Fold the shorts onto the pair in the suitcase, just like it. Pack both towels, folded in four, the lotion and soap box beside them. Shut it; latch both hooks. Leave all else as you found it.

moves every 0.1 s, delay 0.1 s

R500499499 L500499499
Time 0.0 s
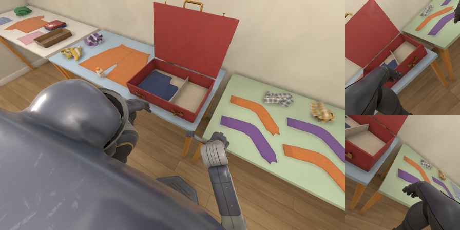C557 R547648302500600500561500579096t515488623i521606624m504606625r487607622l472604602e552632214 L462628328500600500439500421096t515512623i521394624m504394625r487393622l472396602e447625250 E538557

R503495496
R506489492
R511482485
R516475479
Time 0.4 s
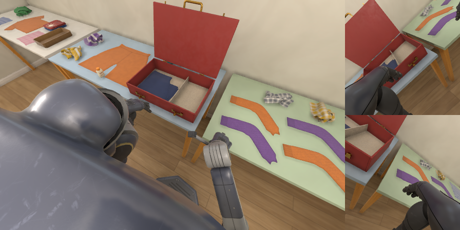C557 R549645300500600500561500579096t515488623i521606624m504606625r487607622l472604602e552632213 L462628328500600500439500421096t515512623i521394624m504394625r487393622l472396602e447625251 E538557

R519473475
R521474474
R522478472
R523483470 L500500499
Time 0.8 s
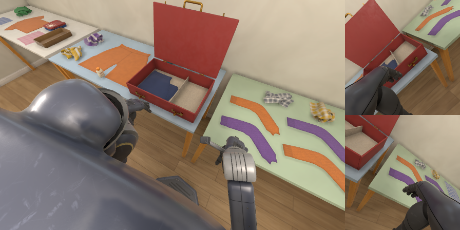C557 R558634290500600500561500579096t515488623i521606624m504606625r487607622l472604602e552632210 L462628328500600500439500421096t515512623i521394624m504394625r487393622l472396602e447625251 E538557

R524487468
R524489467
R524491466
R524492466
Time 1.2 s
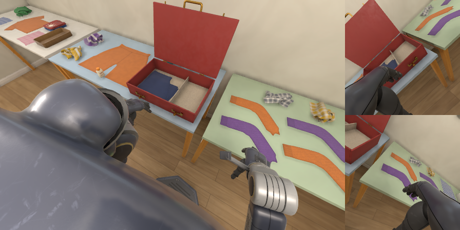C557 R568628277500600500561500579096t515488623i521606624m504606625r487607622l472604602e550631202 L462628328500600500439500421096t515512623i521394624m504394625r487393622l472396602e447625251 E538557

R523493468
R515496479
R505499492
hold
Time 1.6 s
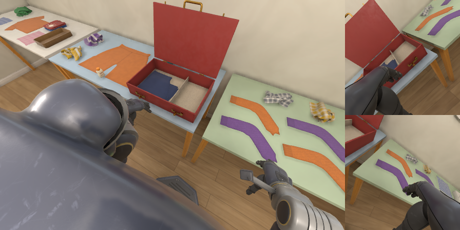C557 R576626266500600500561500579096t515488623i521606624m504606625r487607622l472604602e546630193 L462628328500600500439500421096t515512623i521394624m504394625r487393622l472396602e447625251 E538557

R500500500
hold
hold
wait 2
R500500499
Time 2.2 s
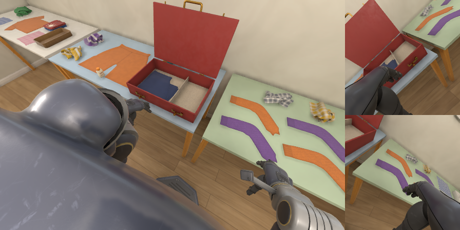C557 R577626266500600500561500579096t515488623i521606624m504606625r487607622l472604602e546630193 L462628328500600500439500421096t515512623i521394624m504394625r487393622l472396602e447625251 E538557

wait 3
B500502500
B500506501
B500511501
R498499500 B500515501
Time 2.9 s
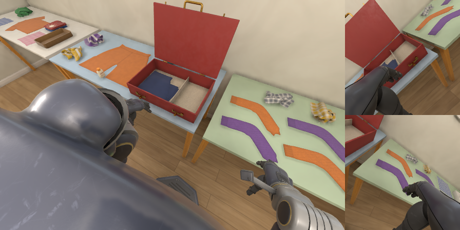C557 R576626266500600500561500579096t515488623i521606624m504606625r487607622l472604602e546630193 L462628328500600500439500421096t515512623i521394624m504394625r487393622l472396602e447625251 E538557

B500519501
B501522502
B501526502
B500530503
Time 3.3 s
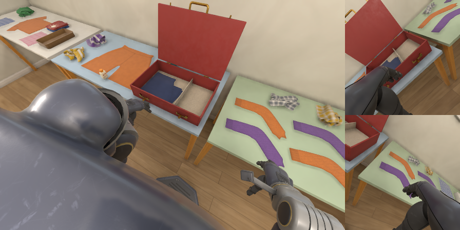C557 R577626266500600500561500579096t515488623i521606624m504606625r487607622l472604602e547630192 L462628328500600500439500421096t515512623i521394624m504394625r487393622l472396602e448625250 E538557

B500534503
B501537503
B501541503
B501544504
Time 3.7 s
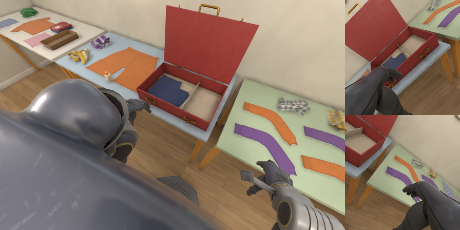C557 R577626266500600500561500579096t515488623i521606624m504606625r487607622l472604602e547630192 L462628328500600500439500421096t515512623i521394624m504394625r487393622l472396602e449625250 E538557

B500547504
B500550504
B501553504
B501556505
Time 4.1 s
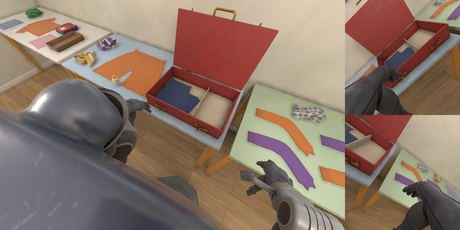C557 R576626266500600500561500579096t515488623i521606624m504606625r487607622l472604602e548630191 L462628328500600500439500421096t515512623i521394624m504394625r487393622l472396602e449625249 E538557

B501558505
B501560505
B501562505
B500564505
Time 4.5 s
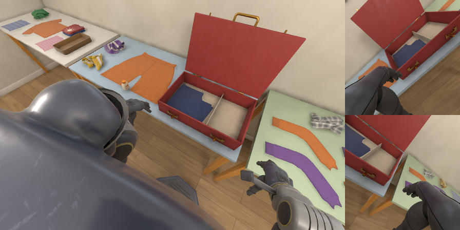C557 R577626266500600500561500579096t515488623i521606624m504606625r487607622l472604602e548630191 L462628328500600500439500421096t515512623i521394624m504394625r487393622l472396602e450625249 E538557

B501566505
B501568506
R499500500 B501569506
B501569506
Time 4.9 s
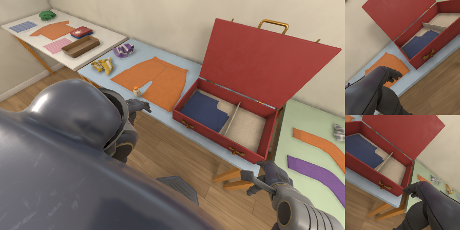C557 R577626266500600500561500579096t515488623i521606624m504606625r487607622l472604602e549630190 L462628328500600500439500421096t515512623i521394624m504394625r487393622l472396602e450625249 E538557

B501570505
B501570506
B500570506
B500570506
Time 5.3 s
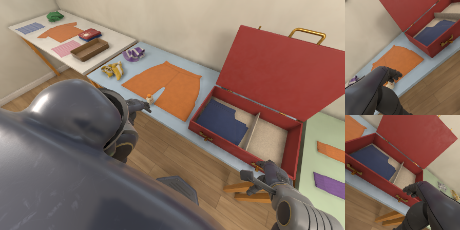C557 R576626266500600500561500579096t515488623i521606624m504606625r487607622l472604602e549630190 L462628328500600500439500421096t515512623i521394624m504394625r487393622l472396602e450625248 E538557

B501571505
B501570506
B501569506
B501568506
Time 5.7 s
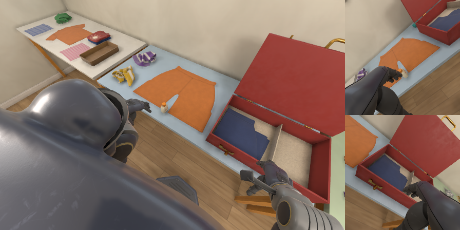C557 R577626266500600500561500579096t515488623i521606624m504606625r487607622l472604602e549630190 L462628328500600500439500421096t515512623i521394624m504394625r487393622l472396602e450625248 E538557

B501567505
B501565505
B501564505
B501562505
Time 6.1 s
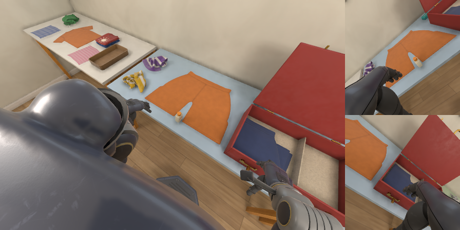C557 R577626266500600500561500579096t515488623i521606624m504606625r487607622l472604602e549630190 L462628328500600500439500421096t515512623i521394624m504394625r487393622l472396602e450625248 E538557

B500560505
B500557505
B501555505
B501552504
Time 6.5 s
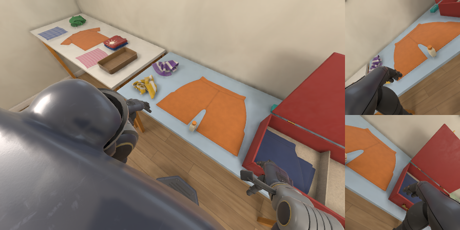C557 R577626265500600500561500579096t515488623i521606624m504606625r487607622l472604602e548630190 L462628328500600500439500421096t515512623i521394624m504394625r487393622l472396602e450625249 E538557

B501550504
B500547504
B500543504
B501540503
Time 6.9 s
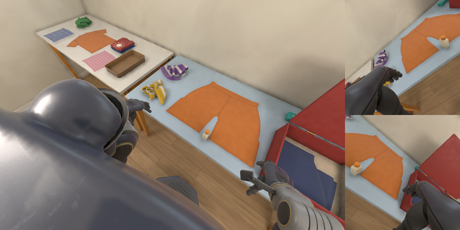C557 R577626265500600500561500579096t515488623i521606624m504606625r487607622l472604602e548630191 L462628328500600500439500421096t515512623i521394624m504394625r487393622l472396602e449625249 E538557

B501536503
B500533503
B500529502
B501525502
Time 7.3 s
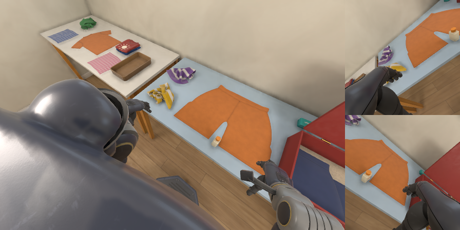C557 R577626265500600500561500579096t515488623i521606624m504606625r487607622l472604602e547630191 L462628328500600500439500421096t515512623i521394624m504394625r487393622l472396602e449625249 E538557

B501521502
B500518502
B500514501
B500509500
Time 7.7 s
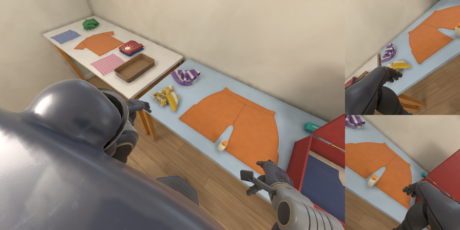C557 R577626265500600500561500579096t515488623i521606624m504606625r487607622l472604602e547630192 L462628328500600500439500421096t515512623i521394624m504394625r487393622l472396602e448625250 E538557

B500505500
hold
hold
hold
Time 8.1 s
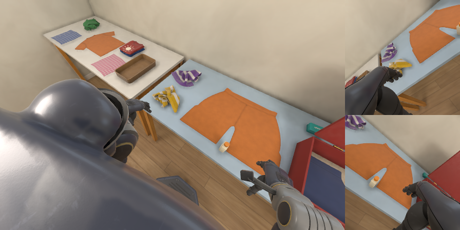C557 R577626265500600500561500579096t515488623i521606624m504606625r487607622l472604602e546630192 L462628328500600500439500421096t515512623i521394624m504394625r487393622l472396602e448625251 E538557

hold
hold
E499500
E486499
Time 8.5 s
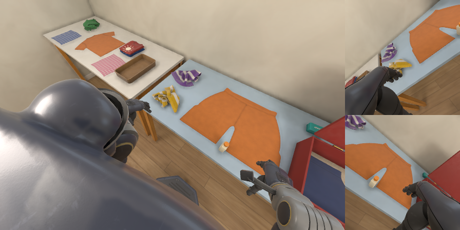C557 R576626266500600500561500579096t515488623i521606624m504606625r487607622l472604602e546630193 L462628328500600500439500421096t515512623i521394624m504394625r487393622l472396602e447625251 E538557

E459498
E426496
E399494
E387493
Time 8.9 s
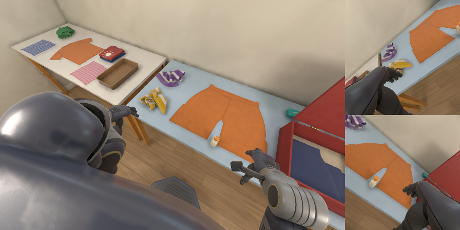C556 R569626279500600500544500590096t515488623i521606624m504606625r487607622l472604602e553630202 L444628318500600500456500410096t515512623i521394624m504394625r487393622l472396602e445625240 E527557

E394494
E419495
hold
hold
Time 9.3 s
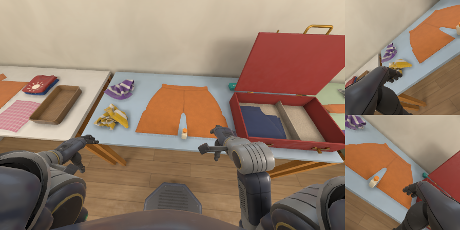C555 R543627303500600500503500600096t515488623i521606624m504606625r487607622l472604602e561630226 L414629286500600500497500400096t515512623i521394624m504394625r487393622l472396602e447626215 E503555

hold
hold
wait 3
B501501498
B503507490
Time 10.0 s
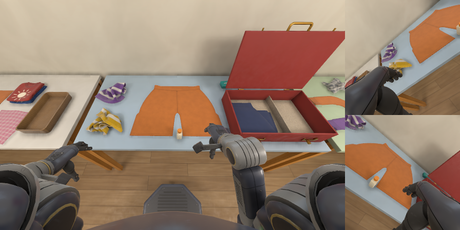C554 R540627304500600500499500600096t515488623i521606624m504606625r487607622l472604602e562630228 L412629283500600500501500400096t515512623i521394624m504394625r487393622l472396602e448626212 E500555

B506516477
B510526464
B514534453
B517541443
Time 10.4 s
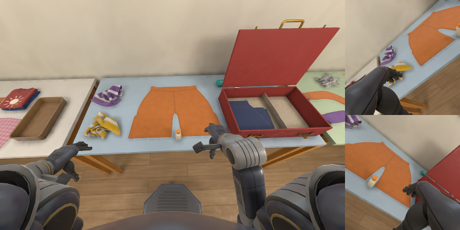C554 R540627305499600500499500600096t515488623i521606624m504606625r487607622l472604602e560630229 L411628283500600500502500400096t515512623i521394624m504394625r487393622l472396602e446626213 E500555

B519546435
B522550429
B523552426
B523552426
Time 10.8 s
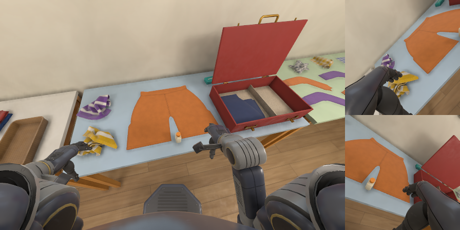C554 R540626305500600500499500600096t515488623i521606624m504606625r487607622l472604602e562630229 L412629283500600500501500400096t515512623i521394624m504394625r487393622l472396602e448626213 E500555

B522550428
B521547432
B518542439
B515535449
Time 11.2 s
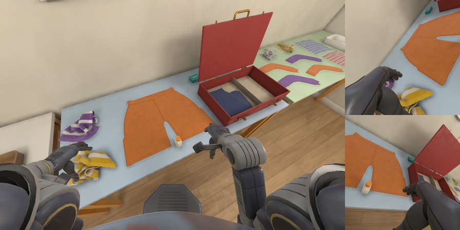C554 R541626304500600500499500600096t515488623i521606624m504606625r487607622l472604602e562630228 L412629283501600500501500400096t515512623i521394624m504394625r487393622l472396602e449626213 E500555

B512528460
B508520472
B504511485
hold
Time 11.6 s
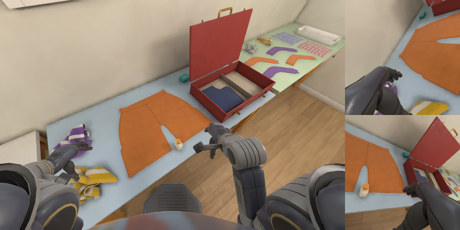C555 R541627304500600500499500600096t515488623i521606624m504606625r487607622l472604602e563630227 L412629282501600500501500400096t515512623i521394624m504394625r487393622l472396602e449626212 E500555

hold
hold
hold
hold
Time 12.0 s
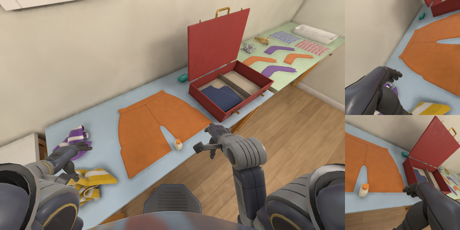C554 R540627304500600500499500600096t515488623i521606624m504606625r487607622l472604602e561630228 L412629283500600500502500400096t515512623i521394624m504394625r487393622l472396602e448626213 E500555

E502501
E517504
E541508
E558512
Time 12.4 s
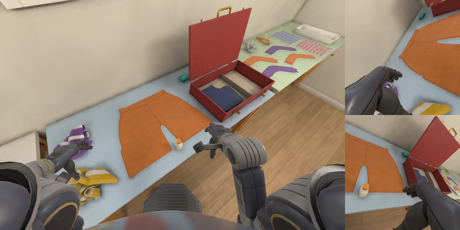C555 R542626304500600500501500600096t515488623i521606624m504606625r487607622l472604602e562630227 L413629284500600500500500400096t515512623i521394624m504394625r487393622l472396602e448626213 E501555

E556511
hold
hold
hold
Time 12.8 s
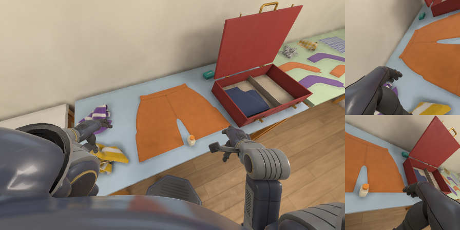C557 R556626294500600500523500597096t515488623i521606624m504606625r487607622l472604602e559629215 L426628303500600500478500403096t515512623i521394624m504394625r487393622l472396602e445625227 E514558

hold
hold
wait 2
R503500499 L509500501500502500500t500494501i500506501m500507500r500507500l500505503
R507501498 L520500502500505500500t500489501i500512501m500512500r500512500l500509505
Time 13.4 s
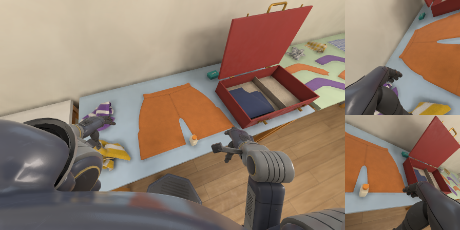C557 R557626293500600500525500597096t515488623i521606624m504606625r487607622l472604602e558629214 L428628305500600500476500403096t515512623i521394624m504394625r487393622l472396602e445625228 E515558

R512502497 L532500504500508500500t500488501i500514501m500512500r500512500l501509504
R515503497 L541501506500510500500t500494500i500504500m500501500r500506500l501505502
R515503497 L544503506500511500500t500487501i500505501m500503500r500506500l500504502
R515503498 L544503505501511500500t500497500i500502500m500504500r500503500
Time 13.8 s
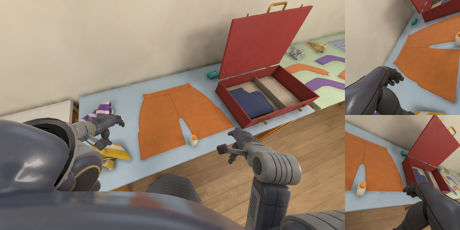C557 R562627292500600500525500597096t515488623i521606624m504606625r487607622l472604602e557629211 L440629307500600499465499406078t515500624i521408626m504405625r488406622l473405607e444624226 E515558

R515503498 L544504505501511500500t500498500r500503500
R515503497 L544504506501511500500t500500499i500498500m500501500
R516502497 L544505506500510499500t501482499i500507500m500504500
R516503497 L544506505500510499500t500501500i500501500m500502500
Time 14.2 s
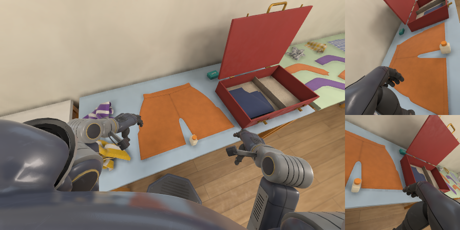C557 R569628291500600500525500597096t515488623i521606624m504606625r487607622l472604602e555628210 L460631310499600500450500414071t515495625i521409626m504409625r488410622l472408608e438623227 E515558

R515503497 L544506505500511500500
R515503497 L543506505501512500500
R515502498 L543506504501512499500
R515503497 L543508503500512499500
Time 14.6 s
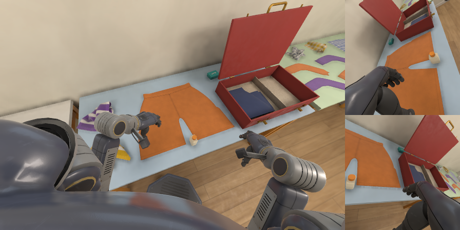C557 R575629290500600500525500597096t515488623i521606624m504606625r487607622l472604602e552628210 L479633313499600500436500423069t515495625i521411626m504411625r488410622l472408608e438627237 E515558

R515503497 L543509503500512500500
R515502497 L543510503500511500500
R515502497 L542512503500511499500
R515503497 L541513503500512499500
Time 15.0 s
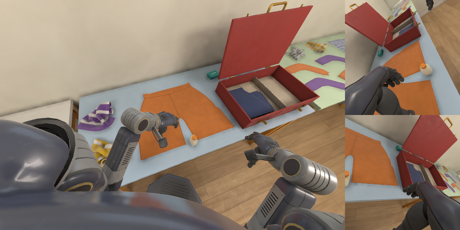C557 R582631290500600500525500597096t515488623i521606624m504606625r487607622l472604602e551629213 L498637315499600500423499436070t515496625i521411626m504411625r488410622l472408608e444630247 E515558

R515503497 L541513503501512500500
R514503497 L542514502501512500500
R514503496 L541515501500512499500
R514502497 L539515501500511499500
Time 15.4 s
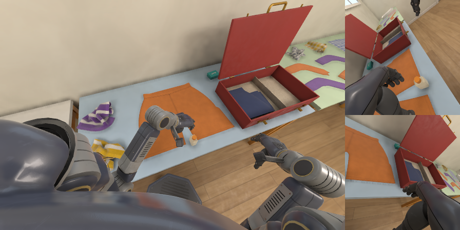C557 R589632289500600500525500597096t515488623i521606624m504606625r487607622l472604602e550630216 L517644316499600500413499451070t515496625i521411626m504411625r488410622l472408608e452632255 E515558

R512501497 L531512501500509499500
R508501498 L522509501500506499500
L511504500501503499500
R500500498
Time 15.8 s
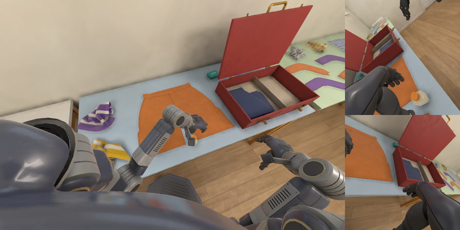C557 R594633288500600500525500597096t515488623i521606624m504606625r487607622l472604602e549631220 L531649317500600499407500463070t515496625i521411626m504411625r488410622l472408608e459632260 E515558

hold
R499499499
hold
hold
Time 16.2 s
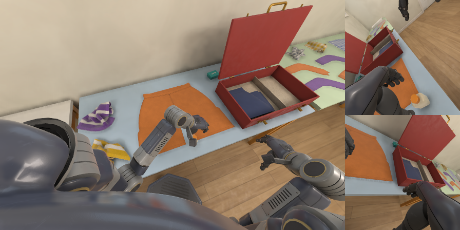C557 R594633288500600500525500597096t515488623i521606624m504606625r487607622l472604602e550631220 L532650317500600500407500464070t515496625i521411626m504411625r488410622l472408608e459632260 E515558

hold
L499500499
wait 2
R499499500 L499506499
L499513499
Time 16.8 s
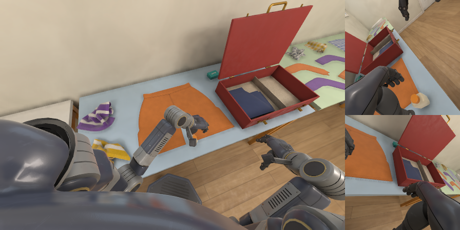C557 R594633288500600500525500597096t515488623i521606624m504606625r487607622l472604602e549631220 L532650317500600500407500464070t515496625i521411626m504411625r488410622l472408608e459632260 E515558

L499521499
L499527499
L498529499500500500500
L498529500
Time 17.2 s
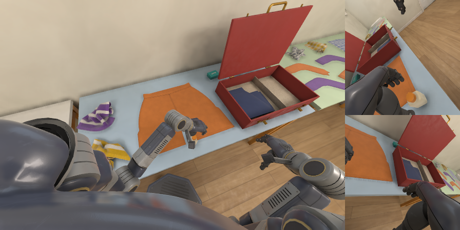C557 R594633288500600500525500597096t515488623i521606624m504606625r487607622l472604602e550631221 L532659317500600500407500464070t515496625i521411626m504411625r488410622l472408608e455632258 E515558

R499500499 L498529500500500500500
L498528499
L499523499
L499516499
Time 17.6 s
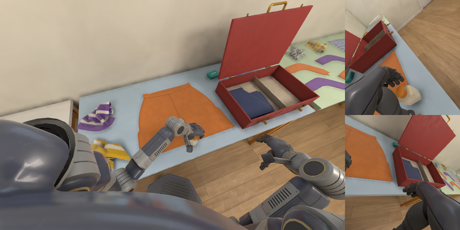C557 R594633288500600500525500597096t515488623i521606624m504606625r487607622l472604602e550631220 L531672317500600500407500464070t515496625i521411626m504411625r488410622l472408608e453632256 E515558

L499508499
hold
hold
hold
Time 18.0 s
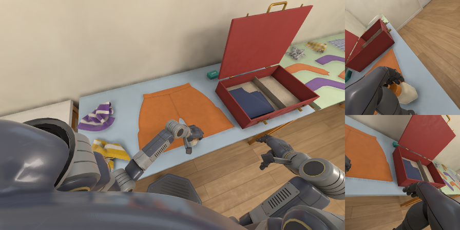C557 R594633288500600500525500597096t515488623i521606624m504606625r487607622l472604602e549631220 L531676317500600500407500464070t515496625i521411626m504411625r488410622l472408608e452632256 E515558

hold
hold
L499499499
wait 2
L500499499
hold
Lt500497500i500502500m500504500r500504500l500506501
Lt500496500i500503500m500505500r500505500l500507501
Lt500496500m500505500r500505500l500506500
Lt500496500i500503500m500505500r500505500l500504500
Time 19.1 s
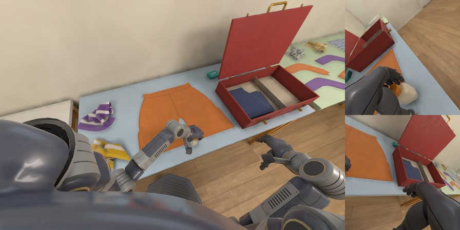C557 R594633288500600500525500597096t515488623i521606624m504606625r487607622l472604602e549631220 L531676317500600500407500464065t515494625i521412626m504414625r488413622l472414609e452632256 E515558

Lt500496500i500503500m500505500r500505500l500505500
Lt500496500i500503500m500505500r500505500l500505500
Lt500496500i500503500m500505500r500505500l500505500
Lt500496500i500504500m500505500r500505500l500505500
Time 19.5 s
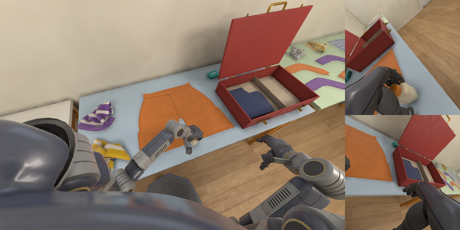C557 R594633288500600500525500597096t515488623i521606624m504606625r487607622l472604602e550631220 L531676317500600500407500464056t515489625i521416626m504420625r488419622l472420609e452632256 E515558

Lt500496500m500505500r500505500l500505500
Lt500496500i500504500m500505500r500505500l500505500
Lt500496500i500505500m500505500r500505500l500505500
Lt500495500i500506500m500505500r500505500l501505500
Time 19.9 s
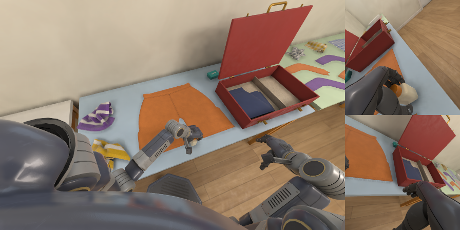C557 R594633288500600500525500597096t515488623i521606624m504606625r487607622l472604602e549631220 L531676317500600500407500464046t515484625i521420626m504426625r488425622l472426609e452632256 E515558

Lt500495500i500506500m500505500r500505500l501505500
Lt500495500i500507500m500505500r500505500l500505500
Lt500495500i500507500m500506500r500505500l500505500
Lt500495500i500507500m500506500r500505500l500505500
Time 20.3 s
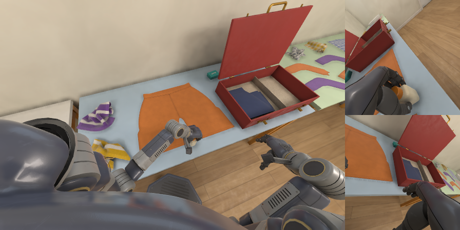C557 R594633288500600500525500597096t515488623i521606624m504606625r487607622l472604602e549631220 L531676317500600500407500464034t515479625i521428626m504432626r488432622l473432609e452632256 E515558

Lt499500500i500507500m500500499r500505500l500505500
Li500507499r500505500l500505500
Lt500493499i500503499m500503499r500501500l500502500
Lt501486497i500503498m500505499r500501499
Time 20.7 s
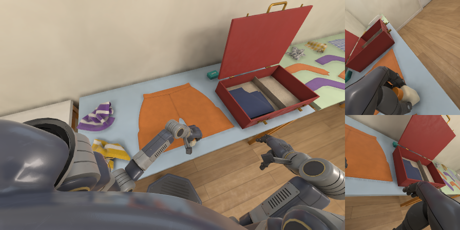C557 R594633288500600500525500597096t515488623i521606624m504606625r487607622l472604602e549631220 L531676317500600500407500464030t515480625i521435626m504434625r488437622l472439609e452632256 E515558

Lt501481496i500505498m500506499r500502499
Li500507498r500502499
Lt500484496
hold
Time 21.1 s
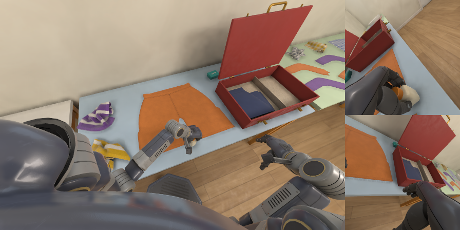C557 R594633288500600500525500597096t515488623i521606624m504606625r487607622l472604602e550631220 L531676317500600500407500464027t516477625i521434625m504435625r487437622l472439609e452632256 E515558

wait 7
Lt499485497m500506498
hold
hold
hold
hold
L499490500500499500500
L498480500
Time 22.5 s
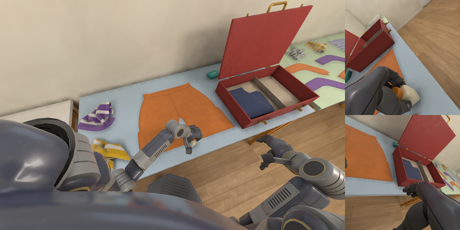C557 R594633288500600500525500597096t515488623i521606624m504606625r487607622l472604602e550631220 L531676317500600500407500464027t516477625i521434625m504435625r487437622l472439609e452632256 E515558

L496470501500497500500
L493464504500494500500
L484470511500491500500
L476479517500488500500
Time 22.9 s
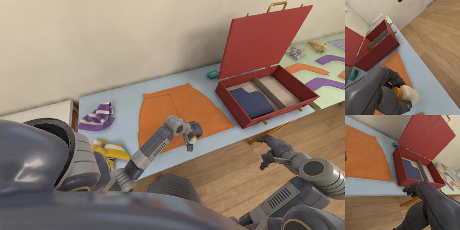C557 R594633288500600500525500597096t515488623i521606624m504606625r487607622l472604602e549631220 L529664318500600500409500459027t516477625i521434625m504435625r487437622l472439609e453632256 E515558

L469486521500487500500
L466490524500488500500
L465492525500490500500
L465493525500491500500
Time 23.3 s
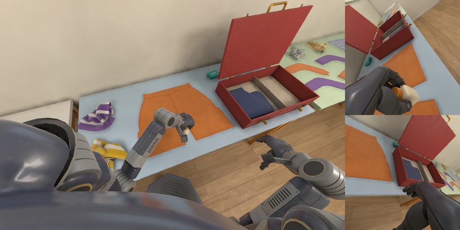C557 R594633288500600500525500597096t515488623i521606624m504606625r487607622l472604602e549631220 L519658326500600500416500445027t516477625i521434625m504435625r487437622l472439609e452632255 E515558

L465494525500491501500
L465495525500492500500t498485496
L464495524500492500500
L464496524500492501500
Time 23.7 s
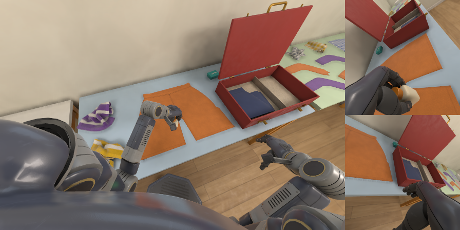C557 R594633288500600500525500597096t515488623i521606624m504606625r487607622l472604602e550631220 L502655338500600500426500433027t516477625i521434625m504435625r487437622l472439609e455632256 E515558

L465497525500492501500
L465497525501492500500e515499513
L465498525501491500500e515498515
L466498524500491500500
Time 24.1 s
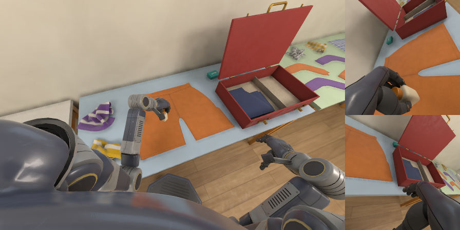C557 R594633288500600500525500597096t515488623i521606624m504606625r487607622l472604602e550631220 L486653349500600500435500424027t515477625i521434625m504435625r487436622l472439609e460632261 E515558

L464498525500491500500
L464499525500491501500
L465500525500490501500
L465500525501490500500
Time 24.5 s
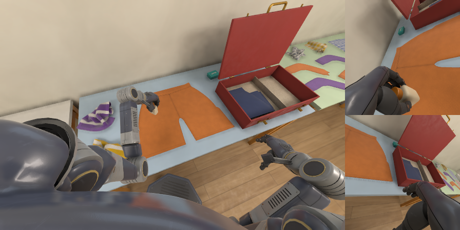C557 R594633288500600500525500597096t515488623i521606624m504606625r487607622l472604602e550631220 L470653360500600499446499416027t515477625i521434625m504435625r487436622l472439609e465630270 E515558

L465500525501491500500
L465501524501492501500
L465502524500492501500
L465502525500491500500
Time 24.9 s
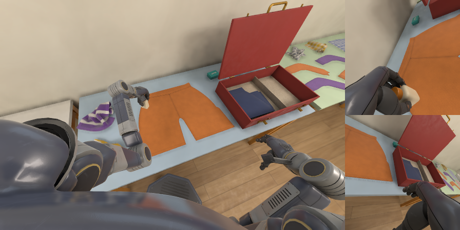C558 R594633288500600500525500597096t515488623i521606624m504606625r487607622l472604602e550631220 L455654372500600500458500409027t515477624i521434625m504435625r487436622l472439609e467627282 E515558

L465503525501491500500
L465504524501491501500m501507498
L466504524501491501500
L466504525501491500500
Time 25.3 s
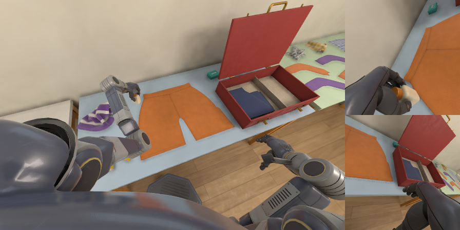C558 R594633288500600500525500597096t515488623i521606624m504606625r487607622l472604602e550631220 L439656383500600499470499404027t515477625i521434625m504435625r487436622l472439609e464622293 E515558

L466506525500491500500e489483527
L466507524500490500500e488482526
L467509524501489501500
L468513522501488501500
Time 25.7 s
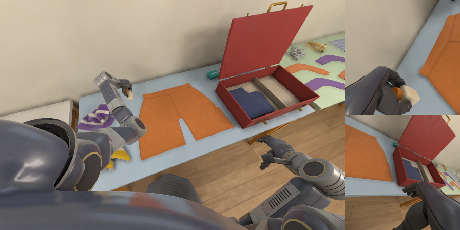C558 R594633288500600500525500597096t515488623i521606624m504606625r487607622l472604602e550631220 L424659394501600499484499401027t515477625i521434625m505436626r487436622l472439609e459615305 E515558

L473521518501489500500
L479527514501492500500
L487526509500495501500t500485497i499506499m500507497
L494521504500497501500
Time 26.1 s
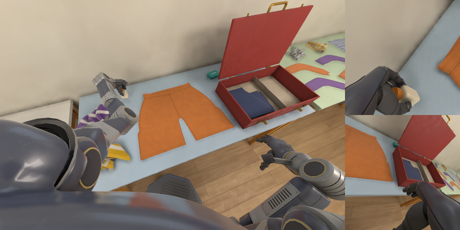C558 R594633288500600500525500597096t515488623i521606624m504606625r487607622l472604602e550631220 L412668402501600500499500400027t515477625i521434625m505436626r487436622l472439609e450608312 E515558

L499511501
L500503499
hold
hold
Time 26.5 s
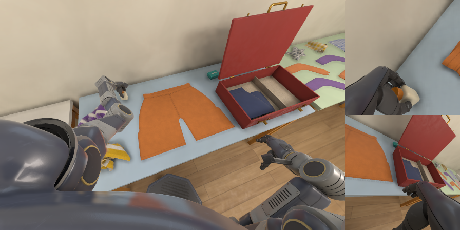C558 R594633288500600500525500597096t515488623i521606624m504606625r487607622l472604602e550631220 L410674404500600499502499400027t515477625i520434626m504436625r487437622l472439609e447607313 E515558

hold
hold
L501499499
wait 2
L501498498
hold
L501499499
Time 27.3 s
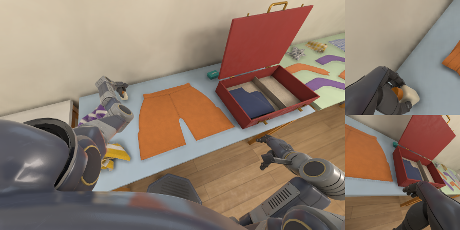C558 R594633288500600500525500597096t515488623i521606624m504606625r487607622l472604602e550631220 L410674404500600500502500400027t515477625i520434626m504436625r487437622l472439609e447607313 E515558

hold
L500500499
L500502499
L501502499
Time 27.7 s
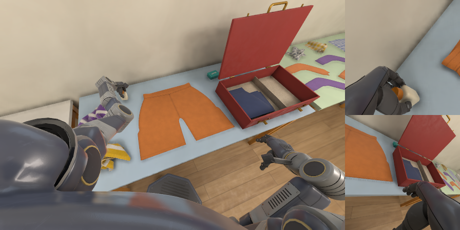C558 R594633288500600500525500597096t515488623i521606624m504606625r487607622l472604602e550631220 L410674404500600500502500400027t515477625i520434626m504436625r487437622l472439609e447607313 E515558

L501501499501500500500
L501501498
L501502498
L500502499
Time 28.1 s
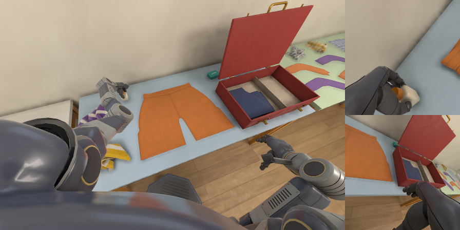C558 R594633288500600500525500597096t515488623i521606624m504606625r487607622l472604602e550631220 L410676404500600500502500400027t515477625i520434626m504436625r487437622l472439609e447607313 E515558

L500501499
L501499499
hold
L500499499
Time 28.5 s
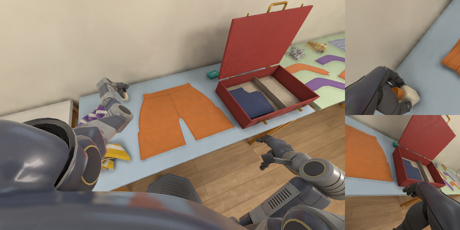C558 R594633288500600500525500597096t515488623i521606624m504606625r487607622l472604602e550631220 L411676404500600500502500400027t515477625i520435626m504436625r487437622l472439609e447607313 E515558

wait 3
Lt500491498i500503499m500504498r500501500
Lt500498500i500501500m500501500r500501500
Lt500501500i500499500m500499500r500499500l500499500
Lt500502500i500498500m500498500r500497500l500497500
Lt500503500i500496500m500496500r500496500l500495500
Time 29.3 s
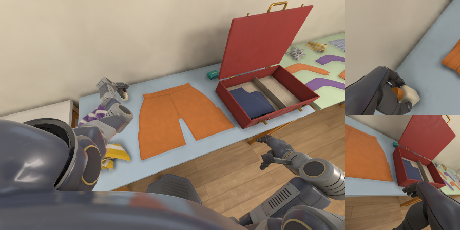C558 R594633288500600500525500597096t515488623i521606624m504606625r487607622l472604602e550631220 L410676404500600500502500400029t516479625i520434626m504435625r487436622l472439609e447607313 E515558

Lt500505500i500492500m500492500r500491500l500491500
Lt500512500i500485500m500485500r500488500l499481500
Lt500508500m500487500r500488500l500483500
Lr500490500l501488500
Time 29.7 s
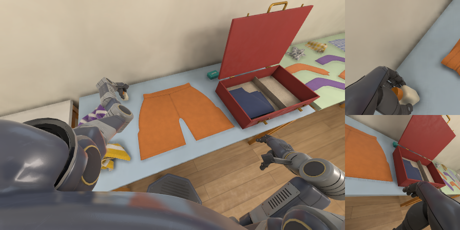C558 R594633288500600500525500597096t515488623i521606624m504606625r487607622l472604602e550631220 L410676404500600500502500400045t515485625i520424626m504426625r487427622l472428610e447607313 E515558

Li500498500
Lt500499500
hold
hold
hold
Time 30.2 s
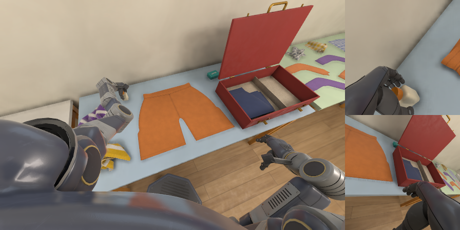C558 R594633288500600500525500597096t515488623i521606624m504606625r487607622l472604602e550631220 L410676404500600500502500400056t515489625i521417626m504418625r487417622l473416610e447607313 E515558

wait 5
Le496501498
hold
Rt500501501i500499501m500498500r500498500l500499501 Le494503497
R494500501500498500500t500510501i500490501m500490500r500490500l500493504 L501496499
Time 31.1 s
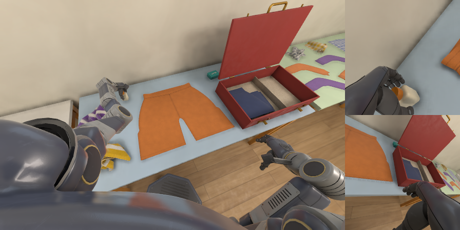C558 R594633288500600500525500597096t515488623i521606624m504606625r487607622l472604602e550631220 L410676404500600500502500400056t515489625i521417626m504418625r487417622l473416610e446608312 E515558

R485500505500496500500t500512501i500487501m500488500r500488500l500492504 L500493498
R475501509500494500500t500515501i500487500m500488500r500488500l501492504 L500488499
R465501512500492500500t500513500i500488500m500488500r500488500l501492503 L500485499
R460502513500491500500t500511500i500495500m500488500r500489500l500492503 L500482499
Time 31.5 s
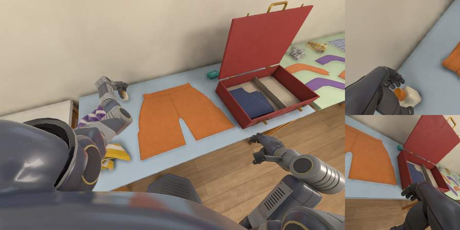C558 R586633291500600500518500598074t515503625i521590625m504593625r488593622l472595607e550630217 L410672404500600500502500400056t515489625i521417626m504418625r487417622l473416610e446609311 E515558

R459503513501490500500t500508500i500495500m500497500l500492502 L501482498
R459504512501490500500t500501500i500499500m500499500r500499500 L501482498
R459504511500490500500t500506500i500496500m500498500r500499500l500497500 L500482499499500499500
R459505511500490501500t501520497i500490499m500492499r500499500 L503483499499499499500
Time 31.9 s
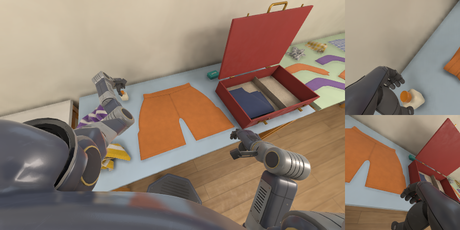C558 R568635297501600500503500600059t515511624i521585625m504586625r488584622l473586609e553629210 L410665404500600500502500400056t515489625i521417626m504418625r487417622l473416610e447609311 E515558

R458506511501490501500t500499500i500499500m500499500l500499500 L507485499500497500500
R458506509501490500500t500493500i500502500m500500501 L512488499500497500500
R458507507500489500500m500502500 L514491499500498500500
R459507506500489501500i500501500 L516493499500498500500
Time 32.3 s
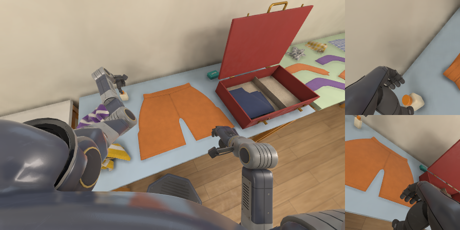C558 R549638301501600500488500599054t515514624i521582625m504583626r488583622l472585609e558629211 L414659404500600500505500400056t515489625i521417626m504418625r487417622l473416610e450610311 E515558

R458507506500490501500 L517494499500498500500
R458507505501490500500 L517495499500498500500
R458508503501489500500 L517496499500497500500
R458509501500490501500 L517497499500497500500
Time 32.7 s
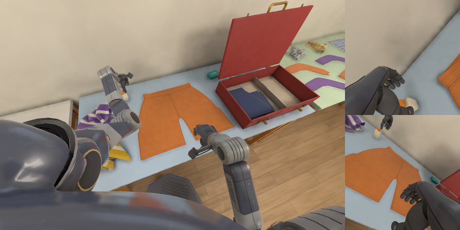C558 R530641304501600500472500596056t515511624i521582625m504583625r488583622l472585609e560630216 L421657404500600500509500400056t515489625i521417626m504418625r487417622l473416610e454612309 E515558

R458509501500492501500 L517498499500497500500
R458509500500493500500 L517499499500497500500
R458510499500494500500 L517500499500497500500
R459511498501495501500 L517502499500497500500
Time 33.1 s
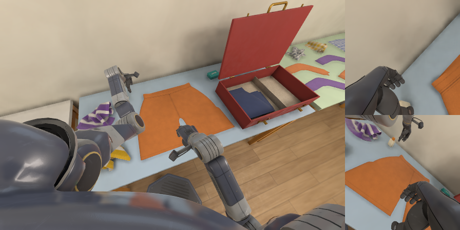C558 R511645304501600500460501592056t515511624i521582625m504583625r488583622l472585609e560631223 L428657404500600500513500401056t515489625i521417626m504418625r487417622l473416610e459613307 E515558

R459512498501495501500 L517502498500497500500
R459514497500495500500 L517503498500496500500
R459514497500495500500 L517505498500496500500
R460515496500496501500 L516506498500497500500
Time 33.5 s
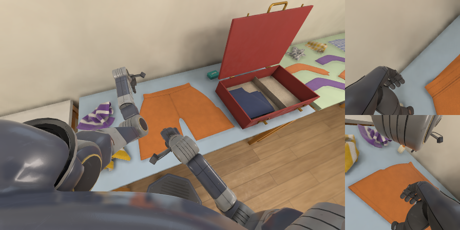C558 R493651303501600500453501588056t515511624i521582625m504583625r488583622l472585609e558632231 L436659404501600500519499402056t515489625i521417626m504418625r487417622l473416610e462614305 E515558

R461516495500496501500 L515506499501497500500
R461516494500495500500 L516507499501497500500
R461516494501495500500 L515508498500497500500
R461517493501495501500 L514508498500497500500
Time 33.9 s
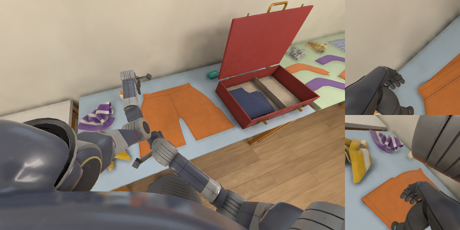C558 R475659301501600500447501585056t515511624i521582625m504583625r488583622l472585609e553631239 L442662404501600500523500403056t515489625i521417626m504418625r487417622l473416610e465616303 E515558

R462517492500495501500 L514509498500497500500
R468515492500496501500 L512508498500498500500
R476511494500497501500 L509505498500498500500
R487506495 L506502499
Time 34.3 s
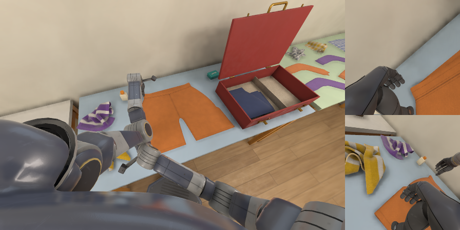C558 R460666298501600500442500581056t515511624i521582625m504583625r488583622l472585609e547630246 L448666404501600500527500404056t515489625i521417626m504418625r487417622l473416610e467616301 E515558

R495501497 L503501499
hold
hold
hold
hold
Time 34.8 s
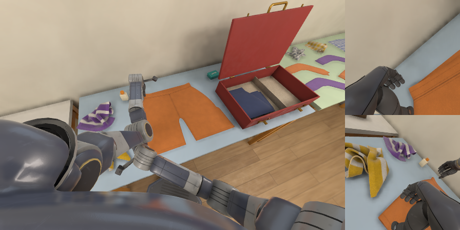C558 R457667298500600500441500581056t515511624i521582625m504583625r488583622l472585609e545629248 L448667404501600500528500404056t515489625i521417626m504418625r487417622l473416610e468616301 E515558

R502500499
hold
R502499499
hold
hold
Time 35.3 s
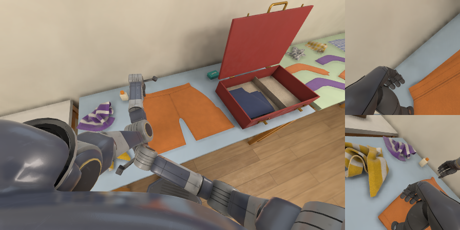C558 R458667298500600500441500581056t515511624i521582625m504583625r488583622l472585609e546629247 L448667404501600500528500404056t515489625i521417626m504418625r487417622l473416610e467616301 E515558

R500505499 L501504499
R500511499 L501510499
R500517500 L500516500
R500521500 L500521501500500501500
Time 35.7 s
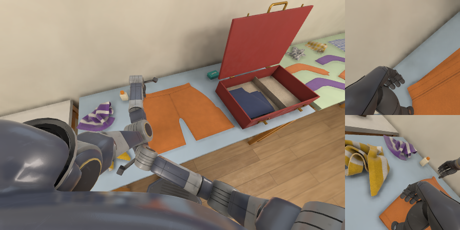C558 R458670298500600500441500581056t515511624i521582625m504583625r488583622l472585609e546630247 L449670404501600500528500404056t515489625i521417626m504418625r487417622l473416610e467617301 E515558

R499523500 L501522501
R499523500501500500500 L501522501
R499518500 L501518500
R500513499 L501512499
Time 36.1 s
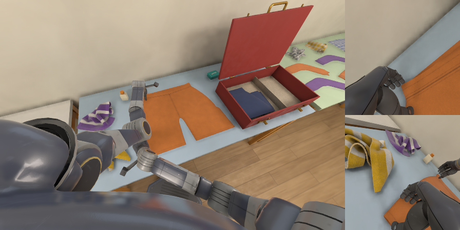C558 R457680298500600500441500581056t515511624i521582625m504583625r488583622l472585609e546630247 L449680405500600499528499404056t515489625i521417626m504418625r487417622l473416610e466616302 E515558

R500506499 L501505499
hold
R501499499
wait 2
R501501499 L500501498
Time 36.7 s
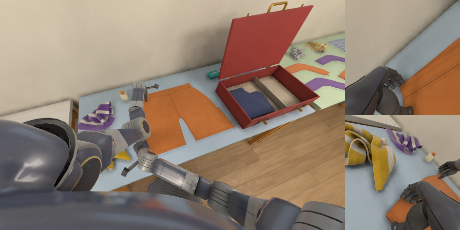C558 R457683299500600500441500581056t515511624i521582625m504583625r488583622l472585609e546630247 L449682405500600500528500404056t515489625i521417626m504418625r487417622l473416610e465615303 E515558

L500502498
R500501499 L500502499
R500501499 L501502499
R500501499 L501502499
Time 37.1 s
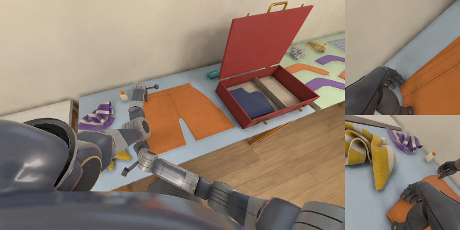C558 R457683299500600500441500581056t515511624i521582625m504583625r488583622l472585609e546630247 L449684405500600500528500404056t515489625i521417626m504418625r487417622l473416610e465615303 E515558

R501501499 L500502499
L500502499
R501501499 Li501501499
L500502498t500500499
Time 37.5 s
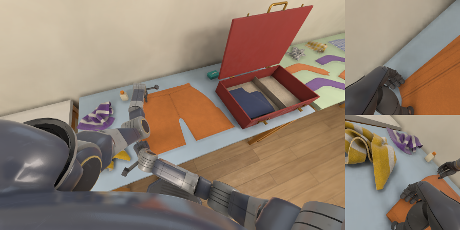C558 R457684299500600500441500581056t515511624i521582625m504583625r488583622l472585609e546630247 L449685405500600500528500404056t515489625i520418626m504418625r487417622l473416610e464615304 E515558

R500501499 Lm500499500
hold
L501502498t499499500
Lm500498501
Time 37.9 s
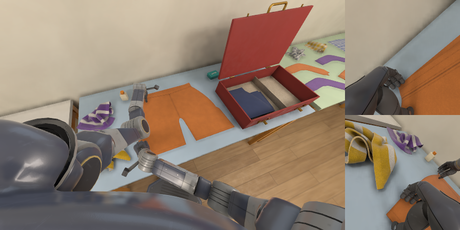C558 R457685299500600500441500581056t515511624i521582625m504583625r488583622l472585609e546630247 L448685405500600500528500404056t515490624i521418625m504419625r487417622l473416610e464615304 E515558

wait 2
R501501500 Li500499500m500498501
L500503498
R500501499
R500502499 Lt500498500m500497501
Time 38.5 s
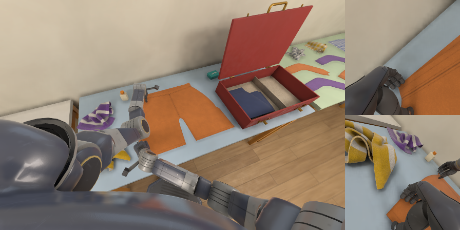C557 R457685299500600501441500581056t515511624i521582625m504582625r488583622l472585609e546630247 L448685405500600500528501404056t515489624i521418625m504419625r487417622l473416610e464615304 E515558

hold
Rm500500501 Li499500501
R501502499
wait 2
Rt500505500i500495500m500495500r500495500l500496500 Lt500494501i500504500m500504501r500505500l500503500
R501503499 Lt500494500
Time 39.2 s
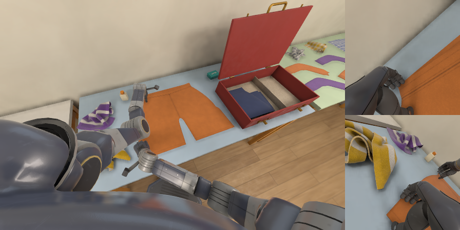C557 R457685299500600501441499581056t515511624i521582625m504582625r488583622l472585609e545630248 L448685406500600501528501404056t515489624i521418626m504418625r487417622l473416610e464615305 E515558

Rt500505500i500495500r500495500l500496500 L500504498i500505499m500505500r500505500l500503499
Rt500504500i500495500m500495500r500495500l500496500 Li500506500m500505500r500505500l500503499
Rt500504500i500495500r500495500l500496500 Lt500495500i500506500m500505500r500505500l500504500
Rt500504500i500495500m500496500r500495500l500496500 L500503497m500505500r500506500l500506500
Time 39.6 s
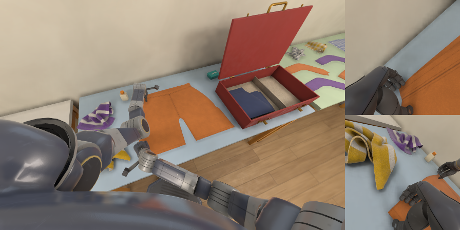C557 R457685299500600501441499581045t515517624i521575625m504578625r488576622l472578609e545630248 L448685406500600500528501404048t515487624i521424626m504424625r487424622l473421609e464615305 E515558

Rt500504500i500495500m500496500r500495500l500496500 Li500506500m500505500r500506500l500506500
R501503498t500504500i500495500m500496500r500495500l500496500 Lt500494500i500506500m500504501r500506500l500505500
Rt500504500i500495500m500496500r500495500l500496500 Li500506500m500504501r500506500l500505500
Rt500504500i500495500m500496500r500495500l500495500 Lt500493500i500507500m500504501r500506500l500505500
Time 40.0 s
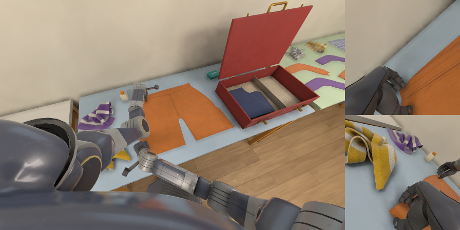C557 R457685299500600501441499581037t515520624i521569625m504576625r488570622l472573609e545630248 L448685405500600500528500404041t515486625i521430626m504430625r487432622l473428609e464615305 E515558

R502504498t501504500i500495500m501496500r500495500l500495500 Li500507500m500505500r500506500l500505500
Rt501504500i500495500m501496500r500495500l500495500 Lt500496500i500507500m500505500r500506500l500505500
Rt501504500i500495500m500496500r500495500l500495500 Lt500497499i500508499m500505500r500506500l500505500
R501503498t500505500i500495500m500496501r500495500l500494500 Li500508499m500505500r500506500l500505500
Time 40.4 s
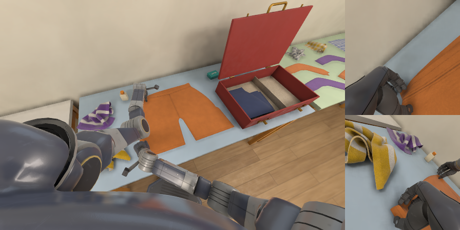C557 R457685299500600501441499581030t515523624i521563625m504573625r488563622l472567610e545630248 L448685406500600500528500404033t515485625i521437626m504436625r487439622l472434609e464615305 E515558

Rt500505500i500494500m500501501r500495500l500494500 Li500507499m500505500r500506500l500505500
Rt500505500i500494500m500501500r500495500l500494500 Li500506500m500504501r500506500l500505500
Rt500505500i500494500r500494500l500494500 Li500506500m500504501r500506499l500505500
Rt500505500i500493500r500494500l501494500 Li500506499m500504500r500506499l500505500
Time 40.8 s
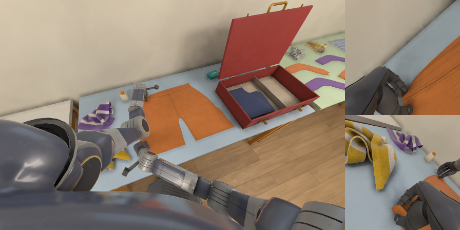C557 R457685299500600501441499581022t515528625i521557626m504573625r488557622l472560610e545630248 L448685405500600500528500404026t515485624i521444626m504442625r487447622l472441609e464615305 E515558

Rt501506499i500493499r500494500l501494500 Li500507499m500505500r500505500l500505500
R501504498t501506500i500491498r500494500l500494500 Li500506499m500504500l500505500
Rt500506500r500495499l500494500 Lm500504501l500505500
Rr500496499 L501504497m500504500l500505500
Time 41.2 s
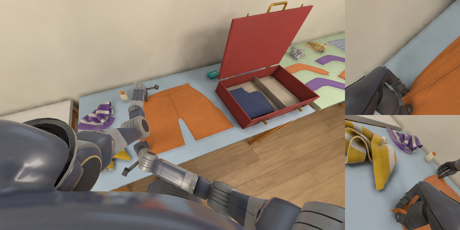C557 R457685299500600501441499581015t515532625i521551626m504573625r487550622l472552610e545630248 L448685405500600500528500404020t515484624i521451625m504448625r487453622l472447609e464615305 E515558

Rt500507500 Lm500504500
Rt501509499i499498499 Lt501484499i500504499m500501500
R502504498t501506498i499497499r500503500l500502500 Lt503467492i499513494m500504497
R502503499t503522492i498488495m501495499r500506500l500507500 L500503498t505453483i497521489m501508495
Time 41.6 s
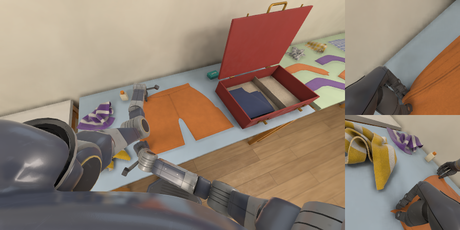C557 R457685299500600501441499581013t514534626i521550626m504573625r487548622l472549610e545629248 L449685405500600500528500404012t515480624i521454624m504453624r487453622l472451609e464615305 E515558

R501503499t505537483i498480491m501490498 Lt506454479i498519488m501511494
Rt507546473i497473485m501487496
R501503498t508543474m500491497 Lt505457479m499510495
R501503498t510539476i496471485 Lt505458479
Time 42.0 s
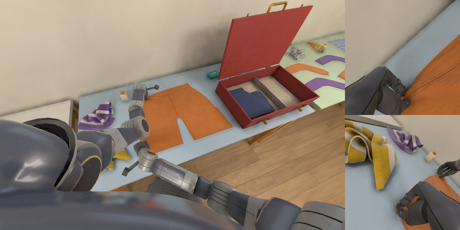C557 R457685299500600501441499581000t509546621i522550626m505564623r487554622l472556610e545630248 L449685405500600500528500404001t516471623i521455624m505455623r487453622l472451609e464615305 E515558

Rt513531481i496477487r501493497 Li497521488
R501503498t510522486i498488493 Lt505458479
hold
Lt505457479
R501504499i498486491 Lm500510495
hold
Lt505457478
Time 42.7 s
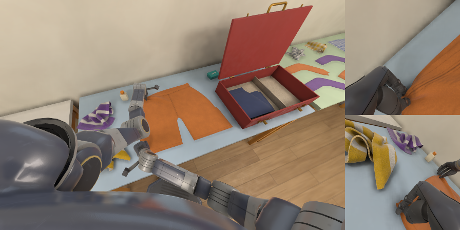C557 R457685300500600501441499581000t510557617i520538620m504568624r487554622l472556610e545630248 L449685405500600500528500404000t516470624i521454624m505455624r487453622l472451609e464615305 E515558

hold
R501503498
hold
hold
L499503498
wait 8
R502500499 L500500499500501500500
R503496499 L501497499
R503490499m501491497 L502493499t505457478
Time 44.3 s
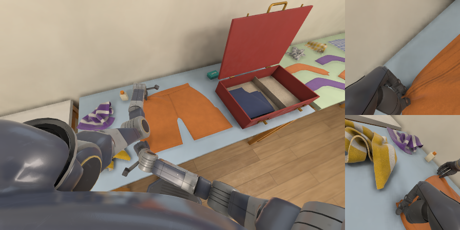C557 R457685299500600501441499581000t510557617i520537620m504568624r487554622l472556610e546630247 L449684405500600500527500404000t516470624i521454624m505455624r487453622l472451609e464615304 E515558

R503485499499500500500 L503488499501501500500
R504483499 L504486499501502500500
R504483499499500500500 L504486499
R504483500 L504486500500501500500
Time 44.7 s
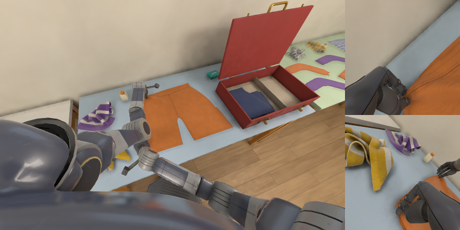C558 R459679299500600500441500581000t510557617i520538620m504569624r487551621l472556610e547630246 L450680405500600500525500403000t516469624i521454624m505455624r487453622l472451609e465616302 E515558

R505483501r501498499 L504487501500502500500
R506484501 L505487501
R506485500 L505488500500501500500
R505488500 L505490500500501500500
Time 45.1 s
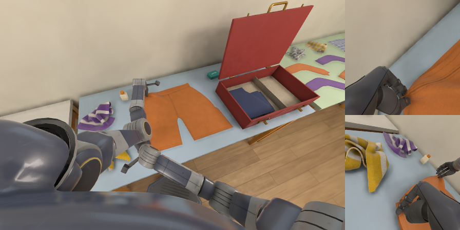C558 R461672300500600499441501581000t510558616i520538620m504569624r488549619l472556610e547630246 L452675405500600500524500403000t516469624i521454624m505455624r487453622l472451609e466616302 E515558

R504492500r500499500 L504493500500501500500
R502496499 L502496500
R501498499
Rr500501500
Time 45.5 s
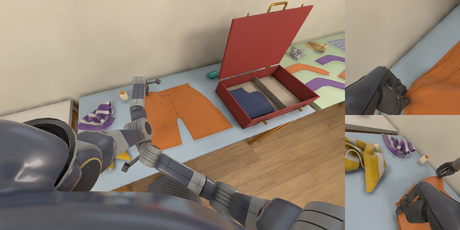C558 R462669300500600499441501581000t510558616i520538620m504569624r488548620l472556610e548630246 L453673406500600500522500403000t516469624i521454624m505455624r487453622l472451609e467615303 E515558

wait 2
Rr500499500
hold
L500498499
Rr500501500
Le496500501
Le491502500
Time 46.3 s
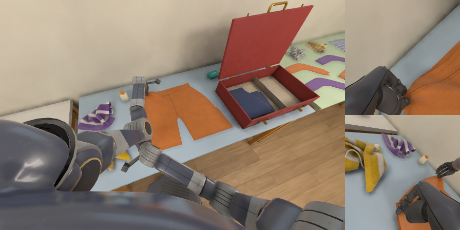C558 R462669300500600499441501581000t510558616i520538620m504569624r488550620l472556610e548630246 L453673406500600500522500403000t516469624i521454624m505455624r487453622l472451609e467615303 E515558

Rr500498499 Le488503500
Le488502500
Le488501500
R503496499 L502497499
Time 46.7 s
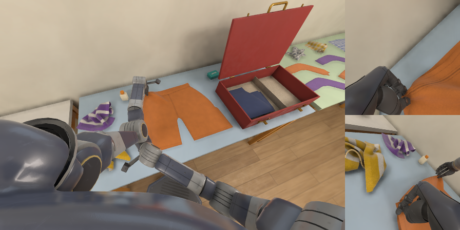C558 R462669300500600499441501581000t510558616i520538620m504569624r488549619l472556610e548630246 L453673406500600500523500403000t516469624i521454624m505455624r487453622l472451609e462617302 E515558

R507490500r500500501 L504494500500501500500e494500502
R512482502r500501501 L507488501500502500500e493499503
R516476504r500502501 L509484502500503500500e493497504
R519473505r500503501 L510483503500503500500e496496505
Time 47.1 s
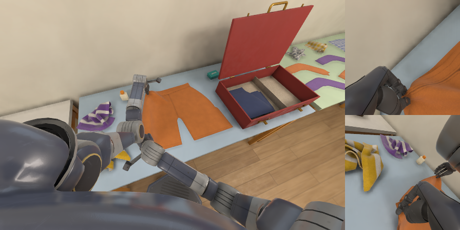C558 R465663301500600499441501581000t510558616i520538620m504569624r488549620l472556610e549630245 L454669406500600500521500402000t516469624i521454624m505455624r487453622l472451609e459617302 E515558

R521473504r500502500 L511484503500503500500
R522474505r500499500 L512484504500503500500
R523475506r500497499 L513484504500503500500
R524477506 L513485504500503500500e499494507
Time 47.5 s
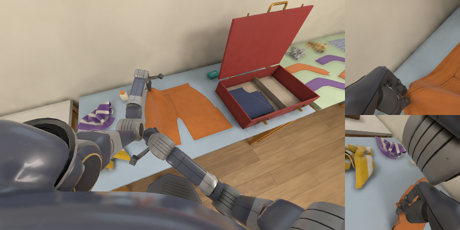C558 R474652304500600499441501581000t510558616i520538620m504569624r488550620l472556610e550631244 L459663409500600500516500401000t516469624i521453624m505455624r487453622l472451609e459615304 E515558

R525478506r500501500 L514485504501503500500
R526480507501501500500r500503501 L514487504500503500500
R528482507r500502501 L516488504500504500500
R529484507r500499500 L516489505500504500500
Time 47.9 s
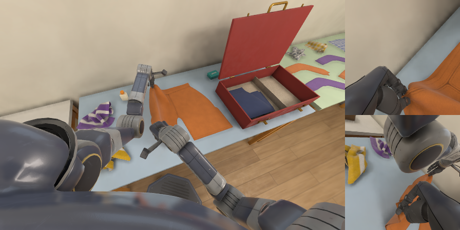C558 R485643308500600500442500581000t510558616i520538620m504569624r488550620l472556610e552631243 L465657411500600500512500401000t516469624i521453624m505455624r487453622l472451609e459613307 E515558

R530485508 L516490505500504500500
R530486508r500500499 L517490505500504500500
R530487508500500499500r500502500 L517491505500504499500
R531489508r500501500 L517492505501504499500
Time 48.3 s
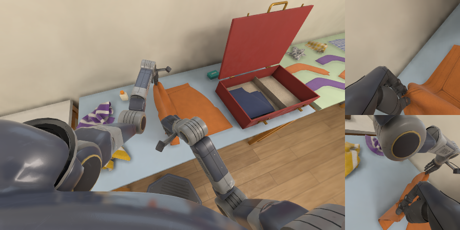C558 R498636312500600500442500581000t510558616i520538620m504569625r488549620l472556610e553631243 L472653414500600500505500400000t516469624i521453624m505455624r487453622l472451609e461610310 E515558

R531489509r500499500 L518492505501504500500
R531490509 L518493505500505500500
R531492509 L518493506500504500500
R531493509 L518494506500504500500
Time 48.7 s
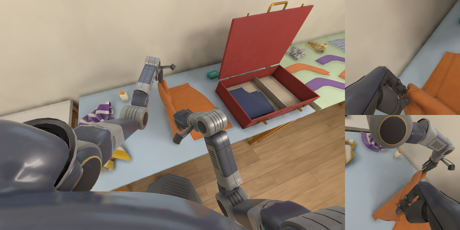C558 R511632316500600500442500581000t510558616i520538620m504569625r488549620l472556610e554631244 L480651417500600500499500400000t516469624i521453625m505455624r487453622l472451609e463606313 E515558

R532494509 L518495506500504500500
R528496507 L515496505501503500500
R521498505 L512497503501502500500
R513498503 L507498501
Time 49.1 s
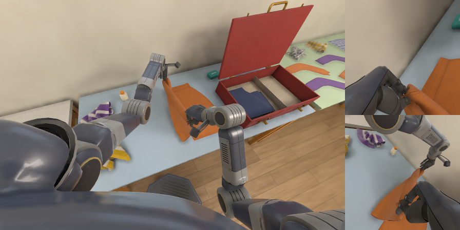C558 R524630320500600500441500581000t510558616i520538620m504569625r488549620l472556610e555630246 L487649419500600500494500400000t517469624i521453625m505455624r487453622l472451609e466601317 E515558

L502498500500501500500
hold
R500500498
hold
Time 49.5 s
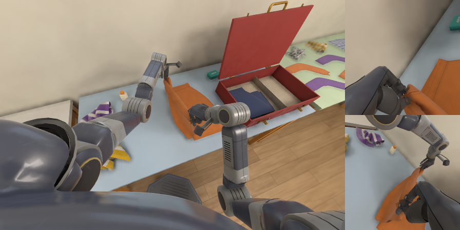C558 R526630321500600500441500581000t510558616i520538620m504569625r488549620l472556610e555630247 L488649420500600500493500400000t517469624i521453625m505455624r487453622l472451609e467600318 E515558

hold
hold
hold
hold
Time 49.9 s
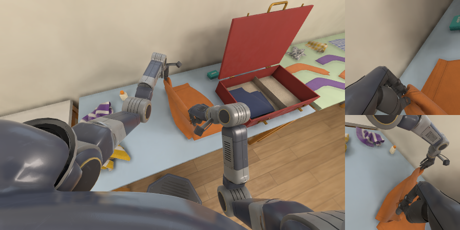C558 R526630321500600500441500581000t510558616i520538620m504570625r488549620l472556610e555630246 L488649420500600500493500400000t517469624i521453625m505455624r487453622l472451609e467600318 E515558

hold
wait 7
R499499498 L499499498 B501499500
R497499498 L497499498
R497499497 L496499498 B502497500
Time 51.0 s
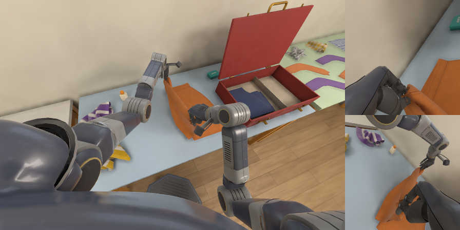C558 R526630321501600500441500581000t510558616i520538620m504570625r488549620l472556610e555630246 L488649420500600500493500400000t517469624i521453625m505455624r487453622l472451609e467600318 E515558

R496499497 L495499497 B503496500
R495500496 L495499496 B503496500
R494500496 L494499496 B503495500
R492499495 L492499496 B504494500
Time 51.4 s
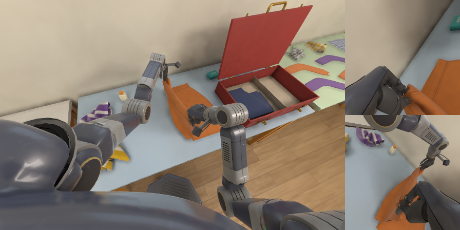C558 R524630321501600500441500581000t510558616i520538620m504569625r488549620l472556610e555630246 L487649419500600500493500400000t517469624i521453625m505455624r487453622l472451609e466601317 E515558

R492499495 L491499495 B505493500
R492500495 L491499495 B506493500
R491500495 L490500495 B506492500
R490499494 L489499495 B507492500
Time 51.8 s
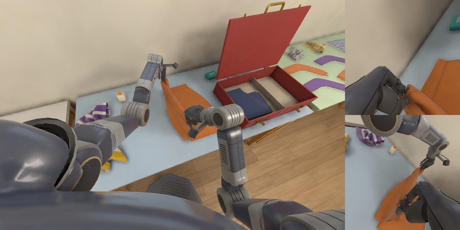C558 R521630319501600500442500581000t510558616i520538620m504569625r488549620l472556610e555630246 L483649418500600500493500400000t517469624i521453625m505455624r487453622l472451609e465604315 E515558

R490499493 L488499494 B507491500
R489499493 L487499493 B508490500
R488500493 L486499493 B508489500
R488499493 L486499493 B508489500
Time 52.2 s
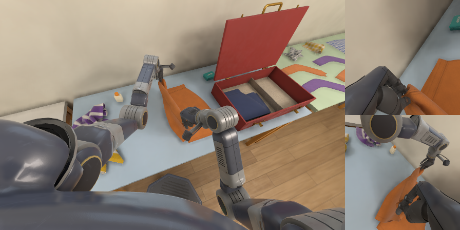C558 R516630317501600500442500581000t510558616i520538620m504569625r488549620l472556610e554631245 L479649416500600500493500400000t517469624i521453625m505455624r487453622l472451609e463606313 E515558

R488499493 L486499493 B508489500
R487499493 L486499493 B509488500
R486499493 L484499493 B510488500
R485499492 L484499493 B510487500
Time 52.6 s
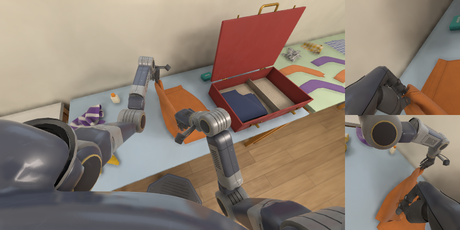C558 R511630315501600500442500581000t510558616i520538620m504569625r488549620l472556610e554631245 L473649413500600500493500400000t517469624i521453625m505455624r487453622l472451609e461609311 E515558

R485499493 L485500493 B510487500
R485499492 L484499492 B510487500
R485499492 L484498491 B510487500
R485500492 L483499492 B510486500
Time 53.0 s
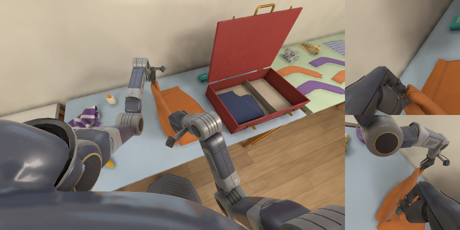C558 R504630312501600500442500581000t510558616i520538620m504569625r488549620l472556610e553630245 L466649410500600500493500400000t517469624i521453625m505455624r487453622l472451609e458612308 E515558

R485500492 L483499492 B510486500
R485499492 L484500492 B510487500
R485499492 L484499492 B510487500
R485499492 L483499492 B510486500
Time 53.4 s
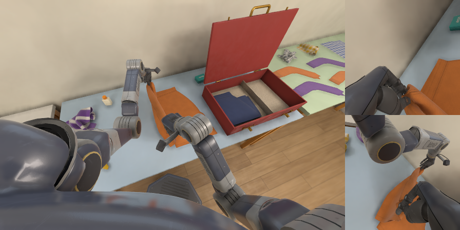C558 R497630309501600500442500581000t510558616i520538620m504569625r488549620l472556610e552630246 L460649408500600500493500400000t517469624i521453625m505455624r487453622l472451609e456614306 E515558

R485499492 L483499492 B510486500
R486499492 L484499492 B510487500
R486499492 L485499492 B510488500
R486499492 L485499492 B510488500
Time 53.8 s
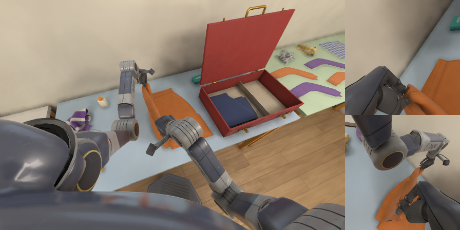C558 R490630306501600500442500581000t510558616i520538620m504569625r488549620l472556610e550630248 L453649405500600500493500400000t517469624i521453625m505455624r487453622l472451609e453616303 E515558

R486499492 L484499493 B510488500
R486499493 L485499493 B509488500
R487500493 L487499493 B508488500
R489499493 L487499493 B508489500
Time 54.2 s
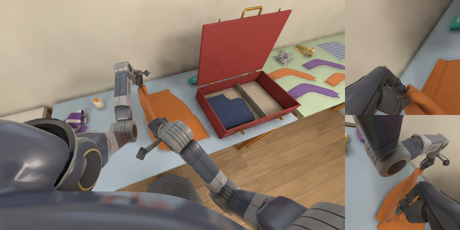C558 R484630303501600500442501581000t510558616i520538620m504570625r488549620l472556610e548629250 L447649402500600500493500400000t517469624i521453625m505455624r487453622l472451609e452617301 E515558

R489499493 L488498493 B508490500
R489499494 L488498494 B508490500
R489499494 L488499495 B507491500
R491499494 L490499495 B506492500
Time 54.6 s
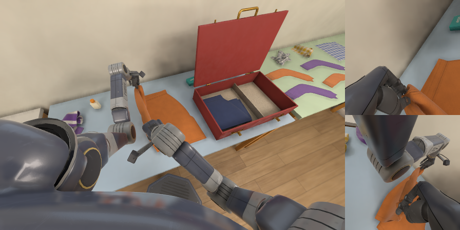C558 R479630301501600500442500581000t510558616i520538620m504569625r488549620l472556610e546629251 L441649400500600500493500400000t517469624i521453625m505455624r487453622l472451609e450618300 E515558

R492499495 L491499494 B506492500
R492499495 L491499494 B505492500
R494499495 L493499495 B505494500
R495499495 L494499496 B504495500
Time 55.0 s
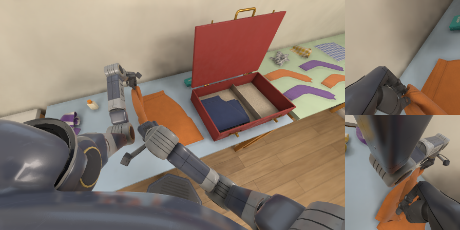C558 R475630299501600500442500581000t510559616i520538620m504570625r488549620l472556610e545628253 L437649398500600500493500400000t517469624i521453625m505455624r487453622l472451609e449619299 E515558

R495500496 L494499496 B504495500
R496500497 L494499496 B503496500
R497499497 L496499497 B502497500
R498499497 L497499498 B502498500
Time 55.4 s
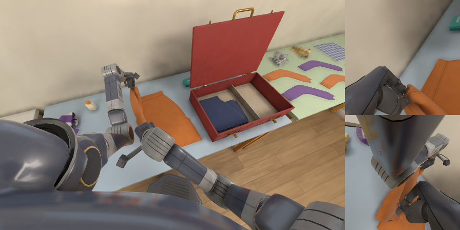C558 R473630298501600500442500581000t510559616i520538620m504569625r488549620l472556610e544628253 L435649397500600500493500400000t517469624i521453625m505455624r487453622l472451609e448619299 E515558

hold
hold
L500499499
hold
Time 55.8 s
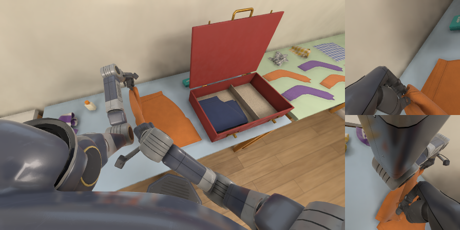C558 R472630298501600500441500581000t510559616i520538620m504570625r488549620l472556610e543627253 L434649397500600500493500400000t517469624i521453625m505455624r487453622l472451609e448619299 E515558

R501499498
hold
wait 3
E500503
E500507
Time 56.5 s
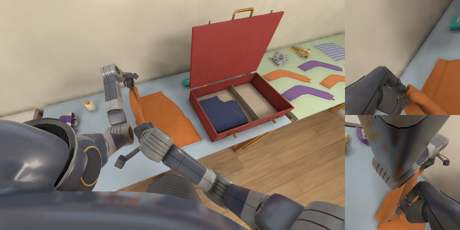C558 R472630298501600500441500581000t510559616i520538620m504570625r488549620l472556610e543627253 L434649397500600500493500400000t517469624i521453625m505455624r487453622l472451609e448619299 E515558

E500510
hold
hold
hold
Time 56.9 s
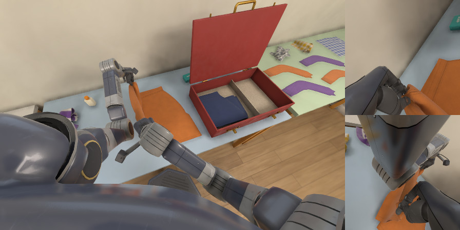C560 R472630298501600500442500581000t510559616i520538620m504570625r488549620l472556610e543627254 L434648397500600500493500400000t517469624i521453625m505455624r487453622l472451609e448619299 E515560

hold
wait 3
R507502501 L504500500
R514504503500501500500 L507501501
R522507506500502500500 L511503503500499500500
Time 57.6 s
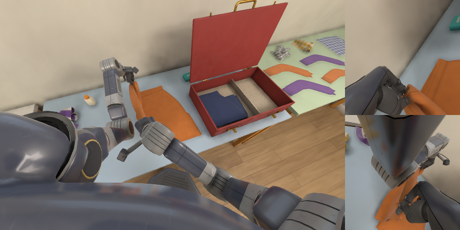C560 R474630299501600500442500581000t510559616i520538620m504570625r488549620l472556610e544627254 L435649398500600500493500400000t517469624i521453625m505455624r487453622l472451609e449619299 E515560

R527510507500502500500 L514505504
R528512508500502500500 L516506504
R528513508500502500500 L515506504
R528514508500502500500 L515506505501499500500
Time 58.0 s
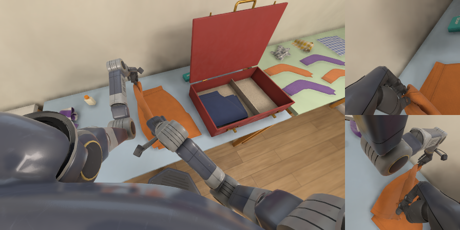C560 R484635303500600500444501583000t510559616i520538620m504570625r488549620l472556610e550629247 L441652400500600500494500400000t517469624i521453625m505455624r487453622l472451609e450618300 E515560

R528514508500502500500 L515507505
R528515507501502500500 L515508504500499500500
R528516507501502500500 L514508505
R527516507500502500500 L514508505500499500500
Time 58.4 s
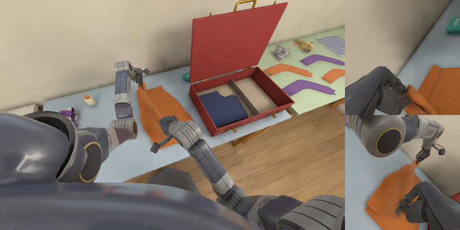C560 R495642307500600500446500584000t510559616i520538620m504570625r488549620l472556610e555631239 L447655402500600500496500400000t517469624i521453625m505455624r487453622l472451609e452618300 E515560

R527517507500502500500r500501500 L515508505
R526518507500503499500 L515509505501499501500
R526519507500503499500 L514510504502499500500
R525520507500502500500r500499500 L513510504502499500500
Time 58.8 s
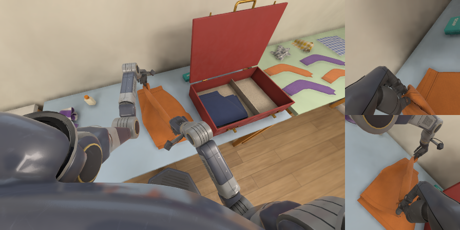C560 R506649311500600500449500586000t510559616i520538620m504570625r488550620l472556610e558631231 L453660405500600500497500400000t517469624i521453625m505455624r487453622l472451609e454617301 E515560

R525521507500502500500 L513511504502499500500
R524521506500503500500 L513511505502499500500
R524522506r500501500 L513512505502499500500
R524523506500502499500 L512512505502498500500
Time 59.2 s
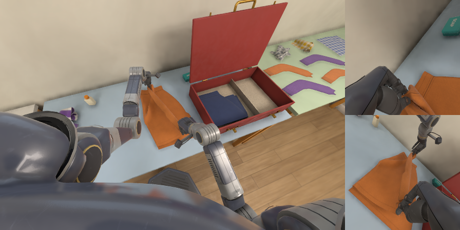C560 R516658315500600500452500588000t510559616i520538620m504570625r488549620l472556610e558631225 L459665407500600502499502400000t517469624i521453625m505455624r487453622l472451609e456617302 E515560

R523523505500503499500 L512512505
R522524505r500499500 L512513505502499501500
R521524505500502500500 L512513504
R517520503500502500500 L510510503502499500500
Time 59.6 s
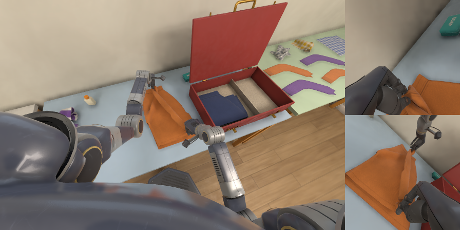C560 R525668318500600500454500589000t510559616i520538620m504571625r488549620l472556610e558630222 L465672409500600504501504400000t517469624i521453625m505455624r487453622l472451609e458616303 E515560

R513514502500502499500r500501500 L506506503
R508508500
L499499500
Rr500499500 L499498500
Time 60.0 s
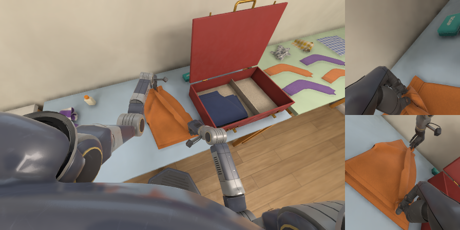C560 R529673320500600500456500590000t510559615i520538620m504571625r488550620l472556610e557630222 L468675410500600505502505400000t517469624i521453625m505455624r487453622l472451609e459615304 E515560

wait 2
Rr500501500
R502501498 L499499500
R504503498499501501500 L500500500501499500500
R506506499498501503500r500499500 L501502501501498500500
R509509499497500504500 L504505501500498500500
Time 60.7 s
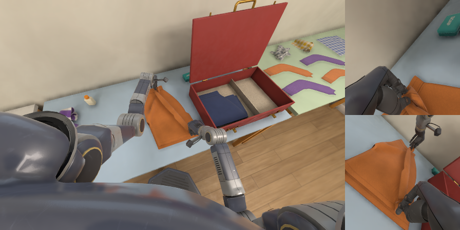C560 R529674320499600500456500590000t510559615i520538620m504571625r488550620l472556610e557630221 L468675410500600505503505400000t517469624i521453625m505455624r487453622l472451609e460615304 E515560

R511511499497500505500 L506506501500497500500
R512511500497501505500r500501500 L506506501501496501500
R511511500497501505500 L506506501501496501500
R509509499498501504500 L505505501
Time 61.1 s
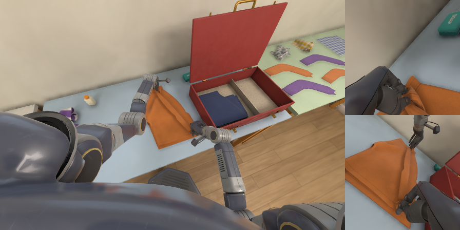C560 R532678320492600496456500590000t510559615i520538620m504571625r488549620l472556610e556631223 L471679411500600505507505400000t517469624i521453625m505455624r487453622l472451609e461614305 E515560

R507507498498501503500r500499500 L502503500501498500500
R504504498 L500501500
hold
Rr500501500
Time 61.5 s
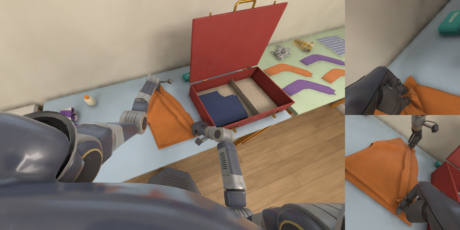C560 R534680321487599494457500590000t510560615i520538620m504571625r488549620l472556610e556631224 L472681411499600506511506401000t517469624i521453625m505455624r487453622l472451609e462613306 E515560

hold
R500499499500500500500 L500499499
Rr500499500
hold
hold
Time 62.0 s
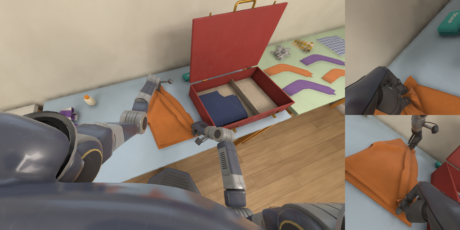C560 R534680321487599494457499590000t510560615i520538620m504571625r488549620l472556610e556631224 L473681411499600506511506401000t517469624i521453625m505455624r487453622l472451609e462613306 E515560

R500499499r500501500 L500499499
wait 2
Rr500499500
R501501499500500500500
Rt508510494i499494497m500491497r500503501l499503500 Lt503465484i498516492m500504497r500495501l499496501
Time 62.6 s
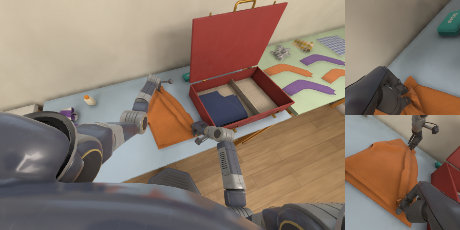C560 R534680321487599494456500590000t510560615i520538620m504571625r488549620l472556610e556631224 L473681411499600506510506401000t517468624i521453625m505455624r487453622l472451609e462613306 E515560

Rt506486505i501517505m500499499r499514502l499512501 Lt500488496i500492501m499487501r499482502l498484502
Rt502463509i503536506m500507500r499525502l498520500 Lt499511501i500477502m499468503r498475501l500472501
Rt502463508i502536504m500509500r500526501l500520500 Lt498519501i500470500m500466502r500477499
Rt504464505i501529502r500517500l501513499 Lt498525501i499474498m501477499r502488498
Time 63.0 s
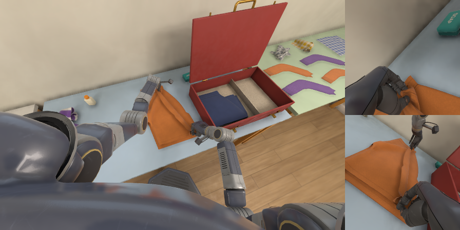C560 R534680321487599494456500590014t512539622i522561626m504574625r487568622l471571610e556631224 L473681411499600506510506401019t516470623i521438627m504434627r486433623l470430611e462613306 E515560

R500499499t503483501i499512499l502507499 Lt499518499i500487498m500493498r502491499l502492498
Lt500512499i500497500
Li500501501m500501500r500496500
Lt500503500l500499500
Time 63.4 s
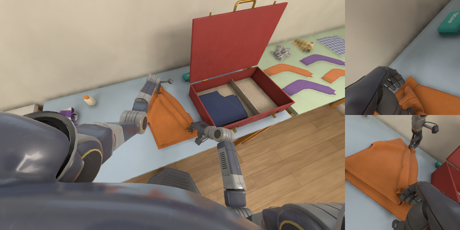C560 R534680321487599494457500590050t515514624i521579626m504580625r487580622l472582609e556631224 L473681411499600506510506401057t515492623i521419625m504420625r488421622l473419609e462613306 E515560

Lt500500501i500501500
Lt500498501
Lt500497501
Lt501496500
Lt501496500
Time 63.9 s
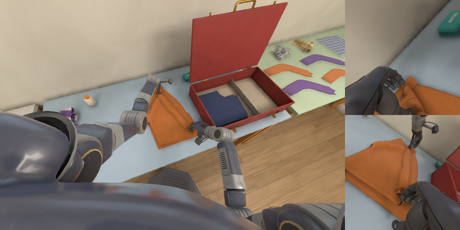C560 R534680321487599494457500590051t515514624i521579626m504580625r487580622l472582609e556631224 L473681411499600506510506401055t515491624i521421625m504420625r488420622l473418609e462613306 E515560

Lt501496500
Lt500496500
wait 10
Lt499500501
hold
hold
hold
hold
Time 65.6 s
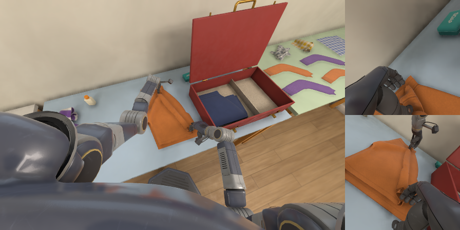C560 R534680321487599494457500590051t515514624i521579626m504580625r487580622l472582609e556631224 L473681411499600506510506401050t515485625i521421625m504420625r488420622l473418609e462613306 E515560

Lt500500499
hold
hold
R499500499 L499499499
R499500499500500499500 Lt500501500
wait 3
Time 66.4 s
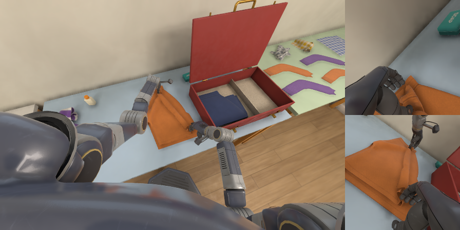C560 R534680321488599494457500590051t515514624i521579626m504580625r487580622l472582609e556631224 L473681411499600506510506401050t515486624i521421625m504420625r488420622l473418609e462613306 E515560

R502496498500501500500 L497495498500501500500
R504492497501501498500 L495489497
R503486497501502497500 L495483495500502500500
R501482497501502496500 L496480493500503500500
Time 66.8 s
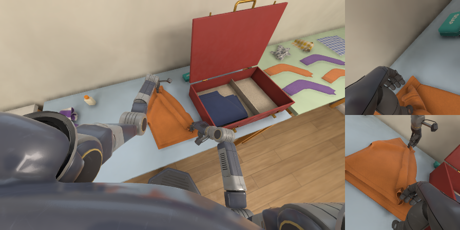C560 R535678320489599495458500591051t515514624i521580626m504580625r487580622l472582609e556631223 L471678410499600506509506401050t515486624i521421625m504420625r488420622l473418609e462614305 E515560

R500480497502503496500 L496478493500503500500
R500479497502503496500 L496478493499503500500
R501479498502503496500 L497478493499503500500
R501480499502502496500 L497480493500503500500
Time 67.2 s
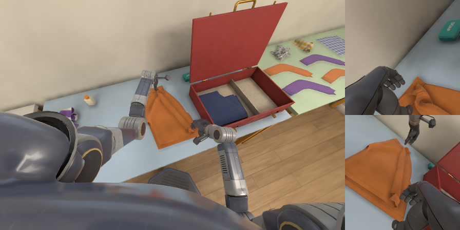C560 R535669320495600498462500592051t515514624i521580626m504580625r487580622l472582609e556630222 L470668408500600505505505400050t515486624i521421625m504420625r488420622l473418609e460617302 E515560

R501484498501502496500 L497483495500502500500
R500488499 L498488496
R500493499501501499500 L499493497500501500500
hold
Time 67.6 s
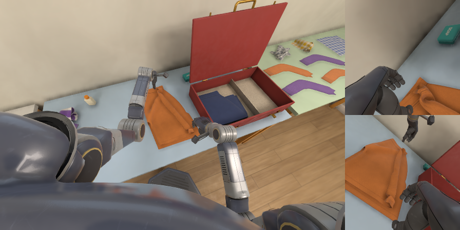C560 R536663320499600500464500593051t515514624i521580626m504580625r487580622l472582609e557630222 L469662406500600505502505400050t515486624i521421625m504420625r488420622l473418609e460618300 E515560

hold
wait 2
R494500502500498500500t500492500i500508500m500508500r500508500l500508500 L499499499
R487500506500497500500t500484500i500516500m500516500r500517500l500512498 L498499498
R479500510500497500500t500477499i500519500m500523500r500520500l500516495 L496499497
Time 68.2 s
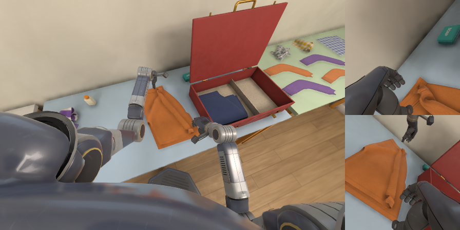C560 R535663320499600500464500593054t515512625i521582626m504581625r487582622l472584610e557630222 L468662406500600505501505400050t515486624i521421625m504420625r488420622l473418609e459619300 E515560

R473501513500496500500t500481498i500518498m500519500r500518500l501511495 L495499497
R470502514500495500500r500511499l500509496 L495498497
R471502514500495500500l499507496 L495499497
R472503515500494500500 L495499497
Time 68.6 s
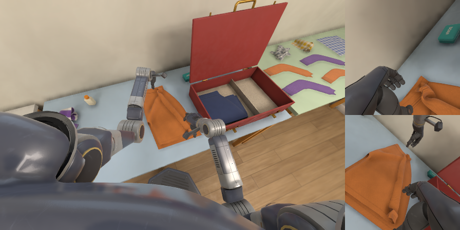C560 R524664325500600500458500591096t515489623i521604624m504606625r487605622l473600604e557631230 L467662405500600505502505400050t515486624i521421625m504420625r488420622l473418609e459619299 E515560

R473503515500494500500r500501500 L496498497
R472504515500495500500 L496498497
R473506516501495500500 L495499496
R474508516500496501500 L495499496
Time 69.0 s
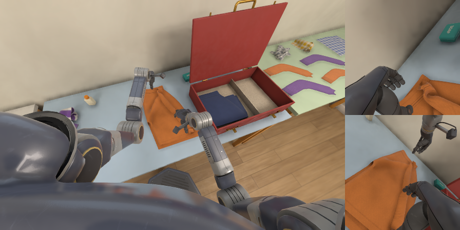C560 R511665332500600499450501587096t515488623i521606624m504606625r487607621l472602603e555631241 L465661404500600505501505400050t515486624i521421625m504420625r488420622l473418609e458620298 E515560

R475510516499498501500 L495498497
R477513516499499501500 L495498497
R480517515499499501500 L496499497
R485522511499498501500 L496499497
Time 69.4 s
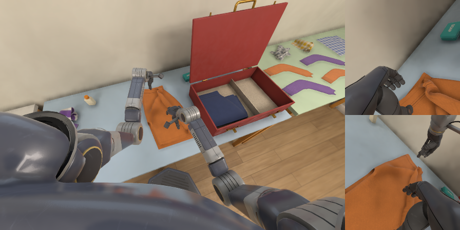C560 R500670340500600497447502585096t515488623i521606624m504606625r487607621l472602603e552629252 L462661403500600505501505400050t515486624i521421625m504420625r488420622l473418609e458620297 E515560

R491526506 L496498497
R497523502500499501500l500502499 L497498497
R500516499 L498498497500499500500
R501508499
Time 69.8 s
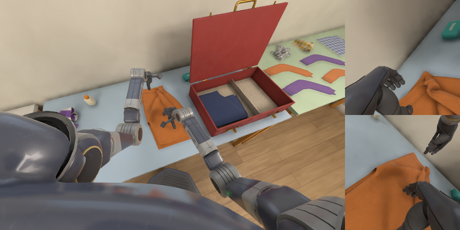C560 R495681343499600496445503583096t515488623i521606624m504606625r487607621l472603603e550627256 L461661402500600505501505400050t515486624i521421625m504420625r488420622l473418609e457621296 E515560

R501503498
hold
hold
hold
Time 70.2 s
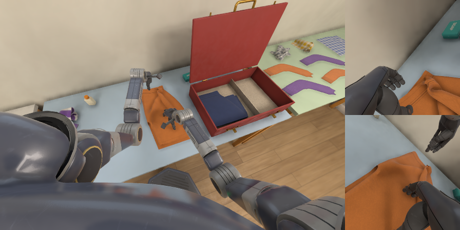C560 R495683343498600496445502583096t515488623i521606624m504607625r487607621l472604602e550627256 L460661402500600505502505400050t515486624i521421625m504420625r488420622l473418609e457621296 E515560

hold
Rm500499500
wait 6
R503499500
R507499501500501500500
R511500503
R514500503501501500500m499499501
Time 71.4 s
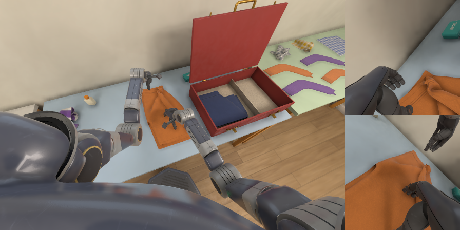C560 R497683344498600496445502584096t515488623i521606624m504606625r487607621l472604602e550627256 L460661402500600505502505400050t515486624i521421625m504420625r488420622l473418609e457621296 E515560

R515499504
R515499504500501500500
R515499504500501499500
R516500504500502499500
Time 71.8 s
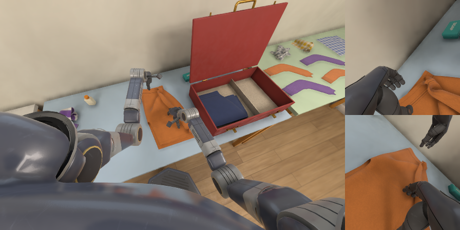C560 R503683346498600497446502584096t515488623i521606624m504606626r487607621l472604602e551627256 L460661402500600505502505400050t515486624i521421625m504420625r488420622l473418609e457621296 E515560

R515500503
R515499503
R515499504501501500500m499500499
R515500504
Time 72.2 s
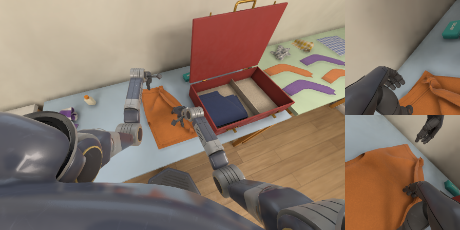C560 R510683348499600497448502585096t515488623i521606624m504606626r487607621l472604602e553627256 L460661402500600505502505400050t515486624i521421625m504420625r488420622l473418609e457621296 E515560

R515500504500501499500
R515500503500502499500
R515500503m500499500
R515499504
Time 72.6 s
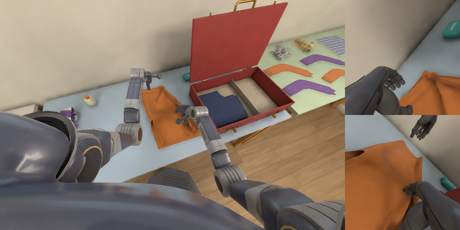C560 R516683350500600498449502586096t515488623i521606624m504607625r487607621l472604602e554627256 L460661402500600505502505400050t515486624i521421625m504420625r488420622l473418609e457621296 E515560

R515499504500501499500r501499500
R516499504m499500501
R515499504501501500500
R514499503501502500500
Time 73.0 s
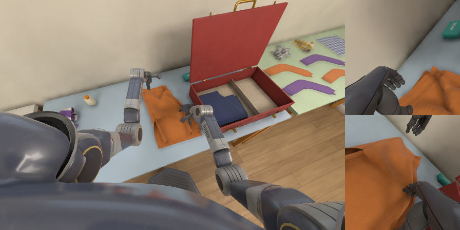C560 R522683352500600498450502587096t515488623i521606624m504606625r488607621l472604602e555627256 L460661402500600505502505400050t515486624i521421625m504420625r488420622l473418609e457621296 E515560

R512500502
R509500502r500500501
hold
hold
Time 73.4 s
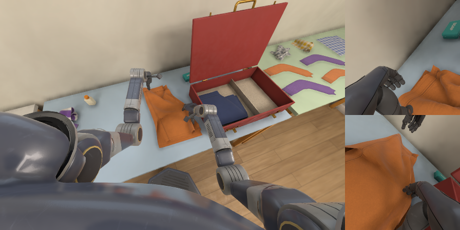C560 R527683354500600499451501587096t515488623i521606624m504607626r488607622l472604602e555627257 L460661402500600505502505400050t515486624i521421625m504420625r488420622l473418609e457621296 E515560

hold
Rm498499500
hold
R501499499r500499499
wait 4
Rr500501500
Rm500499499
hold
hold
R500493498
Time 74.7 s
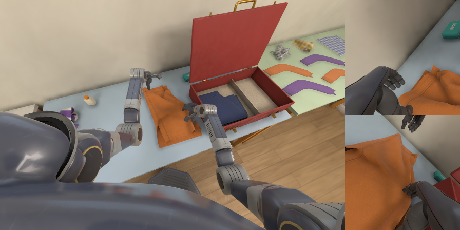C560 R527683354500600499451501587096t515488623i521606624m504606625r487607621l472604602e556627257 L460661402500600505502505400050t515486624i521421625m504420625r488420622l473418609e457621296 E515560

R499485498
R498477498m500500501
R498471498501501500500m500501501
R499468497
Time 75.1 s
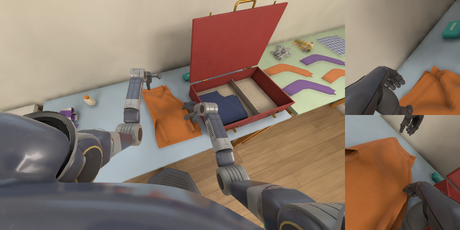C560 R526677354500600499452501587096t515488623i521606624m504606625r487607621l472604602e555627256 L460661402500600505502505400050t515486624i521421625m504420625r488420622l473418609e457621296 E515560

R501469495500502500500
R504470491500504500500
R506472487500504500500
R508474483500504500500
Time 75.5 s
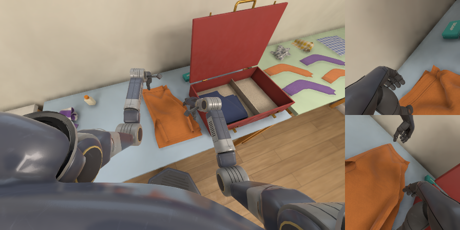C560 R527663352501600500455500589096t515488623i521606624m504607625r487607621l472604602e555628255 L460661402500600505502505400050t515486624i521421625m504420625r488420622l473418609e457621296 E515560

R510476481500504500500
R512479478500503500500
R513481477500503500500
R513484476499503500500
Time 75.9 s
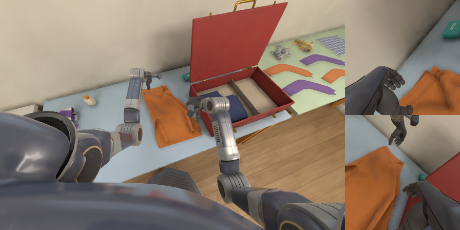C560 R531653344501600501460500592096t515488623i521606624m504607625r487607621l472604602e556629250 L460661402500600505502505400050t515486624i521421625m504420625r488420622l473418609e457621296 E515560

R513485476499503500500
R511488480
R508492485500501500500
R504497492
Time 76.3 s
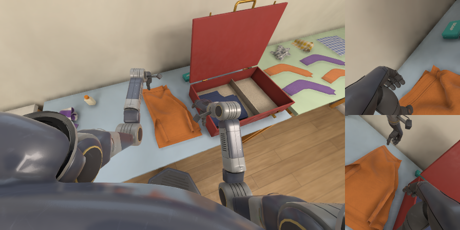C560 R536647335500600500464500593096t515488623i521606624m504607625r487607621l472604602e556630243 L460661402500600505502505400050t515486624i521421625m504420625r488420622l473418609e457621296 E515560

hold
hold
R500499499
hold
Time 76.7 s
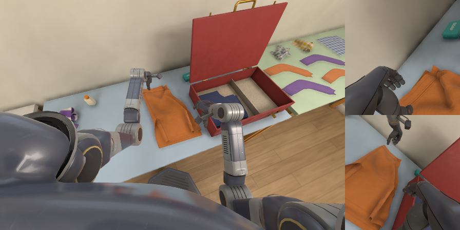C560 R538646333500600500464500593096t515488623i521606624m504607625r487607621l472604602e556631242 L460661402500600505502505400050t515486624i521421625m504420625r488420622l473418609e457621296 E515560

hold
hold
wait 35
R494500499 L500499497t500504500i500496500m500496500r500496500l500495500
R486500499 L500499496499499500500t500513500i500487500m500487500r500487500l500492499
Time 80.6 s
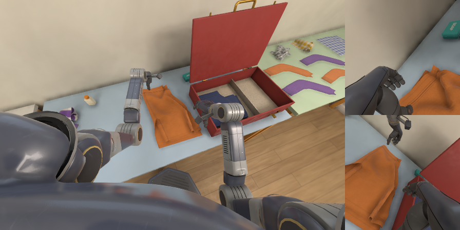C560 R537646333500600500464500593096t515488623i521606624m504607625r487607621l472604602e556631242 L460661402500600505502505400051t515486624i521420625m504420625r488420622l473418609e457621296 E515560

R477501499 L499500494499498500500t500520500i500480500m500480500r500482499l500486497
R471502500500499500500 L498500493499497500500t500522499i500479499m500478500r500481500l500485494
R469503500 L498500492499497500500
R469504499500499500500 L499500493500497500500r500493500l500492496
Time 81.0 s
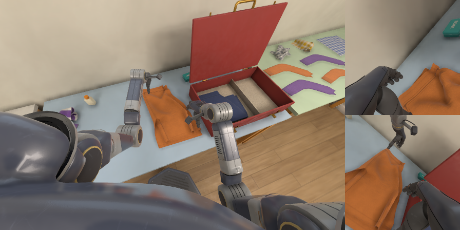C560 R527647333501600500463501593096t515488623i521606624m504607625r487607621l472604602e556630243 L460661400500600504506504400096t515509624i521397625m504397626r488399622l472402605e457622295 E515560

R469506499500499500500 L499502493499497500500r500496500l500497499
R469508499500499500500 L498502493499497500500
R469509499500499500500 L498502493499497500500l500499500
R470510500500499500500 L499503493499496500500
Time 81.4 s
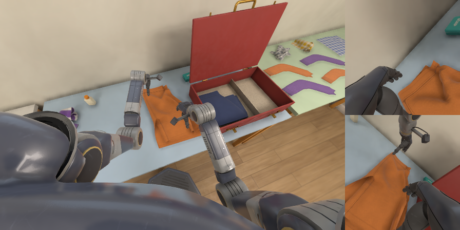C560 R513650333501600499462501592096t515488623i521606624m504607625r487607621l472604602e555630245 L459662397500600503510503401096t515512623i521395624m504394625r487393622l472397603e457623293 E515560

R472512499500498500500 L499504493499496500500
R473514500 L498505493499496500500
R474516499500499501500 L498506494499496500500
R476519499500498501500 L499507494499495500500
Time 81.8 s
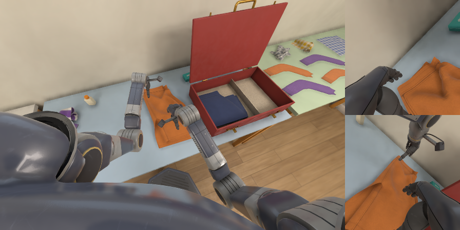C560 R500656333501600499460501592096t515488623i521606624m504607625r487607621l472604602e553629249 L458665395500600501516501401096t515512623i521395624m504394625r487393622l473397603e458624291 E515560

R478522499500498500500 L500510495499495499500
R482525499500498500500 L500512495499495500500
R488527499 L500514496498495500500
R494529499500499500500 L500517498498495500500
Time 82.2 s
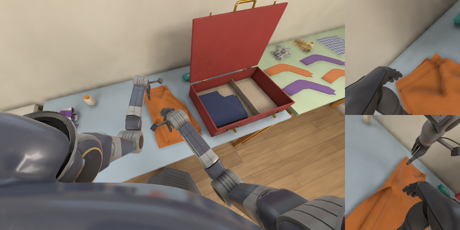C560 R491666333501600498457502590096t515488623i521606624m504607625r487607621l472604602e551629251 L458670393500600499524499403096t515512623i521395624m504394625r487393622l473397603e459624289 E515560

R498531499500499500500 L500522499
R500530499 L500525499
R501525498 L500522498
R501517498 L500516499
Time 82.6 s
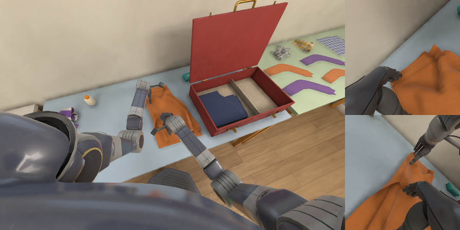C560 R490680333501600498457502590096t515488623i521606624m504607625r487607621l472604602e551629250 L458680393501600497527497404096t515512623i521395624m504394625r487393622l473397603e459624290 E515560

R501508499 L500508499
R500502499
hold
hold
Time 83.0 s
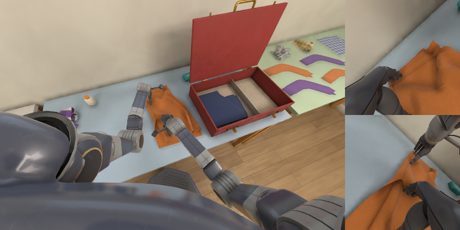C560 R490683333501600498457502590096t515488623i521606624m504607625r487607621l472604602e551629250 L457683393500600498527498404096t515512623i521395624m504394625r487393622l473397603e459624290 E515560

Rm501499500
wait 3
R499500498 L499500498i500499500
R497500497 L498500498
R494500495 L496500497
R492499495 L495501497
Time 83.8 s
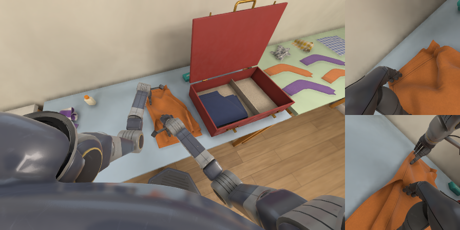C560 R489683333501600498457502590096t515488623i521606624m504606625r487607621l472604602e551629250 L457683393500600498527498404096t515512623i521394624m504393625r487393622l473397603e458624290 E515560

R491499495 L494501497
R491500495 L494501497
R491500495500499501500 L494501497500499500500m499501500
R491500495 L495501497i501500500
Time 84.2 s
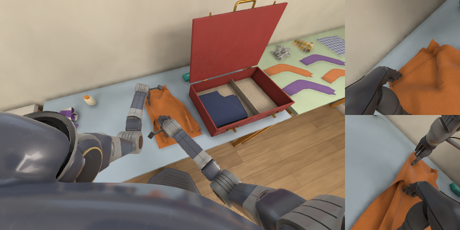C560 R486683331501600498457502590096t515488623i521606624m504606625r487607621l472604602e550629251 L455683392500600498527498404096t515513623i521394624m505393625r488393622l473397603e458625289 E515560

R491500494 L495501497
R492500494 L494501497
R492500495 L494501497m498500500
R492499495 L494501497
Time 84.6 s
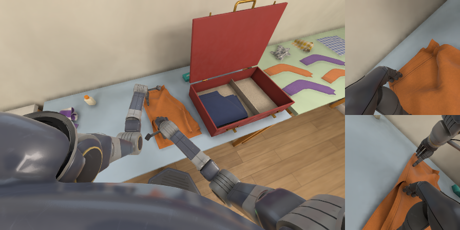C560 R482683329500600498456502590096t515488623i521606624m504606625r487607621l472604602e549629251 L452683391500600499527499404096t515513623i521395624m505394625r488393622l473397603e457625288 E515560

R492499495m500501500 L495501498i500498499
R494500496 L497501498m499500501
hold
hold
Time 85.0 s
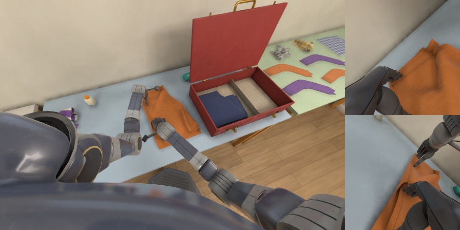C560 R479683327500600498456502590096t515488623i521606624m504607625r487607621l472604602e548628251 L451683391500600499528499404096t515513623i521396625m504394625r488393622l472397603e457625288 E515560

Li500497499
hold
Rm500499500 Li500497499
Li500498499
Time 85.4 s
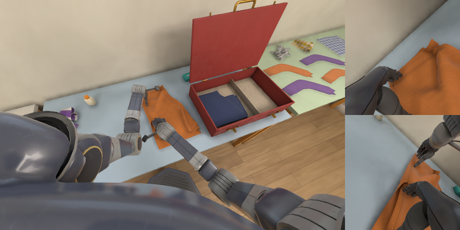C560 R479683327500600498456502590096t515488623i521606624m504607625r487607621l472604602e548628251 L451683391500600499528499404096t515513623i521393624m504394626r488393622l472397603e457625287 E515560

hold
hold
R500493500m501500500 L499498499m499500500
R500485500 L499495499
R500476500 L500490499
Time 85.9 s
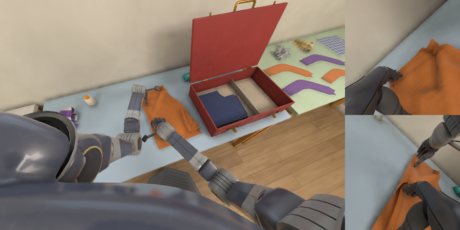C560 R479682327500600498456502590096t515488623i521606624m504606625r487607621l472604602e548628251 L450683391500600499528499404096t515513623i521395624m504394626r488393622l472397603e457625287 E515560

R501471499 L501485499i500498499
R505469499500502500500 L501484499500500499500
R510471501500503500500 L501484499i500498499m501500499
R516474502501503500500 L500484499i500497499m501500500
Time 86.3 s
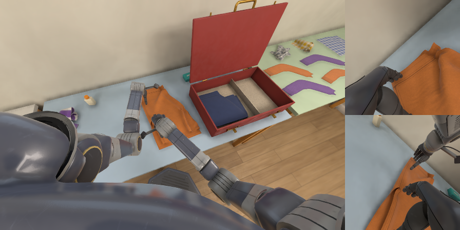C560 R479671327500600498457502590096t515488623i521606624m505606625r487607621l472604602e549628252 L450678390501600498528498404096t515513623i521397625m503394626r488393622l472397603e457625287 E515560

R520477503501503500500 L500485500
R524481504 L500485500
R526483505500502500500 L501485499
R528486505500502500500 L501485499
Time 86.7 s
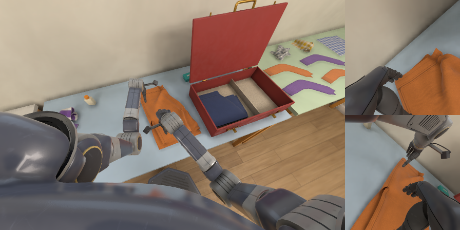C560 R487660329500600499461501592096t515488623i521606624m505606625r487607621l472604602e550629250 L450672390501600498528498404096t515513623i521396625m504394625r488393622l472397603e457625288 E515560

R527488505500502500500 L500486499
R523491504 L500488499
R517495502500501500500 L500491499
R509497501 L501495499
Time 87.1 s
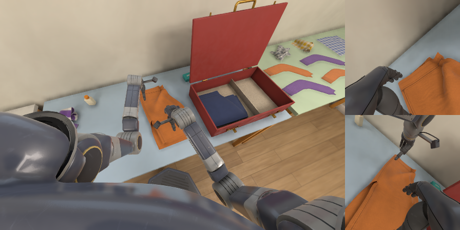C560 R498655332500600499463500593096t515488623i521606624m505606625r487607621l472604602e552629248 L450666390501600498528498404096t515513623i521396625m504394626r488393622l472397603e457625288 E515560

hold
R500499499
L500499499
hold
hold
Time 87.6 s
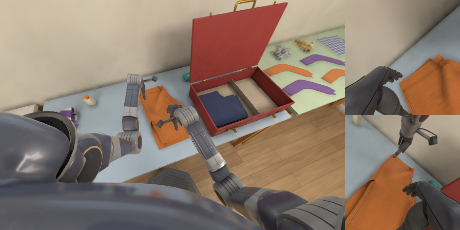C560 R501655332500600499464500593096t515488623i521606624m505606625r487607621l472604602e553630248 L450665390501600498528498404096t515513623i521396625m504394626r488393622l472397603e457625288 E515560

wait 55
R505501504t500511501i500489501m499494500r500493501l500496502 L503498492500501500500t500494502i500506501m500506500r500506500l500505503
R509503510501498500500t500518501i500483501m499488500r500487501l500491505 L507496484500502500500t500488502i500512501m500512500r500512500l500510505
R513505516501497500500t500516501i500486501m500488500r500487500 L511496475501503501500t500489501i500510500m500511500l500510505
R516507520500496500500t500512500i500488500m500488500r500489500l500494503 L513496469501503501500t500489500i500506499m500511500r500510499l500511503
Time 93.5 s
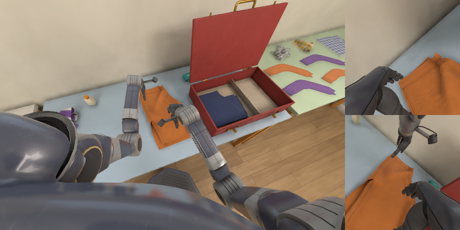C560 R502655335500600500463500593085t515498624i521595625m504600625r488600622l472600605e553629248 L451664387501600498526498404090t515507625i521403627m504400626r488399622l472402606e457626285 E515560

R515508523500496500500i500494500m500488500r500489500l500491503 L513497466501504500500t500491499i500507499m500512500r500511500l500505502
R514509524501496500500t500504500i500496500m500495500r500495500l500490502 L514498466500504500500t500493500i500503500m500506500r500506500l500504501
R512510525501496500500m500495500r500496500l500496501 L514500466500503500500t500489500i500506500r500506500l500502500
R510511525500495500500t500505500i500497500m501500500r500497500l500498500 L513501467500503500500t500497500i500502500m500503500r500503500l500503500
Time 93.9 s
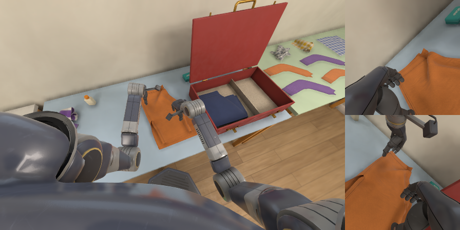C560 R508659345500600500457500590061t515509624i521584625m504586625r488587622l472588609e553628254 L457663374500600499521499402066t515494624i521413626m504414626r488412622l472411609e456630272 E515560

R508512525500495500500t500501500i500499500m500497500 L513504467500503500500t500498500i500503500r500503500
R507513525501495500500 L513507468t500491499i500505499m500504499
R506513525501496500500i500501500 L512510468500501500500t501475496i500512499m500506499
R504513524501496500500 L512511470500501500500t500502500i501500500m499500500
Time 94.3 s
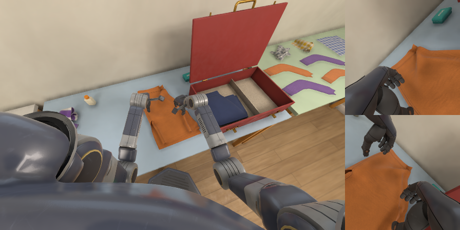C560 R512665357500600500450500587057t515511624i521583625m504584625r488584622l472586609e553625263 L463665360500600500518500402056t515488624i521417625m504417625r488416622l472414609e454631258 E515560

R502511519501497500500 L510511476500501500500m500498501
R501508513500498500500 L506508483500501500500i500494500
R500504507 L503504490
hold
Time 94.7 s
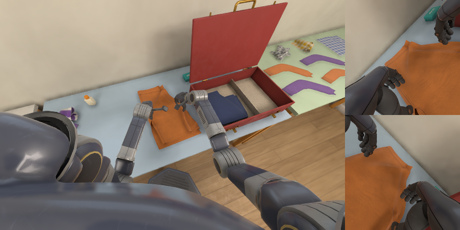C560 R513670366501600500446500584057t515511624i521583625m504583625r488584622l472586609e552620271 L467670350500600500516500401056t515488624i521417625m504417626r488416622l472414609e452630248 E515560

hold
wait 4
L500500499
hold
hold
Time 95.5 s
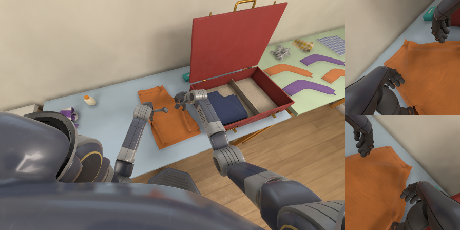C560 R513670366501600500446500584057t515511624i521583625m504583625r488584622l472586609e552620272 L467670349500600500516500401058t515489624i521417625m504416626r488416622l472414609e451630247 E515560

hold
R499503499 L500504499
R498508499 L500508499
R497513498 L499513499500499500500
R497517498501501501500 L499517500
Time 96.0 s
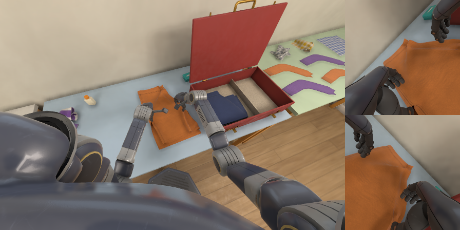C560 R512672366501600500446500584057t515511624i521583625m504583625r488584622l472586609e552620272 L467672349500600500516500401058t515489624i521417625m504416626r488416622l472414609e451630247 E515560

R496519498 L499519499500498500500
R496518498500501500500 L499518499
R497514499500501500500 L499515499500499500500
R498510499500501500500 L499510499
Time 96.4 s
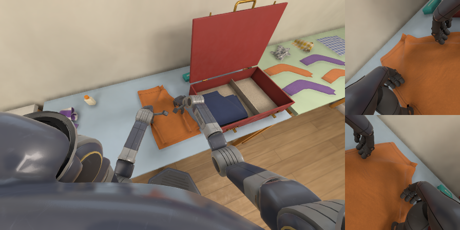C560 R511680366500600500447500585057t515511624i521583625m504583625r488584622l472586609e551620272 L467680349500600500518500402058t515489624i521417625m504416626r488416622l472414609e451630247 E515560

L500505499
Lm500500499
hold
hold
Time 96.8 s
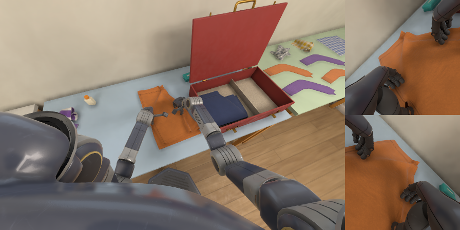C560 R510683366500600500448500585058t515511624i521583625m504583625r488584622l472586609e550620272 L466683349500600500519500402058t515489624i521416625m504417625r488416622l472414609e451630247 E515560

R500500499 Li500501501
R500501499 L500501499
R500501499 L500502499t500501500
R500501498 L500502499
Rt500499500 Lm500500501
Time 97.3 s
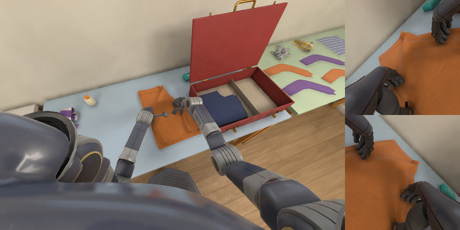C560 R510683366500600500448500585058t515511624i521583625m504583625r488584622l472586609e550620272 L466683349500600500519500402058t515490624i521417626m504417625r488416622l472414609e451630247 E515560

R500502499 L500503498
hold
Rm500501500 Li501500499
hold
R501502499 L501504499
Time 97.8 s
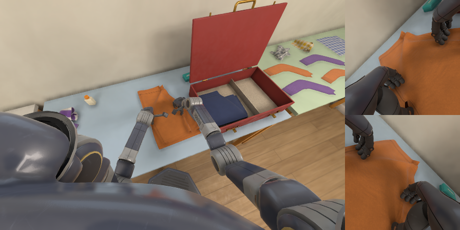C560 R510684366500600501448499585058t515510624i521583625m504583625r488584622l472586609e550620273 L466683350500600501519501402058t515490624i521417625m504417626r488416622l472414609e451630247 E515560

Rt501500501
hold
L500503498m500499500
R500503498m501501501
Li500500501
Rt501502500i500496500m500497501r500496500l500495500 Lt500496500i500505501m500504500r500504500l500504500
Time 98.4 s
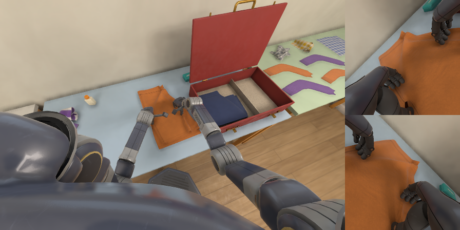C560 R510684367500600501448500585058t515510625i521583625m504583625r488584622l472586609e550619273 L466684350500600501519501402058t515490624i521417625m504417625r488416622l472414609e451630247 E515560

Rt500503500i500495500m500495500r500495500l500494500 Lt500495500i500506500m500505500r500505500
Ri500495500m500495500r500495500l500495500 L500504498t500495500i500505500m500505500r500505500l500504500
R501502498i500495500m500495500r500495500l500495500 Lt500496500i500505500m500505500r500505500l500504500
Ri500495500m500495500r500495500l500494500 Lt500496500i500505500m500505500r500505500l500504500
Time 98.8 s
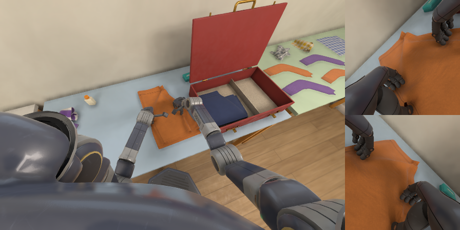C560 R510683366500600501448499585053t515511625i521579625m504579625r488579622l472580609e550619273 L466684350500600501519501402050t515486624i521420625m504421625r488421622l472419609e451630247 E515560

R501503498t500504500i500495500m500495500r500495500l500495500 Lt500496500i500505500m500505500r500505500l500504500
Ri500495500m500495500r500495500l500495500 L500505497t500496500i500505500m500505500r500505500l500504500
Rt500505500i500495500m500495500r500494500l500495500 Lt500495500i500505500m500505500r500505500l500504500
Rt501505500i500495500m500495500r500494500l500495500 Li500505500m500505500r500506500l500505500
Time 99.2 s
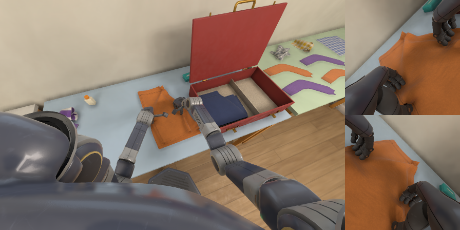C560 R510683366500600501448500585047t514512625i521573626m504574625r488572622l472573609e550620273 L466684350500600501519501402043t515483625i521423625m504426625r488426622l472425609e451630247 E515560

Rt501506500i500494500m500495500r500494500l500495500 Lt500495500i500505500m500505500r500506500l500505500
Rt501507500i500494500m500495500r500494500l501495500 Lt500495500i500505500m500505500r500506500l500505500
Rt500507500i500494500m500494500r500494500l501495500 Lt500494500i500505500m500505500r500506500l500505500
Rt500508500i500493500m500494500r500494500l500495500 Lt500494500i500505500m500505500r500506500l500505500
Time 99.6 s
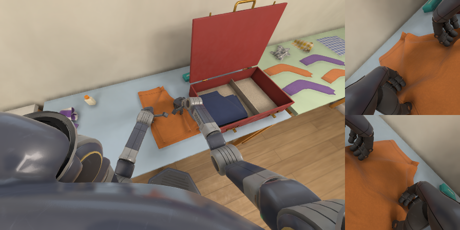C560 R510683366500600501448500585038t515515625i521568626m504568626r488564622l472566609e550620273 L466684350500600501519501402035t515479625i521427625m504431625r488433622l472431609e451630247 E515560

Rt500508499i500493499m500494499r500494500l500495500 Lt500494500i500505500m500506500r500506500l500506500
Rt500509499i500493499m500494499r500494500l500495500 Lt500493500i500506500m500506500r500506499l500506500
Rt500509500i500493500m500495500r500494500l500495500 Lt500493500i500506500m500506500r500506499l501506500
Rt500507500m500496500r500494500l500495500 Lt500492499i500506500m500507499r500506500l501506500
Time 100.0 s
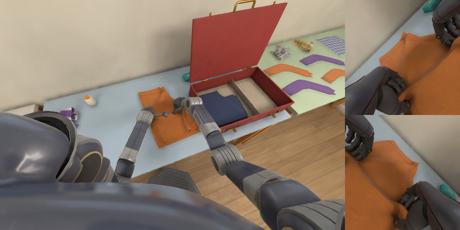C560 R510683366500600500448500585025t515522625i521561626m504562625r488557622l472560609e550620273 L466683350500600501519501402026t516474625i521432626m504435626r488440622l472438609e451630247 E515560

Rt500508500i500494500m500495500r500494499l500495500 Lt499491499i500507500m500507499r500505500l500506500
R501503499t501509499i499492499m500495500r500494499l500495500 Lt499492499i500507499m500507499r500505500l500506500
Rt501510499i499492499m500495500r500494499l500495500 L499505497t499493499i500508499m500506499r500506500l500506500
Rt500505499i500492498m500494499r500496500l500495500 Lt499498499i500502499m500507499r500506500l500506500
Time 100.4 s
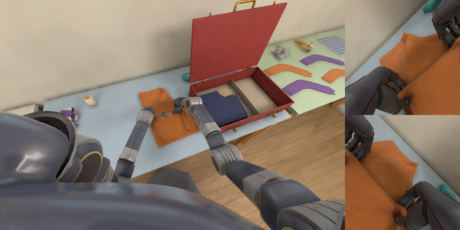C560 R510683367500600501448499585014t515527625i521556626m504557626r487550622l472554609e550619273 L467683350500600501519501402015t516469625i521437626m504440626r488446622l472446610e451630247 E515560

Ri500492498m500494499 Lt500485496i499508498m500504498r500499499l500498500
Rm500494499 Lt502472489i499514495m501507496r500498499
Ri499498499m500494499l501499500 Lt503464483i499519492m501509495
Rm500494499 Lt503469485i499518493
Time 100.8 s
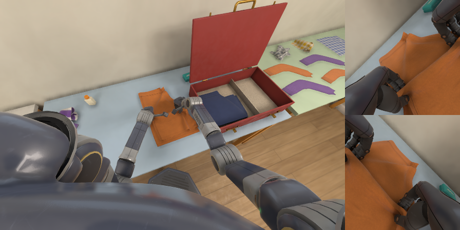C560 R510683367500600501448499585011t515526625i522551626m504553626r487548622l472550609e550619273 L467683350500600501519501402005t517461623i521439625m504443625r487447621l472445610e451630247 E515560

R502503497t501512497i499495498m500498498 Lt502472486
Rt502525493i499487495m500495496
Rt504535487i498481492m500492495 L499505497i499518493
Rt504537485i498480491m501490495 Lm501510496l500501500
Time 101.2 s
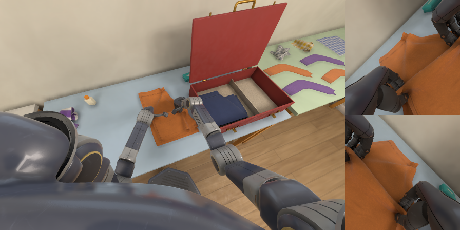C560 R510683366500600501448499585006t515530624i522551626m504552625r487548622l473549609e550620273 L467683350500600501518501402002t517459622i521440625m504442625r487447621l472445610e451630247 E515560

Rt504535484i497480490
R501504499t504535484i497479490m501489495 L499505497
hold
Ri497478490
Rt504535484m500489494
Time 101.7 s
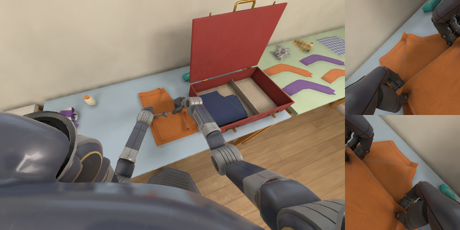C560 R510683367500600501448499585004t516533624i522551626m504551626r487548622l473549609e550619273 L467683350500600501519501402002t517459622i521440625m505442625r487447621l472446610e451630248 E515560

R502503499t504536484m501488494
hold
hold
R501503498
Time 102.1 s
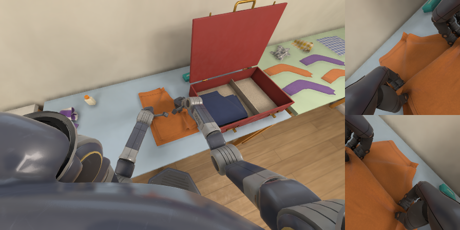C560 R510683367500600501448499585003t516532625i522550626m507551626r487548622l473549609e550619273 L467683350500600501519501402002t517459622i521440625m505442625r487447621l472446610e451630248 E515560

L499504497
hold
L499505497
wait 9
R501499498 L499500497
R501493499 L499495497
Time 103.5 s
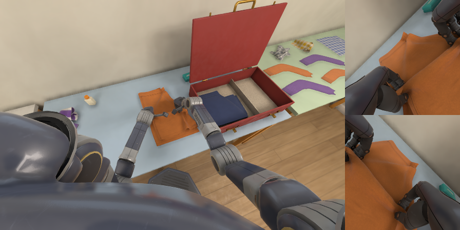C560 R510683366500600501448499585003t516532625i522550626m508550626r487548622l473549609e550620273 L467683350500600501519501402002t517459622i521440625m505442625r487447621l472446610e451630247 E515560

R501486499 L499487498r500501500
R501480500 L500480498
R501477500 L500477498t502474487i499519493
R500477500 L500477498
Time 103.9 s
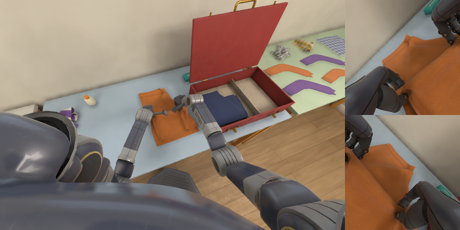C560 R510677366500600500448500585003t516532625i522550626m508550626r487548622l473549609e551620271 L466677349500600500519500402002t517458622i521440625m505442626r487448621l472446610e451630246 E515560

R500478500500501500500 L500478498500499500500t502473486m500511495
R501478501 L500478499
R501478501 L501478499l500501500
R501477500 L501477499499500501500
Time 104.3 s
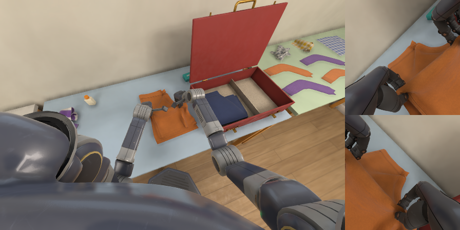C560 R510667367500600500449500586003t516532625i522550626m508550626r487548622l473549609e551620272 L466668349500600500519500402002t517458622i522440626m504442626r487448621l472446610e451630247 E515560

R501477500 L501477498
R500479500 L500478498
R500483500 L500483499
R500487500 L500487499
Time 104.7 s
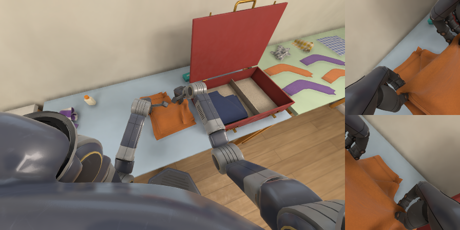C560 R510658367500600500449500586003t516532625i522550626m508550626r487548622l473549609e551619273 L467658348499600499519499402001t517458622i522440626m504442626r487448621l472447610e452631250 E515560

R501492499
hold
R501500499 L500499499
hold
hold
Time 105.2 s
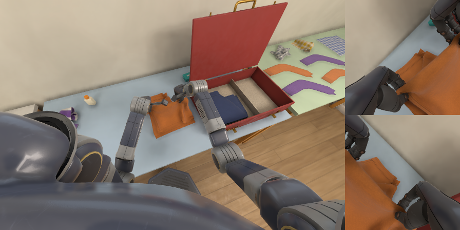C560 R510656367500600500449500586003t516532625i522550626m508551626r487548622l473549609e551618274 L467656348499600499519499402001t517458622i522440626m504442626r487448621l472447610e452631251 E515560

hold
R500493499 L500493499501500500500
R500486499501500501500 L500486499
R500478499502500501500 L500478500502500500500
R501474499502500501500 L500473500503500500500
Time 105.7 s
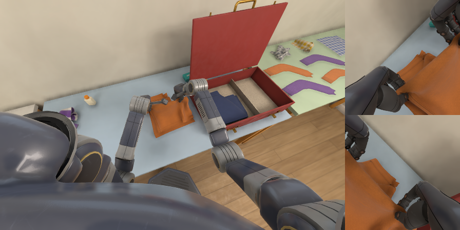C560 R510653367499600501449499586003t516532625i522550626m508551626r487548622l473549609e551618274 L466653348500600500519500402001t517458622i522440626m504442626r487448621l472447610e453631252 E515560

R500471500502500501500 L500471500503500501500
R500470500503500502500 L500470500503500501500
R500470499503500502500 L500470500503500500500
R501470499502500501500 L500470499503500500500
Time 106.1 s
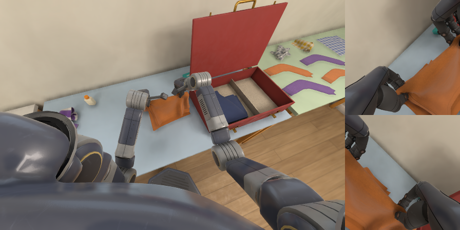C560 R509641368497600504449495586003t516532625i522550626m508551626r487548622l473549609e551617276 L466641349499600504520505402001t517458622i522440626m504442626r487448621l472447610e454631256 E515560

R500470499502500501500 L500470499504500501500
R500470499503500502500 L500470499504500501500
R501471499503500502500 L500470498503500501500
R501471498502500501500 L500470498503500500500
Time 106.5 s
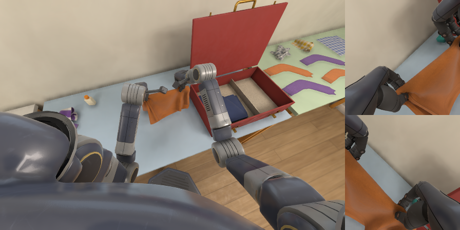C560 R509628368495600508449490586003t516532625i522550626m508551626r487548622l473549609e551615278 L466628350498599510519510402001t517458622i522440626m504442626r487448621l472447610e455631262 E515560

R501470498503500501500 L501470498503500500500
R501470498504500502500 L500470498504500501500r500501500
R501471498505500503500 L500470498505500501500
R501470498505499503500 L501470498506500501500
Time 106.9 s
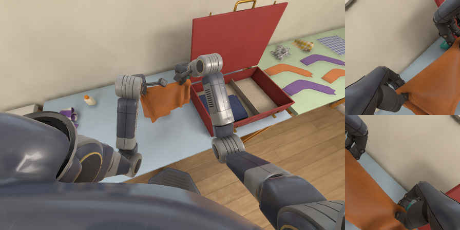C560 R509616368492599513449485585003t516533625i522550626m508551626r487548622l473549609e551613281 L466616350497599515519515403001t517457622i522440626m504442626r487448621l472447610e457630271 E515560

R502470497505499503500 L501471497507500501500
R502471497506500504500 L501471497507500502500
R501471497506500504500 L501470497506500502500i498520492
R501470497506500503500m497488494 L501470497506500501500
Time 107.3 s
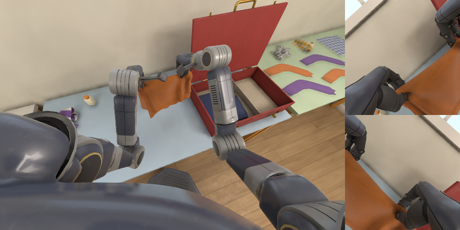C560 R509603368487597521450475583003t516533625i522550626m508551626r487548622l473549609e551611283 L466603349495597524519525405001t517457622i522440626m504442626r487449621l472447610e460628279 E515560

R501470497506500503500 L501471496507500501500m501512495
R501472497505500503500 L501472496506500501500
R502477497504500503500 L501477496505500501500
R502483497503500502500 L501483497504500501500
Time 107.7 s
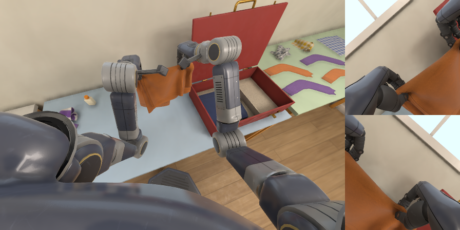C560 R509590367482594529451466581003t516533624i522550626m507551627r487548622l473549609e551609285 L466590349494594533518534408001t517457622i521440626m504442626r487449621l472447610e463624288 E515560

R501491498 L500490498
hold
R500499498
R500499498
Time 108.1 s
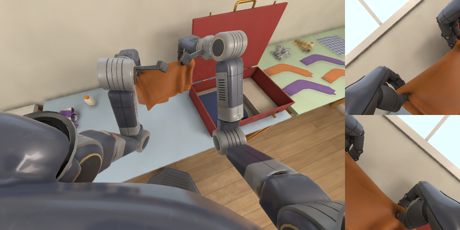C560 R510586367481593531452463580003t516533624i522551626m507551627r487548622l473549609e551608286 L466586349493593537518537409001t517457622i521440626m505442626r487449621l472447610e464622292 E515560

hold
L501499498
hold
R501499498
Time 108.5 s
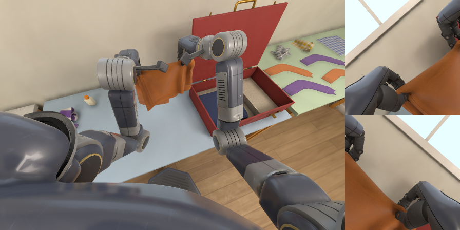C560 R510586367481593531452463580003t516533624i522550626m507551627r487548622l473549609e551608286 L466586349493593536518537409001t517457622i521440626m505442626r487449621l472447610e464622292 E515560

hold
hold
hold
hold
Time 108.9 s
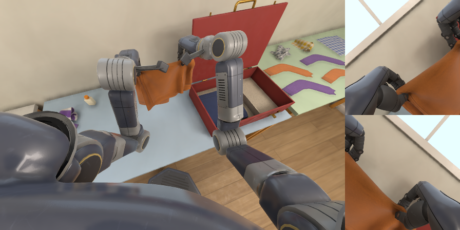C560 R510586367481593531452463580003t516533624i522550626m507551627r487548622l473549609e551608286 L466586349493593536518537409001t517457622i521440626m505442626r487449621l472447610e464622292 E515560

hold
hold
hold
hold
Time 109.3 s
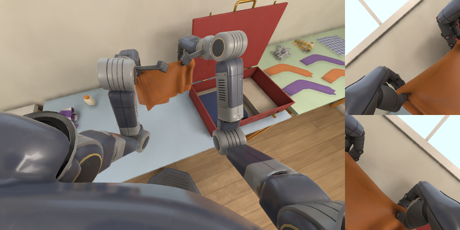C560 R510586367481593531452463580003t516533624i522550626m507551627r487548622l473549609e551608286 L466586349493593536518537409001t517457622i521440626m505442626r487449621l472447610e464622292 E515560

hold
hold
hold
hold
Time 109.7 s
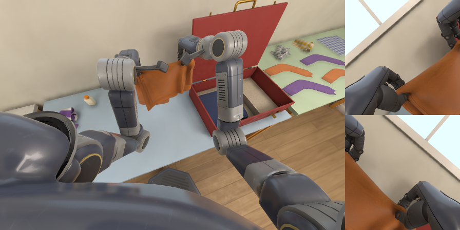C560 R510586367481593531452463580003t516533624i522550626m507551627r487548622l473549609e551608286 L466586349493593536518537409001t517457622i521440626m505442626r487449621l472447610e464622292 E515560

hold
hold
hold
hold
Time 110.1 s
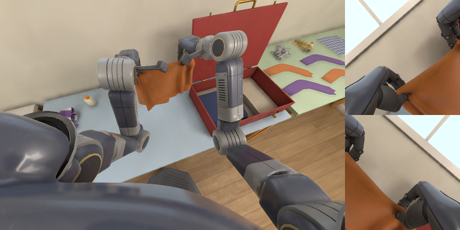C560 R510586367481593531452463580003t516533624i522550626m507551627r487548622l473549609e551608286 L466586349493593536518537409001t517457622i521440626m505442626r487449621l472447610e464622292 E515560

hold
hold
hold
hold
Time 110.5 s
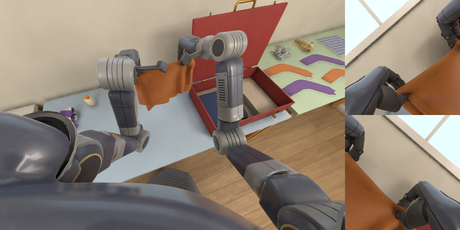C560 R510586367481593531452463580003t516533624i522550626m507551627r487548622l473549609e551608286 L466586349493593536518537409001t517457622i521440626m505442626r487449621l472447610e464622292 E515560

hold
hold
B501498500
B505493500
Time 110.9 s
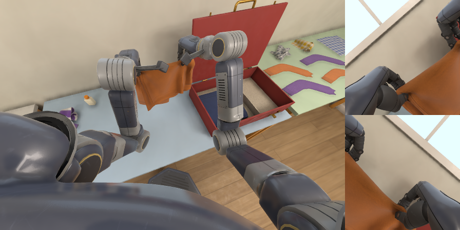C560 R510586367481593531452463580003t516533624i522550626m507551627r487548622l473549609e551608286 L466586349493593536518537409001t517457622i521440626m505442626r487449621l472447610e464622292 E515560

B511485500
B517476500
B523468500
B528461500
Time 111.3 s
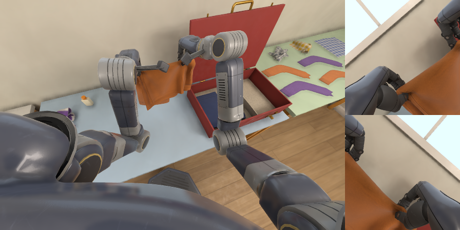C560 R511586367481593531452464580003t516533624i522550626m507551627r487548622l473549609e553608287 L467586349493593537518537409001t517457622i521440626m505442626r487449621l472447610e466622293 E515560

B532456500
B535451500
R499499497501500500500 B537448500
B538446500
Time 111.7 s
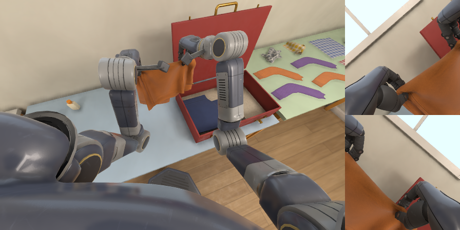C560 R510586367481593531452463580003t516533624i522550626m507551627r487548622l473549609e551608286 L467586349493593536518537409001t517457622i521440626m505442626r487449621l472447610e464622292 E515560

B538446500
R501498499 B538447500
B537449500
B534453500
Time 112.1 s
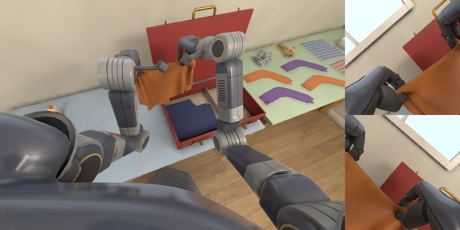C560 R510586367481593532452463580003t516533624i522550626m507551627r487548622l473549609e551608286 L466586349493593536518537409001t517457622i521440626m505442626r487449621l472447610e464622292 E515560

B530458500
B526463500
B522470500
B516478500
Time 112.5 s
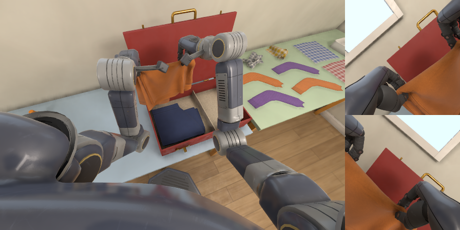C560 R509586367480593532452463580003t516533624i522551626m507551627r487548622l473549609e550608285 L466586348492593536518537409001t517457622i521440626m505442626r487449621l472447610e463622291 E515560

B510487500
hold
hold
hold
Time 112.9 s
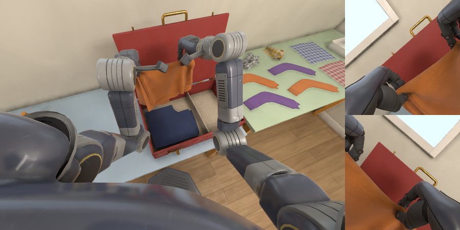C560 R509586366480593532452463580003t516533624i522551626m507551627r487548622l473549609e549608285 L466586348492593536518537409001t517457622i521440626m505442626r487449621l472447610e462622291 E515560

hold
hold
hold
hold
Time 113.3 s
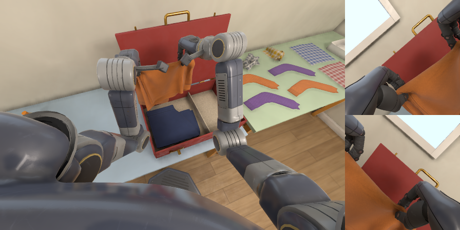C560 R510586367481593532452463580003t516533624i522551626m507551627r487548622l473549609e552608286 L467586349493593536518537409001t517457622i521440626m505442626r487449621l472447610e465622292 E515560

hold
hold
hold
hold
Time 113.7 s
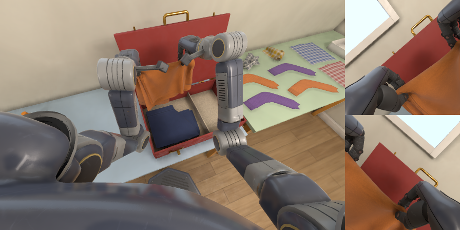C560 R510586367481593532452463580003t516533624i522551626m507551627r487548622l473549609e551608286 L466586349493593536518537409001t517457622i521440626m505442626r487449621l472447610e464622292 E515560

hold
hold
E494500
E488500
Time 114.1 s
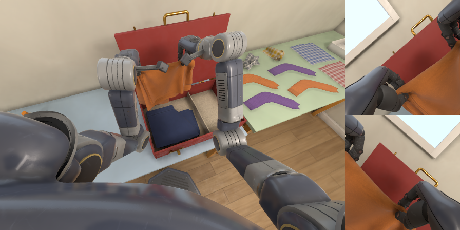C560 R510586367481593532452463580003t516533624i522551626m507551627r487548622l473549609e551608286 L466586349493593536518537409001t517457622i521440626m505442626r487449621l472447610e464622292 E515560

E487500
hold
hold
hold
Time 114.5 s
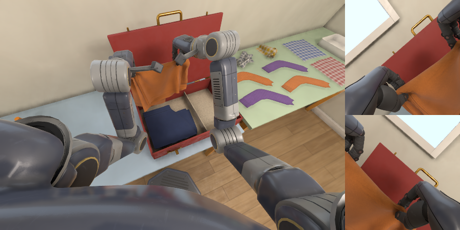C560 R504586367479593531449463577003t516533624i522551626m507551627r487548622l473549609e549608288 L461586347491593536522537410001t517457622i521440626m505442626r487449621l472447610e461622290 E512560

hold
hold
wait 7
R501504499 L501504499
R501510499501500500500 L501510499501500500500
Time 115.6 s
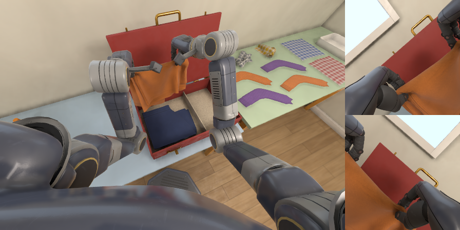C560 R503586367479593531448463577003t516533624i522551626m507551627r487548622l473549609e548608288 L461586347491593536523537410001t517457622i521440626m505442626r487449621l472447610e461622290 E512560

R502516499501500501500 L502516499
R502520498501500501500 L502520498502500500500
R502522499502500501500 L502523499502500501500
R502523499502500501500 L501523499502500501500
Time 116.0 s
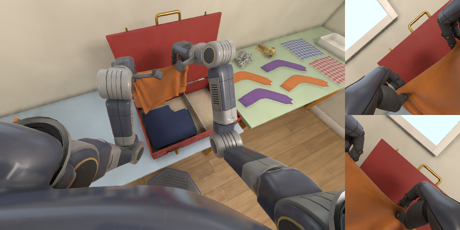C560 R504593367478592532449462577003t516533624i522551626m507551627r487548622l473549609e549612284 L461593347491592537523538410001t517457622i521440626m505442626r487449621l472447610e459627279 E512560

R502523499502500501500 L501523499502501500500
R502523499502500501500 L501523500503501500500
R501520499504500503500 L500520500505500501500
R501517499507500504500 L500517499508499502500
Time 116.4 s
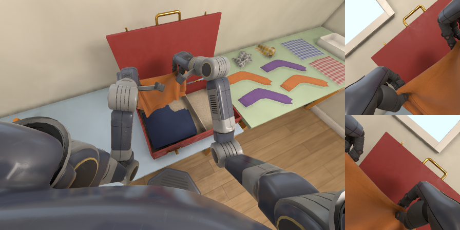C560 R504603368477591534449459576003t516533624i522551626m507551627r487548622l473549609e551618277 L461603348490591540522541411001t517457622i521440626m505442626r487449621l472447610e454631262 E512560

R501514499509500505500 L500515498510500503500
R501513498509500506500 L500513498511500503500
R501512498509500506500 L500511498511500502500
R501511499509500506500 L500510499511500502500
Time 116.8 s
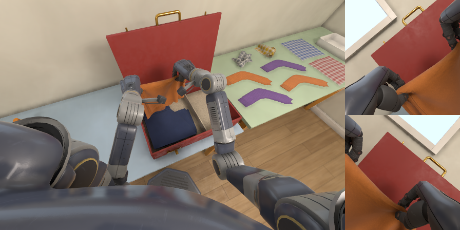C560 R504610368470585544453447570003t516534624i522551626m507551627r487548622l473549609e553624267 L461611348487585552520553418001t517457622i521440626m505442626r487449621l472447610e449630243 E512560

R501510500510500507500 L500509499512500502500
R500508500510500506500 L500508499512500503500
R500506499509500506500 L500506499511500503500
R500505499509500506500 L500505499510500502500
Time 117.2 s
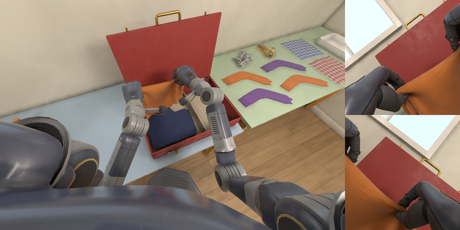C560 R504615369463574555458433562002t516534624i522551626m507552627r487548622l473549609e554627259 L461615349484574565518567428001t517457622i521440626m505442626r487449621l472447610e445626230 E512560

R500504499508500505500 L500503499509500502500
R501501499506500504500 L500501499507500501500
hold
L500499499
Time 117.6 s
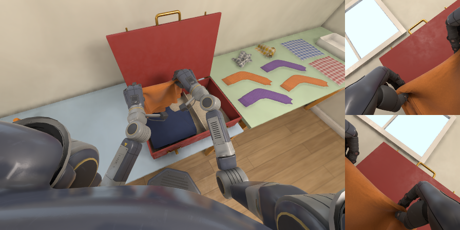C560 R504616370458565563464424554002t516534624i522551626m507552627r487548622l473549609e556629254 L461616349482565574516576437001t517457622i521440626m505442627r487449621l472447610e444624225 E512560

R500499499
hold
hold
hold
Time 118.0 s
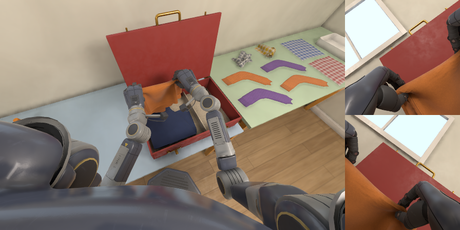C560 R504616370457564564464423553002t516534624i522551626m507552627r487548622l473549609e556629254 L461616349482565574516576437001t517457622i521440626m505442627r487449621l472447610e444624225 E512560

hold
hold
hold
hold
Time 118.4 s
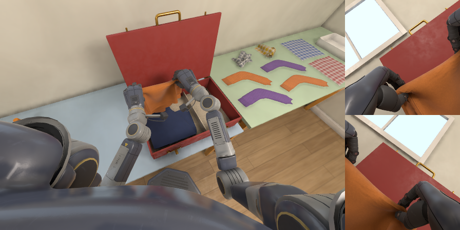C560 R504616370457564563464423553002t516534624i522551626m507552627r487548622l473549609e556629254 L461616349482565574516576437001t517457622i521440626m505442627r487449621l472447610e444624225 E512560

hold
hold
hold
hold
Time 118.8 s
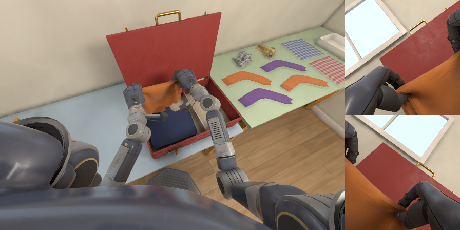C560 R504616370457564563464423553002t516534624i522551626m507552627r487548622l473549609e556629254 L461616349482565574516576437001t517457622i521440626m505442627r487449621l472447610e444624225 E512560

hold
hold
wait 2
R498498503 L499498503
R497498507 L497498507
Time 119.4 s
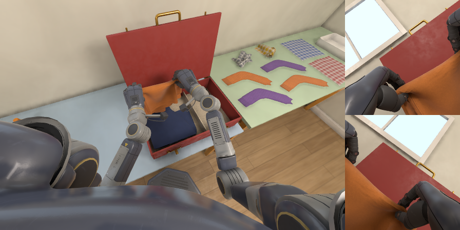C560 R504616370457564563464423553002t516534624i522551626m507552627r487548622l473549609e556629254 L461616350482565574516576437001t517457622i521440626m505442627r487449621l472447610e444624225 E512560

R495498512 L494498512501500501500
R493498515 L493498516
R492497517 L493498518
R493498516 L493498517
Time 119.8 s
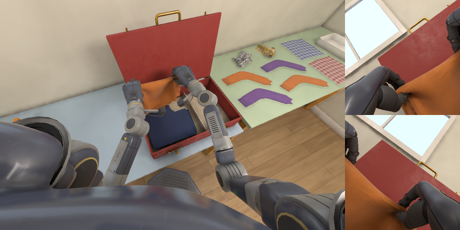C560 R501616376457564563464423553002t516534624i522551626m507552627r487548622l473549609e555627260 L458616356481564575515577438001t517457622i521440626m505442627r487449621l472447610e446626229 E512560

R495502511 L495502512
R497508505 L497507506
R499513499 L500513499
R502516495 L502516495
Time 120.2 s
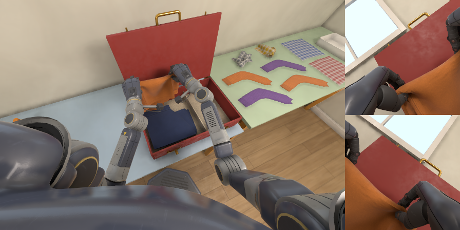C560 R499618381457564563464423553002t516534624i522551626m507552627r487548622l473549609e555625264 L456618361481564575515577438001t517457622i521440626m505442627r487449621l472447610e448628234 E512560

R503518493500501500500 L503518493
R504517492 L503518492499500500500
R504518491498500499500 L504518491497500500500
R504516490496500498500 L505517490496500499500
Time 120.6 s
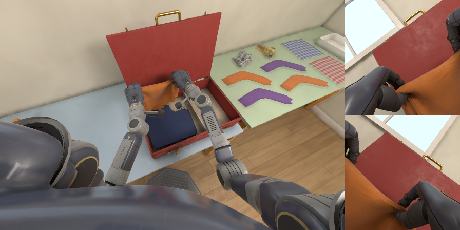C560 R500626378458565563464424554002t516534624i522551626m507552627r487548622l473549609e556627261 L457626358481565574515576437001t517457622i521440626m505442627r487449621l472447610e447626230 E512560

R505515489496500497500 L505515489495500499500
R505514488496500497500 L505515488495500499500
R506514488496500497500 L506514488495500499500
R506514488496500497500 L506514488495500499500
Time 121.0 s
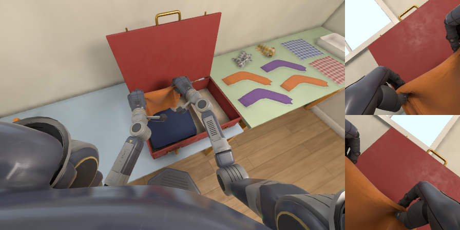C560 R502634374461571559461429559002t516534624i522551626m507552627r487548622l473549609e556628257 L459634354482570569517571432001t517457622i521440626m505442627r487449621l472447610e446625227 E512560

R506514487495500497500 L506514487495500499500
R506513487495500497500 L506514487494500499500
R507513486494499497500 L507513487493500499500
R507512487494499497500 L507512487493499499500
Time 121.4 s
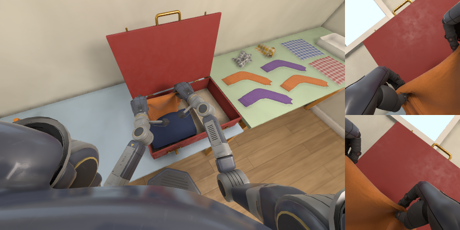C560 R505640368464576554458436564002t516534624i522551626m507552627r487548622l473549609e556629253 L462640349484576562518565426001t517457622i521440626m505442627r487449621l472447610e445624224 E512560

R506512487493500497500 L507512486493499500500
R506512486493500497500 L506512486492499500500
R506512485494499496500 L507512486492499500500
R507512485494499496500 L507511486493499500500
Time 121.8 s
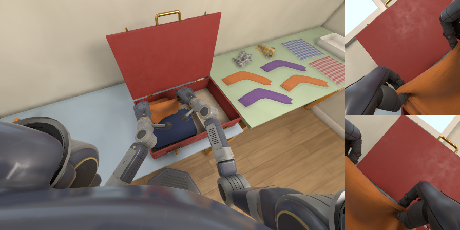C560 R508646363468583545454444569003t516534624i522551626m507552627r487548622l473549609e556630249 L465646343483583553519556419001t517457622i521440626m505442626r487449621l472447610e444623223 E512560

R507511486493500497500 L507511485493499499500
R507511486493500497500 L507511485492499499500
R506511486493499496500 L507511486492500500500
R506511486493499496500 L507511486492500500500
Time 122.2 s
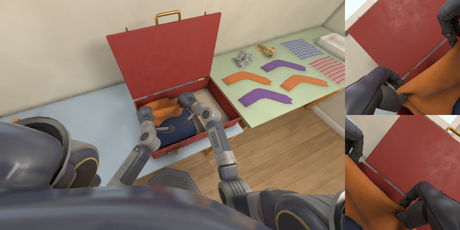C560 R511652356472589536451454574003t516534624i522551626m507551627r487548622l473549609e557631246 L468652337483589543521546414001t517457622i521440626m505442626r487449621l472447610e443623223 E512560

R507511486493500497500 L507512486492499499500
R507511485493500496500 L507511486492499499500
R507511485492499496500 L507511486491499500500
R506511486492499496500 L507511486491499500500t502473486
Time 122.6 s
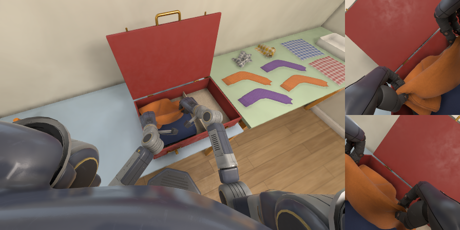C560 R514657350477594526448465578003t516534624i522551626m507551627r487548622l473549609e557631243 L471657330484593532522535409001t517457622i521440626m505442626r487449621l472447610e443623223 E512560

R506511486492500496500 L507511486491500500500
R506511486492500496500 L506511486491500500500
R506510486492500496500 L506511486491499499500
R506510486492499496500 L507511487490499499500l501501500
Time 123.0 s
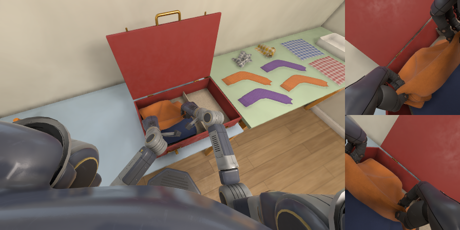C560 R517662344483597515446478581003t516533624i522551626m507551627r487548622l473549609e557631242 L474662324484597519523522405001t517457622i521440626m505442626r487449621l472447610e443623224 E512560

R506510487492499496500 L507510487490500500500
R506510488492500496500 L506509487491500500500
R505507489493500497500 L505507489493500500500
R503504492495500498500 L503505492495500500500
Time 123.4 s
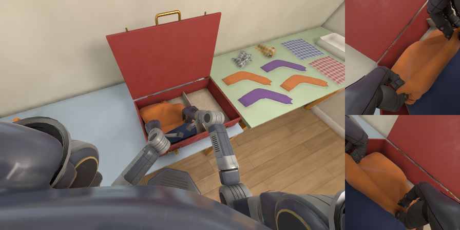C560 R520667338488599503445491583003t516533624i522551626m507551627r487548622l473549609e557631242 L477667318485599505524509403001t517457622i521440626m505442626r487449621l473448610e444625226 E512560

R502502496 L501503496
R500500498499500499500 Lr500501500
L500499499
R500499499 L500499499
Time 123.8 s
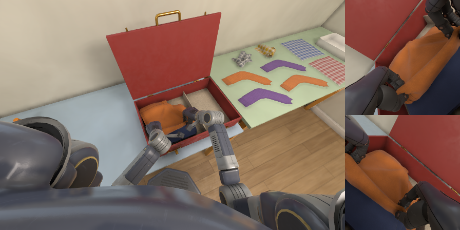C560 R521668337490600499445495583003t516533625i522551626m507551627r487548622l473549609e557631242 L478668317485599502524506403001t517457622i521440626m505442626r487449621l473448610e444625227 E512560

hold
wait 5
L500500498499500500500
R501500497 L501500496
R502500495499500499500 L502500495498500500500
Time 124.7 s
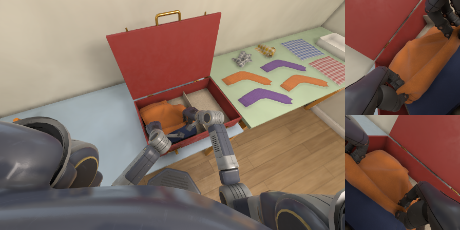C560 R521668336490600499445495583003t516533625i522551626m507551627r487548622l473549609e557631242 L478668317485599501524505403001t517457622i521440626m505442626r487450621l473448610e444625227 E512560

R502501494498500498500 L502501494498500499500
R502501494498499498500 L502501495498500499500
R502501495498499499500 L502501494497500499500
R502501495498500499500 L502501494
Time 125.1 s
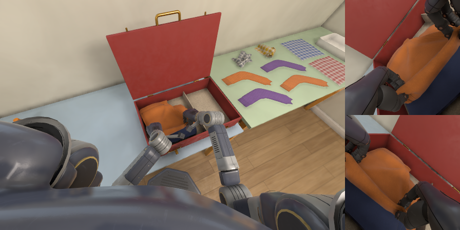C560 R522669334492600497444498583003t516533625i522551626m507551627r487548622l473549609e557631241 L479669315486599498524502403001t517457622i521440626m505442626r487450621l473448610e444625227 E512560

R502501495498500499500 L502501495498499500500
R502501494498500499500 L502501495497500500500
R502501495498500498500 L502502495497500499500
R502502495498500498500 L501502494
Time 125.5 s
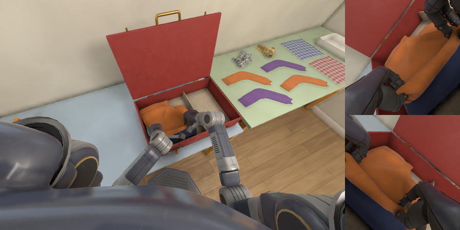C560 R523670332494600494444502583003t516533625i522551626m507551627r487548622l473549609e557631241 L480670313487599495524498403001t517457622i521440626m505442626r487450621l473448610e444625228 E512560

R502502495498500499500 L501502494498500499500m500512494
R502502494498500499500 L502502495497500499500
R502503495498500498500 L502503495497500500500
R502503495498500498500 L502503495497500500500
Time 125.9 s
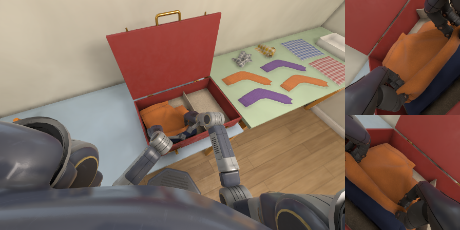C560 R523671330496600491444505583003t516533624i522551626m507551627r487548622l473549609e557631240 L481671311488599491524494403001t517457622i521440626m504442626r487450621l473448610e444625228 E512560

R502503495498500499500 L501503495497500499500
R502503495498500499500 L501503495
R502504495498500498500 L501504495498500499500
R501504496498500498500 L502504495497500499500
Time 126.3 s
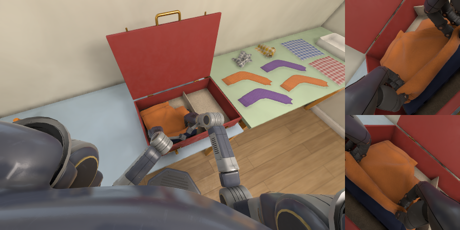C560 R524672329498599488445509583002t516533624i522551626m507551627r487547622l473549609e557631240 L482672309489599488524491403001t517457622i521440626m504443626r487450621l473448610e445625228 E512560

R501504496498500499500 L501504496497500500500
R501503496498499499500 L501505496497500500500
R501504496498500499500 L501505496
R501504496498500498500 L501504496498500499500
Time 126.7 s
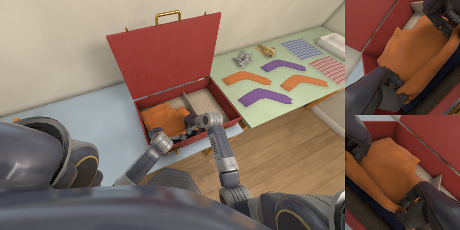C560 R525674327500599485444513582002t516533625i522551626m507551627r487547622l473549609e557631240 L482674308490598484524486404001t517457622i521440626m504443626r487450621l473448610e445625228 E512560

R502505496498500498500 L501505495497500499500i499520492
R502506496497500499500 L501506495
R500499499500500500500 L500499499500500500500t502473486
R500498499500500500500
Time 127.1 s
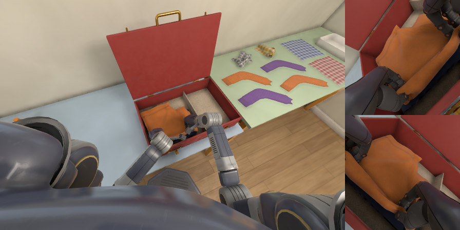C560 R525675327502599483445515582003t515533625i522550626m507551626r487547622l473549609e557631241 L483675307491598482524485404000t518457622i523440626m504443626r487450621l473448610e445626229 E512560

L501500499499500500500
hold
hold
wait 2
R501500498499500500500 L501500498
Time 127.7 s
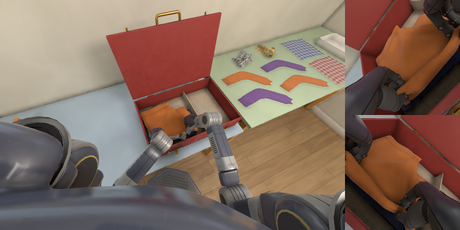C560 R525675327502599483445515582003t515533625i522550626m507551626r487547622l473549609e557631241 L483674307491598482524484404000t518457623i524441626m504443626r487450621l473448610e445626229 E512560

L501500497499501500500
R502499497499500499500 L502500496
R502499496498500499500 L502500495498501500500
R502499496498500499500 L503500495
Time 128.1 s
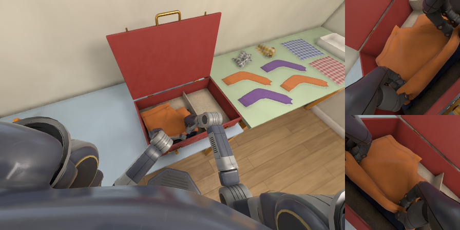C560 R525675326502598482445517582002t515533625i522550626m507551626r487547622l473549609e557631241 L483674307491598481524483404000t518457623i524440626m504443626r487450621l473448610e445626229 E512560

R502499496498500499500 L503500495499500500500
R502498496 L502500495499500500500
R502498497 L501499496
L501499497499501500500
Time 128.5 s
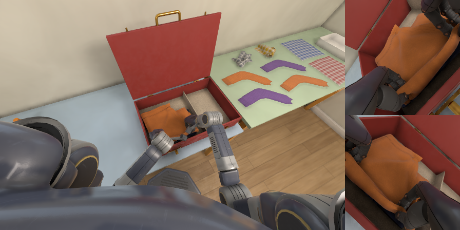C560 R526674325503598479445519581002t515533625i522550626m507551626r487547622l473549609e557631241 L484674305491597479524482405000t518457623i524441626m504443626r487450621l473448610e445626229 E512560

L501500498
R500500499
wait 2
Rt503531487i497483492m498492495r500503500l499503501 Lt500478489i496516493m501508496r500497501l499497500
Rt501512495i499501498m498505498r499512501l498509501 Lt498497498i497502498m500496499r499487501l498488501
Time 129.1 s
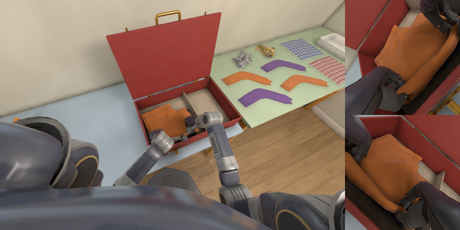C560 R526674325503598479445519581002t515533625i522550626m507551626r487547622l473549609e557631241 L484674305490597478523481405000t518457623i524441626m504443626r487450621l473448610e445626229 E512560

Rt500491499i500519500m498520499r499522502l498521501 Lt497518501i498489499m500486499r500478500l499483501
Rt499484500i500522500m499523500r499524501l500525499 Lt498525502i499485500m500483500l500483500
Rt499481501i499522499m499519500r501514499l502518499 Lt498526502i500484500m500485500l501487499
Rt500489501i499511500m500508500r501508498l501508499 Lt499513501i500488500m500493500r500494500l501492499
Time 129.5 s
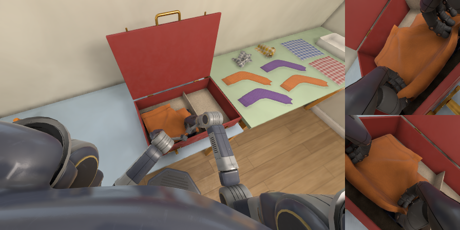C560 R526674325503598479445519581025t515527624i522566626m504568625r486568623l471569611e557631241 L484674305490597478523481405024t516471624i521432625m504431625r487430622l471431611e445626229 E512560

Rt500497500i499503500m500504500l501503499 Lt500503500l501495499
Rt500501500
Lt500498500
R500500499t500501500 Lt500499500
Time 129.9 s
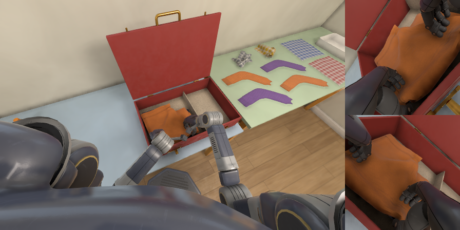C560 R526674325503598479445519581043t515517624i521575626m504576625r487575622l472578609e557631241 L484674305490597478523481405044t515483624i521422625m504425625r487425622l473422609e445626229 E512560

Li500499500
Li500500501
hold
Rm499500500 Li500501500
hold
Li500501500
hold
hold
Rm501500501
Li500501500
Rm501499500
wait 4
Rm499500500
R499500499
Li501500500
hold
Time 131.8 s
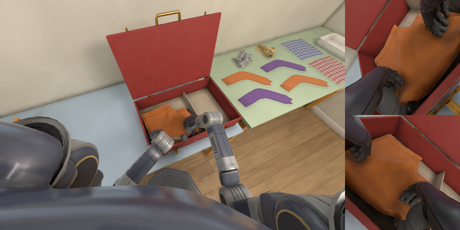C560 R526674325503598479445519581042t515518624i521575626m504575625r487575622l473578609e557631241 L484674305490597478523481405042t515482624i521425626m504425625r487425622l473422609e445626229 E512560

Rm500501500
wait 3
Ri500501499 Li499500499
hold
Rm501500501
R500495500i500500501 L500496499
R500488500 L500489499501499500500i500500501
R500479499501501500500 L500479500502499499500
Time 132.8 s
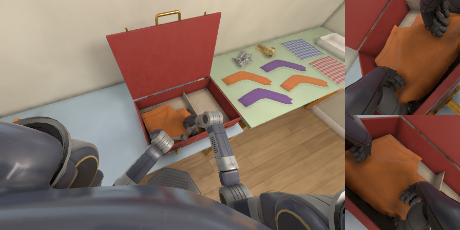C560 R526673325503598479445519581043t515518624i521576625m504575626r487575622l473578609e557631241 L484673305490597478523481405042t515482624i521425625m504424625r487425622l473422609e445626229 E512560

R500470499503502500500m500500499 L499470500503500499500
R501465498505503500500 L498465501504501499500
R503464498506504500500 L495464502506502498500
R505466498507506499500 L492466504507503497500
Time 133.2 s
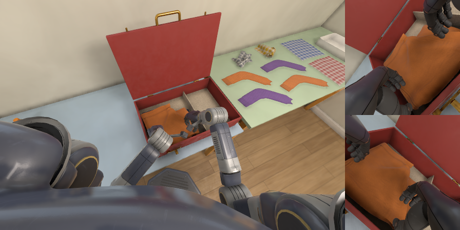C560 R526660325503599485448514584042t515518624i521575626m505575625r487575622l473578609e557631241 L483660306492598484522486404042t515482624i521425626m504424625r487425622l473422609e445626230 E512560

R508468498508508499500 L489469507508504496500
R512472496507509499500 L487472509507506497500
R517477494504512500500 L485477510504507498500
R522481492502514500500 L484482511502508499500
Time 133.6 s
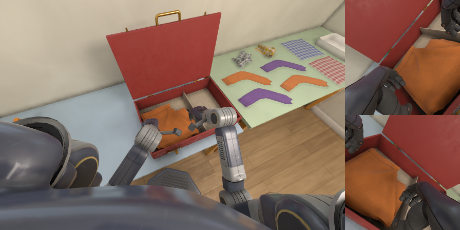C560 R531647324503600495459506591042t515518624i521575626m505575625r487575622l473578609e557631239 L479647310496600495514495401042t515482624i521425626m504424625r487425622l473422609e444624226 E512560

R526484489501515500500 L483484511501508499500
R529486487501514500500 L482486510501507499500
R531488485501512500500 L482488509501507499500
R531491484501511500500 L482490509501506499500
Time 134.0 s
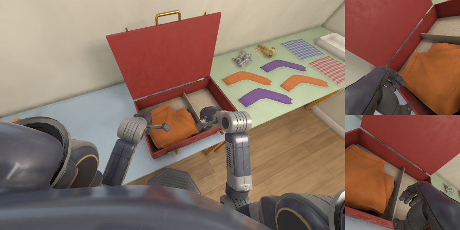C560 R543640320501600497480503598042t515518624i521575626m505575625r487575622l473578609e556631234 L471640315497600496503496400042t515482624i521425626m504424625r487425622l473422609e446625226 E512560

R531492483500511500500 L482492508501505499500
R532493483500510499500 L483493507501505500500
R532494483501509499500 L484494507501505500500
R531495483501508500500 L484495507501505499500
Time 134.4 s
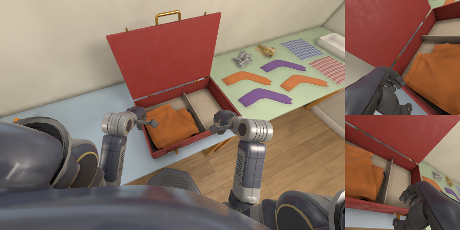C560 R557637313501600498496502600042t515518624i521575626m505575625r487575622l473578609e555631228 L463637319498600498494498400042t515482624i521425626m504424625r487425622l473422609e450626229 E512560

R531496483500508500500 L484496507501505499500
R532497482500508500500 L484497506501504500500
R532497482501507500500 L484498506501504500500
R531498482501507499500 L484499506500504499500
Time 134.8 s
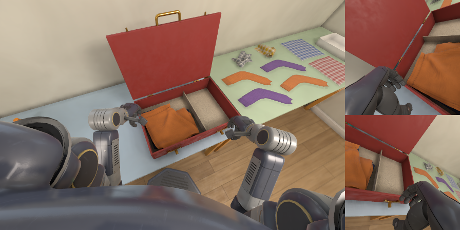C560 R571635306500600499508501600042t515518624i521575626m505575625r487575622l473578609e552630223 L456635322499600499487499401042t515482624i521425626m504424625r487425622l473422609e453628233 E512560

R531498482500507499500 L484498506500504499500
R528499484500506500500 L486499505501503500500
R522499488500505500500 L489500504501502500500
R513500492500503500500 L493499502
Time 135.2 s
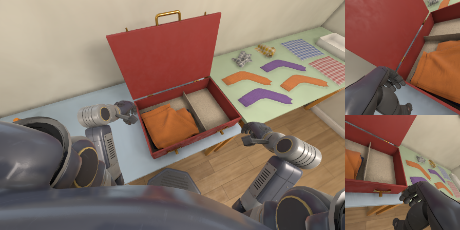C560 R584634299500600500518500598042t515518624i521575626m505575625r487575622l473578609e549630223 L450635325500600500482500402042t515482624i521425626m504424625r487425622l473422609e455629239 E512560

R506500496 L497499500500501500500
hold
hold
hold
B500502501
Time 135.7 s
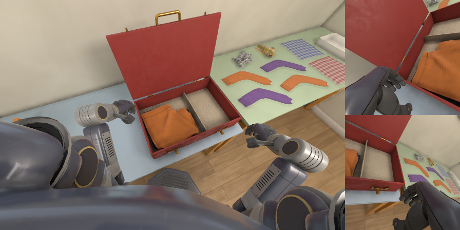C560 R586634298500600500519500598042t515518624i521575626m505575625r487575622l473578609e549630223 L449635325500600500481500402042t515482624i521425626m504424625r487425622l473422609e455630241 E512560

B499506505
B497512511
B496519518
R496498499 B494527524
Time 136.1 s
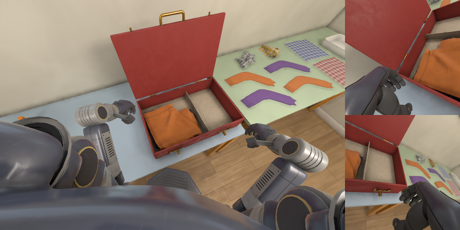C560 R586635298500600500519500598042t515518624i521575626m505575625r487575622l473578609e548630223 L448635325500600500481500402042t515482624i521425626m504424625r487425622l473422609e455630241 E512560

B493533529
B492538533
B490543538
B488548543
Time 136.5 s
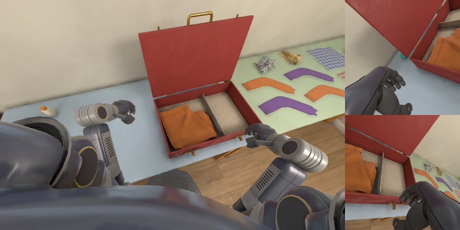C560 R586634298500600500519500598042t515518624i521575626m505575625r487575622l473578609e551630222 L448635325500600500481500402042t515482624i521425626m504424625r487425622l473422609e458630241 E512560

B487553547
B487557551
B486560554
B484563557
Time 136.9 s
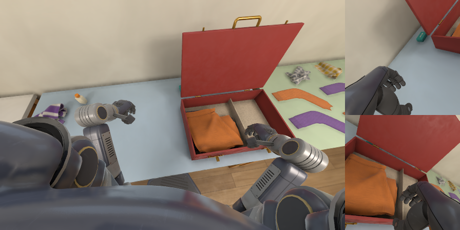C560 R586634298500600500519500598042t515518624i521575626m505575625r487575622l473578609e551630222 L449635325500600500481500402042t515482624i521425626m504424625r487425622l473422609e458629241 E512560

B483565559
B483567560
B483568561
B483569561
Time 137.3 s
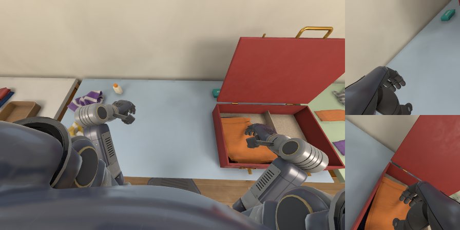C560 R586634298500600499519500598042t515518624i521575626m505575625r487575622l473578609e552630222 L449635325500600500481500402042t515482624i521425626m504424625r487425622l473422609e459629241 E512560

B483568561
B483567560
B484565559
B484563557
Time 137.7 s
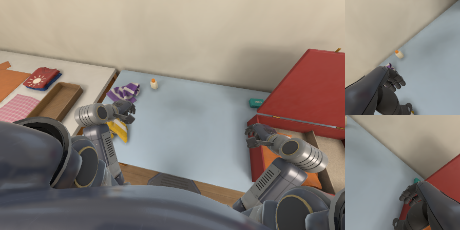C560 R586634298500600499519501598042t515518624i521575626m505575625r487575622l473578609e553630221 L449635325500600500481500402042t515482624i521425626m504424625r487425622l473422609e460629241 E512560

B485561555
B486558551
B488553548
B488549544
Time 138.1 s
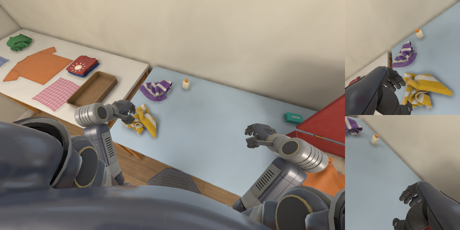C560 R587634298500600499519500598042t515518624i521575626m505575625r487575622l473578609e552630222 L449635325500600500481500402042t515482624i521425626m504424625r487425622l473422609e459629241 E512560

B490544539
B491539534
B493533529
B494527524
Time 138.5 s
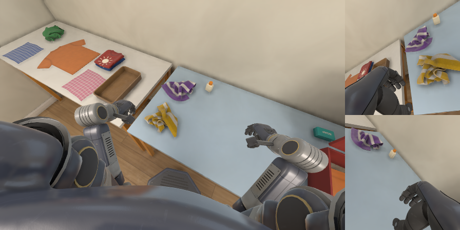C560 R587634298500600499519500598042t515518624i521575626m505575625r487575622l473578609e551630223 L449635325500600500481500402042t515482624i521425626m504424625r487425622l473422609e458630241 E512560

B496520519
B497514513
B499507506
hold
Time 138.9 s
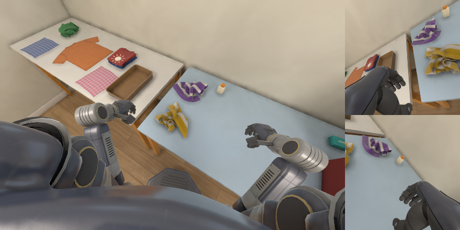C560 R587634298500600499519500598042t515518624i521575626m505575625r487575622l473578609e550630223 L449635325500600500481500402042t515482624i521425626m504424625r487425622l473422609e457630241 E512560

hold
hold
hold
hold
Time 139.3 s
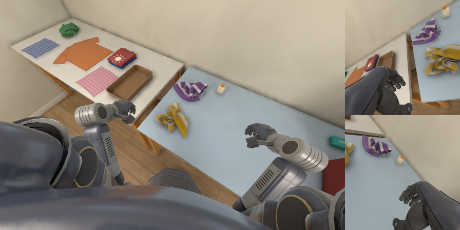C560 R586635298500600500519500598042t515518624i521575626m505575625r487575622l473578609e548630223 L449635325500600500481500402042t515482624i521425626m504424625r487425622l473422609e455630240 E512560

E499499
E492492
E484484
E482482
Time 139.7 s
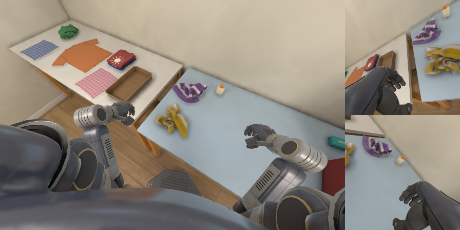C559 R585635299500600500518500598042t515518624i521575626m505575625r487575622l473578609e549630224 L447635324500600500482500402042t515482624i521425626m504424625r487425622l473422609e455630240 E511559

hold
hold
hold
hold
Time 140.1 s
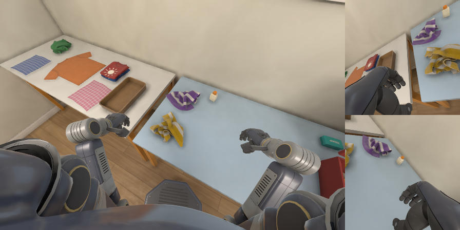C556 R582636303500600500512500599042t515518624i521575626m505575625r487575622l473578609e549631226 L442636320500600500488500401042t515482624i521425626m504424625r487425622l473422609e455631236 E508556

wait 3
B500502497
B499510488
B497521476
B496532464
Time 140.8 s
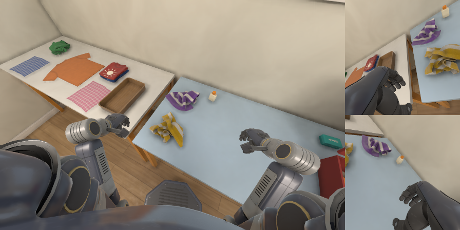C556 R581636303500600500512500599042t515518624i521575626m505575625r487575622l473578609e548631226 L442636320500600500488500401042t515482624i521425626m504424625r487425622l473422609e454631236 E508556

B496542453
B496550443
B496556436
B495560431
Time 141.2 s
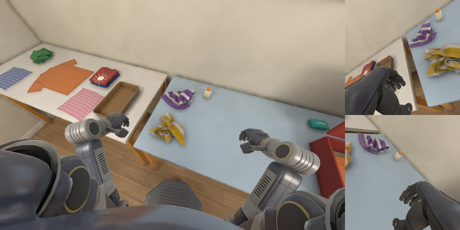C555 R581636303500600500512500599042t515518624i521575626m505575625r487575622l473578609e549631226 L442636320500600500488500401042t515482624i521425626m504424625r487425622l473422609e454631237 E508556

B495563428
B496563427
B496562429
B496558433
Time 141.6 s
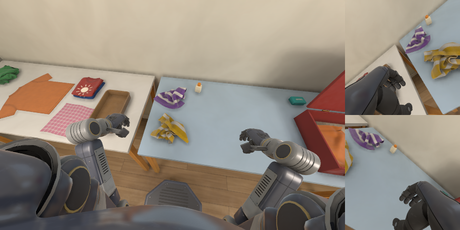C555 R582636303500600500512500599042t515518624i521575626m505575625r487575622l473578609e549631226 L442636320500600500488500401042t515482624i521425626m504424625r487425622l473422609e455631237 E508556

B496553439
B496546447
B496537457
B497527468
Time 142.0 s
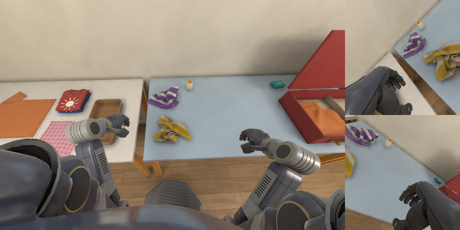C556 R582635303501600500512500599042t515518624i521575626m505575625r487575622l473578609e551631226 L443636320500600500488500401042t515482624i521425626m504424625r487425622l473422609e456631236 E508556

B498516481
B500506493
hold
hold
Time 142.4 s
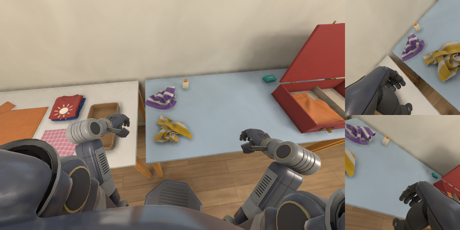C556 R582635303501600500512500599042t515518624i521575626m505575625r487575622l473578609e551631226 L443636320500600500488500401042t515482624i521425626m504424625r487425622l473422609e456631236 E508556

hold
hold
hold
E500505
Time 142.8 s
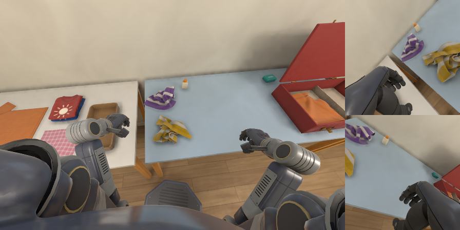C556 R581636303500600500512500599042t515518624i521575626m505575625r487575622l473578609e549631226 L442636320500600500488500401042t515482624i521425626m504424625r487425622l473422609e454631236 E508556

E500513
E500518
E500515
hold
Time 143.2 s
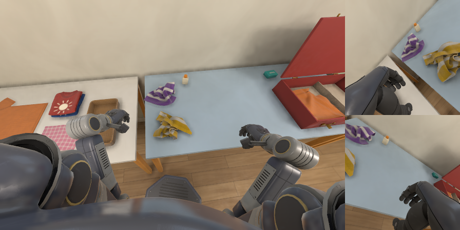C558 R581635304500600500512500599042t515518624i521575626m505575625r487575622l473578609e549630226 L442635321500600500488500401042t515482624i521425626m504424625r487425622l473422609e455630237 E508558

hold
hold
hold
hold
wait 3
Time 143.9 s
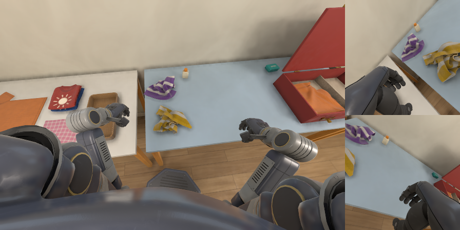C560 R582634304500600500512500599042t515518624i521575626m505575625r487575622l473578609e549630227 L442635321500600500488500401042t515482624i521425626m504424625r487425622l473422609e455630237 E508560

Re503500498
hold
Re505500497
Rt500503500i500496500m499498500r500498500l500496500 Lt500498500i500503500m500502500r500503500l500503500
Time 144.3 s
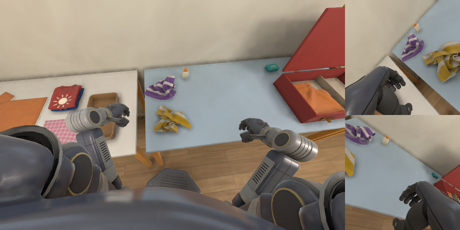C560 R582634304500600500512500599042t515518624i521575626m505575625r487575622l473578609e550630226 L442635321500600500488500401042t515482624i521425626m504424625r487425622l473422609e455630237 E508560

R494499500501500500500i500497500m499500500r500496500 L502500502502502499500t500497500i500502500m500501500r500504500l500504500
R487499501503500500500t501513498i500493499m500497500e503496482 L505500506504504498500t501487498i500507499m500503500
R477500504505500499500t500501500i500498500m501500500 L508500511506507496500t500499500i500501500m501500500
R470501505507500499500t501510498i500494498m500496499 L511501514508510495500t501489498i500507499m500504500
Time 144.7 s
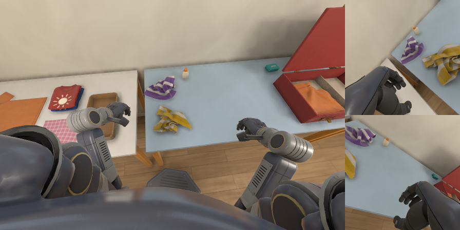C560 R578634305500600502512498599031t515526624i521570625m504574625r487572621l472574609e552629222 L444635323502600504484504401031t515474624i521430625m504427625r487428622l473426609e455630237 E508560

R467502505508499499500t499496501i500502500m500498500 L512503516509511494500t499504501i500499500m500502500
R467503506509499499500 L512504516510511494500
R467504506509499499500 L511505515510511495500
R467505506509499500500t500498500 L511506514510511495500
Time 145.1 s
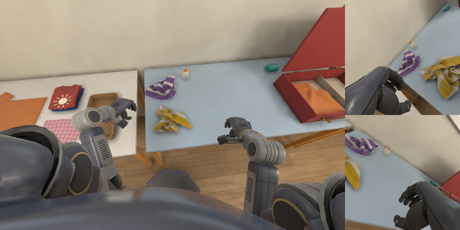C560 R563636308502599514511486598033t515524624i521571625m504571625r487572621l472574609e555624208 L450636331512598516468519407032t515476624i521430625m504429625r487428622l473426609e455630238 E508560

R467506506509499500500 L511507514510512494500
R467507507509500499500 L510508513510512494500
R468508507510500499500 L510509513509511494500
R469510507511499499500 L510510512509511494500
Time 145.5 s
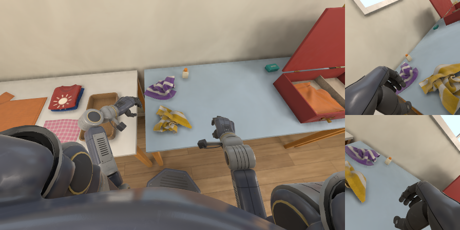C560 R549638312503596527510472596034t515523624i521571625m504571625r487572621l472574609e559620200 L455640338524593527455535418034t515478625i521429625m504429625r487428622l473426609e455630239 E508560

R470512507511499499500 L510512511510511494500
R470513508512499499500 L509512510510511494500
R472516508513499499500e488497495 L508513509509511495500
R475518508514499499500e488498497 L508514509509511495500
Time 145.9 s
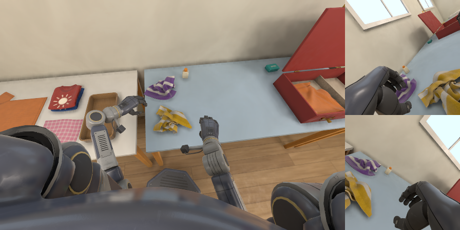C560 R535644316504590544508456589034t515523624i521571625m504571625r487572621l472574609e557617196 L459645344537586535446551433034t515478625i521429625m504429625r487428622l473426609e455630242 E508560

R479519509514499499500e490500500 L508514508509511494500
R484520508513499499500e501504507 L507513507509510495500
R489522508512499499500 L507516507508509496500
R494524509510499499500 L509521507506507496500
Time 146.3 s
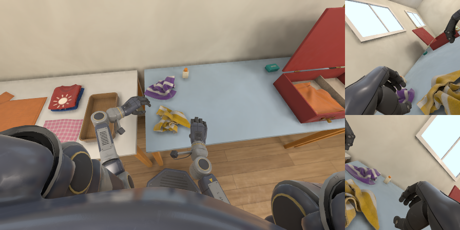C560 R527652320504580560506440580034t515523624i521571625m504571625r487572621l472574609e554618196 L463651348549578539441563449034t515478625i521429625m504429625r487428622l473426609e454631248 E508560

R497526510507499500500 L510527506504505498500
R499529509504500500500 L509533505
R500532507 L507535504
R501533506 L506536503500500500500
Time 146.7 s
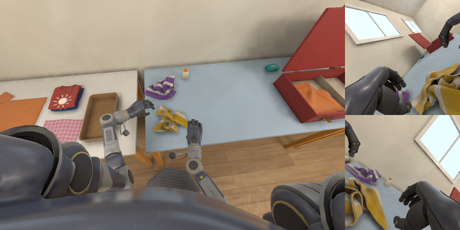C560 R525665324504574567504433574034t515523624i521571625m504571625r487572621l472574609e560623205 L467664351554574540440567456034t515478625i521429625m504429625r487428622l473426609e452631254 E508560

R502528504 L504531502
R502521502 L503524501
R502513501 L502514500
L501505499
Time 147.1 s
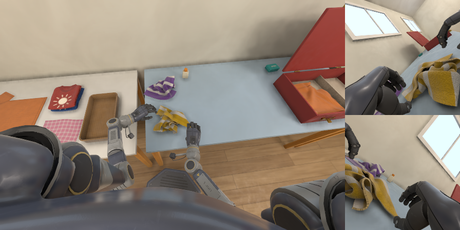C560 R526676326504574567505433574034t515523624i521571625m504571625r487572621l472574609e562626212 L469676352554574540440567456034t515478625i521429625m504429625r487428622l473426609e452631257 E508560

hold
hold
L500500499
L501501500
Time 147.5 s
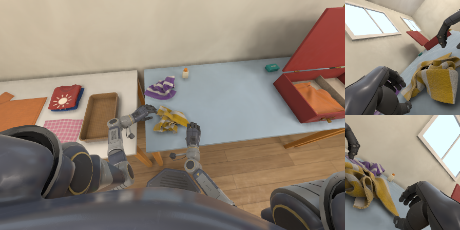C560 R526677327504574567505433574034t515523624i521571625m504571625r487572621l472574609e562626213 L469677352554574540440567456034t515478625i521429625m504429625r487428622l473426609e452631258 E508560

L501502501
L502504503
L503506504
L505505504
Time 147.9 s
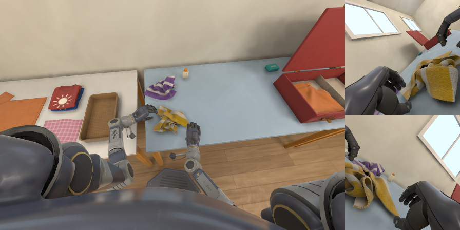C560 R526677327504574567505433574034t515523624i521571625m504571625r487572621l472574609e562626212 L469679353554574540440567456034t515478625i521429625m504429625r487428622l473426609e451631259 E508560

L505503504
L506501505
L507500505
L507500505
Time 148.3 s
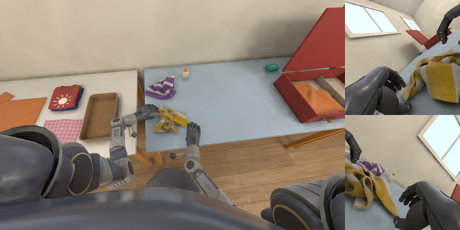C560 R526677327504574567505433574034t515523624i521571625m504571625r487572621l472574609e562626212 L472680356554574540440567456034t515478625i521429625m504429625r487428622l473426609e451631261 E508560

R500500499 L507500504
L507500504500499500500
L507499504
L506499503
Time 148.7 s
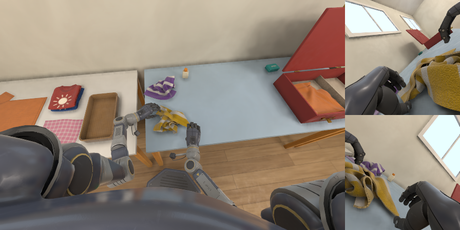C560 R526677327504574567505433574034t515523624i521571625m504571625r487572621l472574609e562626212 L475680358554574540440567456034t515478625i521429625m504429625r487428622l473426609e451631262 E508560

L505499501
hold
hold
hold
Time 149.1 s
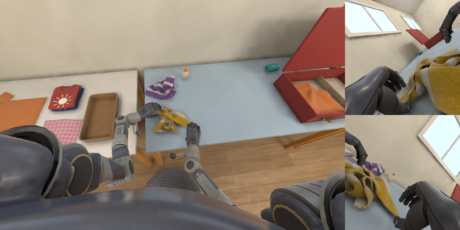C560 R526677327504574567505433574034t515523624i521571625m504571625r487572621l472574609e562626212 L476680359554574540440567456034t515478625i521429625m504429625r487428622l473426609e451631263 E508560

L498499499499501501500t500508500i500491500m500491500r500491500l500492500
L496497499498502503500t500512500i500488500m500488500r500488500l500489500
L494496500497504506500t500512500
L493496499495505508500t500511500
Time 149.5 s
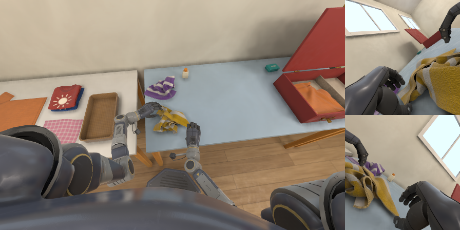C560 R526677327504574567505433574034t515523624i521571625m504571625r487572621l472574609e562626213 L475680359552577537437564455049t515484624i521420625m504419625r487419622l472417609e451630263 E508560

L496497500495504508500t500509499l500498500
L499498500495503508500t500507499
L500498500495503509500
L501498501495503509500t500499500
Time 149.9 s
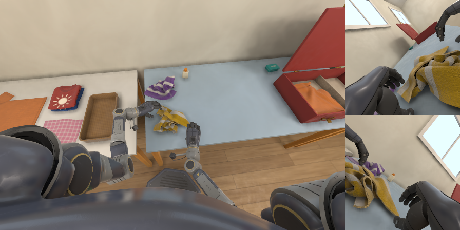C560 R526677327504574567505433574034t515523624i521571625m504571625r487572621l472574609e562626212 L473679358544586528427552455061t515493624i521417625m504417625r487417622l472414609e451630265 E508560

L502498502496503509500t500496500
L502498502496502509500
L502499502495502509500t500498500
L502499502495502509500
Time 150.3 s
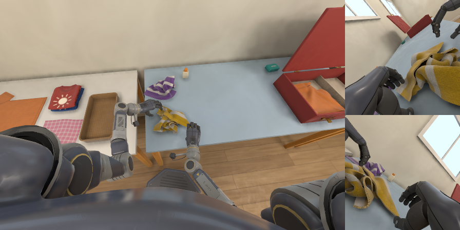C560 R526677327504574567505433574034t515523624i521571625m504571625r487572621l472574609e562626212 L473679359533593520420538454059t515491624i521417625m504417625r487417622l472414609e450630267 E508560

L503499502495503509500
L502499502495503509500
L502499501495502509500
L502500500496502508500
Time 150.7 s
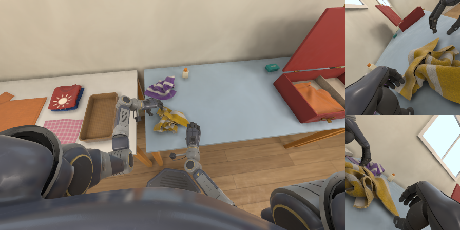C560 R526677326504574567505433574034t515523624i521571625m504571625r487572621l472574609e562626212 L474679360520597511414523455058t515490624i521417625m504417625r487417622l472414609e450629270 E508560

L501504499498502505500
L500508499499501502500
L500508499
L500505499
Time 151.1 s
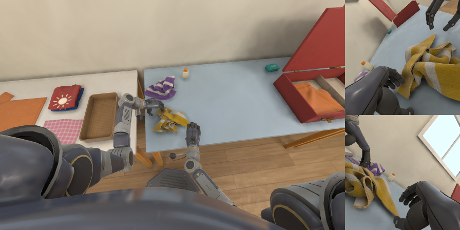C560 R526677326504574567505433574034t515523624i521571625m504571625r487572621l472574609e562626212 L474682360514599507411516456058t515490624i521417625m504417625r487417622l472414609e450628273 E508560

L500502500
hold
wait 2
L499500498t500494500i500505500m500505500r500505500l500505500
hold
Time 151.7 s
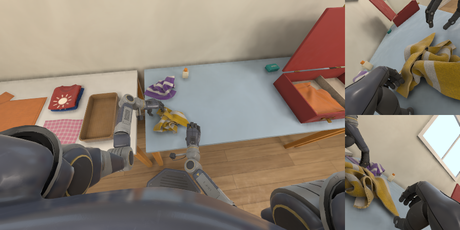C560 R526677326504574567505433574034t515523624i521571625m504571625r487572621l472574609e562626212 L474683360514599507411516456058t515490624i521417625m504417625r487417622l472414609e450628273 E508560

L498499498i500505500m500505500r500505500l500504500
L498499498t500495500i500505500m500505500r500505500l500505500
L498499498i500505500m500505500r500505500
L498499498t500496500i500504500m500505500r500505500l500505500
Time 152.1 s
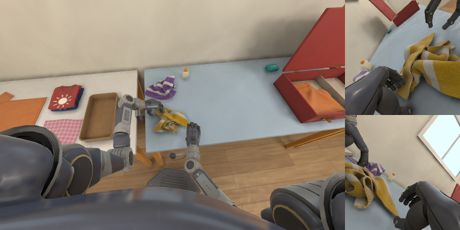C560 R526677326504574567505433574034t515523624i521571625m504571625r487572621l472574609e562626212 L473683360514599507411516456046t515484624i521423625m504423625r487423622l472420609e450628273 E508560

Li500504500m500505500r500506500l500505500
L498500498t500497500i500504500m500505500r500506500l500505500
Lt500497500i500504500m500505500r500506500l500505500
L498499498i500504500m500505500r500506500l500505500
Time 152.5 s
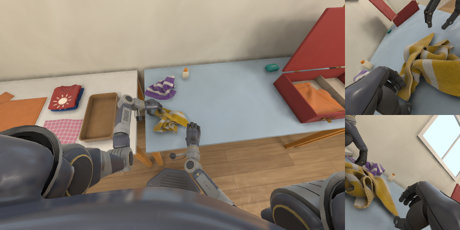C560 R526677326504574567505433574034t515523624i521571625m504571625r487572621l472574609e562626212 L472683359514599507411516456036t515480624i521429625m504429625r487430622l472427609e450629272 E508560

Lt500497500i500504500m500505500r500506500l500505500
L498499498t500497500i500504500m500505500r500506500l500505500
L498499498t500497500i500504500m500505500r500506500l500505500
L498500498t500497500i500504500m500505500r500506500l500506500
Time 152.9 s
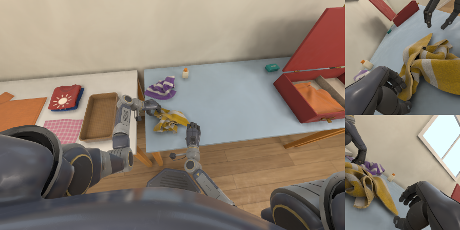C560 R526677326504574567505433574034t515523624i521571625m504571625r487572621l472574609e562626212 L471683359514599507411516456027t515477624i521433625m504435625r487438622l472433609e449629272 E508560

L498500498t500496501i500504500m500505500r500506500l500506500
L498500498i500505500m500505500r500506500l501506500
L498499498t500496500i500505500m500505500r500506500l501506500
L498499498t500494500i500505500m500505500r500506500l500506500
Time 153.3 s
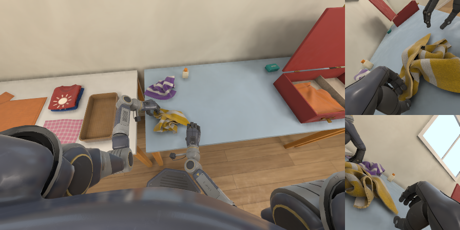C560 R526677326504574567505433574034t515523624i521571625m504571625r487572621l472574609e562626212 L471683358514599507411516456018t515473625i521438625m504441625r487445622l472441609e449629272 E508560

L498500498t499494500i500505500m500505500r500506499l500506500
L498500499t499494500i500505500m500506500l500506500
L499500499t500494500i500506500m500506500
Lt500493499i500506499m500506499
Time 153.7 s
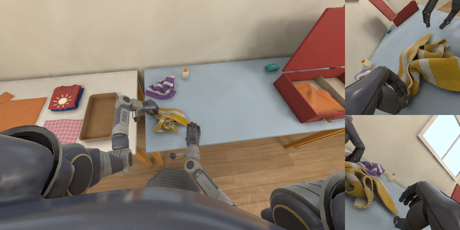C560 R526677327504574567505433574034t515523624i521571625m504571625r487572621l472574609e562626212 L470683358514599507411516456007t515467625i521444626m504447626r487452621l472448610e449629271 E508560

Lt500492499i500507499m500505499
Lt500496499i500507498l500501500
Lt500494499i500504499
Lt502480493i499510496m501507496
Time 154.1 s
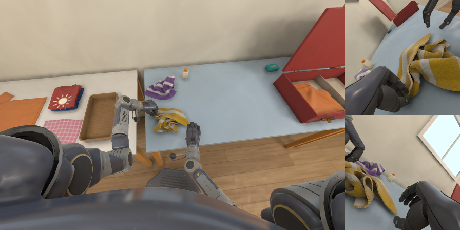C560 R526677327504574567505433574034t515523624i521571625m504571625r487572621l472574609e562626213 L470683358514599507411516456003t515467626i521448626m503450627r487453621l472451610e449629272 E508560

Lt504466486i498516493m501511494
Lt505459480i498521490m502513493
hold
Li501521490
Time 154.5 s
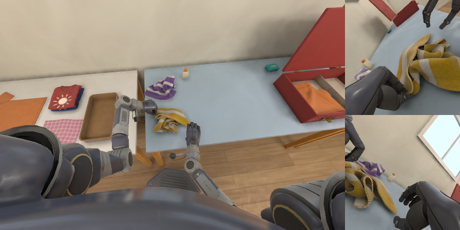C560 R526677327504574567505433574034t515523624i521571625m504571625r487572621l472574609e562626213 L469683358514599507411516456000t514455623i519448626m503457623r487453621l472451610e449629272 E508560

hold
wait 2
L501496499501499499500
L501493499501499498500
L501489499502499496500
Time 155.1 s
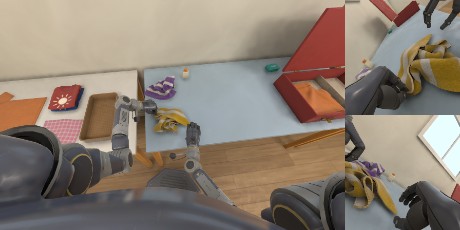C560 R526677327504574567505433574034t515523624i521571625m504571625r487572621l472574609e562626212 L470682358515599508412517456000t515454622i522448626m504458623r487453621l472451610e449629271 E508560

L502485499503498495500
L503483498502498495500
L503483499502498495500
L503484499502498495500
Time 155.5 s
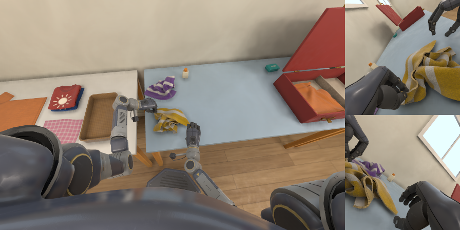C560 R526677327504574567505433574034t515523624i521571625m504571625r487572621l472574609e562626212 L471675358522597512414524454000t515454622i522448626m504458623r487453621l472451610e450629269 E508560

L504484498502498496500
L505484498502498496500t505472484
L505485498502498496500
L505485497502498497500
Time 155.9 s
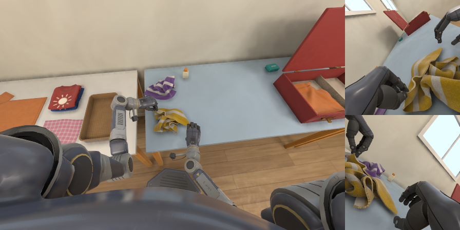C560 R526677326504574567505433574034t515523624i521571625m504571625r487572621l472574609e562626212 L473669358527595515418531452000t515454622i522448626m504458623r487453621l472451610e450630266 E508560

L505485497502498497500
L505485497502498496500
L506485497502498496500
L506485497502498496500
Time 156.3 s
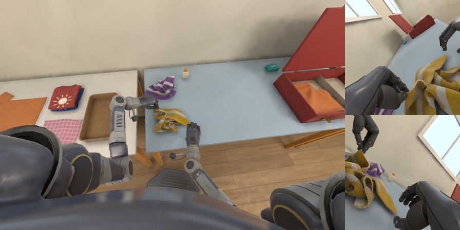C560 R526677327504574567505433574034t515523624i521571625m504571625r487572621l472574609e562626212 L475662357532593519421537451000t515454622i522447626m504458623r487453621l472451610e451630263 E508560

L507485497502498497500
L506489497502498497500
L504492497
L502495498501499499500
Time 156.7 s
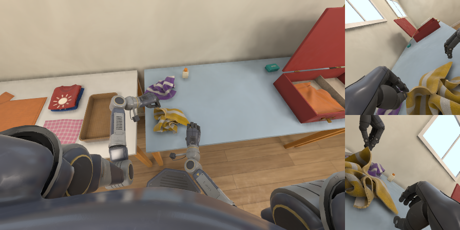C560 R526677327504574567505433574034t515523624i521571625m504571625r487572621l472574609e562626212 L478657356535591523424542450000t515454622i522447626m504458623r487453621l472451610e451631260 E508560

hold
hold
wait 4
L500499499
L501496499
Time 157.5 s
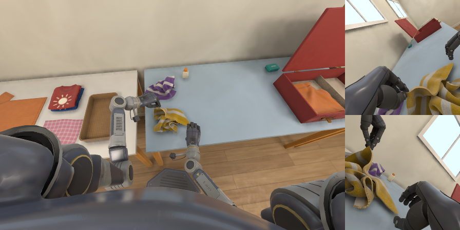C560 R526677327504574567505433574034t515523624i521571625m504571625r487572621l472574609e562626212 L478656356535591523425542450000t515454622i522447626m504458623r487453621l472451610e451631260 E508560

L503491498500499499500
L506486497501499499500
L507484496501499499500
L507482496501498498500
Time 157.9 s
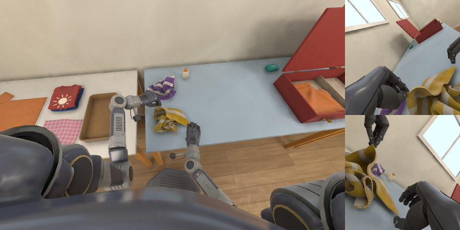C560 R526677327504574567505433574034t515523624i521571625m504571625r487572621l472574609e562626212 L480652356536590524426543449000t515454622i522447626m504458623r487453621l472451610e451631259 E508560

L508481496501498498500
L508481496502498498500
L507482496
L507482496501498498500
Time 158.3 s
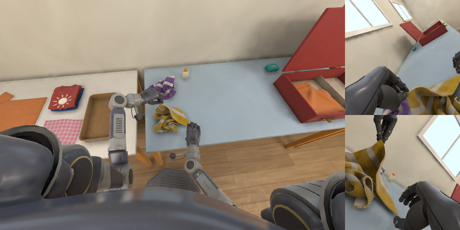C560 R526677327504574567505433574034t515523624i521571625m504571625r487572621l472574609e562626212 L483644355537589527428546448000t515454622i522447626m504458623r487453621l472451610e452631257 E508560

L507482496501498498500
L507482496501498498500
L507482496501498498500
L506485497
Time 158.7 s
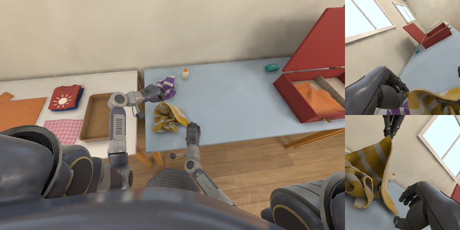C560 R526677327504574567505433574034t515523624i521571625m504571625r487572621l472574609e562626213 L486636354539587530431549446000t515454622i522447626m504458623r487453621l472451610e452631256 E508560

L504489497501499499500
L502494498
hold
hold
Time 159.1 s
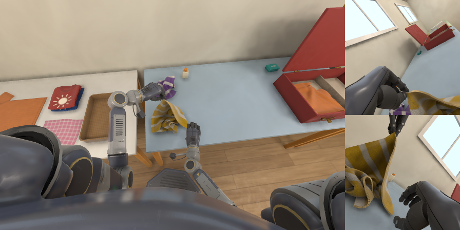C560 R526677327504574567505433574034t515523624i521571625m504571625r487572621l472574609e562626213 L488632353540586531432550446000t515454622i522447626m504458623r487453621l472451610e452631255 E508560

hold
hold
hold
hold
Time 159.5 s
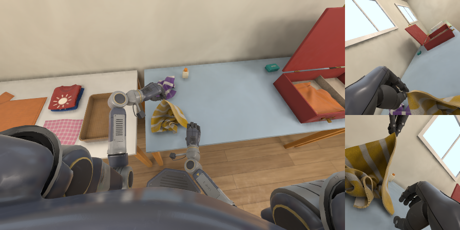C560 R526677327504574567505433574034t515523624i521571625m504571625r487572621l472574609e562626213 L488632353540586531432550446000t515454622i522447626m504458623r487453621l472451610e452631255 E508560

hold
hold
L501496499
L502492498501499500500
L503487498501498499500
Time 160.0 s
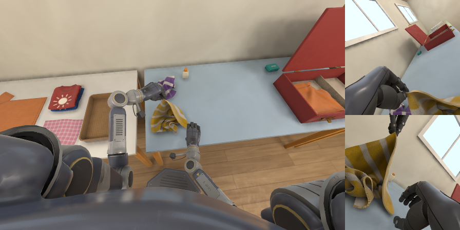C560 R526677327504574567505433574034t515523624i521571625m504571625r487572621l472574609e562626212 L488631353539586531432550446000t515454622i522447626m504458623r487453621l472451610e452631255 E508560

L503484498501498498500
L503482498
L504482498502498499500
L504482498502498499500
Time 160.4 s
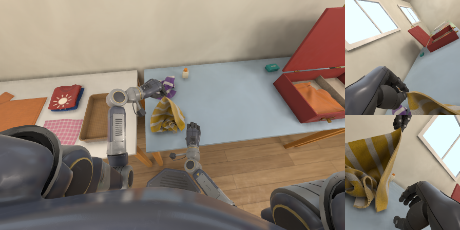C560 R526677327504574567505433574034t515523624i521571625m504571625r487572621l472574609e562626213 L489624353540585534435552445000t515453622i522447626m504458623r487453621l472451610e452631256 E508560

L503483497501498498500
L503483498501498498500
L503483498502498499500
L503482498502498499500
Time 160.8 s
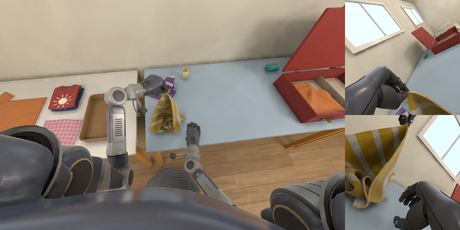C560 R526677327504574567505433574034t515523624i521571625m504571625r487572621l472574609e562626213 L491617352541584537438555444000t515453622i522447626m504458623r487453621l472451610e452631257 E508560

L503483498501498498500
L503486498
L502490498501499499500
L501494498
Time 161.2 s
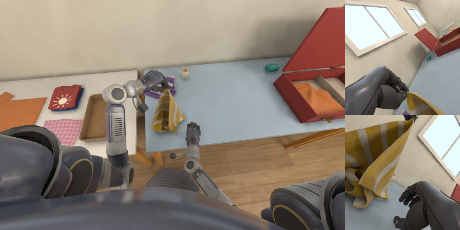C560 R526677327504574567505433574034t515523624i521571625m504571625r487572621l472574609e562626213 L492611352542582539440557444000t515453622i522447626m504458623r487453621l472451610e452631259 E508560

hold
hold
L500500499
hold
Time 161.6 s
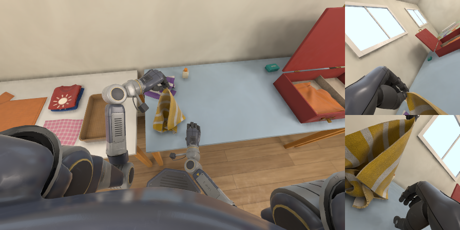C560 R526677327504574567505433574034t515523624i521571625m504571625r487572621l472574609e562626213 L492610352542582540440557444000t515453622i522447626m504458623r487453621l472451610e452631259 E508560

hold
hold
hold
hold
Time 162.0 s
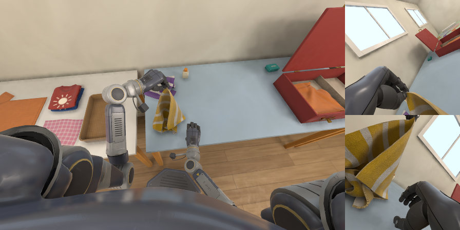C560 R526677327504574567505433574034t515523624i521571625m504571625r487572621l472574609e562626213 L492610352542582540440557444000t515453622i522447626m504458623r487453621l472451610e452631259 E508560

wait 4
R500499499
R500496499e498496499 L500496499e500496500
R500491499e498490499 L500490499e500490500
R500484499e499484500 L500484499e500484500
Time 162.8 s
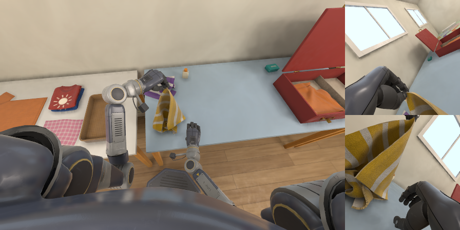C560 R526677327504574567505433574034t515523624i521571625m504571625r487572621l472574609e561626212 L492610352542582540440557444000t515453622i522447626m504458623r487453621l472451610e452632259 E508560

R500478499e500480499 L500478499e500480502
R500473499e500478498 L500473499e500479505
R500474499e500479498 L500474498e500479504
R500478499e500480499 L500478498e500480502
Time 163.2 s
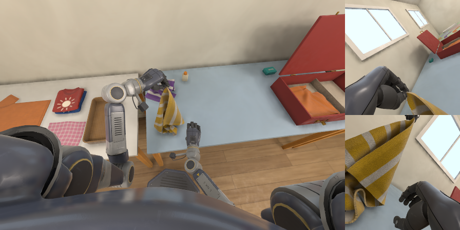C560 R526675326504574567505433574034t515523624i521571625m504571625r487572621l472574609e561627212 L492608352542582540440557444000t515453622i522447626m504458623r487453621l472451610e452632260 E508560

R500482499e500481501 L500481499e500480500
R500482500e500480501 L500481499e500480500
R500480500e500480501 L500480499e500480500
R500479499e500480500 L500479499e500480501
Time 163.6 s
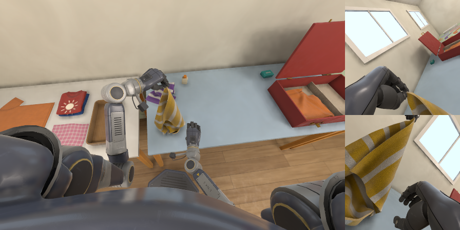C560 R526675327504574567505433574034t515523624i521571625m504571625r487572621l472574609e561627211 L492608352542582539440557444000t515453622i522447626m504458623r487453621l472451610e452632261 E508560

R500480499e500480500 L500480499e500480500
R501480499e500480500 L500479498e500480500
R501480499e500480500 L500480498e500480500
R500481499e500480501 L500481499e500480499
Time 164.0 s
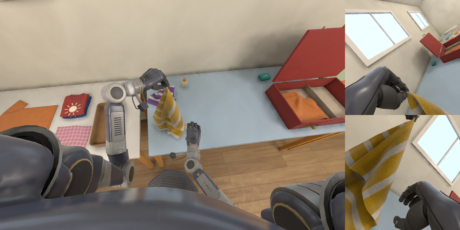C560 R526675327504574567505433574034t515523624i521571625m504571625r487572621l472574609e561627211 L492608352542582540440557444000t515453622i522447626m504458623r487453621l472451609e452632261 E508560

R500485499e500481503 L500485499e500480496
R500491499e501487503 L500491499e500487496
hold
hold
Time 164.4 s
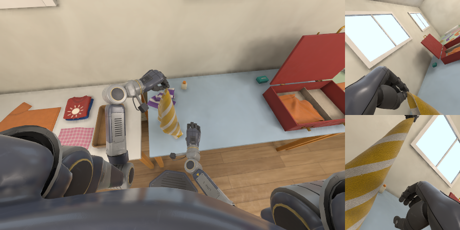C560 R526677327504574567505433574034t515523624i521571625m504571625r487572621l472574609e561626212 L492610352542582540440557444000t515453622i522447626m504458623r487453621l472451610e452631259 E508560

hold
hold
hold
hold
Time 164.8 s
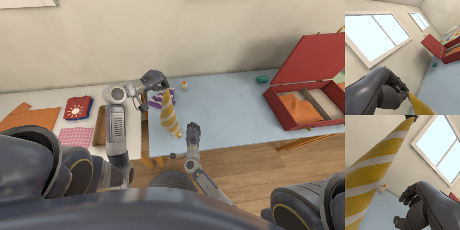C560 R526677327504574567505433574034t515523624i521571625m504571625r487572621l472574609e561626212 L492610352542582540440557444000t515453622i522447626m504458623r487453621l472451610e452631259 E508560

hold
hold
hold
hold
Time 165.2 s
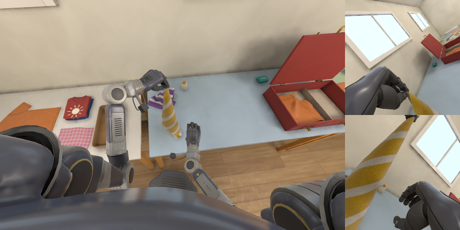C560 R526677327504574567505433574034t515523624i521571625m504571625r487572621l472574609e561626212 L492610352542582540440557444000t515453622i522447626m504458623r487453621l472451610e452631259 E508560

hold
hold
hold
hold
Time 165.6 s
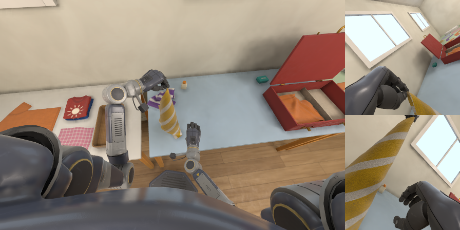C560 R526677326504574567505433574034t515523624i521571625m504571625r487572621l472574609e561626212 L492610352542582540440557444000t515453622i522447626m504458623r487453621l472451610e452631259 E508560

hold
hold
hold
hold
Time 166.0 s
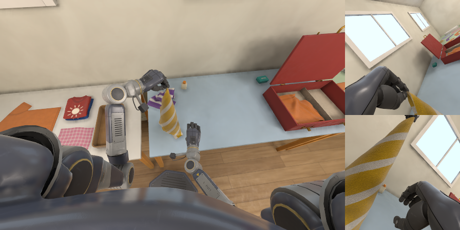C560 R526677326504574567505433574034t515523624i521571625m504571625r487572621l472574609e561626212 L492610352542582540440557444000t515453622i522447626m504458623r487453621l472451610e452631259 E508560

hold
hold
hold
hold
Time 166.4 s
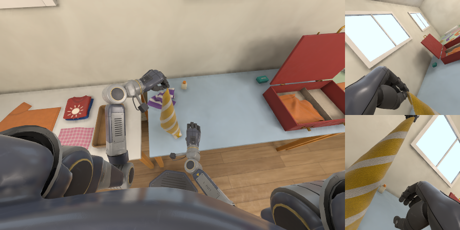C560 R526677327504574567505433574034t515523624i521571625m504571625r487572621l472574609e561626212 L492610352542582540440557444000t515453622i522447626m504458623r487453621l472451610e452631259 E508560

hold
hold
hold
hold
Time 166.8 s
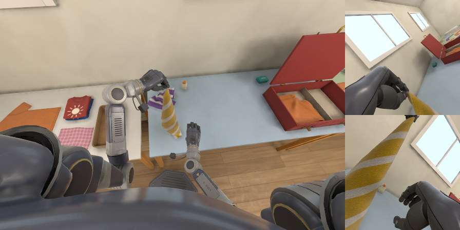C560 R526677327504574567505433574034t515523624i521571625m504571625r487572621l472574609e561626212 L492610352542582540440557444000t515453622i522447626m504458623r487453621l472451610e452631259 E508560

hold
hold
hold
hold
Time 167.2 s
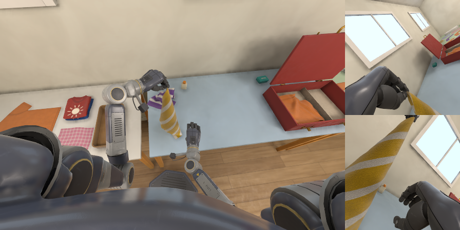C560 R526677327504574567505433574034t515523624i521571625m504571625r487572621l472574609e561626212 L492610352542582540440557444000t515453622i522447626m504458623r487453621l472451609e452631259 E508560

hold
hold
hold
hold
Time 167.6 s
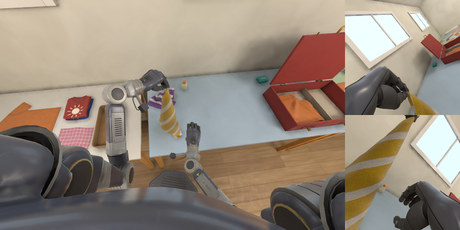C560 R526677327504574567505433574034t515523624i521571625m504571625r487572621l472574609e561626212 L492610352542582540440557444000t515453622i522447626m504458623r487453621l472451610e452631259 E508560

hold
hold
hold
hold
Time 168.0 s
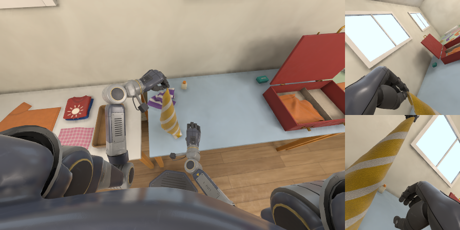C560 R526677327504574567505433574034t515523624i521571625m504571625r487572621l472574609e561626212 L492610352542582540440557444000t515453622i522447626m504458623r487453621l472451610e452631259 E508560

hold
hold
hold
hold
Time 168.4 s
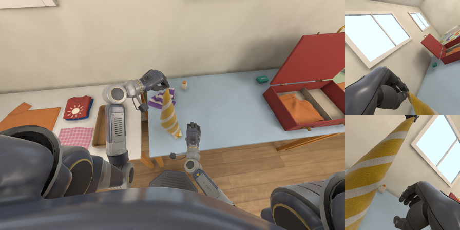C560 R526677326504574567505433574034t515523624i521571625m504571625r487572621l472574609e561626212 L492610352542582540440557444000t515453622i522447626m504458623r487453621l472451610e452631259 E508560

hold
hold
hold
hold
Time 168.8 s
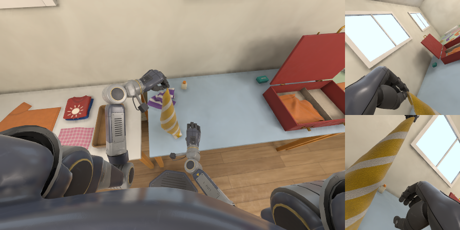C560 R526677327504574567505433574034t515523624i521571625m504571625r487572621l472574609e561626212 L492610352542582540440557444000t515453622i522447626m504458623r487453621l472451610e452631259 E508560

hold
hold
hold
hold
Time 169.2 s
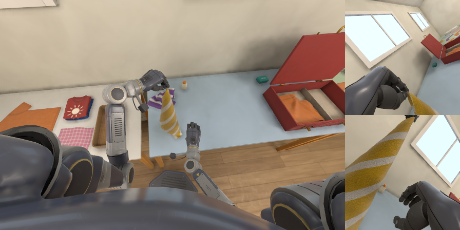C560 R526677327504574567505433574034t515523624i521571625m504571625r487572621l472574609e561626212 L492610352542582540440557444000t515453622i522447626m504458623r487453621l472451610e452631259 E508560

hold
hold
hold
hold
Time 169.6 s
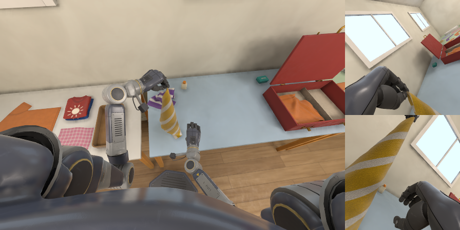C560 R526677327504574567505433574034t515523624i521571625m504571625r487572621l472574609e561626212 L492610352542582540440557444000t515453622i522447626m504458623r487453621l472451610e452631259 E508560

hold
hold
hold
hold
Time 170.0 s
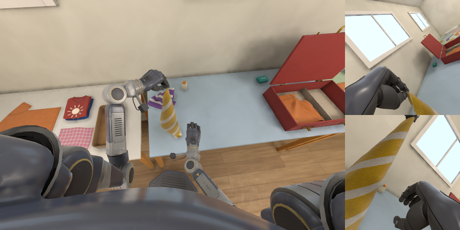C560 R526677327504574567505433574034t515523624i521571625m504571625r487572621l472574609e561626212 L492610352542582540440557444000t515453622i522447626m504458623r487453621l472451610e452631259 E508560

hold
hold
hold
hold
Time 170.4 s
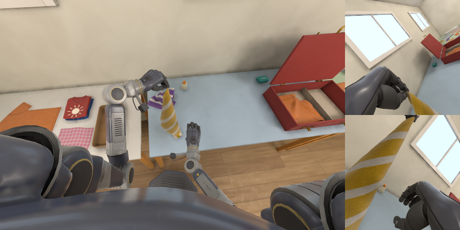C560 R526677327504574567505433574034t515523624i521571625m504571625r487572621l472574609e561626212 L492610352542582540440557444000t515453622i522447626m504458623r487453621l472451610e452631259 E508560

hold
hold
hold
hold
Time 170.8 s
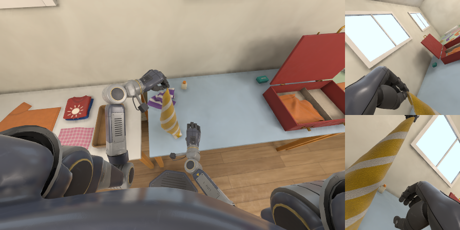C560 R526677327504574567505433574034t515523624i521571625m504571625r487572621l472574609e561626212 L492610352542582540440557444000t515453622i522447626m504458623r487453621l472451610e452631259 E508560

hold
hold
hold
hold
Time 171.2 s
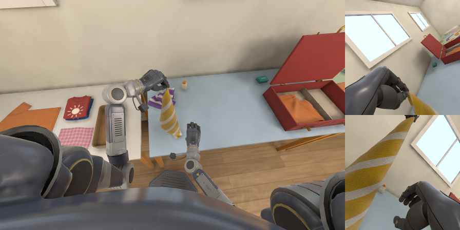C560 R526677327504574567505433574034t515523624i521571625m504571625r487572621l472574609e561626212 L492610352542582540440557444000t515453622i522447626m504458623r487453621l472451610e452631259 E508560

hold
L500495498501498498500
L500489497501496496500
L500484497502494494500
L500479497503492493500
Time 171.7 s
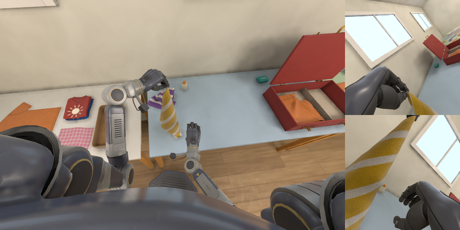C560 R526677326504574567505433574034t515523624i521571625m504571625r487572621l472574609e561626212 L492608352543580541444559443000t515453622i522447626m504458623r487453621l472451610e452631258 E508560

L500478497503491492500
L500479496503491491500
L500483497503491491500
L500486497503490491500
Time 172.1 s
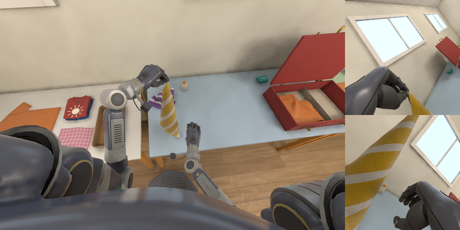C560 R526677327504574567505433574034t515523624i521571625m504571625r487572621l472574609e561626212 L492599351546573550459568439000t515453622i522447626m504458623r487453621l472451610e452631255 E508560

L500490498501490490500
L499493498499491490500
L499495498498492490500
L500495498498492490500
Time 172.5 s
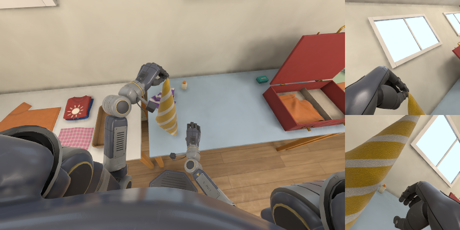C560 R526677327504574567505433574034t515523624i521571625m504571625r487572621l472574609e561626212 L492594351548566558478573435000t515453622i522447626m504458623r487453621l472451609e451631248 E508560

L500496499497491490500
L500496499497491490500
L500497498497491490500
L500497498497491489500
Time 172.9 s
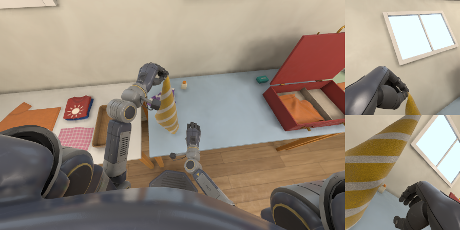C560 R526677327504574567505433574034t515523624i521571625m504571625r487572621l472574609e561626212 L492592351550561562498572431000t515453622i522447626m504458623r487453621l472451610e450631245 E508560

L500497498497492489500
L500497498497492490500
L499497499497491490500
L499498499497491490500
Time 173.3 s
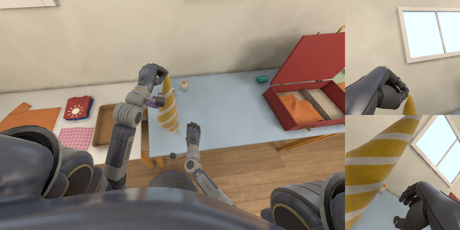C560 R526677327504574567505433574034t515523624i521571625m504571625r487572621l472574609e561626212 L492591351551556566518568429000t515453622i522447626m504458623r487453621l472451609e449630243 E508560

L500498499497492490500
L500498499496492489500
L500499499496491489500
L500499498497491490500
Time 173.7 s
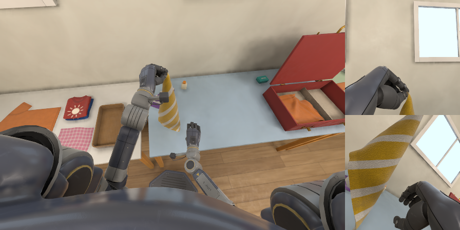C560 R526677327504574567505433574034t515523624i521571625m504571625r487572621l472574609e561626212 L492590352551551569537560429000t515453622i522447626m504458623r487453621l472451610e448631243 E508560

L500499498497491490500
L500499499497492489500
L500499499496493489500
L499500499496493489500
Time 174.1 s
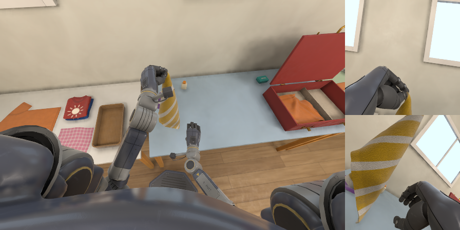C560 R526677327504574567505433574034t515523624i521571625m504571625r487572621l472574609e561626212 L492590352549547574555550432000t515453622i522447626m504458623r487453621l472451610e448631246 E508560

L500500499496494489500
L500500499496494489500
L500500499495494489500
L500500499495494489500
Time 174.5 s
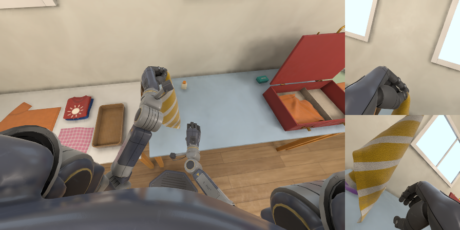C560 R526677327504574567505433574034t515523624i521571625m504571625r487572621l472574609e561626212 L492590352549543576568535436000t515453622i522447626m504458623r487453621l472451610e449631250 E508560

L500500499496494489500
L499499499496493489500
L499499498496493489500
L500500498496494489500
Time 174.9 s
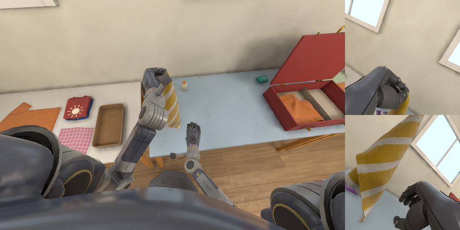C560 R526677327504574567505433574034t515523624i521571625m504571625r487572621l472574609e561626212 L492590352549539578579518441000t515453622i522447626m504458623r487453621l472451610e450631256 E508560

L500500499495494489500
L500500500495494488500
L500499500496494489500
L500499499496494489500
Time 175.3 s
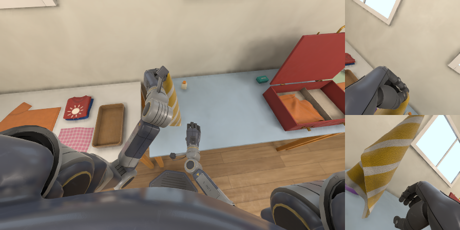C560 R526677327504574567505433574034t515523624i521571625m504571625r487572621l472574609e561626212 L492590352548536580586500449000t515453622i522447626m504458623r487453621l472451610e453631262 E508560

L500500499496494489500
L500500499496494489500
L500500499495493489500
L500500499495494489500
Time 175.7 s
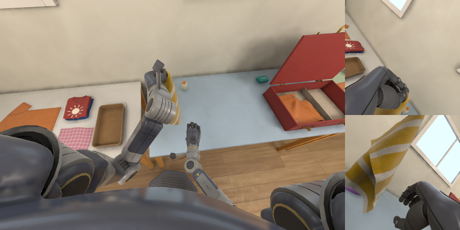C560 R526677327504574567505433574034t515523624i521571625m504571625r487572621l472574609e561626212 L492590353546533582589483457000t514452622i522447626m504458623r487453621l472451610e456630267 E508560

L500499499497495491500
L500499499498496494500
L500499499499498497500
hold
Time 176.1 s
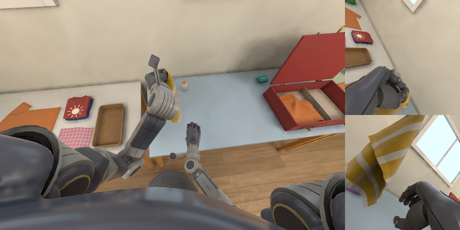C560 R526677326504574567505433574034t515523624i521571625m504571625r487572621l472574609e561626212 L492590353544531584589469466000t514452622i522447626m504457623r487453621l472451609e458629271 E508560

hold
hold
hold
hold
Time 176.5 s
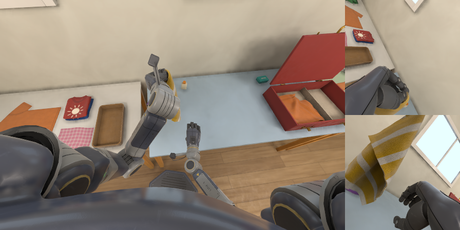C560 R526677326504574567505433574034t515523624i521571625m504571625r487572621l472574609e561626212 L492590353544531584588468466000t514452622i522447626m504457623r487453621l472451609e459628271 E508560

hold
hold
hold
hold
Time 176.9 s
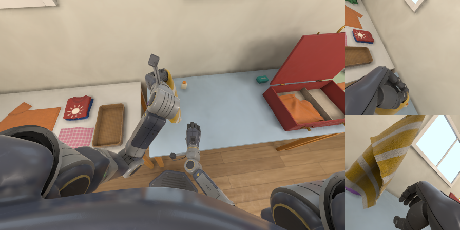C560 R526677326504574567505433574034t515523624i521571625m504571625r487572621l472574609e561626212 L492590353544531584588468466000t514452622i522447626m504457623r487453621l472451610e459628271 E508560

hold
hold
hold
hold
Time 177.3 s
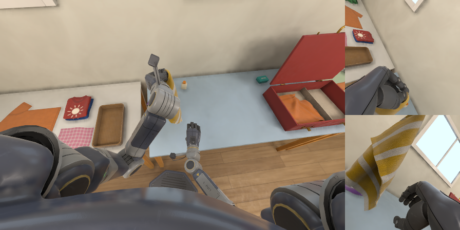C560 R526677327504574567505433574034t515523624i521571625m504571625r487572621l472574609e561626212 L492590353544531584588468466000t514452622i522447626m504457623r487453621l472451609e459628271 E508560

hold
hold
hold
hold
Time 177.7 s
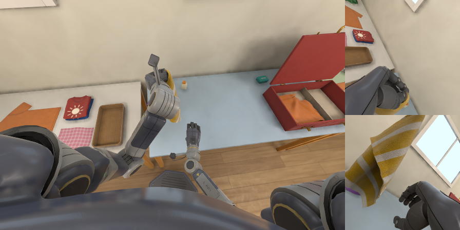C560 R526677327504574567505433574034t515523624i521571625m504571625r487572621l472574609e561626212 L492590353544531584588468466000t514452622i522447626m504457623r487453621l472451610e459628271 E508560

hold
hold
hold
hold
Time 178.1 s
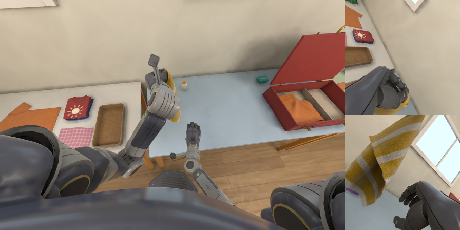C560 R526677327504574567505433574034t515523624i521571625m504571625r487572621l472574609e561626212 L492590353544531584588468466000t514452622i522447626m504457623r487453621l472451610e459628271 E508560

hold
hold
hold
hold
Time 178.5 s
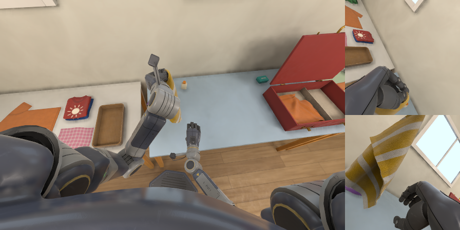C560 R526677327504574567505433574034t515523624i521571625m504571625r487572621l472574609e561626212 L492590353544531584588468466000t514452622i522447626m504457623r487453621l472451609e459628271 E508560

hold
hold
hold
hold
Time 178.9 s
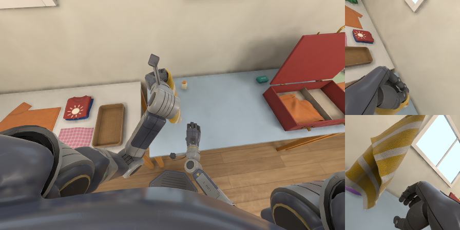C560 R526677327504574567505433574034t515523624i521571625m504571625r487572621l472574609e561626212 L492590353544531584588468466000t514452622i522447626m504457623r487453621l472451610e459628271 E508560

hold
hold
hold
hold
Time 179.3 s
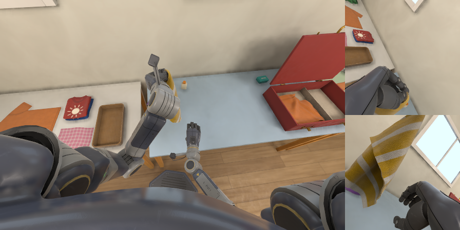C560 R526677327504574567505433574034t515523624i521571625m504571625r487572621l472574609e561626212 L492590353544531584588468466000t514452622i522447626m504457623r487453621l472451610e459628271 E508560

hold
hold
R501499499501500501500t500495500i500505500m500505500r500505500l500505500 L500499499501502502500
R504498499502500503500t500487500i500513500m500513500r500513500l500513500 L499499499502504505500
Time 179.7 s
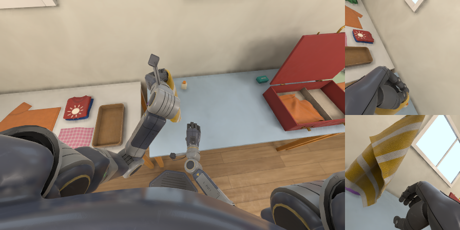C560 R526677327504574567505433574034t515523624i521571625m504571625r487572621l472574609e561626212 L492590353544531584588468466000t514452622i522447626m504457623r487453621l472451610e459628271 E508560

R506497499503500505500 L499499498503507508500
R508495499503500506500l500507500 L499499498504508511500
R509495499504501506500 L499499498505509512500
R509496499504501506500 L499499499505509512500
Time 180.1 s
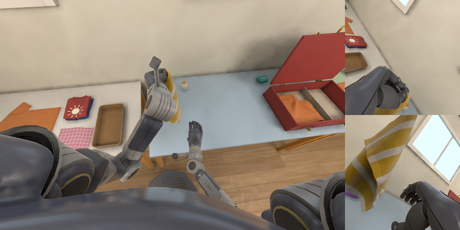C560 R528676327499572569509431572058t515511624i521584625m504584625r487584621l472587609e563625211 L492590353548533581588480457000t514452622i522447626m504457623r487453621l472451609e456630267 E508560

R508496499504500506500 L499498499505509512500
R508496500504500506500 L499498499505509512500
R509496500504501506500 L500498498505509512500
R509496499504501505500 L500499498505509512500
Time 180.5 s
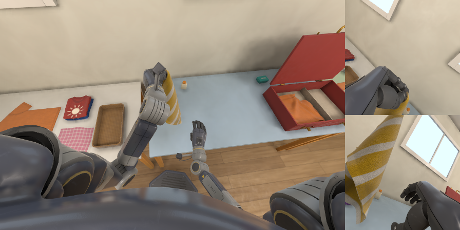C560 R532674327493567574516428567060t515510624i521584625m504584625r487584621l472587609e565625211 L492590353552537577583499444000t514452622i522447626m504457623r487453621l472451609e452631261 E508560

R508496499504501505500 L499499498505509512500
R507496499504501506500 L499498499505509512500
R506496499504500506500 L499498499505509512500
R506496500504500506500 L500498498505509512500
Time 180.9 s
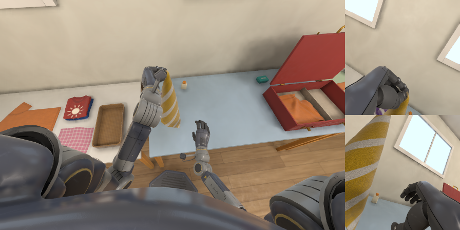C560 R535672327489562577524426563060t515510624i521584625m504584625r487584621l472587609e567624211 L492590353555542572573518434000t514452622i522447626m504457623r487453621l472451609e450631255 E508560

R506496500504501506500 L500498498505510512500
R506496499504501506500e508500504 L500499498505510512500
R505497499504500506500e509500505 L499499498505509512500
R504497499504500506500e507500504 L500498498505509512500
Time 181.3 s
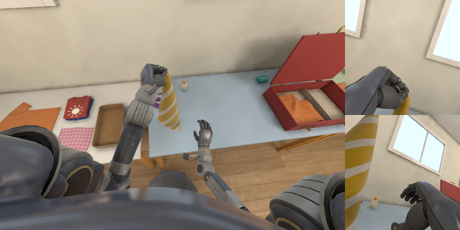C560 R538670328484556581531425558060t515510624i521584625m504584625r487584621l472587609e570624211 L492589352557547567557536426000t514452622i522447626m504457623r487453621l472451610e449631251 E508560

R504497499503501506500e506500504 L500498498505510511500
R503497499503501506500e507500504 L500499499505511511500
R503497499502500506500e514499507 L500499499505512510500
R503497499501499507500e523497511 L500499498506512508500
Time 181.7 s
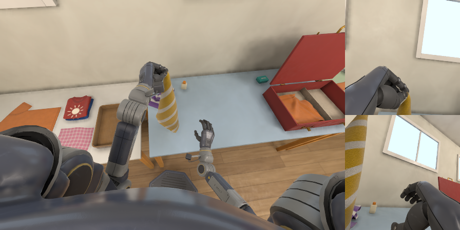C560 R539669328479551584538426555060t515510624i521584625m504584625r487584621l472587609e573624213 L493589352558553562538549422000t514452622i522447626m504457623r487453621l472451609e449631248 E508560

R503497499500498507500e529496516 L500499498506513507500
R503496499500498507500e532495520 L500499498505513508500
R503496499500499507500e535492528 L500498499506513508500
R502497500500499506500e535490537 L500499499506513508500
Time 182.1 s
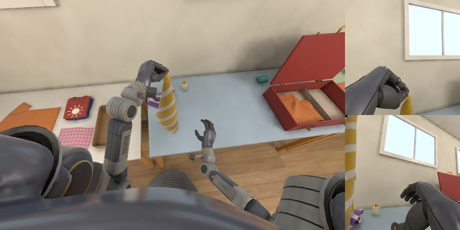C560 R541667328472548583545430555060t515510624i521584625m504584625r487584621l472587609e584623220 L493589352562555555517559421000t514452622i522447626m504457623r487453621l472451609e450631248 E508560

R500498500500499505500e530490540 L500499498506513507500
R499498500500499503500e523490538 L500499498505514507500
R499498499500499502500e517491534 L500499498505514508500
R498498499e511492529 L500498498506513508500
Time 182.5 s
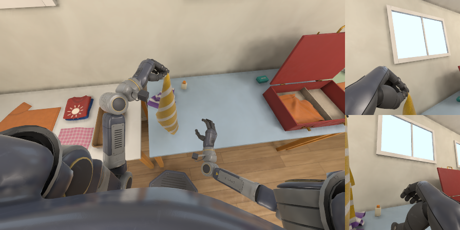C560 R541667328467546583549434556060t515510624i521584625m504584625r487584621l472587609e597618236 L493589351566559547495566425000t514452622i522447626m504457623r487453621l472451609e451631253 E508560

R498497499499500501500e506495517 L500498498506513507500
L500498498506513507500
R499498499500500501500 L500499498506513508500
R499497499500500501500 L500499498505513508500
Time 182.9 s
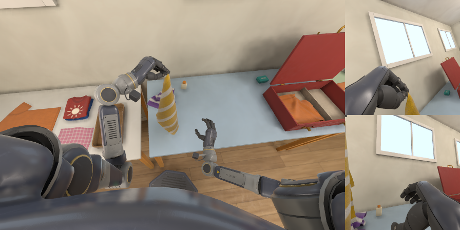C560 R541666328466546582550435557060t515510624i521584625m504584625r487584621l472587609e600616244 L493589351568563539473570434000t514451621i522447626m503457623r487453621l472451609e450631260 E508560

R499497499499500501500 L500498498505513507500
R499498499499500501500 L500498498505513507500
R499498499 L500499499505513508500t505475485
R499498499500500501500 L501499498506513508500
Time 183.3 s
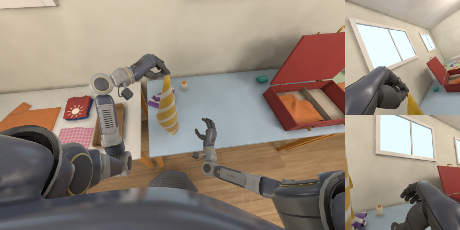C560 R541665328466546582551436558060t515510624i521584625m504584625r487584621l472587609e601616244 L493589350567568531453571447000t514451621i522447626m503457623r487453621l472451609e448629270 E508560

R499498499500500502500 L501499498506513507500
R499498499 L501498498505513507500
R499498499499500501500 L501498498505513508500
R499497500499500501500 L501499498505514508500
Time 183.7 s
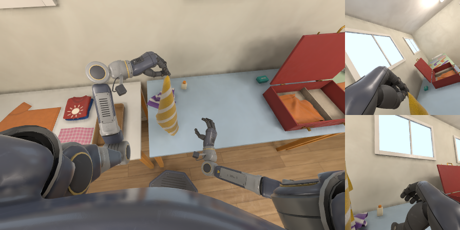C560 R540664328465546582553438558060t515510624i521584625m504584625r487584621l472587609e601616244 L494589350564573524436568464000t514451621i522447626m503457623r487453621l472451609e446626280 E508560

L501500498503514505500
R499498499500500501500 L501499498501515503500
R499498499e501498504 L501499497501516502500
R499498499499500501500 L501499497501516501500
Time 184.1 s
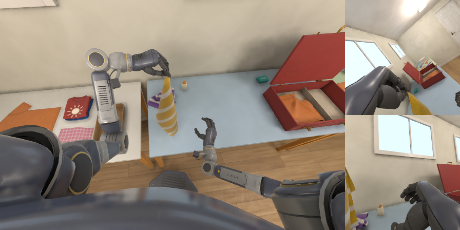C560 R540663328464546581554439558060t515510624i521584625m504584625r487584621l472587609e601615243 L494589349562577514425563483000t514450621i522447626m503457623r487453621l472451609e443621289 E508560

R499498500499500502500 L502499497500516501500
R499497500 L502499497500516502500
R499497499500500501500 L502499497500516502500e495486519
R499498499500500501500 L503499497500516502500e491485518
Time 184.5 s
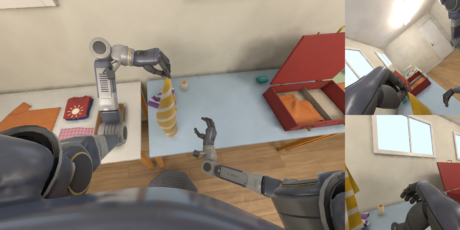C560 R540663329463546581555441559060t515510624i521584625m504584625r487584621l472587609e602615244 L495589347562579499421562502000t514450621i522448626m503457623r487453621l472451609e442616296 E508560

R498498499500500501500 L503499497500515502500e490484517
R498498499499500501500 L502499496500515502500e491483516
R499498499499500501500 L502499496501516502500e491482516
R499498500500500501500 L503499496501515501500e493481517
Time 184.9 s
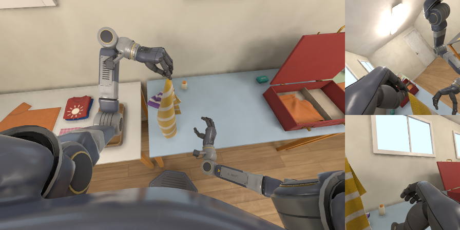C560 R539662329462546580556442559060t515510624i521584625m504584625r487584621l472587609e602615244 L496589346557580485422559521000t514450621i522448626m503457623r487453621l472451609e438610303 E508560

R498497500500500502500 L503499497500512501500e496484513
R498497500499500502500 L502499497500509501500
hold
hold
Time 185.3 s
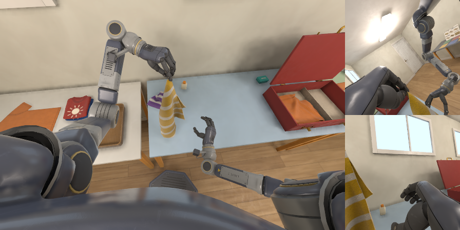C560 R538661329461546580557444560060t515510624i521584625m504584625r487584621l472587609e602615244 L497589345552581475427558536000t514450621i522448626m503457624r487453621l472451609e436603309 E508560

L499499498500500500500
hold
hold
hold
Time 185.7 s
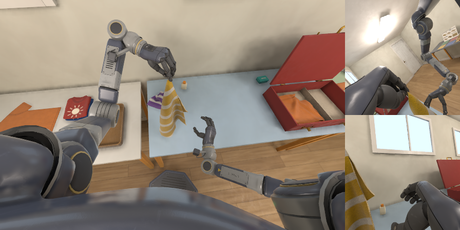C560 R539661329461546580557444560060t515510624i521584625m504584625r487584621l472587609e602615244 L497589344552582474427558536000t514450621i522448626m503457624r487453621l472451609e437603309 E508560

hold
hold
hold
hold
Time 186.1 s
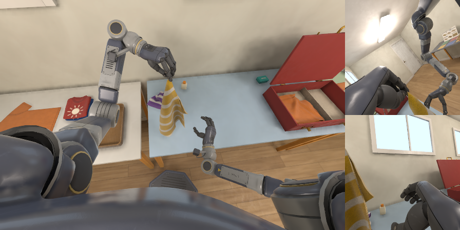C560 R539661329461546580557444560060t515510624i521584625m504584625r487584621l472587609e602615244 L497589345552582474427558536000t514450621i522448626m503457624r487453621l472451609e437603309 E508560

hold
hold
hold
hold
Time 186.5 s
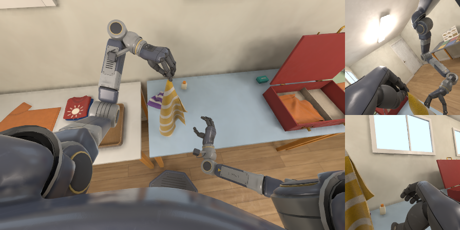C560 R539661329461546580557444560060t515510624i521584625m504584625r487584621l472587609e602615244 L497589345552582474427558536000t514450621i522448626m503457624r487453621l472451609e437603309 E508560

hold
hold
hold
hold
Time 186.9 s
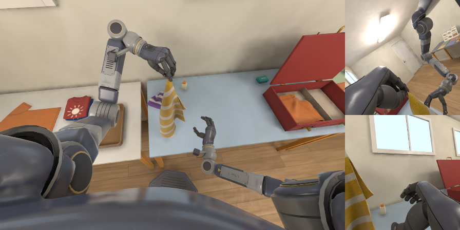C560 R539661329461546580557444560060t515510624i521584625m504584625r487584621l472587609e602615244 L497589345552582474427558536000t514450621i522448626m503457624r487453621l472451609e437603309 E508560

hold
hold
hold
hold
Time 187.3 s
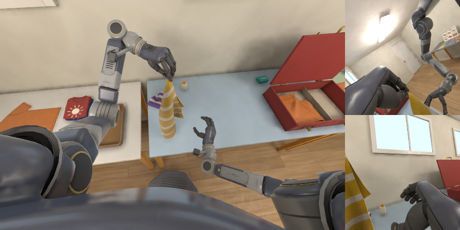C560 R539661329461546580557444560060t515510624i521584625m504584625r487584621l472587609e602615244 L497589345552582474427558536000t514450621i522448626m503457624r487453621l472451609e437603309 E508560

hold
hold
hold
hold
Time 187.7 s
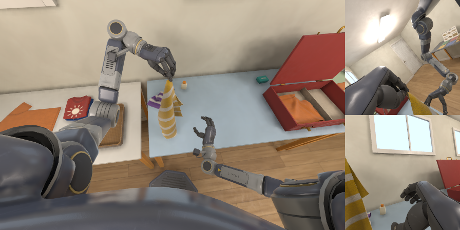C560 R539661329461546580557444560060t515510624i521584625m504584625r487584621l472587609e602615244 L497589345552582474427558536000t514450621i522448626m503457624r487453621l472451609e437603309 E508560

hold
hold
R501499499500501500500
R503500499500503499500
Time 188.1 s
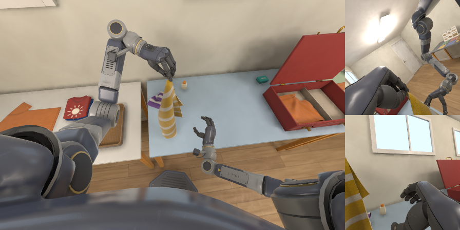C560 R539661329461546580557444560060t515510624i521584625m504584625r487584621l472587609e602615244 L497589345552582474427558536000t514450621i522448626m503457624r487453621l472451609e437603309 E508560

R506501500499504497500
R508501500498506495500
R511501500498508495500
R514502499497510494500
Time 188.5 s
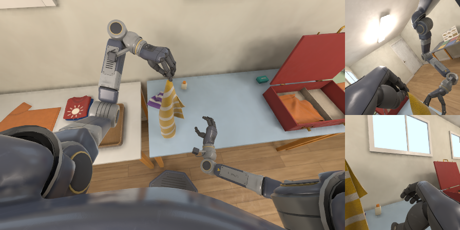C560 R541662330468549581559443557060t515510624i521584625m504584625r487584621l472587609e601615242 L497589345552582474427558536000t514450621i522448626m503457624r487453621l472451609e437603309 E508560

R517503499495512492500
R518503498494513491500
R520504497493514490500
R521506495491515490500
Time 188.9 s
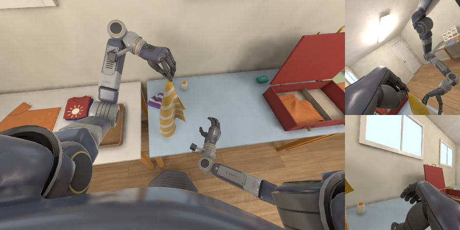C560 R549663330488557581561439551060t515510624i521584625m504584625r487584621l472587609e598618238 L497589345552582474427558536000t514450621i522448626m503457624r487453621l472451609e437603309 E508560

R523507492488516489500e485509487
R524508490485516489500e483510485
R524509487483517490500e482510487
R523509485481517490500e480509490 L500499499
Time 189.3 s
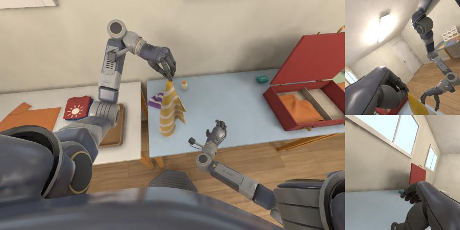C560 R560667327517570570563438547060t515510624i521584625m504584625r487584621l472587609e592621233 L497589345552582474427558536000t514450621i522448626m503457624r487453621l472451609e437603309 E508560

R521510482478516491500e478509491
R518511479475515494500e477509491
R515510477472513496500e476509493
R511509476470511498500e475508496
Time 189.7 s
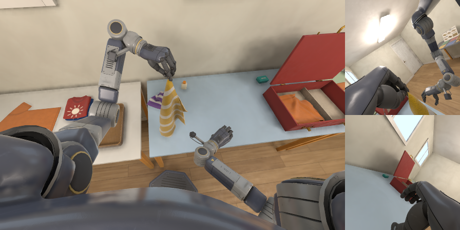C560 R571672318540584537567446551060t515510624i521584625m504584625r487584621l472587609e584625229 L497588345552582474427558536000t514450621i522448626m503457624r487453621l472451609e437603309 E508560

R507509474469510501500e473508498
R502507474469508504500e473508500
R498504475468505507500e473507503
R494502477468502511500e473506505
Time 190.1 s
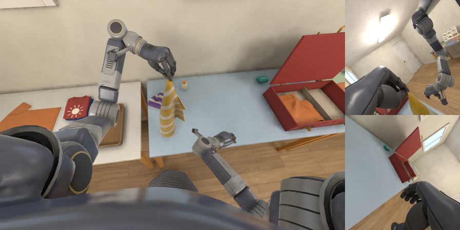C560 R574676306541590490576472559060t515510624i521584625m504584625r487584621l472587609e573628227 L497588345552582474427558536000t514450621i522448626m503457624r487453621l472451609e437603309 E508560

R489500480469499515500e474505508
R483500482471495520500e475504510
R474501486473490526500
R463502492478486533500
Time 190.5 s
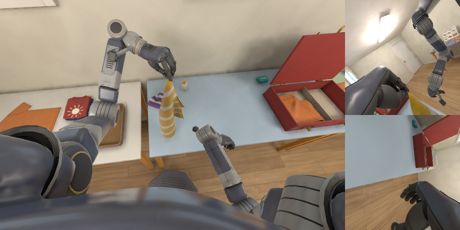C560 R569677295523583449575518563060t515510624i521584625m504584625r487584621l472587609e562630230 L497589345552581474427558536000t514450621i522448626m503457624r487453621l472451609e437603309 E508560

R455503498485484537500
R453501503492483537500
R455497508497483536500e492501512
R463493513501484534500e495501513
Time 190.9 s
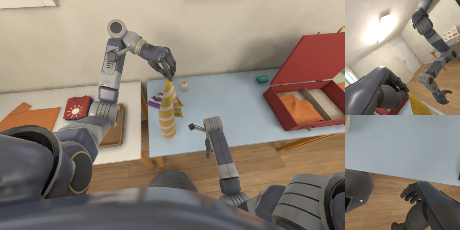C560 R550677293497572431537565566060t515510624i521584625m504584625r487584621l472587609e556631235 L497589345552581474427558536000t514450621i522448626m503457624r487453621l472451609e437603309 E508560

R475490519506484532500
R491491522511486525500
R504493523514489519500
R512494524516491515500e502500508
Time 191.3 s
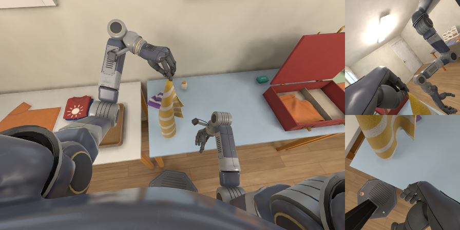C560 R538674301481572433490567574060t515510624i521584625m504584625r487584621l472587609e554631239 L497588345552581474427558536000t514450621i522448626m503457624r487453621l472451609e437603309 E508560

R517494524517493512500e504500507
R519494522517494510500e503499507
R519493521517495508500e503499506
R520493519516496506500e504500506
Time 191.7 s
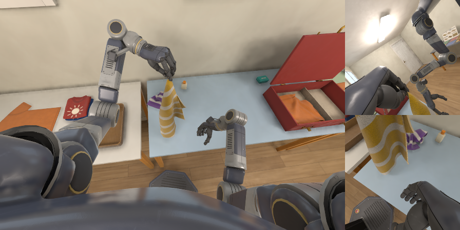C560 R544672313473582449469543585060t515510624i521584625m504584625r487584621l472587609e554631242 L497588345552581474427558536000t514450621i522448626m503457624r487453621l472451609e437603309 E508560

R520493517516497504500e504500505
R520493515515497502500
R519494513513498501500
R518494511512499501500
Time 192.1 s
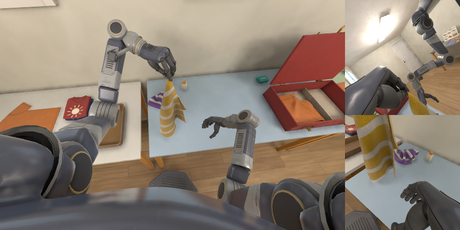C560 R553669322469589468462519590060t515510624i521584625m504584625r487584621l472587609e556631244 L497588345552581474427558536000t514450621i522448626m503457624r487453621l472451609e437603309 E508560

R516494509510499501500
R513495507508500500500
R511496505507500499500e505500501
R508497503505500499500
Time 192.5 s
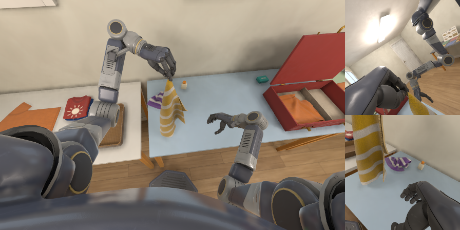C560 R560667327468593482460505592060t515510624i521584625m504584625r487584621l472587609e556631246 L497588345552582474427558536000t514450621i522448626m503457624r487453621l472451609e437603309 E508560

R505498501503500500500
R501499500
hold
hold
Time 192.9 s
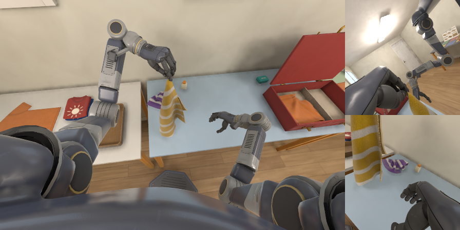C560 R562666329469594486460500592060t515510624i521584625m504584625r487584621l472587609e557631245 L497588345552582474427558536000t514450621i522448626m503457624r487453621l472451609e437603309 E508560

hold
hold
hold
hold
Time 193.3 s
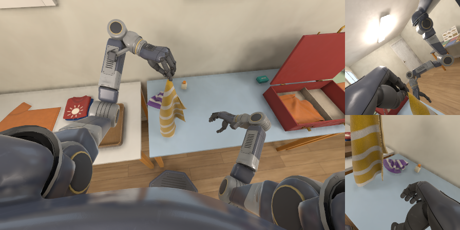C560 R562666329469594486460500592060t515510624i521584625m504584625r487584621l472587609e557631245 L497588345552582474427558536000t514450621i522448626m503457624r487453621l472451610e437603309 E508560

R500498503499501503500t500506500i500495500m500495500r500495500l500495500
R499497507498503506500m500490500
R498495512498504510500t500506500i500495500m500495500r500495500l500495500
R496494515497505513500t500504500i500495500m500495500r500495500l500495500
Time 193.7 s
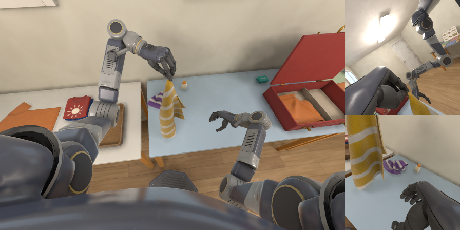C560 R562666330466593486461500592054t515512624i521582625m504582625r487582621l472584609e558631247 L497588345552582474427558536000t514450621i522448626m503457624r487453621l472451609e437603309 E508560

R495494516496506514500t500504500i500495500r500495500l500495500
R493494515496507514500t500499500i500499500m499500500
R491494514497507514500t500508499i500496500m500498500
R490494513497506514500t500502500i500499500m500499500
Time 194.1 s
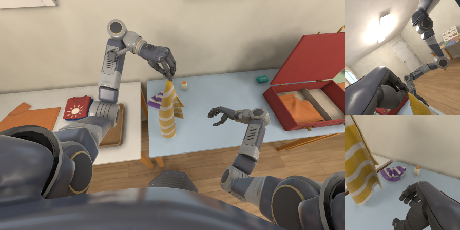C560 R559663337445582484471499596043t515517624i521576625m504575625r487575622l472577609e560629254 L497588345552582474427558536000t514450621i522448626m503457624r487453621l472451609e437603309 E508560

R489494512496506514500t500507500i500496500m500498500
R488494513496506514500t500498500i500501500m500500501
R488495512497506514500t500498500i500501500m500501500
R488495512497506514500
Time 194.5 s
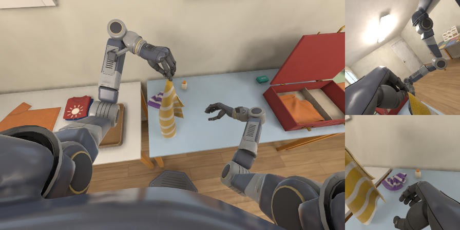C560 R553660344427567485480499598036t515522624i521573625m504574625r487575622l472577609e561628258 L497588344552582474427558536000t514450621i522448626m503457624r487453621l472451609e437603309 E508560

R486495511497505514500
R484494510499505515500
R482494509500505515500m500499500
R480495508499504515500
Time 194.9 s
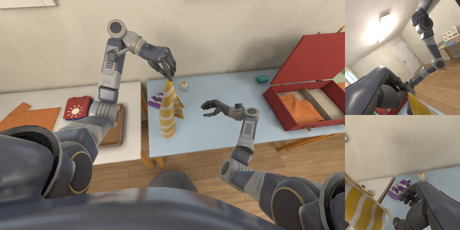C560 R546657349414549489488500599040t515520624i521574625m504575625r487575622l472577609e560628260 L497588344552582474427558536000t514450621i522448626m503457624r487453621l472451609e437603309 E508560

R477495508499504515500
R475495508499504515500
R474495507499504515500
R474495506499504515500
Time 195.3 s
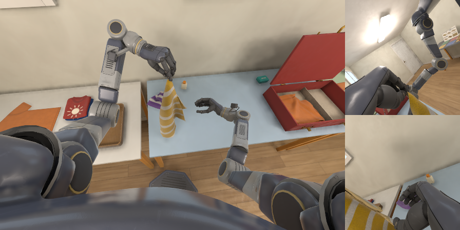C560 R536654353404528494494499600040t515520624i521574625m504574625r487575622l472577609e558628260 L497588344552582474427558536000t514450621i522448626m503457624r487453621l472451609e437603309 E508560

R477496504499504512500
R483497503500503508500
R492498501500501504500
R498498499
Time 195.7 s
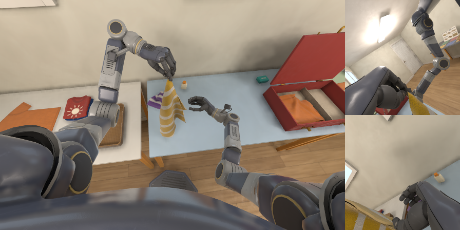C560 R526652356401510499499500600040t515520624i521574625m504574625r487575622l472577609e555628259 L497588344552581474427558536000t514450621i522448626m503457624r487453621l472451609e437603309 E508560

hold
hold
hold
hold
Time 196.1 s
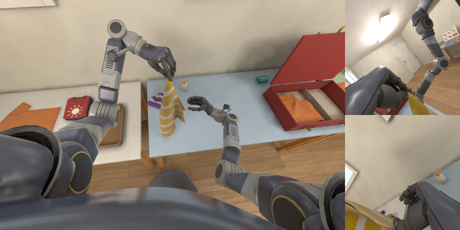C560 R526652356400509499499500600040t515520624i521574625m504574625r487575622l472577609e555628259 L497588344552581474427558536000t514450621i522448626m503457624r487453621l472451609e437603309 E508560

hold
hold
hold
hold
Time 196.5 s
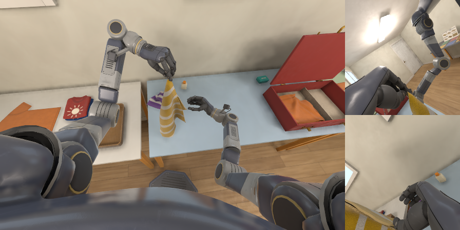C560 R526652356400509499499500600040t515520624i521574625m504574625r487575622l472577609e555628259 L497588344552581474427558536000t514450621i522448626m503457624r487453621l472451609e437603309 E508560

hold
hold
hold
hold
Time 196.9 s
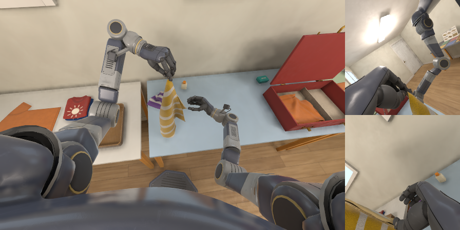C560 R526652356400509499499500600040t515520624i521574625m504574625r487575622l472577609e555628259 L497588344552581474427558536000t514450621i522448626m503457624r487453621l472451610e437603309 E508560

hold
hold
hold
hold
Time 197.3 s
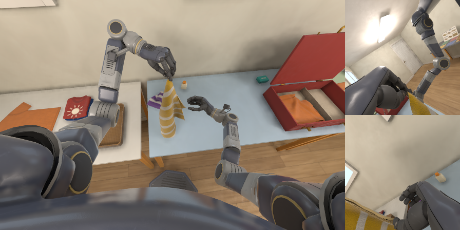C560 R526652356400509499499500600040t515520624i521574625m504574625r487575622l472577609e555628259 L497588344552581474427558536000t514450621i522448626m503457624r487453621l472451609e437603309 E508560

hold
hold
hold
hold
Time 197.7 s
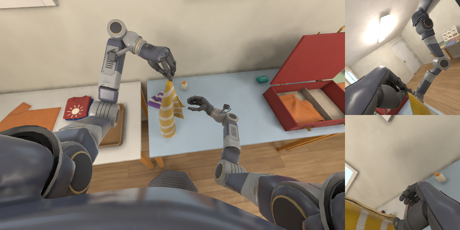C560 R526652356400509499499500600040t515520624i521574625m504574625r487575622l472577609e555628259 L497588344552581474427558536000t514450621i522448626m503457624r487453621l472451609e437603309 E508560

hold
hold
hold
hold
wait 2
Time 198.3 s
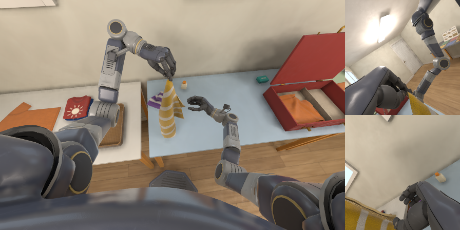C560 R526652356400509499499500600040t515520624i521574625m504574625r487575622l472577609e555628259 L497588344552581474427558536000t514450621i522448626m503457624r487453621l472451609e437603309 E508560

hold
hold
hold
hold
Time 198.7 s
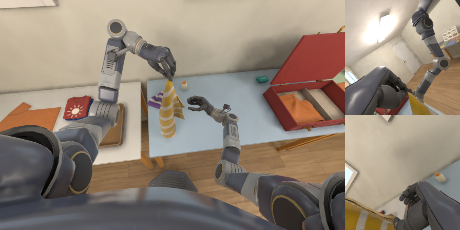C560 R526652356400509499499500600040t515520624i521574625m504574625r487575622l472577609e555628259 L497588344552581474427558536000t514450621i522448626m503457624r487453621l472451609e437603309 E508560

hold
hold
hold
hold
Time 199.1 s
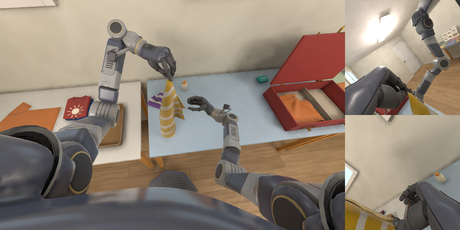C560 R526652356400509499499500600040t515520624i521574625m504574625r487575622l472577609e555628259 L497588344552581474427558536000t514450621i522448626m503457624r487453621l472451609e437603309 E508560

hold
hold
hold
hold
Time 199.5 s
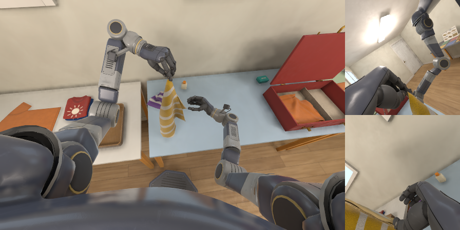C560 R526652356400509499499500600040t515520624i521574625m504574625r487575622l472577609e555628259 L497588344552581474427558536000t514450621i522448626m503457624r487453621l472451609e437603309 E508560

hold
hold
hold
hold
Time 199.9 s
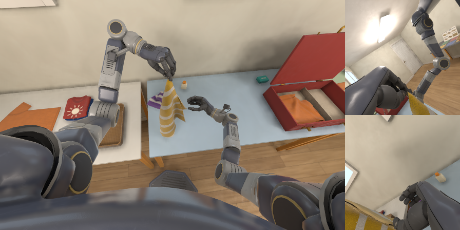C560 R526652356400509499499500600040t515520624i521574625m504574625r487575622l472577609e555628259 L497588344552581474427558536000t514450621i522448626m503457624r487453621l472451609e437603309 E508560

hold
hold
hold
hold
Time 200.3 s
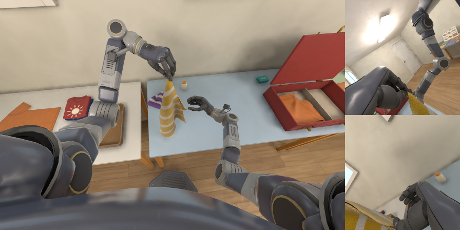C560 R526652356400509499499500600040t515520624i521574625m504574625r487575622l472577609e555628259 L497588344552581474427558536000t514450621i522448626m503457624r487453621l472451609e437603309 E508560

hold
hold
hold
hold
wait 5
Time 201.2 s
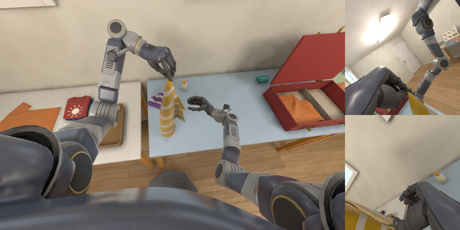C560 R526652356400509499499500600040t515520624i521574625m504574625r487575622l472577609e555628259 L497588344552581474427558536000t514450621i522448626m503457624r487453621l472451609e437603309 E508560

hold
hold
hold
hold
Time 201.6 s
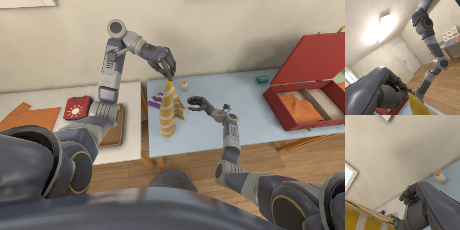C560 R526652356400509499499500600040t515520624i521574625m504574625r487575622l472577609e555628259 L497588344552581474427558536000t514450621i522448626m503457624r487453621l472451609e437603309 E508560

hold
hold
hold
hold
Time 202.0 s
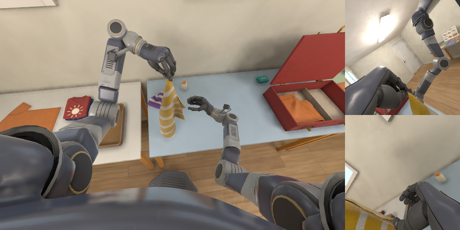C560 R526652356400509499499500600040t515520624i521574625m504574625r487575622l472577609e555628259 L497588344552581474427558536000t514450621i522448626m503457624r487453621l472451609e437603309 E508560

hold
hold
hold
hold
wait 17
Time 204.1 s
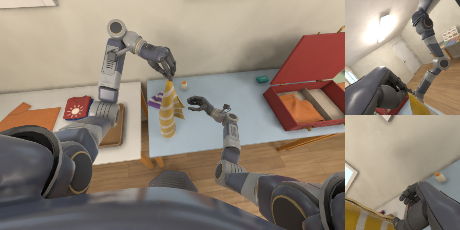C560 R526652356400509499499500600040t515520624i521574625m504574625r487575622l472577609e555628259 L497588344552581474427558536000t514450621i522448626m503457624r487453621l472451609e437603309 E508560

hold
hold
hold
hold
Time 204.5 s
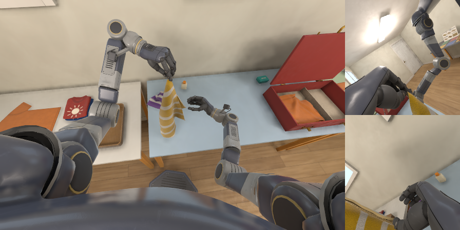C560 R526652356400509499499500600040t515520624i521574625m504574625r487575622l472577609e555628259 L497588344552581474427558536000t514450621i522448626m503457624r487453621l472451609e437603309 E508560

hold
hold
hold
hold
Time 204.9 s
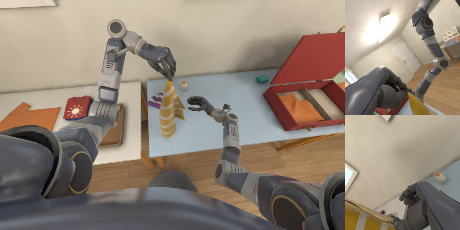C560 R526652356400509499499500600040t515520624i521574625m504574625r487575622l472577609e555628259 L497588344552581474427558536000t514450621i522448626m503457624r487453621l472451609e437603309 E508560

hold
hold
hold
hold
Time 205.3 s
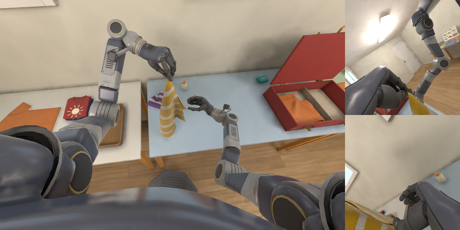C560 R526652356400509499499500600040t515520624i521574625m504574625r487575622l472577609e555628259 L497588344552581474427558536000t514450621i522448626m503457624r487453621l472451609e437603309 E508560

hold
hold
hold
hold
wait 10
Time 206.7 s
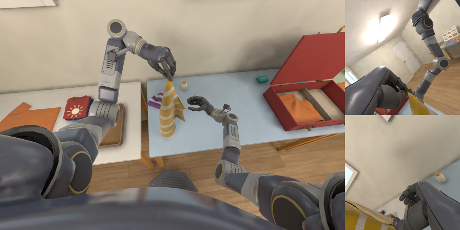C560 R526652356400509499499500600040t515520624i521574625m504574625r487575622l472577609e555628259 L497588344552581474427558536000t514450621i522448626m503457624r487453621l472451609e437603309 E508560

hold
hold
hold
hold
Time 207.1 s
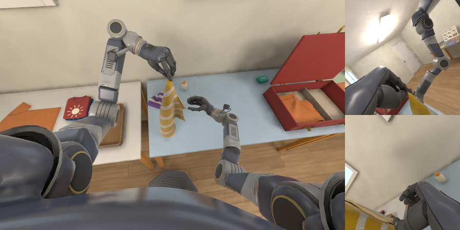C560 R526652356400509499499500600040t515520624i521574625m504574625r487575622l472577609e555628259 L497588344552581474427558536000t514450621i522448626m503457624r487453621l472451609e437603309 E508560

hold
hold
hold
hold
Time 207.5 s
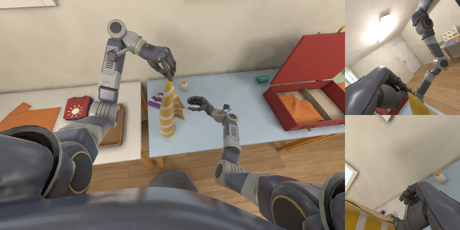C560 R526652356400509499499500600040t515520624i521574625m504574625r487575622l472577609e555628259 L497588344552581474427558536000t514450621i522448626m503457624r487453621l472451609e437603309 E508560

hold
hold
hold
hold
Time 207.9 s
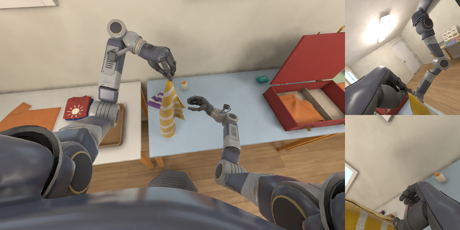C560 R526652356400509499499500600040t515520624i521574625m504574625r487575622l472577609e555628259 L497588344552581474427558536000t514450621i522448626m503457624r487453621l472451609e437603309 E508560

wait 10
R500499497t500491500i500509500m500509500r500509500l500508500
R501499495500500501500l501507500
R501499492500499501500
R500500491l500503500
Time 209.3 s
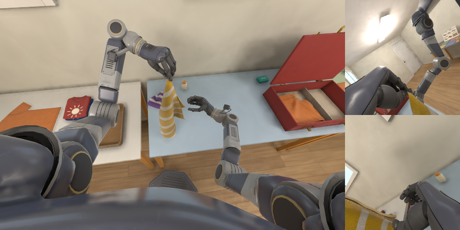C560 R526652355400509499499500600053t515513624i521581625m504581625r487581622l472583609e555628259 L497588344552581474427558536000t514450621i522448626m503457624r487453621l472451609e437603309 E508560

R499500490501498500500m500501500
R498500491
R496500494
R493500496500499500500
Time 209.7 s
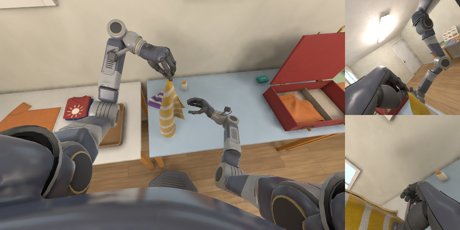C560 R526652352400509497497500600058t515511624i521583625m504583625r487584622l472586609e555629256 L497588344552581474427558536000t514450621i522448626m503457624r487453621l472451609e437603309 E508560

R491500497
R491500498
R491500498
R491500498
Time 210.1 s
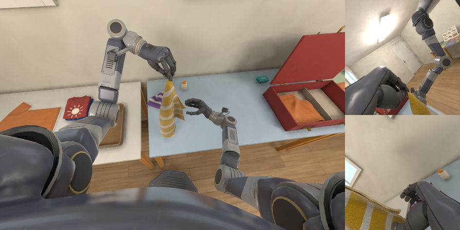C560 R522652351400509496496500600058t515511624i521583625m504583625r487584622l472586609e554629255 L497588344552581474427558536000t514450621i522448626m503457624r487453621l472451609e437603309 E508560

R491500497
R492500498
R494500498
R495500498
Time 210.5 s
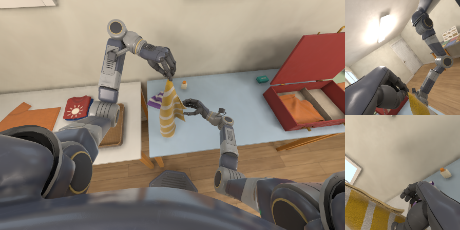C560 R518652350400509496496500600058t515511624i521583625m504583625r487584622l472586609e553630254 L497588344552581474427558536000t514450621i522448626m503457624r487453621l472451609e437603309 E508560

hold
hold
hold
Rt500506500i500495500m500495500r500495500l500496500
R501499498
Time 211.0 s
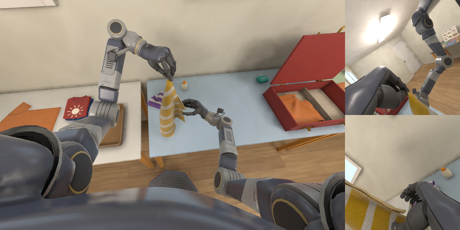C560 R517653350400509496496500600058t515511624i521583625m504583625r487584622l472586609e553630253 L497588345552581474427558536000t514450621i522448626m503457624r487453621l472451610e437603309 E508560

Ri500495500m500495500r500495500l500496500
R502499498t500504500i500495500m500495500r500495500l500496500
R503499497t500504500i500495500m500495500r500495500l500496500
Ri500495500m500495500r500495500l500496500
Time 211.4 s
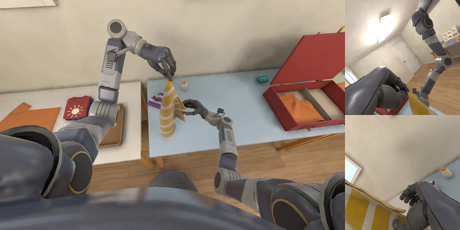C560 R517652350400509496496500600045t515517624i521577625m504577625r487577622l472581609e553630253 L497588344552581474427558536000t514450621i522448626m503457624r487453621l472451609e437603309 E508560

R501499497t500503500i500495500m500495500r500495500l500496500
R501498498t500503500i500495500m500495500r500495500l500496500
Rt500503500i500495500m500495500r500495500l500496500
Rt500504500i500495500m500495500r500495500l500496500
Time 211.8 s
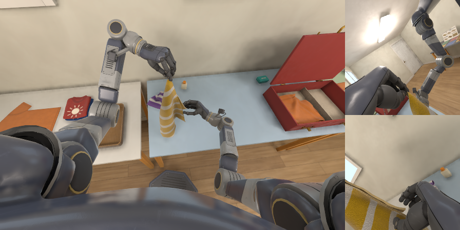C560 R518652349400509496496500600035t515521624i521571625m504571625r487571622l472575609e553630252 L497588345552581474427558536000t514450621i522448626m503457624r487453621l472451609e437603309 E508560

Ri500495500m500495500r500495500l500495500
Rt500504500i500495500m500495500r500495500l500495500
Rt500504500i500495500m500495500r500495500l500495500
Rt500504500i500495500m500495500r500495500l500495500
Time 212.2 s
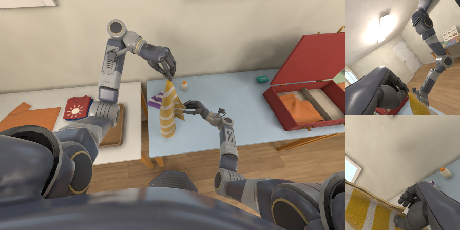C560 R518652349400509496496500600025t515525624i521564625m504564625r487564622l472569609e553630253 L497588345552581474427558536000t514450621i522448626m503457624r487453621l472451609e437603309 E508560

Rt500504500i500495500m500495500r500495500l500494500
Rt500504500i500495500m500495500r500495500l500494500
Rt500504500i500495500m500495500r500495500l500494500
Rt500504500i500495500m500495500r500495500l501494500
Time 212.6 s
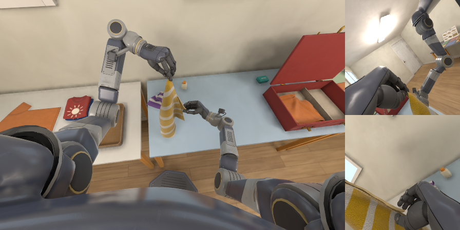C560 R518652349400509496496500600014t515529624i521558626m504558625r487558622l472562609e553630253 L497588345552581474427558536000t514450621i522448626m503457624r487453621l472451609e437603309 E508560

Rt500504500i500494500m500495500r500495500l501494500
Rt500505500i500494500m500495500r500495500l500494500
Rt499505500i500494499m500495500r500494500l500494500
Rt499505500i500495498m500495500r500495500l500494500
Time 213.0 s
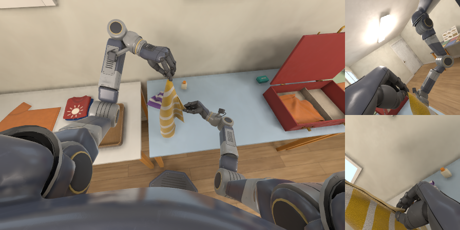C560 R518652349400509496496500600003t516534624i521552626m504552626r487552622l472555610e553630253 L497588345552581474427558536000t514450621i522448626m503457624r487453621l472451609e437603309 E508560

Rt500507500
Rt500505499i500498499m500499499
Rt502517494i499490496m501495497
Rt504530487i498482493m501490495
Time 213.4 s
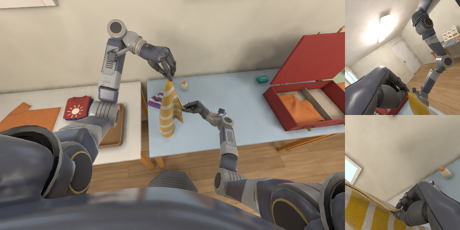C560 R518652349400509496496500600000t515535626i522551626m504549626r487547622l472549610e553630253 L497588345552581474427558536000t514450621i522448626m503457624r487453621l472451609e437603309 E508560

Rt505539480i497478489m501487493
hold
hold
hold
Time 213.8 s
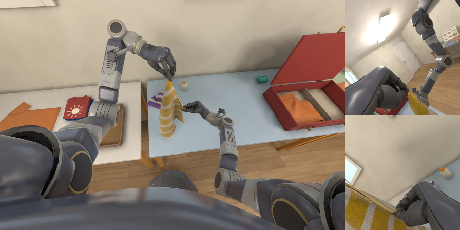C560 R518652349400509496496500600000t515537625i521549625m505548626r487547622l472549610e553630253 L497588345552581474427558536000t514450621i522448626m503457624r487453621l472451609e437603309 E508560

hold
hold
hold
R503499499
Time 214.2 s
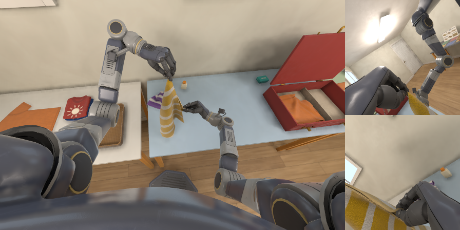C560 R518652349400509496496500600000t515538625i521550625m505548626r487547622l472549610e553630253 L497588345552581474427558536000t514450621i522448626m503457624r487453621l472451609e437603309 E508560

R506498499500500499500
R509496500500500498500
R511495500500500497500
R513496501500500497500
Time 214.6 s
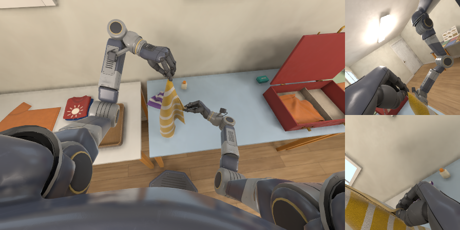C560 R520651350401510496496500600000t515538625i521550625m505548626r487547622l472549610e554630253 L497588345552581474427558536000t514450621i522448626m503457624r487453621l472451609e437603309 E508560

R513495501500500497500
R512495501500500497500
R511495501500500497500
R509496500
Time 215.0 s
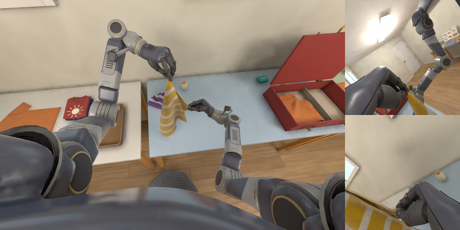C560 R526650351401515496496500600000t515538625i521550625m505548626r487547622l472549610e555630254 L497588345552581474427558536000t514450621i522448626m503457624r487453621l472451609e437603309 E508560

R507497500501500499500
hold
R501499499500500499500
hold
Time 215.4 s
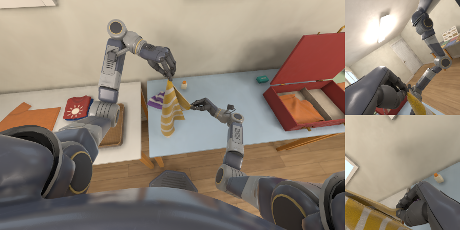C560 R529649351401517496496500600000t515538625i521550625m505548626r487547622l472549610e555629255 L497588344552581474427558536000t514450621i522448626m503457624r487453621l472451609e437603309 E508560

hold
hold
hold
hold
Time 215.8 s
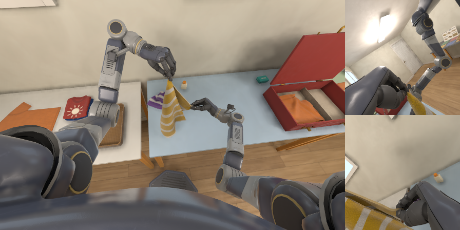C560 R529649351402517496496500600000t515538625i521550625m505548626r487547622l472549610e555629255 L497588344552581474427558536000t514450621i522448626m503457624r487453621l472451609e437603309 E508560

hold
hold
hold
hold
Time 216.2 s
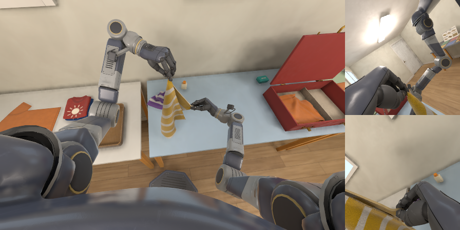C560 R529649351402517496496500600000t515538625i521550625m505548626r487547622l472549610e555629255 L497588344552581474427558536000t514450621i522448626m503457624r487453621l472451609e437603309 E508560

hold
hold
hold
hold
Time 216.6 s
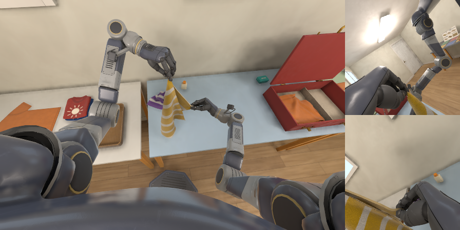C560 R529649351402517496496500600000t515538625i521550625m505548626r487547622l472549610e555629255 L497588344552581474427558536000t514450621i522448626m503457624r487453621l472451609e437603309 E508560

hold
hold
hold
hold
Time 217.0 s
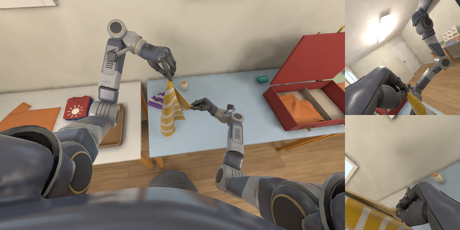C560 R529649351402517496496500600000t515538625i521550625m505548626r487547622l472549610e555629255 L497588344552581474427558536000t514450621i522448626m503457624r487453621l472451609e437603309 E508560

hold
hold
hold
hold
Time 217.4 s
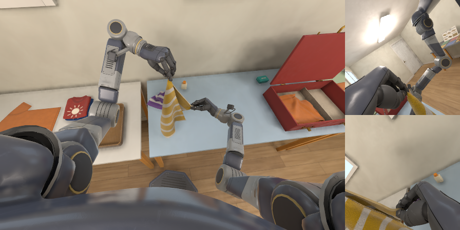C560 R529649351402517496496500600000t515538625i521550625m505548626r487547622l472549610e555629255 L497588344552581474427558536000t514450621i522448626m503457624r487453621l472451609e437603309 E508560

hold
hold
hold
hold
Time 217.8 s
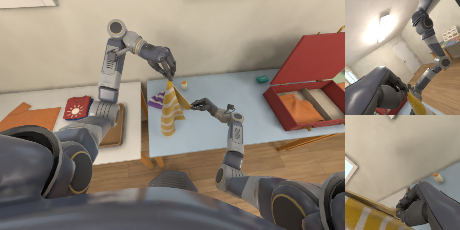C560 R529649351402517496496500600000t515538625i521550625m505548626r487547622l472549610e555629255 L497588344552581474427558536000t514450621i522448626m503457624r487453621l472451609e437603309 E508560

hold
hold
hold
hold
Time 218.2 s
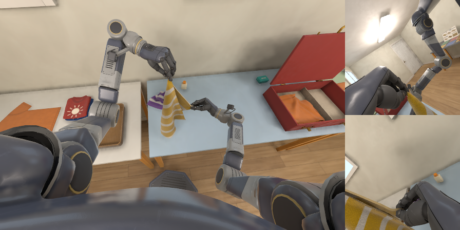C560 R529649351402517496496500600000t515538625i521550625m505548626r487547622l472549610e555629255 L497588344552581474427558536000t514450621i522448626m503457624r487453621l472451609e437603309 E508560

hold
hold
hold
hold
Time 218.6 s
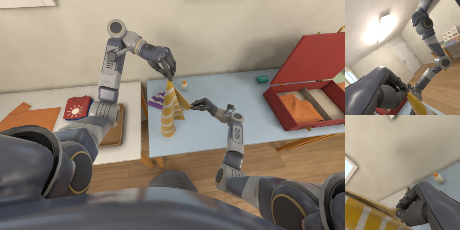C560 R529649351402517496496500600000t515538625i521550625m505548626r487547622l472549610e555629255 L497588344552581474427558536000t514450621i522448626m503457624r487453621l472451609e437603309 E508560

hold
hold
hold
hold
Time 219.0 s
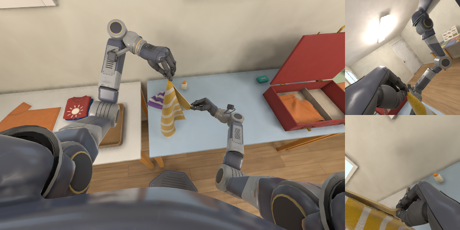C560 R529649351402517496496500600000t515538625i521550625m505548626r487547622l472549610e555629255 L497588344552581474427558536000t514450621i522448626m503457624r487453621l472451609e437603309 E508560

hold
hold
hold
R504497499501500499500 L500500498500498500500e493499498
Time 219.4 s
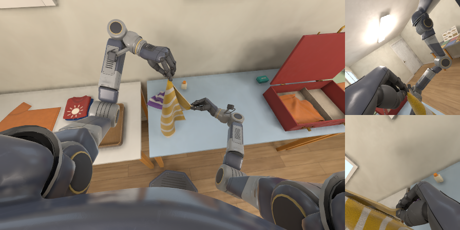C560 R529649351402517496496500600000t515538625i521550625m505548626r487547622l472549610e555629255 L497588344552581474427558536000t514450621i522448626m503457624r487453621l472451609e437603309 E508560

R507495500502500497500 L500501499499494500500e489502495
R511492501504501495500 L499501499498491499500e488507491
R514491501505501494500 L498501499497488498500
R515489502505501494500 L498501499497487498500
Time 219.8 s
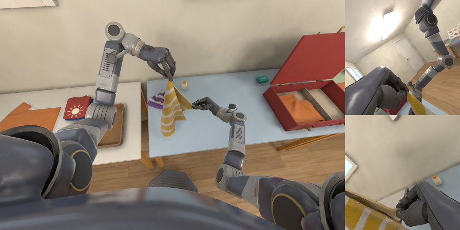C560 R532647352402522497496497600000t515538625i521550625m505548626r487547622l472549610e555629256 L497589345554581477425559530000t514450621i522447626m503457623r487453621l472451610e433604306 E508560

R515489502505501494500 L499502499498487498500
R514488502506501494500 L500502499498486498500
R514488502506501493500 L500502499497486498500
R514488501505501493500 L499502499497487499500
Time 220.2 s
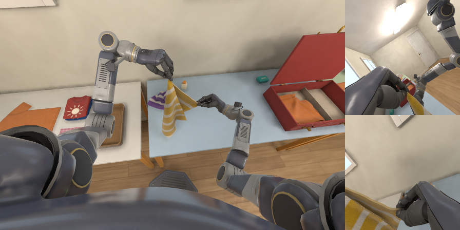C560 R538643353405531501497489599000t515538625i521550625m505548626r487547622l472549610e557629257 L497590345560578486422562511000t514450621i522447626m503457623r487453621l472451609e432611299 E508560

R513488501505500494500 L499502499497487499500
R513487501505500494500 L499502499498487498500
R513486501505501493500 L499501499498487498500
R511486501505501493500 L499501499497486499500
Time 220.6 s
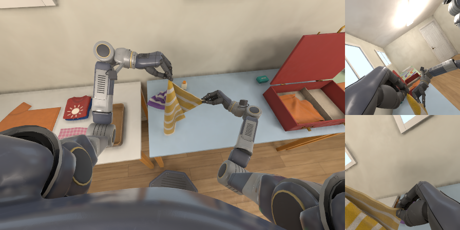C560 R545638355408540504497482598000t515538624i521550625m505548626r487547622l472549610e558628259 L497591346564577495423564493000t514450621i522447626m503457624r487453621l472451609e432617292 E508560

R511486501506501494500 L499502499497486499500
R511486501506501494500 L499502499498487498500
R511486501505501494500 L499502499498487498500
R510485501505501493500 L500502499497487498500
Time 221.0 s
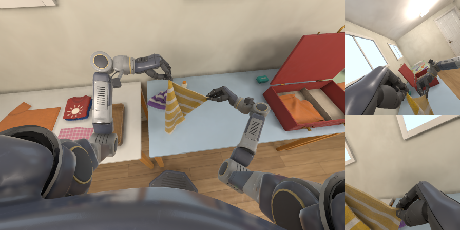C560 R550633356413548510496474596000t515538624i521550625m505548626r487547622l472549610e559628260 L496592347566575505428565475000t514449620i522447626m503457624r487453621l472451609e434622284 E508560

R509485500505501493500 L500501499497487498500
R508484500505501494500 L499501499498486499500
R508484500505501494500 L499502499498486499500
R507484500505501494500 L500502499497487498500
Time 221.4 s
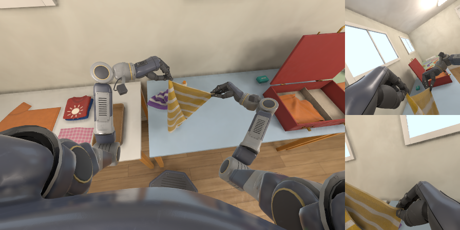C560 R554627357418555515495467594000t515538624i521550625m505548626r487547622l472549610e560627262 L496593347565574516436565459000t514449620i522447626m503457624r487453621l472451609e437626276 E508560

R507483500506501493500 L500502499497487498500
R506483501506501493500 L500502499497487499500
R506483501505501494500 L500502499498487499500
R505483500505500494500 L500502499498487499500
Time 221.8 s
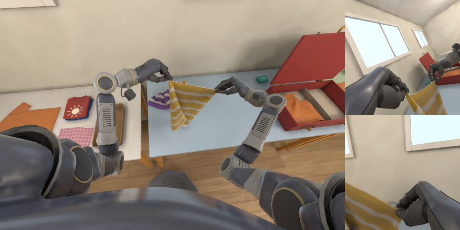C560 R557620358424562521492460591000t515538624i521550625m505548626r487547622l472549610e561627264 L496594348563573525448564444000t514449620i522447626m503457624r487453621l472451609e441629269 E508560

R505483499505500493500 L500502499497487499500
R504483499505501493500 L500501499497486498500
R503482500506501494500 L500501499498486498500
R502483500506501494500 L499502499498487499500
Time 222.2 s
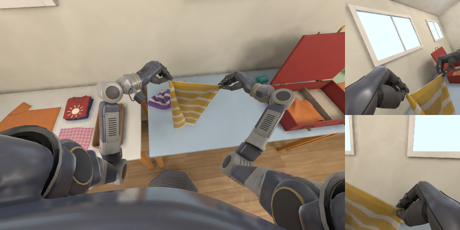C560 R560613359431567527489454588000t515539624i521550625m505548626r487547622l472549610e562626266 L496595349559573535462563432000t514448620i522448626m503457624r487453621l472451609e445630262 E508560

R501483499505501494500 L499502499497487499500
R500482499505501493500 L499502500497487498500
R500482500505501493500 L500502500498487498500
R500482500505501494500 L500501499498486499500
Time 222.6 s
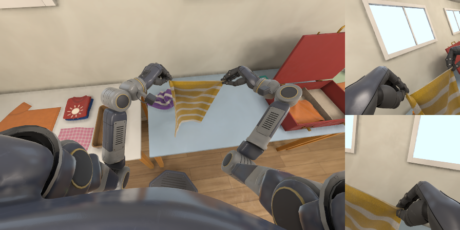C560 R561605359438571533486448584000t515539624i521550625m505548626r487547622l472549610e562625268 L496596349553574543478560423000t514448620i522448626m503456624r487453621l472451609e447631256 E508560

R500483499505501494500 L500501499498487499500
R500486498504501495500 L499501499498489499500
R499489499503500496500 L499501500498492499500t506479487
R499494499502500498500
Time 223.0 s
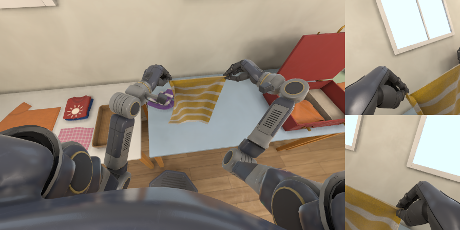C560 R561599360445574539482444581000t515539624i521550625m505548626r487547622l472549610e563624270 L495597350545574550494558419000t514448620i522448626m503456624r487453621l472451609e448631253 E508560

L499500499500499500500
hold
hold
hold
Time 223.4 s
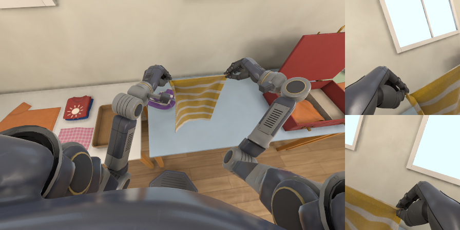C560 R561597360447574541481443580000t515539624i521550625m505548626r487547622l472549610e563624270 L495597350544574551497557418000t514448620i522448626m503456624r487453621l472451610e448631253 E508560

hold
hold
hold
hold
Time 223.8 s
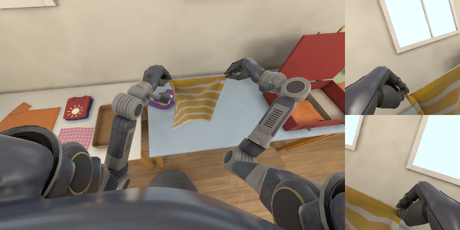C560 R561597360446574541481443580000t515539624i521550625m505548626r487547622l472549610e563624270 L495597350544574551497558418000t514448620i522448626m503456624r487453621l472451609e448631253 E508560

hold
hold
hold
hold
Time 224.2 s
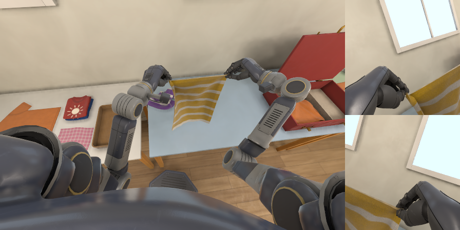C560 R561597360446574541481443580000t515539624i521550625m505548626r487547622l472549610e563624270 L495597350544574551497557418000t514448620i522448626m503456624r487453621l472451609e448631253 E508560

hold
hold
hold
hold
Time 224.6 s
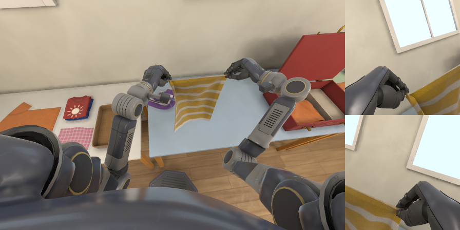C560 R561597360446574541481443580000t515539624i521550625m505548626r487547622l472549610e563624270 L495597350544574551497557418000t514448620i522448626m503456624r487453621l472451609e448631253 E508560

hold
hold
hold
hold
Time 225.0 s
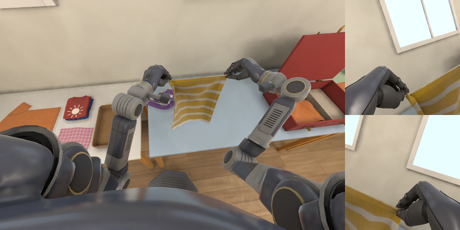C560 R561597360446574541481443580000t515539624i521550625m505548626r487547622l472549610e563624270 L495597350544574551497558418000t514448620i522448626m503456624r487453621l472451609e448631253 E508560

hold
hold
hold
hold
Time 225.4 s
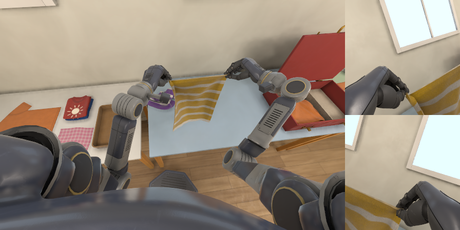C560 R561597360446574541481443580000t515539624i521550625m505548626r487547622l472549610e563624270 L495597350544574551497557418000t514448620i522448626m503456624r487453621l472451609e448631253 E508560

hold
hold
B500497501
B499492502
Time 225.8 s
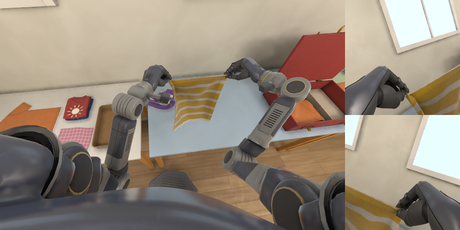C560 R561597360446574541481443580000t515539624i521550625m505548626r487547622l472549610e563624270 L495597350544574551497557418000t514448620i522448626m503456624r487453621l472451609e448631253 E508560

B498485505
B498478507
B497470509
B496463511
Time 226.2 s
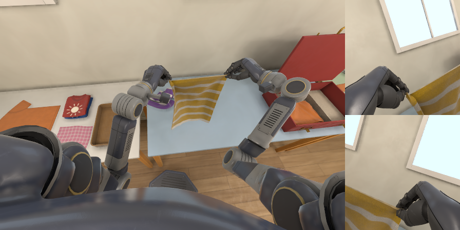C560 R562597360447574541481443580000t515539624i521550625m505548626r487547622l472549610e565624270 L496597350544574551497557418000t514448620i522448626m503456624r487453621l472451609e450631253 E508560

B496457513
B496452515
B495448517
B495444518
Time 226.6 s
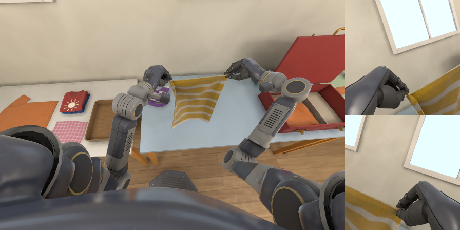C560 R562597360447574541481443580000t515539624i521550625m505548626r487547622l472549610e564624270 L496597350544574551497558418000t514448620i522448626m503456624r487453621l472451609e449631254 E508560

B495441518
B494438519
Rt505535481 B494436520
B494435520
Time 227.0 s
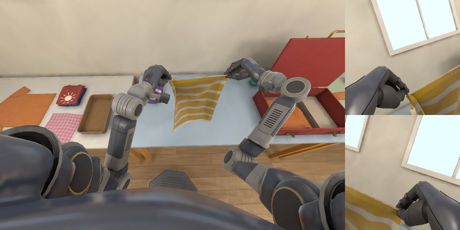C560 R561597360447574541481443580000t515539624i521550625m505548626r487547622l472549610e564624270 L496597350544574551497557418000t514448620i522448626m503456624r487453621l472451609e449631253 E508560

B494436520
B494437520
B495439519
B495442518
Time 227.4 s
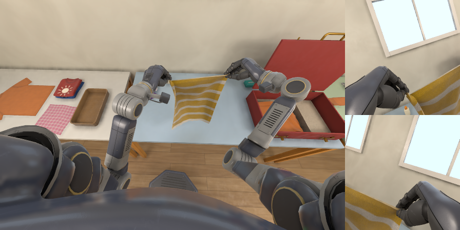C560 R561598360446574541481443580000t515539624i521550625m505548626r487547622l472549610e563624270 L495597350544574551497558418000t514447620i522448626m503456624r487453621l472451609e448631254 E508560

B495445517
B495449516
B496455515
B496461513
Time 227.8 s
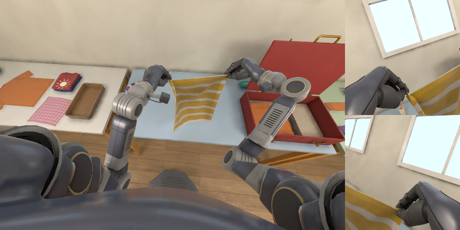C560 R561598360446574541481443580000t515539624i521550625m505548626r487547622l472549610e563624270 L495597350544574551497558418000t514447620i522448626m503456624r487453621l472451609e448631254 E508560

B496467510
B497474508
B498481506
B499488504
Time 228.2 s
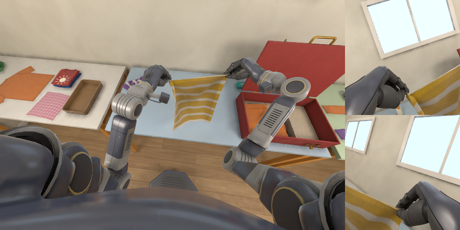C560 R561598360446574541481443580000t515539624i521549625m505548626r487547622l472549610e562624270 L495597350544574551497558418000t514447620i522448626m503456624r487453621l472451609e447631254 E508560

hold
hold
hold
hold
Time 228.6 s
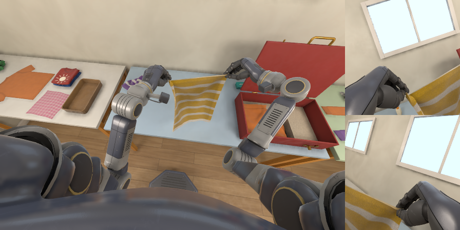C560 R561598360446574541481443580000t515539624i521549625m505548626r487547622l472549610e562624270 L495597350544574551497557418000t514447620i522448626m503456624r487453621l472451609e447631253 E508560

hold
hold
hold
hold
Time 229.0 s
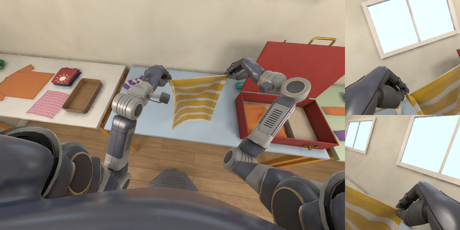C560 R561597360446574541481443580000t515539624i521549625m505548626r487547622l472549610e563624270 L495597350544574551497558418000t514447620i522448626m503456624r487453621l472451609e448631253 E508560

hold
hold
hold
hold
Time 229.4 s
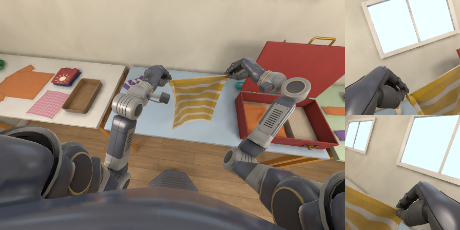C560 R561597360446574541481443580000t515539624i521549625m505548626r487547622l472549610e563624270 L495597350544574551497557418000t514447620i522448626m503456624r487453621l472451609e448631253 E508560

E494497
E478489
E460481
E454479
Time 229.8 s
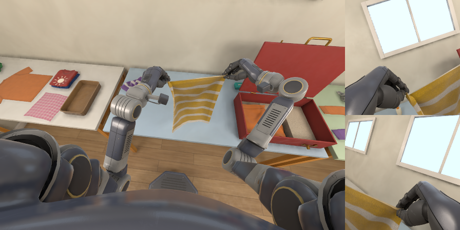C559 R558598361445574539479443579000t515539624i521549625m505548626r487547622l472549610e562624271 L492597349542574552499558418000t514447620i522448626m503456624r487453621l472451609e448631252 E506559

hold
hold
hold
hold
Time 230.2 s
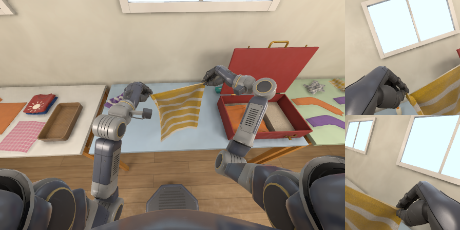C555 R537599367440574530467443575000t515539624i521549625m505548626r487547622l472549610e556625279 L474599345534574558512557419000t514447620i522448626m503456624r487453621l472451609e446633242 E497555

hold
hold
hold
hold
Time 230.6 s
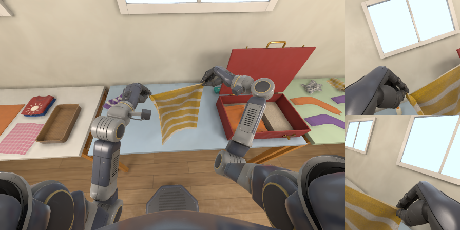C555 R537599368440574530467443575000t515539624i521549625m505548626r487547622l472549610e555626280 L474599345534574558513558419000t514447620i522448626m503456624r487453621l472451609e446633242 E497555

hold
hold
hold
R500501494500501500500 L499501498500501500500
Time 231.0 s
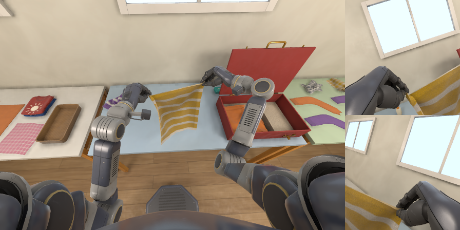C555 R537599368440574530467443575000t515539624i521549625m505548626r487547622l472549610e555626280 L474599345534574558513557419000t514447620i522448626m503456624r487453621l472451609e446633242 E497555

R500503488500503500500 L498503499500503500500
R500506481500505500500 L497507499500505500500
R500508477500506500500 L496509499500506500500
R500511477500507500500 L495511500500507500500
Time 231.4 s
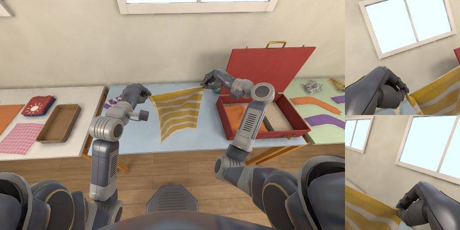C555 R537601363441574532470443576000t515539624i521549625m505548626r487547622l472549610e554628274 L473601345536574556509557419000t514447620i522448626m503456624r487453621l472451609e446633240 E497555

R500513478501508500500 L495513501500508500500
R499515481500509499500 L495515502500509500500
R499517485500510499500 L495517504500510500500
R499518492500508500500 L496519506500508500500
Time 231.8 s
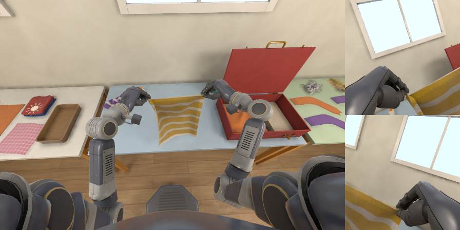C555 R537606355446574539479443579000t515539624i521550625m505548626r487547622l472549610e553632258 L472606346542574552499557418000t513447620i522448626m503456624r487453621l472451609e448633238 E497555

R499519498500506500500 L498519508501506500500
R500519506 L499519511
R500518513 L499518513500501500500
R499517517 L500516515
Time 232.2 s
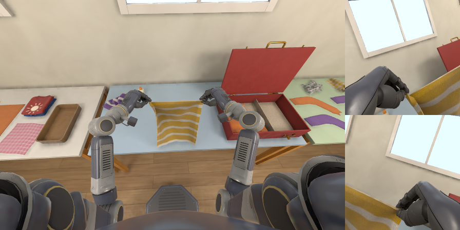C555 R537615354450574544487443581000t515539624i521550625m505548626r487547622l472549610e552633248 L471615350547574548492558419000t513447619i522448626m503456624r487453621l472451609e448633239 E497555

R499516517 L499515516
R499514517 L499515516
R499514517 L499514516
R499514517 L498514517
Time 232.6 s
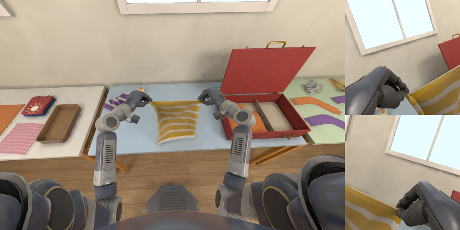C555 R537622362450574544486443581000t515539624i521550625m505548626r487547622l472549610e552633251 L470622357547574547491557418000t513447619i522448626m503456624r487453621l472451610e445633242 E497555

R499513517 L498514518
R499512518 L499513518
R499513519 L499512518
R499512519 L499512519
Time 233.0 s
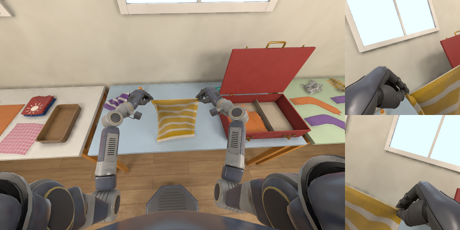C555 R536629370450575544486443581000t515539624i521550625m505548626r487547622l472549610e552632257 L470629366547574547492557419000t513447619i522448626m503456624r487453621l472451609e443632248 E497555

R499512519 L499512519
R499512519 L499512518
R499512518 L499512518
R500512518 L499512519
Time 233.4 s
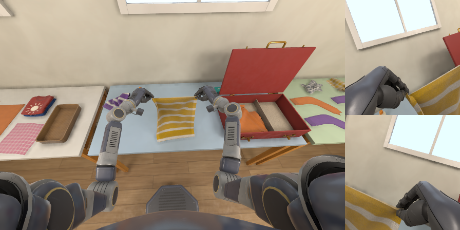C555 R535634379450575544486443581000t515539624i521550625m505548626r487547622l472549610e552631263 L469634375547574547491557418000t513447619i522448626m503456624r487453621l472451609e439631254 E497555

R499513518 L498513518
R499513519 L498513518
R499512519 L499512518
R500512518 L499512519
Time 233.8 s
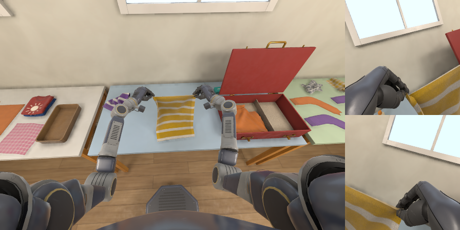C555 R534641388450575544486443581000t515539624i521550625m505548626r487547622l472549610e552629270 L468640383547574547492557419000t513447619i522448626m503456624r487453621l472451609e437629262 E497555

R499513518 L499513519
R499513518 L498512518
R499512518 L499512517
R500509514 L499509514
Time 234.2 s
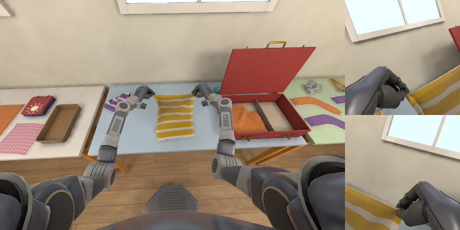C555 R534647397450575544486443581000t515539624i521550625m505548626r487547622l472549610e552626278 L468646392547574547492557418000t513447619i522448626m503456624r487453621l472451609e435626270 E497555

R500506509 L500506510
R500503503 L500503504
R500499500
hold
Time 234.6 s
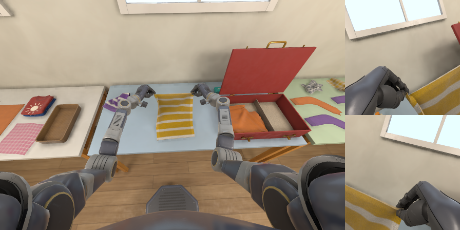C555 R534650401450575544486443581000t515539624i521550625m505548626r487547622l472549610e552624282 L467650397547574547492557419000t513447619i522448626m503456624r487453621l472451609e436623275 E497555

hold
hold
hold
hold
hold
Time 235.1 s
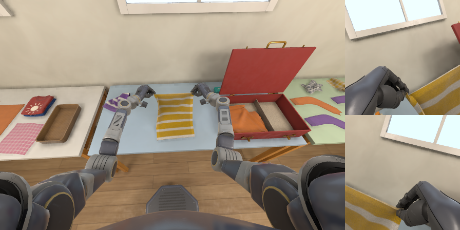C555 R534650402450575544486443581000t515539624i521550625m505548626r487547622l472549610e552624283 L467650397547574548492557419000t513447619i522448626m503456624r487453621l472451609e436623275 E497555

L500498498
hold
hold
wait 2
B504500500
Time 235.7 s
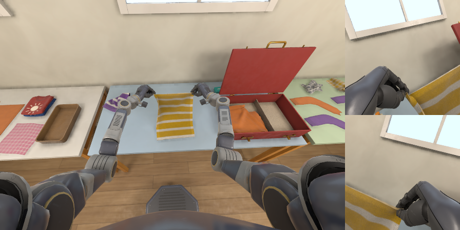C555 R534650402450575544486443581000t515539624i521550625m505548626r487547622l472549610e552624283 L467650397547574548492557419000t513447619i522448626m503456624r487453621l472451609e436623275 E497555

B513500500
B525500500
B534500499
B540500499
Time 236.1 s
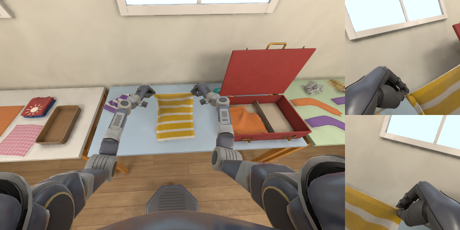C554 R534649403450574545486443581000t515539624i521550625m505548626r487547622l472549610e552624286 L467649398547574548492558419000t513447619i522448626m503456624r487453621l472451609e436623278 E497555

B541501499
B537501500
B529500500
B518500500
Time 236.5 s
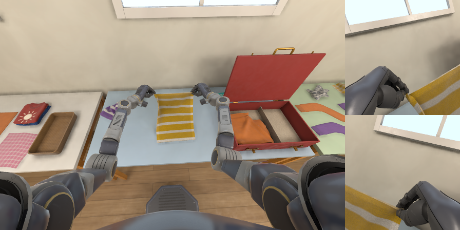C555 R534651401450575544487443581000t515539624i521550625m505548626r487547622l472549610e552623281 L467651397547575547492557418000t513447619i522448626m503456624r487453621l472451609e436623273 E497555

R500496492
hold
hold
hold
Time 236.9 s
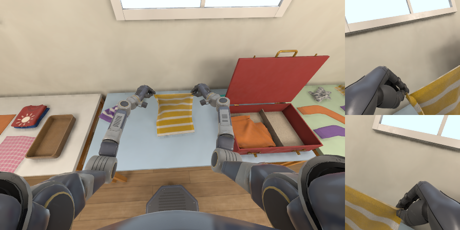C555 R534650401450575544486443581000t515539624i521550625m505548626r487547622l472549610e552624281 L467650396547574548492557419000t513447619i522448626m503456624r487453621l472451609e436624273 E497555

hold
hold
hold
hold
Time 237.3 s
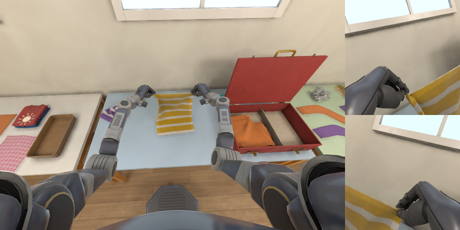C555 R534650402450575544486443581000t515539624i521550625m505548626r487547622l472549610e552624283 L467650397547574547492557418000t513447619i522448626m503456624r487453621l472451609e436623275 E497555

hold
hold
hold
L500499500
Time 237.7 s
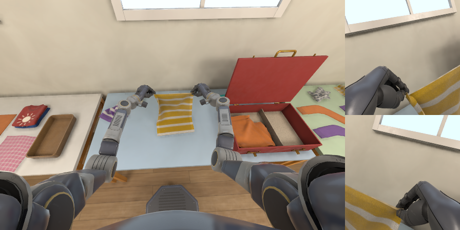C555 R534650402450575544486443581000t515539624i521550625m505548626r487547622l472549610e552624283 L467650397547574548492558419000t513447619i522448626m503456624r487453621l472451609e436623275 E497555

R500500500 L500500500
R500505499e500505502 L500505499e500505502
R500513499e500514502 L500513498e500514502
R500521498e500520502 L500520498e501520502
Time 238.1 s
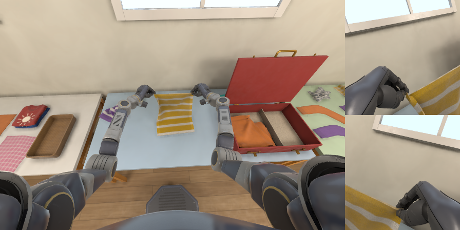C555 R534650402450575544486443581000t515539624i521550625m505548626r487547622l472549610e552624283 L467650397547574548492557419000t513447619i522448626m503456624r487453621l472451609e436623275 E497555

R500524499e500520503 L500524499e502520503
R500524499e500519503 L500524499e501519503
R500521499e500519502 L500521499e500519502
R500519498e500519502 L500519498e500519502
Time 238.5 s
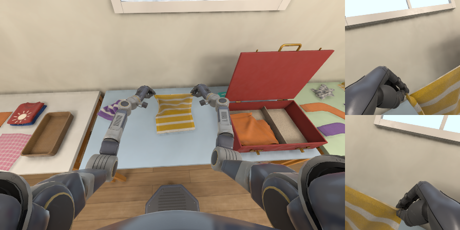C555 R534652402450575544486443581000t515539624i521550625m505548626r487547622l472549610e552624283 L467651397547574548492557419000t513447619i522448626m503456624r487453621l472451609e436623275 E497555

R500516498e500519502 L500516498e500519502
R500509499e501517502 L500509498e498516502
R500502499
L500498499
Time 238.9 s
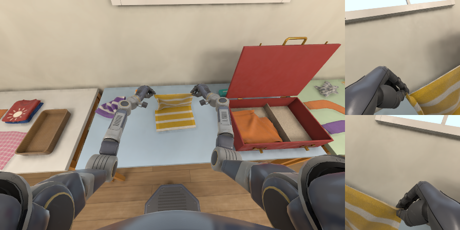C555 R533650402450575544486443581000t515539624i521550625m505548626r487547622l472549610e552624283 L467650397547574547492557418000t513447619i522448626m503456624r487453621l472451609e436623275 E497555

hold
hold
hold
hold
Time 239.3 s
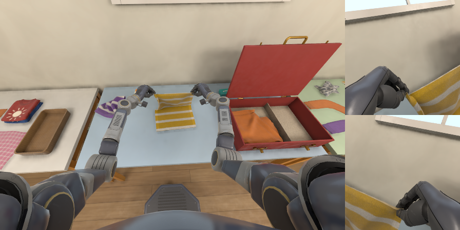C555 R534650402450575544486443581000t515539624i521550625m505548626r487547622l472549610e552624283 L467650397547574548492557419000t513447619i522448626m503456624r487453621l472451609e436623275 E497555

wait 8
L500499498
R501502497 L500502496500502500500
R502505495 L501505494500505501500
R502508493500499500500 L501508492501508502500
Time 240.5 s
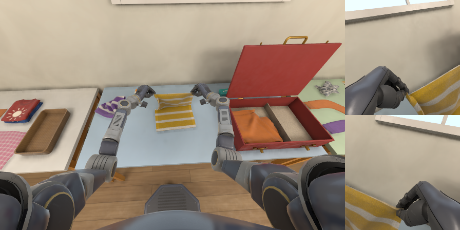C555 R534650402450575544486443581000t515539624i521550625m505548626r487547622l472549610e552624283 L468650397548574547491557419000t513447619i522448626m503456624r487453621l472451609e436623275 E497555

R502510492 L501510490501510502500
R502512491 L502512488501510501500
R502513490500499500500 L502512487501510501500
R502513489 L502513487501510502500
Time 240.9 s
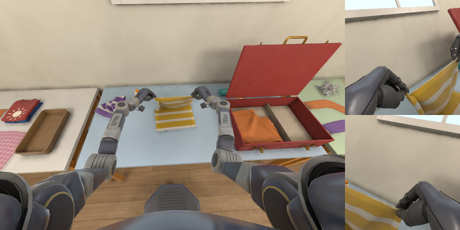C555 R535655399450575544486443581000t515539624i521550625m505548626r487547622l472549610e552625281 L468655393552575541479558421000t513447619i522448626m503456624r487453621l472451609e436623276 E497555

R503513489 L501513487500510502500
R503513488501499500500 L502513487500510502500
R502513488 L502513487500510502500
R502513488500499500500 L502512487501509502500
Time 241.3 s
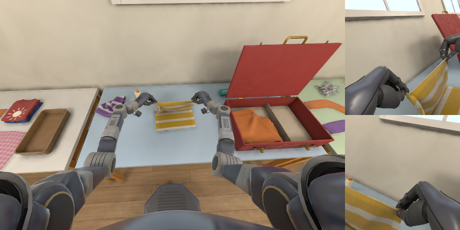C555 R536661394449574543485443580000t515539624i521550625m505548626r487547622l472549610e553626278 L469661387555576534466558426000t513447619i522448626m503456624r487453621l472451609e435622277 E497555

R502513488 L502512486501508502500
R503513488 L502513486501508502500
R502512487500500499500 L502513486502508502500
R502513486 L502512486502507502500
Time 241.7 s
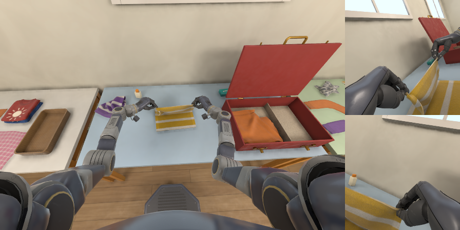C555 R537667390449574543484443580000t515539624i521550625m505548626r487547622l472549610e553627275 L470667382557578527455557432000t513447619i522448626m503456624r487453621l472451609e434620279 E497555

R501512486501501499500 L501512486502506502500
R501512486 L501512485502506502500
R501512486500500499500 L501512485501507502500
R502513486500500499500 L502512485501507502500
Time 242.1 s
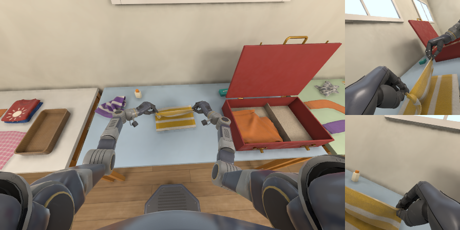C555 R538673384450575544484442580000t515539624i521550625m505548626r487547622l472549610e552629270 L471673376557578524447558439000t513447619i522448626m503456624r487453621l472451609e434620279 E497555

R502513487500500499500 L502512486502506502500
R501513486500500499500 L502513486502506502500
R502513486 L502512486502506502500
R502512486501500499500 L502512485502505502500
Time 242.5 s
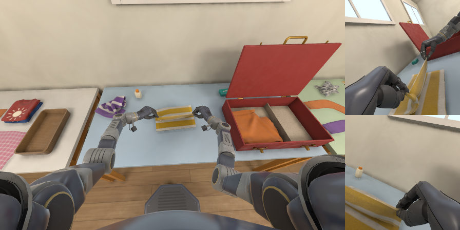C555 R538679378451576544483443580000t515539624i521550625m505548626r487547622l472549610e552630267 L472679370557580521439558445000t513447619i522448626m503456624r487453621l472451609e434619281 E497555

R502513487500501498500 L502513485501504502500
R501513487 L502513485501504501500
R502513487500500499500 L501512486502503501500
R502513487501500499500 L501512486502503501500
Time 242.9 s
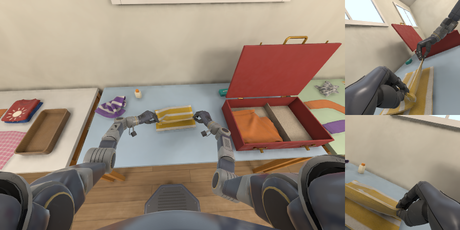C555 R539685373453577544482443580000t515539624i521550625m505548626r487547622l472549610e552631263 L473685364556580519434557451000t513447619i522448626m503456624r487453621l472451609e435619281 E497555

R502512487501500499500 L502512486502503501500
R501510489 L502509489501503501500
R501507492 L501507491501502501500
R501503495500500499500 L501503495
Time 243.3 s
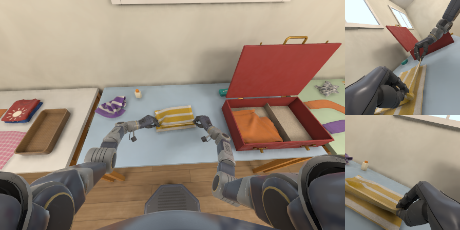C555 R540691368454577545481442580000t515539624i521550625m505548626r487547622l472549610e551631261 L474691359556581518432558455000t513447619i522448626m503456624r487453621l472451609e435619281 E497555

hold
hold
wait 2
R500499500
hold
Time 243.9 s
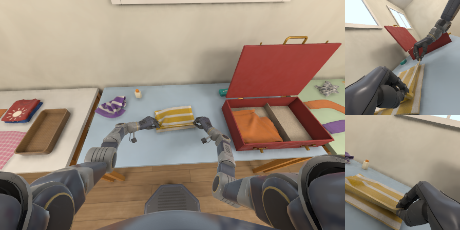C555 R540692367454577545481443580000t515539624i521550625m505548626r487547622l472549610e551631260 L474692358556581519431558456000t513447619i522448626m503456624r487453621l472451610e435619281 E497555

hold
hold
R500501498 L500500497500498500500
R499502497 L499501496499496500500
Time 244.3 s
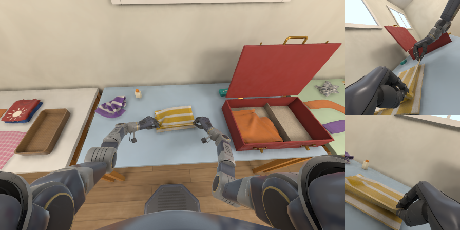C555 R540692367454577545481443580000t515539624i521550625m505548626r487547622l472549610e551631261 L474692358556581519431558456000t513447619i522448626m503456624r487453621l472451609e435619281 E497555

R499503496500501499500 L499502494499494500500
R499504494 L499502493500493500500
R500504493501501499500 L499503492499492499500
R500504493501501499500 L499503493499492499500
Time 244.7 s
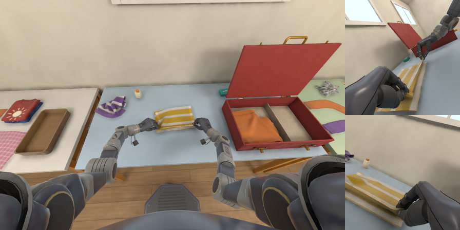C555 R540693366456577545481443580000t515539624i521550625m505548626r487547622l472549610e551632260 L473693356554581523436557449000t514447619i522448626m503456624r487453621l472451610e436624273 E497555

R499504495500501499500 L499502494500493500500
R499502497 L500501496500495500500
R500501498
L500500499
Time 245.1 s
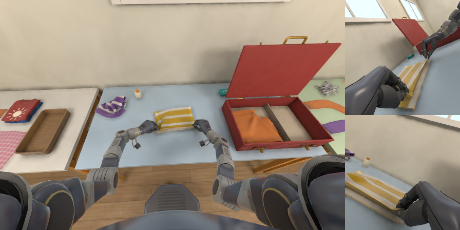C555 R540695364457578546481443580000t515539624i521550625m505548626r487547622l472549610e551632258 L473694355552581527441557443000t514447619i522448626m503456624r487453621l472451609e438628265 E497555

hold
hold
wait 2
R500498499t505534482i497479490m500489494 Lt506480488
Rt503524489i498488495m499497497r500506501l499505500 Lt504491494i498513494m501500498r500494501l499494501
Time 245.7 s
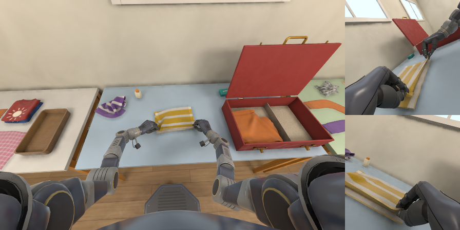C555 R540695364457578546481443580000t515539624i521550625m505548626r487547622l472549610e551632258 L473694355552581527441557443000t514447619i522448626m503456624r487453621l472451609e438628265 E497555

R500498499t501502497i500507499m499512499r499514501l498514501 L500498499t502513503i499495499m500485501r500488501l498485501
Rt501486500i500519501m501521500r499522500l499520500 Lt501529505i499485499m499475502r499480501l500480500
R500498499500500499500t502482500i501521499m501518500r501515499l501518500 Lt501533506i498479501m500476504r501486500
Rt501483501i500517499m501514500r501509499 L500498498t502540507i498479500m500482502r501491499
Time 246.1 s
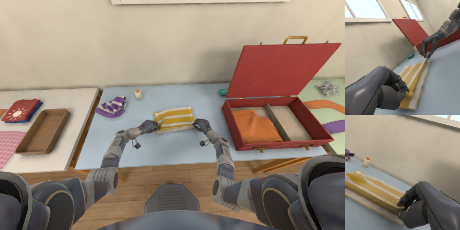C555 R540695364457578546482443580006t514537623i521557625m504559625r486560623l471562610e551632258 L473694355552581527441557443000t514446617i523446624m503448622r487441622l471438610e438628265 E497555

R500499498t500493501i500507500m500506500r501505500l501506499 Lt501518502i498490500m501493500r501493499l501494499
R500498498i500501500m500502500r500504500 Lt500502500i499499499
L500498500t499496500i500502500
R500498499t500501500 Lt500495500
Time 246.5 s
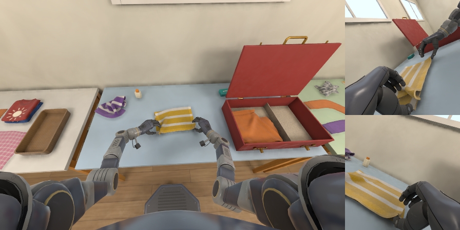C555 R540694364458578546481443580036t515521624i521573625m504572625r488570622l472573609e551632257 L473694354552581527441557443040t515483624i520426625m503430625r488430621l472428609e438628264 E497555

Ri500499500
R500498499 L500498499500499499500t500499500
Le496499500
L500499499500500500500
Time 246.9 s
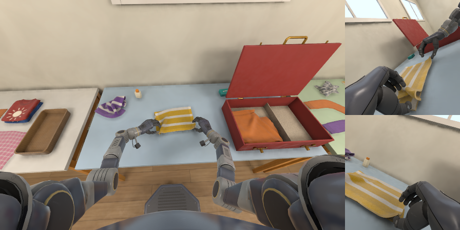C555 R540694364458578546481443580034t515522625i521571625m504572625r487572622l472574609e551632257 L473693355553581527442557443034t515478624i521428625m504429625r488428621l472426609e438628264 E497555

hold
hold
R502498496 L497498495
R505497491501500500500 L493496491
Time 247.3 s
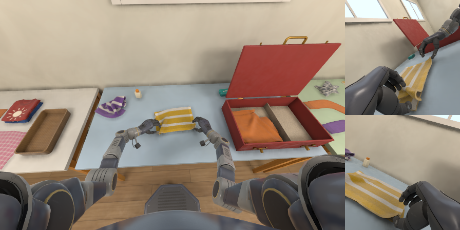C555 R540694364458578546481443580034t515522625i521571625m504572625r487572622l472574609e551632257 L473693355553581527442557443034t515478624i521428625m504429625r488428621l472426609e437628264 E497555

R509494486 L487494487
R512491483500500500500 L484491486500501501500
R512488484496499496500 L483488488499501504500
R511485488493497492500 L483485491499500507500
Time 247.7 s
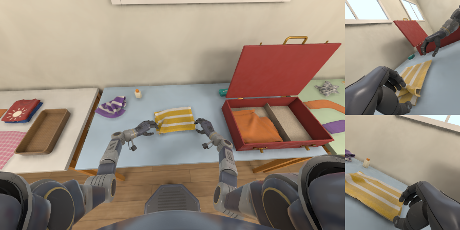C555 R544691359458578546481443580034t515522625i521571625m504572625r487572622l472574609e551633251 L468691350552581527441557443034t515478624i521428625m504429625r488428621l472426609e437630258 E497555

R511481491492497491500 L485482493499500509500
R511480491492497491500 L487480494498500510500
R510478492492497491500 L488479495498500509500
R509478494492497491500 L490478495498500508500
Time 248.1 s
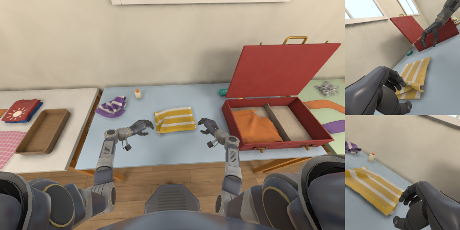C555 R549684354467587535471455584034t515522625i521571625m504572625r487572622l472574609e552633245 L461684347541588525434548442034t515478624i521428625m504429625r488428621l472426609e439631251 E497555

R508477496492498491500 L492477497498501508500
R507477497493498492500 L495478498499501508500
R505481498494498494500 L497482499499500506500
R503486499496499496500 L499487498499500504500
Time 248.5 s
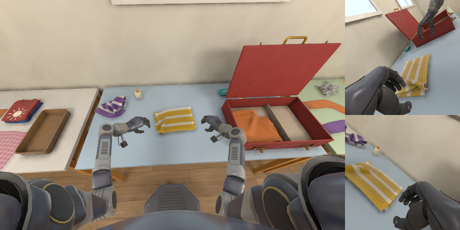C555 R553675352478594524463469587034t515522625i521571625m504572625r487572622l472574609e552633246 L457675346530593523429538441034t515478624i521428625m504429625r488428621l472426609e440632248 E497555

R502492500498499498500 L499492499
L500497499500500501500
hold
hold
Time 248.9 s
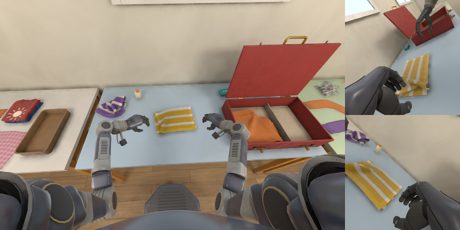C555 R554671352481596520460474588034t515522625i521571625m504572625r487572622l472574609e552633248 L456671346526594522427534440034t515478624i521428625m504429625r488428621l472426609e440632248 E497555

hold
hold
R500500498
hold
R500500499
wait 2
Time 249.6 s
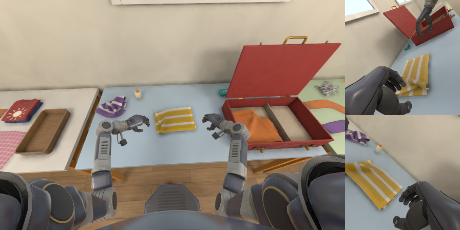C555 R554671352481596520460474588034t515522625i521571625m504572625r487572622l472574609e552633247 L456671346526594522427534441034t515478624i521428625m504429625r488428621l472426609e440632248 E497555

hold
L504500498502498498500t500508500i500492501m500492500r500492500l500493500
L508501498504495497500
L512502497506492496500i500494500l500493500
L515504496507491495500l500497500
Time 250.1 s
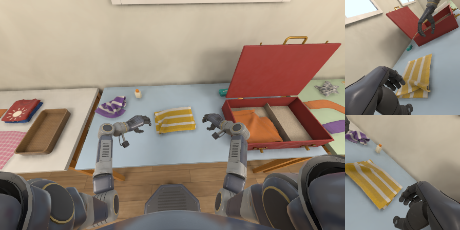C555 R554671352481596520460474588034t515522625i521571625m504572625r487572622l472574609e552633247 L459672345528592527431539438048t515484624i521421626m504422626r488421621l472420609e443632245 E497555

L516506496508490494500
L516508497508489494500
L515510497508489494500
L514512497508490494500
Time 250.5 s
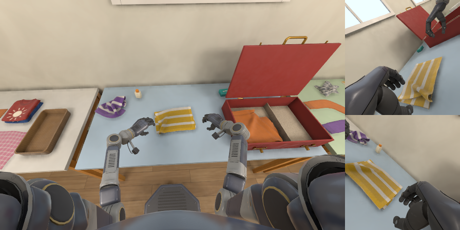C555 R554671352481596520460474588034t515522625i521571625m504572625r487572622l472574609e552633248 L466674345530586542445551434050t515486624i521420625m504421626r488420621l472418609e450632236 E497555

L513512498509490494500
L513513498509489494500
L513514498508489494500
L512515498508490494500
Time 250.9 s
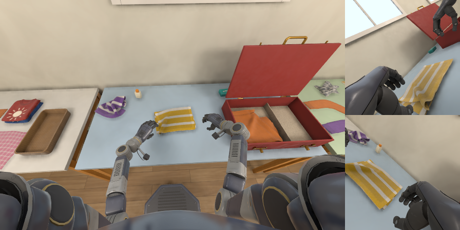C555 R554671352481596520460474588034t515522625i521571625m504572625r487572622l472574609e552633248 L472680345530577557461564434050t515486624i521420625m504421626r488420621l472418609e455632230 E497555

L512515498508489494500
L511515500507488495500
L509514503504489498500e500501507
L507513507502489499500e497502511
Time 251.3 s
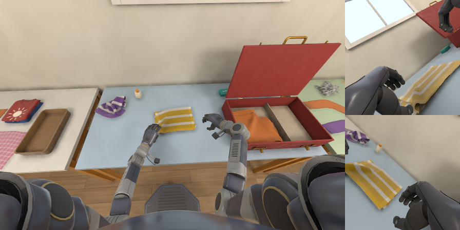C555 R554671352481596520460474588034t515522625i521571625m504572625r487572622l472574609e552633248 L477687346525568568477573435050t515486624i521420625m504421626r488420621l472418609e456631229 E497555

L505513507501490500500e496502512
L503512504500493501500e502502509
L502507503500496500500e510500507
L503504503500497500500e516499507
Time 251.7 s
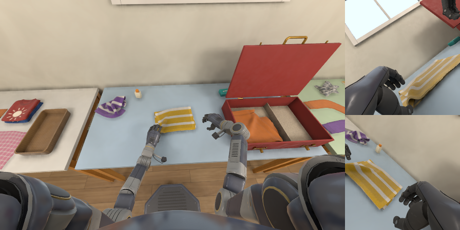C555 R554671352481596520460474588034t515522625i521571625m504572625r487572622l472574609e552633248 L478692348516568571485573433050t515486624i521420625m504421626r488420621l472418609e455632233 E497555

L502502503500497500500e516498507
L501500502
hold
hold
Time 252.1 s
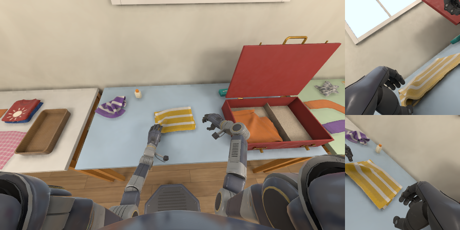C555 R554671352481596520460474588034t515522625i521571625m504572625r487572622l472574609e551633248 L479694350514568572487573433050t515486624i521420625m504421626r488420621l472418609e461631236 E497555

hold
hold
hold
L499499499
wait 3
R499499499
Re500504500 L499498498e499504496
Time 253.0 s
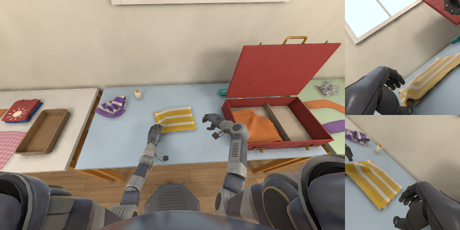C555 R554671352481596520460474588034t515522625i521571625m504572625r487572622l472574609e552633248 L479694350514568572487573433050t515486624i521420625m504421626r488420621l472418609e461631236 E497555

Re500508500 Le498507494
Re500510501 Le499510493
R500498499e500512501 L500499499e502511492
Re500515502 Le504513491
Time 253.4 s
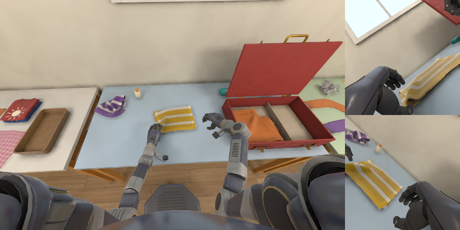C555 R554669352481596520460474588034t515522625i521571625m504572625r487572622l472574609e552633248 L478691350514568572487573433050t515486624i521420625m504421626r488420621l472418609e460631234 E497555

Re500517503 Le505515490
Re500519504 Le505516490
Re500520505 Le504517490
Re500520505 Le503518490
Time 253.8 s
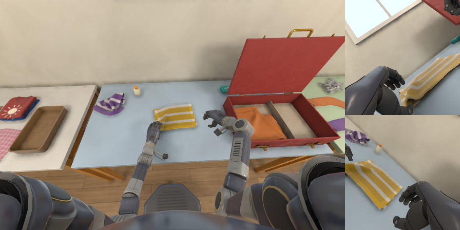C555 R554661352481596520460474588034t515522625i521571625m504572625r487572622l472574609e552633249 L479684350514568572487573433050t515486624i521420625m504421626r488420621l472418609e462630229 E497555

Re500520506 Le502518491
Re500520507 Le501518492
Re500520507 Le500518492
Re500520508 Le499519493
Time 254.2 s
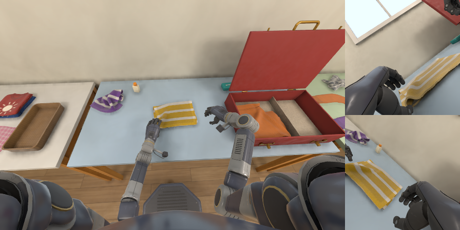C555 R554652352481596520460474588034t515522625i521571625m504572625r487572622l472574609e552633251 L479675350514568572487573433050t515486624i521420625m504421626r488420621l472418609e463629225 E497555

Re500520509 Le497519493
Re500518508 Le496518494
Re500515508 L499500499e496516496
R500500499e500512506 Le497513497
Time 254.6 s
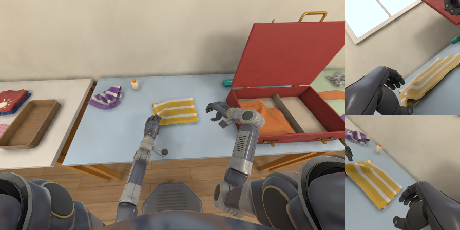C555 R554644352481596520460474588034t515522625i521571625m504572625r487572622l472574609e552632254 L479666350514568572487573433050t515486624i521420625m504421626r488420621l472418609e462629222 E497555

Re500510505 Le497510498
hold
Re500504502 Le499504500
hold
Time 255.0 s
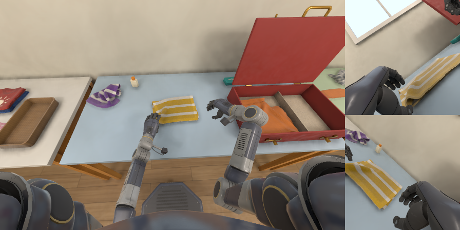C555 R554639352481596520460474588034t515522625i521571625m504572625r487572622l472574609e552632257 L479662350514568572488573433050t515486624i521420625m504421626r488420621l472418609e461629221 E497555

hold
hold
hold
L500501499500501500500
L500501500500503500500
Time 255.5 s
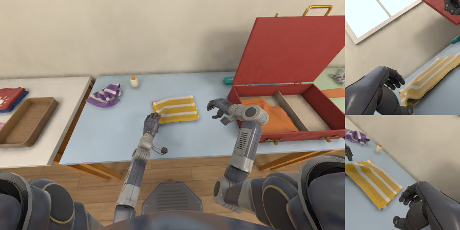C555 R554639352481596520460474588034t515522625i521571625m504572625r487572622l472574609e552632257 L479661350514568572487573433050t515486624i521420625m504421626r488420621l472418609e461629221 E497555

L500502501499504500500
L500501503498505501500
L500501505498506501500
L502500506499505500500
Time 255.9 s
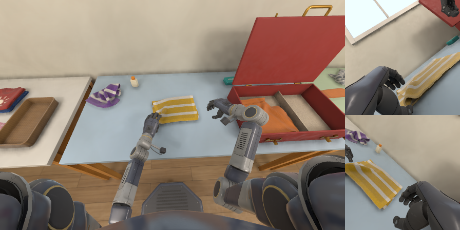C555 R554639352481596520460474588034t515522625i521571625m504572625r487572622l472574609e552632257 L479662351517569570483572433050t515486624i521420625m504421626r488420621l472418609e456630223 E497555

L502500506499504500500
L501499506
L502499505500501500500
L502499506
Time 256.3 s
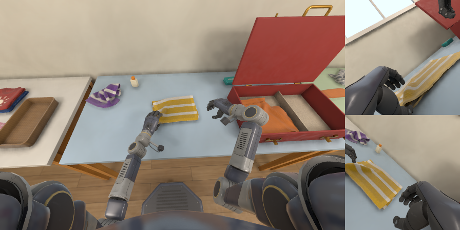C555 R554639352481596520460474588034t515522625i521571625m504572625r487572622l472574609e552632257 L480662354521571568479571433050t515486624i521420625m504421626r488420621l472418609e451631227 E497555

L501499506
L501499505
L501499504
L501500503
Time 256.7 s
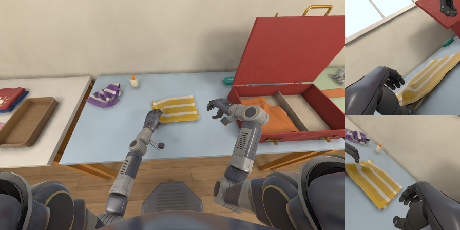C555 R554639352481596520460474588034t515522625i521571625m504572625r487572622l472574609e552632257 L481662357522571568479571433050t515486624i521420625m504421626r488420621l472418609e450632230 E497555

hold
hold
hold
L500498501
L499498503
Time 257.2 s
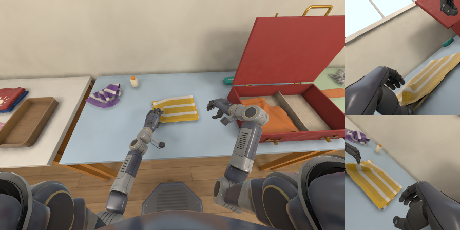C555 R554639352481596520460474588034t515522625i521571625m504572625r487572622l472574609e552632257 L481662358522571568479571433050t515486624i521420625m504421626r488420621l472418609e450632231 E497555

L499498504
L499497505
L499496505
L498495504
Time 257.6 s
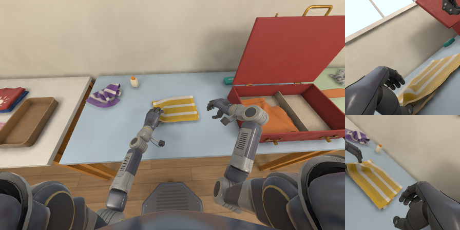C555 R554639352481596520460474588034t515522625i521571625m504572625r487572622l472574609e552632257 L481661360522570568479571433050t515486624i521420625m504421626r488420621l472418609e449632233 E497555

L497494503
L497493502
L497493501
L496493501500501501500
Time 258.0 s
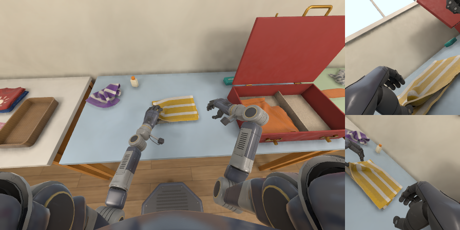C555 R554639352481596520460474588034t515522625i521571625m504572625r487572622l472574609e552632257 L480659361522571568479571433050t515486624i521420625m504421626r488420621l472418609e449632234 E497555

L495494500
L494495499500502500500
L493495498
L492496498500502500500
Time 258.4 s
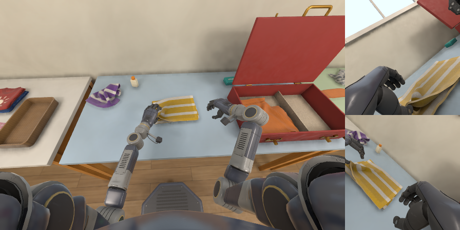C555 R554639352481596520460474588034t515522625i521571625m504572625r487572622l472574609e552632257 L478656362522571567477571433050t515486624i521420625m504421626r488420621l472418609e449632234 E497555

L492498498500502500500
L492499498500502500500
L493499498500503500500
L493499497499503500500
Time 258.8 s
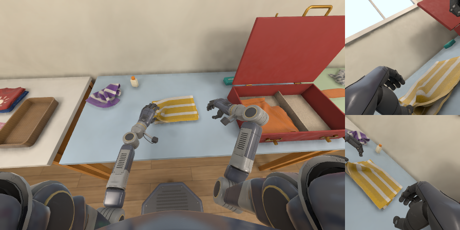C555 R554639352481596520460474588034t515522625i521571625m504572625r487572622l472574609e552632257 L474655361524571566475571434050t515486624i521420625m504421626r488420621l472418609e449632234 E497555

L492501497499503500500
L492502496499502500500
L493502496499502501500
L494501496499503501500
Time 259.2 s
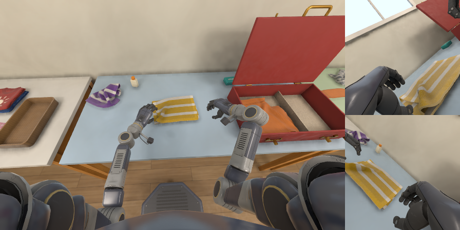C555 R554639352481596520460474588034t515522625i521571625m504572625r487572622l472574609e552632257 L471656360527572564472570434050t515486624i521420625m504421626r488420621l472418609e450632234 E497555

L494501496
L493501496499502500500
L493501495499503500500
L493500495499503501500
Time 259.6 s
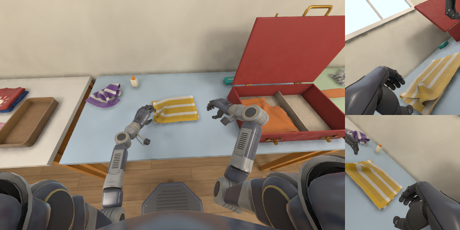C555 R554639352481596520460474588034t515522625i521571625m504572625r487572622l472574609e552632257 L469657358529573562469568434050t515486624i521420625m504421626r488420621l472418609e450632234 E497555

L493500495499503501500
L494500496499503501500
L494500496498503501500
L494500495498503501500
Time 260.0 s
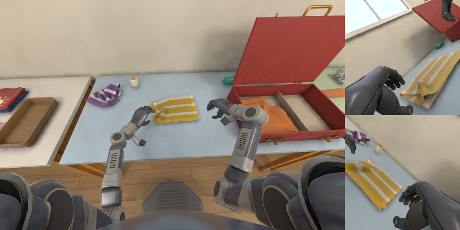C555 R554639352481596520460474588034t515522625i521571625m504572625r487572622l472574609e552632257 L466657357531574560465567434050t515486624i521420625m504421626r488420621l472418609e450632235 E497555

L493499495499502500500
L494499495499502500500
L495499496499502501500
L497499497499502501500
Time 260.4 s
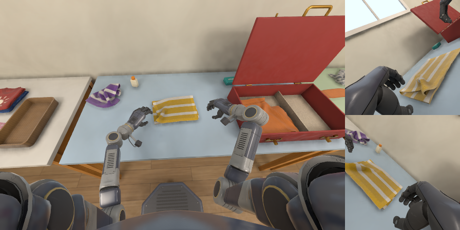C555 R554639352481596520460474588034t515522625i521571625m504572625r487572622l472574609e552632257 L463657355532576557462565434050t515486624i521420625m504421626r488420621l472418609e450632235 E497555

hold
L499499499
hold
hold
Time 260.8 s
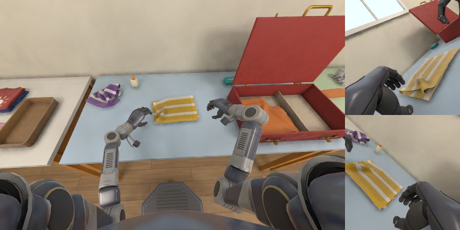C555 R554639352481596520460474588034t515522625i521571625m504572625r487572622l472574609e552632257 L463657354533577555461564434050t515486624i521420625m504421626r488420621l472418609e450632235 E497555

hold
hold
L501500499
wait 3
L499497500499502501500
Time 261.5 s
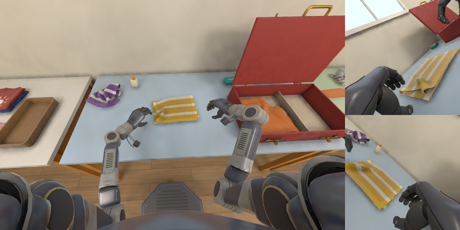C555 R554639352481596520460474588034t515522625i521571625m504572625r487572622l472574609e552632257 L463657354533577555461564434050t515486624i521420625m504421626r488420621l472418609e450632235 E497555

L497495501497504503500
L494492502495507504500
L492490502494509505500
L492488502493509506500
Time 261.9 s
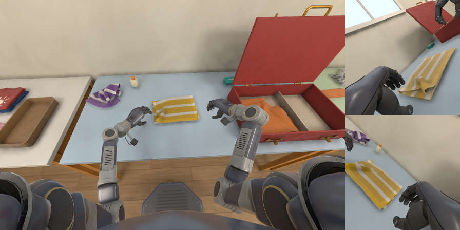C555 R554639352481596520460474588034t515522625i521571625m504572625r487572622l472574609e552632257 L462656355533580550454560434050t515486624i521420625m504421626r488420621l472418609e448633239 E497555

L492488502493509506500
L493489502493509506500
L493489502493509506500
L493489502493509506500
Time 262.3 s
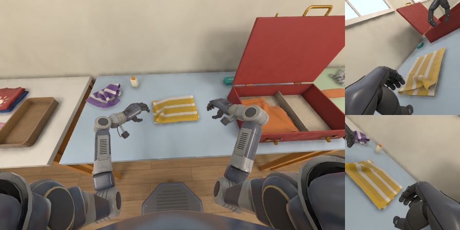C555 R554639352481596520460474588034t515522625i521571625m504572625r487572622l472574609e552632257 L458651355532587537441548436050t515486624i521420625m504421626r488420621l472418609e443632249 E497555

L493489502493509506500
L494491501494507505500
L495493500496505504500e495496516
hold
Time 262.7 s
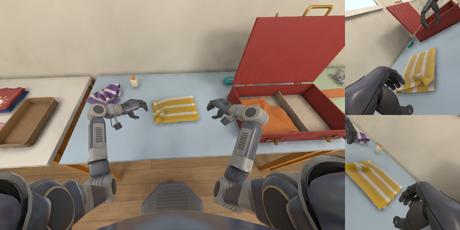C555 R554639352481596520460474588034t515522625i521571625m504572625r487572622l472574609e552632257 L455647356528593524429536440050t515486624i521420625m504421626r488420621l472418609e437630259 E497555

hold
hold
L503499499499502501500t500495500i500504500m500505500r500504500l500504500
L507499500498505503500t500494500i500505500r500505500l500505500
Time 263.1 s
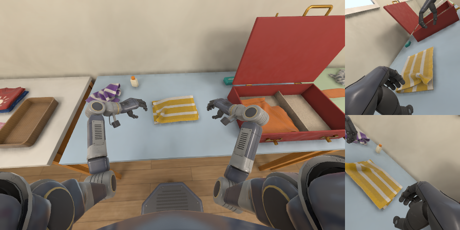C555 R554639352481596520460474588034t515522625i521571625m504572625r487572622l472574609e552632257 L454646356526594521427534441050t515486624i521421625m504421626r488420621l472418609e437629261 E497555

L512500500498508506500i500505500m500505500l500505500
L515502500497510507500t500499500i500501500m500501500r500504500l500504500
L516503500496511508500t500491498i500505499m500503499
L517504500496512508500t500498500i500502500m500502500
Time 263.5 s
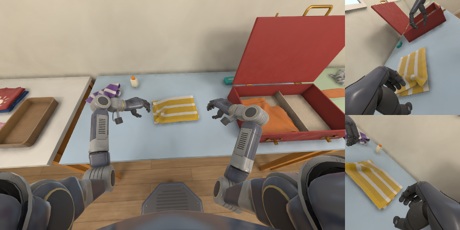C555 R554639352481596520460474588034t515522625i521571625m504572625r487572622l472574609e552632257 L459647356520597514417525449040t515480624i521425625m504426625r488426621l472425609e436627265 E497555

L517505500497511507500t500493499i500504499m500503499
L518506499497511507500t500503500i500499500m501500500
L518507499496511507500t500503500m500499500
L518509499496511507500t500504501i500499501
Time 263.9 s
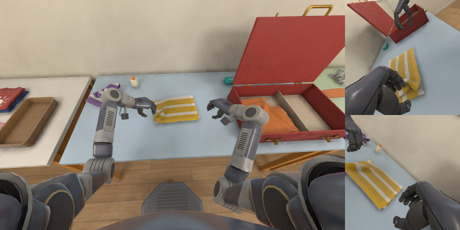C555 R554639352481596520460474588034t515522625i521571625m504572625r487572622l472574609e552632257 L467650356511599505408512464033t515476624i521428625m504428625r488427621l472425609e435624273 E497555

L517511499498509506500
L514513499499507505500
L511515498499505504500
L509516499499504503500
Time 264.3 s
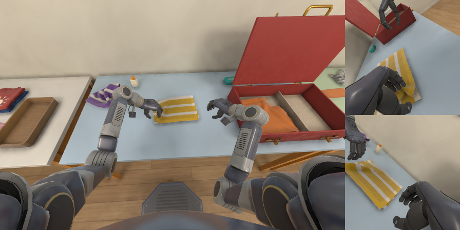C555 R554639352481596520460474588034t515522625i521571625m504572625r487572622l472574609e552632257 L473655356502600500403502476036t515479624i521428626m504427625r488427621l472425609e436621278 E497555

L505518499
L501518499
L500515498
L500511499501500500500
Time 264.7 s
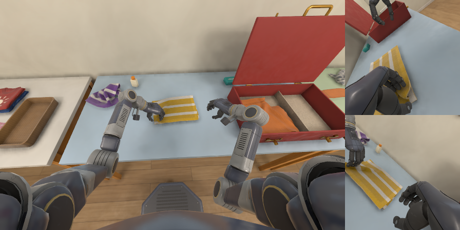C555 R554639352481596520460474588034t515522625i521571625m504572625r487572622l472574609e552632257 L475663355500600499402500478036t515479624i521428626m504427625r488427621l472425609e437621279 E497555

hold
hold
hold
Lt500494500i500506500m500504500r500504500l500505500
hold
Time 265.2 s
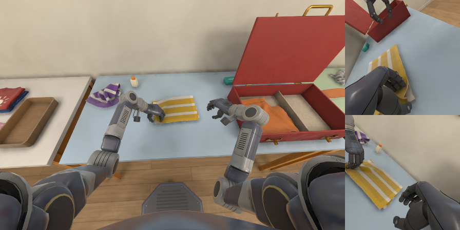C555 R554639352481596520460474588034t515522625i521571625m504572625r487572622l472574609e552632257 L475665356500600500402500478036t515479624i521428626m504427625r488427621l472425609e437622278 E497555

Lt500495500i500506500m500505500r500504500l500505500
Lt500495500i500506500m500505500r500504500l500505500
Lt500496500i500506500m500505500r500504500l500505500
Lt500496500i500506500m500505500r500504500l501505500
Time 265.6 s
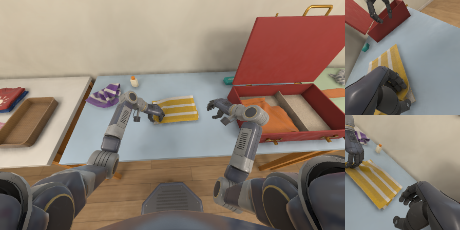C555 R554639352481596520460474588034t515522625i521571625m504572625r487572622l472574609e552632257 L475665356500600500402500478024t515472624i521435626m504432625r488433621l472432609e437622278 E497555

Lt500496500i500507500m500505500r500504500l501505500
Lt500495500i500507500m500505500r500504500l500505500
Lt499495500i500507499m500505500r500504500l500505500
Lt499495500i500508499m500505500r500504500l500505500
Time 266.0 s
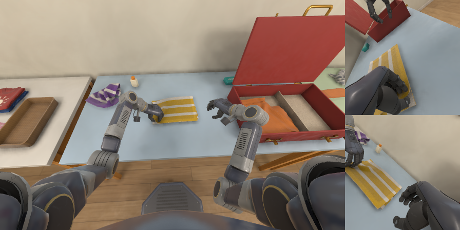C555 R554639352481596520460474588034t515522625i521571625m504572625r487572622l472574609e552632257 L475665356500600500402500478012t516467625i521443626m504438625r488438621l473438609e437622278 E497555

Lt500495500i500507499m500505500r500504500l500505500
Lt500494500i500506499m500506500r500504500l500505500
Lt500493499i500506498m500506499r500504500l500505500
Lt500492499m500507499r500504500l500505500
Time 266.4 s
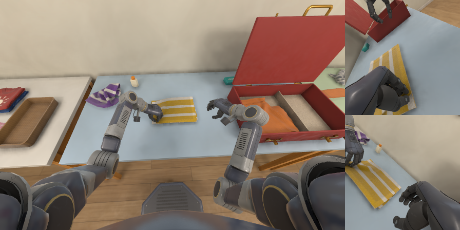C555 R554639352481596520460474588034t515522625i521571625m504572625r487572622l472574609e552632257 L475665356500600500402500478002t515464625i521449626m504444626r488443621l472445609e437622278 E497555

Lm501507499r500504500l500505500
Lt500495498i500499500m501503498r500506500
Lt501488496i500503499m501505497r500506500
Lt501481493i499507497m501507496
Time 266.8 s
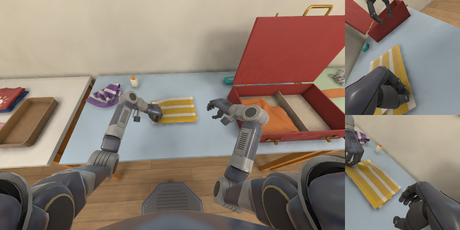C555 R554639352481596520460474588034t515522625i521571625m504572625r487572622l472574609e552632257 L475665356500600500402500478000t515463626i521452625m504445627r488449621l472451609e437622278 E497555

Lt502478492i499509497
L500500499
hold
Lm500509496
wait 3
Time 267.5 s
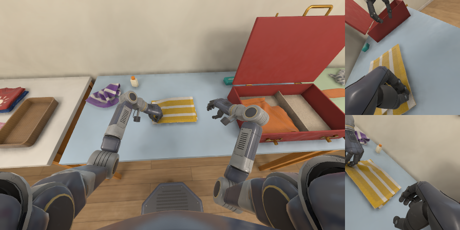C555 R554639352481596520460474588034t515522625i521571625m504572625r487572622l472574609e552632257 L475665356500600500402500478000t515460625i522453625m503444627r488453621l472451609e437622278 E497555

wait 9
L499497499500500501500
L499494499499500502500
L499491499499500503500
L499489499499500504500
L499487499499500505500
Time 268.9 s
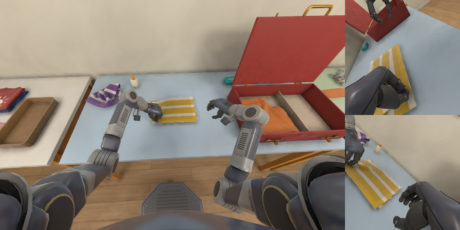C555 R554639352481596520460474588034t515522625i521571625m504572625r487572622l472574609e552632257 L475663355498600499402497478000t515460625i522452625m503445627r488453621l472451609e437621279 E497555

L499487499499500505500
L498487499499500504500
L498487499499500504500
L498488498499499505500
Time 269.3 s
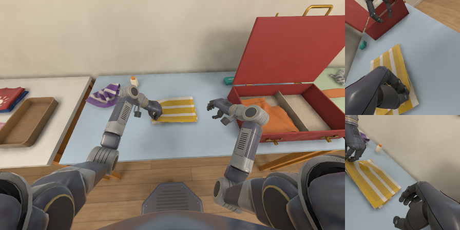C555 R554639352481596520460474588034t515522625i521571625m504572625r487572622l472574609e552632257 L474658355491600498403490479000t515459625i522452625m503445627r488453621l472451609e437620281 E497555

L498488498499499505500
L498487498499499505500
L498488497499499506500
L499488497499499505500
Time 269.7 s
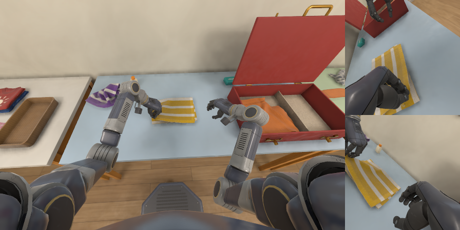C555 R554639352481596520460474588034t515522625i521571625m504572625r487572622l472574609e552632257 L473653355483599496404483477000t515459625i522452625m503445626r488453621l472451609e436618284 E497555

L498489497499499505500
L498490497499499504500
L498493498499500503500
L499496498
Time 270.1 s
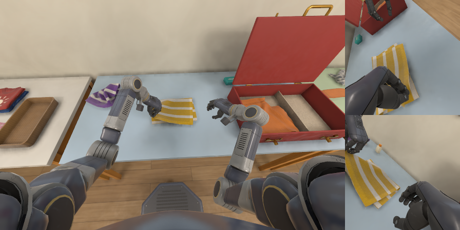C555 R554639352481596520460474588034t515522625i521571625m504572625r487572622l472574609e552632257 L472648354476597494406476476000t515459625i522452625m503445626r488453621l472451609e436617286 E497555

hold
hold
hold
hold
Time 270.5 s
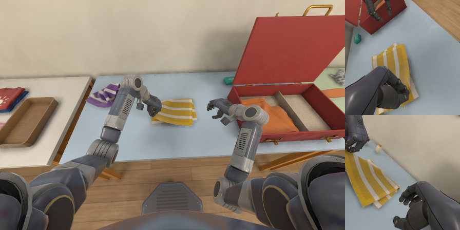C555 R554639352481596520460474588034t515522625i521571625m504572625r487572622l472574609e552632257 L472647354475597493406474477000t515459625i522452625m503445626r488453621l472451609e436616286 E497555

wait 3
L499500499
L499502498500500501500
L499504496500500502500
L499507494500500502500
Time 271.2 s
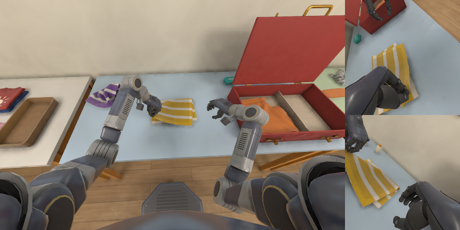C555 R554639352481596520460474588034t515522625i521571625m504572625r487572622l472574609e552632257 L471648354474596493406474477000t515459625i522452625m503445626r488453621l472451609e436616286 E497555

L498509493500501503500
L498510493500501503500
L498510493499501503500
L498510492499501503500
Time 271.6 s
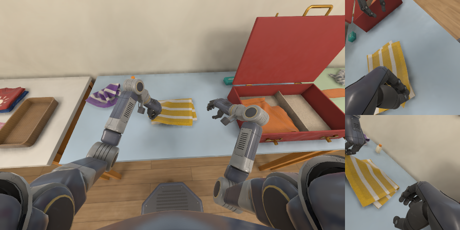C555 R554639352481596520460474588034t515522625i521571625m504572625r487572622l472574609e552632257 L471652351471595493407470478000t515459625i522452625m503445626r488453621l472451609e436618284 E497555

L498510492500501504500
L499510492500501503500
L499511492499500502500
L498511493499500502500
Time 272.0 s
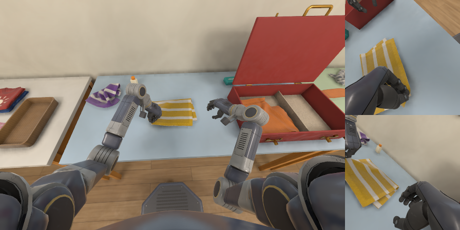C555 R554639352481596520460474588034t515522625i521571625m504572625r487572622l472574609e552632257 L470656348466594493409465479000t515460625i522452625m503445626r488453621l472451609e437620281 E497555

L498510493
L499508494500500501500
L500505496
L500502497500500501500
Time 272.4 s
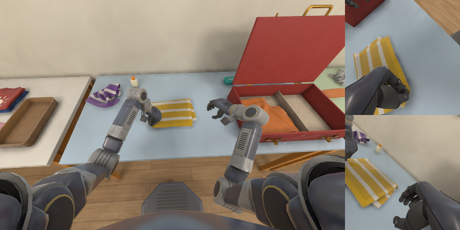C555 R554639352481596520460474588034t515522625i521571625m504572625r487572622l472574609e552632257 L469661346464593492409463480000t515459625i522452625m503445626r488453621l472451609e437622279 E497555

hold
L500500499
hold
Lm501508497
Lt501490496i499501499m501501498r499493501l498494501
Lt500508499i499486501m501490499r499486501l498483501
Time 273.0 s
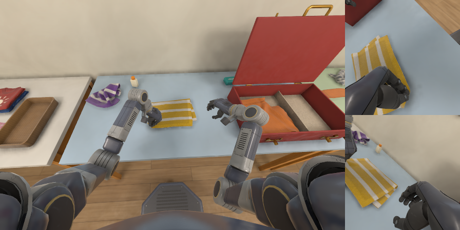C555 R554639352481596520460474588034t515522625i521571625m504572625r487572622l472574609e552632257 L469662345463593492410462480000t515459625i522452625m503445626r488453621l472451609e437622278 E497555

Lt500520500i501475502m501487499r499477501l500476500
Lt500523500i500478500m500482499r501482500
Lt500515500i499486499m500488500r501490499
Li499495499m500494500r500493499l501494499
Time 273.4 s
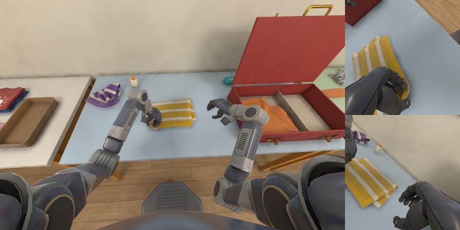C555 R554639352481596520460474588034t515522625i521571625m504572625r487572622l472574609e552632257 L469662345463593492410462480029t515475625i522431627m504431625r487432622l471429610e437622278 E497555

Lr500496500
hold
hold
hold
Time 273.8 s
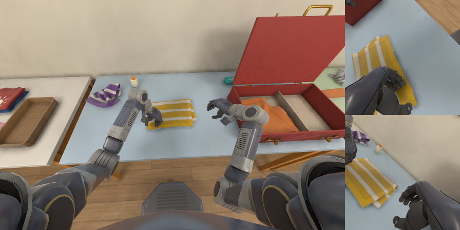C555 R554639352481596520460474588034t515522625i521571625m504572625r487572622l472574609e552632257 L469662345463593492410462480041t515481624i521426625m504425625r488425622l472423609e437622278 E497555

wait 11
R498500499500500499500t500499500i500501500m500501500r500501500l500501500 L499494498501498498500
R495501499499500498500 L498488498501496496500
R493502499498501497500 L497482498502494493500
R492502499497501497500 L497479498503491491500
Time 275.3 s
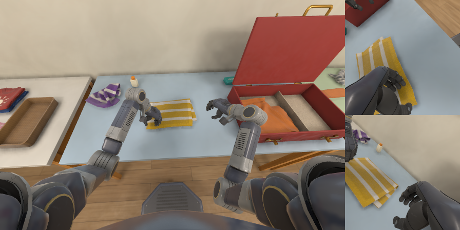C555 R553639352483597519460476588036t515522625i521572625m504572625r487573622l472575609e552632256 L469658345467594491409466476041t515481624i521426625m504425625r488425622l472423609e437622277 E497555

R490502499496500497500 L497482497503489492500
R490502499496500497500 L497486497503487494500
R491503499497500497500 L496488498503486495500
R491503499497500497500 L496490497503486496500
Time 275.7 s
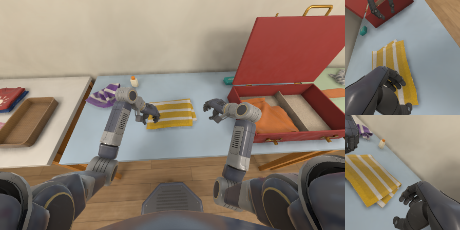C555 R549641351488598514459482590036t515521625i521572625m504572625r487573622l472575609e552632257 L468651344480598492412478458041t515481624i521426625m504425625r488425622l472423609e436624273 E497555

R491503499497500497500 L497491497504486496500
R491503499497500497500 L497491497504486496500
R491502499497500497500 L496492498503486496500
R491502499497501497500 L496493498503486496500
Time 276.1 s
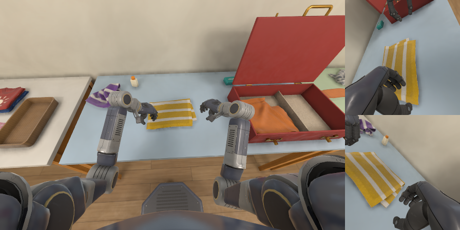C555 R545642351492599509459489590036t515521625i521572625m504572625r487573622l472575609e551632258 L467647343488599494422486439041t515481624i521426625m504425625r488425622l472423609e438627267 E497555

R491503499496501497500 L496494497503486496500
R491503499496500497500 L495495497504485495500
R491503500497500497500 L495496498504485495500
R491503499497500497500 L495497498503487496500
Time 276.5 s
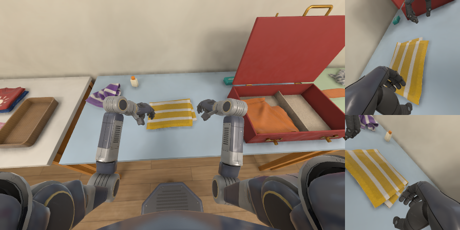C555 R542644351497600504459496591036t515521625i521572625m504572625r487573622l472575609e551632260 L465645343496600497437495423041t515481624i521426625m504425625r488425622l472423609e440629261 E497555

R493502499498500498500 L496498498503489497500
R495501499498500498500 L498499498502492498500
R497500499499500499500 L499499499501496499500
L500500499
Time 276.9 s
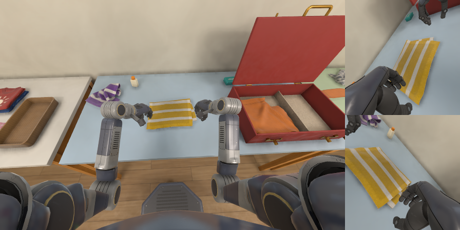C555 R539645351501600500459500591036t515521625i521572625m504572625r487573622l472575609e550631261 L464645343500600500449500414041t515481624i521426625m504425625r488425622l472423609e442631255 E497555

hold
hold
R496500499500501500500t500501500i500501500r500498500l500498500 L500500500500497500500t500496500i500504500m500504500r500504500l501504500
R491501500500503500500t500506499i500498500m500499500 L499501501500494500500i500502500m500501500
R486503500500505500500t500502500m500498500 L499503501500491500500t500490499i500505499m500502500
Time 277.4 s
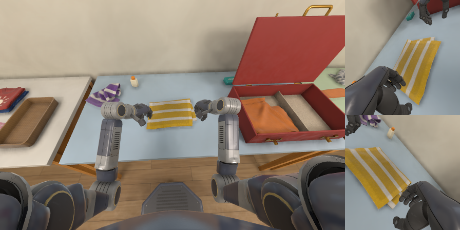C555 R538645351500600500460500591036t515521625i521572625m504572625r487573622l472574609e550631261 L464645343500600500451500413039t515480624i521427625m504426625r488426622l472424609e442631255 E497555

R483506500500506500500t500506499 L498506502500488500500t500498500i500502500
R483509500500507500500t500498500 L498509502500486500500t500493499i500505500m500503500
R485511500501507500500 L499511501500486500500t500503500i500499500m500502500
R488514500501507500500 L499514501500487500500
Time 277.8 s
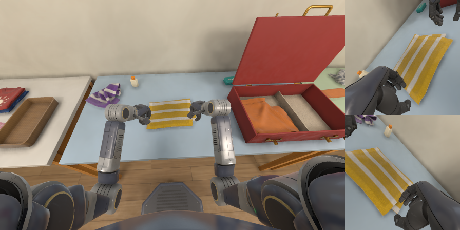C555 R531648351500600500468500595029t515526624i521570625m504571625r487571622l472573609e550632260 L463648344500600500466500406029t515474624i521431625m504429625r488429622l473427609e443632252 E497555

R490517499500507500500 L499516501500487500500i500498500
R492518499500507500500 L499518501500486500500
R494519500500506500500 L499520500500487501500
R497522499500505500500 L500522499500489501500
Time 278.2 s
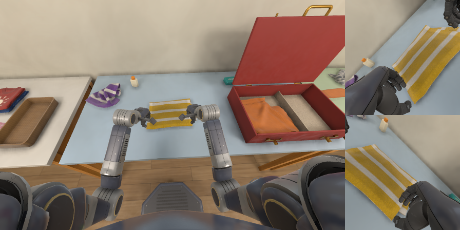C555 R527655351500600500478500598032t515523624i521570625m504571625r487571622l472573609e550632256 L463655345501600500486500401032t515477624i521430625m504430625r488429622l473427609e445632248 E497555

R499523499501504500500 L500523499501492500500
R500520499 L500520499501496500500
R500515499 L500515499
R500507499 L500507499
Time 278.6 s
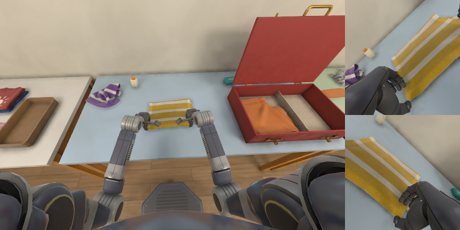C555 R526664351500600500484500599032t515523624i521570625m504571625r487571622l472573609e551632253 L463664345500600500498500400032t515477624i521430625m504430625r488429622l473427609e446633245 E497555

R500502499 L500502499
hold
hold
R500500499 L500500499
R500501499 L500501500
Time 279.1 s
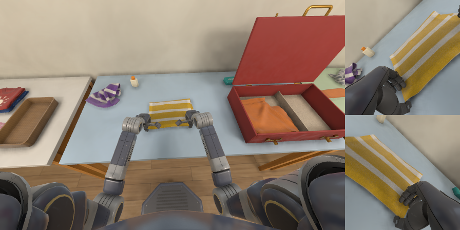C555 R526666351500600501484499599032t515523624i521570625m504571625r487571622l472573609e551632252 L463666345500600500498500400032t515477624i521430625m504430625r488429622l473427609e446633244 E497555

hold
R500501499 L500501499
R500502499 L500501499
Rm499500500 L500502499
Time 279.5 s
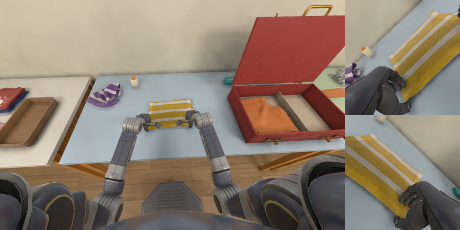C555 R526667352500600501484499599032t515523624i521570625m504570625r487571622l472573609e551632252 L463667345500600500498500400032t515477624i521430625m504430625r488429622l473427609e446633244 E497555

Ri500501501
R500502499 L500502499
Rm500500501 Li500499500
L500503499
R501503499499500500500 Li500499501
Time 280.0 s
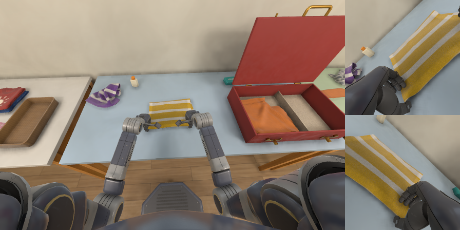C555 R526667352500600501484499599032t515523624i521570626m504570625r487571622l472573609e551633253 L463667345500600501498501400032t515477624i521430625m504430625r488429622l473427609e446633244 E497555

hold
Li500498501
Ri500502500
hold
R500502499t500504500i500494500m500494500r500495500l500495500 Lt500496500i500505500m500504500r500505500l500505500
Ri500495500
Ri500494500m500494500r500495500l500495500 Li500506500m500504501r500505500l500505500
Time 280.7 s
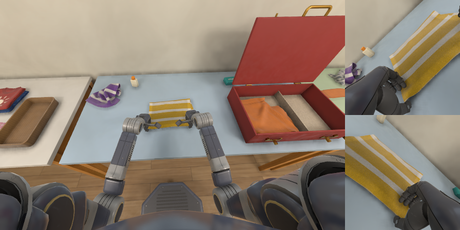C555 R526667352500600501484499599030t515524624i521569626m504569626r487570622l472572609e551633253 L463667346500600501498501400030t515476624i521431626m504431625r488430622l473428609e446633244 E497555

Rt500503501i500494500m500494500r500495500l501495500 Lt500497501i500506500m500504501r500505500l500505500
Rt500503500i500494500m500494500r500495500l501495500 Li500506500m500505500r500505500l500505500
Rt500504500i500494500m500494500r500495500l500495500 Lt500496500i500506499m500506499r500505500l500505500
R501503498t500505500i500494500m500494500r500495500l500495500 Lt500495500i500507500m500506500r500505500l500505500
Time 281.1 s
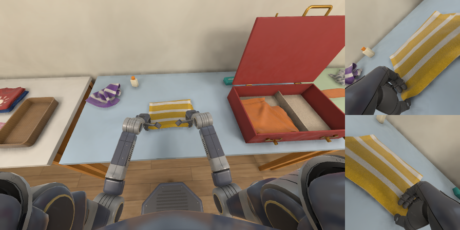C555 R525667352500600501484499599018t515528625i521561626m504561626r487563622l473565609e551633253 L463667346500600501498501400020t515472625i521438626m504437626r488437622l473435609e446633244 E497555

Ri500494500m500494500r500495500l500495500 Lt500494500i500506500m500505500r500505500l500505500
Rt500505500i500494500m500494500r500495500l500495500 Li500506500m500505500r500505500l500505500
Rt499506500i500493500m500494500r500495500l500495500 L500504497t499495500i500507500m500505500r500505500l500505500
Rt499506500i500493499m500494500r500495500l500495500 Lt499494500i500507499m500505500r500505500l500505500
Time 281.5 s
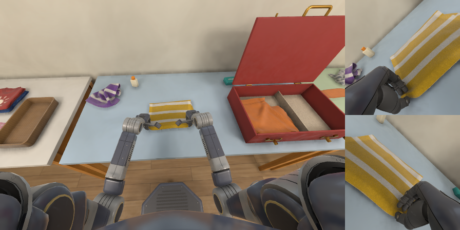C555 R526667352500600501484499599006t516533625i521554626m504554626r487556622l472558609e551632253 L463667346500600501498501400007t516466625i521444626m504444625r488444622l472441609e446633244 E497555

Rt499506499i500494498m500494499r500495500l500495500 Lt500494500i500507499m500505500r500506500l500505500
Rt499508499m500498499r500494500l500495500 Lt500492499i500502499m500506500r500506500l500505500
Rt500508498m501497499l500495500 L500504498t500496498m500506499l500505500
Rt500514495i499494498m501496498 Lt500487496i499507497m500503498
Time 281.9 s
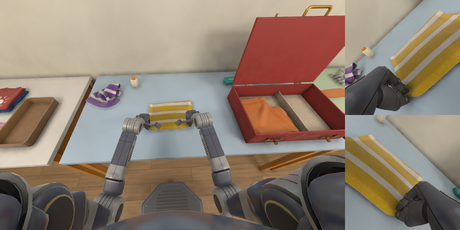C555 R526667352500600501484499599000t516535626i521549625m503551626r487550622l472552609e551633253 L463667346500600501498501400002t515465626i522448626m504448626r488451622l472447609e446633244 E497555

Rt501520492i499491496m501493497 Lt501480494i499510496m500504497
Rt501521492i499490496 Lt502474491i499512495m500504497
hold
Ri499493497 L500503498
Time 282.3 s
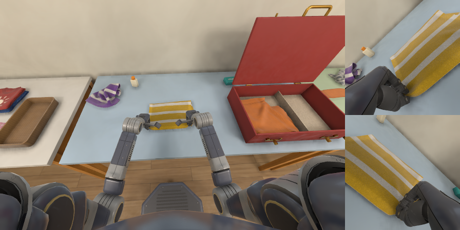C555 R526667352500600501484499599000t516538625i521546624m504551626r487547622l472549609e551633253 L463667346500600501498501400000t515465626i522450626m504450625r488453622l472451609e446633244 E497555

hold
Lt502477492
hold
L501504498
hold
hold
R500503499
hold
L501503498
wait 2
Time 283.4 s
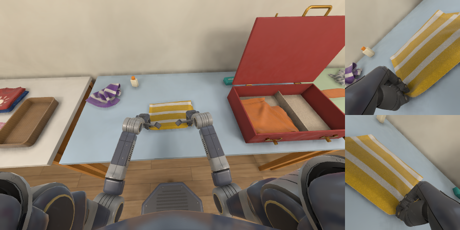C555 R526667352500600501484499599000t516537625i520546624m504551626r487547622l472549609e551632253 L463667346500600501499501400000t515463625i524449626m504449625r488453622l472451609e446633244 E497555

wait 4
R500499499 L500500499499500500500
R500496499 L500496499
R500491500499500501500 L501491500499500500500i496513495
R500485501 L501485501
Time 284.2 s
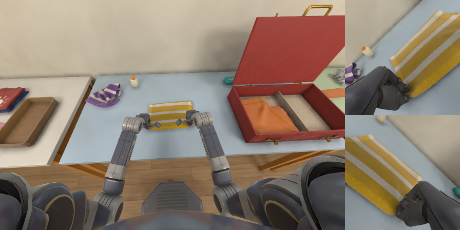C555 R525666352500600500484500599000t516538625i520546624m504551626r487547622l472549609e551632253 L463666345500600500499500400000t515463625i524448626m504449625r488453622l472451609e446633244 E497555

R500483502 L500483502
R501484503 L500484503t503477492
R501484505 L500484505
R501485506 L500484506
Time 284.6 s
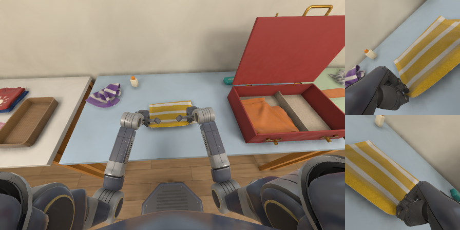C555 R526659353500600500484500599000t516538625i520546624m504551626r487547622l472549609e550632256 L463659347500600500499500400000t514463626i523448626m504449625r488453622l472451609e445632248 E497555

R501486506 L501485506m501506497
R501486507 L501487506
R501488505 L501489506
R501492504 L500492504
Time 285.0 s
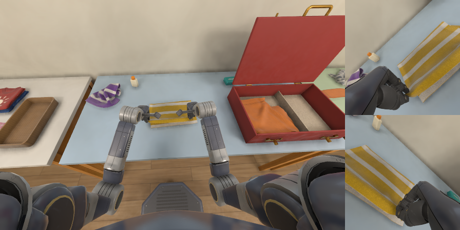C555 R526653356500600500484500599000t516538625i520546624m504551626r487547622l472549609e549631261 L463653350500600499499499400000t514463626i523448626m504449626r488453622l472451609e444632253 E497555

R501496502
R500498500
hold
hold
hold
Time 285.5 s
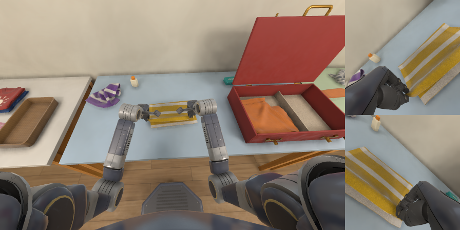C555 R526652357500600499484500599000t516538625i520546624m504551626r487547622l472549609e548631263 L463652351500600499499499400000t514463626i523448626m504449626r488453622l472451609e444631255 E497555

R500499500 L501499500
R501496503 L501495502500499500500
R502491507 L501490504
R503486512500499500500 L501486508500498500500
R504483517500498500500 L502483511500497500500
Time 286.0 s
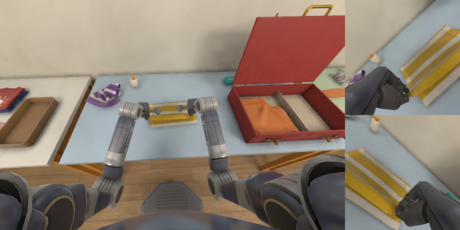C555 R526649360500600499483500599000t516538625i520546624m504551626r487547622l472549609e548631265 L463649352500600499500499400000t514463626i523448626m504449626r488453622l472451609e444631257 E497555

R504481520500497500500 L502481513
R503482520500497500500 L502480514500498500500
R502482519501498500500 L501481515501497500500
R502482519501498500500 L501482516501497500500
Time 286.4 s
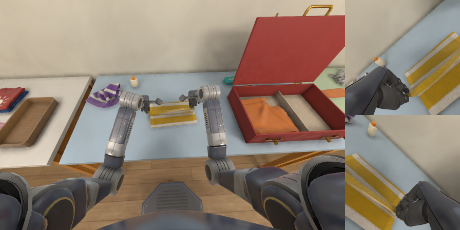C555 R528641368500600499479501598000t516538625i520546624m504551626r487547622l472549609e546627275 L464641358500600499504499400000t514463626i523448626m504449626r488453622l472451609e443628266 E497555

R501482520 L500483517
R500483521 L500483518
R500484521 L500483519
R500484521 L500484521
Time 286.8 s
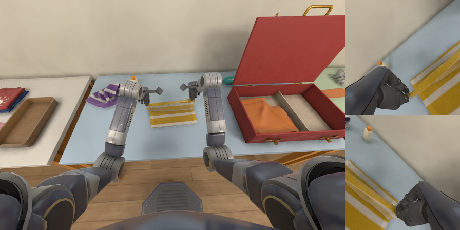C555 R528634378500600500478500598000t516538625i520546624m504551626r487547622l472549609e544622285 L464634366500600500506500400000t514463626i523448626m504449626r488453622l472451609e443624276 E497555

R500484521 L499485522
R499485521 L499486522
R499488522 L500488523
R499490523 L499489524
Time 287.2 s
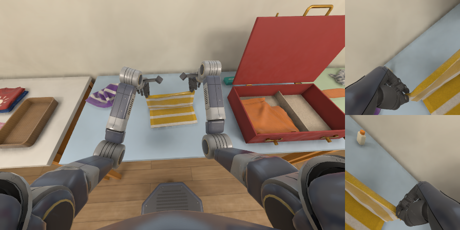C555 R527628388500600500478500598000t516538625i520546624m504551626r487547622l472549609e543615294 L464628377500600500506500400000t514463626i523448626m504449626r488453622l472451609e443617286 E497555

R500491524 L499491524
R500492525 L499492525
R499494525 L499494525
R499495524 L499495524
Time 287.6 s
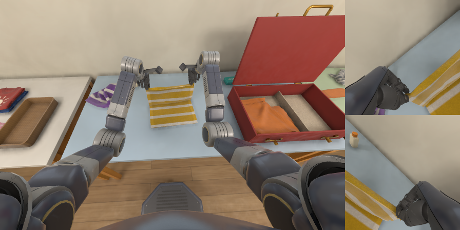C555 R527625399500600500478500598000t516538625i520546624m504551626r487547622l472549609e542607303 L463624388500600499506499400000t514463626i523448626m504449626r488453622l472451609e443610294 E497555

R499496519 L499497519
R499497513 L499498513
R501499502 L500499501
R502501490 L501500490
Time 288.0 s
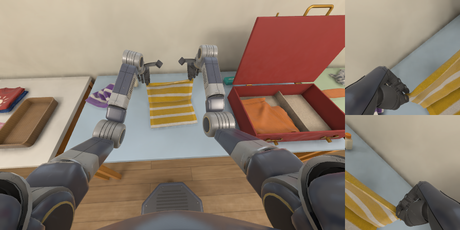C555 R526624406500600500478500598000t516538625i520546624m504551626r487547622l472549609e542599309 L463624395500600500506500400000t514463626i523448626m504449626r488453622l472451609e444603300 E497555

R502503481 L502503482
R502505477 L502505478
R503507476500499500500 L503507476
R503508477 L503509477
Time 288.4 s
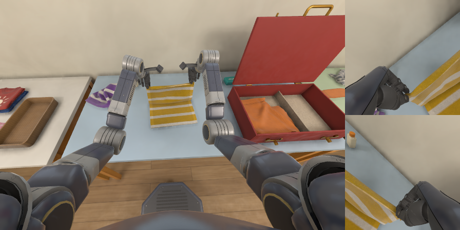C555 R528625399500600500478500598000t516538625i520546624m504551626r487547622l472549609e543605304 L464625388500600500506500400000t514463626i523448626m504449626r488453622l472451609e444608296 E497555

R503510478 L503510478
R503511478 L503510478
R503512479 L503511478e496512485
R502513480 L503513479
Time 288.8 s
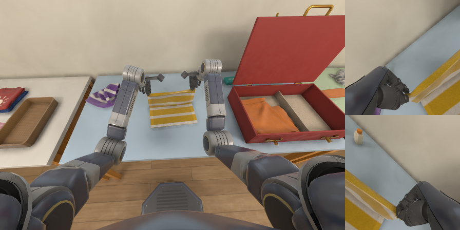C555 R529630390500600500477500597000t516538625i520546624m504551626r487547622l472549609e544613297 L465630379500600500506500400000t514463626i523448626m504449626r488453622l472451609e444615288 E497555

R502514480 L502515481
R503515481 L502515482
R503516482 L502515482
R502516482 L502516482
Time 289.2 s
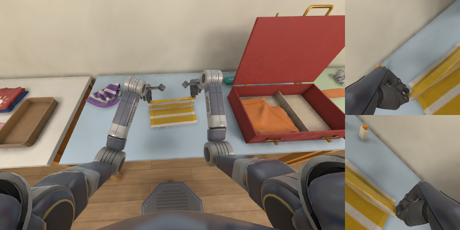C555 R530637382500600500477500597000t516538625i520546624m504551626r487547622l472549609e545620289 L466637371500600500506500400000t514463626i523448626m504449626r488453622l472451609e443621281 E497555

R502516483 L503517482
R502517484 L502517483
R502518484 L502518484
R502518484 L502518485
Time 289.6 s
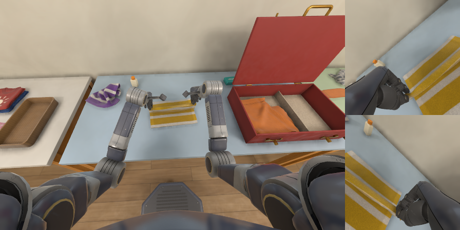C555 R531644376500600500477500597000t516538625i520546624m504551626r487547622l472549609e546625281 L467643365500600500506500400000t514463626i523448626m504449626r488453622l472451609e443626272 E497555

R502518485 L502519485
R502518485 L502519484
R502519485 L502518484
R502518485 L501518485
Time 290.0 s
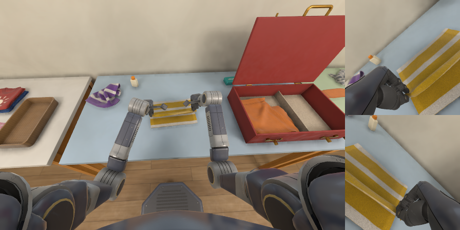C555 R532653368500600500477500597000t516538625i520546624m504551626r487547622l472549609e548628272 L468653357500600500506500400000t514463626i523448626m504449626r488453622l472451609e444629263 E497555

R502515488 L501515488
R501510492 L501510492
R500505496 L501505496
hold
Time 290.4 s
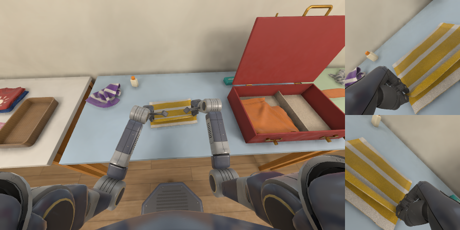C555 R533659364500600500477500597000t516538625i520546624m504551626r487547622l472549609e549630266 L469659353500600500506500400000t514463626i523448626m504449626r488453622l472451609e445631257 E497555

L500499499
hold
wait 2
R500501498 L500501499
R501503498 L500503498
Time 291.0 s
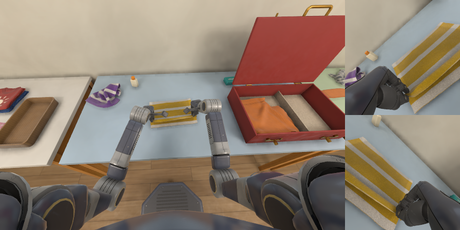C555 R533659364500600500477500597000t516538625i520546624m504551626r487547622l472549609e549630266 L469659353500600500506500400000t514463626i523448626m504449626r488453622l472451609e445631256 E497555

R501505497 L500506497
R501506496 L500507496
R500507496 L500507496
R500507496 L500507496
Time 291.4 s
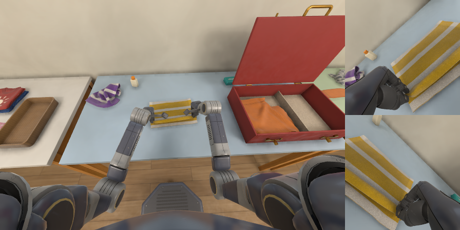C555 R533661363500600500477500597000t516538625i520547624m504551626r487547622l472549609e549631264 L469661352500600500506500400000t514463626i523448626m504449626r488453622l472451609e445631255 E497555

R500506497 L500506497
R500504497 L500504497
L500502498
R500500499
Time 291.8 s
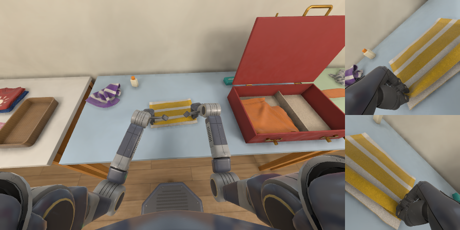C555 R533664362500600500477500597000t516538625i520547624m504551626r487547622l472549609e550631262 L469664351500600500506500400000t514463626i523448626m504449626r488453622l472451609e445632253 E497555

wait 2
Rl500501500
Rt500508497i500502501m500502499r499508501l498508502 Lt502489496i498503499m500497500r499492501l498492502
Rt500489500i501521503m500519501r499521502l497521502 Lt501510499i499484501m500481501r499479502l497477502
Rt499474500i501530502m500529499r500528501l499529501 Lt501524499i499473500m500471500r499469501l500470500
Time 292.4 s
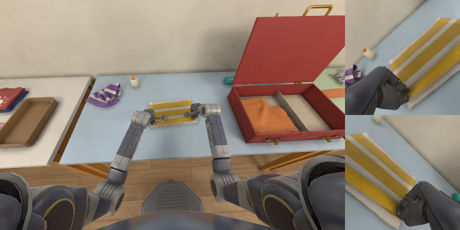C555 R533664362500600500477500597000t516538625i520548625m504552626r487549622l471551610e550631262 L469664351500600500506500400000t514463626i522448626m504448626r487451622l472449610e445632253 E497555

Rt500473501i500529500m500525499r500526499l502526498 Lt501528499i499473499r500473499
Ri500525496m500514498r501515498 Lt500518500i499482498m500486499r501485498l502488499
Ri499517496r501508498l502507498 Lr501494498l502493499
Ri500506499
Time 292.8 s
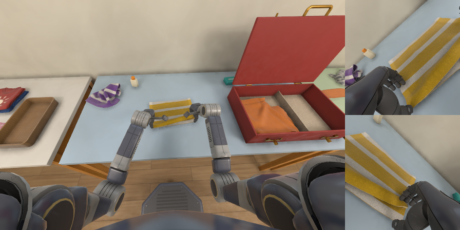C555 R533664362500600500477500597052t515513625i521580626m504581625r487580622l471582610e550631262 L469664351500600500506500400052t515487624i521420626m504420626r487419622l471419610e445632253 E497555

Ri500497501
Ri500494502
Ri500496501
hold
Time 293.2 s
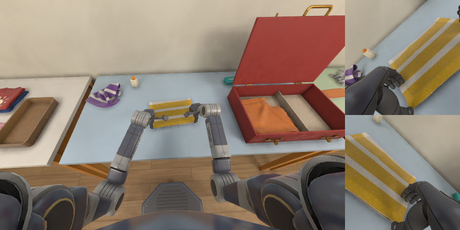C555 R533664362500600500477500597057t515511625i521584625m504582625r488583621l472585609e550631262 L469664351500600500506500400056t515489625i521417625m504418625r487417621l473415609e445632253 E497555

hold
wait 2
R501499496500500499500 L500499496
R501498492 L501498492
R501496489 L502496488
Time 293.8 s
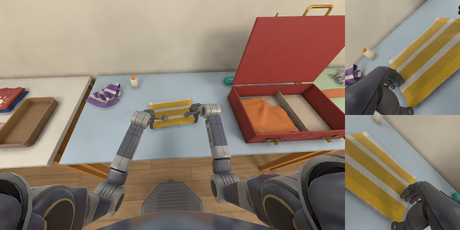C555 R533664361501600500477500597056t515511625i521583625m504582625r488583621l472585609e550631262 L469664350500600500506500400056t515489625i521417625m504418625r487417621l473415609e445632252 E497555

R502495486 L502494486
R502493486 L502493486
R502491487 L502491487
R501489489 L501489489
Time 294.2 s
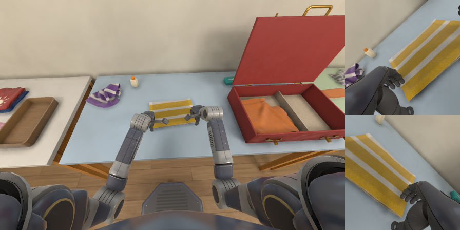C555 R534662356501600500477500597056t515511625i521583625m504582625r488583621l472585609e551632258 L470662345500600500506500400056t515489625i521417625m504418625r487417621l473415609e446632248 E497555

R501487491 L501488491
R500486492 L501486493
R500485494 L501485494
R500485496 L500485495
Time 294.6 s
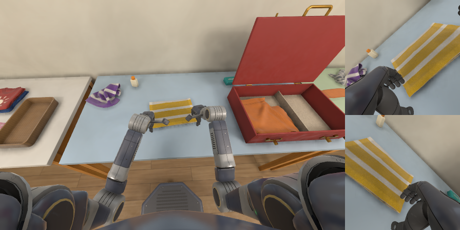C555 R535656352501600500477500597056t515511625i521583625m504582625r488583621l472585609e551632256 L471656342500600500506500400056t515489625i521417625m504418625r487417621l473415609e446632246 E497555

R501485497 L500485497
R501487498 L500487498
R500491498 L500491499
R500495499 L500495499
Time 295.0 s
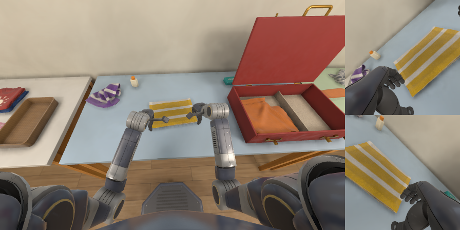C555 R535650352501600500477500597056t515511625i521583625m504582625r488583621l472585609e551632257 L471650341500600500506500400056t515489625i521417625m504418625r487417621l473415609e446632248 E497555

hold
hold
hold
B504499502
B515495506
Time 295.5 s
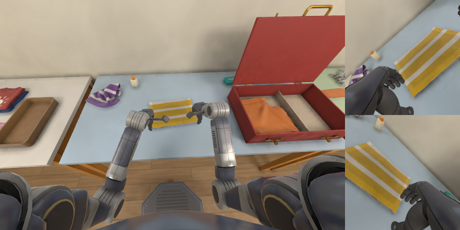C555 R535650352501600500477500597056t515511625i521583625m504582625r488583621l472585609e551632258 L471650341500600500506500400056t515489625i521417625m504418625r487417621l473415609e446632249 E497555

R500500500 B528490512
B539487516
B542486517
B538487515
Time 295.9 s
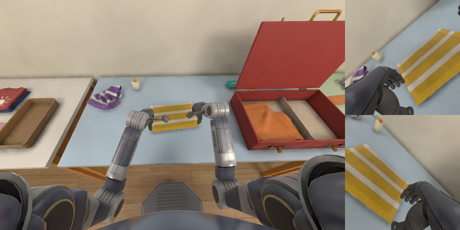C554 R535649352501600500477500597056t515511625i521583625m504582625r488583621l472585609e551632259 L471649342500600500506500400056t515489625i521417625m504418625r487417621l473415609e446632251 E497555

B527491511
B512496506
Li500501500
hold
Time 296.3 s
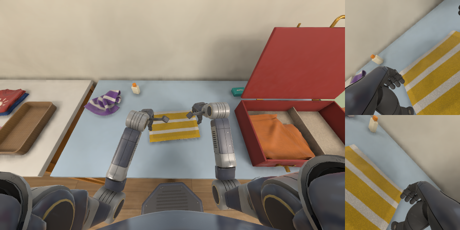C555 R535650350500600499477501597056t515511625i521583625m504582625r488583621l472585609e550632254 L470650339500600499506499400056t515489625i521417625m504418625r487417621l473415609e445632246 E497555

hold
hold
hold
hold
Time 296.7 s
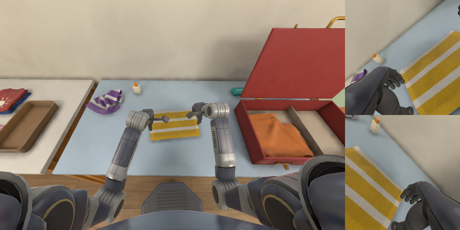C555 R535649352501600500477500597056t515511625i521583625m504582625r488583621l472585609e551632258 L471650341500600500506500400056t515489625i521418625m504418625r487417621l473415609e446632250 E497555

hold
hold
hold
R495500497500497500500t500499500i500501500m500501501r500501500l500501500 L505500503500504500500t500501500i500499500m500499500r500499500l500499500
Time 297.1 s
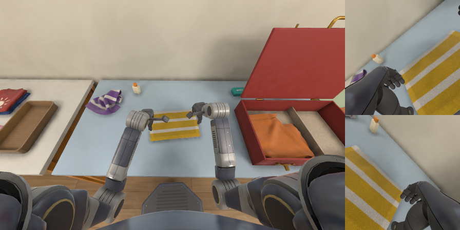C555 R535650351501600500477500597056t515511625i521583625m504582625r488583621l472585609e551632258 L471650341500600500506500400056t515489625i521418625m504418625r487417621l473415609e446632249 E497555

R489500494500492500500 L510500508500508500500
R484500491500488500500m500501500 L515499512500512500500m500499500
R480499488500485500500 L518499514500515500500
R479499487500484500500 L520499515501517500500
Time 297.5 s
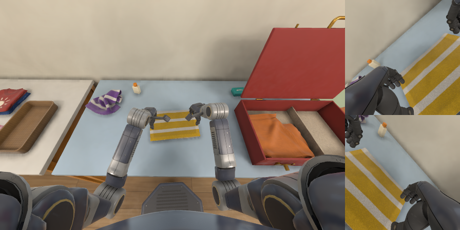C555 R531650349501600500467500594058t515511625i521583625m504583626r488584621l472586609e551632257 L475650344500600500495500400057t515490625i521417625m504417625r487416621l473414609e445632253 E497555

R479500488500484501500 L519500514501517499500
R480500489500484501500 L518500514500517499500
R482500489500483500500 L517500513500517500500
R483500490500483500500 L516500512501517500500
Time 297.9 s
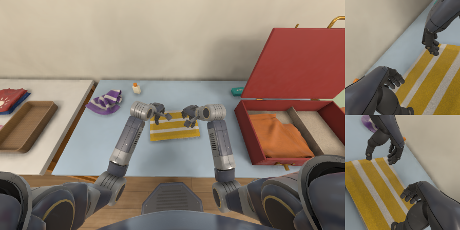C555 R522650344500600500445500584058t515511625i521583625m504584625r488584621l472586609e551632256 L483650351500600500469500405057t515490625i521417625m504417625r487416621l473414609e445630262 E497555

R484500491500484501500 L515499511501517499500
R485500491500484501500 L514499511501517499500
R486500491500484500500 L513500510501517499500
R487501492500484500500 L512501509500517500500
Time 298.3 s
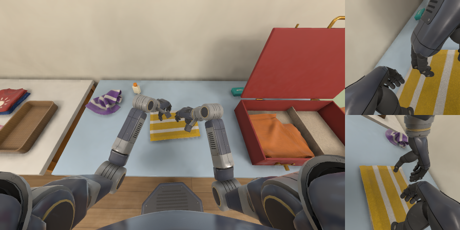C555 R514650340500600500426500567058t515511625i521583625m504584625r488584621l472586609e551632257 L490650356501600500446501416058t515490625i521417625m504417625r487416621l473414609e444627270 E497555

R487501493500484501500 L511501508500517500500
R489501493500484501500 L511501507500517499500
R490500494500484500500 L510501507500517499500
R491501494500484500500 L508501506501517500500
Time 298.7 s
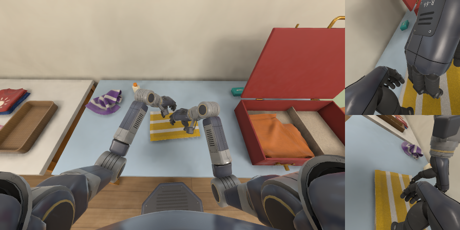C555 R509651337499600500412499547058t515511625i521583625m504584625r488584621l472586609e551632260 L495651360501600500426501433058t515490625i521417625m504417625r487416621l473414609e443623278 E497555

R492501495500484501500 L507501505501516500500
R493502495500483501500 L506501504500516500500
R494502496500483500500 L506501503500517500500
R495502497500484500500 L505502503501517499500
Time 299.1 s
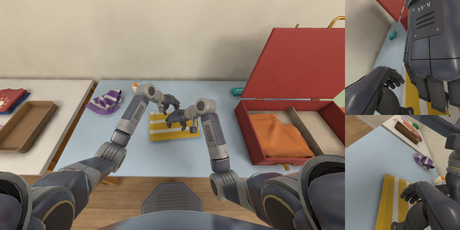C555 R505651335499600500403499523058t515511625i521583625m504584625r488584621l472586609e550631265 L498651363501600500411501454058t515490625i521417625m504417625r487416621l473414609e443618285 E497555

R496502497500484500500 L503502502501517499500
R498502497501484500500 L502502501500517500500
R499505498500485501500 L501505500500516500500
R499517499500490501500 L501517499500511500500
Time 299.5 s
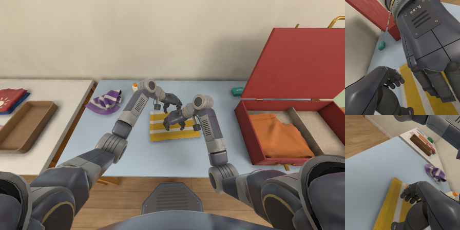C555 R504653334499600500400499498058t515511625i521583625m504584625r488584621l472586609e549629270 L500653365502600500402502479058t515490625i521417625m504417625r487416621l473414609e445613292 E497555

R500529499500496500500 L500529499
R500529498 L500528499500501500500
R500522499 L500521499
R500511499 L500511499
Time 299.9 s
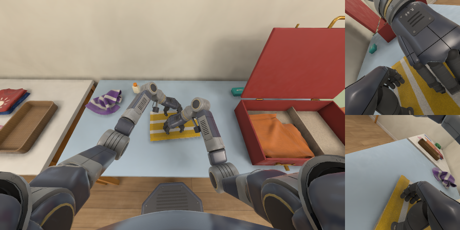C555 R503663334498600499401498489058t515511625i521583625m504584625r488584621l472586609e550629269 L500663365502600500401502489058t515490625i521417625m504417625r487416621l473414609e447611293 E497555

R500503499
hold
hold
R500500499 L499500499
R500501499 L500502499
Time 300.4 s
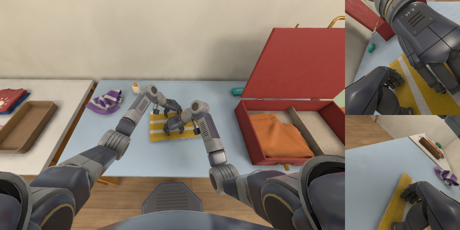C555 R503666334498600500401498489058t515510625i521583625m504584625r488584621l472586609e550630269 L500666365502600500401502489058t515490625i521417625m504417625r487416621l473414609e447611293 E497555

R500501499 L500503499
R500501499t500500499 L500503499
R500502499 L500503499
L500503499t500500499m500499500
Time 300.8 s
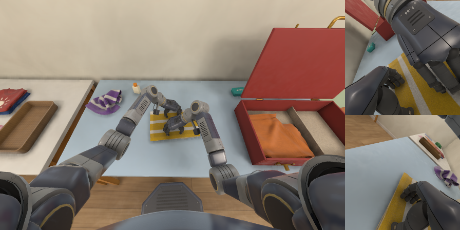C555 R503666334498600500401498489058t515510625i521583625m504584625r488584621l472586609e550630269 L500667365502600500401502489058t515490625i521417625m504417625r487416621l473414609e447611293 E497555

hold
R500501500 L500504499i501499500
R500502500 Lt501499500
L500503498
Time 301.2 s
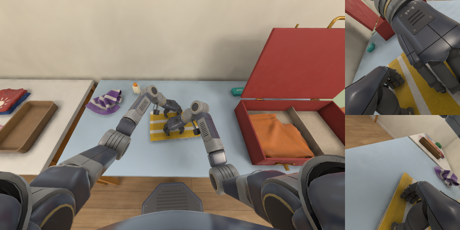C555 R503667334498600500401498489058t515510624i521583625m504583625r488584621l472586609e550630269 L500667365502600500401502489058t515490624i521417625m504417625r487416621l473414609e448611294 E497555

Rt500500501
Rm500500501 L500503498500500500500
hold
Lt500499501i500499501
Ri501500500
Rt500504500i500495500m500495500r500495500l500494500 Lt500494500i500505500m500504500r500505500l500504500
L500504499t500495500m500505500
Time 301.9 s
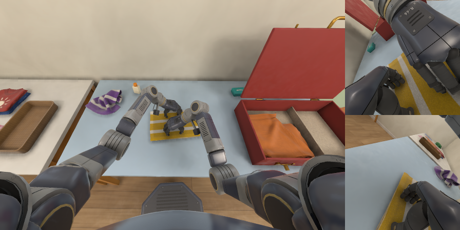C555 R503667334498600500401498489058t515510625i521583625m504583626r488584621l472585609e550630269 L500667365502600501401502489058t515490625i521417626m504417625r487416621l473414609e447611294 E497555

Ri500495500m500494500r500495500l500494500 Lr500505500l500504500
R500502499t500504500i500495500m500494500r500495500l500494500 Lt500495500i500505500m500505500r500505500l500503500
Ri500495500m500494500r500495500l500494500 L499504498i500505500m500505500r500505500l500503500
Rt500504500i500495500m500494500r500496500l500494500 Li500505500r500505500l500503500
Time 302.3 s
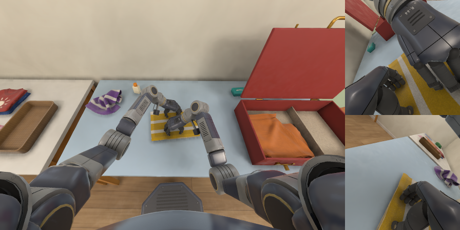C555 R503667334498600500401498489049t515513625i521577625m504576626r488577621l472576609e550630269 L500667366502600501401502489050t515487624i521422625m504422625r487423621l473420610e448611294 E497555

Rt500505500i500495500m500494500r500496500l500494500 Lt500495500i500505500m500504500r500505500l500503500
Rt500505500i500495500m500494500r500496500l501494500 L500505498i500505500m500504500r500505500l500504500
Rt500506500i500495500m500494500r500496500l501494500 Lt500495500i500505500m500504500r500505500
Rt500506500i500495500m500494500r500496500l500495500 Lt500495500i500506500m500504501r500505500l500504500
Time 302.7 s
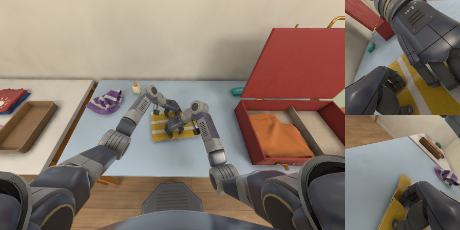C555 R503667334498600500401498489040t515516625i521571625m504570626r488571621l472569609e550630269 L500667366502600501401502489042t515485624i521427626m504427625r487430621l473424609e448611294 E497555

Rt500507500i500495500m500494500r500496500l500496500 L499504498t500495500i500506500m500504501r500505500l500504500
Rt500507500i500495500m500494500r500496500l500496500 Lt500494500i500506500m500504500r500505500l500504500
Rt500507499i500495500m500494499r500496500l500495500 Lt500494500i500506500m500505500r500505500l500504500
Rt500508499i500495500m500494499r500496500 Lt500494500i500507500m500505500r500505500l500505500
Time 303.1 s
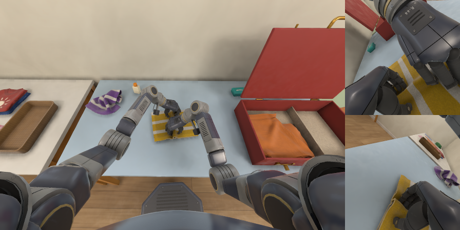C555 R503667334498600500401498489027t515522625i521565625m504563626r488566621l472563609e550630269 L500667366502600501401502489033t515480625i521433626m504432625r487436621l472429610e448611294 E497555

Rt500507500i500495500m500494500r500496500l500496500 Lt500494500i500507500m500505500r500505500l500505500
Ri500495500m500495500r500496500l500495500 Lt500494500i500507500m500505500r500505500l500506500
Rt500506500i500494500m500494500r500496500 Lt500493500i500508499m500505500r500505500l500506500
R501503499t500508499i500494499m500493499r500496500l500495500 Lt500492499i500508499m500505500r500505500l500506500
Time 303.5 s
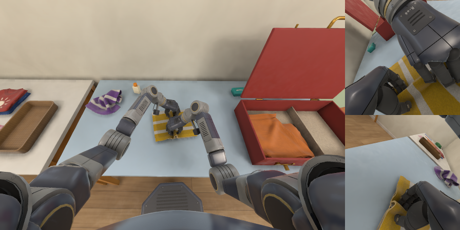C555 R503667334498600500401498489017t515527625i521560626m504558626r488561621l472557609e550630269 L500667366502600501401502489022t515476625i521439626m504438625r487442622l472436610e448611294 E497555

Rt500508499i500493499m500493499r500496500l500495500 Lt500491499i500508499m500505500r500505500l500506500
Rt501503499i500493499m501493499r500496500l500495500 Lt500496499i500507499m500505500r500505500l500506500
Rm501498499r500496500l501495500 Li500506499m500505500r500505500l500506500
R501502499i500493499r500496500 Li500501499m500505500r500505500l500506500
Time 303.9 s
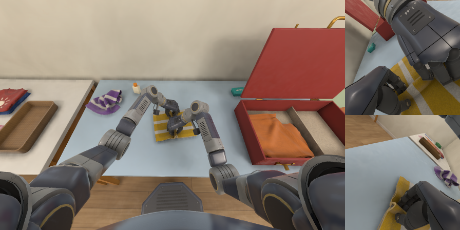C555 R503666335498600500401498489010t514530625i521555626m504554627r488556621l472551609e550630269 L500667366502600501401502489013t515473625i521446626m504444625r487448622l472443610e448611294 E497555

Ri500493499r500496500 Lm499505500r500504500l501506500
R501503499m500498499r500495500 Lm499505500l501505499
Rt501512497i499494497m500496498r500493500 Lm500505500
Rt502520494i499491496m500494497 L499504498t500493499i500502499m500501499
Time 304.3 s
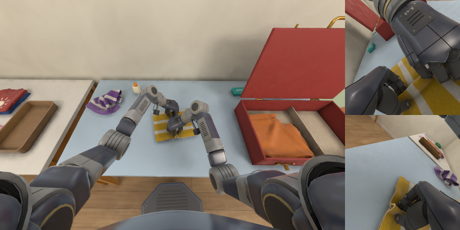C555 R503666335498600500401498489009t515528625i522551626m504554626r488551622l473549609e550630269 L500667365502600501401502489011t515473625i521446625m504449626r487453622l473451609e448611294 E497555

Rt503526492i498488495m500493497 Lt501484496i499506498m501503498
Lt502476493i499510496m501505497
Rt503525492m501495498 Lt502475492i499511496
Rt503526492i500488495m501494498 L499504499i499511496
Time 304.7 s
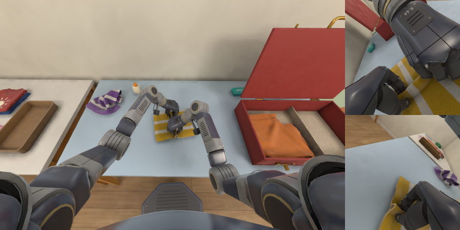C555 R503667334498600500401498489005t514530625i519550625m504551625r487548622l473549609e550630269 L500667365502600501401502489006t515469624i521447625m504449625r487453622l473451609e447611294 E497555

Lm500507497
Ri500487495 L499505499i499511496m500508497
Rt503526491m500493497 Lt502477493i499511496
Ri499485494 Li499512496
L498504499t502476492m501508497
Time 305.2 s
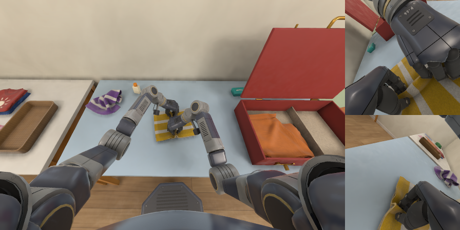C555 R503667335498600500401498489005t514531625i520551626m503551625r487548622l473549609e550630269 L500667365502600501401502489005t515469624i521448625m504449626r487453622l473451609e448611294 E497555

Li499513495m501509496
Lt502475491
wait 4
R500502499
L499504498
R500503499
hold
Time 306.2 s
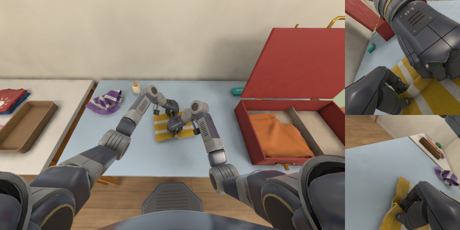C555 R503667334498600500401498489004t513531625i517551626m503550625r487548622l473549609e550630269 L500667365502600501401502489005t516469625i523449626m505449626r487453622l473451609e447611294 E497555

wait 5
R500500499 L498502498
R500494499e500492501 L498497498e501492501
R500486499t505526491e500483501 L499488499e501482501
R500478499e500478501 L500478499m500510496e501477501
R500473498e500478502 L500472498e500477501
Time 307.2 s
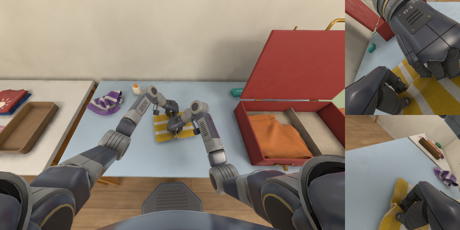C555 R503667334498600500401498489005t513531625i517551626m503551625r487548622l473549609e550629268 L500668365502600500401502489005t516469625i523449626m505449626r487453622l473451609e447611293 E497555

R500474498e499478502 L500474498e500478501
R500477499e499479502 L499478499e500478502
R500480500e500479502 L499480499t502474491e501478502
R500480500e500479502 L500480499e501478502
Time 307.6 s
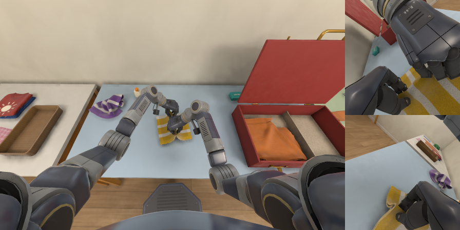C555 R503665334498600500401498489005t513532625i517551626m503551626r487548622l473549609e550630269 L500666365502600500401502489005t516469625i523449626m504449627r487453622l473451609e447612293 E497555

R500481499e500479501 L500481499i497513495e501478501
R500486498e500480500 L500485499e502478502
R500494498e500488500 Lm501510495e502486502
Rm502492497 Li498513494
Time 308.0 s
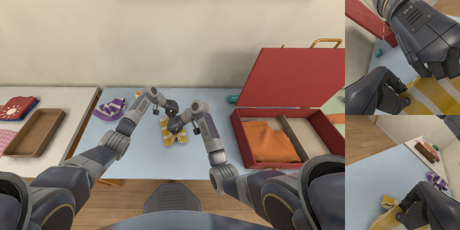C555 R503666334498600500401498489005t513532625i517551626m503551626r487548622l473549609e550630268 L500667365502600500401502489005t516469625i522450626m504450627r487453622l473451609e447612293 E497555

R500500499 Lt502473490
hold
Ri502484494 Lm499510495
Lt502473491
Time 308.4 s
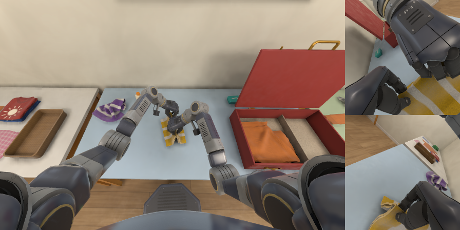C555 R503667334498600500401498489004t513531625i517551626m504550626r487548622l473549609e550630268 L500668365502600500401502489005t516469625i521449626m506449627r487453622l473451609e448611293 E497555

hold
Rt503527491
hold
hold
R500495499t503528490m500491495 L500494499
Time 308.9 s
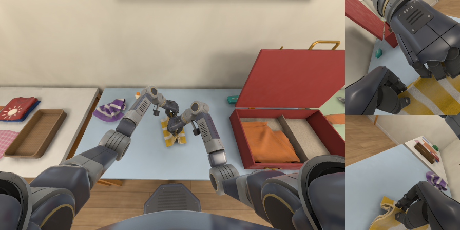C555 R503667334498600500401498489003t514531625i525548625m505551627r487548622l473549609e550630268 L500668365502600500401502489004t515468625i521448626m503449627r487453622l473451609e448612293 E497555

R500489499 L500488498i498515494
R500481498 L499481498
R500475498 L499475499
R500472499 L499472499
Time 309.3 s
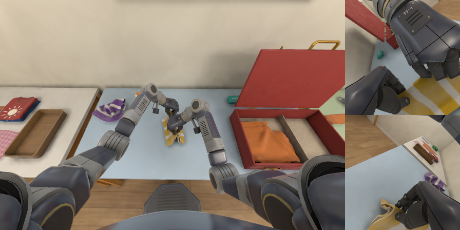C555 R503661334498600500401498489003t514531625i525548625m504550626r487548622l473549609e550629269 L500662364502600500401502489004t515468625i517448626m503450627r487453622l473451609e447612293 E497555

R500472499 L500471499
R500473499 L500471500
R500472499 L500471500
R500472498 L500472499
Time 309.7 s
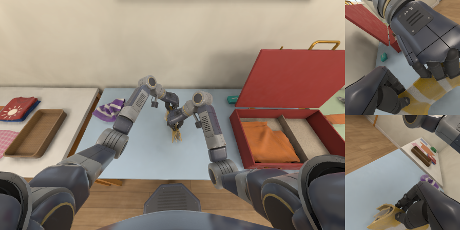C555 R503649334498600500401498489003t514531625i525548625m504550626r487548622l473549609e549628273 L500650365502600500401502489004t514468625i517449626m503450627r487453622l473451609e446610294 E497555

R500472498 L500472499
R500473498 L500471499
R500473499 L499471499
R500473499 L499472499
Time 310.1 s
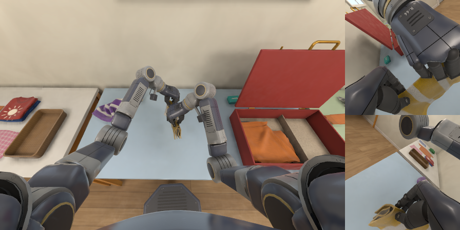C555 R503637334498600500401498489003t514531625i525548625m504550626r487548622l473549609e548626277 L500638364502600500401502489004t514468625i517449626m503450627r487453622l473451609e445608296 E497555

R500472499 L500472499
R500477498 L500476499
R500483498 L500482499
R500490498 L500490499
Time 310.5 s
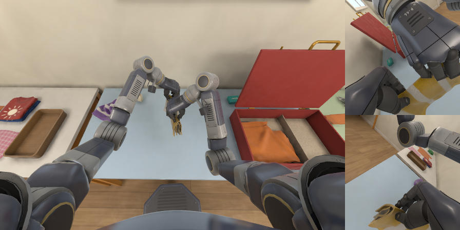C555 R503627334498600500401498489003t514531625i525548625m504550626r487548622l473549609e547623283 L500627364502600500401502489004t514468625i517449626m503450627r487453622l473451609e445605299 E497555

hold
L500499499
R500500499
hold
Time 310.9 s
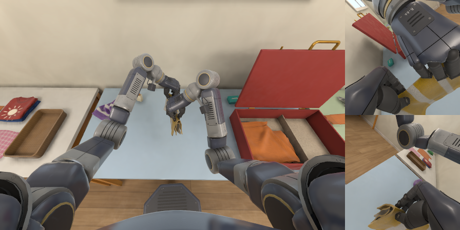C555 R503625334498600500401498489003t514531625i525548625m504550626r487548622l473549609e546623284 L500625364502600500401502489004t515468625i517449626m503450627r487453622l473451609e445604300 E497555

hold
hold
hold
hold
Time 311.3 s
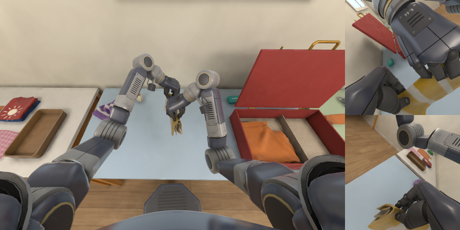C555 R503625334498600500401498489003t514531625i525548625m504550626r487548622l473549609e546623284 L500625364502600500401502489004t514468625i517449626m503450627r487453622l473451609e445604300 E497555

hold
hold
hold
hold
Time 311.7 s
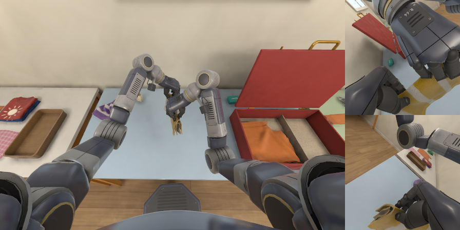C555 R503625334498600500401498489003t514531625i525548625m504550626r487548622l473549609e546623284 L500625364502600500401502489004t514468625i517449626m503450627r487453622l473451609e445604300 E497555

hold
hold
hold
hold
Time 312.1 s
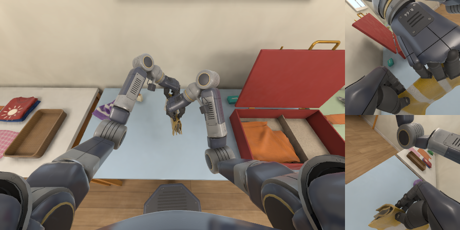C555 R503625334498600500401498489003t514531625i525548625m504550626r487548622l473549609e546623284 L500625364502600500401502489004t514468625i517449626m503450627r487453622l473451609e445604300 E497555

hold
hold
hold
hold
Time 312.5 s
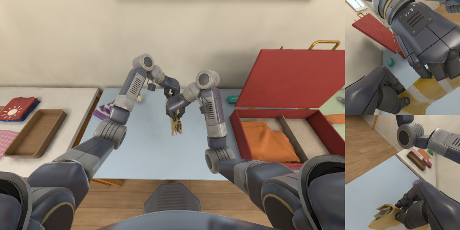C555 R503625334498600500401498489003t514531625i525548625m504550626r487548622l473549609e546623284 L500625364502600500401502489004t514468625i517449626m503450627r487453622l473451609e445604300 E497555

hold
hold
hold
hold
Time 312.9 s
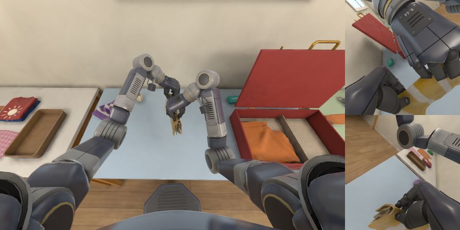C555 R503625334498600500401498489003t514531625i525548625m504550626r487548622l473549609e546623284 L500625364502600500401502489004t514468625i517449626m503450627r487453622l473451609e445604300 E497555

hold
hold
hold
hold
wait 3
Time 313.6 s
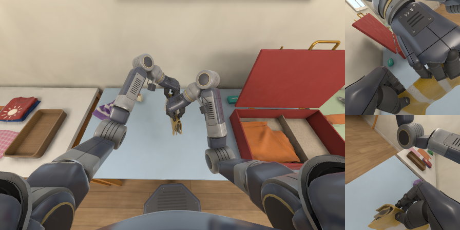C555 R503625334498600500401498489003t514531625i525548625m504550626r487548622l473549609e546623284 L500625364502600500401502489004t514468625i517449626m503450627r487453622l473451609e445604300 E497555

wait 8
B500498500
B500493500
B499488499
B498484498
B498479498
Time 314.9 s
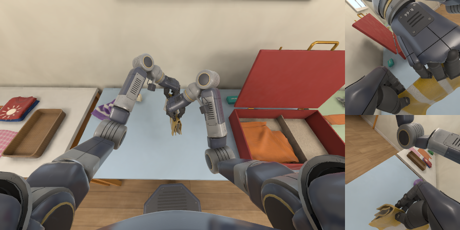C555 R504625334498600500401498489003t514531625i525548625m504550626r487548622l473549609e548622284 L500625364502600500401502489004t514468625i517448626m503450627r487453622l473451609e446604300 E497555

B498474498
B497470498
B497466498
B497462498
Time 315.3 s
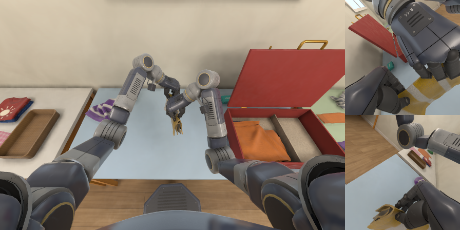C555 R503625334498600500401498489003t514531625i525548625m504550626r487548622l473549609e547623284 L500625364502600500401502489004t515468625i517449626m503450627r487453622l473451609e446604300 E497555

B496458497
B495454496
B495451496
B495448497
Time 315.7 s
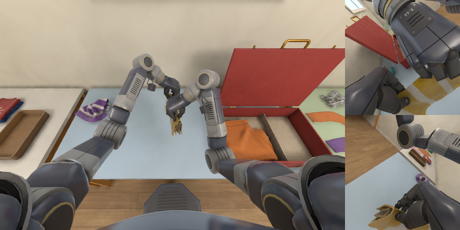C555 R503625334498600500401498489003t514531625i525548625m504550626r487548622l473549609e547623284 L500625364502600500401502489004t515468625i517448626m503450627r487453622l473451609e446604300 E497555

B495444496
B495441496
B495439496
B494437496
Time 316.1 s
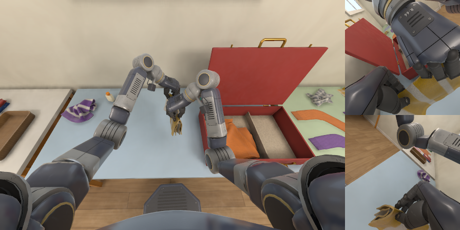C555 R503625334498600500401498489003t514531625i525548625m504550626r487548622l473549609e547623284 L500625364502600500401502489004t515468625i517448626m503450627r487453622l473451609e446604300 E497555

B494435495
B494433495
B494432495
B493431495
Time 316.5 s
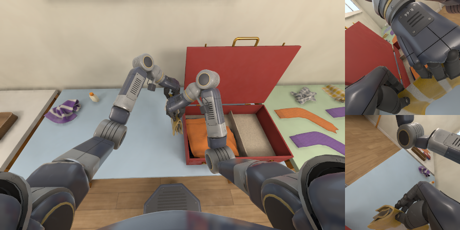C555 R503625334498600500401498489003t514531625i525548625m504550626r487548622l473549609e547623284 L500625364502600500401502489004t515468625i517448626m503450627r487453622l473451609e445604300 E497555

B493430495
B493429495
B494429495
B494430495
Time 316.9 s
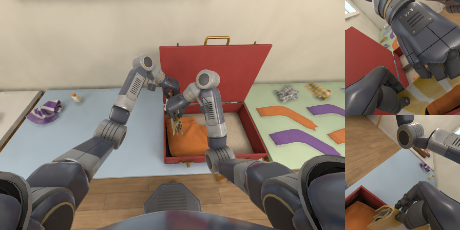C555 R503625334498600500401498489003t514531625i525548625m504550626r487548622l473549609e546623284 L500625364502600500401502489004t515468625i517448626m503450627r487453622l473451609e445604300 E497555

B493431495
B493431495
B494432495
B494434495
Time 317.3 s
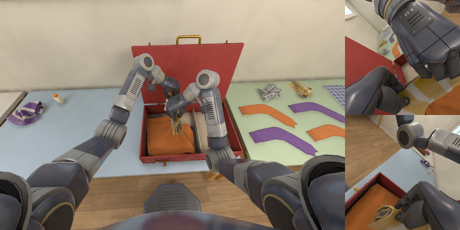C555 R503625334498600500401498489003t514531625i525548625m504550626r488548622l473549609e546623284 L500625364502600500401502489004t515468625i517448626m503450627r487453622l473451609e445604300 E497555

B494436495
B494438496
B495440496
B495443496
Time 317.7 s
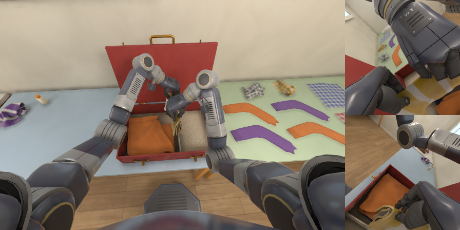C555 R503625334498600500401498489003t514531625i525548625m504550626r488548622l473549609e546623284 L500625364502600500401502489004t515468625i517448626m503450627r487453622l473451609e445604300 E497555

B495446496
B495449496
B496452497
B496456497
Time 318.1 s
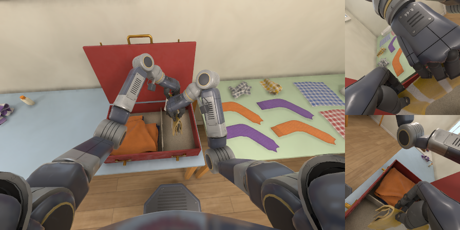C555 R503625334498600500401498489003t514531625i525548625m504550626r488548622l473549609e546623284 L500625364502600500401502489004t515468625i517448626m503450627r487453622l473451609e445604300 E497555

B496460497
B496463497
B497467498
B498472498
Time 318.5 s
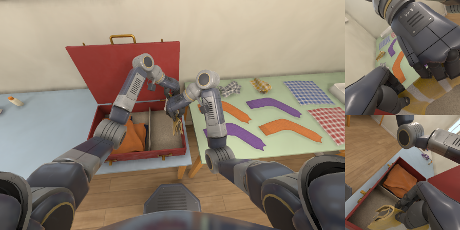C555 R503625334498600500401498489003t514531625i525548625m504550626r488548622l473549609e546623284 L500625364502600500401502489004t515468625i517448626m503450627r487453622l473451609e445604300 E497555

B498477498
B498482499
B499486499
B499490499
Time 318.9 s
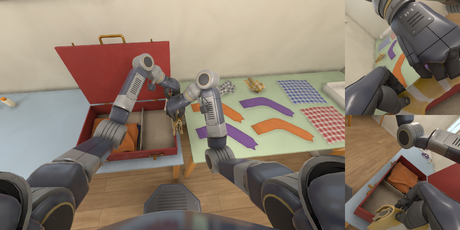C555 R503625334498600500401498489003t513531625i525548625m504550626r488548622l473549609e545623284 L500625364502600500401502489004t515468625i517448626m503450627r487453622l473451609e444604300 E497555

hold
Ri495488495m501491496
hold
hold
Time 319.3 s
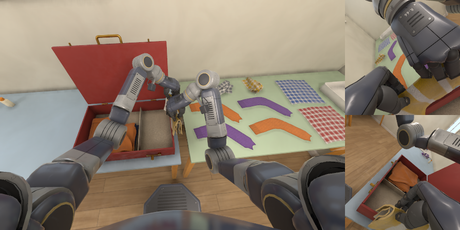C555 R503625334498600500401498489003t513531625i524548625m504550626r488548622l473549609e546623284 L500625364502600500401502489004t515468625i517448626m503450627r487453622l473451609e444604300 E497555

hold
hold
hold
hold
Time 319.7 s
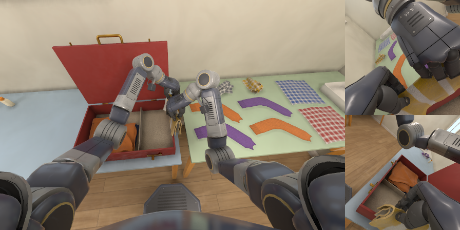C555 R503625334498600500401498489003t513532625i524548625m504550627r488548622l473549609e546623284 L500625364502600500401502489004t515468625i517448626m503450627r487453622l473451609e445604300 E497555

hold
hold
hold
hold
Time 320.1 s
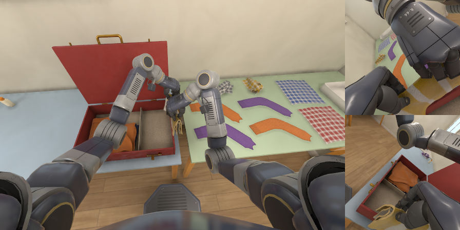C555 R503625334498600500401498489003t513532625i524548625m504550627r488548622l473549609e546623284 L500625364502600500401502489004t515468625i517448626m503450627r487453622l473451609e445604300 E497555

hold
hold
hold
hold
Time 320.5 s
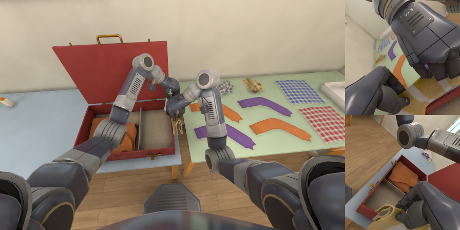C555 R503625334498600500401498489003t513532625i524548625m504550627r488548622l473549609e546623284 L500625364502600500401502489004t515468625i517448626m503450627r487453622l473451609e445604300 E497555

hold
hold
hold
hold
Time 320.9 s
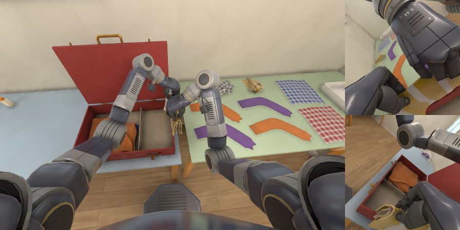C555 R503625334498600500401498489003t513532625i524548625m504550627r488548622l473549609e546623284 L500625364502600500401502489004t515468625i517448626m503450627r487453622l473451609e445604300 E497555

hold
hold
hold
hold
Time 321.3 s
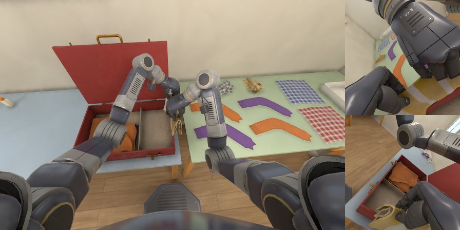C555 R503625334498600500401498489003t513532625i524548625m504550627r488548622l473549609e546623284 L500625364502600500401502489004t515468625i517448626m503450627r487453622l473451609e445604300 E497555

hold
hold
hold
hold
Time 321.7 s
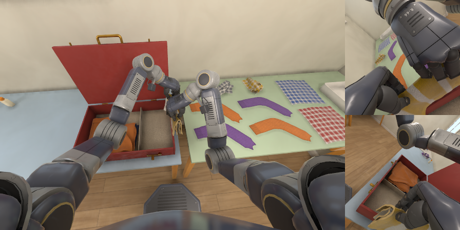C555 R503625334498600500401498489003t513532625i524548625m504550627r488548622l473549609e546623284 L500625364502600500401502489004t515468625i517448626m503450627r487453622l473451609e445604300 E497555

hold
hold
hold
hold
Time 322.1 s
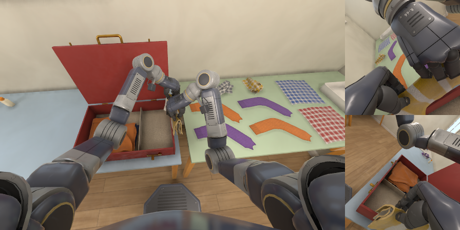C555 R503625334498600500401498489003t513532625i524548625m504550627r488548622l473549609e546623284 L500625364502600500401502489004t515468625i517448626m503450627r487453622l473451609e445604300 E497555

hold
hold
hold
hold
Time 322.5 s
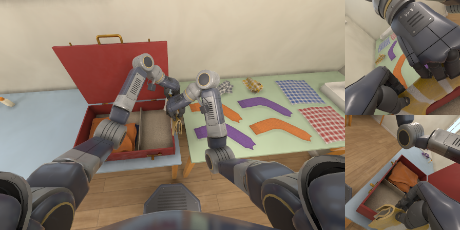C555 R503625334498600500401498489003t513532625i524548625m504550627r488548622l473549609e546623284 L500625364502600500401502489004t515468625i517448626m503450627r487453622l473451609e445604300 E497555

hold
hold
hold
hold
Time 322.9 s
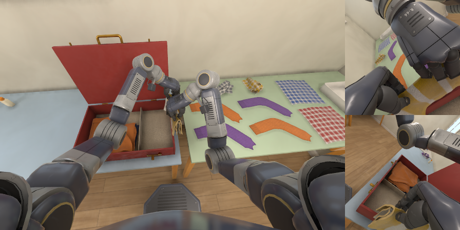C555 R503625334498600500401498489003t513532625i524548625m504550627r488548622l473549609e546623284 L500625364502600500401502489004t515468625i517448626m503450627r487453622l473451609e445604300 E497555

hold
hold
hold
hold
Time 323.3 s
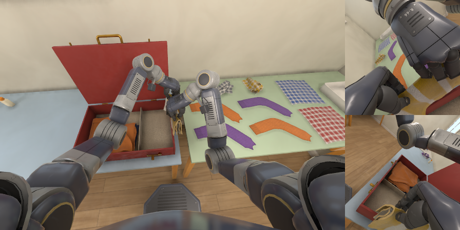C555 R503625334498600500401498489003t513532625i524548625m504550627r488548622l473549609e546623284 L500625364502600500401502489004t515468625i517448626m503450627r487453622l473451609e445604300 E497555

hold
hold
hold
R505499498 L504499498500500498500
R510500496 L508500496501500495500
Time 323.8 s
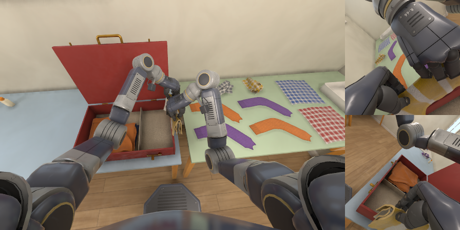C555 R503625334498600500401498489003t513532625i524548625m504550627r488548622l473549609e546623284 L500625364502600500401502489004t515468625i517448626m503450627r487453622l473451609e445604300 E497555

R516501495500500499500e510502498 L513500494501499492500
R520501493500499499500e518502499 L517501493501499489500
R521502492500499499500e522502497 L519503492502500486500
R519505491500499499500e522503494 L517506490502500486500
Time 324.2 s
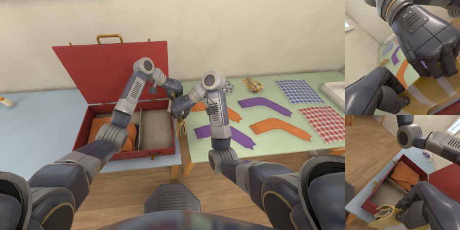C555 R510626332499600500401499489003t513532625i524548625m504550627r488547622l473549609e551623283 L506625363514599502402514488004t515468625i517448626m503450627r487453622l473451609e446607297 E497555

R515510490e518504490 L512510490501499488500
R511515491e514506486 L509515491501499490500
R507519492 L506519492501500492500
R504521493 L503521493501500494500
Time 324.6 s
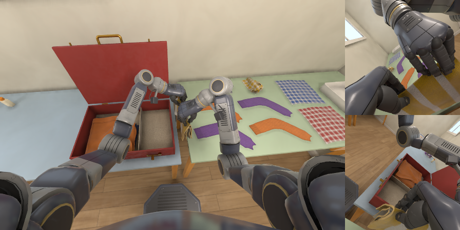C555 R517630329500600500401500488003t513532625i524548625m504550627r488547622l473549609e559626279 L513630360531595504406532488004t515467625i517448626m503449627r487453622l473451609e447615290 E497555

R500521495 L499522495501500496500i503516494
R497521496 L497522496
R494521496 L494521496
R492520496 L491520496t500473490
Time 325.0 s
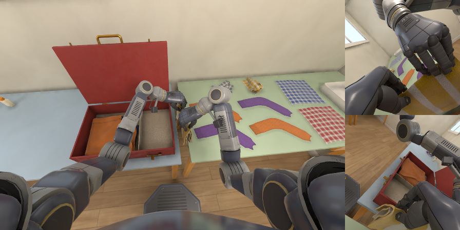C555 R517640327500600500401500488003t513532625i524548625m504550627r488547622l473549609e559628272 L513640358537593505408537489003t518468625i523449626m503450627r487453622l473451609e447619284 E497555

R488518496500500498500 L488518496500500501500
R485516497501500497500 L486516496
R483514497501500497500 L483513497500500502500
R481512497500500497500 L481512497499500502500
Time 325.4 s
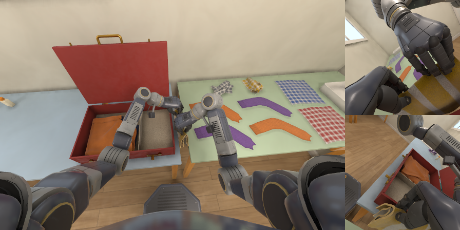C555 R512648326502600500401502488003t513532625i524548625m504550627r488547622l473549609e558630268 L508648356536593505408537488003t519468625i525449626m503450627r487453622l473451609e446621281 E497555

R479510497501500497500 L481510497500501502500
R479509497501500497500 L480509497500500502500
R479508496501500497500 L480508497500500502500
R479507496501500496500 L479507496500500502500
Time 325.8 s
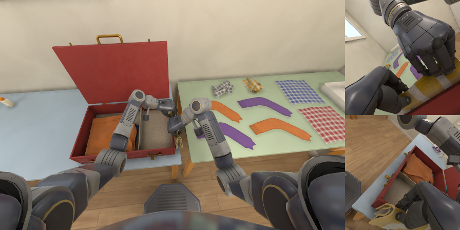C555 R504653325507600500401507487002t513532625i523548625m504550627r488547622l473549609e556630268 L500653356534594505407534488003t519468625i525449626m503450627r487453622l473451609e444622279 E497555

R478507496501500496500 L479507496499500502500
R478508497501501496500 L479508497500500502500
R479509497500500496500 L480509497
R480510497500500496500 L480510497
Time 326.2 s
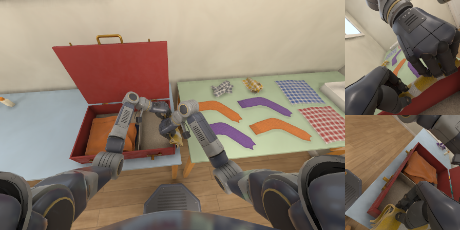C555 R495657324513599502402513488002t513532625i523548625m504550627r488547622l473549609e554629271 L491657354531595504406531488003t519468625i525449626m503450627r487453622l473451609e441623277 E497555

R480511496501500496500 L480511497
R481512497501500497500 L482512497
R485510497501500498500 L486510497
R490507498501500498500 L490507498
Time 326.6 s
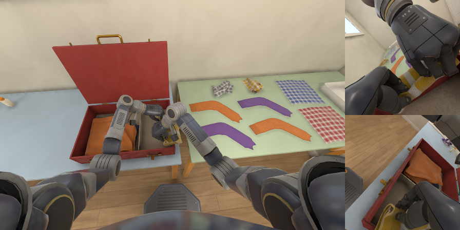C555 R486662323519598502403519488002t513532625i523548625m504550627r488547622l473549609e551628274 L482662353531595504406531488003t519468625i525450626m503450627r487453622l473451609e439623276 E497555

L495503499
L499500499
R501500499
hold
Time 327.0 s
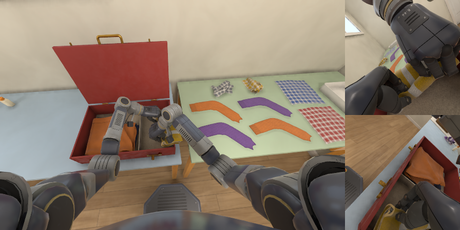C555 R484664322521598503403521488002t513532625i523548625m504550627r488547622l473549609e550627275 L480664353531595504406531488003t519468625i525449626m503450627r487453622l473451609e439624275 E497555

hold
hold
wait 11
R497501499 L498501499
R494503499500500499500 L495503499
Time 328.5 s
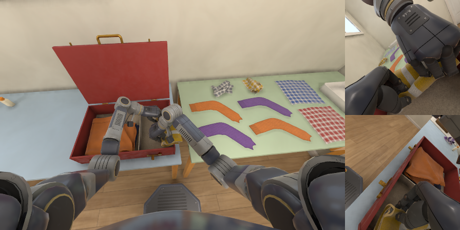C555 R484664322521598503403521488002t513532625i523548625m504550627r488547622l473549609e550627275 L480664353531595504406531488003t519468625i525449626m503450627r487453622l473451609e439624275 E497555

R491504499 L491504499
R489506499500500498500 L489505499500500499500
R487507498501500498500 L488506499
R487507498501500498500 L488507499
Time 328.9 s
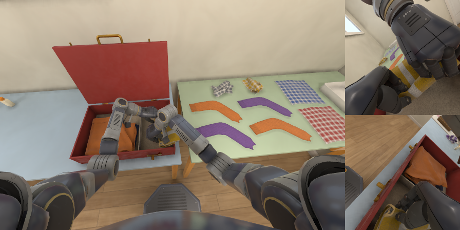C555 R479667322523597503404523488002t513532625i523548625m504550627r488547622l473549609e548626277 L476666353532595504406532488003t519468625i525449626m503450627r487453622l473451609e438623275 E497555

R488506498500500498500 L488507498500501499500
R489506499500501498500 L489506498
R489507498501501498500 L489506499
R488507498501500498500 L488507498
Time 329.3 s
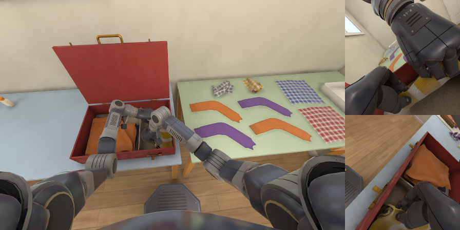C555 R474670322526596503404527489002t513532625i523548625m504550627r488547622l473549609e545625280 L471670353533594504406533489003t519468625i525449626m503450627r487453622l473451609e436623276 E497555

R488507498500500498500 L488507498500500499500
R489508498500500497500 L489507498
R489508498 L489508498
R489508498501500498500 L490508498
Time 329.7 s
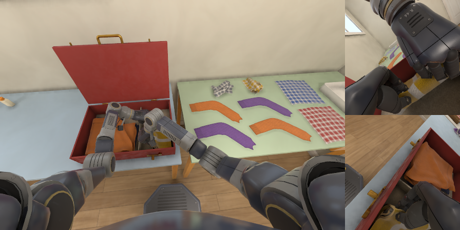C555 R469673321530595503405530489002t513532625i523548625m504550627r488547622l473549609e541623282 L465673352534594504407534489003t519468625i525449626m503450627r487453622l473451609e435622277 E497555

R490508498501500498500 L491508498
R491509498 L491509498
R493508498500500499500 L493508498
R496505498 L495505498
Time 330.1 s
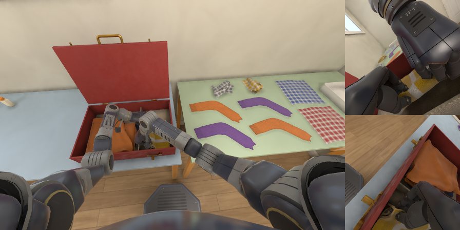C555 R464678321533594504406533489002t513532625i523548625m504550627r488547622l473549609e537621284 L461677352534594504407534489003t519468625i525449626m503450627r487453622l473451609e433621278 E497555

R498502498
hold
hold
hold
hold
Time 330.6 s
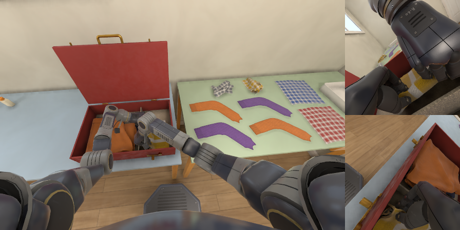C555 R463679321533594504406533489002t513532625i523548625m504550627r488547622l473549609e536620285 L460678351534594504407534489003t519468625i525449626m503450627r487453622l473451609e433620278 E497555

hold
hold
R502499499
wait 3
Rt504524491i497491496m501494496r500502500l499502500 Lt499476491i495511495m502506496r500498500l499498501
Rt503510496i498503500m500506499r500508500l498509501 Lt498490496i497500499m501494498r500492500l498491502
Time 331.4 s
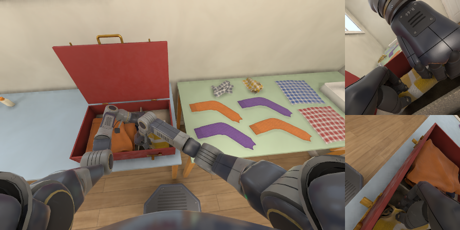C555 R464678321533594504406533489002t513532625i523548625m504550627r488547622l473549609e536621284 L460678351534594504407534489003t519468625i525449626m503450627r487453622l473451609e433621278 E497555

Rt502495499i499521503m500515500r499519501l498520501 Lt497506499i499485501m501485500r500481501l498480501
Rt502489500i499524502m500518500r500521500l500521500 Lt498511499i499482499m500483499r500480500l500478500
Rt503486500i499523499m500516498r500514500 Lt498513500i498479498m500484499l501486499
Rt501491500i499513498m500511499r500510499l501509499 Lt499508500i499487498m500489499r500490499l501492499
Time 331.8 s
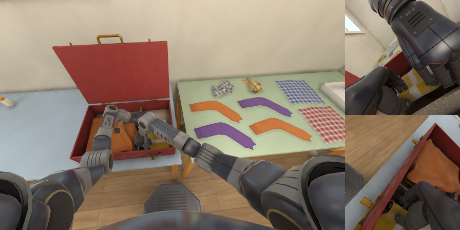C555 R464678321533594504406533489026t515525624i522566628m504566626r487567622l471569610e536621284 L460678351534594504407534489026t515475624i522435626m504434626r487434622l471430610e433620278 E497555

Rt500497500i499505498 Li500494500m500495500l501496499
Ri500500499m500508501l501503500 Lt500499500
R499500499m500508501 L500500499t500499500i500501500
Rm500508501 Li500501500
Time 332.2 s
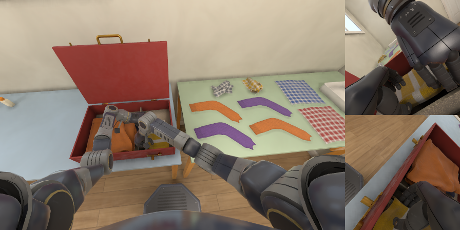C555 R464678321533594504406533489037t515520624i521573625m504569624r487574621l472576609e536621284 L460678351534594504407534489039t515480624i521426625m504427625r487427621l472425609e432620279 E497555

Rm500509502
Rm500509502
Rm500510502
hold
R496499498500499499500m499510501 L498498499
R494498498501499498500 L496497499500499499500
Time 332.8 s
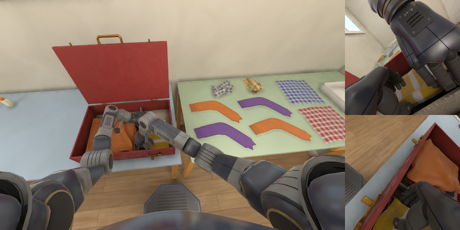C555 R464678321533594504406533489037t515520624i521573625m504571625r487574621l473576609e536621284 L460679351534594504407534489038t515480624i521427625m504427625r487426621l472425609e432620279 E497555

R491495498m499511501 L493494498
R488491498 L491491498
R487489497500499501500m500512501 L491489498500500501500
R488488497499499502500m500513501 L491488498500500503500
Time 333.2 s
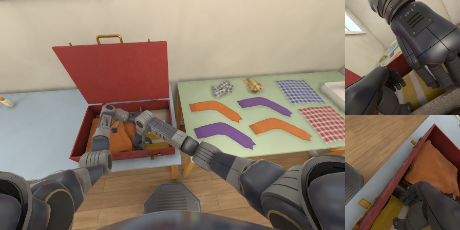C555 R461676321534594505407534489037t515520624i521573625m504571625r487574621l473576609e534619286 L456676351534594504407534488038t515480624i521427625m504427625r487426621l472425609e431621278 E497555

R490488497499500503500 L492487498500500504500
R492487498500500504500m500505501 L493487498500500504500
R495486498500500504500m500495500 L495486498499500504500
R496485498500500505500m500491499 L497485498499500504500
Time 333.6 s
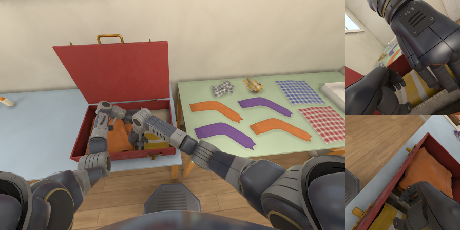C555 R457670320529596504405529488043t515520624i521573625m504583626r487574621l473576609e533618286 L453671351529596504405529488038t515480624i521427625m504427625r487426621l472425609e431621276 E497555

R497485499499500506500m500492499 L497485498500500505500
R498485499499500506500 L497485499500500505500
R498485499499500506500m500498500 L498485499499500505500
R499486498499500506500 L498485499499500505500
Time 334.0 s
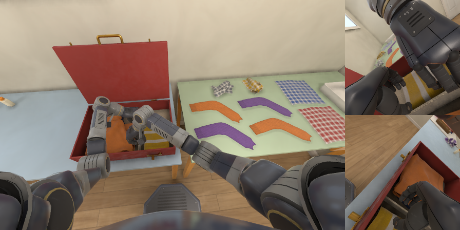C555 R455664320521598503403521488039t515520624i521573625m504574625r487574621l473576609e534619286 L451664350522598503403522487038t515480624i521427625m504427625r487426621l472425609e431622275 E497555

R500485499500500506500 L499485499499500505500
R500485499500500506500 L500484499500500505500
R501485499499500506500 L501484499500500505500
R502485499499500505500 L502485498499500505500
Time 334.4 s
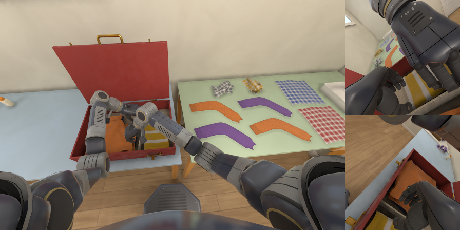C555 R454658320512599502401512488039t515520624i521573625m504573625r487574621l473576609e536620285 L450658350515599502402515487038t515480624i521427625m504427625r487426621l472425609e430621276 E497555

R502485499500500504500 L503485499499500505500e495496504
R502485499500500504500 L503484499499500505500e495496505
R503485499499500504500 L503484499500500505500
R504485499499500504500 L504485499500500505500
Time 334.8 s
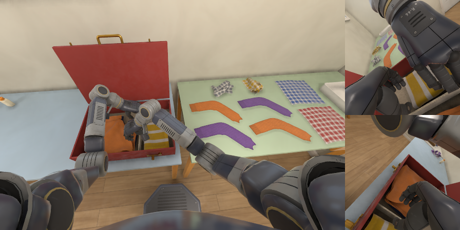C555 R454651320505600501401505488039t515520624i521573625m504573625r487574621l473576609e538621285 L450651350507600501401507487038t515480624i521427625m504427625r487426621l472425609e429620277 E497555

R504486499500500503500 L504487500499500505500
R504490499500500502500 L504489500499500504500
R503494500 L503493499
R501497500500500501500
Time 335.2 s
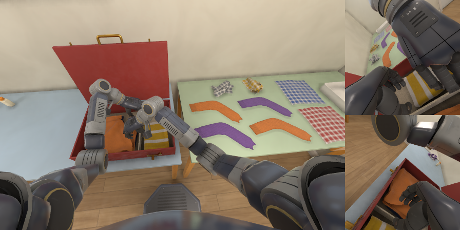C555 R455646320501600500401501488039t515520624i521573625m504573625r487574621l473576609e539621284 L451646350500600500401500487038t515480624i521427625m504427625r487426621l472425609e429619279 E497555

R500498499
hold
hold
R510494499500503500500t500503500r500498500l500498500 L499498497500498500500t500497500m500501500r500502500l500501500
R519488499500506500500t501510498i500496499m500498499 L497495495500495500500t501491498i500504499m500502499
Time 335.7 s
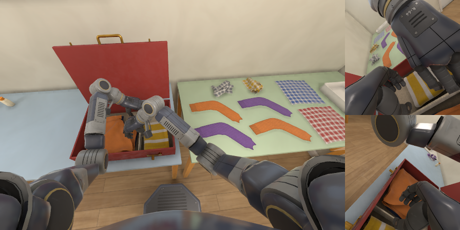C555 R455646320500600500401500488039t515520624i521573625m504573625r487574621l473576609e539621284 L451646350501600500401501487038t515480624i521427625m504427625r487426621l472425609e429619279 E497555

R530483500500510500500t500503499i500499500m500499500 L496493492500491501500t500497500i500501500m500501500
R539481501499513500500t500509498i500495499m500497499 L495492489500488501500t500492499i500504500m500503500l500501500
R544484502499515500500t500499501i500501501m500500501 L494491489500487500500t499504501i500500501m500500501
R546488503500516500500t500505500i500498500m500499500 L494491490500487500500
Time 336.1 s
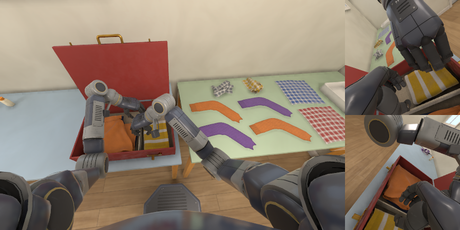C555 R467639320500600500400500502030t515526623i521571625m504572625r487572621l473574609e545625280 L449644348500600500403500475030t515474624i521429625m504429625r487428621l472426609e429622275 E497555

R546490505500515500500t500494502i500502501m500500501 L494492490500487500500m500499500
R546490505500515499500t500495501 L493492489500488500500
R546491505500515499500 L493492490500488500500
R546492505500515499500 L493492490500487500500
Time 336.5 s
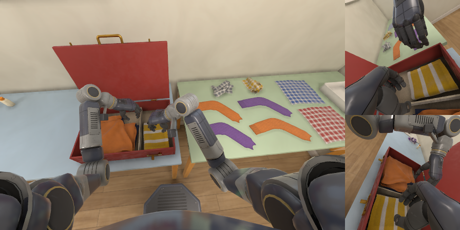C555 R486634323500600500403500525031t515525625i521571625m504571626r487572621l473574609e551629271 L446640343500600500410500456034t514477624i521429626m504429625r487428621l472426609e431625269 E497555

R547493506500515499500t500499500 L494491489500487500500
R546493506500514500500 L494491489500487500500
R546494507500514500500 L494492490500487500500
R546495507500515499500 L493492490500488501500
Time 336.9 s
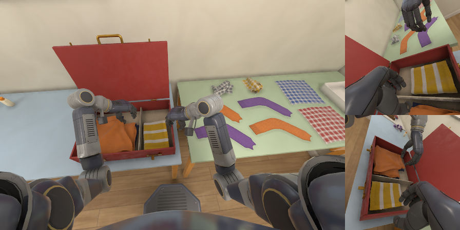C555 R507631326500600500411500546034t515523625i521571626m504571626r487572621l473574609e554631265 L443636339501600500420501439034t514478624i521429626m504428625r487428621l472426609e433627264 E497555

R546495508499514499500 L493492490500488501500
R545495508500514500500 L493492489500487500500
R545496509500514500500 L494491489500487500500
R545497509500514499500 L494491489500488500500
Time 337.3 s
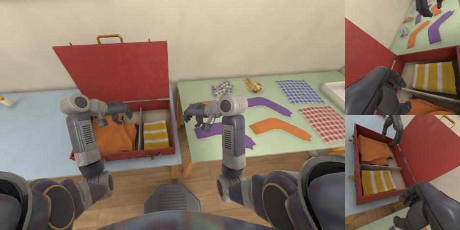C555 R527629330500600500424500565034t515523625i521571626m504571626r487572621l473574609e556631262 L440633335500600500434500425034t514478624i521429626m504428625r487428621l472426609e435629260 E497555

R545498510500513499500 L493492490500488500500
R544498510500513500500 L493492490500488500500
R536499508500511500500 L495493492500490500500
R525499506500507499500 L496495494500493500500
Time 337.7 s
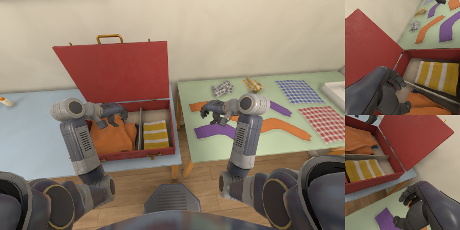C555 R546628335500600500439500579034t515523625i521571626m504571626r487572621l473574609e558631264 L437630331500600501449500414034t514478624i521429626m504428625r487428621l472426609e437630256 E497555

R513499503500504499500 L498498496500496500500
hold
hold
hold
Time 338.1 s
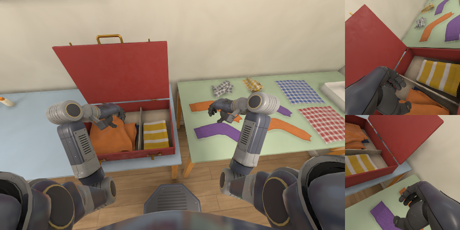C555 R553628337500600500445500583034t515523625i521571626m504571626r487572621l473574609e559630265 L436628329500600501455501411034t514478624i521429626m504428625r487428621l472426609e438630255 E497555

hold
hold
R499500499 L500499499
hold
hold
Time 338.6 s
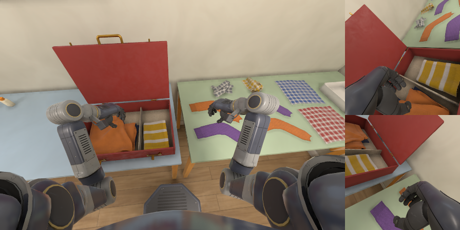C555 R553628337500600500445501583034t515523625i521571626m504571626r487572621l473574609e559630265 L436628330500600501455500411034t514478624i521429626m504428625r487428621l472426609e438630255 E497555

hold
B500501500
B500503500
B500506500
B500510500
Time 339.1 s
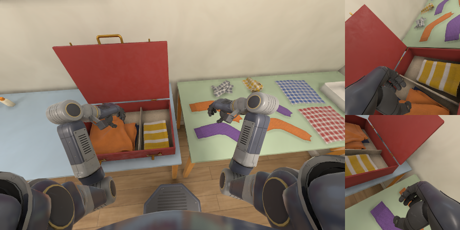C555 R553628337500600500445501583034t515523625i521571626m504571626r487572621l473574609e558631265 L435628330500600501455500411034t514478624i521429626m504428625r487428621l472426609e437630255 E497555

B500513500
B499516500
B499520500
R499499498 B500523501
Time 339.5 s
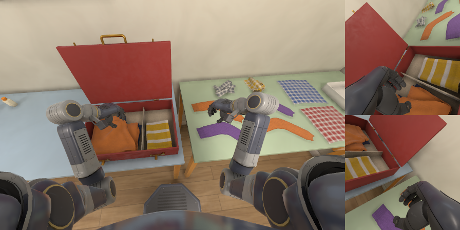C555 R553628337500600500445501583034t515523625i521571626m504571626r487572621l473574609e558631265 L435628329500600500455500411034t514478624i521429626m504428625r487428621l472426609e437630255 E497555

B500526501
B499528500
B499531500
B500534500
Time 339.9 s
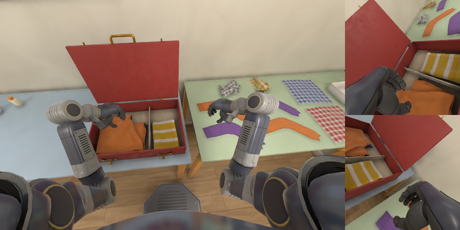C555 R553628337500600499445501583034t515523625i521571626m504571626r487572621l473574609e558631265 L435628329500600500455500411034t514478624i521429626m504428625r487428621l472426609e437630255 E497555

B500538500
B499541500
B499543501
B499545501
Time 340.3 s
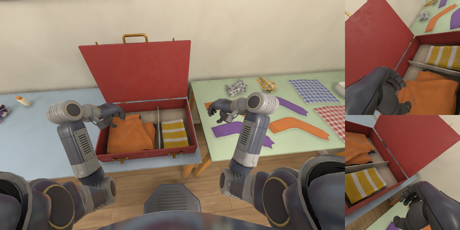C555 R552628337500600499445501583034t515523625i521571626m504571626r487572621l473574609e558631265 L435628329500600501455500411034t514478624i521429626m504428625r487428621l472426609e437630255 E497555

B499548501
B499551500
B499553500
B499555501
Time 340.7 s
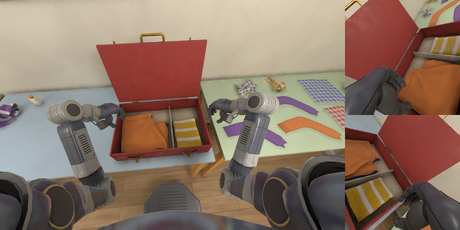C555 R553628337500600500445500583034t515523625i521571626m504571626r487572621l473574609e558631265 L435628330500600501455500411034t514478624i521429626m504428625r487428621l472426609e437630255 E497555

B499557501
B499559500
B498561500
B498563501
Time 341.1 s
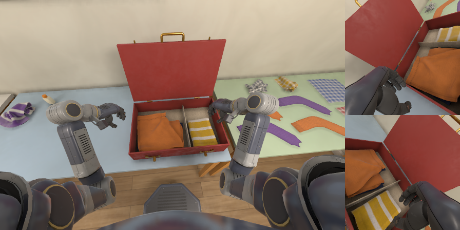C555 R553628337500600500445501583034t515523625i521571626m504571626r487572621l473574609e558631265 L436628330500600501455500411034t514478624i521429626m504428625r487428621l472426609e437630255 E497555

B499564501
B499566501
B499567501
B498568501
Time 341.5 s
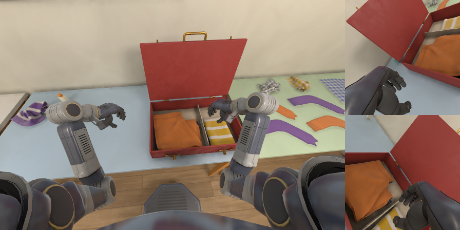C555 R553628337500600500445500583034t515523625i521571626m504571626r487572621l473574609e558631265 L436628330500600501455500411034t514478624i521429626m504428625r487428621l472426609e437630256 E497555

B498569500
B499571500
B499571501
B498571501
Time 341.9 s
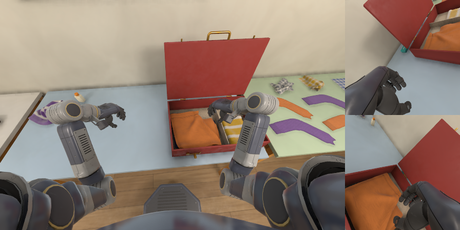C555 R553628337500600500445500583034t515523625i521571626m504571626r487572621l473574609e558631265 L435628330500600501455500411034t514478624i521429626m504428625r487428621l472426609e437630256 E497555

B498572501
B499573501
B499573501
B499572500
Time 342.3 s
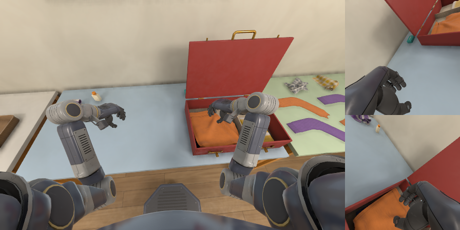C555 R553628337500600500445501583034t515523625i521571626m504571626r487572621l473574609e558631265 L436628330500600501455500411034t514478624i521429626m504428625r487428621l472426609e437630256 E497555

B498572500
B498572501
B499572501
B499571501
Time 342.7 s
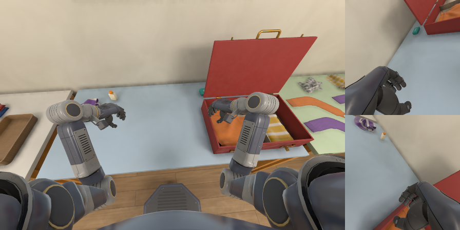C555 R553628337500600500445501583034t515523625i521571626m504571626r487572621l473574609e558631265 L436628329500600500455500411034t514478624i521429626m504428625r487428621l472426609e438630255 E497555

B498571501
B498570501
B499569500
B499567500
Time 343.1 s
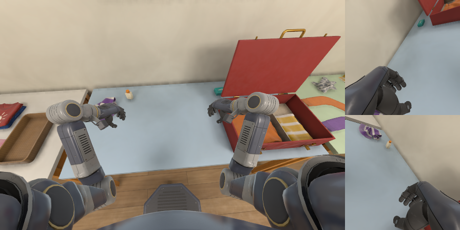C555 R553628337500600500445501583034t515523625i521571626m504571626r487572621l473574609e559631265 L436628330500600500455500411034t514478624i521429626m504428625r487428621l472426609e438630255 E497555

B499566501
B499565501
B499563501
B498561500
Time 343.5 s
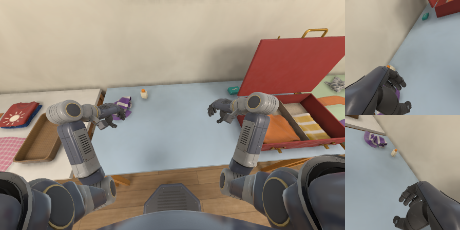C555 R553628337500600500445501583034t515523625i521571626m504571626r487572621l473574609e559631265 L436628330500600501455500411034t514478624i521429626m504428625r487428621l472426609e438630255 E497555

B498560500
B499558501
B499555501
B499553501
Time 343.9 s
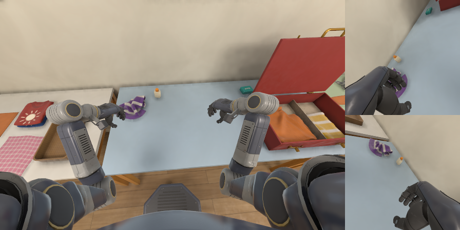C555 R553628337500600500445501583034t515523625i521571626m504571626r487572621l473574609e559631265 L436628330500600501455501411034t514478624i521429626m504428625r487428621l472426609e438630256 E497555

B499551500
B499549500
B499546500
B499544501
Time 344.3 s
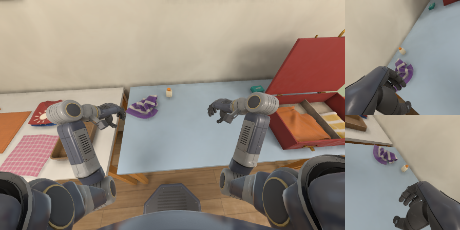C555 R553628337500600500445501583034t515523625i521571626m504571626r487572621l473574609e559631265 L436629330500600501455500411034t514478624i521429626m504428625r487428621l472426609e438630255 E497555

B499541501
B500538500
B500535500
B499533500
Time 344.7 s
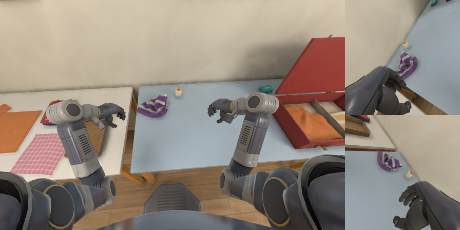C555 R553628337501600500445501583034t515523625i521571626m504571626r487572621l473574609e559631265 L436628330500600501455501411034t514478624i521429626m504428625r487428621l472426609e438630256 E497555

B499530501
B500526500
B500523500
B499520500
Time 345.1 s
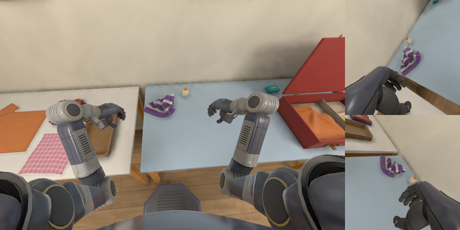C555 R553628337501600500445501583034t515523625i521571626m504571626r487572621l473574609e559631265 L436628330500600501455501411034t514478624i521429626m504428625r487428621l472426609e438630256 E497555

B499517501
B500514500
B500511500
B500507500
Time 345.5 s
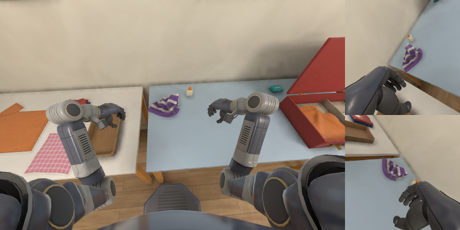C555 R553628337500600500445501583034t515523625i521571626m504571626r487572621l473574609e559631265 L436628330500600501455501411034t514478624i521429626m504428625r487428621l472426609e438630256 E497555

B500504500
hold
hold
hold
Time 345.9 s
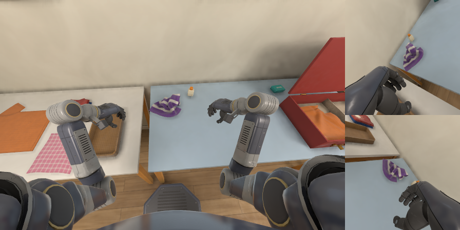C555 R553628337500600500445501583034t515523625i521571626m504571626r487572621l473574609e559631265 L436628330500600501455500411034t514478624i521429626m504428625r487428621l472426609e438630255 E497555

hold
hold
hold
R500502499 L500503499
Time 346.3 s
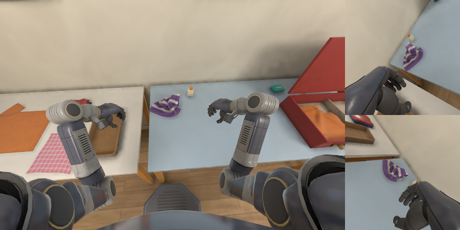C555 R553628337500600500445501583034t515523625i521571626m504571626r487572621l473574609e558631265 L436628330500600501455500411034t514478624i521429626m504428625r487428621l472426609e437630255 E497555

R500508499e500509501 L500508499e500509501
R500515499e501517502 L500514499e499517502
R500520499e500521501 L500520499e499521501
R500524499e499521497 L500524499e501521497
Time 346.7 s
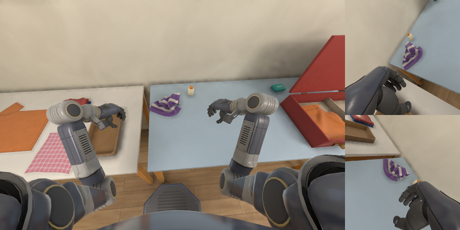C555 R553629337500600500445501583034t515523625i521571626m504571626r487572621l473574609e558631265 L436629330500600501455500411034t514478624i521429626m504428625r487428621l472426609e438630256 E497555

R500525499e499521497 L500524499e502521497
R501521499e500520499 L500521499e501520500
R501519499e500520501 L501519499e500520500
R500519499e500520501 L501520499e499520500
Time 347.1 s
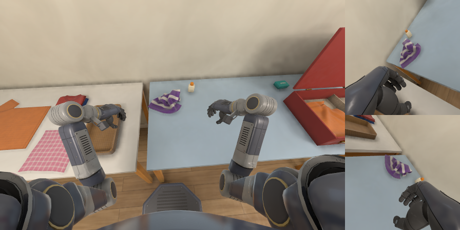C555 R553630337500600499445501583034t515523625i521571626m504571626r487572621l473574609e558631263 L435630330500600501455500411034t514478624i521429626m504428625r487428621l472426609e438631254 E497555

R500520499e500520500 L500520499e500520500
R500520499e500520500 L500519499e500520501
R500519499e500520501 L500519498e499520501
R500519499e500520501 L500519499e499520501
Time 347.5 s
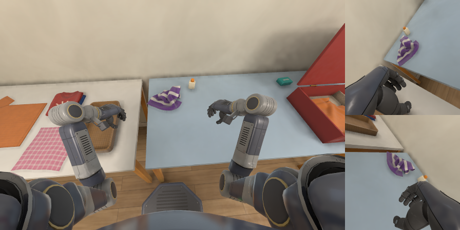C555 R553630337500600500445501583034t515523625i521571626m504571626r487572621l473574609e558631263 L436630330500600500455500411034t514478624i521429626m504428625r487428621l472426609e438631254 E497555

R500518499e501520501 L500518499e499520501
R500519499e501520501 L500518499e499520501
R500519499e500520501 L500519499e500520501
R500517499e500520502 L500517499e499520502
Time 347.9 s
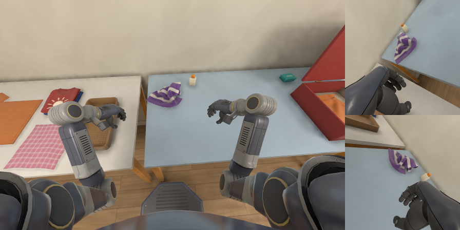C555 R553630337500600500445501583034t515523625i521571626m504571626r487572621l473574609e558631264 L436630330500600501455501411034t514478624i521429626m504428625r487428621l472426609e438631254 E497555

R500512499e502518506 L500512499e497518505
R500505499 L500505499
hold
hold
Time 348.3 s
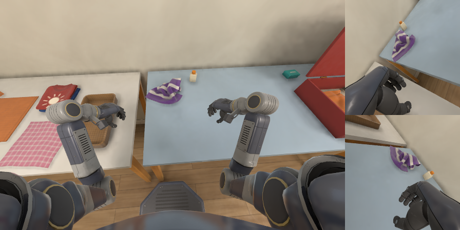C555 R553628337500600499445501583034t515523625i521571626m504571626r487572621l473574609e559630265 L436628330500600501455500411034t514478624i521429626m504428625r487428621l472426609e437630256 E497555

hold
hold
R496500506500499500500i500499500l500499500 L503501507t501500500m500501500
R492500515500498500500 L506501515
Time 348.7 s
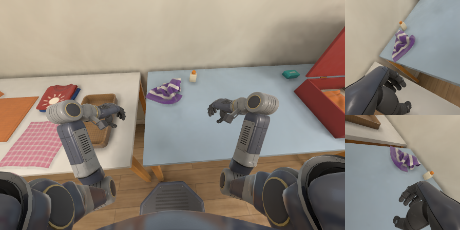C555 R553628337500600500445501583034t515523625i521571626m504571626r487572621l473574609e559631265 L436628330500600501455500411034t514478624i521429626m504428625r487428621l472426609e437630256 E497555

R487501524500497500500 L509500524
R483500530500497500500 L511500530
R481500532501496500500 L512500533
R481501532501496500500 L513500533
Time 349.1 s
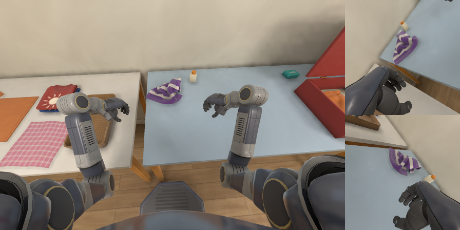C555 R547629347500600499441501581033t515523625i521571626m504571626r487572621l473573609e559628272 L439629340500600500455500411033t515478624i521429626m504429625r487428621l472426609e435628262 E497555

R481501532501496500500 L513501532
R481501531501496500500 L513502532
R480502531501496500500 L513502533
R479503531500495501500 L513503533
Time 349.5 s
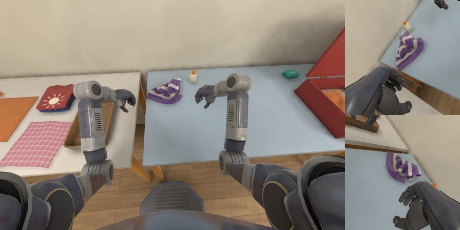C555 R539629361501600499436501577033t515523625i521571626m504571626r487572621l473573609e559624283 L444629354500600500455500411033t515478624i521429626m504429625r487428621l472426609e433624272 E497555

R479504530500495501500 L513504533
R479504529501495500500 L514504533
R478505529501495500500 L514505533
R477506528501494500500 L514506533
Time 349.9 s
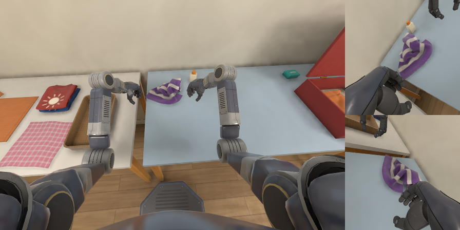C555 R529631375500600499431501572033t515523625i521571626m504571626r487572621l473573609e557618292 L450631370500600500455500411033t515478624i521429626m504429625r487428621l472426609e434619281 E497555

R476508527501494500500 L514508533500499500500
R475510525501494501500 L515510532
R476514522501494501500 L514514530
R478518518501495500500 L513518527
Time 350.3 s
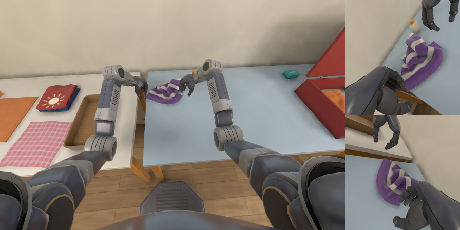C555 R518635387500600499424501565033t515523625i521571626m504571626r487572621l473573609e553610302 L456635385500600499456499410033t515478624i521429626m504429625r487428621l472426609e436612291 E497555

R482525513501497500500 L510526520
R488531508501498500500 L507531512
R494528502 L503528505
R498520499 L500520500
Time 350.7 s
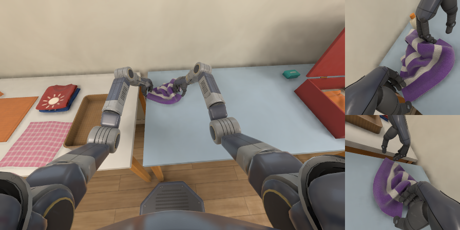C555 R510646393501600499421501561033t515523625i521571626m504571626r487572621l473573609e549605306 L461646394500600499456499410033t515478624i521429626m504429625r487428621l472426609e439607296 E497555

R500511498 L500511498
hold
hold
hold
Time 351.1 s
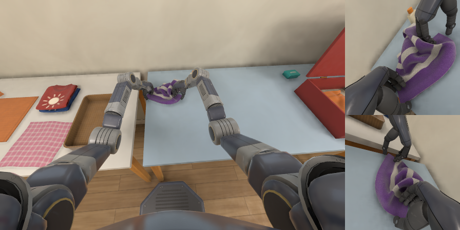C555 R510652394500600500421500561033t515523625i521571626m504571626r487572621l473573609e549605305 L461652395500600500456500410033t515478624i521429626m504429625r487428621l472426609e440608296 E497555

hold
R501499499m500500499
R502499498
hold
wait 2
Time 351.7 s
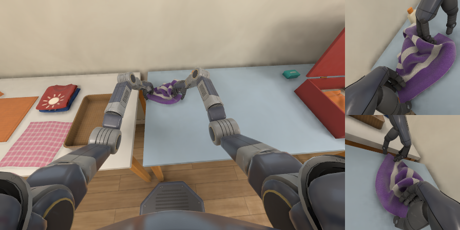C555 R510652394500600500421500561033t515523625i521571626m504571625r487572621l473573609e549606305 L461652395500600500456500410033t515478624i521429626m504429625r487428621l472426609e440608296 E497555

Rm500500501
R500500499
R500501499 L500501499
hold
R500501499 L500501498
L500502498
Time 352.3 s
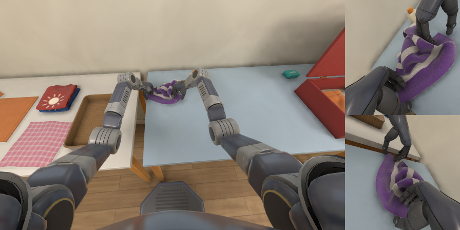C555 R510652394500600500421500561033t515523625i521570626m504571626r487572621l473573609e549605305 L461652395500600500456500410033t515478624i521429626m504430625r487428621l472426609e440608296 E497555

R500501499 Lm500499500
L500502499
R500502499 L500503499
Ri500501500m500500499
hold
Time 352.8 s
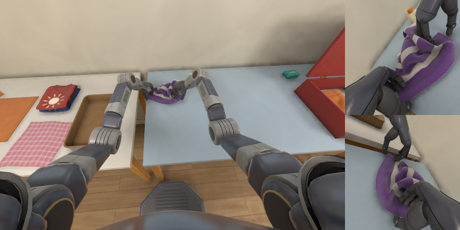C555 R510652394500600500421500561033t515523625i521570625m504570625r487572621l473573609e549605305 L461653395500600500456500410033t515478624i521429626m504430625r487428621l472426609e440608296 E497555

Rm500501500
L500503498
hold
Li500500499m500498501
Ri500502500
Rt500506500i500496500m500496501r500496500l500496500 Lt500495500i500505500m500504501r500505500l500506500
Li500503501
Rt500506500i500496500m500495500r500496500l500495500 Lt500495500i500503501m500505500r500505500l500505500
Rt500505500i500495500m500495500r500496500l500495500 Lt500495500i500505500m500505500r500505500l500505500
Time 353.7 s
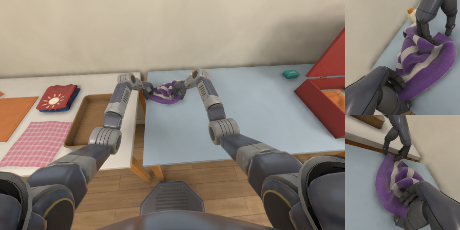C555 R510652394500600500421500561026t515527625i521568625m504568625r487569621l473570609e549605305 L461653395500600501456501410027t515474624i521432625m504432625r487432621l472431609e440608296 E497555

R501502498t500505500i500495500m500495500r500496500l500495500 L500504498i500506500m500505500l500505500
R501503498t500505500i500495500m500495500r500496500l500495500 Lt500496500i500506500m500505500r500505500l501505500
Rt500505500i500495500m500495500r500496500l500495500 Lt500496500i500506500m500505500r500505500l501505500
Rt500505500i500495500m500495500r500496500l500494500 Lt499495500i500506500m500505500r500505500l500505500
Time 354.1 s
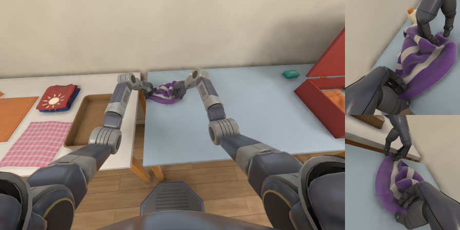C555 R510653394500600500421500561015t515533625i521562625m504562625r487564621l473564609e549605305 L461653395500600501456501410017t516469624i521437626m504438625r487437621l472437609e440608296 E497555

Rt500505500i500495500m500495500r500496500l500494500 Lt499495500i500506500m500505500r500505500l500505500
R501504498t499505500i500495500m500495500r500496500l500494500 Lt500495500i500506500m500505500r500505500l500505500
Rt499506499i500495500m500495500r500496500l500494500 L499505497t500495500i500507500m500505500r500505500l500505500
Rt500507499i500494500m500495500r500496500l500494500 Lt500494499i500507499m500505500r500505500l500505500
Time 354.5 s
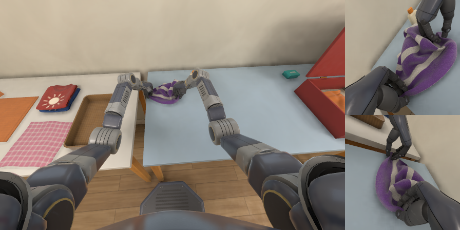C555 R510653394500600501421500561004t515538625i521557626m504556625r487559621l473557610e549605305 L461652395500600501456501410005t515464625i521443626m504444625r487444622l472443609e440608296 E497555

R501504498t500508499m500495500r500495500l500494500 Lt500493499m500505500r500505500l500505500
Rt500504499i500498499m500494500r500495500 Lt500496499i500502499m500506500r500505500l500505500
Rm500496499r500495500 Lt500492498i500505498m500502499r500504500
R501504498t501512496i499492497r500494500 Lt501485495i499510497m500503498
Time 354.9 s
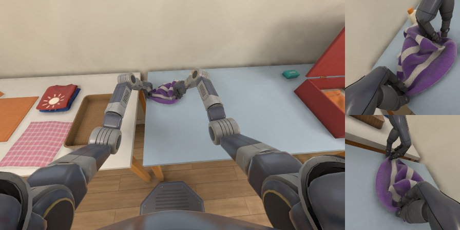C555 R510652395500600501421499561001t515538626i521555627m504553627r487553621l472550610e549605306 L461652395500600501456501410002t515464626i521446626m504448626r487450622l472449609e440608296 E497555

Rt502519494i499488497m501496498 L500505498t502478493i499513496m500505497
Rt502524492i499486496m501495497 L500505498t502477492i499513495
Ri499487495 Li499512495
Rt502524491i499487495m500494497 Li498513495m501506497
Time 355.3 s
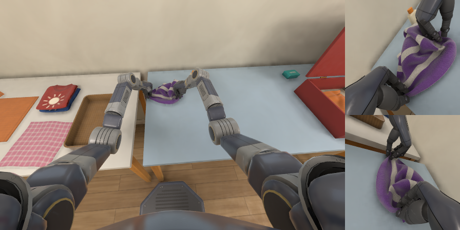C555 R510652395500600501421500561000t515538626i521553627m504552626r487548621l472549610e549605306 L461652395500600501456501410001t515464626i522448626m504448626r487453622l472451609e440608296 E497555

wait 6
L500504498
hold
hold
L499505498
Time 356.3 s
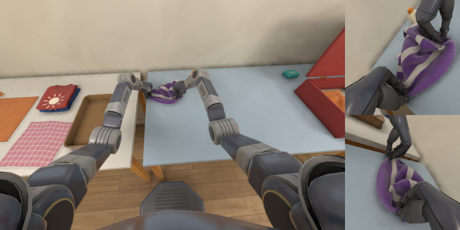C555 R510652394500600500421500561000t515539626i523553627m504553626r487547621l472549610e548605306 L461652395500600500456500410001t515464626i521448626m504447626r487453622l472451609e440608296 E497555

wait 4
R501499498 L500500498
R502493497499502500500 L499494497499499500500
R503484497500505500500 L499485497500498500500
R503477496500507501500 L500477495501496500500
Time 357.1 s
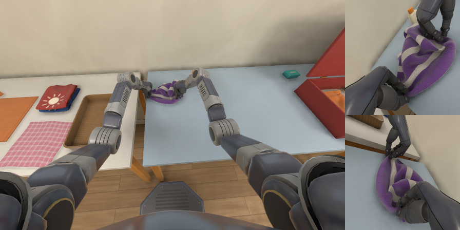C555 R511651393500600499422501563000t514539626i523553627m503553626r487547621l472549610e549606304 L460651394500600499457499410001t515464626i521448626m504447626r487453622l472451609e440608295 E497555

R504475493501509502500 L501474492502494499500
R506476491503511502500 L500476489503493499500
R508479490503513502500 L500479487503492499500
R509480488503514503500 L500480485504491499500
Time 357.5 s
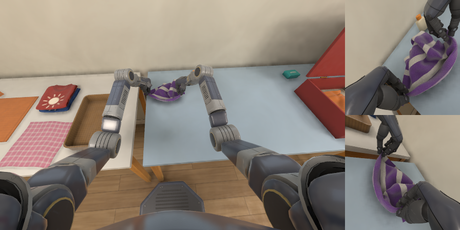C555 R512640391498600503432496573000t514539626i523553627m503553626r487547621l472549610e550610301 L461640391501600503465503406001t514464626i521448626m504447626r487453622l472451609e439611293 E497555

R509481486503514503500 L500481484504491498500
R508482486504514502500 L501482483504492498500
R506482486504514502500 L501482482505492499500
R505482485505513502500 L501482481506492500500
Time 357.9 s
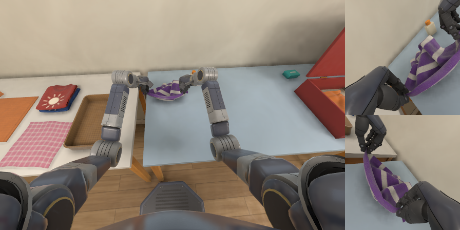C555 R516632386495599509450489586000t514539626i523553626m503553626r487547621l472549610e551617293 L461632385503599510478511403001t514464626i521448626m504447626r487453622l472451609e440617286 E497555

R506482484506513502500 L502482481506493499500
R506483484506513502500 L502483481506493499500
R505484483506512502500 L501484481506493500500
R505485483506512501500 L501485480506493500500
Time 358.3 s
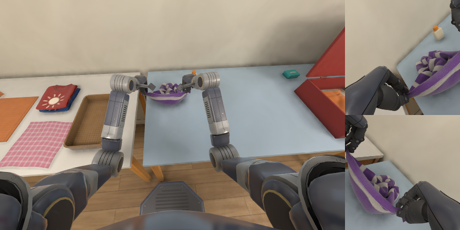C555 R519624380494598519469480593000t513539625i523553626m503554626r487547621l472549610e550622286 L461625377502598520490520403001t514464626i521448626m504447626r487453622l472451609e441622279 E497555

R504485483505512501500 L501485480506493499500
R504486483505512501500 L502486480505493499500
R503489485505509501500 L502489483504494500500
R502492489503506501500 L501492488503496500500t503477492
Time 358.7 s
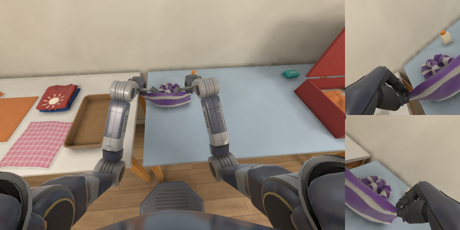C555 R521618373496596528486471595000t513539625i523553626m503554626r487547621l472549610e550626279 L462618369500596529500529404001t514464626i521448626m504447626r487453622l472451609e443626272 E497555

R501496494501504501500 L500496493
hold
L500500499500500500500
hold
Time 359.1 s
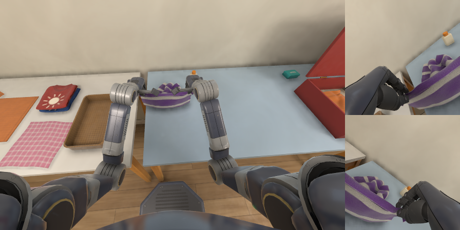C555 R521617371496595530491470595000t513539625i523553626m503554627r487547621l472549610e549627277 L462617367499595530502530405001t514463626i521448626m504447626r487453622l472451609e444627270 E497555

L500499499
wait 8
R500499499 L500499499
R500496499e501497501 L500496499e499497501
R500490499e501491501 L500491499e499491501
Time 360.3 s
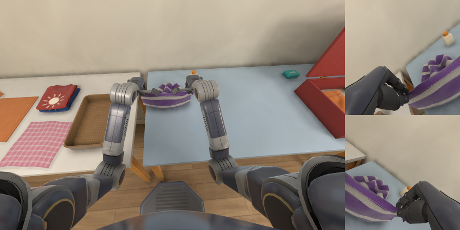C555 R521617371496595530491470595000t513539625i523553626m503554627r487547621l472549610e549627277 L462617367499595530502530405001t514463626i521448626m504447626r487453622l472451609e444627270 E497555

R501484499e500485500 L500485499e499485500
R500480499e500481500 L500480499e499480501
R500476499e500478502 L500475499e500478503
R500473499e499477504 L500473499e500477504
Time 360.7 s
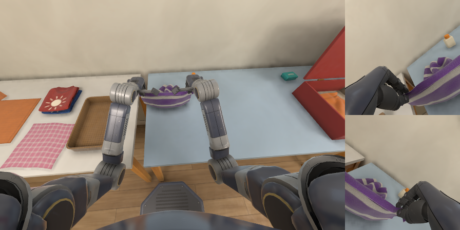C555 R521616371496595530491470595000t513539625i523553626m503554627r487547621l472549610e549627277 L462617367499595530502530405001t514463626i521448626m504447626r487453622l472451609e444626270 E497555

R500476499e499478502 L500476499e500478502
R500479499e500479500 L500479499e500479500
R501478499e500479501 L500478499e500479501
R501478499e500479501 L500478499e500479501
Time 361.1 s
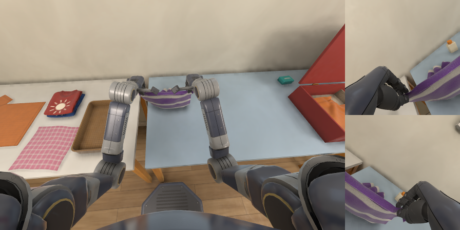C555 R521615371496595530491470595000t513539625i523553626m503554627r487547621l472549610e549626278 L462616367499595530502530405001t514463626i521448626m504447626r487453622l472451609e444626271 E497555

R500479499e500479500 L500479499e500479500
R500479499e500479500 L500479498e500479500
R500478499e500479500 L500479498e500479500
R500479498e500479500 L500479499e500479500
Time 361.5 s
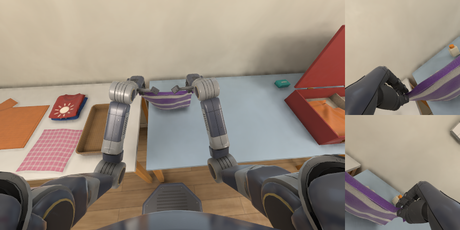C555 R521615371496595530491470595000t513539625i523553626m503554627r487547621l472549610e549626278 L462615367499595530502530405001t514463626i521448626m504447626r487453622l472451609e444626271 E497555

R500478498e500479501 L500478499e500479501
R500479499e500480501 L500479499e500479501
R500479499e500480501 L501479499e499480500
R500480499e500480500 L501479499e499480500
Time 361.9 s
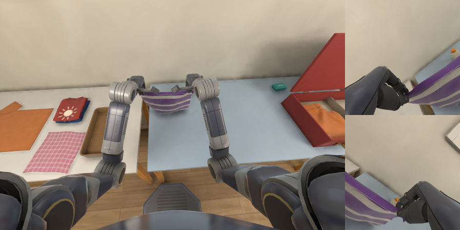C555 R521615371496595530491470595000t513539625i523553626m503554627r487547621l472549610e549626278 L462615367499595530502530405001t514463626i521448626m504447626r487453622l472451609e444626271 E497555

R500479499e500480500 L500479499e500479500
R501481499e501480499 L500481499e500480499
R501485499e501481497 L500485499e500481496
R500490499e501487497 L500490498e500487497
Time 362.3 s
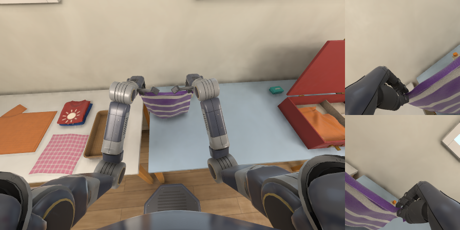C555 R521616371496595530491470595000t513539625i523553626m503554627r487547621l472549610e549626277 L462616367499595530502530405001t514463626i521448626m504447626r487453622l472451609e444626271 E497555

hold
L500499499
hold
hold
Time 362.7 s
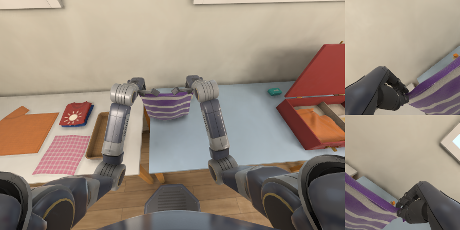C555 R521617371496595530491470595000t513539625i523553626m503554627r487547621l472549610e549627277 L462617367499595530502530405001t514463626i521448626m504447626r487453622l472451609e444627270 E497555

hold
hold
hold
hold
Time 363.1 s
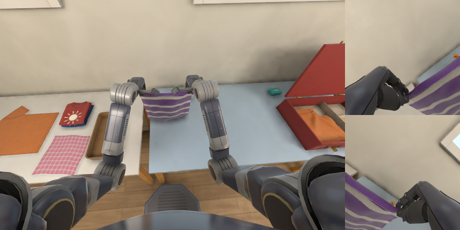C555 R521617371496595530491470595000t513539625i523553626m503554627r487547621l472549610e549627277 L462617367499595530502530405001t514463626i521448626m504447626r487453622l472451609e444627270 E497555

hold
R500494497502500500500 L500494497501500500500
R501489495503500500500 L501488495503500500500
R501483491504501500500 L501482492504500500500
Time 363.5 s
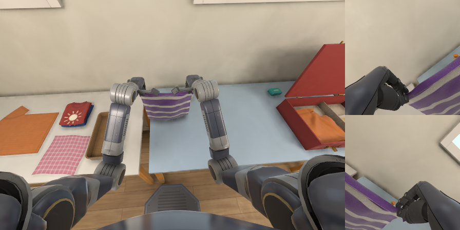C555 R521616371496595531491469595000t513539625i523553626m503554627r487547621l472549610e549627276 L462616367499595531502531405001t514463626i521448626m504447626r487453622l472451609e444627270 E497555

R501478488505502500500 L502478489505500500500
R500477486505502500500 L502477487505499500500
R501478485505501500500 L502478485505499500500
R501479484506501500500 L502479484506500500500
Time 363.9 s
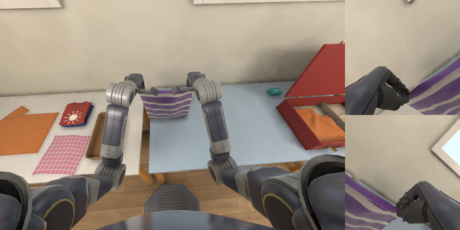C555 R521608367497593537493462592000t513540625i523553626m503554627r487547621l472549610e549627276 L463608363499593537503537407001t514463625i521448626m504446626r487453622l472451609e444627270 E497555

R502481482506501500500 L503481482506500500500
R502483479506501500500 L503483480506500500500
R503485478506500500500 L502485478506500501500
R503487477505500500500 L502487476505500501500
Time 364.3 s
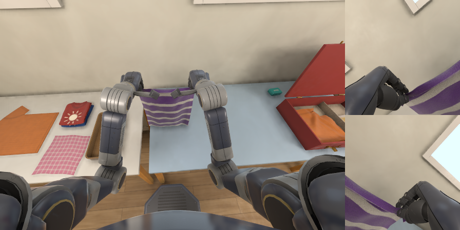C555 R522599360497589546494454589000t513540625i523553626m503554627r487547621l472549610e549628273 L464599356499589546503546411001t514463625i521448626m504446626r487453622l472451609e445628267 E497555

R503489477505500500500 L503489476505500500500
R502492480504500501500 L503492481504500500500
R502495485 L502495486503500500500
R501497492501500500500 L501498492
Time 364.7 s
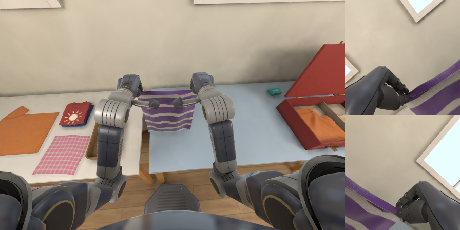C555 R523595351497585552494448585000t513540625i523553626m503554627r487547621l472549610e550630267 L465595348498585552503552415001t514463625i521448626m504446626r487453622l472451609e445630262 E497555

R500499498
hold
hold
hold
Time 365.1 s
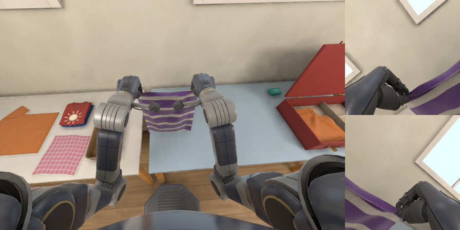C555 R524594350497585553494447584000t513540625i523553626m503554627r487547621l472549610e550630266 L465594346498585553503553415001t514463625i521448626m504446626r487453622l472451609e446630260 E497555

hold
hold
L500499499
hold
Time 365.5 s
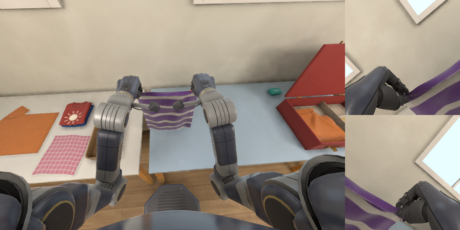C555 R524594350497585553494447584000t513540625i523553626m503554627r487547621l472549610e550630266 L465594346498585553503553415001t514463625i521448626m504446626r487453622l472451609e446630260 E497555

hold
hold
hold
hold
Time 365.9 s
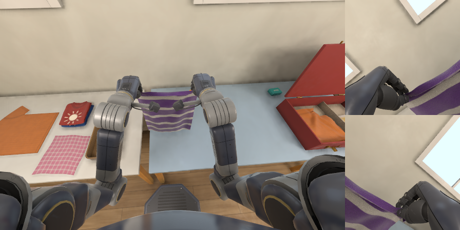C555 R524594350497585553494447585000t513540625i523553626m503554627r487547621l472549610e550630266 L465594346498585553503553415001t514463625i521448626m504446626r487453622l472451609e446630260 E497555

hold
hold
hold
hold
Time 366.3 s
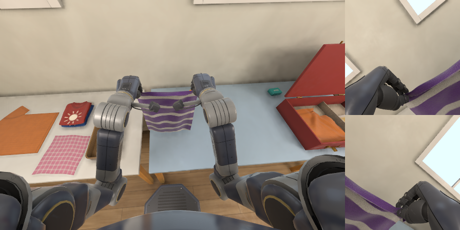C555 R524594350497585553494447585000t513540625i523553626m503554627r487547621l472549610e550630266 L465594346498585553503553415001t514463625i521448626m504446626r487453622l472451609e446630260 E497555

hold
hold
hold
hold
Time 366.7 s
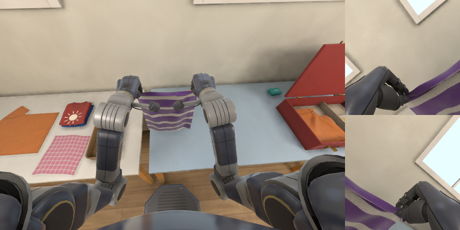C555 R524594350497585553494447585000t513540625i523553626m503554627r487547621l472549610e550630266 L465594346498585553503553415001t514463625i521448626m504446626r487453622l472451609e446630260 E497555

hold
hold
hold
B498496500
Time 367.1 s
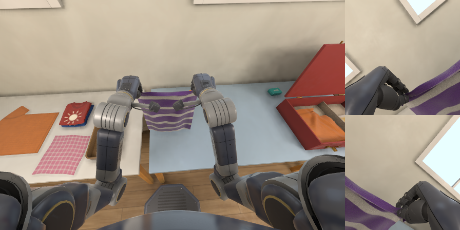C555 R524594350497585553494447585000t513540625i523553626m503554627r487547621l472549610e550630266 L465594346498585553503553415001t514463625i521448626m504446626r487453622l472451609e446630260 E497555

B495490500
B491483501
B488476501
B484469501
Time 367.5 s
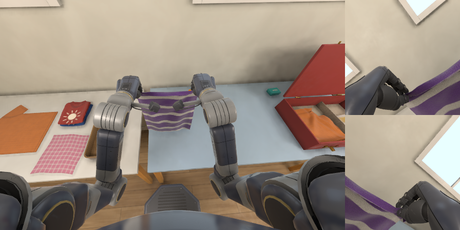C555 R524594349497585553494447585000t513540625i523553626m503554627r487547621l472549610e552630265 L466594346499585553503553415001t514463625i521448626m504446626r487453622l472451609e447630259 E497555

B481464501
B479459502
B477454502
B474449502
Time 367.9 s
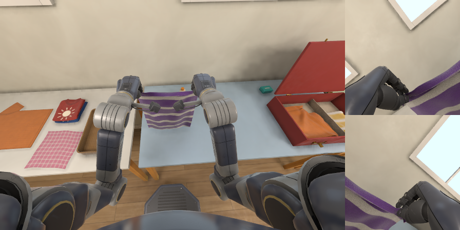C555 R524594349497585553494447585000t513540625i523553626m503554627r487547621l472549610e551630266 L466594346498585553503553415001t514463625i521448626m504446626r487453622l472451609e446630260 E497555

B472446502
B471443502
B469440502
B468438502
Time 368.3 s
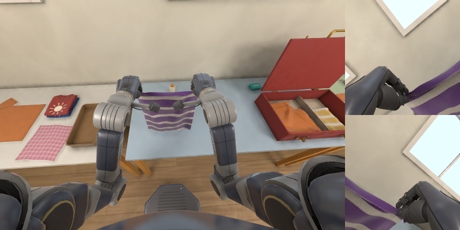C555 R524594350497585553494447585000t513540625i523553626m503554627r487547621l472549610e551630266 L465594346498585553503553415001t514463625i521448626m504446626r487453622l472451609e446630260 E497555

B468437502
B468437502
B468438502
B469439502
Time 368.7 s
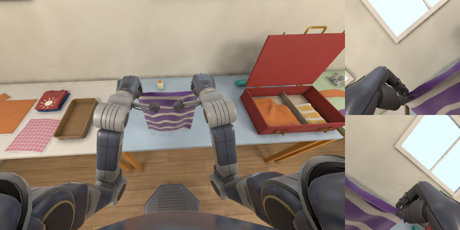C555 R524594350497585553494447585000t513540625i523553626m503554627r487547621l472549610e550630266 L465594346498585553503553415001t514463625i521448626m504446626r487453622l472451609e446630260 E497555

B470440502
B471443502
B472447502
B474451502
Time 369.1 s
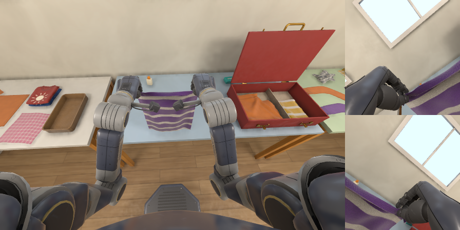C555 R524594350497585553494447585000t513540625i523553626m503554627r487547621l472549610e550630266 L465594346498585553503553415001t514463625i521448626m504446626r487453622l472451609e445630260 E497555

B477455502
B480460501
B483466501
B486472501
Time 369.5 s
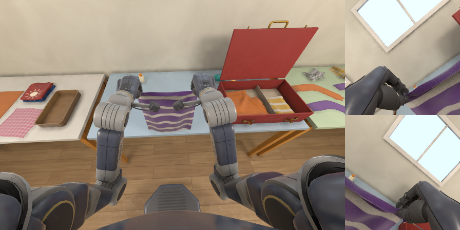C555 R523594350497585553494447584000t513540625i523553626m503554627r487547621l472549610e550630267 L465594346498585553503553415001t514463625i521448626m504446626r487453622l472451609e445630261 E497555

B489478501
B492484501
B495491500
hold
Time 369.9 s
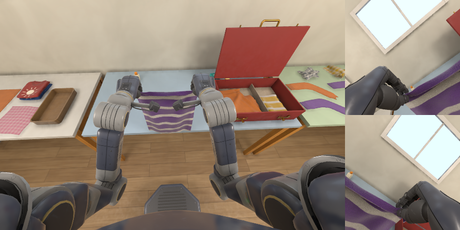C555 R523594350496585553494447585000t513540625i523553626m503554627r487547621l472549610e549630266 L465594346498585553503553415001t514463625i521448626m504446626r487453622l472451609e445630260 E497555

hold
hold
hold
hold
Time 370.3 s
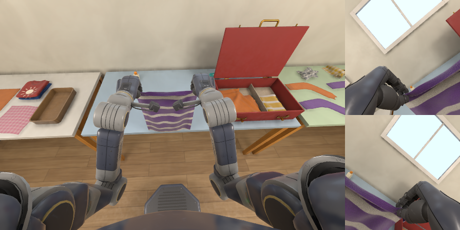C555 R524594350497585553494447585000t513540625i523553626m503554627r487547621l472549610e551630266 L465594346498585553503553415001t514463625i521448626m504446626r487453622l472451609e446630260 E497555

hold
hold
hold
hold
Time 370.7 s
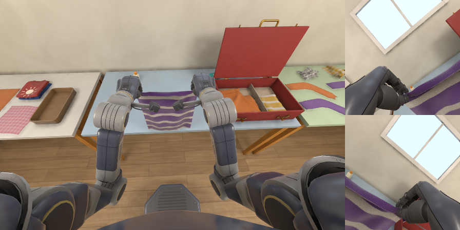C555 R524594350497585553494447584000t513540625i523553626m503554627r487547621l472549610e550630266 L465594346498585553503553415001t514463625i521448626m504446626r487453622l472451609e445630260 E497555

hold
hold
hold
hold
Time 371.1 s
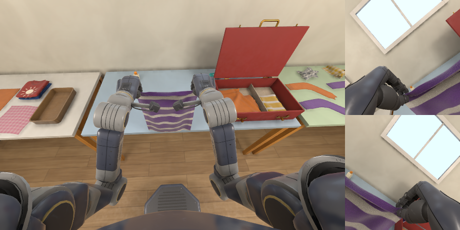C555 R524594350497585553494447585000t513540625i523553626m503554627r487547621l472549610e551630266 L465594346498585553503553415001t514463625i521448626m504446626r487453622l472451609e446630260 E497555

hold
hold
hold
hold
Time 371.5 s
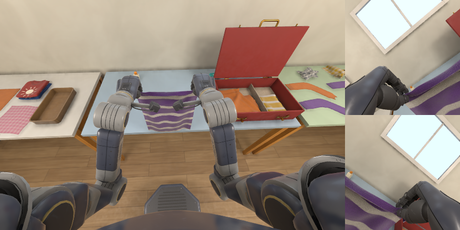C555 R524594350497585553494447585000t513540625i523553626m503554627r487547621l472549610e550630266 L465594346498585553503553415001t514463625i521448626m504446626r487453622l472451609e446630260 E497555

hold
hold
hold
hold
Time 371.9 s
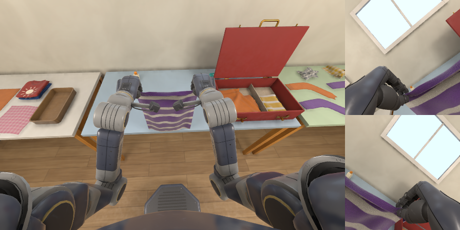C555 R524594350497585553494447585000t513540625i523553626m503554627r487547621l472549610e550630266 L465594346498585553503553415001t514463625i521448626m504446626r487453622l472451609e446630260 E497555

hold
hold
hold
R500504496 L500504496
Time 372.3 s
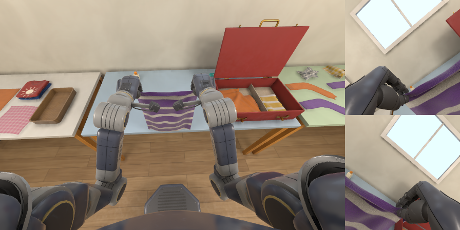C555 R524594350497585553494447585000t513540625i523553626m503554627r487547621l472549610e550630266 L465594346498585553503553415001t514463625i521448626m504446626r487453622l472451609e446630260 E497555

R501509493 L500509493
R501514491499500500500 L501514490499500500500
R501518490 L501518489
R500521493499500500500 L501521492499500500500
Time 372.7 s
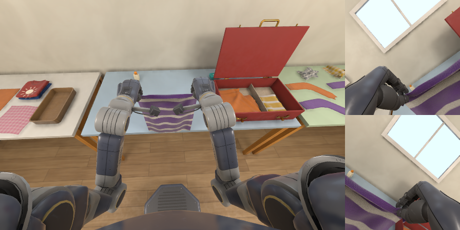C555 R524597348497585553494447585000t513540625i523553626m503554627r487547621l472549610e552632260 L465597344498585553503553415001t514463625i521448626m504446626r487453622l472451609e446631254 E497555

R500522496 L500523496499500500500
R501523499499500500500 L500524499499500500500
R501524501498500500500 L499523501498500500500
R500523502498500500500 L499523502498500500500
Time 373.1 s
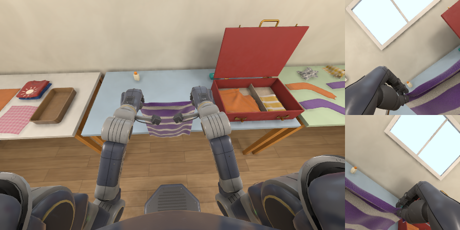C555 R524608346497586551494449586000t513540625i523553626m503554627r487547621l472549610e554633249 L466608342498586551503551414001t514463625i521448626m504446626r487453622l472451609e447633242 E497555

R499522504498500500500 L500522504498500500500
R499519509498500500500 L500519509
R499516514 L499515514499500500500
R500511519499500500500 L498511519498500500500
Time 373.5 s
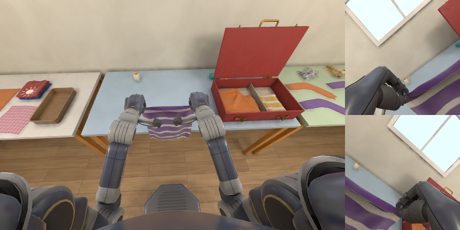C555 R524618349497588548494452587000t513540625i523553626m503554627r487547621l472549610e555633245 L465618345498588548503548413001t514463625i521448626m504446626r487453622l472451609e447633237 E497555

R500508521498500500500 L499508521
R499505522 L499505522499500500500
R498503522499500500500 L499503522499500500500
R498501522499500500500 L499501522499500500500
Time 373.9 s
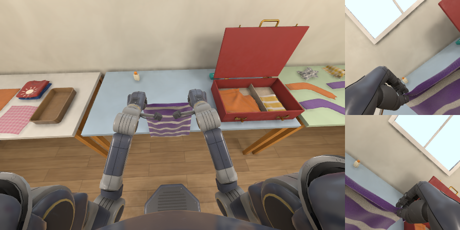C555 R523622358497589546494454589000t513540625i523553626m503554627r487547621l472549610e554633252 L465622354498589546503546411001t514463625i521448626m504446626r487453622l472451609e447633245 E497555

R499500522499500500500 L499500522499500500500
R499499522499500500500 L498500522499500500500
R499499523499500500500 L498500523499500500500
R499499523499500500500 L499499523499500500500
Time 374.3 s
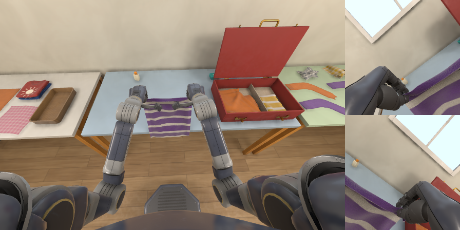C555 R522623368497590544494456590000t513540625i523553626m503554627r487547621l472549610e552631262 L464623364498590544503544410001t514463625i521448626m504446626r487453622l472451609e445631255 E497555

R499499522 L499499522499500500500
R499499522499500500500 L499499522
R499500522 L499499522499500500500
R499499522499500500500 L499499522
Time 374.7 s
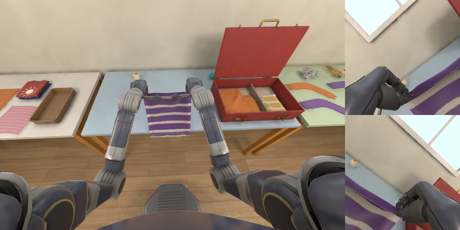C555 R522623379497591542494458590000t513540625i523553626m503554627r487547621l472549610e550629271 L463623375499591543503543410001t514463625i521448626m504446626r487453622l472451609e445629265 E497555

R499500522499500500500 L499500522499500500500
R499502522499500500500 L499502522499500500500
R499505521499500500500 L499504521499500500500
R499509519 L499509519
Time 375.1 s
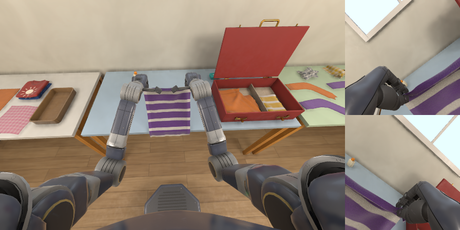C555 R521624389497591540494460591000t513540625i523553626m503554627r487547621l472549610e549625280 L462624385498591540503540409001t514463626i521448626m504446626r487453622l472451609e444625274 E497555

R499512518500500500500 L499513517499500500500
R499515516499500500500 L499515516
R499516514 L499516515
R499517514 L499517514500500500500
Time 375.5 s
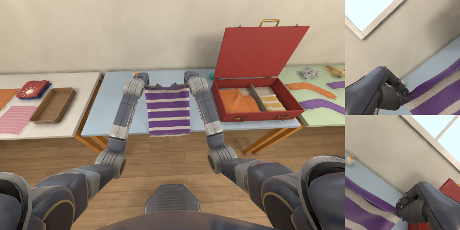C555 R521629397497592539493461592000t513540625i523553626m503554627r487547621l472549610e548622285 L462629393499592539503539408001t514463626i521448626m504446626r487453622l472451609e444622279 E497555

R499517514500500500500 L499517514499500500500
R499516514499500500500 L499516514
R499516515 L499516515
R499516516499500500500 L500516516499500500500
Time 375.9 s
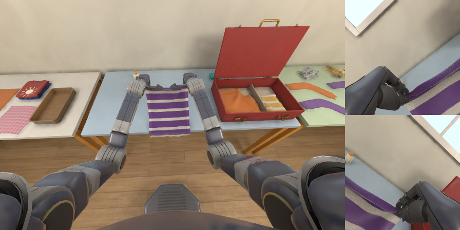C555 R520637404497593537493462592000t513540625i523553626m503554627r487547621l472549610e548620288 L461637400499593537503537407001t514463626i521448626m504446626r487453622l472451609e444620282 E497555

R500516515 L500516515
R500515515499500500500 L499515515
R499515515 L499515515499500500500
R499515516499500500500 L499515516
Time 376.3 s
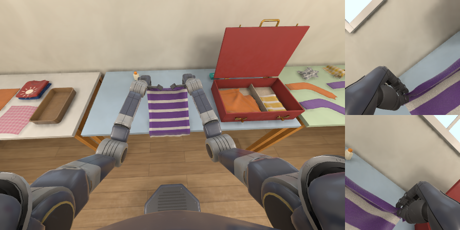C555 R520645411498593536493464593000t513540625i523553626m503554627r487547621l472549610e547616294 L461645407499593536503536407001t514463626i521448626m504446626r487453622l472451609e445616288 E497555

R499515515 L499515515499500500500
R500512512 L499512512
R500508507500500500500 L499508508
R500503503 L500503502
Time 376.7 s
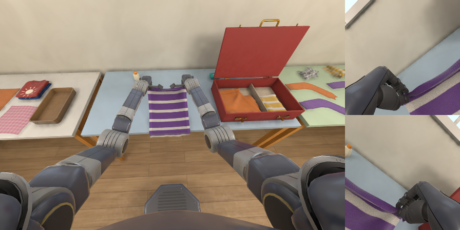C555 R519652418498594535493465594000t513540625i523553626m503554627r487547621l472549610e545610300 L460652414499594534503534406001t514463626i521448626m504446626r487453622l472451609e447610294 E497555

hold
L500499498
hold
hold
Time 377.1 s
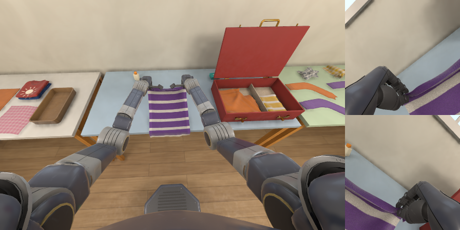C555 R519653419497594534493465594000t513540625i523553626m503554627r487547621l472549610e544608302 L460653415499594535503535406001t514463626i521448626m504446626r487453622l472451609e447609295 E497555

hold
hold
hold
hold
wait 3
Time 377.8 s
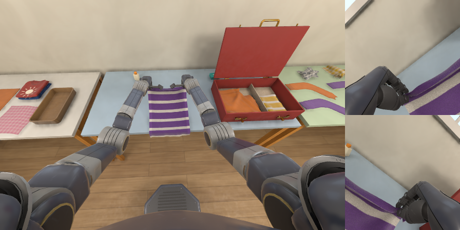C555 R519653419498594534493465594000t513540625i523553626m503554627r487547621l472549610e544608302 L460653415499594535503535406001t514463626i521448626m504446626r487453622l472451609e447609296 E497555

B501500500
B507500500
B516500500
B527500500
L500502503499500500500 B535500500
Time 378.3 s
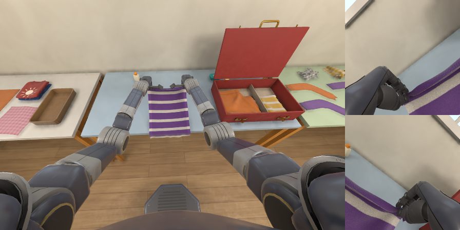C554 R519652420497594535493465593000t513540625i523553626m503554627r487547621l472549610e544608304 L460652416499594535503535406001t514463626i521448626m504446626r487453622l472451609e447608298 E497555

B541500500
R500501500 B543500500
L500498497 B542500500
B538500500
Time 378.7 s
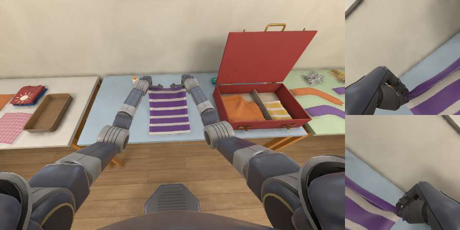C555 R519653420498594534493466594000t513540625i523553626m503554627r487547621l472549610e544608301 L460653416499594534503534406001t514463626i521448626m504446626r487453622l472451609e447608296 E497555

B531500500
B521500500
B510500500
hold
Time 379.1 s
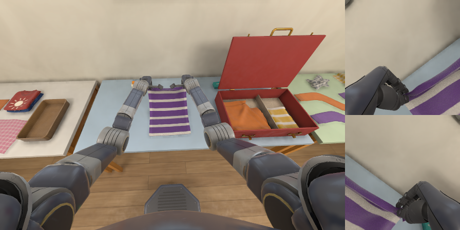C555 R519653418498594534493466594000t513540625i523553626m503554627r487547621l472549610e545609299 L460653414499594534503534406001t514463626i521448626m504446626r487453622l472451609e447609294 E497555

hold
hold
hold
hold
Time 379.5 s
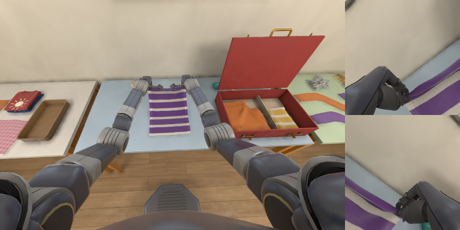C555 R519652419497594535493465594000t513540625i523553626m503554627r487547621l472549610e544609302 L460652415499594534503534406001t514463626i521448626m504446626r487453622l472451609e447609296 E497555

hold
hold
hold
hold
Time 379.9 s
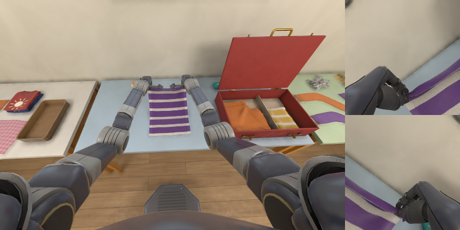C555 R519653419498594534493466594000t513540625i523553626m503554627r487547621l472549610e544608301 L460653415499594534503534406001t514463626i521448626m504446626r487453622l472451609e447608295 E497555

hold
hold
hold
hold
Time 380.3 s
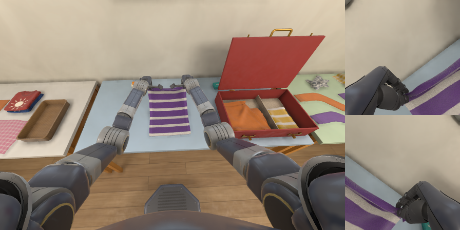C555 R519653419498594534493465594000t513540625i523553626m503554627r487547621l472549610e544608302 L460653415499594534503534406001t514463626i521448626m504446626r487453622l472451609e447608296 E497555

hold
R501498493 L500498493
R501499488499500500500 L501499488499500500500
R501500482498500500500 L501500482498500500500
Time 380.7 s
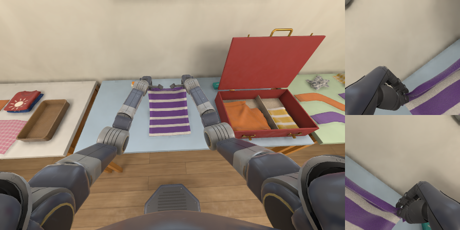C555 R519653418498594534493466594000t513540625i523553626m503554627r487547621l472549610e545609300 L460653414499594534503534406001t514463626i521448626m504446626r487453622l472451609e447609295 E497555

R501500478497500500500 L501500478497500500500
R502502477497500500500 L501502476497500500500
R502502477497500500500 L501502477497500500500
R502503477497500500500 L501503477497500500500
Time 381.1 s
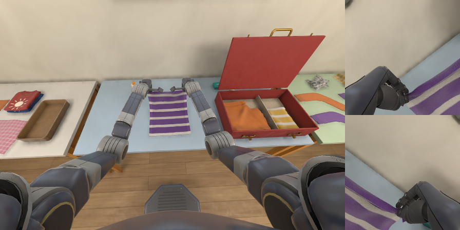C555 R520653410498595531493469595000t513540625i523553626m503554627r487547621l472549610e546616294 L461653406499595531503531405001t514463626i521448626m504446626r487453622l472451609e446615288 E497555

R501503478497500500500 L502503478497500500500
R501503478497500500500 L502503478497500500500
R501504478497500499500 L501504478497500500500
R502506478496500499500 L501506478497500500500
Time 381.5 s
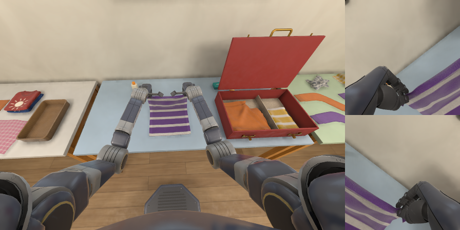C555 R520655401498596527493473596000t513540625i523553626m503554627r487547621l472549610e548621287 L462655397499596526503526404001t514463626i521448626m504446626r487453622l472451609e445621281 E497555

R501507478496500500500 L501507478497500500500
R501507478497500500500 L501507479497500500500
R501508479497500500500 L501508479497500500500
R501510480497500500500 L501510480496500500500
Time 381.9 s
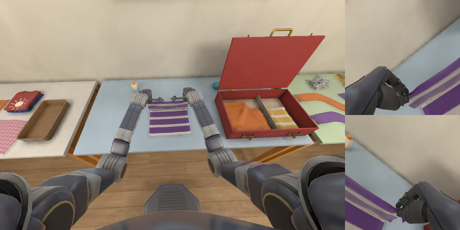C555 R521658391498598522493478597000t513540625i523553626m503554627r487547621l472549610e549625281 L462658388499597522503522403001t514463626i521448626m504446626r487453622l472451609e445625274 E497555

R501511481497500500500 L501511481496500500500
R501512481496500500500 L501512481497500500500
R501513482496500500500 L501514481497500500500
R501514483497500500500 L501514483496500500500
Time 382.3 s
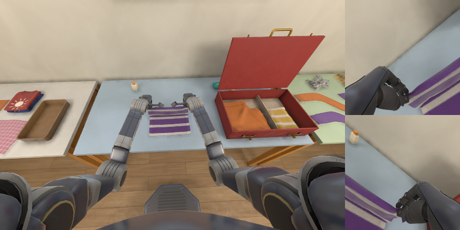C555 R522663383499599517493483598000t513540625i523553626m503554627r487547621l472549610e550627275 L463663379499599517503517402001t514464626i521448626m504447626r487453622l472451609e445627268 E497555

R501515483497500500500 L501514484496500500500
R501515483497500499500 L502515483497500500500
R501515484497500499500 L502515483497500500500
R501516484497500500500 L501516484497500500500
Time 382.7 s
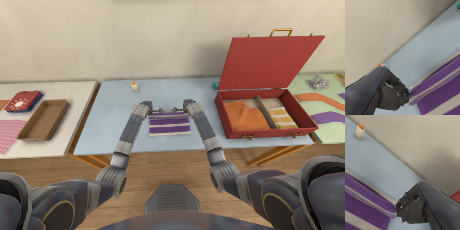C555 R522670376499599512493488599000t513540625i523553626m503554627r487547621l472549610e550629269 L463670372499599512504512401001t514464626i521448626m504447626r487453622l472451609e446629263 E497555

R501516485497500500500 L501516485498500500500
R501517486497500500500 L501517486498500500500
R501517486497500500500 L501517486497500500500
R501517486497500500500 L500517486497500500500
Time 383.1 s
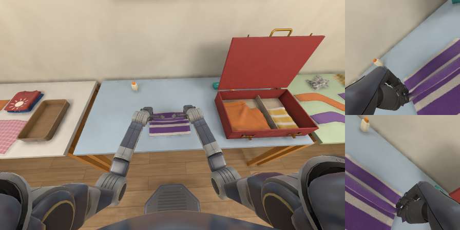C555 R523677370500600508493492599000t513539625i523553626m503554626r487547621l472549610e551630265 L464677366499600508504508400001t514464626i521448626m504447626r487453622l472451609e446630259 E497555

R501517486497500500500 L500517486497500500500
R501517486497500500500 L500517486497500500500
R500516487497500500500 L501516487497500500500
R500514489497500500500 L501514489497500500500
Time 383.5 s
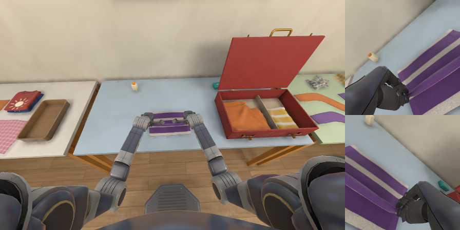C555 R523685364500600503493497600000t513539625i523553626m503554626r487547621l472549610e552631262 L464685360500600504504504400001t514464626i521448626m504447626r487453622l472451609e446631255 E497555

R500510492 L501510492498500500500
R500505496499500500500 L500505496
R500501498
hold
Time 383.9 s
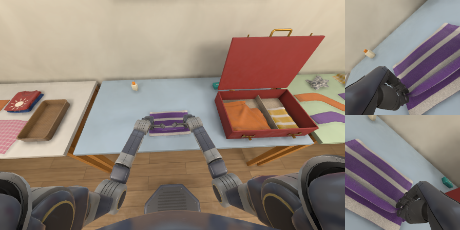C555 R523690360500600500493500600000t513539625i523553626m503554626r487547621l472549610e552632260 L465690356500600500504501400001t514464626i521448626m504447626r487453622l472451609e447632254 E497555

hold
R501500499498500500500 L500500499498500500500
R501501498496500499500 L501501498495500499500
R500503498494500499500 L501502498493500499500
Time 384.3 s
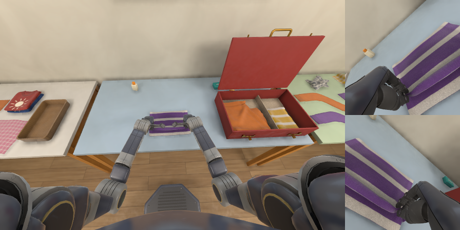C555 R523690360500600498493502600000t513539625i523553626m503554626r487547621l472549610e552631261 L465690356500600498504498400001t514464626i521448626m504447626r487453622l472451609e447631254 E497555

R499505498492500499500 L500504498492500500500
R500505498491500499500 L500504498491500500500
R500504497491500500500 L500504497491500500500
R501502497493500500500 L500503497492501500500
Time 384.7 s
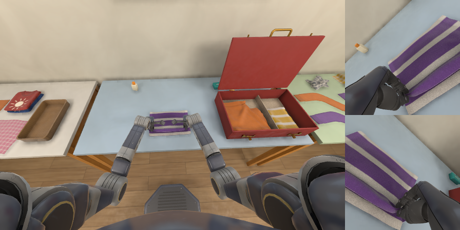C555 R523693359501599486493514599000t513539625i523553626m503554626r487547621l472549610e551630266 L465692355501599486504486401001t514464626i521448626m504447626r487453622l472451609e446630259 E497555

R501501498495500500500 L500502497494501500500
R500501498
hold
hold
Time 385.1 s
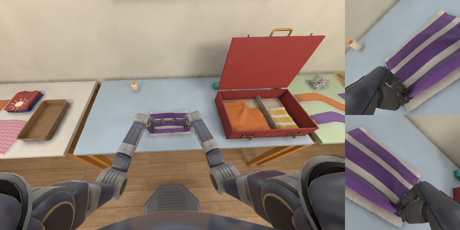C555 R523693358501598480493520598000t513539625i523552626m503554626r487547621l472549610e550629269 L465693354501598479503479402001t514464626i521448626m504447626r487453622l472451609e446629263 E497555

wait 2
Rt504518494i498492497m501496498r500503501l499503500 Lt503481493i499509497m500504498r500497501l499497501
Rt503499499i499507501m500509500r499513502l497512502 Lt502498498i500493501m500490500r499487502l497486503
Rt502479500i500525501m500525501r499528502l499530501 Lt501518499i500478501m500477500r498471501l498473502
Rt502470499i499529499m500528499r500528500l500529500 Lt501526499i500470500m500474500r500471500l502468499
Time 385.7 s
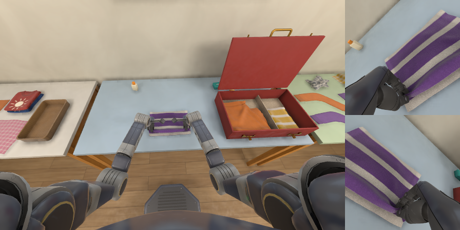C555 R523693358501598480493520598001t513539625i522554627m504556626r487552622l471553610e550629269 L465693354501598479503479402003t514464625i521448626m504445626r487448623l470446611e446629263 E497555

Ri499524498r501518499 Lt501525499i500474497r501482499
Rt500487499i499510498r501510498l502510498 Lt500513499m500490499r502489498
Rr501506499 Lt500504500i500495499l501497499
hold
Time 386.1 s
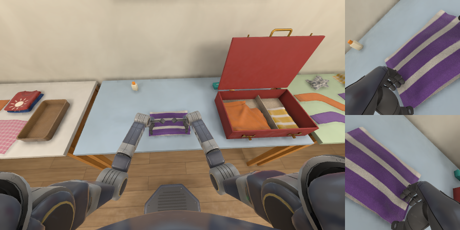C555 R523693358501598480493520598057t515511625i521583626m504583625r487579622l471582610e550629269 L465693354501598479503479402056t515489624i521417625m504419626r487420622l472415610e446629263 E497555

Lr500499500
Rr500501500l500501500
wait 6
R500499497 L501500497501499500500
R500500493502500500500 L501501493503499500500
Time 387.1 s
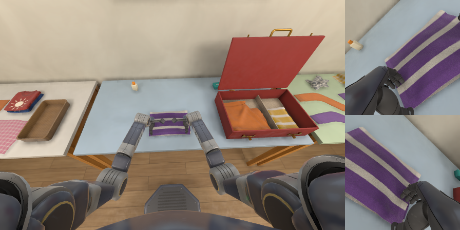C555 R523693358501598480493520598059t515510625i521583625m504584625r488584622l472586609e550629269 L465693354501598479503479402059t515490625i521416625m504417625r488416622l473414609e446629263 E497555

R501499488504500500500 L501500488505500500500
R501497483505500500500 L501498484506500500500
R501494481506500500500 L501494482506500500500
R501492483506500500500 L500491483506500500500
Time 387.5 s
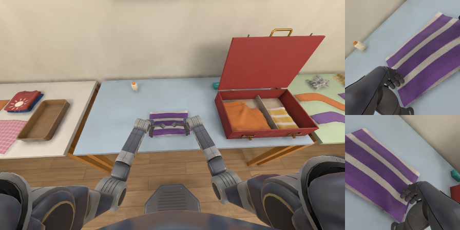C555 R524693353501599486493514599059t515510625i521583625m504584625r488584622l472586609e551631262 L465693349501599486504486401059t515490625i521416625m504417625r488416622l473414609e447631255 E497555

R501488486506500501500 L500488486506500500500
R502485490506500501500 L499486489506500500500
R503483493505500500500 L499483492505500500500
R503483495504500500500 L498482494504500500500
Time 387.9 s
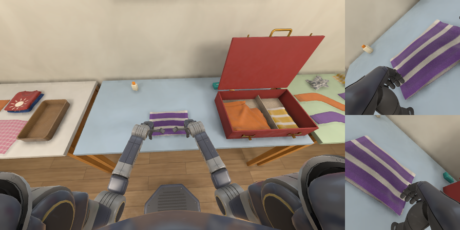C555 R524687348500600495493505600059t515510625i521583625m504584625r488584622l472586609e553633252 L465687344501600495504495400059t515490625i521416625m504417625r488416622l473414609e447633245 E497555

R502484496504500500500 L498484496503500500500
R502488497 L498488498503500500500
R501492499501500500500 L499492499
hold
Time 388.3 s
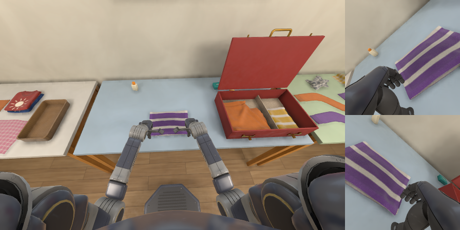C555 R525681348500600500493500600059t515510625i521583625m504584625r488584622l472586609e554633248 L464681343500600500504500400059t515490625i521416625m504417625r488416622l473414609e447633241 E497555

hold
L500500499
hold
B503500500
B512499500
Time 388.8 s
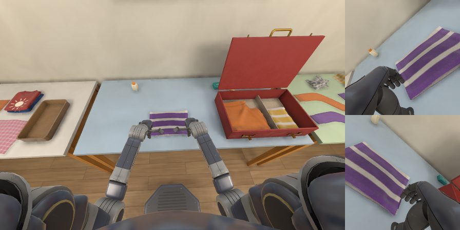C555 R525681347500600500493500600059t515510625i521583625m504584625r488584622l472586609e554633248 L464681343500600500504500400059t515490625i521416625m504417625r488416622l473414609e447633240 E497555

B525499501
B537499501
B545498501
B549498501
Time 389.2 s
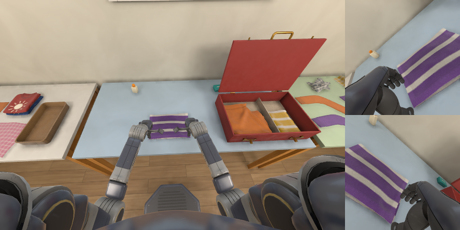C554 R525680349500600500493500600059t515510625i521583625m504584625r488584622l472586609e554633251 L464680345500600501504501400059t515490625i521416625m504417625r488416622l473414609e447633243 E497555

B549498502
B545498502
B537498501
B526499500
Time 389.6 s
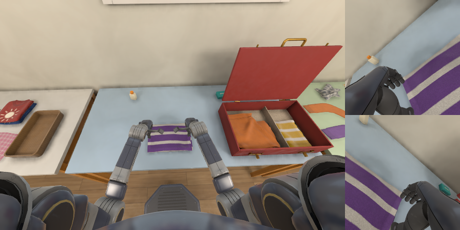C555 R525681347500600499493501600059t515510625i521583625m504584625r488584622l472586609e554633246 L464681343501600500504500400059t515490625i521416625m504417625r488416622l473414609e448633239 E497555

B514499500
hold
hold
hold
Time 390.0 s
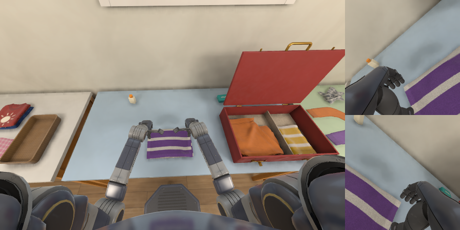C555 R525681346500600499493501600059t515510625i521583625m504584625r488584622l472586609e554633246 L464681342501600500504500400059t515490625i521416625m504417625r488416622l473414609e448633238 E497555

hold
hold
hold
hold
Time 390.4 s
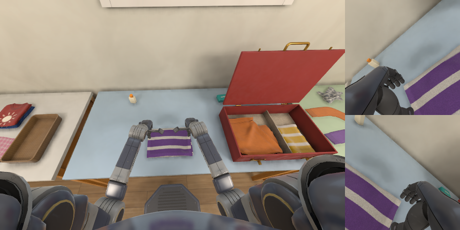C555 R525681348500600500493500600059t515510625i521583625m504584625r488584622l472586609e554633248 L464681344501600500504500400059t515490625i521416625m504417625r488416622l473414609e447633241 E497555

hold
hold
R500499498
R498500497500498500500 L502500500500502500500
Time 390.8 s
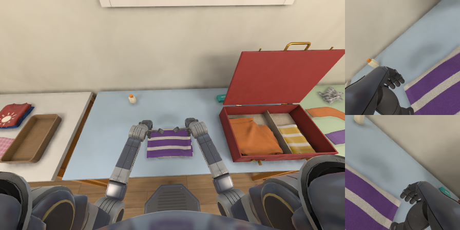C555 R525681347500600500493500600059t515510625i521583625m504584625r488584622l472586609e554633248 L464681343501600500504500400059t515490625i521416625m504417625r488416622l473414609e447633240 E497555

R494500494500495500500 L507500501500505500500
R489499489500491500500 L512499502500509500500
R484499483500487500500 L516499502500513500500
R482499481501484500500 L518499502501516500500
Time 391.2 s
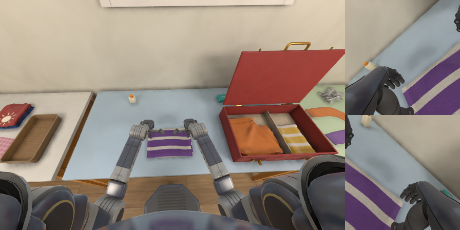C555 R523681345500600499486501599059t515510625i521583625m504584625r488584622l472586609e555633246 L467681344501600500496500400059t515490625i521416625m504417625r488416622l473414609e447633241 E497555

R482500481500483501500 L519499502501516500500
R482500482500484501500 L518500502500516500500
R483500483500484500500 L517500502500516500500
R484500484500483500500 L516500502500516499500
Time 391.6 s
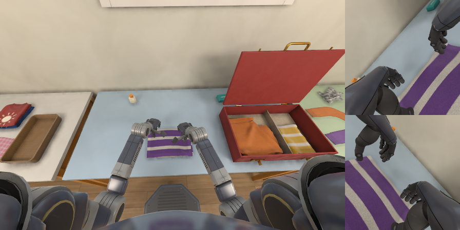C555 R515681337500600500462500593059t515510625i521583625m504584625r488584622l472586609e556632242 L475681345500600500472500404059t515490625i521416625m504417625r488416622l473414609e447633245 E497555

R486500484500484500500 L515500502500516499500
R486500485500484501500 L514500502501516500500
R486500486500484501500 L513500501501516500500
R488501487500484500500 L512500501500516500500
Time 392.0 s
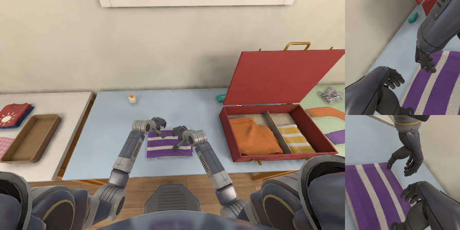C555 R508681330500600500440500580059t515510625i521583625m504584625r488584622l472586609e556632239 L482681347501600501450501414059t515490625i521416625m504417625r488416622l473414609e446632250 E497555

R489501487500483500500 L512500501500516500500
R489500489500483501500 L511500501500516499500
R490500490500484501500 L510500501500516499500
R491501490500484500500 L509501501500516500500
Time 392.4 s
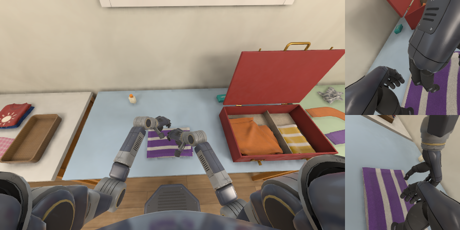C555 R503682325499600500422499563059t515510625i521583625m504584625r488584622l472586609e556632240 L487682348501600500430501429059t515490625i521416625m504417625r488416622l473414609e445631256 E497555

R492501490500484500500 L509501500500516500500
R493501492500484500500 L508501500500516500500
R493501493500484500500 L507501500501516500500
R494501494500484501500 L506501500501516500500
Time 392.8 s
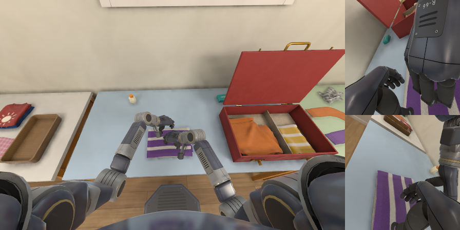C555 R500682321499600500409499542059t515510625i521583625m504584625r488584622l472586609e556632243 L491682348501600500415501448059t515490625i521416625m504417625r488416622l473414609e445629264 E497555

R495502494500484501500 L505501500500516500500
R496502495501484500500 L504501500500516499500
R497503495500484500500 L503502500500516499500
R498502497500484500500 L503502499500516500500
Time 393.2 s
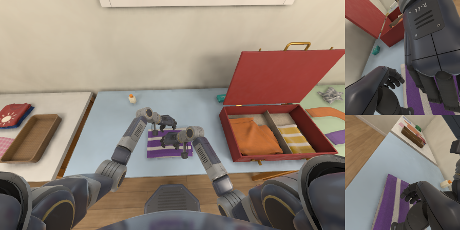C555 R497683319499600500402499518059t515510625i521583625m504584625r488584622l472586609e554633247 L493683349502600501405502470059t515490625i521416625m504417625r488416622l473414609e444626271 E497555

R499502498500484500500 L502502499500516500500
R499510498500487500500 L501510499500512500500
R500525499 L500525499500506500500
R500531499500498500500 L500530499
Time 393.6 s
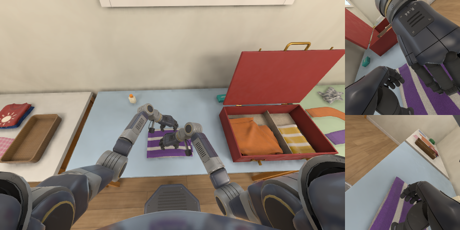C555 R497686318499600500400499495059t515510625i521583625m504584625r488584622l472586609e553632253 L494686349502600500400502492059t515490625i521416625m504417625r488416622l473414609e445623278 E497555

R500525499 L500525499
R500515499 L500516499
R500506498
hold
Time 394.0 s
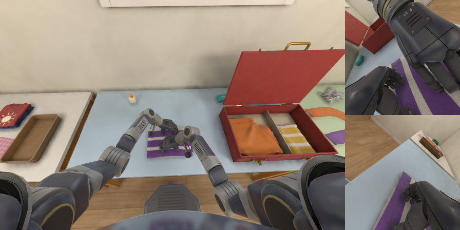C555 R496696318499600500400499494059t515510625i521583625m504584625r488584622l472586609e553632254 L494697349502600500400502494059t515490625i521416625m504417625r488416622l473414609e447621281 E497555

hold
R500500499
L500501499
R500501499 L500502499
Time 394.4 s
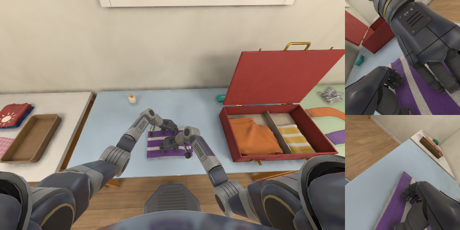C555 R496697318499600500400499494059t515510625i521583625m504584625r488584622l472586609e553632254 L494697349502600500400502494059t515490625i521416625m504417625r488416622l473414609e447621281 E497555

R500502499 L500503499
R500502499 L500504499
L500504499
R500501499 L500504499
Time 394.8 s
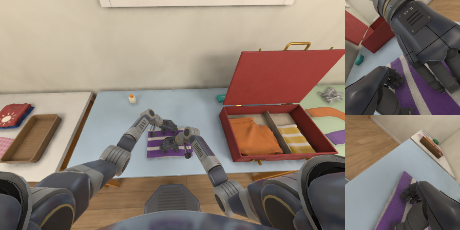C555 R496698318499600500400499494059t515510625i521583625m504584625r488584622l472586609e553632255 L494698349502600500400502494059t515490625i521416625m504417625r488416622l473414609e448621282 E497555

R501502500t500501500
R501502500 L499503498t500499500
Rm501500500 Lm500499501
R500502499 Lt500498500i501500501
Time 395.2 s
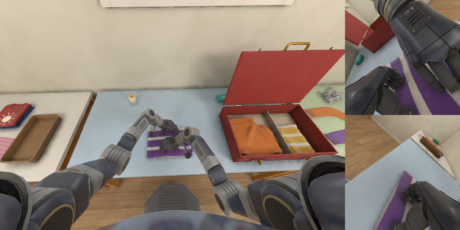C555 R497698319499600500400499494058t515510624i521583625m504584625r488584622l472586609e553632255 L494698349502600500400502494059t515490625i521417625m504417625r488416622l473414609e448620283 E497555

hold
Ri499500500m500499500 Li501501500
L500503498
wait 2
Rt500505500i500495500m500495500r500495500l500496500 Lt500495500i500505500m500505500r500505500l500504500
hold
R500503499i500495500m500495500r500495500l500496500 Li500505500m500505500r500505500l500504500
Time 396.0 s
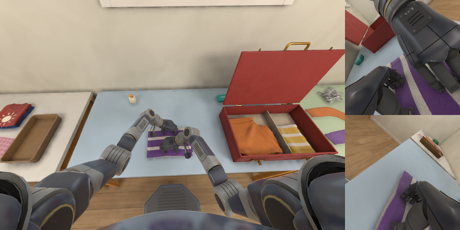C555 R496698318499600500400499494055t515511625i521581625m504581625r488581622l472583609e553632255 L494698349502600500400502493055t515489624i521419625m504419625r488419622l473417609e448620283 E497555

Rt500505500i500495500m500495500r500495500l500496500 Lt500495500i500505500m500505500r500505500l500504500
R501502499i500495500m500495500r500495500l500496500 Li500505500m500505500r500505500l500504500
Ri500495500m500495500r500495500l500496500 Lt500495500i500505500m500505500r500505500l500504500
Rt500505500i500495500m500495500r500494500l500496500 Lt500495500i500505500m500505500r500505500l500504500
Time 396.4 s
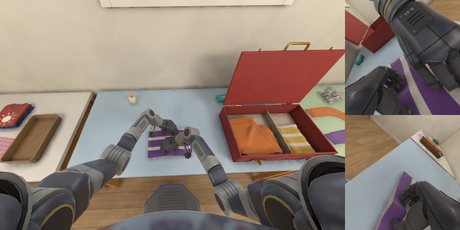C555 R496698319499600500400499494046t515515625i521576625m504576625r488575622l472578609e553632255 L494698350502600500400502493047t515487624i521424626m504424625r488425622l472422609e448620283 E497555

Rt500505500i500495500m500496500r500494500l500496500 Lt500495500i500506500m500505500r500505500l500504500
R500503499t500505500i500495500m500495500r500494500l500496500 Lt500495500i500506500m500505500r500505500l500504500
Rt500505500i500495500m500496500r500494500l500496500 Lt500495500i500506500m500505500r500505500l500504500
Rt500506500i500495500m500496500r500494500l500495500 Lt500494500i500506500m500505500r500505500l500505500
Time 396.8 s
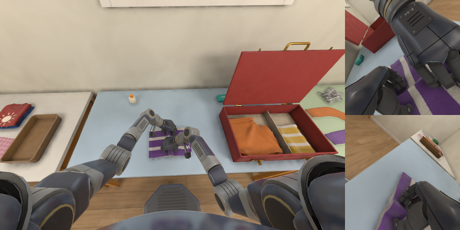C555 R496698319499600500400499494038t515518625i521571625m504571625r488568622l472573609e553632255 L494698350502600500400502493038t515483625i521430626m504430625r488431622l472427609e448620283 E497555

Rt500506500i500495500m500496500r500494500l500495500 Lt500494500i500506500m500505500r500505500l500505500
Rt500506500i500495500m500496501r500494500l500495500 Lt500494500i500506500m500505500r500505500l500505500
Rt500507500i500494500m500496501r500494500l500495500 Lt500494500i500507500m500505500r500505500l500506500
R501502499t500507500i500494500m500495500r500494499l500494500 Lt500493499i500507499m500505500r500505500l500506500
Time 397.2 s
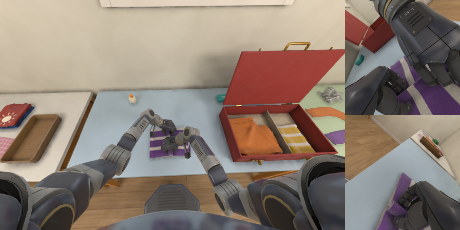C555 R496698319499600500400499494028t515523625i521566626m504566625r488560622l472567609e553632255 L494698350502600500400502493027t515479625i521436626m504436625r488438622l472433609e448620283 E497555

Rt500507500i500494500m500494500r500494499l500494500 Lt500493499i500508499m500505500r500505500l500506500
R501503499t501507500i500493500m500494500r500494500l500494500 Lt500493499i500507499m500505500r500505500l500506500
Rt501508499i500493499m500495500r500495500l500494500 Lt500494500m500504500r500505500l500506500
Rt500509499i500492499m500494499r500494500l500494500 Li500506500m500504500r500505500l500506500
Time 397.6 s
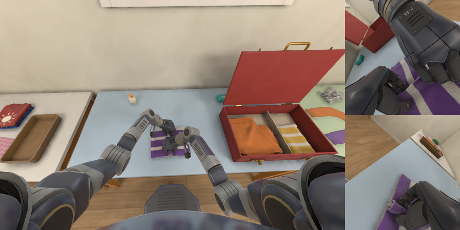C555 R496698319499600500400499494017t515528625i521560626m504560626r487554622l472560609e553632255 L494698350502600500400502493016t514474624i521443626m505442625r488444622l472441610e448620283 E497555

Rt500504499i500492499m500494499r500494499l500494500 Lt501493500m499504500r500505500l501506500
Ri500497499m500494500l500494500 Lt501497499i499506499m499505500r500506500l501506500
Rm500494500l501494500 Li499503499m500505500r500506500l501505500
Rm500494499 Lm500505500
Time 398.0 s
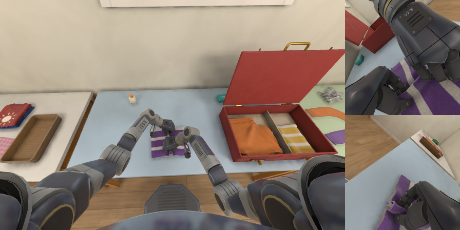C555 R496698319498600500400498494012t514529625i521557626m504555626r487550622l472552610e553632256 L494698350502600500400502493011t515473625i521447626m504447625r487450622l472449610e448620283 E497555

Rt501505499i500497499m500497499l500499499 Lm500505500
Rt502513497i500493498m500496498 Lt500495500m500501500
Rt502521494i499489496m501494497 Lt501487498i500506498m501502499
Rt503526491i499486495m501493496 Lt502478494i499511496m501504497
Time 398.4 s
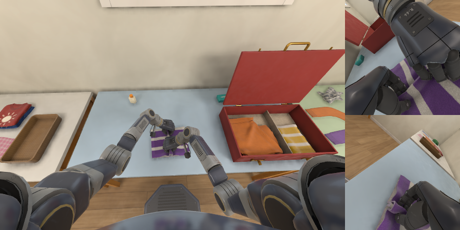C555 R496698319498600501400498494009t514531625i521556626m503553626r487549622l472550609e553632256 L494698350502600500400502494010t515474625i521447626m504450626r487453622l473451610e448620283 E497555

Rl500499500 Lt503474492i499514495m501506497
L499503498
Rm500492496 Lt503476492m500507497
Rr501496498 Li498513495m500508497
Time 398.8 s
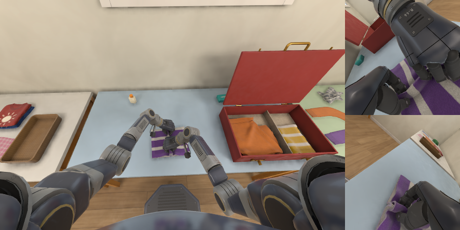C555 R496698319498600501400498494006t514533624i521555626m504554626r487550622l472549609e553632255 L494698349502600500400502494006t515470625i522450626m505449625r487453622l473451610e448620283 E497555

R501504498 Lt503475492
Ri499487495
Rt503523492 Li500514494m501508496
R502503498 Lt503474491m501509496
hold
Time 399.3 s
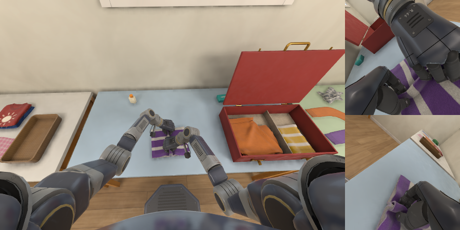C555 R496698319498600501400498493006t514534624i521555626m503553626r487549622l472549609e553632256 L494698350502600500400502494005t515470625i522450625m504450626r487453622l473451610e448620283 E497555

R501504498 Li493511495
Ri499486495m502491497
Li494513494
L499503499
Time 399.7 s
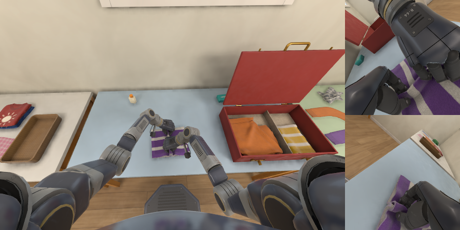C555 R496698319498600501400498494005t514534624i521555626m503553626r487549622l472549609e553632256 L494698349502600500400502494005t515470625i521450626m505450626r487453622l473451610e448620283 E497555

Rt503524492m500491496
R502503497
hold
Ri498486494
R501504498t503525491
L499502499
hold
L499503499
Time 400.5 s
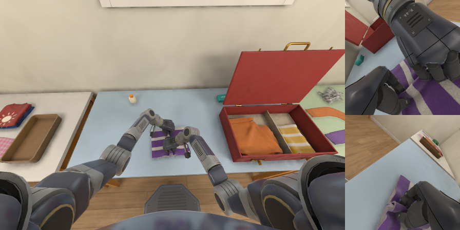C555 R496698319498600501400498493005t514534625i521554626m503553626r487549622l472549609e553632255 L494698349502600500400502494004t515469625i517450625m505450626r487453622l473451610e448620283 E497555

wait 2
R501498498 L499497499
R502492498 L499491499
R501483498 L499482499
R500476498 L499475499
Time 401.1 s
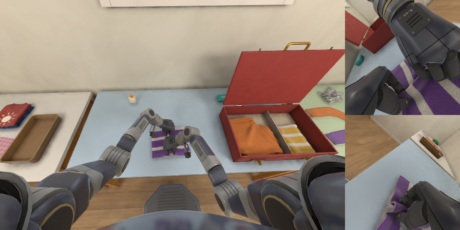C555 R496696318499600500400499493005t514534625i521554626m503553627r487549622l472549609e553632254 L494696349502600500400502494004t515469625i517450625m505450626r487453622l473451610e447621281 E497555

R500473497 L500472499
R500473498 L500472499
R500474499 L500473500
R500474500 L500473500
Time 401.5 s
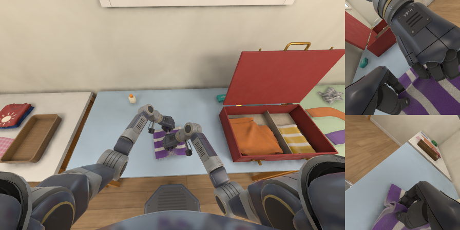C555 R496685318499600500400499494005t514534625i521554626m503553627r487549622l472549609e553632253 L494685349502600500400502494004t515469625i517450625m505450626r487453622l473451610e445623278 E497555

R500473500 L500473500
R500473499 L500472500
R500474498 L500472499
R500474499 L500473499
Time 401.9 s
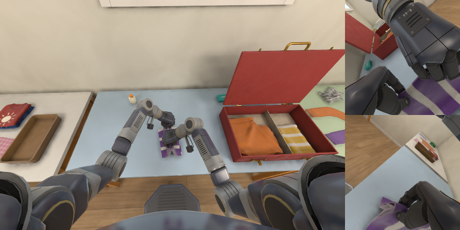C555 R496674318499600500400499494005t514534625i521554626m503553627r487549622l472549609e553632254 L494674349502600500400502494004t515469625i517450625m505450626r487453622l473451610e444623277 E497555

R500474499 L500473500
R500474499 L500473500
R500473499 L500473499
R500473499 L500473499
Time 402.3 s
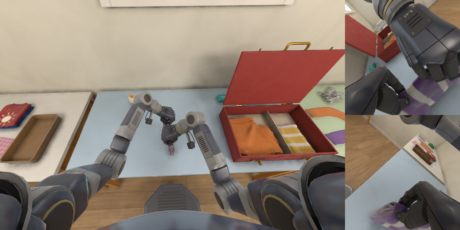C555 R496662318499600500400499494005t514534625i521554626m503553627r487549622l472549609e552632256 L494662349502600500400502494004t515469625i517450625m505450626r487453622l473451610e443622279 E497555

R500474499 L500474499
R500474499 L500474499
R500474499 L500473500
R500473499 L500473499
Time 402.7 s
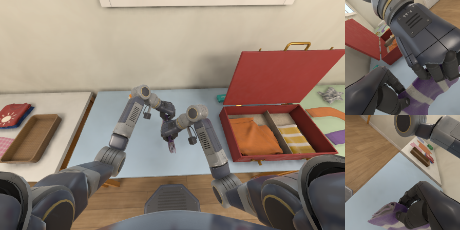C555 R496651318499600500400499494005t514534625i521554626m503553627r487549622l472549609e552631261 L494650349502600500400502494004t515469625i517450625m505450626r487453622l473451610e443621281 E497555

R500473499 L500473499
R500475499 L500475499
R500479499 L500479499
R500485499 L500485499
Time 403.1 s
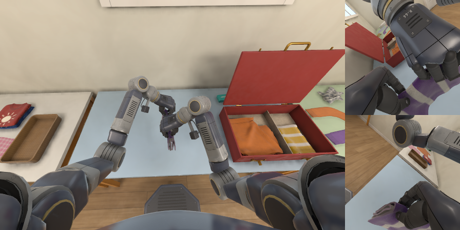C555 R496639318499600500400499494005t514534625i521554626m503553627r487549622l472549609e550630266 L494639349502600500400502494004t515469625i517450625m505450626r487453622l473451610e443618285 E497555

R501492499 L500492499
hold
hold
hold
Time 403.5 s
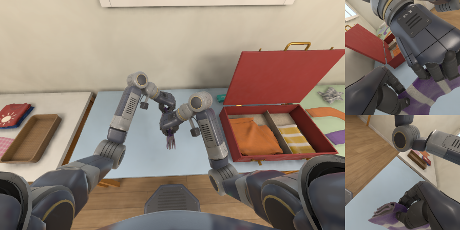C555 R497635318499600500400499493005t514534625i521554626m503553627r487549622l472549609e550629269 L494635349502600500400502494004t515469625i517450625m505450626r487453622l473451610e443617286 E497555

hold
hold
hold
hold
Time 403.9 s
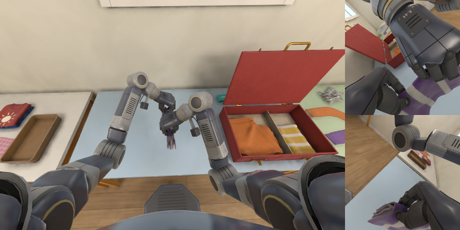C555 R497635319499600500400499494005t514534625i521554626m503553627r487549622l472549609e550629269 L494635349502600500400502494004t515469625i517450625m505450626r487453622l473451610e443617286 E497555

hold
hold
hold
hold
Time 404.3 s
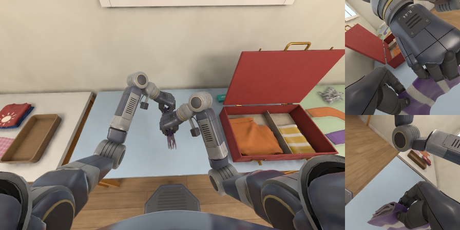C555 R497635319499600500400499494005t514534625i521554626m503553627r487549622l472549609e550629269 L494635349502600500400502494004t515469625i517450625m505450626r487453622l473451610e443617286 E497555

hold
hold
hold
hold
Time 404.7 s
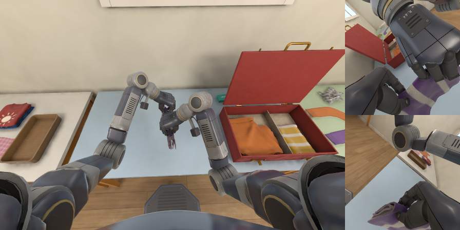C555 R497635319499600500400499494005t514534625i521554626m503553627r487549622l472549609e550629269 L494635349502600500400502494004t515469625i517450625m505450626r487453622l473451610e443617286 E497555

hold
hold
hold
hold
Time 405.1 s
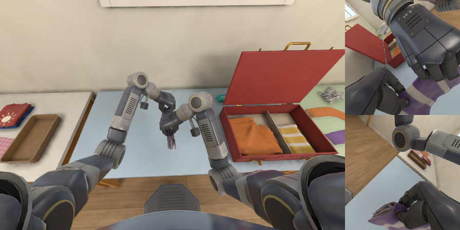C555 R497635319499600500400499494005t514534625i521554626m503553627r487549622l472549609e550629269 L494635349502600500400502494004t515469625i517450625m505450626r487453622l473451610e443617286 E497555

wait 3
B500498500
B500494500
L501499499 B499489500
B499484500
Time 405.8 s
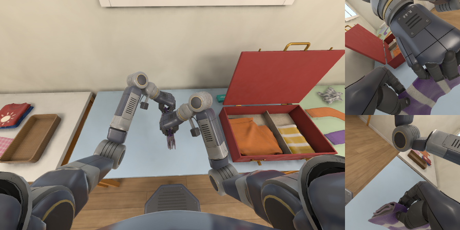C555 R497635319499600500400499494005t514534625i521554626m503553627r487549622l472549609e550629269 L495635349502600500400502494004t515469625i517450625m505450626r487453622l473451610e443617286 E497555

R503499498 B499480500
B499475500
B498470500
B498466499
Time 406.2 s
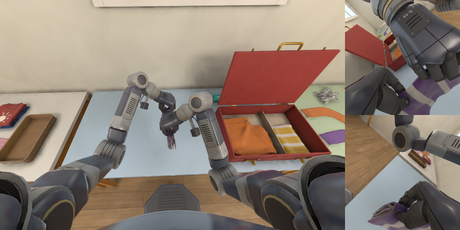C555 R497635318499600500400499494005t514534625i521554626m503553627r487549622l472549609e548629269 L495635349502600500400502494004t515469625i517450625m505450626r487453622l473451610e442617286 E497555

B498462499
B498458500
B497454500
B497451500
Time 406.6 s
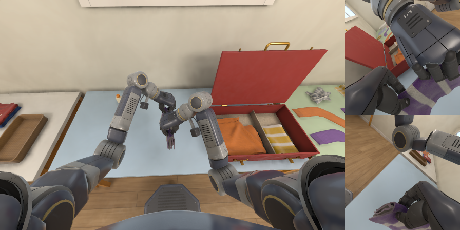C555 R497635318499600500400499494005t514534625i521554626m503553627r487549622l472549609e548629269 L495635349502600500400502494004t515469625i517450625m505450626r487453622l473451610e441617286 E497555

B497448499
B497444499
B496441500
B496439500
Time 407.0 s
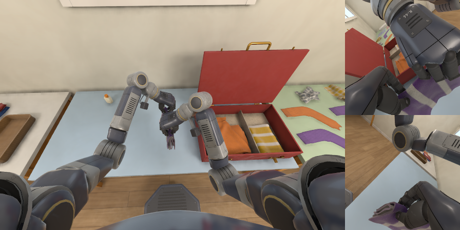C555 R497635318499600500400499494005t514534625i521554626m503553627r487549622l472549609e547629269 L495635349502600500400502494004t515469625i517450625m505450626r487453622l473451610e440617286 E497555

B496437499
B497434499
B497432500
B496431500
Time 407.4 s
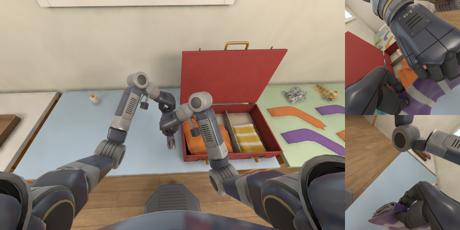C555 R497635318499600500400499494005t514534625i521554626m503553627r487549622l472549609e546630269 L495635349502600500400502494004t515469625i517450625m505450626r487453622l473451610e440617286 E497555

B496431499
B496430499
B496430500
B496429500
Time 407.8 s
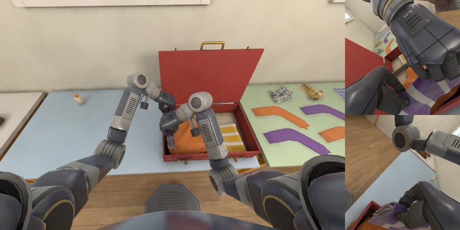C555 R497635318499600500400499494005t514534625i521554626m503553627r487549622l472549609e546629269 L494635349502600500400502494004t515469625i517450625m505450626r487453622l473451610e439617286 E497555

B496430499
B496430499
B496431500
B496433500
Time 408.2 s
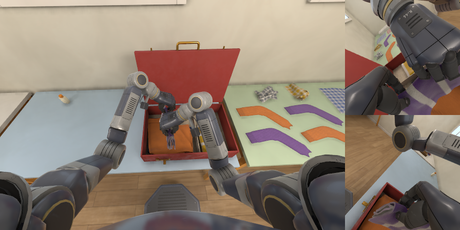C555 R496635318499600500400499494005t514534625i521554626m503553627r487549622l472549609e546629269 L494635349502600500400502494004t515469625i517450625m505450626r487453622l473451610e439617286 E497555

B496435499
B496436499
B496438500
B497441500
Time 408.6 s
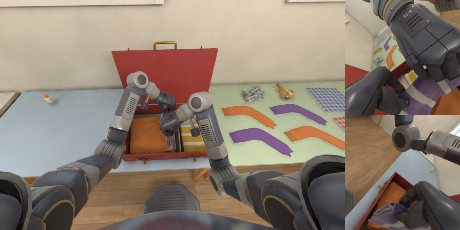C555 R496635318499600500400499494005t514534625i521554626m503553627r487549622l472549609e546629269 L494635349502600500400502494004t515469625i517450625m505450626r487453622l473451610e439617286 E497555

B497444499
B497447499
B497451500
B497454500
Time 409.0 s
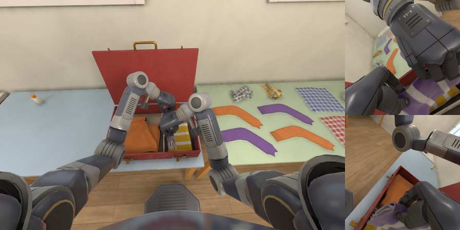C555 R496635318498600500400498494005t514534625i521554626m503553627r487549622l472549609e546629269 L494635349502600500400502494004t515469625i517450625m505450626r487453622l473451610e440617286 E497555

B498458500
B498462500
B498466500
B498470499
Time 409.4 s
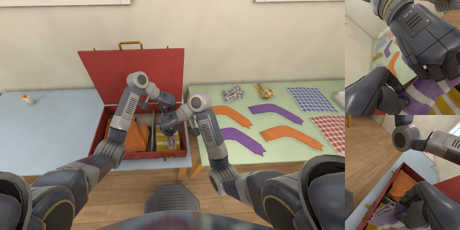C555 R496635318498600500400498494005t514534625i521554626m503553627r487549622l472549609e547629269 L494635349502600500400502494004t515469625i517450625m505450626r487453622l473451610e440617286 E497555

B499475499
B499479500
B499484500
B499489500
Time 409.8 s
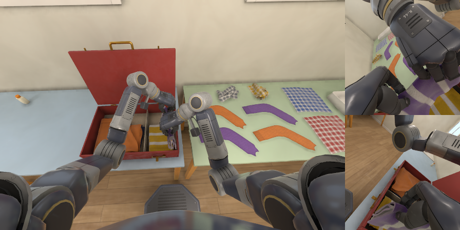C555 R496635318498600500400498494005t514534625i521554626m503553627r487549622l472549609e548629269 L494635349502600500400502494004t515469625i517450625m505450626r487453622l473451610e441617286 E497555

B500494500
hold
hold
hold
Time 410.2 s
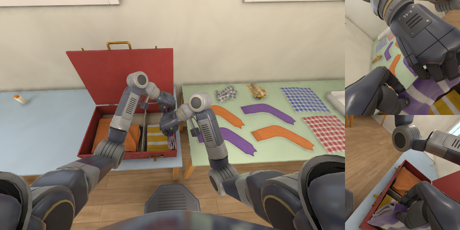C555 R496635318498600500400498494005t514534625i521554626m503553627r487549622l472549609e549629269 L494635349502600500400502494004t515469625i517450625m505450626r487453622l473451610e443617286 E497555

hold
hold
hold
hold
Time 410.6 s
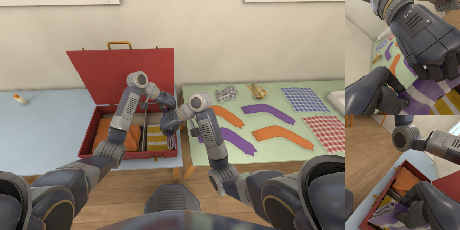C555 R497635318499600500400499494005t514534625i521554626m503553627r487549622l472549609e550629269 L494635349502600500400502494004t515469625i517450625m505450626r487453622l473451610e443617286 E497555

hold
L500499499
R504499501 L504499501500500499500
R510498503 L509499503500500497500
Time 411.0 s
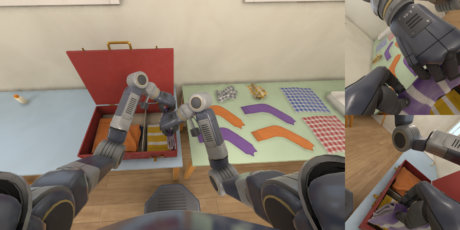C555 R497635318499600500400499493005t514534625i521554626m503553627r487549622l472549609e550629269 L495635349502600500400502494004t515469625i517450625m505450626r487453622l473451610e443617286 E497555

R517498505500500499500 L515499505501499495500
R521498506 L520499506501499494500
R523499506500499499500 L522499507501499493500
R523500506 L521499507501500492500
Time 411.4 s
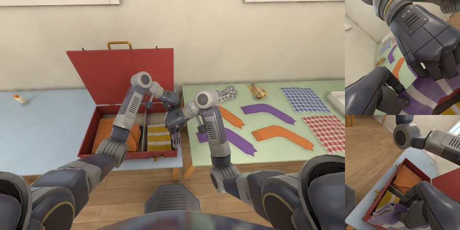C555 R504635321500600500400500493005t514534625i521554626m503553627r487549622l472549609e550629270 L502635352510600501401510493004t515469625i517449625m505450626r487453622l473451610e445616287 E497555

R522500506 L520500506501500492500
R522501506 L521501506501500491500
R522503505 L520504505501500490500
R521507503 L519507503501500489500
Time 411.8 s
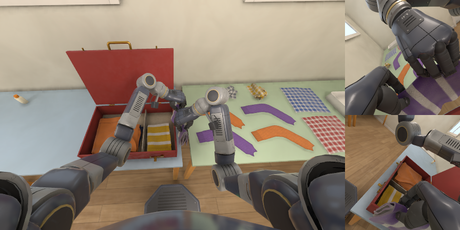C555 R514635325500600500400500492005t514534625i521554626m503553627r487549622l472549609e552629271 L512635355522597502403522493004t515469624i517449626m505450626r487453622l473451610e448616288 E497555

R516513501 L515513501501499490500
R511518500 L509518500501499493500
R505521499 L504522499500500495500
R501523499 L501523499500500496500
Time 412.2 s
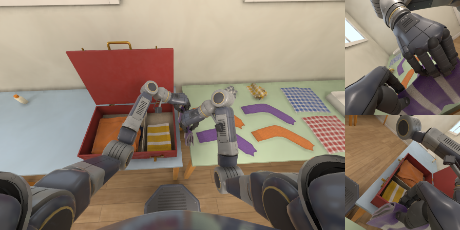C555 R520642326500600500400500492005t514534625i521554626m503553627r487549622l472549609e554630268 L518642356534594503406534493004t515468624i517449626m505450627r487453622l473451610e450618286 E497555

R497523499 L497523499501500497500
R494522498 L493522499
R490520498 L490520498500500500500
R487519498500500499500 L488519498
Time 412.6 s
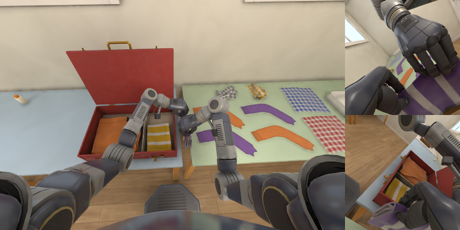C555 R519652326500600500400500492005t514534625i521554626m503553627r487549622l472549609e554631263 L516652356537593503408538493004t515468624i517449626m505450627r487453622l473451610e450619283 E497555

R484517498501500497500 L484517498500500501500
R481514498501500497500 L481514498500500502500
R479512497500501497500 L480511498500500502500
R478510497500501497500 L479510498500500502500
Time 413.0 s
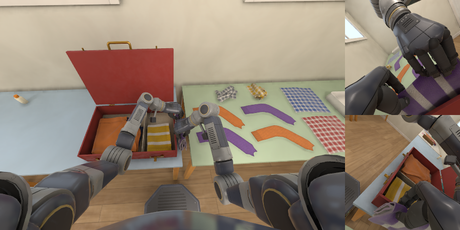C555 R512659325504600500400504492005t514534625i521554626m503553627r487549622l472549609e553631261 L509659355536593503407536493004t515468624i517449626m505450627r487453622l473451610e449620282 E497555

R478509497501500496500m501490496 L479509497500500502500
R478508497501500496500 L478508498500500502500
R477508497501500496500 L478508498500500502500
R477508498501500496500i499485495 L478508498500500502500
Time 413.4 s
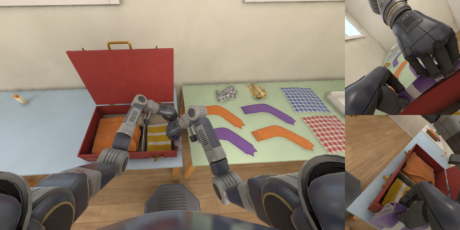C555 R502664324510600501401510493005t514533625i521554626m503552627r487549622l472549609e552631262 L500664355533594502406533493004t515468624i517449626m505450627r487453622l473451610e446621280 E497555

R478508498500500496500 L478508498
R478509498500500496500 L478509498500500501500
R478510498501500496500t503527490m501490495 L479510498
R479511497501500496500i498486494 L480511498
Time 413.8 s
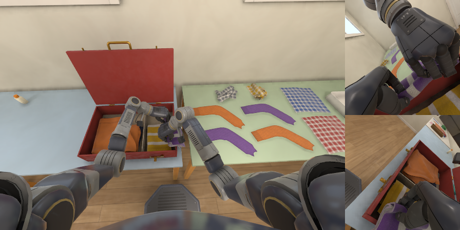C555 R493668324516599501402516492005t514533625i522553626m503552627r487549622l472549609e550630266 L490668354531595502405531493004t515469624i517449626m505450627r487453622l473451610e443622279 E497555

R484509497501500497500m502490495 L484509498
R488507498500500498500 L488506498
R489505498500500498500 L490505498
R489504498 L490505498
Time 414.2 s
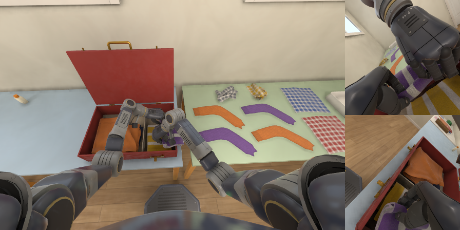C555 R486672323521598501403521492004t515533625i523552626m504552627r487549622l472549609e548629269 L484672354531595502405531493004t515469624i517449626m505450627r487453622l473451610e442622279 E497555

R489505498501500498500 L489505499
R488505498501501498500 L488504499500500499500
R488505498500500498500 L488504499
R489505498500500498500 L489505498501500499500
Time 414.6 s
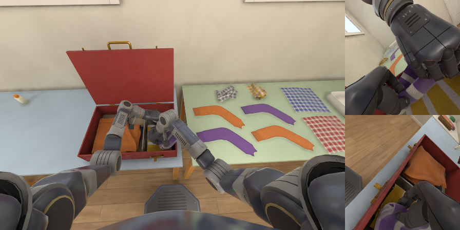C555 R481674323524597502403524493004t515532625i523552626m504552627r487549622l472549609e545628271 L479674353532595502406532493004t515468624i517449626m505450627r487453622l473451610e440622279 E497555

R489505498500500498500 L489505498
R489505498500500498500 L489505498500500499500
R488505498501500498500 L489504499
R489505498501500498500 L489505499
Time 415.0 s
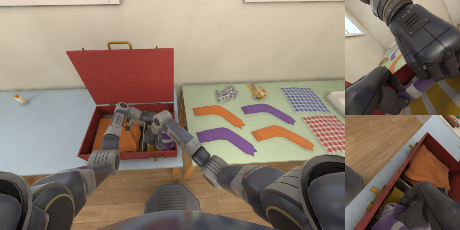C555 R476677323528596502404528492004t515532625i523552626m504552627r487548622l472549609e542627274 L474677353534594503406534493004t515468624i517449626m505450627r487453622l473451610e438621279 E497555

R489506498500500497500 L489506498
R490506498 L489506498500500499500
R490506498501500498500 L490506499
R490507498501500498500 L490507499
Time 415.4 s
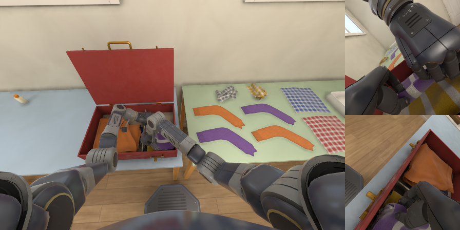C555 R471680322531595502405531493004t515532625i523552626m504551627r487548622l472549609e539625277 L469680352535594502406535493004t515468624i517449626m505450627r487453622l473451610e437620281 E497555

R490508498500501498500 L491507498
R492508498500501498500 L492507498
R496504499 L496504499
R500501499
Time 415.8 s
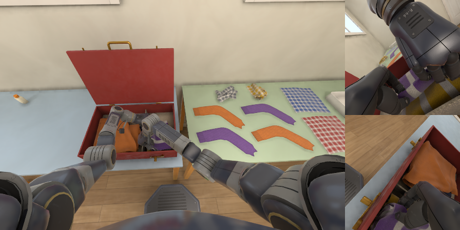C555 R467683322534594502406534493004t515532625i523552626m504551627r487548622l472549609e535623279 L465683352535594502407535493004t515468624i517449626m505450627r487453622l473451610e435618283 E497555

L501499499
hold
hold
hold
Rt502524492i497490496m500493496r500500499l500502501 Lt502478493i503514495m500506496r500498500l499498500
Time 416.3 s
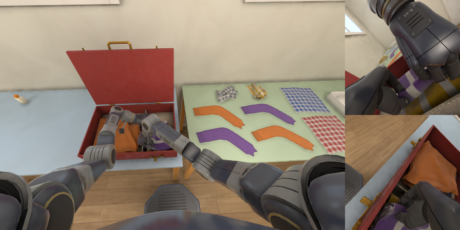C555 R467683322534594502406534493004t515532625i523552626m504551627r487548622l472549609e535623279 L465683352535594502406535493004t515468624i517449626m505450627r487453622l473451610e435618283 E497555

Rt501510496i498503499m499505498r500509501l498510502 Lt501492497i504501499m499494498r500492500l498492501
Rt500493499i499517500m500518499r499519501l499521501 Lt500507500i503483501m499485500r499477500l498479501
Rt501486500i499520500m500521499r500521500l500521500 Lt499512500i500479501m500483500r499476500l500477500
Rt500484500i499518498m501517499r501514499 Lt499513500i500478499m500484499r501483499l501485499
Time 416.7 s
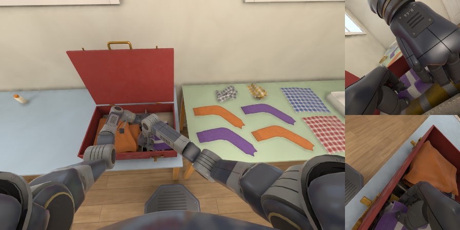C555 R467683322534594502406534493017t515531624i522563626m504563626r487562622l471564611e535623279 L465683352535594503406535493017t515471624i521440627m504439626r487438622l471437611e435618283 E497555

Rt500490500i499509499m500508500r501510499l501509499 Lt500508500i500488498m500489499r501492499l502493499
Rt500497500i500502500m500502500l501505499 Lt500502500i500496498m500494499l501496499
Rr500503500 Li500501499m500498500
Rt500501500i500499500m500499500 Li500501500
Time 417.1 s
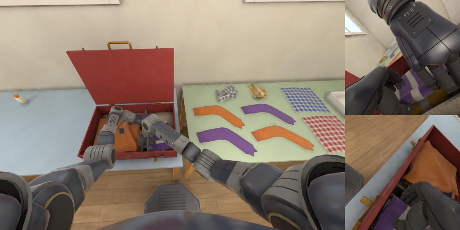C555 R467683322534594502406534493042t515518624i521575626m504575625r487575621l472576609e535623279 L465683352535594503406535493041t515481624i521425625m504425625r488425621l472425609e435618283 E497555

Ll500499500
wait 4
R499499499 L499498499
R497497498 L497496499500500501500
R494494498 L494494498
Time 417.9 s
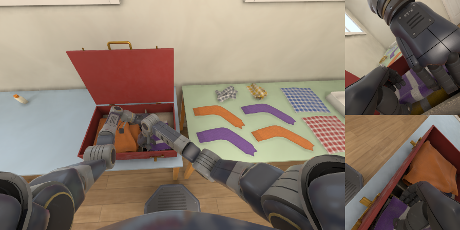C555 R467683322534594502406534493041t515519624i521575625m504574625r487575621l472577609e535623279 L464683352534594502406535493040t515481624i521426625m504425625r488425621l472423609e435618283 E497555

R492491498500499500500 L492491498
R491489498500499501500 L491488498500500501500
R491488498500500502500 L491487498500500503500
R492487499500500504500 L492488498500500504500
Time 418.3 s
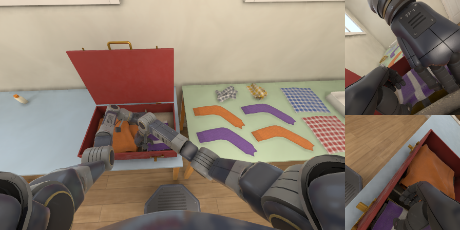C555 R463679321533594503406533493041t515519624i521575625m504574625r487575621l472577609e533622280 L460679352533594502406533493040t515481624i521426625m504425625r488425621l472423609e434619282 E497555

R493487499500500505500 L493487498500500504500
R494486499500500505500 L494486498500500505500
R495485499499500506500 L495485499500500505500
R497485499499500507500 L497484499499500505500
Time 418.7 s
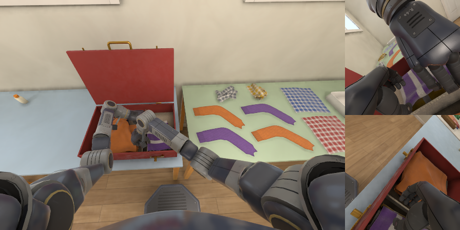C555 R459674321527596502404527492041t515519624i521575625m504574625r487575621l472577609e533622280 L457674351526596502404526493040t515481624i521426625m504425625r488425621l472423609e433620279 E497555

R498485499500500507500 L498485499499500506500
R499485499500500506500 L499485499500500506500
R500485498499500506500 L499484498500500505500
R500484498499500507500 L500484498500500505500
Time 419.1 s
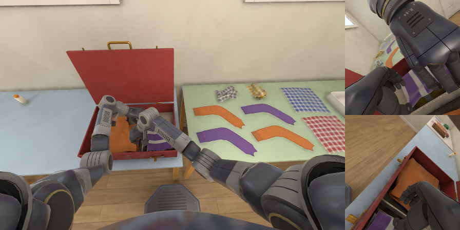C555 R457667321517599501402517492041t515519624i521575625m504574625r487575621l472577609e534623279 L455667351518598502402518493040t515481624i521426625m504425625r488425621l472423609e433621278 E497555

R501484499500500507500 L501484499499500506500
R502485499500500506500 L502484499499500506500e496497503
R502485500500500505500 L502484499500500506500
R502484500500500504500 L503484499500500506500
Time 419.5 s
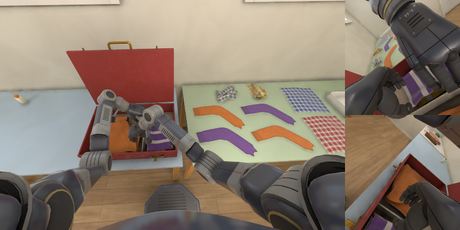C555 R457661321507600501401507492041t515519624i521575625m504574625r487575621l472577609e537624278 L455661351510600501401510493040t515481624i521426625m504425625r488425621l472423609e432621278 E497555

R503484499499500504500 L504484499500500506500
R504486499499500504500 L504486499500500506500
R504489499500500503500 L503489499500500504500
R503494499 L502493500500500502500
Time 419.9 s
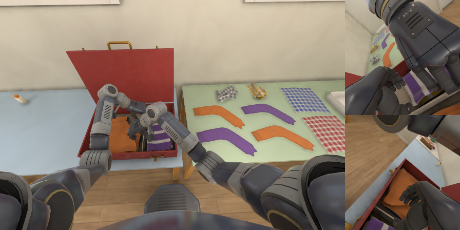C555 R458654321501600500400501492041t515519624i521575625m504574625r487575621l472577609e538624278 L455655351501600501400501493040t515481624i521426625m504425625r488425621l472423609e432620279 E497555

R501497499500500501500
L501499499
hold
hold
hold
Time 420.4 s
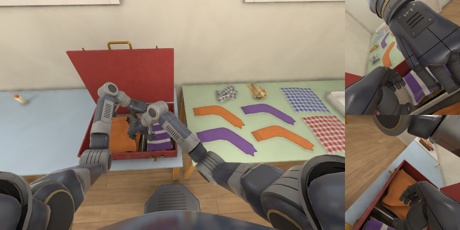C555 R458653321500600500400500492041t515519624i521575625m504574625r487575621l472577609e538625277 L456653352500600500400500492040t515481624i521426625m504425625r488425621l472423609e432620279 E497555

hold
R502500499 L502499498
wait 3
R510493498500504500500t500492500i500508500m500509500r500508500l500508500 L500498497500496500500t500508500i500492500m500492500r500492500l500492500
R520486497500508500500t500483500i500517500m500517500r500517500l500515499 L497496496500492500500t500513500i500487500m500487500r500487500l501490500
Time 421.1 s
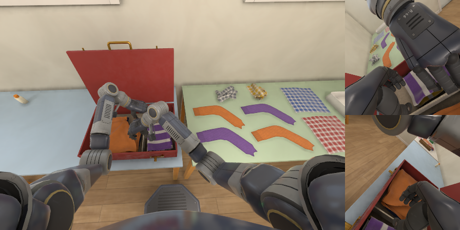C555 R458654321500600500400500492041t515519624i521575625m504574625r487575621l472577609e538625277 L456653351500600500400500493040t515481624i521426625m504425625r488425621l472423609e432620279 E497555

R530480498500513500500t500480500i500520500m500520500r500518500l500518497 L495493494500488500500l501492500
R537478498500516500500r500513500 L493491492500485500500
R540481499500517500500l500505498 L492491492500483501500l500499500
R538487500500517499500r500503500 L493491492500483501500l499498500
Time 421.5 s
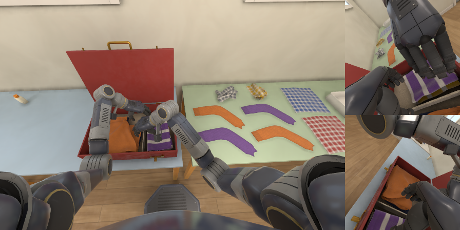C555 R470646321500600500401500510080t515500625i521595626m504595626r487594622l472596607e544628271 L453651349500600500403500476065t515493625i521413625m504413625r487413621l473413609e433623274 E497555

R537490501500517499500 L492491493500483500500l499497500
R537491502500517500500 L491492493500483500500
R537491502500517500500 L492492492500483500500
R536491502500517499500 L492491492500483500500
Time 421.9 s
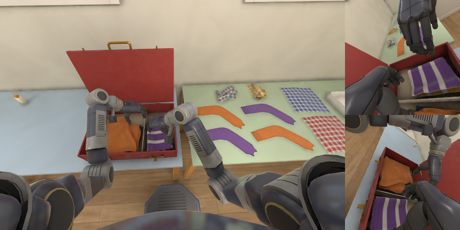C555 R486641322500600500407499536084t515497624i521596625m504596626r487597622l473595607e549631262 L450647346500600500413500451066t515494624i521413625m504413625r487412621l472411609e434626267 E497555

R536492503500517499500 L492491492500483500500
R536492503499517500500 L492491492500483500500
R536492503500517500500 L492492492500483500500
R536493503500517499500 L492492493500484500500
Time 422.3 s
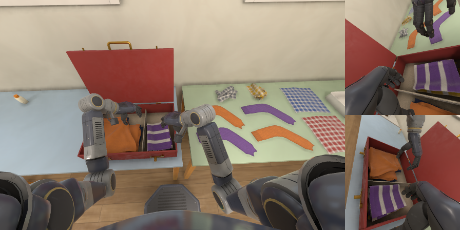C555 R502637324500600500419500559084t515497624i521596625m504596626r487597622l473595607e552632256 L446644343500600500428500430066t515494624i521413625m504413625r487412621l472412610e437629262 E497555

R536494504500517500500 L492491492500484501500
R535495505500517500500 L492491492500483501500
R535495505500517499500 L492491492500483500500
R536495505500517499500 L492492492500483500500
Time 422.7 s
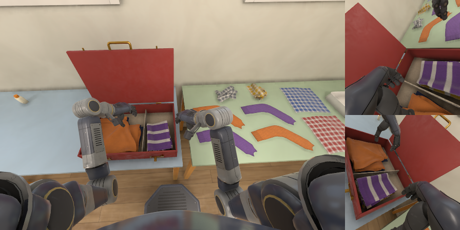C555 R517635326500600500437500578084t515497624i521596625m504596626r487597622l473595607e553633251 L442640340499600500449500414066t515494624i521413625m504413625r487412621l472412610e439630257 E497555

R536495506500517500500 L492492493500483500500
R535496507500517500500 L492492493500484500500
R535497507500517500500 L492491492500484500500
R535497508500517500500 L492491492500483500500
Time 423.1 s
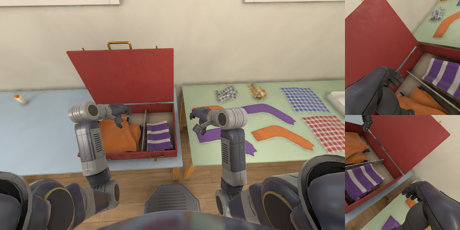C555 R533633330500600500460500591084t515497624i521596625m504596626r487597622l473595607e553633250 L438637337500600500472500404066t515494624i521413625m504413625r487412621l472412610e441631253 E497555

R535498509500518499500 L492491492500483500500
R533498509500517499500 L492492492500484500500
R527499507500513500500 L494494494500487500500
R519500505500509500500 L496495495500490501500
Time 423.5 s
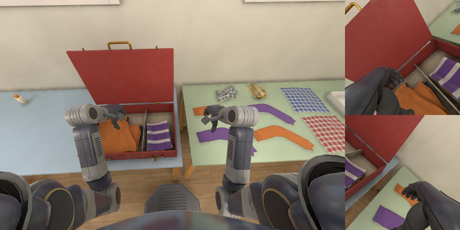C555 R548632334500600500485500599084t515497624i521596625m504596626r487597622l473595607e553633252 L434633334500600500497500400066t515494624i521413625m504413625r487412621l472412610e443632251 E497555

R510499502501505499500 L498497497
R503499500 L499499498500499500500
R500499499500500500500
hold
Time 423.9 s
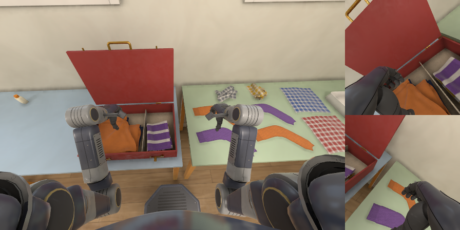C555 R553632336500600500494500600084t515497624i521596625m504596626r487597622l473595607e553632253 L433632333499600500507500400066t515494624i521413625m504413625r487412621l472412610e443632251 E497555

hold
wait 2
R499500499 L500499499
hold
hold
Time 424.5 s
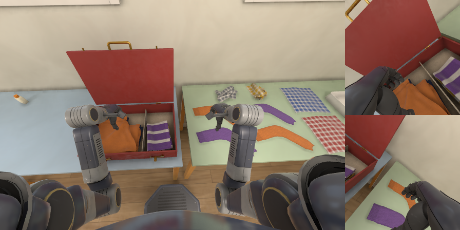C555 R553632336500600500494500600084t515497624i521596625m504596626r487597622l473595607e553632253 L433632333500600500506500400066t515494624i521413625m504413625r487412621l472412610e443632251 E497555

hold
hold
B499503499
B499508498
B498513497
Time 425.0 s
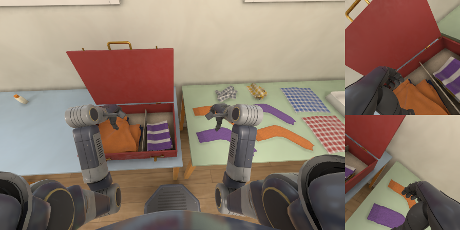C555 R553632336500600500494500600084t515497624i521596625m504596626r487597622l473595607e552632253 L433632333499600500506500400066t515494624i521413625m504413625r487412621l472412610e443632251 E497555

B498516496
B497520495
B497525494
B496529494
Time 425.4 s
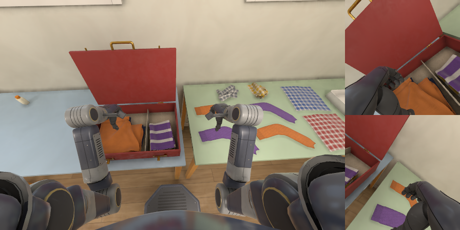C555 R553632336500600500494500600084t515497624i521596625m504596626r487597622l473595607e552632253 L433632333499600500506500400066t515494624i521413625m504413625r487412621l472412610e443632251 E497555

B496532493
B496535492
B495539490
B494542490
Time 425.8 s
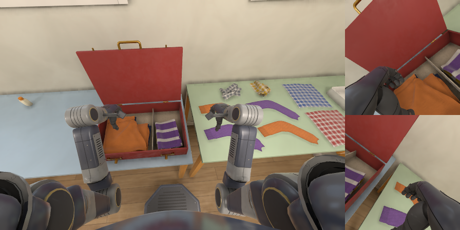C555 R553632336500600500494500600084t515497624i521596625m504596626r487597622l473595607e552632253 L433632333499600500506500400066t515494624i521413625m504413625r487412621l472412610e443632251 E497555

B494546489
B494549488
B493552487
B493554487
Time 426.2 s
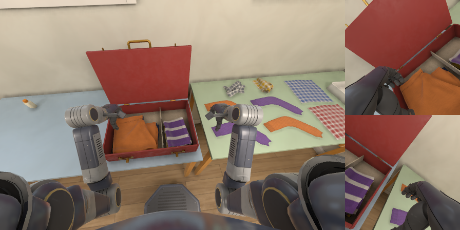C555 R553632336500600500494500600084t515497624i521596625m504596626r487597622l473595607e552632253 L433632333499600500506500400066t515494624i521413625m504413625r487412621l472412610e443632251 E497555

R499499499 B493557487
B493560486
B492562485
B492563485
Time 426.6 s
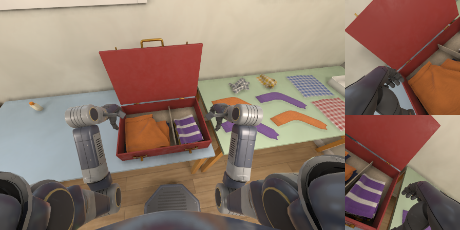C555 R553632336500600500494500600084t515497624i521596625m504596626r487597622l473595607e552632253 L433632333499600500506500400066t515494624i521413625m504413625r487412621l472412610e443632251 E497555

B492565485
B492567484
B491568484
B491569484
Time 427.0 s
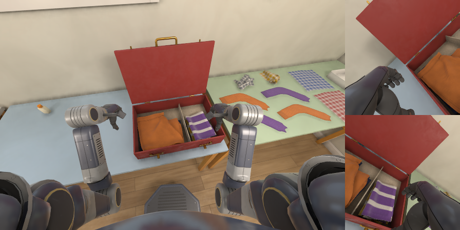C555 R553632336500600500494500600084t515497624i521596625m504596626r487597622l473595607e552632254 L433632333499600500506500400066t515494624i521413625m504413625r487412621l472412610e443632251 E497555

B491570483
B492571483
B492571483
B491571483
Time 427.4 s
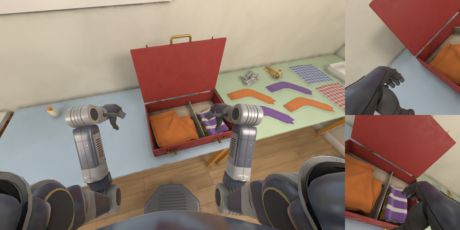C555 R553632336500600500494500600084t515497624i521596625m504596626r487597622l473595607e553632254 L433632333500600500506500400066t515494624i521413625m504413625r487412621l472412610e443632251 E497555

B491571483
B491571484
B491570484
B491569483
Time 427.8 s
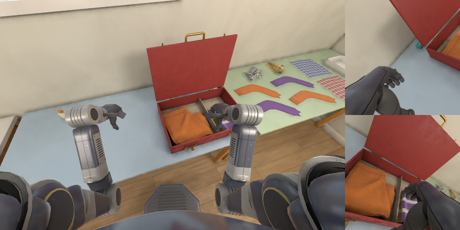C555 R553632336500600500494500600084t515497624i521596625m504596626r487597622l473595607e553632254 L433632333500600500506500400066t515494624i521413625m504413625r487412621l472412610e443632251 E497555

B492568483
B492566484
B492564485
B492563485
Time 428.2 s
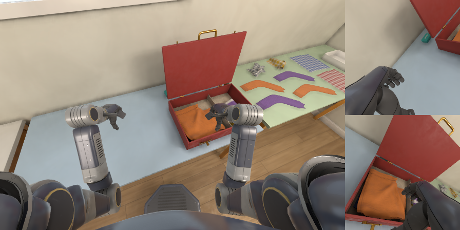C555 R553632336500600500494500600084t515497624i521596625m504596626r487597622l473595607e553632254 L433632333500600500506500400066t515494624i521413625m504413625r487412621l472412610e443632251 E497555

B493561486
B493559486
B493556487
B493554487
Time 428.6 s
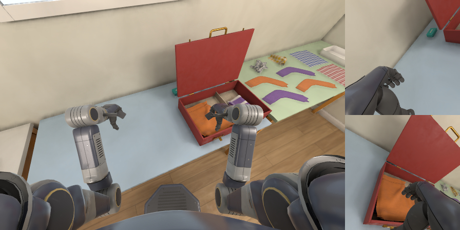C555 R553632336500600500494500600084t515497624i521596625m504596626r487597622l473595607e553632254 L433632333500600500506500400066t515494624i521413625m504413625r487412621l472412610e443632251 E497555

B493551488
B494548488
B494544489
B495541490
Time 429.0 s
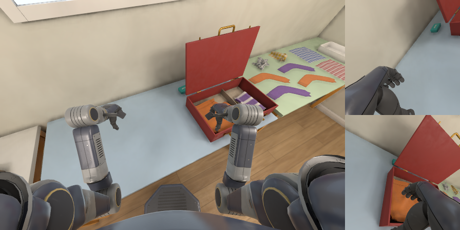C555 R553632336500600500494500600084t515497624i521596625m504596626r487597622l473595607e553632254 L433632333500600500506500400066t515494624i521413625m504413625r487412621l472412610e444632251 E497555

B495538492
B495535492
B496531493
B497527493
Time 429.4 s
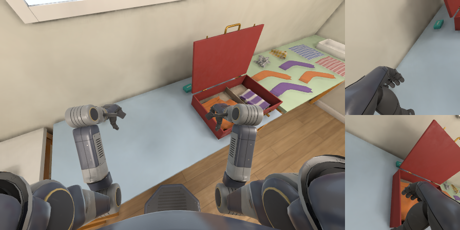C555 R553632336500600500494500600084t515497624i521596625m504596626r487597622l473595607e553632253 L433632333500600500506500400066t515494624i521413625m504413625r487412621l472412610e444632251 E497555

B497522495
B497518495
B498515496
B499511497
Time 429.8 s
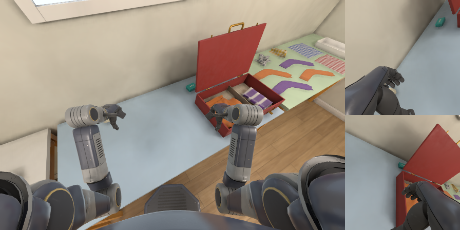C555 R553632336500600500494500600084t515497624i521596625m504596626r487597622l473595607e554632253 L433632333500600500506500400066t515494624i521413625m504413625r487412621l472412610e444632251 E497555

B499507499
hold
hold
hold
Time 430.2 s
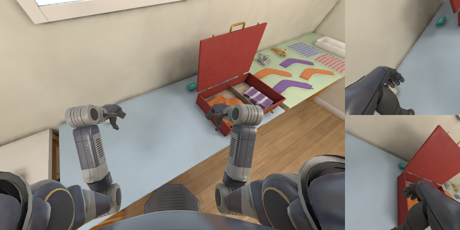C555 R553632336500600500494500600084t515497624i521596625m504596626r487597622l473595607e553632253 L433632333500600500506500400066t515494624i521413625m504413625r487412621l472412610e444632251 E497555

hold
R500504499e500504501 L500504499e500504501
R499511499e500512501 L499511499e500512501
R499518499e500519500 L499519499e500519500
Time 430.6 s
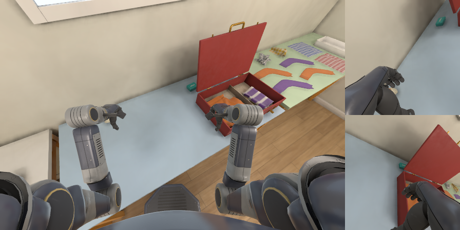C555 R553632336500600500494500600084t515497624i521596625m504596626r487597622l473595607e552632253 L433632333499600500506500400066t515494624i521413625m504413625r487412621l472412610e443632251 E497555

R500524499e500521497 L500524499e501521498
R501525499e500521496 L501525499e501521497
R501523498e500520498 L501522499e500521498
R500521498e500520500 L500520499e500520500
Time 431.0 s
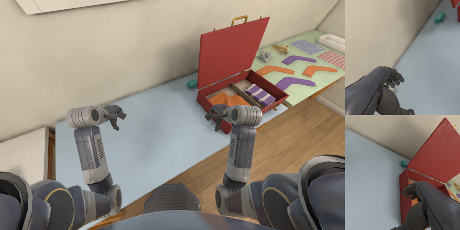C555 R553634336500600500494500600084t515497624i521596625m504596626r487597622l473595607e553633252 L433634333500600500506500400066t515494624i521413625m504413625r487412621l472412610e444632250 E497555

R500519499e500520501 L500519499e500520501
R500519499e500520502 L500519499e500520501
R500519499e500520502 L500519499e499520501
R500515499e500520505 L500515499e498520504
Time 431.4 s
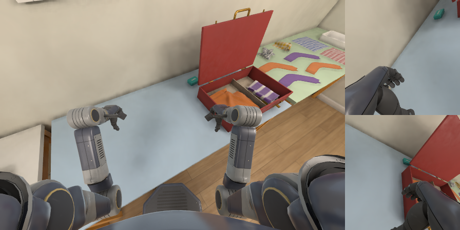C555 R553634336500600500494500600084t515497624i521596625m504596626r487597622l473595607e553633252 L433634333500600500506500400066t515494624i521413625m504413625r487412621l472412610e444632250 E497555

R500507499e500514507 L500507498e498514506
hold
L500499499
hold
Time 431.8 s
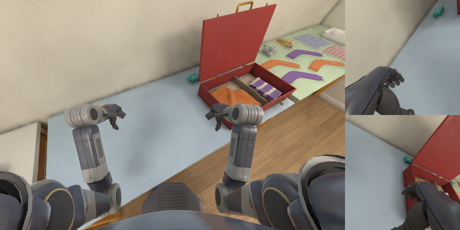C555 R553632336500600500494500600084t515497624i521596625m504596626r487597622l473595607e553632254 L433632333500600500506500400066t515494624i521413625m504413625r487412621l472412610e443632251 E497555

hold
L494500504t500498500i500502500m500502500r500502500l500499500
L486500509500499500500t500497500m500501500r500503500l500501500
L477500514500498500500t500490500i500506500m500503500
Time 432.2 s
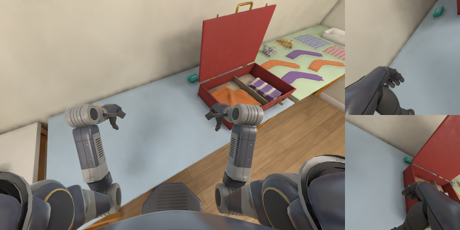C555 R553632336500600500494500600084t515497624i521596625m504596626r487597622l473595607e553632254 L432632334500600500506500400066t515494624i521413625m504413625r487413621l472412610e443632252 E497555

L472501518500498500500t500497500i500502500m500501500
L470502521500498500500t500490500i500506500m500504500
L469502521501498500500t500503500i500499500m500501500
L470503521501498500500t500504500i500498500
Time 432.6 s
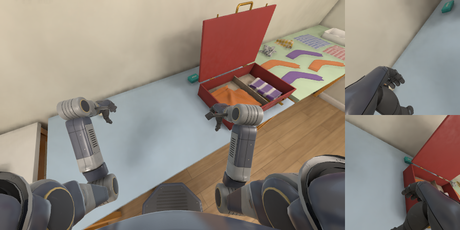C555 R553632336500600500494500600084t515497624i521596625m504596626r487597622l473595607e553632253 L421633342500600499509499400055t515487625i521418625m504416625r488415621l472413610e439630259 E497555

L470504521501498500500m500499500
L472504522500498500500
L472505522500497501500
L472506522501497501500
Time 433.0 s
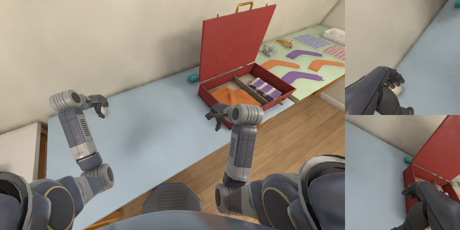C555 R553632336500600500494500600084t515497624i521596625m504596626r487597622l473595607e553632253 L407634351500600499512499401059t515490625i521416625m504416625r488415621l472413610e433626267 E497555

L472506522501498500500
L473506522501498500500
L473507523500498501500
L474509523500498501500
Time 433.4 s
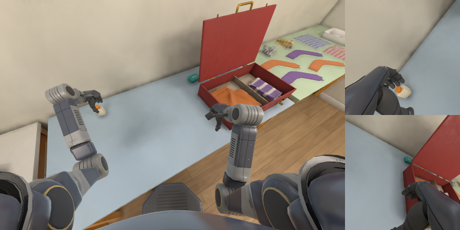C555 R553632335500600500494500600084t515497624i521596625m504596626r487597622l473595607e553632253 L395637361500600500516500401059t515490625i521416625m504416625r488415621l472413610e427621274 E497555

L475511523501498500500
L477514523501498500500
L479517521501498500500
L486525513
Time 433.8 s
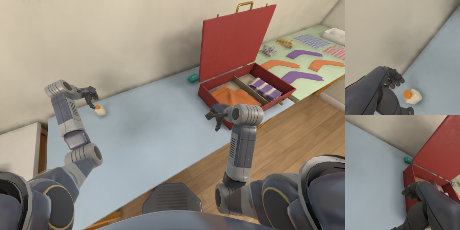C555 R553632335500600500494500600084t515497624i521596625m504596626r487597622l473595607e553632253 L383643372501600499518499402059t515490625i521416625m504416625r488415621l472413610e422614282 E497555

L494532506501499501500
L499536501
L501535499
L502529498
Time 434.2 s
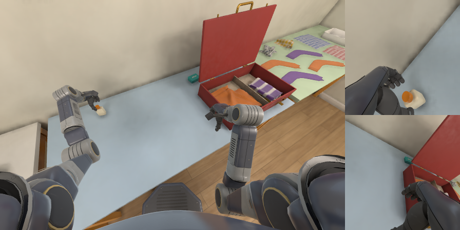C555 R553632335500600500494500600084t515497624i521596625m504596626r487597622l473595607e553632253 L379656376500600500520500402059t515490625i521416625m504416625r488415621l472413610e421613284 E497555

L502520499
L501510499
hold
L501499499
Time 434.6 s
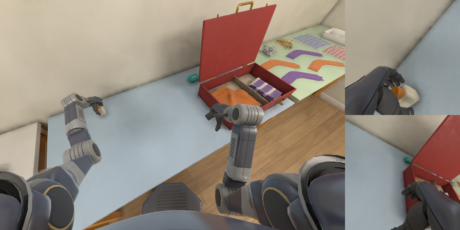C555 R553632335500600500494500600084t515497624i521596625m504596626r487597622l473595607e553632253 L379666376500600500520500402059t515490625i521416625m504416625r488415621l472413610e422613283 E497555

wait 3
L500499499
L499498499
hold
hold
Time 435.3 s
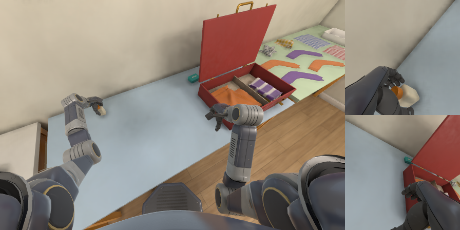C555 R553632335500600500494500600084t515497624i521596625m504596626r487597622l473595607e553632253 L379666376500600500520500402059t515490625i521416625m504416625r488415621l472413610e421613283 E497555

L501499499
hold
Lt500495500i500505500m500505500r500505500l500504500
hold
Li500505500m500505500r500505500
Lt500496500i500505500m500505500r500505500l500503499
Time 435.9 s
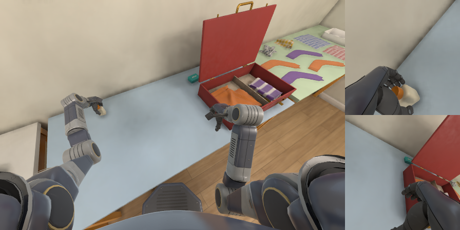C555 R553632335500600500494500600084t515497624i521596625m504596626r487597622l473595607e553632253 L379666376500600500520500402051t515486625i521420625m504420625r488419621l473417610e421613283 E497555

Lt500496500i500505500m500505500r500505500l500503500
Lt500496500i500505500m500505500r500505500l500504500
Lt500496500i500505500m500505500r500505500l500505500
Lt500496500i500505500m500505500r500505500
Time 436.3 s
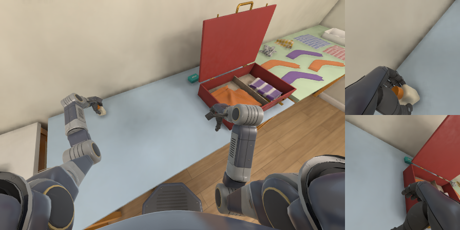C555 R553632335500600500494500600084t515497624i521596625m504596626r487597622l473595607e553632253 L379666376500600500520500402041t515482625i521426625m504426625r488425622l472421609e421613283 E497555

Lt500496500i500505500m500505500r500505500l500504500
Lt500495500i500505500m500505500r500505500l500505500
Lt500495500i500505500m500505500r500505500l500505500
Lt500495500i500505500m500505500r500505500l500505500
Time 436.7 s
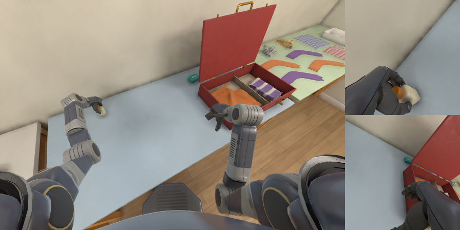C555 R553632335500600500494500600084t515497624i521596625m504596626r487597622l473595607e553632253 L379666376500600500520500402030t515477625i521432625m504432625r488432622l472427609e421613283 E497555

Lt500497499i500501499m500500499r500505500l500508500
Lt500492498i500503499m500500499
Lt501486497i500505499m500501499r500501500
Lt500485496i500507498m500503499r500502499
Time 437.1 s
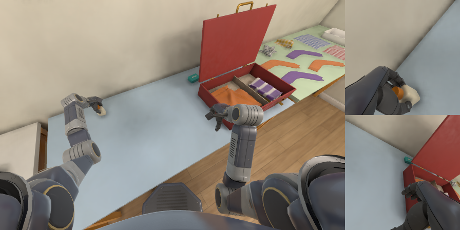C555 R553632335500600500494500600084t515497624i521596625m504596626r487597622l473595607e553632253 L379666376500600500520500402029t516477624i521433625m504433625r487435622l472435609e421613283 E497555

Lt500486497i500508498m500504499l500501500
hold
hold
hold
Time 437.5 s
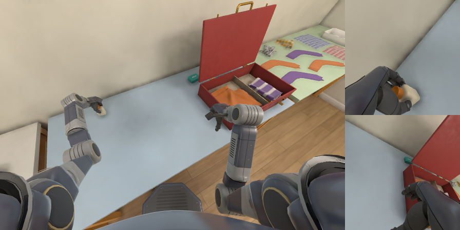C555 R553632335500600500494500600084t515497624i521596625m504596626r487597622l473595607e553632253 L379666376500600500520500402027t516476624i521433625m504434625r487435622l472437609e421613283 E497555

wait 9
Lt499487497
hold
hold
L501492499
L501483499
L501474499
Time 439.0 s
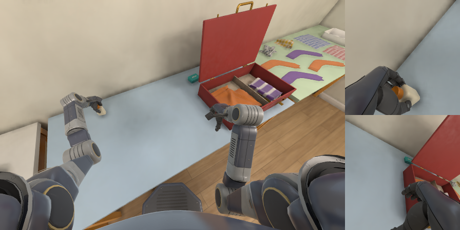C555 R553632335500600500494500600084t515497624i521596625m504596626r487597622l473595607e553632253 L379664376500600500520500402027t516476624i521433625m504434625r487435622l472437609e421613283 E497555

L501467498
L505465496
L510467492500501500500
L515471488499502500500
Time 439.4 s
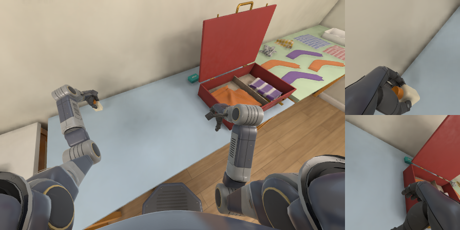C555 R553632335500600500494500600084t515497624i521596625m504596626r487597622l473595607e553632253 L380650375500600501520501402027t516476624i521433625m504434625r487435622l472437609e421613283 E497555

L518473486499502500500
L520476484
L522479482500502500500
L524482480
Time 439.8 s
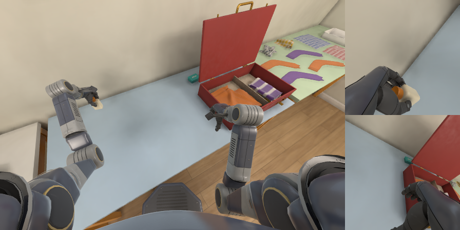C555 R553632335500600500494500600084t515497624i521596625m504596626r487597622l473595607e553632253 L388639369499600500518500402027t516476624i521433625m504434625r487435622l472437609e424616280 E497555

L525484479500502499500
L525486479500502499500t498487497r501502499
L525488480499503500500
L525489479
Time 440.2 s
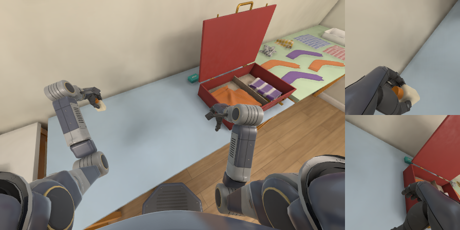C555 R553632335500600500494500600084t515497624i521596625m504596626r487597622l473595607e553632253 L399633360500600501514501401027t515476624i521433625m504434625r488435622l472437609e428621275 E497555

L526489479500502499500
L526490478500502499500
L526492478499502500500
L527493478499502500500
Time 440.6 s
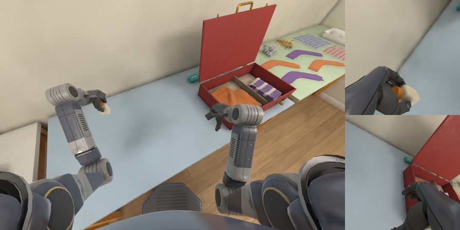C555 R553632335500600500494500600084t515497624i521596625m504596626r487597622l473595607e553632253 L410628351500600500512500401027t515476624i521433625m504434625r488434621l472437609e432625270 E497555

L527494478500502500500
L526495478500502500500
L526495478
L527496478500502499500
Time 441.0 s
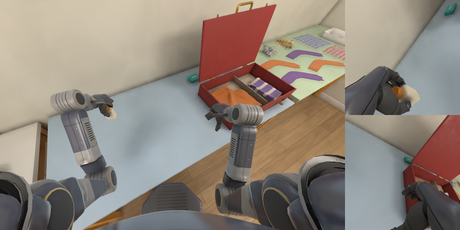C555 R553632336500600500494500600084t515497624i521596625m504596626r487597622l473595607e553632253 L422626342499600500509500400027t515476624i521433625m504434625r488434621l472437609e437628264 E497555

L526498478
L521499482499501500500
L515499487499501500500
L508499493
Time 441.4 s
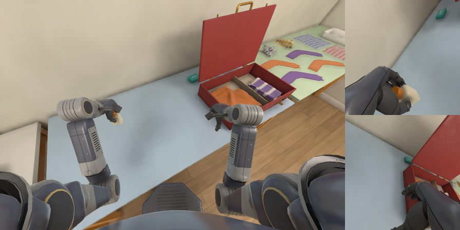C555 R553632336500600500494500600084t515497624i521596625m504596626r487597622l473595607e553632253 L432626335500600500507500400027t515476624i521433625m504434625r488434621l472437609e441630258 E497555

hold
Lt500487497r500502499
hold
hold
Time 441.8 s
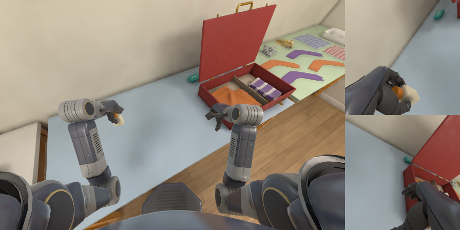C555 R553632336500600500494500600084t515497624i521596625m504596626r487597622l473595607e553632253 L433626334500600500506500400027t515476624i521433625m504434625r488434621l472437609e441631257 E497555

hold
hold
hold
L499500499
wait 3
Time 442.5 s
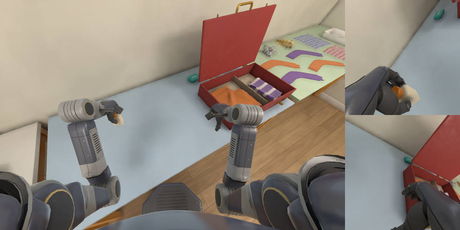C555 R553632336500600500494500600084t515497624i521596625m504596626r487597622l473595607e553632253 L433626334500600500506500400027t515476624i521433625m504434625r488434621l472437609e441631257 E497555

B500499502
B500495509
L501499499 B500489520
Lt501487497m500504499r500501500 B501483531
B501477541
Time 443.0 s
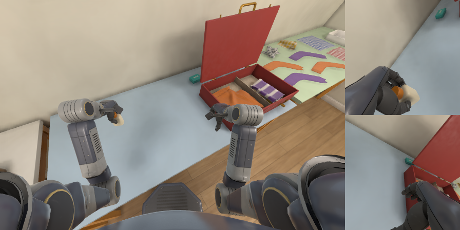C555 R553632336500600500494500600084t515497624i521596625m504596626r487597622l473595607e554632253 L433626334500600500506499400027t515476624i521433625m504434625r488434621l472437609e442631257 E497555

B501472549
B502468557
B503464564
B503461570
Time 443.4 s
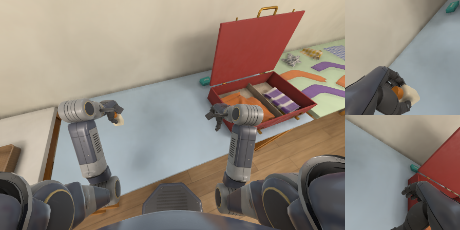C555 R553632336500600500494500600084t515497624i521596625m504596626r487597622l473595607e553632254 L433626334500600500506500400027t515476624i521433625m504434625r488434621l472437609e442631257 E497555

B503459574
B503457577
B504456578
B504456578
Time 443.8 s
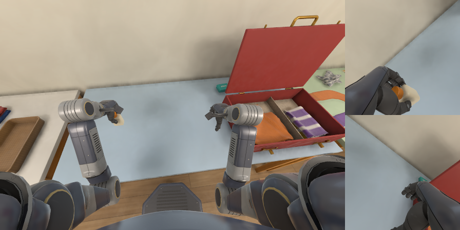C555 R553632336500600500494500600084t515497624i521596625m504596626r487597622l473595607e553632254 L433626334500600500506500400027t515476624i521433625m504434625r488434621l472437609e442631257 E497555

B504457577
B503459575
B503461571
B503464565
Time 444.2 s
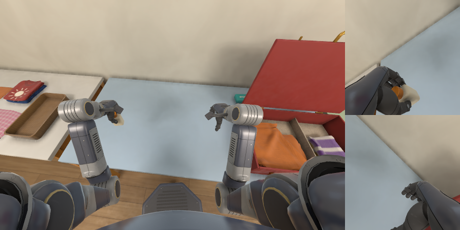C555 R553632336500600500494500600084t515497624i521596625m504596626r487597622l473595607e552632254 L433626334500600500506500400027t515476624i521433625m504434625r488434621l472437609e441631257 E497555

B502468558
B501472551
B501477542
B501482532
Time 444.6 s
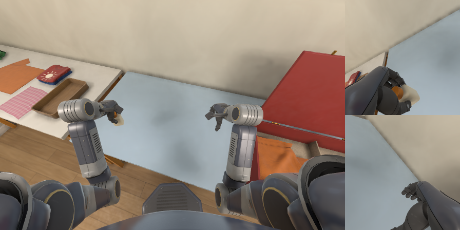C555 R553632336500600500494500600084t515497624i521596625m504596626r487597622l473595607e552632253 L433626334500600500506500400027t515476624i521433625m504434625r488434621l472437609e441631257 E497555

B501488522
B500493512
hold
hold
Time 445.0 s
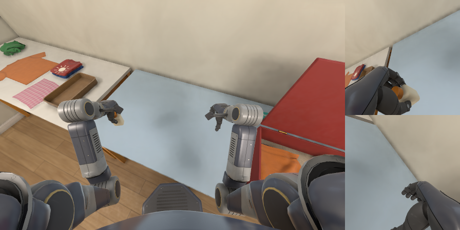C555 R553632336500600500494500600084t515497624i521596625m504596626r487597622l473595607e552632253 L433626334500600500506500400027t515476624i521433625m504434625r488434621l472437609e441631257 E497555

L499499498
hold
hold
hold
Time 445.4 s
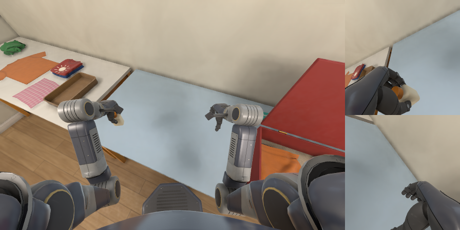C555 R553632336500600500494500600084t515497624i521596625m504596626r487597622l473595607e553632253 L433626334500600500506500400027t515476624i521433625m504434625r488434621l472437609e442631257 E497555

R506500505500501498500t500496500i500504500m500504500r500504500l499505497
R513500511500503496500
R521502518499505494500 Lt502487497i499508498m501505498
R527503523499506493500
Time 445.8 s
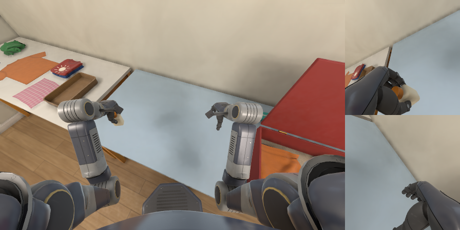C555 R556632338503600500496500600090t515494624i521600625m504599626r487600622l473596606e553632256 L433626334500600500506500400027t515476624i521433625m504434625r488434621l472437609e441631257 E497555

R530504524499507492500
R531505523499507491500
R531506522500507491500
R531506521500507491500
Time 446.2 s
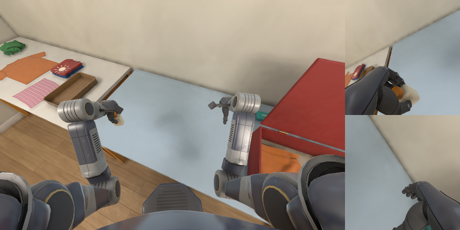C555 R568634349514599497506503600092t515493624i521600625m504600626r487601622l473597606e553631265 L433626333500600500506500400027t516476624i521433625m505434625r488435621l472437609e441631257 E497555

R531507520499507491500
R532508520499507490500
R533509519500507490500 Lt500487497r500501500
R533509518500507491500
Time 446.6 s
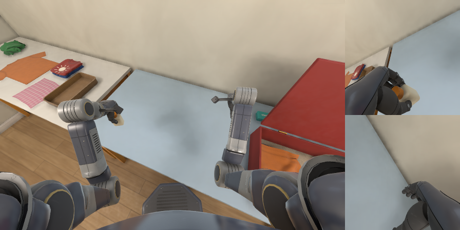C555 R583638358527596493517503599092t515493624i521600625m504600626r487601622l473597606e555628272 L433626333500600500506500400027t516476624i521433625m505434625r488435621l472437609e441631257 E497555

R533509517499507491500
R533510516499507491500
R534511515499506492500
R535512514499506493500
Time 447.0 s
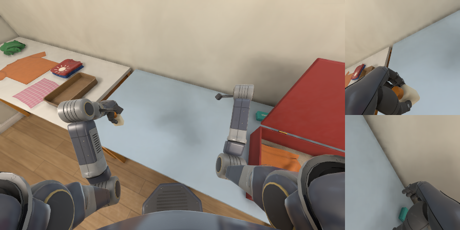C555 R598642366539591488528501596092t515493624i521600625m504600626r487601622l473597606e557626279 L433626333500600500506500400027t516476624i521433625m505434625r488435622l472437609e441631256 E497555

R535513512499505493500
R534514510498505494500
R534515509498505494500
R535516509499505494500 Lt499487497r500502499
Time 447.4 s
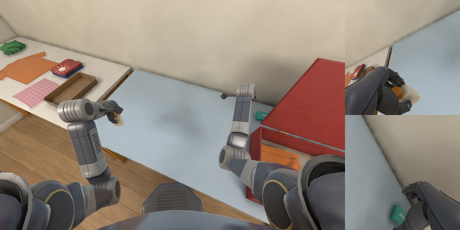C555 R613648372546587481536501593092t515493624i521600625m504600626r487601622l473597606e560622285 L433626333500600500506500400027t516476624i521433625m505434625r488435622l472437609e441631256 E497555

R535517507499505494500
R533517505498504495500
R526514504499503496500
R519510502500503496500
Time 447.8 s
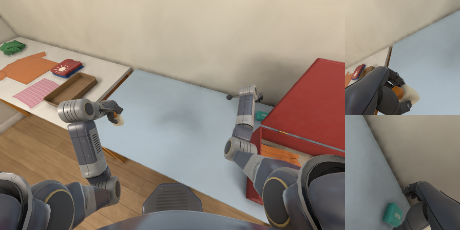C555 R629655376552582475542501591092t515493624i521600625m504600626r487601622l473597606e566617291 L433626333500600500506500400027t516476624i521433625m505434625r488435621l472437609e441631256 E497555

R510504500
hold
R499499499
hold
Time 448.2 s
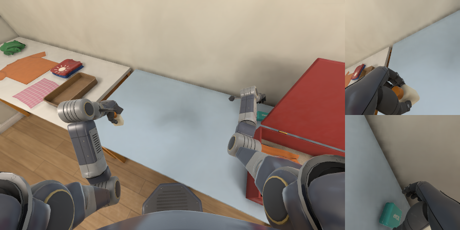C555 R634658377554580473545500589092t515493624i521600625m504600626r487601622l473597606e568615293 L433626333500600500506500400027t516476624i521433625m505434625r488435621l472437609e441631256 E497555

hold
R502502498
R504505497500499500500
R507509495
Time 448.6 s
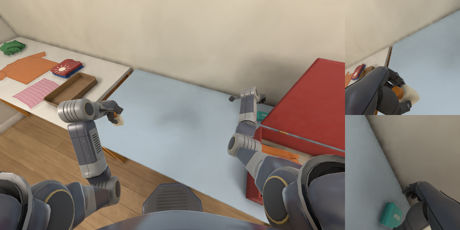C555 R635659376554580473545500589092t515493624i521600625m504600626r487601622l473597606e568615293 L433626333500600500506500400027t516476624i521433625m505434625r488435621l472437609e441631256 E497555

R509512494500499500500
R510513493
R510512493500499500500
R510512493
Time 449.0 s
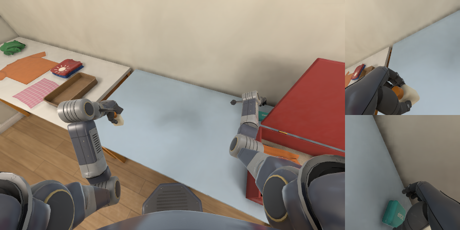C555 R639664374554580474543500590092t515493624i521600625m504600626r487601622l473597606e570616292 L433626333500600500506500400027t516476624i521433625m505434625r488435621l472437609e441631256 E497555

R510512493500499500500
R510512494
R510512494500499500500
R508509495500499500500
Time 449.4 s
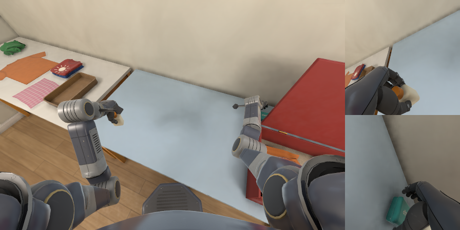C555 R644670372554580474542500591092t515493624i521600625m504600626r487601622l473597606e572616291 L433626333500600500506500400027t516476624i521433625m505434625r488435621l472437609e441631256 E497555

R506506496500499500500
R503503498
hold
hold
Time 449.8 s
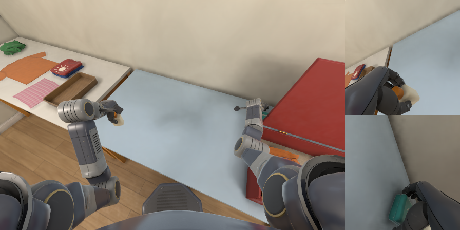C555 R646673371555580475541501591092t515493624i521600625m504600626r487601622l473597606e574615291 L433626333500600500506500400027t516476624i521433625m505434625r488435621l472437609e441631256 E497555

hold
hold
Lt498487497r500501500
R498498498
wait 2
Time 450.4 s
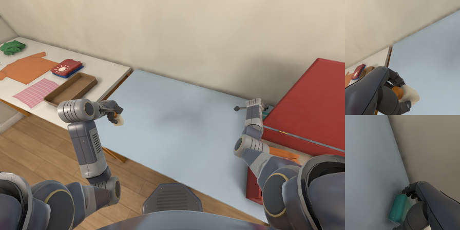C555 R646673371555580475541500591092t515493624i521600625m504600626r487601622l473597606e574615291 L433626333500600500506500400027t515476624i521433625m505434625r487435621l472437609e441631256 E497555

hold
Rt500505500i500495500m500496500r500495500l500495502
hold
Rt500505500i500496500m500495500r500495500l500494502
Rt500504500i500496500m500495500r500495500l500495501
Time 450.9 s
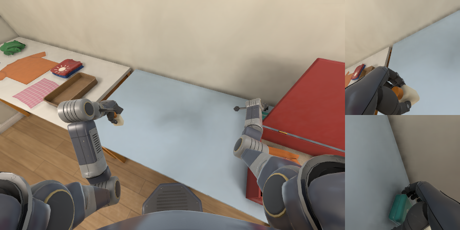C555 R645673371555580475541500591084t515497625i521596626m504597625r487597622l473591608e573615291 L433626333500600500506500400027t514476624i521434625m505434625r487434621l472437609e441631256 E497555

Rt500505500i500495500m500495500r500495500l499497500
Rm500495500r500495500l499500499
Rt500504500i500496500m500495500r500495500l499502498 Lt500487497i500507498m499504498
Rt500504500i500495500m500495500r500495500l499503498
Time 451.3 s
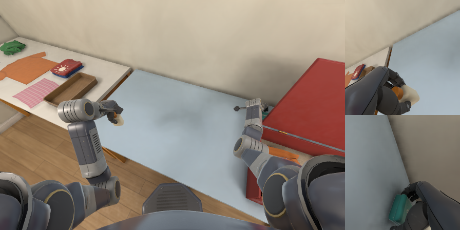C555 R645673371555580475541500591073t515503624i521591625m504591625r487591622l473583611e573615291 L433626333500600500506500400027t514476624i521434625m505434625r487434621l472437609e441631256 E497555

Rt500504500m500495500r500495500
Rt500504500i500495500m500495500r500495500l500497499
Rt500499500i500495500m500500499r500501500l500495500
Ri500495500m500501500r500501500l500494500
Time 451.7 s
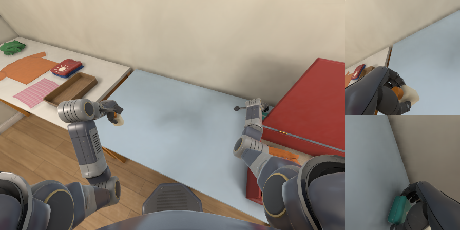C555 R646673371555580475541500591065t515505624i521585625m504586626r487587622l473584609e573615291 L433626333500600500506500400027t515476624i521433625m504434624r487434621l472437609e441631256 E497555

Rt500502500i501500500m500499500r501500500l499500500
Rt500510500i500498500m500497500r500499500l500502500
Rt501516500i500495500m500495500r500498500l500502500
Rt501518499i500492499m500495499
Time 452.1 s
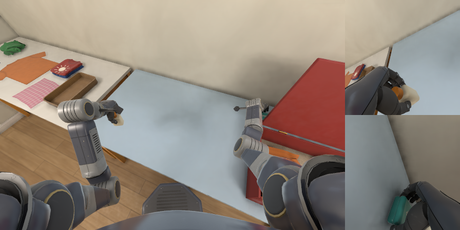C555 R646673371555580475541500591065t515505624i521584625m504586625r488587622l472581609e574615291 L433626333500600500506500400027t515476624i521433625m503434624r487434621l472437609e441631256 E497555

Rt500516499r500498500
Rt500516499i500490499m500493499r500497500l500499500
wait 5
Lt501487497m501504499
hold
hold
hold
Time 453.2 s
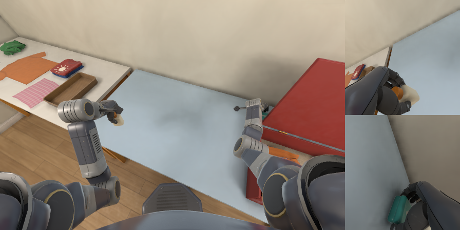C555 R645673371555580475541501591062t516507624i521584625m504586625r487587622l473581609e573615291 L433626333500600500506500400027t515476624i521433625m504434625r487434621l472437609e441631256 E497555

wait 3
R499495499
R498492500
R496488501
R494484501
R492483501
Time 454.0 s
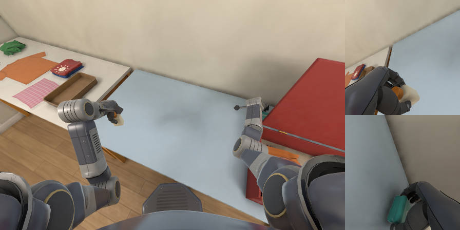C555 R645670371555580475541501591062t516507624i521584625m504586625r487586622l473581609e573616291 L433626333500600500506500400027t515476624i521433625m504434625r487434621l472437609e441631256 E497555

R491484501
R490485502
R489486503
R488487502
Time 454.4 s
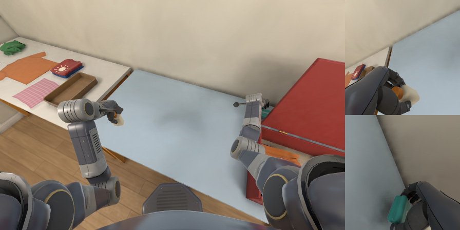C555 R641664373555580475541500591062t516507624i521584625m504586625r487586622l473581609e571617290 L433626333500600500506500400027t515476624i521433625m504434625r487434621l472437609e441631256 E497555

R487488502
R486490503t498516499i499490500r501498500
R486491503
R489492502
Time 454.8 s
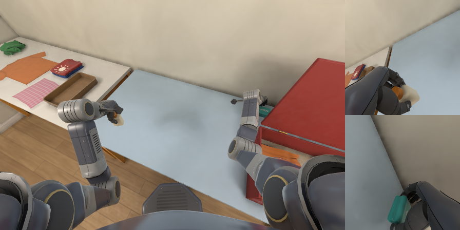C555 R636659374555580475541500591062t516507624i521584625m504586625r487586622l473581609e568617290 L433626333500600500506500400027t515476624i521433625m504434625r487434621l472437609e441631256 E497555

R492494501
hold
R498498499
hold
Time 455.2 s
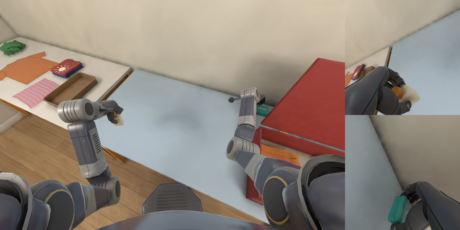C555 R632657375555580475541500591062t515507624i521583626m504586625r488586622l473581609e567618291 L433626333500600500506500400027t515476624i521433625m504434625r487434621l472437609e441631256 E497555

hold
R493495502
R486491504
R478486506500499499500
R472483506
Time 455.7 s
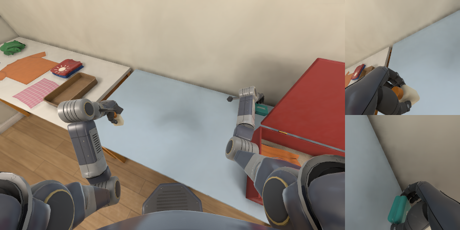C555 R629656376555580475541500591062t515507624i521583626m504586625r488586622l473581609e566618291 L433626333500600500506500400027t515476624i521433625m504434625r487434621l472437609e441631256 E497555

R468482506500499500500
R468483505500498500500
R468484504500498500500
R468484502500498500500
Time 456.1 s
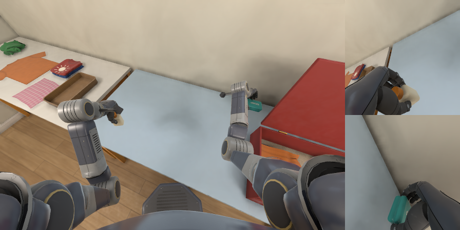C555 R616649379556580476539500592062t515507624i521583626m504586625r488586622l473581609e562618291 L433626333500600500506500400027t515476624i521433625m504434625r487434621l472437609e441631256 E497555

R467485499500497500500
R467486495500496500500
R467486491500496500500
R468487488500496500500
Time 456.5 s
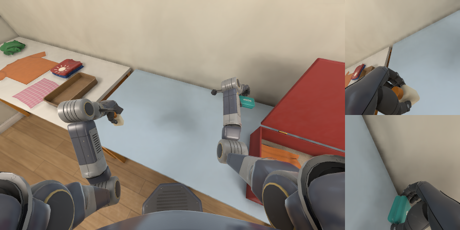C555 R602643379557580479535500594062t515507624i521583626m504586625r488586622l473581609e557620289 L433626333500600499506499400027t515476624i521433625m504434625r487434621l472437609e441631256 E497555

R468488486500496500500
R469489485500496500500
R469490485500496500500
R468491484499496500500
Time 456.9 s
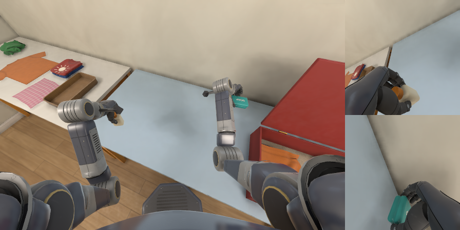C555 R588637373558580483529499596062t515507624i521583626m504586625r488586622l473581609e553623284 L433626333500600500506500400027t515476624i521433625m504434625r487434621l472437609e441631256 E497555

R468492484499496500500
R468493486500496500500
R468493486500496500500
R467494486500496500500
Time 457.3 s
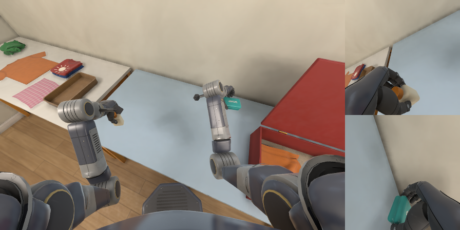C555 R574634367559580487522500597062t515507624i521583626m504586625r488586622l473581609e550626279 L433626333500600500506500400027t515476624i521433625m504434625r487434621l472437609e441631256 E497555

R467494486500496500500
R467494486500496500500
R468494485499496500500
R468495485499496500500t500516499m501494499
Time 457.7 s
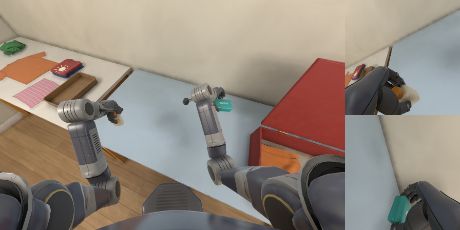C555 R560632361560580491516499599062t515507624i521583626m504586625r488586622l473581609e548627276 L433626333500600500506500400027t515476624i521433625m504434625r487434621l472437609e442631256 E497555

R468495485500496500500
R468495485500496500500
R467496485500495500500
R468496484500495500500
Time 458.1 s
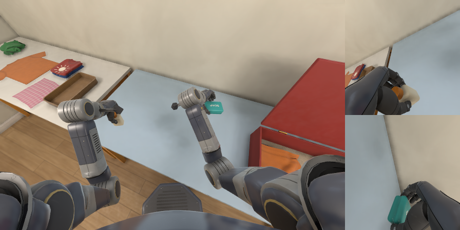C555 R546630355560580495510500600062t515507624i521584626m505586625r488585622l473581609e546627274 L433626333500600500506500400027t515476624i521433625m504434625r487434621l472437609e442631256 E497555

R468496484500496500500
R468497484500496500500
R468498484499496500500
R469498484499496500500
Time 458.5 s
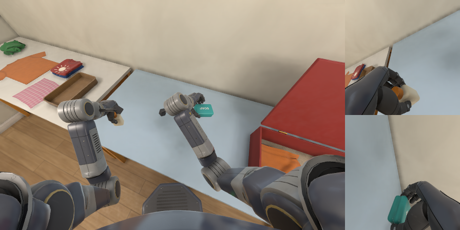C555 R533629349561580498503499600062t515507624i521584626m505586625r488585622l473581609e543628273 L433626333500600500506500400027t515476624i521433625m504434625r487434621l472437609e442631257 E497555

R475498487500497500500
R483499491500498501500
R492499495
R498499498500499500500
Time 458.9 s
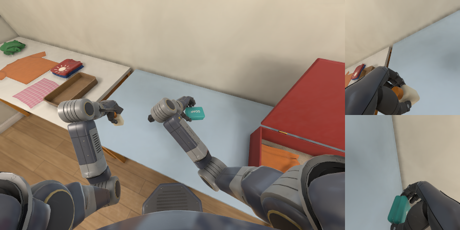C555 R520628343560580501498500600062t515507624i521584626m505586625r488585622l473581609e540627273 L433626333500600500506500400027t515476624i521433625m504434625r487434621l472437609e442631257 E497555

hold
hold
hold
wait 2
R502500499 Lt502487497i500507499m499504499r501503499
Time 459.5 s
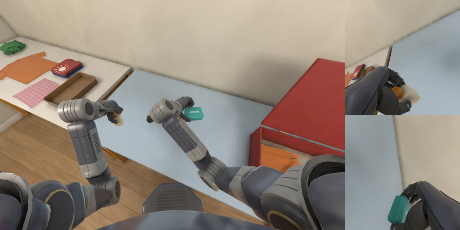C555 R519628343560580502497500600062t515507624i521584626m505586625r488585622l473581609e540627273 L433626333500600500506500400027t515476624i521433625m504434625r487434621l472437609e442631257 E497555

hold
hold
Rt501516499
hold
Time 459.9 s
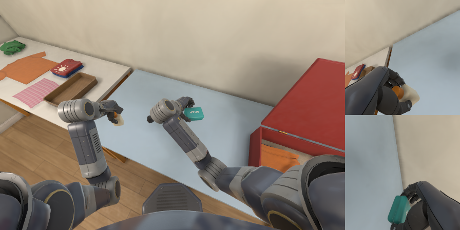C555 R520629343560580502497500600062t515507624i521584626m505586625r488585622l473581609e540627273 L433626333500600500506500400027t517476624i521433626m503434625r488436621l472437609e442631257 E497555

B500499499
Lt499487497r500501500 B498494497
B496487494
B493479492
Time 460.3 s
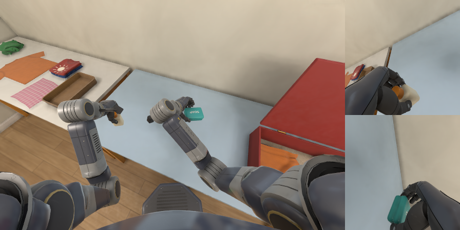C555 R520629343561579502497500600062t516507625i521584626m505585625r488585622l473581609e541627273 L434626333501600499506499400027t516476624i521433626m503434625r488435621l472437609e442631256 E497555

B491472489
B489466485
B488460482
B486455481
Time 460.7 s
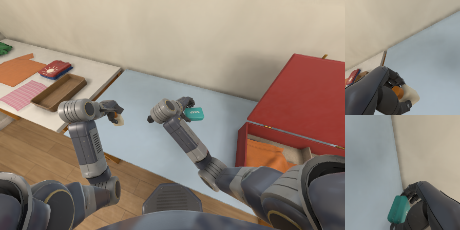C555 R520629343560580502497500600062t516507625i521584626m505585625r488585622l473581609e538627273 L434626333500600500506500400027t516476624i521433626m503434625r488435621l472437609e440631256 E497555

B484450479
B482446476
B481442474
B480438473
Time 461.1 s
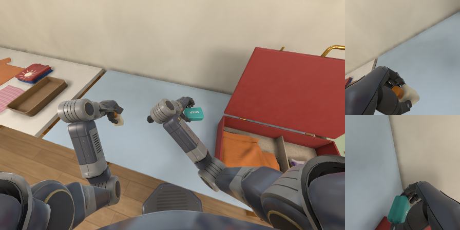C555 R520629343560580502497500600062t516507625i521584626m505585625r488585622l473581609e537627273 L433626333500600499506499400027t516476624i521433626m503434625r488435621l472437609e439631256 E497555

B479436473
B479434472
Lt498487498i500508498m501504499 B478433471
B478432470
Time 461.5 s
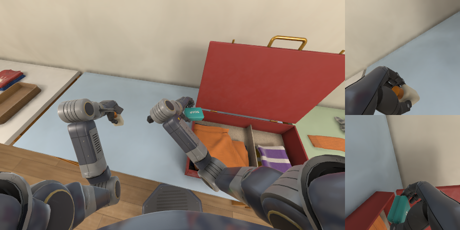C555 R520629343560580502497500600062t516507625i521584626m505585625r488585622l473581609e536627274 L433626333500600500506500400027t516476624i521433626m503434625r488435621l472437609e438631256 E497555

Rt499516499m499494499r500498500 B477433471
B478433471
B479435472
Lt500486496i500507498 B480438473
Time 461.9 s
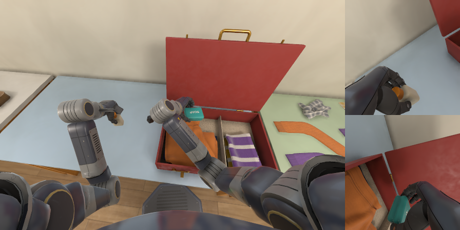C555 R520629343560580502497500600062t516507625i521584626m504585625r488584622l473581609e536627274 L433626333500600500506500400027t515476625i521434626m504434625r488435622l472437609e437631257 E497555

B481441474
B482444476
B483449478
B485454480
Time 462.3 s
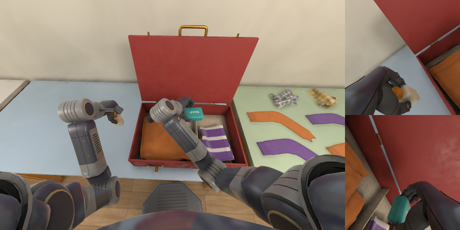C555 R520629343560580502497500600062t516507625i521584626m504585625r488584622l473581609e540627273 L433626333500600499506499400027t515476625i521434626m504434625r488435622l472437609e441631256 E497555

B487459482
Rt498516499 B489465485
Lt501487497m500504498 B491471488
B493478490
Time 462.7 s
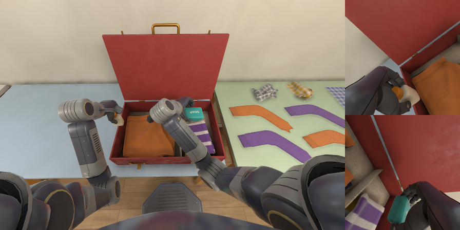C555 R519629343560580502497500600062t516507624i521584626m504585625r488584622l473581609e537627273 L433625334500600500506500400027t515476624i521434626m504434625r488435622l472437609e439631257 E497555

B495485493
B498492496
hold
hold
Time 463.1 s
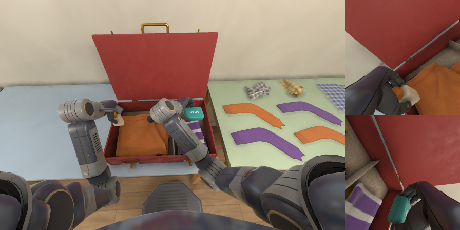C555 R519629343560580502497500600062t515507624i521584626m504585625r488584622l473581609e539627273 L433625334500600500506500400027t515476625i521434625m504434625r488435622l472437609e441631257 E497555

hold
hold
hold
R502499498
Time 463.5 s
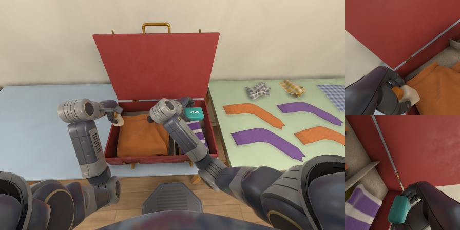C555 R520629343560580502497500600062t515507624i521584626m504585625r488584622l473581609e540627273 L433626333500600500506500400027t515476625i521434625m504434625r488435622l472437609e442631256 E497555

hold
hold
hold
R500500503
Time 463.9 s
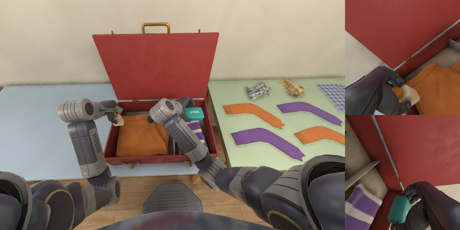C555 R520629343560580502497500600062t515507624i521584626m504585625r488584622l473581609e540627273 L433626333500600500506500400027t515476625i521434625m504434625r488435622l472437609e442631256 E497555

R499502508
R498504513
R496506516
R496508517
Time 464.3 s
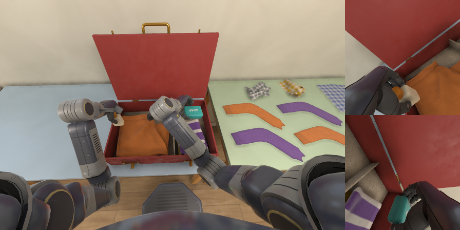C555 R519630348560580502497500600062t515507624i521584626m504585625r488584622l473581609e539626274 L433626333500600500506500400027t515476625i521434625m504434625r488435622l472437609e442631257 E497555

R497509517
R497510516
R497511515501500501500
R497513514
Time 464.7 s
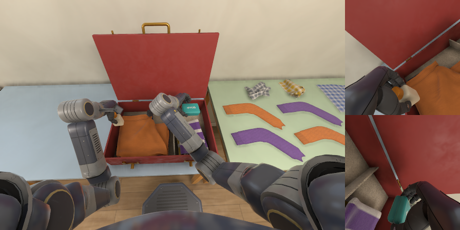C555 R517635355560580502497500600062t515507624i521584626m504585625r488584622l473581609e538624278 L433626333500600500506500400027t515476625i521434625m504434625r488435622l472437609e442631256 E497555

R498514513
R498514511
R498516509500500501500
R499517508
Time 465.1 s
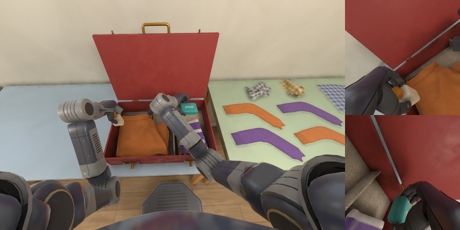C555 R516641361560580502497500600062t515507624i521584626m504585625r488584622l473581609e537623279 L433626333500600500506500400027t515476625i521434625m504434625r488435622l472437609e442631256 E497555

R499518507
R499518506
R499518504
R500519502
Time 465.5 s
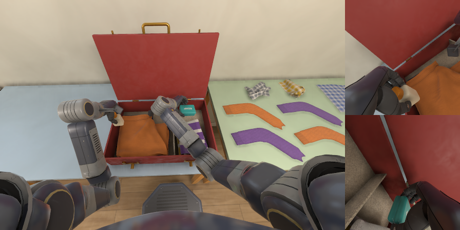C555 R515650364559581501497500600062t515507624i521584626m504585625r488584622l473581609e537623280 L433626333500600500506500400027t515476625i521434625m504434625r488435622l472437609e442631256 E497555

R500520501
R501520500
R501519499
R500520498 Lt502486497r499502499
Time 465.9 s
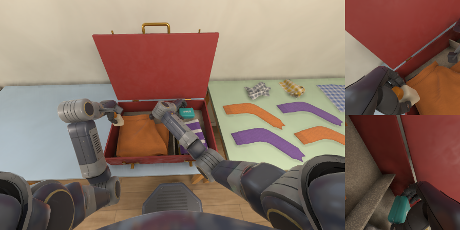C555 R515659365559581501497500600062t515507624i521584626m504585625r488584622l473581609e537624279 L433626333500600500506500400027t515476625i521434625m504434625r488435622l472437609e442631256 E497555

R500519499
R501515499
R501510499
R501505499
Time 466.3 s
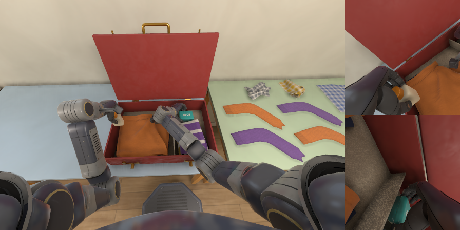C555 R515667365559581502497500600062t515507624i521584626m504585625r488584622l473581609e538624279 L433626333500600500506500400027t516476625i521434626m504434624r487436621l472437609e442631256 E497555

Rt501517499r500498500l500499500
hold
Lt499486497r501500500
hold
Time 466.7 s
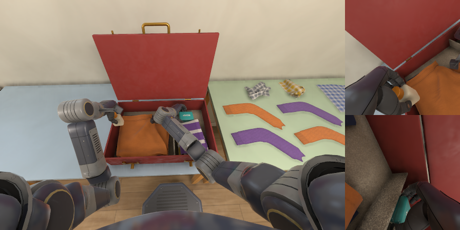C555 R515668365559581502497500600062t516507625i521584626m504585625r488584622l473580609e538624279 L433626333500600500506500400027t516476625i521434626m504434624r487436621l472437609e442631256 E497555

R500500499
R500501499
R500501499
R501502499
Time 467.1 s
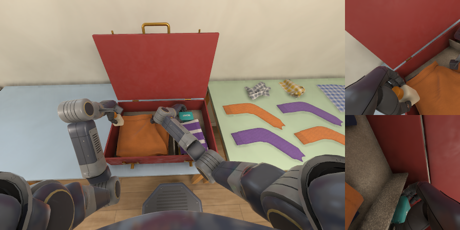C555 R515668365559581502497500600062t516507625i521584626m504585625r488584622l473580609e537624279 L433626333500600500506500400027t515476625i521434626m504434624r488435621l472437609e442631256 E497555

R501502499
R501502499
R501502499
R501502499
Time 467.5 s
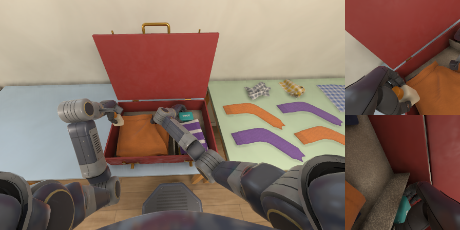C555 R515669365559580502497500600062t516507625i521584626m504585625r488584622l473580609e537624279 L433626333500600500506500400027t515476625i521434626m504434624r488435621l472437609e442631256 E497555

R501502499
R501503499
hold
hold
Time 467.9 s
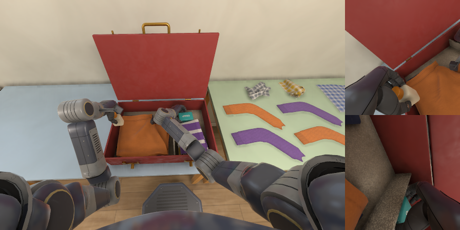C555 R514670365560580502497500600062t516507625i521583626m504585625r488584622l473580609e537624279 L433626333500600500506500400027t515476625i521434626m504434624r488435621l472437609e442631256 E497555

hold
R502501499500501501500t500515499i500492499m500495499r500499500l500501500
Rt499507500i500498500m500499500r500502500l500503501
R502500498500500501500t499499500i500505500m500504500r500506500l500510500
Rt499496500i500507500m500505500r500506500l500511499
Rt499495500i500506500m500505500r500505500
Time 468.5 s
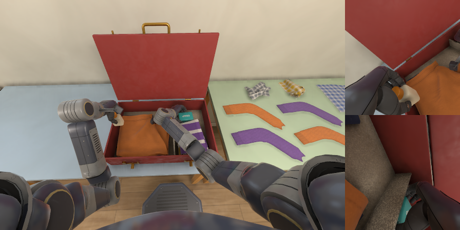C555 R515670365559581502498500600064t516507624i521585626m504587625r487587621l472585610e537624279 L433626333500600500506500400027t515476625i521434626m504434624r488435621l472437609e442631257 E497555

Rr500502500l500503499
R500499500t500498500i500501500m500501500
hold
hold
hold
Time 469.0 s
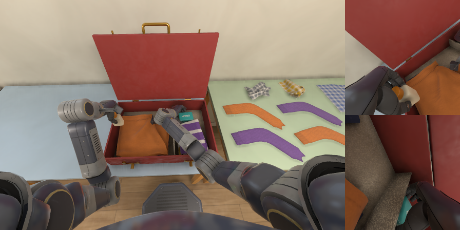C555 R515671365559581502497500600074t515502625i521591626m504591625r487592621l472593608e537624279 L433626333500600500506500400027t515476625i521434626m504434624r488435621l472437609e442631256 E497555

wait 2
R500497499
R500494498
R499489498
R499484498
R498481499
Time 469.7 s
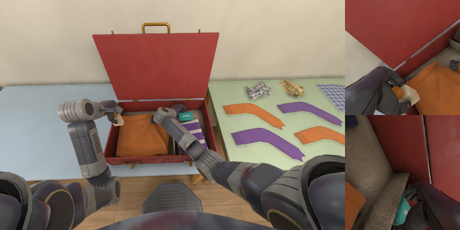C555 R514668365559581502498500600074t515502625i521591626m504591625r487592621l472593608e537624279 L433626333500600500506500400027t515476625i521434626m504434624r488435621l472437609e442631256 E497555

R497481498
R497481498
R498482498
R499482498
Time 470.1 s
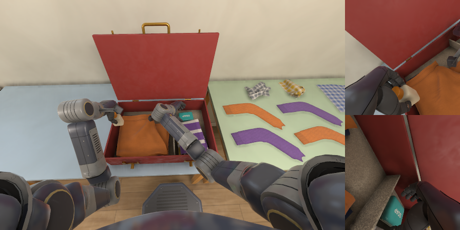C555 R513660365559581502497500600074t515502625i521591626m504591625r487592621l472593608e537624279 L433626333500600500506500400027t515476625i521434626m504434624r488435621l472437609e442631256 E497555

R499481497
R500481496
R501481495
R501482494
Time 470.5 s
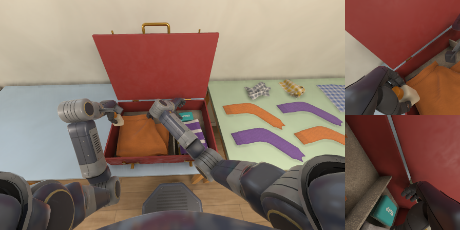C555 R512652364559581502497500600074t515502625i521591626m504591625r487592621l472593608e536623280 L433626333500600500506500400027t515476625i521434626m504434624r488435621l472437609e442631256 E497555

R501482493
R501482493
R501483492
R501485492
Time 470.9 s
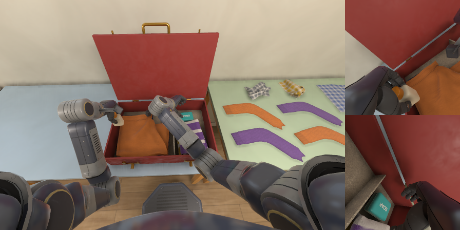C555 R512645361559581502497500600074t515502625i521591626m504591625r487592621l472593608e536623280 L433626333500600500506500400027t515476625i521434626m504434624r488435621l472437609e442631256 E497555

R502488493
R502493495
R501497498
hold
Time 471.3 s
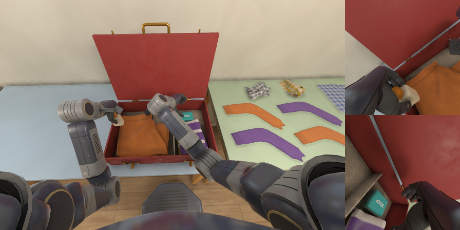C555 R513640359559581502497500600074t515502625i521591626m504591625r487592621l472593608e536623280 L433626333500600500506500400027t515476625i521434626m504434624r488435621l472437609e442631257 E497555

Lt501486497i499508498m501503500r499500500
hold
R504498497t500504500i500493500m500495500r500495500l500495501 L504499499
R510495495501500502500i500491500 L510499500
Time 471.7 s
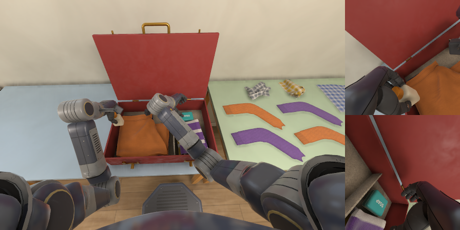C555 R513639359559581502497500600074t515502625i521591626m504591625r487592621l472593608e536623280 L433626333500600500506500400027t515476625i521434626m505434625r487434621l472437609e442631256 E497555

R519491491502499504500t500504500i500497500m500495500r500495500l500494501 L517498501500501500500
R526488488503499505500t500504500i500497500m500495500r500495500 L524498503500502500500
R531487486503499506500t500504500 L529498504501502500500
R532486486503499506500t500504500l500499500 L530498504501502500500
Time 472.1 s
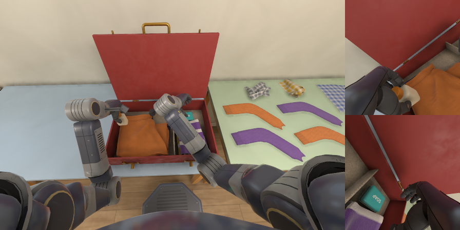C555 R520636356555584504497497600063t515507625i521585626m504585625r487585621l472586609e541626275 L440625334500600499505499400027t515476625i521433626m505434625r487434621l472437609e442631257 E497555

R531486486503499506500t500502500 L530499504500502500500
R530487486503499506500t500507500i500497500m500497500 L530499505500502500500
R531488487503499506500t500502500i500499500m500499500 L531499506500502500500
R532488487504499506500t499500500i500501500 L532499506500502500500
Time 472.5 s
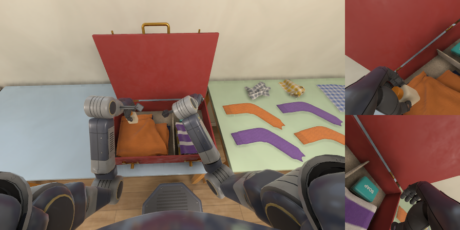C555 R533631350546588509495492600056t515511625i521582626m504582625r487583621l473585609e547630266 L452625337500600500502500400027t515476625i521433626m505434625r487434621l472437609e443630259 E497555

R532489487504499506500t500498500 L533499506
R532490487503499506500 L534499506501501500500
R532491488503499506500 L534499507501501500500
R531491488503499505500 L533500507
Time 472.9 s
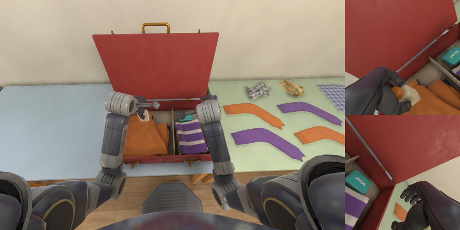C555 R546626346537592515494486599055t515512625i521582626m504582625r487583621l473585609e551632258 L467625341500600500500500400027t515476625i521433626m505434625r487434621l472437609e445629264 E497555

R530492489503499504500 L533500507
R530493490503499504500 L533500508t501487497m500504498r501501500
R530493490503499505500 L533499508
R529494490503499505500 L533499508
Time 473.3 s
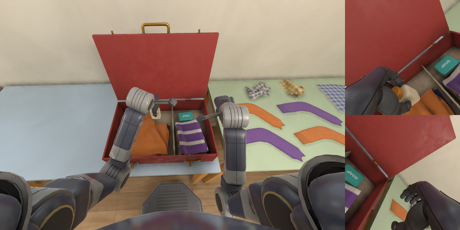C555 R560623342530593520494481598056t515512625i521583626m504582625r487583621l472585609e553633251 L481625345500600500499500400027t515476625i521433626m505434625r487434621l472437609e448627271 E497555

R529494491503499504500 L533500508
R529494491503499504500 L533501508
R528494491503499504500 L532500509
R527494491503499505500 L532500509
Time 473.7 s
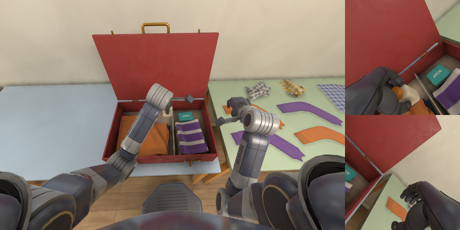C555 R572620338523594524494477597056t515512625i521583626m504582625r487583621l472585609e552633249 L496626349500600500499500400027t516476625i521434626m505434625r488434621l472437609e453623278 E497555

R526494490503499505500 L532501509
R526495490503499504500 L532501509
R525495490503499504500 L531500510
R524495491503499505500 L531501511
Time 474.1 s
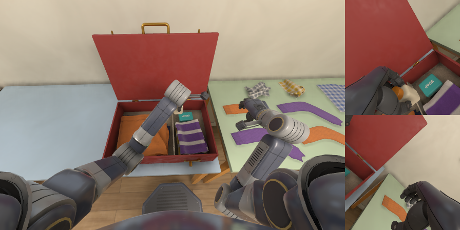C555 R584618335515594529494472596056t515512625i521583626m504582625r487583621l472585609e552633251 L510627354500600500499500400027t516476625i521434626m505434625r488434621l472437609e460618284 E497555

R522495490503499505500 L531501511
R521495489504499505500 L531501511
R519495489503499504500 L530503512
R517496489503499504500 L529505513
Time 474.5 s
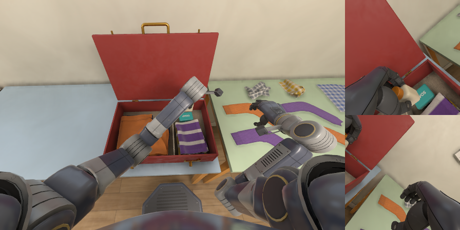C555 R594616331508594534495466594056t515512625i521583626m504582625r487583621l472585609e554632256 L524627359499600500499500400027t516476625i521434626m505434625r488434621l472437609e468611289 E497555

R515496489503498504500 L528508514
R514496489502498503500 L526511515
R513497490502499503500 L522516513
R511497490503499503500 L516523509
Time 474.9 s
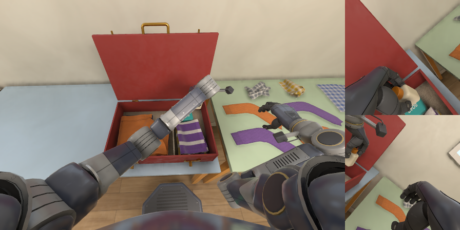C555 R600615327502593538494462592056t515512625i521583626m504582625r487583621l472585609e557631261 L536631365499600500499500400027t516476625i521434626m505434625r488434621l472437609e477604293 E497555

R508497491503499503500 L509528505
R504497493 L502531501
R502498496501500500500 L499529499
R500499498 L498523499
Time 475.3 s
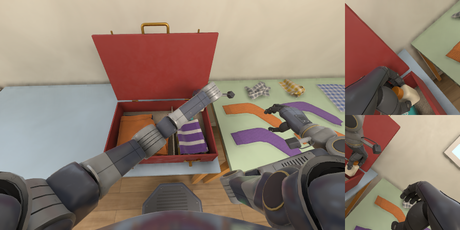C555 R605613324497591541495459591056t515512625i521583626m504582625r487583621l472585609e559631263 L542643369500600500500500400027t516476625i521433626m505434625r488434621l472437609e480602293 E497555

L499514499
hold
hold
hold
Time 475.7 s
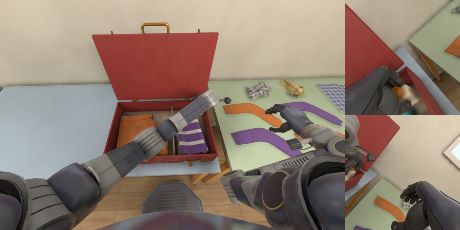C555 R606613324497591542495458591056t515512625i521583626m504582625r487583621l472585609e560631263 L542651369500600500499500400027t516476625i521434626m505434625r488434621l472437609e480603291 E497555

hold
L498499499
hold
R497498498 L497499499
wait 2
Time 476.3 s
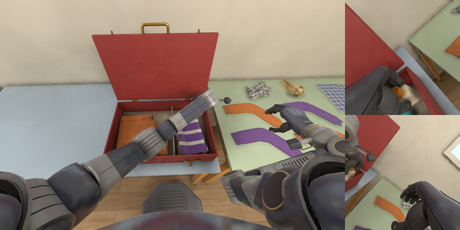C555 R605613324497591542495458591056t515512625i521583626m504582625r487583621l472585609e559631263 L542651369500600500499500400027t516476625i521434626m505434625r488434621l472437609e480603291 E497555

L499498499500501500500
hold
L499499499
L500502498
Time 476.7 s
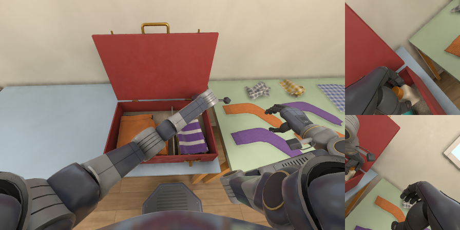C555 R605613323497591542495458591056t515512625i521583626m504582625r487583621l472585609e559631263 L541650369500600500499500400027t516476625i521434626m505434625r488434621l472437609e480603291 E497555

R499499499 L500505498
L499508498
L499510499
L499511499
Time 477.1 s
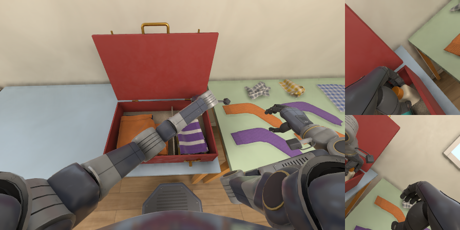C555 R605613324497591542495458591056t515512625i521583626m504582625r487583621l472585609e559631263 L542653369500600500499500400027t516476625i521434626m505434625r488434621l472437609e480604291 E497555

L499510499
L499511499
L499510499
L500508499
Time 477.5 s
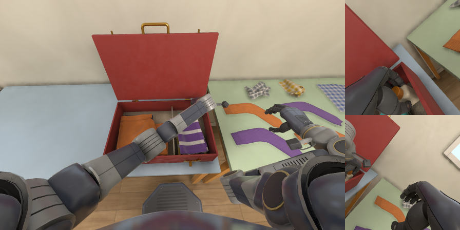C555 R605613324497591542495458591056t515512625i521583626m504582625r487583621l472585609e559631263 L541658369500600500499500400027t516476625i521434626m505434625r488434621l472437609e480604291 E497555

L500506498
hold
hold
hold
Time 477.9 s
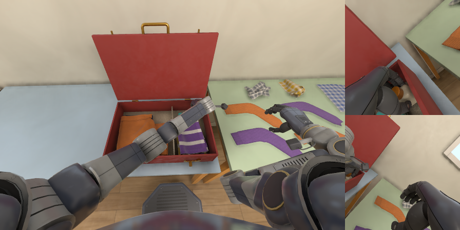C555 R605613324497591542495458591056t515512625i521583626m504582625r487583621l472585609e559631263 L542661369500600500499500400027t516476625i521434626m505434625r488434621l472437609e481604290 E497555

hold
L499500499
L499501499
L499501499
L498501499
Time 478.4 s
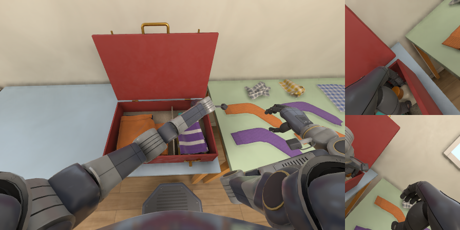C555 R605613324497591542495458591056t515512625i521583626m504582625r487583621l472585609e559631263 L542662369500600500499500400027t516476625i521434626m505434625r488434621l472437609e481604290 E497555

L498501499
L499501499499500499500
L499501499
L499501499
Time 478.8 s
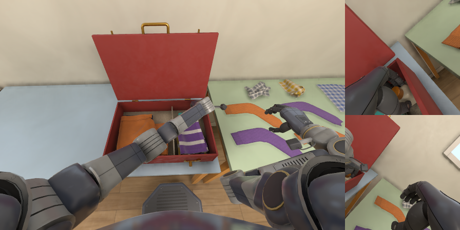C555 R605613324497591542495458591056t515512625i521583626m504582625r487583621l472585609e559631263 L542663369500600499499499400027t516476625i521434626m505434625r488434621l472437609e481604290 E497555

L498502499t500487497
L499501499
hold
L498501499
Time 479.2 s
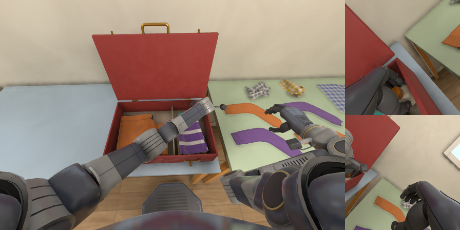C555 R605613324497591542495458591056t515512625i521583626m504582625r487583621l472585609e559631263 L542664369501600499499499400027t515476625i521434626m505434625r488434621l472437609e481603291 E497555

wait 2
Lt500490498i500506498m500503499
Lt500497500i500502500m500501500
Lt500501500i500499500m500499500r500499500l500499500
Lt500502500i500498500m500498500r500497500l500497500
Lt500503500i500496500m500496500r500496500l500496500
Lt500504500i500495500m500495500r500495500l500495500
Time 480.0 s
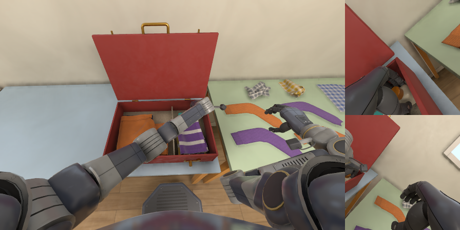C555 R605613324497591542495458591056t515512625i521583626m504582625r487583621l472585609e559631263 L541664369500600499499499400031t515479625i521432625m505433625r488433621l472435609e481603291 E497555

Lt500506500i500491500m500491501r500490500l500487500
Lt500504500l500488500
Li500496500
hold
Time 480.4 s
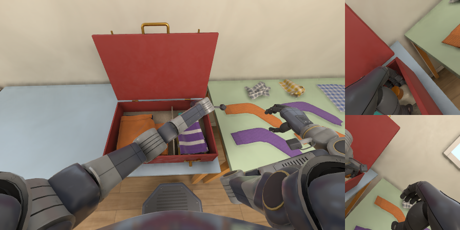C555 R605613324497591542495458591056t515512625i521583626m504582625r487583621l472585609e559631263 L541664369500600499499499400046t515484625i521423626m505424626r488423622l472422609e481603290 E497555

hold
hold
Lt500499500
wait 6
L499495499
L499491499
L499487498
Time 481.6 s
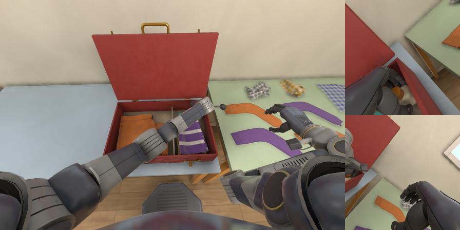C555 R605613324497591542495458591056t515512625i521583626m504582625r487583621l472585609e559631263 L541663369501600499499499400045t515483625i521423626m505423626r488422622l472421609e481603290 E497555

L499484498
L499482499
L499482499
L499482499
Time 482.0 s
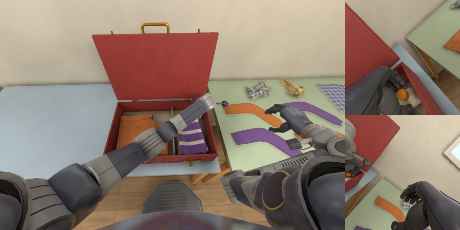C555 R605613324497591542495458591056t515512625i521583626m504582625r487583621l472585609e559631263 L542656369501600499499499400045t515483625i521423626m505423626r488422622l472421609e480604291 E497555

L499482499e498496505
L499482499
L499482499
L499482499
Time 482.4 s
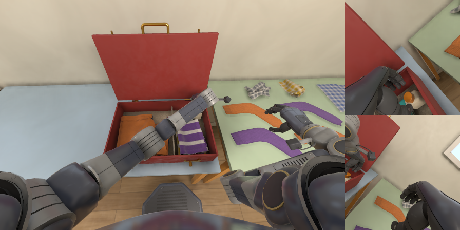C555 R605613324497591542495458591056t515512625i521583626m504582625r487583621l472585609e559631263 L542649369501600499499499400045t515483625i521423626m505423626r488422622l472421609e479603292 E497555

L498482498
L497483497
L496483496501500501500
L494483494
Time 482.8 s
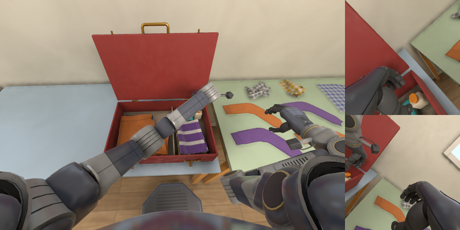C555 R605613324497591542495458591056t515512625i521583626m504582625r487583621l472585609e559631263 L541641368500600499499499400045t515483625i521423626m505423626r488422622l472421609e479602293 E497555

L494485493
L494488494
L496491496
L497495497500499500500
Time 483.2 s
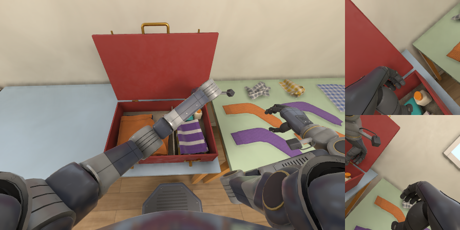C555 R605613324497591542495458591056t515512625i521583626m504582625r487583621l472585609e560631263 L539635366500600500499500400045t515483625i521423626m505423626r488422622l472421609e477603293 E497555

hold
hold
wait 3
L500499499
hold
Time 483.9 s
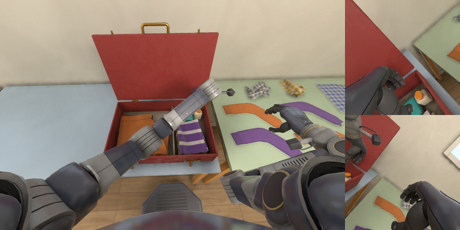C555 R605613324497591542495458591056t515512625i521583626m504582625r487583621l472585609e559631263 L539635366500600500500500400045t515483625i521423626m505423626r488422622l472421609e477603293 E497555

hold
hold
B498500496
B490502483
B480504466
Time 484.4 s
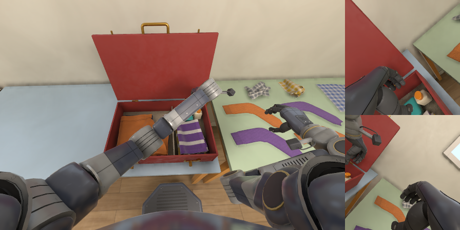C555 R605613323497591542495458591056t515512625i521583626m504582625r487583621l472585609e560631263 L539635366500600500500500400045t515483625i521423626m505423626r488422622l472421609e478603293 E497555

B471506451
B465507441
B462508435
B463508435
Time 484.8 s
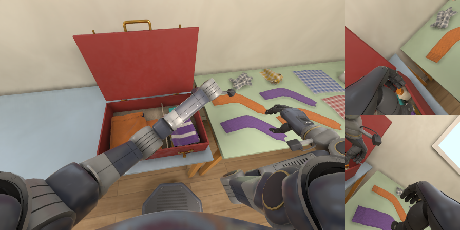C555 R605613323497591542495458591056t515512625i521583626m504582625r487583621l472585609e559631262 L539635365500600500500500400045t515483625i521423626m505423626r488422622l472421609e477604292 E497555

B466507441
B472506452
B481504466
B491502483
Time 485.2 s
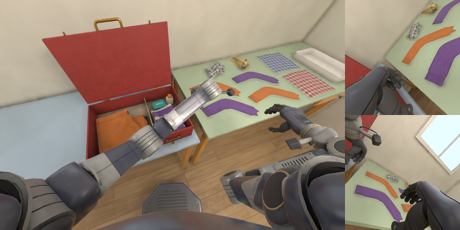C555 R605613324497591542495458591056t515512625i521583626m504582625r487583621l472585609e559631264 L539635367499600500500500400045t515483625i521423626m505423626r488422622l472421609e477603294 E497555

hold
hold
hold
hold
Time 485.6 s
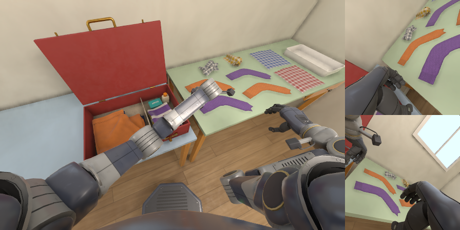C555 R605613324497591542495458591056t515512625i521583626m504582625r487583621l472585609e560631263 L539635366500600500500500400045t515483625i521423626m505423626r488422622l472421609e478603293 E497555

hold
hold
hold
hold
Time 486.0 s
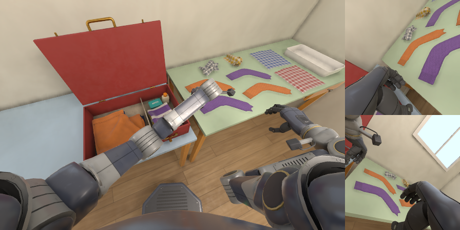C555 R605613324497591542495458591056t515512625i521583626m504582625r487583621l472585609e559631264 L539635366500600500500500400045t515483625i521423626m505423626r488422622l472421609e477603293 E497555

hold
hold
hold
Re497498508
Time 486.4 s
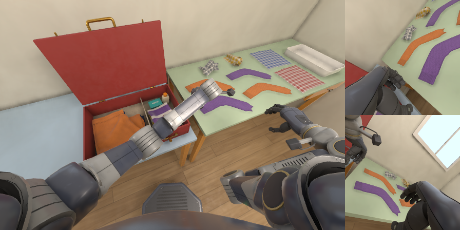C555 R605613324497591542495458591056t515512625i521583626m504582625r487583621l472585609e559631263 L539635366500600500500500400045t515483625i521423626m505423626r488422622l472421609e478603293 E497555

Re495497513
Re495497513
Rt500502500i500499500m500498500r500498500l500499500e496497512 Lt500501500i500499500m499499500l500499500
R496500498t500505500i500496500m500495500r500495500l500496500 L494494499501499500500t500503500i500497500m499496500r500497500l500496500
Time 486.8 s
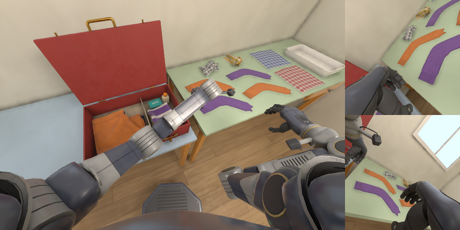C555 R605613324497591542495458591056t515512625i521583626m504582625r487583621l472585609e558630267 L539635366500600500500500400045t515483625i521423626m505423626r488422622l472421609e478603293 E497555

R492501497501499501500r500495500l500496500 L487487499502498500500
R487502495502497502500t500504500i500495500m500495500r500495500l500496500 L477478499504498500500
R483503495503496502500t500500499i500499500m501500500r500496500l500496500 L469471500506497500500
R480505496504496502500t500505499i500497499m500499500 L465468501506496501500
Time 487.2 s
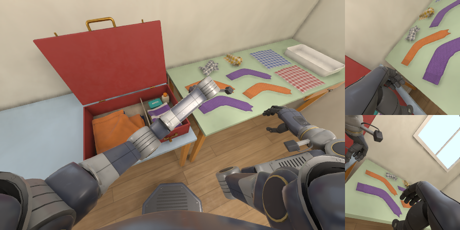C555 R602614323495590543493457590046t515516625i521578626m504577625r487578622l473580609e555630265 L534630366499600504502504400051t515486625i521420626m504419626r488419621l472417609e474605293 E497555

R479505496504496502500t500503500i500497500m500498500l500498500 L465467502506496501500
R480505495503496503500t500504500i500497500m500498500 L466467503506496501500
R481505495503496503500t500499500i501500500 L465467504506495501500
R481505495503496502500t500499500i500499500 L465468505506495501500
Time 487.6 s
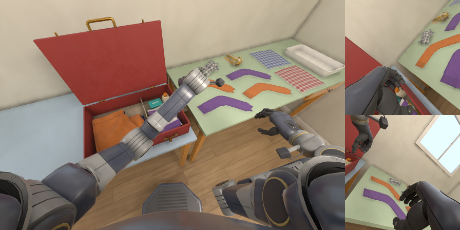C555 R594616321489588547490452587040t515520624i521575626m504575625r487575622l473577609e551632254 L519616368498599513508513401051t515486625i521420626m504419626r488419621l472417609e468608293 E497555

R480505495503496502500 L465468505506496500500
R479505496504495503500i500499500 L465468505506496500500
R480505496504495503500 L465468506506496501500
R481505495503496502500 L465468507506496501500
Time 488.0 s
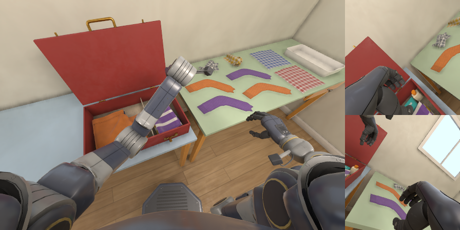C555 R585619320483585550486447584040t515519624i521574625m504575625r487575622l473577609e547632240 L504602371496597522514522404051t515486625i521420626m504419626r488419621l472417609e462608295 E497555

R480505495503496502500 L466469507506496501500
R480505496503496503500 L466469507506495501500
R480505496504496503500 L465469508506495500500
R480505495504496502500 L465469509504496500500e486486513
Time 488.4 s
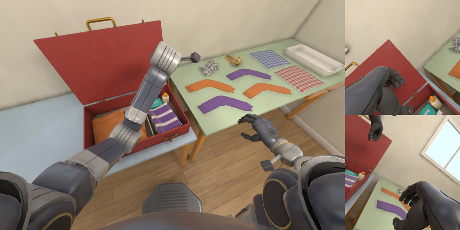C555 R577621318476582553483443581040t515519624i521574625m504575625r487575622l473577609e545629227 L489588374493595530520531407051t515486625i521420626m504419626r488419621l472417609e458605299 E497555

R481506495503496502500 L467467509501497500500
R481505496503496503500 L468466509500497500500
R481505496503496503500 L468466509500497500500
R481505495503496502500 L468466509500496500500
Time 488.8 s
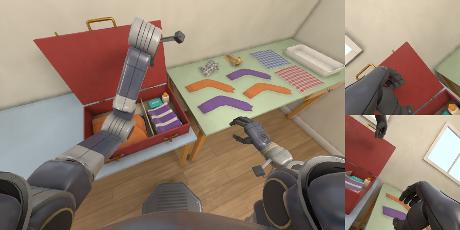C555 R568623317470578555481439577040t515519624i521574625m504575625r487575622l473577609e543625217 L474573379492594533525534409051t515486625i521420626m504419626r488419621l472417609e453597305 E497555

R481505495504496502500 L469466509500496500500
R481506495504495503500 L469466510500497500500
R481506496503495503500e500492486 L468467511500497500500
R481505496503496502500e502491486 L467469513500496500500
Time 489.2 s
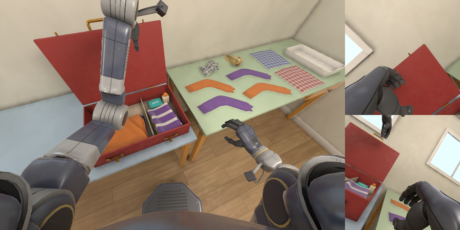C555 R559626315464574557478434572040t515519624i521574625m504575625r487575622l473577609e541621210 L460559383490594532530533411051t515486625i521420626m504419626r488419621l472417609e449585311 E497555

R480505495503496502500 L466471515500496500500
R481506495503496503500 L465475518500496500500
R481506496503496503500 L464480522500496500500
R481505496503496502500 L465488526500497500500
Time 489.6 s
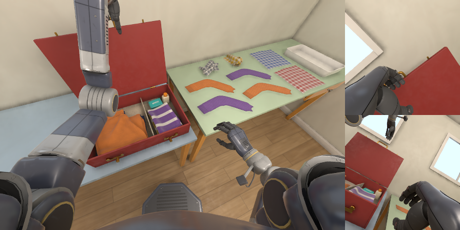C555 R551628314457570557476430567040t515519624i521574625m504575625r487575622l473577609e540617204 L445546390488595530535532412051t515486625i521420626m504419626r488419621l472417609e444573315 E497555

R481505496503496502500 L466495529500498500500
R481505496504495503500 L467498532500499500500
R482506495504495503500 L470499535500500500500
R484504496503496502500 L475499531500500500500
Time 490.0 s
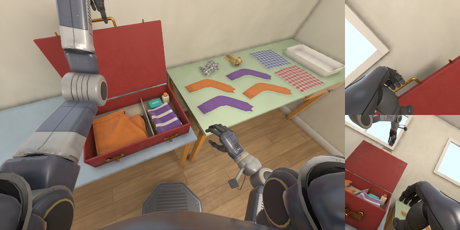C555 R542631312451565558475426562040t515519624i521574625m504575625r487575622l473577609e540615202 L430543403488595528538531413051t515486625i521420626m504419626r488419621l472417609e439562315 E497555

R488503497 L483499523
R494502498501499501500 L491499513
hold
hold
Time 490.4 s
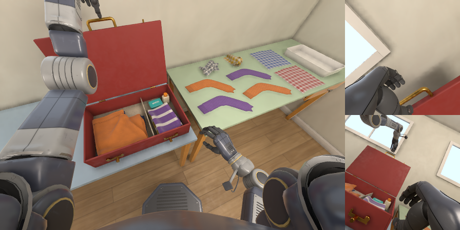C555 R537632311447562558474424559040t515519624i521574625m504575625r487575622l473577609e539614200 L422543413488595528538530412051t515486625i521420626m504419626r488419621l472417609e438551315 E497555

hold
hold
hold
hold
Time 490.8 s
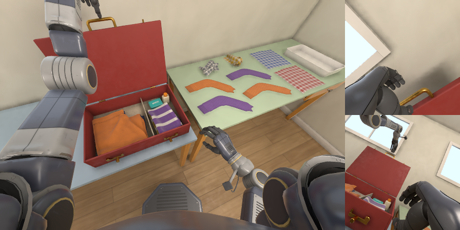C555 R537632311447562558474423559040t515519624i521574625m504575625r487575622l473577609e539614200 L422543414488595528538531413051t515486625i521420626m504419626r488419621l472417609e437551315 E497555

R501500498 L502499498
hold
R501500499
hold
L500500498
Lt500494500i500505500m500506500r500505500l500505500
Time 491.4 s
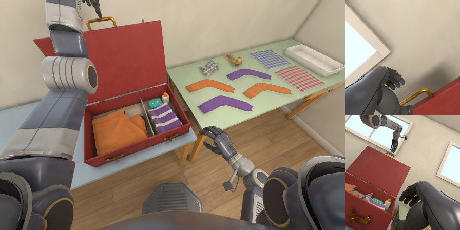C555 R537632311447562558474423559040t515519624i521574625m504575625r487575622l473577609e539614200 L422543414488595528538531413051t515486625i521420626m504419626r488419621l472417609e438551315 E497555

L500502499
L500505500t500494500i500505500m500506500r500505500l500504500
L499509501t500498499m500501499r500504500l501504500
L499511502t500493498i500504499m500502499
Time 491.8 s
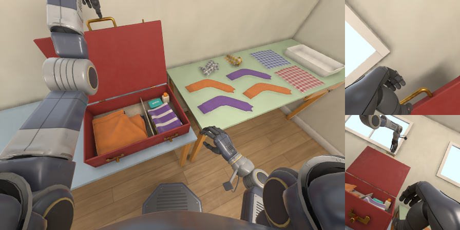C555 R537632311447562558474423559040t515519624i521574625m504575625r487575622l473577609e539614200 L422545414488595528538531413041t515481625i521425626m504425626r488424622l472422609e437553315 E497555

L499511503t500499500i500501500
L499511502t500496500i500503500m500502500l500501500
L499512502t500492499i500504500m500503500
L499510502t500502500i500501500m500501500
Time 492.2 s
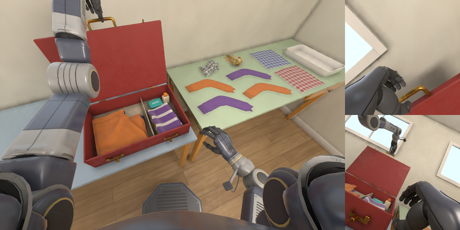C555 R537632311447562558474423559040t515519624i521574625m504575625r487575622l473577609e539614200 L421550416488595528538531413035t515477624i521427625m504427625r488427622l473425609e437556315 E497555

L499507501i500498500
L499506500i500498500
hold
hold
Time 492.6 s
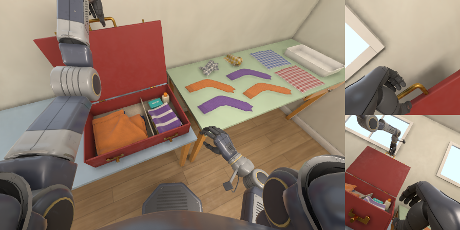C555 R537632311447562558474423559040t515519624i521574625m504575625r487575622l473577609e539614200 L421554417488595528538531413035t515478624i521428625m504428625r488427622l473425609e437558315 E497555

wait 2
Lt500499500i500501500m500501500r500502500l500501500
Lt500495500i500505500m500504500r500505500l500504500
Ll500504500
Li500505500m500504500r500505500l500505500
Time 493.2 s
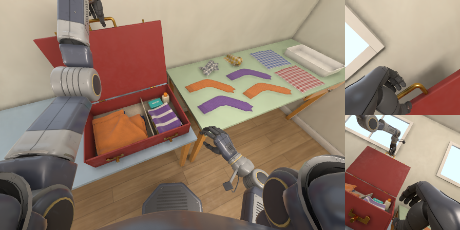C555 R537632311447562558474423559040t515519624i521574625m504575625r487575622l473577609e539614200 L421554417488595528538531413033t515477624i521430625m504429625r488429622l473426609e437558315 E497555

Lt500497500i500505500m500504500r500505500l500505500
Lt500497500i500505500m500504500r500505500l500505500
Lt500497500i500505500m500504500r500505500l500505500
Lt500496500i500505500m500504500r500505500l500505500
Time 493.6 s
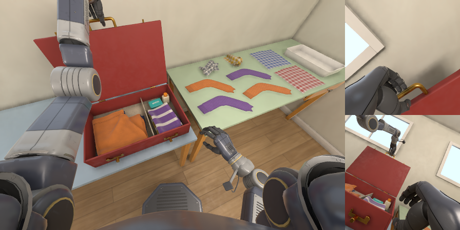C555 R537632311447562558474423559040t515519624i521574625m504575625r487575622l473577609e539614200 L421554417488595528538531413022t515473624i521436625m504435625r488435622l472433609e437558315 E497555

Lt500496500i500505500m500504500r500505500l500506500
Lt500496500i500505500m500504500r500505500l500506500
Lt500496500i500505500m500504500r500505500l500506500
Lt500496500i500501499m500504500r500500499l500506500
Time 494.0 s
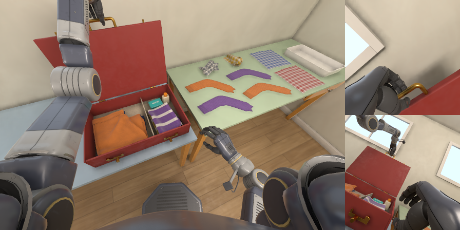C555 R537632311447562558474423559040t515519624i521574625m504575625r487575622l473577609e539614200 L421554417488595528538531413012t515468624i521442626m504440625r488441622l472440609e437558315 E497555

Lt500496500m500504500r500499500l500505500
Lt500501500i500499500m500504500
Lt500498499i500502500m501500500
Lt501487496i500507498m501503498r500502499
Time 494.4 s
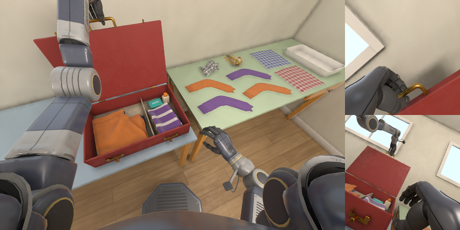C555 R537632311447562558474423559040t515519624i521574625m504575625r487575622l473577609e539614200 L421554417488595528538531413008t515466624i521442625m504443626r488441622l472446610e437558315 E497555

Lt502476491i499512495m501505497r500504499
Lt503473488i499514494m500507496r500504498
Lt503475489l501501499
Lt503475489m500507497l501503499
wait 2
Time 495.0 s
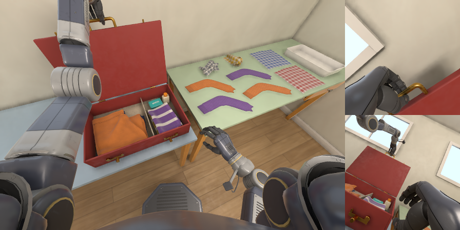C555 R537632311447562558474423559040t515519624i521574625m504575625r487575622l473577609e539614200 L421554417488595528537531412003t516463624i521445625m504444625r487442621l472446609e437559315 E497555

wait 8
L501496498
hold
L501496497
hold
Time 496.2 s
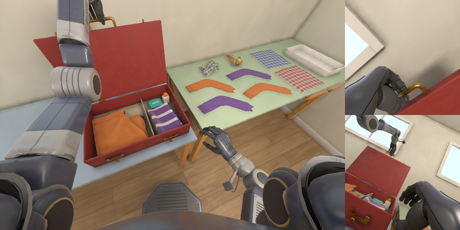C555 R537632311447562558474423559040t515519624i521574625m504575625r487575622l473577609e539614200 L421554417488595528537531412003t515463624i521445625m504445625r487442621l472446609e437558315 E497555

hold
L502495494
L504494490501499500500
L507494484502499500500
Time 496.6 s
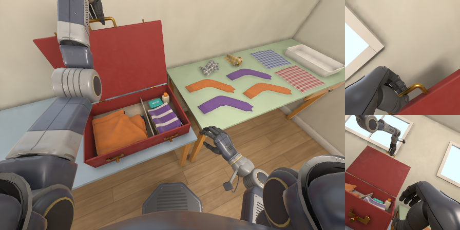C555 R537632311447562558474423559040t515519624i521574625m504575625r487575622l473577609e539614200 L421554415488595528537531412003t516463624i521445625m504444625r487442621l472446609e437559315 E497555

L509493478503499501500
L510493475503499501500m500505498
L511494475503500501500
L511492475503500500500
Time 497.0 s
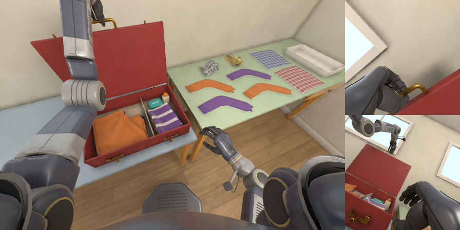C555 R537632311447562558474423559040t515519624i521574625m504575625r487575622l473577609e539614200 L425552407486594532537535414003t515463624i521445625m504444625r487442621l472446609e437568314 E497555

L511493475502499500500
L511494475503499501500
L511495475503500501500
L511495475503500501500e497514495
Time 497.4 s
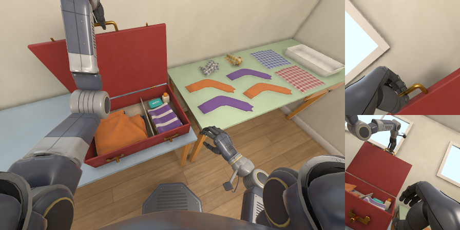C555 R537632311447562558474424559040t515519624i521574625m504575625r487575622l473577609e540614200 L429552398484592536537539416004t515464624i521445625m504444625r487442621l472447609e437577312 E497555

L511495475503500501500
L511496476
L511497475502500500500
L512497475503499501500
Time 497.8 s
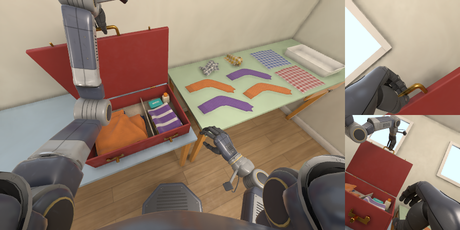C555 R537632311447562558474424559040t515519624i521574625m504575625r487575622l473577609e540614200 L433552388483591539536542417004t515464624i521445625m504444625r487443621l472447609e437583310 E497555

L512498475503499501500
L512499475503500500500t503473488i499512496r501501500
L512499475503500501500
L512500475502500501500
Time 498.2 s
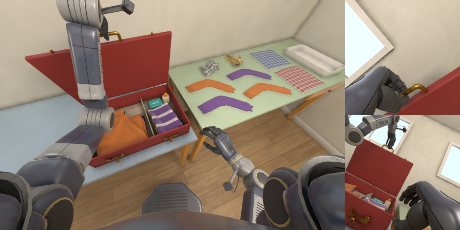C555 R537632311447562558474424559040t515519624i521574625m504575625r487575622l473577609e540614200 L437554379481588543536547419004t515464624i520446625m504445625r488442621l472447609e438590307 E497555

L512501475502500501500
L512501476503500501500
L512502476503500501500
L512503476503500500500
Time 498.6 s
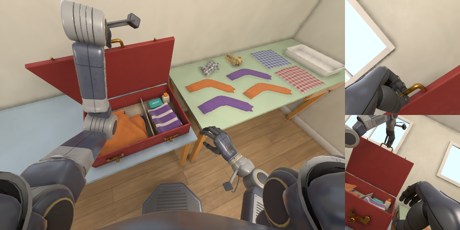C555 R537632311447562558474424559040t515519624i521574625m504575625r487575622l473577609e540614200 L441557370479586547535551421004t515464624i520446625m504445625r488442621l472448609e439596304 E497555

L512503475502500500500
L512504476502500501500
L512504477503500501500
L510502481
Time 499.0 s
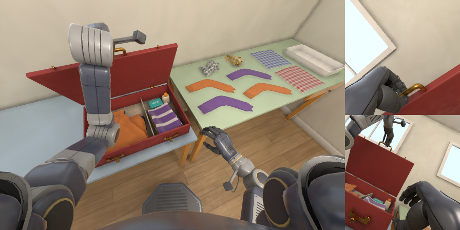C555 R537632311447562558474424559040t515519624i521574625m504575625r487575622l473577609e540614199 L445560361478584550534555423004t515464624i520446625m504445625r488443621l472448609e440602300 E497555

L508500486501500500500
hold
hold
hold
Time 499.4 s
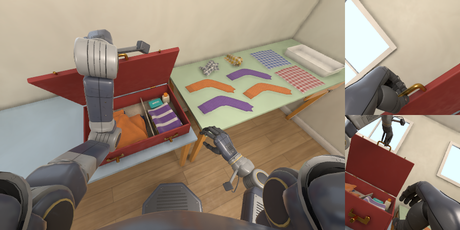C555 R537632311447562558474424559040t515519624i521574625m504575625r487575622l473577609e540614200 L446562358477583551534556424004t515464624i520446625m504445625r488443621l472448609e441606297 E497555

L505497494
L506501490501500500500
L509504485502500500500
L510506481502500500500
L511508479502501501500
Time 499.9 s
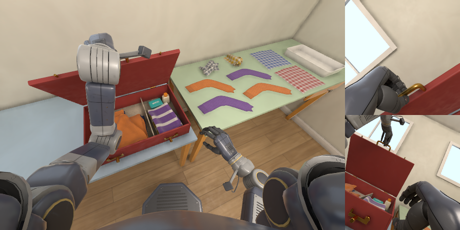C555 R537632311447562558474423559040t515519624i521574625m504575625r487575622l473577609e540614200 L447564355477582552533557425004t515464624i520446625m504445625r488443621l472447609e441608295 E497555

L511509479503501501500
L511509479503500500500
L511510479502500500500i500511495m501503499l500501499
L511510480502500501500
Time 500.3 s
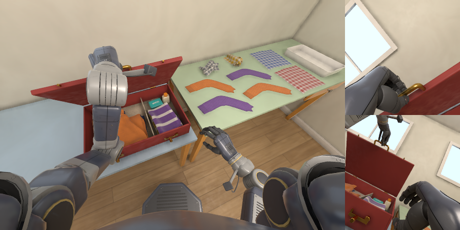C555 R537632311447562558474424559040t515519624i521574625m504575625r487575622l473577609e540614200 L451569347476579556532561428003t515464624i520446625m504445625r488443621l472447609e442615289 E497555

L511511480502500501500
L511511480502500501500t505473487r499501500l500502500
L511512480502500501500
L511512481503500500500
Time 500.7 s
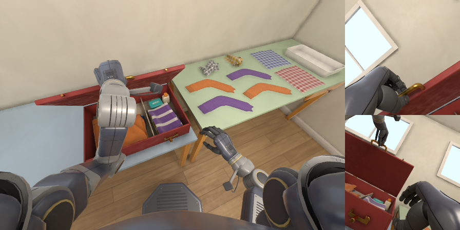C555 R537632311447562558474424559040t515519624i521574625m504575625r487575622l473577609e540614200 L454575340474577558531564430003t515464624i520446625m505445625r488443621l472447609e443622279 E497555

L511513481503500500500m500504498r500502499
L511514482502501501500t505473488
L511514482502501501500
L511514482503500500500
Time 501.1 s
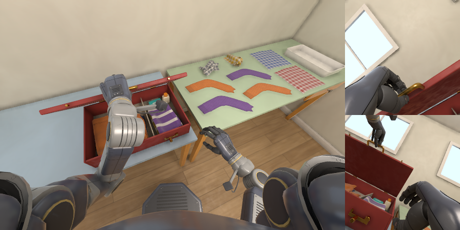C555 R537632311447562558474424559040t515519624i521574625m504575625r487575622l473577609e540614200 L457582334473574562530567432002t515463624i520446625m504445625r487443621l471446610e444628265 E497555

L510515483503500500500l501502499
L510516483502500501500m500503499
L511516483502500501500
L510516483503501500500l501503499
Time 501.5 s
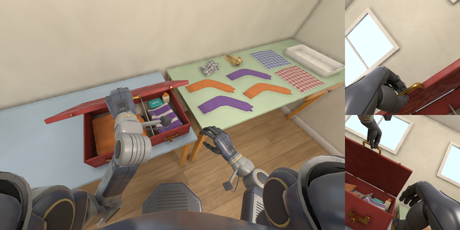C555 R537632311447562558474423559040t515519624i521574625m504575625r487575622l473577609e540614200 L459589328471571564529570435002t515463624i520446625m504445625r487443621l471446609e445632245 E497555

L510517484503501500500
L510518484502500500500e507490445
L510518485502500501500e505487451
L510519485503501501500e499486459
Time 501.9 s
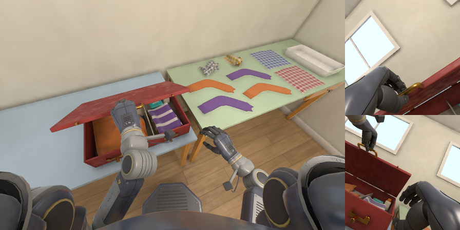C555 R537632311447562558474423559040t515519624i521574625m504575625r487575622l473577609e540614200 L461597323470568567528573438002t515463624i520446625m504445625r487443621l471446609e448630221 E497555

L510519485503501500500e494486466
L510520486503501500500e493486472
L510520487504501501500
L510521487505501501500
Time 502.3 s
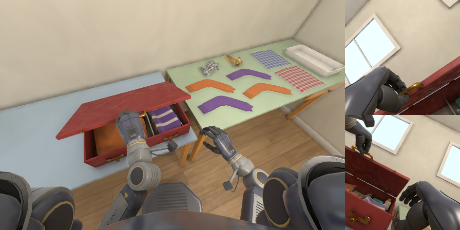C555 R537632311447562558474423559040t515519624i521574625m504575625r487575622l473577609e540614200 L463605319469564570526577441002t515463624i520447625m504445625r487443621l471446609e447624206 E497555

L510521487505501501500l502504499
L510522488505501502500
L509522488506501502500t506474488
L509523489506501502500i500510496
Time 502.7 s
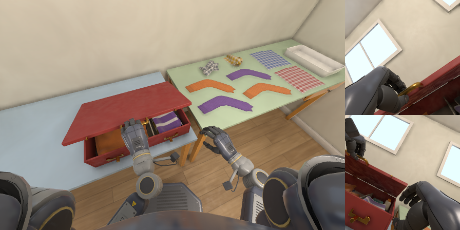C555 R537632312447562558474423559040t515519624i521574625m504575625r487575622l473577609e540614201 L465614315466557575523582448001t514462624i520447625m504446625r487443621l471446610e442620200 E497555

L509522490506501501500
L508518491504501501500
L507512494502501500500
L507506495501501500500
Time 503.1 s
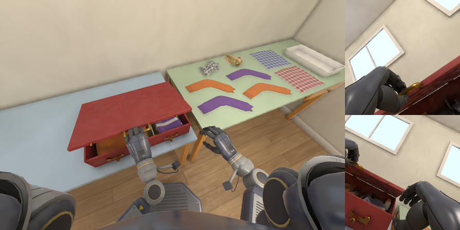C555 R537632312447562558474423559040t515519624i521574625m504575625r487575622l473577609e540614201 L466622313465549580520587455001t515462624i521447625m504446625r487443621l471446610e439619199 E497555

hold
L506501497l503504498
L506501497
L506502497
L507507495501501500500t506474488
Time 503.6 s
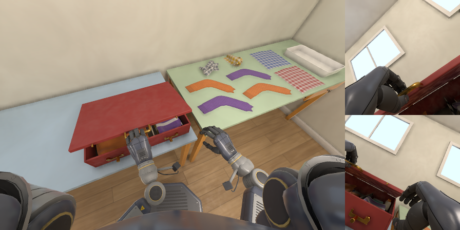C555 R537632312447562558474423559040t515519624i521574625m504575625r487575622l473577609e540614201 L466624312464548580519588456001t515462624i521447625m504446625r487443621l471446609e439619200 E497555

L507512494503501500500
L507515494504501501500
L508515494504501501500m500502499
L507515495503501501500
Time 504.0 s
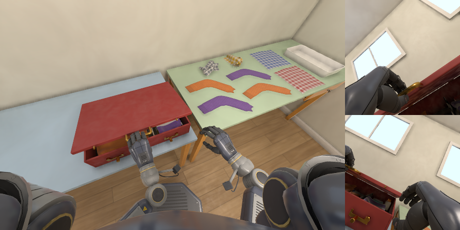C555 R537632312447562558474423559040t515519624i521574625m504575625r487575622l473577609e540614201 L467629311463544582518590460001t515462624i521447625m504446625r487443621l471446609e438619201 E497555

L507516495503501501500t507474488e503503504
L507516495503501501500i499509496
L507516496504501501500
L507516496504501501500
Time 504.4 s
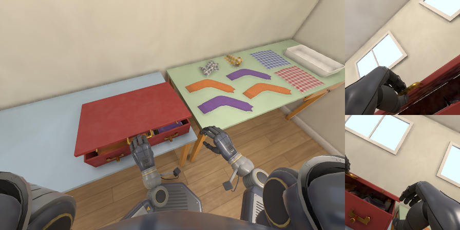C555 R537632312447562558474423559040t515519624i521574625m504575625r487575622l473577609e540614201 L467634310462538584515592465001t515462624i521447624m504446625r487443621l471446609e438621202 E497555

L507516496503501501500l504504498
L507516497503501501500
L507515497504501501500
L506512497r501502500l504503499
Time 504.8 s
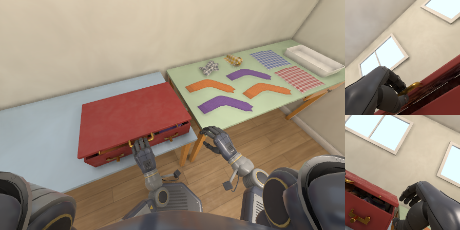C555 R537632312447562558474423559040t515519624i521574625m504575625r487575622l473577609e540614201 L468641310461532586513595471000t515462623i521447624m504446625r487443621l471446609e438623206 E497555

L506508498501501500500
hold
Lr500503499
Lt508475488
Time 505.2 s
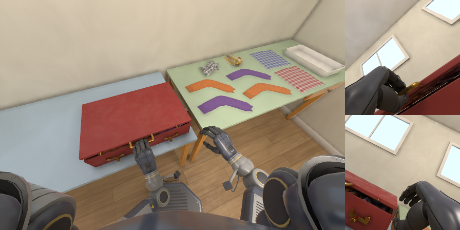C555 R537632312447562558474423559040t515519624i521574625m504575625r487575622l473577609e540614201 L468643310461530587513595472000t515461623i521447624m504446625r487443622l472446609e439624208 E497555

hold
L506502498
L506503498501501500500
L506504499
L506504499
L506504498501502500500r501503499
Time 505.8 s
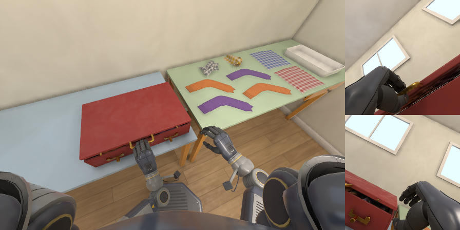C555 R537632312447562558474423559040t515519624i521574625m504575625r487575622l473577609e540614201 L468644309460529587512596473000t515461623i521447624m504446625r487443622l472445609e439624209 E497555

L506504499
L506504499
L506504499501501500500m500501499r500503499
L506505499
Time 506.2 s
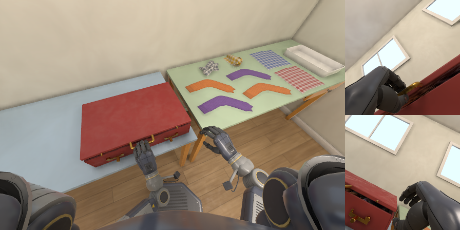C555 R537632312447562558474423559040t515519624i521574625m504575625r487575622l473577609e540614201 L468645309460528587512596475000t515461623i521447624m504446625r488443622l472445609e439625209 E497555

L506505499
L506504499501502500500t509476488
L506504499r500504499
L506504499
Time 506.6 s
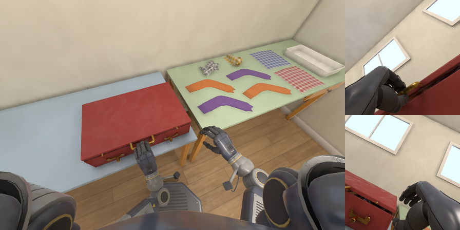C555 R537632312447562558474423559040t515519624i521574625m504575625r487575622l473577609e540614201 L468647309460526588511596476000t515461623i521447624m504446625r488443622l472445609e439625211 E497555

L506504499501501500500t508476489
L506504499r501504498
L506504499
L506504499501502500500
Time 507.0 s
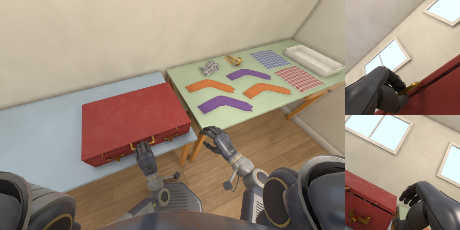C555 R537632312447562558474423559040t515519624i521574625m504575625r487575622l473577609e540614201 L468648309460525588511597477000t515461623i521447624m504446624r488444622l472446609e440626212 E497555

hold
Lt509476489
L506501499
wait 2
L506502499m499501500
hold
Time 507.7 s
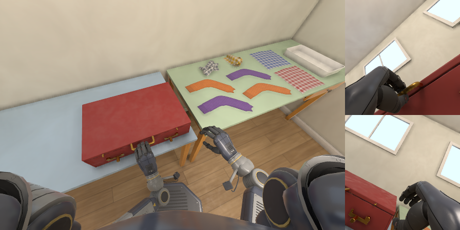C555 R537632312447562558474423559040t515519624i521574625m504575625r487575622l473577609e540614201 L468649309460524588510597478000t515461623i521447624m504446624r488444622l472446609e440626212 E497555

L506503499
L505503499
L505504499m501500500
hold
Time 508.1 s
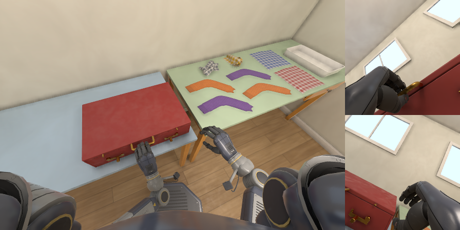C555 R537632312447562558474423559040t515519624i521574625m504575625r487575622l473577609e540614201 L468649309460524588510597478000t516461623i521447624m503446625r488444622l472445609e440626213 E497555

L502498500500500500500l503504498
Lm500502499
Lt507477489m500505497l501502499
Li499508497
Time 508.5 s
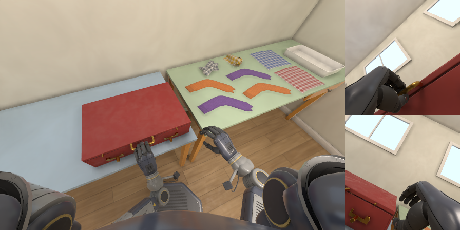C555 R537632312447562558474423559040t515519624i521574625m504575625r487575622l473577609e540614201 L467649309459524588509597478000t516461623i521447624m504446625r488444621l472445608e440626212 E497555

Lm500503498
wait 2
L502501499
hold
L502502499
Lt506477489l501503499
L502502499
L502502499
L502502499
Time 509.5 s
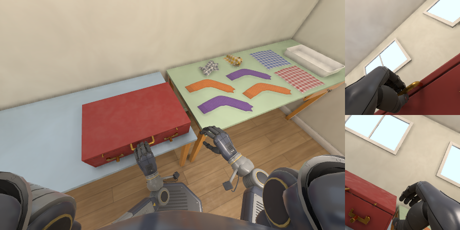C555 R537632312447562558474423559040t515519624i521574625m504575625r487575622l473577609e540614201 L467649309459523588509597478000t516460623i520447624m504447624r488444621l472445608e439626213 E497555

L502502499
hold
Lt506477490
L501498499500500500500
hold
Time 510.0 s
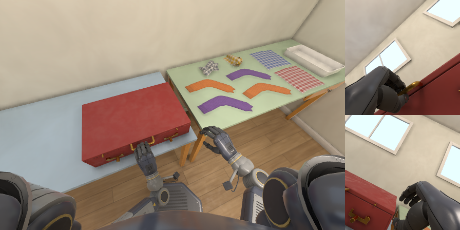C555 R537632312447562558474423559040t515519624i521574625m504575625r487575622l473577609e540614201 L467649309459524588509597478000t516460623i520447624m504447624r488444621l472445608e440626213 E497555

hold
hold
hold
L501503500t503488495i500504498m500501499r500502499l501502500
Lt500500499i500501500m500501500r500501500l500500501
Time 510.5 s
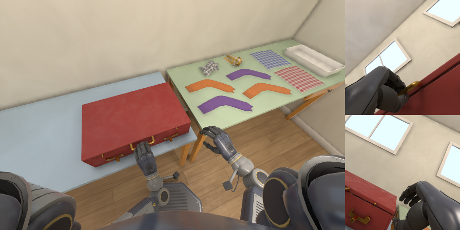C555 R537632312447562558474423559040t515519624i521574625m504575625r487575622l473577609e540614201 L467649309459523588509597478000t516460623i520447624m504447624r488444621l472445608e439626212 E497555

Lt500501500i500498500m500498500r500498500l500498500
Lt501502500i500497500m500497500r500497500
L500501499t501502500i500495500m500495500r500495500l499496499
Lt501507500i500491500m500491500r500492500l500490500
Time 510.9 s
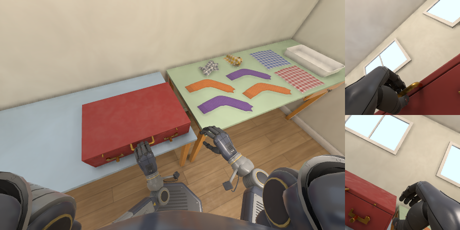C555 R537632312447562558474423559040t515519624i521574625m504575625r487575622l473577609e539614201 L467649310459523588509597479004t515464623i520445624m504444624r488442621l471443608e439626213 E497555

Lt500515501i500484501m500484501r500487500l500484501
Lr500489500l500486501
Lt499509501i500491501m500491501r500492500l501491500
Ll501496500
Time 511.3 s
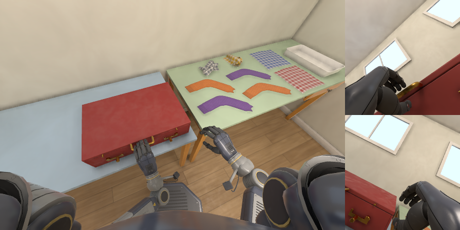C555 R537632312447562558474423559040t515519624i521574625m504575625r487575622l473577609e539614201 L467649309459523588509597478033t516477624i521429625m504429625r488429621l471427609e439626213 E497555

hold
hold
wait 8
L501501498
L503502495
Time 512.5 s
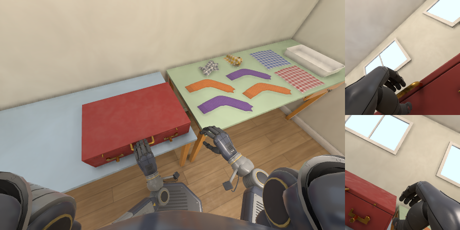C555 R537632312447562558474423559040t515519624i521574625m504575625r487575622l473577609e539614201 L467649309459524588509597478038t515480625i521427626m504427625r488426621l472425609e439626213 E497555

L504501491
L505500488500501499500
L506498487
L506496486500500500500
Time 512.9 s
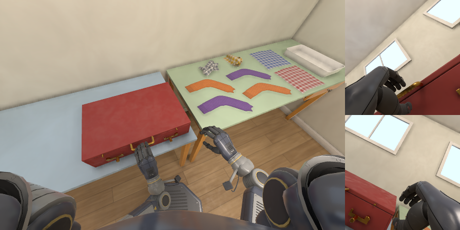C555 R537632312447562558474423559040t515519624i521574625m504575625r487575622l473577609e539614201 L469650305460524589510597478038t515480625i521427626m504427625r488426621l472425609e439626212 E497555

L507495487
L507494488
L507493490
L508491491
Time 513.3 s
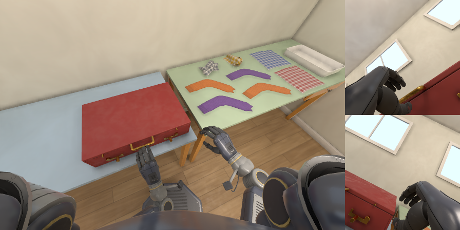C555 R537632312447562558474423559040t515519624i521574625m504575625r487575622l473577609e539614201 L472648300460524588510597478038t515480625i521427626m504427625r488426621l472425609e438625211 E497555

L507491492
L506493494
L504496497
L501498499
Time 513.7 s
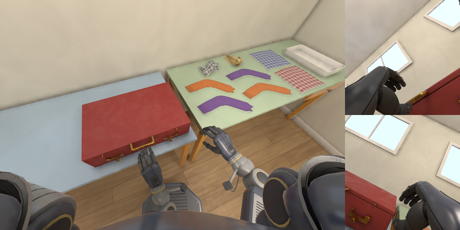C555 R537632312447562558474423559040t515519624i521574625m504575625r487575622l473577609e539614201 L475644297460524588510597478038t515480625i521427626m504427625r488426621l472425609e437625210 E497555

hold
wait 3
L500500500
L500501501
L499502502
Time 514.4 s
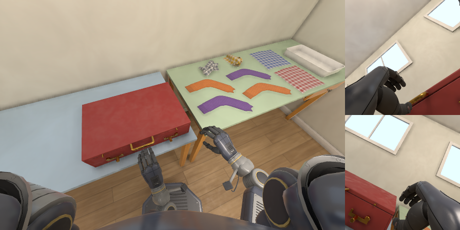C555 R537632312447562558474423559040t515519624i521574625m504575625r487575622l473577609e539614201 L475644297460524588510597478038t515480625i521427626m504427625r488426621l472425609e437625210 E497555

hold
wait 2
R500501500 L500501499
R500504500e500504500 L500504500e502504498
R500506500e500507500 L500506500e502507498
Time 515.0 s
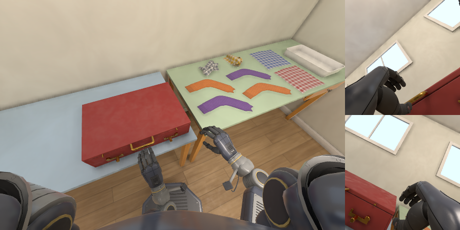C555 R537632312447562558474423559040t515519624i521574625m504575625r487575622l473577609e539614201 L475645297460524588510597478038t515480625i521427626m504427625r488426621l472425609e438625210 E497555

R500504500e500505500 L500505500e501505499
Le500502500
hold
hold
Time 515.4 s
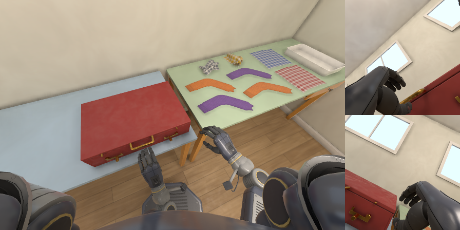C555 R537632312447562558474423559040t515519624i521574625m504575625r487575622l473577609e539614201 L475645298460524588510597478038t515480625i521427626m504427625r488426621l472425609e438625210 E497555

L503502502500501502500
L508506505500502505500
L512510507499504508500
L515512510498505510500
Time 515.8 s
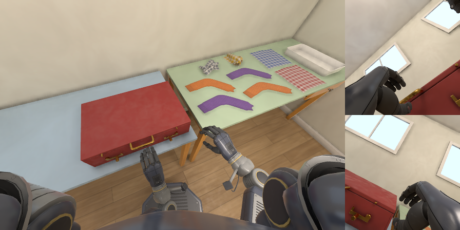C555 R537632312447562558474423559040t515519624i521574625m504575625r487575622l473577609e539614201 L477646299461522589504597478038t515480625i521427626m504427625r488426621l472425609e438626211 E497555

L516513511498506511500
L516513511499506511500
L517514510499505511500
L517514510499505511500
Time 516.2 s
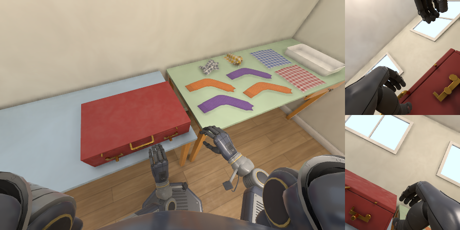C555 R537632312447562558474423559040t515519624i521574625m504575625r487575622l473577609e539614201 L484652304465518592486596476038t515480625i521427626m504427625r488426621l472425609e439628217 E497555

L516514511498506511500
L516513511498506511500
L516513511498505511500
L516513510498506511500
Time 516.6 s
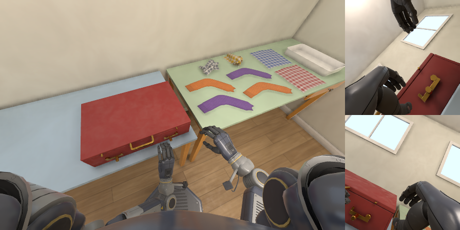C555 R537632312447562558474423559040t515519624i521574625m504575625r487575622l473577609e539614201 L492658309470514594468592476038t515480625i521427626m504427625r488426621l472425609e441630224 E497555

L516513510499506511500
L516513510499505511500
L513511508499504509500
L509507506499503506500
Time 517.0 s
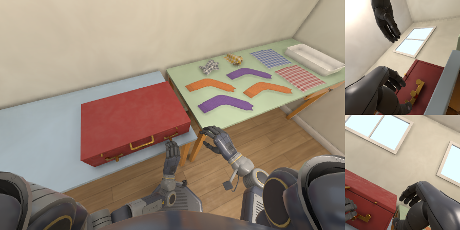C555 R537632312447562558474423559040t515519624i521574625m504575625r487575622l473577609e539614201 L499663314475512596451584477038t515480625i521427626m504427625r488426621l472425609e442632231 E497555

L505503503499502503500
L501501500
hold
hold
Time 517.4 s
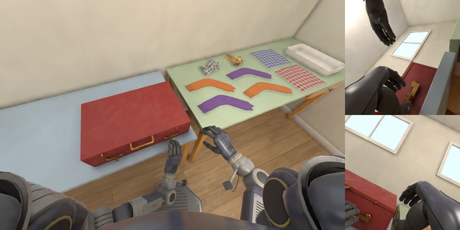C555 R537632312447562558474423559040t515519624i521574625m504575625r487575622l473577609e539614201 L501665315476512597447582477038t515480625i521427626m504427625r488426621l472425609e443632233 E497555

L499500501
L499500503500499501500
L498501506
L497501508501498502500
L496501508501498502500
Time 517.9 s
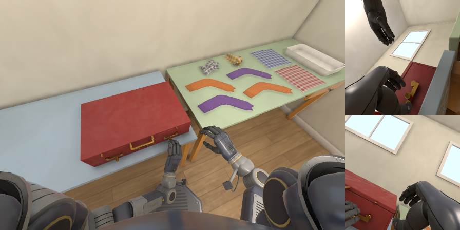C555 R537632312447562558474423559040t515519624i521574625m504575625r487575622l473577609e539614201 L500665317476511596447581477038t515480625i521427626m504427625r488426621l472425609e443632234 E497555

L497501508500498502500
L497501508500498502500
L497500508501499502500
L497500506501499502500
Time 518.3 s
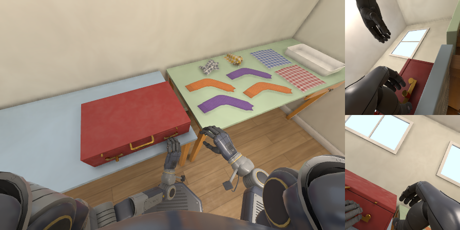C555 R537632312447562558474423559040t515519624i521574625m504575625r487575622l473577609e539614201 L499666320472510596445580476038t515480625i521427626m504427625r488426621l472425609e444632237 E497555

L498501504500499501500
hold
hold
hold
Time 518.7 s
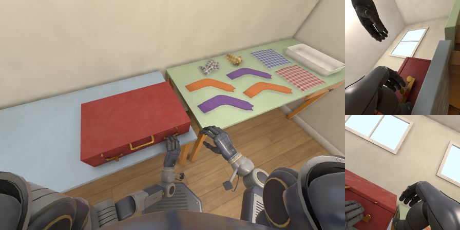C555 R537632312447562558474423559040t515519624i521574625m504575625r487575622l473577609e539614201 L498666322471509595444579475038t515480625i521427626m504427625r488426621l472425609e444632238 E497555

hold
Lt500494500i500505500m500504500r500504500l501504500
Lt500493500i500506500m500505500r500505500l501505500
Lt500494500i500506500m500505500l500505500
Lt500495500i500506500m500505500r500505500l500505500
Lt500495500i501506500m500505500r500504500l500505500
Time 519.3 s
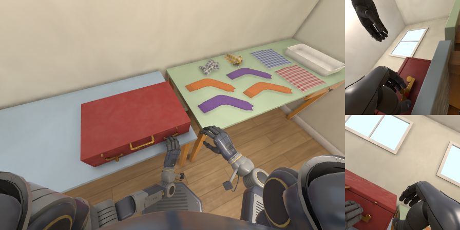C555 R537632312447562558474423559040t515519624i521574625m504575625r487575622l473577609e539614201 L498666322471509595444579475026t515474625i520433626m504431625r488431621l473429609e444632238 E497555

Lt500495500i501506500m500505500r500505500l500505500
Lt500495500i500501500m500505500r500505500l500505500
Lt500495500m500505500r500505500l500505500
R499500499 Lt500495500m500505500r500505500l500505500
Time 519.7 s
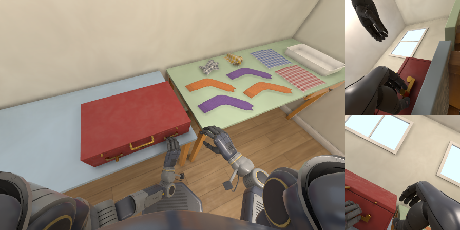C555 R537632312447562558475423559040t515519624i521574625m504575625r487575622l473577609e539614201 L498666322471509595444579476015t515468625i521437626m504438625r488437621l472435609e444632238 E497555

Lt500495500m501500500r500505500l500505500
Lt500495500r500505500l500505500
L499500500t500495498i500505499m500503499r500504500
Lt501485494i500511497m500507498
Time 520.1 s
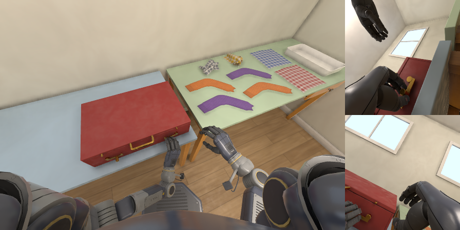C555 R537632312447562558474423559040t515519624i521574625m504575625r487575622l473577609e539614201 L498666322471509595444579475011t515463625i521436626m504439626r488443622l472442609e444632238 E497555

Lt502479490i499514495m500509496
Lm501508497
Lt502480492
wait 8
L499498499500500501500
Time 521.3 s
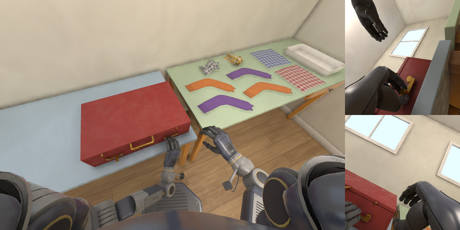C555 R537632312447562558474423559040t515519624i521574625m504575625r487575622l473577609e539614201 L498666322471509595444579476007t516461624i521438625m504440626r488445621l472444609e444632238 E497555

L498496498499499503500
L498493498499499503500t502479491i499514495m500508496
L498491498499500504500t502476489i499515495m500509496
L498489498498500505500t502473487i499517494
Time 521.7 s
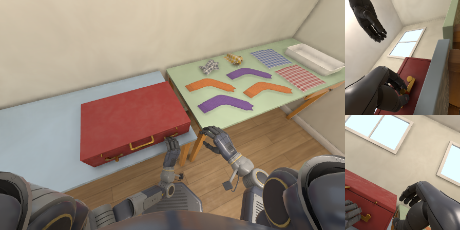C555 R537632311447562558475423559040t515519624i521574625m504575625r487575622l473577609e539614201 L497665322470509595440576474007t516462624i521438625m504441625r488445621l472444609e443632234 E497555

L499487499498500505500t503471486m501509496
L500487499499500505500i499518493
L501488500499500505500
L502488500499500505500e501497486
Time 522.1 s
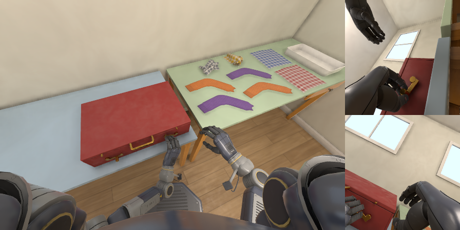C555 R537632312447562558474423559040t515519624i521574625m504575625r487575622l473577609e539614201 L497661322469510595434570471005t514461624i523439625m503442625r488445621l472444609e442631227 E497555

L503488500498500505500
L504489501498500505500
L504490501499500505500t508472487
L504491501498500505500
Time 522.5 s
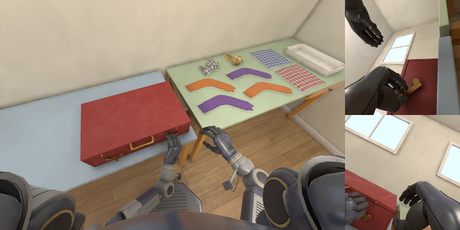C555 R537632312447562558474423559040t515519624i521574625m504575625r487575622l473577609e539614201 L498657323468511594429563469005t511461623i524441625m503441625r488445621l472444609e443630222 E497555

L505490501498500505500
L505491501499500504500t511472487m501511495
L504493501499500503500
L502495500
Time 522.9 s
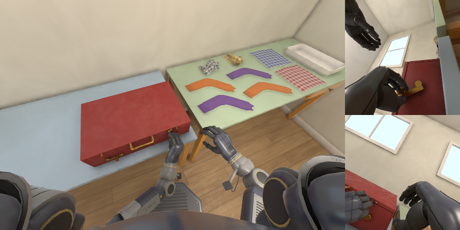C555 R537632312447562558474423559040t515519624i521574625m504575625r487575622l473577609e539614201 L500655323467512594424556467004t510460623i524442625m503441625r488445621l472444609e443629220 E497555

L501496499t514472487i496514494
hold
hold
L501499499t514471486i497517493m501506497
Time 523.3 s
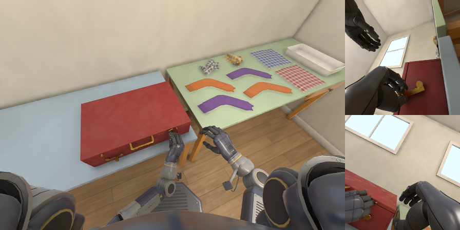C555 R537632312447562558474423559040t515519624i521574625m504575625r487575622l473577609e539614201 L501654324467512594424555466003t511460623i523439625m504444624r488445621l472444609e443629219 E497555

L502499499500500501500
L504500500499501502500i498520492m500498502
L505500500498501502500
L505500500498500503500
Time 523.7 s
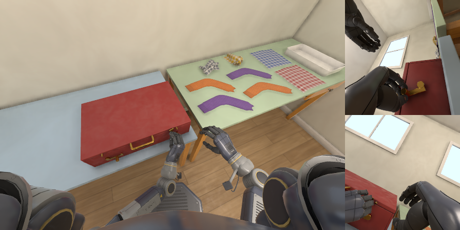C555 R537632312447562558474423559040t515519624i521574625m504575625r487575622l473577609e540614201 L501653324467511594423554466002t513461624i523438626m504448623r488445621l472444609e443629220 E497555

L506500501t513471485m500499500
L506500501499501502500
L506500501498501502500
L505501500498501502500t515472485i496521491
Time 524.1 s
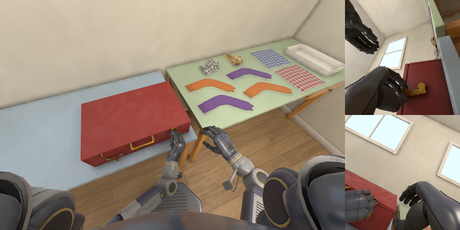C555 R537632312447562558474423559040t515519624i521574625m504575625r487575622l473577609e540614201 L503652325466511594421551465002t512460623i524439626m504447623r488445621l472444609e443629220 E497555

L505501500499501502500
L505501500499500502500
L505502500498500502500t516471485i499520492m500503498
L506502500498501502500
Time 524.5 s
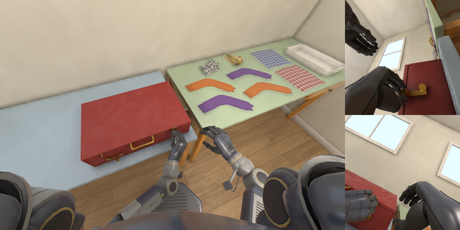C555 R537632312447562558474423559040t515519624i521574625m504575625r487575622l473577609e540614201 L504651325466511593420548465003t513461623i520438625m504447623r488445621l472444609e444629220 E497555

L506503500
L506506500498501501500t513472486i500519492m500501500
hold
hold
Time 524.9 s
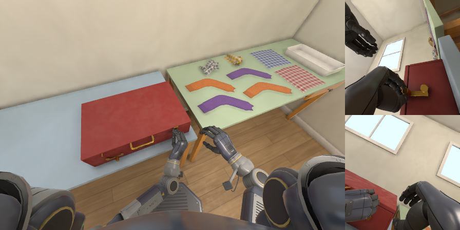C555 R537632312447562558474423559040t515519624i521574625m504575625r487575622l473577609e540614201 L504650326465511593419546464001t515460623i520439625m504450621r488445621l472444609e444629221 E497555

L501499500500500500500
hold
hold
Lt500479489i500510496r500501500l500501500
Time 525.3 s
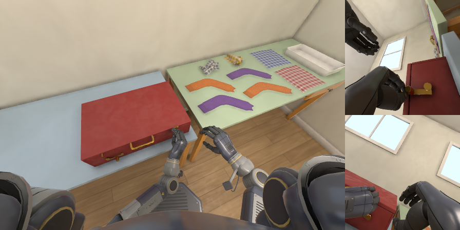C555 R537632312447562558474423559040t515519624i521574625m504575625r487575622l473577609e540614202 L503648326464509593419547464000t519454621i520445623m504450622r488445621l472444609e444629220 E497555

hold
L504508499t501480490i500511496
R501500500 Lt501493496i500505498m500495501r500496500l500495500
Lt499517503i501494501m500488502r500491500l500489500
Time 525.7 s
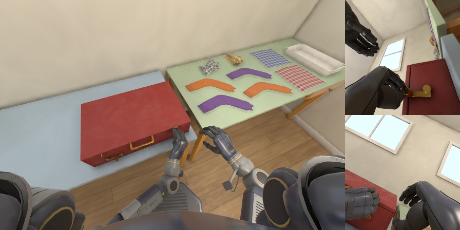C555 R537632312447562558475423559040t515519624i521574625m504575625r487575622l473577609e539614201 L504649326465510593419547465000t516448619i521443624m504448622r488446621l472444609e443629220 E497555

Lt499527504i501488501r500486500
Lt500528505i501489502m500488503r500490500l500491500
Lt502521503i500489502m500492502r500494500l500494500
Lt500507501i500493501m500495501
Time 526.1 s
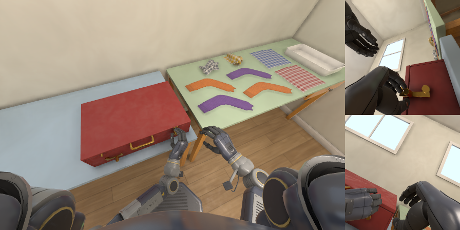C555 R537632312447562558474423559040t515519624i521574625m504575625r487575622l473577609e539614201 L504649326465510593419547465025t515474624i521433626m504435625r488433621l472432609e444629221 E497555

Lt500499500i500499500
Li500502500
Lt500497500i500503499
hold
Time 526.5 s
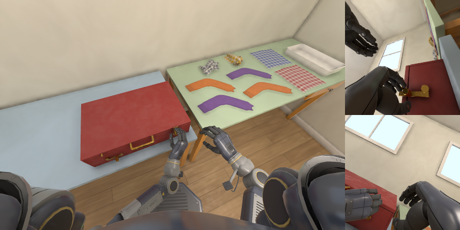C555 R537632312447562558474423559040t515519624i521574625m504575625r487575622l473577609e539614201 L504650326465511593419547465030t515476624i521430626m504432625r488432621l472430609e444629220 E497555

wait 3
L503505496499501501500
L506508492498501501500
L508508486
L509505483
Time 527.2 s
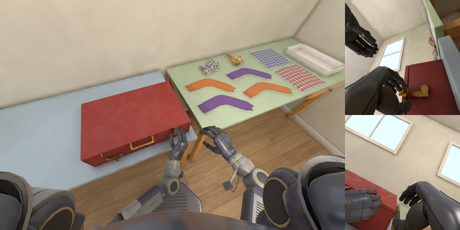C555 R537632312447562558474423559040t515519624i521574625m504575625r487575622l473577609e539614201 L505651324466511593419546464029t515475624i521432625m503431626r488432621l472430609e444629221 E497555

L507500484
L506499483
L505499484
L506499485
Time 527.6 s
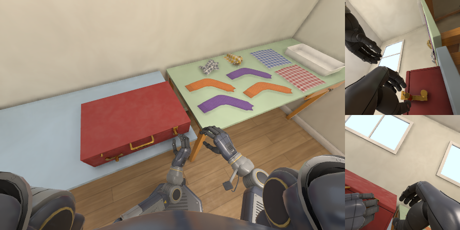C555 R537632312447562558475423559040t515519624i521574625m504575625r487575622l473577609e539614201 L508652317466512593418545464029t515475624i521432625m504431625r488432621l472430609e443629219 E497555

L505500487
L503500491
L501500495
hold
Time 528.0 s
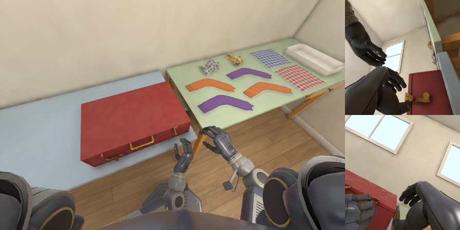C555 R537632312447562558474423559040t515519624i521574625m504575625r487575622l473577609e539614201 L510652312466512593418545464029t515475624i521432625m504431625r488432621l472430609e443628217 E497555

hold
L500499500
hold
Re506499497
Re511498495
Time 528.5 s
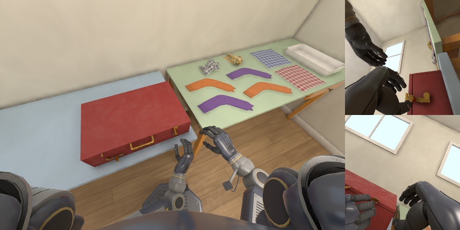C555 R537632312447562558475423559040t515519624i521574625m504575625r487575622l473577609e539614201 L511652311466512593418545464029t515475624i521432625m504431625r488432621l472430609e443628217 E497555

L500500500
hold
hold
hold
B498500506
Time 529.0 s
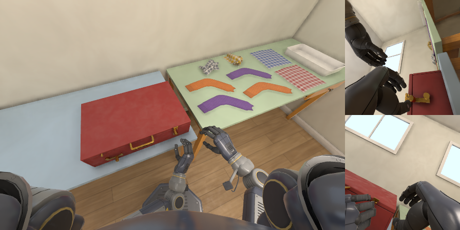C555 R537632312447562558475423559040t515519624i521574625m504575625r487575622l473577609e542614200 L511652311466512593418545464029t515475624i521432625m504431625r488432621l472430609e443628217 E497555

B494500520
B488499537
B484498551
B481497561
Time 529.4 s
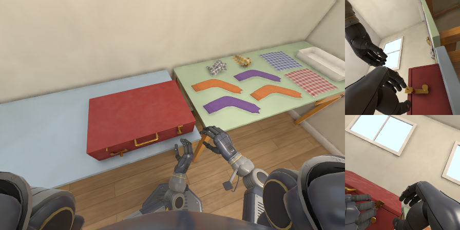C555 R537632311447562558474424559040t515519624i521574625m504575625r487575622l473577609e541614199 L511652311466512593418545464029t515475624i521432625m504431625r488432621l472430609e442628219 E497555

B479497565
B480498564
B482498556
B486498545
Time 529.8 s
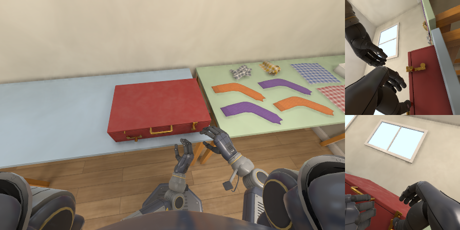C554 R537632312447562558474423559040t515519624i521574625m504575625r487575622l473577609e541614200 L511652312466512593418545464029t515475624i521432625m504431625r488432621l472430609e442628220 E497555

B491499529
B497500512
hold
hold
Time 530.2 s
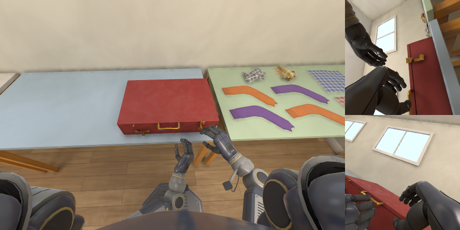C554 R537632312447562558475423559040t515519624i521574625m504575625r487575622l473577609e542614200 L511652312466512593418545465029t515475624i521432625m504431625r488432621l472430609e442628218 E497555

L496501501501499497500t500504500i500496500m500496500r500496500l501496500 B500500501
L492501501503499493500
L487503501504498488500t500503500
L483504503505496485500
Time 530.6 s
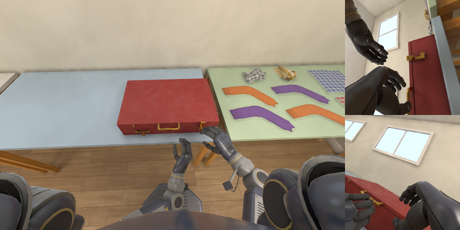C555 R537632312447562558475423559040t515519624i521574625m504575625r487575622l473577609e542614200 L508652312466512593422552465035t515478624i521428625m504428625r488428622l473426609e442629218 E497555

L482505504505496485500
L482504504505496485500
L482504503505496484500
L482505504505496484500
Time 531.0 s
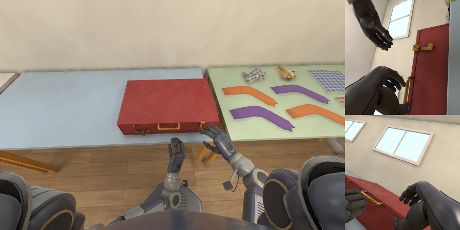C555 R537632312447562558474423559040t515519624i521574625m504575625r487575622l473577609e542614200 L501654313463513592439571466036t515479624i521428625m504427625r488428622l473426609e442630222 E497555

L482505504505496485500
L482504503505496485500
L482504503505496484500
L482504504505496484500
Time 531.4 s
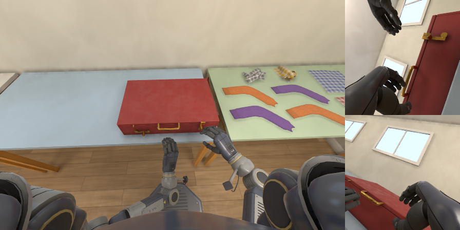C555 R537632312447562558474423559040t515519624i521574625m504575625r487575622l473577609e542614200 L493657315462514591460586469036t515479624i521428625m504427625r488428622l473426609e443631226 E497555

L482504504505496485500
L482504504505496485500
L482505503505496484500
L482504503505496484500
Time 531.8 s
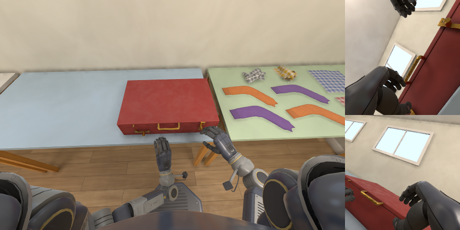C555 R537632312447562558474423559040t515519624i521574625m504575625r487575622l473577609e542614200 L485659317460516590483595475036t515479624i521428625m504427625r488428622l473426609e443632232 E497555

L482504503505496485500
L482504504505496485500
L483504504505496484500
L482504503504496484500
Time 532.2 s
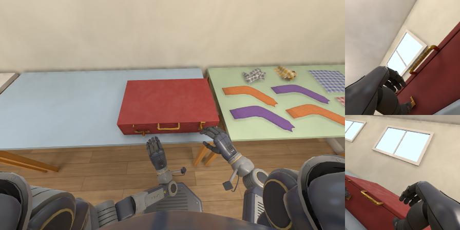C555 R537632312447562558474423559040t515519624i521574625m504575625r487575622l473577609e542614200 L477661318459518590507598483036t515479624i521428625m504427625r488428622l473426609e444632237 E497555

L482504503505496484500
L482504503505496484500
L482504503505496485500
L481504503505496485500
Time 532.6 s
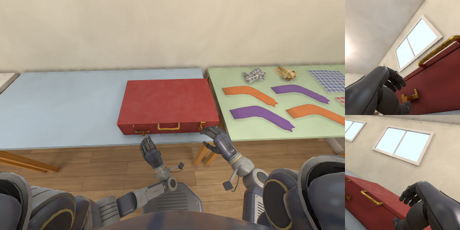C555 R537632312447562558474423559040t515519624i521574625m504575625r487575622l473577609e542614200 L469663320459521589532595492036t515479624i521428625m504427625r488428622l473426609e444633241 E497555

L482504504505496484500
L483504503505497485500
L486503502504497488500
L490502501502498491500
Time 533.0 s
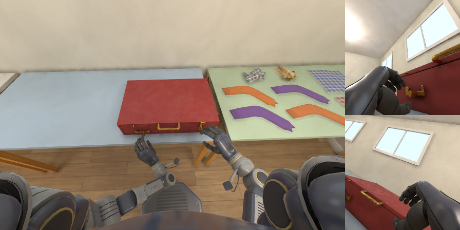C555 R537632312447562558474423559040t515519624i521574625m504575625r487575622l473577609e542614200 L461665321460523588552585501036t515479624i521428625m504427625r488428622l473426609e445633241 E497555

L495500501501499495500
hold
hold
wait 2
L500500502
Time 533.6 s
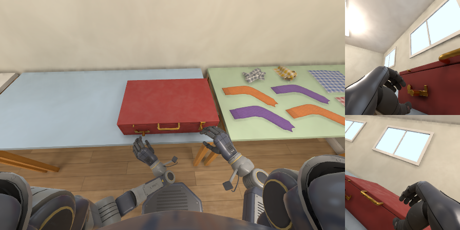C555 R537632312447562558474423559040t515519624i521574625m504575625r487575622l473577609e542614200 L459665322460525588557582503036t515479624i521428625m504427626r488428622l473426609e445633240 E497555

L500500505
L500500509
L500500511
L501500512
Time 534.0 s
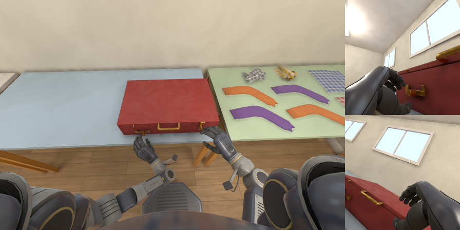C555 R537632312447562558474423559040t515519624i521574625m504575625r487575622l473577609e542614200 L459665325460525588557582503036t515479624i521428625m504427625r488428622l473426609e445633242 E497555

L501500512
L500500510
L500500506
L500500503
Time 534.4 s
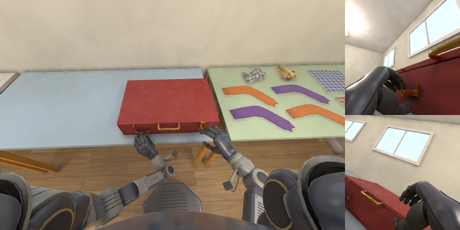C555 R537632312447562558474423559040t515519624i521574625m504575625r487575622l473577609e542614200 L459665329460525588557582503036t515479624i521428625m504427626r488428622l473426609e445632247 E497555

hold
hold
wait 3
L500500498
hold
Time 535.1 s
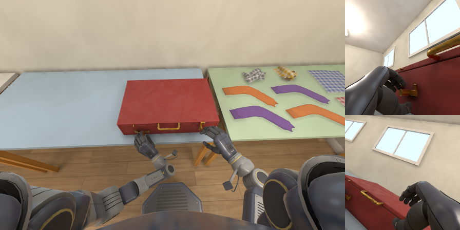C555 R537632312447562558474423559040t515519624i521574625m504575625r487575622l473577609e542614200 L459666330460525588557582503036t515479624i521428625m504427626r488428622l473426609e445632248 E497555

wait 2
Lt500495500i500504500m500505500r500505500l500504500
hold
Lt500495500i500504500m500505499r500505500l500504500
Lt500496500i500504500m500506499r500505500l500505500
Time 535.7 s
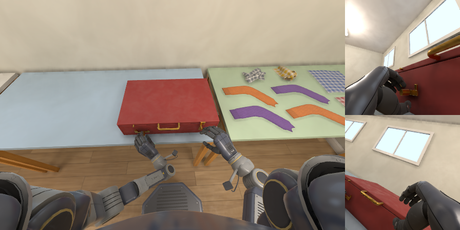C555 R537632312447562558474423559040t515519624i521574625m504575625r487575622l473577609e542614200 L460666330460525588557582503029t515475624i521431625m504431626r488431622l473429609e445632248 E497555

Lt500496500i500504500m500505500r500505500l500505500
Li500504500m500504500r500505500l500505500
Lt500496500i500504500m500504500r500505500l500505500
Li500499500m500505500r500505500l500505500
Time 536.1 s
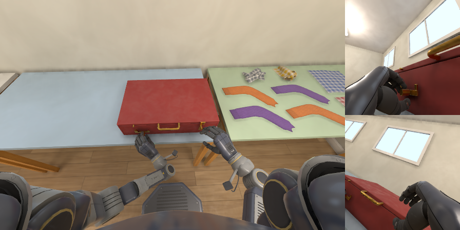C555 R537632312447562558474423559040t515519624i521574625m504575625r487575622l473577609e542614200 L460666330460525588557582503020t515471624i521435625m504437625r488437622l473434609e445632248 E497555

Lt500496500r500505500l500505500
Lt500496500m500499500r500505500l500505500
Lt500496500r500505500l500505500
L500499499t500496500r500505500l500506500
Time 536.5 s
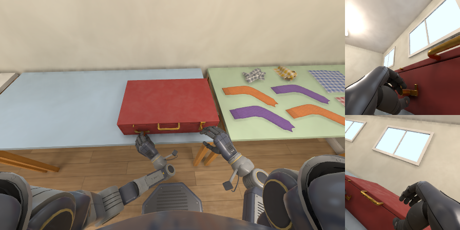C555 R537632312447562558474423559040t515519624i521574625m504575625r487575622l473577609e542614200 L460666330460525588557582503015t515466624i521434625m504440626r488443622l472441609e445632248 E497555

Lt500496500r500504500
Lt500496500
Lt500496499i500502500m500501500r500493500l500495500
Lt502485494i499508498m500505498l500493500
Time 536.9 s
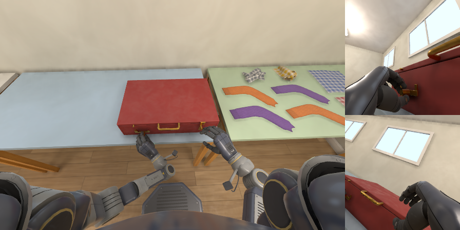C555 R537632312447562558474423559040t515519624i521574625m504575625r487575622l473577609e542614200 L460665330460525588557582503012t515463625i521434625m504438625r488449622l472447609e445632248 E497555

Lt503475488i499513496m500508497
Lt503472486i499514495m501508496
Lt503472487i499515495m501508497r500501500
Lt503473487
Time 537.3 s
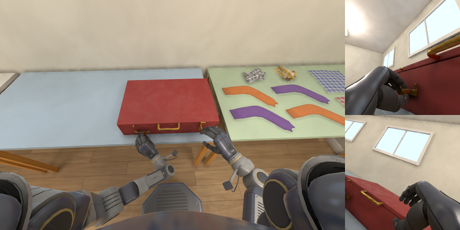C555 R537632311447562558474423559040t515519624i521574625m504575625r487575622l473577609e542614199 L460666330460525588557582503007t515460623i521436625m504440625r488441622l472440609e445632248 E497555

hold
Ll500501500
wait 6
L500497499501500499500
L500495499501500498500
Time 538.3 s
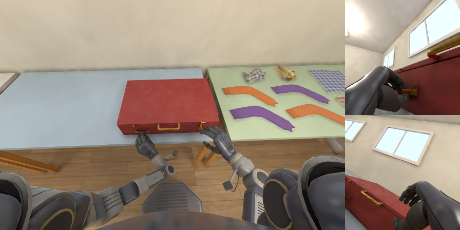C555 R537632312447562558475423559040t515519624i521574625m504575625r487575622l473577609e542614199 L460665330460525588557582503007t515460623i521436625m504441625r488442622l472441609e445632248 E497555

L500493499500500496500
L500492499500499495500
L500491499501499494500
L499489499501500494500
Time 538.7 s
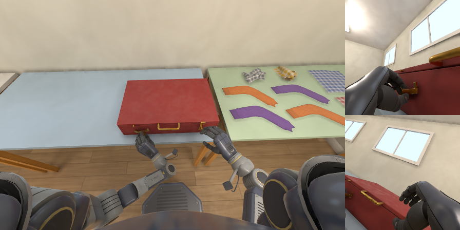C555 R537632312447562558475423559040t515519624i521574625m504575625r487575622l473577609e542614200 L460663330461527588563578504006t517460623i520436625m504441625r488442622l472441609e445632245 E497555

L498489499500500494500t500474488
L497489499501500494500
L496489499501500494500t498475488i500518494
L495489499501500494500
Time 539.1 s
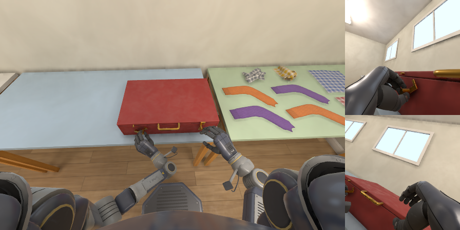C555 R537632312447562558475423559040t515519624i521574625m504575625r487575622l473577609e542614200 L460659330464530589570571504005t519459623i520434625m504442625r488442622l472441609e445633240 E497555

L495490499501500494500t496476488
L494490499501500494500
L494490499501500494500
L493491499501499495500t493478489i500519493m500504497
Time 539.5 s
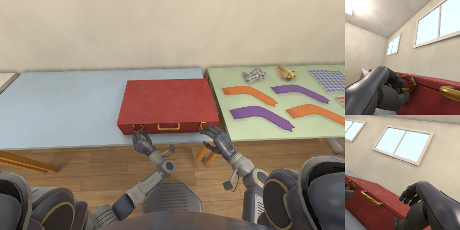C555 R537632312447562558475423559040t515519624i521574625m504575625r487575622l473577609e542614199 L458656329468533589577564504004t520458623i520434626m504443625r488442622l472441609e445632233 E497555

L494492499501499496500e505498488
L494493499500500497500e505498489
Lt491480490i500520493e502499494
hold
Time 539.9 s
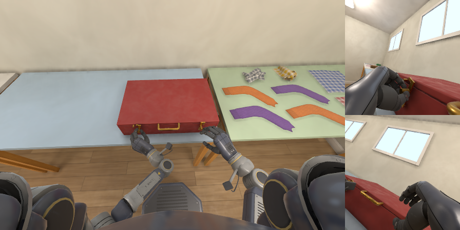C555 R537632312447562558475423559040t515519624i521574625m504575625r487575622l473577609e542614200 L456654329470534589581559505003t521457622i520434625m503443625r488442622l472441609e446632229 E497555

Lt490480490m502505497
hold
L498498499t489480490
L497497499501499499500
L495495499501499498500t487480490
L494495499500500497500
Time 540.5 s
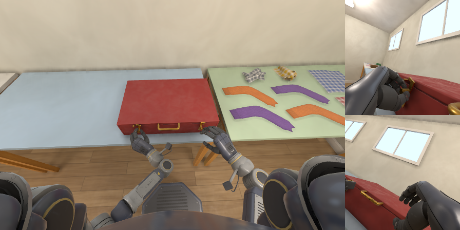C555 R537632312447562558475423559040t515519624i521574625m504575625r487575622l473577609e542614200 L456654329470534589581558505003t521457622i521434625m503443625r488442622l472441609e447631228 E497555

L494495499500500497500
L493495499500499498500
L493495499500499498500
L493495499501499498500
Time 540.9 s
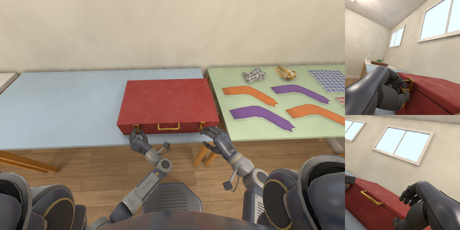C555 R537632312447562558475423559040t515519624i521574625m504575625r487575622l473577609e542614200 L454653329472536589584554505003t521457622i521435625m503443625r488442622l472441609e447631225 E497555

L493495499501499499500
L493496499500499499500
L493496499500499499500
L493496499500499499500m502506496
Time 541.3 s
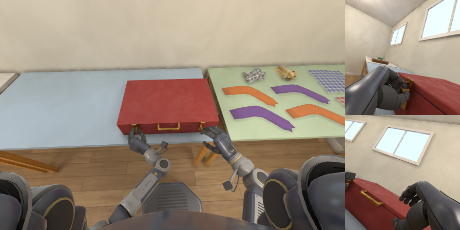C555 R537632312447562558475423559040t515519624i521574625m504575625r487575622l473577609e542614199 L453652329473536589586550505002t521456622i521435625m503443625r488442622l472441609e448630223 E497555

L493496499500499499500
L492496499501499499500
L491496499501499499500
hold
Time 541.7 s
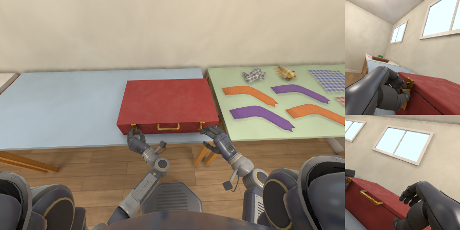C555 R537632311447562558475423559040t515519624i521574625m504575625r487575622l473577609e541614199 L452652329475537589588548505002t522457623i521436625m504443625r488442622l472441609e448630221 E497555

hold
Lt486478489i499516494m501507495
Lt489476488i500508497m501511494
Lt495482492i500503498m500509495
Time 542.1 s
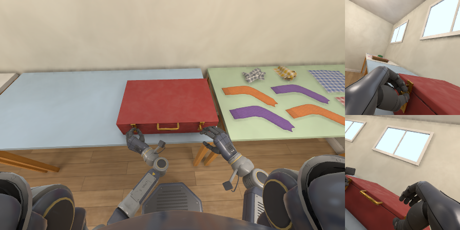C555 R537632312447562558475423559040t515519624i521574625m504575625r487575622l473577609e541614200 L451650330475536590588547505004t517460624i521444623m504439626r488442622l472441609e448630221 E497555

L495503497t498493498i500501500m500504499
Lt501501500i500498501m500500501r500499500l500499500
L496503497t500502500i500496501m500498500r500497500l500497500
L498503498t499502500i500495501m500496500r500496500l500496500
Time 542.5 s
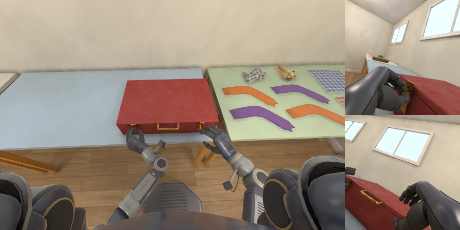C555 R537632312447562558475423559040t515519624i521574625m504575625r487575622l473577609e541614200 L451650329474536590588547506007t519463625i521443623m504438627r488442622l472440609e448630221 E497555

Lt498502499i500495500m500495500r500495500l500495500
L500501499t496514499i500486501m500490499r500487500l500490500
Lt495516499i500488502m500492499r500489500l500490500
L501500499i500492501m500495499l500491500
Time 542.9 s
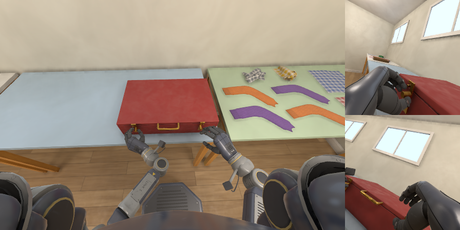C555 R537632312447562558474423559040t515519624i521574625m504575625r487575622l473577609e542614200 L451651329474537589588547506026t517472624i521432624m504430626r488432622l472431610e448630221 E497555

L501500498t499504500i500499501
L501500496t500499500
L501500493
L500500490i499500500
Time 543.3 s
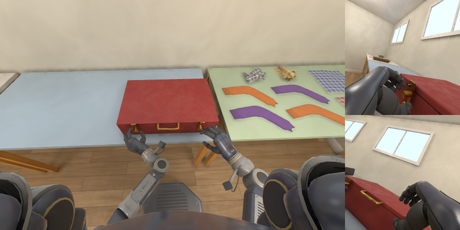C555 R537632312447562558474423559040t515519624i521574625m504575625r487575622l473577609e542614200 L451651328474537589588547506037t515480624i521428625m504427625r488428622l472425610e448630221 E497555

L500500487
L501500484i500499500
L501499481
L501499479
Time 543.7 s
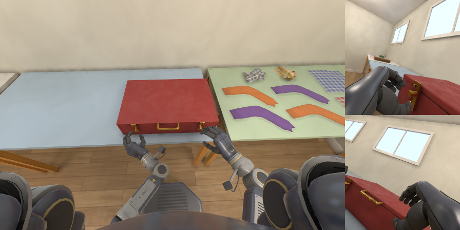C555 R537632312447562558474423559040t515519624i521574625m504575625r487575622l473577609e542614200 L452651322474537589588547506036t515479624i521428625m504427625r488427622l472425610e449628216 E497555

L501500479
L501500480e502492483
L500500482
L500500486
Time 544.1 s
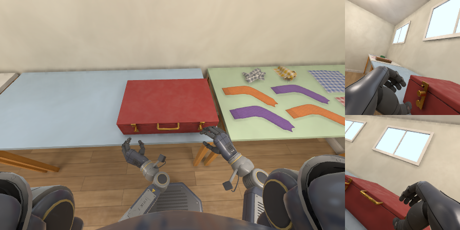C555 R537632312447562558474423559040t515519624i521574625m504575625r487575622l473577609e542614200 L452651313474537589588548506036t515479624i521428625m504427625r488427622l472425610e449625208 E497555

L500500492
hold
hold
hold
hold
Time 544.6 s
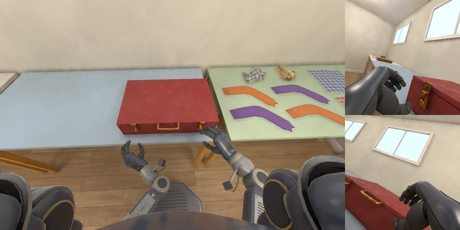C555 R537632312447562558474423559040t515519624i521574625m504575625r487575622l473577609e542614200 L452651310474537589588547506036t515479624i521428625m504427625r488427622l472425610e449623205 E497555

hold
L501500501
hold
L500500500
hold
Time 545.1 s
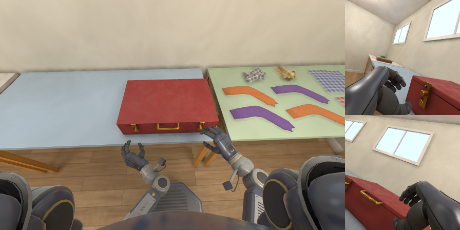C555 R537632312447562558474423559040t515519624i521574625m504575625r487575622l473577609e542614200 L453651310474537589588547506036t515479624i521428625m504427625r488427622l472425610e449624206 E497555

hold
R502499497t500491500i500509500m500509500r500509500l500508500 L500497496t500509501i500491500m500491500r500491500l501492500
R504497493t500483500i500518500m500517500r500516500l500516498 L500495492t500517501i500483500m500483500r500482500l500484499
R506495489t500476500i500524500m500523500r500518500l500520495 L500492487t500524500i500476500m500478500r500478500l500479496
R508494487t500477499i500523499m500523500r500523500l500518493 L500489484t500525498i500477499m500475500r500478500l500481493
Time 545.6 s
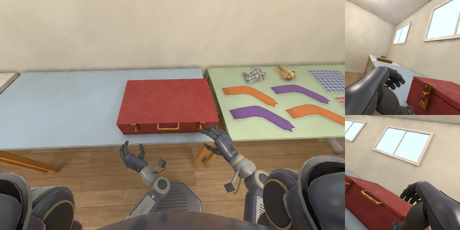C555 R538632310447562558474423559065t515507624i521587626m504587625r487587622l472590608e541613199 L453649308474537589588548506061t515491625i521415626m504415625r488414622l472412609e448623204 E497555

R509494486 L501488483
R509495486 L501489483i500492498r500491499l500493496
R509494487l499502499 L501489483r500495499
R508495487 L500489484
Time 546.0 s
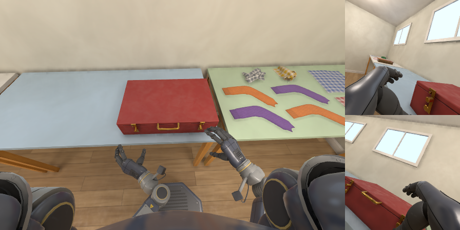C555 R542629304447562558475423559096t515488623i521605624m504606625r487606622l472604602e540610197 L453645301474537589588547506096t515512623i521395624m504394626r488396622l473399604e447619198 E497555

R507495489 L500491487
R505497492 L501493490
hold
L500499499
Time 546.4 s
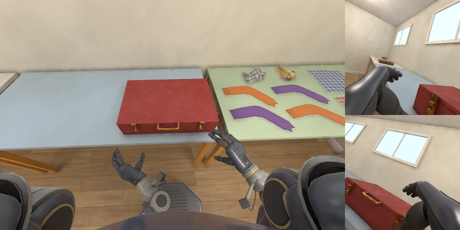C555 R545627300447562558475423559096t515488623i521606624m504606625r487606622l472604602e538608195 L454641295474537589588547506096t515512623i521394624m504394625r487393621l473398603e445615194 E497555

R500500500
hold
hold
hold
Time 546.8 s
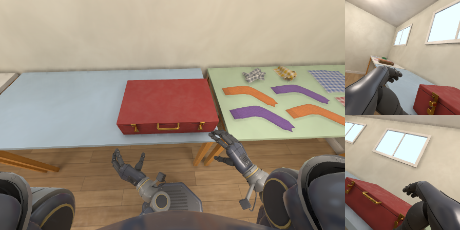C555 R545627300447562558475423559096t515488623i521606624m504606625r487606622l472604602e538608195 L454641295474537589588547506096t515512623i521394624m504394625r487393621l473397603e445615194 E497555

hold
hold
hold
hold
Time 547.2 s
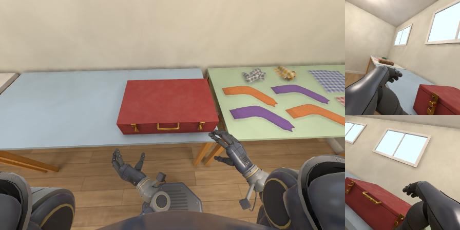C555 R545627300447562558475423559096t515488623i521606624m504606625r487606622l472604602e538608195 L454641295474537589588547506096t515512623i521394624m504394625r487393621l472397603e445615194 E497555

hold
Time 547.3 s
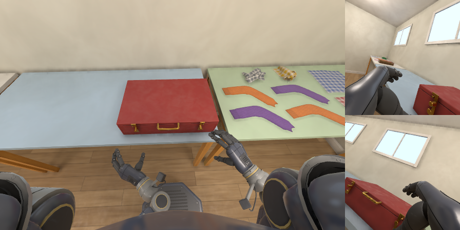C555 R545627300447562558475423559096t515488623i521606624m504606625r487606622l472604602e538608195 L454641295474537589588547506096t515512623i521394624m504394625r487393621l472397603e445615194 E497555

hold
hold
hold
hold
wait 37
done
